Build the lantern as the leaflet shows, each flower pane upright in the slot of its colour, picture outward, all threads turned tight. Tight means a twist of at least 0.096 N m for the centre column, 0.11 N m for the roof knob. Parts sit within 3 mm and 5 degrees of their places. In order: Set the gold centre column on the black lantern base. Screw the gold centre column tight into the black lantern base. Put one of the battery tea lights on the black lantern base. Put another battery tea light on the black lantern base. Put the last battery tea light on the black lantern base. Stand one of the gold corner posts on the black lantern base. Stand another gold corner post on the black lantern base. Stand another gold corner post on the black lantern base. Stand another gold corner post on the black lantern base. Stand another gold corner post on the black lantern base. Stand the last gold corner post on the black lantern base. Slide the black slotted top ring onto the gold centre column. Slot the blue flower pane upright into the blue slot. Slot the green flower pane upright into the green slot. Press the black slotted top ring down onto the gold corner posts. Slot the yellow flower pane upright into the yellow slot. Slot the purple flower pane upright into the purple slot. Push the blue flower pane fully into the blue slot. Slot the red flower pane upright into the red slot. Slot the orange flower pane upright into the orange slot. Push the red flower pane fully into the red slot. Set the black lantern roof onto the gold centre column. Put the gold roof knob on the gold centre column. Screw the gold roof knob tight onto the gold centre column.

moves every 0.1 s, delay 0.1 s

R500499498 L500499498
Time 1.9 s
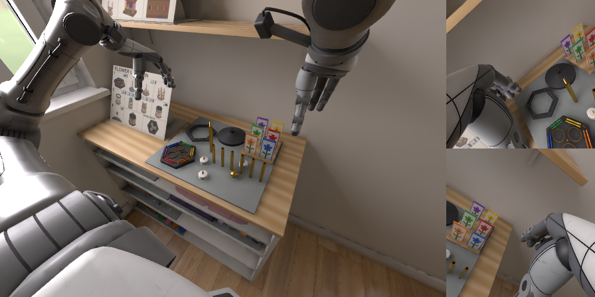C541 R541546326500600500558500581103t509490633i525612635m507613635r489613631e603498264 L446552376500600500442500418104t509510633i525388635m507387635r489387631e374557320 E535542

hold
Rr500489501
Rr499455493
Ri501500500r499437468
Rr500447443
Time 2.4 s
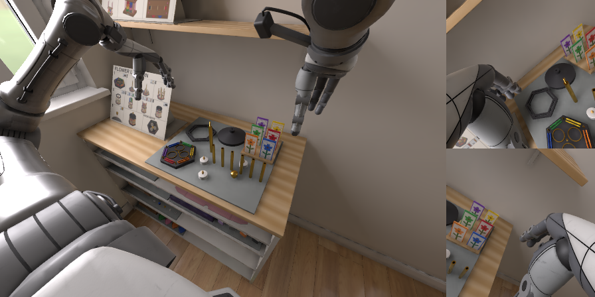C541 R541546326500600500558500581103t509490633i525612635m507613635r488581629e603498264 L446552376500600500442500418104t509510633i525388635m507387635r489387631e374558320 E535542

Rr500476450
Rr501496473
hold
Rt500502501i500499500r501500498
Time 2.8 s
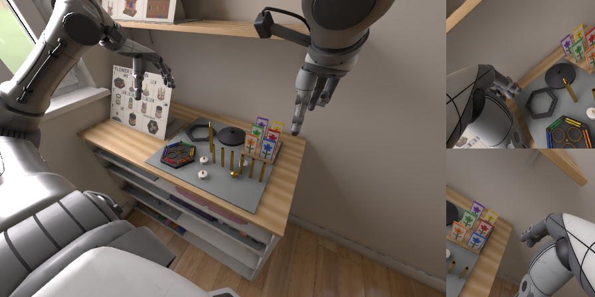C541 R541546326500600500558500581103t509490633i526612635m507613635r488543573e603498264 L446552376500600500442500418104t509510633i525388635m507387635r489387631e374558320 E535542

R506504493498507503500t501506501i500496501m500496500 L501503494499501498500
R514512485494517508500t501509501i500493500m500493500e506497493 L502511488497503496500
R521518477490527512500t502510500i500491500m500490500e509493487 L503516483496505494500
R527521469486537514500t501507500i500490500m500489500e514499486 L503518480495505492500
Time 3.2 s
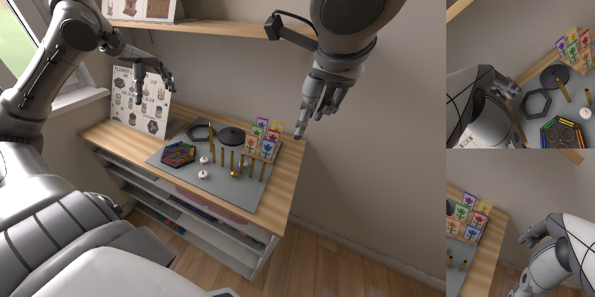C541 R543548323494600496567507574097t509495634i526608636m507609635r489543572e605498262 L446554373503600497440500420104t509510633i525388635m507387635r489387631e373561319 E535542

R529522465484542514500i500490500m500489500e517502485 L502520479494505492500
R529520466484544513500t500502499i500489500m500489500e519503483 L502521478493505492500
R527517466484545512500t501506500i500489500m500490500e521509484 L502523476493505491500
R524515467484545510500t501509500i500489500m500489500e524516484 L502523475493505491500
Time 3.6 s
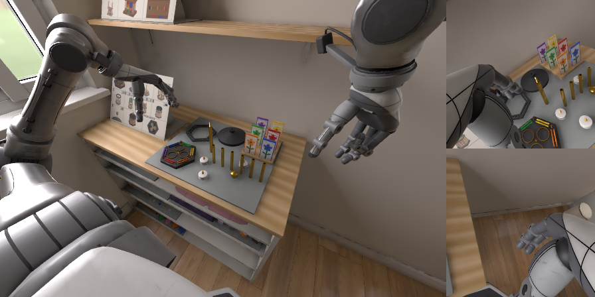C541 R554558309467594488592535518076t511502634i526594636m507595635r489543572e613497254 L448564364515598488434501424104t509510633i525388635m507387635r489387631e373576314 E535542

R521514469483544509500t502510500i500490500m500489500e524518484 L502523474492506491500
R519513470482543509500t502510500i500489500m500489500e524518482 L502523473491506490500
R517512472482542508500t502510500i500489500m500489500e523518480 L502523473491505490500
R515511475482541508500t502510500i500494500m500495500e522518477 L501523473492504490500
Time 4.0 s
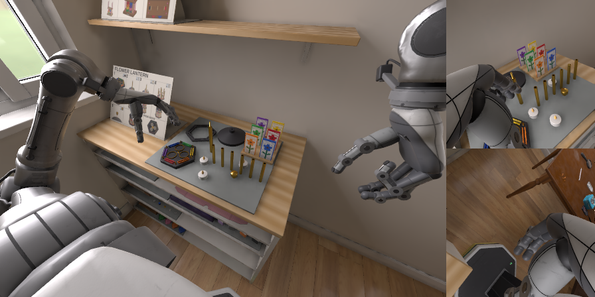C541 R563565294446584498569543442047t513515634i526578636m507579635r489543572e623504245 L449576351529592474428503430104t509510633i525388635m507387635r489387631e374592306 E535542

R513511478482540509500t502510500i500496500m500495500e522519475 L502523473491504490500
R511511481482540509500t500500499m500499500e522519472 L502523473491505490500
R509511485482540509500t500511498i499492498m500492498r500500498e522524472 L503522474491504489500
R508511488482539510500t500501500i500499500m500498500r500501500e521525469 L503521474491504489500
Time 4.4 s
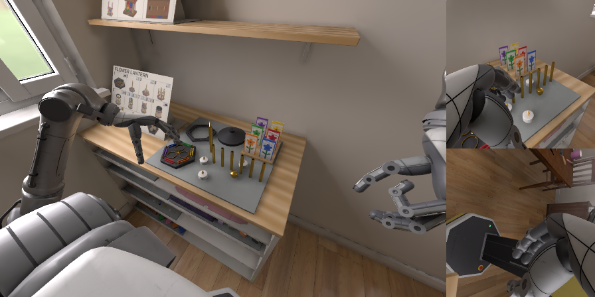C541 R568569286439578513515528405033t514523634i526573636m507574635r489543571e633511233 L450586339541582460424506435104t509510633i525388635m507387635r489387631e377607294 E535542

R507512492483539511500t500503501r500500501e518522466 L504520475490504489500
R507512497485540511500t500501500i500501500m500500501r500500501e515519464 L504520476490503489500
R508512502486540511500t501517496i499492498m500493497r500500498e513517463 L504520478491503488500
R509512506487540511500t500502500i500501500m500501500r500500499e510515464 L505519479491503488500
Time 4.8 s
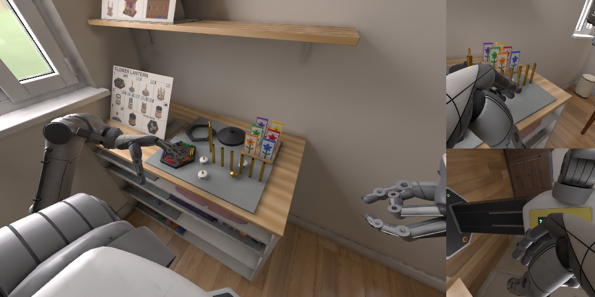C541 R570574285440574532454501411025t515528634i525570635m507571635r489543572e641520219 L452595328552567447423510437104t509510633i525388635m507387635r489387631e382619279 E535542

R511513511488541511500e508515463 L506519480490503489500
R514513515489543510500r500500501e506513462 L505520481490502489500
R519512519490544509500e504510463 L506520482491502488500
R524512521490544508500e502508467 L506520483491501488500
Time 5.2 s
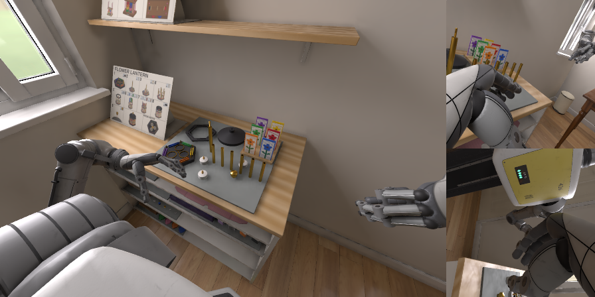C541 R576580292456574551413478457026t515530634i526572635m507572635r489544571e644526203 L455603320560548436423515438104t509510633i525388635m507387635r489387631e390628266 E535542

R530511522490545507500e500506470 L507521484491501489500
R535510522490546506500e499502473 L507521485491501489500
R538508518489546506500e498498477 L508521486491501489500
R541507514488546506500e496491484 L509523486491501490500
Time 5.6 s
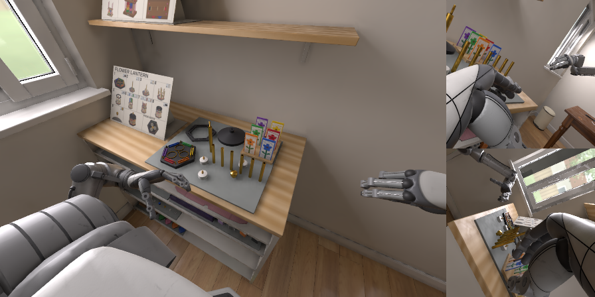C541 R592586302486581558409466525026t515529634i526572635m507572635r489544571e644528191 L459611313566527430425520437104t509510633i525388635m507387635r489387631e400635253 E535542

R542505510487547507500 L510524486491500491500e516505477
R540503505486547508500 L510523486491500491500e506498477
R536501499485546510500e490468503 L510522486491500492500e497493479
R532500493484546511500 L510523486492500493500e491490482
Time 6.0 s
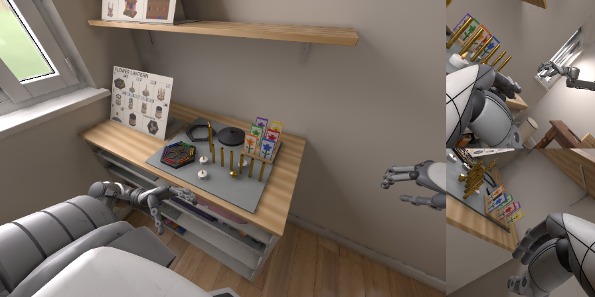C541 R611589305509592539454469583026t515529634i526572635m507572635r489544571e641520187 L463621306568506427428521434104t509510633i525388635m507387635r489387631e406637242 E535542

R526500488483545512500e491474507 L510522485492500494500e490490485
R519498484484544512500e493482507 L511521485492499494500e498495486
R511498482485538510500e495487508 L511520486493499495500e503498488
R505496484488529508500 L510518486494500496500e499496491
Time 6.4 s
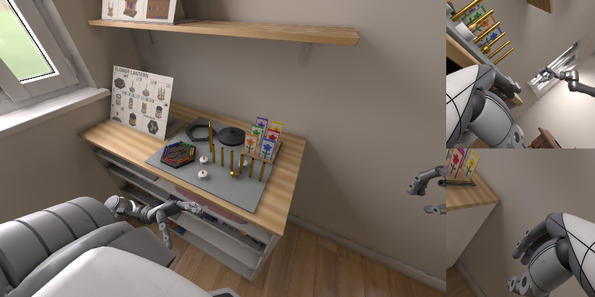C541 R621589300506599513514486598026t515529634i526572635m507572635r489544571e638509189 L468629301568491427430520432104t509510633i525388635m507387635r489387631e404633235 E535542

R501496490492518505500 L507512490496500497500e496495496
R499497496496508501500 L502505495
R499499499
hold
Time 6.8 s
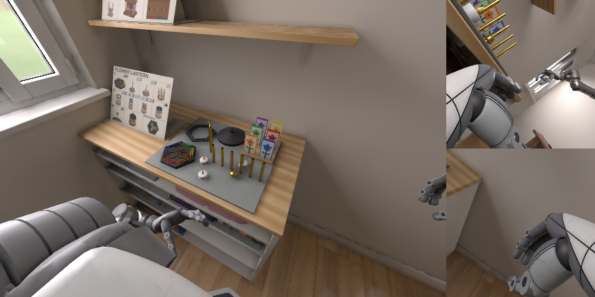C541 R622589295499600500543501590026t515529634i526572635m507572635r489544571e636506192 L471635297568483428431519430104t509510633i525388635m507387635r489387631e404632232 E535542

hold
hold
R499498499
L499499500
R499498499
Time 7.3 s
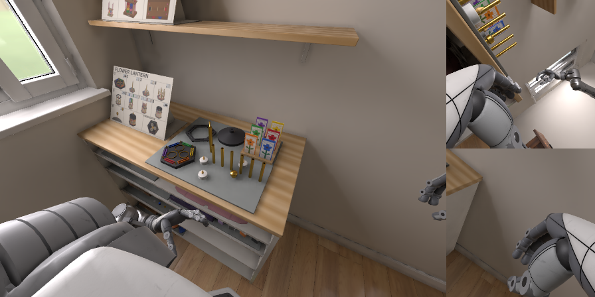C541 R622589295500600500543501590026t515529634i526572635m507572635r489544571e636505192 L471635297568483428431519430104t509510633i525388635m507387635r489387631e404632232 E535542

hold
L499500499
hold
L499499499
R499496500 L499496500
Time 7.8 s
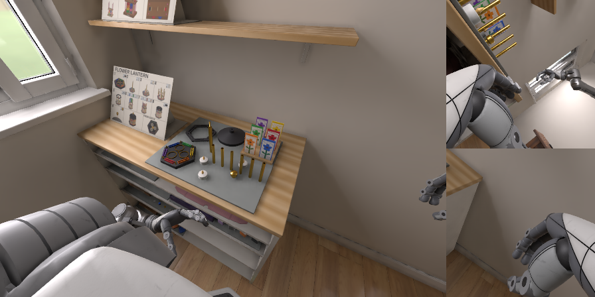C541 R621588294500600500543500590026t515529634i526572635m507572635r489544571e636505192 L471634297568483428431519430104t509510633i525388635m507387635r489387631e404632232 E535542

R499491500e500494500 L499492500e499493501
R499486499e501487500 L499487499e500486501
R499482499e501482501 L500482499e501481500
R500478499e500479500 L500478499e500480500
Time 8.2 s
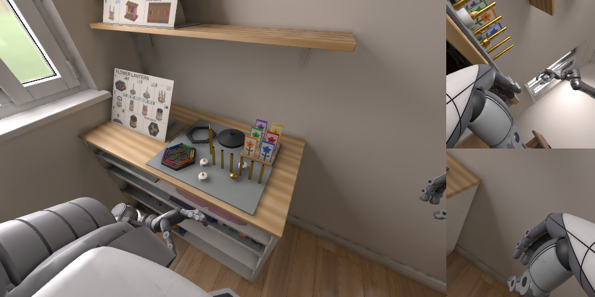C541 R621588295500600500543500590026t515529634i526572635m507572635r489544571e636506192 L471634297568483428431519430104t509510633i525388635m507387635r489387631e403633232 E535542

R500474499e499478499 L499474500e499479500
R499475499e499478499 L499475500e499479500
R499478499e500479501 L499479499e500479500
R499478500e500479501 L500479499e500479500
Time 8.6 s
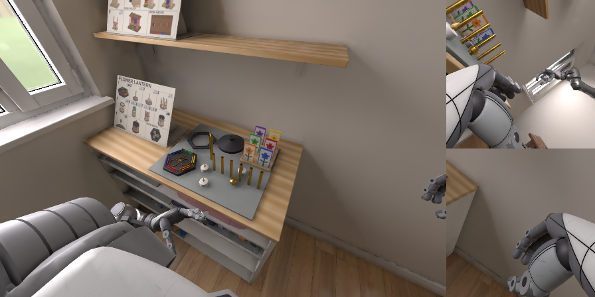C541 R622586294500600500543500590026t515529634i526572635m507572635r489544571e636506191 L471632297568483428431519430104t509510633i525388635m507387635r489387631e403632232 E535542

R499479500e500480501 L500480500e500480501
R499479499e500480500 L499480500e500480501
R499478499e500479500 L499479499e500480500
R499479499e500480501 L499479499e500480500
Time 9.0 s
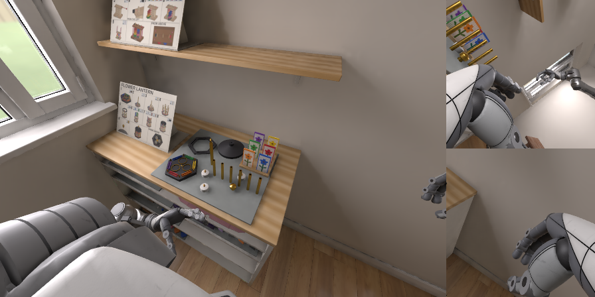C541 R621586294500600500543501590026t515529634i526572635m507572635r489544571e636506191 L471633297568483428431519430104t509510633i525388635m507387635r489387631e403632232 E535542

R499479499e500480501 L499479499e500480500
R499480499e500480501 L500480500e501480501
R499480500e500480501 L500480500e501480501
R499479500e500480501 L499480499e500480500
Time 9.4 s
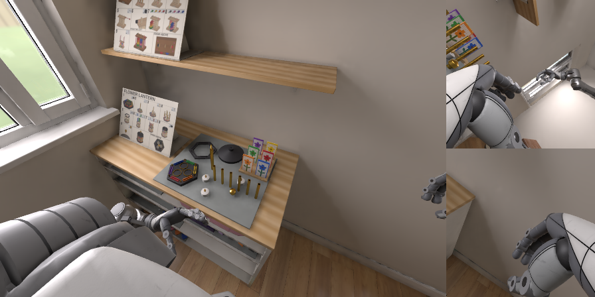C541 R621586294500600500543500590026t515529634i526572635m507572635r489544571e636505191 L471633297568483428431519430104t509510633i525388635m507387635r489387631e403631232 E535542

R500479499e500480500 L499480499e500480500
R499479499e500480500 L499480499e500480501
R499479499e500480500 L499479499e500480501
R499479499e500480500 L499479500e500480500
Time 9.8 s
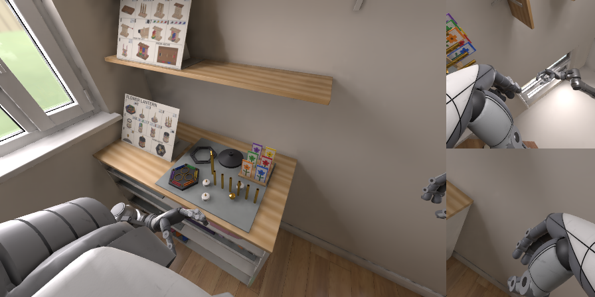C541 R621586295500600500543500590026t515529634i526572635m507572635r489544571e636506191 L471633297568483428431519430104t509510633i525388635m507387635r489387631e403632232 E535542

R499480499e500480501 L499481500e501481501
R499480499e500480501 L500481499e501481501
R499480499e500480501 L500480499e500480500
R499483499e501482502 L499483499e501481501
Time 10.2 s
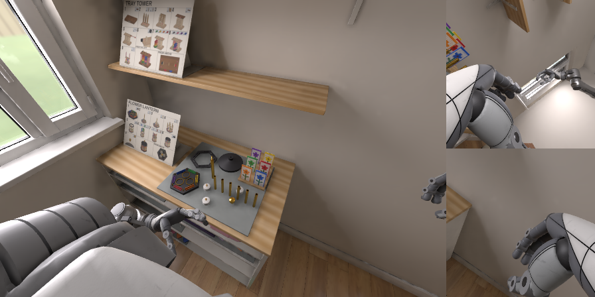C541 R621587294500600500543501590026t515529634i526572635m507572635r489544571e636505191 L471633297568483428431519430104t509510633i525388635m507387635r489387631e403631232 E535542

R499488499e502485503 L499488499e502484501
R500493500e501491502 L499493500e501491501
R500497500
R499498499
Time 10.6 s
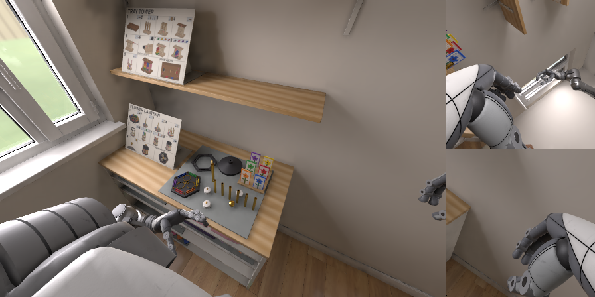C541 R622589295500600499543501590026t515529634i526572635m507572635r489544571e636506192 L471635297568483428431519430104t509510633i525388635m507387635r489387631e403632232 E535542

hold
hold
hold
L500499499 B500502501
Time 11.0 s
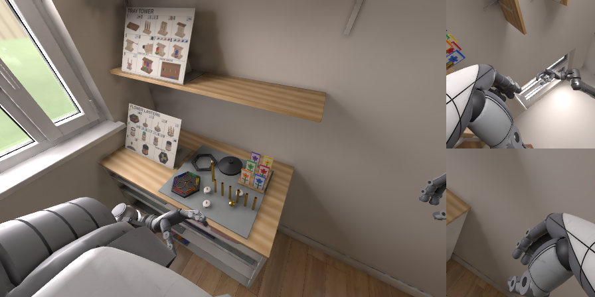C541 R621588295500600500543500590026t515529634i526572635m507572635r489544571e636505192 L471634297568483428431519430104t509510633i525388635m507387635r489387631e403632232 E535542

B499507503
B498515507
B497524512
B496533516
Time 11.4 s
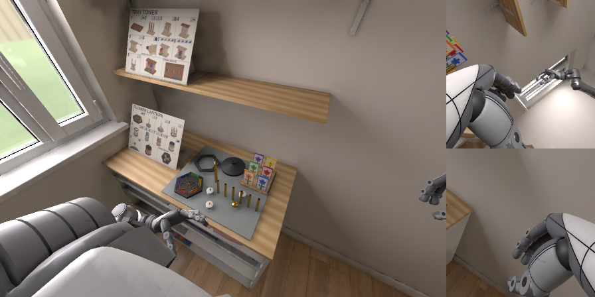C541 R621588295499600500543500590026t515529634i526572635m507572635r489544571e635505191 L470634297568484428431519430104t509510633i525388635m507387635r489387631e403632233 E535542

B495541519
B494547522
B493553525
B492558527
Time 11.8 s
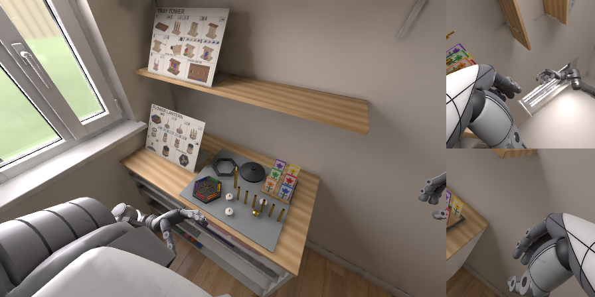C541 R621588295500600500543501590026t515529634i526572635m507572635r489544571e638505189 L470634297568483428431519430104t509510633i525388635m507387635r489387631e406632232 E535542

B491562529
B490565531
B490568532
B491568532
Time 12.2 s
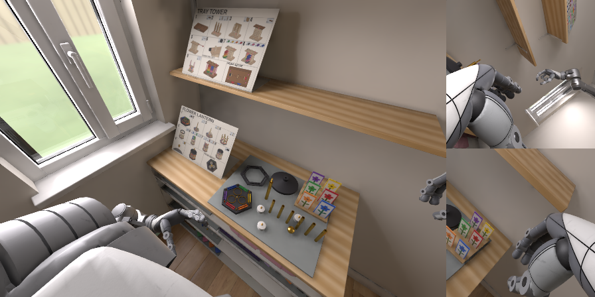C541 R621588294500600500543501590026t515529634i526572635m507572635r489544571e638505188 L471634297568483428431519430104t509510633i525388635m507387635r489387631e406632231 E535542

B491567531
B490566531
B491563530
B492559528
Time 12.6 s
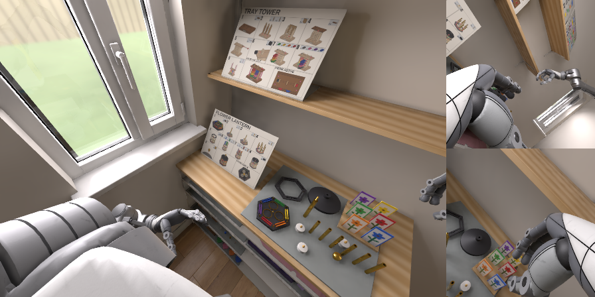C541 R621588294500600499543501590026t515529634i526572635m507572635r489544571e639505188 L471634296568483428431519430104t509510633i525388635m507387635r489387631e407632231 E535542

B493555526
B493549523
B494542520
B495535517
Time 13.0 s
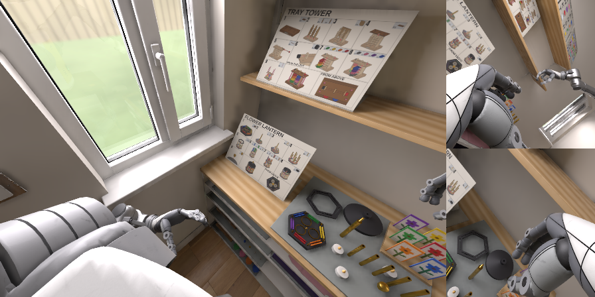C541 R622588294500600499543501590026t515529634i526572635m507572635r489544571e639505189 L471634296568483428431519430104t509510633i525388635m507387635r489387631e406632231 E535542

B497527512
B498518508
B499510505
hold
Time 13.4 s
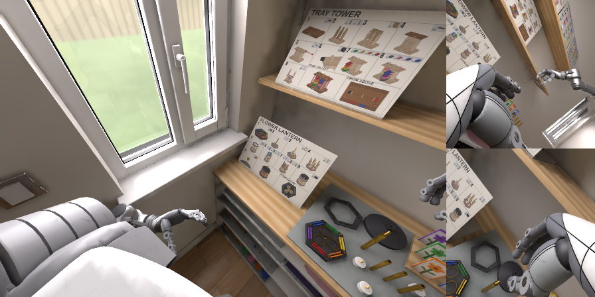C541 R622588294500600499543501590026t515529634i526572635m507572635r489544571e637505190 L471634296568483428431519430104t509510633i525388635m507387635r489387631e405632232 E535542

hold
hold
hold
hold
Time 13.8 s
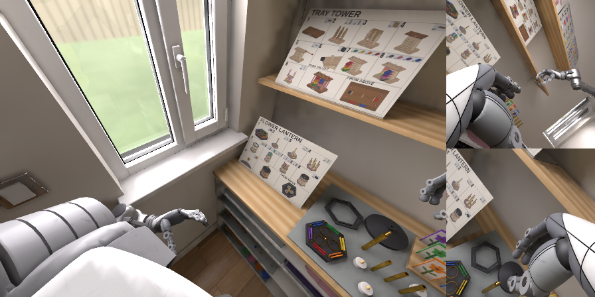C541 R621588295500600500543501590026t515529634i526572635m507572635r489544571e635505192 L471634297568483428431519430104t509510633i525388635m507387635r489387631e403632233 E535542

hold
hold
hold
E498500
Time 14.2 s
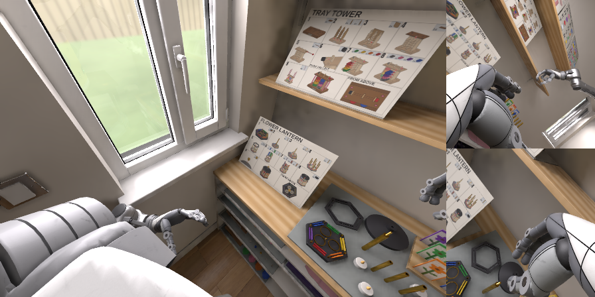C541 R621588294500600500543500590026t515529634i526572635m507572635r489544571e636505192 L471634297568483428431519430104t509510633i525388635m507387635r489387631e403632232 E535542

E483502
E455506
E421510
E391514
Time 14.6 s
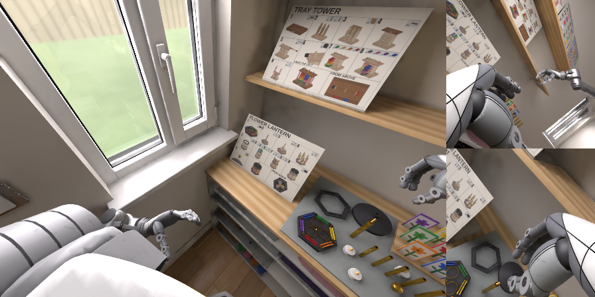C542 R616588303500600500537500593026t515529634i526572635m507572635r489544571e638505201 L466634295573483433436519426104t509510633i525388635m507387635r489387631e403631226 E531542

E371516
E365517
E374516
E397513
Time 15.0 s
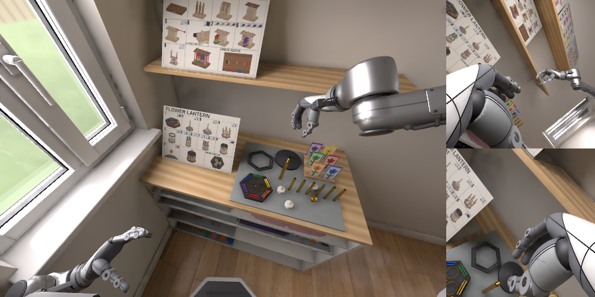C546 R554586357500600499479501598026t515529634i526572635m507572635r489544571e628503285 L433632267597483485488519403104t509510633i525388635m507387635r489387631e419630175 E497546

E431509
hold
hold
hold
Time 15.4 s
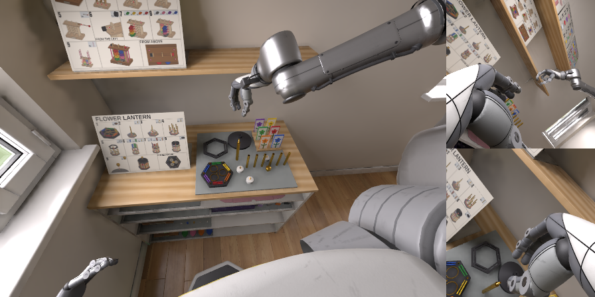C548 R513585369500600500451500587026t515529634i526572635m507572635r489544571e605503321 L425631247598483514517519403104t509510633i525388635m507387635r489387631e438629155 E480549

hold
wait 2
R500499499
R501497502
R502499505500499500500
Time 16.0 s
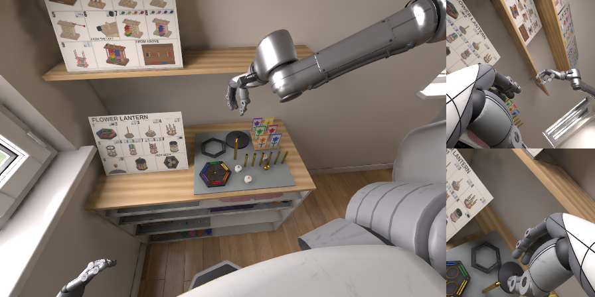C548 R512585369500600500450501587026t515529634i526572635m507572635r489544571e605502322 L424631246597483515518519404104t509510633i525388635m507387635r489387631e439629154 E479549

R503515510500498500500
R503533514500498500500
R504545517501497500500
R505551518501497501500e494529518
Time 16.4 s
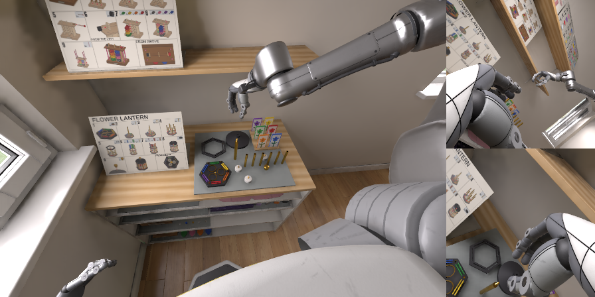C548 R513594375501600499448501585026t515529634i526572635m507572635r489544571e604506325 L424631246597483515518519404104t509510633i525388635m507387635r489387631e439629154 E479549

R506553517500497501500e493531518
R506553516e494535518
R504552515501498501500e493537517
R504550513501497501500
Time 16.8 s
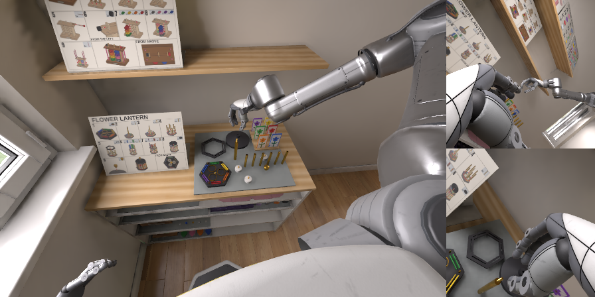C548 R515618382501600499444501583026t515529634i526572635m507572635r489544571e601519333 L424632246597483515518519404104t509510633i525388635m507387635r489387631e439629154 E479549

R503542508
R502530504
R500515500
R500504499
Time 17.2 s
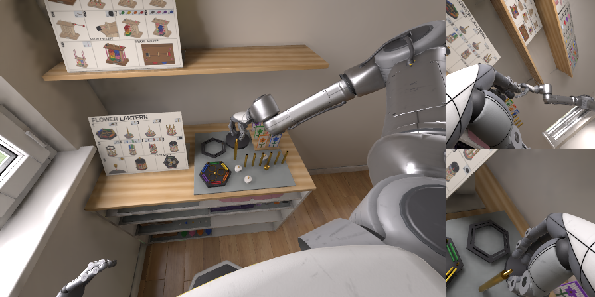C548 R516635386500600499443501582026t515529634i526572635m507572635r489544571e598533338 L424631246597483515518519404104t509510633i525388635m507387635r489387631e439629153 E479549

hold
hold
R500514498t500502500i500499500m500498500
R499528498t501505500i500495500m500495500
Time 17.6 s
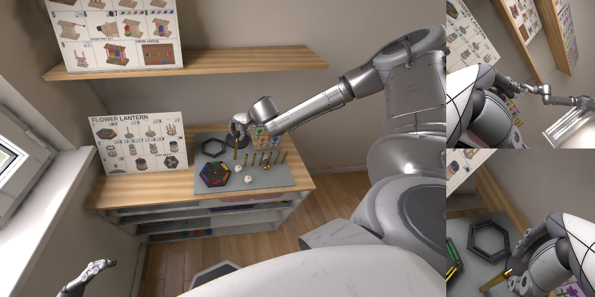C548 R516636386500600500443500582026t515529634i526572635m507572635r489544571e599535338 L424631246597483515518519404104t509510633i525388635m507387635r489387631e439629154 E479549

R499527499501500500500
R500519499t501504500i500495500m500495500
R500510498t501503500i500495500m500495500
Rt501503500i500495500m500495500e499502501
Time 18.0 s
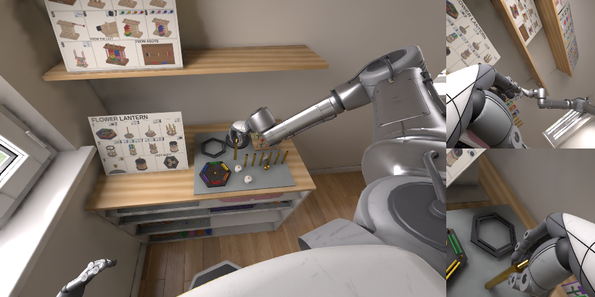C548 R516647386500600500442500582015t516535634i526567635m507566635r489544571e598544339 L424631246597483515518519404104t509510633i525388635m507387635r489387631e439629154 E479549

Rt501503500i500495500m500495500
Rt501504500i500495500m500495500
Rt500499500m500499500
Rt500505499i499498499m500498499
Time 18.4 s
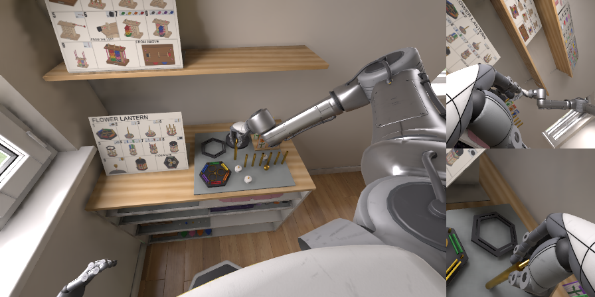C548 R516647386500600500443500582009t516536634i526562636m507562636r489544571e598545340 L424632246597483515518519404104t509510633i525388635m507387635r489387631e439629154 E479549

R500497499t501511496i499496498m500496497r500500497
R500485499t502516495i499495498m500494497
R499472498500498500500t501514496i499494498m500494497r500500497
R495472493500491500500t501514496i498493498m500493497r500500497
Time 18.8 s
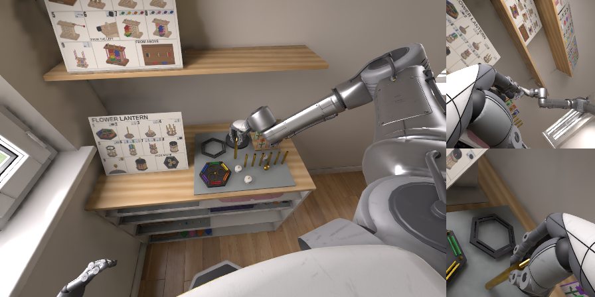C548 R516643386500600500442500582007t516538634i526561636m507562635r489544568e598543339 L424632246597483515518519404104t509510633i525388635m507387635r489387631e439629154 E479549

R490479488500482500500t501513496i498492497r500500497e497479499
R484488484500473501500t501513496r500500497e492483502
R481493482501467501500t501513496r500501497e487485505
R480496481501465501500t501513496r500501497
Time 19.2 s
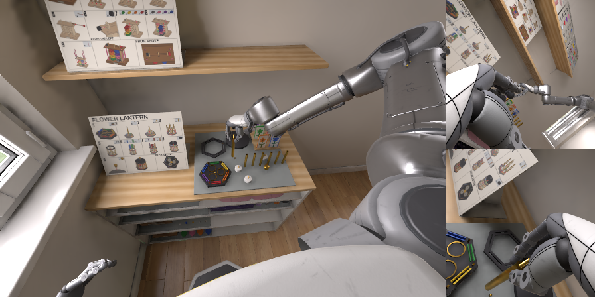C548 R510635381499600501420498559007t516538634i526561635m507561635r489544565e598533339 L424631246597483515518519404104t509510633i525388635m507387635r489387631e439629154 E479549

R479497480500464501500t501513496r500501497
R479497479499464501500t501513496i499493498
R479496479499464501500t501513496r500501498
R479497479499464501500t501513496
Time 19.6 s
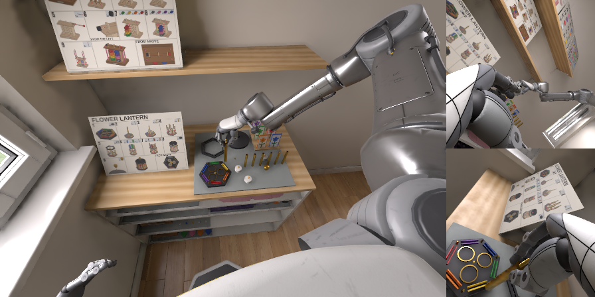C548 R501634372497600501400497509007t516538634i526561636m507562635r489545561e588528342 L424631246597483515518519404104t509510633i525388635m507387635r489387631e439629154 E479549

R479498480499464501500t501513496r500502499
R480499481499465501500t501513495e469508511
R483503482499469501500t501513495e477520510
R489511487499478500500t501513496e484524508
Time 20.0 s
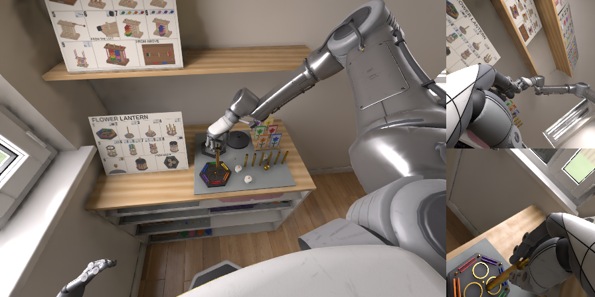C548 R493634364495600499410495457007t516538634i526561636m507562635r489547560e574527348 L425632246597483515518519404104t509510633i525388635m507387635r489387631e440629154 E479549

R494516492499487500500t501513496i498493497
R497511496
hold
R500499499500500500500
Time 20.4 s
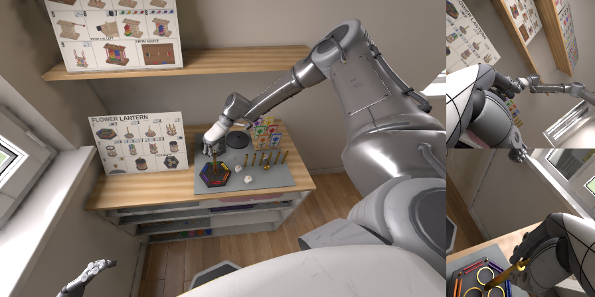C548 R490639361496600497418495443007t516538634i526561635m507561635r489547560e569534350 L425631246597483515518519404104t509510633i525388635m507387635r489387631e439629153 E479549

hold
hold
R500501499501500499500
R500503498502500499500
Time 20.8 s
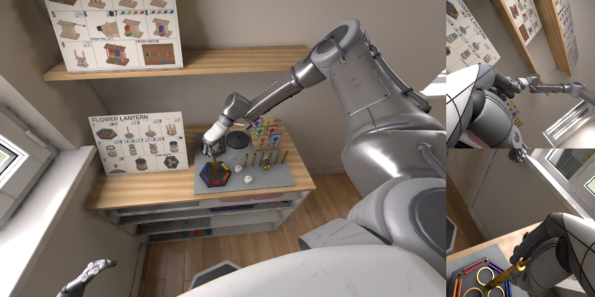C548 R490639361496600497418495443007t516538634i526561635m507561635r489547560e569535350 L425631246597483515518519404104t509510633i525388635m507387635r489387631e439629154 E479549

R500504498
R501504499
R501504499
R500504499
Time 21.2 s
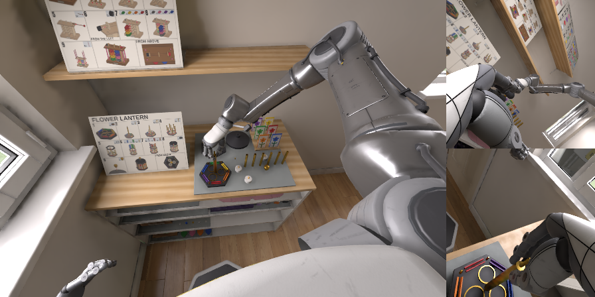C548 R490641361497600499418496443007t516538634i526561635m507561635r489547560e568535350 L425631246597483515518519404104t509510633i525388635m507387635r489387631e439629154 E479549

R500502499
hold
hold
R501500499500513500500
R501500498500528500500
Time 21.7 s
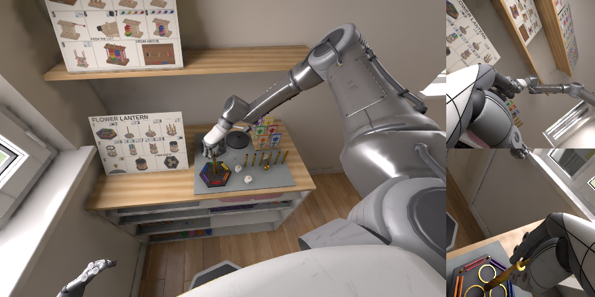C548 R490642361497600499418496443007t516538634i526560635m507561635r489547560e568536351 L425631246597483515518519404104t509510633i525388635m507387635r489387631e439629154 E479549

R501500498500539500500
R501500498500546500500
R501500498501549501500
R500500498501549501500
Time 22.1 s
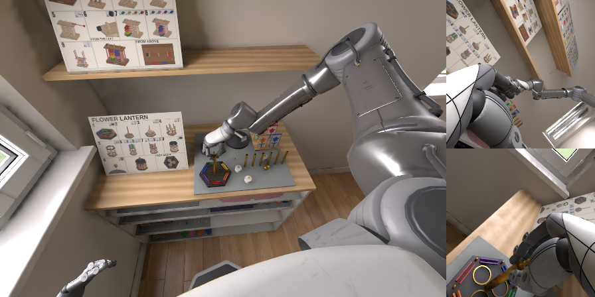C548 R489642361497600500401497485007t516538634i526560635m507561635r489547560e578536348 L424631246597483515518519404104t509510633i525388635m507387635r489387631e439629154 E479549

R500500498501549500500
R500500498501549500500e496520502
R499500498501549500500
R499500498501549500500e472520510
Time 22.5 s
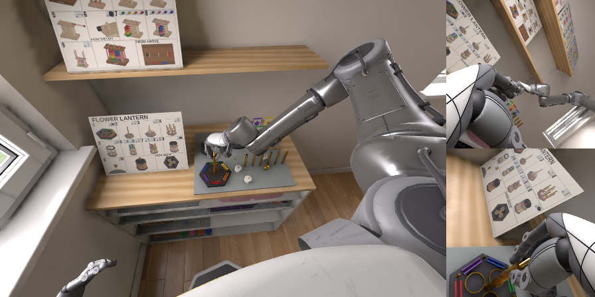C548 R489642361498600502423497563007t516538634i526560635m507561635r489547560e583543347 L424631246597483515518519404104t509510633i525388635m507387635r489387631e439629154 E479549

R499500498501549500500
R499500498501548499500e458518510
R499500498500542499500
R499500499501533499500t502510497i499496498m499494497
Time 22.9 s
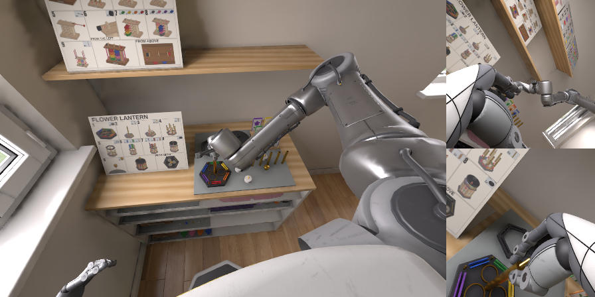C548 R489642361499600503486497599007t516538634i526560635m507561635r489547560e570551351 L424631246597483515518519404104t509510633i525388635m507387635r489387631e439629154 E479549

R500499498501519499500t501504499i500499499m500498499
Rt500499500i500501500m500501500
R500499499500501499500
Rt500499500
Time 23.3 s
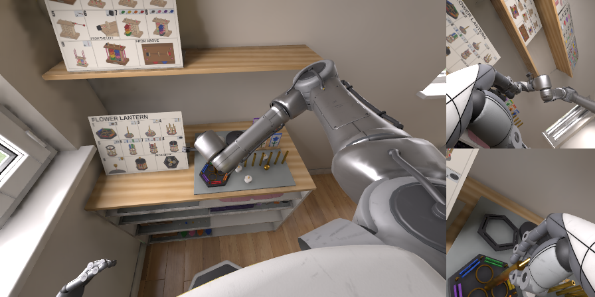C548 R489642361501600503517497599008t516537634i527562635m507563636r489547560e563555351 L425631246597483515518519404104t509510633i525388635m507387635r489387631e439629154 E479549

Rt500499500i500501500m500501500
Rt500497500i500503500m500503500
Rt499497500i500504500m500504500
Ri500502500
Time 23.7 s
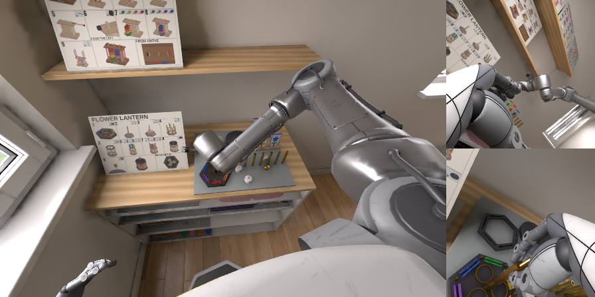C548 R489642361502600503517497599012t516535634i527563635m507564636r489547560e563555352 L425631246597483515518519404104t509510633i525388635m507387635r489387631e439629154 E479549

R501499500500498500500t500501500i500502500r500499502
R501499500498485501500t500501500m500501500r500498505e513489499
R501499500497470501500i499502500r500499506
R502499500497457501500t500499500r500499506
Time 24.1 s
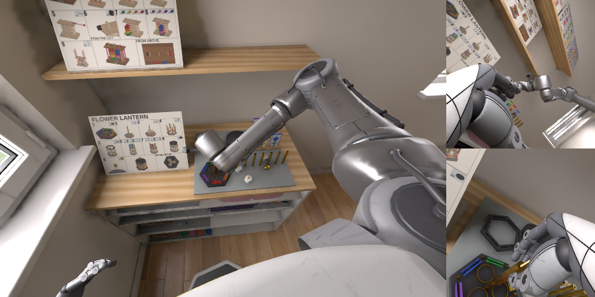C548 R489642361501600502507498600016t516534634i526566635m507567636r489546562e565553351 L425631246597483515518519404104t509510633i525388635m507387635r489387631e440629154 E479549

R503499500498448501500r500499505e542481490 Le499499501
R503499499500444501500r500498504
R502499499500443501500r500499503e526478491
R501499499499443501500
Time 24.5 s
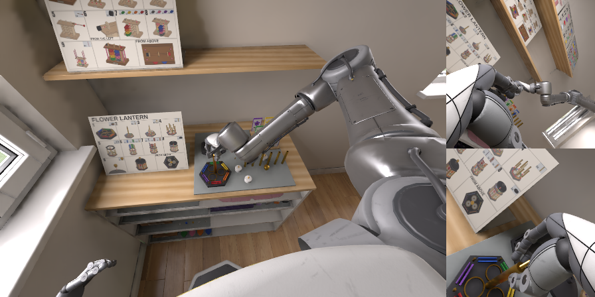C548 R489642361501600501438500579018t516533634i526568635m507568636r489544569e580546348 L424631246597483515518519404104t509510633i525388635m507387635r489387631e439629154 E479549

R501498500499444501500r500500501
R501498500499444501500
R500498500499444501500e461476508
R500497501499444501500e456490509
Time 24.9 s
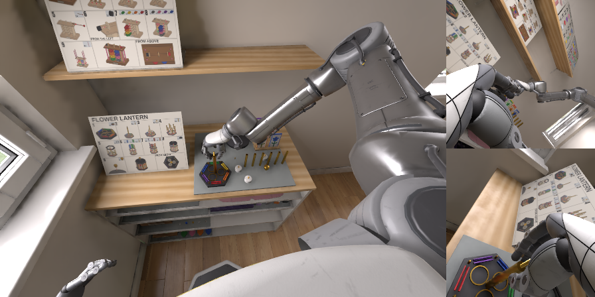C548 R489642361500600501400500504018t516533634i526568635m507568636r489544571e577534348 L424631246597483515518519404104t509510633i525388635m507387635r489387631e439629154 E479549

R500498500498444500500e462511509
R501499500499444499500e469527508
R503500500500444498500t500499500i500499500m500497500e462526507
R502500500500444498500i500495500m500494500
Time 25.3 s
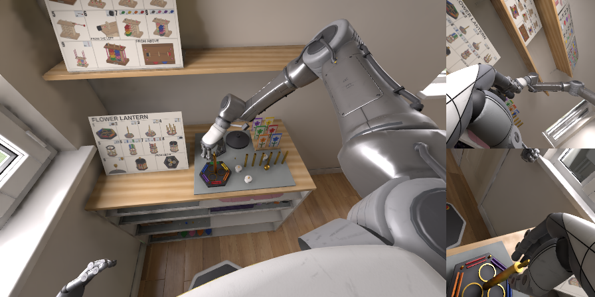C548 R489642361498600501424499435018t516533634i526568635m507568636r489544571e563536351 L425631246597483515518519404104t509510633i525388635m507387635r489387631e439629154 E479549

R499499499499446498500e451516502
R499499499500452498500i500495500m500494499
R500499499500462498500m500500499
R501499499500478498500t500504499i499498499m499498499
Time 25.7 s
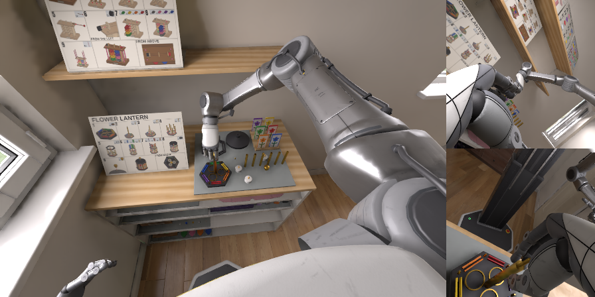C548 R489642361498600500504500400014t516532634i526564636m507562636r489544571e545543353 L425632246597483515518519404104t509510633i525388635m507387635r489387631e440629154 E479549

Rt501509498i499496498m499496498r500500497
Rt501513496i499493497m499493497
R501500500500503500500t501511497r500500497
R501500500500515500500t500510497i499493498m500494498r500500497
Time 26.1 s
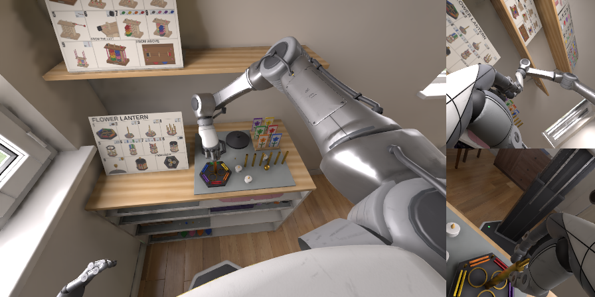C548 R489642361500600500523500403008t516537633i526563635m506560634r489544569e539543352 L425632246597483515518519404104t509510633i525388635m507387635r489387631e439629154 E479549

R502500500500530500500t500509498r500500497
R502500499500544500500t500509498r500500497
R502501500501552500500t500509497m500496498r500501497
R502501499500555501500t500510497r500501497
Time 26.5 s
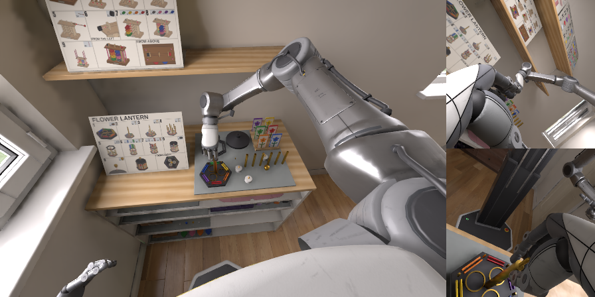C548 R489642361500600500491500400006t516537633i526562635m506558634r489544566e550543353 L425632246597483515518519404104t509510633i525388635m507387635r489387631e440629154 E479549

R502500499500556502500t500510497r500501497
R502500499500557501500t500510497r500501497
R502501498500557501500t500510497
R501500498500556501500t500510497m500497499r500501499
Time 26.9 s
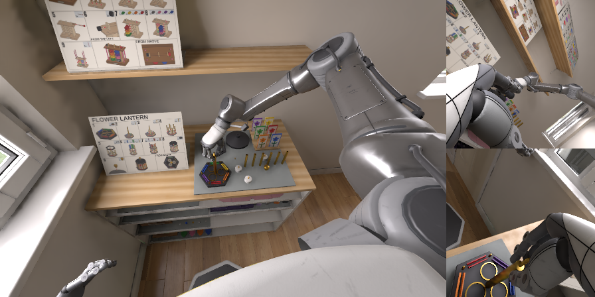C548 R489642362501600500414501449006t516537633i526562635m506558634r489545562e570540350 L424632246597483515518519404104t509510633i525388635m507387635r489387631e439629154 E479549

R500500497500556502500t500510497r500501499
R500500497501556501500t500510497e502487498
R500500497501556501500t500511497
R499500497501556500500t500511497e493513504
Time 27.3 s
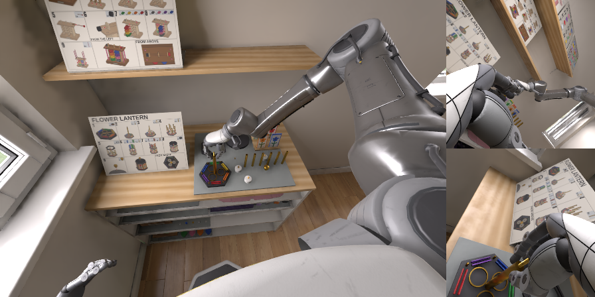C548 R489642362500600499405500532007t516536633i526561635m507558634r489546560e576533348 L424632246597483515518519404104t509510633i525388635m507387635r489387631e439629154 E479549

R499500497500556499500t500511497
R500501497500556499500t501511496
R499501497501554499500t501511496e459516509
R499501497501548499500t501511496
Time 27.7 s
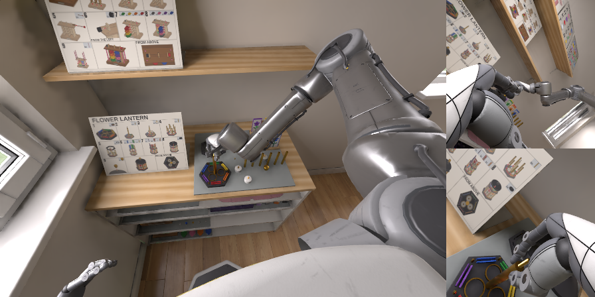C548 R489643362499600499452501588007t516536633i526561635m507558634r489546560e570540350 L424632246597483515518519404104t509510633i525388635m507387635r489387631e439629154 E479549

R498500497501538498500t500508498i499496499m500498499
R498499498501521498500t500503500i500499500m500499500e478506503
R499499498501507499500t500499500i500501500m500500499
R499499499m500501500
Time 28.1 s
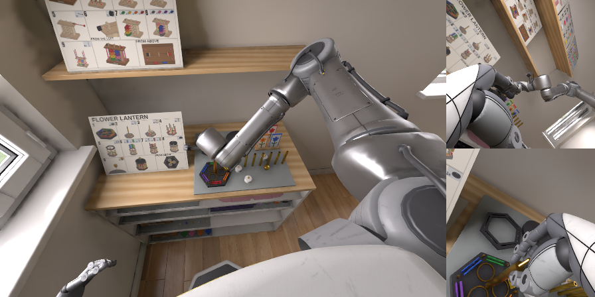C548 R490642361500600500516500599007t516536633i526562635m507559634r489546560e558544353 L425631246597483515518519404104t509510633i525388635m507387635r489387631e439629154 E479549

R499499499t500499500
Rt500499500i500501500m500501500
Rt500498500i500502500m500502500
R499499499500497500500m500502500
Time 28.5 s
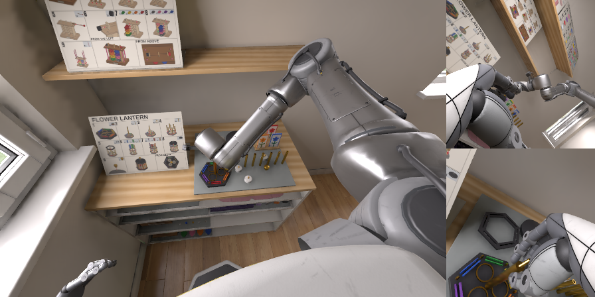C548 R489642361500600500517500598011t516534633i526563635m506560634r489546560e557544353 L424631246597483515518519404104t509510633i525388635m507387635r489387631e439629154 E479549

R499499499500484500500t500499500m500502500e510495499
R500499499500470500500t500501500
R501499498500457501500t500503500e536488495
R502499498499448501500
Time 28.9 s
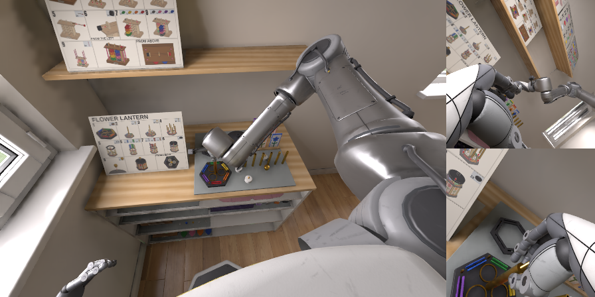C548 R489642361501600500485500599014t516534633i526565635m506563634r489546560e562542352 L425631246597483515518519404104t509510633i525388635m507387635r489387631e440629154 E479549

R503499499499444501500m500499500e539486490
R502499500499444501500
R501499500499444501500t500502500m500498500
R501499500499444501500
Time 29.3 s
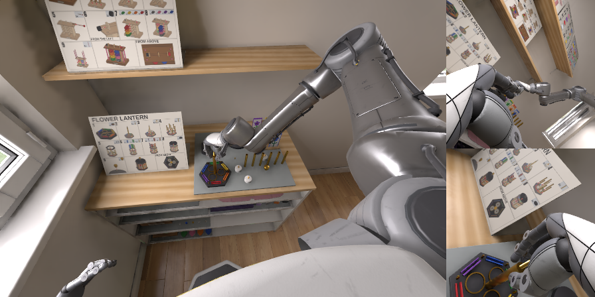C548 R489642361501600501423501564012t516535634i526565635m506562635r489546560e576536349 L424631246597483515518519404104t509510633i525388635m507387635r489387631e439629154 E479549

R502499500499444501500t501503499m500499500
R501499500499444501500e484504505
R500499500499444500500
R500499499499444500500m500500499
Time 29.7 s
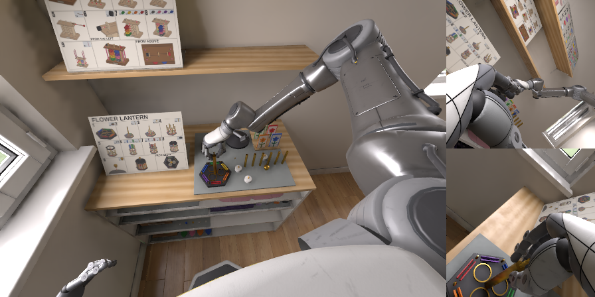C548 R489642361500600501404500473010t516536633i526565635m506561635r489546560e575534349 L424631246597483515518519404104t509510633i525388635m507387635r489387631e439629154 E479549

R499498499499444500500
R499499499499444499500t499497501i500499500m501501500r500497512
R499499499499444498500t499496501i500495500m501502501
R499499499499446498500t500500501i499499500m500501501r500498509e451518502
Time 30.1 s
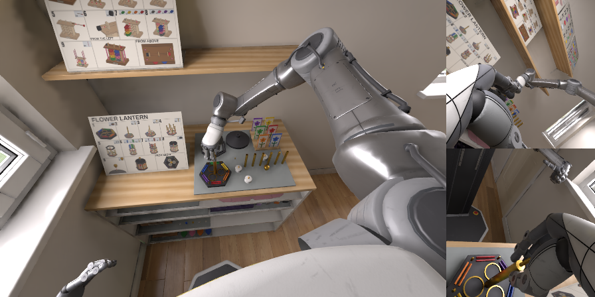C548 R489642361499600501457500410011t516535633i526565635m507562634r489544566e558539352 L425631246597483515518519404104t509510633i525388635m507387635r489387631e439629153 E479549

R500499499500452499500t500507498i499497498m500498499r500501500
R501499499500462499500t501513496i498495497m499495497r500500497
R500499499500478498500t501511497i499494498m500495498r500500497
Rt500510497m500495498r500500497
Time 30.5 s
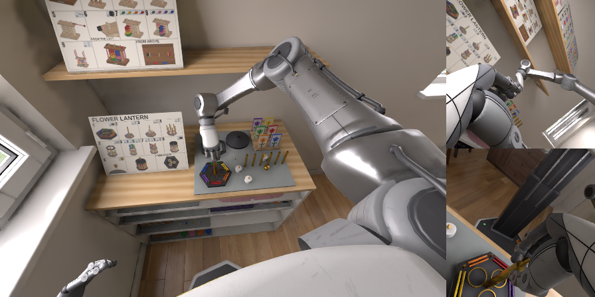C548 R489642361499600500517500401008t517538633i525563635m507562634r489544569e542543352 L425632246597483515518519404104t509510633i525388635m507387635r489387631e440629154 E479549

Rt500509497r500500497
R501500499500503500500t500510497i499493498m500494498r500500497
R501500499500515500500t500510497r500501497
R501501499501530500500t500510497r500501497
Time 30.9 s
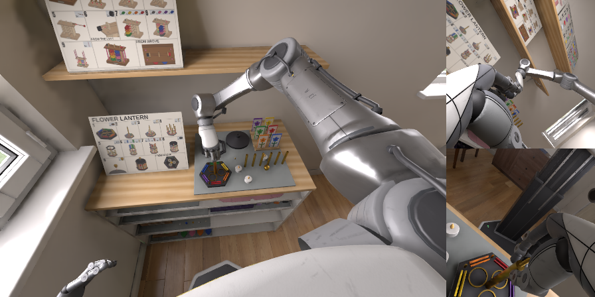C548 R489642361500600500521499402007t517538633i526563635m507562634r489544566e539543352 L425632246597483515518519404104t509510633i525388635m507387635r489387631e440629154 E479549

R502501499500544501500t500510497m499495498r500501497
R502501499500552501500t500510497i498495498r500501497
R502501499500555501500t500511497
R501500499500556501500t500511497r500501499
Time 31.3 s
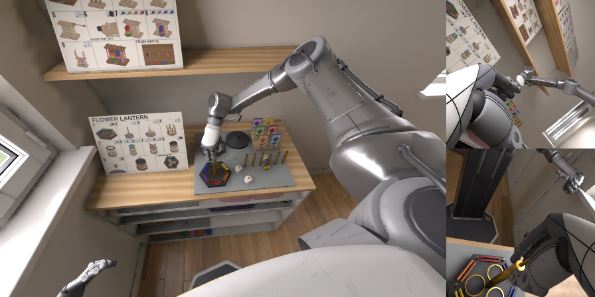C548 R489643361501600500452501412007t517538633i526562635m506561634r489545561e555543353 L424632246597483515518519404104t509510633i525388635m507387635r489387631e439629154 E479549

R501500498500556501500t500511496r500501499e544491492
R501501498500556501500t500511496
R500501498501556501500t500511496
R500500498501557502500t500511497
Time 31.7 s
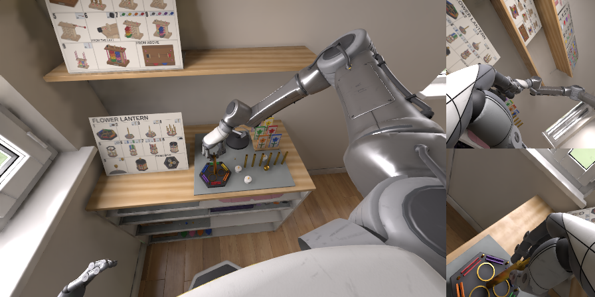C548 R489644361501600500402501479007t517538633i525562635m506560634r489546560e573539349 L424632246597483515518519404104t509510633i525388635m507387635r489387631e439629154 E479549

R499500498501556502500t500511497e505492497
R499500498501556501500t500511497m500497499
R499500499501556500500t500512496e492512504
R499500498500556499500t500512496
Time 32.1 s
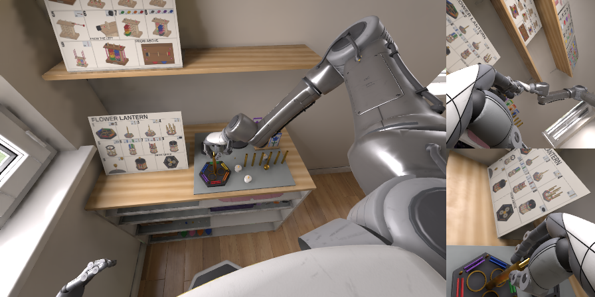C548 R489642361499600499414500551007t516537633i525562634m506560634r489546560e576533348 L424631246597483515518519404104t509510633i525388635m507387635r489387631e439629154 E479549

R500501498500555499500t500512496
R499501498501554499500t500512496e459517509
R499500498501548498500t500512496i500496499
R499500498501538498500t500509497i500497499m500498499
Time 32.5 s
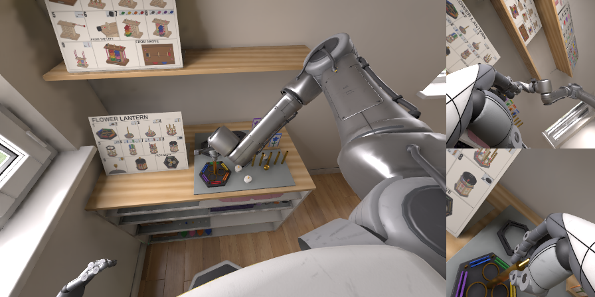C548 R489643361499600499490501599007t516537633i525562634m506560634r489546560e566541351 L424631246597483515518519404104t509510633i525388635m507387635r489387631e439629154 E479549

R499499498501521499500t500503500i500499500m500499500
R500499499501507499500t500499500i499500500m500499500
R500499499t500499500i499500500m500500499
Rt500499500i499501500m500501500
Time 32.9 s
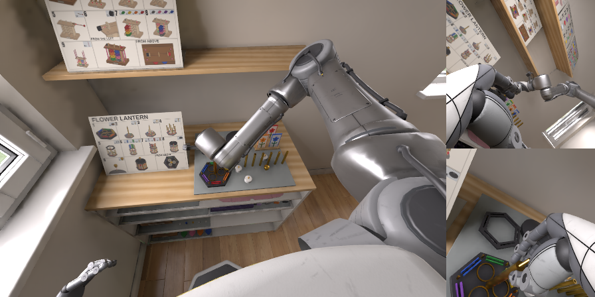C548 R489642361500600500517500598009t516536634i525563635m506561635r489546560e558544352 L424631246597483515518519404104t509510633i525388635m507387635r489387631e439629154 E479549

Rt500499500
Ri500501500m500501500
R500499499500497500500i500501499e499496500
R500499499500484500500m500501499e510494499
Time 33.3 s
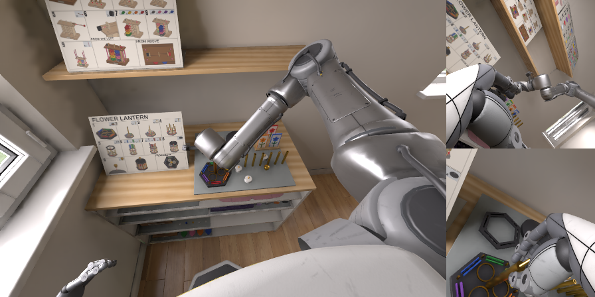C548 R489642361500600500517500599012t516535634i525564635m506563635r489546560e558544353 L425631246597483515518519404104t509510633i525388635m507387635r489387631e439629154 E479549

R500499500500470500500t500501500
R501499500500457501500e534490494
R502499499500448501500
R503499499500444501500e539487490
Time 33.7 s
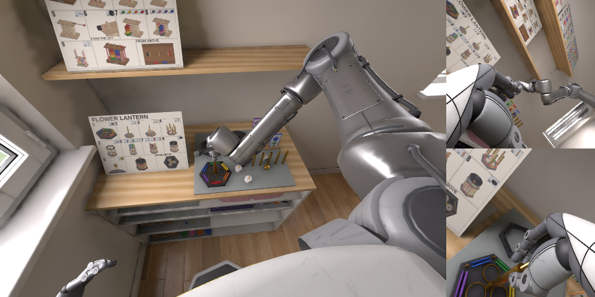C548 R489642361501600500476500597013t516535634i525565634m506564634r489546560e566540351 L425631246597483515518519404104t509510633i525388635m507387635r489387631e439629154 E479549

R503499500499444501500t500502499
R502499500499444501500
R501499500499444501500
R501499501499444501500
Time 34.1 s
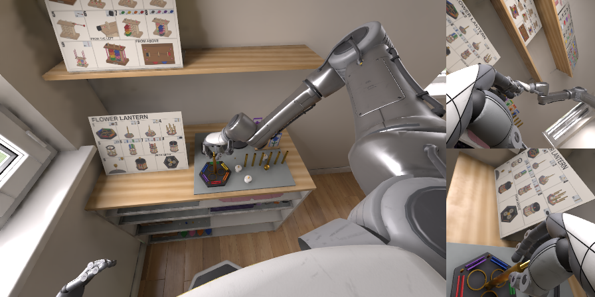C548 R489642361501600501407500536012t516535633i525565634m506563634r489546560e578535348 L424631246597483515518519404104t509510633i525388635m507387635r489387631e439629154 E479549

R501499500499444501500e484502505
R501498500499444500500t500502500
R500499500499444499500
R499499500499444499500t500501500
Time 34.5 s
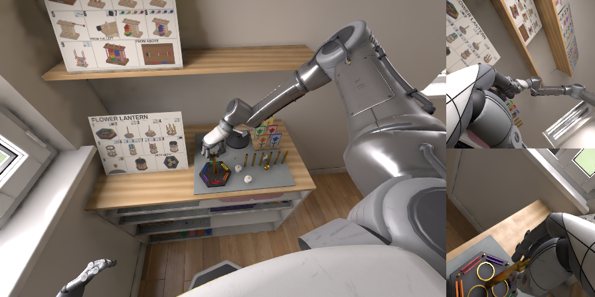C548 R489642361500600501407500463012t516536633i525565634m506563634r489546560e571535349 L424631246597483515518519404104t509510633i525388635m507387635r489387631e439629154 E479549

R499498499499444499500t499497501i501504501m501501501r500497511e455517507
R499499499499444499500m501498501
R500500499499446499500
R499499499500453499500t500500501m500501500r500500503
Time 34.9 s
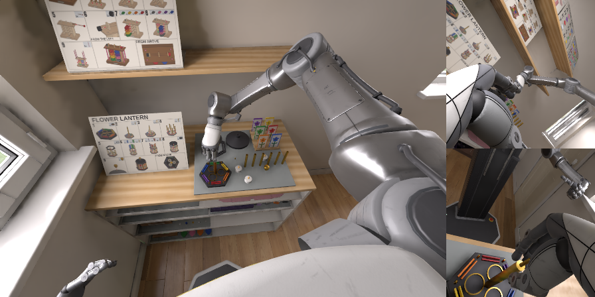C548 R489643361499600501467500405015t516535634i525568635m507564635r489543569e553541352 L425632246597483515518519404104t509510633i525388635m507387635r489387631e439629154 E479549

R499499499500462498500t500506499i500498500m499500500r500501500
R501499499500478498500t501512497i499495499m499497498r500500497e482507499
Rt501515495i499493498m500493497
Rt501512496m500494498r500500497
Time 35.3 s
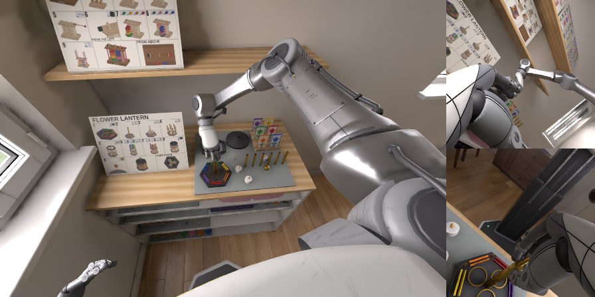C548 R490643361500600500522500403009t517538634i525566635m506562634r489544569e540544352 L425632246597483515518519404104t509510633i525388635m507387635r489387631e440629154 E479549

R501500499500502500500t501512496r500500497
R501501499500515500500t501511496r500500497
R502501499500531500500t501511496i499496499r500500497
R502501498500544500500t501511496r500501497
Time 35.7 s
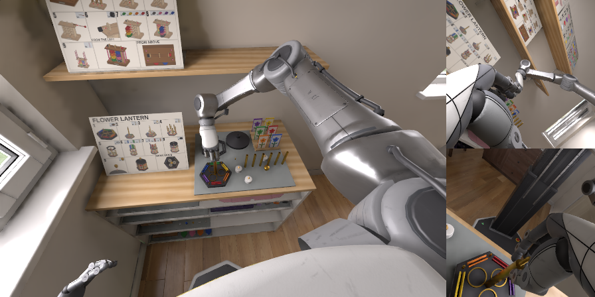C548 R489643361500600500513500401007t517540633i525565634m507561634r489544566e542545353 L425632246597483515518519404104t509510633i525388635m507387635r489387631e440629154 E479549

R502501498500552500500t501511496r500501497
R502500498500556501500t501511497r500501497
R502500498500556501500t501511497r500501498
R501501498500556501500t501511497
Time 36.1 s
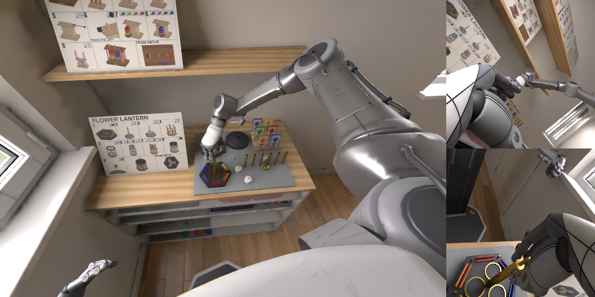C548 R489643361501600500434501425007t517539633i525565634m506560634r489545562e561544352 L424632246597483515518519404104t509510633i525388635m507387635r489387631e439629154 E479549

R501501497500556501500t501512496r500502499
R500500497500557502500t501512496m500497499
R499500497500557502500t501512496
R499500497501556501500t501512496e496483499
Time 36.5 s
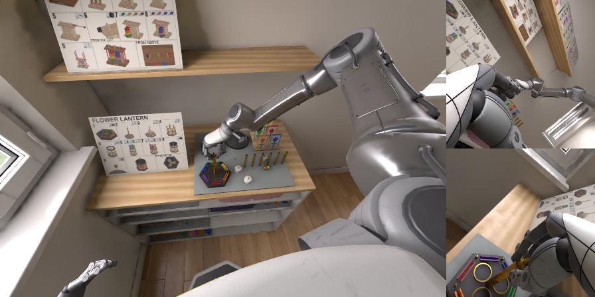C548 R489643362500600500400500500007t517539633i525565634m506560634r489547560e576538348 L424632246597483515518519404104t509510633i525388635m507387635r489387631e439629154 E479549

R498500497501556501500t501512496e493496501
R498501498501556500500t501512496e496518503
R500501497500556499500t501512496
R500502497500556499500t501512496
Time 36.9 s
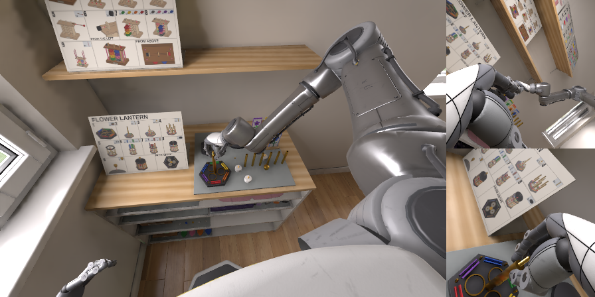C548 R489642362499600499434500575007t517539633i525564634m506559634r489547560e576535349 L424631246597483515518519404104t509510633i525388635m507387635r489387631e439629154 E479549

R499502498501555499500t500512496i500497499
R499501498501548498500t500512496e460515508
R498501499501538498500t500509497i500498499m500498499
R498500499501522498500t500503499i500499500m500499500
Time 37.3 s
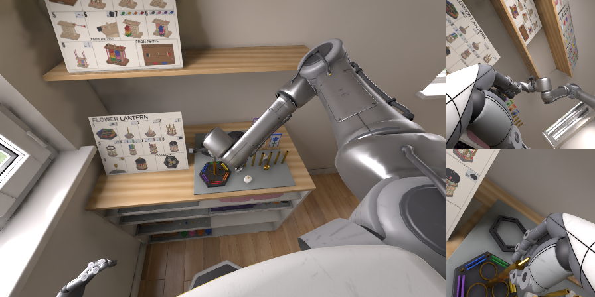C548 R489643361499600499505501600007t517539633i525564634m506560634r489547560e564544352 L424632246597483515518519404104t509510633i525388635m507387635r489387631e439629154 E479549

R500499499t500499500i499500500m500501500
Ri499501500
Rt500499500m500501500
Ri500502500m500501500
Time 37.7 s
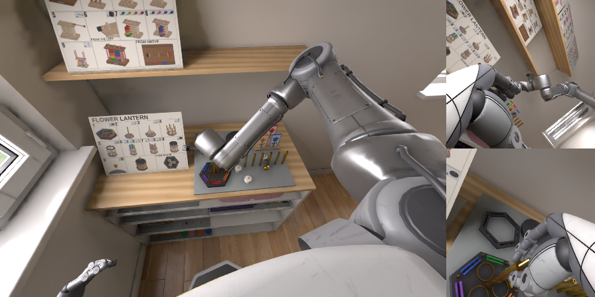C548 R489643361500600500517500599010t516536634i525565634m506561634r489547560e558546352 L424632246597483515518519404104t509510633i525388635m507387635r489387631e439629154 E479549

Rm500501500
R499499499501498500500i501500500m500501500
R500499500500485500500i500498500e509493499
R501499500500469500500i500497500
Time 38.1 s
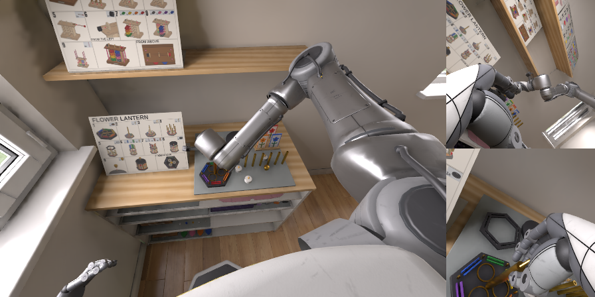C548 R489643361500600500512500599012t516536634i525566634m506563635r489547560e558546353 L425632246597483515518519404104t509510633i525388635m507387635r489387631e439629154 E479549

R501499499500456501500m500499499e535489494
R502499499499448501500
R502499499499445501500e538487490
R502499499500444501500t500501499
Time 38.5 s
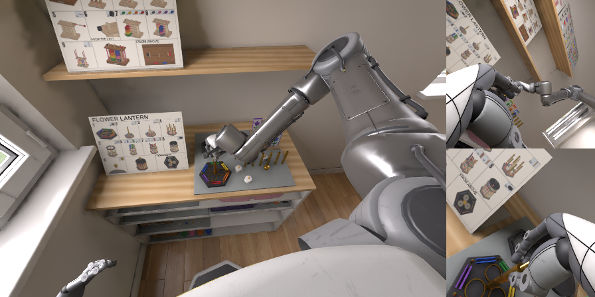C548 R489643361501600500447501585011t516535634i525564634m506563634r489547560e571540350 L424631246597483515518519404104t509510633i525388635m507387635r489387631e439629154 E479549

R502499500500444501500
R501499500499444501500t500502499
R501499500498444501500
R501499500498444501500e479499506
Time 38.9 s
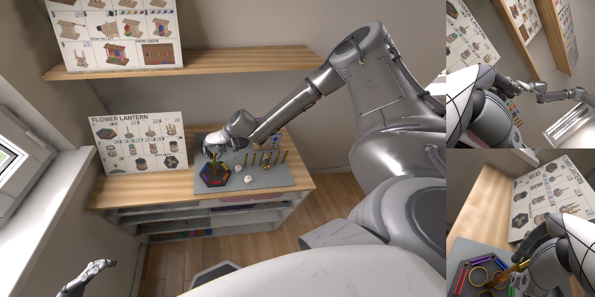C548 R489642361501600501401500515011t516535633i525564634m506562634r489547560e578535348 L424631246597483515518519404104t509510633i525388635m507387635r489387631e439629154 E479549

R500499500499444500500
R500499500499444499500
R499498500499444500500e460515508
R499499499499444499500t499497501i501503501m501503502r500496511
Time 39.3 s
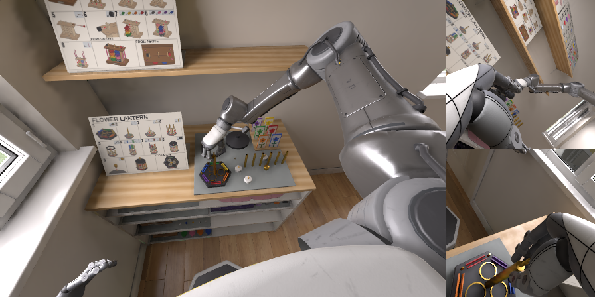C548 R489643361499600501424500435011t516536633i525564635m506562634r489547560e566535351 L425632246597483515518519404104t509510633i525388635m507387635r489387631e439629154 E479549

R500500499499444498500t500502500i500501500m500501501r500497510
R499498499500446499500t500508498i500497499m500498499r500498505e453516502
R499499499500453499500t501513496i499494498m500494497r500500497
R500500499500462498500t501511497r500500497
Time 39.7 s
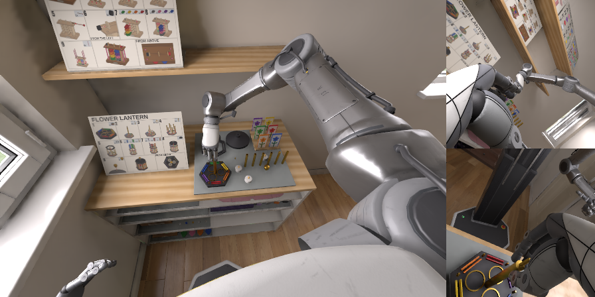C548 R489642361498600500496500400009t517538633i525565634m507563634r489544569e549542353 L425631246597483515518519404104t509510633i525388635m507387635r489387631e440629153 E479549

R500499499500478498500t500509498i499495499r500500497
Rt500509498r500501497
R501500499t500509497m499495498
R501500499500502500500t500510497i499494499m499494499r500501497
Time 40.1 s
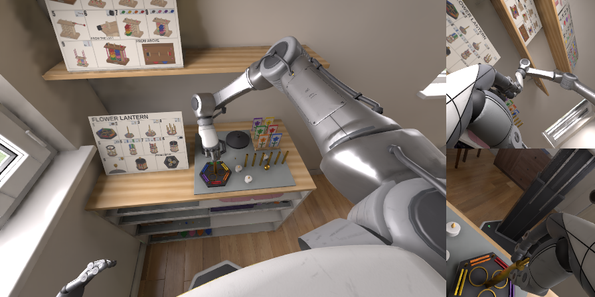C548 R489642361500600500523500403008t517539633i525564635m507562634r489544564e539543352 L425631246597483515518519404104t509510633i525388635m507387635r489387631e440629153 E479549

R501501499500515500500t500510497r500501497
R501501499500531500500t500510497i499494498
R501501499500544500500t500510497r500501498
R502501499500552501500t500511497m500496498r500501499
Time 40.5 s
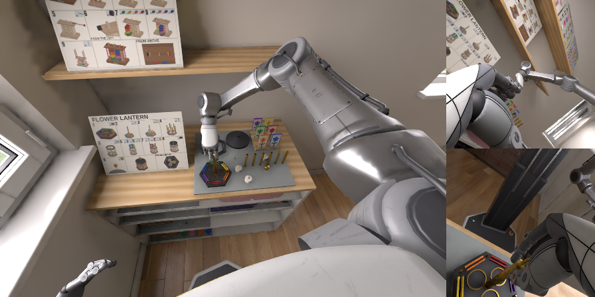C548 R489642361501600500491500400007t517539633i525563635m506560635r489545561e545543353 L425631246597483515518519404104t509510633i525388635m507387635r489387631e440629154 E479549

R502501498500555501500t500511496
R501501498500556501500t500511496
R501501498500556501500t500511496
R501501498500557502500t500511497m500497499
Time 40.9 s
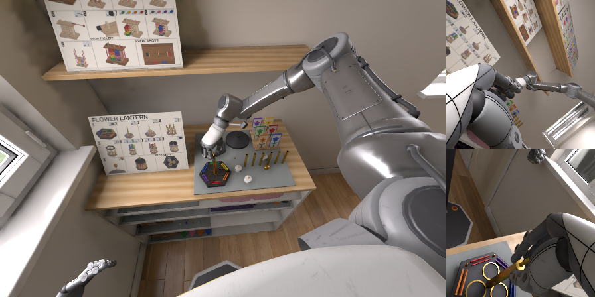C548 R489642361501600500420501440007t517538633i525563635m506560634r489546560e566541351 L424631246597483515518519404104t509510633i525388635m507387635r489387631e439629154 E479549

R500501498501557502500t500511497
R499500498500556501500t500512497
R499501498500556501500t500512497e500487499
R498501498501556501500t500512496e495497502
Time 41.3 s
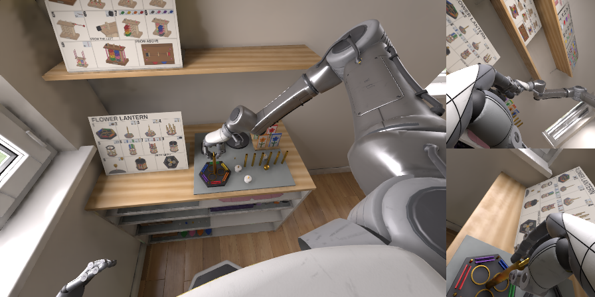C548 R489642362500600499402500521007t516538634i525562634m506560634r489546560e576535348 L424631246597483515518519404104t509510633i525388635m507387635r489387631e439629154 E479549

R499501498501556500500t500513496m500498499e494516503
R500501498501556499500t500513496
R500501498500556499500t500512496
R498501499501555499500t500513496e458516510
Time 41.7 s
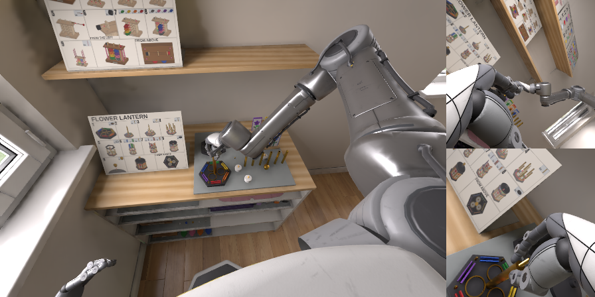C548 R489642361499600499443500582007t516538634i525562634m506560634r489546560e573537350 L424630246597483515518519404104t509510633i525388635m507387635r489387631e439629154 E479549

R499501498501548498500t500513496
R499501499501537498500t500510497i499497499m500498499e466510505
R499500499501521499500t500503499i500499500m500499500
R499499499501508499500t500499500i500501500m500501500
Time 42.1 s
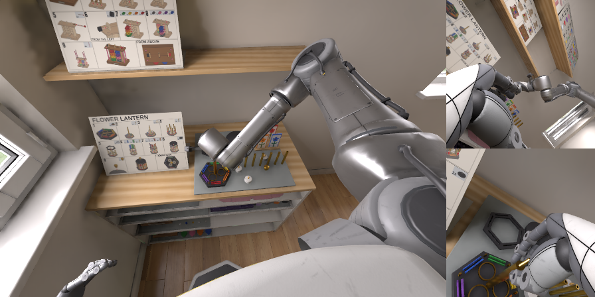C548 R489643361500600499514501599007t517538634i525563635m506560634r489546560e560544353 L425632246597483515518519404104t509510633i525388635m507387635r489387631e439629154 E479549

hold
Rt500499500i500501500
Rt500499500i500501500m500501500
Rt500498500i500502500m500502500
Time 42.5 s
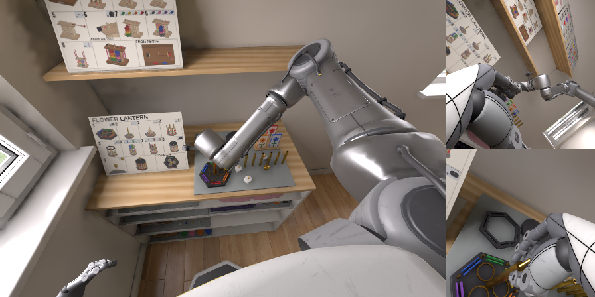C548 R489643361500600500517500598010t516536634i525564635m506562634r489546560e557544353 L424632246597483515518519404104t509510633i525388635m507387635r489387631e439629154 E479549

R500499499500497500500m500502500
R500499499500484500500t500499500i500500499m500502500
R501499500500470501500i500499500e524491497
R502499500500457501500t500501500
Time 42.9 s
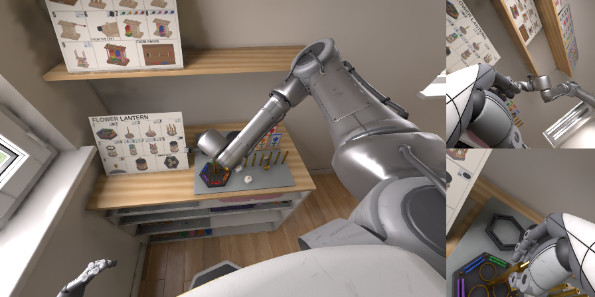C548 R489643361501600500501500600014t516534634i525565634m506564635r489546560e559544352 L425632246597483515518519404104t509510633i525388635m507387635r489387631e440629154 E479549

R503499499500448501500r500500501e542486492
R503499499500444501500
R502499499500444501500
R502499500499444501500
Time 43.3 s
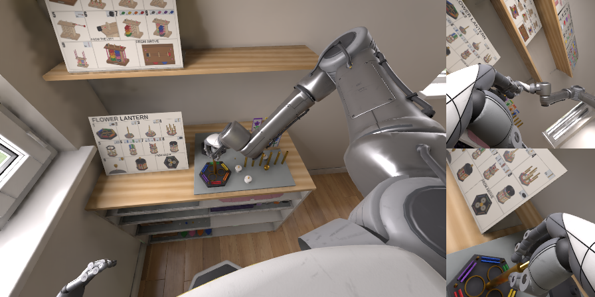C548 R489643361501600501430500571013t516535634i525565635m506564634r489546561e574538349 L424631246597483515518519404104t509510633i525388635m507387635r489387631e439629154 E479549

R502499500499444501500
R501499501499444501500
R501499500499444500500e483501505
R501499500499444500500
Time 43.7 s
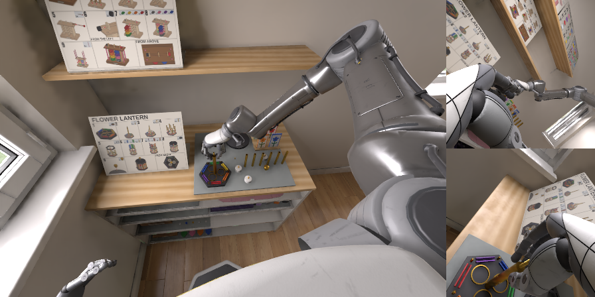C548 R489643361500600501400500494013t516535634i525565635m506564634r489546561e577534348 L424631246597483515518519404104t509510633i525388635m507387635r489387631e439629154 E479549

R501499500498444499500t500501499
R500499500498444499500i500501500r500499501
R499499500499444500500t500500501i500501501m501500501r500497510e454516507
R499499499500444499500t500502501i500497501m501497501
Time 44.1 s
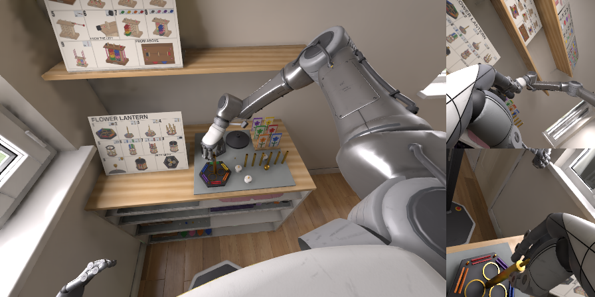C548 R489642361499600501439500421013t516536633i525565635m506564634r489545562e563538351 L425631246597483515518519404104t509510633i525388635m507387635r489387631e439629153 E479549

R500499499500446498500
R500499499500453498500t501505500i500494500m500495500
R500499499500462498500t501505500i500499499m500500499
R501499499500478499500t500504499i499496499m500498499
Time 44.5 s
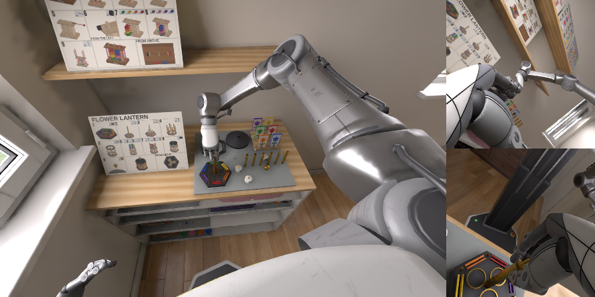C548 R489642361499600500511500401009t516537635i526564637m507562636r489543571e544542353 L425631246597483515518519404104t509510633i525388635m507387635r489387631e440629153 E479549

R501500500t501509497i499493498m500496498r500501498
Rt501513495i498490497m499493497r500500497
R501500499500503499500t501513495r500500497
R501500499500515499500t501514495i498490496m500493497r500500497
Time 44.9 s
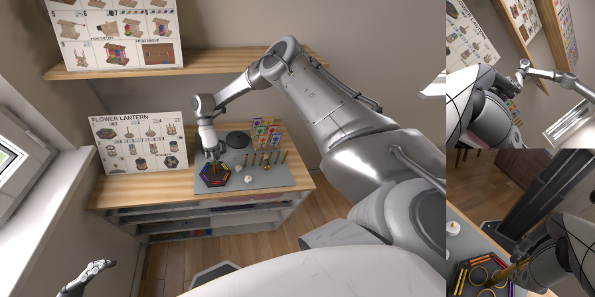C548 R489642361499600500523500403007t517538634i526563636m507561635r489544569e539542352 L425631246597483515518519404104t509510633i525388635m507387635r489387631e439629154 E479549

R501500499500530500500t501514496r500500497
R502501499500543501500t501510497i499492497m500497499r500500497
R503500499500552501500t501512497m500496499r500501497e548496500
R503500499500556501500t501514496i498492498r500501497
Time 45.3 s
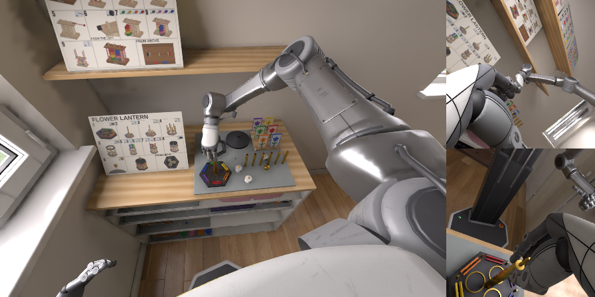C548 R489643361500600500472500404006t516538634i527562636m507560635r489544565e549543353 L425631246597483515518519404104t509510633i525388635m507387635r489387631e440629153 E479549

R502501499500556501500t501515495i497491497m500495498r500501497
R502500498500556501500t501515495r500501497
R501500498500557501500t501515495
R501501498500556501500t501515495r500501499
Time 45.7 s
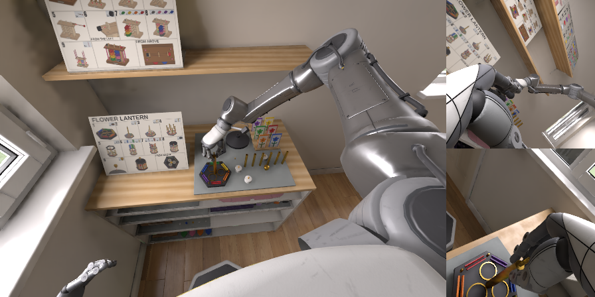C548 R489643361501600500414501449006t517538634i526562636m507560635r489545562e569539350 L424631246597483515518519404104t509510633i525388635m507387635r489387631e439629154 E479549

R500500497501556501500t501515495r500501499
R500500497501556501500t501515495
R499500498501556501500t501515495e498501501
R499500498501556500500t501515495e492513504
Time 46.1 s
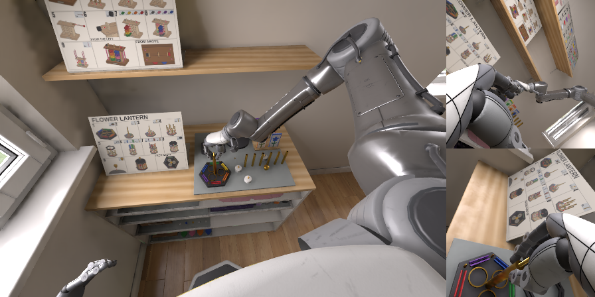C548 R489643361500600500405500532006t516538634i526562636m507559635r489546560e577534348 L424631246597483515518519404104t509510633i525388635m507387635r489387631e439629154 E479549

R499500497500555500500t501516495m500497499
R499501497500556500500t501516495e467516509
R499501498501555499500t501516495
R498500498501547498500t501516495e458513507
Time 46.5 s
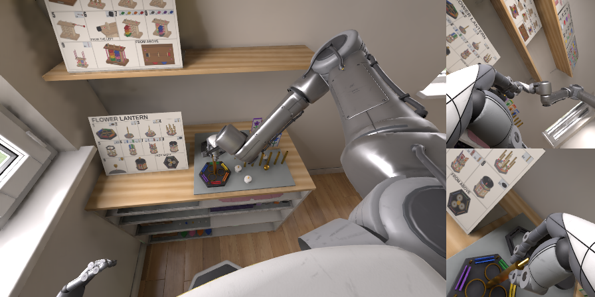C548 R489643361499600499472501596006t516537634i526562636m507559635r489546560e570539351 L424631246597483515518519404104t509510633i525388635m507387635r489387631e439629154 E479549

R498500498501537498500t501512496i499494498m500497499
R498499498501521499500t500504499i500498499m500499499
R499499499t500499500i500501500m500500499
R499499499500501500500m500501500
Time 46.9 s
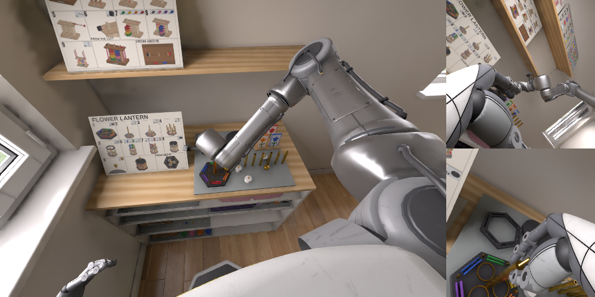C548 R489643361500600500516500599008t516537634i526563636m507560635r489546560e558544353 L425631246597483515518519404104t509510633i525388635m507387635r489387631e439629154 E479549

Rt500499500i499501500
Rt500499500m500501500
Rt500497500i500503500m500503500
Rt499496500i500505500m500507500r500499503
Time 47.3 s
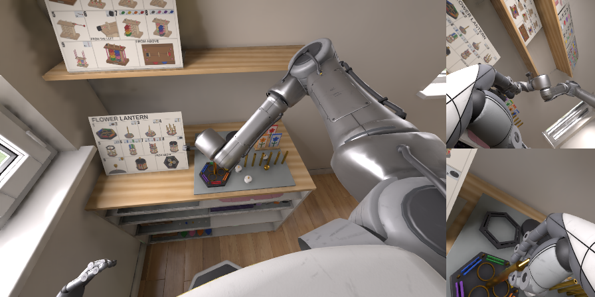C548 R489643361500600500517500599011t516535635i525564636m507562635r489546560e557544353 L424631246597483515518519404104t509510633i525388635m507387635r489387631e439629154 E479549

Rt500498500m500507500r500499506
R500499499501498500500i500502500m500506500r500499507
R501499499501485500500t500501500m500501501r500499506e509495499
R502499499500470500500r500499505
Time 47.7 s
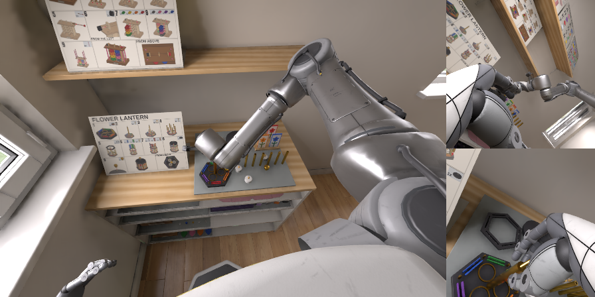C548 R489643361500600500512500599020t516533635i526569636m507569635r489545566e557544353 L425631246597483515518519404104t509510633i525388635m507387635r489387631e439629154 E479549

R502499500499456500500m500498500r500499504e536487495
R502499499499448500500
R502499499500444501500e539488490
R502500499500443502500i500499500
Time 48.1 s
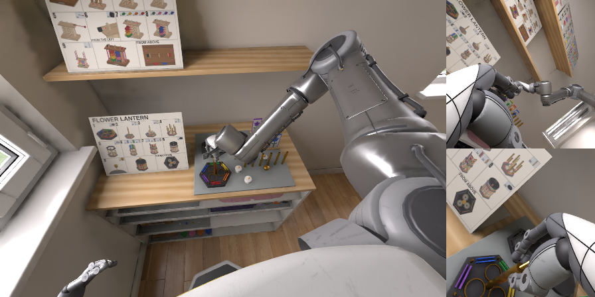C548 R489643361501600500447500585018t516533635i526568636m507568635r489544571e569539350 L424632246597483515518519404104t509510633i525388635m507387635r489387631e439629154 E479549

R502499500499444501500
R501498500499444501500
R501499500499444501500
R501499500499444500500e485502505
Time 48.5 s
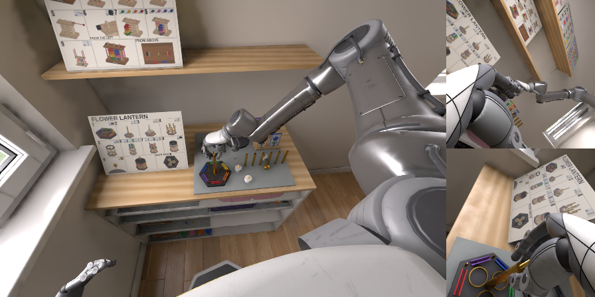C548 R489642361501600501403500526018t516533635i526568636m507568635r489544571e578534348 L424631246597483515518519404104t509510633i525388635m507387635r489387631e439629154 E479549

R501498500498444500500
R501499499498444499500
R500499499499444500500
R499499499499444500500t500503500i500497500m500498500
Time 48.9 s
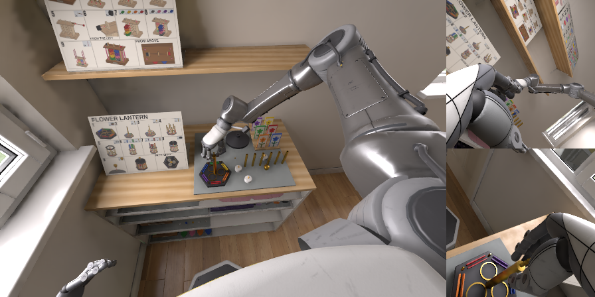C548 R489642361499600501424500436018t516533635i526567636m507568635r489544571e568537350 L424631246597483515518519404104t509510633i525388635m507387635r489387631e439629153 E479549

R499499499499444499500t501506500i500493500m500495500e448516505
R499499499500445498500t501506500m500495500
R500499499500452498500t501506500i500493499m500495500
R499499499500462498500t500502499i500497499m500499500
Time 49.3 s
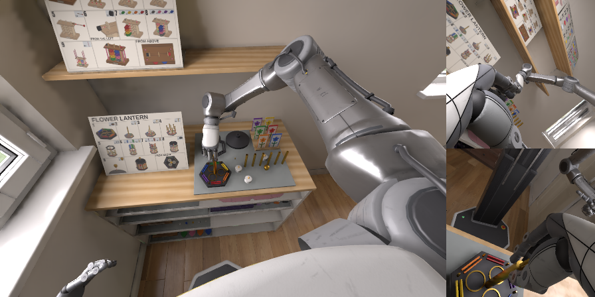C548 R489643361499600500487500401010t516537635i526563636m507564635r489544571e548542353 L425631246597483515518519404104t509510633i525388635m507387635r489387631e439629153 E479549

R500499499500478499500t501507498i499495498m500498499r500500499
Rt501512495i498492497m500496497r500500497
R501500499t502516495i497490497m499494497
R501500499500503499500t501515495r500500497
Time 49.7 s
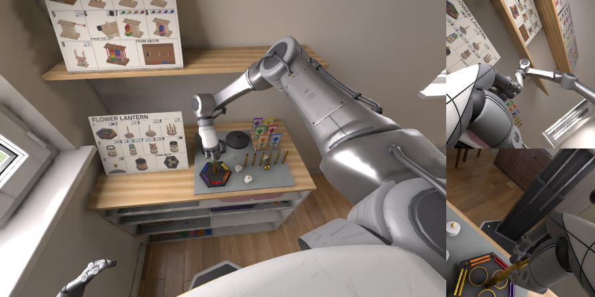C548 R489643361500600500523500403007t517538634i526562636m507562635r489544569e539543352 L425631246597483515518519404104t509510633i525388635m507387635r489387631e440629154 E479549

R501500499500515500500t501515495r500500497
R501500499501530500500t501515495r500500497
R501500499500543500500t501515495i498490496r500500497
R501500499500552501500t501515495r500501497
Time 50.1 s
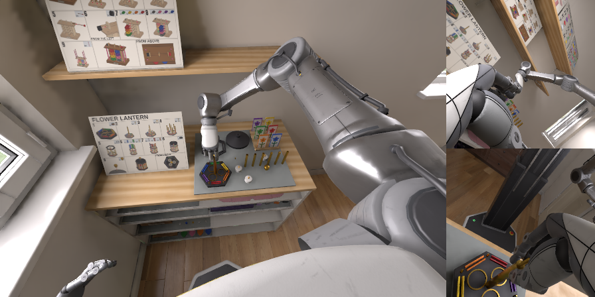C548 R489643361501600500499500400006t517539634i526562636m506561634r489544566e545543353 L425631246597483515518519404104t509510633i525388635m507387635r489387631e440629154 E479549

R501500499500555501500t501515495m500497499r500501497e550493497
R501500498500556501500t501515495r500501497
R501500498501556501500t501515495
R501500498501556502500t501515495r500501498
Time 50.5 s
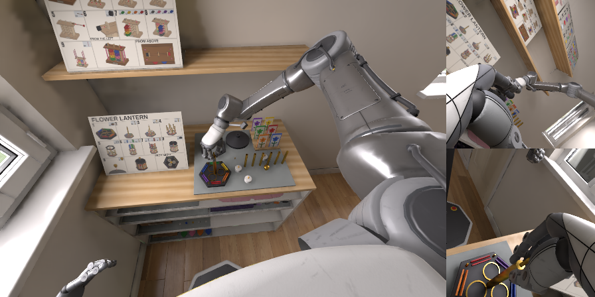C548 R489643361501600500420501441006t517538634i526561636m506561634r489545562e564540351 L424631246597483515518519404104t509510633i525388635m507387635r489387631e439629154 E479549

R500500498500556502500t501515495
R499500498500556501500t501515495r500501499
R499500498501555501500t501515495e504492498
R499500498501555500500t501515495
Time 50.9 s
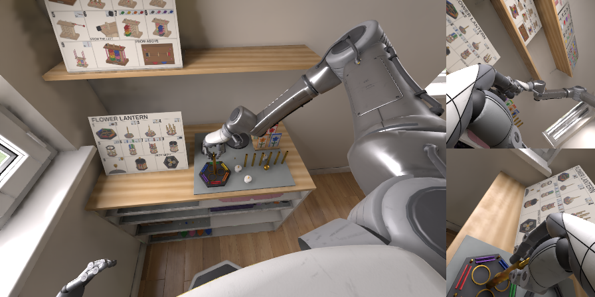C548 R489643361500600499402500522006t516538634i526561636m506560634r489546560e576535348 L424631246597483515518519404104t509510633i525388635m507387635r489387631e439629154 E479549

R499500498501556500500t501515495e489511504
R499500498501556500500t500515495
R500500498501555499500t500516495m501498499e468515509
R499500499501554498500t500516495
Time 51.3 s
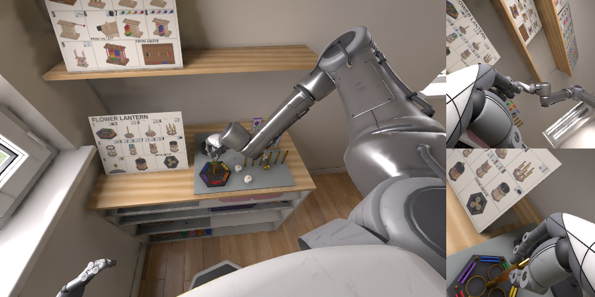C548 R489643361499600499453501588006t516538634i526561636m506560634r489546560e573537350 L424631246597483515518519404104t509510633i525388635m507387635r489387631e439629154 E479549

R498500498501547498500t500515495e458513507
R499500498501537498500t500512496i499494498m500498499
R499499499501521499500t500504499i499498499m500499500
R499498499501507499500t500499500i499500500m499500500
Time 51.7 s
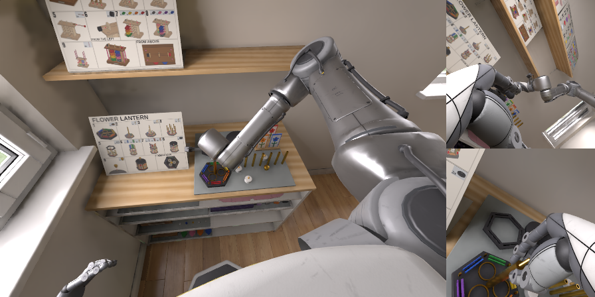C548 R489643361499600499511501599007t516538634i526561636m507561634r489546560e559543353 L425632246597483515518519404104t509510633i525388635m507387635r489387631e439629154 E479549

Ri499500500
Rt500499500i500501500m500501500
Rt500499500
Rt500497500i500503500m501504500
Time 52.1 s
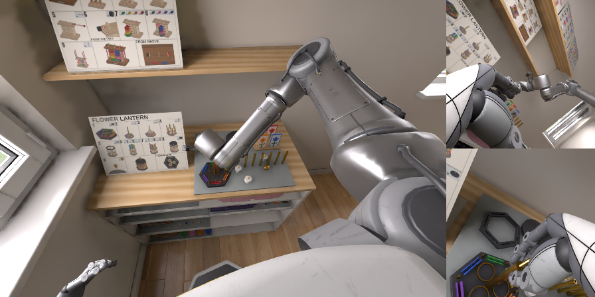C548 R489643361500600500517500599010t516536635i526563636m506562635r489546560e556544353 L425632246597483515518519404104t509510633i525388635m507387635r489387631e439629154 E479549

Rt499496500i500504500m500505500
Rt500497500m500505499
R501499499500498500500t500499500i500503500m500502500r500499502
R501499499500485500500t500501500r500499506e510494499
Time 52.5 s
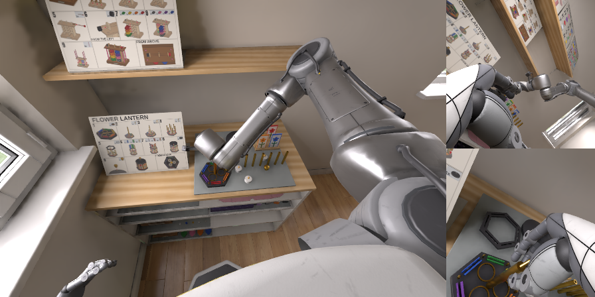C548 R489643361500600500517500599018t516532635i526567636m507567635r489546560e556544353 L425632246597483515518519404104t509510633i525388635m507387635r489387631e439629154 E479549

R501499499500470500500r500499507
R502499500500457501500r500499506e535488495
R502499500500448501500r500499505
R502499499500445501500r500499504e539488491
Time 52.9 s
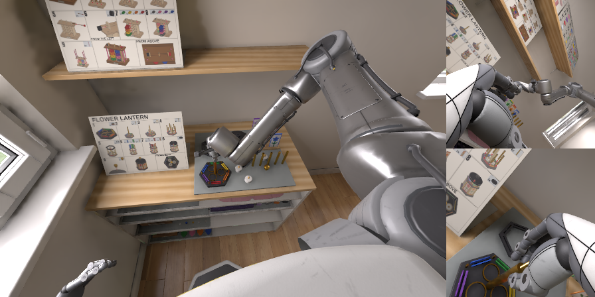C548 R489643361501600500476500597018t516533635i526568636m507568635r489545567e565540351 L425631246597483515518519404104t509510633i525388635m507387635r489387631e440629154 E479549

R502500499499445501500
R502499500499444501500
R502499500499444501500
R502499500499445501500
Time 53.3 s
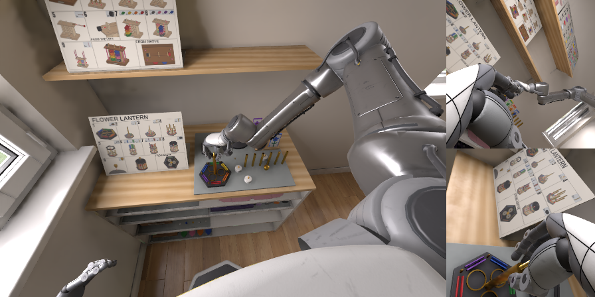C548 R489643361501600501407500537018t516533635i526568636m507567635r489544571e577535348 L424632246597483515518519404104t509510633i525388635m507387635r489387631e439629154 E479549

R502499500499445500500
R501499500499444500500e477509507
R500498500498444500500
R500499500498445499500
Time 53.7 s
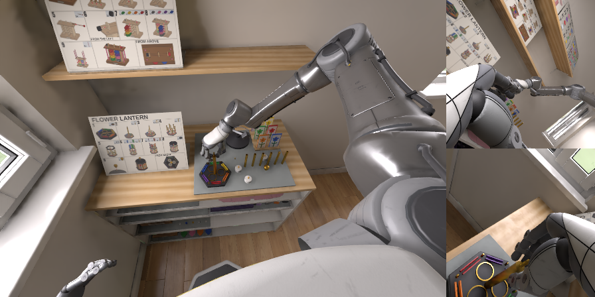C548 R489643361500600502411500455018t516533635i526568636m507567635r489544571e572536349 L424631246597483515518519404104t509510633i525388635m507387635r489387631e439629154 E479549

R499499499499445499500t501503500i500496500m500499501
R500499499500445499500t501506500i500493500m500496501
R500499499500446499500t501506500i500493499m500495500e452513502
R499499499499453498500t501506500i500492500m500494500
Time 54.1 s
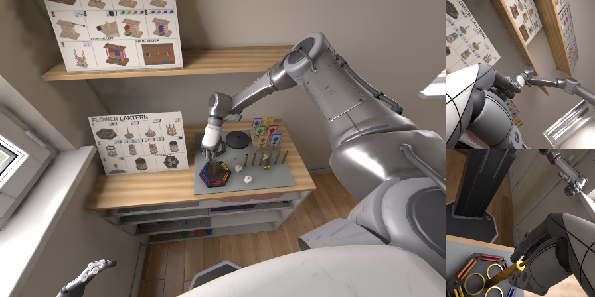C548 R489643361499600501473500404011t516537635i526564636m507565636r489544571e554541352 L425631246597483515518519404104t509510633i525388635m507387635r489387631e439629153 E479549

R499499499499463498500t500500499i499498499m500494499
R500499499500478499500t501511496i498493497m500496498r500500499
Rt502522491i497489495m499492495r500500497
Rt504530487i497484493m499489493
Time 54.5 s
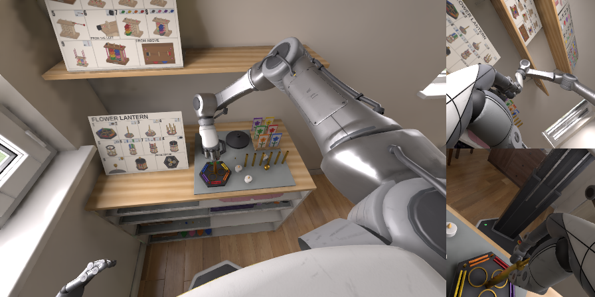C548 R489643361499600500519500402007t516538634i526562636m507562635r489544571e541543352 L425631246597483515518519404104t509510633i525388635m507387635r489387631e440629153 E479549

Rt502522492i497488495m500493496r500500497
R501500499t502520493r500500497
R501501499500502500500t502520493i497489496m500494497r500500497
R501501499500515500500t502519493i497488496r500500497
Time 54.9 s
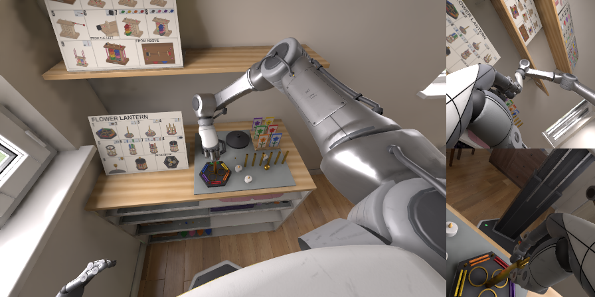C548 R489643361500600500518500402006t517540634i526562636m507561634r489544566e540543352 L425631246597483515518519404104t509510633i525388635m507387635r489387631e440629153 E479549

R501501499500530500500t502522492i497486495m499492497r500501497
R502501498500543500500t502525490i496485494m499491496r500501497
R502501498500552500500t503527488i496484493m500490495r500501497
R501501498500555501500t503528488e552493496
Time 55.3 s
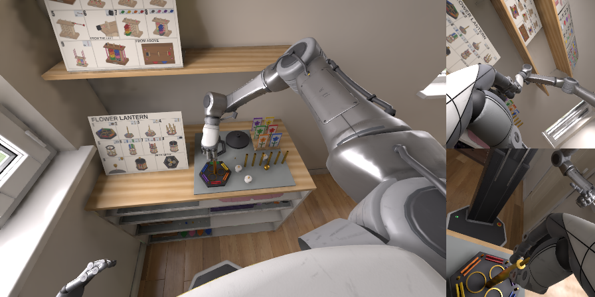C548 R489643361501600500468500405005t517540634i526562636m506560634r489545563e550543353 L425631246597483515518519404104t509510633i525388635m507387635r489387631e439629153 E479549

R501501498500555501500t503528489r500501498
R501501498500556501500t502527489
R500501497500556501500t502528488m499491496r500501499
R500501497500556501500t502528488
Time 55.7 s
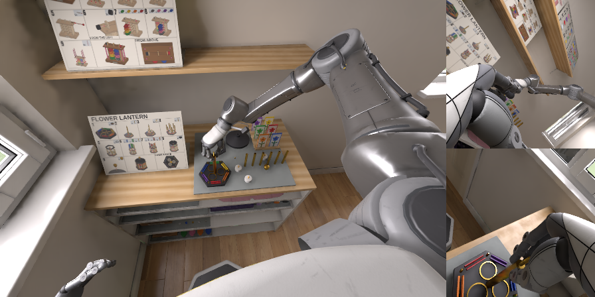C548 R489642362501600500413501451005t517539634i526562635m507560634r489546560e570539350 L424630246597483515518519404104t509510633i525388635m507387635r489387631e439629153 E479549

R499501498500556501500t502528488i496485494
R498501498500556501500t502528488
R498501498500555501500t502528488e495500502
R498501499501555500500t502528488e494517504
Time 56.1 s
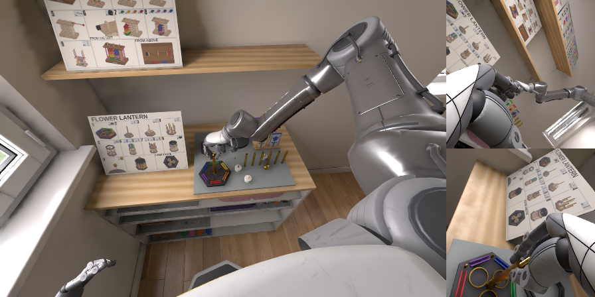C548 R489642362499600499410500543005t517539634i526562635m506560634r489546560e576533348 L424631246597483515518519404104t509510633i525388635m507387635r489387631e439629154 E479549

R499502498501556499500t502528488i497484494
R501503498500556499500t502528488
R500502499500554499500t502528488e463518509
R500501499501547499500t502528488m500492496
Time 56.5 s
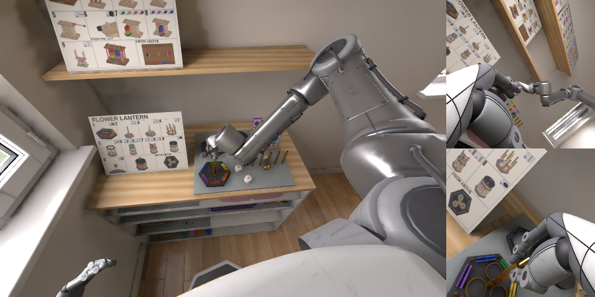C548 R489643361499600499472501596004t517540634i527561636m506559634r489546560e570541351 L424631246597483515518519404104t509510633i525388635m507387635r489387631e439629154 E479549

R500501500502538498500t501521492i496488496m500495498e466512506
R501499500501522498500t500507498i498496499m500498499
R501498500500508499500t500499500i500501500m500499500
Ri500502500m500500499
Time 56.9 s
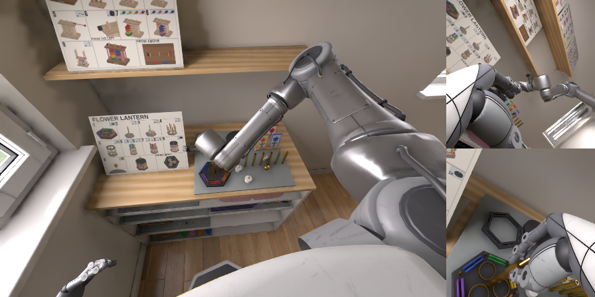C548 R489643361500600500516500599005t517539634i527560636m506561635r489546560e559546353 L425631246597483515518519404104t509510633i525388635m507387635r489387631e440629154 E479549

Rt500499500
R502498499i500501500m500501500
Rt500498499i500503499m500503500
Rt499496499i499506499m500506500r500499503
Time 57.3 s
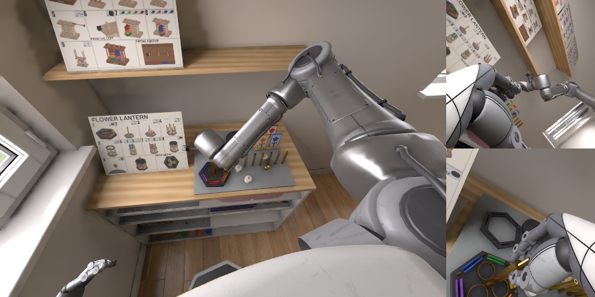C548 R489643361500600500517500599009t516537635i528563636m506561634r489546560e558546352 L425631246597483515518519404104t509510633i525388635m507387635r489387631e439629154 E479549

Ri498506499m501505501r500499506
Rt500498500i498503500r500499507
R502500499t500500501i499500501r500499506
Rm500501500r500499505
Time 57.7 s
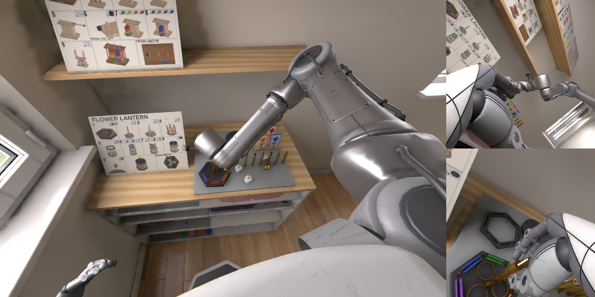C548 R489643361500600500517500599018t516533634i526569635m507567635r489545566e558546353 L425631246597483515518519404104t509510633i525388635m507387635r489387631e439629154 E479549

Ri500499500r500499504
hold
hold
R499499500501487500500
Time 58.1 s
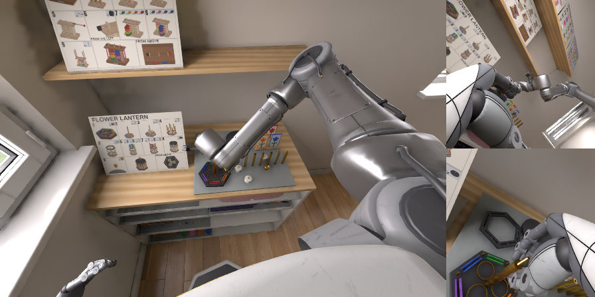C548 R489643361500600500517500599018t516534635i526568635m506568635r489544571e558546353 L425631246597483515518519404104t509510633i525388635m507387635r489387631e439629154 E479549

R498499500501473500500e517493498
R499499500500462500500
R501499500499456501500t500503500i500498500m500499500e535486494
R503500499499460501500t501506500i500495500m500496500
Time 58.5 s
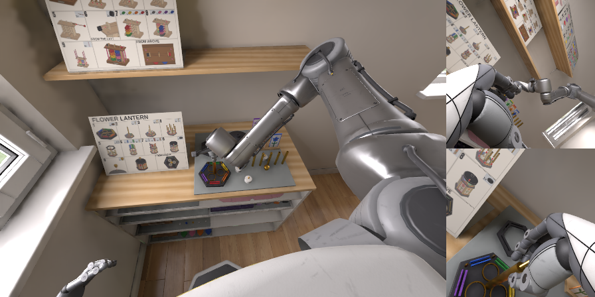C548 R488643361501600500482500598018t516534635i526568635m506568635r489544571e565543352 L425632246597483515518519404104t509510633i525388635m507387635r489387631e440629154 E479549

R502499499500468501500i500495500
R501499499500481501500t501506500i500495500m500496500
Rt500500499i500494500m500496501
Rt500500499i500499499m500496500
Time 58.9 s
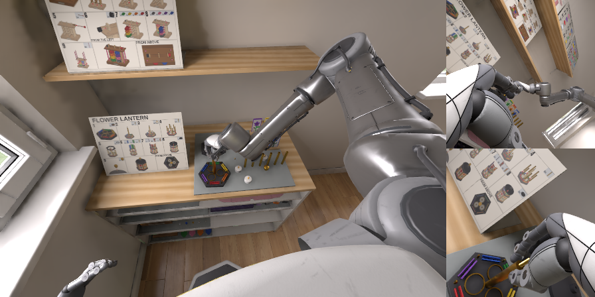C548 R489644361501600500438500579009t516538635i526564636m506563635r489544571e574540349 L424632246597483515518519404104t509510633i525388635m507387635r489387631e439629154 E479549

Rt501503499i499498499m501500500
Rt502515496i498494498m500497498r500500499
Rt503525492i498489497m500492496r500500497
Rt503523492i498488496m499491495
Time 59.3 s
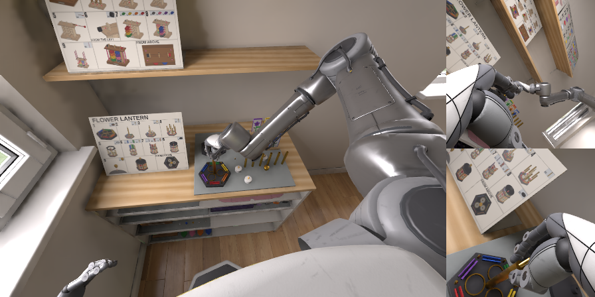C548 R489644361500600500438500579008t516538635i526563636m507562635r489544571e575540349 L424632246597483515518519404104t509510633i525388635m507387635r489387631e439629154 E479549

R500500500t502522492r500500497
R500501500t502521492r500500497
R500502499500502500500t502523491i497488495r500500497
R500502499500513500500t503525490i497487495m500491496r500500497e489502503
R500502500500526500500t503528488i496485494m500489495r500501497
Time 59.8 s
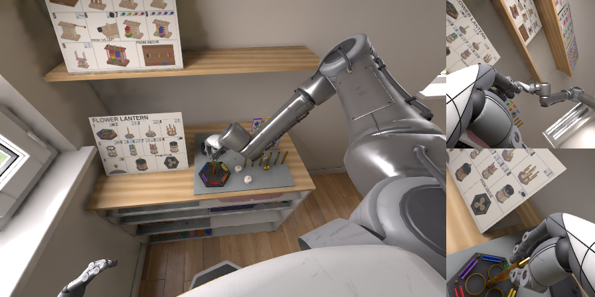C548 R489644361500600500440500580005t517539634i527562636m506561634r489544566e575541349 L424632246597483515518519404104t509510633i525388635m507387635r489387631e439629154 E479549

R499502500500537500500t503529488r500501497
R499502499500543499500t503529487r500501497e465514507
R499502499500540499500t503529487
R500502500500533499500t502523491i497490496m499490495e470508504
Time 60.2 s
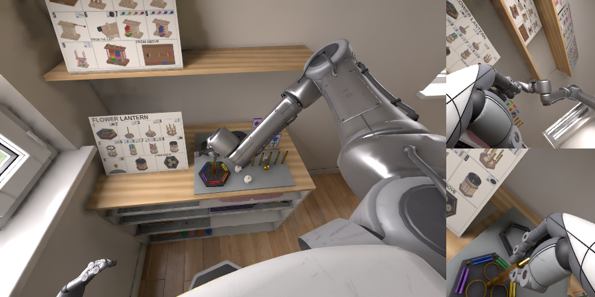C548 R488644361499600500486500599005t517539635i526560635m507562635r489545562e565545352 L424632246597483515518519404104t509510633i525388635m507387635r489387631e439629154 E479549

R501500500500519499500t501508498i499498499m500496498r500500501
R502498500500507499500t500499500i501502501m500499500
Ri501503501m500499500
Ri500503501m500500499
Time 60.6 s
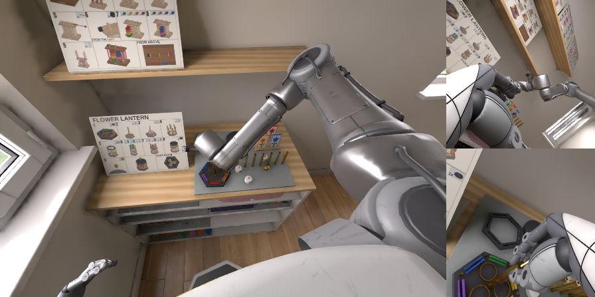C548 R488644361500600500516500599007t516538635i526560635m507564635r489545562e558547353 L425632246597483515518519404104t509510633i525388635m507387635r489387631e440629154 E479549

Rt500501500i500502500
Rt500499500i500504500m500503500
Rt499496499i500506499m500505500r500499503
Rm500504501r500499505
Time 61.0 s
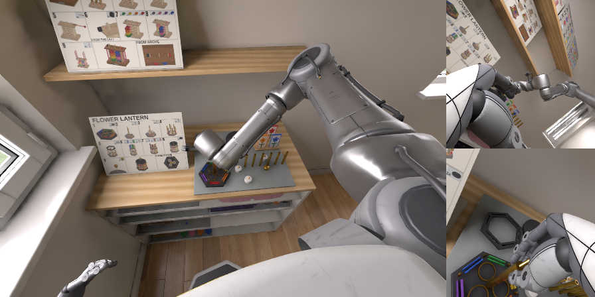C548 R488644361500600500517500599011t516536635i527563636m507564634r489545562e558546353 L425632246597483515518519404104t509510633i525388635m507387635r489387631e439629154 E479549

Ri499502500r500499506
R501499499501495500500t500499500r500499505
R501499499501483500500t500501500m499499500r500499504
R501499499500472500500t500503500i500498500m499497500
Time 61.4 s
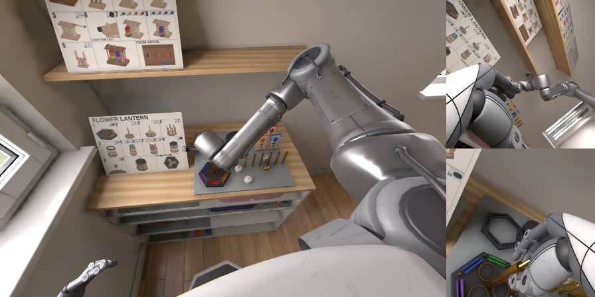C548 R488644361500600500516500599019t516532634i526568635m507568635r489544568e558546352 L425632246597483515518519404104t509510633i525388635m507387635r489387631e439629154 E479549

R502499499500469500500t501505500i500495500m500495500e524492496
R502499499500473501500i500495500m500495500
R501499499499485501500t501504500i500494500m500495500
Rt501504500i500498500m500495500
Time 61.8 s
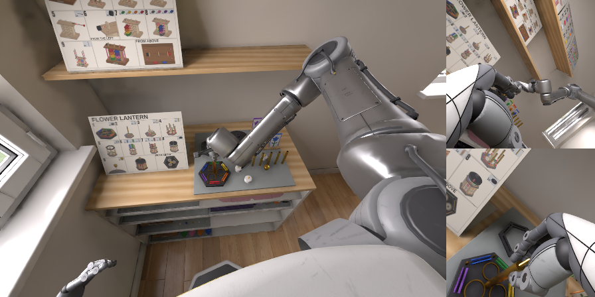C548 R488643361501600501472500596011t516536634i526564636m507564635r489543571e567542351 L424631246597483515518519404104t509510633i525388635m507387635r489387631e439629154 E479549

Rt500502499i499497499m500499499
Rt501513496i498493497m500495497r500501498
R501500499t502521492i498489496m499491495r500500497
Rt502520493r500500497
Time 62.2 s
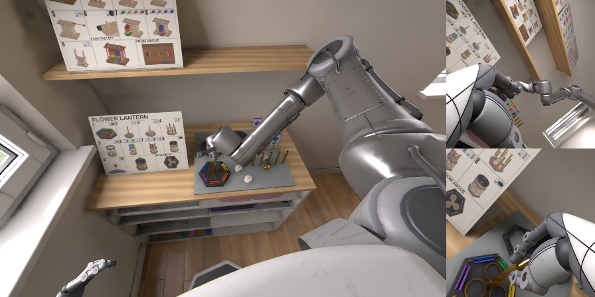C548 R489643361500600500469500595008t516537634i526562636m507562635r489543571e569542351 L425631246597483515518519404104t509510633i525388635m507387635r489387631e439629154 E479549

Rt502520493i498489496r500500497
Rt502520493r500500497
R500501499t502520492m500492496r500500497
R500502499500505500500t502520492r500501497
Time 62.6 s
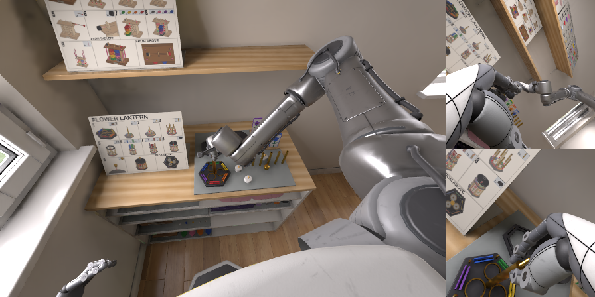C548 R489643361500600500469500595006t517539634i526562636m506560635r489543567e569542351 L424631246597483515518519404104t509510633i525388635m507387635r489387631e439629154 E479549

R500502500500517500500t502523491i497487495m500491496r500501497e485506503
R500502500500528500500t502525490i497486495m500489495r500501497
R500502500500532500500t502526489i496486494e472510504 Le500501501
R500501499500527499500t501516494i497492497m499493497
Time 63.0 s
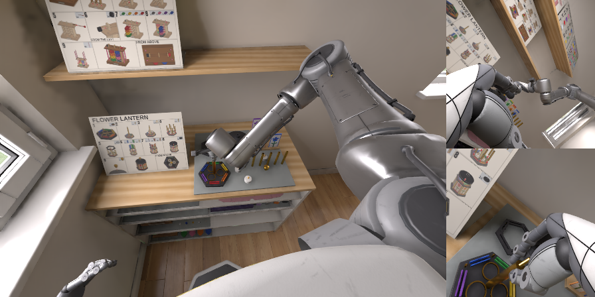C548 R488644361499600500492500600005t517539634i527561635m507560634r489544563e564545352 L424632246597483515518519404104t509510633i525388635m507387635r489387631e439629154 E479549

R500499499500515499500t500503499i499499500m499498499r500500501
Rt500499500i500502501m499500500
R502498499
Ri500502500m500501500
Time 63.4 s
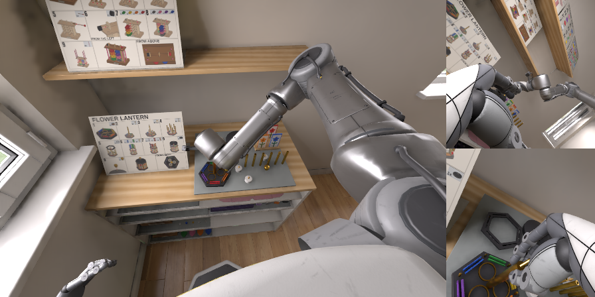C548 R489643361500600500517500599008t516537634i526561636m506562635r489545563e559546352 L425632246597483515518519404104t509510633i525388635m507387635r489387631e440629154 E479549

Rt500500499i500502499
Rt500497499i500504499m501504499
R500499500i500504499
Ri500503500m500503500r500500501
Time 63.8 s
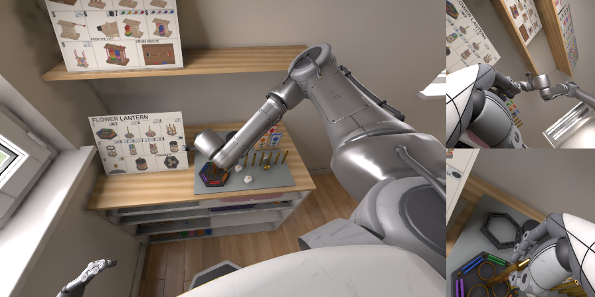C548 R489643361500600500517500599011t516536634i526564635m506563635r489545563e558546353 L425631246597483515518519404104t509510633i525388635m507387635r489387631e439629154 E479549

R501494499t500500501m500502501r500499504
R501480499t500500501r500499506
R501469499i499500500r500499506e505476499
R501467498m500501500r500500504
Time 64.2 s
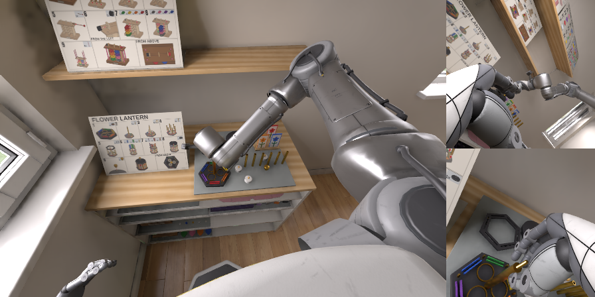C548 R489641361500600500517500599017t516534634i526568635m507567635r489544565e559544352 L425631246597483515518519404104t509510633i525388635m507387635r489387631e440629154 E479549

R500473499
R500486500r500500501
R501496500r500500501
hold
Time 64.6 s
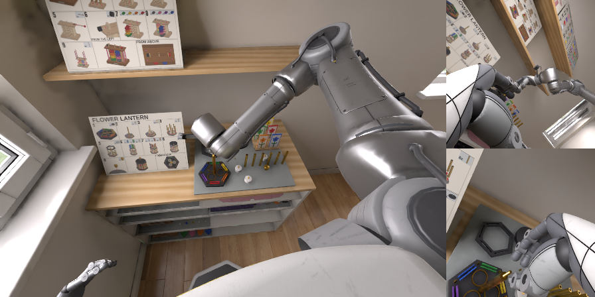C548 R488629361500600500517500599017t516534634i526568635m507568635r489544570e561536352 L425632246597483515518519404104t509510633i525388635m507387635r489387631e439629154 E479549

hold
hold
R500499502 B498501500
R500499505 B495502500
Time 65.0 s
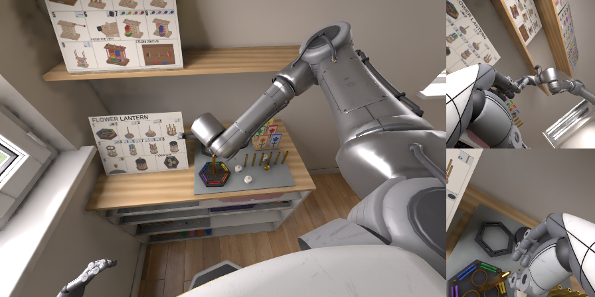C548 R488629361500600500517500599017t516534634i526568635m507568635r489544571e561536352 L425632246597483515518519404104t509510633i525388635m507387635r489387631e439629154 E479549

R500499507 B492502500
R500499509 B489502500
R500499510 B487503500
R500499512 B487504500
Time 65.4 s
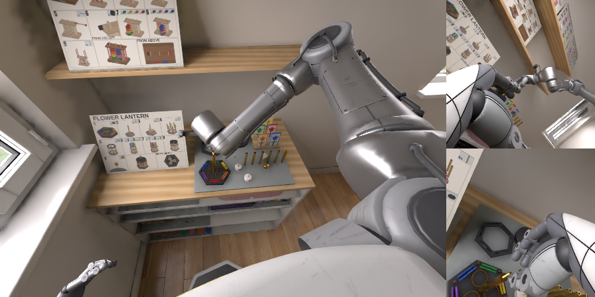C548 R488629365500600500517500599017t516534634i526568635m507568635r489544571e562536351 L425632246597483515518519404104t509510633i525388635m507387635r489387631e440629153 E479549

R499499513e499496500 B487504500
R498499513 B487504500
R499499510 B489503500
R500500508 B491502500
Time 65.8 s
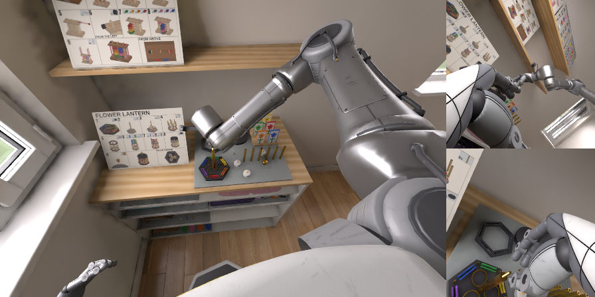C548 R488629370500600500517500599017t516534634i526568635m507568635r489544571e561535351 L425632246597483515518519404104t509510633i525388635m507387635r489387631e439629153 E479549

R501500506 B493502500
R501500503
hold
hold
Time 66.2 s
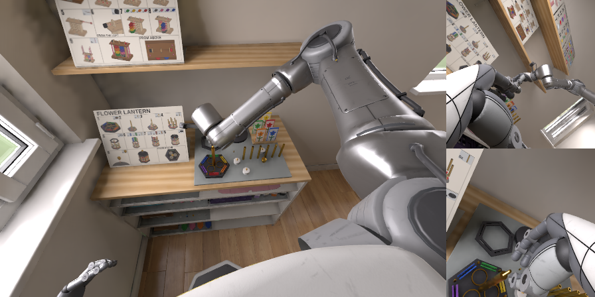C548 R487629374500600500517500599017t516534634i526568635m507568635r489544571e561535352 L424632246597483515518519404104t509510633i525388635m507387635r489387631e439629155 E479549

R501499500
hold
hold
hold
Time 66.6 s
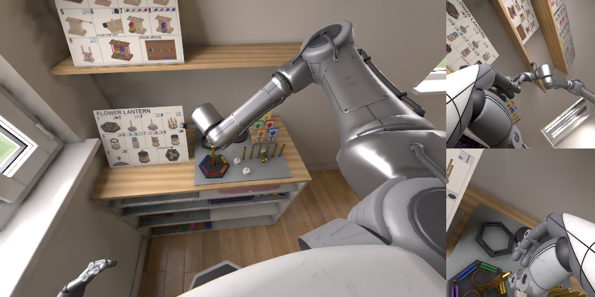C548 R487629373500600500517500599017t516534634i526568635m507568635r489544571e561535351 L425632246597483515518519404104t509510633i525388635m507387635r489387631e440629154 E479549

hold
hold
R503494500500494500500t499496500i500504500m500504500
R506490500500486501500t499493500i500507500m500507500
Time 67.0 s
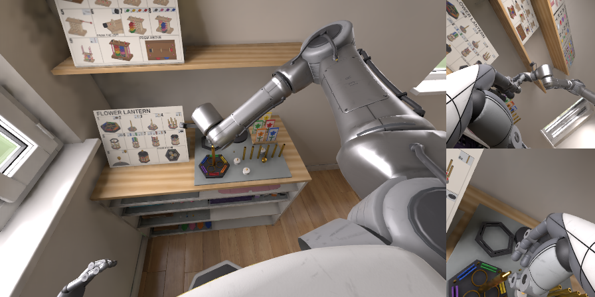C548 R487629374500600500515500599018t516534634i525568635m507568635r489544571e562535351 L425632246597483515518519404104t509510633i525388635m507387635r489387631e440629154 E479549

R510495500500477502500t498490500i500510500m500510500
R512503501500470502500t498489500i500511500m500511500e537499492
R513509503500467502500i500508500m500508500e538502490
R513512503499465502500e538505489
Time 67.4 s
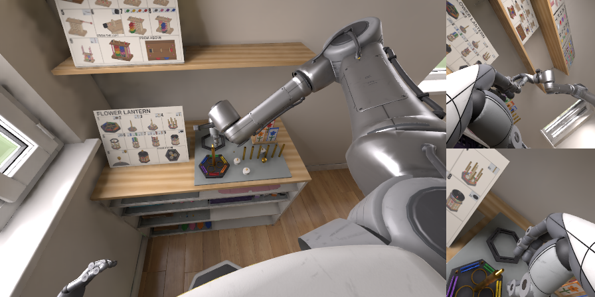C548 R491628375499600500478500598041t514522634i526580635m507580635r489544571e573534349 L424632246597483515518519404104t509510633i525388635m507387635r489387631e439629154 E479549

R513513503499465502500e534505489
R513512502499465503500t500499500e524500491
R513514502498465502500e517499493
R513513503498465502500e506497497
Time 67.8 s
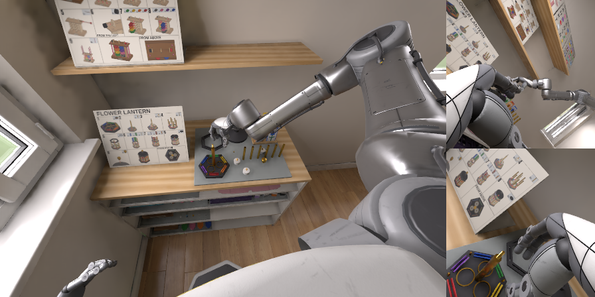C548 R496634376498600497431501573046t513519634i526582635m507582635r489544571e586534344 L424632246597483515518519404104t509510633i525388635m507387635r489387631e439629154 E479549

R513514503498465502500
R512513503498465502500
R511514503497465501500
R511513503498465500500
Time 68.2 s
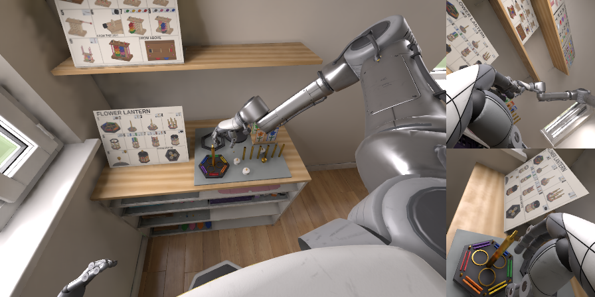C548 R501641377498600493404500527047t513519634i526582635m507582635r489544571e585532345 L424632246597483515518519404104t509510633i525388635m507387635r489387631e439629154 E479549

R511512503498465500500e474512510
R511512502497465500500e482525508
R513514502497465499500e482533508
R512514502498465499500e481536507
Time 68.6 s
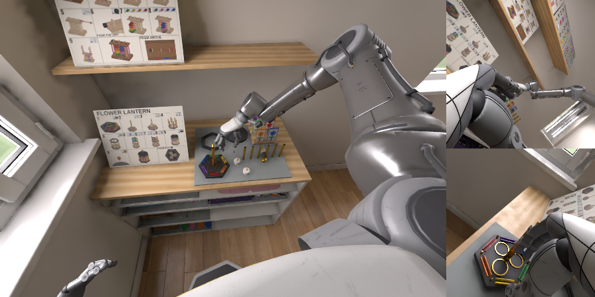C548 R507646378502600491403500474047t513519634i526582635m507582635r489544571e575536349 L425632246597483515518519404104t509510633i525388635m507387635r489387631e439629154 E479549

R511514502498464499500e478538506 Le499501500
R511515502498464498500e474539504
R511515502498465497500e468534503
R511516501499465497500e466531502
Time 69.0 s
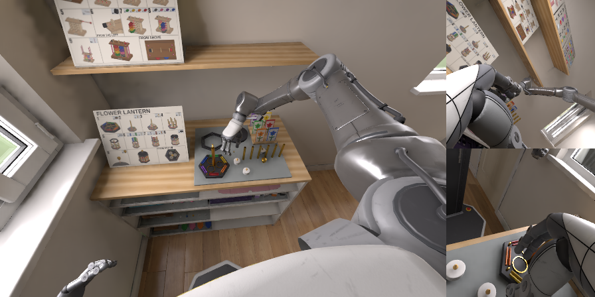C548 R512653379508599492431500428047t513519634i526582635m507582635r489544571e567552351 L424632246597483515518519404104t509510633i525388635m507387635r489387631e439629154 E479549

R510518501499466498500e465530500
R509520501499468498500e465530498
R507522500500475497500e473530495
R504522499500484498500
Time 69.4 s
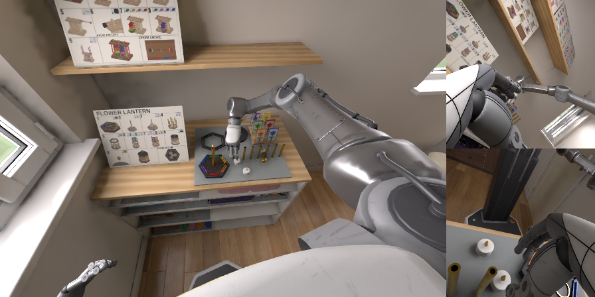C548 R517660381513599495469499405047t513519634i526582635m507582635r489544571e554564351 L425632246597483515518519404104t509510633i525388635m507387635r489387631e439629154 E479549

R502513499500492499500
R501504499
hold
hold
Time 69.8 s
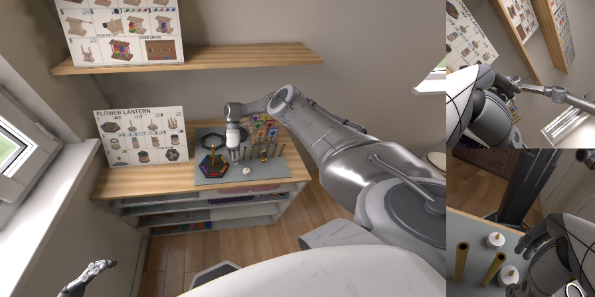C548 R518666381515599497483499401047t513519634i526582635m507582635r489544571e549571350 L425632246597483515518519404104t509510633i525388635m507387635r489387631e439629154 E479549

R500510498t500502500i500499500m500499500
R501521498t501506500i500495500m500495500
R501521498t501509500i500492500m500492500
R500514499501501500500t501506500i500490500m500490500
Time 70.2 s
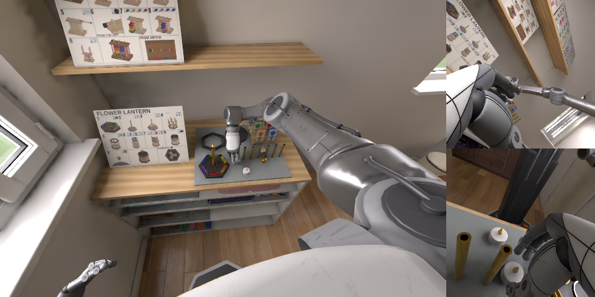C548 R518672381515599497483499401040t514522634i526579635m507579635r489544571e547576348 L425632246597483515518519404104t509510633i525388635m507387635r489387631e439629154 E479549

R500507498t501504500i500495500m500495500
Rt501504500i500496500m500496500
Rt500504499i500499500m500500499
Rt501509498i499497499m500498499r500500497
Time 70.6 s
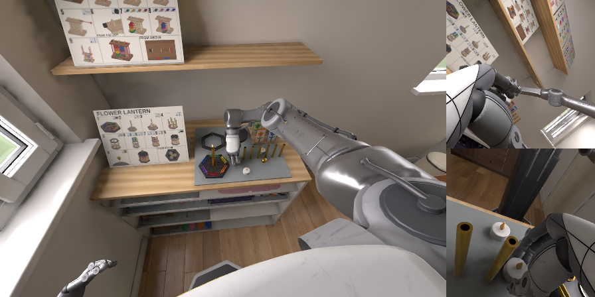C548 R518675381515599497482500402030t515526635i526573636m507573635r489544571e545580347 L425632246597483515518519404104t509510633i525388635m507387635r489387631e439629154 E479549

Rt501512497i499496499m500496499
Rt501511497i499495498m500495498r500500497
R500497498500499500500t501512497i499493498m500494498r500500497
R498487495501497499500t501511497r500500497
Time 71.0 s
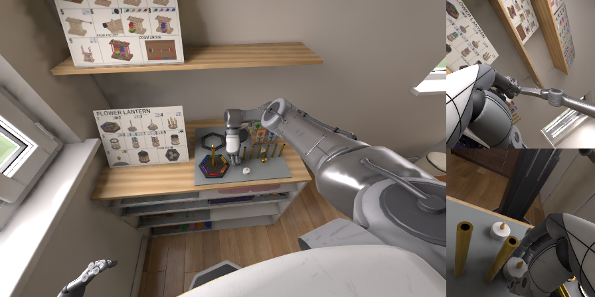C548 R518675380515599497483500402028t515528634i525573635m507573635r489544568e545580347 L425632246597483515518519404104t509510633i525388635m507387635r489387631e439629154 E479549

R495477489504494499500t501511498r500500497
R486475474507484499500t501511498r500501497
R476478458510474498500t500511498r500501497
R469477452510469497500t501512497r500501497
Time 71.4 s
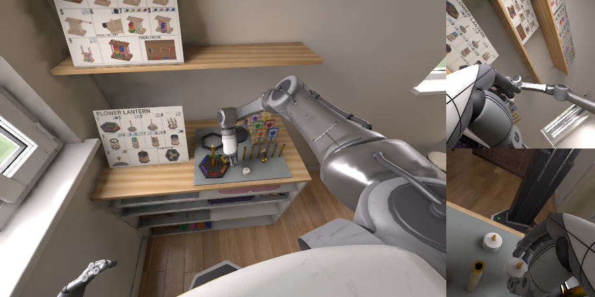C548 R513667373517598509501509400028t515528634i525573635m507572635r489544564e549565351 L424632246597483515518519404104t509510633i525388635m507387635r489387631e439629153 E479549

R466476456507467496500t501512497m500495499
R463480470503468496500t500512497r500501498e459481496
R462488486498470496500t500512497e455500493
R462503508491476496500t500512497r500501499
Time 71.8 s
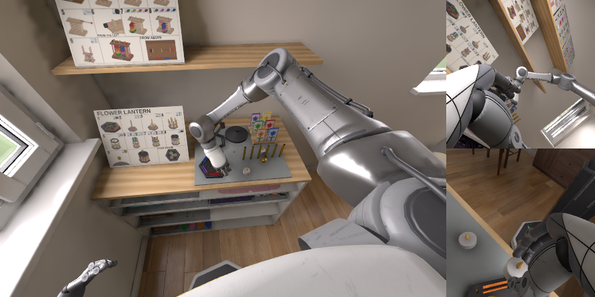C548 R498658359512596525548517414028t515528634i525573635m507573635r489545561e536549352 L425632246597483515518519404104t509510633i525388635m507387635r489387631e440629154 E479549

R464517524487483497500t500511497
R475525522489491499500t500511497
R487526514494496500500t500512497
R496516506498498500500t500512497
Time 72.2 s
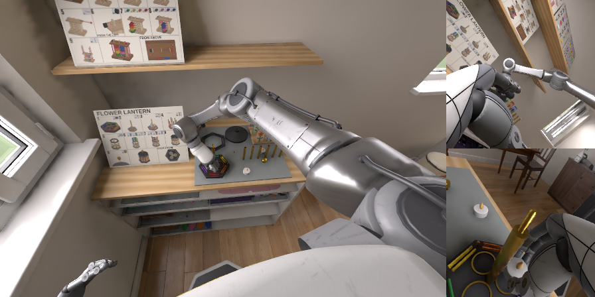C548 R485666366512599511566501425028t515528634i525573635m507572635r489546560e518564346 L425632246597483515518519404104t509510633i525388635m507387635r489387631e440629154 E479549

Rt500512497
Rt500512497
Rt500512497i500494499
Rt500512497
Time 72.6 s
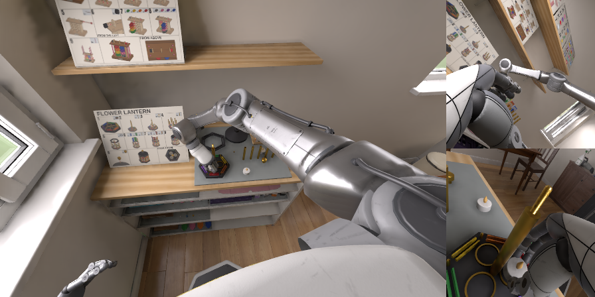C548 R484669367511599511567500426028t515528634i525573635m507572635r489546560e515570343 L425632246597483515518519404104t509510633i525388635m507387635r489387631e440629154 E479549

Rt500511498m500494498
R501500499t500511498
R501501499t500511498
R501503499t500512497
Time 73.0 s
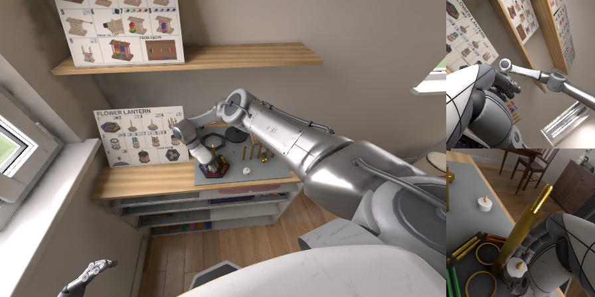C548 R484669367511599511567500426028t515528634i526573635m507572635r489546560e515570343 L425632246597483515518519404104t509510633i525388635m507387635r489387631e440629154 E479549

R501503499t500512497
R501503499t500512497
R501503499t500512497
R501503499t500512497
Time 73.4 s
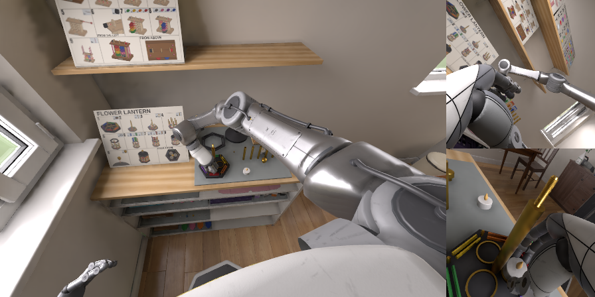C548 R483671367512599511567500426028t515528634i526573635m507572635r489546560e514572343 L425632246597483515518519404104t509510633i525388635m507387635r489387631e440629154 E479549

Rt500512497
R501499499t500512497
Rt500512497
Rt500512497
Rt500512497
Rt500512497
Rt500512497
Rt500510498i499495499m500495499
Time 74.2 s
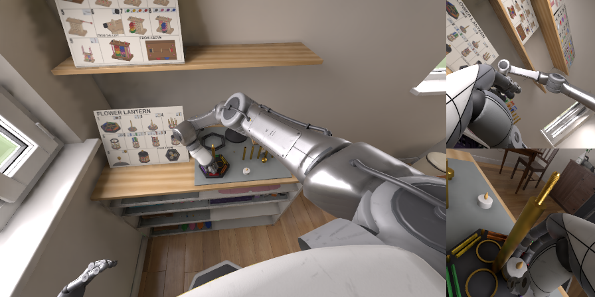C548 R483671367511599511567500426028t515528634i526573635m507572635r489546560e514572342 L425632246597483515518519404104t509510633i525388635m507387635r489387631e440629154 E479549

Rt500504499i499498499m500498499
Rt500499500i500501500m500500499
Rm500501500
Ri500501500
Rt500499500i500501500m500501500
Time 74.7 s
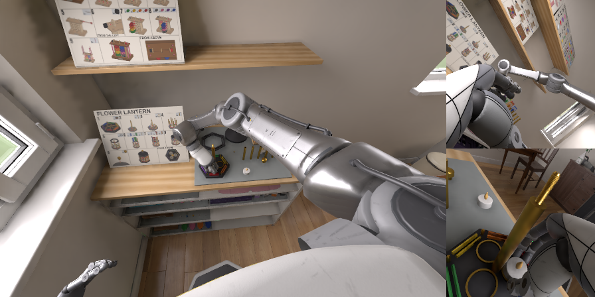C548 R483671367511599511567500426031t515526634i526574635m507573635r489546560e514572342 L425632246597483515518519404104t509510633i525388635m507387635r489387631e440629154 E479549

Rt500498500i500502500m500503500
Rt499495500i500504500m500506500r500499502
Rt499496500m500507501r500499506
Rt500498500m500507501r500499506
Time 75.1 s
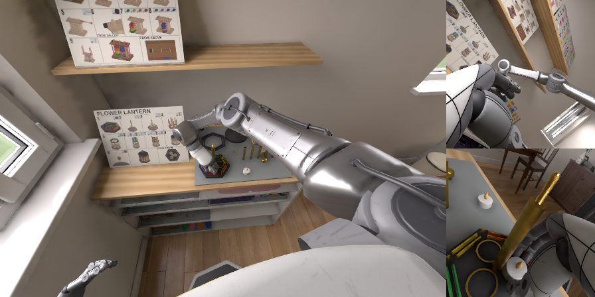C548 R483671367511599511567500426035t514524634i526576635m507575634r489546561e514572342 L425632246597483515518519404104t509510633i525388635m507387635r489387631e440629154 E479549

R502500499m499507501r500499506
Rr500499505
R502498499m499507502r500499504
R501488498
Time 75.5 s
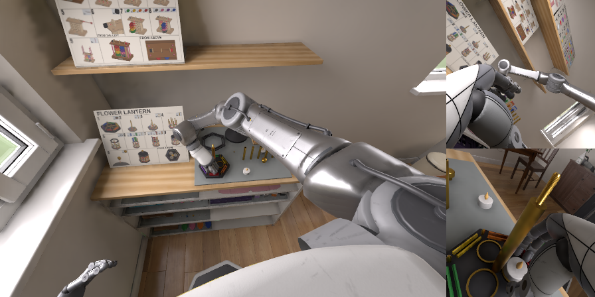C548 R483671367512599511567500426039t514522634i526579635m506578634r489544569e514572342 L425632246597483515518519404104t509510633i525388635m507387635r489387631e440629154 E479549

R501476498t500499500i499502500m500507502
R505467496502501500500t499497500i499504500m501501500
R509463491505503501500m501499499
R520469484508508500500i500502500m500498499
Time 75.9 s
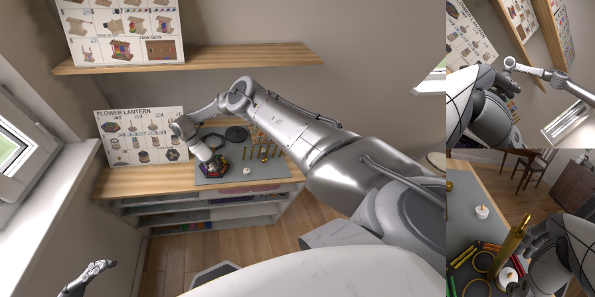C548 R484660365511598514567503425046t514521634i525581635m507585636r489544571e517563346 L425632246597483515518519404104t509510633i525388635m507387635r489387631e440629154 E479549

R532479478510512499500
R543492483507515498500m500499500
R550501494501517497500
R553508504496519497500
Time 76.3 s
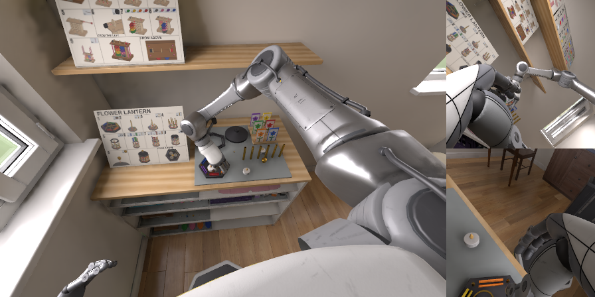C548 R496653359515596524555512417047t513519634i525582635m507583635r489544571e532547351 L425632246597483515518519404104t509510633i525388635m507387635r489387631e440629154 E479549

R554512511492519498500
R551516513491520502500e544519501
R548519513493522506500e547519498
R536520510496518506500
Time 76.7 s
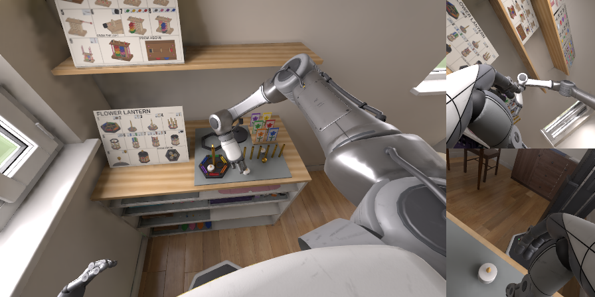C548 R521660362521598507524502403046t513519634i525582635m507583635r489544571e551552352 L425632246597483515518519404104t509510633i525388635m507387635r489387631e439629154 E479549

R522520505498511504500
R509513502500505502500
hold
R499499499
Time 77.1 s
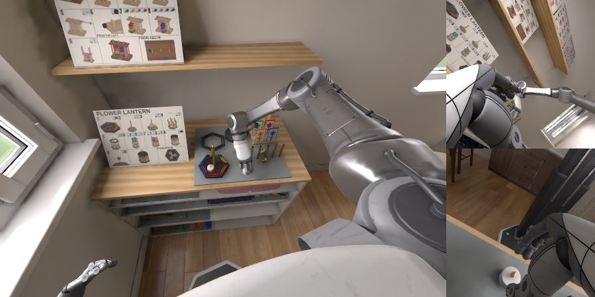C548 R529666365516599501509500400046t513519634i525582635m507583635r489544571e561559351 L424632246597483515518519404104t509510633i525388635m507387635r489387631e439629154 E479549

hold
hold
hold
hold
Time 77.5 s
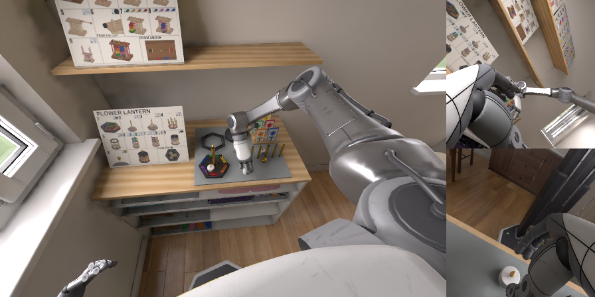C548 R529666365516599502509500400046t513519634i525582635m507583635r489544571e562559351 L425632246597483515518519404104t509510633i525388635m507387635r489387631e439629154 E479549

R499499499
hold
hold
hold
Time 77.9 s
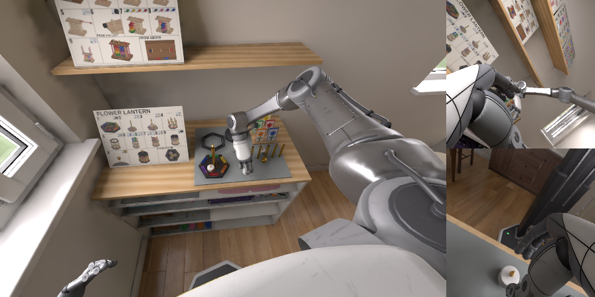C548 R529666365516599502509500400046t513519634i525582635m507583635r489544571e562559351 L425632246597483515518519404104t509510633i525388635m507387635r489387631e439629154 E479549

R501511498t500503500i500498500m500497500
R501521498500501501500t501506500i500494500m500494500
R500521499t501509500i500491500m500491500
R500514499t500501500i500499500m500499500
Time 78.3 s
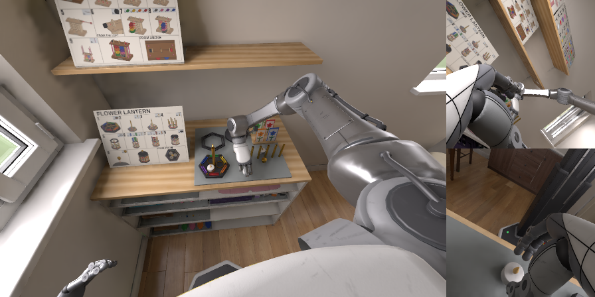C548 R529672365515599501508500400039t514523634i525578635m507578635r489544571e561563351 L425632246597483515518519404104t509510633i525388635m507387635r489387631e439629154 E479549

R500507499t500505499i500498500m500498499r500500499
Rt500501500i500499500m500498500r500500501
Rt501504500i500495500m500495500
Ri500495500r500500501
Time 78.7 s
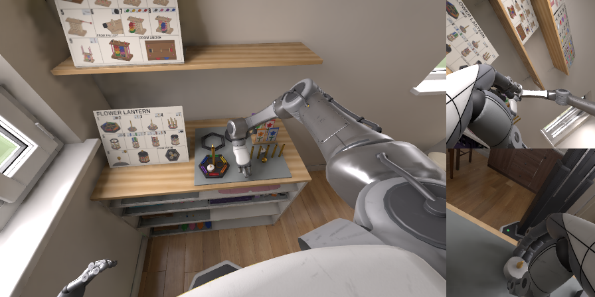C548 R529675365515599501508500400032t515527634i525576635m507575635r489544571e560567350 L425632246597483515518519404104t509510633i525388635m507387635r489387631e439629154 E479549

Ri500499500m500500499
R501500499t500507498i500498499m500499499r500500498
Rt501512497i499497499m500496499r500500497
Rt501511497i499495499m500495499r500500497
R499493500500501500500t501511498i499494499m500494499r500500497
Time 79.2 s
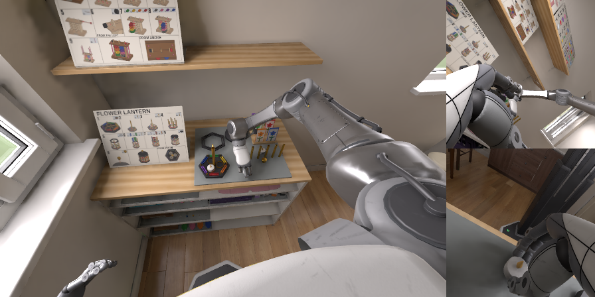C548 R529675365515599501508500400028t515529634i526574635m507574635r489544569e560567350 L425632246597483515518519404104t509510633i525388635m507387635r489387631e439629154 E479549

R496484502500503499500t501511498r500500497
R487480510502509498500t500510498r500500497
R473482521503519498500t501511498r500500497
R463484530502527498500t500511498r500501497
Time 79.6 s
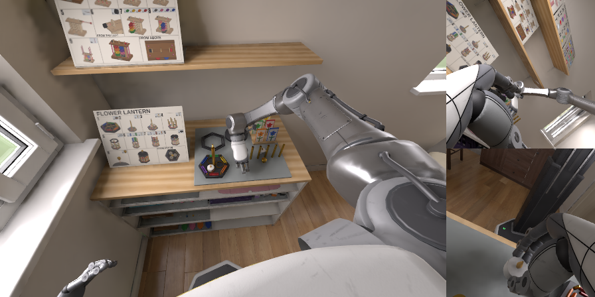C548 R525669368517598502498502400028t515529634i526574635m507573635r489544566e559564351 L424632246597483515518519404104t509510633i525388635m507387635r489387631e439629154 E479549

R461485534501531498500t501511498r500501497
R461485534501533499500t500511497r500501497
R462484531500533501500t500511497
R462486523500533503500t500511497m499494498r500501498
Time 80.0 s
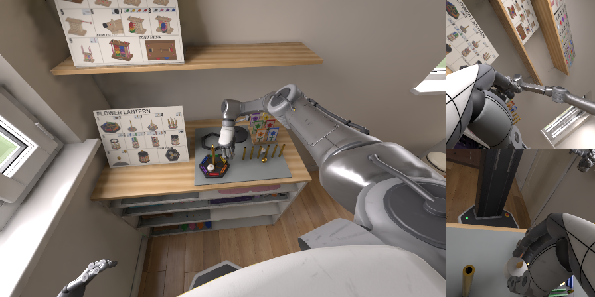C548 R508662383519598493452503412028t515529634i526574636m507573635r489545562e549571350 L425632246597483515518519404104t509510633i525388635m507387635r489387631e439629154 E479549

R461491512501533503500t500511497
R462500498502531503500t500511498r499502499
R463511483502529503500t500511497
R471517478502523503500t500511497e520497502
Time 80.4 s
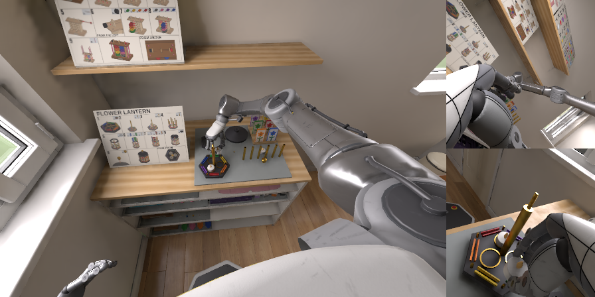C548 R491661386511598486417501445028t515529634i525574636m506573635r489547560e548574349 L425632246597483515518519404104t509510633i525388635m507387635r489387631e440629154 E479549

R484521483501513502500t500511497
R493518490501506502500t500511497
R497510495t500511497
Rt500511497
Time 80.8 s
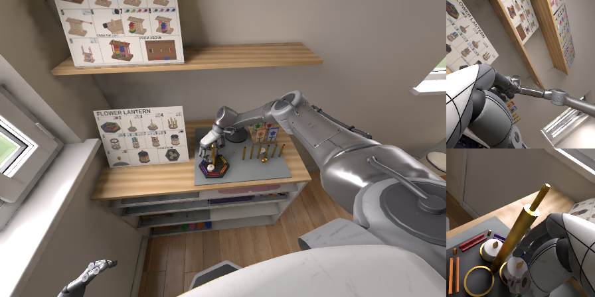C548 R483669380506599486408500461028t515529634i525574636m506573635r488547560e552575349 L425632246597483515518519404104t509510633i525388635m507387635r489387631e439629154 E479549

Rt500511498
Rt500511498
R501499499t500511498
Rt500511497
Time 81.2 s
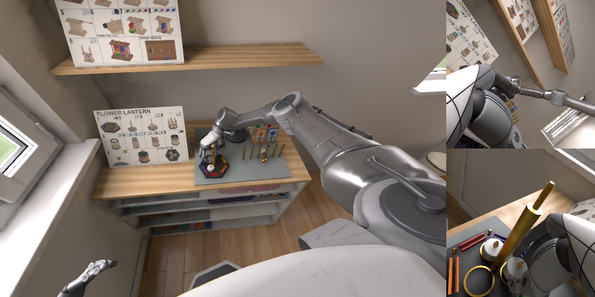C548 R483669380506599486408500460028t515529634i525574635m506573635r488547560e553576348 L425632246597483515518519404104t509510633i525388635m507387635r489387631e439629154 E479549

R502500500t500511497
R502502500t500511497
R501503499t499511497
R500503498t499511497
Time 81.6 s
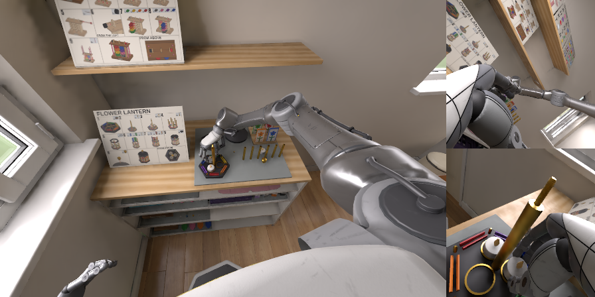C548 R484670380506599486408500460028t515529634i525574636m506573635r488547560e553576348 L425632246597483515518519404104t509510633i525388635m507387635r489387631e439629154 E479549

R500503499t499511497
R501502499t499511498m501495498
R501501499t499511498
Rt499511497
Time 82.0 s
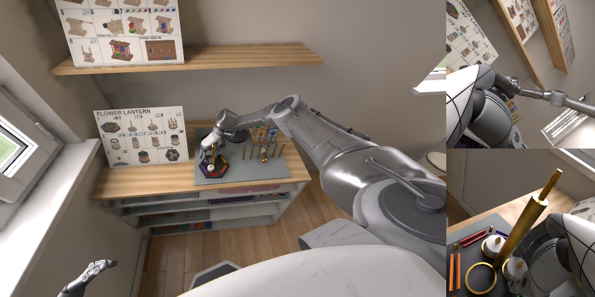C548 R484672380506599486408500460028t515529634i525574635m507573635r488547560e552578348 L425632246597483515518519404104t509510633i525388635m507387635r489387631e439629154 E479549

Rt499511497
Rt499511497
Rt499511497
Rt499511497
Rt499505499i500497499m500497499
Rt500500501i500500501m500499500
Rt500499500i500501500m500501500
hold
Rt500500499i500501500m500501500
Rt500499500i500502500m500502500
Rt499495500i500505500m500505500
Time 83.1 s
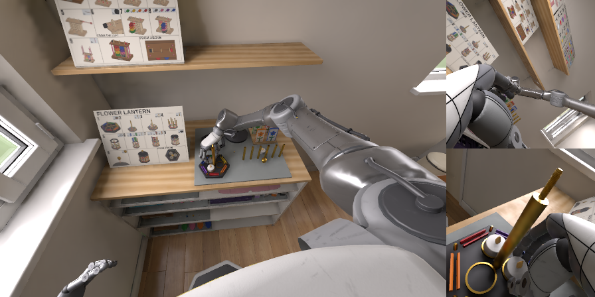C548 R484672380506599486408500460031t515527634i526576636m507575635r488547560e552578348 L425632246597483515518519404104t509510633i525388635m507387635r489387631e439629154 E479549

Rt499496500m500506500
Ri500502500
Rm500504500
hold
Rm500503501
R500491499t499496500i500503500m500507501r500498505
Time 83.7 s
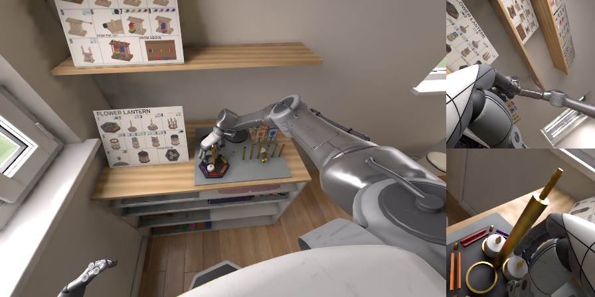C548 R484672380506599486408500460040t514523634i526579636m507579634r488547560e552578348 L425632246597483515518519404104t509510633i525388635m507387635r489387631e439629154 E479549

R500476499m499508501r500499505
R505467502501501499500m499502500r501499506
R513466507501503498500m500498500r501499506
R526473515501506496500
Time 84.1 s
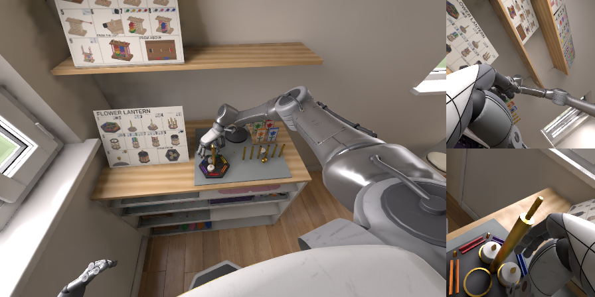C548 R484663381506599487408501461048t514520634i526582636m507586635r489546565e556570350 L425632246597483515518519404104t509510633i525388635m507387635r489387631e440629154 E479549

R542484522502510495500m500498500r500498504
R552493524501513495500
R557497521499514496500
R560499517498514497500
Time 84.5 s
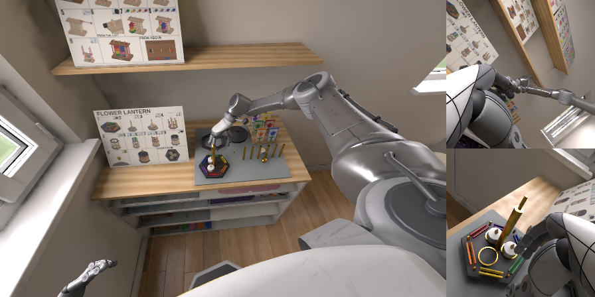C548 R501656390511599488404508475047t513519634i526582636m507583635r489543571e567562350 L425632246597483515518519404104t509510633i525388635m507387635r489387631e439629154 E479549

R561501513497514499500
R560503510497514501500
R561504509498514503500
R561507508500514504500
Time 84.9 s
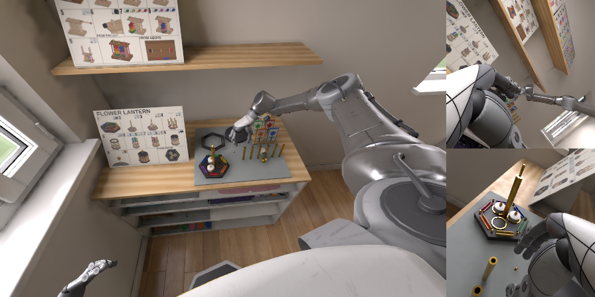C548 R527656396509598482400509496047t513519634i526582636m507583635r489543571e583562345 L424632246597483515518519404104t509510633i525388635m507387635r489387631e439629154 E479549

R559511506503513505500e533510484
R548516504504510504500
R530521502503506503500
R514519501
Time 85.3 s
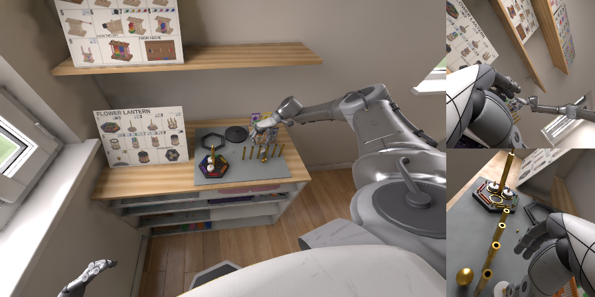C548 R552661399499599483401501515047t513519634i526582636m507583635r489543571e597566338 L424632246597483515518519404104t509510633i525388635m507387635r489387631e439629154 E479549

R503509500501501500500
hold
hold
hold
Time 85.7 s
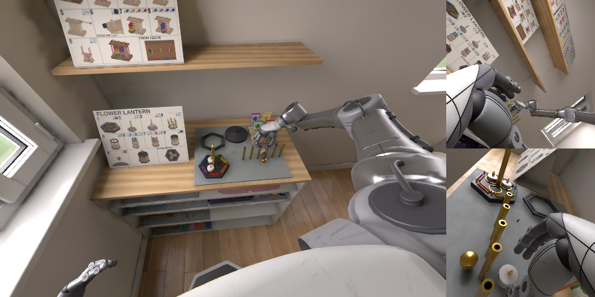C548 R556667399497599485402500517047t513519634i526582636m507583635r489543571e598571336 L424632246597483515518519404104t509510633i525388635m507387635r489387631e439629154 E479549

hold
hold
hold
hold
R499498498
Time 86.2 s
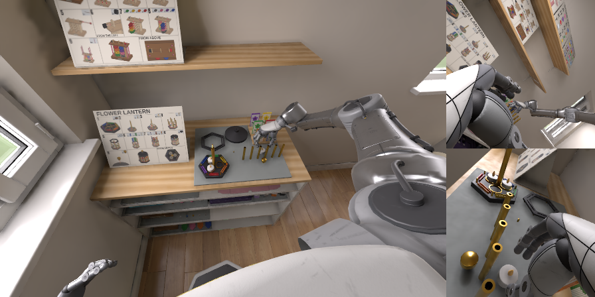C548 R556667399497599485402500517047t513519634i526582636m507583635r489543571e597571336 L424632246597483515518519404104t509510633i525388635m507387635r489387631e439629154 E479549

hold
hold
R499510498t500501500i500497500m500498500
R499521498t501505500i500494500m500495500
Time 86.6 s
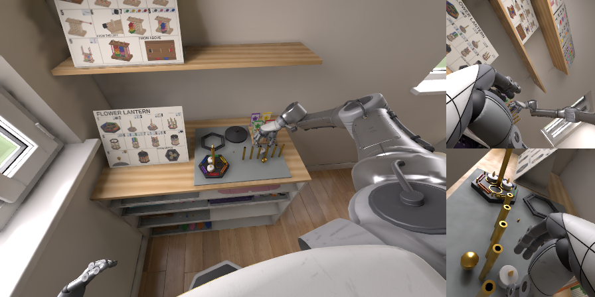C548 R555666399497599485402500517047t513519634i526582636m507583635r489543571e598570336 L424632246597483515518519404104t509510633i525388635m507387635r489387631e439629154 E479549

R499521498t501508500i500494499m500492500
R499514498t502510500i500494499m500490500
R499506499t501503500i500494500m500495500
Rt500503500i500496500m500496500
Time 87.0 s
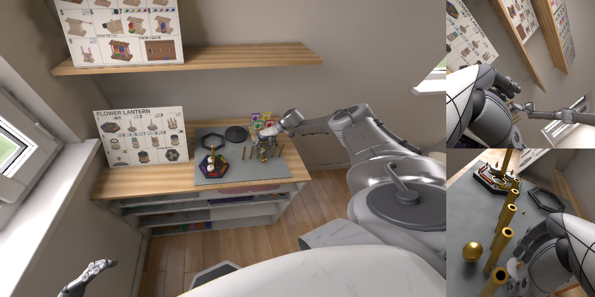C548 R555675399497599484401500517030t515527634i526575635m507574635r489543571e594578336 L424632246597483515518519404104t509510633i525388635m507387635r489387631e439629154 E479549

Rt499500500i500501500m500499500
Rt500506499i499500500m500497499r500500499
Rt501511497i499498499m500496498r500500497
Rt501512497i499495499m500494498
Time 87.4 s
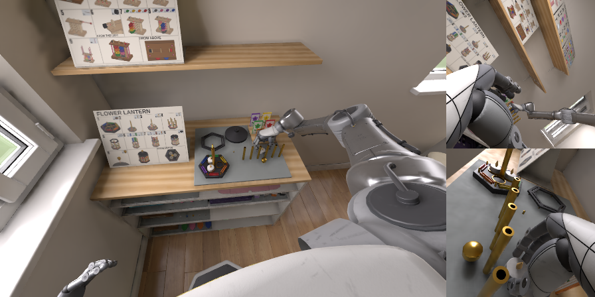C548 R555675399497599485402500517030t515527634i525574635m507573635r489543571e594578336 L424632246597483515518519404104t509510633i525388635m507387635r489387631e439629154 E479549

R499497498t501511498r500500497
R498483499500501500500t501511498i500494499m500493498r500500497
R495468499500503500500t501511498r500500497
R483457498501511499500t501511498i499495499r500500497
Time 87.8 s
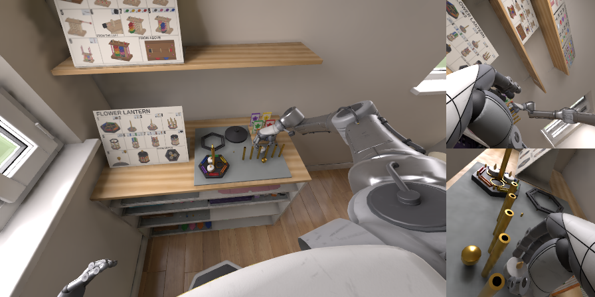C548 R555671399497599485402500519028t515528634i526573635m507573635r489543566e595576336 L424632246597483515518519404104t509510633i525388635m507387635r489387631e439629154 E479549

R469454496501520499500t501511497r500501497
R457460492501528500500t501511497r500501497
R450471488500533501500t501512497
R447479483499535504500t501511497r500501498
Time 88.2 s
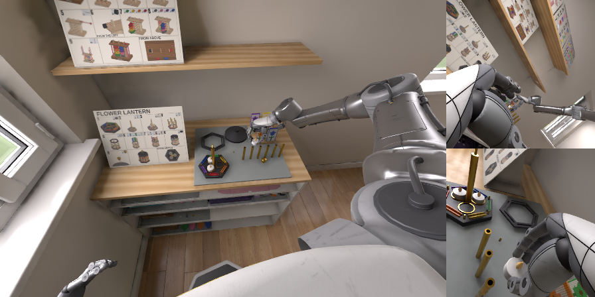C548 R540654398494599488414501551028t515528634i525573635m507573635r489544563e604557335 L424632246597483515518519404104t509510633i525388635m507387635r489387631e439629154 E479549

R446484478499535506500t501511498
R448491472499535506500t501511498r500501499
R451498469500535504500t501511498r500502499e468487518
R455506469500535501500t501511497e462504520
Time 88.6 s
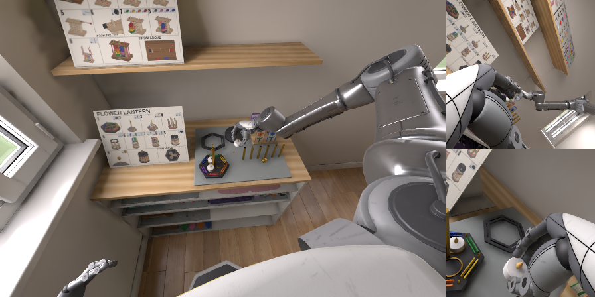C548 R516648388480598493453497588028t515528634i525573635m507573635r489545561e599544339 L424632246597483515518519404104t509510633i525388635m507387635r489387631e439629154 E479549

R458516469499534497500t501511497e453522522
R462529471499531495500t501511497e444536521
R468540476498527494500t500511498e448549514
R480540484499517496500t500511498
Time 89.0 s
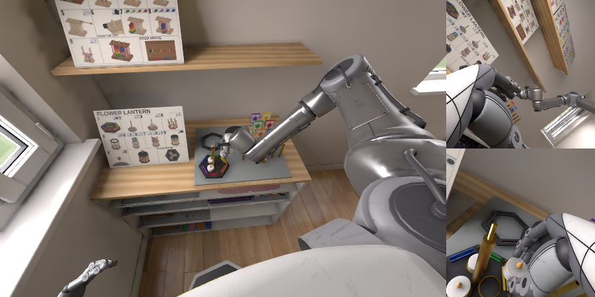C548 R500655378481598501495499600028t515528634i525573635m507573635r489547560e580551348 L424632246597483515518519404104t509510633i525388635m507387635r489387631e439629154 E479549

R492534492500507498500t500511498
R498519497500502499500t500512497i500496499
R500506498t500512497
Rt500512497
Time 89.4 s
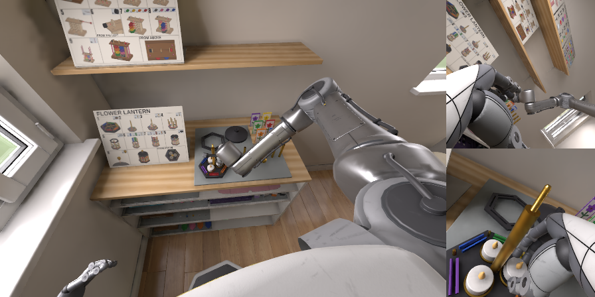C548 R495669374485599502512500599028t515528634i525573635m507573635r489547560e570565349 L424632246597483515518519404104t509510633i525388635m507387635r489387631e439629154 E479549

Rt500511497
Rt500511497
Rt500511497
R501499500t500511498
R502499500t500511498
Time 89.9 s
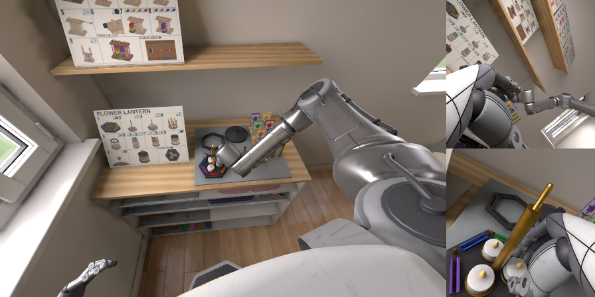C548 R495669374485599502511500599028t515528634i526573635m507573635r489547560e570566349 L425632246597483515518519404104t509510633i525388635m507387635r489387631e439629154 E479549

Rt500511498
Rt500511497
R500500499t500511497
Rt500511497
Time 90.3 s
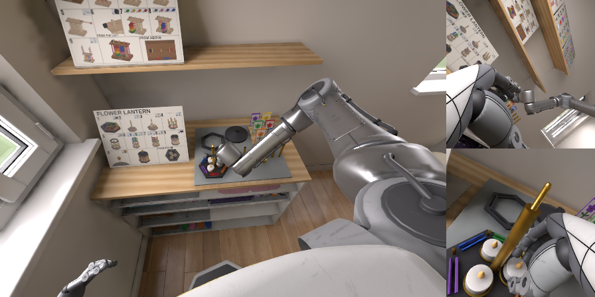C548 R495669374485599502511500599028t515528634i526573635m507573635r489547560e571566349 L424632246597483515518519404104t509510633i525388635m507387635r489387631e439629154 E479549

R500500499t500511497
R500501499t500511497
R500502498t500511498
R501503498t500511498
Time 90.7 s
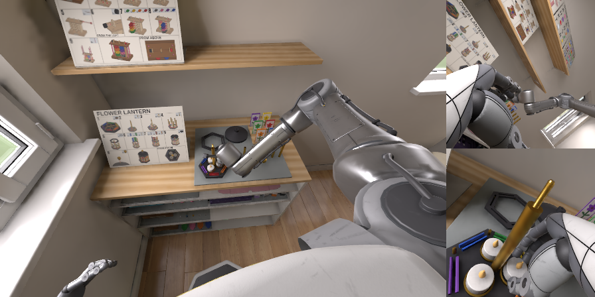C548 R495670374485599502511500599028t515528634i526573635m507573635r489547560e570566349 L424632246597483515518519404104t509510633i525388635m507387635r489387631e439629154 E479549

R501503499t500511498
R500503500t500511497
R500503499t500511497
R501501499t501511497
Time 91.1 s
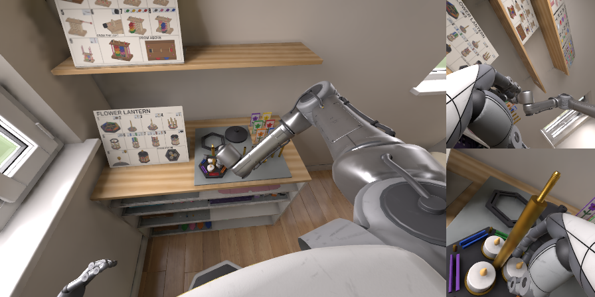C548 R495671374485599502511500599028t515528634i526573635m507573635r489547560e570568348 L424632246597483515518519404104t509510633i525388635m507387635r489387631e439629154 E479549

Rt500511498
Rt500511498
Rt500511498
Rt500506499i500498500m500497499
Rt500500499i500499500m500499500
Rt500499500i500501500m500501500
hold
Rt500499500i500502500m500501500
Rm500501500
Rt499496500i500504500m500505500
Ri500503500m500506500
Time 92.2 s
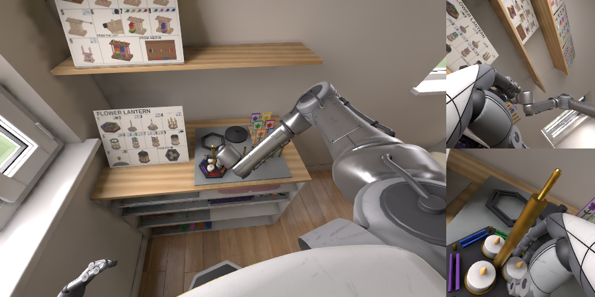C548 R495672374485599502511500599032t515526634i526575635m507574635r489547560e570568348 L424632246597483515518519404104t509510633i525388635m507387635r489387631e439629154 E479549

Rt500498500
Rm500505501
hold
hold
R501492500
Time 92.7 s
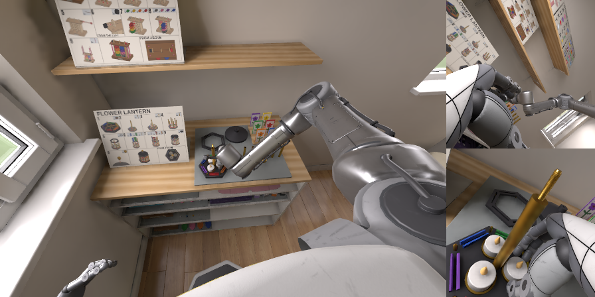C548 R495671374485599502511500599038t514523634i526578635m507578635r489547560e570568348 L425632246597483515518519404104t509510633i525388635m507387635r489387631e439629154 E479549

R501480500e502483503
R503471500500499500500t500503500i500496500m500496500r500497511e505476503
R507468502500497499500t501504500i500495500m500491499e512474501
R519471506500492497500t501504500i500495500r500498509e522470498
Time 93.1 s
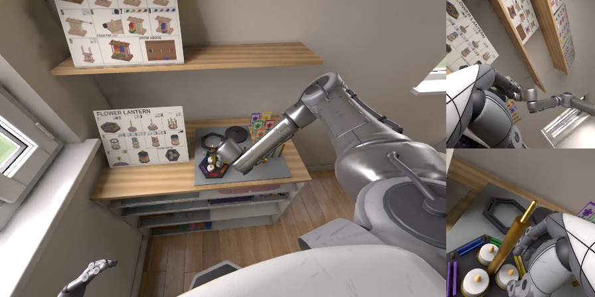C548 R496664374485599502511500599038t514524634i526577635m507580636r489546563e572562349 L424632246597483515518519404104t509510633i525388635m507387635r489387631e439629154 E479549

R533476512500486495500t501503500i500495500m500495500e530468494
R542479516500483494500t500503500i500496500m500496500e538467489 Le499500501
R546480517500481494500t500503500e540468485
R544483516500482495500t500503500e535471484
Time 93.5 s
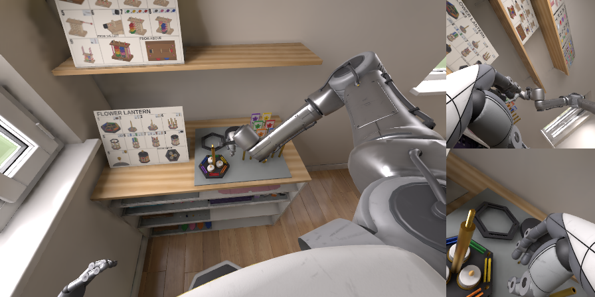C548 R511652380493600500489499599025t515529634i526570635m507570635r489544571e584549346 L424632246597483515518519404104t509510633i525388635m507387635r489387631e439629154 E479549

R539486514500484495500t500501500i499499500
R529495510501488496500t500505499i499496499m499497499r500500498
R517506506501493498500t500501500i500499500m499500500r500499500
R508510502500497499500t500502500i500499500m500499500r500499500
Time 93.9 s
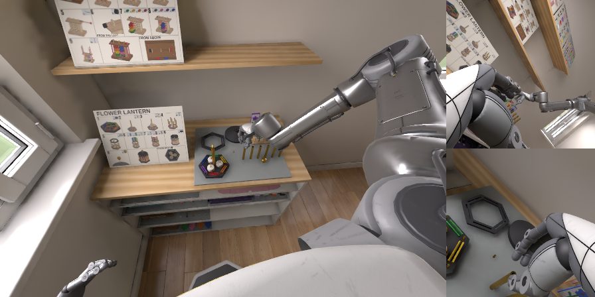C548 R525648385499600500469500595021t515531634i525568635m507569635r489544571e597539340 L424632246597483515518519404104t509510633i525388635m507387635r489387631e439629154 E479549

R503505501t500498501i500502501m500501501r500500501
Rt500500501i500501500
hold
hold
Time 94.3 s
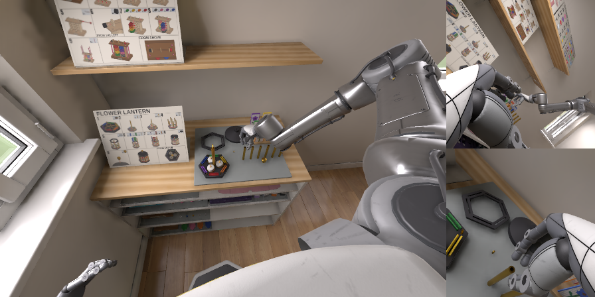C548 R528651386500600500466500594020t515532635i525569635m506569635r489543571e598541339 L424632246597483515518519404104t509510633i525388635m507387635r489387631e439629154 E479549

hold
R499499499
hold
R499498498
hold
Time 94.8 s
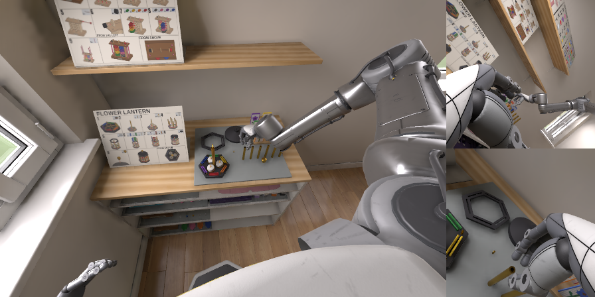C548 R528651386500600500466500594020t516532635i525569635m506569635r489543571e598541339 L424632246597483515518519404104t509510633i525388635m507387635r489387631e439629154 E479549

R500499499
hold
R500500499t501503500i500499500m500498500
R499507498t501506500i500496500m500495500
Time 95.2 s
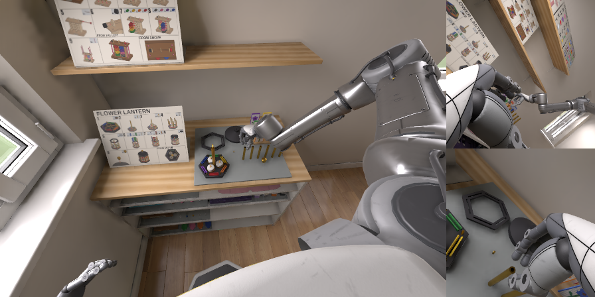C548 R528651386500600500466500594020t516532635i525569635m506569635r489543571e598541339 L424632246597483515518519404104t509510633i525388635m507387635r489387631e439629154 E479549

R499513498500499500500t501506500m500495500
R499513499t501506500i500495500m500495500
R500510499t501505500i500495500m500495500
R500505498t501505500i500495500m500495500
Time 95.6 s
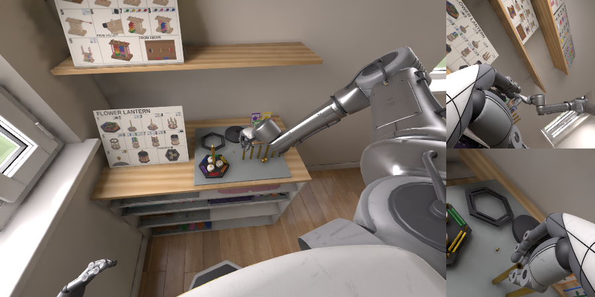C548 R527656385500600500465500594007t517540635i526564635m506563636r489543571e597545340 L424632246597483515518519404104t509510633i525388635m507387635r489387631e439629154 E479549

R500501498t501505500i500495500m500494500
Rt500504498i500499499m500499499
Rt501509497i499498499m500498498r500500498
Rt501513495i499496498m500496497r500500497
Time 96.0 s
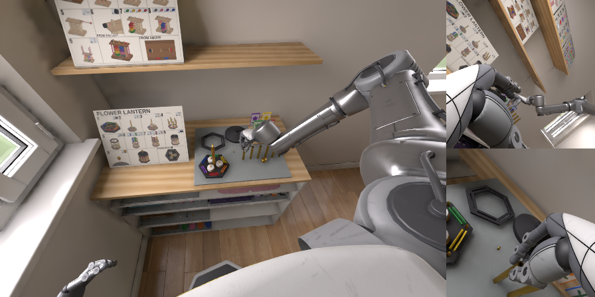C548 R527657385500600500465500594003t517541635i526561635m507560636r489543571e597546340 L424632246597483515518519404104t509510633i525388635m507387635r489387631e439629154 E479549

Rt501512496i499494498m500494497r500500497
R500496499t501512496i498493498r500500497
R500483499t501511496r500500497e501486499
R498468499t501511496r500500497e501474498
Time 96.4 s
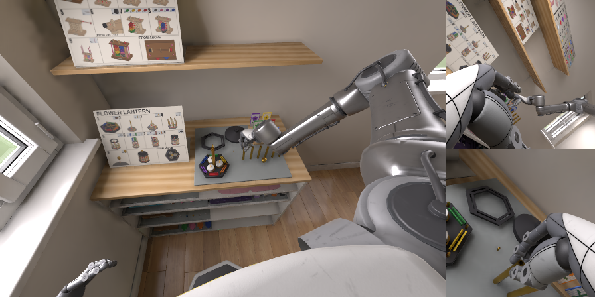C548 R527656385500600500465500594001t517543634i526562636m507560635r489543567e597546340 L424632246597483515518519404104t509510633i525388635m507387635r489387631e439629154 E479549

R488460500500503501500t501511496i499493497r500500497e501475498
R474460502499505501500t501511496r500501497e489479504
R458468502498508500500t501511496r500501497
R444478502497510498500t501511496r500501497
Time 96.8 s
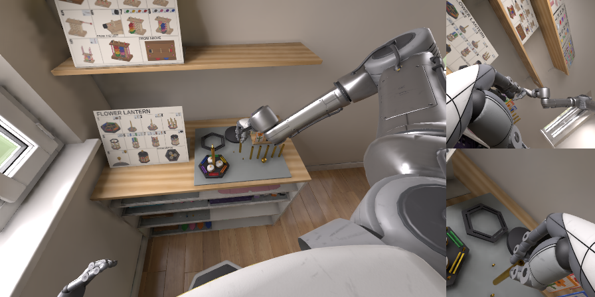C548 R519640387498600499471500596001t517543634i526561635m507560635r489544563e596536340 L424632246597483515518519404104t509510633i525388635m507387635r489387631e439629154 E479549

R438487500498513496500t501511496r500501498e432491525
R436493495499515494500t501511496e424494522
R437499487500516494500t501511497r500502499e422503517
R441505480502517496500t501511497e424510510
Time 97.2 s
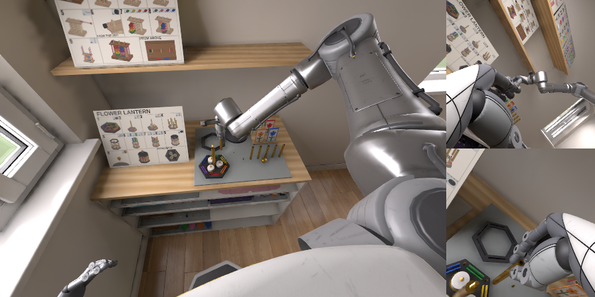C548 R493635386503600495491505599001t517543634i526561635m507560635r489545561e571532349 L425632246597483515518519404104t509510633i525388635m507387635r489387631e439629154 E479549

R448513472506517500500t501511496e433520505
R458521467509515503500t501511496e444532501
R473525474508510503500t501511496e462532500
R488527484505505502500t501511496e477529499
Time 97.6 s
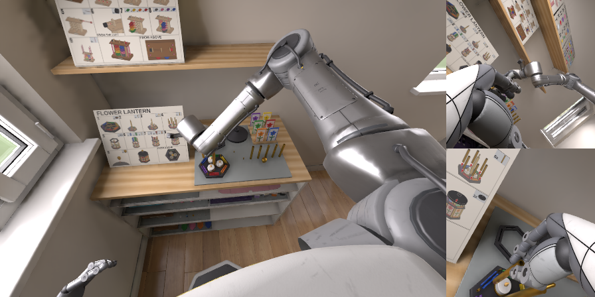C548 R472642375502600503514496599001t517543634i526561635m507560635r489547560e543540353 L425632246597483515518519404104t509510633i525388635m507387635r489387631e440629154 E479549

R496517492t501511496
Rt501511496
Rt500511496
Rt500511496
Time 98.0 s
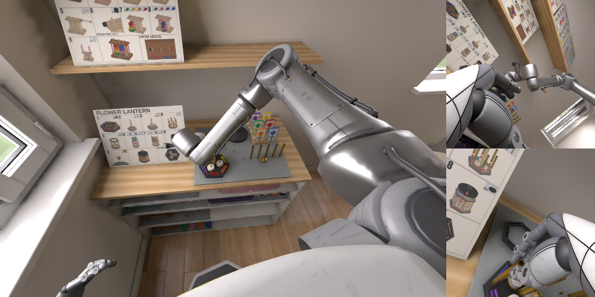C548 R470647372501600506517494598001t517543634i526561635m507560635r489547560e537547352 L425631246597483515518519404104t509510633i525388635m507387635r489387631e440629153 E479549

Rt500511496
Rt500511496
R502500500t500511496
R503500500t500511496
Rt500511496
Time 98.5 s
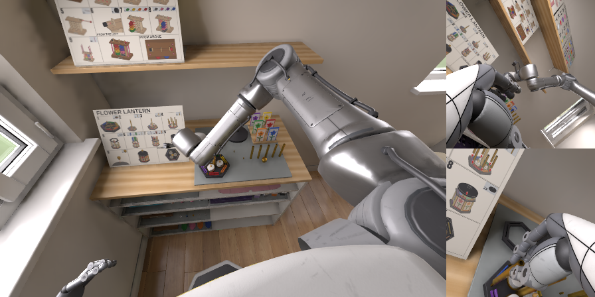C548 R470648372501600506517494598001t517543634i526561635m507560635r489547560e537547352 L425631246597483515518519404104t509510633i525388635m507387635r489387631e440629154 E479549

Rt500511497
Rt500511497
R501499500t500511496
R501500500t500511496
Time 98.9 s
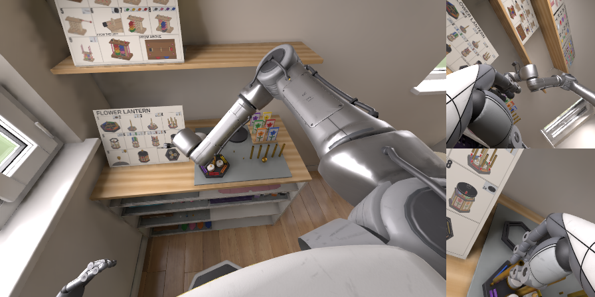C548 R470648372501600506517494598001t517543634i526561635m507560635r489547560e537547352 L425631246597483515518519404104t509510633i525388635m507387635r489387631e440629154 E479549

R502501499499500501500t500511496
R502502499498500501500t500511496
R502503499t500511496
R501504499t500511496
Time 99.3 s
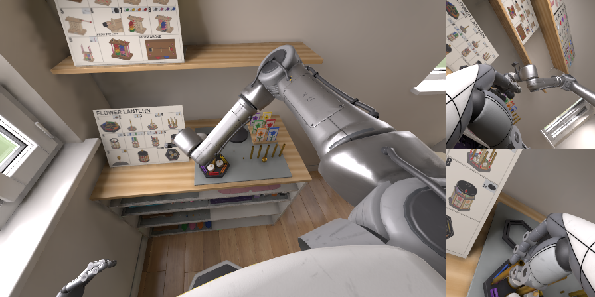C548 R471648372500600505517495598001t517543634i526561635m507560635r489547560e538547352 L425631246597483515518519404104t509510633i525388635m507387635r489387631e440629154 E479549

R501504499t500511496i498493498
R501504499t500511496
R501505499t500511496
R501505499t500511496
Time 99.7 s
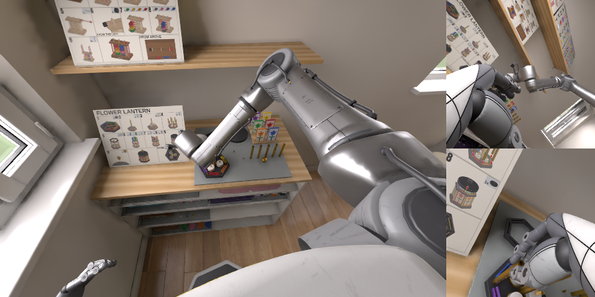C548 R471651372500600504517496598001t517543634i526561635m507560635r489547560e538549352 L425631246597483515518519404104t509510633i525388635m507387635r489387631e440629154 E479549

R501504500t500511496
R501502500t500511496
Rt500511496
Rt500511496
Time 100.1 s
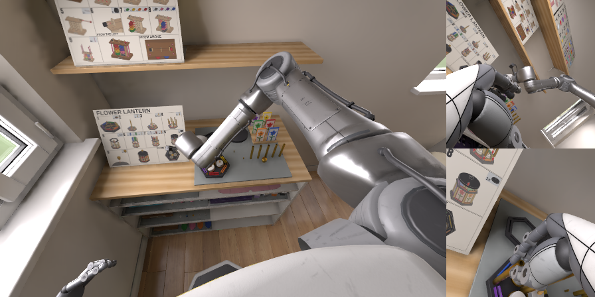C548 R471653372500600504517496598001t517543634i526561635m507560635r489547560e538551352 L425631246597483515518519404104t509510633i525388635m507387635r489387631e440629154 E479549

Rt500511496
Rt500511496
Rt500506498i499496499m500498499
Rt500500501i500500501m500499500
R501500499t500499500i500501500m500501500
hold
Rt500500499i500501499m500501500
Rt500499500i500501500m500502500
Rt499496500i500505500m500505500
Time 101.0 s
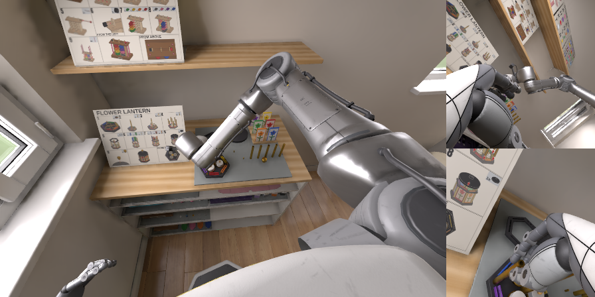C548 R471653372500600504517496598005t517541634i526563636m507561635r489547560e537551352 L425631246597483515518519404104t509510633i525388635m507387635r489387631e440629154 E479549

Rm500505500
Ri500503500m500503500r500499502
Rt500498500i500499500r500498505
Rr500499506
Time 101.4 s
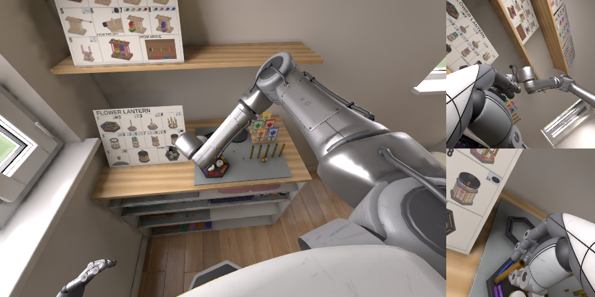C548 R471653372500600504517496598013t516537634i526567636m507566635r489546561e537551352 L425631246597483515518519404104t509510633i525388635m507387635r489387631e440629154 E479549

R501498500r500499506
R501490500t499496500i500502500m500503500r500499505
R501477499i500503500r500498504e502482501
R505463500r500499503e508470501
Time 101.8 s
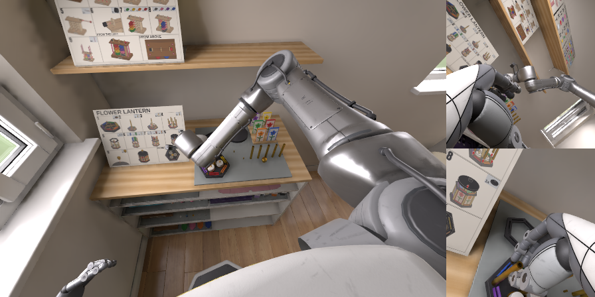C548 R471650372500600504517496598016t516534634i526567636m507567635r489544569e538550352 L425631246597483515518519404104t509510633i525388635m507387635r489387631e440629154 E479549

R510453501500499500500e518464501
R520455503499498500500e528464500
R535467507499497500500e538469498
R547482510499495500500
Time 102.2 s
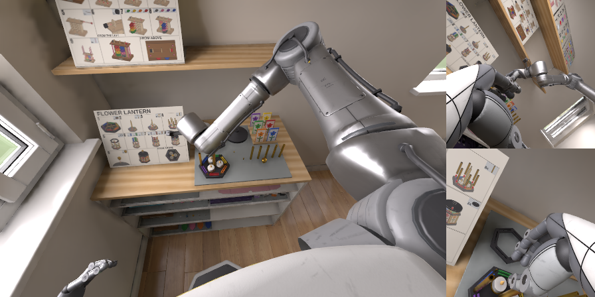C548 R475634373500600504516496599020t516532634i526569636m507569635r489543571e546536352 L425632246597483515518519404104t509510633i525388635m507387635r489387631e440629154 E479549

R554493512499494500500
R557500512498494500500e558494491
R558502512498494500500e556494487
R558502512499494500500e555495483
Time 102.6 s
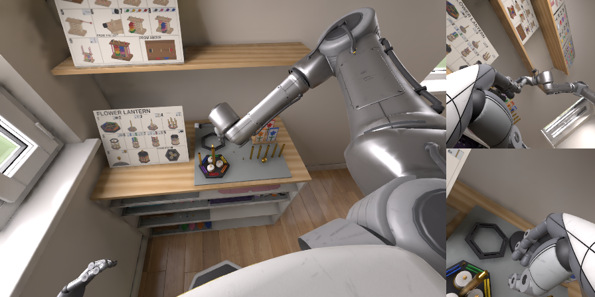C548 R500630379499600502506498600020t516532634i526569636m507569635r489543571e569530349 L424632246597483515518519404104t509510633i525388635m507387635r489387631e439629154 E479549

R557503511499494500500
R556505511499494500500e556507476
R554509512499494500500e549509476
R546520510499495500500e535511482
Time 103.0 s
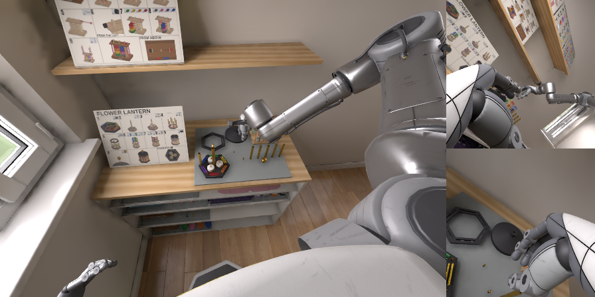C548 R525632384500600501496499600020t516532634i526569636m507569635r489543571e594530340 L424632246597483515518519404104t509510633i525388635m507387635r489387631e439629154 E479549

R533533507500496500500
R520539504
R508535501500499500500
R502524499
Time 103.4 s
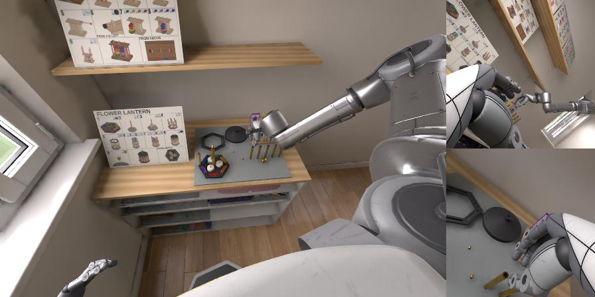C548 R538647387500600500491500600020t516532634i526569636m507569635r489543571e603538335 L424632246597483515518519404104t509510633i525388635m507387635r489387631e439629154 E479549

hold
R499500498
hold
hold
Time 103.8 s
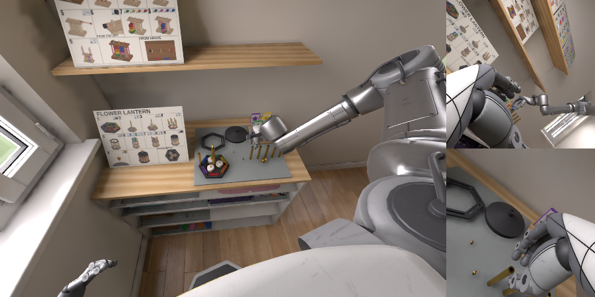C548 R538651387500600500491500600020t516532634i526569636m507569635r489543571e603543336 L424632246597483515518519404104t509510633i525388635m507387635r489387631e439629154 E479549

hold
hold
R499499499
hold
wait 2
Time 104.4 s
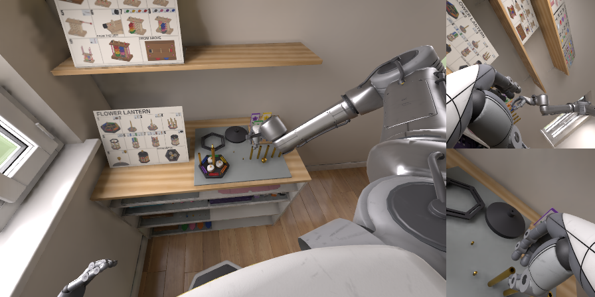C548 R538651387500600500491500600020t516532634i526569636m507569635r489543571e603543336 L424632246597483515518519404104t509510633i525388635m507387635r489387631e439629154 E479549

R499506498t501504500i500496500m500497500e495504503
R498514498t501506500i500494500m500495500e493509505
R498514498i500494500
R499510499t501505500i500494500m500495500
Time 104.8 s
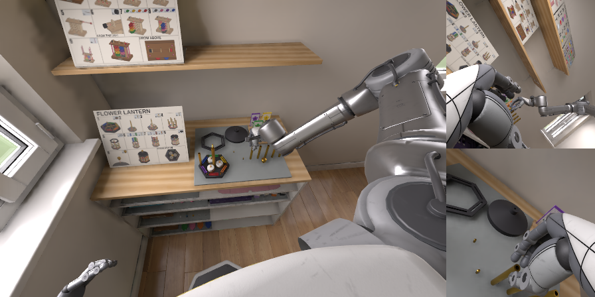C548 R537655386500600500491500600012t516537634i526564636m507565635r489543571e602545337 L424632246597483515518519404104t509510633i525388635m507387635r489387631e439629154 E479549

Rt501504500i500494500m500495500
Rt501504500i500494500m500495500
R500499498t500501499i499498499m500499499
Rt501506497i499498498m500498498r500500499
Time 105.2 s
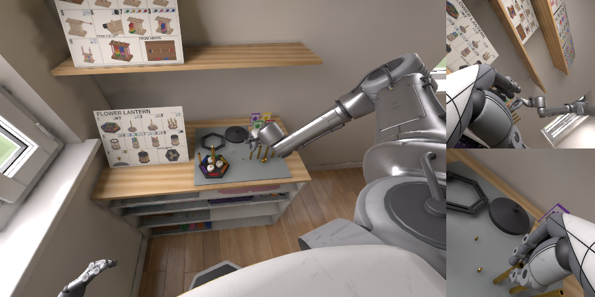C548 R537657386500600500491500600004t517539635i526558636m507561636r489543571e601547338 L424632246597483515518519404104t509510633i525388635m507387635r489387631e439629154 E479549

Rt501511496i499497498m500496497r500500497
Rt501513496i499495498m500495498
R500496499t501511497r500500497
R500483499t500510497r500500497
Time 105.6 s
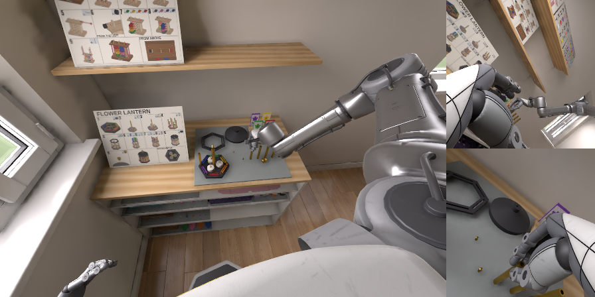C548 R537657386500600500491500600002t517542633i526559635m507562635r489544568e601547338 L424632246597483515518519404104t509510633i525388635m507387635r489387631e439629154 E479549

R498470499t500509497m499494497r500500497
R489466499t500509497r500500497e498476500
R477469499501500500500t500509497r500501497e488480506
R459479499t500510497r500501497e473491515
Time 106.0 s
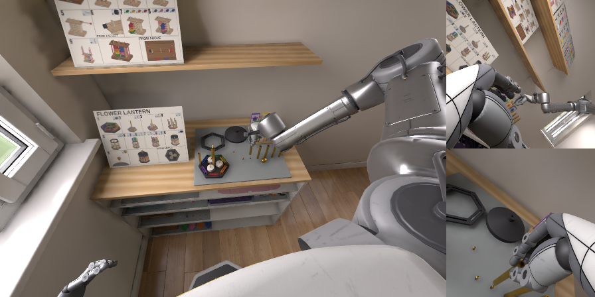C548 R534645386499600501491499600001t517542634i526558635m506561635r489544565e602540337 L424632246597483515518519404104t509510633i525388635m507387635r489387631e439629154 E479549

R445490499501500500500t500510497r500501497e459501522
R439495500502500500500t500510497r500501498e453507523
R438496500502500500500t500509497e450508521
R439496498502500500500t500509497r500501499e448508518
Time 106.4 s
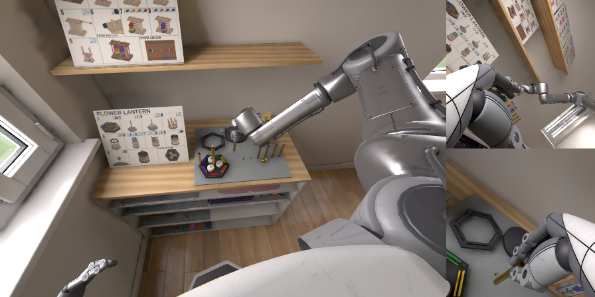C548 R510641387499600503491497600001t517542634i526558635m506561635r489545561e587539345 L424632246597483515518519404104t509510633i525388635m507387635r489387631e439629154 E479549

R440496498503500500500t500509497r499501499e447507515
R444501498503500500500t500509497e447511511
R450508499t499509497e454515508
R468517499t499509497e468520504
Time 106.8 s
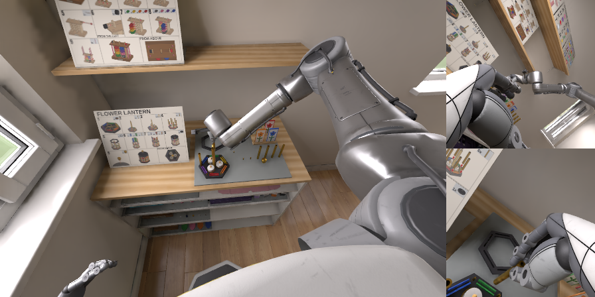C548 R485642387500600505491495599001t517542634i526558635m506561635r488546560e564542352 L425632246597483515518519404104t509510633i525388635m507387635r489387631e439629154 E479549

R486520499501500501500t499509497e483518501
R498514499t499509497
R501503500t499509497
Rt499509497
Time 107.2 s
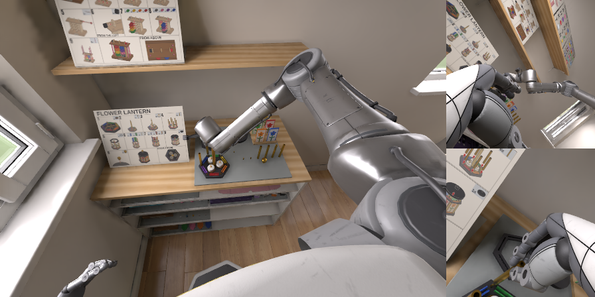C548 R478648387499600506491494599001t517542634i526558635m506561635r488546560e555549353 L425632246597483515518519404104t509510633i525388635m507387635r489387631e439629154 E479549

R501499499501500500500t499509497
Rt499509497
Rt499509497
Rt499509497
Rt499509497
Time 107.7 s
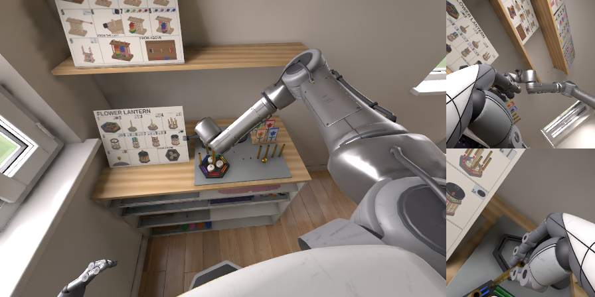C548 R478648387499600507491493599001t517542634i526558635m506561635r488546560e555549353 L425632246597483515518519404104t509510633i525388635m507387635r489387631e439629154 E479549

Rt498509497
R502499499t498509497
Rt498509497
Rt498509497
Rt498509497
Rt498509497
R501500499499500500500t498509497
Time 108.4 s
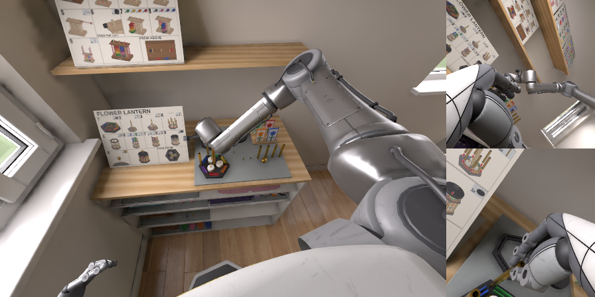C548 R479648387499600507491493599001t517542634i526558635m506561635r488546560e555549353 L425632246597483515518519404104t509510633i525388635m507387635r489387631e439629154 E479549

R500501499497500500500t498509497
R500502499497500500500t498509497
R500503499t498509497
R501504499t497509497
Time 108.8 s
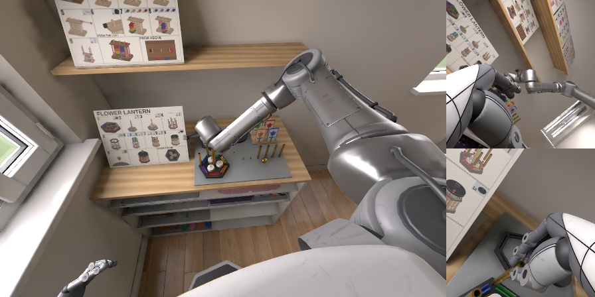C548 R478649387499600504491496600001t517542634i526558635m506561635r488546560e555549353 L425632246597483515518519404104t509510633i525388635m507387635r489387631e439629154 E479549

R501504499t497509497
R501504499t497509497
R501504499t497510497
R501504500t497510497i499496499
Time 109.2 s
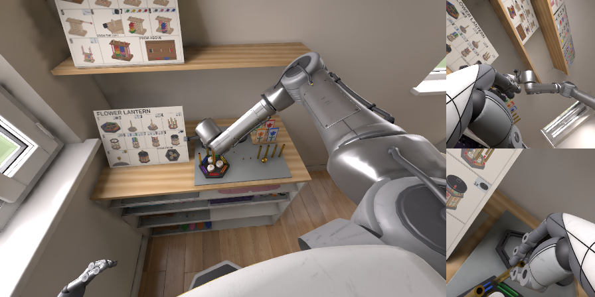C548 R479652387499600503491497600001t517542634i526558635m506561635r488546560e555551353 L425632246597483515518519404104t509510633i525388635m507387635r489387631e439629154 E479549

R501504500t497510497
R501503499t497510497m500494498
Rt501510496i498494498
Rt501510496i498493498
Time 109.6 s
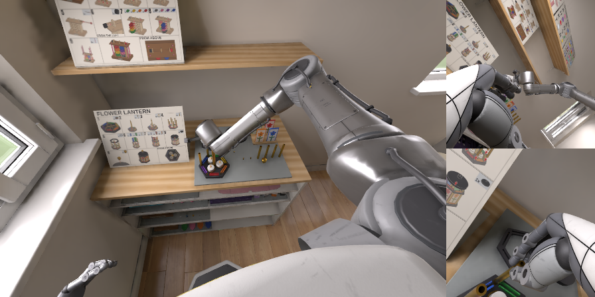C548 R479653387499600504491496600001t517542634i526559636m506561635r488546560e555553352 L425632246597483515518519404104t509510633i525388635m507387635r489387631e439629154 E479549

Rt501510497
Rt501510497
Rt501509497i499495498m500495498r501500501
Rt500503499i500500499m500499499r501499505
Rt499496500i500506500m500503500r501498508
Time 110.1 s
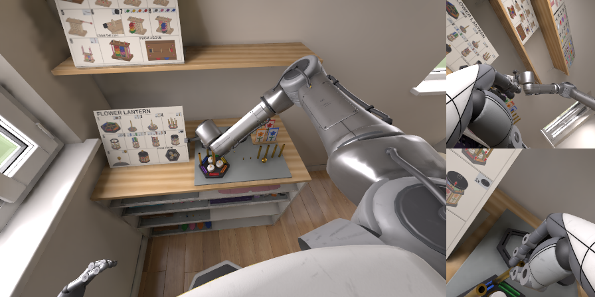C548 R479653387499600504491496600001t517542634i526557636m506561635r489546560e555553353 L425632246597483515518519404104t509510633i525388635m507387635r489387631e439629154 E479549

Rt499494500i500508500m500505500r500500507
Rt499493500i500507500r500499506
Rt499496500r500499504
R500499499i500501500
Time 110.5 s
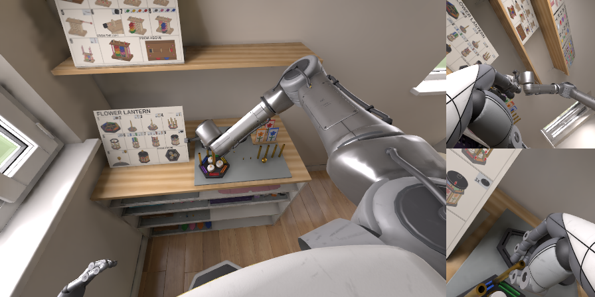C548 R479653387499600504491496600012t516537634i526565635m507565635r489545569e555553352 L425632246597483515518519404104t509510633i525388635m507387635r489387631e439629154 E479549

hold
hold
hold
R501491499t500497500i500503500m500503500
R501477499e502483501
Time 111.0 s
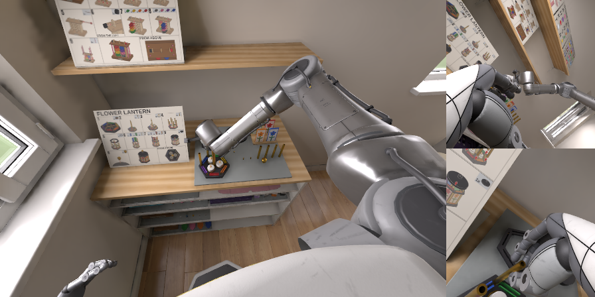C548 R479653387499600504491496600015t516535634i526566635m507566635r490544571e554553353 L425632246597483515518519404104t509510633i525388635m507387635r489387631e439629154 E479549

R507470499500499500500e510476501
R518472499499498500500e520477498
R533480500499497500500e534479496
R548490501499495500500e545486492
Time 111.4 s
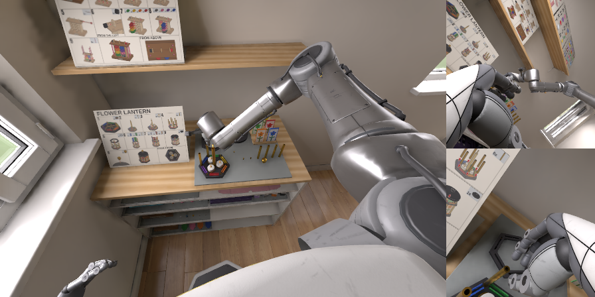C548 R482643387499600503490497599020t516532634i526569635m507569635r490544571e560544352 L425632246597483515518519404104t509510633i525388635m507387635r489387631e440629154 E479549

R556497501499494500500e553491488
R559501500499494500500e554494484
R558502500499494500500e550493482
R558503500499494499500
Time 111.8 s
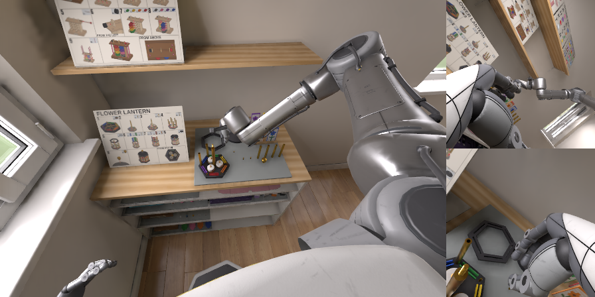C548 R504640387499600503482497598020t516532634i526569635m507569635r490544571e581539347 L424632246597483515518519404104t509510633i525388635m507387635r489387631e439629154 E479549

R558502500499494499500
R558503500498494500500
R556505500499494500500e539494474
R552509500499494500500
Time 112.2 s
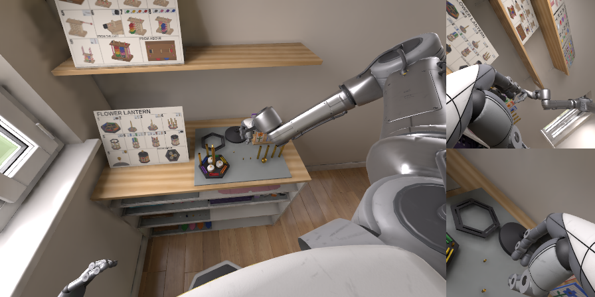C548 R530642387500600501472499596020t516532634i526569635m507569635r490544571e603538336 L424633246597483515518519404104t509510633i525388635m507387635r489387631e439629154 E479549

R540515500499496500500
R523520500500498500500
R510518499500499500500
R502508499
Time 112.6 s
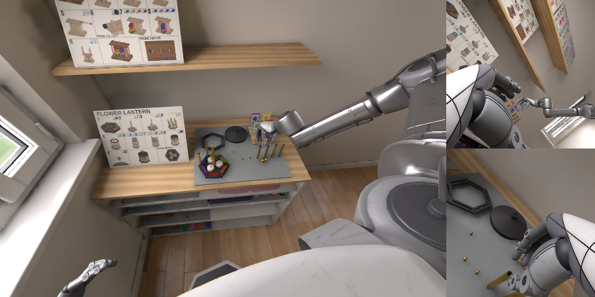C548 R547649388500600500466500594020t516532634i526569635m507569635r490544571e612540329 L424632246597483515518519404104t509510633i525388635m507387635r489387631e439629154 E479549

hold
hold
hold
R500499499
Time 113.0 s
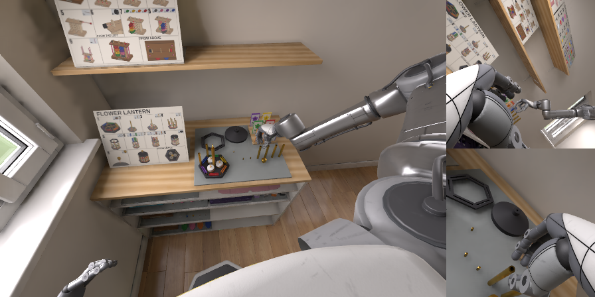C548 R548651387500600500466500594020t516532634i526569635m507569635r490544571e613542329 L424632246597483515518519404104t509510633i525388635m507387635r489387631e439629154 E479549

R499503499t500503500i500497500m500497500
R498510498t501504500i500495500m500495500
R499514498t501504500i500495500
R499513498t501504500i500495500m500495500
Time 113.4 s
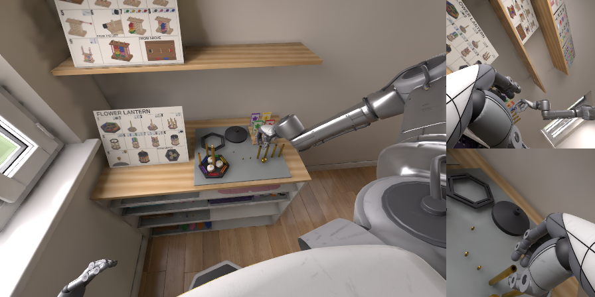C548 R548652387500600500466500594018t516533634i526567635m507567635r490544571e612543329 L424632246597483515518519404104t509510633i525388635m507387635r489387631e439629154 E479549

R499507498i500495500m500495500
Rt500503500i500495500m500495500
Rt500503501i500494500m500495500
R500499499t501503501i500494500m500495500
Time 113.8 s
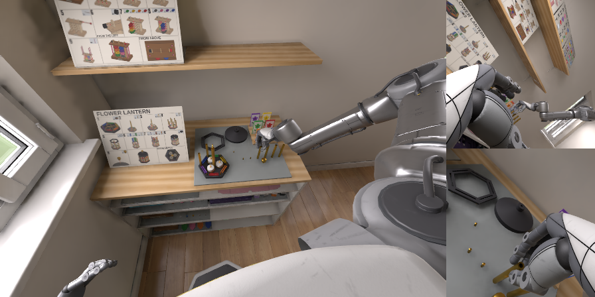C548 R548657387500600500466500594006t517538634i526560636m507560635r490544571e612547329 L424632246597483515518519404104t509510633i525388635m507387635r489387631e439629154 E479549

Rt500502499i499499499m500499499
Rt501507497i499498498m500498498r500500498
Rt501512495i498497497m500497497r500500497
Rt501512496i499495498m500495498r500500497
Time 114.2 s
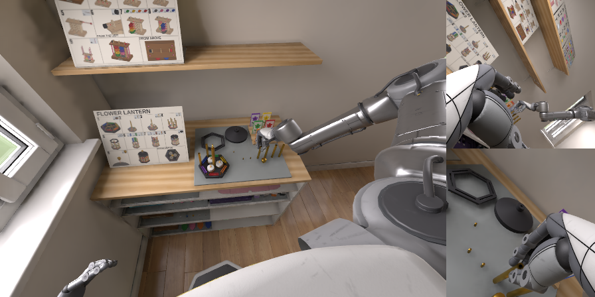C548 R548657387500600500466500594003t517539634i526558635m507559635r490544571e612547330 L424632246597483515518519404104t509510633i525388635m507387635r489387631e439629154 E479549

Rt501511497i498494498r500500497
R499498498t500510497r500500497
Rt500510497r500500497
R499499499t500510497r500500497
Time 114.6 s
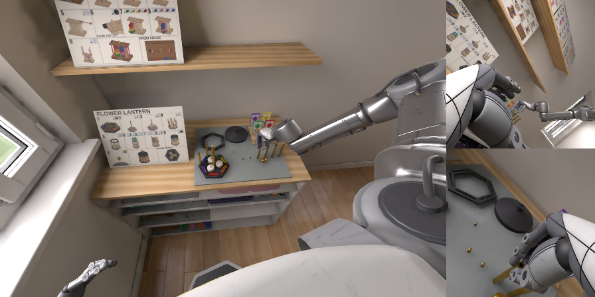C548 R548657387500600500466500594002t517540634i525559635m507558635r490544567e612547330 L424632246597483515518519404104t509510633i525388635m507387635r489387631e439629154 E479549

Rt500510497r500501497
Rt500510497r500501497
R500496499t500510496i499494498r500501497
R500483498t500510496e499484500
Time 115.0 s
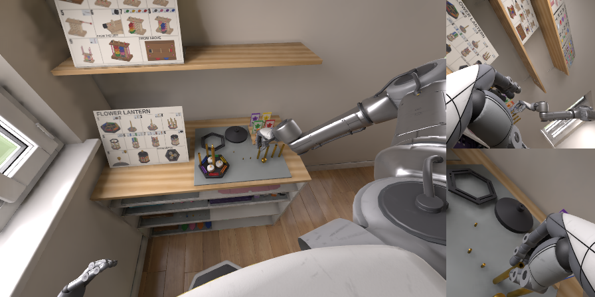C548 R548657387500600500466500594002t517540634i525559635m507558635r490545563e612547330 L424632246597483515518519404104t509510633i525388635m507387635r489387631e439629154 E479549

R498470498t500510496r499501498e502475497
R488465494500498500500t500510497e501475497
R477469489500495500500t500510497m499495497r500501499e496479501
R462479483501491500500t500510497r500501500e489488508
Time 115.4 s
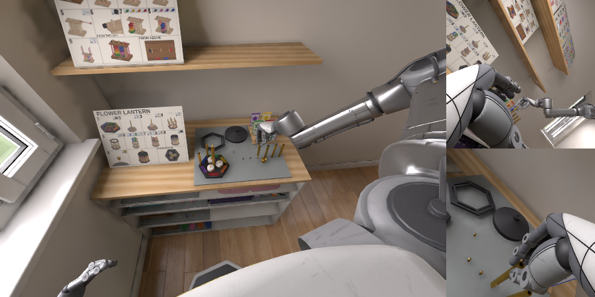C548 R544645385499600500464499593001t517540634i526558635m507558635r489546560e612538329 L424632246597483515518519404104t509510633i525388635m507387635r489387631e439629154 E479549

R449489477501489500500t500510497e481499515
R443494475501488501500t500510497m500496498e475504519
R443496475501487501500t500510497e473504520
R444497474501487501500t500510497e470507520
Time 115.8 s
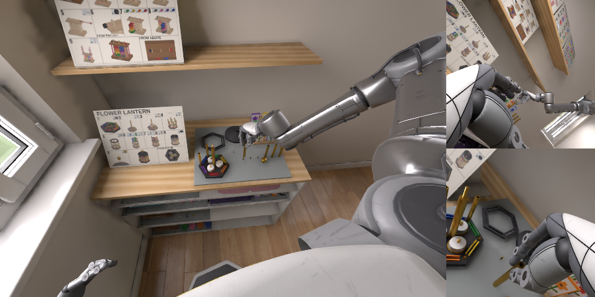C548 R522641376499600502449498586001t517540634i526558635m506558635r489547560e605536334 L424632246597483515518519404104t509510633i525388635m507387635r489387631e439629154 E479549

R444497474502487501500t500510497e468508520
R444497473502487501500t500510497e463507520
R445498474501488502500t500510497e462509518
R447503476501489502500t499510497e461511517
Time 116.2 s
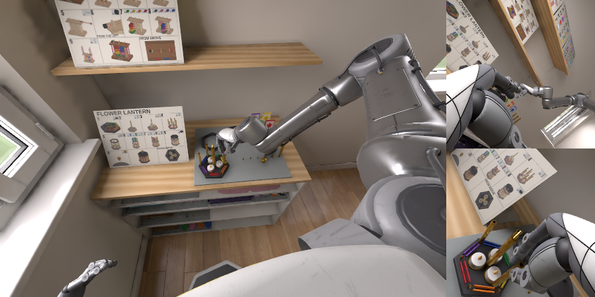C548 R497640366497600504433495574001t517540634i526558635m506558635r489547560e590539343 L424632246597483515518519404104t509510633i525388635m507387635r489387631e439629154 E479549

R453508479501489501500t499510497
R470517486500493501500t499510497
R487522492500497501500t499510497
R497514497t499510497
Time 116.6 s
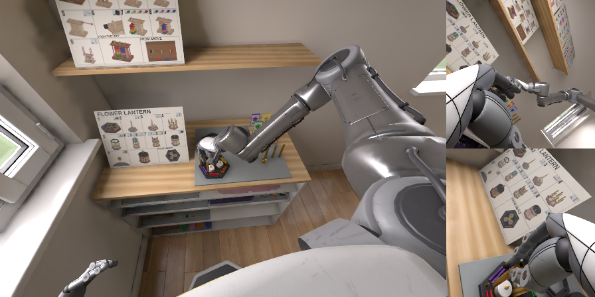C548 R480646358496600504424494565001t517540634i526558635m506558635r489547560e576546349 L425633246597483515518519404104t509510633i525388635m507387635r489387631e440629154 E479549

R501504499t499510497
Rt499510497
Rt499510497
Rt499510497
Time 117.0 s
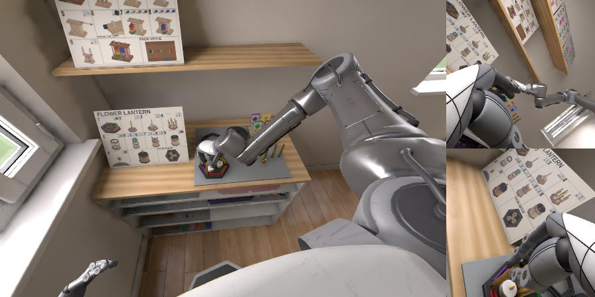C548 R480649358495600504424493564001t517540634i526558635m506558635r489547560e574551350 L424633246597483515518519404104t509510633i525388635m507387635r489387631e439629154 E479549

R500500500499500500500t499510497
R499502500497500500500t499510496
R499503500t499510496
R500503500t499510497
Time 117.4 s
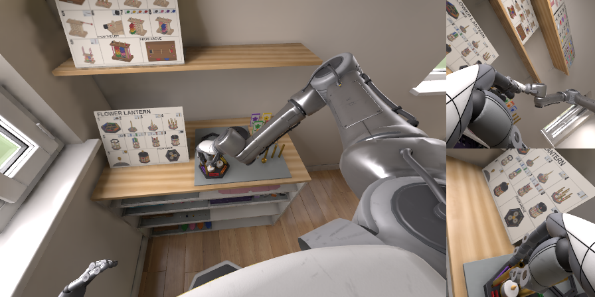C548 R479650358495600502424495564001t517540634i526558635m506558635r489547560e574551350 L424633246597483515518519404104t509510633i525388635m507387635r489387631e439629154 E479549

R501504499t498510497
R501504499t498510497m500496499
R501504499t498510497
R500504499t498510496
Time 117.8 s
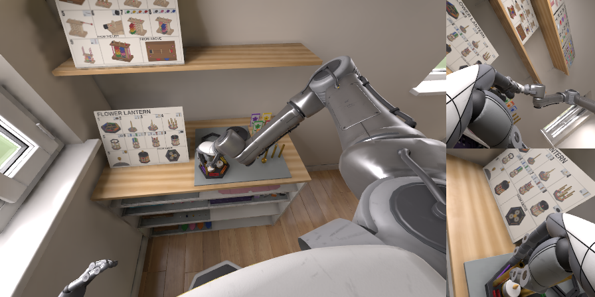C548 R479652358495600502424495564001t517540634i526558635m506558635r489547560e574552350 L424633246597483515518519404104t509510633i525388635m507387635r489387631e439629154 E479549

R500504499t498510497m500496498
R501504499t498510497
Rt498510497
Rt498510496
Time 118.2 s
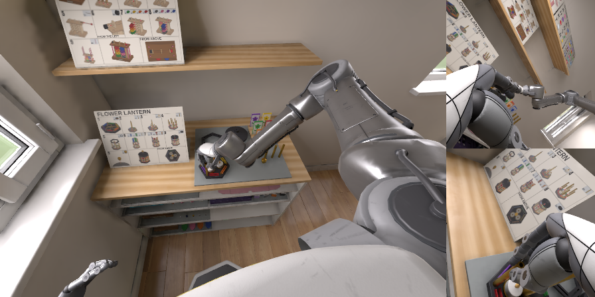C548 R479654358495600501424495564001t517540634i526558635m507558635r489547560e574554349 L425633246597483515518519404104t509510633i525388635m507387635r489387631e439629154 E479549

Rt498510496
Rt498510496
R500499499500500499500t498510497
Rt498510497
Rt499505499i499497499m500498499
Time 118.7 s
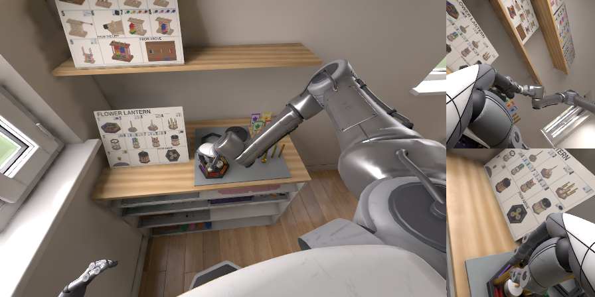C548 R479654358496600501424496564001t517540634i526558635m507558635r489547560e573554350 L424633246597483515518519404104t509510633i525388635m507387635r489387631e439629154 E479549

Rt500500499i500501500m500499500
Rt500500499m500501500
Rt500500499i500501500
Rt500499500i500501500m500502500
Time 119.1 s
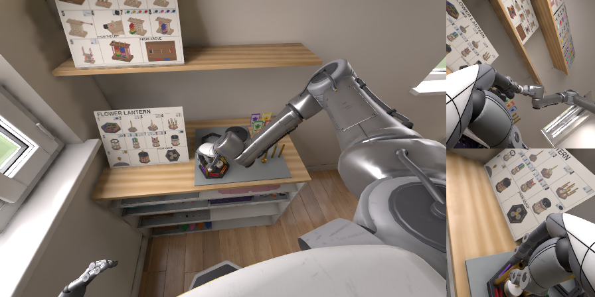C548 R479654358496600501424496564004t517539634i526560636m507559635r489547560e573554350 L424633246597483515518519404104t509510633i525388635m507387635r489387631e439629154 E479549

Ri500501500
Rt499497501i500504500m500504500
Rt500497500i500503500
Ri500504500m500504500r500499503
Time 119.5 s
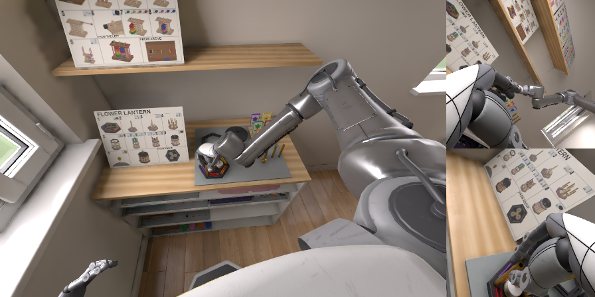C548 R479654358496600501424496564007t516537634i526562636m507561635r489547560e573554350 L425633246597483515518519404104t509510633i525388635m507387635r489387631e439629154 E479549

Rt500499500m500503500r500498506
Rt500500501r500497507
Rr500498507
R501491500t500497500i500504500m500504500e499490501
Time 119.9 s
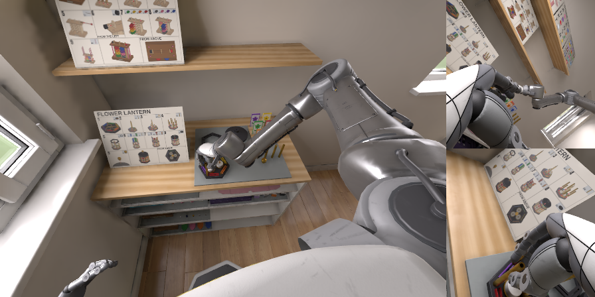C548 R479654358496600501424496564014t516535634i526565636m507565635r489544566e573554350 L424633246597483515518519404104t509510633i525388635m507387635r489387631e439629154 E479549

R501478500r500500503e501480501
R507471501500502500500e508474499
R518472505500505500500t500499500e515475495
R531480511500509500500e525480492
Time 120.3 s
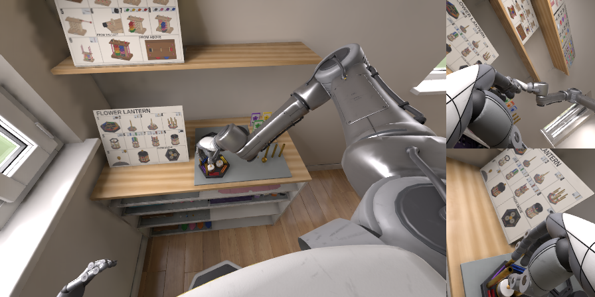C548 R482643359496600502425496566020t516532634i526569636m507569635r489543571e575546349 L425632246597483515518519404104t509510633i525388635m507387635r489387631e440629154 E479549

R544490517499512499500e533488488
R553497520499514499500e537491485
R555501521500516499500e536493484
R556503522500516499500
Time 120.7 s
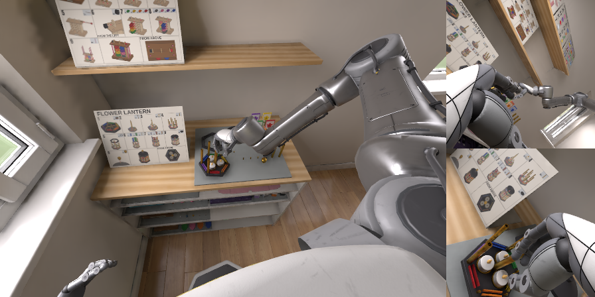C548 R501640367497600502439496579020t516532634i526569636m507569635r489543571e589540344 L424632246597483515518519404104t509510633i525388635m507387635r489387631e439629154 E479549

R555503522499516499500
R554502520499516499500e528494482
R553501519499516498500e524493483
R553501520499515498500e522494483
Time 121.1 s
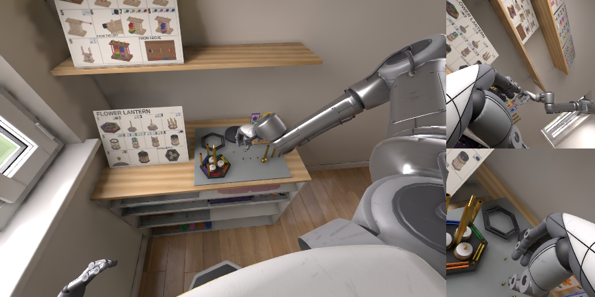C548 R522641375498600501457498590021t516532634i526569636m507569635r489543571e603538335 L424632246597483515518519404104t509510633i525388635m507387635r489387631e439629154 E479549

R553502520500515499500e519496484
R552505520500515499500e517497486
R550509519500514499500e513501489
R539515514500512499500
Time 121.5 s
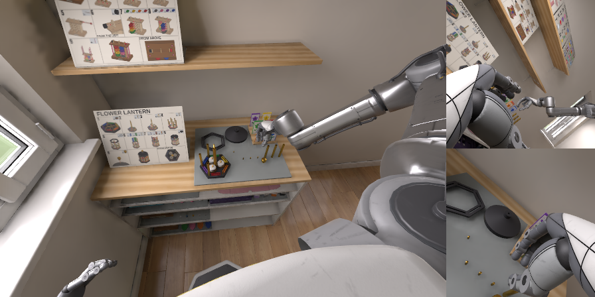C548 R546643384499600500479499598021t516532634i526569636m507569635r489543571e612536328 L424632246597483515518519404104t509510633i525388635m507387635r489387631e439629154 E479549

R523520508500507499500
R510517503500503499500
hold
R499500499
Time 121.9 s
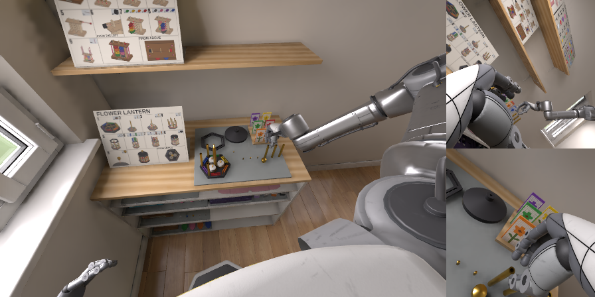C548 R558651388500600499491501600021t516532634i526569636m507569635r489543571e614540327 L424632246597483515518519404104t509510633i525388635m507387635r489387631e439629154 E479549

hold
hold
hold
hold
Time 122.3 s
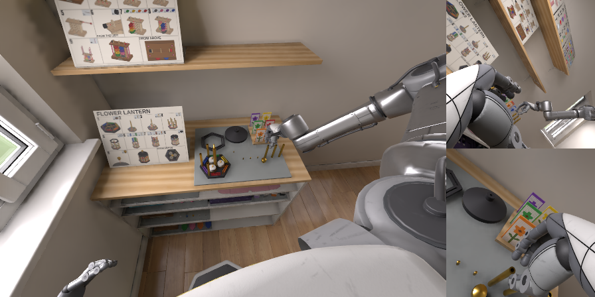C548 R558651388500600500491500600021t516532634i526569636m507569635r489543571e614540327 L424632246597483515518519404104t509510633i525388635m507387635r489387631e439629154 E479549

hold
hold
R499485498t500498500i500501500m500501500
R497472497500497501500t499495500i500505500m500505500
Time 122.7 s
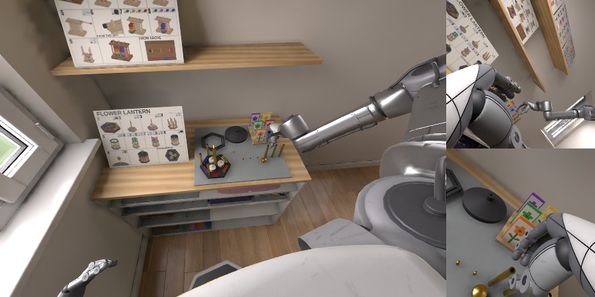C548 R558650388500600500491500600021t516532634i526569636m507569635r489543571e614540327 L424632246597483515518519404104t509510633i525388635m507387635r489387631e439629154 E479549

R488472492500489502500t499492500i500508500m500508500
R478478487500480504500t498490500i500510500m500510500e506487492
R470485485499472505500t498489500i500511500m500511500e501492497
R465492483498467505500t498489500i500511500m500511500
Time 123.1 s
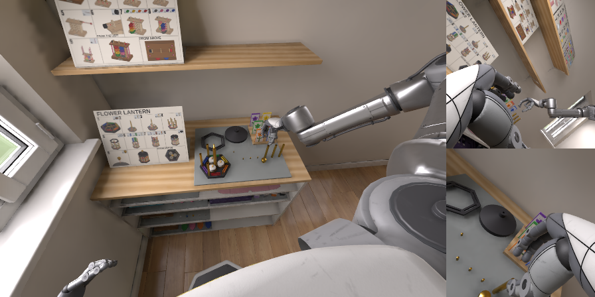C548 R551640385496600500470499595039t514523634i526579636m507579635r489543571e617534323 L424632246597483515518519404104t509510633i525388635m507387635r489387631e439629154 E479549

R462496481497466506500t498489500i500511500m500511500
R461496481496466506500t498489500i500511500m500511500
R460496481495465504500t498489500i500511500m500511500
R459497481495465503500t498489500i500511500m500511500
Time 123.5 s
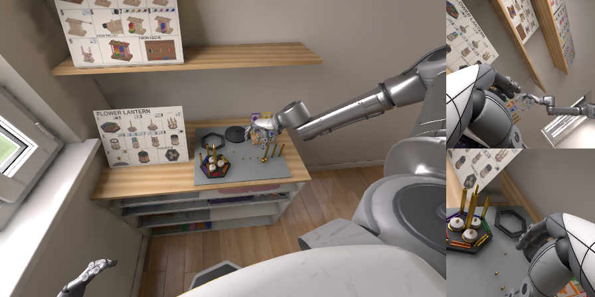C548 R534638377491599492427499568068t512509634i526593636m507593635r489543571e614533326 L424632246597483515518519404104t509510633i525388635m507387635r489387631e439629154 E479549

R458497481495466502500t499491500i500509500m500509500
R457497481495466501500e456497529
R457496481495465500500e450499529
R457496481495465498500e448504527
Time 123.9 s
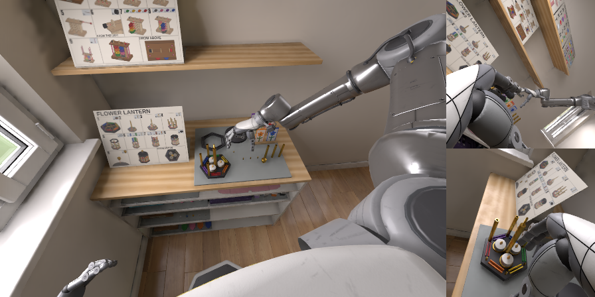C548 R516637369496598482402500522089t510498634i526604636m507603635r489543571e599531337 L424632246597483515518519404104t509510633i525388635m507387635r489387631e439629154 E479549

R456497482495466497500e445511525
R456498482495466496500e441511522
R456498482496465495500e435512519
R456499483497465495500e433514514
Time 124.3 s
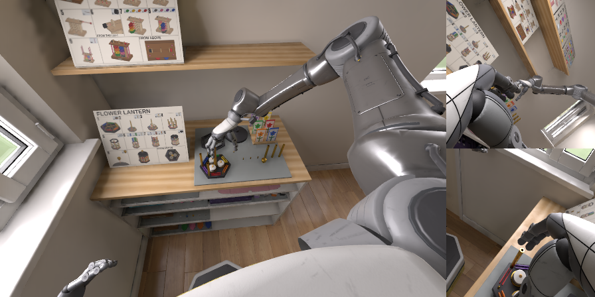C548 R498636361512597477405504469089t510498634i526604636m507604635r489543571e576533348 L424632246597483515518519404104t509510633i525388635m507387635r489387631e439629154 E479549

R457501483498466494500
R458503483500466494500
R461509485501468494500
R467516486501472495500
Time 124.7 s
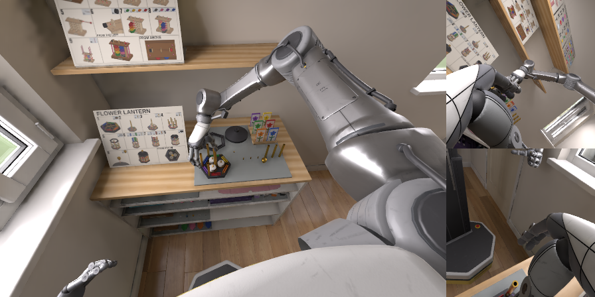C548 R480637355530594486434510426089t510498634i526604636m507604635r489543571e546538352 L425632246597483515518519404104t509510633i525388635m507387635r489387631e440629154 E479549

R480522491501482497500e459529493
R492526496501493498500e482532496
R500526499e491526497
R502523499
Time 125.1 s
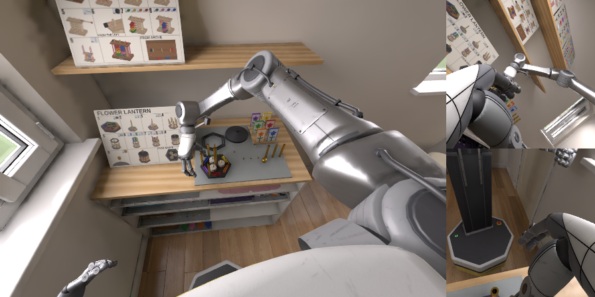C548 R473646353537593494452513413089t510498634i526604636m507604635r489543571e528549350 L425632246597483515518519404104t509510633i525388635m507387635r489387631e440629154 E479549

R501524499
R500526499500499501500
R500523499
R501519499
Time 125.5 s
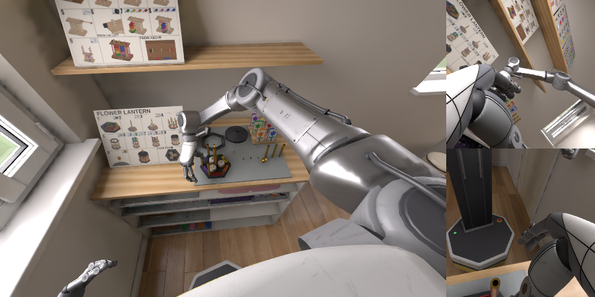C548 R473659353537593494453513413089t510498634i526604636m507604635r489543571e524559349 L425632246597483515518519404104t509510633i525388635m507387635r489387631e440629154 E479549

R502514499
R502509500
R501504499501500500500
hold
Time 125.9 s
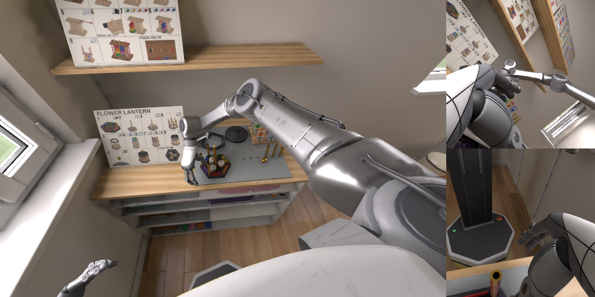C548 R473664353536593494453513413089t510498634i526604636m507604635r489543571e523565347 L425632246597483515518519404104t509510633i525388635m507387635r489387631e440629154 E479549

hold
hold
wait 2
R502499500
R503500500
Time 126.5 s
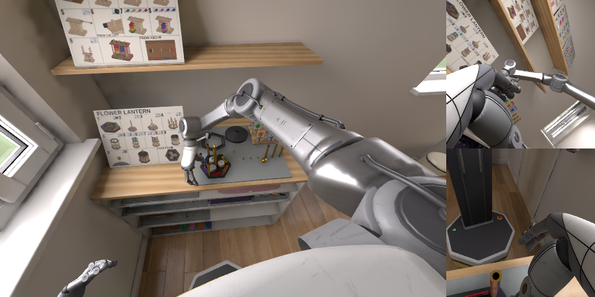C548 R473664353537593495453514413089t510498634i526604636m507604635r489543571e523565347 L425632246597483515518519404104t509510633i525388635m507387635r489387631e440629154 E479549

hold
hold
hold
R501505500
R501512500
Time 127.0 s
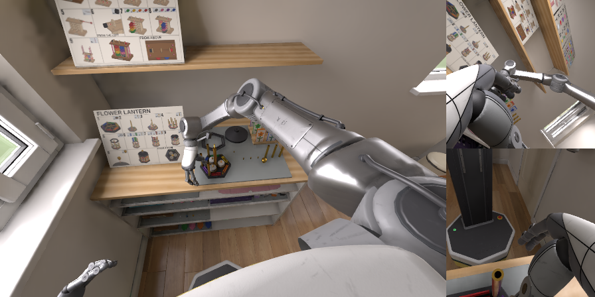C548 R473665353537593495453514413089t510498634i526604636m507604635r489543571e523565347 L425632246597483515518519404104t509510633i525388635m507387635r489387631e440629154 E479549

R502514500
R502512500
R501509499
R502505499
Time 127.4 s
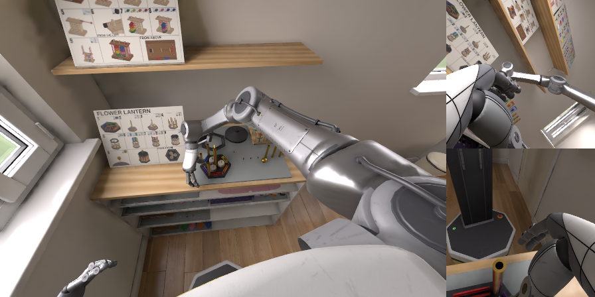C548 R473670353537593494453513413089t510498634i526604636m507604635r489543571e522570346 L425632246597483515518519404104t509510633i525388635m507387635r489387631e440629154 E479549

R503502500
R504500500
R504499500
R503499500
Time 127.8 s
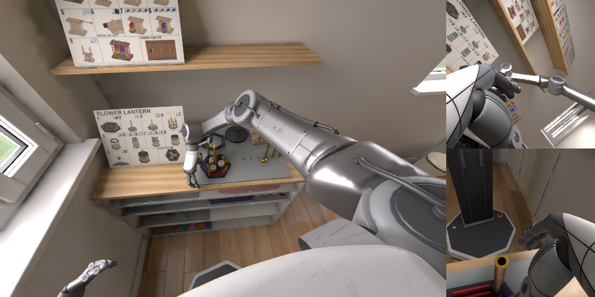C548 R474672353537593495453514413089t510498634i526604636m507604635r489543571e522572345 L425632246597483515518519404104t509510633i525388635m507387635r489387631e440629154 E479549

R503499500
R504500500t500500499
Rt500499499
hold
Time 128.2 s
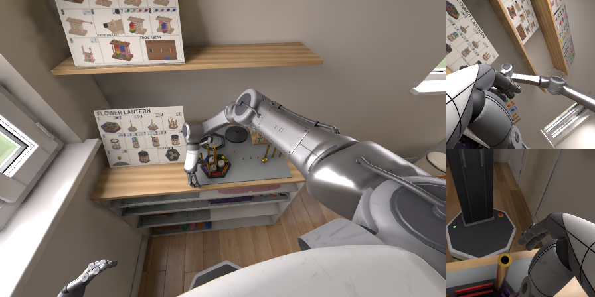C548 R475672354536593495453514413087t510500634i526604636m507604635r489543571e523571346 L425632246597483515518519404104t509510633i525388635m507387635r489387631e440629154 E479549

R501499499
R499499498t500497500
R498499498
R498498498t500499500
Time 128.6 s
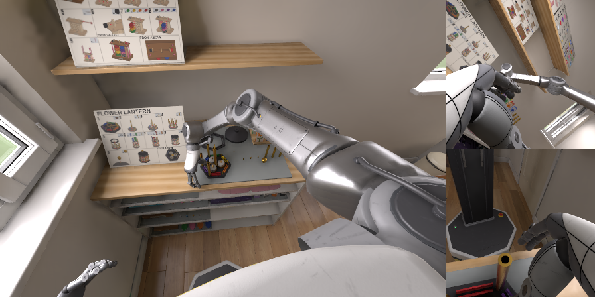C548 R474672354537593495453514413089t510499634i526604636m507604635r489543571e522571346 L425632246597483515518519404104t509510633i525388635m507387635r489387631e440629154 E479549

R499493499t500501500
R499488499
R500483499
R501481499
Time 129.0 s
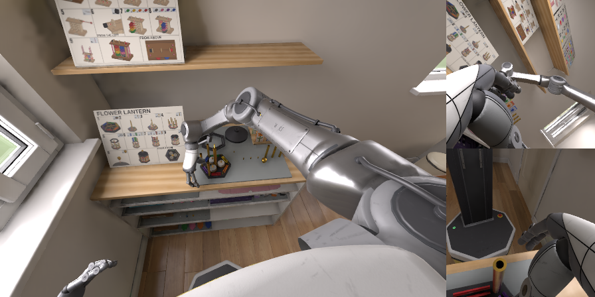C548 R473670353536593495453514413089t510498634i526604636m507604635r489543571e522569346 L425632246597483515518519404104t509510633i525388635m507387635r489387631e440629154 E479549

R502488499
hold
R501499499
hold
R501496499
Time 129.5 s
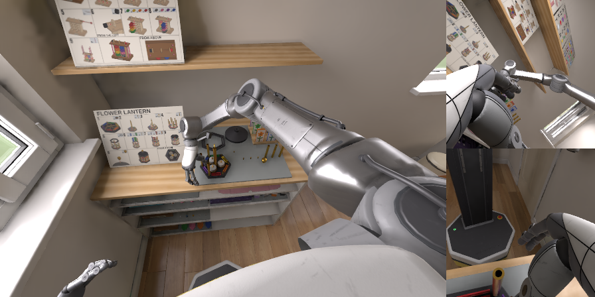C548 R473665353536593495453514413089t510499634i526604636m507604635r489543571e524565347 L425632246597483515518519404104t509510633i525388635m507387635r489387631e440629154 E479549

R501483499
R501468500t500502500m500498500
R501455500t501506500i500496500m500495500
R503450500500501500500t501509500i500493500m500492500
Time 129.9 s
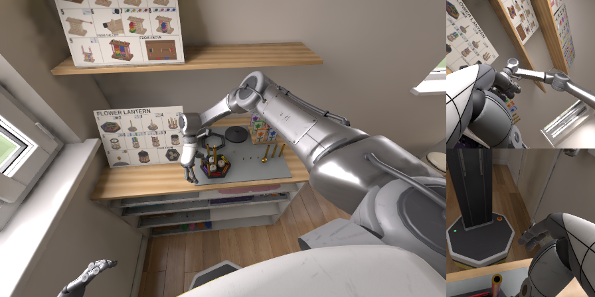C548 R473657353536593495453514413088t510499634i526604636m507604635r489543571e525559349 L425632246597483515518519404104t509510633i525388635m507387635r489387631e440629154 E479549

R511456503500506501500t502510500i500490499m500490500e520464506 Le499501502
R520467508499513502500t502510500i500490499m500489500
R535481515500522504500t502511500i500490500m500489500
R548492520501530506500t502511500i500490500m500489500
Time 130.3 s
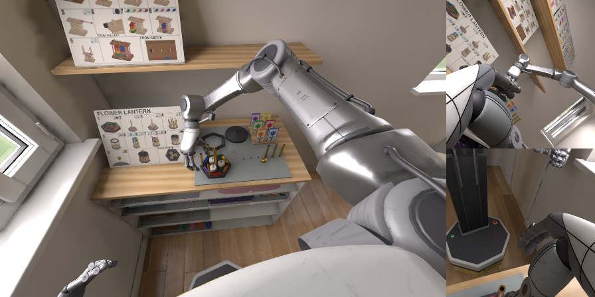C548 R477639355534594492444514418066t512510634i526593635m507592635r489543571e536543352 L425632246597483515518519404104t509510633i525388635m507387635r489387631e440629154 E479549

R555499522502534506500t502510500i500489500m500489500
R556502521503535505500t501509500i500489500m500489500
R553503520504534505500t501508500i500489500m500489500
R552503520505534505500t501508501i500489500m500495500
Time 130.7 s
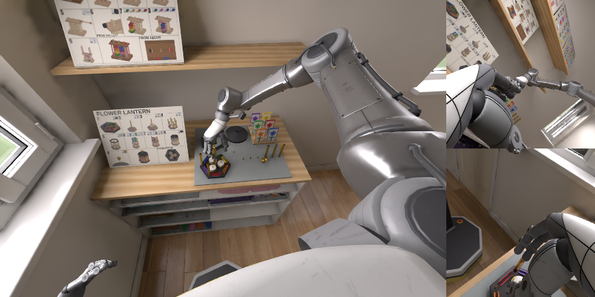C548 R498638363520596482411510455039t514523634i526580635m507578635r489543571e568538350 L424632246597483515518519404104t509510633i525388635m507387635r489387631e439629154 E479549

R552503520506534504500t501507501i500495500m500495500
R553503520506534503500t500502500i500496500
R552503520506534502500t500501500i500499500m500499500
R551503519507534501500t500505499i499496500m500497499r500500499
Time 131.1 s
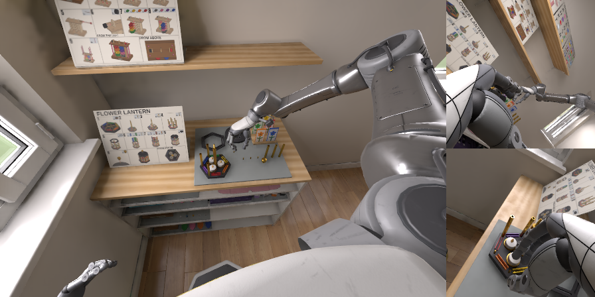C548 R521640373505599484400506506023t515531635i526570635m507570636r489543571e597537340 L424632246597483515518519404104t509510633i525388635m507387635r489387631e439629154 E479549

R551504519507534500500t500501500i500499500m500499500r500500501
R550505519507534499500
R549508518507533498500i500501500
R545513517506531498500i500501500
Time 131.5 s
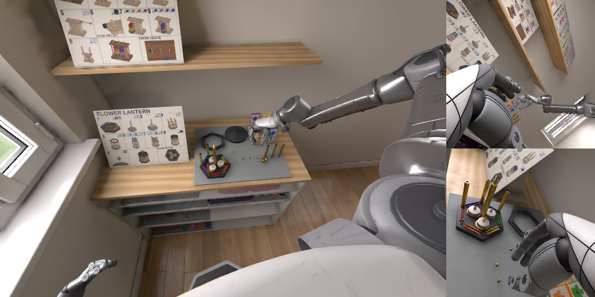C548 R541641381499600492414503551019t516533634i525568635m507569635r489543571e613536327 L424632246597483515518519404104t509510633i525388635m507387635r489387631e439629154 E479549

R532519512505522498500
R517523506503512498500
R506515503501505499500
R499504500501501499500
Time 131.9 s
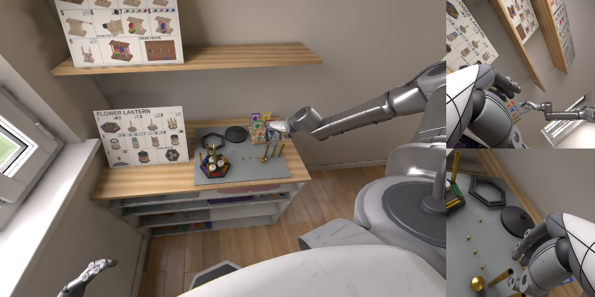C548 R558650388499600499442500581021t515532634i526569635m507569635r489543572e618540323 L424632246597483515518519404104t509510633i525388635m507387635r489387631e439629154 E479549

hold
R498499498
R499501498t500502500i500498500m500498500
R499507498t501505500i500495500m500495500
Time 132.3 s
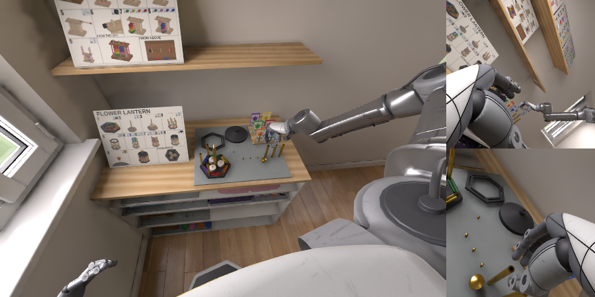C548 R559651388500600500442500582021t515532634i526569635m507569635r489543572e618541323 L424632246597483515518519404104t509510633i525388635m507387635r489387631e439629154 E479549

R498513498t501505500m500495500
R498513498t501505500i500495500m500494500
R499509498t501505500i500495500m500494500
R499504498t501504500i500495500m500494500
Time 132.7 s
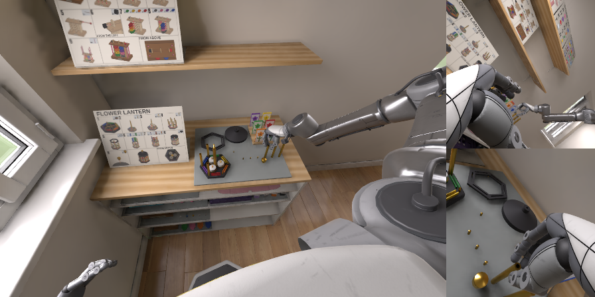C548 R558656388500600500442500582010t516537634i526564635m507563636r489543572e618545324 L424632246597483515518519404104t509510633i525388635m507387635r489387631e439629154 E479549

Rt501504500i500495500m500494500
Rt500502499i500499499m500499499
Rt501507498i499498499m500498498r500500498
Rt501512496i499496498m500496497r500500497
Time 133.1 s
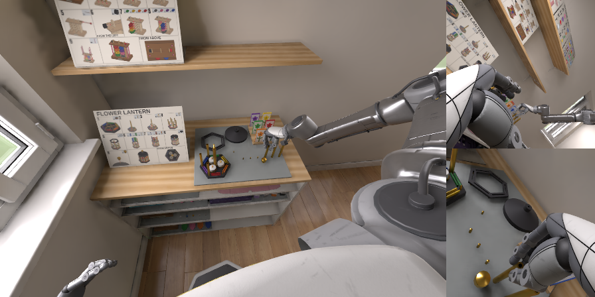C548 R558657388500600500442500582004t517539635i526560636m507558636r489543572e618547324 L424632246597483515518519404104t509510633i525388635m507387635r489387631e439629154 E479549

Rt501512496i499494498r500500497
R500499499t501512496i499493498m499494497r500500497
Rt501511496r500500497
R500490499t501511496r500500497
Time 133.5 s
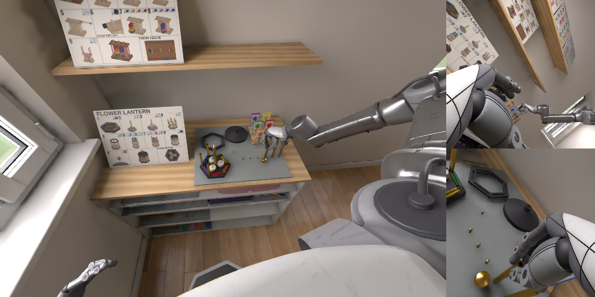C548 R558657388500600500442500582002t517541634i526560635m507559635r489544569e618547324 L424632246597483515518519404104t509510633i525388635m507387635r489387631e439629154 E479549

R499475499t501510496i498493497m500496498r500501497
R492466499t500508497m500500501r500501497
R482466498t500506498m501501501r500501497
R466474498501500501500t500507498r500501497
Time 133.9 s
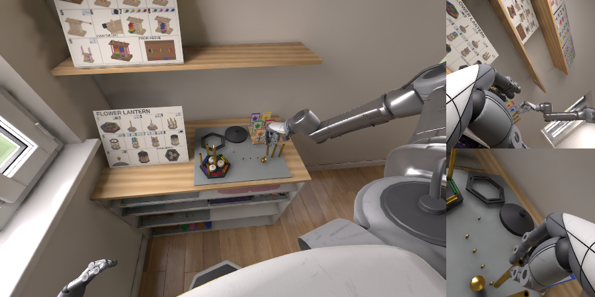C548 R558650388500600500442500582000t517543633i527561636m506555633r489544565e617539324 L424632246597483515518519404104t509510633i525388635m507387635r489387631e439629154 E479549

R450485499t500505499r500501497
R441492499501500500500t500506498r500501498
R437495499502500501500t500507498r500501499
R437496498t500509497i497492497
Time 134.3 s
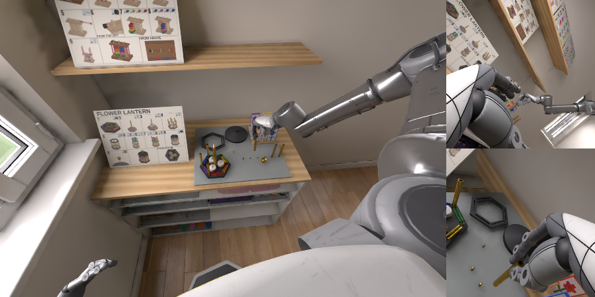C548 R537641388499600502442498582000t517542634i527561635m507555634r489546561e606532332 L424632246597483515518519404104t509510633i525388635m507387635r489387631e439629154 E479549

R437496497502500501500t500510497i497491497
R440498497502500501500t500510497
R444504498502500501500t500509497i498492497e458510520
R457512499502500501500t500509497i498491497e464515516
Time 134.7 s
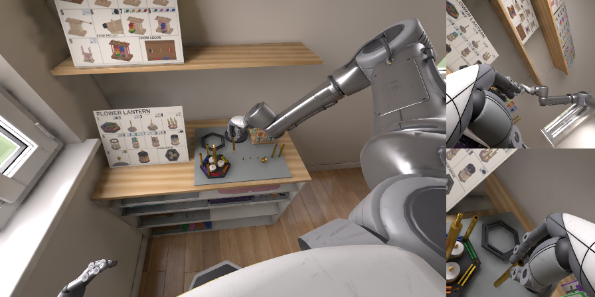C548 R510640388497600504442495582000t517543634i526562636m507555634r489546560e589533343 L424632246597483515518519404104t509510633i525388635m507387635r489387631e439629154 E479549

R476520499t500508497e478521510
R491519499t500508497e490520505
Rt500508497i498489496
R502501498t500508497
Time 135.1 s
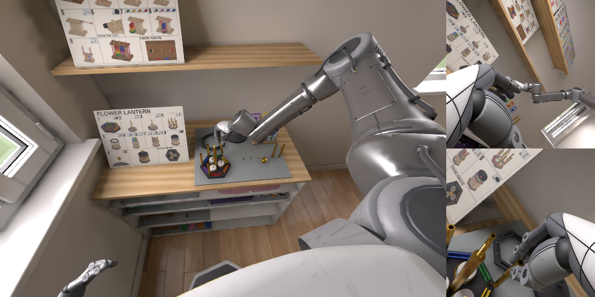C548 R498647388497600505443494582000t517543634i526562636m507556634r489546560e578541348 L425632246597483515518519404104t509510633i525388635m507387635r489387631e440629154 E479549

Rt499508497
Rt500509497i497490496
Rt500509497
Rt500509497
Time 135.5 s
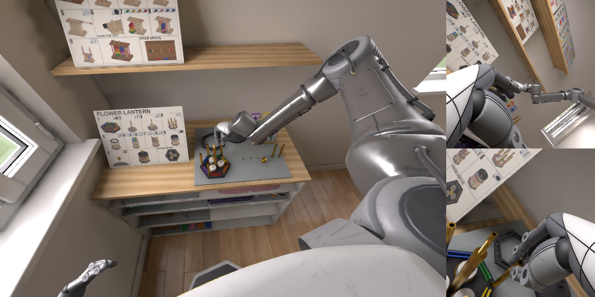C548 R497648388496600505443494582000t517543633i527560636m507556634r489546560e578541348 L424632246597483515518519404104t509510633i525388635m507387635r489387631e439629154 E479549

R499499499t500509497i497491497
Rt500509497
Rt500509497
Rt500509497i497490496m500501501
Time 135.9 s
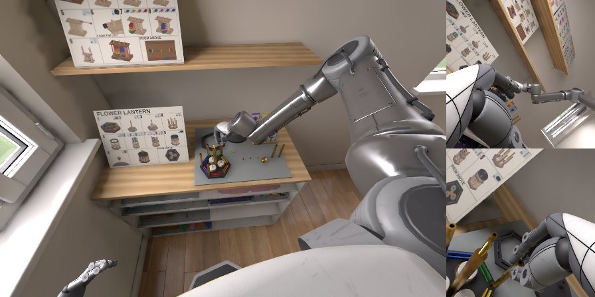C548 R497648388496600505443494582000t517543633i527561636m507556634r489546560e578541348 L424632246597483515518519404104t509510633i525388635m507387635r489387631e439629154 E479549

Rt499509497
R501499499500500501500t499509497
R502501499500500504500t499509497
R502503500499500507500t499509497
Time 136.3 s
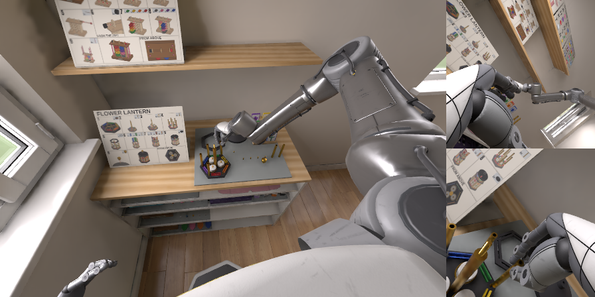C548 R497648388496600505443493582000t517543634i526561636m507556635r489546560e578542348 L425632246597483515518519404104t509510633i525388635m507387635r489387631e439629154 E479549

R503503500499500506500t499509497
R502504499t499509497
R500504499t499509497
R499504499t499509497
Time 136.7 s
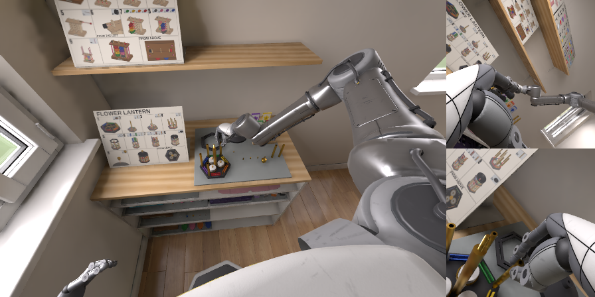C548 R497650388489599504443490582000t517543634i526561636m507556635r489546560e583547346 L424632246597483515518519404104t509510633i525388635m507387635r489387631e439629154 E479549

R500504499t499509497
R500504499t499509497
R500504499t499509497
R500503499t499509497
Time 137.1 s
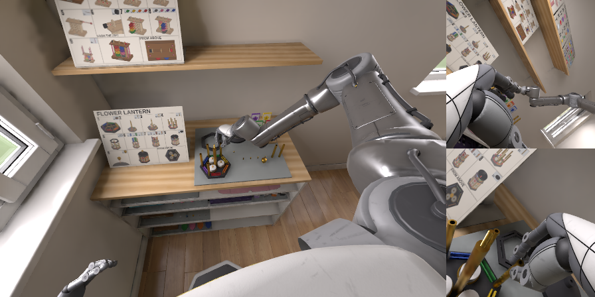C548 R497653388489599504443490582000t517543634i526561636m507556635r489546560e583550346 L424632246597483515518519404104t509510633i525388635m507387635r489387631e439629154 E479549

R500501499t499509497
Rt499509497
Rt499509497
Rt499508497
Rt499506498i498493497
R501500499t500502499i499498499
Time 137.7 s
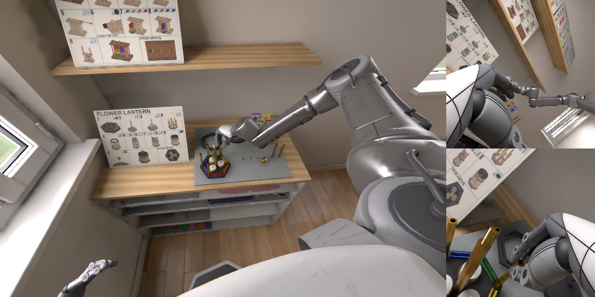C548 R497653388489599504443490582000t517543634i526561636m507556635r489546560e583551347 L424632246597483515518519404104t509510633i525388635m507387635r489387631e439629154 E479549

Rt500499500i500501500
Rm500501500
Rt500499500m500502500
Rt500499500i499500500
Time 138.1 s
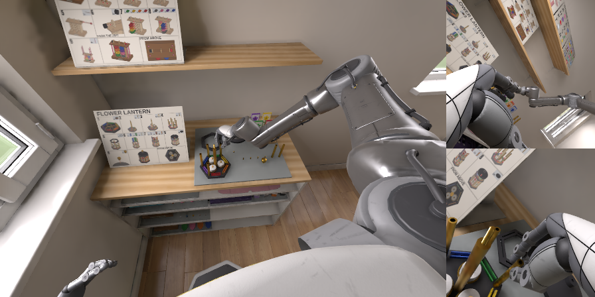C548 R497654388489599504443490582002t517541634i527563636m507556634r489546560e583551346 L424632246597483515518519404104t509510633i525388635m507387635r489387631e439629154 E479549

Rt499497500i500502500m500505501
Rt499494500i499505499m500511501r500499503
Rm500513501r500498506
Ri499503499m500511501r501497507
Rt500498501i500501500m500504501r500498507
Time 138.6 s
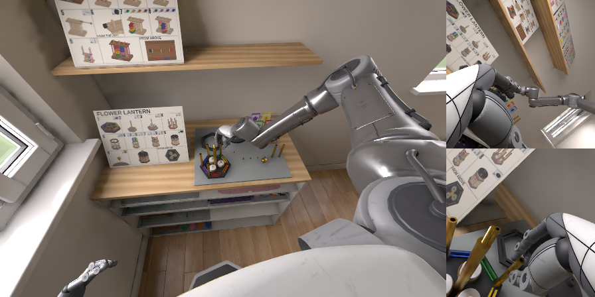C548 R497654388489599504443490582014t516536634i526567635m507566635r489545563e583551346 L424632246597483515518519404104t509510633i525388635m507387635r489387631e439629154 E479549

Ri500499500m500498500
R500498499r500500503
hold
R500496499
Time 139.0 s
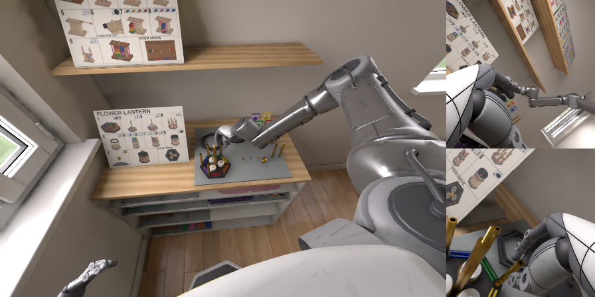C548 R497654388489599504443490582017t516534634i526568635m507568635r489543570e583551346 L424632246597483515518519404104t509510633i525388635m507387635r489387631e439629154 E479549

R500484499
R501470499t500498499i500502500m500502500e499471500
R507465499500501499500e505466497
R517468499499502499500t500498500e512469493
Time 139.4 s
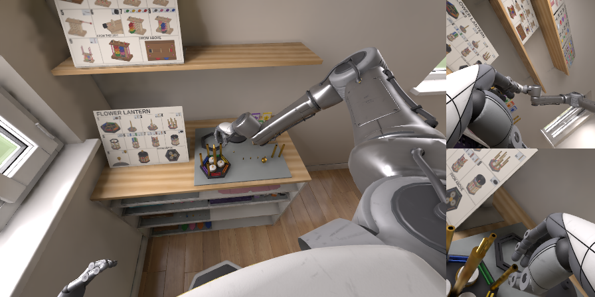C548 R497647388488599504443490582017t516534634i525567635m507568635r489543571e584544346 L424632246597483515518519404104t509510633i525388635m507387635r489387631e439629154 E479549

R535479500499504498500e523477488
R551491501499505498500e530485484
R559501501499506498500
R560504501499506497500
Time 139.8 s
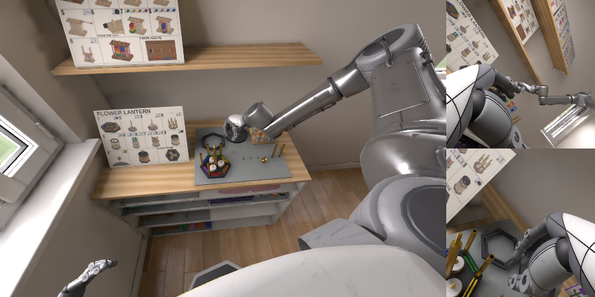C548 R512638389491600504448492585021t515532634i525569635m507569635r489543571e594534341 L425632246597483515518519404104t509510633i525388635m507387635r489387631e440629154 E479549

R560505501498506497500
R559505501498506497500
R559504501499506497500
R559505500499506497500
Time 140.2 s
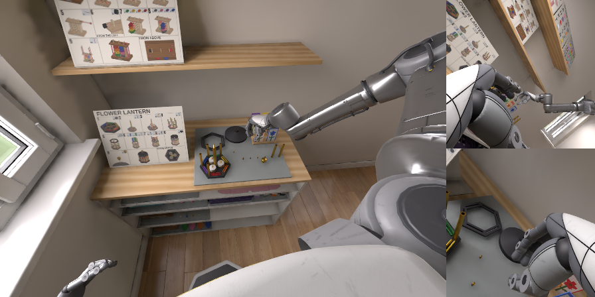C548 R535640389495600503455495589021t515532634i525569635m507569635r489543571e609533331 L424632246597483515518519404104t509510633i525388635m507387635r489387631e439629154 E479549

R557509500498506497500
R552514501498506498500
R535520500499504498500
R517522499500502499500
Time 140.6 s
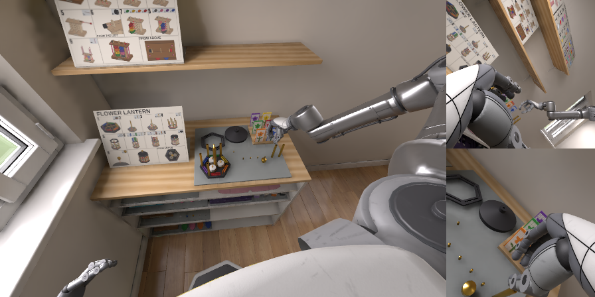C548 R563645389499600500464499593021t515532634i525569635m507569635r489543571e619534321 L424632246597483515518519404104t509510633i525388635m507387635r489387631e439629154 E479549

R505514499
hold
hold
hold
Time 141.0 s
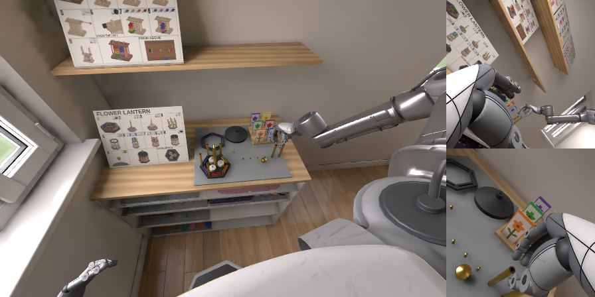C548 R568651389500600500465500594021t515532634i525569635m507569635r489543571e620540320 L424632246597483515518519404104t509510633i525388635m507387635r489387631e439629154 E479549

hold
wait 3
R499498499
hold
hold
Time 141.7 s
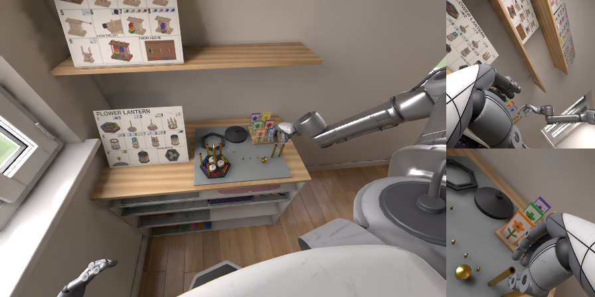C548 R568651389500600500465500594021t515532634i525569635m507569635r489543571e620539320 L424632246597483515518519404104t509510633i525388635m507387635r489387631e439629154 E479549

hold
R498507498t501504500i500498500m500497500
R498514497t501505500i500496500m500495500
R499514497t501505500
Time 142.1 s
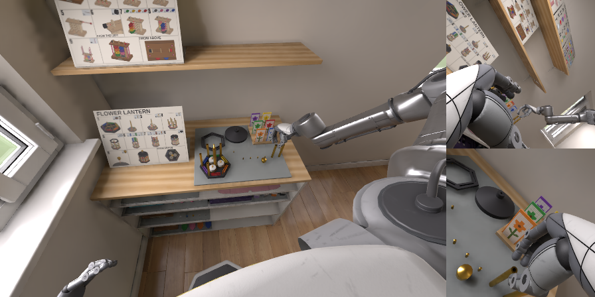C548 R568653389500600500465500594017t516534634i525568635m507568635r489543571e620541321 L424632246597483515518519404104t509510633i525388635m507387635r489387631e439629154 E479549

R500509498t501504500i500496500m500495500
R500504499t501504500i500496500m500495500
Rt501504500i500496500m500495500
Rt501504500i500496500m500495500
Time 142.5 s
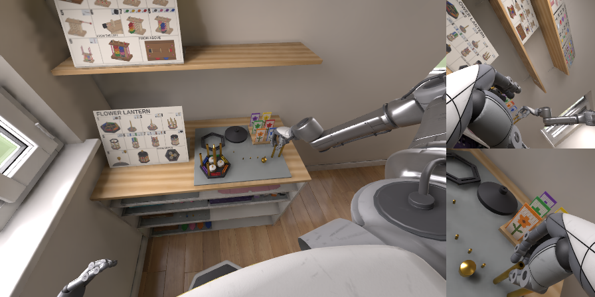C548 R568657389500600500465500594006t517539634i525563635m507561635r489543571e620545321 L424632246597483515518519404104t509510633i525388635m507387635r489387631e439629154 E479549

R499499498t500499500i500495500m500498500
Rt500501500i500499500
Rt501506498i499499499m500498498
R500496499t501512497i499498499m500496498r500500497
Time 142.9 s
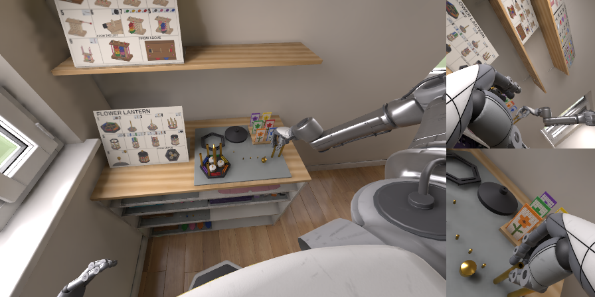C548 R568657389500600500465500594004t517539635i526560636m507559636r489543571e620545321 L424632246597483515518519404104t509510633i525388635m507387635r489387631e439629154 E479549

R500483499t501514495i499496498m500494497
R497469498t501512496i499494498r500500497
R488465493500498500500t501511496r500500497e497470499
R476469488501495500500t501510496r500500497
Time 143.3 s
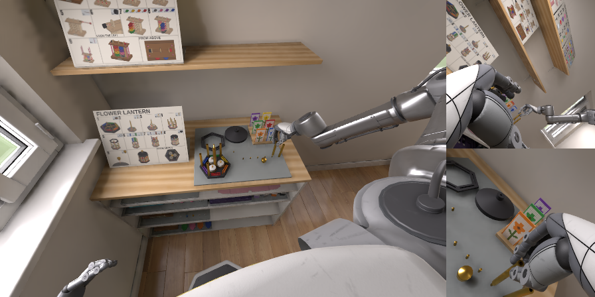C548 R567649388499600500465499594001t517542634i526561635m507559635r489543568e621539320 L424632246597483515518519404104t509510633i525388635m507387635r489387631e439629154 E479549

R461479482501492500500t501510496r500500497
R449489477501489500500t501511497r500501497
R444495475501488500500t501511497r500501497
R443497474501487501500t501511497r500501497
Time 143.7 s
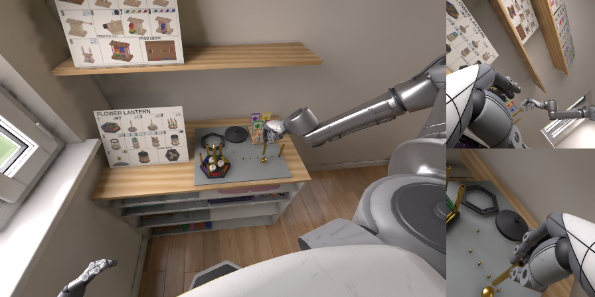C548 R552641382499600502455498589001t517542634i526561635m507559635r489544564e618533322 L424632246597483515518519404104t509510633i525388635m507387635r489387631e439629155 E479549

R442497473501487501500t501511496r500501498
R442496473501487501500t501511496
R443496473501488502500t501511496r500502499
R444498473501488502500t501511496e469508523
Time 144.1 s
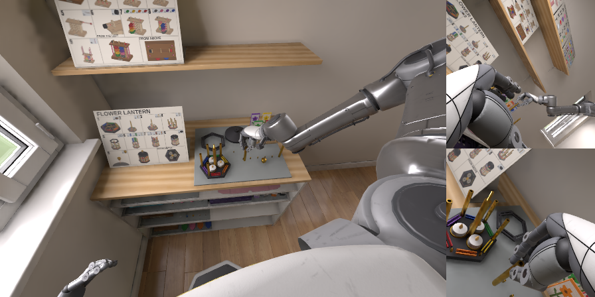C548 R523640370498600504436496577001t517542634i526561635m507559635r489545561e609536331 L424632246597483515518519404104t509510633i525388635m507387635r489387631e439629154 E479549

R447503475501488502500t501511497i499493498
R453509478500489501500t501511497
R469517485500493501500t501511496
R485521492500497501500t501511496
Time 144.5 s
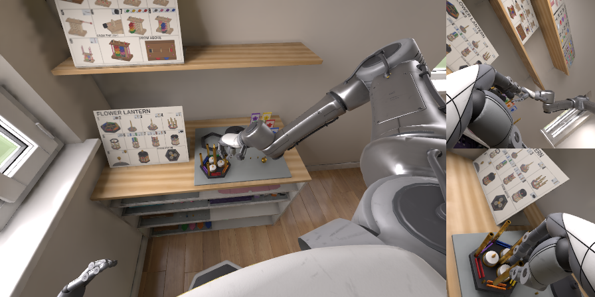C548 R501643360495600504424494565001t517542634i526560636m507559635r489547560e595541341 L424632246597483515518519404104t509510633i525388635m507387635r489387631e439629154 E479549

R495514496t501511496
Rt501511496
Rt501511496
Rt501511496
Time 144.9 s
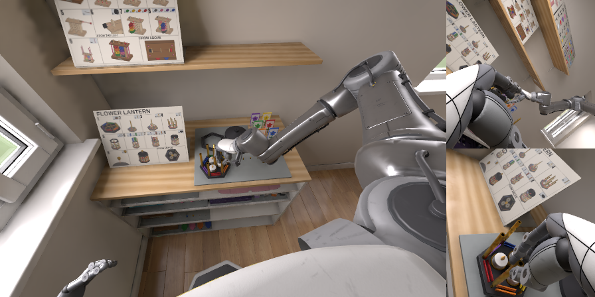C548 R498648359495600504424494564001t517542634i526560636m507559635r489547560e592548343 L424632246597483515518519404104t509510633i525388635m507387635r489387631e439629154 E479549

R500500499t501511496
R501501500t501511496
R502502501499500501500t501511496
R501503501t501511497
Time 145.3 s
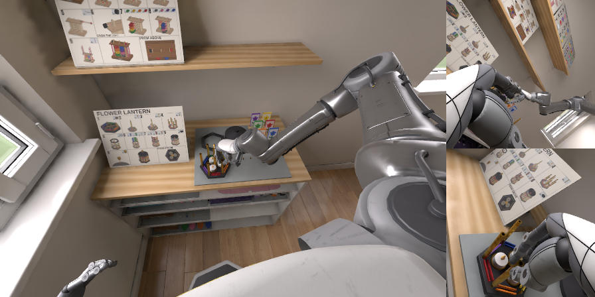C548 R499649359494600503424494564001t517542634i526560636m507559635r489547560e592548343 L424632246597483515518519404104t509510633i525388635m507387635r489387631e439629154 E479549

R501504500499500500500t501511497e496499502
R500504499t501511497e496502502
R499503499t501511496e498503501
R500504499t501511496i498494497
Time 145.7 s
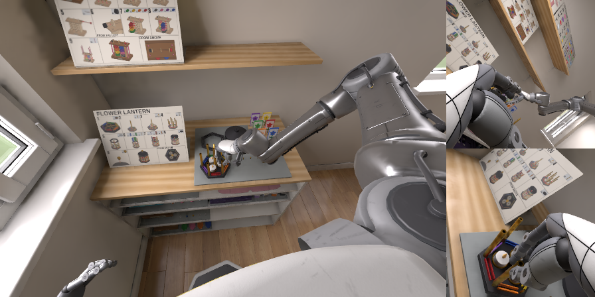C548 R499651359494600502424494564001t517542634i526560636m507559635r489547560e592549343 L424632246597483515518519404104t509510633i525388635m507387635r489387631e439629154 E479549

R501504499t501511496
R501504499t501511496
R500504499t501511496
R500502499t501511496
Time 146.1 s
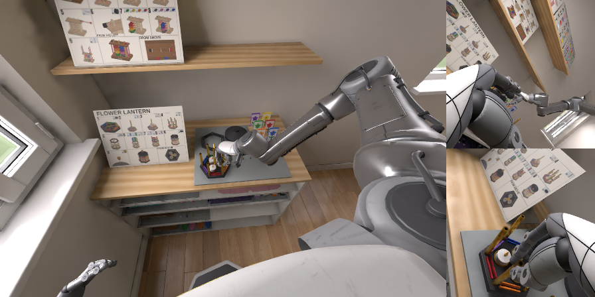C548 R499653359494600502424494564001t517542634i526561635m507559635r489547560e591550343 L424632246597483515518519404104t509510633i525388635m507387635r489387631e439629154 E479549

Rt501511497
Rt501511497
Rt501511496
Rt501511496
Rt501511496
Rt501511496
R501500499t501511496
Rt501511496
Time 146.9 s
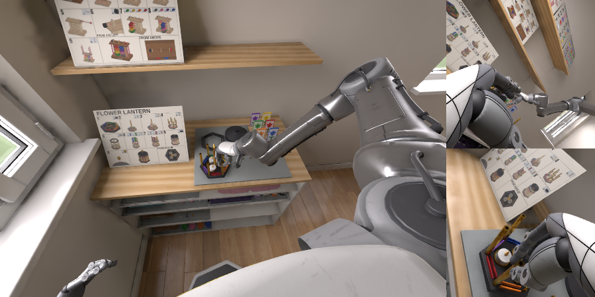C548 R499653359494600502424494564001t517542634i526561635m507559635r489547560e591551343 L424632246597483515518519404104t509510633i525388635m507387635r489387631e439629154 E479549

Rt501511497m499495498
Rt501511497
Rt501511497
Rt500505498i499497499m500498499
Rt500499500i500499500m501501500
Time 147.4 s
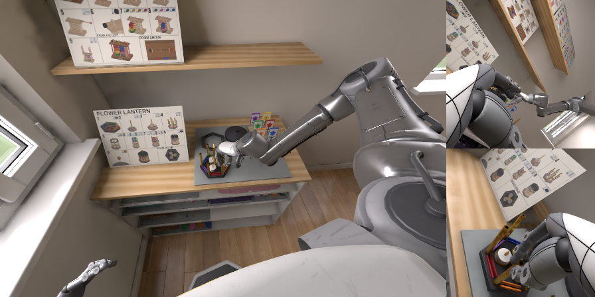C548 R499653359494600502424494564001t517543634i526561635m506558635r489547560e592551343 L424632246597483515518519404104t509510633i525388635m507387635r489387631e439629154 E479549

Ri500500499
Rt500499500i500501500m500501500
Rt500499500m500502500
Ri500501500
Rt499495499i500504499m500506500
Rt499495500i500505500m500506500r500498505
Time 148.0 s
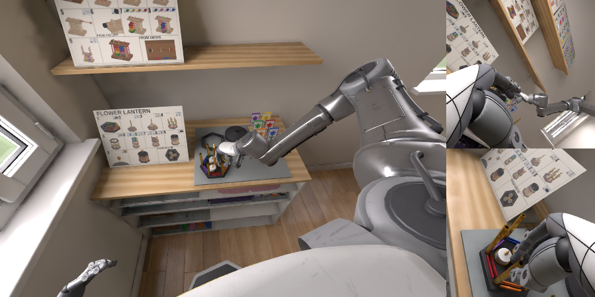C548 R499653359494600502424494564006t517540634i526563635m507561635r489547560e592551343 L424632246597483515518519404104t509510633i525388635m507387635r489387631e439629154 E479549

Rr500497507
Ri500501500r500497507
Ri500499500r500499506
hold
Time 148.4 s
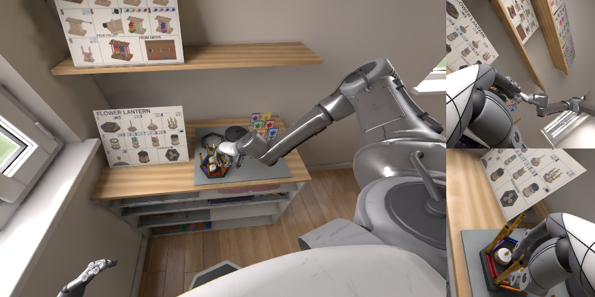C548 R499653359494600502424494564016t516535634i526567635m507567635r489543568e592551343 L424632246597483515518519404104t509510633i525388635m507387635r489387631e439629154 E479549

hold
R500498499r500500501
R500490499
R500476499
R504468500500501500500t500497500i500502500m500502500
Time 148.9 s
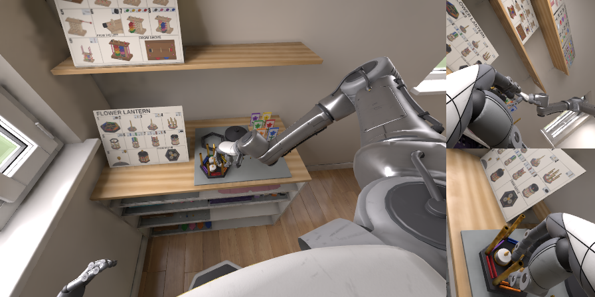C548 R499653359494600502424494564015t516535634i526567635m507567635r489543571e592550343 L424632246597483515518519404104t509510633i525388635m507387635r489387631e439629154 E479549

R511467503500502500500e509468494
R524474509500504499500m500502500e517471489
R540485515500507499500e527481482
R551496520499510499500e532490478
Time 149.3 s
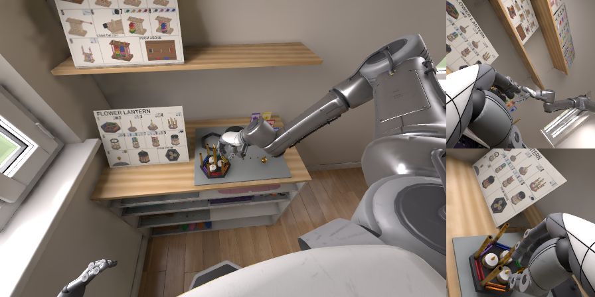C548 R505639362495600503426494567020t515532634i526568635m507569635r489543571e598538340 L425632246597483515518519404104t509510633i525388635m507387635r489387631e440629154 E479549

R556501522499511499500e533493476
R557504522499511498500
R556504521500510498500
R555503521500510499500
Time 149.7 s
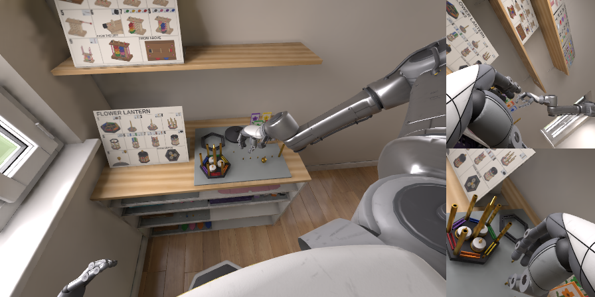C548 R528639371496600502438496578020t515532634i526569635m507569635r489543571e611534329 L424632246597483515518519404104t509510633i525388635m507387635r489387631e439629154 E479549

R555503521499511499500
R555504521499511498500e514496484
R555504521500511498500e513497485
R554506521500510499500e510500488
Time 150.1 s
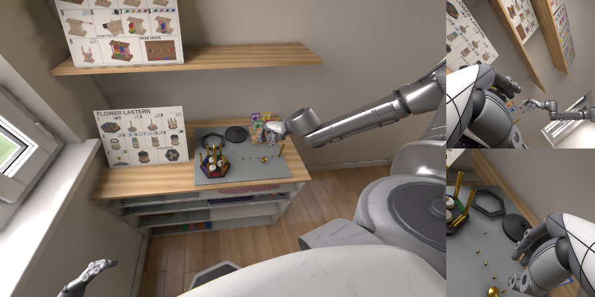C548 R553641380498600501451498587020t515532634i526569635m507569635r489543571e620533319 L424632246597483515518519404104t509510633i525388635m507387635r489387631e439629154 E479549

R552511520500510499500e508506492
R542516516500508499500e505514497
R525521509500505499500e503519500
R511519504
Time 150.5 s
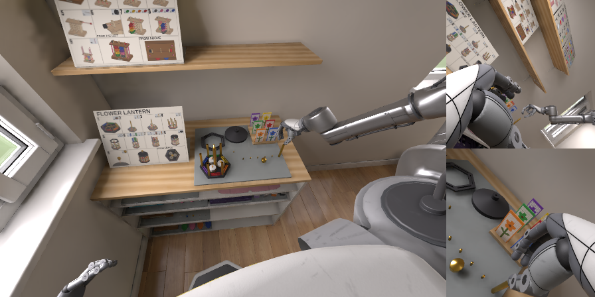C548 R575646389499600500464500593020t515532634i526569635m507569635r489543571e624536315 L424632246597483515518519404104t509510633i525388635m507387635r489387631e439629154 E479549

R503508500
hold
hold
hold
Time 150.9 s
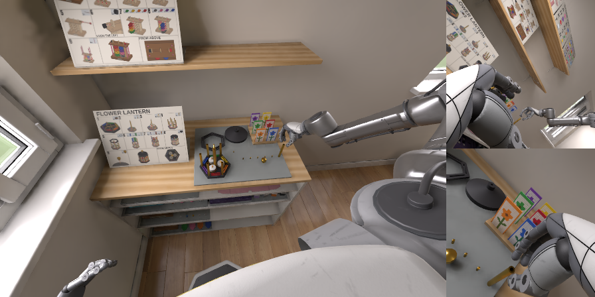C548 R579651390500600500465500594020t515532634i526569635m507569635r489543571e625540315 L424632246597483515518519404104t509510633i525388635m507387635r489387631e439629154 E479549

hold
hold
R498499499
hold
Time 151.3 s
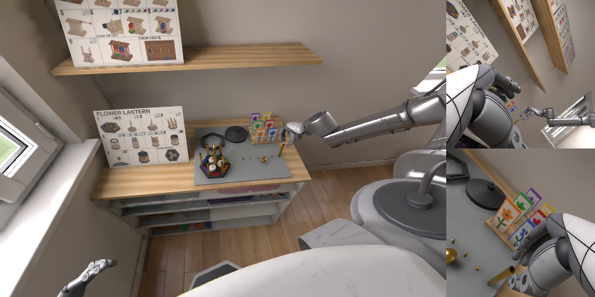C548 R579651390500600500465500594020t515532634i526569635m507569635r489543571e625541315 L424632246597483515518519404104t509510633i525388635m507387635r489387631e439629154 E479549

hold
hold
R499506498t501504500i500497500m500497500
R499513497500501500500t501506500i500496500m500496500
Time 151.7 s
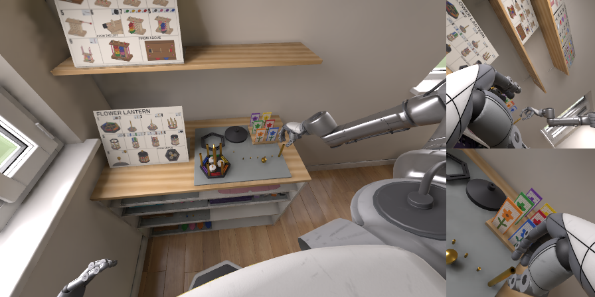C548 R578651390500600500465500594020t515532634i526569635m507569635r489543571e625541316 L424632246597483515518519404104t509510633i525388635m507387635r489387631e439629154 E479549

R499513498i500496500m500496500
R500509499t501505500i500496500m500495500
R499504498t501505500i500496500m500496500
R499500498i499496500m500495500
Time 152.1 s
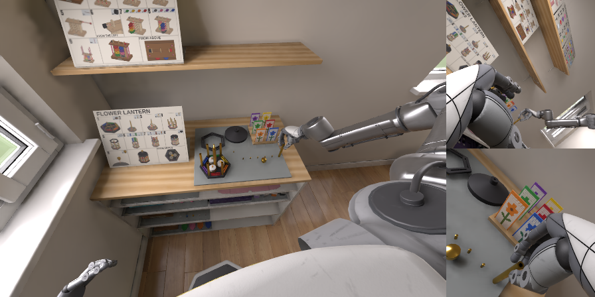C548 R578657390500600500466500594008t517539634i526563635m507563635r489543571e624545316 L424632246597483515518519404104t509510633i525388635m507387635r489387631e439629154 E479549

Rt501505500i499495500m500495500
Rt500499500i500495500m501500500
Rt500505498i500499499m500499499
Rt501510496i499498498m500497498r500501498
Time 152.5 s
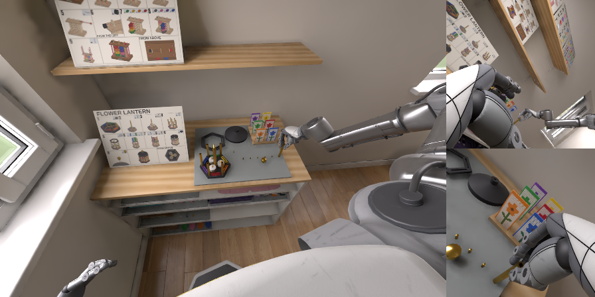C548 R578657390500600500466500594004t517539635i526559636m507561636r489543571e625546316 L424632246597483515518519404104t509510633i525388635m507387635r489387631e439629154 E479549

R500496499t501511496r500500497
R499483499t501508498i499497499r500500497
R497470499500499500500t500507498i499496499m499496498r500500497
R488465496500497500500t500507498i499495499r500500497
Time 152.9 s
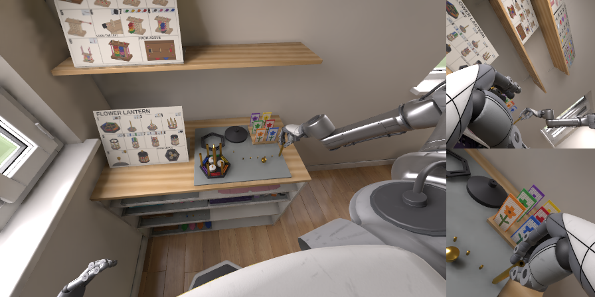C548 R578653390500600500466500594002t517542634i526561635m507561635r489544568e624543316 L424632246597483515518519404104t509510633i525388635m507387635r489387631e439629154 E479549

R476469493500495500500t500507497r500500497
R460479490501492500500t500509497i499495498m500496498r500501497
R447489487501489500500t501510497i499494498m500495498r500501497e485494516
R441494485501488501500t500510497r500501497e482499520
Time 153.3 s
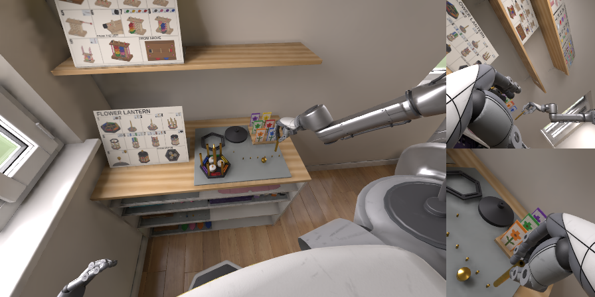C548 R568642388500600501459499591002t517542634i526561635m506560635r489544565e623534317 L424632246597483515518519404104t509510633i525388635m507387635r489387631e439629155 E479549

R440496485501487501500t500510497r500501497e481502521
R440497485501487501500t500510497e478503523
R439497485501487501500t500510497r500501499e475505524
R440497485502488502500t500510497r500501499e473505524
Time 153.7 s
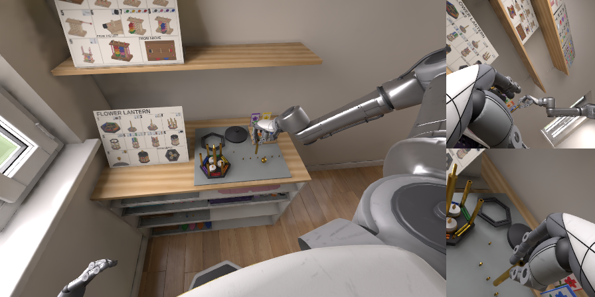C548 R538641381498600503440497580001t517543634i526561635m507560635r489545561e614534326 L424632246597483515518519404104t509510633i525388635m507387635r489387631e439629154 E479549

R441498485502488502500t500510497e470506524
R444503486501488501500t500510497
R450509487501489501500t500510496
R467516491501493501500t500510496
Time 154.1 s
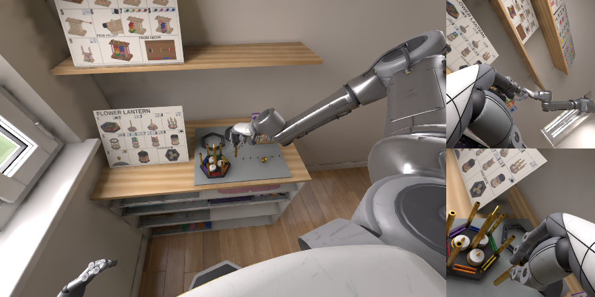C548 R513641376496600504427494568001t517543634i526561635m507560635r489546560e601537337 L424632246597483515518519404104t509510633i525388635m507387635r489387631e439629154 E479549

R485521495500497501500t500510497
R496514497t500510497
Rt500510497
Rt500510496
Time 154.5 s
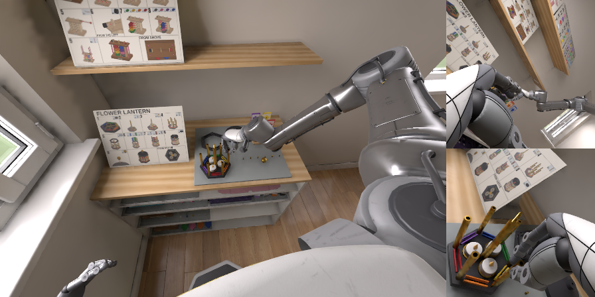C548 R506648374495600504424494564001t517543634i526561636m507560635r489546560e595545341 L424632246597483515518519404104t509510633i525388635m507387635r489387631e439629154 E479549

Rt500510496
Rt500510497
R501501500499500501500t500510497
R501502500497500502500t500510497
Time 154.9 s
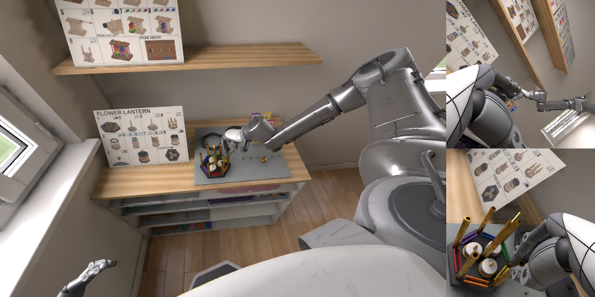C548 R506648374495600504424493564001t517543634i526561635m507560635r489546560e596545341 L424632246597483515518519404104t509510633i525388635m507387635r489387631e439629154 E479549

R501503500t500510496i498494497
R500503500t499510496
R500504499t499510497
R500504499t499510497i499494498
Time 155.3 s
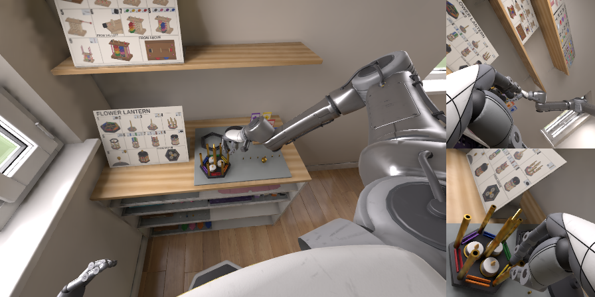C548 R506650374493600502424494564001t517542634i525561635m507560635r489546560e596547341 L424632246597483515518519404104t509510633i525388635m507387635r489387631e439629154 E479549

R500504499t499510497m500496498
R500504499t499510496
R500504499t499510496
R500503499t499510496
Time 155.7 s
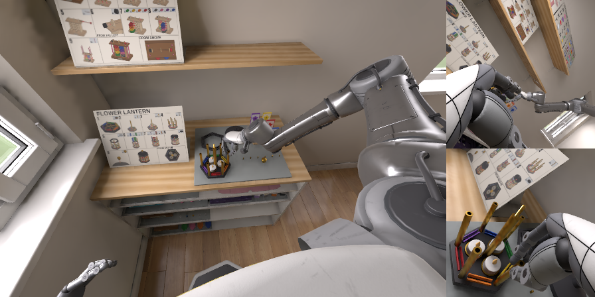C548 R506652374493600502424494564001t517543634i526561635m507560635r489546560e596549341 L424632246597483515518519404104t509510633i525388635m507387635r489387631e439629154 E479549

Rt499510497
R500500498t499510497
Rt499510497
R500499499t499510497
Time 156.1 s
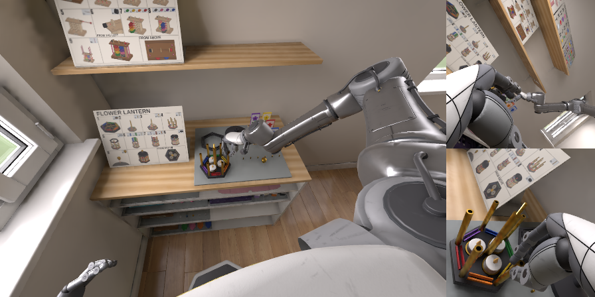C548 R506653374493600502424494565001t517542634i526561635m507560635r489546560e596550341 L424632246597483515518519404104t509510633i525388635m507387635r489387631e439629154 E479549

Rt499507498i499496499m500497499
Rt500503499i500499499m500499499
Rt500499500i500501500m500501500
hold
Rt500499500i500501500m500501500
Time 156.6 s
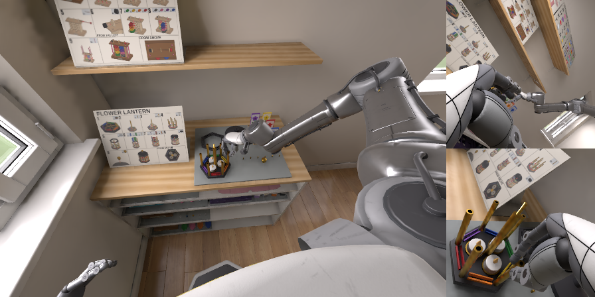C548 R506653374493600502424494565005t517541634i526562635m507562635r489546560e596550341 L424632246597483515518519404104t509510633i525388635m507387635r489387631e439629154 E479549

Ri500501500m500501500
Rt500497500i500503500m500503500
Rt499496500i500504500m500505500
Rt499496500m500504500r500499501
Rt499497500i500501500m500502500r500498505
Rr500499507
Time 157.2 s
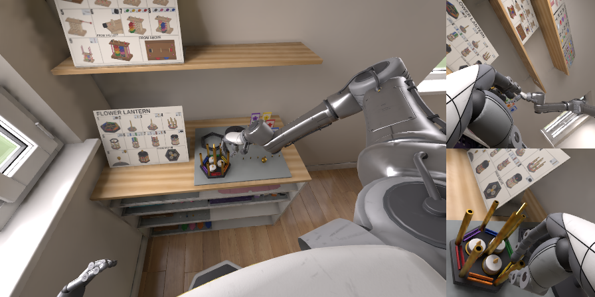C548 R506653374493600502424494564013t516537634i526566635m507567635r489546561e596550341 L424632246597483515518519404104t509510633i525388635m507387635r489387631e439629154 E479549

Rr500500507
Rt500499500r500499506
Ri500501500
R500496499r500499503
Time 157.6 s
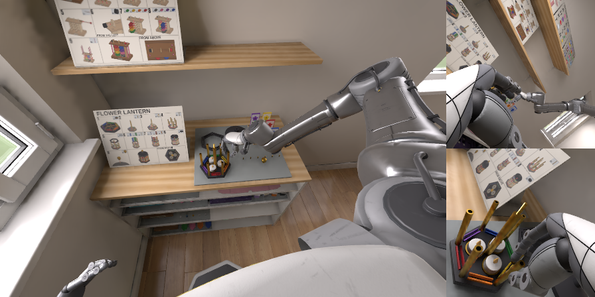C548 R506653374493600502424494565015t516535634i526566635m507567635r489544569e596550341 L424632246597483515518519404104t509510633i525388635m507387635r489387631e439629154 E479549

R500483499
R500469500500501500500t500498500i500502500m500502500
R498462503500504500500t499495500i500505500m500505500e495462501
R495463507499508500500t499493500i500507500m500507500e491463502
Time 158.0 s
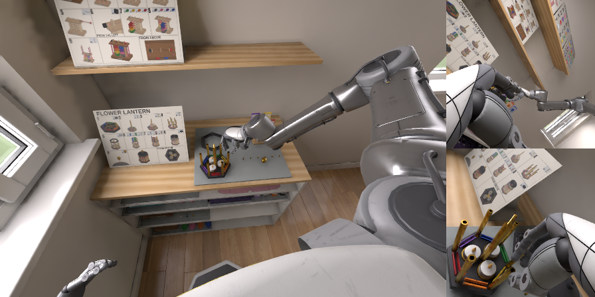C548 R506644375493600502425493566017t516534634i526568635m507568635r489544571e597544340 L424632246597483515518519404104t509510633i525388635m507387635r489387631e439629154 E479549

R489477516498517500500e482480507
R484495524498525501500e473496513
R479508529498530501500
R475515531498533501500
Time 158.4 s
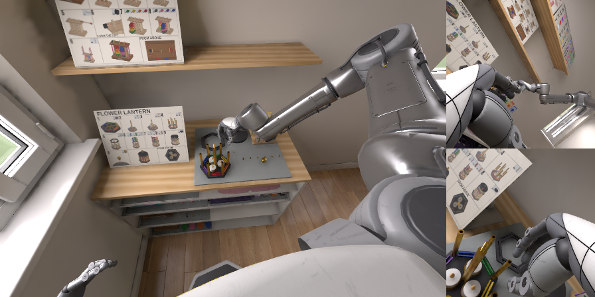C548 R502637382492600501442495582029t515528634i526574635m507574635r489544571e590535344 L424632246597483515518519404104t509510633i525388635m507387635r489387631e439629155 E479549

R473519529498534500500
R472520526498535499500e439518516
R470522523499535497500e432520513
R469525521500534495500e428527507
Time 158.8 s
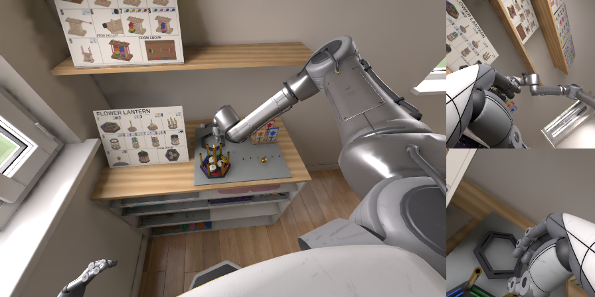C548 R490646396492600500497500600030t515528634i526574635m507574635r489544571e568542351 L424632246597483515518519404104t509510633i525388635m507387635r489387631e439629154 E479549

R472536517499531495500e428537501
R477544513500526495500
R485540506501516496500
R494532501501507498500
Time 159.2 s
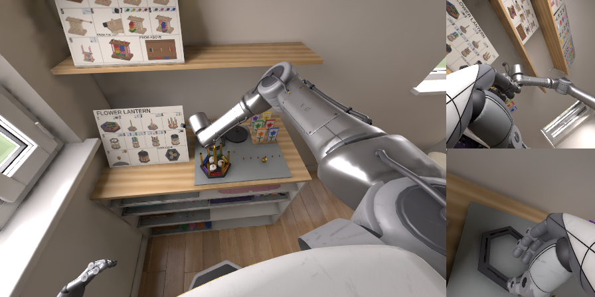C548 R480662404499600499538501593030t515528634i526574635m507574635r489544571e540556352 L425632246597483515518519404104t509510633i525388635m507387635r489387631e440629154 E479549

R499518499
R501506498
hold
hold
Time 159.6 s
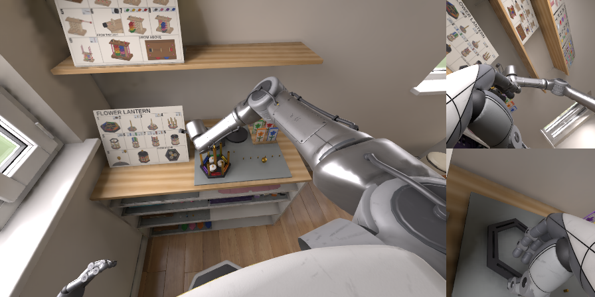C548 R478669404500600500541500591030t515528634i526574635m507574635r489544571e534565350 L425632246597483515518519404104t509510633i525388635m507387635r489387631e440629154 E479549

hold
hold
R502500500
hold
R502499500
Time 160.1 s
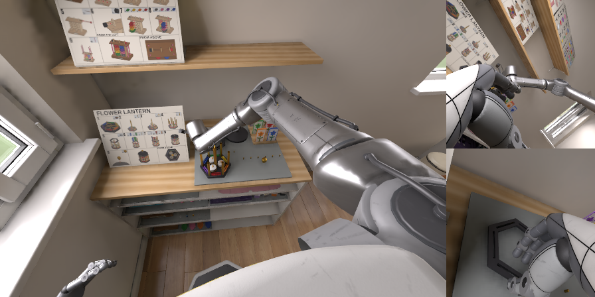C548 R479669404500600500541500591030t515528634i526574635m507574635r489544571e534566350 L425632246597483515518519404104t509510633i525388635m507387635r489387631e440629154 E479549

hold
R501499499
hold
R501504499t501505500i500497500m500497500
R501512499t501506500i500496500m500496500e491509497
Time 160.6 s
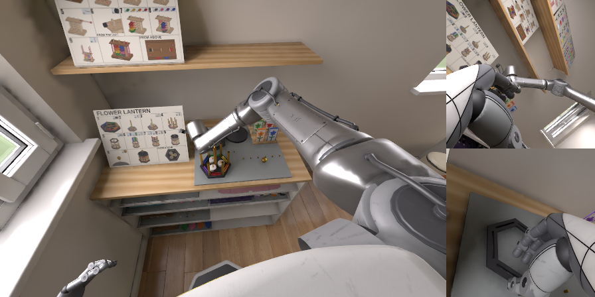C548 R479669404500600500541500591030t515528634i526574635m507574635r489544571e534566350 L425632246597483515518519404104t509510633i525388635m507387635r489387631e440629154 E479549

R500515499500501500500t501506500i500496500m500496500e491512495
R500512499t501505500i500496500m500496500
R501508499t501504500i500496500m500496500
Rt500499500i500496500m500496500
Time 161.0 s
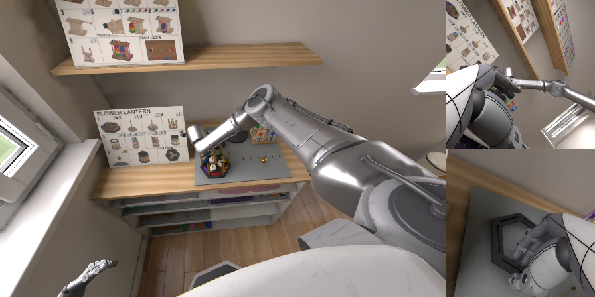C548 R479675404500600500542500591020t516534634i526570635m507570635r489544571e532570348 L425632246597483515518519404104t509510633i525388635m507387635r489387631e440629154 E479549

Ri499495500m500500501
Rt501505498i499499499m500499499
Rt502515496i499497499m500495498r500500497
Rt502522493i499494497m500492496
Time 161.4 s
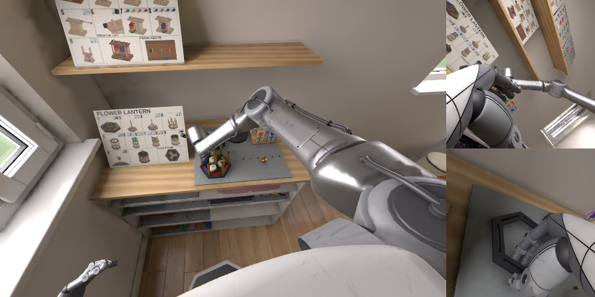C548 R479676404500600500542500591017t516533634i526566635m507567636r489544571e532571348 L425632246597483515518519404104t509510633i525388635m507387635r489387631e440629154 E479549

Rt502520493i499491497m499491496r500500497
R501491499t501518494r500500497
R501477499t501518494r500500497
R502462498499499499500t501518494r500500497e506469508
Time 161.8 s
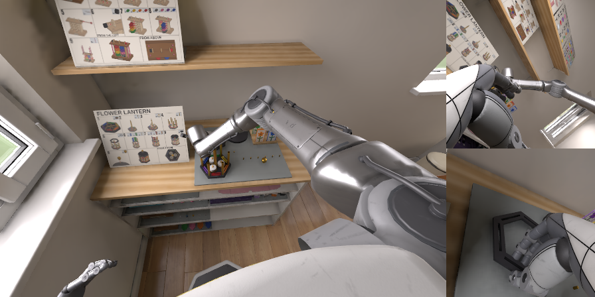C548 R479676404500600500542500591013t516537634i526567635m507567635r489544568e532570348 L425632246597483515518519404104t509510633i525388635m507387635r489387631e440629154 E479549

R502449494499497497500t501518494r500500497e509457508
R502443487499494495500t501518494r500501497e512454507
R503444479499491493500t501518494r500501497e511454505
R507449471500488494500t501518494e515454502
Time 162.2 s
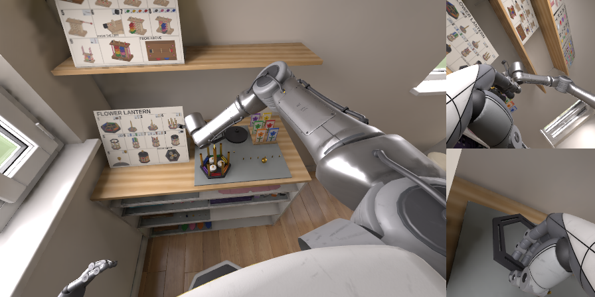C548 R479655401504600500537499593013t516537634i526567635m506567635r489544564e537553352 L425632246597483515518519404104t509510633i525388635m507387635r489387631e440629154 E479549

R510453464502487497500t501517494r500501498e523458501 Le498499501
R513459458503487500500t501517494e528464499
R515462455504487502500t501517494r500501499
R517470451503487503500t501517494r500501499
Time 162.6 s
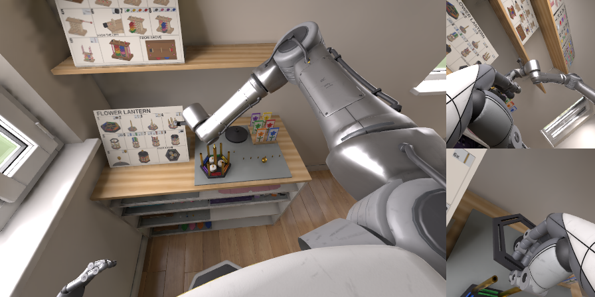C548 R482636389508600504521495598013t516537634i526567635m506567635r489545561e548534352 L425632246597483515518519404104t509510633i525388635m507387635r489387631e440628154 E479549

R517474449502486504500t500517494e533483495
R515486454500487503500t500517494e526491496
R511502463499490502500t500517494e516505499
R507522475499494501500t500517494e504518503
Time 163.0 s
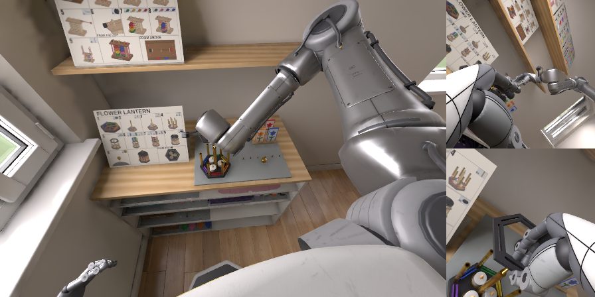C548 R489624366501599510499490599013t516537634i526567635m506567635r489546560e561527350 L424632246597483515518519404104t509510633i525388635m507387635r489387631e439629154 E479549

R503540488t500517494e494535505
R501544496500499500500t500517494e499547504
R501537498t500517494e503542503
R502524498t500517494
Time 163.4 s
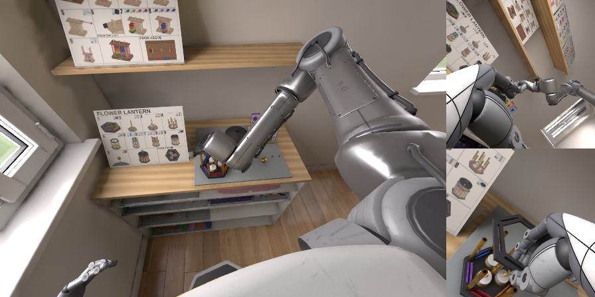C548 R490636359500600510494490599013t516537634i526567635m506567635r489546560e561541352 L424632246597483515518519404104t509510633i525388635m507387635r489387631e439629154 E479549

R502509499t500517494
Rt500517494
R500499499t500517494
Rt499517494
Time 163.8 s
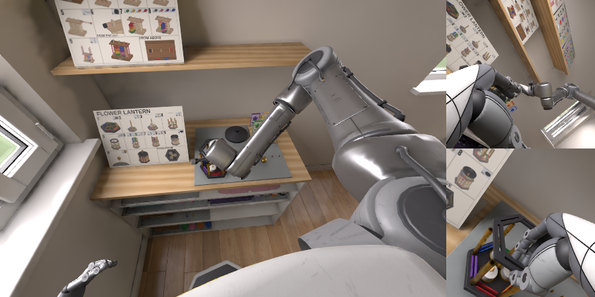C548 R490645359499600510493490599013t516537634i526567635m506567635r489546560e562548352 L425632246597483515518519404104t509510633i525388635m507387635r489387631e439629154 E479549

Rt499517494
Rt499517494
R501501498499499500500t499517494
R500503497t499517494
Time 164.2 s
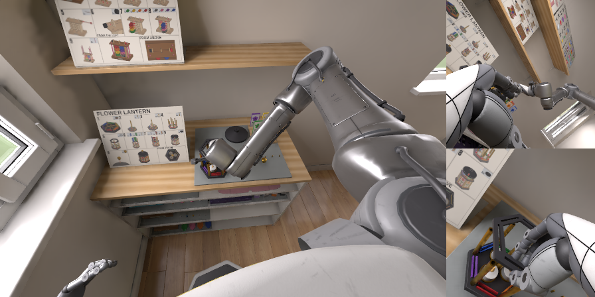C548 R490645359499600509493491599013t516537634i526567635m506567635r489546560e562548352 L425632246597483515518519404104t509510633i525388635m507387635r489387631e439629154 E479549

R500504498499499500500t499517494i498490497
R500504499t499517494
R501504499t499517494
R501504499t499517495
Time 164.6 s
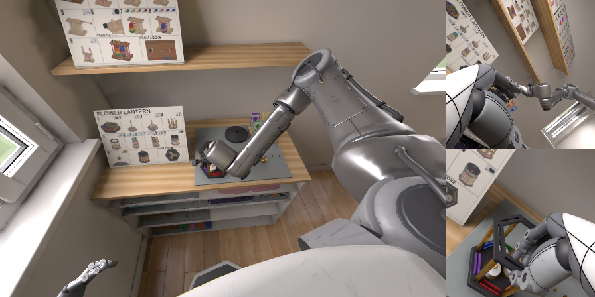C548 R490647358499600508492492599013t516537634i525567635m506567635r489546560e562549352 L425632246597483515518519404104t509510633i525388635m507387635r489387631e439629154 E479549

R501504499t499517494
R500504499t498517494m500491496
R500503499t498517494
Rt498517494
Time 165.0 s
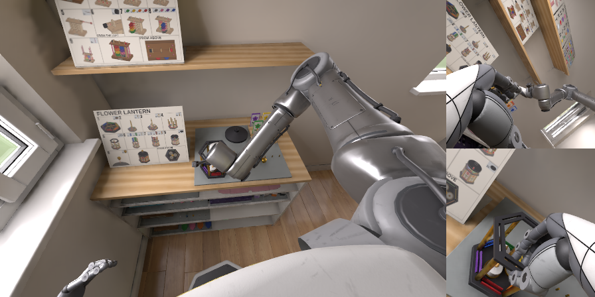C548 R490649358499600508492492599013t516537634i525567635m506567635r489546560e562551352 L425632246597483515518519404104t509510633i525388635m507387635r489387631e439629154 E479549

Rt498517494i499491497
Rt498517494
Rt498517494
R501498499t498518494
R501493499t498518494
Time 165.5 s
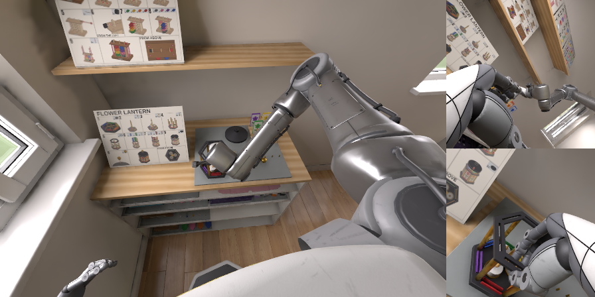C548 R490650358499600508492492599013t516537634i526567635m507567635r489546560e562551352 L424632246597483515518519404104t509510633i525388635m507387635r489387631e439629154 E479549

R501491500t498518494
Rt498517494e500495500
Rt498517494
Rt498517494
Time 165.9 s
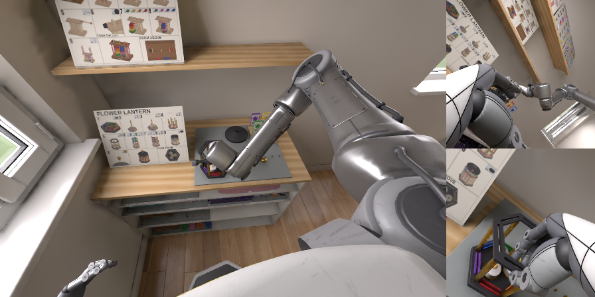C548 R490648359499600508492492599013t516537634i526567635m507567635r489546560e562550352 L424632246597483515518519404104t509510633i525388635m507387635r489387631e439629154 E479549

Rt498517494
Rt498517494
Rt497517494
R500497499500500501500t497517494
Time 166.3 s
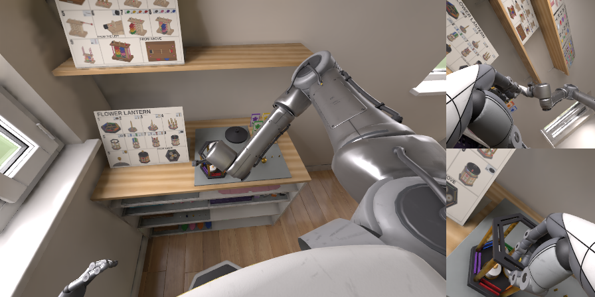C548 R490648358499600508492492599013t516537634i526567635m507567635r489546560e562550352 L425633246597483515518519404104t509510633i525388635m507387635r489387631e439629154 E479549

R500495499498500501500t497517494
R501497500498500501500t497517494
R501501500t497517494
R501503499t497517494
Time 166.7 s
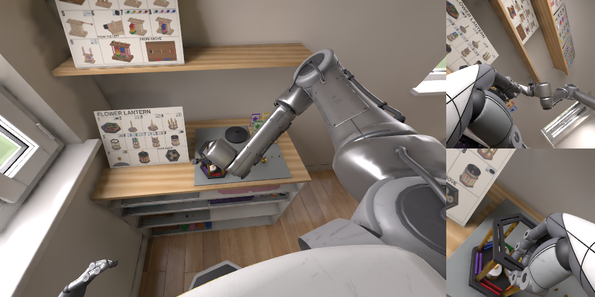C548 R490647358498600506492494599013t516537634i526567635m507567635r489546560e563549352 L425633246597483515518519404104t509510633i525388635m507387635r489387631e439629154 E479549

R501504499t497517494
R501504499t497517494
R501504499t497517494
R501503500t497517494
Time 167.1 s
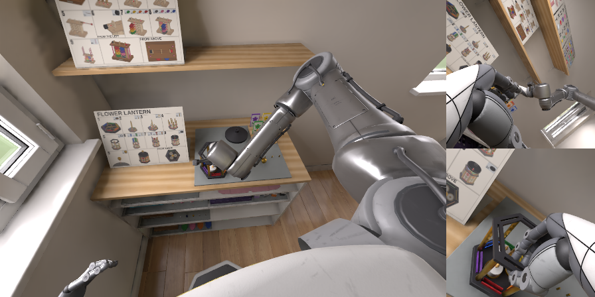C548 R490650358498600505492494600013t516537634i526567635m507567635r489546560e563551352 L425633246597483515518519404104t509510633i525388635m507387635r489387631e439629154 E479549

Rt497517494
Rt497517494
Rt497517494
Rt497517494
R500500499t498509498i499495499m500496499
Rt500500501i500499500m500499500e496497501
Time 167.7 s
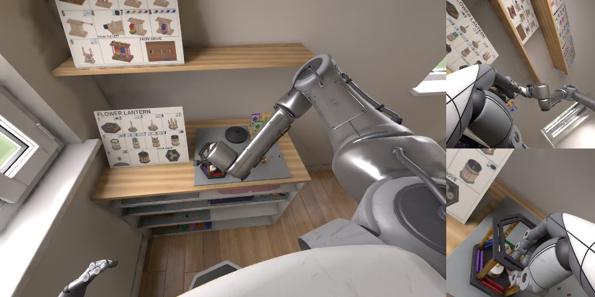C548 R490650359498600506492494600013t516537634i526567635m507567635r489546560e563552352 L425633246597483515518519404104t509510633i525388635m507387635r489387631e439629154 E479549

Rt500499500i500501500m500501500
hold
Rt500500499i500501500m500501500
Ri500501500m500501500
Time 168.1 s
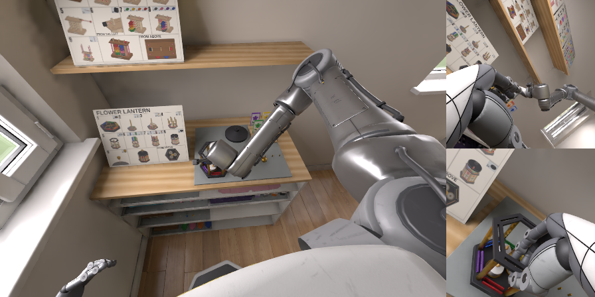C548 R490649359498600506492494600017t516534634i526568635m507568635r489546560e562549352 L425631246597483515518519404104t509510633i525388635m507387635r489387631e439629154 E479549

Rt500497500i500504500m500504500
Rt499496500
Ri500502500m500502500r500499502
Rr500498505
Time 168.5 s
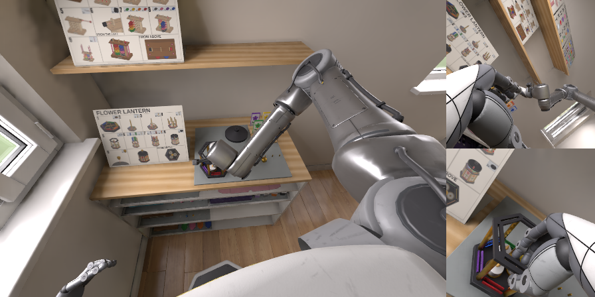C548 R490649359498600506492494600023t516532634i526571635m507571635r489546560e562549352 L425631246597483515518519404104t509510633i525388635m507387635r489387631e439629154 E479549

Rt500499500r500498505
Rr500499504
R501499499
hold
R501492499r500500501
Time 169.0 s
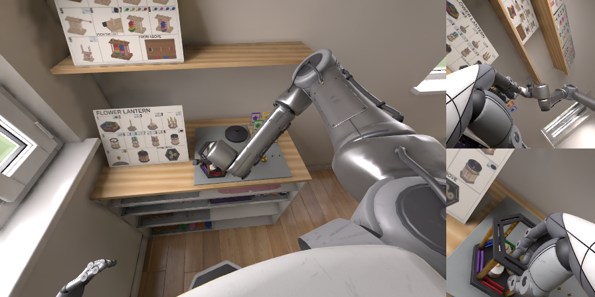C548 R490649359498600506492494600025t515530634i526572635m507572635r489544566e562549352 L425631246597483515518519404104t509510633i525388635m507387635r489387631e439629154 E479549

R501482499r500499503
R500471499t500499500r500499504
R500462499e507471499
R501462499r500500502e506468498
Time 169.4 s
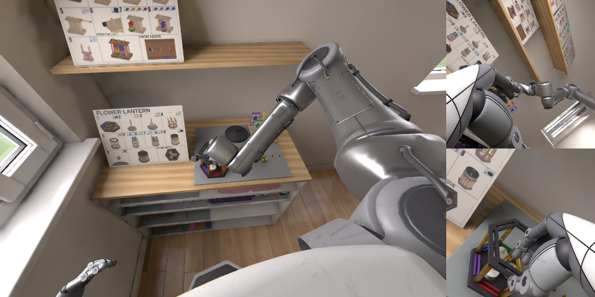C548 R490642359498600506492494599025t515530634i526572635m507572635r489543569e564544352 L425631246597483515518519404104t509510633i525388635m507387635r489387631e439629154 E479549

R501469499
R500481499r500500501
R500491500
hold
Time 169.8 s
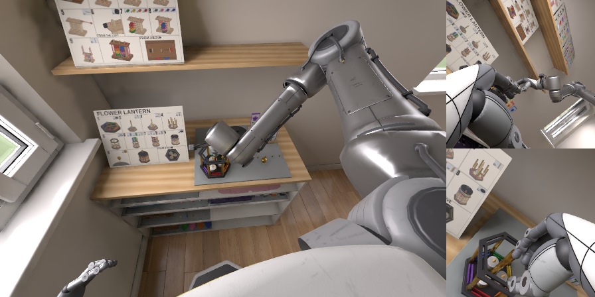C548 R490629359498600506492494599026t515529634i526572635m507572635r489543571e567535351 L424632246597483515518519404104t509510633i525388635m507387635r489387631e439629154 E479549

hold
hold
Rt500499501i500503501
Rt498491502i498512503m499493496
Rt496477502i497526502m499480476
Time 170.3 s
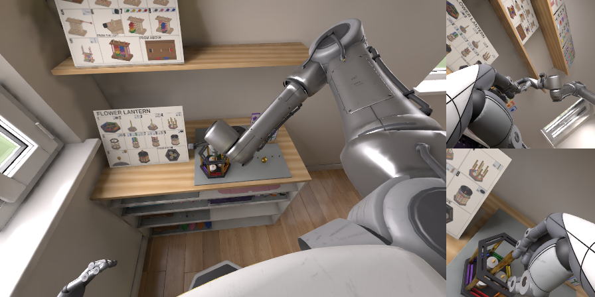C548 R490629359498600506492494600028t515528635i526574636m507571635r489543571e567535351 L425632246597483515518519404104t509510633i525388635m507387635r489387631e439629154 E479549

Rt495468499i494532499m499477459
Rt496471497i495527497m499485458
Rm500495475
Rt499492498i495506498m501499487
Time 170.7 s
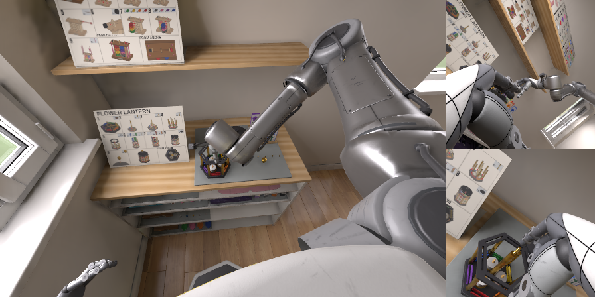C548 R490629359498600506492494600067t509494634i520609636m506547590r489543571e567535351 L425632246597483515518519404104t509510633i525388635m507387635r489387631e439629154 E479549

Rm501500493
hold
R505494502t501505501i500496501
R512485507499500501500t501509501i500492501
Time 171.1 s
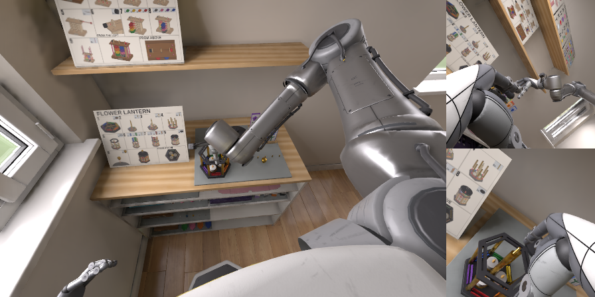C548 R490629359498600506492494600073t509490633i516612634m507547581r489543571e567535351 L425632246597483515518519404104t509510633i525388635m507387635r489387631e439629154 E479549

R524484516499500503500t502511501i500490501e536484490
R539492527499500504500t502510500i500490500e550489484
R548500534499500505500t502509500i500490500e557497479
R551506537499500506500t502509500i500490500e555501476
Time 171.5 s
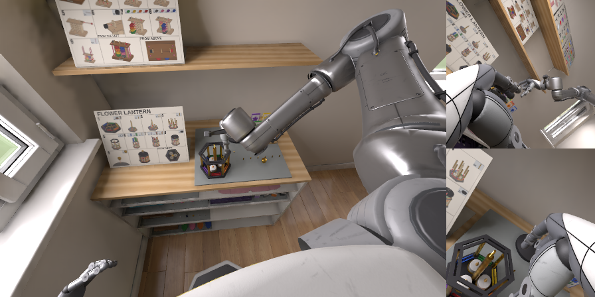C548 R500625366495600504492495600055t511502634i516601636m507547580r489543571e581530346 L425633246597483515518519404104t509510633i525388635m507387635r489387631e440629154 E479549

R552508537498500506500t502510500i500489500
R551509536498500505500t502509500i500489500
R551508536499500505500t502509500i500489500e535503477
R550508536499500505500t502509500i500489500e528503480
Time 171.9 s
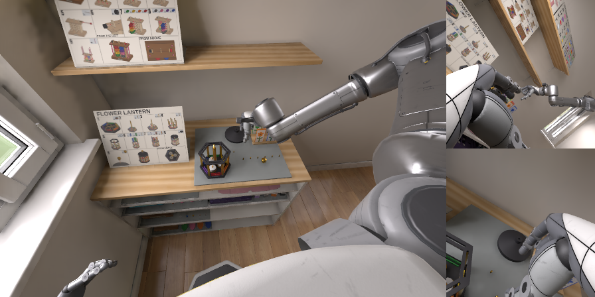C548 R524629384486599501492498600035t513515634i516585636m507547580r489543571e602531335 L424632246597483515518519404104t509510633i525388635m507387635r489387631e439629154 E479549

R550509536499500506500t501508500i500489500e521505484
R551509537499500506500t501507500i500489500
R551509536499500505500t501508500i500494500
R550509536500500505500t502509500i500494500
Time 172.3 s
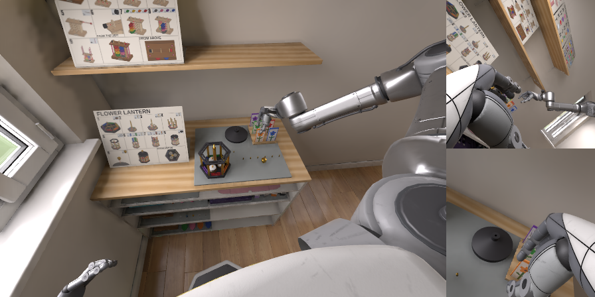C548 R544632398479598499492499600020t514524634i516573636m507547580r489543571e612532327 L424632246597483515518519404104t509510633i525388635m507387635r489387631e439629154 E479549

R549511536500500505500t500501499i500497499
R547515535499500505500t500506498i501489497m500500498r500500499
R538519528499501504500t500501500i500498500m500501500r500501500
R523524517500501502500t500502501m500500501r500500501
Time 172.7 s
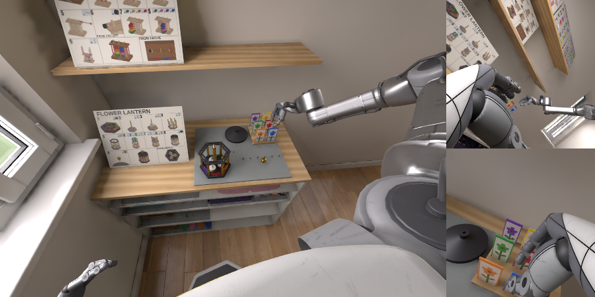C548 R568639415471596496491501600007t515531633i517564634m507547579r489543571e614538327 L424632246597483515518519404104t509510633i525388635m507387635r489387631e439629154 E479549

R511520508501501501500t500501501m500500501r500500501
Rt500501500i500499500
Rt500509498i501491498m500500498r500500498
R498499498t501502500i500501500m499500500r500500499
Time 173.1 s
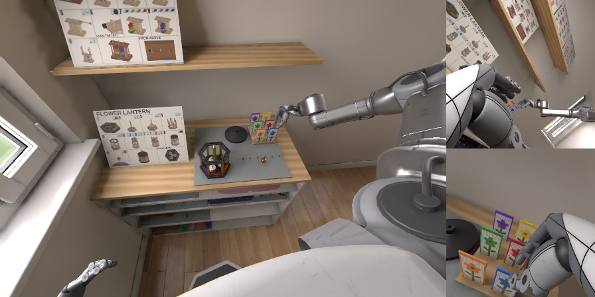C548 R572646419469595497491501600007t516533634i517565635m507547580r489543572e613547328 L424632246597483515518519404104t509510633i525388635m507387635r489387631e439629154 E479549

Rm500500501
R499503499t500499501i500501501m500500501r500500501
R498510498t500503501i500497501
R498514497t500504500i500495500
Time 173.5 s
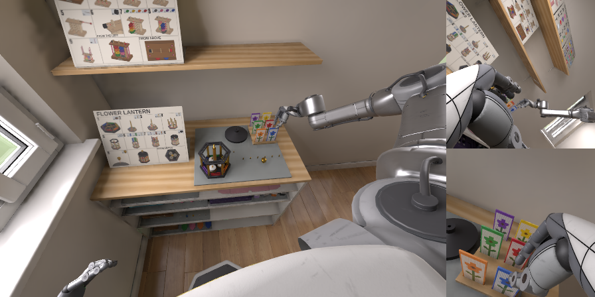C548 R572647419469595497492501600004t516535634i517564636m507547580r489543571e614548328 L424632246597483515518519404104t509510633i525388635m507387635r489387631e439629154 E479549

R498512498501499500500t501505500i501494500
R499507499t501505500i501494500
Rt501505500i501495500
Rt501505500i500496499
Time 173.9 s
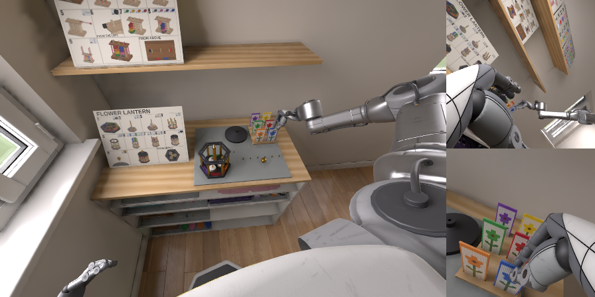C548 R572652418469595497491500600000t517541635i518558636m507547580r489543571e614553327 L424632246597483515518519404104t509510633i525388635m507387635r489387631e439629154 E479549

Rt501509497i502489496m500500499
Rt503525489i505473487m500500497r500500497
Rt505539478i509460475m500500496
Rt506542474i509458471r500500497
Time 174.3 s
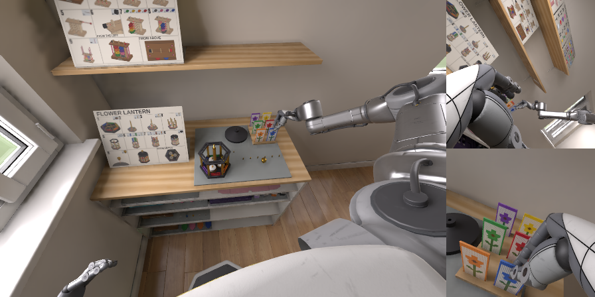C548 R572652418469595497491500600000t517543634i518556636m507547578r489543570e614554327 L424632246597483515518519404104t509510633i525388635m507387635r489387631e439629154 E479549

Rt506542475i510457472m500500497r500500497
R500498498t506541475m500500497r500500497
Rt505540476i510456471m500500497r500500497
Rt505540476m500500497r500501497
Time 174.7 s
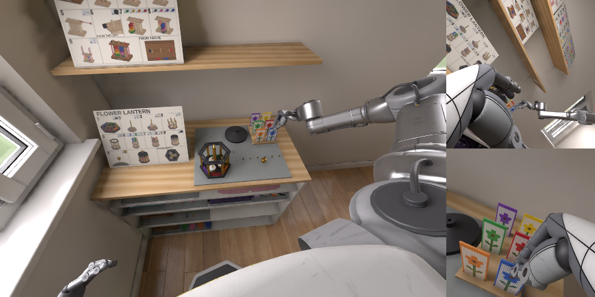C548 R572652418469595497491500600000t518545634i518557636m507547575r489543566e614554327 L424632246597483515518519404104t509510633i525388635m507387635r489387631e439629154 E479549

Rt505540476i510455470m500500497r500501497
Rt505540476m500500497r500501497
R498498498t505540476m500500497
Rt505540476m500501497r500501498
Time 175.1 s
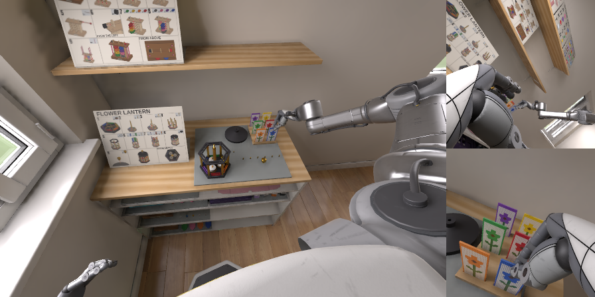C548 R572652418469595498491500600000t518545634i518557636m507547570r489545562e614554327 L424632246597483515518519404104t509510633i525388635m507387635r489387631e439629154 E479549

Rt505540476
Rt505540476r500502499
Rt505540476
R499496498t505539476
R499483498t505539476
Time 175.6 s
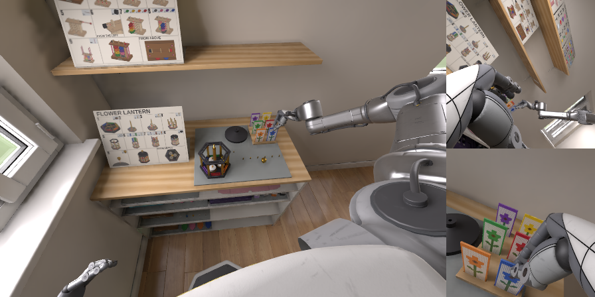C548 R571652418469595498491500600000t518545634i518557636m507548568r489547560e614553327 L424632246597483515518519404104t509510633i525388635m507387635r489387631e439629154 E479549

R498470498500499500500t505539476
R492466493499491498500t505539477
R484468489498482496500t504538477
R477474486498474494500t504538477e481468512
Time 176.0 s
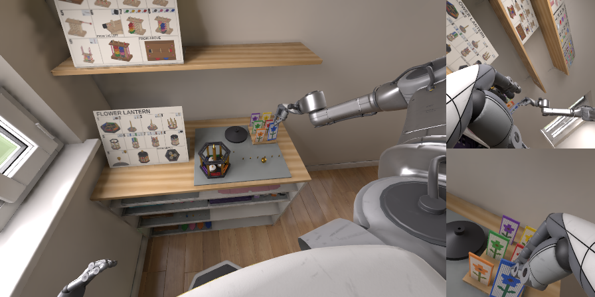C548 R569640417471596495482500598000t518545633i518557636m507548568r489547560e613543328 L424632246597483515518519404104t509510633i525388635m507387635r489387631e438629154 E479549

R472480483498468492500t504538477e481479512
R472485481499465492500t504538477e483488511
R471487480499464493500t504538477e485495510
R471489479499464493500t504538477i510454469e487503510
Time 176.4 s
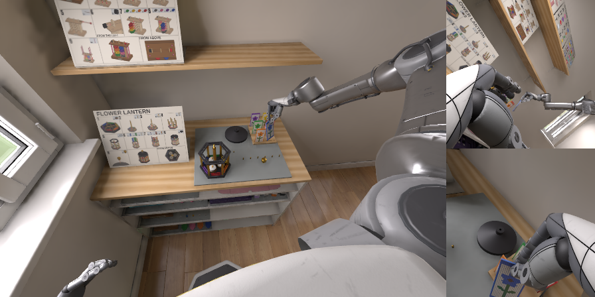C548 R558632409488598484439505579000t518545633i518557636m507548568r489547560e607533332 L424632246597483515518519404104t509510633i525388635m507387635r489387631e439629154 E479549

R471490479500464493500t504538477e486503510
R471491479501464494500t504538477e482500512
R470491479501464494500t504538478e479498513
R471491479501464494500t504538478e477496513
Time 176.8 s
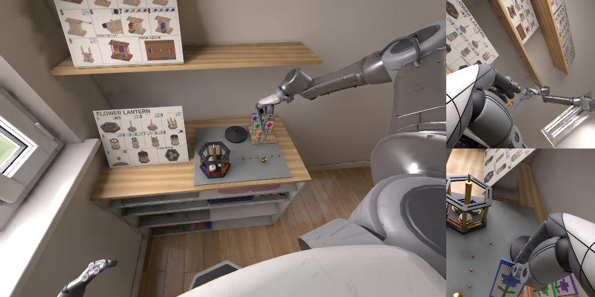C548 R548629402505599484410512543000t518545633i518557636m507548568r489547560e601532336 L424632246597483515518519404104t509510633i525388635m507387635r489387631e439629154 E479549

R471491480501464495500t504538478
R472491480502464495500t504538478
R473491480502465496500t504538478
R473491479501465496500t504538478
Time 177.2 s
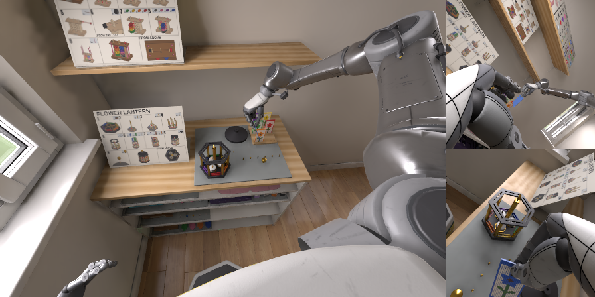C548 R535625393521598496403520484000t518545633i518557636m507548568r489547560e592530341 L424632246597483515518519404104t509510633i525388635m507387635r489387631e439629154 E479549

R473492480501464496500t504538478
R473492481501464497500t503538478
R473492482501465497500t503538478
R473492483501465497500t503538478e467493509
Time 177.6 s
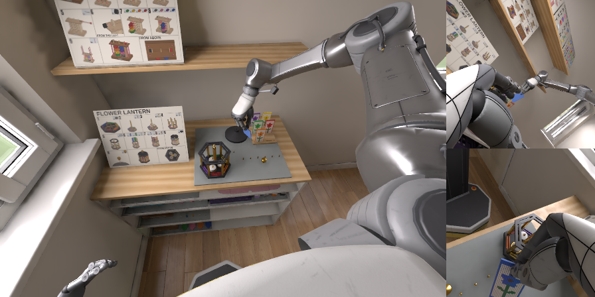C548 R524622386524597511426525438000t518545633i518557636m507548568r489547560e582527345 L424632246597483515518519404104t509510633i525388635m507387635r489387631e439629154 E479549

R473492484500465498500t503538478e466493508
R473492485499465498500t503538478
R474492487499465497500t503538478
R473492489498465497500t503538478
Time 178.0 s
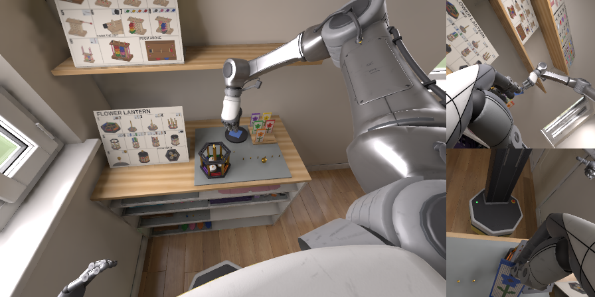C548 R512619380517596523469528409000t518545633i518557636m507548568r489547560e569524348 L425632246597483515518519404104t509510633i525388635m507387635r489387631e439629154 E479549

R473492490496466497500t503538478
R472493493495467495500t503538478
R471493495495467494500t503538478
R470493497495467493500t503537478
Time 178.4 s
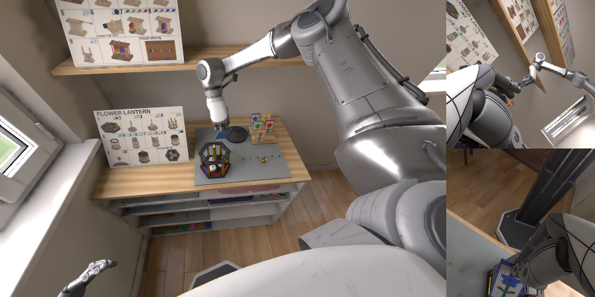C548 R499616377510597524521522405000t518545633i518557636m507548568r489547560e552524350 L425632246597483515518519404104t509510633i525388635m507387635r489387631e439629154 E479549

R470494498495468491500t503537478
R469496500496469489500t503537478e441507491
R469498501496469488500t503537478e438509487
R470501502497471487500t503537478i510454468
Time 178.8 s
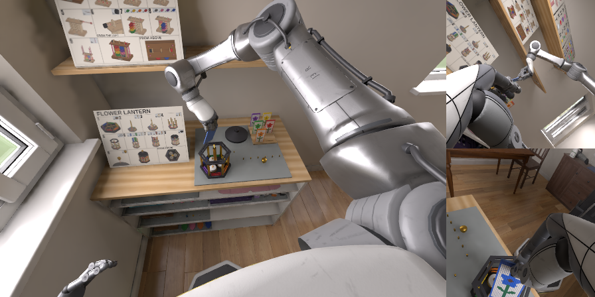C548 R488614377511597521561510421000t518545633i518557636m507548568r489547560e529526349 L425632246597483515518519404104t509510633i525388635m507387635r489387631e439629154 E479549

R473505503499475487500t503537478
R481511502500482491500t503537478
R489516501501489495500t503538478
R498512501t503538478
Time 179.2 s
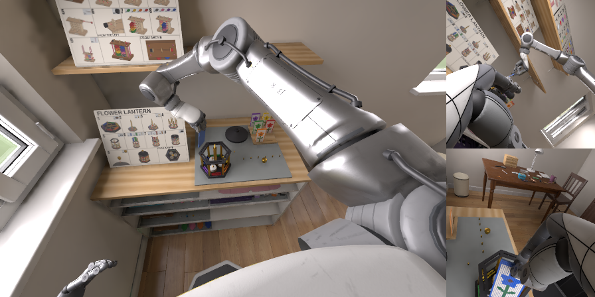C548 R476617379520595523587494450000t518545633i518557636m507548568r489547560e509532343 L425632246597483515518519404104t509510633i525388635m507387635r489387631e440629154 E479549

R501504500501499499500t503538478
Rt503538478i510454468
Rt503538478
Rt503538478
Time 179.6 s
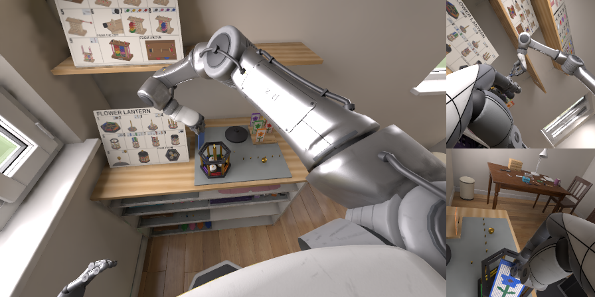C548 R475619379521595524588492452000t518545633i518557636m507548568r489547560e505535341 L425632246597483515518519404104t509510633i525388635m507387635r489387631e440629154 E479549

Rt503537478
R503500500t502537478
R504500500t502537478
Rt502537478
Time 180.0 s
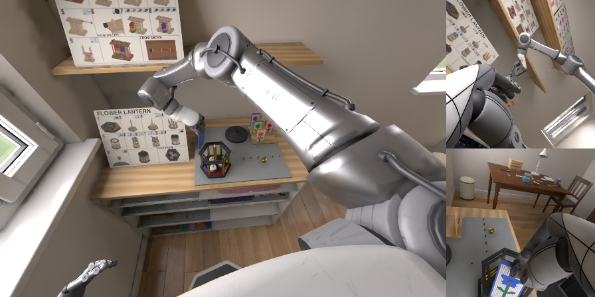C548 R476619379521595524588493452000t518545633i518557636m507548568r489547560e505535342 L425632246597483515518519404104t509510633i525388635m507387635r489387631e440629154 E479549

Rt502537479
Rt502537479
Rt502537479
R502501499499500498500t502537479
R502504499497501494500t502537479
R501505499497502494500t502537479
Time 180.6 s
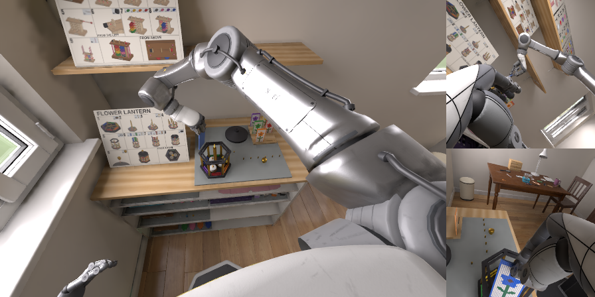C548 R476619379522595523587491452000t518545633i518557636m507548568r489547560e505536341 L425632246597483515518519404104t509510633i525388635m507387635r489387631e440629154 E479549

R500503499499501497500t502537479i510453468
R501500499500500499500t502537479
Rt502537479
Rt502537479
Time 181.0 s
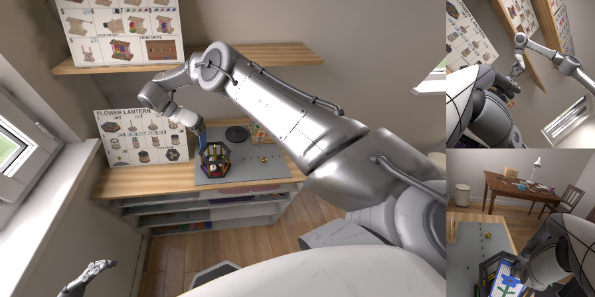C548 R476621379528594520586485451000t518545633i518557636m507548568r489547560e502541340 L425632246597483515518519404104t509510633i525388635m507387635r489387631e440629154 E479549

Rt502537479
Rt502537479i510453467
R500500500500500498500t502537479
R499500501499500496500t502537479
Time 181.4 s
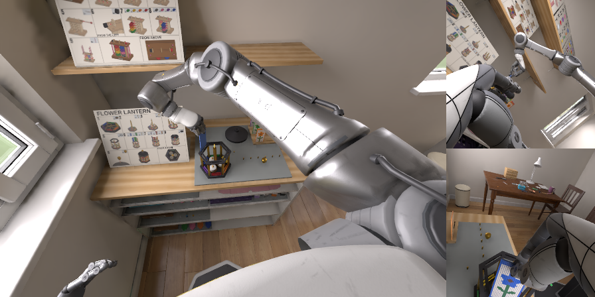C548 R476621379529594520586484451000t518545633i518557636m507548568r489547560e501541340 L425632246597483515518519404104t509510633i525388635m507387635r489387631e440629154 E479549

R500499500499500497500t502537479
Rt502537479
Rt502537479
Rt502537479
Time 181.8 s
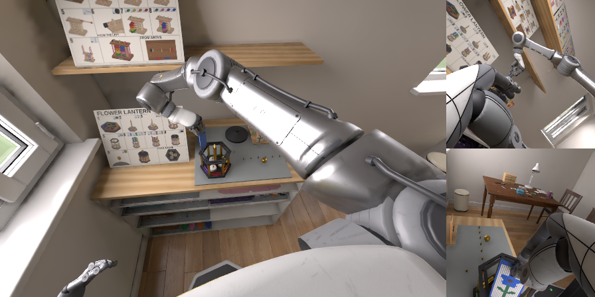C548 R475621379532593519585480451000t518545633i518557636m507548568r489547560e499544338 L425632246597483515518519404104t509510633i525388635m507387635r489387631e440629154 E479549

Rt502537479
Rt502537479
R501500499t502537479
Rt501537479
R502501499t501537479
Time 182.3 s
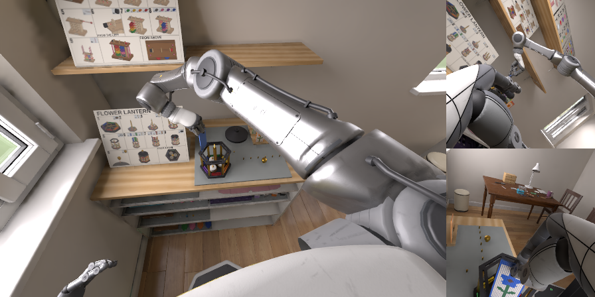C548 R475621379532593519585481451000t518545633i518557636m507548568r489547560e499544338 L425632246597483515518519404104t509510633i525388635m507387635r489387631e440629154 E479549

R502503499t501537479
R502504499t501537479
Rt501537479i510453467
Rt501537479
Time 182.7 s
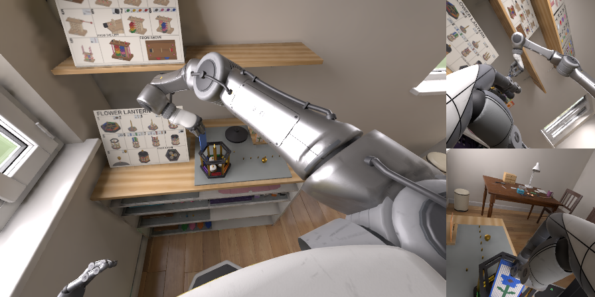C548 R475622379532593519585481451000t518545633i518557636m507548568r489547560e498546338 L425632246597483515518519404104t509510633i525388635m507387635r489387631e440629154 E479549

Rt501537479
Rt501537479
R502505499t501537480
R502517499t501537480
R501528499t501537480
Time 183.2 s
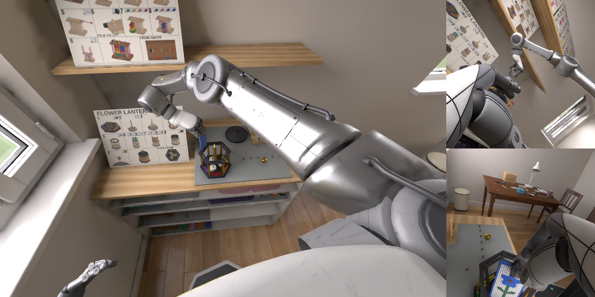C548 R475625380532593519585481451000t518545633i518557636m507548568r489547560e498546338 L425632246597483515518519404104t509510633i525388635m507387635r489387631e440629154 E479549

R501534499t501537479
R501535499500500500500t501537479
R502531499t501537479
R502525498t501537479
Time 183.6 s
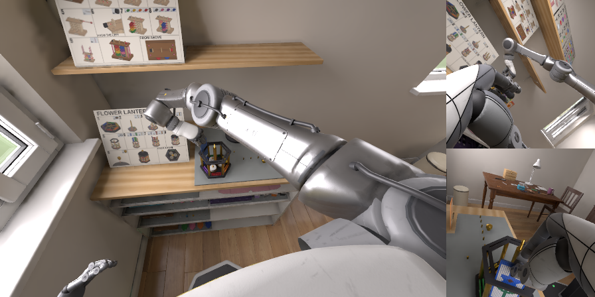C548 R475640379532593518585480451000t518545633i518557636m507548568r489547560e495561335 L425632246597483515518519404104t509510633i525388635m507387635r489387631e440629154 E479549

R501516499t501537479
R501508499t501537479
Rt501537479
R502500498t501537479
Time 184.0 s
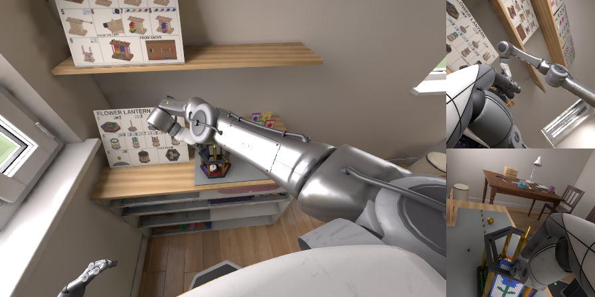C548 R475646379532593519585480451000t518545633i518557636m507548568r489547560e493571330 L425632246597483515518519404104t509510633i525388635m507387635r489387631e440629154 E479549

Rt501537479
Rt501537479
Rt500522491i505471486
Rt500502499i500497499
Rt500499500i500501500
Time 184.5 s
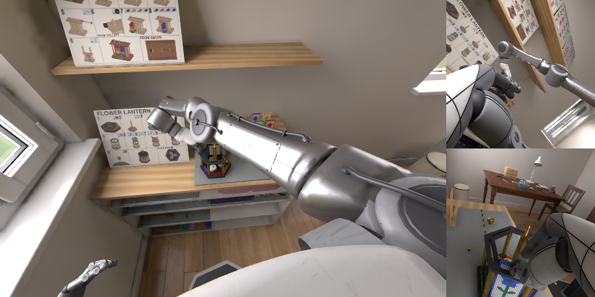C548 R475646379532593519585480451000t518545633i518557636m507548568r489547560e493571331 L425632246597483515518519404104t509510633i525388635m507387635r489387631e440629154 E479549

R502500499
Rt500499500i500500499
Ri500500499
Rt499495500i500503499
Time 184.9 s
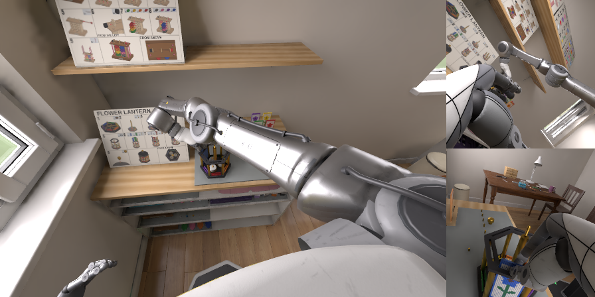C548 R475646380532593519585480451000t517544633i518560636m507548568r489547560e493571331 L425632246597483515518519404104t509510633i525388635m507387635r489387631e440629154 E479549

Rt498491500i499506499m500500502r500498505
Rt498489501i499507499m500499508
Rt498488502i499504500m500499506r500499506
Rt498489502i500500501m500497506r500499506
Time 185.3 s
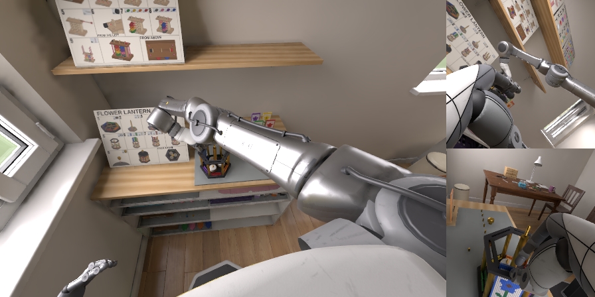C548 R475646380532593519585480451001t517540632i517565635m507548571r489545564e493571331 L425632246597483515518519404104t509510633i525388635m507387635r489387631e440629154 E479549

Rm500499504r500499505
R502500499t499492502i500498500
R502499499r500499502
R503496498t499493502m500501502
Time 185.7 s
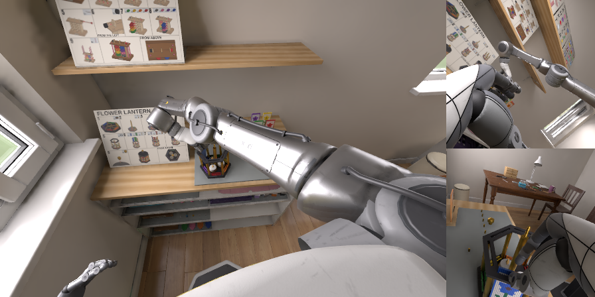C548 R475646380532593519585481451005t516534633i517565636m507546578r489544570e493571331 L425632246597483515518519404104t509510633i525388635m507387635r489387631e440629154 E479549

R503488498t499495502
R502482499m500501502
R502480499t501505500
R502483499t501507499
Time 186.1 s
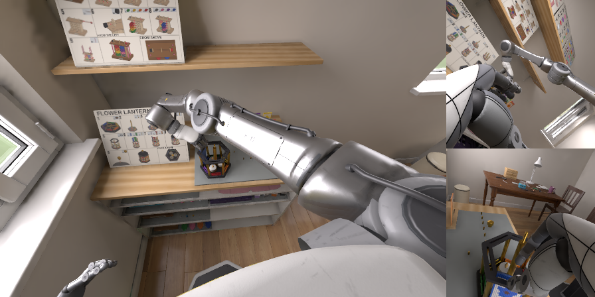C548 R475642379532593519585481452011t515528636i517565635m507547580r489543571e495565333 L425632246597483515518519404104t509510633i525388635m507387635r489387631e440629154 E479549

R502490499t501507499
hold
hold
hold
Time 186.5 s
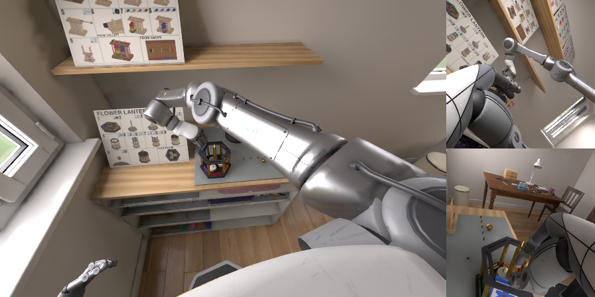C548 R475637379532593519585481451004t516535635i517565635m507547580r489543571e496560335 L425632246597483515518519404104t509510633i525388635m507387635r489387631e440629154 E479549

R502499498
R502499495 B502499500
R501499493 B505497500
R500500492 B508496500
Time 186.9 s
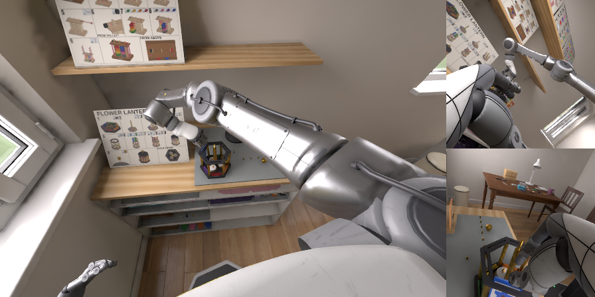C548 R475637379532593519585480451004t516536635i517565635m507547580r489543571e496559336 L425632246597483515518519404104t509510633i525388635m507387635r489387631e440629154 E479549

R500500490 B510495500
R500500487 B511494500
R500499485 B512494500
R501498485 B512494500
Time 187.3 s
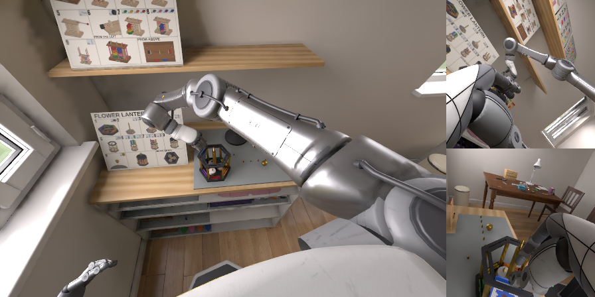C548 R475638373532593519585480452004t516536635i517565635m507547580r489543571e497556336 L425632246597483515518519404104t509510633i525388635m507387635r489387631e440629153 E479549

R500498487 B512494500
R500499488 B510494500
R501500491 B508496500
R501499493 B505497500
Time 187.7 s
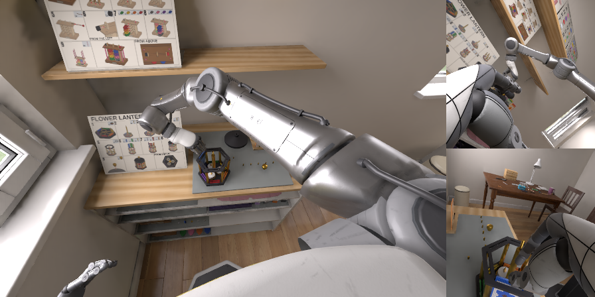C548 R474638368532593519585481452004t516536635i517565635m507547580r489543571e497553337 L425632246597483515518519404104t509510633i525388635m507387635r489387631e440629153 E479549

B503499500
hold
hold
hold
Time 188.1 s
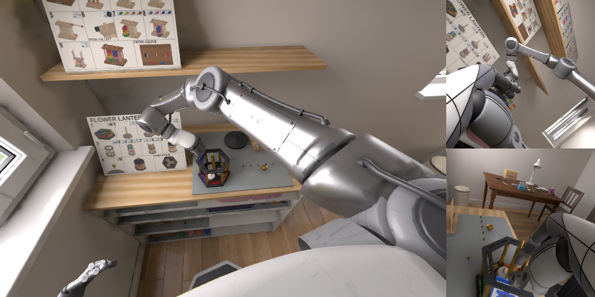C548 R474637367532593519585480451004t516536635i517565635m507547580r489543571e498552337 L425632246597483515518519404104t509510633i525388635m507387635r489387631e440629154 E479549

hold
R510498503499507503500
R518497507498516506500t500499500i500502500
R527501512497524509500
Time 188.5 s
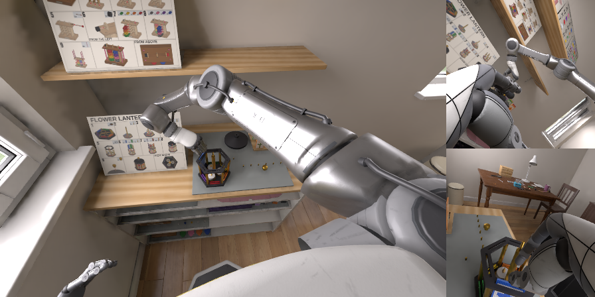C548 R476637368531594516582482445004t516536635i517565635m507547580r489543571e500552339 L425632246597483515518519404104t509510633i525388635m507387635r489387631e440629154 E479549

R533505515497530512500
R534507516498533513500
R532508516499534513500
R530508516500534513500
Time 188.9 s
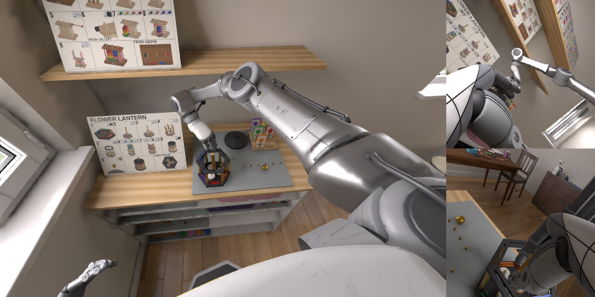C548 R488640374518598501551492414005t516535635i517567635m507547580r489543571e519555347 L425632246597483515518519404104t509510633i525388635m507387635r489387631e440629153 E479549

R529507515501534513500
R528507514502535514500
R526506514503535514500
R525505514504534513500
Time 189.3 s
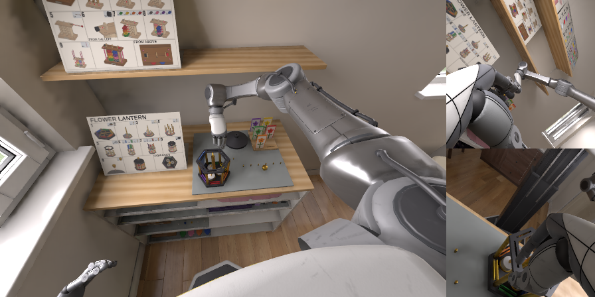C548 R498643380501600499509499400005t516535635i517567635m507547580r489543571e545558352 L425632246597483515518519404104t509510633i525388635m507387635r489387631e440629154 E479549

R523504514505534512500e561500494
R521503514506534512500e560500490
R520503513507535511500e559499486
R519503513508535511500
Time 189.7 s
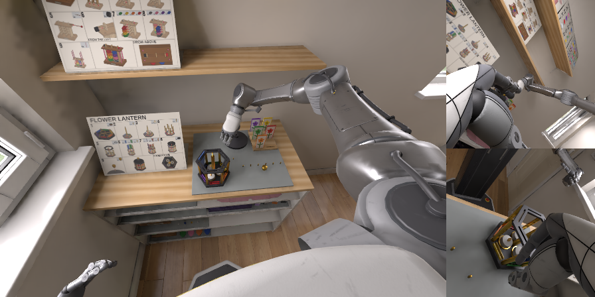C548 R508646388485598512452503413005t516535635i517567635m507547580r489543571e571558349 L424632246597483515518519404104t509510633i525388635m507387635r489387631e439629154 E479549

R518502513510534510500
R517501512511534508500
R516501512512534507500
R515500512512534506500
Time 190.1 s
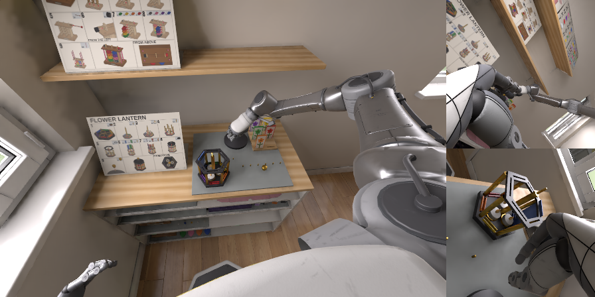C548 R516647395486593534414506450005t516535635i517567635m507547580r489543571e593557341 L424632246597483515518519404104t509510633i525388635m507387635r489387631e439629154 E479549

R514500513513534505500
R513500513514533503500
R512499512513533502500
R511497513513534500500e480472514
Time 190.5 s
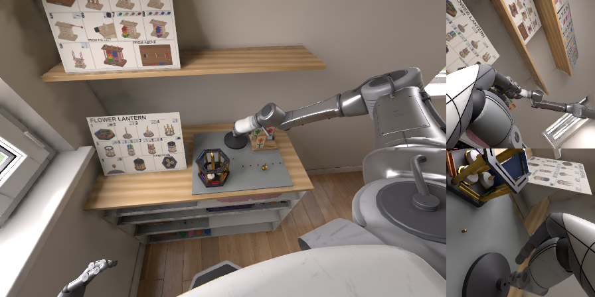C548 R523648402505584554400506500005t516535635i517567635m507547580r489543571e602554336 L424632246597483515518519404104t509510633i525388635m507387635r489387631e439629154 E479549

R513497514514534498500e471478517 Le500500501
R515497515513534496500e471492515
R516496516512534494500e473505514
R517496516511534492500
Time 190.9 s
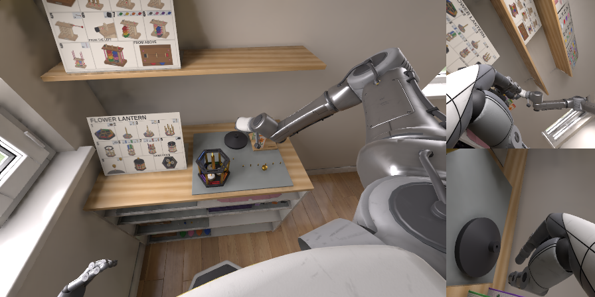C548 R531646409536574557413503550005t516535635i517567635m507547580r489543571e594546342 L424632246597483515518519404104t509510633i525388635m507387635r489387631e439629154 E479549

R517495516511534491500
R517495517510534489500
R517495517509534488500e455517513
R518496517507533488500e453519511
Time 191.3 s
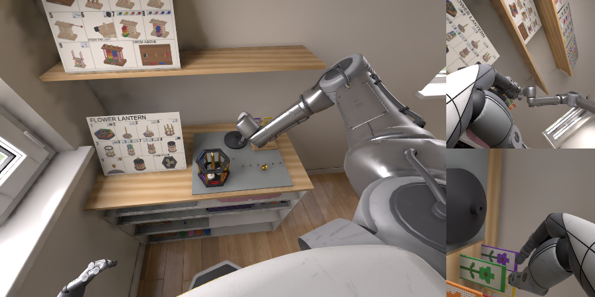C548 R541644417570560539450503586005t516535635i517567635m507547580r489543571e580550348 L424632246597483515518519404104t509510633i525388635m507387635r489387631e439629154 E479549

R517498516506530489500e456522507
R513504511504523491500e463523503
R508509507503515494500
R504506503502507497500
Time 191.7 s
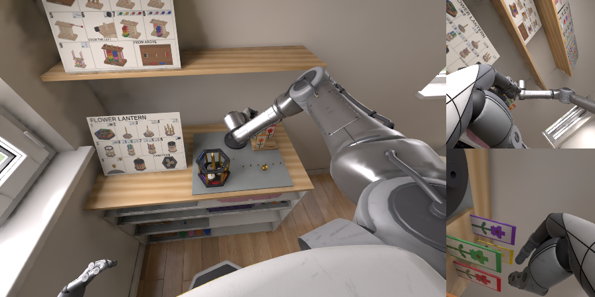C548 R549645422587547510488501599005t516535635i517567635m507547580r489543571e563559351 L425632246597483515518519404104t509510633i525388635m507387635r489387631e440629154 E479549

hold
hold
hold
hold
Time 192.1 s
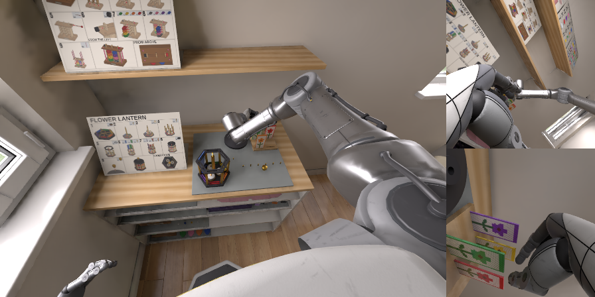C548 R550646422589546508491500600005t516535635i517567635m507547580r489543571e560563351 L425632246597483515518519404104t509510633i525388635m507387635r489387631e439629154 E479549

hold
R499499499
hold
hold
R500499499
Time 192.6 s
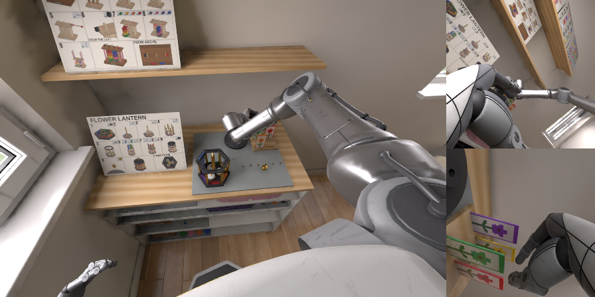C548 R549646422589546508491500600005t516535635i517567635m507547580r489543571e559563351 L425632246597483515518519404104t509510633i525388635m507387635r489387631e439629154 E479549

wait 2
R500507498t501505500i500497500
R499514497t501507500i500495500
R500514498i500495500
R500509499500500499500t501506500i500495500
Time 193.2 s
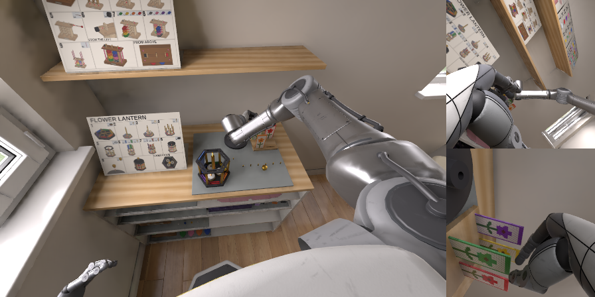C548 R549648422589546508491500600002t516537635i517565636m507547580r489543571e558566351 L425632246597483515518519404104t509510633i525388635m507387635r489387631e439629154 E479549

R500504499t501505500i501495500
R501501499500500500500i501495500
Rt501508497i501492497
Rt503525489i505476489m500500497r500501497
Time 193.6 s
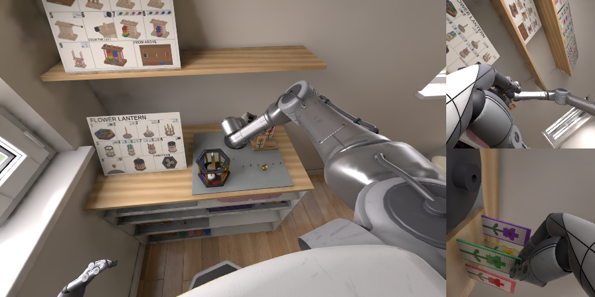C548 R549652422589545508491500600000t517543635i517560636m507547580r489543571e557568350 L425632246597483515518519404104t509510633i525388635m507387635r489387631e439629154 E479549

Rt505540477i508463477r500500497
Rt506543473i509459473m500500496r500500497
Rt506543474m500500497r500500497
Rt506542475m500500497r500500497
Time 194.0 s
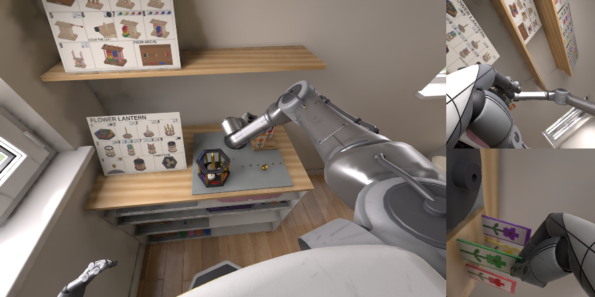C548 R549652422589545508491500600000t518546634i518558635m507547577r489543568e557568350 L425632246597483515518519404104t509510633i525388635m507387635r489387631e439629154 E479549

Rt505541475m500500497r500500497
Rt506542474m500500497r500500497
R500496499t506542474i509459472m500500497r500501497
R500483499t505541474m500500497r500501497
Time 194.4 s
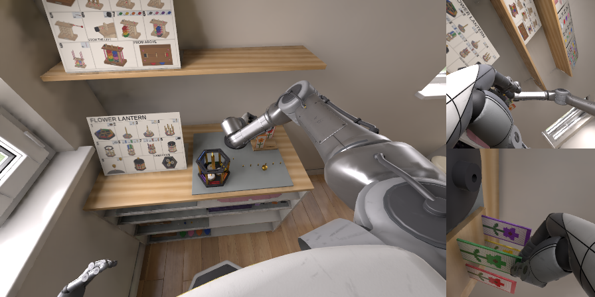C548 R549652422589545508491500600000t518546634i518558635m507548573r490544564e557568350 L425632246597483515518519404104t509510633i525388635m507387635r489387631e439629154 E479549

R500469498500499500500t505541475m500500497e508474504
R494463495498492502500t505541475m500500497r500501498
R488464491496483504500t505540475i509458472m500501497
R483471488494476505500t505540475r499501499
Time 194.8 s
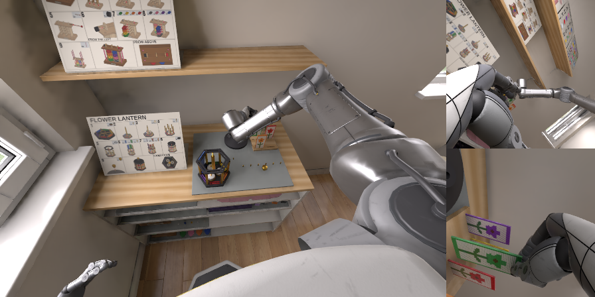C548 R548641421588546513485501599000t518547634i518559635m507548570r489545562e562558351 L425632246597483515518519404104t509510633i525388635m507387635r489387631e440629154 E479549

R481478486493471505500t505540475r499502499
R479485484493469504500t505540475e531471492
R479488484493468503500t505540476
R478490483493467502500t505540476
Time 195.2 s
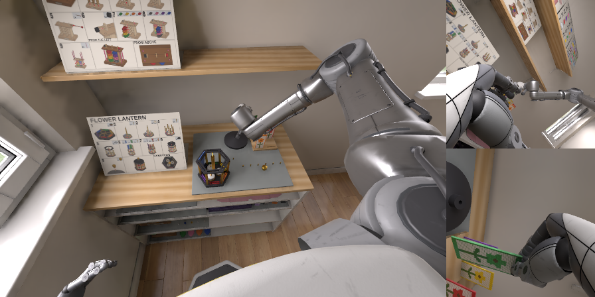C548 R537632417570555546441508580000t518547634i518559635m507549568r488547560e577543349 L424632246597483515518519404104t509510633i525388635m507387635r489387631e439629154 E479549

R478491482494466501500t505540476e537494485
R478491481496465501500t505540476
R478491481497465502500t505540476
R478491480499464503500t505540476
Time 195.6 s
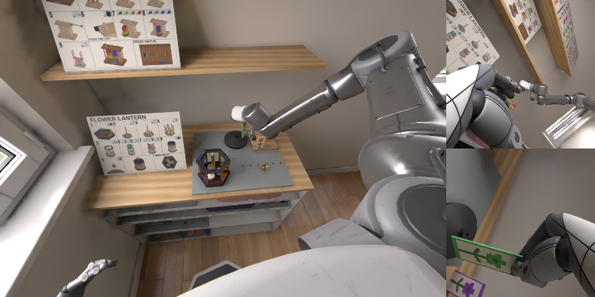C548 R525627410539560570409512540000t518547634i518559635m507549568r488547560e591538343 L424632246597483515518519404104t509510633i525388635m507387635r489387631e439629154 E479549

R478492479500464503500t505540476
R482495481500468502500t505540476
R486496485500473502500t505540476
R487496487500475503500t505540476i509457472
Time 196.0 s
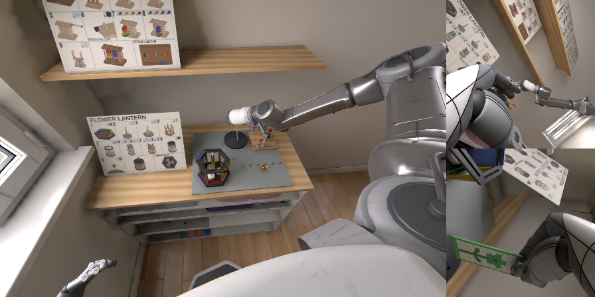C548 R514624402499560580401509492000t518547634i518559635m507549568r488547560e603541336 L424632246597483515518519404104t509510633i525388635m507387635r489387631e439629154 E479549

R489496487500476503500t505540476
R490496487501476503500t505540476
R489495487501476504500t505539476e508551484
R487494486501472505500t505539476
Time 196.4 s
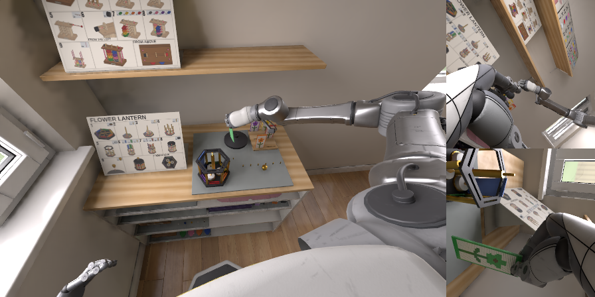C548 R507622397469559575410506457000t518547634i518559635m507549568r488547560e613562327 L424632246597483515518519404104t509510633i525388635m507387635r489387631e439629154 E479549

R483493483501467506500t505539476
R482494482500464506500t505539476
R482493482500463506500t505539476
R482493483500463506500t505539476
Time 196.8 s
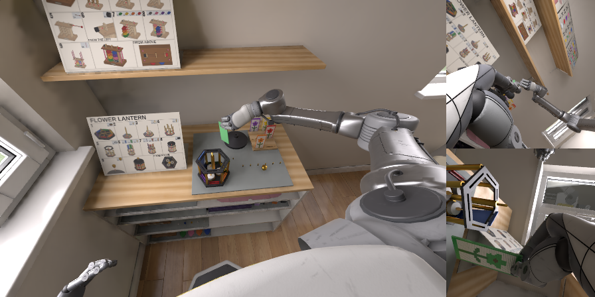C548 R500620390436555554436501423000t518547634i518559635m507549568r488547560e609576327 L424632246597483515518519404104t509510633i525388635m507387635r489387631e439629154 E479549

R482493483499463505500t505539476
R482495483498465505500t505539476i510457471
R482497484497467504500t505539476
R486503488498474502500t505539476
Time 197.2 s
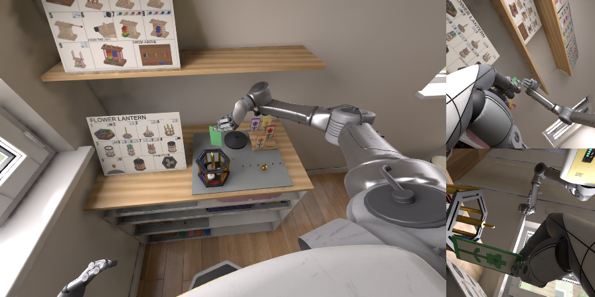C548 R491617380412546505492496400000t518547633i518559635m507549568r488547560e591580337 L424632246597483515518519404104t509510633i525388635m507387635r489387631e439629154 E479549

R491509492499484501500t505539476
R496509495499492500500t505539476
R499504497t505539476i510457471
Rt505539476
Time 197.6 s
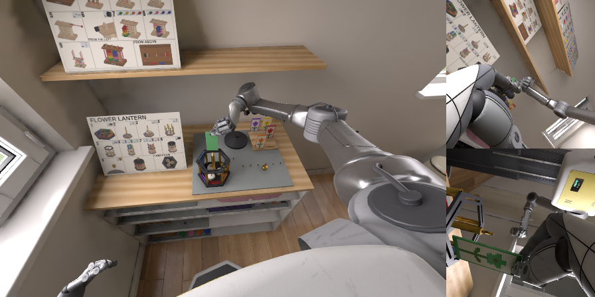C548 R488619376412544485513494401000t518547633i517559635m507549568r488547560e576581342 L425632246597483515518519404104t509510633i525388635m507387635r489387631e440629154 E479549

Rt505539477
Rt505539477
R499501501502498500500t505539477
R499503503503495500500t505539477
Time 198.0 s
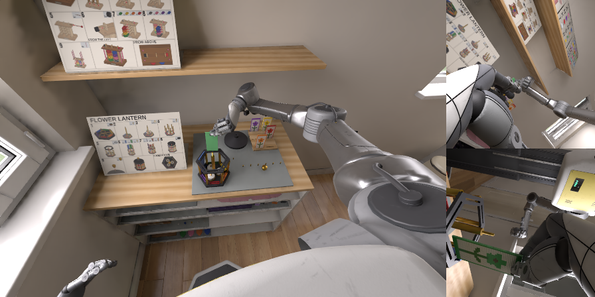C548 R488620376412545485513494401000t518547634i518559635m507549568r488547560e576581343 L424632246597483515518519404104t509510633i525388635m507387635r489387631e439629154 E479549

R499502502502496499500t505539477
R499500500501498499500t505539477
Rt504539477
Rt504539477
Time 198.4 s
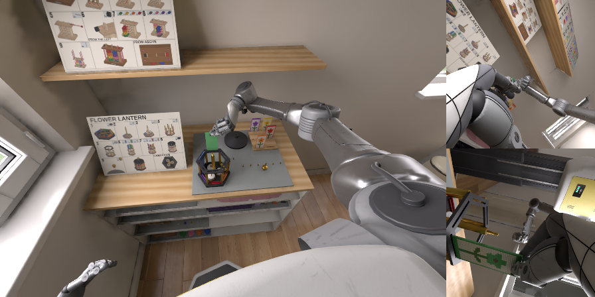C548 R487621377413546482519497402000t518547634i518559635m507549568r488547560e572581344 L425632246597483515518519404104t509510633i525388635m507387635r489387631e439629154 E479549

Rt504539477
Rt504539477
R500500499t504539477
Rt504539477
R500501498t504539477
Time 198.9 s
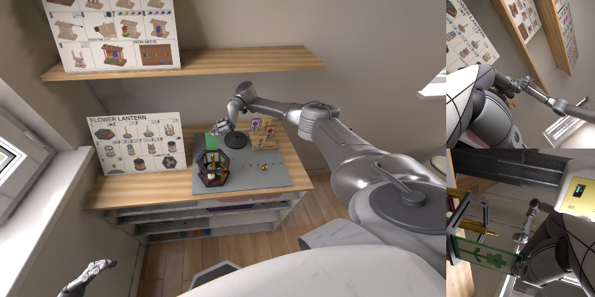C548 R487621377413546482519497402000t518547634i518559635m507549568r488547560e572581344 L425632246597483515518519404104t509510633i525388635m507387635r489387631e439629154 E479549

R500503498t504539477
R500504498t504539477
R500502499t504539477i510456471
Rt504539477
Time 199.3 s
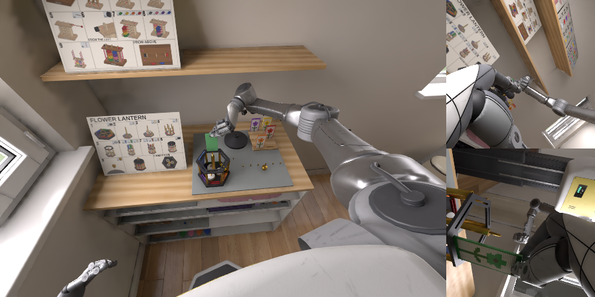C548 R487623377413546482519497402000t518547634i518559635m507549568r488547560e571581344 L424632246597483515518519404104t509510633i525388635m507387635r489387631e439629154 E479549

Rt504539477
Rt504538477i510456470
Rt504538477
Rt504538477
R500508499t504539477
R500522499500501501500t504539477
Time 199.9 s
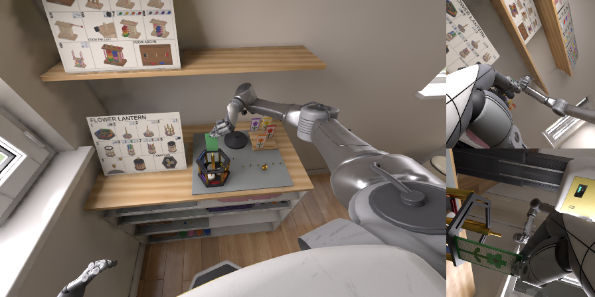C548 R487623377413546482519497402000t518547634i518559635m507549568r488547560e571581344 L425632246597483515518519404104t509510633i525388635m507387635r489387631e439629154 E479549

R501532498t504538477
R501537498t504538477
R500535499t504538477
R500531499t504538477
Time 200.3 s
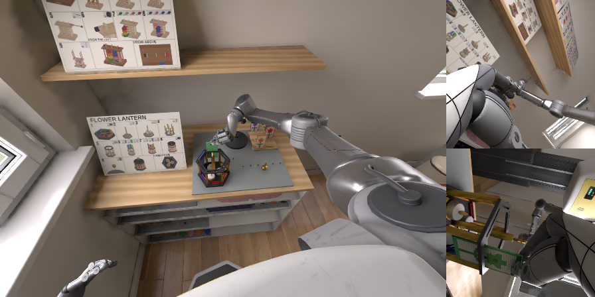C548 R487638377412544482518497402000t518547634i518559635m507549568r488547560e566588342 L424632246597483515518519404104t509510633i525388635m507387635r489387631e439629154 E479549

R500522499t504538477
R500514498t504538477
R501506499t504538477
R501501499t504538478
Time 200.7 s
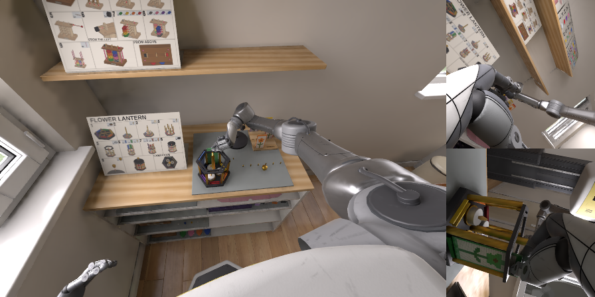C548 R487646377412544482518497402000t518547634i518559635m507549568r488547560e560593341 L425632246597483515518519404104t509510633i525388635m507387635r489387631e439629154 E479549

Rt504538478
Rt504538478
R500499499t503535480i509459474
Rt501517493i504480491
Rt500499500i500501500
R500498499
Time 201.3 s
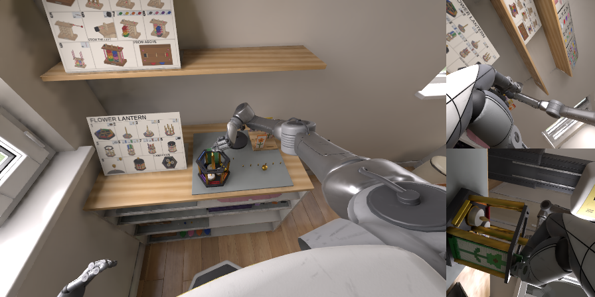C548 R487647377412545483518497402000t518546634i517559635m507549568r488547560e560593341 L425632246597483515518519404104t509510633i525388635m507387635r489387631e439629154 E479549

R500497499i500501500
Rt500500499
R501497498t500499500i500501500
R501488498t499494500i499505500m500500502r500499502
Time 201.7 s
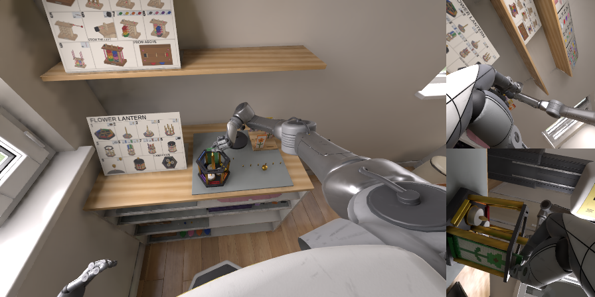C548 R487646377412545483518497402000t518544634i517562636m507549568r488547560e560593341 L425632246597483515518519404104t509510633i525388635m507387635r489387631e439629154 E479549

R501477499t499495500i499502499r500498505
R501474497500505498500t499494500i499504499m500500502r501498506
R502478494499512496500t499493500i500505500m500498505r501498506
R505482491497519494500t498491500i499509500m500499504r500499505
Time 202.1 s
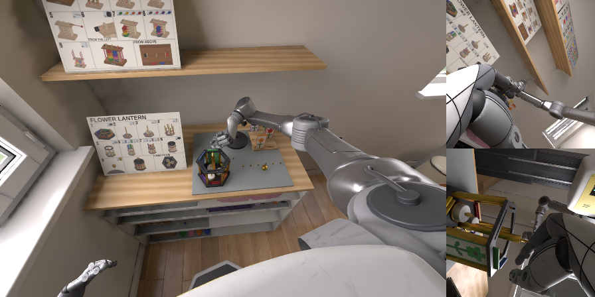C548 R487638377413547488512497401002t517538634i517565635m507549570r489545565e568589341 L425632246597483515518519404104t509510633i525388635m507387635r489387631e440629154 E479549

R507485489495525493500t499491500i500508500m499499507r500499504e556492484
R507487487494528492500i500504500m499500506r500499503
R506489487493529492500m500500506
R506490487492529492500m500500502r500500501
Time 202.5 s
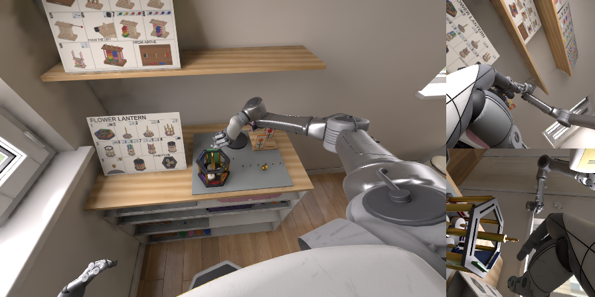C548 R489633374420558516473491404015t515529634i517574635m506547578r489543571e590585335 L424632246597483515518519404104t509510633i525388635m507387635r489387631e439629154 E479549

R506492488490528492500m500500501
R506493488489528492500m500500501
R506494488488528492500
R507496487487528493500
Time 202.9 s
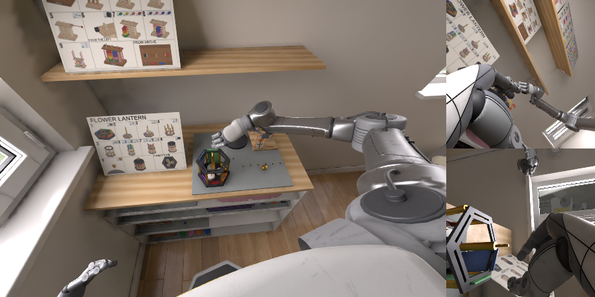C548 R493630370441572537434484427015t515528634i517574635m507547580r489543571e606578329 L424632246597483515518519404104t509510633i525388635m507387635r489387631e439629154 E479549

R506497488487528493500
R506498488486527493500
R505499488484527494500
R504501488484527495500
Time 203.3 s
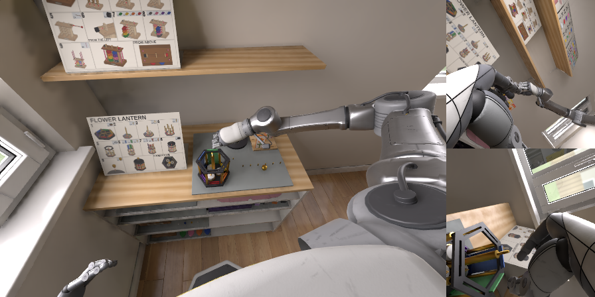C548 R496630366464584540411481459015t515528634i517574635m507547580r489543571e610563329 L424632246597483515518519404104t509510633i525388635m507387635r489387631e439629154 E479549

R503502488484526495500
R504504489482526494500
R505507490481526494500e462453517
R505511490482526494500e468469513
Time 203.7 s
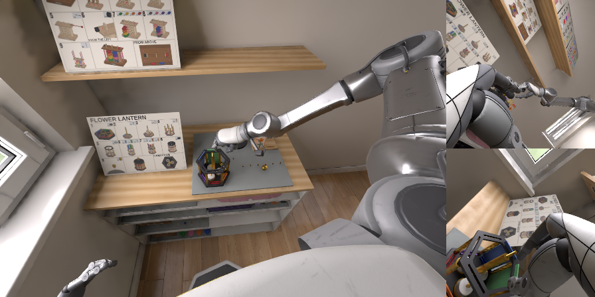C548 R498632361484595527402483503015t515528634i517574635m507547580r489543571e599537338 L424632246597483515518519404104t509510633i525388635m507387635r489387631e439629154 E479549

R505515490482524494500e469481512
R504519492485518496500
R501522494491511498500
R500517496496505498500
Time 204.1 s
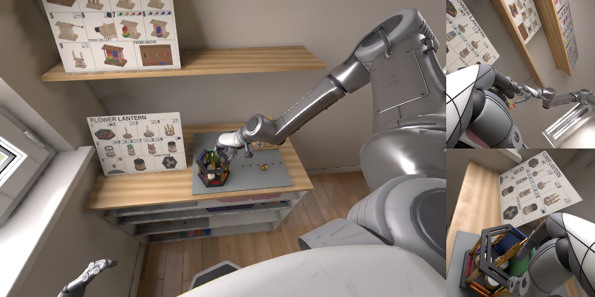C548 R501638357497600505409495540015t515528634i517574635m507547580r489543571e589529343 L424632246597483515518519404104t509510633i525388635m507387635r489387631e439629154 E479549

R500507498
hold
hold
R500500498
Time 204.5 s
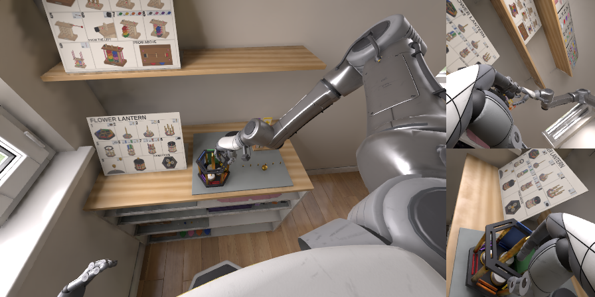C548 R501643355498600501410498545015t515528634i517574635m507547580r489543571e586532344 L424632246597483515518519404104t509510633i525388635m507387635r489387631e439629154 E479549

R501505498500499499500
R501510498499499499500
R500512499
R500511499
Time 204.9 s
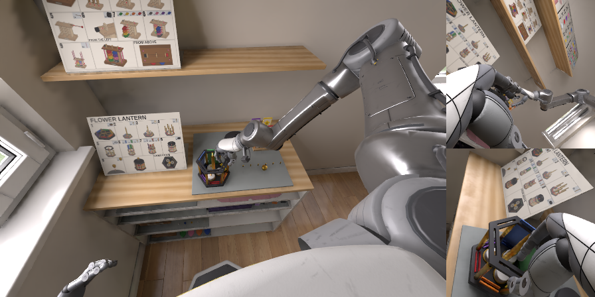C548 R501646355499600500410499544015t515528634i517574635m507547580r489543571e585533345 L424632246597483515518519404104t509510633i525388635m507387635r489387631e439629154 E479549

R500507499
R500504499
hold
R500500499
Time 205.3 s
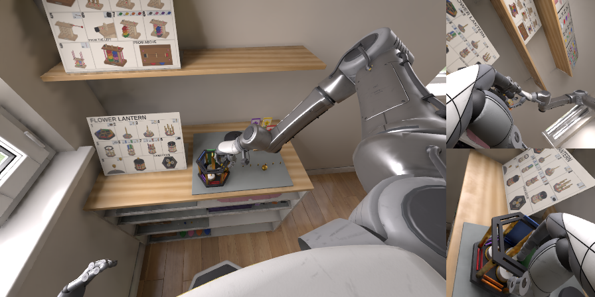C548 R501649355499600500410499544015t515528634i517574635m507547580r489543571e585537345 L424632246597483515518519404104t509510633i525388635m507387635r489387631e439629154 E479549

hold
Rt501503500i500496500
Ri500493500
Rt500503500i499496500
Rt501503500i500496500
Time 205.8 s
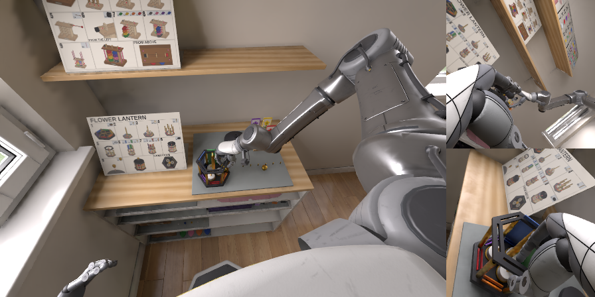C548 R501649355499600500410499544011t515531634i517569635m507547580r489543571e585537345 L424632246597483515518519404104t509510633i525388635m507387635r489387631e439629154 E479549

Ri500496500
Rt500503500
Rt500503501
Rt500501500i500498499
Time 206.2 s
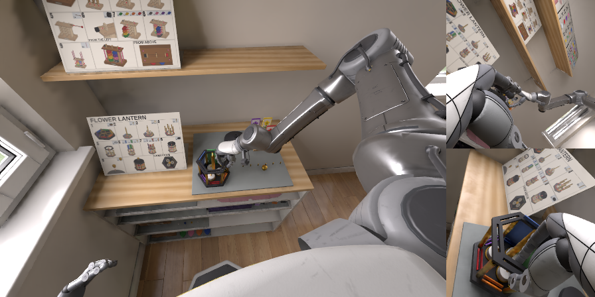C548 R501649355499600500410499544007t516533634i517566636m507547580r489543571e585537345 L424632246597483515518519404104t509510633i525388635m507387635r489387631e439629154 E479549

Rt500505499i501493498m500500498r500500498
Rt501508497i502490497m500500496r500500497
Rt500509497r500500497
Rt501510497i502490497m500500497r500500497
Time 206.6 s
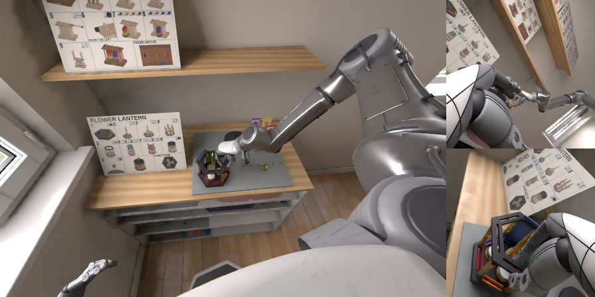C548 R501649355499600500410499544006t516534634i517564635m507547578r489544569e585537345 L424632246597483515518519404104t509510633i525388635m507387635r489387631e439629154 E479549

Rt501510497m500500497r500500497
Rt501509498m500500497r500500497
Rt501509498m500500497r500501497
Rt501509498m500500497r500501497
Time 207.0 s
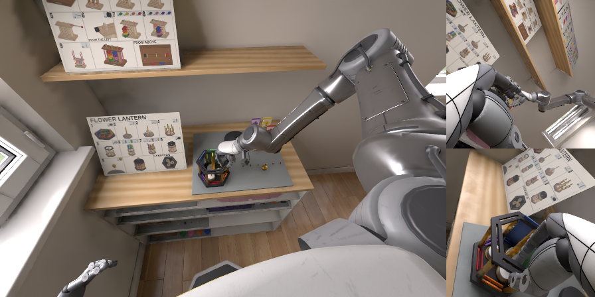C548 R501649355499600500410499544005t516534634i518564635m507547574r489544566e585537345 L424632246597483515518519404104t509510633i525388635m507387635r489387631e439629154 E479549

hold
Rt501510497m500500497r500501497
hold
R500498499500500499500t501510497m500500497r500501498
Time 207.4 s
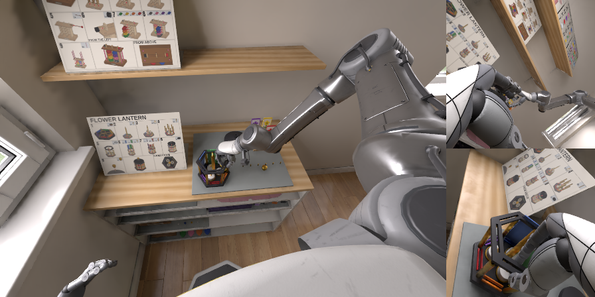C548 R501649355499600500410499544005t516534634i518564635m507547571r489545562e585537345 L424632246597483515518519404104t509510633i525388635m507387635r489387631e439629154 E479549

R500496500499500498500
R499495500499500498500t501510498m500501498r500501499
R499495500499500498500
R499496500499500497500
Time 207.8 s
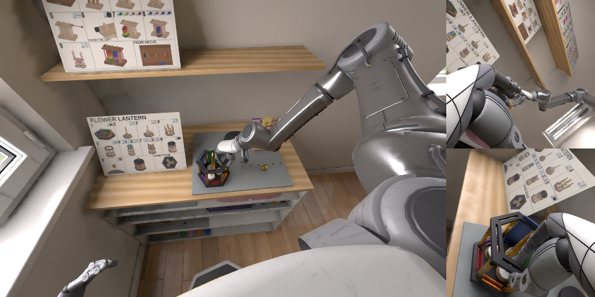C548 R501648355501600499410502544005t516534634i518564635m507548568r489546560e583535346 L424632246597483515518519404104t509510633i525388635m507387635r489387631e439629154 E479549

R499496499
R499496499500499499500
R500497499500499499500
R500497499500500498500
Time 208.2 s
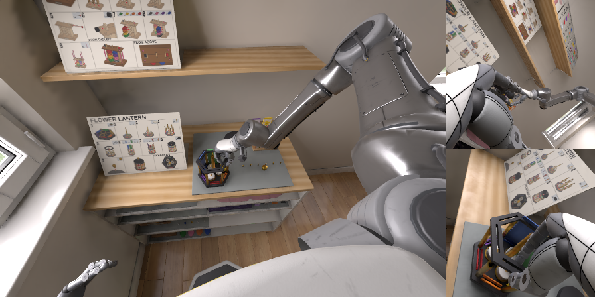C548 R500647356504600498410505543006t516534634i518565635m507548568r489546560e580532346 L424632246597483515518519404104t509510633i525388635m507387635r489387631e439629154 E479549

R500497499
hold
hold
hold
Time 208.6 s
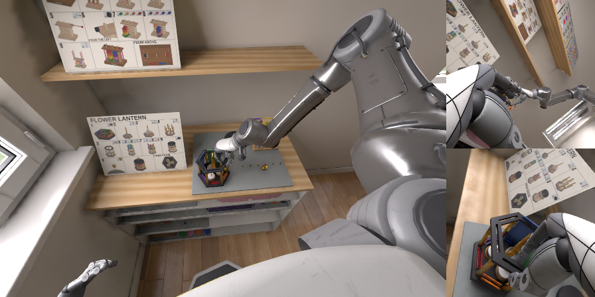C548 R500646356506600498410506543006t516534634i518565635m507548568r489546560e578530347 L425632246597483515518519404104t509510633i525388635m507387635r489387631e439629154 E479549

Ri501491497
hold
hold
hold
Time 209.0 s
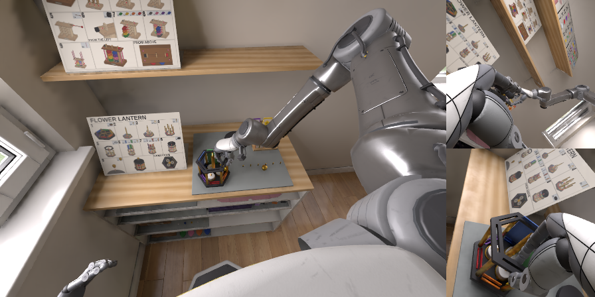C548 R500646355506600498410506543006t516534634i517565635m507548568r489546560e578530347 L424632246597483515518519404104t509510633i525388635m507387635r489387631e439629154 E479549

hold
hold
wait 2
R500500499
R500500499500500501500
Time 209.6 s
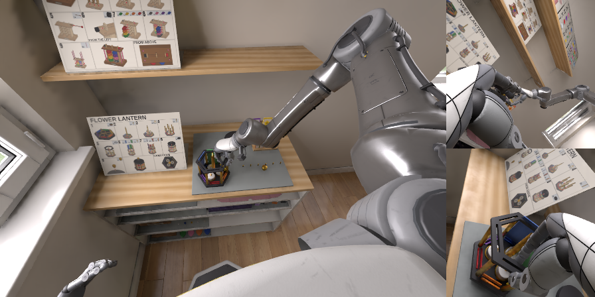C548 R500646356506600498410506543006t516534634i517565635m507548568r489546560e578530347 L424632246597483515518519404104t509510633i525388635m507387635r489387631e439629154 E479549

R500500499
R501501498500500501500
R501502498501500502500
R501502499501500502500
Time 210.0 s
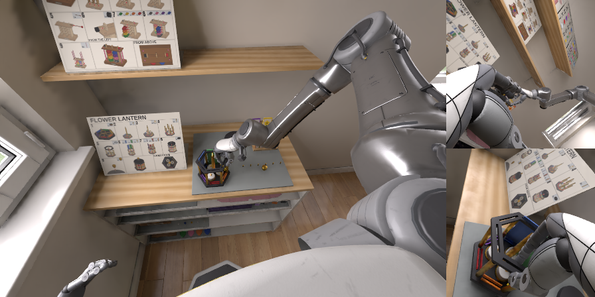C548 R500647355505600498410505543006t516534634i517565635m507548568r489546560e579531347 L424632246597483515518519404104t509510633i525388635m507387635r489387631e439629154 E479549

R502502499501500502500
R501502499501500502500
R501502499501500502500
R501502499501500502500
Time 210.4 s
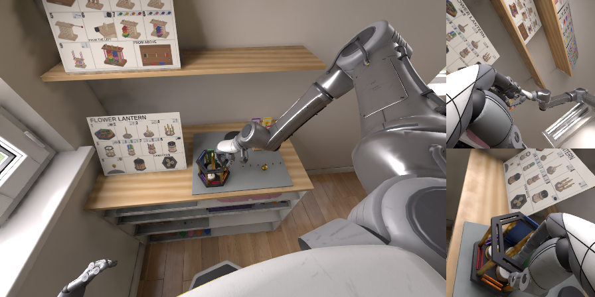C548 R500648355502600499410502543006t516534634i517565635m507548568r489546560e583535346 L424632246597483515518519404104t509510633i525388635m507387635r489387631e439629154 E479549

R500501499501500502500
hold
R501500499
hold
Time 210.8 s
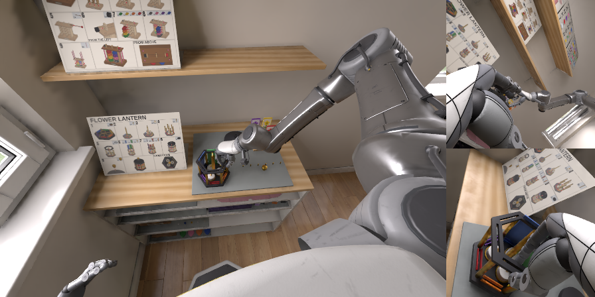C548 R500649355500600500410500543006t516534634i517565635m507548568r489546560e585537345 L424632246597483515518519404104t509510633i525388635m507387635r489387631e439629154 E479549

Rt503510497i501491498
hold
Rt502507498i500493498
Rt500502500i500497499
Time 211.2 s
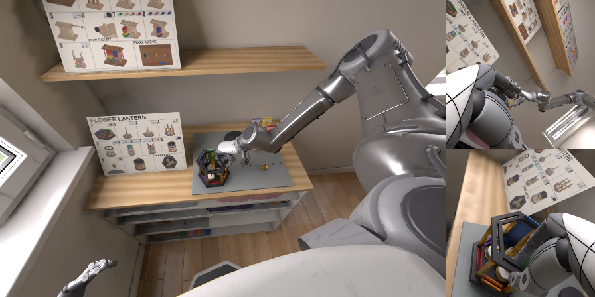C548 R501649355500600500410500543006t516535634i517565636m507548568r489546560e585538345 L424632246597483515518519404104t509510633i525388635m507387635r489387631e439629154 E479549

Rt500499500i501500499
R500500499i501501500
Rt500499500i500501500
Ri500501500
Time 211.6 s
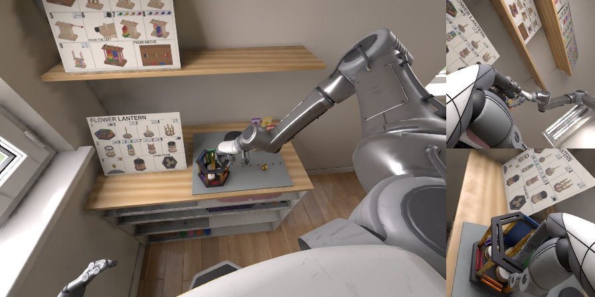C548 R501649356500600500410499543008t516533634i517566635m507548568r489546560e585538345 L424632246597483515518519404104t509510633i525388635m507387635r489387631e439629154 E479549

R500499499t499497500i499503500
hold
Rm500500502r500499502
Ri500502500m500499505r500499506
Rr500499507
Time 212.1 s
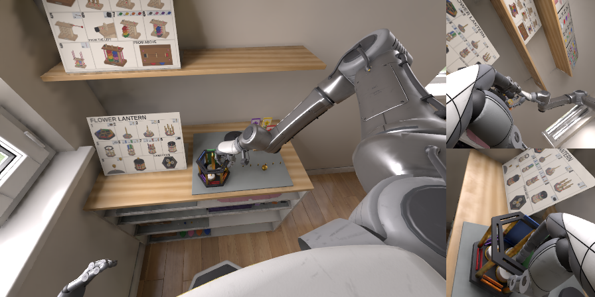C548 R501650355500600500410500543012t515530634i517569636m507548568r489546560e585538345 L424632246597483515518519404104t509510633i525388635m507387635r489387631e439629154 E479549

Ri500501500m500499508r500499506
Rm499500505r500499505
R500498499m499501504r500499504
R500496499m500500502r500499503
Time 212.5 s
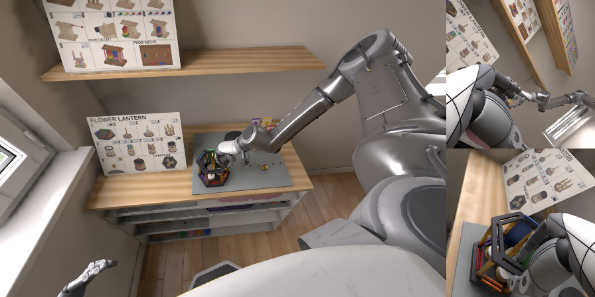C548 R501650355500600500410500543013t515530634i517571636m507547576r489544568e585538345 L424632246597483515518519404104t509510633i525388635m507387635r489387631e439629154 E479549

R500485499m500500502e498484499
R501473500t500502500i499498500m500500503e500473496
R505469505501502499500e502469494
R511471512502505499500t500505499i500495499m500500501r500500499e505470492
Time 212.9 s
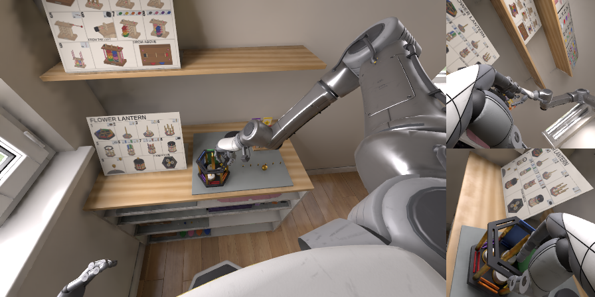C548 R501643356499600501410499543012t515530634i517571636m507547579r489543571e585531344 L424632246597483515518519404104t509510633i525388635m507387635r489387631e439629154 E479549

R520479526504510498500t500501500i500498500m500500501r500500501e510480491
R529489537506514496500t500501500i500498500r500500501e517493490
R533496543506515495500t500504499i501495499m500500499r500500499e520503491
R534500545507515495500t500501500i500499500m499500500r500500499e519510493
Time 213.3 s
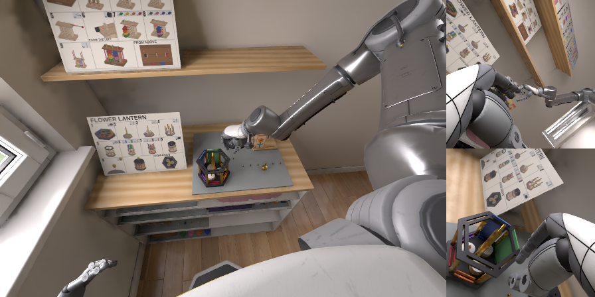C548 R509634367503600506417499556008t516533634i516568636m507547580r489543572e591523340 L424632246597483515518519404104t509510633i525388635m507387635r489387631e439629154 E479549

R535501546507516494500t500501500i500498500m499500500e518515494
R534501545507517493500t500504499i500496499m500500499r500500499e517519495
R534502544506516493500t500499500i499500500m501500500r500500501e510519498
R534502545506516493500t500499500i500502500
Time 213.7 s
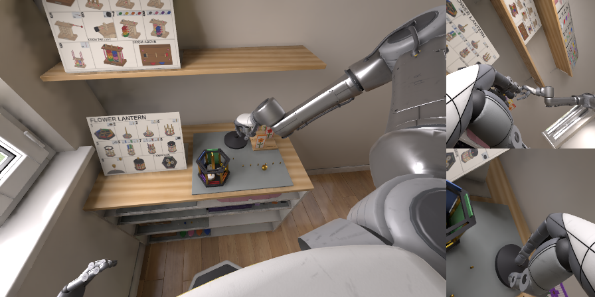C548 R525634387514598512432500574004t516535634i517564635m506547580r489543570e598528337 L424632246597483515518519404104t509510633i525388635m507387635r489387631e439629154 E479549

R533502546506516493500t500498501m500500501e497511504
R533501546506516492500e493511506
R533502546505516492500e487510509
R532501546504516492500e480507512
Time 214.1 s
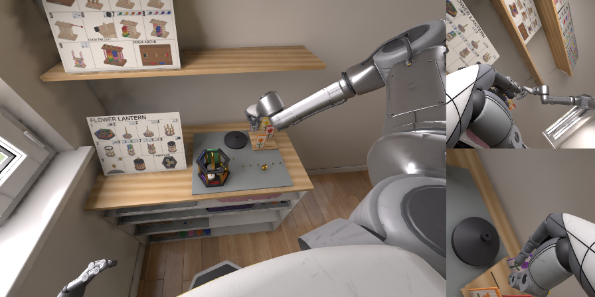C548 R539636405525596514450501586005t516534634i517566635m507547580r489543571e598533338 L424632246597483515518519404104t509510633i525388635m507387635r489387631e439629154 E479549

R533502546504516492500e478512513
R532503546504516491500e477519513
R531508544503516491500
R529512541503514492500
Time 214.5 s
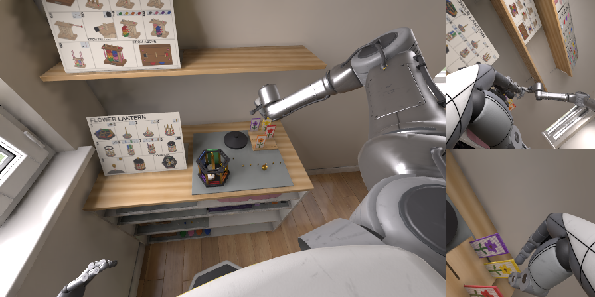C548 R556637428541591509475501597005t516534634i517566635m507547580r489543572e589538344 L424632246597483515518519404104t509510633i525388635m507387635r489387631e439629154 E479549

R520518528502510494500
R510520514502505497500
R504512505502502498500
hold
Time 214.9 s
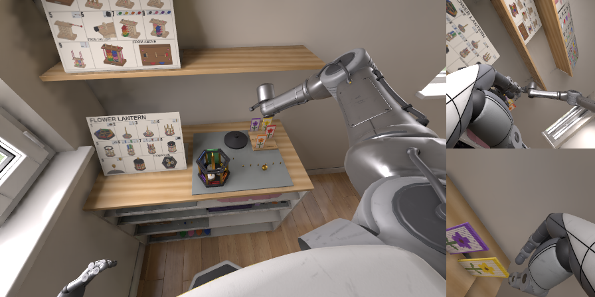C548 R566643440549587503490502600005t516534634i517566635m507547580r489543572e579549348 L424632246597483515518519404104t509510633i525388635m507387635r489387631e439629153 E479549

hold
hold
R499508498t500502500
R499515498t501505500i500497500
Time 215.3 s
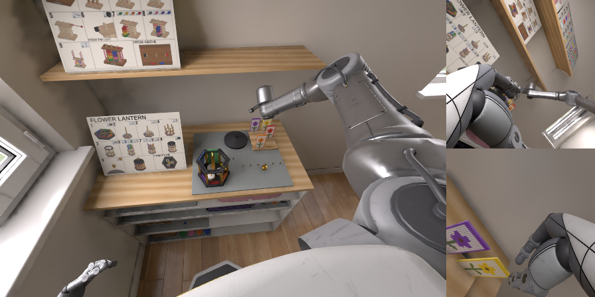C548 R566645441550587504491501600005t516534634i517566635m507547580r489543572e578550348 L424632246597483515518519404104t509510633i525388635m507387635r489387631e439629154 E479549

R499514498t501505500
R500509498t501505500i500496500
R501505498t500504500i500496500
Rt500504500i500496500
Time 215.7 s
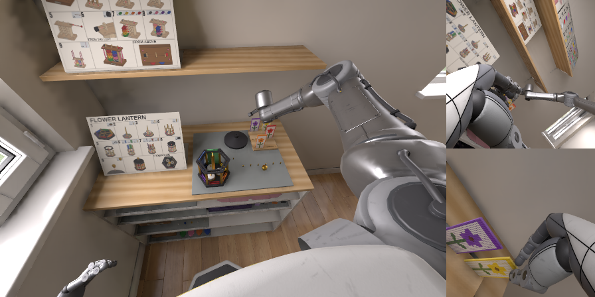C548 R566651441550586504491501600000t517540634i517563635m507547580r489543572e577555348 L424632246597483515518519404104t509510633i525388635m507387635r489387631e439629154 E479549

Rt501504500i501496500
Rt501504500i501496500
Rt500507498i501493498
Rt502523489i504477489m500500497r500500497
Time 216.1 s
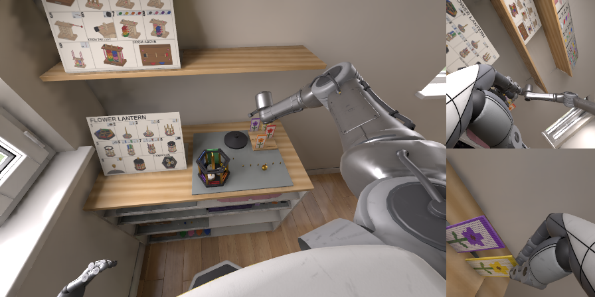C548 R566652441550586504491500600000t517543635i518560636m507547580r489543572e577555348 L424632246597483515518519404104t509510633i525388635m507387635r489387631e439629154 E479549

Rt505538478i508464477
Rt506541474i509461473m500500496r500500497
Rt506541475i509461474m500500497r500500497
Rt506541475m500500497r500500497
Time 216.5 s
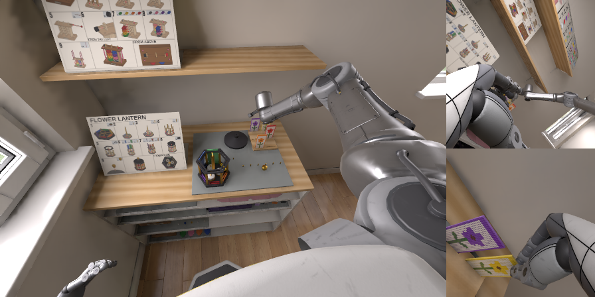C548 R566652441550586504491500600000t518545634i518557635m507547577r489543569e577555348 L424632246597483515518519404104t509510633i525388635m507387635r489387631e439629154 E479549

Rt505540476m500500497r500500497
Rt505540476m500500497r500501497
Rt505540476m500500497r500501497
R500498498t505540476m500500497r500501497
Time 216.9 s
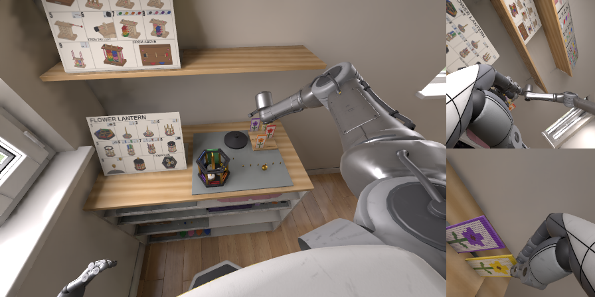C548 R566652441550586504491500600000t518546633i518558635m507547573r489544565e577555348 L424632246597483515518519404104t509510633i525388635m507387635r489387631e439629154 E479549

Rt505540476m500500497r500501497
Rt505540476m500500497
Rt505540476m500501498r500501499
Rt505540476m500501498r500501499
R499490499t505540476e499493500
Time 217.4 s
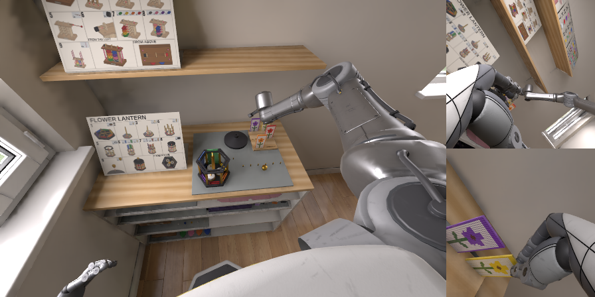C548 R566652441550586504491500600000t518546633i518558635m507548569r489545561e577555348 L424632246597483515518519404104t509510633i525388635m507387635r489387631e439629154 E479549

R499475498t505540476e503480500
R495464493500496500500t505540476e512470498
R487462483500488500500t505540476e523467492
R478465471501479500500t505540476e531466487
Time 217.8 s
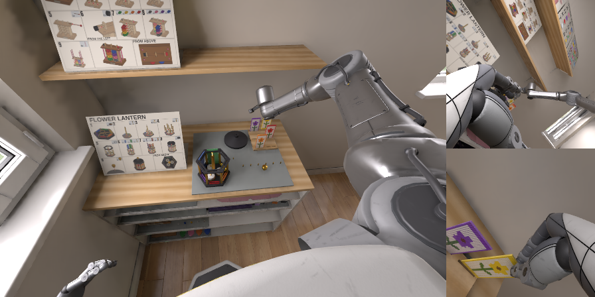C548 R566645440550587505490500600000t518546633i518558635m507549568r489546560e580547347 L425632246597483515518519404104t509510633i525388635m507387635r489387631e439629153 E479549

R469473460501470500500t505540476
R464479455500465501500t505540476
R463483453500463501500t505540476
R463484453500463502500t505540476
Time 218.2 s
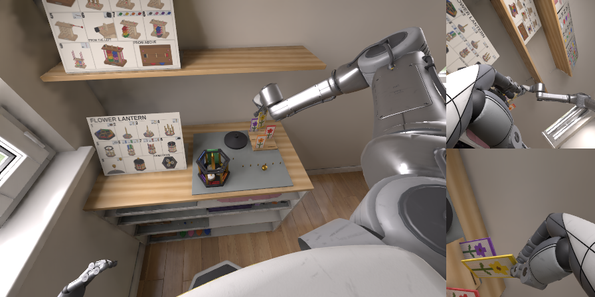C548 R552631426543586527449498586000t518546633i518558635m507549568r489546560e595535340 L424632246597483515518519404104t509510633i525388635m507387635r489387631e439629154 E479549

R463485454500464502500t505540476
R463485454500463502500t505540476
R463485455499463502500t505540476
R463484455499463502500t505540476
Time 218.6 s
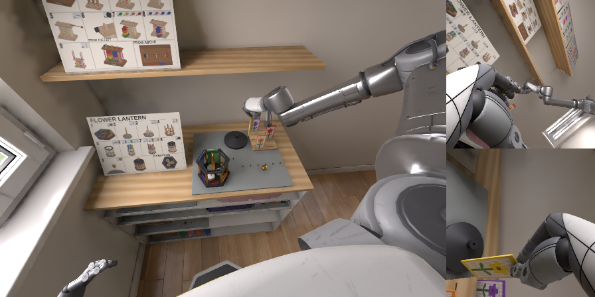C548 R536625409524586545415496552000t518546633i518558635m507549568r489546560e607533332 L424632246597483515518519404104t509510633i525388635m507387635r489387631e439629154 E479549

R464484456499463502500t505540476
R463484456499463502500t505540476
R463485457499463502500t505540476
R464489459498464502500t505540476e491502508
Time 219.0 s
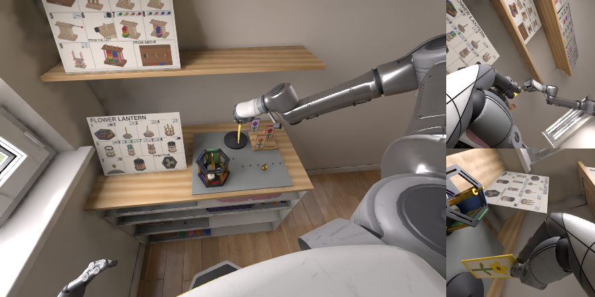C548 R519618390495586551400495499000t518546633i518558635m507549568r489546560e610530329 L424632246597483515518519404104t509510633i525388635m507387635r489387631e439629154 E479549

R466494461498466502500t505540476
R473504469498473501500t505540476
R484515482499484501500t505540476
R493516491499492501500t505540476
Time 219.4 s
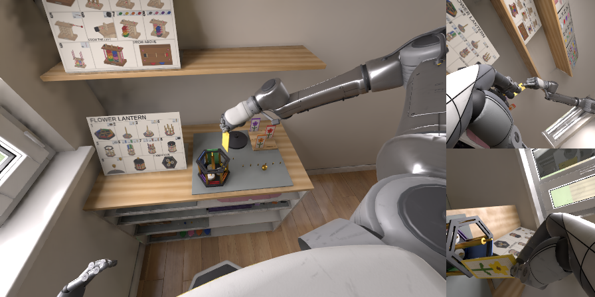C548 R501615372467586539416492447000t518546633i518558635m507549568r489546560e605532333 L424632246597483515518519404104t509510633i525388635m507387635r489387631e439629154 E479549

R498507496t505540476
R500501498t505540476
Rt505539476
Rt505539476
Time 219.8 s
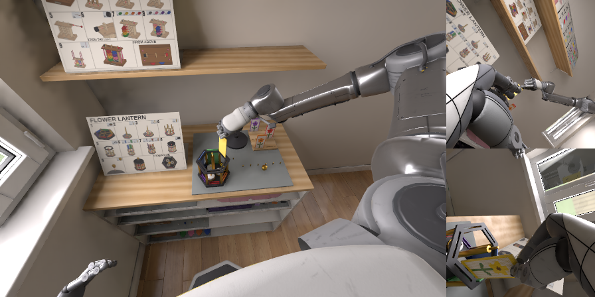C548 R499619369464586536420491441000t518546633i518558635m507549568r489546560e604536335 L424632246597483515518519404104t509510633i525388635m507387635r489387631e439629154 E479549

Rt505539476
Rt505539476i509460473
R500500499t505539476
Rt505539476
R500499499t505539476
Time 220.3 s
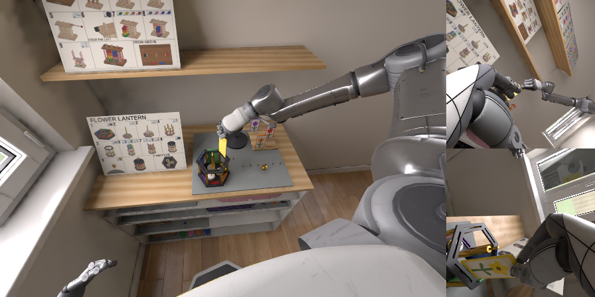C548 R499619369464586536420491441000t518546633i518558635m507549568r489546560e604536335 L424632246597483515518519404104t509510633i525388635m507387635r489387631e439629154 E479549

Rt505539477
Rt505539477
R500500499500500499500t505539477
R500502500501500498500t505539476
R501503500502500497500t505539476
R501502500t505539477
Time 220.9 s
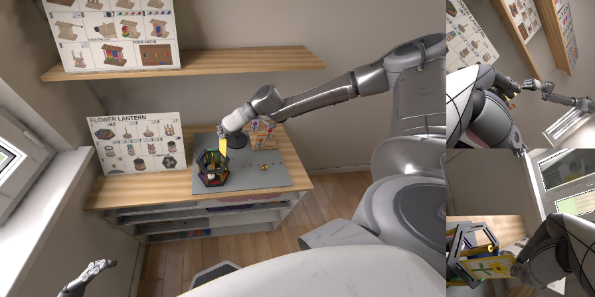C548 R499620370465586537420493441000t518546633i518558635m507549568r489546560e603536336 L424632246597483515518519404104t509510633i525388635m507387635r489387631e439629154 E479549

R500500499t505539477
Rt505539477
Rt505539477
Rt505539477
Rt505539477
Rt505539477
R500500498t505539477
R500502498t505539477
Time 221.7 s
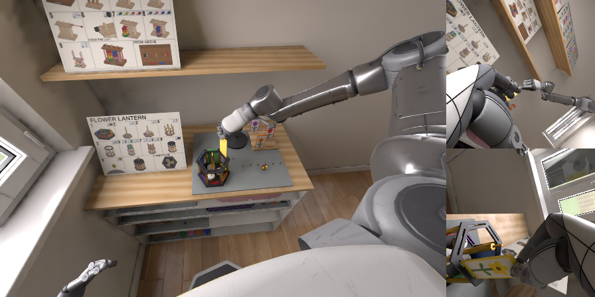C548 R500621370467587538419495441000t518546633i518558635m507549568r489546560e602535336 L424632246597483515518519404104t509510633i525388635m507387635r489387631e439629154 E479549

R500504499t505539477
R500503499t505539477
R500501499t505539477
Rt505539477
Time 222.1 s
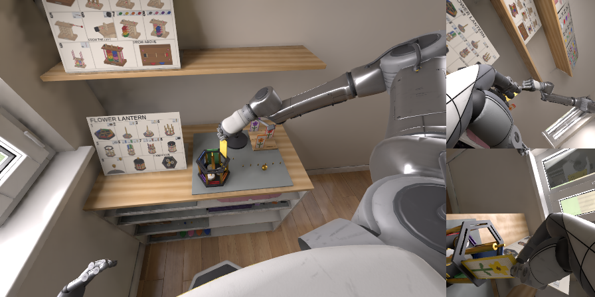C548 R500622370467587537419495441000t518546633i518558635m507549568r489546560e602536336 L424632246597483515518519404104t509510633i525388635m507387635r489387631e439629154 E479549

Rt505539477
Rt505539477
R500506499t505539477
R500518499t505539477
R500529499t505539477
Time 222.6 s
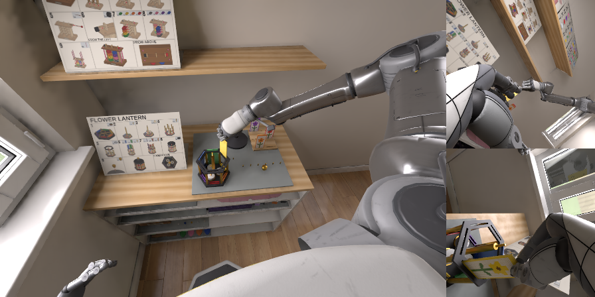C548 R500624370467587537419495441000t518546633i518558635m507549568r489546560e602537336 L424632246597483515518519404104t509510633i525388635m507387635r489387631e439629154 E479549

R500535499t505539477
R500535499t505539477
R500531498t505539477
R500524498t505539477
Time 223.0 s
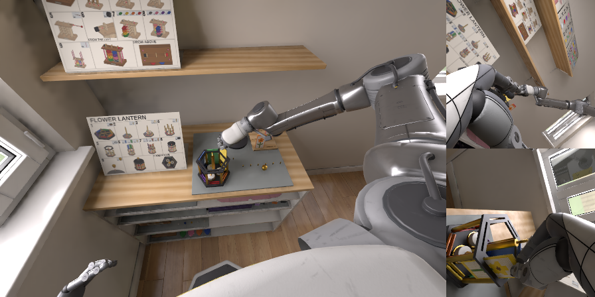C548 R500637370467587537420495441000t518546633i518558635m507549568r489546560e600549338 L424632246597483515518519404104t509510633i525388635m507387635r489387631e439629154 E479549

R500515498t505539477
R500507499t505539477
R500502499t505539477
Rt505539477
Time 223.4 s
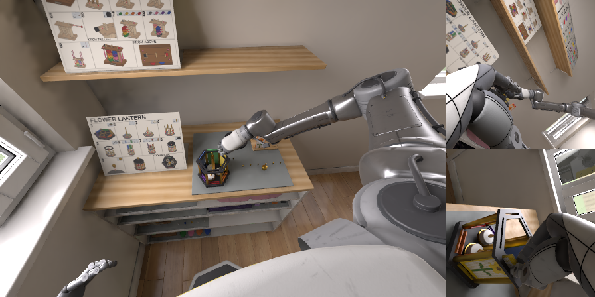C548 R500646370467587537419495441000t518546633i518558635m507549568r489546560e600555338 L424632246597483515518519404104t509510633i525388635m507387635r489387631e439629154 E479549

Rt504539477
Rt504539477
Rt502521491i504477489
Rt500501500i500499500
R500498499t500499500i500501500
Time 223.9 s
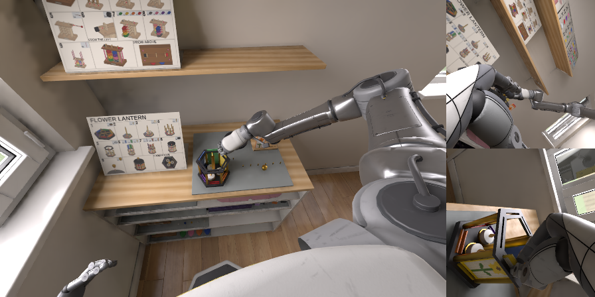C548 R500646370467587538419495441000t518545633i518558635m507549568r489546560e600555338 L424632246597483515518519404104t509510633i525388635m507387635r489387631e439629154 E479549

hold
R499498499t500500499i500500499
R499497499t500500499i500500499
R500490499t500498499i500503499
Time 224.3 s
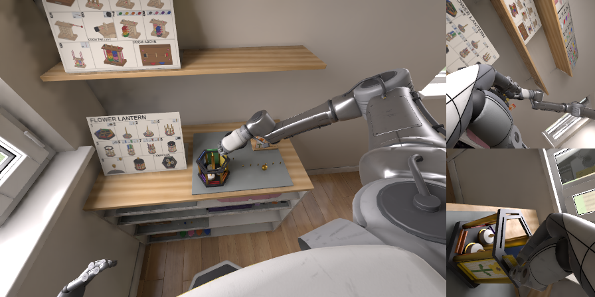C548 R500646370467587538419495441000t517543634i518560635m507549568r489546560e600555338 L424632246597483515518519404104t509510633i525388635m507387635r489387631e439629154 E479549

R500478499t499492500i499507500m500500502r500499504
R504472505500505499500t498491501i498508501m500499508r500499506
R510475515499514498500t499494501i499504501m500499505r500499506
R515483525498523498500m500497505r500499506
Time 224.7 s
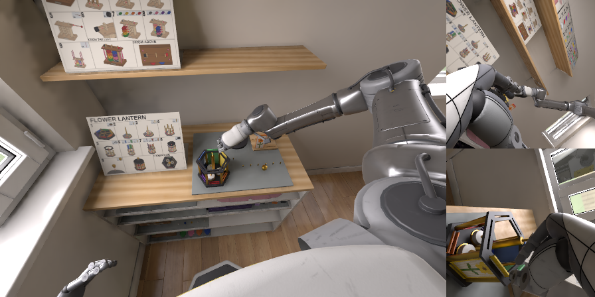C548 R500640370467586538419495442002t517538633i518565635m507548569r489545562e601548338 L424632246597483515518519404104t509510633i525388635m507387635r489387631e439629154 E479549

R521491534498530499500m500498504r500499505
R524496538497533499500m500499504r500499504
R525500539497534499500
R526503540497535500500m500501502
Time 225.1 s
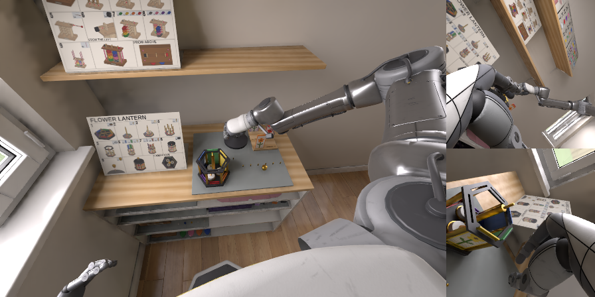C548 R508634383485589544403496476005t516534634i517567635m507545576r489544570e604542336 L424632246597483515518519404104t509510633i525388635m507387635r489387631e439629154 E479549

R527504541496535500500
R528505541496535501500m500501502
R527505540497535502500
R528505540497535502500
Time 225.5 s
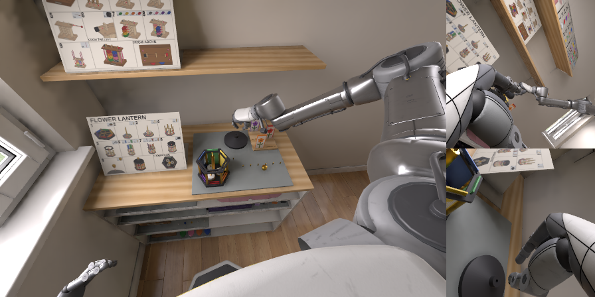C548 R521636401507592539404495528006t516534634i517567635m507546579r489544571e602542337 L424632246597483515518519404104t509510633i525388635m507387635r489387631e439629154 E479549

R528504541497534502500
R526504540497534501500
R526503540497535501500
R525503539497535501500e469502515
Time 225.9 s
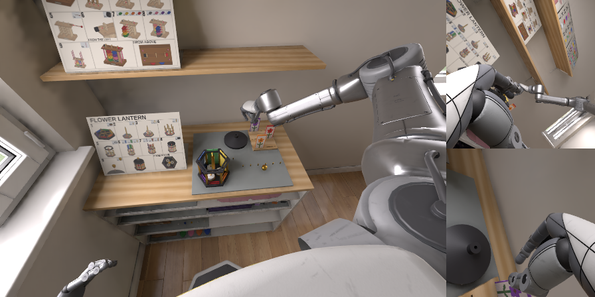C548 R536639421522595523437496577006t516534634i517567635m507547580r489544571e595543341 L424632246597483515518519404104t509510633i525388635m507387635r489387631e439629154 E479549

R524505538497534501500
R519508532498529501500
R513513521499520501500
R508512510500511500500
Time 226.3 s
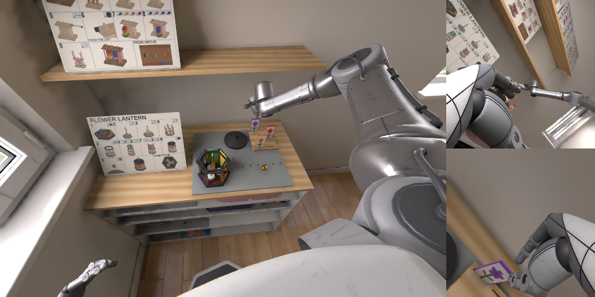C548 R547642437526597505481500598006t516534634i517567635m507547580r489544571e583546347 L425632246597483515518519404104t509510633i525388635m507387635r489387631e439629154 E479549

R503506503
hold
hold
hold
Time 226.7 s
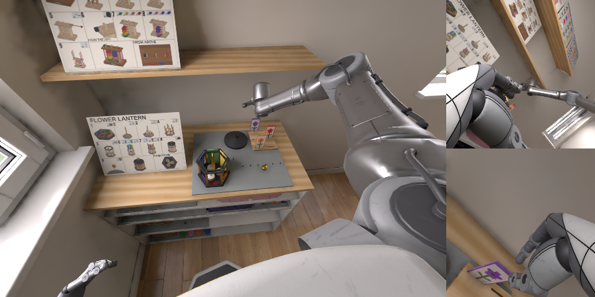C548 R549645439526597502491501600006t516534634i517567635m507547580r489544571e579550348 L424632246597483515518519404104t509510633i525388635m507387635r489387631e439629154 E479549

R500507499t500503500i500497500
R500514498t501504500i500496500
R500514498500501500500i500496500
R500510499t500504500i500495500
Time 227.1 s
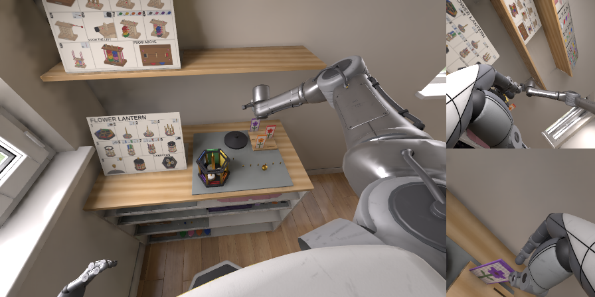C548 R549648439526597502490501600004t516536634i517566635m507547580r489544571e578552348 L424632246597483515518519404104t509510633i525388635m507387635r489387631e439629154 E479549

Ri501495500
R500499498t501503500i501495500
Rt501504500i501495500
R500499499i500496500
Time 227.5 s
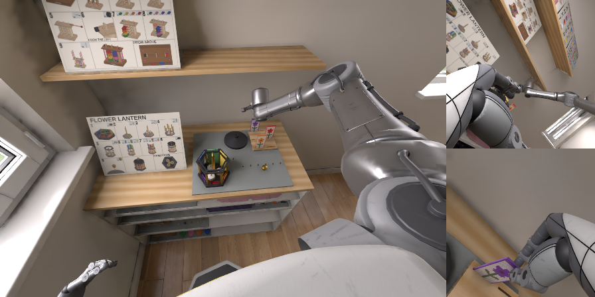C548 R549652439526597502491501600000t517540634i518559636m507547580r489544571e577555348 L424632246597483515518519404104t509510633i525388635m507387635r489387631e439629154 E479549

Rt500506498i501492497
Rt502522490i504476488m500500498r500500498
Rt505537480i508463477m500500496r500500497
Rt506541476i509460473r500500497
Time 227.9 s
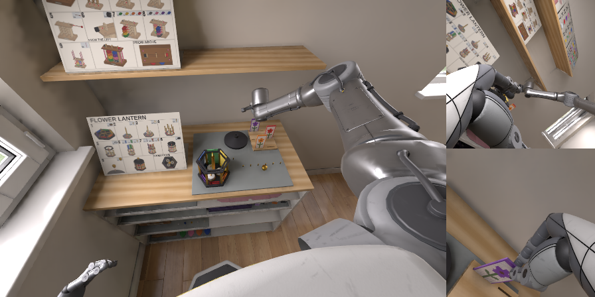C548 R549652439526597502491501600000t517542634i518556635m507547579r489544571e577555348 L424632246597483515518519404104t509510633i525388635m507387635r489387631e439629154 E479549

Rt505541476m500500497r500500497
Rt506540476m500500497r500500497
Rt505540477i509460473m500500497r500500497
Rt505540477m500500497r500500497
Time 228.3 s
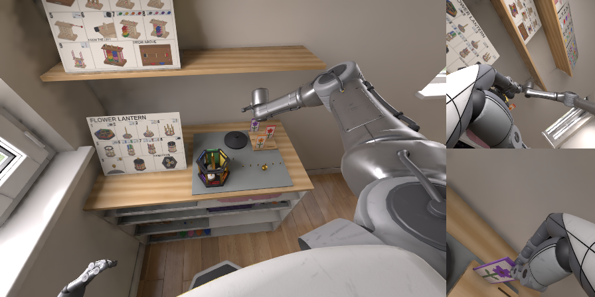C548 R549652439526597502491500600000t517544633i518556635m507547575r489544567e577555348 L424632246597483515518519404104t509510633i525388635m507387635r489387631e439629154 E479549

R500498498t505540477m500500497r500501497
Rt505540477m500500497r500501497
Rt505540477m500500497
Rt505540477m500501498r500501498
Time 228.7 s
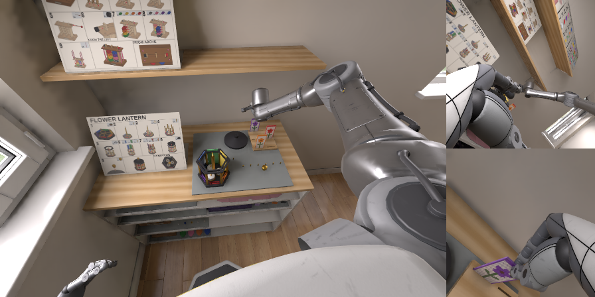C548 R549652439526597502491500600000t517544633i518556635m507547571r489545563e577555348 L424632246597483515518519404104t509510633i525388635m507387635r489387631e439629154 E479549

Rt505540477m500501498
Rt505540477m500501499r500501499
R500491498t505540477m500501499r500501499e499493501
R500477498t505540477e503483500
R497471494501501499500t505540477e504478500
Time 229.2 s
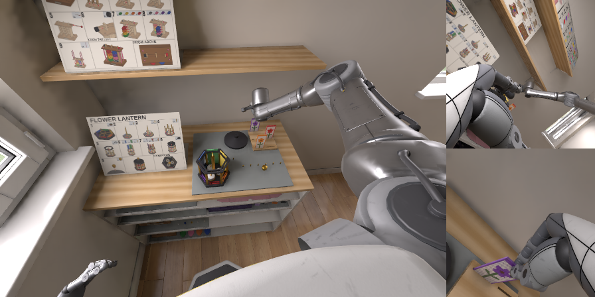C548 R549650439526597502491500600000t517544633i518556635m507548568r489546560e578553348 L424632246597483515518519404104t509510633i525388635m507387635r489387631e439629154 E479549

R490474485501503499500t505540477
R480480474501506498500t505540477
R470483462502510497500t505540477
R462483456502513498500t505539477e488485503
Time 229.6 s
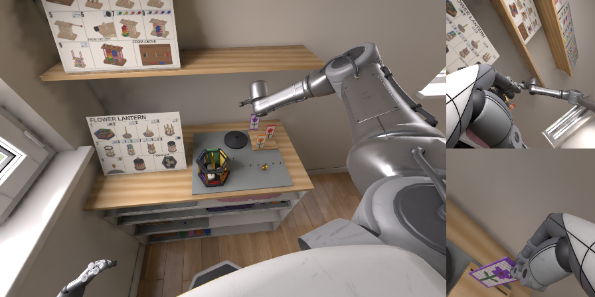C548 R544639433527596503496498600000t518544633i518556635m507549568r489546560e580544347 L424632246597483515518519404104t509510633i525388635m507387635r489387631e439629154 E479549

R459482454500515499500t505539477e481487505
R458481455498516501500t505539477e476488506
R457479457498517504500t505539477e476486505
R457477459497517506500t505539477e474488505
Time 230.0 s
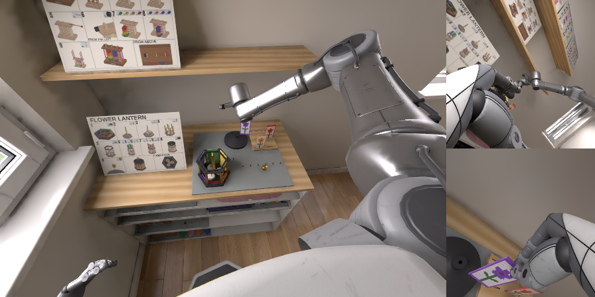C548 R527632414528596499517496598000t518544633i518556635m507549568r489546560e575538349 L425632246597483515518519404104t509510633i525388635m507387635r489387631e439629154 E479549

R457476460496517507500t505539477e475489504
R457475459497518507500t505539477e475488503
R458475459498518507500t505539477e473490503
R459477457498518506500t505539477e471489502
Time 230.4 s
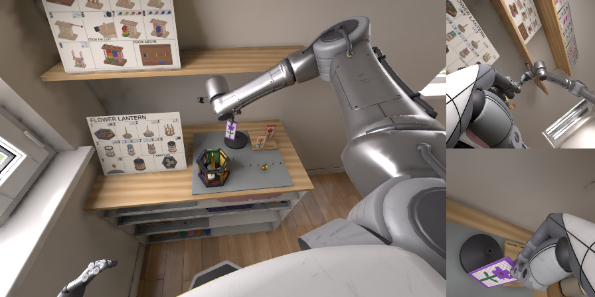C548 R508622397515598491542502591000t518544633i518556635m507549568r489546560e566532350 L425632246597483515518519404104t509510633i525388635m507387635r489387631e439629154 E479549

R459479454499517503500t505539477i509459472e464491502
R461483451499517499500t505539477e456493501
R463487449499517495500t505539477e449493499
R465494447499516492500t505539477e435482492
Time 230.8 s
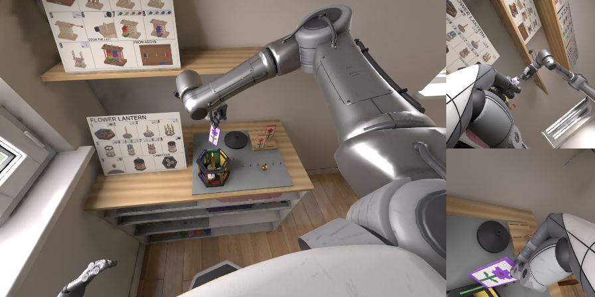C548 R490613377507599488564505576000t518544633i518556635m507549568r489546560e551528351 L425632246597483515518519404104t509510633i525388635m507387635r489387631e439629154 E479549

R468502447498515489500t505539477e423472482
R476511456497512490500t505539477e432481480
R486519473498507493500t505539477e457502488
R496518488498503496500t505539477
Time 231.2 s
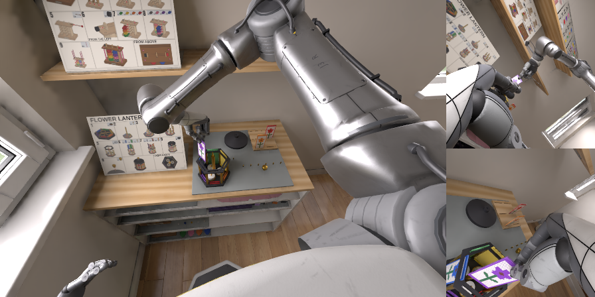C548 R477614357517597484579496561000t518544633i518556635m507549568r489546560e524519346 L425632246597483515518519404104t509510633i525388635m507387635r489387631e440629154 E479549

R502510497t505539477
R502502499t505539477
Rt504539477
Rt504539477
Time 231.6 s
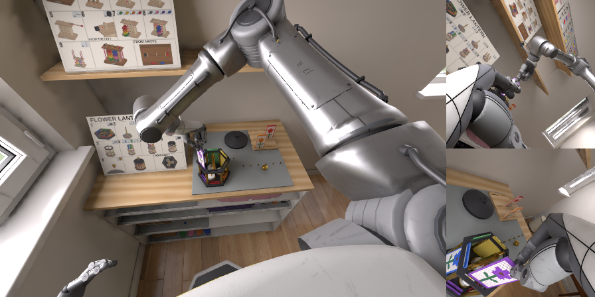C548 R476619353520596482581494559000t518544633i518556635m507549568r489546560e518522345 L425632246597483515518519404104t509510633i525388635m507387635r489387631e440629154 E479549

Rt504539477
Rt504539477
R502500501t504539477
Rt504539477
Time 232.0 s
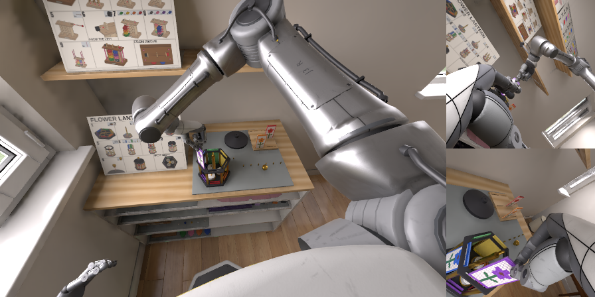C548 R476619353520596482581494559000t518544633i518556635m507549568r489546560e518522345 L425632246597483515518519404104t509510633i525388635m507387635r489387631e440629154 E479549

Rt504539477
Rt504539477
Rt504539477
R502500499500501500500t504539477
R502502498502502500500t504539477
R501504498503502499500t504539477
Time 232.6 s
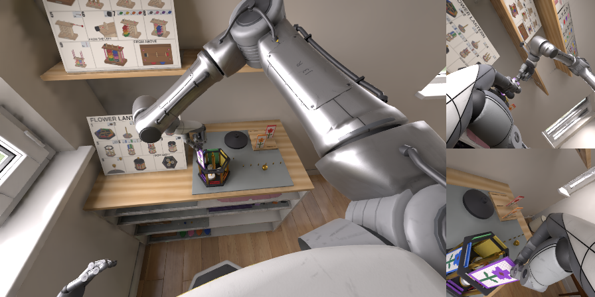C548 R476619354520596482581494558000t518544633i518556635m507549568r489546560e518523345 L425632246597483515518519404104t509510633i525388635m507387635r489387631e440629154 E479549

R501504498t504539477
R501503499500501500500t504539477
R502503499t504539477
R502504499t504539477
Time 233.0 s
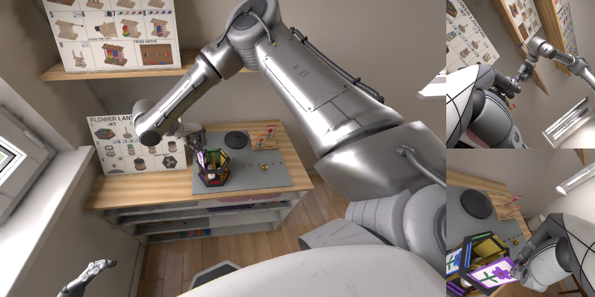C548 R476621353521596484582492556000t518544633i518556635m507549568r489546560e517524345 L425632246597483515518519404104t509510633i525388635m507387635r489387631e440629154 E479549

Rt504539477
Rt504539478
Rt504539478
Rt504539478
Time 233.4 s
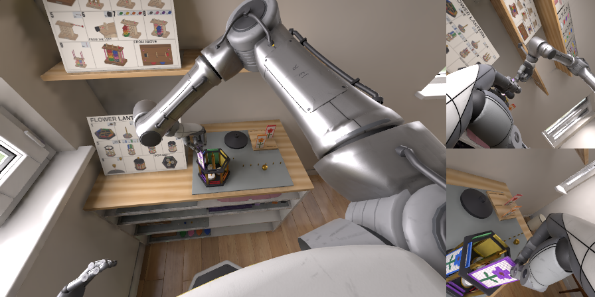C548 R475621353520597484582492556000t518544633i518556635m507549568r489546560e517525345 L425632246597483515518519404104t509510633i525388635m507387635r489387631e440629154 E479549

Rt504539478
R502500499t504539478
R502497499t504539477
Rt504539477
Rt504539477
Rt504539477
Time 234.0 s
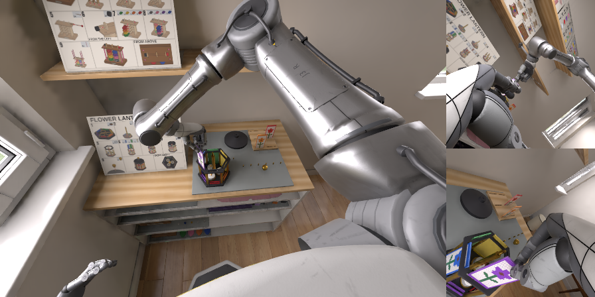C548 R476621353520596483582492556000t518544633i518556635m507549568r489546560e517524345 L425632246597483515518519404104t509510633i525388635m507387635r489387631e440629154 E479549

Rt504539477
Rt504539477
Rt504539477
Rt504539477
R502499500t504539477
Rt504539477
Rt504539477
Rt504539477
Rt504539477
Rt504539477
Rt504539477
R502501500t504539477i509459471
R502503500t504539477
R501504500t504539477
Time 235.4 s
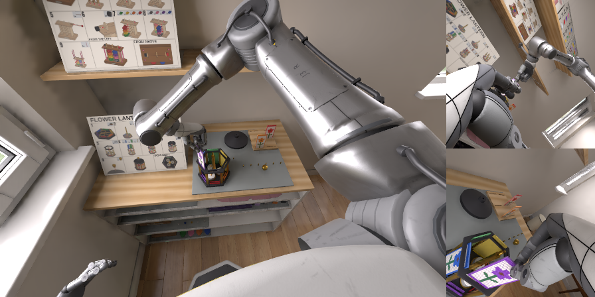C548 R476621353520596483582492556000t518544633i518556635m507549568r489546560e517524345 L425632246597483515518519404104t509510633i525388635m507387635r489387631e440629154 E479549

Rt504539478
Rt504538478
Rt504538478
R502499499t504539478
R502499499t504539478
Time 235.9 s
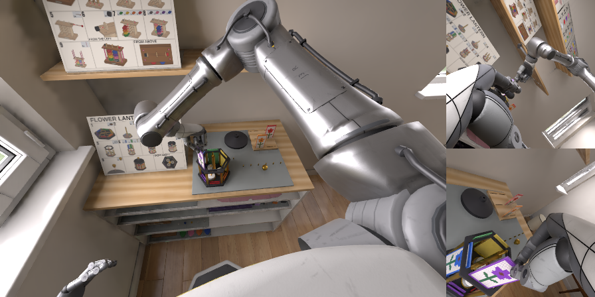C548 R476622354521596483582492556000t518544633i518556635m507549568r489546560e517525345 L425632246597483515518519404104t509510633i525388635m507387635r489387631e440629154 E479549

R502501499t504539478
R501512499t504539478
R501525499500500499500t504538478
R501533499501500499500t504538478
R501536499t504539478
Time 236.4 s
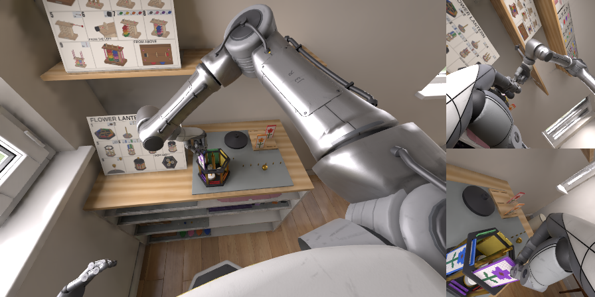C548 R476628353521596483582492556000t518544633i518556635m507549568r489546560e515529345 L425632246597483515518519404104t509510633i525388635m507387635r489387631e440629154 E479549

R501534499t504539478
R501528499t503539478
R502519499t503538478
R502512499t503538478
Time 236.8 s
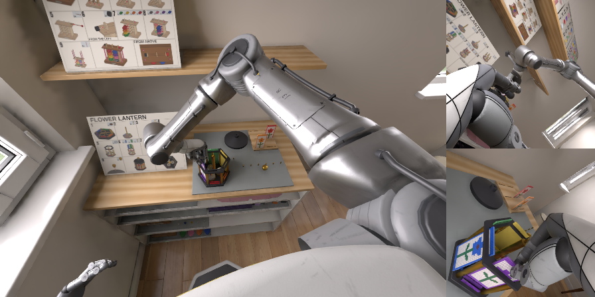C548 R476643353522596484582491556000t518544633i518556635m507549568r489546560e512541345 L425632246597483515518519404104t509510633i525388635m507387635r489387631e440629154 E479549

R501505499t503538478e497504499
Rt503539478e498499499
Rt503538478
Rt503538478
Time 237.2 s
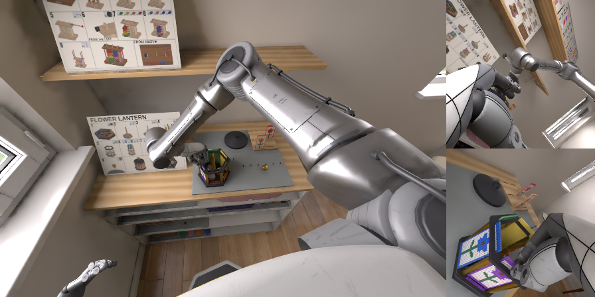C548 R476646353522596484582491556000t518544633i518556635m507549568r489546560e511543345 L425632246597483515518519404104t509510633i525388635m507387635r489387631e440629154 E479549

Rt503538478
Rt502530485i507467481
Rt500511496i502488495
Rt500499500i500501500
hold
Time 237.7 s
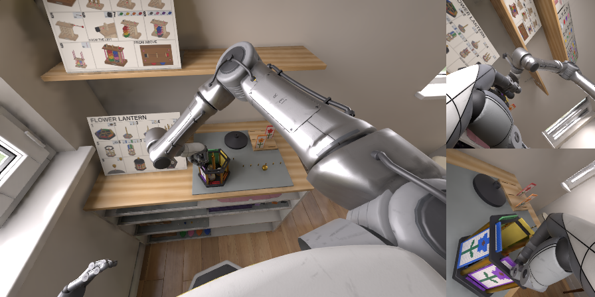C548 R476647353521596484582491556000t518544633i518556635m507549568r489546560e511543345 L425632246597483515518519404104t509510633i525388635m507387635r489387631e440629154 E479549

Ri500500499
Rt500499500i500500499
Rt500497500i500502500
Rt499494500i499505500m500499503r500499503
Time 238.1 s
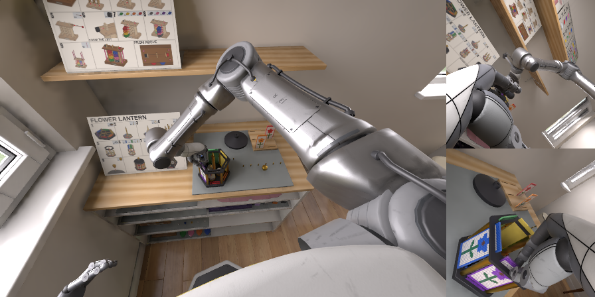C548 R476646353521596484582491556000t517542633i518559635m507549568r489546560e511543345 L425632246597483515518519404104t509510633i525388635m507387635r489387631e440629154 E479549

Rt499494500i499506500m500498505r500499506
Rt499496501m500499508r500499506
Rt500499501m499500505r500499506
R501498500r500499505
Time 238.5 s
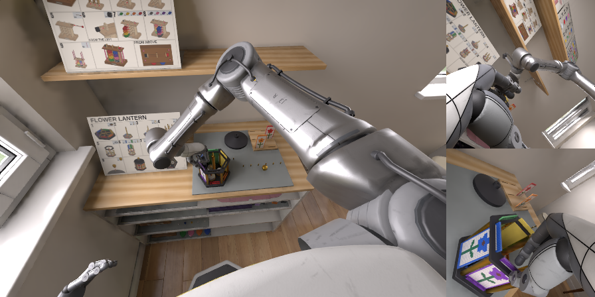C548 R476647353521596484582491556003t516536634i517565635m507547573r489545565e511543345 L425632246597483515518519404104t509510633i525388635m507387635r489387631e440629154 E479549

Rm500500502r500499504
R502497499m500500502
R502495499t500498500i500501500m500500502r500499501
R501486500m500500502
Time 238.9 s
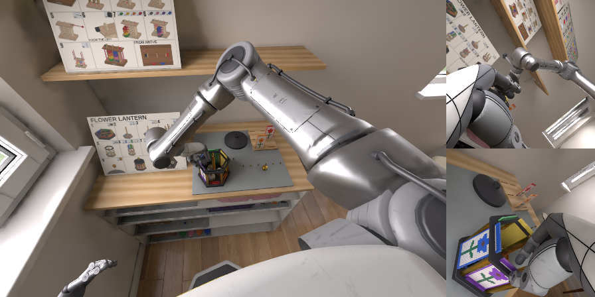C548 R476646353521596484582491556004t516536634i517566635m507547577r489544571e511543345 L425632246597483515518519404104t509510633i525388635m507387635r489387631e440629154 E479549

R501477500500499500500m500500502
R500480501499491499500m500500502
R500489502498482499500
R500495505497474498500m500500501
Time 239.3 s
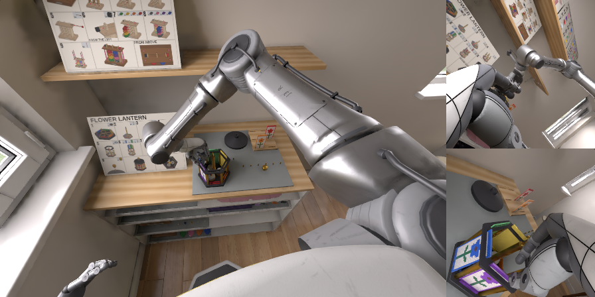C548 R476639354523596485579491561006t516534634i517567635m507547579r489543571e513537345 L425632246597483515518519404104t509510633i525388635m507387635r489387631e440629154 E479549

R500498507497468497500e503490500
R500499506497466497500e504488500
R499499506497465497500e507488501
R500500506498465496500e509490502
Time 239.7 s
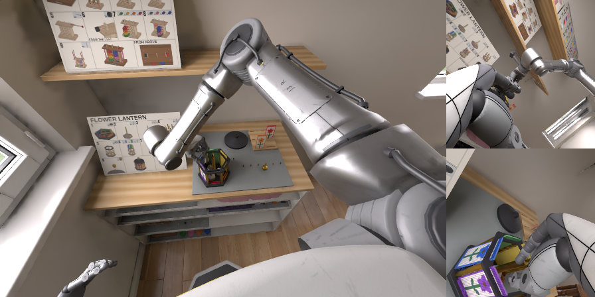C548 R475637357532594493544492590006t516534634i517567635m507547580r489543571e514533345 L425632246597483515518519404104t509510633i525388635m507387635r489387631e440629154 E479549

R500500506499465496500e509492502
R500501506499465496500e512491503
R501501505500464496500e518492505
R502500505500464497500e531504510
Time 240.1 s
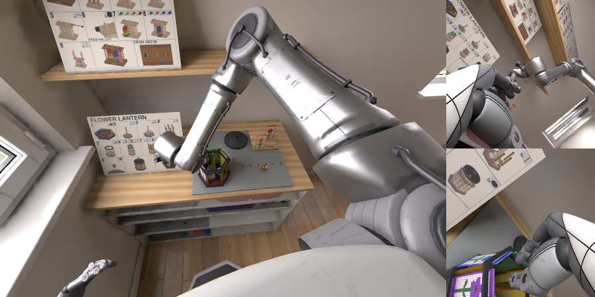C548 R475637360538592507497493600006t516534634i517567635m507547580r489543571e518528346 L425632246597483515518519404104t509510633i525388635m507387635r489387631e440629154 E479549

R502500505500465497500e546516515
R503501506501465497500e553522515
R503502507502465497500e552523511
R503502506503466498500e551521507
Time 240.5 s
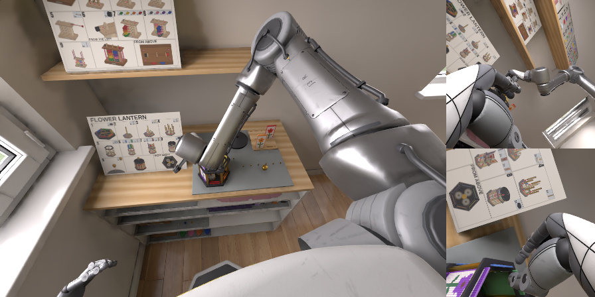C548 R475637364534589530440496580006t516534634i517567635m507547580r489543571e535533351 L425632246597483515518519404104t509510633i525388635m507387635r489387631e440629154 E479549

R502503505503469499500e546516504
R502508504502478499500e530512502
R502512503501488500500
R502508501500495501500
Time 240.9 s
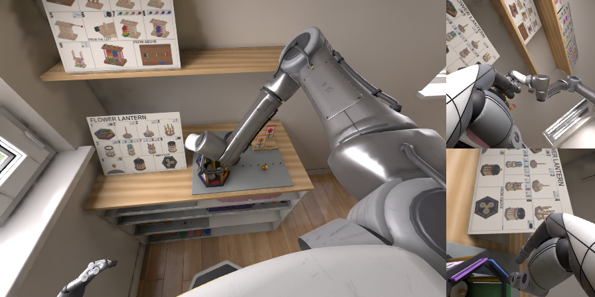C548 R474639367521586546412496547006t516534634i517567635m507547580r489543571e551539353 L424632246597483515518519404104t509510633i525388635m507387635r489387631e439629154 E479549

R501502500
hold
R501499499500500500500
R501500499
R501505499
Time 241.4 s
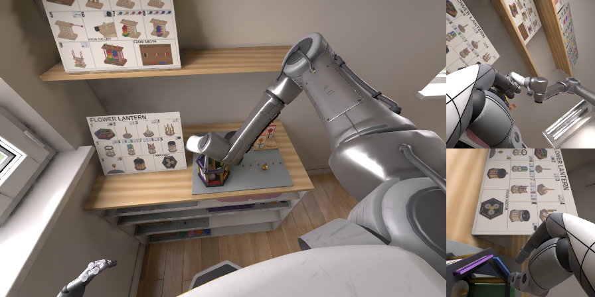C548 R474641367518586547410496543006t516534634i517567635m507547580r489543571e553541353 L425632246597483515518519404104t509510633i525388635m507387635r489387631e439629154 E479549

R501510499
R500510499
R500507500e503513500
R501504500e506513500
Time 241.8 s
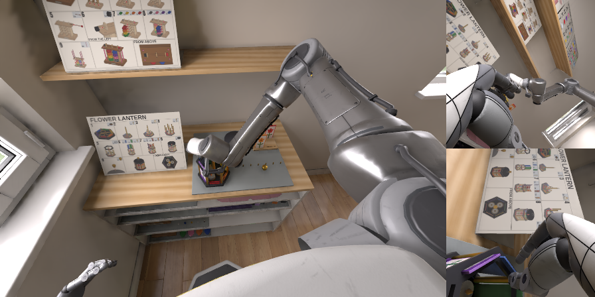C548 R474645367518586547410496543006t516534634i517567635m507547580r489543571e553544353 L425632246597483515518519404104t509510633i525388635m507387635r489387631e439629154 E479549

R502502499e506510500
hold
hold
hold
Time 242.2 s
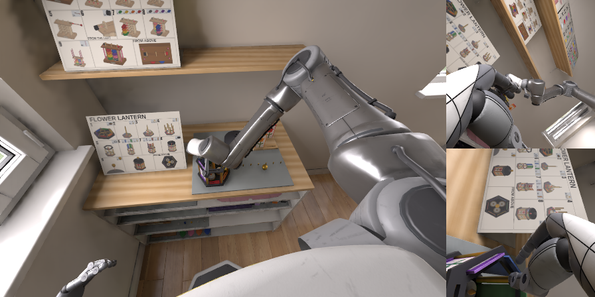C548 R474645367518586547410496543006t516534634i517567635m507547580r489543571e555547353 L425631246597483515518519404104t509510633i525388635m507387635r489387631e439629154 E479549

Rt500502500
Rt501505500i500497500
hold
Rt501504500i500496500
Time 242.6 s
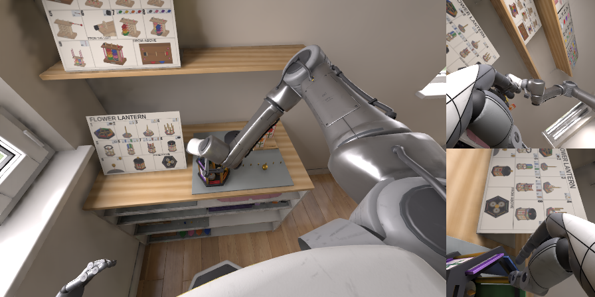C548 R474645367518586547410496543002t516537634i517565635m507547580r489543571e555547353 L425631246597483515518519404104t509510633i525388635m507387635r489387631e439629154 E479549

Rt501504500i500496500
Ri500496500
Rt501504500i501496500
Rt501504500i501496500
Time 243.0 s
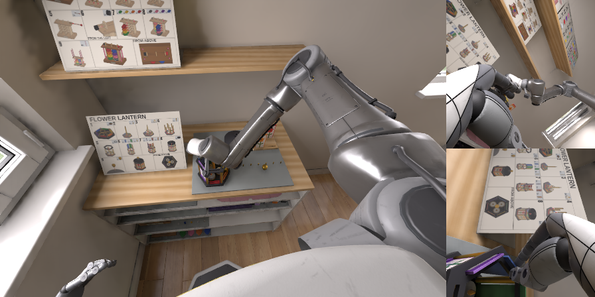C548 R474645367518586547410496543000t517541634i517561635m507547580r489543571e555547353 L425631246597483515518519404104t509510633i525388635m507387635r489387631e439629154 E479549

Rt500502500
Rt501515494i502485494m500500499r500500499
Rt504531484i506470483m500500496r500500497
Rt506542474i509460473
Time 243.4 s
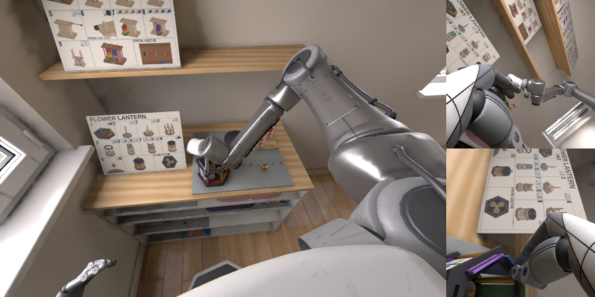C548 R474645367518586547410496543000t517544634i518559636m507547580r489543571e555547353 L425631246597483515518519404104t509510633i525388635m507387635r489387631e439629154 E479549

Rt504535481i507467480m500500497r500500497
Rt503526487i505474486m500500497r500500497
Rt502518492i504481491m500500497r500500497
Rt501518493i503482492m500500497r500500497
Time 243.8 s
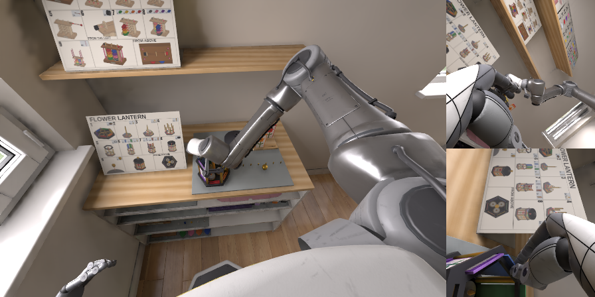C548 R474645367518586547410496543000t518545634i518558635m507547575r489543566e555547353 L425631246597483515518519404104t509510633i525388635m507387635r489387631e439629154 E479549

Rt501518492m500500497r500501497
R501498499t501519492m500500497r500501497
R501497499t502519492m500500497r500501497
R501495500t502518493m500500497r500501498
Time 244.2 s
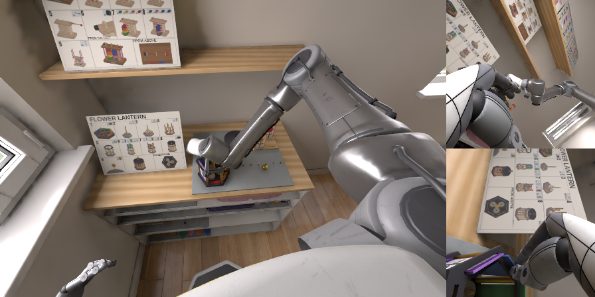C548 R474645367518586547410496543000t518544634i518558635m507547571r489544562e555547353 L425631246597483515518519404104t509510633i525388635m507387635r489387631e439629154 E479549

R501494500t502518493m500501497r500501499
R501495499t502518493r500502499
R500495499t502519492
Rt502519492
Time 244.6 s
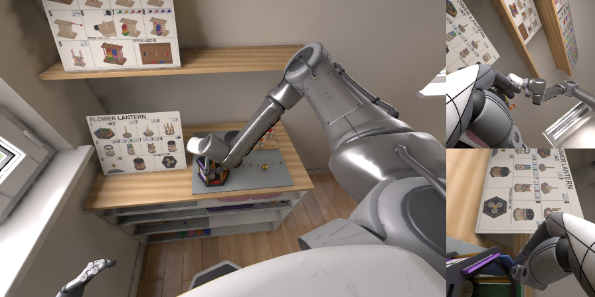C548 R475643367518586547410496543000t518544634i519558635m507548568r489546560e556546353 L425631246597483515518519404104t509510633i525388635m507387635r489387631e439629154 E479549

Rt502519492
R501499499t502519492
Rt502519492
Rt502519492
R500499499500500498500t502519492
R500499500500500496500t502519492
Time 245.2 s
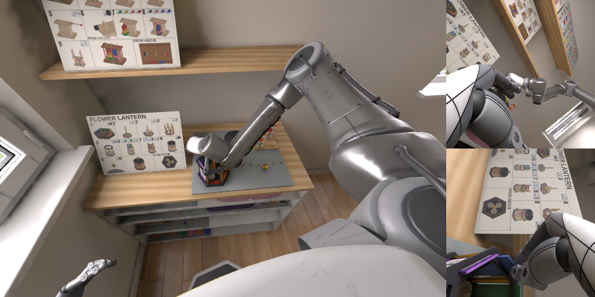C548 R474643367518586547410496543000t518544634i519558635m507548568r489547560e556545353 L425631246597483515518519404104t509510633i525388635m507387635r489387631e439629154 E479549

R500499499500500497500t502519492
Rt502519492
R501499499t502519492
Rt502519492
Rt502519492
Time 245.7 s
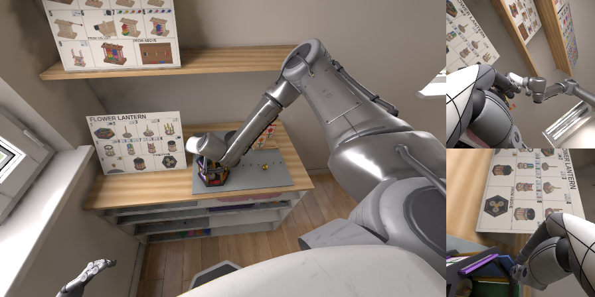C548 R474643367521586547410499543000t518544634i519558635m507548568r489547560e553544353 L425631246597483515518519404104t509510633i525388635m507387635r489387631e440629154 E479549

Rt503519492
Rt503519492
Rt503519492
Rt503519492
R500499499
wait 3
R501500499
R501501499500500499500
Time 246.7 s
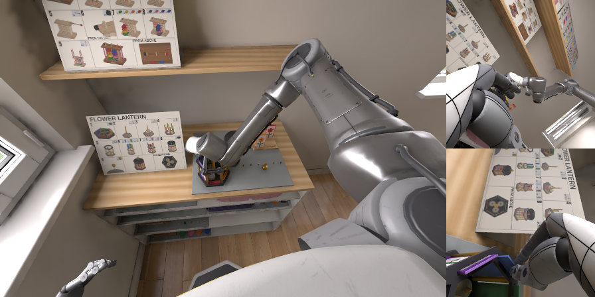C548 R474643367521586547410499543000t518544634i519558635m507548568r489547560e553544353 L425631246597483515518519404104t509510633i525388635m507387635r489387631e439629154 E479549

R501502499
R500503499
R501503499
R501503499
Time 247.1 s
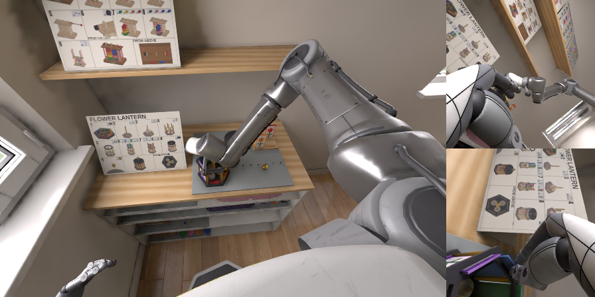C548 R474644367522586547409500542000t518544634i519558635m507548568r489547560e552545353 L425631246597483515518519404104t509510633i525388635m507387635r489387631e439629154 E479549

hold
hold
hold
Rt502510497i501491497
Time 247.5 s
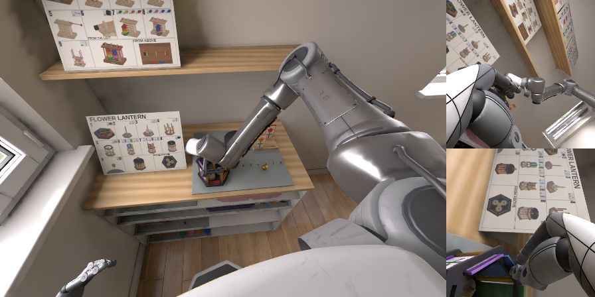C548 R474645367522586547410500543000t518544634i519558635m507548568r489547560e552546353 L425631246597483515518519404104t509510633i525388635m507387635r489387631e439629154 E479549

Rt500501500i500499500
Rt500499500i500501500
hold
Rt500499499i500500499
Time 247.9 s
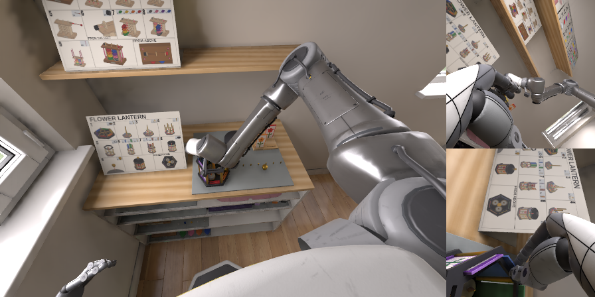C548 R474645367522586547410500543000t517543634i518560635m507548568r489547560e552546353 L425631246597483515518519404104t509510633i525388635m507387635r489387631e439629154 E479549

Ri500501500
Rt500496500i500504500
hold
Rt499496500i499503500m500500502r500499503
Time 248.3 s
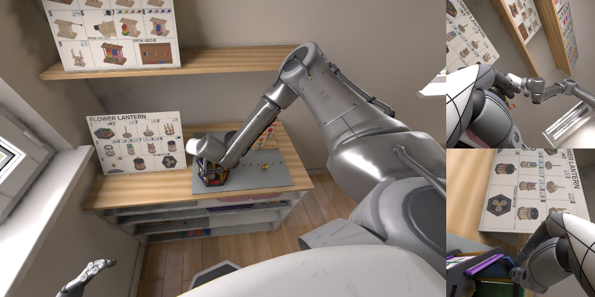C548 R474645367522586547410500543000t517540634i518562635m507548568r489547560e552546353 L425631246597483515518519404104t509510633i525388635m507387635r489387631e439629154 E479549

Rm500497505r500498506
Rt500498500i499501500m500499507r500497507
R501498499m500500504r500498507
R501497499t500499501m500500503r500499505
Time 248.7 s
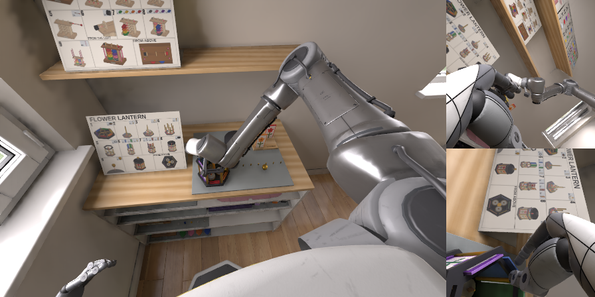C548 R474645367522586547410500543002t516537634i517564635m507547573r489544567e552546353 L425631246597483515518519404104t509510633i525388635m507387635r489387631e439629154 E479549

R501497500m500500502
R501490500t499498500i499502500m500500502
R501477500m500500502r500500501e502481499
R509471504499503500500m500500502e508473498
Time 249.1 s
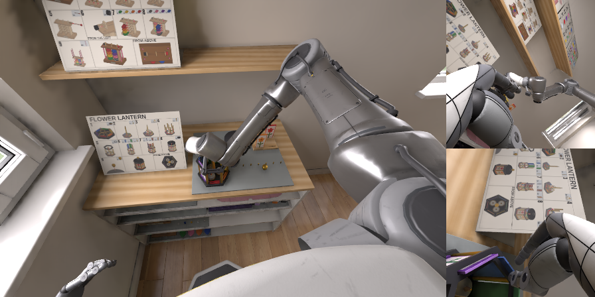C548 R474642367522585547410500543004t516535634i517566635m507547576r489543571e553544353 L425631246597483515518519404104t509510633i525388635m507387635r489387631e439629154 E479549

R522474512499507500500m500500502e519475497
R536482521500511500500m499500502e528483496
R547491529500515500500m499500502e532490495
R552498533500517500500m500500502e532496494
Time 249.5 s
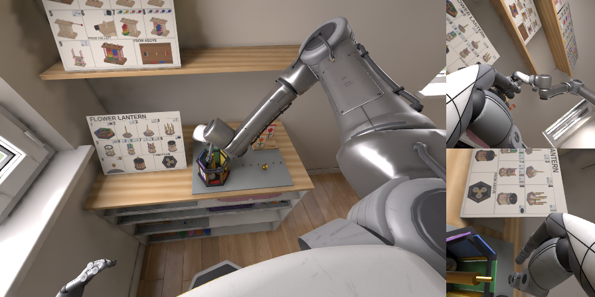C548 R486632374528586543416500554005t516535634i517567635m507547578r489543571e561534352 L425631246597483515518519404104t509510633i525388635m507387635r489387631e440629154 E479549

R553501534500517500500e536503493
R553501533500518500500e537508492
R553502533500518500500e533507491
R553502533501517500500e527502491
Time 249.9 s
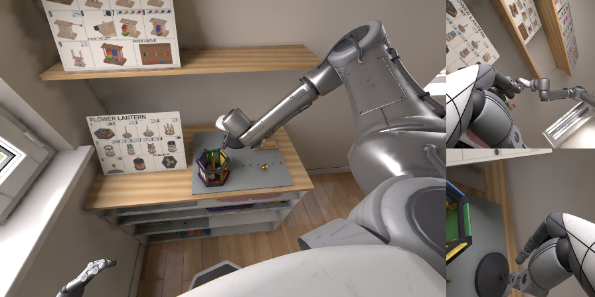C548 R510633389538586533433500574005t516535634i517567635m507547580r489543571e577535348 L424631246597483515518519404104t509510633i525388635m507387635r489387631e439629154 E479549

R553502533501517500500e521499492
R553501533500517500500e515499494
R553502533500517500500e515502494
R552502533501517500500e512503495
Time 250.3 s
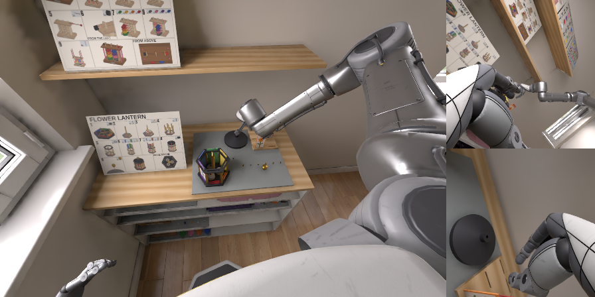C548 R534634403545587522455501589005t516535634i517567635m507547580r489543571e588535344 L424631246597483515518519404104t509510633i525388635m507387635r489387631e439629154 E479549

R552503533501517500500e507503497
R552505532500517499500e503504499
R550509531500517499500e500510501
R540514526501513500500e497515503
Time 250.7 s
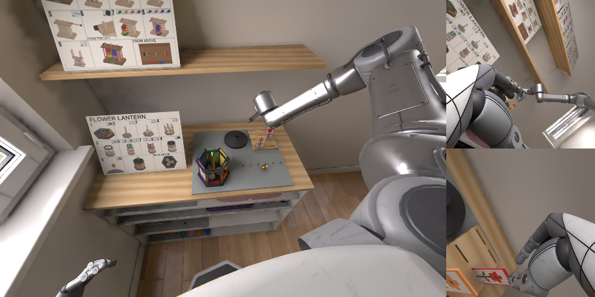C548 R558637417549587509480501598005t516535634i517567635m507547580r489543571e591536342 L424631246597483515518519404104t509510633i525388635m507387635r489387631e439629154 E479549

R525520516501508500500
R512518507501504499500
R503508501
R499500499501500500500
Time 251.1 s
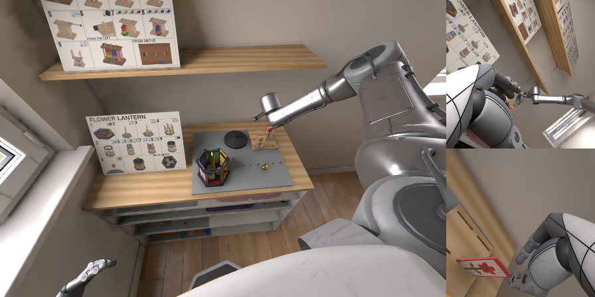C548 R568645424550587504491501600005t516535634i517567635m507547580r489543571e590543343 L424631246597483515518519404104t509510633i525388635m507387635r489387631e439629153 E479549

hold
hold
hold
hold
R499499499
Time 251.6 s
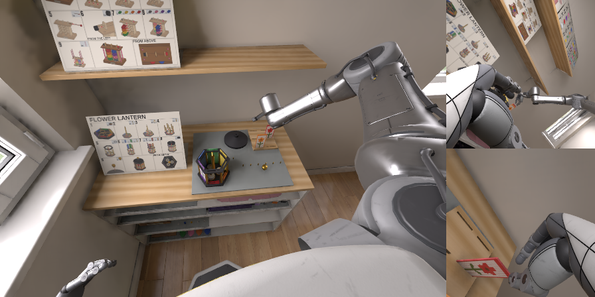C548 R568645424550587504491500600005t516535634i517567635m507547580r489543571e590543343 L424631246597483515518519404104t509510633i525388635m507387635r489387631e439629154 E479549

hold
R499499498
hold
hold
R499506498i500499500
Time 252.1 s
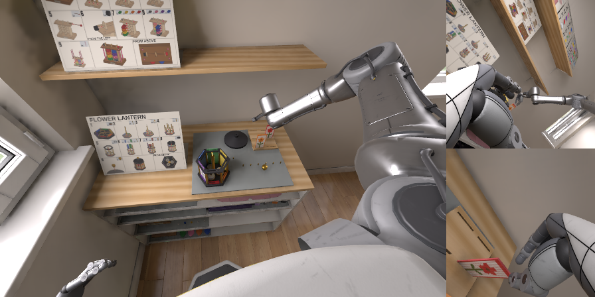C548 R568645424550587504491500600005t516535634i517567635m507547580r489543571e590543344 L424631246597483515518519404104t509510633i525388635m507387635r489387631e439629154 E479549

R499514498t501504500i501496500
R499514498
R500509499i500495500
R500504498t500503500i500496500
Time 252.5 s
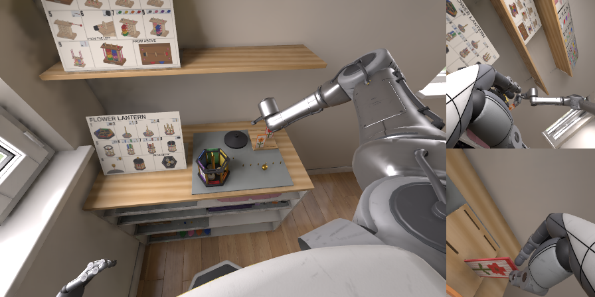C548 R567650423550587504491501600001t516538634i517563635m507547580r489543571e589547344 L424631246597483515518519404104t509510633i525388635m507387635r489387631e439629154 E479549

Ri500495500
Rt500503500i500495500
Rt501503501i501495500
hold
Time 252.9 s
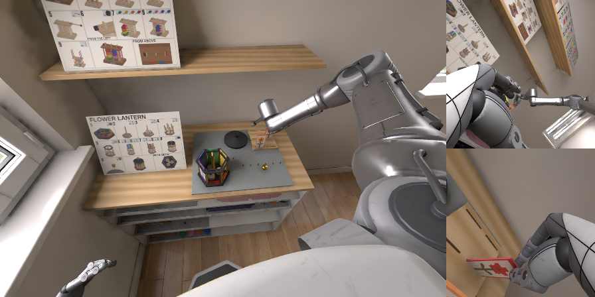C548 R567651423550587504491500600000t517540634i518558636m507547580r489543571e589548344 L424631246597483515518519404104t509510633i525388635m507387635r489387631e439629154 E479549

Rt501507498i502491497
Rt503524489i505475488m500500497r500500497
Rt505538478i508462476
Rt506542474i509460472m500500496r500500497
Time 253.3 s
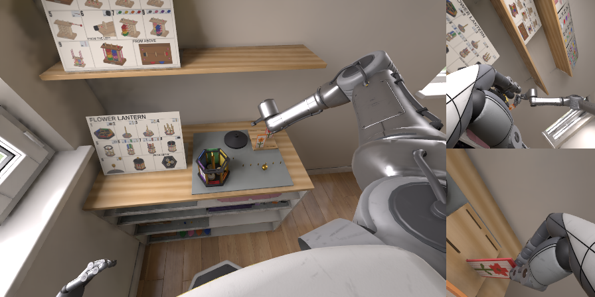C548 R567651423550587504491500600000t517542634i518555635m507547578r489543570e589548344 L424631246597483515518519404104t509510633i525388635m507387635r489387631e439629154 E479549

Rt506542475i509459473m500500497r500500497
Rt506542475m500500497r500500497
Rt506541476m500500497r500500497
Rt506540477i510458472m500500497r500501497
R500498499t505540476m500500497r500501497
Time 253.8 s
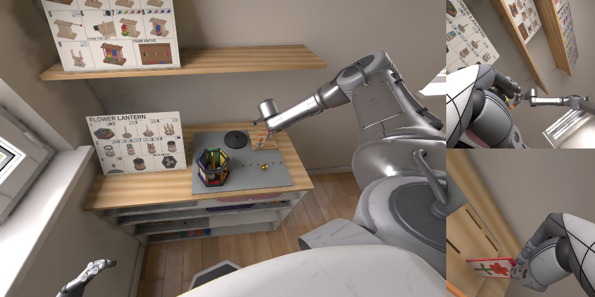C548 R567651423550587504491500600000t517544633i518556635m507547574r489543566e589548344 L424631246597483515518519404104t509510633i525388635m507387635r489387631e439629154 E479549

Rt506540476m500500497r500501497
Rt506540477m500500497
R500498498t506540477m500501497r500501498
Rt506540477
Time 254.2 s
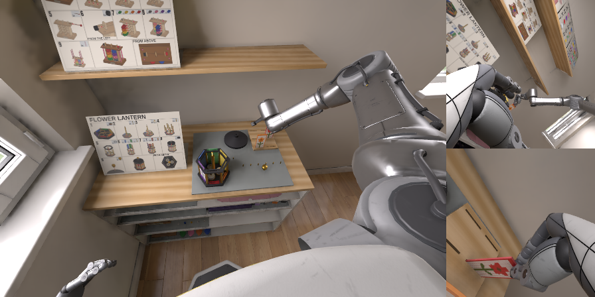C548 R567651423550587504491500600000t517544633i518556635m507547570r489545562e589548344 L424631246597483515518519404104t509510633i525388635m507387635r489387631e439629154 E479549

R500490499t506540476m500502499r500501499
R500474499t506540476r499501499e503481498
R497458496500500499500t506540476e505469496
R492446492501500498500t505540477e506464494
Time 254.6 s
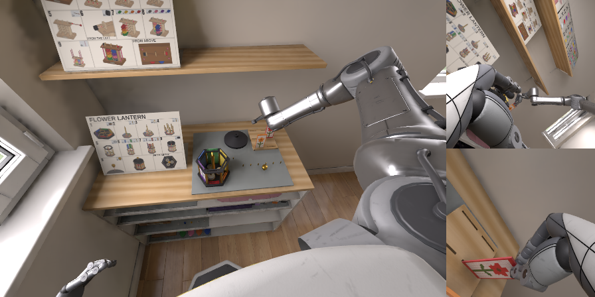C548 R567648423550587504491500600000t517544633i518556635m507548568r489546561e590544343 L424631246597483515518519404104t509510633i525388635m507387635r489387631e439629153 E479549

R482445485501501497500t505539477
R470454475501501495500t505539477i510457471
R460466467502501494500t505539477
R455476461502501495500t505539477e481486506
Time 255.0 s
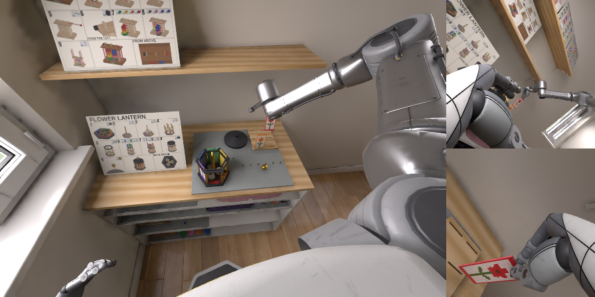C548 R562626419552585506491498600000t518544633i518556635m507549568r488546560e592530341 L424631246597483515518519404104t509510633i525388635m507387635r489387631e439629154 E479549

R455483457501500497500t505539477e478487507
R457486454501500499500t505539477e480489506
R458487452500500501500t505539477e479492506
R459488451500499503500t505539477e479493506
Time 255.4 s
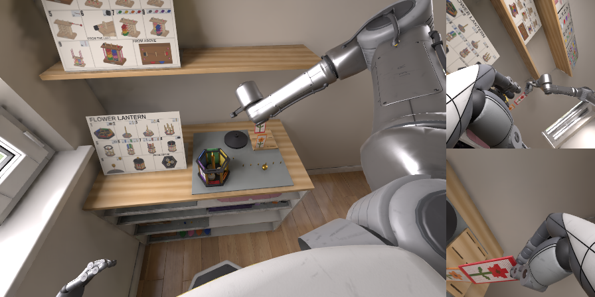C548 R541615400556582510491495599000t518544633i518556635m507549568r488546560e585524343 L425631246597483515518519404104t509510633i525388635m507387635r489387631e439629154 E479549

R459489451499499504500t505539477e477493506
R460489452499499504500t505539477e474496507
R459489452499499503500t505539477e469497508
R457491453499500503500t505539477e461496508
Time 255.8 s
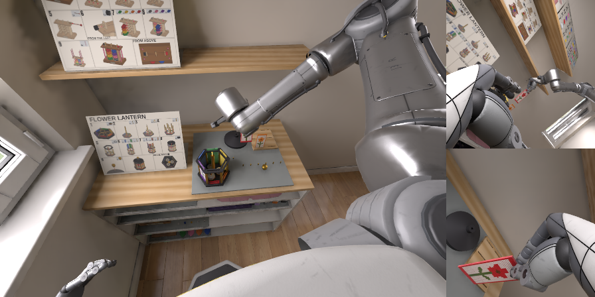C548 R522610379551585511489493599000t518544633i518556635m507549568r488546560e576521346 L424631246597483515518519404104t509510633i525388635m507387635r489387631e439629154 E479549

R456493453499500502500t505539477e454498508
R454495455499501501500t505539477e446499507
R454501457t505539477e435495502
R456510461t505539477e426488494
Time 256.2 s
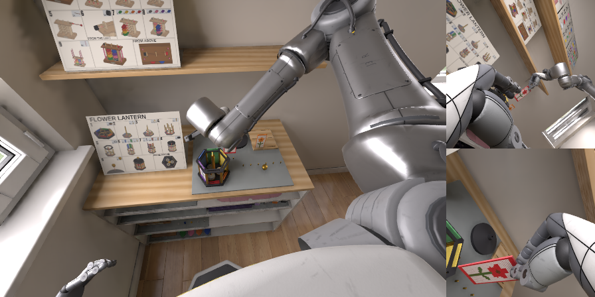C548 R503607360548587511489493599000t518544633i518556635m507549568r488546560e556520349 L424631246597483515518519404104t509510633i525388635m507387635r489387631e439629154 E479549

R466518470500501499500t505539477e436492492
R481524483t505539477e459509496
R494522493t505539477e483514501
R501511498t505539477
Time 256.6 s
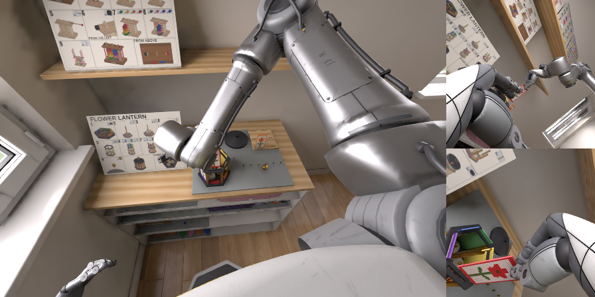C548 R489615348549586511490493599000t518544633i518556635m507549568r488546560e531519348 L425631246597483515518519404104t509510633i525388635m507387635r489387631e440629154 E479549

Rt505539477
Rt505539477
Rt505539477
R501501498502499500500t505539477
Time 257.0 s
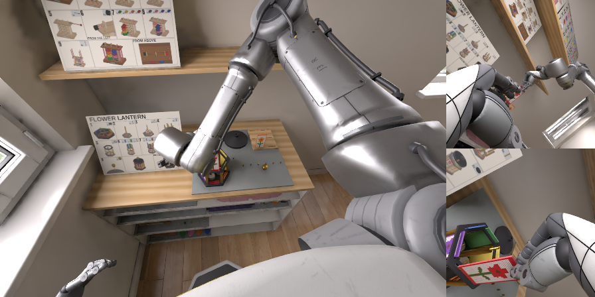C548 R488618347549587511490493599000t518544633i518556635m507549568r488546560e529521348 L425631246597483515518519404104t509510633i525388635m507387635r489387631e439629153 E479549

R501504498505497501500t505539477
R502504497505496501500t505539477
R502502498t505539477
Rt505539477
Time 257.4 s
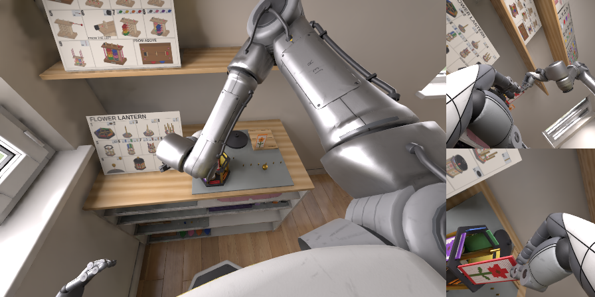C548 R488619347548586517486488598000t518544633i518556635m507549568r488546560e528523348 L425631246597483515518519404104t509510633i525388635m507387635r489387631e440629154 E479549

Rt505539477
Rt505539477
Rt505539477
Rt505539477
R503500500t505539477
Rt505539478
Rt505539478
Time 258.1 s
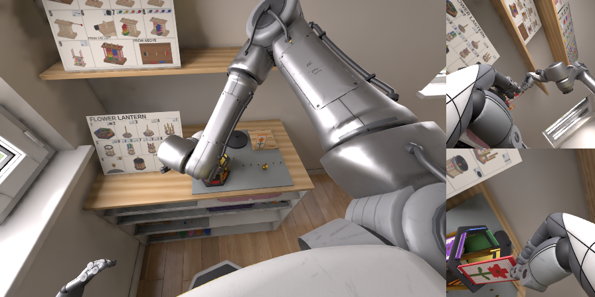C548 R488619347548586517486488598000t518544633i518556635m507549568r488546560e528523348 L425631246597483515518519404104t509510633i525388635m507387635r489387631e440629154 E479549

Rt505539478
Rt505539477
Rt505539477
R501500500t505539477
R501501500t505539478
R501503500t505539478
R501504499t505539477
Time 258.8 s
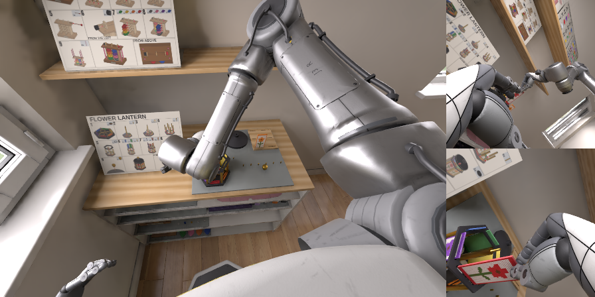C548 R488620347548586517486488598000t518544633i518556635m507549568r488546560e528523348 L425631246597483515518519404104t509510633i525388635m507387635r489387631e440629154 E479549

R501503499t505539477
Rt505539477
Rt505539478
Rt504539478
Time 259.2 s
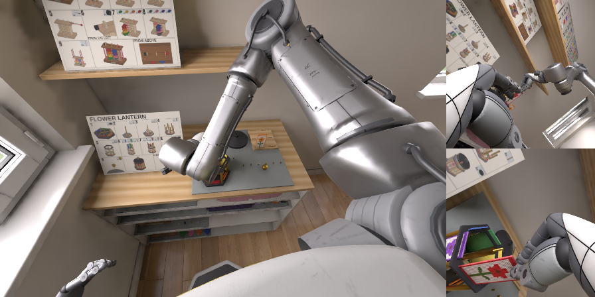C548 R488621347548586517486488598000t518544633i518556635m507549568r488546560e527525348 L425631246597483515518519404104t509510633i525388635m507387635r489387631e440629154 E479549

R502500499t504539477
R502511499501500500500t504539477
R501524499t504539477
R501533499t504539477
R502537499t504539477e490529501
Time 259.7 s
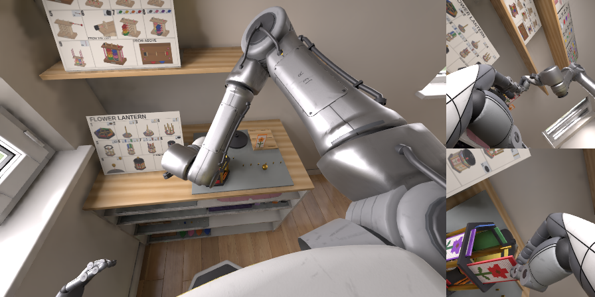C548 R488629347548586518486487598000t518544633i518556635m507549568r488546560e526529349 L425631246597483515518519404104t509510633i525388635m507387635r489387631e440629154 E479549

R501535499t504539477
R501529499t504539477
R502521499t504539477
R502512499t504539477
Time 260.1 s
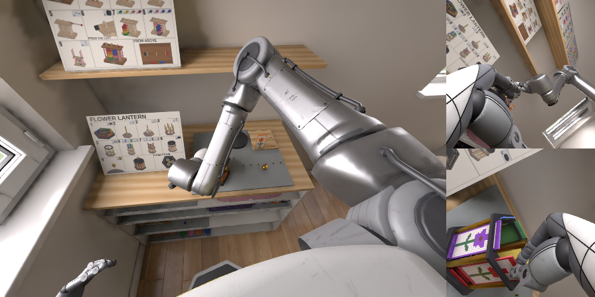C548 R488642347548586518486487598000t518544633i518556635m507549568r488546560e522542349 L425631246597483515518519404104t509510633i525388635m507387635r489387631e440629154 E479549

R501505499t504539477
Rt504539477i510456470
Rt504538478
Rt504538478
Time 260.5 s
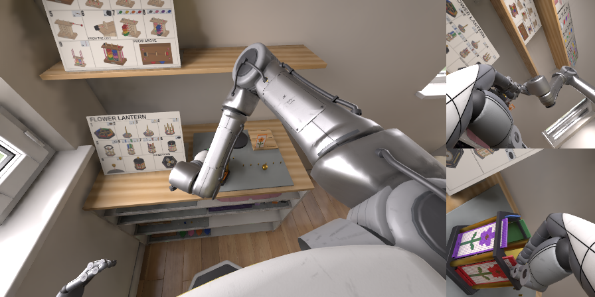C548 R488645347548586518486487598000t518544633i518556636m507549568r488546560e521545349 L425631246597483515518519404104t509510633i525388635m507387635r489387631e440629154 E479549

Rt503532484i508463478
Rt501513495i503485494
Rt500500499i500501500
R502499499t500499500
Ri499500500
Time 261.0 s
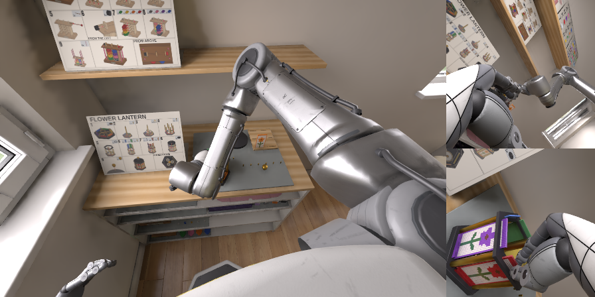C548 R488645347548586518486487598000t517543633i519558636m507549568r488546560e522545349 L425631246597483515518519404104t509510633i525388635m507387635r489387631e440629154 E479549

R502498500t500499500i499500499
R502496500t500499500i500501499
R501485499t499495500i499506499m500500502r500499502
R502474500t499491500i499510499m500498504r500499506e504477500
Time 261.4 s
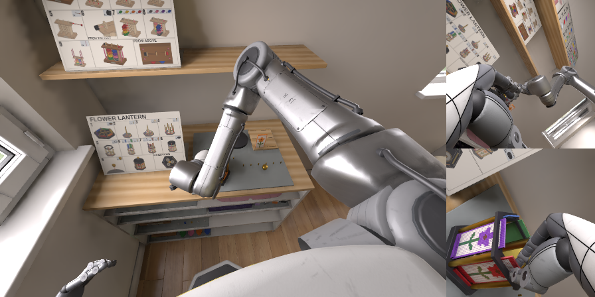C548 R488645347548586518486487598000t517541633i518559635m507549568r488546560e522544349 L425631246597483515518519404104t509510633i525388635m507387635r489387631e440629154 E479549

R511471508500500502500t499493501i499508500m500498508
R521475517499500505500t499498501i499503501m500499504r501499506
R533485528497501507500m500500502r501499505
R542494537496501509500m500500502r501499505
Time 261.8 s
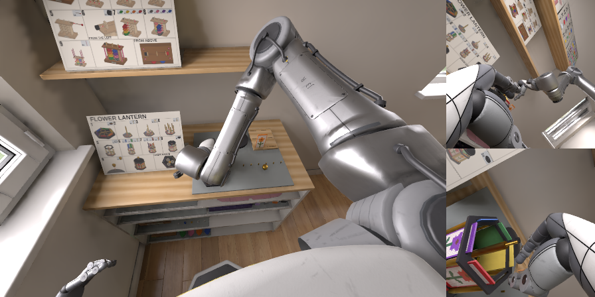C548 R493634351544588518486487598007t516533634i517568635m507547575r489545566e532533351 L425631246597483515518519404104t509510633i525388635m507387635r489387631e440629154 E479549

R547499540496500510500r500499503e584499501
R547501540496500510500e592511494
R547503540497500510500m499500502e585512486
R547503541497500510500m499500502e570501481
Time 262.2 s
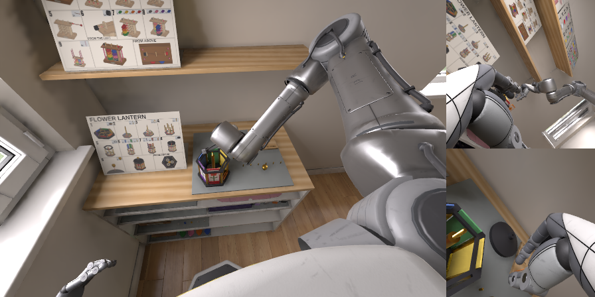C548 R513633369530595511489492599005t516535634i517567636m507547577r489543571e566532350 L424631246597483515518519404104t509510633i525388635m507387635r489387631e439629154 E479549

R546502540497500510500m500500502
R545502540497501511500m500500502
R545503540497501511500m500500502e546499476
R546503540497500510500e537498478
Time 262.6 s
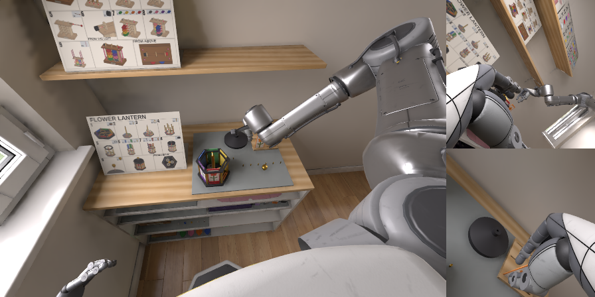C548 R530635385518598506490496599005t516535634i517567636m507547579r489543571e593532341 L424631246597483515518519404104t509510633i525388635m507387635r489387631e439629154 E479549

R544507538497500510500e527503483
R541512536497500510500e518507489
R529518525498500507500e509514496
R516521513500501504500
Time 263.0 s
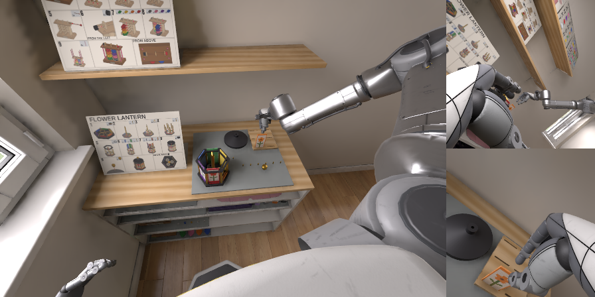C548 R550639403502600500491500600005t516535634i517567636m507547580r489543571e605532333 L424631246597483515518519404104t509510633i525388635m507387635r489387631e439629154 E479549

R506515505
hold
hold
hold
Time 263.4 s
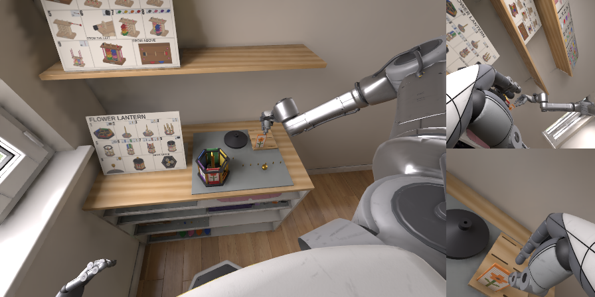C548 R553644405500600500491500600005t516535634i517567636m507547580r489543571e606537333 L424631246597483515518519404104t509510633i525388635m507387635r489387631e439629154 E479549

hold
hold
R498499499
R497499499
hold
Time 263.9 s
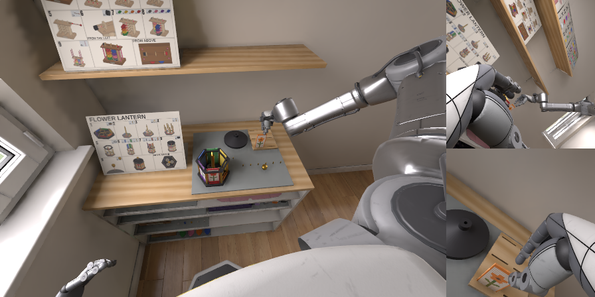C548 R552644405500600500492500600005t516535634i517567636m507547580r489543571e606538333 L424631246597483515518519404104t509510633i525388635m507387635r489387631e439629154 E479549

R499498499
hold
hold
R500507498t501503500i501496500
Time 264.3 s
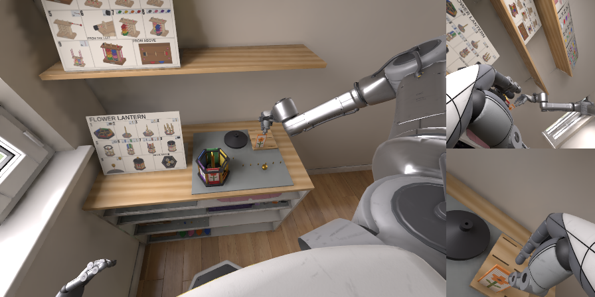C548 R552644405500600500492500600005t516535634i517567636m507547580r489543571e606538334 L424631246597483515518519404104t509510633i525388635m507387635r489387631e439629154 E479549

R499514498t501505500i501494500
R499514498t501505500i501493500
R500510498t501505500i501493500
R500505498t501505500i501494499
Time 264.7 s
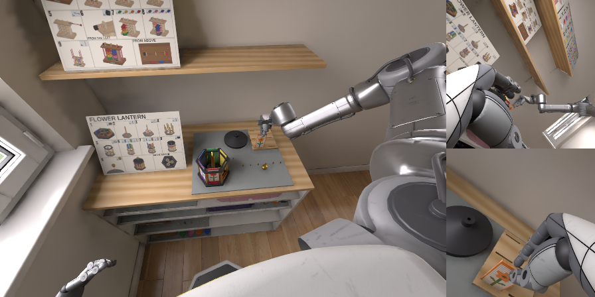C548 R552649405500600500492500600000t517539634i517561636m507547580r489543571e605541334 L424631246597483515518519404104t509510633i525388635m507387635r489387631e439629154 E479549

Rt501505500
Rt501507498i501490497
Rt503524489i505474488m500500497r500500498
Rt505538479i508460476r500500497
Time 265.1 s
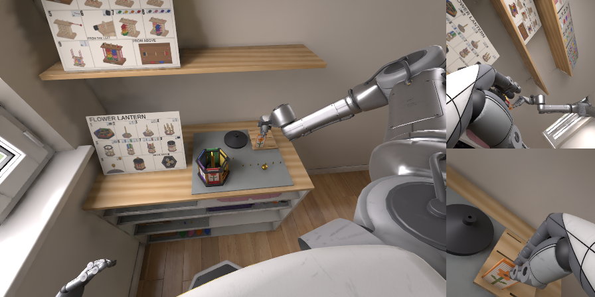C548 R552650405500600500491500600000t517542635i518557636m507547580r489543571e605543335 L424631246597483515518519404104t509510633i525388635m507387635r489387631e439629154 E479549

Rt506542474i510457471m500500496r500500497
Rt506543474i510458472m500500497r500500497
Rt506542475m500500497r500500497
Rt506541475i510457471m500500497r500500497
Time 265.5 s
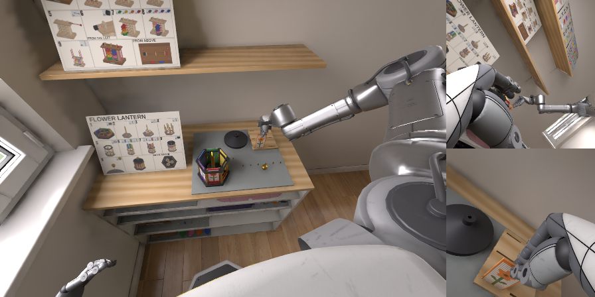C548 R552651405500600501492499600000t517544634i518556636m507547575r489543567e605543334 L424631246597483515518519404104t509510633i525388635m507387635r489387631e439629154 E479549

Rt506541475m500500497r500501497
Rt506541475m500500497r500501497
Rt505541476i510456471m500500497r500501497
R500498498t505541476m500500497r500501497
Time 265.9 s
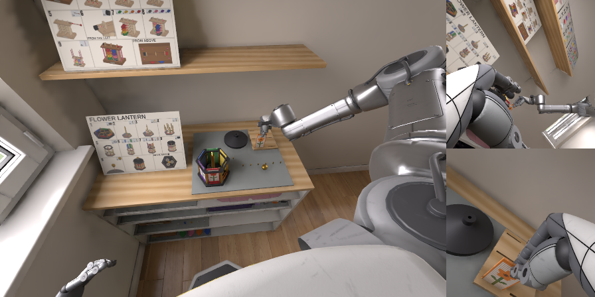C548 R552650405500600501492499600000t518544634i518556636m507547572r489544563e605543334 L424631246597483515518519404104t509510633i525388635m507387635r489387631e439629154 E479549

Rt505541476m500501497
Rt505541476r500501499
Rt505541476r500502499
Rt505541476m500501499
Rt505541476
R500490498t505541476
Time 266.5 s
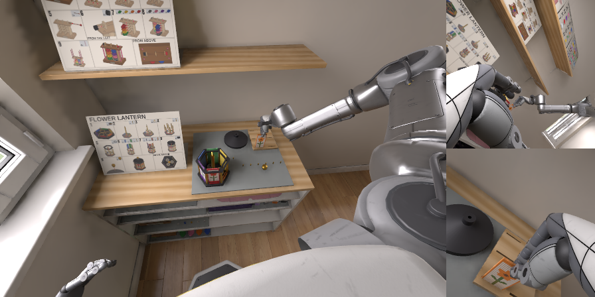C548 R552650405500600501492499600000t518544634i518556636m507548568r489546560e605543334 L424631246597483515518519404104t509510633i525388635m507387635r489387631e439629154 E479549

R500475498t505541476e500480498
R495464494500497500500t505541476
R485459485500491500500t505540476
R475462474500485500500t505540476
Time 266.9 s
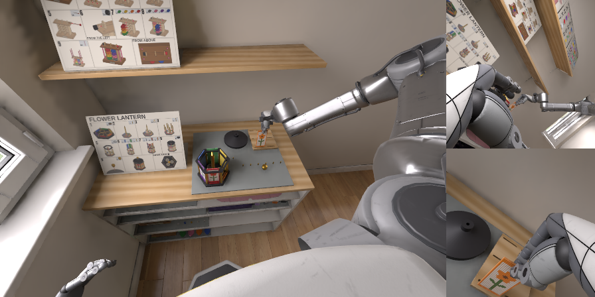C548 R551641404499600501490499599000t518544634i518556636m507549568r489547560e607535332 L424631246597483515518519404104t509510633i525388635m507387635r489387631e439629153 E479549

R465468465501480500500t505540476
R460474461501477500500t505540476e503484494
R458477459501476501500t505540476e499485497
R457478458501476501500t505540476e499489498
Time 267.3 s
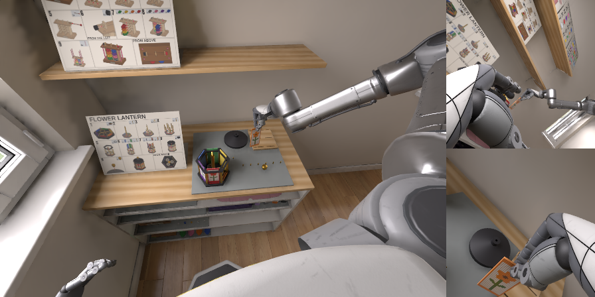C548 R537627391499600503463497593000t518544634i518556636m507549568r489547560e610527328 L424631246597483515518519404104t509510633i525388635m507387635r489387631e439629154 E479549

R457478458500475501500t505540476e499494499
R458478457500475501500t505540476e494493502
R458478457500475502500t505540476e491488504
R458482459500476502500t505540476e485489508
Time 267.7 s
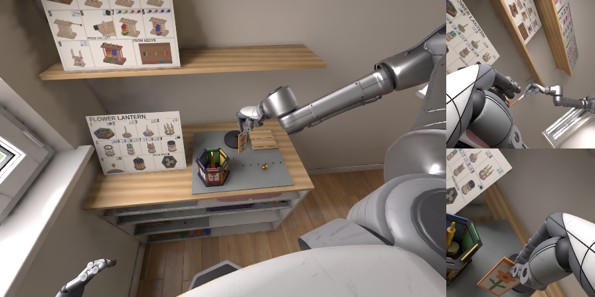C548 R518618373497600504432495573000t518544634i518556636m507549568r489547560e609523328 L424631246597483515518519404104t509510633i525388635m507387635r489387631e439629154 E479549

R461489462500478502500t504540476e482493511
R471500471500483501500t504540476
R484513483500490501500t504540476
R493516491499495501500t504540476
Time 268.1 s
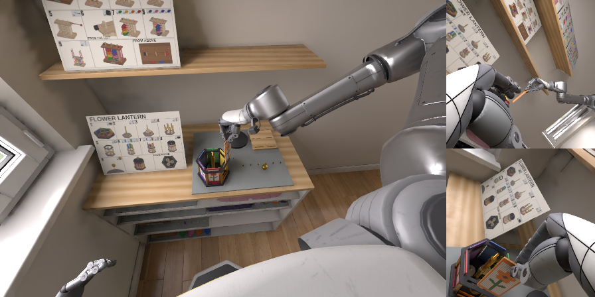C548 R502613358494600504413493548000t518544633i518556636m507549568r489547560e603520332 L424631246597483515518519404104t509510633i525388635m507387635r489387631e439629154 E479549

R498509496t504540476
R500501499t504540476i510455470
Rt504540476
Rt504540476
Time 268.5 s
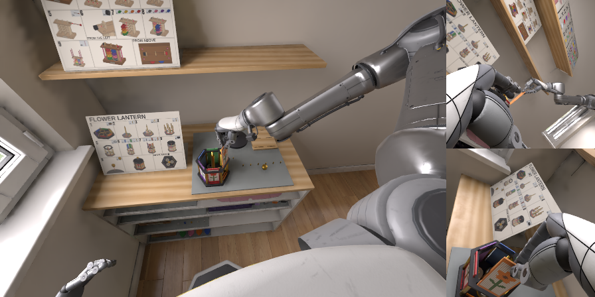C548 R500618355494600502410493544000t518544633i518556636m507549568r489547560e601524334 L424631246597483515518519404104t509510633i525388635m507387635r489387631e439629154 E479549

R500501499501500502500t504540476
R501504498502500505500t504540476
R503505498502501505500t504540476
Rt504540477
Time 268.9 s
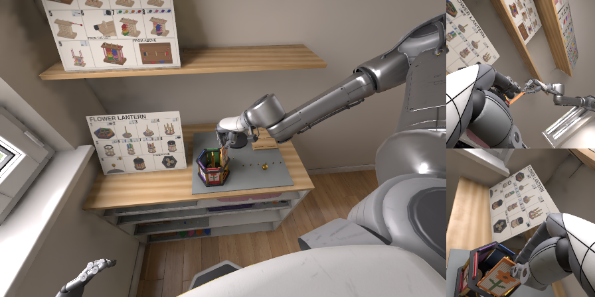C548 R500619355490599504411490544000t518545633i518556636m507549568r489547560e604528333 L424631246597483515518519404104t509510633i525388635m507387635r489387631e439629154 E479549

Rt504540477
Rt504540477
Rt504540477
Rt504540477
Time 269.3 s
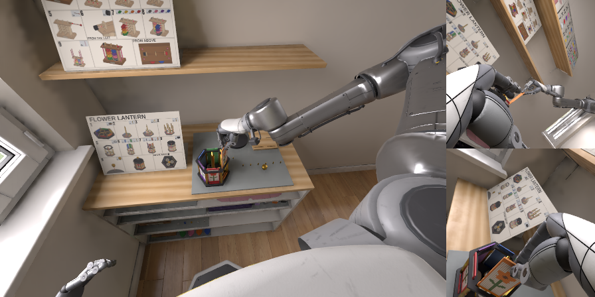C548 R501619355488599505411487545000t518545634i518556636m507549568r489547560e605530333 L424631246597483515518519404104t509510633i525388635m507387635r489387631e439629154 E479549

R500500499t504540477
R500502499t504540477
R500504498t504540477
R500504498t504540477
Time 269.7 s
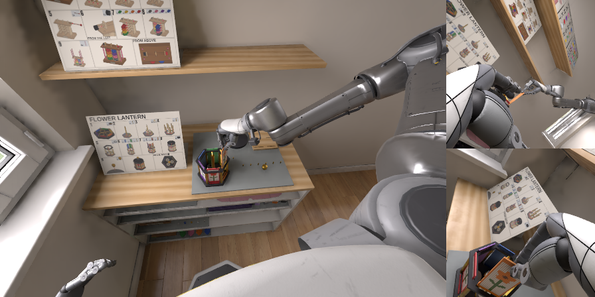C548 R500620355488599505411487545000t518545634i518556636m507549568r489547560e605531333 L424631246597483515518519404104t509510633i525388635m507387635r489387631e439629154 E479549

Rt504540477
Rt504540477
Rt504540477
Rt504540477
R500506499t504539477
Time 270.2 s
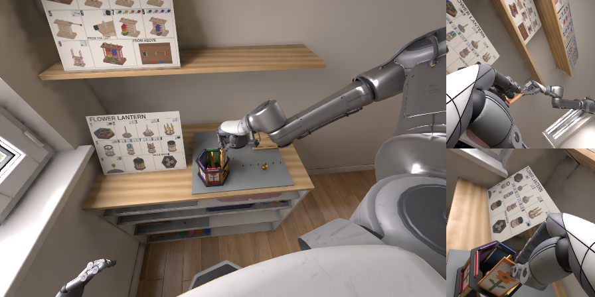C548 R501621355488599505411487545000t518545634i518556636m507549568r489547560e605532333 L424631246597483515518519404104t509510633i525388635m507387635r489387631e439629154 E479549

R500518499t504539477
R500529499501500501500t504540477
R500536499t504540477
R501536499t504539477
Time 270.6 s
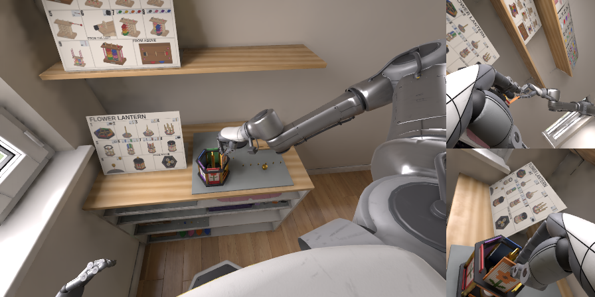C548 R501631355488599505411487545000t518545634i518556636m507549568r489547560e605539334 L424631246597483515518519404104t509510633i525388635m507387635r489387631e439629154 E479549

R501532499t503539477
R501524499t503539477e498520501
R500515498t503539477
R500508498t503539477
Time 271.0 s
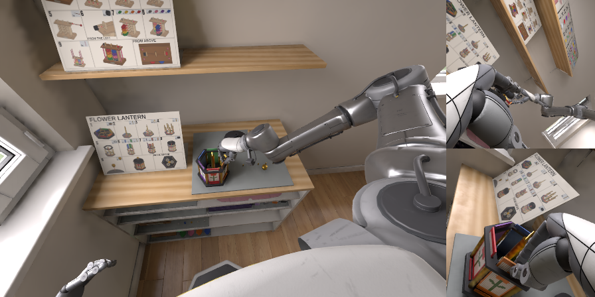C548 R501644355487599505411486545000t518544633i518556636m507549568r489547560e604552335 L424631246597483515518519404104t509510633i525388635m507387635r489387631e439629154 E479549

Rt503539477
Rt503539477
Rt503539477
Rt503539477
Rt503539477
Rt503539477i510455469
Rt503539477
R500500499t503539477
Rt501521491i505475488
Rt500499500i500499500
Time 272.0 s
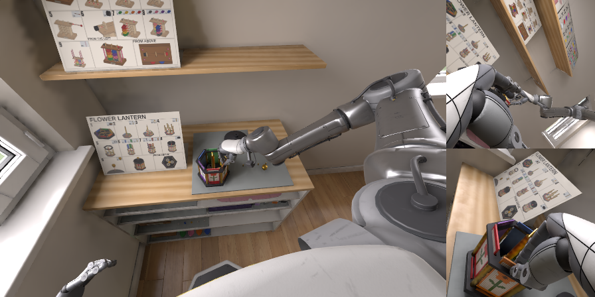C548 R501646355487599505412486545000t518545633i518556636m507549568r489547560e604554335 L424631246597483515518519404104t509510633i525388635m507387635r489387631e439629154 E479549

Ri500501500
Ri500501500
Rt500499500
Ri500502500
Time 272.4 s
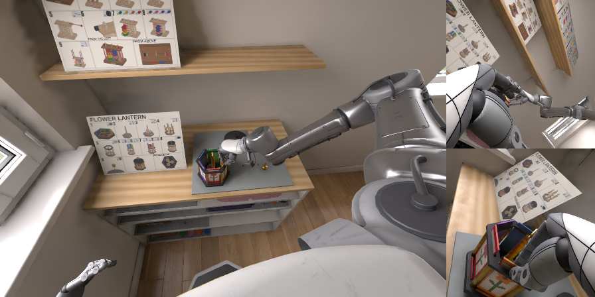C548 R501645355487599505412486545000t517542634i518558636m507549568r489547560e604554335 L424631246597483515518519404104t509510633i525388635m507387635r489387631e439629154 E479549

Rt499496499i499507499m500500501
Rt499493500i498515500m500499506r500498505
Rt499492500i499514497
Rt499497501i499505500r500499506
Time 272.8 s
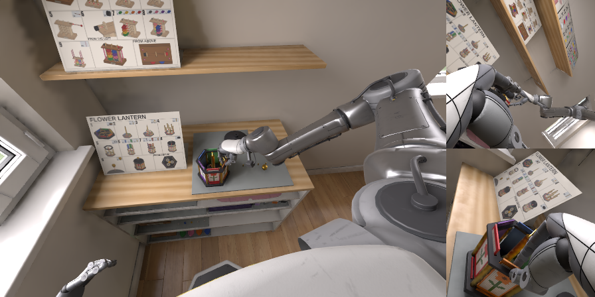C548 R501646355487599505412486545001t517538633i517562636m507548569r489546561e604554335 L424631246597483515518519404104t509510633i525388635m507387635r489387631e439629154 E479549

Ri500497500m500498505r500499506
R500498499t500502501i500495501r500499505
Rm500499504r500499504
R500497499t500501500m500500503r500499502
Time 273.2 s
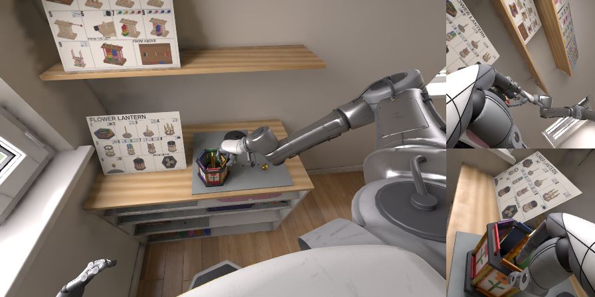C548 R501646355487599505412486545005t516535634i517567635m507546576r489544569e604554335 L424631246597483515518519404104t509510633i525388635m507387635r489387631e439629154 E479549

R500491499t500499500i500501500
R500482499i500501500m500501502
R498480497499505499500
R494486495499513499500
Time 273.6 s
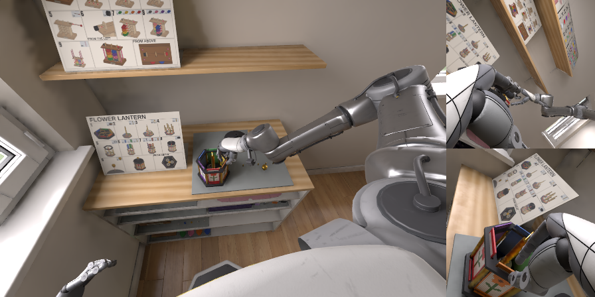C548 R501642355487599506412486545004t516535635i517567636m507546579r489543571e605551335 L424631246597483515518519404104t509510633i525388635m507387635r489387631e439629154 E479549

R490494493499521498500
R487499490498529497500e473513516
R485500488498533497500e462517520
R485501488498535497500
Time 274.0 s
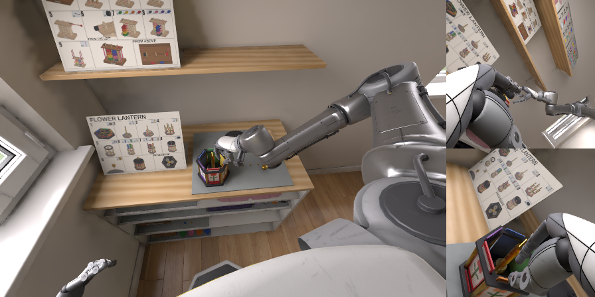C548 R497638353491599506429490570005t516535635i517567636m507547580r489543571e599552339 L424631246597483515518519404104t509510633i525388635m507387635r489387631e439629154 E479549

R485501488498535497500
R486502488498533497500e449524516
R488504490498528497500e454520512
R491507493499520498500e465519506
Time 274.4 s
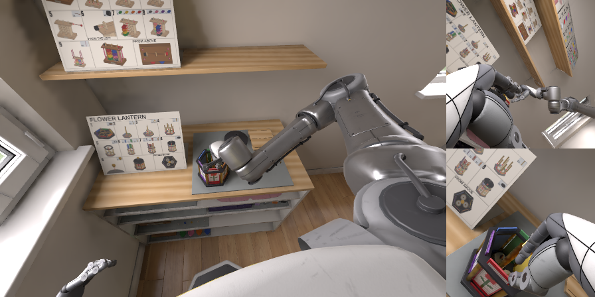C548 R491639348497600504473495596005t516535635i517567636m507547580r489543571e580562347 L424631246597483515518519404104t509510633i525388635m507387635r489387631e439629154 E479549

R495507495499512499500e481512503
Re491505501
R500500499
hold
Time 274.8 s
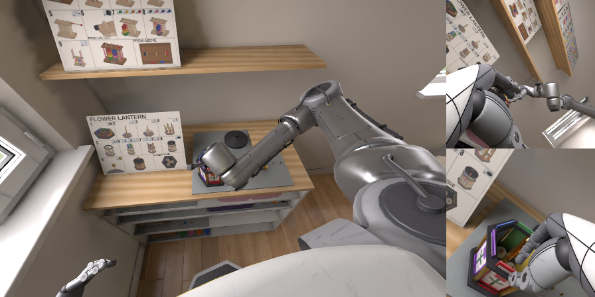C548 R489641346499600502493498600005t516535635i517567636m507547580r489543571e572567348 L425631246597483515518519404104t509510633i525388635m507387635r489387631e440629154 E479549

hold
hold
hold
R501500500
hold
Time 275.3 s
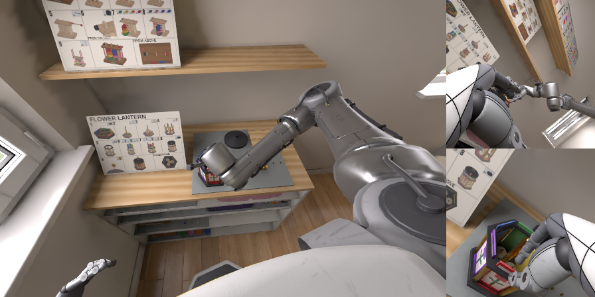C548 R489641346500600502493498600005t516535635i517567636m507547580r489543571e571567348 L425631246597483515518519404104t509510633i525388635m507387635r489387631e439629154 E479549

hold
R501500499
hold
R501500499t501503500i500498500
R501505500t501506500i500495500
R501510500t501506500i500494500
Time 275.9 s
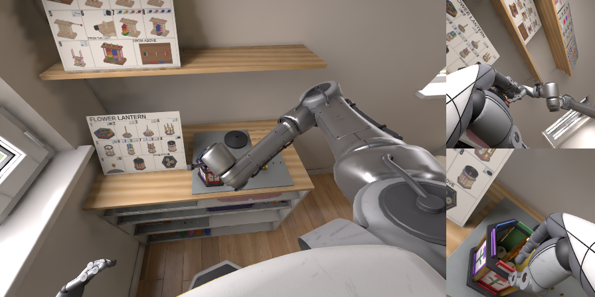C548 R489642347500600502493498600005t516535635i517567636m507547580r489543571e571567348 L424631246597483515518519404104t509510633i525388635m507387635r489387631e439629154 E479549

R501507499t501506500i501494500
Rt501505500i501494500
Rt501505500i501494500
Rt501505498i501494498
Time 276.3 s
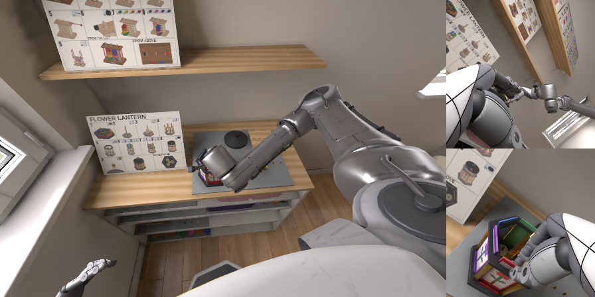C548 R489645347500600502493498600000t517542635i518560636m507547580r489543571e571569348 L424631246597483515518519404104t509510633i525388635m507387635r489387631e439629154 E479549

Rt501512495i502488494m500500497r500500497
Rt502520491i503482491
R500499499t502521491m500500496r500500497
R500497499t502520492i504480491m500500497r500500497
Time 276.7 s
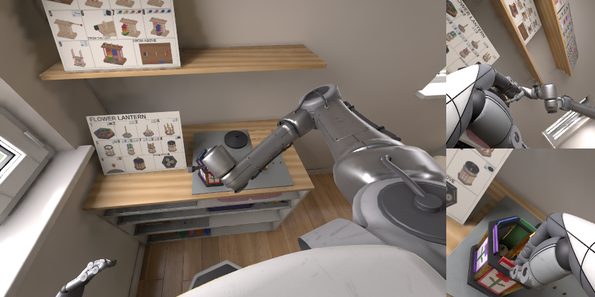C548 R489645347500600502493498600000t517544634i518558635m507547578r489543569e571569348 L424631246597483515518519404104t509510633i525388635m507387635r489387631e439629154 E479549

Rt502519493m500500497r500500497
Rt502518493m500500497r500500497
Rt502519493m500500497r500501497
Rt502519492m500500497r500501497
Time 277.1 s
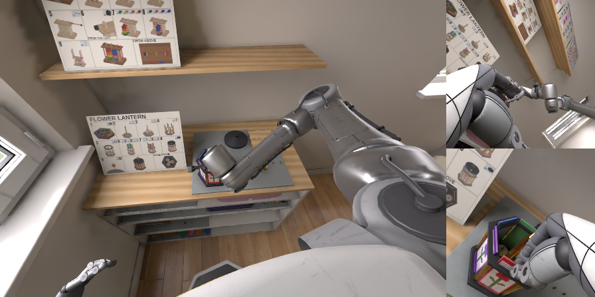C548 R489644347500600502493498600000t518545634i518558635m507547574r489543565e571569348 L424631246597483515518519404104t509510633i525388635m507387635r489387631e439629154 E479549

R501500499501500500500t502519492m500500497r500501497
R501500498504500500500t502518492m500500497
R501501497507500500500t502518492m500501497r500501498
Rt501518493
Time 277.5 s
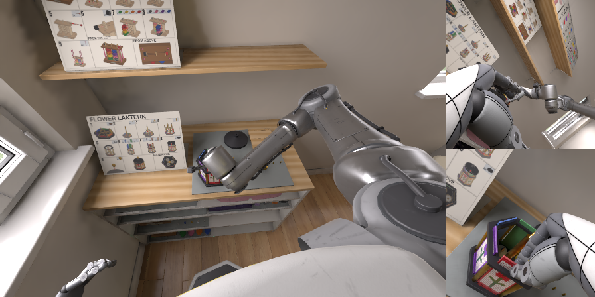C548 R489644347500600505493495600000t518545634i518558635m507547570r489545562e571570348 L424631246597483515518519404104t509510633i525388635m507387635r489387631e439629154 E479549

Rt502519493m500501498r500502499
Rt502519493
Rt502519492
Rt502519492
R501501499t501519492
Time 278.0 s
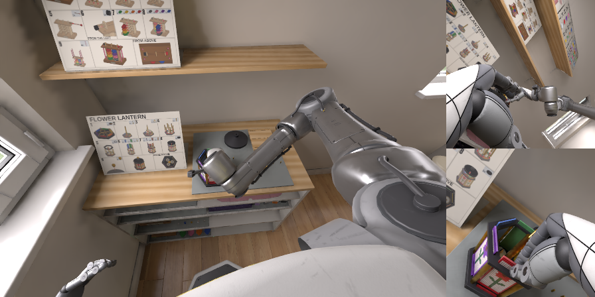C548 R489645347500600509493491599000t518545634i518558635m507548568r489547560e570572348 L424631246597483515518519404104t509510633i525388635m507387635r489387631e439629154 E479549

R501502499t501518492
Rt501518492
Rt501518493
Rt501518493
Rt501518493
Rt501519493
R501501500t501519493
Rt501514495i503484494
R501501499t500505498i501494498
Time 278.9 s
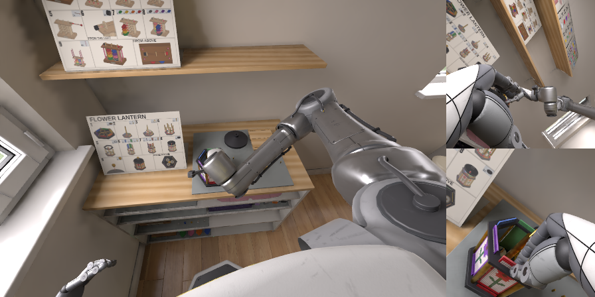C548 R489645347500600509493491599000t518545634i518558635m507548568r489547560e570572347 L424631246597483515518519404104t509510633i525388635m507387635r489387631e439629154 E479549

Rt500499500i500500499
Ri500500499
Rt500499500i500500499
Rt500498500i499500500
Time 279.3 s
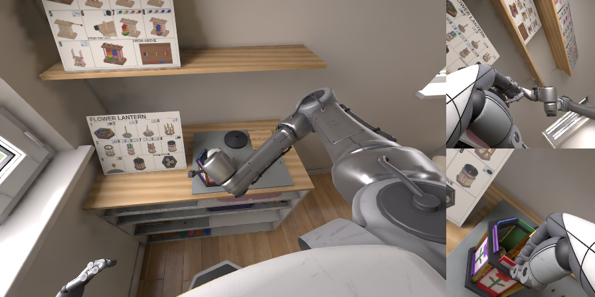C548 R489645347500600509493491599000t518544634i517560635m507548568r489547560e570572348 L424631246597483515518519404104t509510633i525388635m507387635r489387631e439629154 E479549

Rt499495500i499502500
Rt499492500i500505500m500499503r500499503
Rt499493500m500499505r500497506
Rt499493501i500503500m500497506r500497507
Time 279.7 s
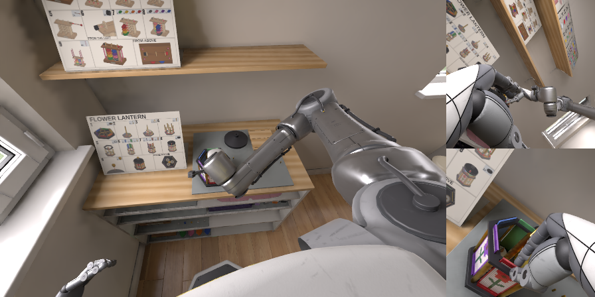C548 R489646347500600509493491599000t517542634i517561635m507548568r489547560e570572347 L424631246597483515518519404104t509510633i525388635m507387635r489387631e439629154 E479549

Rt499497501m500499507r500498507
Rt500500501m500500505
R501498499t500501500m500501504r500500503
R501497499
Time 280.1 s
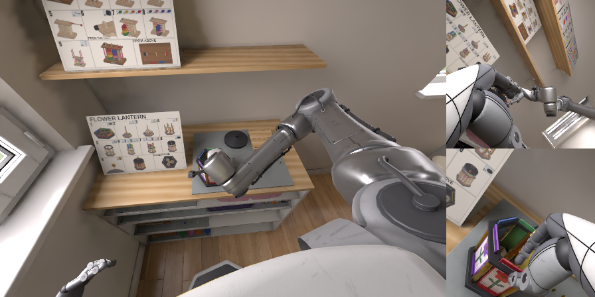C548 R489646347500600509493491599005t516535635i517565635m507546576r489543570e570572347 L424631246597483515518519404104t509510633i525388635m507387635r489387631e439629154 E479549

R500495500m499500502r500500501
R500489500m499500502e499492502
R501483499e501487503
R501475499e502482504
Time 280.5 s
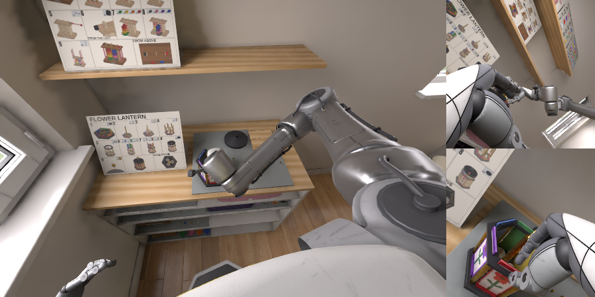C548 R489643347500600509493491599004t516536634i517565635m507546579r489543571e570571348 L424631246597483515518519404104t509510633i525388635m507387635r489387631e439629154 E479549

R501469499e502480504
R500472499e502484503
R500479499e501487502
R501489499e500493501
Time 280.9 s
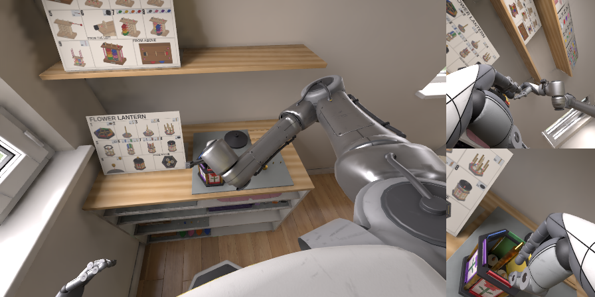C548 R489632347499600509492491599004t516536634i517565635m506547580r489543571e571563349 L424631246597483515518519404104t509510633i525388635m507387635r489387631e439629154 E479549

R501496499e500496501
hold
hold
hold
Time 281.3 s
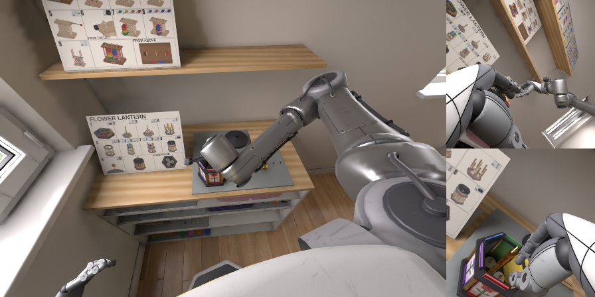C548 R489629347500600509493491599004t516536634i517565635m506547580r489543571e571561349 L424631246597483515518519404104t509510633i525388635m507387635r489387631e439629154 E479549

Rt499496501i500507502m500500505
Rt497482502i499522503m499504522
Rt494466501i505536501m499526545
Rt494461498i506535498m499551547
Rt496472496i505524496m501560530
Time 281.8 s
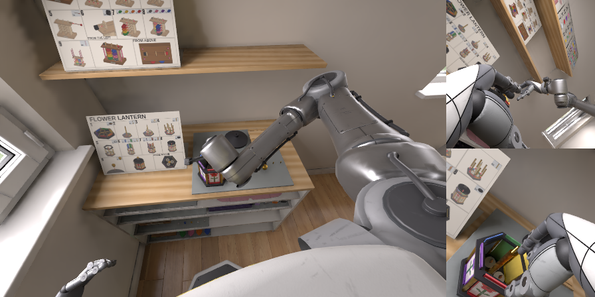C548 R489629347500600509493491599050t512511637i519595638m505559617r489543571e571561349 L424631246597483515518519404104t509510633i525388635m507387635r489387631e439629154 E479549

Rt498486497i505512497m501537509
Ri503505499m501519501
hold
hold
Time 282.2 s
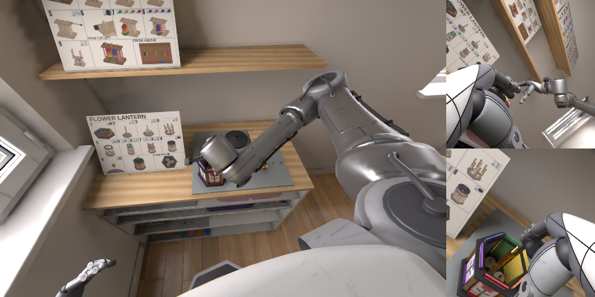C548 R489629347500600509493491599103t509490633i525613635m506610636r489543571e571561349 L424631246597483515518519404104t509510633i525388635m507387635r489387631e439629154 E479549

R503491507t501503501i500496501m501498500
R507486516500499500500t501507501i500493501m501494500
R513494531499499500500t502510500i500491500m500491499
R518507544t502511500i500490500m500490500
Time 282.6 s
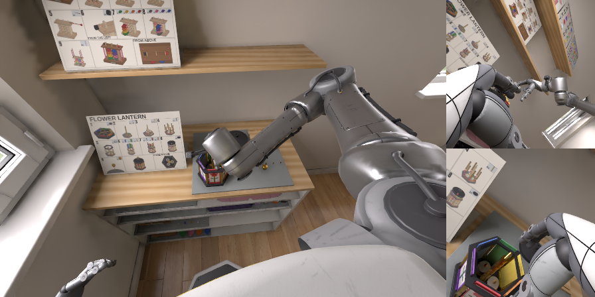C548 R491626352500600509492491599096t509495634i525607636m507608636r489543571e574557349 L425631246597483515518519404104t509510633i525388635m507387635r489387631e440629154 E479549

R522516552498500501500t502509500i500490500m500489500e528492491
R523520554t501509500i500490500m500489500e525495491
R522521554499500501500t502510500i500490500m500489500e517501493
R522522553499499500500t502510500i500490500m500489500e511504495
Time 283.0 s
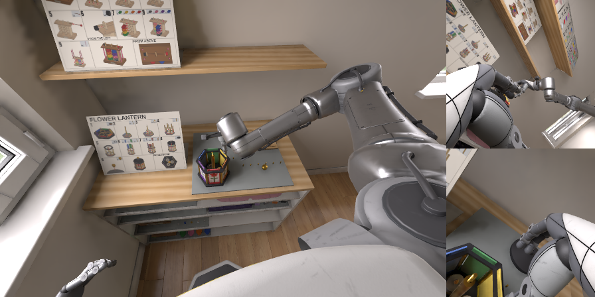C548 R500634375500600505492495600070t512507634i525594636m507594635r489543571e586554345 L424631246597483515518519404104t509510633i525388635m507387635r489387631e439629154 E479549

R522522553499499500500t502510500i500489500m500489500e508506496
R522521554499500501500t502510500i500489500m500489500e503507498
R522521553t501508500i500495500m500495500e497507501
R522523553500500501500t500502500i500496500m500496500
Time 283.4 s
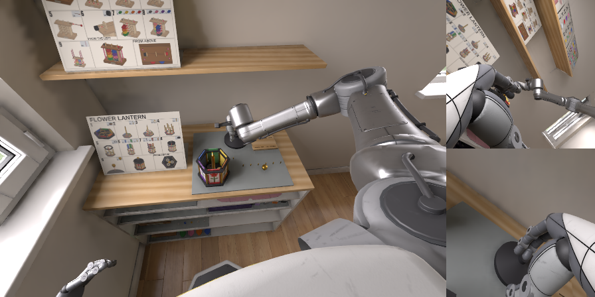C548 R510643398500600502491498600043t514520634i525580636m507580635r489543571e589556344 L424631246597483515518519404104t509510633i525388635m507387635r489387631e439629154 E479549

R520525551499500500500t500502500
R518528546t500502499i500496499m500497499
R513530531t500500501i500499500m500499500
R507528515501500500500t500501500i500499500m500499500
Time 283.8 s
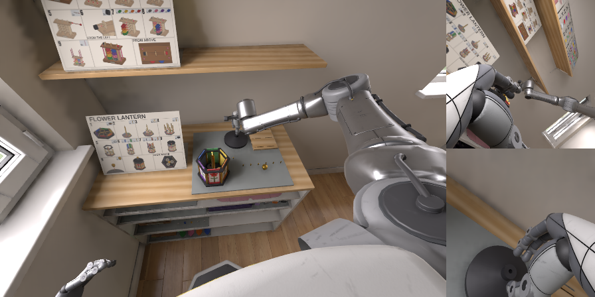C548 R518655419500600500491500600037t514523634i525577635m507577635r489543571e584561345 L424631246597483515518519404104t509510633i525388635m507387635r489387631e439629153 E479549

R503517505t500507499i500497499m500497499r500500499
Rt500501500i500501500m500501500r500500501
hold
Rm500502501r500500501
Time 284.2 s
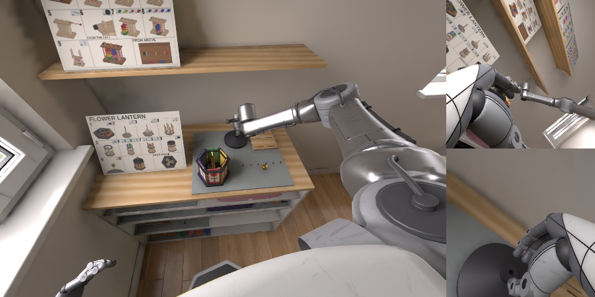C548 R519661422500600500491500600034t515526634i525576635m507576635r489543571e581567345 L424631246597483515518519404104t509510633i525388635m507387635r489387631e439629153 E479549

R500501499t500501500i500499500m500499500
R500506498t501505500i500495500m500495500e495503501
R500512498t501506500m500495500
R500512499500500501500t501505500i500495500m500495500
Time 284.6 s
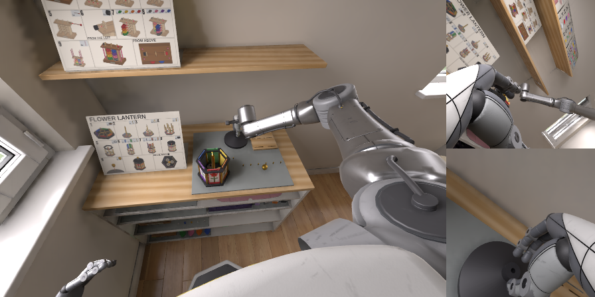C548 R519664422500600500491500600031t515527634i525575635m507575635r489543572e580568345 L424631246597483515518519404104t509510633i525388635m507387635r489387631e439629153 E479549

R500509499t501504500i500495500m500495500
R500504499t500499500i500495500m500495500
Rt500499500i500495500m500495500
Ri500499500m500495500
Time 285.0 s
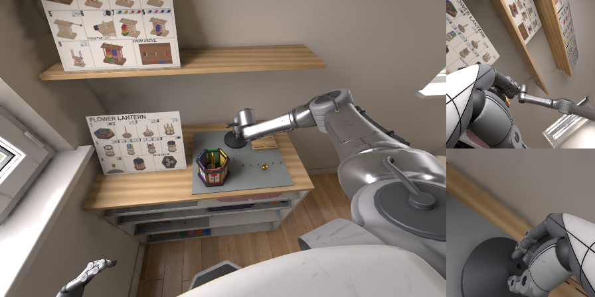C548 R519667422499600500491500600023t515530634i525570636m507569635r489543572e579571345 L424631246597483515518519404104t509510633i525388635m507387635r489387631e439629154 E479549

R500499498t500501500i500499500m500499500
Rt501509498i500497499m500498499r500500498
Rt501514497i499494498m500496498r500500497
Rt501511497r500500497
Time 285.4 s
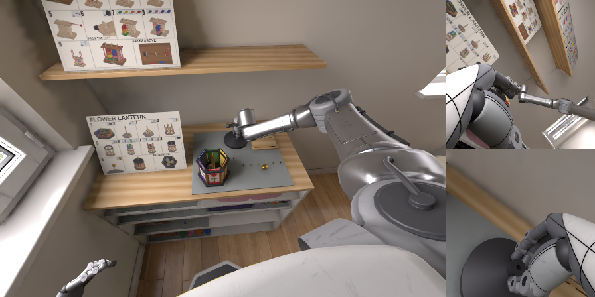C548 R519667422499600500491500600021t515530634i526567636m507567635r489543571e579571345 L424631246597483515518519404104t509510633i525388635m507387635r489387631e439629154 E479549

Rt501512497m499495498r500500497
R500497499t501511497r500500497
R499485497500499500500t501511497r500500497
R497470494500498500500t500511497i499494498r500500497
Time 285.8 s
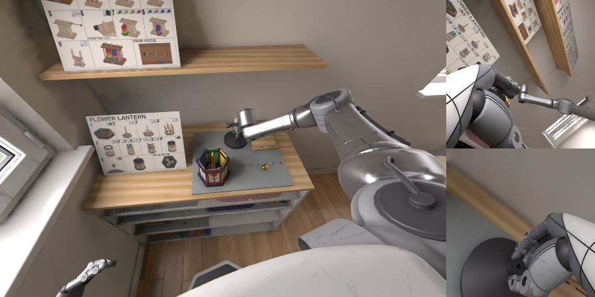C548 R519667421499600500490500600019t515531634i525568635m506567635r489543567e579571345 L424631246597483515518519404104t509510633i525388635m507387635r489387631e439629153 E479549

R492459485501496500500t500511497i499493498m500495498r500501497e515471500
R486453474501493501500t500511497r500501497e516467500
R484453467501491501500t500513497i499492498m500494498r500501497e518469497
R482456464501489501500t500515496m500493497e516471496
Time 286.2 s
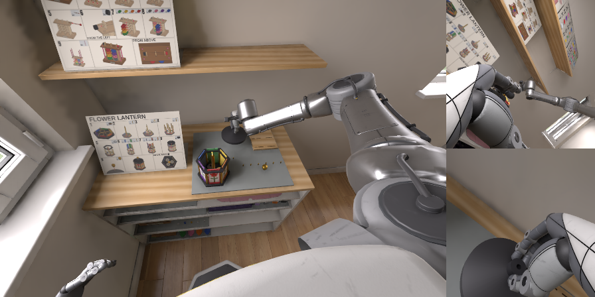C548 R515648414499600502483497598019t515531634i525568635m506567635r489544563e586560344 L424631246597483515518519404104t509510633i525388635m507387635r489387631e439629153 E479549

R481459462500488501500t500516496i499491497r500501498
R480461460499488502500t501517495i499490497m500492497
R480463458499487502500t500516495r500502499
R479466456499487502500t500517495
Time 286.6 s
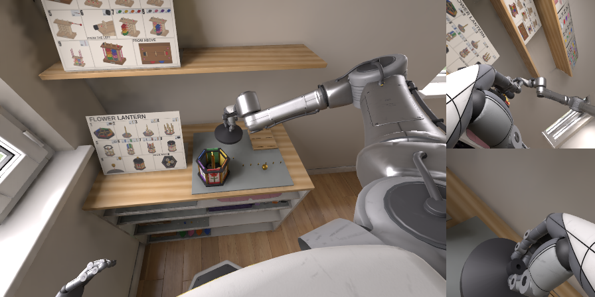C548 R506631397496600503466495594019t515531634i526567635m507566635r489545561e593548342 L424631246597483515518519404104t509510633i525388635m507387635r489387631e439629153 E479549

R478470454499488501500t500517495e502481498
R476475451499488500500t500517495e495481501
R474481450498489498500t500516495e491489504
R475489451498492497500t500516495e484496507
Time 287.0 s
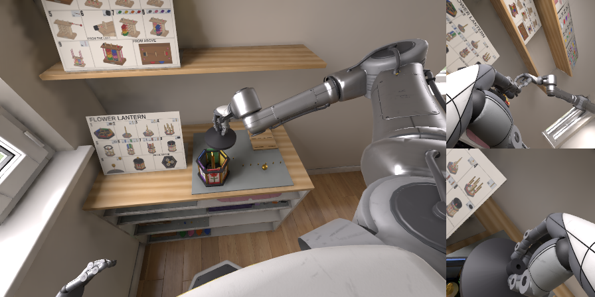C548 R495619377495600502449495586018t515531634i526567635m507566635r489547560e595540341 L424631246597483515518519404104t509510633i525388635m507387635r489387631e439629154 E479549

R479502459499494497500t500517495e480503509
R485515470499496497500t500517495e481512509
R492523484t500517495e488518507
R498524494499499500500t500516495e495518504
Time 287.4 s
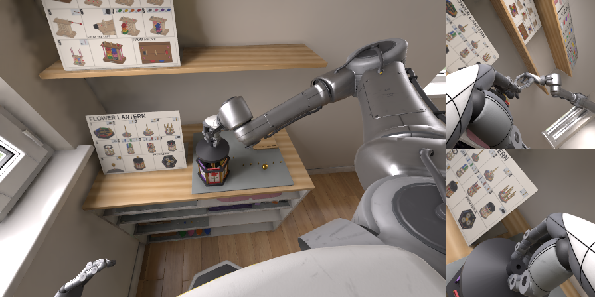C548 R488622362499600501443499582018t515531634i526567635m507566635r489547560e588541345 L425630246597483515518519404104t509510633i525388635m507387635r489387631e439629154 E479549

R501515498t500516495e498510501
R501505498t500517495
Rt500517495
Rt500517495
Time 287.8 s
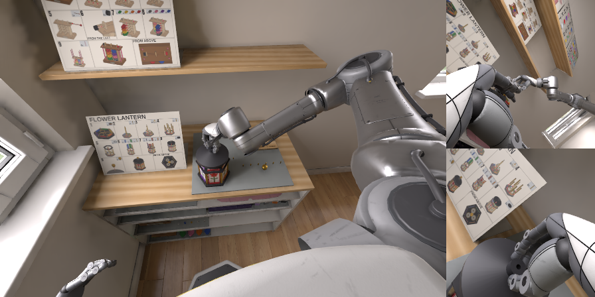C548 R487629361499600500442499582018t515531634i526567635m507566635r489547560e586547345 L424631246597483515518519404104t509510633i525388635m507387635r489387631e439629154 E479549

Rt500516495
Rt500516495
R501500500501500500500t500516495
R501502499502500501500t500516496
R501503499502500501500t500516496
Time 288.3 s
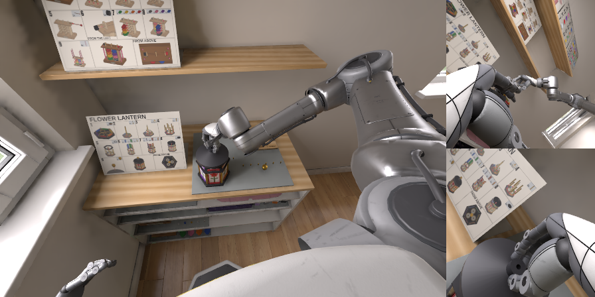C548 R487628361499600500442499582018t515531634i526567635m507566635r489547560e587547345 L424631246597483515518519404104t509510633i525388635m507387635r489387631e439629154 E479549

R501503499t500517495
R501504499t500517495m500493497
R500504499t500517495
R500504499t500517495
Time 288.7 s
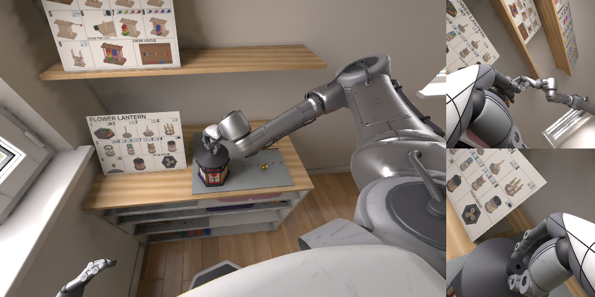C548 R488630362498600502442497582018t515531634i526567635m507566635r489547560e587550345 L424631246597483515518519404104t509510633i525388635m507387635r489387631e439629154 E479549

R500504499t499517495
R501503499t499517495
R501503499t499517495
R500504499t499517495
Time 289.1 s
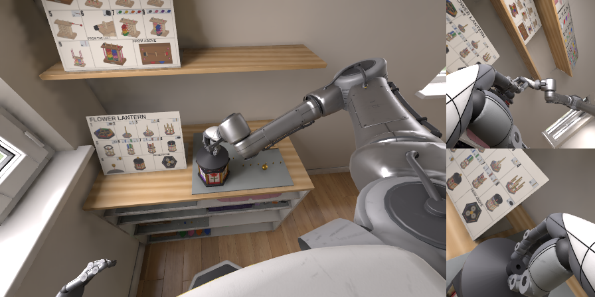C548 R488633362498600502442497582018t515531634i526567635m507566635r489547560e587552345 L424631246597483515518519404104t509510633i525388635m507387635r489387631e439629154 E479549

R500504499t499517495
R500504499t499517495
R500504499t499517495
R500504499t499517495
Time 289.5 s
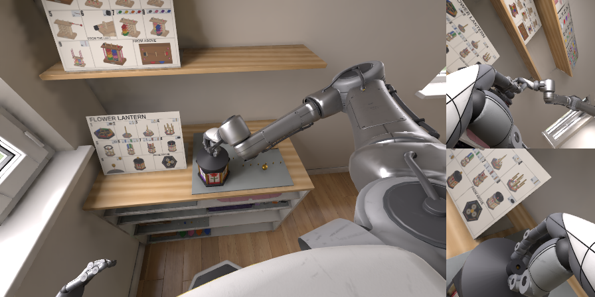C548 R488635362498600502442497582018t515531634i526567635m507566635r489547560e587553345 L424631246597483515518519404104t509510633i525388635m507387635r489387631e439629154 E479549

R501503499t499517495
R501502499t499517495
Rt499517495
Rt499517495
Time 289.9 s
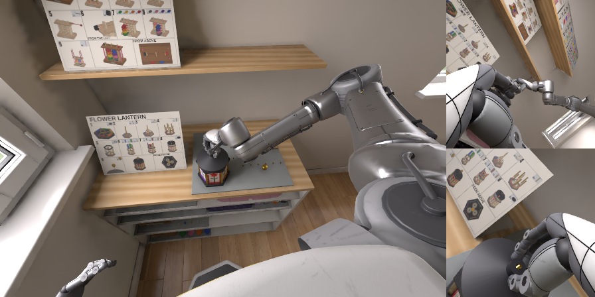C548 R487637362498600502442497582018t515531634i526567635m507566635r489547560e586555345 L424631246597483515518519404104t509510633i525388635m507387635r489387631e439629154 E479549

Rt499517495
Rt499517495
R501501499t499509498i499495499m500497499
Rt500501500i500499500m500499500
Rt500499500i500501500m500501500
hold
Rt500499500i500501500m500501500
Ri500501500m500502500
Rt499495499i500505499m500506500
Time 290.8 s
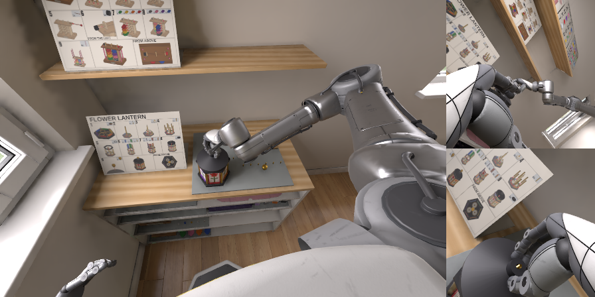C548 R488637362498600502442497582022t515529634i526569636m507567635r489547560e587555345 L424631246597483515518519404104t509510633i525388635m507387635r489387631e439629154 E479549

Rt499494500i500508500m500511501r500498505
Rt499496500i500506500m500511501
R500499499t500499500m500504500r500499506
Rt500501500r500499506
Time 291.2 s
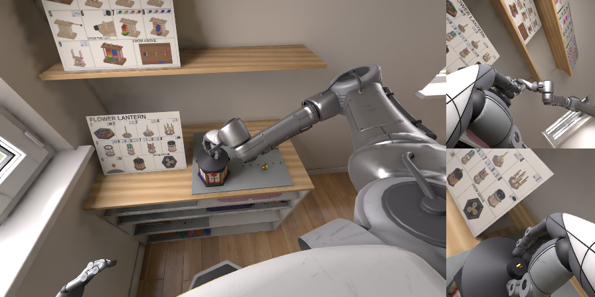C548 R488637362498600502442497582037t514524634i526576635m507578636r489545565e587555345 L424631246597483515518519404104t509510633i525388635m507387635r489387631e439629154 E479549

Rm500498500r500499505
R500498499r500499504
hold
R500491499t500499500i499501500
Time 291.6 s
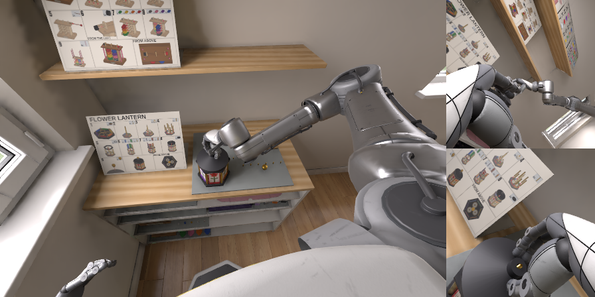C548 R487637362498600502442497582035t514525634i526576635m507577635r489544571e586555345 L424631246597483515518519404104t509510633i525388635m507387635r489387631e439629154 E479549

R501479499m500501500e503483500
R504474499501497500500i500501500e506478499
R508478499501493501500
R519490501501487502500
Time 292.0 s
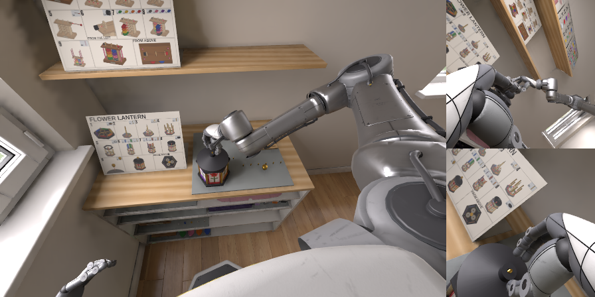C548 R489628362498600503439496580037t514524634i526577635m507577635r489544571e588549345 L425631246597483515518519404104t509510633i525388635m507387635r489387631e439629154 E479549

R531504503502479502500
R541516505502473502500
R547523505502469503500
R550525505502468502500
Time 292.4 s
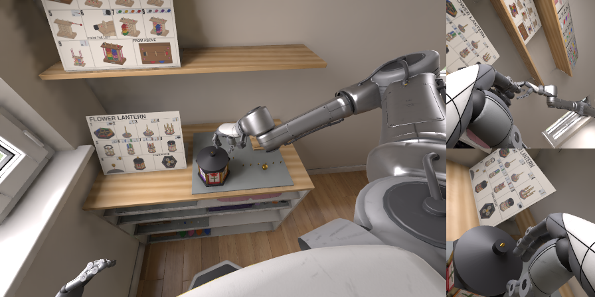C548 R502632363494600505417492555037t514524634i526577635m507578635r489544571e603545336 L424631246597483515518519404104t509510633i525388635m507387635r489387631e439629154 E479549

R551526504502467501500
R550526504501468501500
R551527505500468499500e491486506
R550527506500468497500e484496512
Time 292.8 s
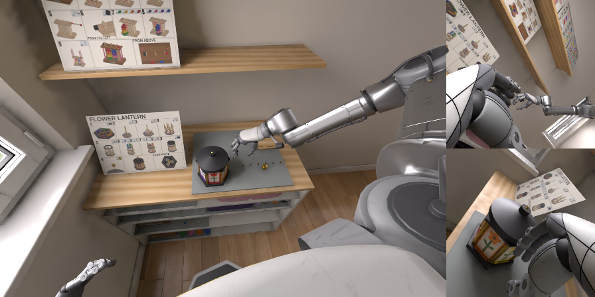C548 R524643365489599505401489508037t514524634i526577635m507578635r489544571e610539331 L424631246597483515518519404104t509510633i525388635m507387635r489387631e439629154 E479549

R549528505500467496500e484509513
R546529506499468495500e486521512
R544532505499469493500e486529512
R534532504499475493500e487532510 Le500500501
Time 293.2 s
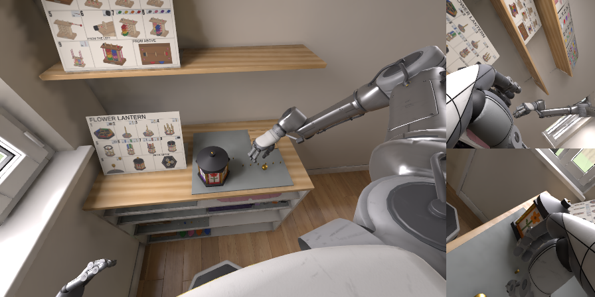C548 R542654367492600501406493466037t514524634i526577635m507578635r489544571e606542334 L424631246597483515518519404104t509510633i525388635m507387635r489387631e439629154 E479549

R520530502500485495500e489530507
R509522500500492496500
R503509499
hold
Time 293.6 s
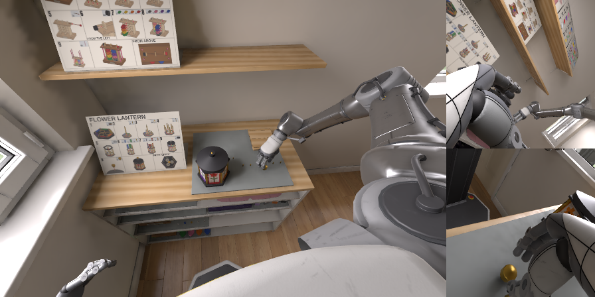C548 R553667369499600500418499442037t514524634i526577635m507578635r489544571e601554337 L424631246597483515518519404104t509510633i525388635m507387635r489387631e439629154 E479549

hold
hold
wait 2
R499499499
hold
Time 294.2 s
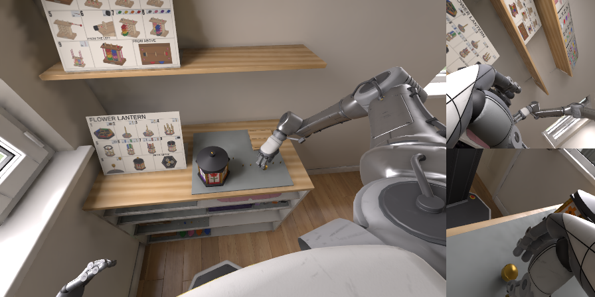C548 R553667369500600500418500442037t514524634i526577635m507578635r489544571e601554337 L424631246597483515518519404104t509510633i525388635m507387635r489387631e439629154 E479549

hold
hold
R499507499t501503500i500496500m500496500
R498515499t501505500i500495500m500495500
R499515499i500495500m500495500
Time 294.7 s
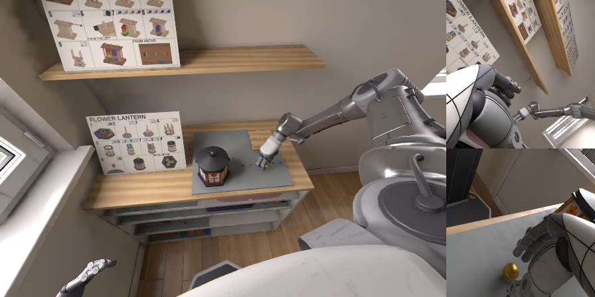C548 R553670369500600500418500442033t514525634i526575636m507576636r489544571e600555338 L424631246597483515518519404104t509510633i525388635m507387635r489387631e439629154 E479549

R500511499t501504500i500495500m500495500
Rt501503500i500495500m500495500
Rt501503500i500495500m500495500
R500499499t500499500i500499500m500494500
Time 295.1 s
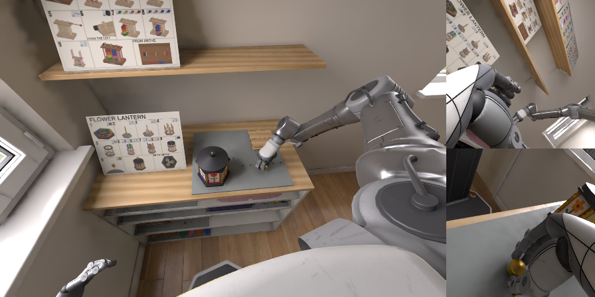C548 R553674369500600499418500442024t515529634i526570636m507570636r489544571e599560338 L424631246597483515518519404104t509510633i525388635m507387635r489387631e439629154 E479549

Rm500494500
Rt500506499i499496499m500498499
Rt501512498i499494499m499498498r500500497
Rt501509498i499496499m499500498
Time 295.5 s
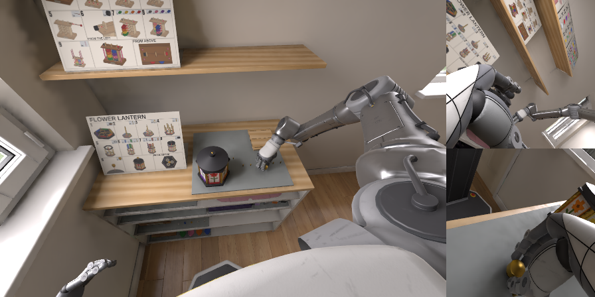C548 R553674369500600500418500442022t515529634i526567636m507566636r489544571e599560338 L424631246597483515518519404104t509510633i525388635m507387635r489387631e439629154 E479549

Rt501509498i499496499m500498499r500500497
R499497499t501510497i499494498m500496498r500500497
R494485499501500502500t501510498r500500497
R487472499502500504500t501511498i499492498r500500497
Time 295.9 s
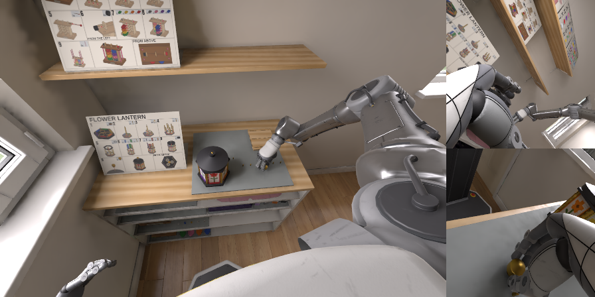C548 R553674369500600500418500442020t515531634i526568636m507567635r489544567e599559338 L424631246597483515518519404104t509510633i525388635m507387635r489387631e439629154 E479549

R473464498503500507500t501511498m500496499r500500497
R459461498503500509500t501512497r500501497
R453462496503500509500t501512497m500495499r500501497
R451464493504500508500t501513496i499492497m500495498
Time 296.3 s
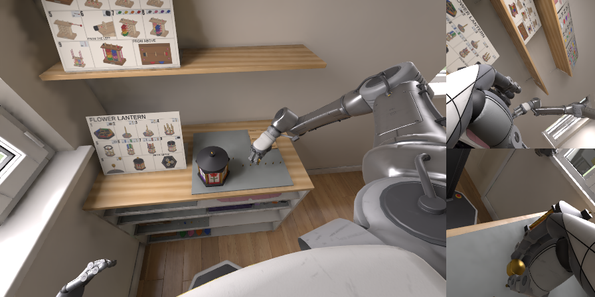C548 R538657369489599505419494442020t515531634i526568636m507567635r489544563e602551337 L424631246597483515518519404104t509510633i525388635m507387635r489387631e439629154 E479549

R452464490504501505500t501515496i498491497m500494498r500501498e494481503
R452463487502501503500t501515496e487476507
R452462487501501500500t501515496r499501499e482475509
R452462488500501498500t501515496r499501499
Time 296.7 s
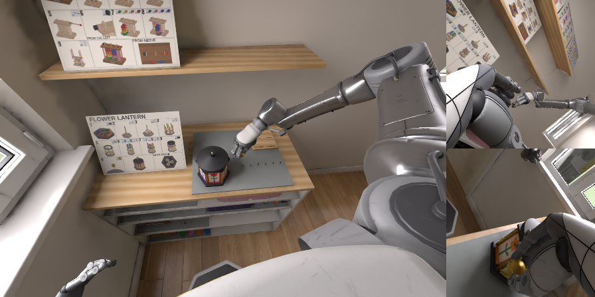C548 R519643366483598509419492442019t515531634i526568636m507566635r489545561e599542338 L424631246597483515518519404104t509510633i525388635m507387635r489387631e439629154 E479549

R451461490498500495500t501515496
R452463491496500493500t501515496
R455469495494499492500t501515496
R462480498493499492500t501515496
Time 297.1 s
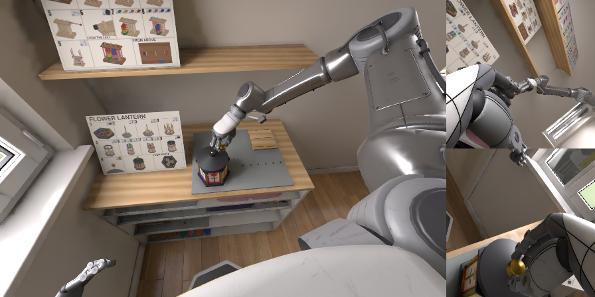C548 R496625362492600506418497443019t515531634i526568636m507566635r488546560e585529344 L424630246597483515518519404104t509510633i525388635m507387635r489387631e439629154 E479549

R475497499495499494500t500515496
R489510499t500514496
R498510499t500515496
R501503499500500500500t500515496
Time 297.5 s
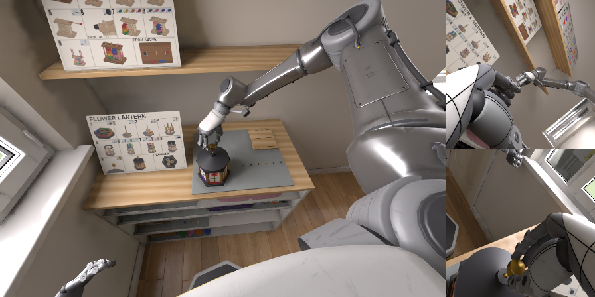C548 R487625361500600499418499442019t515531634i526568636m507566635r488546560e571526348 L425631246597483515518519404104t509510633i525388635m507387635r489387631e440629153 E479549

Rt500515496
Rt500515496
Rt500515496
R500502500500500499500t500515496
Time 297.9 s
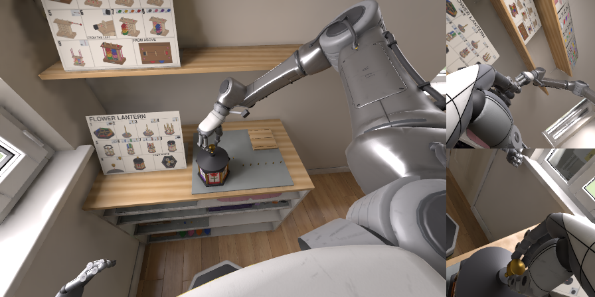C548 R487626361500600499418500442019t515531634i526568636m507566635r488546560e569527349 L425630246597483515518519404104t509510633i525388635m507387635r489387631e440629154 E479549

R500504500t500515496
R500505499500500499500t500515496m500495498
R500504499t500515496
R500504499t500514496
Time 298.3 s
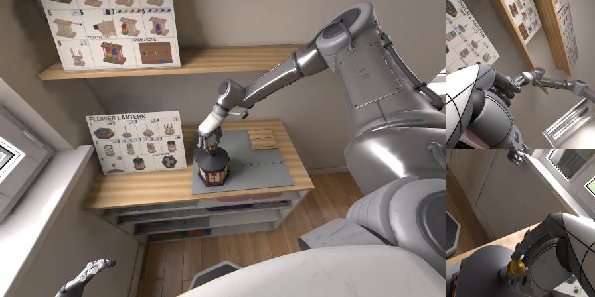C548 R487628361501600499418501442019t515531634i526568636m507566635r488546560e568528349 L425630246597483515518519404104t509510633i525388635m507387635r489387631e439629153 E479549

R500504499t500514496
R501503499t500515496
Rt500515496
Rt500515496
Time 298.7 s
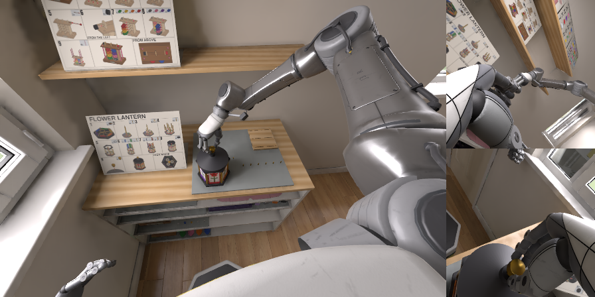C548 R487629362501600499418501442019t515531634i526567636m507566635r488546560e568529350 L424630246597483515518519404104t509510633i525388635m507387635r489387631e439629154 E479549

Rt500515496
Rt500515496
R500500499500510500500t500515496
R500500499500523500500t500515496
R501500499500535500500t500515496
R501500499500544500500t500515496
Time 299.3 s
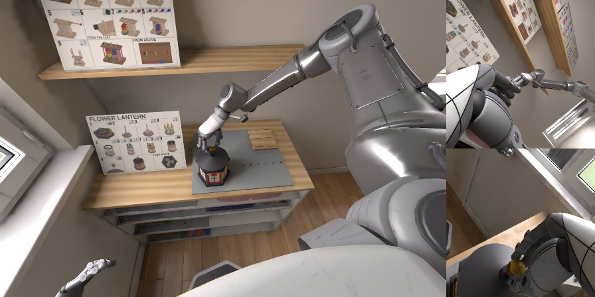C548 R487629362501600499412501452019t515530634i526567635m507566635r488546560e571528349 L425631246597483515518519404104t509510633i525388635m507387635r489387631e439629154 E479549

R500500499500548500500t500515496
R500500499501549501500t500515496
R500500499501549501500t500515496i499492498m499496499
R499500499501549500500t500515496e489495502
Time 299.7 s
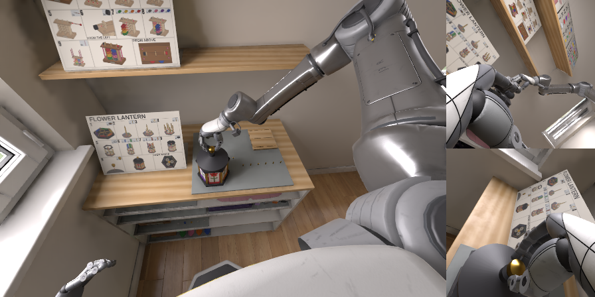C548 R487629362500600498403501525019t515530634i525567635m507565635r488546560e574521346 L424630246597483515518519404104t509510633i525388635m507387635r489387631e439629154 E479549

R499500499501549500500t500515496e495514506
R500501498500549499500t500516496i499493498m500497499e497529509
R501501498500549499500t500516496
R500500498501549499500t500516496
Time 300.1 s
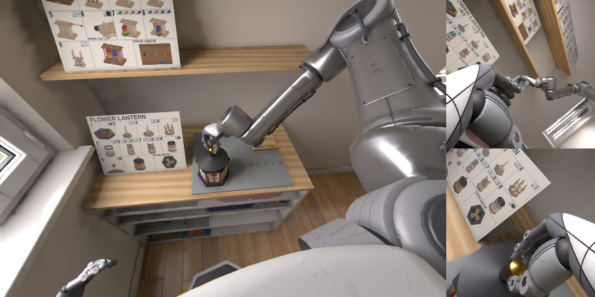C548 R487630362498600498446501584019t515529634i526566635m506565635r488546560e572526348 L424631246597483515518519404104t509510633i525388635m507387635r489387631e439629154 E479549

R499500498501544499500t500517496e459508507
R499500498501536499500t500514496i499494498m500498499
R499499498501523499500t500506498i499497499m500499499
Rt500499500i500499500m500499500
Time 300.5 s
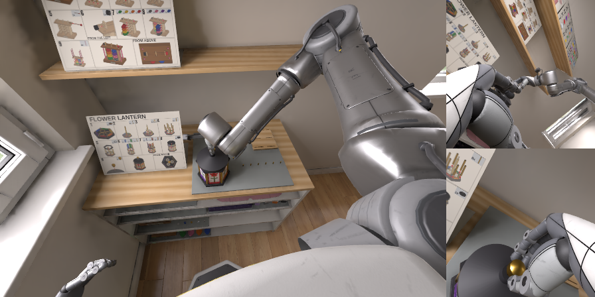C548 R488630362497600499503501600019t515530634i526566636m506565635r488546560e559529351 L424631246597483515518519404104t509510633i525388635m507387635r489387631e439629154 E479549

R499498500500502499500i500500499m500499500
Rt500499500i500501500m500501500
R499499499t500499500
Rt500498500i500502500m500502500
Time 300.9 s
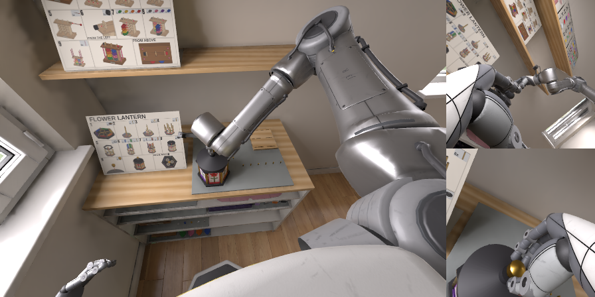C548 R487629362498600499517501599023t515528634i526567635m506566636r488546560e557530351 L424631246597483515518519404104t509510633i525388635m507387635r489387631e439629154 E479549

Rt499495500i500506500m500507500r500499502
Ri500508500m500511500r500499505
Rt500498500m500509500r501498508
Rt500501500m500503500r501498507
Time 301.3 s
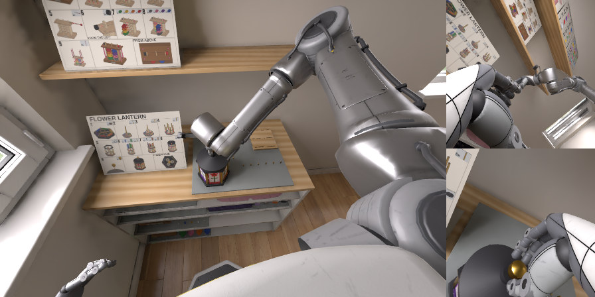C548 R487629362498600499517501599033t514524634i526573636m506574635r488545562e557530351 L425631246597483515518519404104t509510633i525388635m507387635r489387631e440629154 E479549

R501499499501495500500r500499505
R500499498501480499500r500499503e511496498
R500499498501465499500t500501500r500500502
R501499499500454500500e538495493
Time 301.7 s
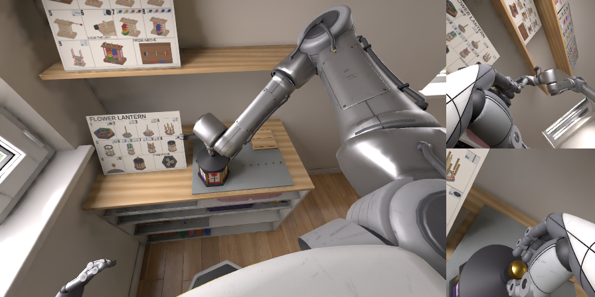C548 R487629362500600500504500600035t514525634i526576636m506577635r489544570e559529351 L425631246597483515518519404104t509510633i525388635m507387635r489387631e440629154 E479549

R502500499500447500500r500500501
R503499499500444501500e540493489
R502499499499443501500
R501499499499444501500
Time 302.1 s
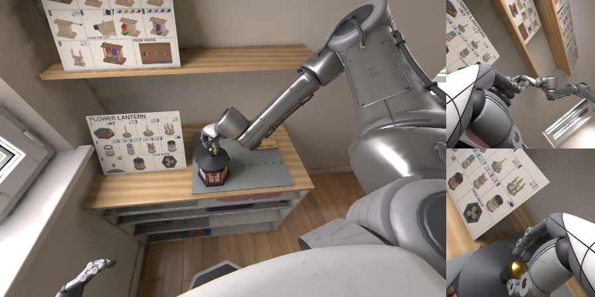C548 R487629362501600501433500574035t514525634i526576636m506577635r489543571e574526347 L424631246597483515518519404104t509510633i525388635m507387635r489387631e439629154 E479549

R501499499499444501500
R501499500499444501500
R500499500499444501500e473498507
R500498499499444500500e472513510
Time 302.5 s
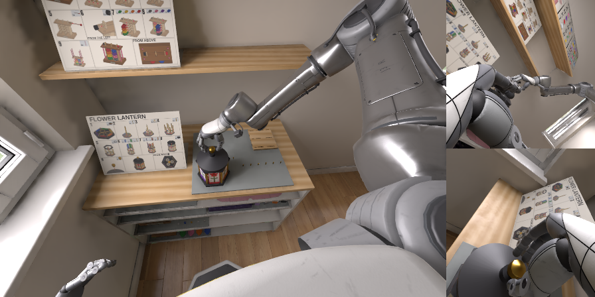C548 R487629362500600501400500498035t514525634i526576636m506577635r489543571e574521346 L424631246597483515518519404104t509510633i525388635m507387635r489387631e439629154 E479549

R501499499499444499500e474527511
R502500500499444499500
R502500499499444499500t501503500i500496500m500497500
R500499498499444498500t501505500i500494500m500495500
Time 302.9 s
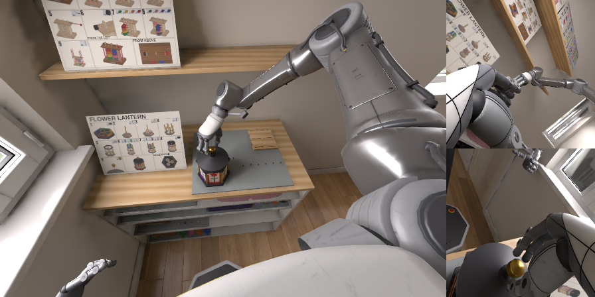C548 R487629362499600501428500431035t514525634i526576636m506577635r489543571e562529350 L425631246597483515518519404104t509510633i525388635m507387635r489387631e439629154 E479549

R499499498500447498500t501505500i499494500m500495500e454516503
R499499499500455498500t501505500i499494500m500495500
R500500499500467498500t501504500i500494500m500495500
R500500499500484499500t500499500i500499500m500495500
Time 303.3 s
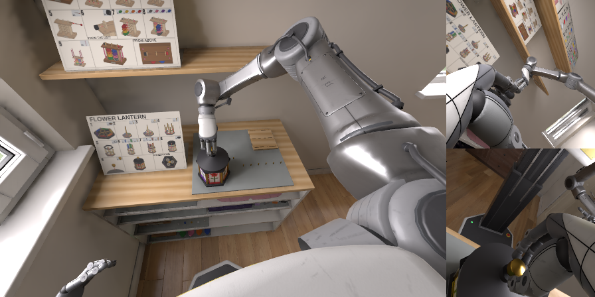C548 R488629361499600500508500400024t515530634i525570636m506571635r489543571e545534352 L425631246597483515518519404104t509510633i525388635m507387635r489387631e440629154 E479549

Rm500495500
R501500500500499499500t500503499i499496499m500499499
R501500500500505499500t501508498i499493498m500498498r500500499
R501501500500520500500t501512497i499491498m500496497r500500497
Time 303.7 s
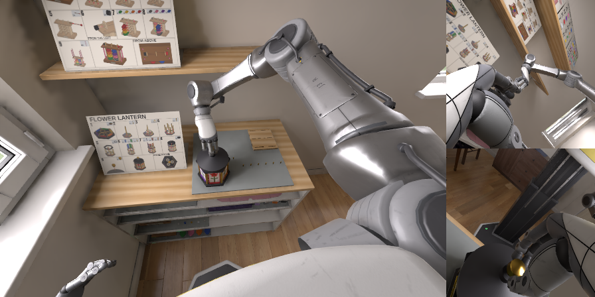C548 R487629361500600500522500403022t515529634i526569636m506567636r489543571e540535352 L425631246597483515518519404104t509510633i525388635m507387635r489387631e440629154 E479549

R501501499500535501500t501514497i499490498m500493498
R502500499500546501500t501513497m500494498r500500497
R502500500500553501500t501513497i498491497r500500497
R501501499500556501500t501514496r500500497e549493495
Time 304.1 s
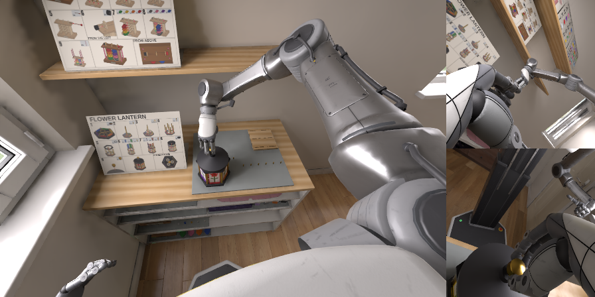C548 R487630361500600500485500401019t515531634i526568636m507567635r489543568e552535352 L425631246597483515518519404104t509510633i525388635m507387635r489387631e440629154 E479549

R501501499500557501500t501514496r500500497
R502500499500557501500t501514497r500501497
R501500499500556501500t501514497m500496499r500501497
R501500499500556501500t501514497r500501497
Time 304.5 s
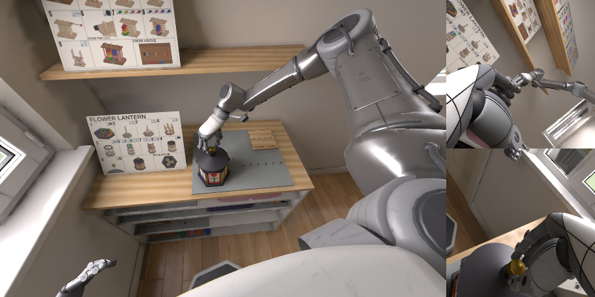C548 R487630362501600500416501446019t515531634i526567636m507566635r489543565e571530349 L424631246597483515518519404104t509510633i525388635m507387635r489387631e439629154 E479549

R500500498501556501500t501514496r500501498
R499500498501556501500t501514496e492479497
R499500498501556501500t501515496i499492498r500502499e492497501
R500500498501557500500t501515496m500497499e497521506
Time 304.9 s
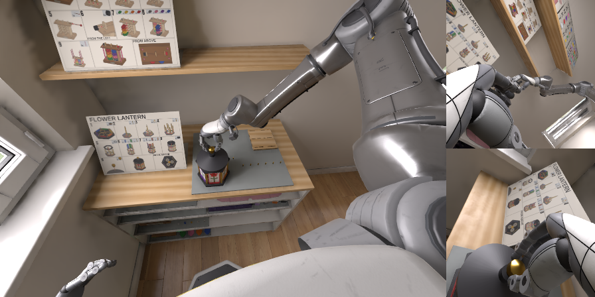C548 R486630362500600499407500537019t515530634i526566635m507565635r489545561e573520346 L424631246597483515518519404104t509510633i525388635m507387635r489387631e439629154 E479549

R500501498501556499500t501516496i499494498e492535510
R501501497501556499500t501516496
R500501497501553499500t501516496e460514511
R498501498501545499500t501515496i499493498
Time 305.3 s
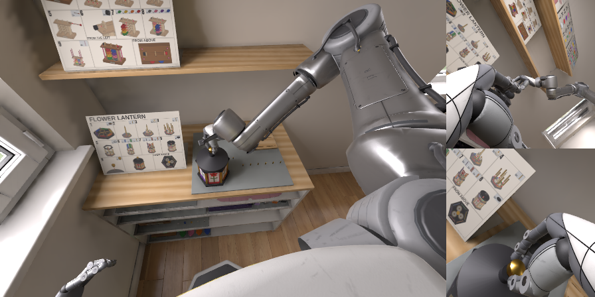C548 R487629362499600499468501595019t515530634i526567636m507566635r489547560e569529349 L424630246597483515518519404104t509510633i525388635m507387635r489387631e439629154 E479549

R498500498501533498500t501509498i499495499m500498499
R499499498501517499500t500502500i500499500m500499500
Rt500499500i500501500m500501500
R499499499
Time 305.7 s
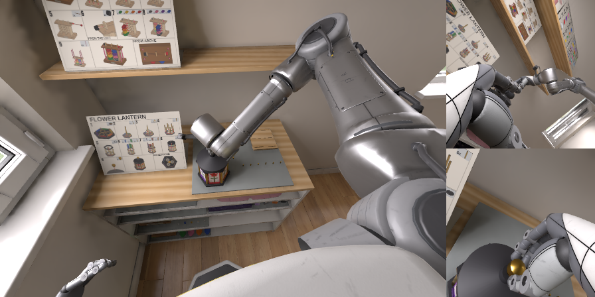C548 R488630362500600500517500599020t515530634i526568636m507567635r489547560e558533352 L425631246597483515518519404104t509510633i525388635m507387635r489387631e440629154 E479549

Rt500499500i500501500m500501500
Ri500501500m500501500
Rt499496500i500504500m500504500
R501499499t499494499i500508499m500509499r500498504
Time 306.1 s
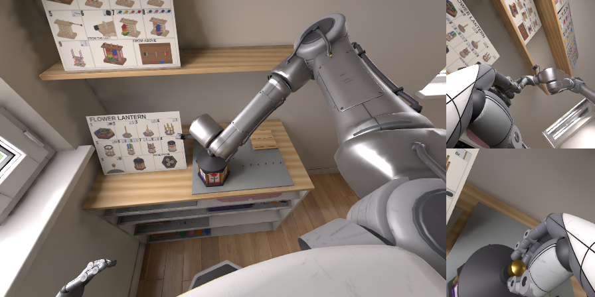C548 R487630362500600500517500598024t515528635i526569636m507569636r489547560e557533352 L425631246597483515518519404104t509510633i525388635m507387635r489387631e440629154 E479549

Rt499496499m500509499r500497507
Rt500499500m500504500r500497507
R501499499500499500500t500501500r500499506
R501499499500489500500r500500504e508495499
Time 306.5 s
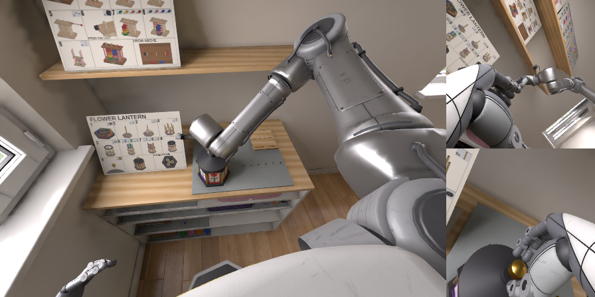C548 R487630362500600500517500598037t514524634i526576635m507578635r489544567e557532352 L425631246597483515518519404104t509510633i525388635m507387635r489387631e440629154 E479549

R501499499500474500500t500501500i499499500
R501499499500460500500e533495494
R501500499500450500500r500500501
R501499499500445501500e544494489
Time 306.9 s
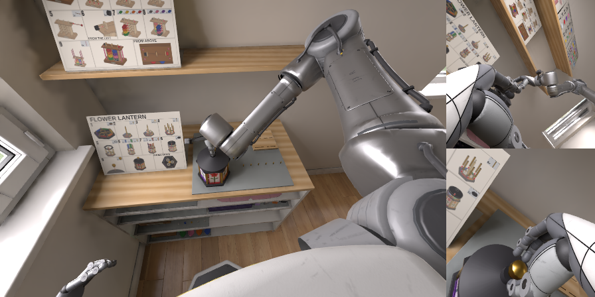C548 R487630362501600500482500598035t514525634i525576635m507577635r489544571e565530350 L425631246597483515518519404104t509510633i525388635m507387635r489387631e440629154 E479549

R502498499499444501500
R502499499499444501500e522487491
R501499500499444502500
R500498500499444501500
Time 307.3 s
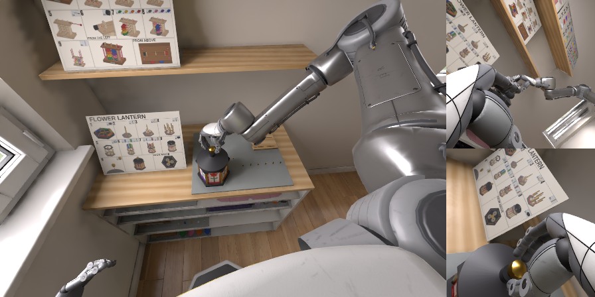C548 R487630361501600501414501552035t514525634i525576635m507577635r489544571e578525346 L424631246597483515518519404104t509510633i525388635m507387635r489387631e439629154 E479549

R500499499499444501500
R500498499499444501500e467499508
R500498499499443500500e472516510
R501499499499443499500e473533512
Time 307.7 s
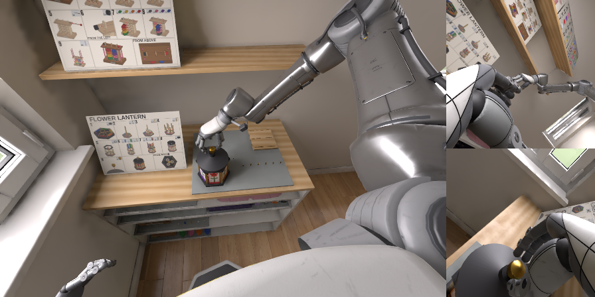C548 R487629361499600501405499469035t514525634i525576635m507577635r489544571e569521347 L424631246597483515518519404104t509510633i525388635m507387635r489387631e439629154 E479549

R503501500499444498500i500501500
R502501501499445498500t501504500i500498500m500496500
R499499499500445499500t501505500i500497500m500495500
R499499498500450499500m500495500
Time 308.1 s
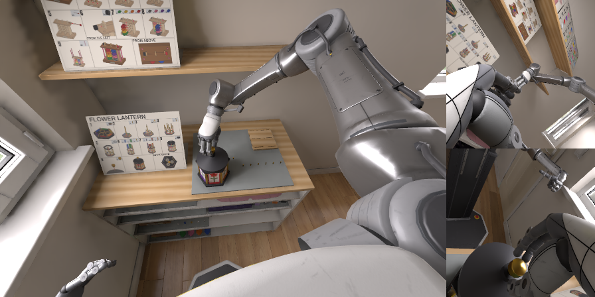C548 R487630361499600500461500408033t514526634i525576635m507576635r489544571e555531351 L424631246597483515518519404104t509510633i525388635m507387635r489387631e439629153 E479549

R500499498500458498500t501504500i500497500m500495500
R500499499500473498500t501504500i500497500m500495500
R500499499500489499500i500497500m500495500
R501500499t500498500i500497501m500499500
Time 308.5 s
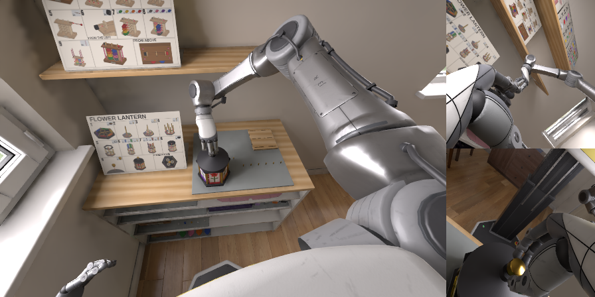C548 R487629361499600500521500402023t515531634i525572635m507569635r489544571e540533352 L425631246597483515518519404104t509510633i525388635m507387635r489387631e440629154 E479549

Ri500499501m500501500
R501501499500511500500t501506499i500500499m500498499r500500499
R501501499500526500500t501511497i500498498m500495498r500500497
R502500500500540500500t501515496i499495498m500493497
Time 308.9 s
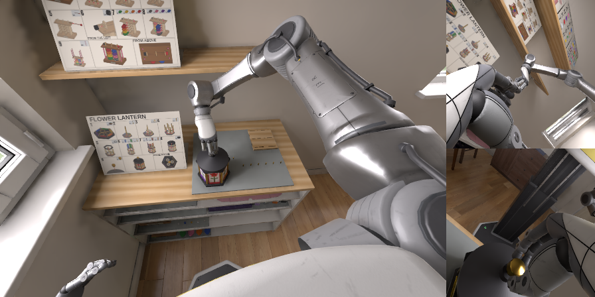C548 R487630361500600500516500401023t515530634i525570636m507569635r489544571e541534352 L425631246597483515518519404104t509510633i525388635m507387635r489387631e440629154 E479549

R502500499500550500500t501513497r500500497
R502499498500555501500t501512497r500500497e549492497
R502499498500556501500t501512497r500500497
R501499498500556501500t501512497r500500497
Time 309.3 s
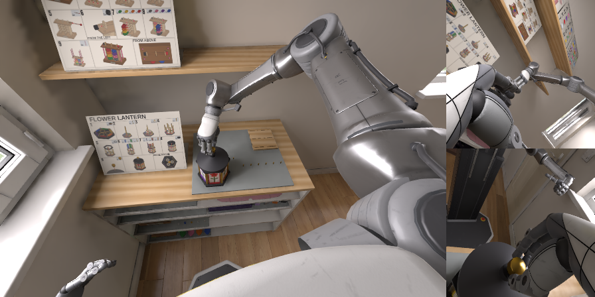C548 R487630361501600500448501415020t516532634i525570635m507567635r489544567e558532351 L425631246597483515518519404104t509510633i525388635m507387635r489387631e440629153 E479549

R501499498500556502500t501512497r500501497
R501499498500556502500t501513497r500501497
R500499497500556501500t501513497i500496499r500501497
R499499497501556501500t501513497
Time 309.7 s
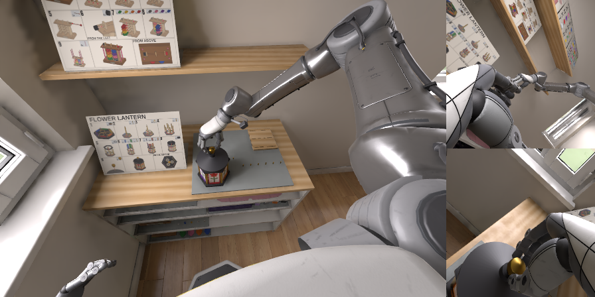C548 R487630362501600500404501473020t516532634i525570635m507567635r489544564e574526347 L424631246597483515518519404104t509510633i525388635m507387635r489387631e439629154 E479549

R498499497501556501500t500513496r500501498e494489499
R497499498501556501500t501513496e497510504
R499500498501556500500t501514496m500496499r500502499e499529508
R501500497501556499500t501514497
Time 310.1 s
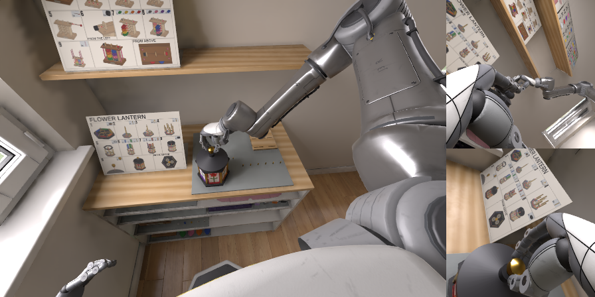C548 R487630362499600499423500563020t515531634i526569635m507566634r489546561e574523347 L424631246597483515518519404104t509510633i525388635m507387635r489387631e439629154 E479549

R500500497501556499500t501514497
R498500498501550499500t501514496
R497499498501541498500t501512497i499497500e458508506
R498499498501526498500t500505499i500499500m500498500
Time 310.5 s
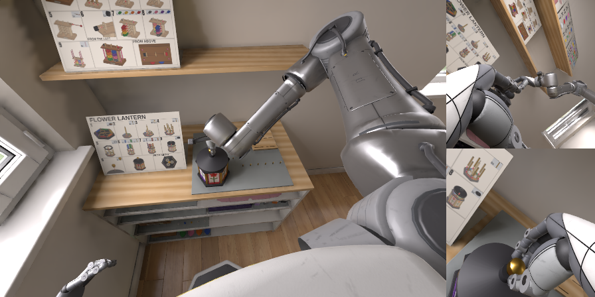C548 R487631362499600499485501599020t515532634i526569635m507567635r489547560e563532351 L424631246597483515518519404104t509510633i525388635m507387635r489387631e439629154 E479549

R498498499501511499500t500499500i500499500m500499500
Ri500500499m500500499
Rt500499500i500501500m500501500
R499498499i500502500m500501500
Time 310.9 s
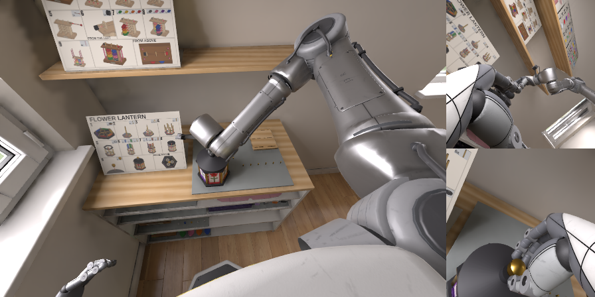C548 R487630361500600500518500598022t515530634i526569635m507568635r489547560e557532352 L424631246597483515518519404104t509510633i525388635m507387635r489387631e439629154 E479549

Rt500499500i500503500m500502500
Rt499495499i500506500m500507499r500499502
Rm500508499r500498505
Rm500506500r500499506
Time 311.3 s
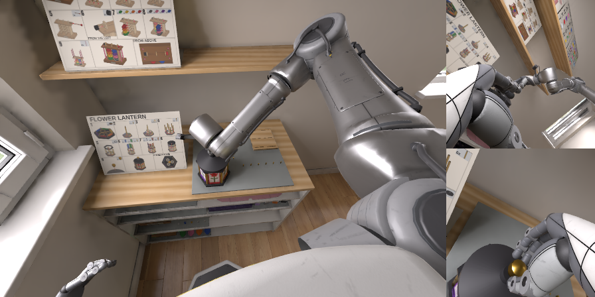C548 R487630361500600500517500598028t515528634i526573635m507571635r489547561e557532352 L425631246597483515518519404104t509510633i525388635m507387635r489387631e440629154 E479549

R502499499t500499500i500500501r500499506
Rm500500501r500499505
Rr500498504
Rr500499503
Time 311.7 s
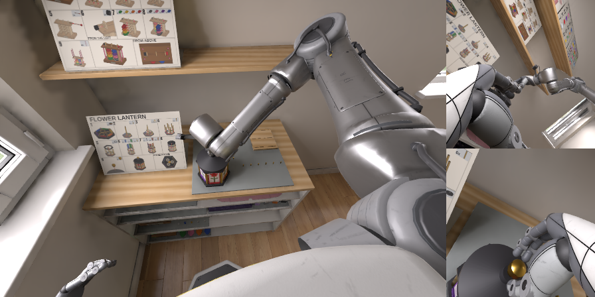C548 R487630361500600500517500599036t514524634i526576636m507577635r489545568e557532352 L425631246597483515518519404104t509510633i525388635m507387635r489387631e440629154 E479549

hold
R501500499500495500500r500500501
R501499499500482500500e514497498
R501499500500467500500
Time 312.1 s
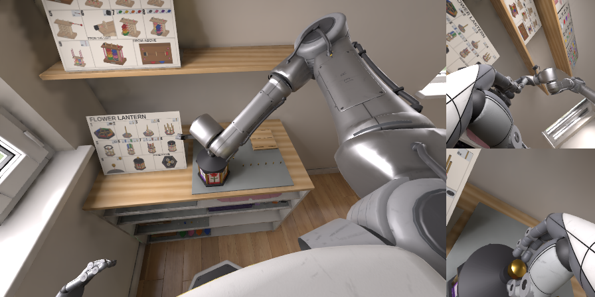C548 R487630361500600500514500599035t514525634i526576636m507577636r489544571e558532352 L425631246597483515518519404104t509510633i525388635m507387635r489387631e440629154 E479549

R502499499500454501500e540493492
R502499499500447501500
R502499499499444501500e541491489
R502499499499444501500
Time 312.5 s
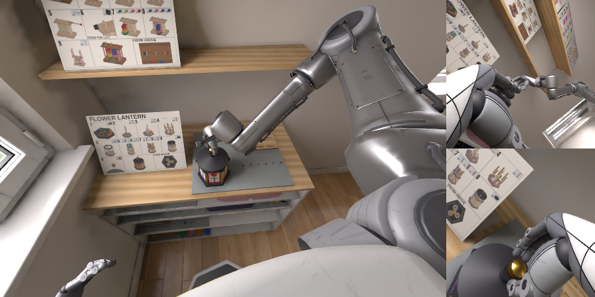C548 R487629362501600501452500588035t514525634i526576636m507577636r489544571e572529349 L425630246597483515518519404104t509510633i525388635m507387635r489387631e439629154 E479549

R501499499499444501500
R501500499499444501500
R500498500499444502500
R500498500499444501500e468493506
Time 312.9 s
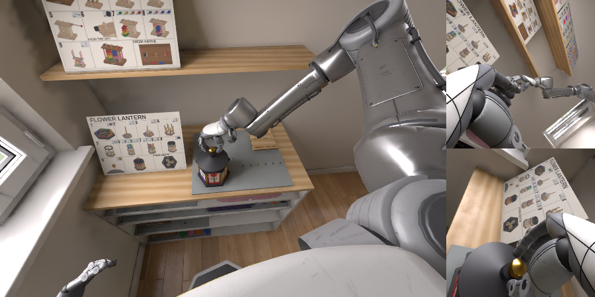C548 R487631361501600501405501532035t514525634i526576636m507577636r489544571e577524346 L424631246597483515518519404104t509510633i525388635m507387635r489387631e439629154 E479549

R499498499499444500500e467508509
R500499499499444500500e473525511
R502500499499444499500e472532511
R503501500499444498500t500501501i500496500m500497500
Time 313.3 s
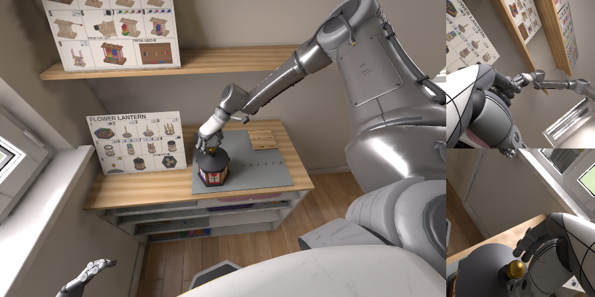C548 R487630361499600501414500450035t514525634i526576636m507577636r489544571e566526349 L425631246597483515518519404104t509510633i525388635m507387635r489387631e440629154 E479549

R501500500499444498500t501504501i500493500m500494500
R499498498500447498500i500493499
R499498498500454499500t501506500i500493500m500494500
R499499499500465499500t501506500i500494500m500494500
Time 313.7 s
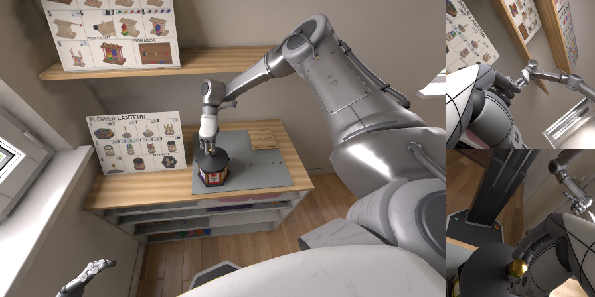C548 R488630361499600500490500400027t515528635i526570636m507572636r489544571e548533352 L425631246597483515518519404104t509510633i525388635m507387635r489387631e440629153 E479549

R500499499500482498500t501506500i500499500m500494500
R501500499500494499500t500503499i499496499m500498499
Rt501509497i499494498m499497498r500500498
R501501500500505499500t501511497i499492498m499496498r500500497
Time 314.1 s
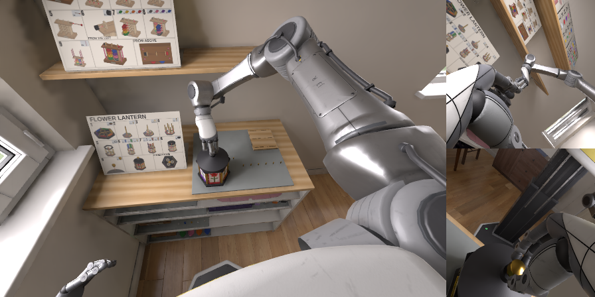C548 R488630361499600500523500403021t515530635i526568636m507568636r489544571e540534352 L425631246597483515518519404104t509510633i525388635m507387635r489387631e440629154 E479549

R501501499500519499500t501510497i499493498r500500497
R501501499500533500500t501510497m500496498r500500497e526498501
R502501499500545501500t501511497i498492498m500496498r500500497
R502500500500553501500t501513497m500495498r500500497
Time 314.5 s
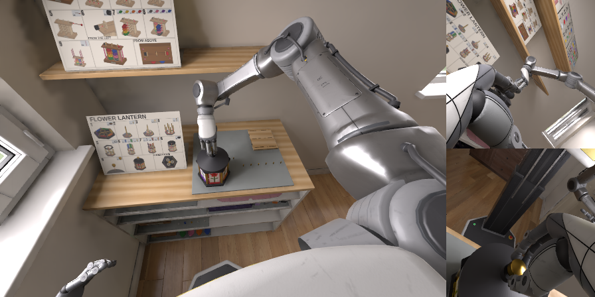C548 R488630361501600500496500400020t515531634i526567636m506567635r489544568e546533352 L425631246597483515518519404104t509510633i525388635m507387635r489387631e440629154 E479549

R502500500500556501500t501513496i498492497r500500497
R501500499500556501500t501513497r500501497
R501500499500556501500t501513497r500501497
R501500499501557501500t500513497r500501497
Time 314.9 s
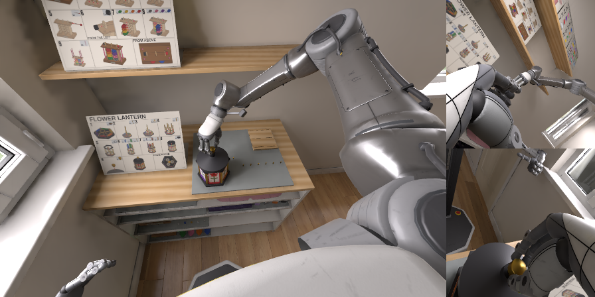C548 R487630361501600500424501435019t515531634i526567636m506567635r489544564e566530350 L424631246597483515518519404104t509510633i525388635m507387635r489387631e439629154 E479549

R501500499501557501500t500513497r500501498
R501500499501556501500t500513497
R500500499501556501500t500513497r500502499
R499499499501556502500t500513497e496500501
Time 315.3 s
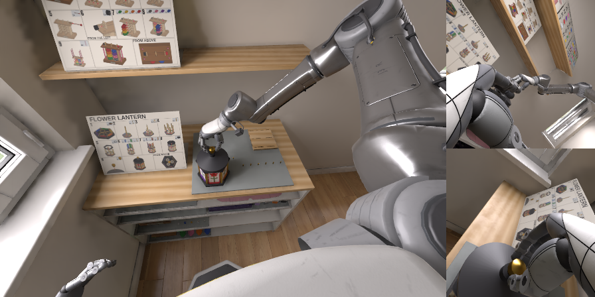C548 R487630362501600500401501515020t515531634i526567635m506567635r489545561e575522346 L424631246597483515518519404104t509510633i525388635m507387635r489387631e439629154 E479549

R500500499501556501500t500513496m500496498e503525505
R503501498500556499500t500514496i499493498m500497499e494534509
R502500498500556499500t500514496
R500500498501553499500t500514497e459513511
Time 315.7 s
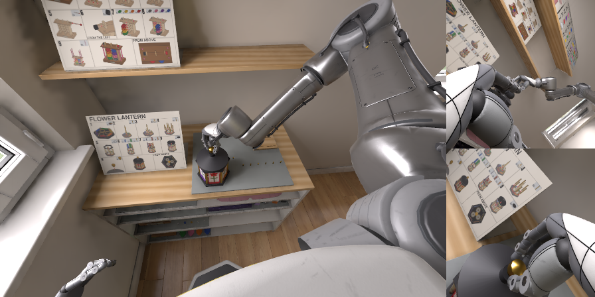C548 R487630362499600499447501585020t515531634i526567635m506567635r489547560e573528348 L424631246597483515518519404104t509510633i525388635m507387635r489387631e439629154 E479549

R500500498502546498500t500513497
R500500498501535498500t500509498i499495499m500497499
R501499498501519499500t500502500i500499500m500499500
R501498499t500499500i500501500m500501500
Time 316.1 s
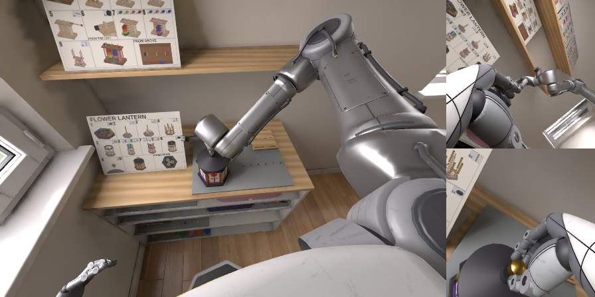C548 R488630362499600500507500600020t515531634i526567636m506567635r489547560e559533352 L425631246597483515518519404104t509510633i525388635m507387635r489387631e440629154 E479549

hold
R501499499500500499500t500499500i500501500m500501500
Ri500501500m500501500
Rt500497500i500504500m500504500
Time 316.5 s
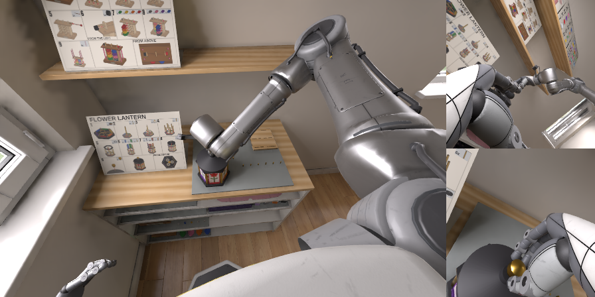C548 R487630362500600500517500599023t515529635i526569636m506569635r489547560e557533352 L424631246597483515518519404104t509510633i525388635m507387635r489387631e439629154 E479549

Rt499495500i500508500m500507500r500498504
Ri500506500r500497507
Rt500499500r500497507
Rr500499506
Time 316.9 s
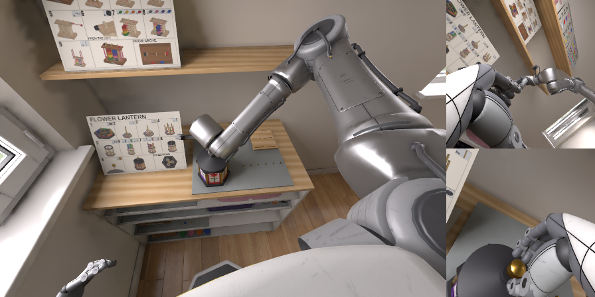C548 R488630362500600500517500599034t514525635i526575636m507575635r489545564e557533352 L425631246597483515518519404104t509510633i525388635m507387635r489387631e440629154 E479549

R501499499500493500500r500500504e504497499
R500499499500479500500r500500503
R500499499500464501500e530494495
R502499499500452501500
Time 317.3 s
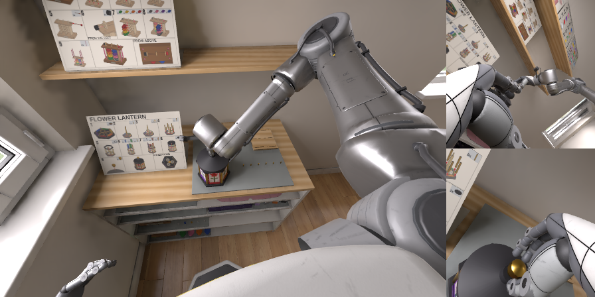C548 R487630362501600500503500600034t514525635i526576636m506576635r489544570e560532351 L425631246597483515518519404104t509510633i525388635m507387635r489387631e440629154 E479549

R502499499500446501500e544494489
R502499499499445501500
R501499500499444501500e526489490
R501498500499444501500
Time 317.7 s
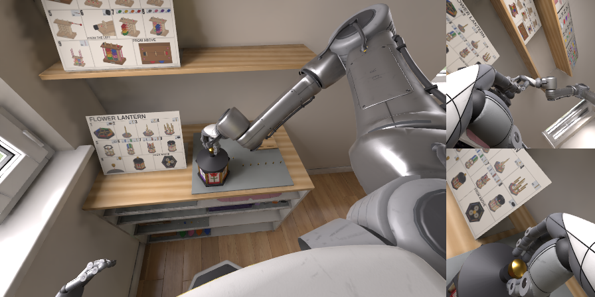C548 R487630361501600500432501573034t514525635i526576636m506576635r489544571e576528347 L424630246597483515518519404104t509510633i525388635m507387635r489387631e439629154 E479549

R501498499499444501500
R500498499499444502500
R500499500499444501500e469494507
R499498500499444500500e469511510
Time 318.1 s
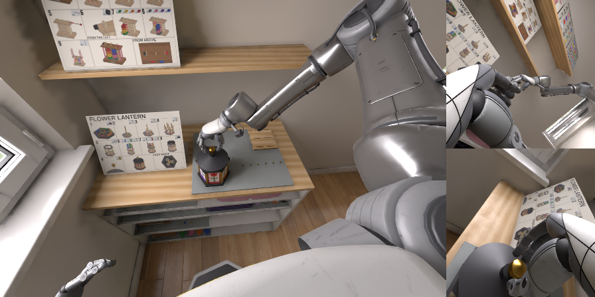C548 R487630361500600501400500496034t514525635i526576636m506576635r489544571e574521346 L424630246597483515518519404104t509510633i525388635m507387635r489387631e439629154 E479549

R500499499499444500500e474530512
R502501500499444499500e470533511
R503500500500444498500t501505500i500495500m500497500
R501499499500444498500t501506500i500493500m500495500
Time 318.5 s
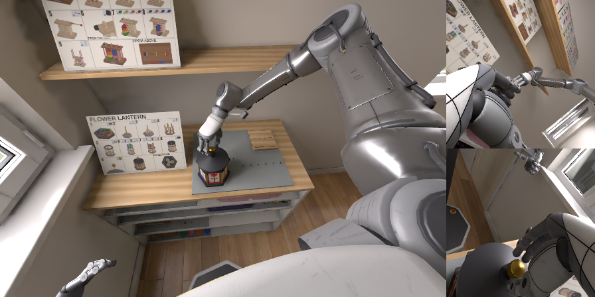C548 R487630361498600501429499429034t514525635i526576636m506576635r489544571e562530351 L425631246597483515518519404104t509510633i525388635m507387635r489387631e440629154 E479549

R499499498499448498500t501506500i500493500m500495500
R498499498499456498500t501505500i499493500m500495500
R499499499500469499500t500500499i499493500m500495500
R500499499500485499500t500500499i500498499m500495499
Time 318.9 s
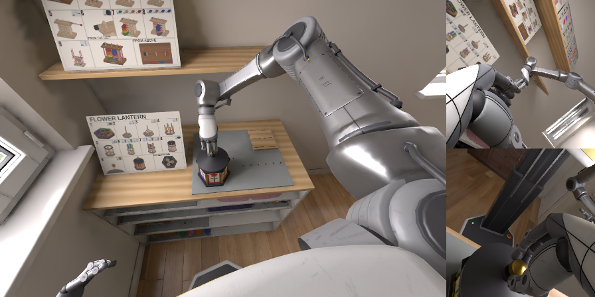C548 R488630361499600500509500400022t515530635i526568636m506570636r489544571e544534352 L425631246597483515518519404104t509510633i525388635m507387635r489387631e440629154 E479549

Rt501504499i500496499m500499499
Rt501511498i499495498m500498499r500500499
R500500500501507500500t502515497i499492498m500496498r500500497
R500500499501521500500t501514497
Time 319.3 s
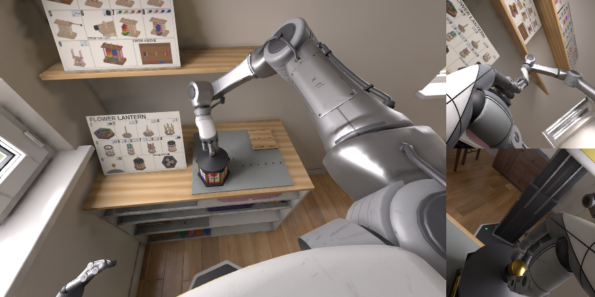C548 R488630361500600499522499403021t515530634i526567636m507569635r489544571e540534352 L425631246597483515518519404104t509510633i525388635m507387635r489387631e440629154 E479549

R500500499500536500500t501513497m500494498r500500497e528498501
R501501499500547501500t501513497r500500497
R501500499500553501500t501514496i498491497r500500497
R501500499500555501500t501514496r500500497
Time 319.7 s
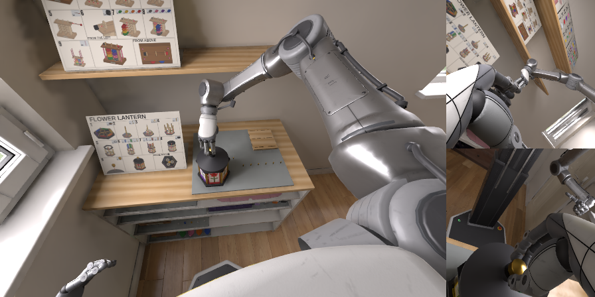C548 R487630361501600500473500404019t515532634i527567636m507568635r489544567e551533352 L425631246597483515518519404104t509510633i525388635m507387635r489387631e440629154 E479549

R501501499500556501500t501514496r500501497
R501500499500556502500t502514496r500501497e542488490
R501500499501556502500
R500500499501556501500t502515497r500501498
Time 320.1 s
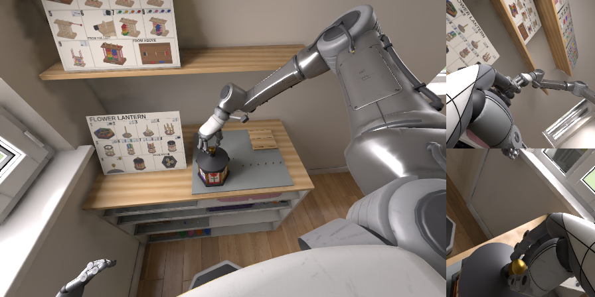C548 R487630361501600499410500457019t515531634i527566636m507568635r489544563e571528349 L424631246597483515518519404104t509510633i525388635m507387635r489387631e439629154 E479549

R500500499501555501500t502514497
R500500500501555501500
R499500500501556501500t502515496r500501499e494503503
R499500500501556500500e499526507
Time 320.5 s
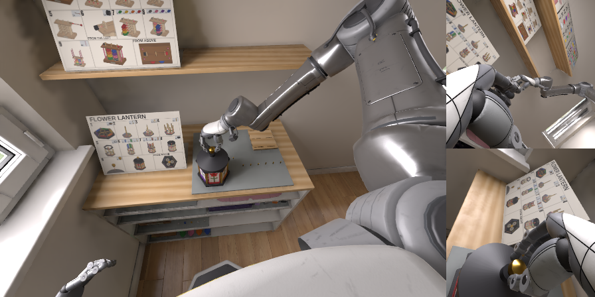C548 R487630362500600499408500540019t515531635i527566636m507568635r489545561e575521346 L424631246597483515518519404104t509510633i525388635m507387635r489387631e439629154 E479549

R501501499501555499500e490531510
R502501499501555499500
R501501499501552499500e458513510
R500500499501544498500
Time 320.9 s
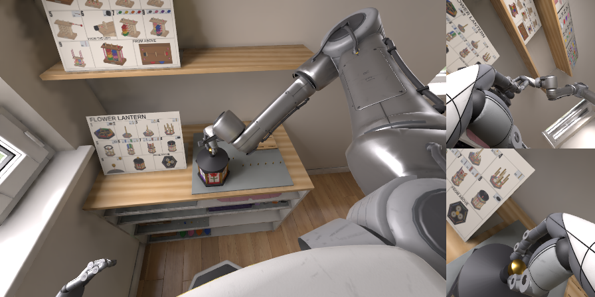C548 R487630362499600499470501595019t515531635i527566636m507568635r489546560e569531350 L424631246597483515518519404104t509510633i525388635m507387635r489387631e439629154 E479549

R501500498501531498500t501508498i499496499m500497499
R501499498501515499500t500501500i500499500m500499500
R501498499t500499500i500501500m500501500
Rt500499500
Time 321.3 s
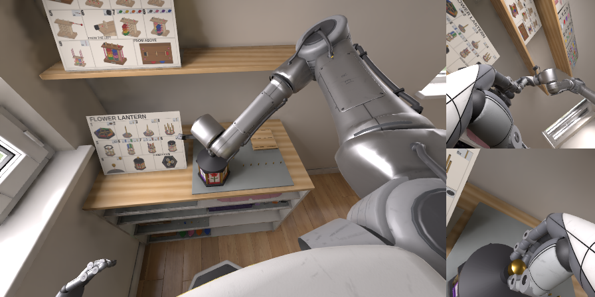C548 R488630361499600500517500599020t515531635i527567636m507569636r489546560e558533352 L425631246597483515518519404104t509510633i525388635m507387635r489387631e440629154 E479549

Rt500499500i500501500m500501500
Ri500501500m500501500
Rt499496500i500504500m500504500
Rt499494499i499510499m500507499r500498505
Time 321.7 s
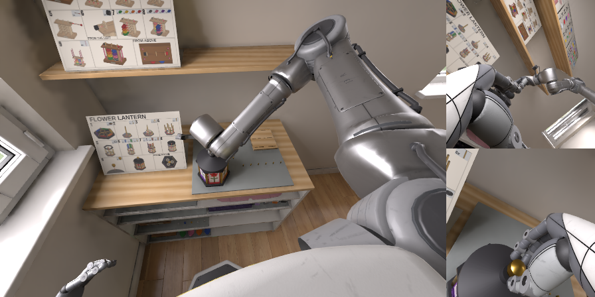C548 R487630361500600500517500598024t515529635i527569636m507570636r489546560e557533352 L425631246597483515518519404104t509510633i525388635m507387635r489387631e440629154 E479549

Rt499496499i499508499r500497507
Rt500499500i499504500m500503500r500498508
Rt500501500r500499506
R501500499500489500500e507496499
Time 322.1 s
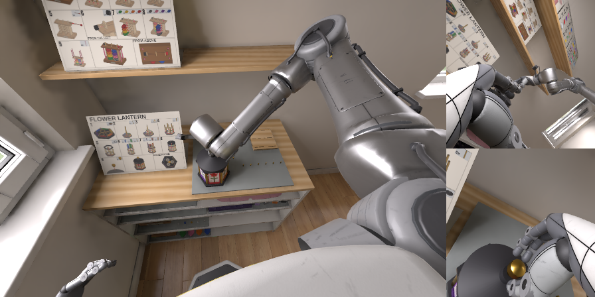C548 R487630361500600500517500599036t514524634i526577635m507576635r489543567e557533352 L425631246597483515518519404104t509510633i525388635m507387635r489387631e440629154 E479549

R501500499500474500500r500500502
R501499499500460500500
R501499499500450501500e544493491
R502499499500445501500
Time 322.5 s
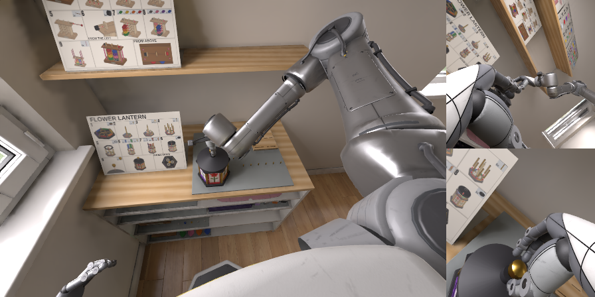C548 R487630361501600500472500596035t514525634i526576636m507576635r489543571e566532350 L425631246597483515518519404104t509510633i525388635m507387635r489387631e440629154 E479549

R502499499500443501500e536488489
R501498499499443501500
R501498499499444501500
R501499500499444501500
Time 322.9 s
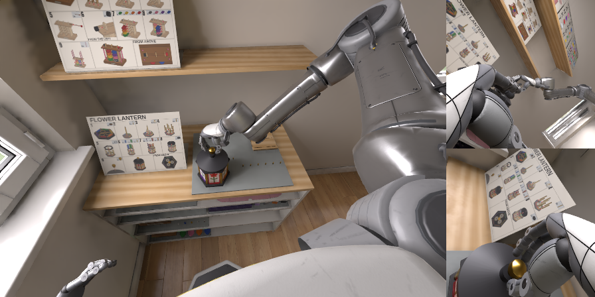C548 R487631361501600501409501542035t514525634i526576636m507576635r489543571e578526346 L424631246597483515518519404104t509510633i525388635m507387635r489387631e439629154 E479549

R500498500499444501500
R499498500499444501500e466497507
R499498499499443500500e471518510
R501499499499443499500e475532511
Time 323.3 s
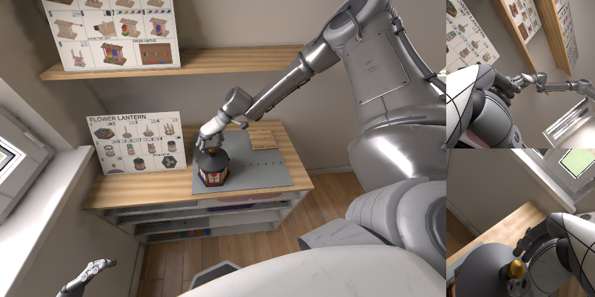C548 R487630361499600501409499459035t514525634i526576636m507576635r489543571e569521348 L425631246597483515518519404104t509510633i525388635m507387635r489387631e440629154 E479549

R504500500499445499500t500501500i500498500m500499500
R503500500499445499500t501504500i500494500m500496500
R499499499500444498500t501505500i500493500m500495500
R498499498500450498500t501505500i500493500m500495500
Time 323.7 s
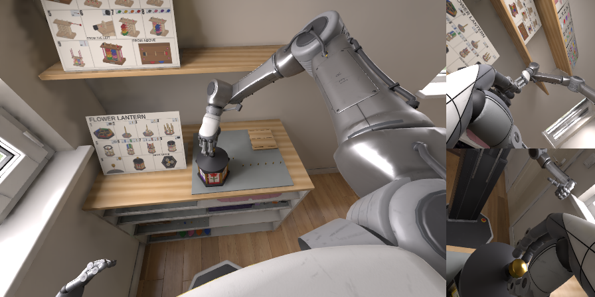C548 R488630361498600500470500404029t515527634i526573636m507574635r489543571e555531351 L424631246597483515518519404104t509510633i525388635m507387635r489387631e439629153 E479549

R499499499500458498500t501504500i500493499m500495500
R501499499500473499500t500501500i500493499m500495500
R501499499500489499500t500499500i499498499m500495500
Rt500502499i499498499m500499499
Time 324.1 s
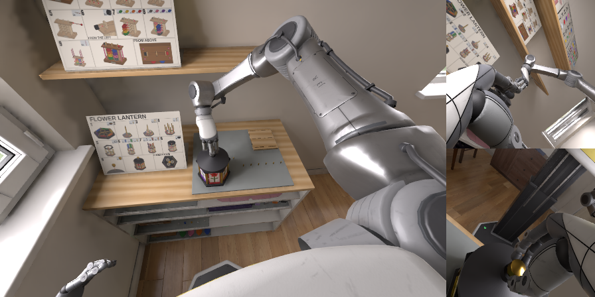C548 R488630361499600499522500402022t515529635i527567636m507568636r489543571e541533352 L425631246597483515518519404104t509510633i525388635m507387635r489387631e440629154 E479549

R501500500t501509498i499496499m500499499r500500499
R501500500500511500500t501512497i499494498m500497498r500500497
R501501499500526500500t501510498
R501501499500540500500t501510498i499493498m500495498r500500497
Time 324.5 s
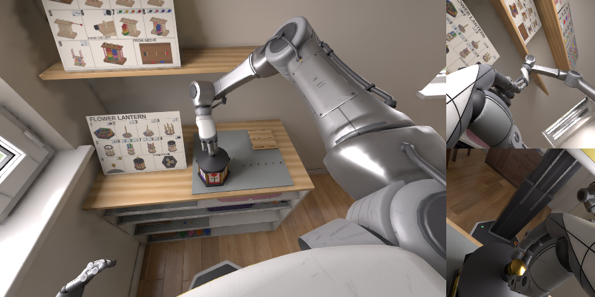C548 R488630361500600500511500401020t515531634i526567636m507568635r489543569e541534352 L425631246597483515518519404104t509510633i525388635m507387635r489387631e440629154 E479549

R502500499501550500500t501511497r500500497
R502500499500555501500t501513497i498492498m499495498r500500497e549492497
R501500499500556502500t501513497r500500497
R501500499500556501500t501513497r500501497
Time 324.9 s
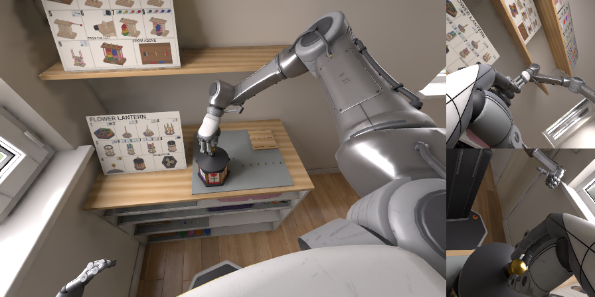C548 R487630361501600500439500421020t515531634i526567636m507568635r489543565e558532351 L424631246597483515518519404104t509510633i525388635m507387635r489387631e439629154 E479549

R501500499500556501500t501513497r500501497
R501500499501556501500t501513497
R501500499501556501500t501513497r500501498
R500500499501556501500t500512497
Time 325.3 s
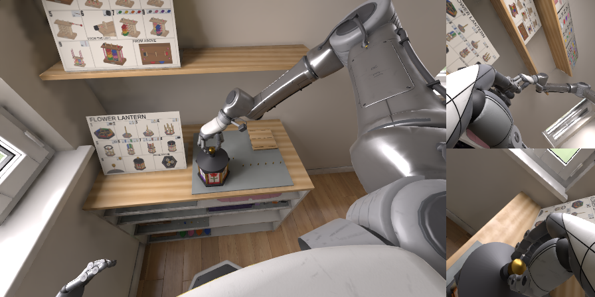C548 R487630362501600500400501494020t515531634i526567636m506568635r489544562e574526347 L424631246597483515518519404104t509510633i525388635m507387635r489387631e439629154 E479549

R499500499501556501500t500512497r500501499e495492499
R499500499501556501500t500513497r500502499e498512503
R501500499501556500500t500514496i499494498m500497499e492523507
R502500498501556499500t500515496
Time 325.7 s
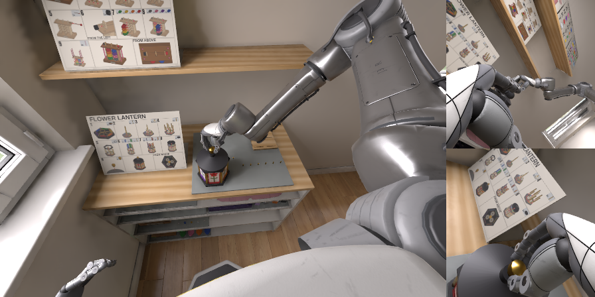C548 R487630362499600499423500564020t515530634i526566635m506567634r489546561e574523347 L424631246597483515518519404104t509510633i525388635m507387635r489387631e439629154 E479549

R501501498501555498500t500514496e459512511
R500500498501549498500t500513497i499493498
R500500498501541498500t500512497e459505506
R501500498501527499500t500505499i499497500m500498500
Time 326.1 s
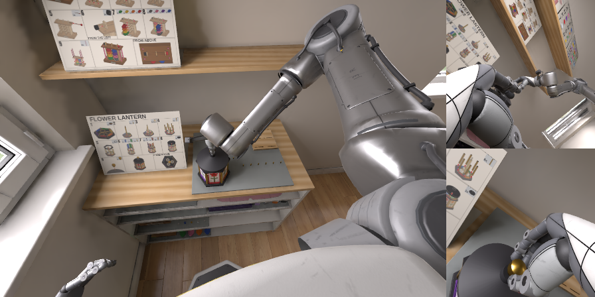C548 R488630362499600499493501600019t515531634i526567636m506567635r489547560e562529351 L425631246597483515518519404104t509510633i525388635m507387635r489387631e440629154 E479549

R500499499t500499500i499500500m500500499
R501498499501502499500i500501500m500501500
hold
Rt500499500i500501500m500501500
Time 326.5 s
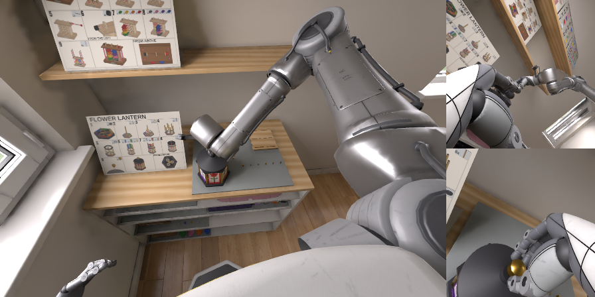C548 R487630361500600500517500598023t515529634i526569636m506569635r489547560e555530351 L425631246597483515518519404104t509510633i525388635m507387635r489387631e440629154 E479549

Rt500498500i500502500m500502500
Rt499494499i499507499m500506500r500499502
Rt499496499i499508499m500506500r500498505
Rt500498500i500505500r500499506
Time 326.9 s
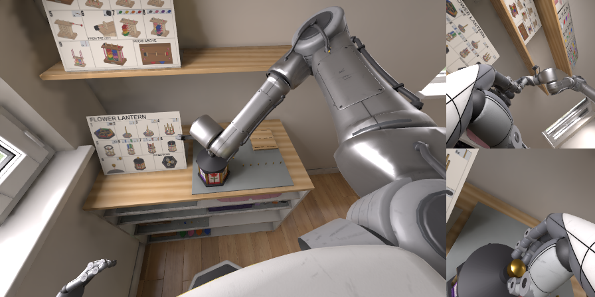C548 R488630361500600500517500598030t515526634i526573635m506573635r489546561e555530351 L425631246597483515518519404104t509510633i525388635m507387635r489387631e440629154 E479549

R500500499500496500500r500499506
R500500499500483500500r500499505
R501499499500468500500r500498504e528494497
R502499500500456501500r500499503
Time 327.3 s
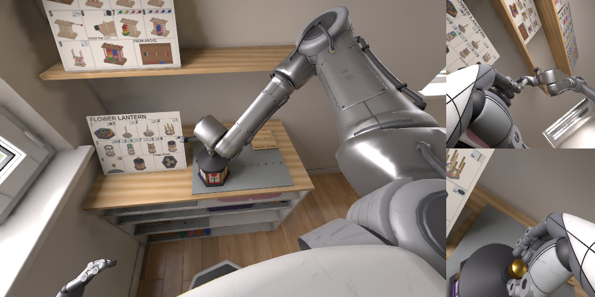C548 R487631361501600500499500600034t514525634i526576636m506576635r489544569e558530351 L425631246597483515518519404104t509510633i525388635m507387635r489387631e440629154 E479549

R502499499500448501500e546494491
R503499499499444501500r500500501e548501488
R502499499499443501500
R501499500500444501500
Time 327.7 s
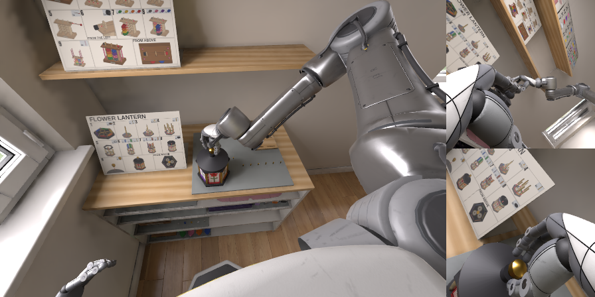C548 R487630361501600500429501570034t514525634i526576636m506576635r489544571e574527348 L424630246597483515518519404104t509510633i525388635m507387635r489387631e439629154 E479549

R501498500499444501500
R500498500499444501500
R500498500499444501500e472493506
R500498499499444501500e471508509
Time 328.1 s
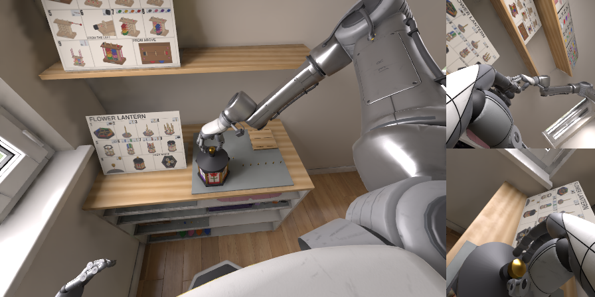C548 R487630361501600501400500503034t514525634i526576636m506576635r489544571e574521346 L424630246597483515518519404104t509510633i525388635m507387635r489387631e439629154 E479549

R501499499499444500500e475525511
R502500499499444499500e471530511
R503501500499444498500t500502500i499497500m501499501
R501500499499444498500t501505500i499494499m501496500
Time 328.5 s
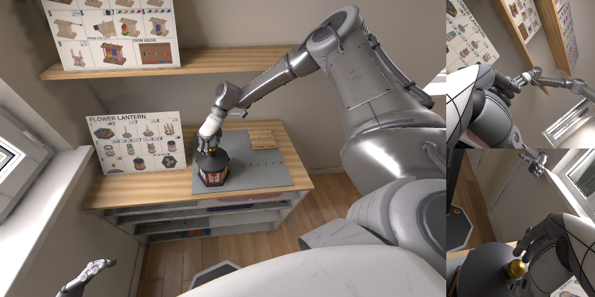C548 R487630361498600501441500419034t514525634i526576636m506576635r489544571e563529350 L424631246597483515518519404104t509510633i525388635m507387635r489387631e439629153 E479549

R499499498500446498500i500494500
R499499499500453498500t501504500i500495500m500495500
R500499499500464498500t501504500i500496500m500495500
R501499499500480499500i500494500e482508500
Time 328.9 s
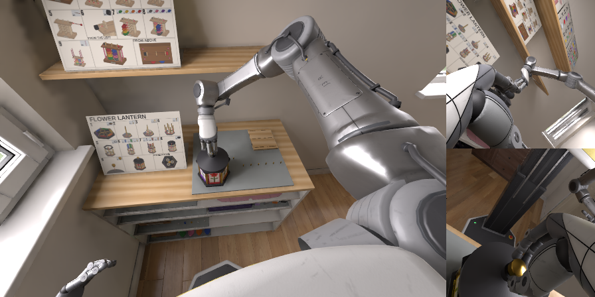C548 R488630361499600500505500400024t515530634i526570636m507571635r489544571e544533352 L425631246597483515518519404104t509510633i525388635m507387635r489387631e440629154 E479549

Rt500499500i500499500
Rt500504499i499497499
R501500499500503499500t501510497i499496498m499496498r500500497
R501500499500517500500t501514497i499493498m499495498
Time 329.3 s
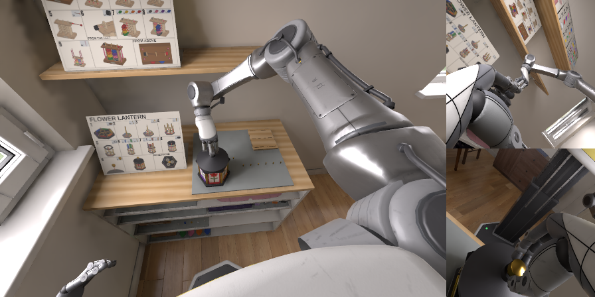C548 R487630361500600500522500402022t515530634i526569636m507569635r489544571e540535352 L425631246597483515518519404104t509510633i525388635m507387635r489387631e440629154 E479549

R501501499500532500500t501513497i499494498r500500497
R502500499500544500500t501512497i499493498m500495498r500500497
R502500499500552501500t501512497r500500497
R501500499500556501500t501512497r500500497
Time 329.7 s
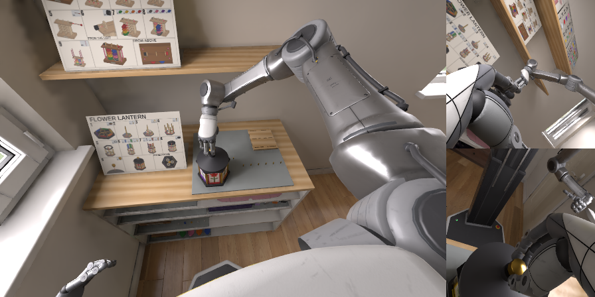C548 R487631361501600500469501405020t515532634i526568635m506568635r489544567e551535352 L425631246597483515518519404104t509510633i525388635m507387635r489387631e440629154 E479549

R501500499500556501500t501512497r500501497
R501500499500556501500t501512497r500501497
R501500499500556501500t501512497r500501497
R501500498501556502500t501512497
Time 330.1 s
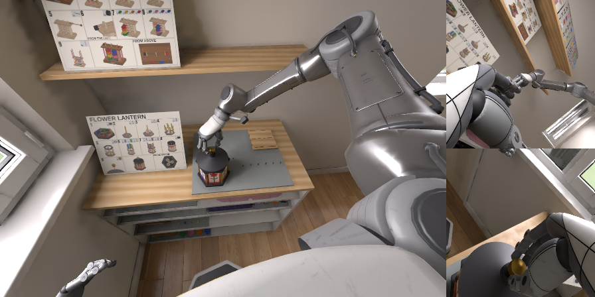C548 R487631362501600500408501461020t515532634i526568635m507568635r489545563e571531349 L424631246597483515518519404104t509510633i525388635m507387635r489387631e439629154 E479549

R500500498501556502500t500512497r500501498
R500500498501556501500t500512497e490476497
R499499499501556501500t500512497r500501499e487489501
R499499499501556500500t501513497m500496499e494513505
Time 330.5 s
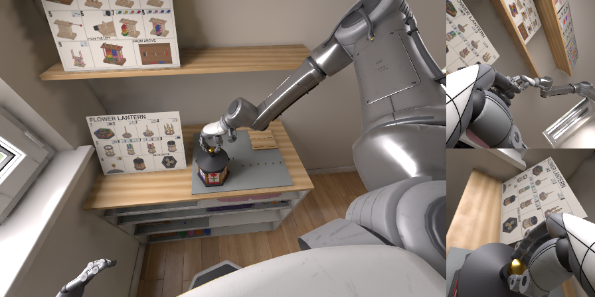C548 R487631362499600499406500534020t515531634i526567635m507568635r489546561e574521346 L424631246597483515518519404104t509510633i525388635m507387635r489387631e439629154 E479549

R500500499501556499500t501513496e495531509
R502501498501556498500t501513496
R501501498501554499500t501514496
R500500498501546499500t501513497e458510507
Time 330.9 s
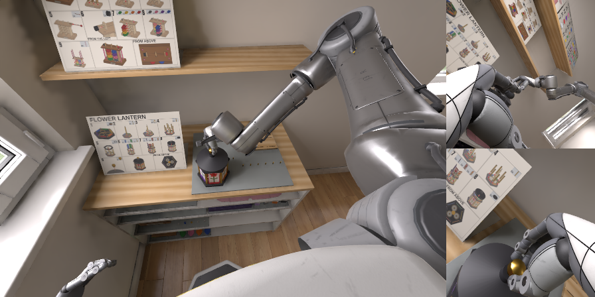C548 R487631362499600499474501596020t515531634i526567635m507567635r489546560e569529349 L424631246597483515518519404104t509510633i525388635m507387635r489387631e439629154 E479549

R500500498501536498500t500509498i499496499m500498499
R500499498501520498500t500503500i500499500m500499500
R500498499501506499500t500499500i500501500m500501500
hold
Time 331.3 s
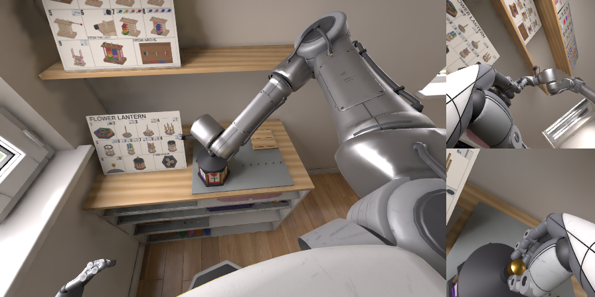C548 R488630361500600500517500599021t515530634i526568636m507568635r489546560e557532352 L425631246597483515518519404104t509510633i525388635m507387635r489387631e440629154 E479549

R501499499t500499500i500501500m500501500
Ri500501500m500501500
Rt500497500i500504500m500503500
Rt499495500i500507500m500506500r500499504
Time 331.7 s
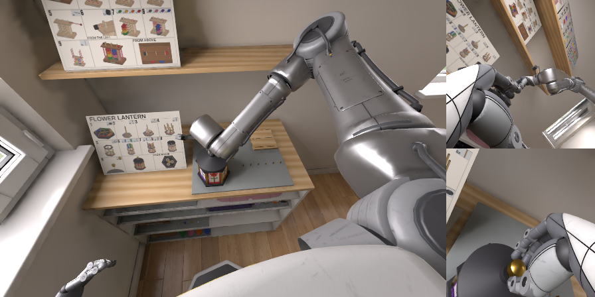C548 R487630361500600500517500599024t515529634i526570636m507570635r489546560e556532352 L425631246597483515518519404104t509510633i525388635m507387635r489387631e440629154 E479549

Rt499496500m500506500r500498506
Rt500499500r500497507
Ri499501500r500499506
R501499499500490500500r500500505
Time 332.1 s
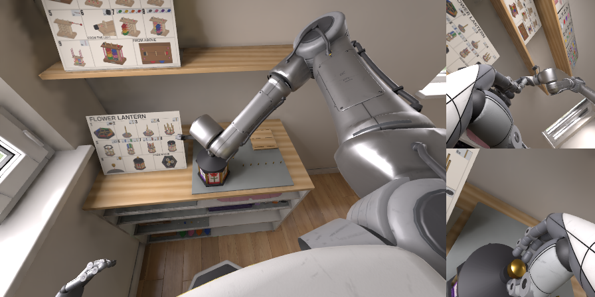C548 R487630361500600500517500599034t514525634i526576636m507576635r489543567e556532352 L425631246597483515518519404104t509510633i525388635m507387635r489387631e440629154 E479549

R501499499500477500500r500500503e520496498
R501499500500464500500
R501499500499454501500e540493492
R502500499499450501500
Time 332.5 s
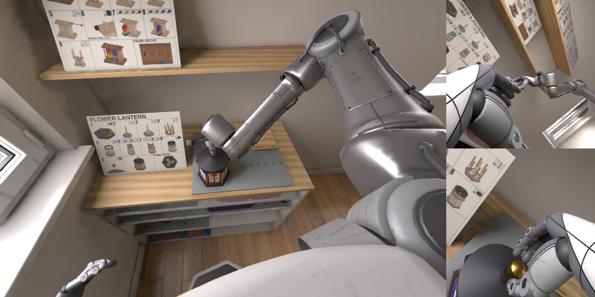C548 R487630362501600501485500599034t514525634i525576636m507576635r489543571e564531351 L425631246597483515518519404104t509510633i525388635m507387635r489387631e440629154 E479549

R502499499500449501500e537492490
R502499499500449501500
R501499499499449501500
R501499499499449501500
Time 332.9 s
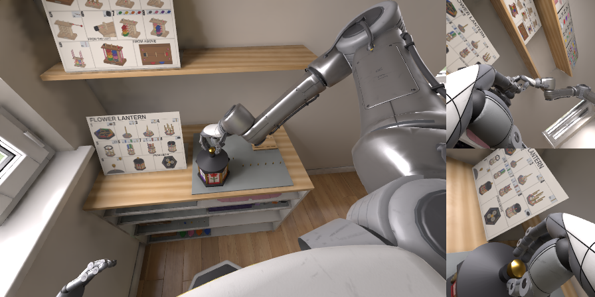C548 R487631362501600501415501553034t514525634i525576636m507576635r489543571e577527347 L424631246597483515518519404104t509510633i525388635m507387635r489387631e439629154 E479549

R501498499499449501500t500501500i500499500
R501499499499450501500t501504500i500495500m500496500e474493505
R500499500499450500500t501505500i500495500m500495500
R501498500499455500500t501505500i500494500e474510508
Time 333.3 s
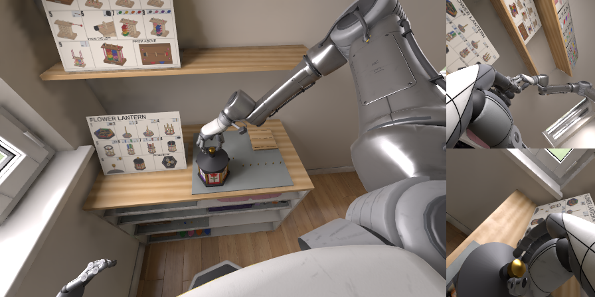C548 R487631361500600501401500488032t515527634i525575636m507575635r489543571e573522347 L424631246597483515518519404104t509510633i525388635m507387635r489387631e439629154 E479549

R501498499498462500500t501504500i500494500m500495500e484522508
R502500499499476499500t500499500i500494500m500495500e490520506
R502501499499491499500t500499500i500499500m500495500
Rm500495500
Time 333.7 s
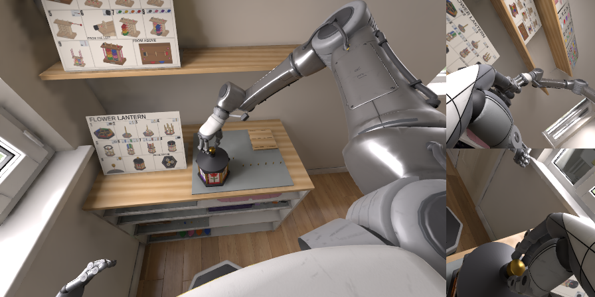C548 R487630361499600500422500437022t515529634i526569636m507568635r489543571e566527349 L425631246597483515518519404104t509510633i525388635m507387635r489387631e440629153 E479549

Rt501506499i500495499m500499499
R501501499500510500500t501511498i499493498m500497498r500501498
R501501499500523500500t501515496i499491497m500495497r500500497
R502501499500536500500t501514497i499493498r500500497
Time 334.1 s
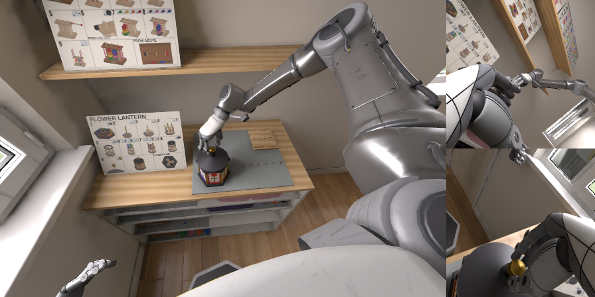C548 R487630361500600500419500441020t515530634i526567636m507567635r489544571e567528349 L425631246597483515518519404104t509510633i525388635m507387635r489387631e440629154 E479549

R502501499500546500500t501514496i499492498r500500497
R501500499500550500500t501513496r500500497
R500500498501551500500t501513497r500500497
R501500498501550500500t501513497r500500497
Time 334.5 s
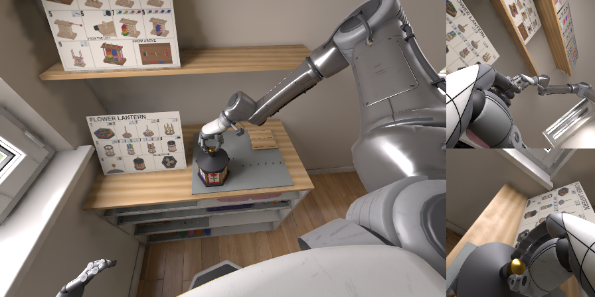C548 R487631362500600499401500511019t515531634i526567636m507567635r489544566e575524347 L424631246597483515518519404104t509510633i525388635m507387635r489387631e439629154 E479549

R500500499501550501500t501513497r500501497e501509502
R500500499501551500500t501513497r500501497e498521505
R501501498500551499500t501515496m500496499
R501501498500551499500t501515496r500501498e468512510
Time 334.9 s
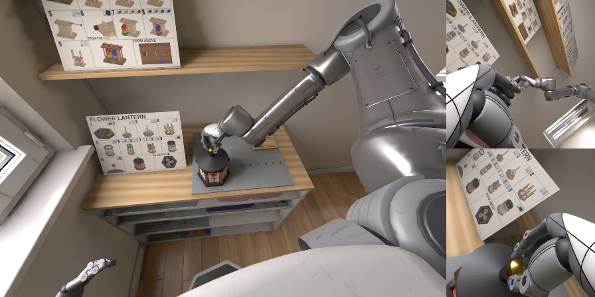C548 R487630362499600500429500571019t515530634i526566636m507566634r489545563e576526347 L424631246597483515518519404104t509510633i525388635m507387635r489387631e439629154 E479549

R500501498501551499500t501514496
R500501498501545499500t501514496r500501499e457507508
R500500498501537498500t501513497i498494498r500501499
R500500498501524498500t500506499i499497499m500498499
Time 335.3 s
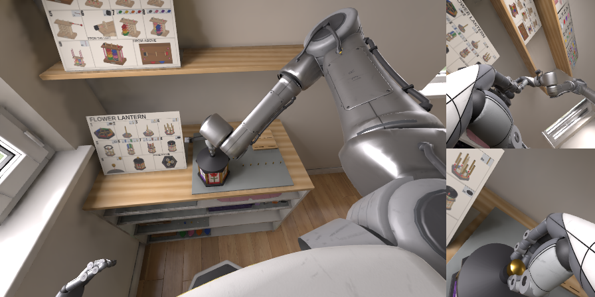C548 R488631362499600499502501600019t515531634i526567636m507566635r489546561e562530351 L424631246597483515518519404104t509510633i525388635m507387635r489387631e440629154 E479549

R500499498501510499500t500499500i501500500m500500499r500499500
Ri501500500m500501500r500499501
Rt500499500i500501500
Rt500499500m500501500
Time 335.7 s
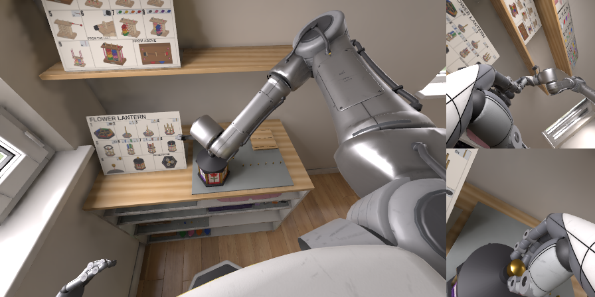C548 R487631361500600500517500598022t515529634i527568636m507568635r489545561e556531352 L424631246597483515518519404104t509510633i525388635m507387635r489387631e439629154 E479549

R500499499t500498500i499502500m500502500
Rt499495500i500507500m500507500r500500502
Ri500508500m500509500r500499505
Rt500498499m500506500r500499506
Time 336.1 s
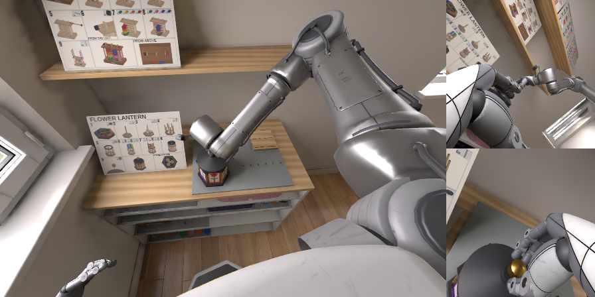C548 R487630362500600500517500599030t514526634i526573636m507573635r489545562e556531352 L425631246597483515518519404104t509510633i525388635m507387635r489387631e440629154 E479549

Ri499502500r500499506
R501499499500498500500t500501500r500499505
R501499499500486500500m500499500
R501499499500472500500r500500502e523495497
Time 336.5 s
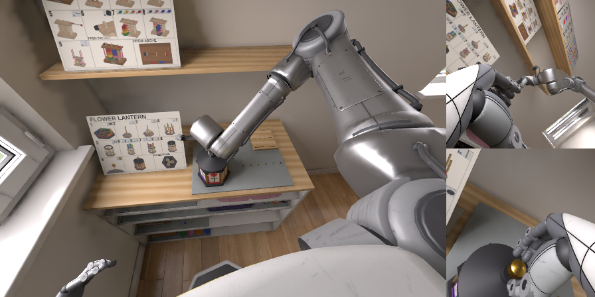C548 R487630361500600500513500599035t514525634i525577636m507577635r489544570e556531352 L425631246597483515518519404104t509510633i525388635m507387635r489387631e440629154 E479549

R502499500500461501500
R502499500500454501500r500500501e541494492
R502499499500450501500
R501499499499450501500t500502500i500497500m500499501
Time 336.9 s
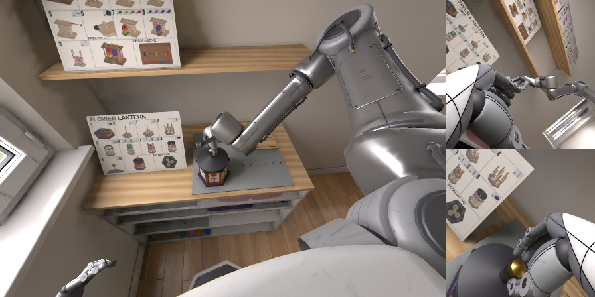C548 R487630361501600501453500588034t514525634i525576636m507576635r489544571e568529349 L424631246597483515518519404104t509510633i525388635m507387635r489387631e439629154 E479549

R501499499499450501500t501505500i500493499m500496500e522491492
R501499500499451501500t501505500m500495500
R501498500499457501500t501505500i500494500m500495500
R502498500499466501500t500499500i500496500m500495500
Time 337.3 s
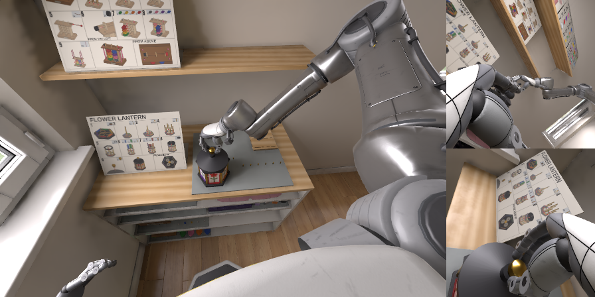C548 R487631361501600501409501541026t515529634i525571635m507573635r489543571e577525346 L424631246597483515518519404104t509510633i525388635m507387635r489387631e439629154 E479549

R501498500500480501500t500499500i500496500m500495500
Ri500499500m500495500
R501500499t500502500i500498500m500499500
Rt501512497i499494498m500496498r500500498
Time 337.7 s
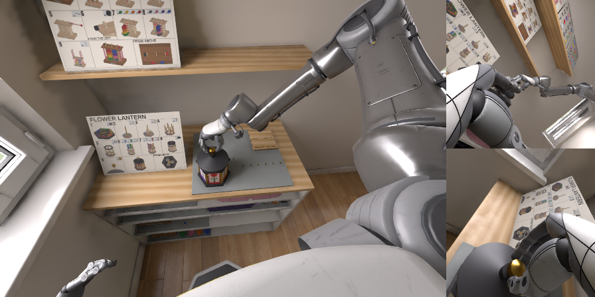C548 R487631361500600501400500509023t515528634i526568636m507567636r489543571e576523346 L425631246597483515518519404104t509510633i525388635m507387635r489387631e440629154 E479549

R501501499t502520495i498490497m499492496r500500497
R501503499499502500500t502525491i498486495m499488494r500500497
R501503499500514500500t502524492r500500497
R501502499500527500500t502524491i498486495m500488495r500500497
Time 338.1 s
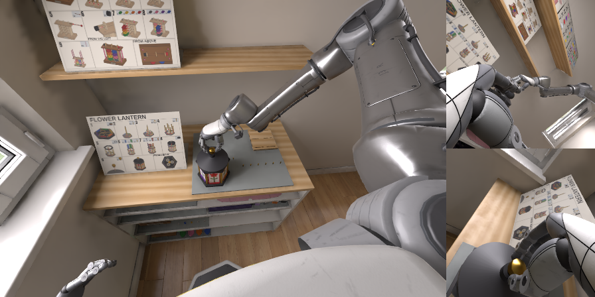C548 R487631362500600500401500514019t516532634i526567635m506567634r489543568e576524346 L424631246597483515518519404104t509510633i525388635m507387635r489387631e439629154 E479549

R501502499500539500500t502524492r500500497e504511501
R500502499500547500500t502524492r500500497
R500502498500550500500t502524492m499489496r500501497
R500502498500551499500t502525492r500501497e474513510
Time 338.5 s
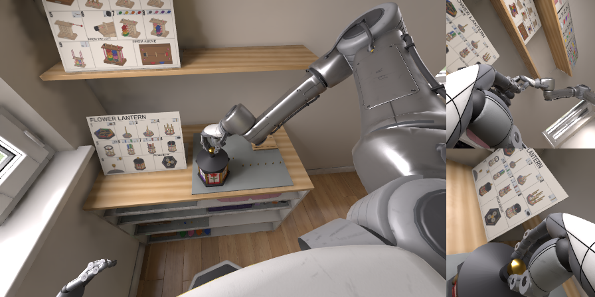C548 R487631362499600499427500568018t515531634i526567635m507566634r489544564e578528347 L424631246597483515518519404104t509510633i525388635m507387635r489387631e439629154 E479549

R500502498501551499500t502525492r500501497e461509511
R500502498501549499500t502525492r500501498
R500502498501543499500t502525492e458509507
R500502498501535498500t501519494i498490497m500492497
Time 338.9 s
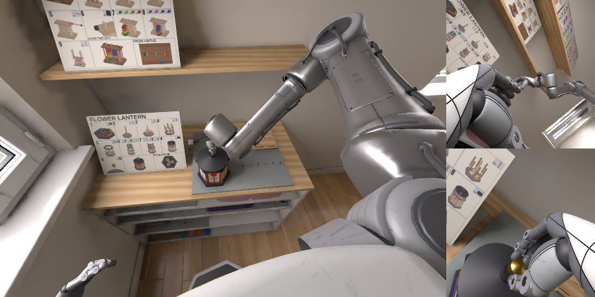C548 R487631362499600499492500600018t515531634i526566635m507566635r489545561e566532351 L424631246597483515518519404104t509510633i525388635m507387635r489387631e439629154 E479549

R500500499500520498500t500506498i499497499m500497499
R500498499500507499500t500499500i500501500m500499500r500499500
R501497499m500500499
Rt500499500i500502500m500500499
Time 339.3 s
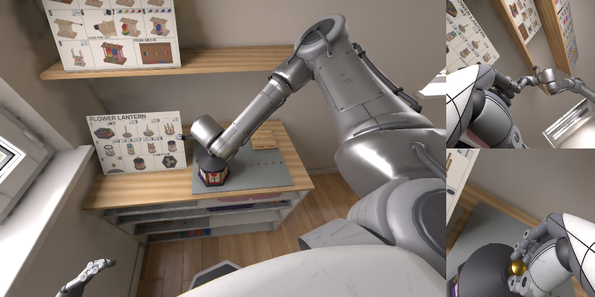C548 R487630361500600500516500599021t515529634i527567635m507568635r489545561e557533352 L425631246597483515518519404104t509510633i525388635m507387635r489387631e440629154 E479549

Rm500500499
Rt500498500i499503500m500502500
Rt499495500i499507500m500508500r500500503
Rt499496500m500509500r500499506
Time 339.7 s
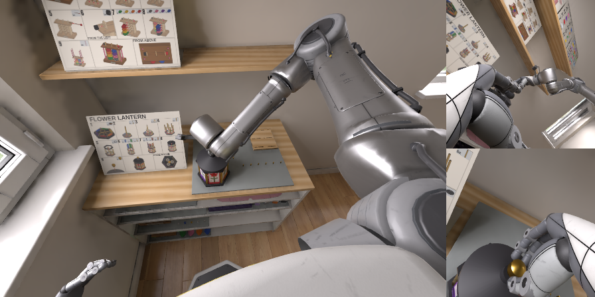C548 R487630361500600500517500599025t515528634i526570635m507570635r489544561e557533352 L425631246597483515518519404104t509510633i525388635m507387635r489387631e440629154 E479549

Rt500498500m500505500r500499506
R501500499500494500500i500502500r500499506
R501499499500482500500r500500504e514496498
R501499499500472500500t501504500i500497500m500498500r500500504
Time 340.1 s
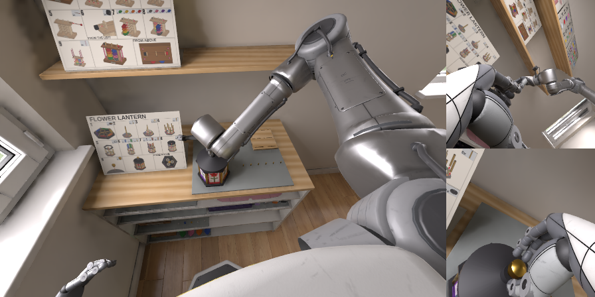C548 R487630361500600500513500599035t514525634i526576635m507577635r489543568e558533352 L425631246597483515518519404104t509510633i525388635m507387635r489387631e440629154 E479549

R502499499500468500500i500496500m500496500e529494496
R502499499500474501500t501504500i500496500r500500501
R501499499500487501500t501503500i500496500m500496500
Rt500503500i500496500m500496500
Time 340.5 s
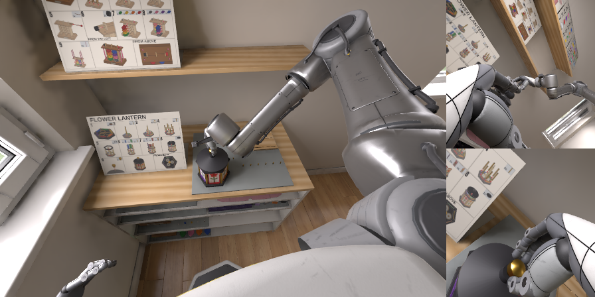C548 R487631361501600500470500595027t515529634i526572635m507573635r489543572e567531350 L424631246597483515518519404104t509510633i525388635m507387635r489387631e439629154 E479549

Rt500503500i500496500
R500500499t500498500i500495500m500496500
Ri499500500m500496501
hold
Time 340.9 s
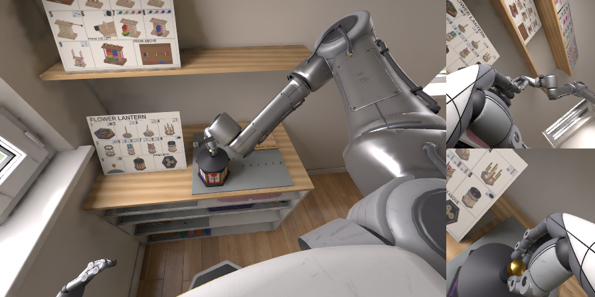C548 R487631362500600500469500595023t515529634i526568636m507569635r489543571e569531350 L425631246597483515518519404104t509510633i525388635m507387635r489387631e440629154 E479549

Rt501509499i499496499m500498499r500500499
R501501499t502517496i499491498m500495497r500500497
R501502499t501516496m500494497r500500497
R501503499500506500500t501517495i499490497m499493497r500500497
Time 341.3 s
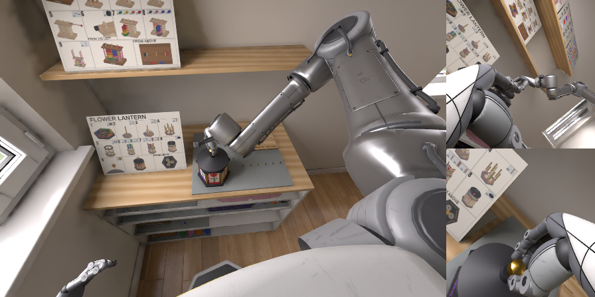C548 R487631362500600500469500595020t515531634i525568635m507567635r489543570e568531350 L425631246597483515518519404104t509510633i525388635m507387635r489387631e440629154 E479549

R500503499500518500500t501519494i498489496m499492496r500500497e484504504
R500502499500528500500t502521493i498488496m499491496r500500497
R500502499500532500500t502524492i498487496m500490496r500500497e469506504
R501501499500527499500t501513496i499493498m500495498r500500499
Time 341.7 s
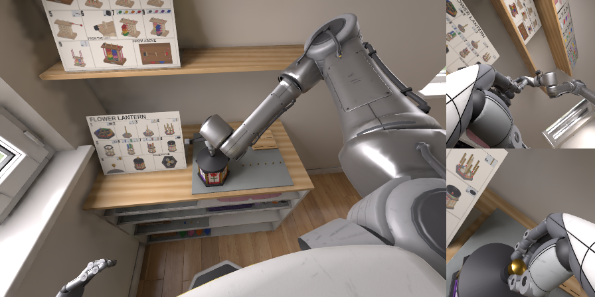C548 R487631362499600500499500600019t515531634i526566635m506567634r490543566e563533351 L424631246597483515518519404104t509510633i525388635m507387635r489387631e439629154 E479549

R501498499500514499500t500501500i500501500m500499500r500500502
R502497499t500499500i499503501m500499500
Rm500499500
Rt500500499i500502500m500500499
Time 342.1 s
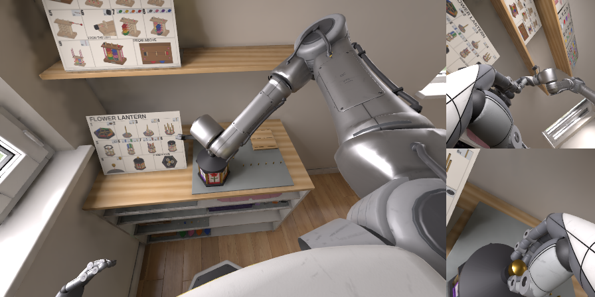C548 R487630361500600500517500599022t515530634i526568636m507569635r489543567e557533352 L425631246597483515518519404104t509510633i525388635m507387635r489387631e440629154 E479549

Rt500499499m500501499
Rt499496499i500505499m500504499
Rt499495501i500507500m500506501r500500502
Rr500500503
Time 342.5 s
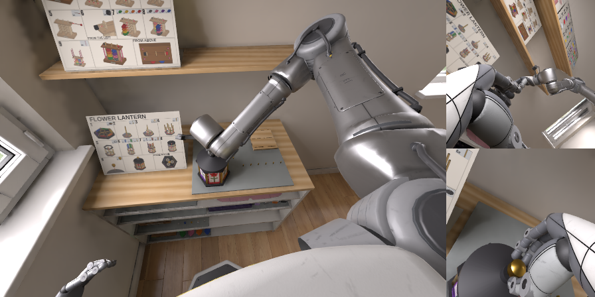C548 R487630361500600500517500599025t515528633i526570635m507570634r489543567e557533352 L425631246597483515518519404104t509510633i525388635m507387635r489387631e440629154 E479549

R501494499t500499501i500503500m500503501r500500503
R501483499i499501500m500502500
R503475500500499500500t500499500i499502500m500503500r500500501
R508475501500497500500t499495500i500506500m500506500
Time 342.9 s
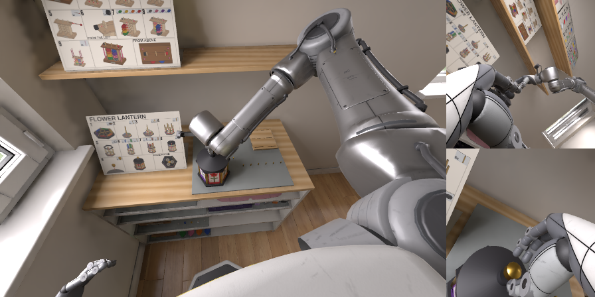C548 R488625362500600500517500599035t514525634i526576635m507576635r489543571e558530351 L425631246597483515518519404104t509510633i525388635m507387635r489387631e440629154 E479549

R518479504500493500500t499492500i500509500m500509500e527482493
R532485509500487500500t498490500i500510500m500511500e545485488
R541489512500484500500t498489500i500511500m500511500e559490483
R544491512500483500500t499491500i500509500m500509500e561493479
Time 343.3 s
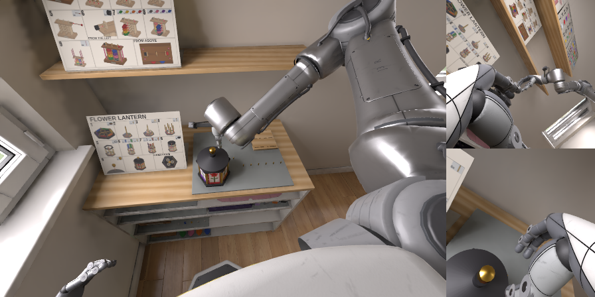C548 R498618365500600500502500600054t513516634i526587635m507587635r489543571e571523348 L425631246597483515518519404104t509510633i525388635m507387635r489387631e440629154 E479549

R538495510500485500500e552496479
R525503506500490500500i500502500e533502486
R513507503500495500500
hold
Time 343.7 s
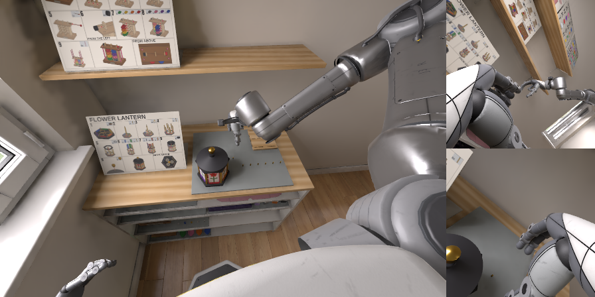C548 R511617369500600500483500599068t512509634i526594635m507594635r489543571e591522340 L424631246597483515518519404104t509510633i525388635m507387635r489387631e439629154 E479549

R501500500 L499500499
hold
hold
hold
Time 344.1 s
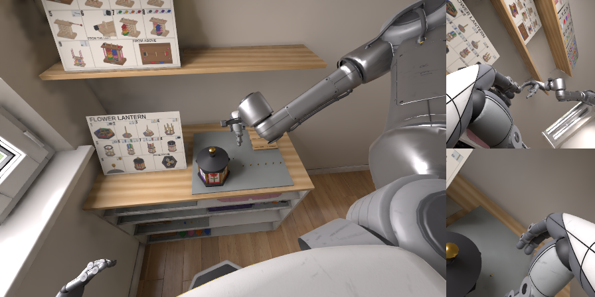C548 R512618369500600500483500598069t512509634i526594635m507594635r489543571e594522339 L424631246597483515518519404104t509510633i525388635m507387635r489387631e439629154 E479549

hold
R499499499
hold
R499499499
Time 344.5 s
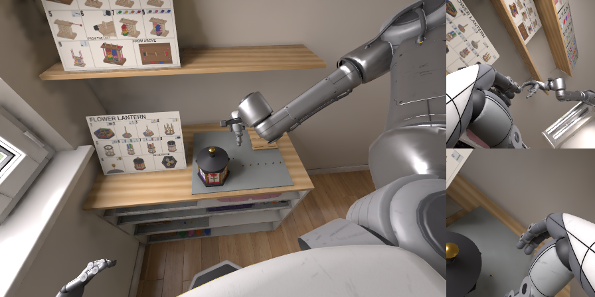C548 R512618369500600500483500599069t512509634i526594635m507594635r489543571e593522339 L424631246597483515518519404104t509510633i525388635m507387635r489387631e439629154 E479549

hold
hold
hold
hold
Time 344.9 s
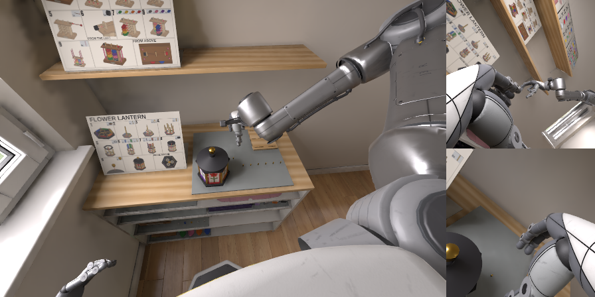C548 R511618369500600500483500599069t512509634i526594635m507594635r489543571e593522339 L424631246597483515518519404104t509510633i525388635m507387635r489387631e439629154 E479549

hold
hold
hold
hold
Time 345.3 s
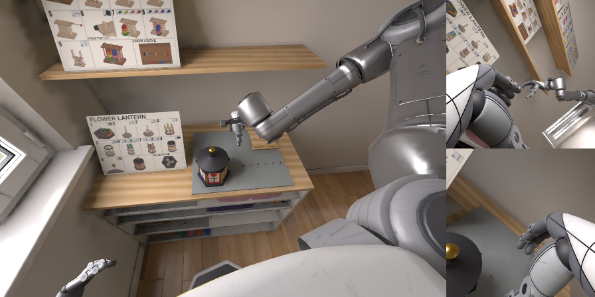C548 R511618369500600500483500599069t512509634i526594635m507594635r489543571e593522339 L424631246597483515518519404104t509510633i525388635m507387635r489387631e439629154 E479549

done
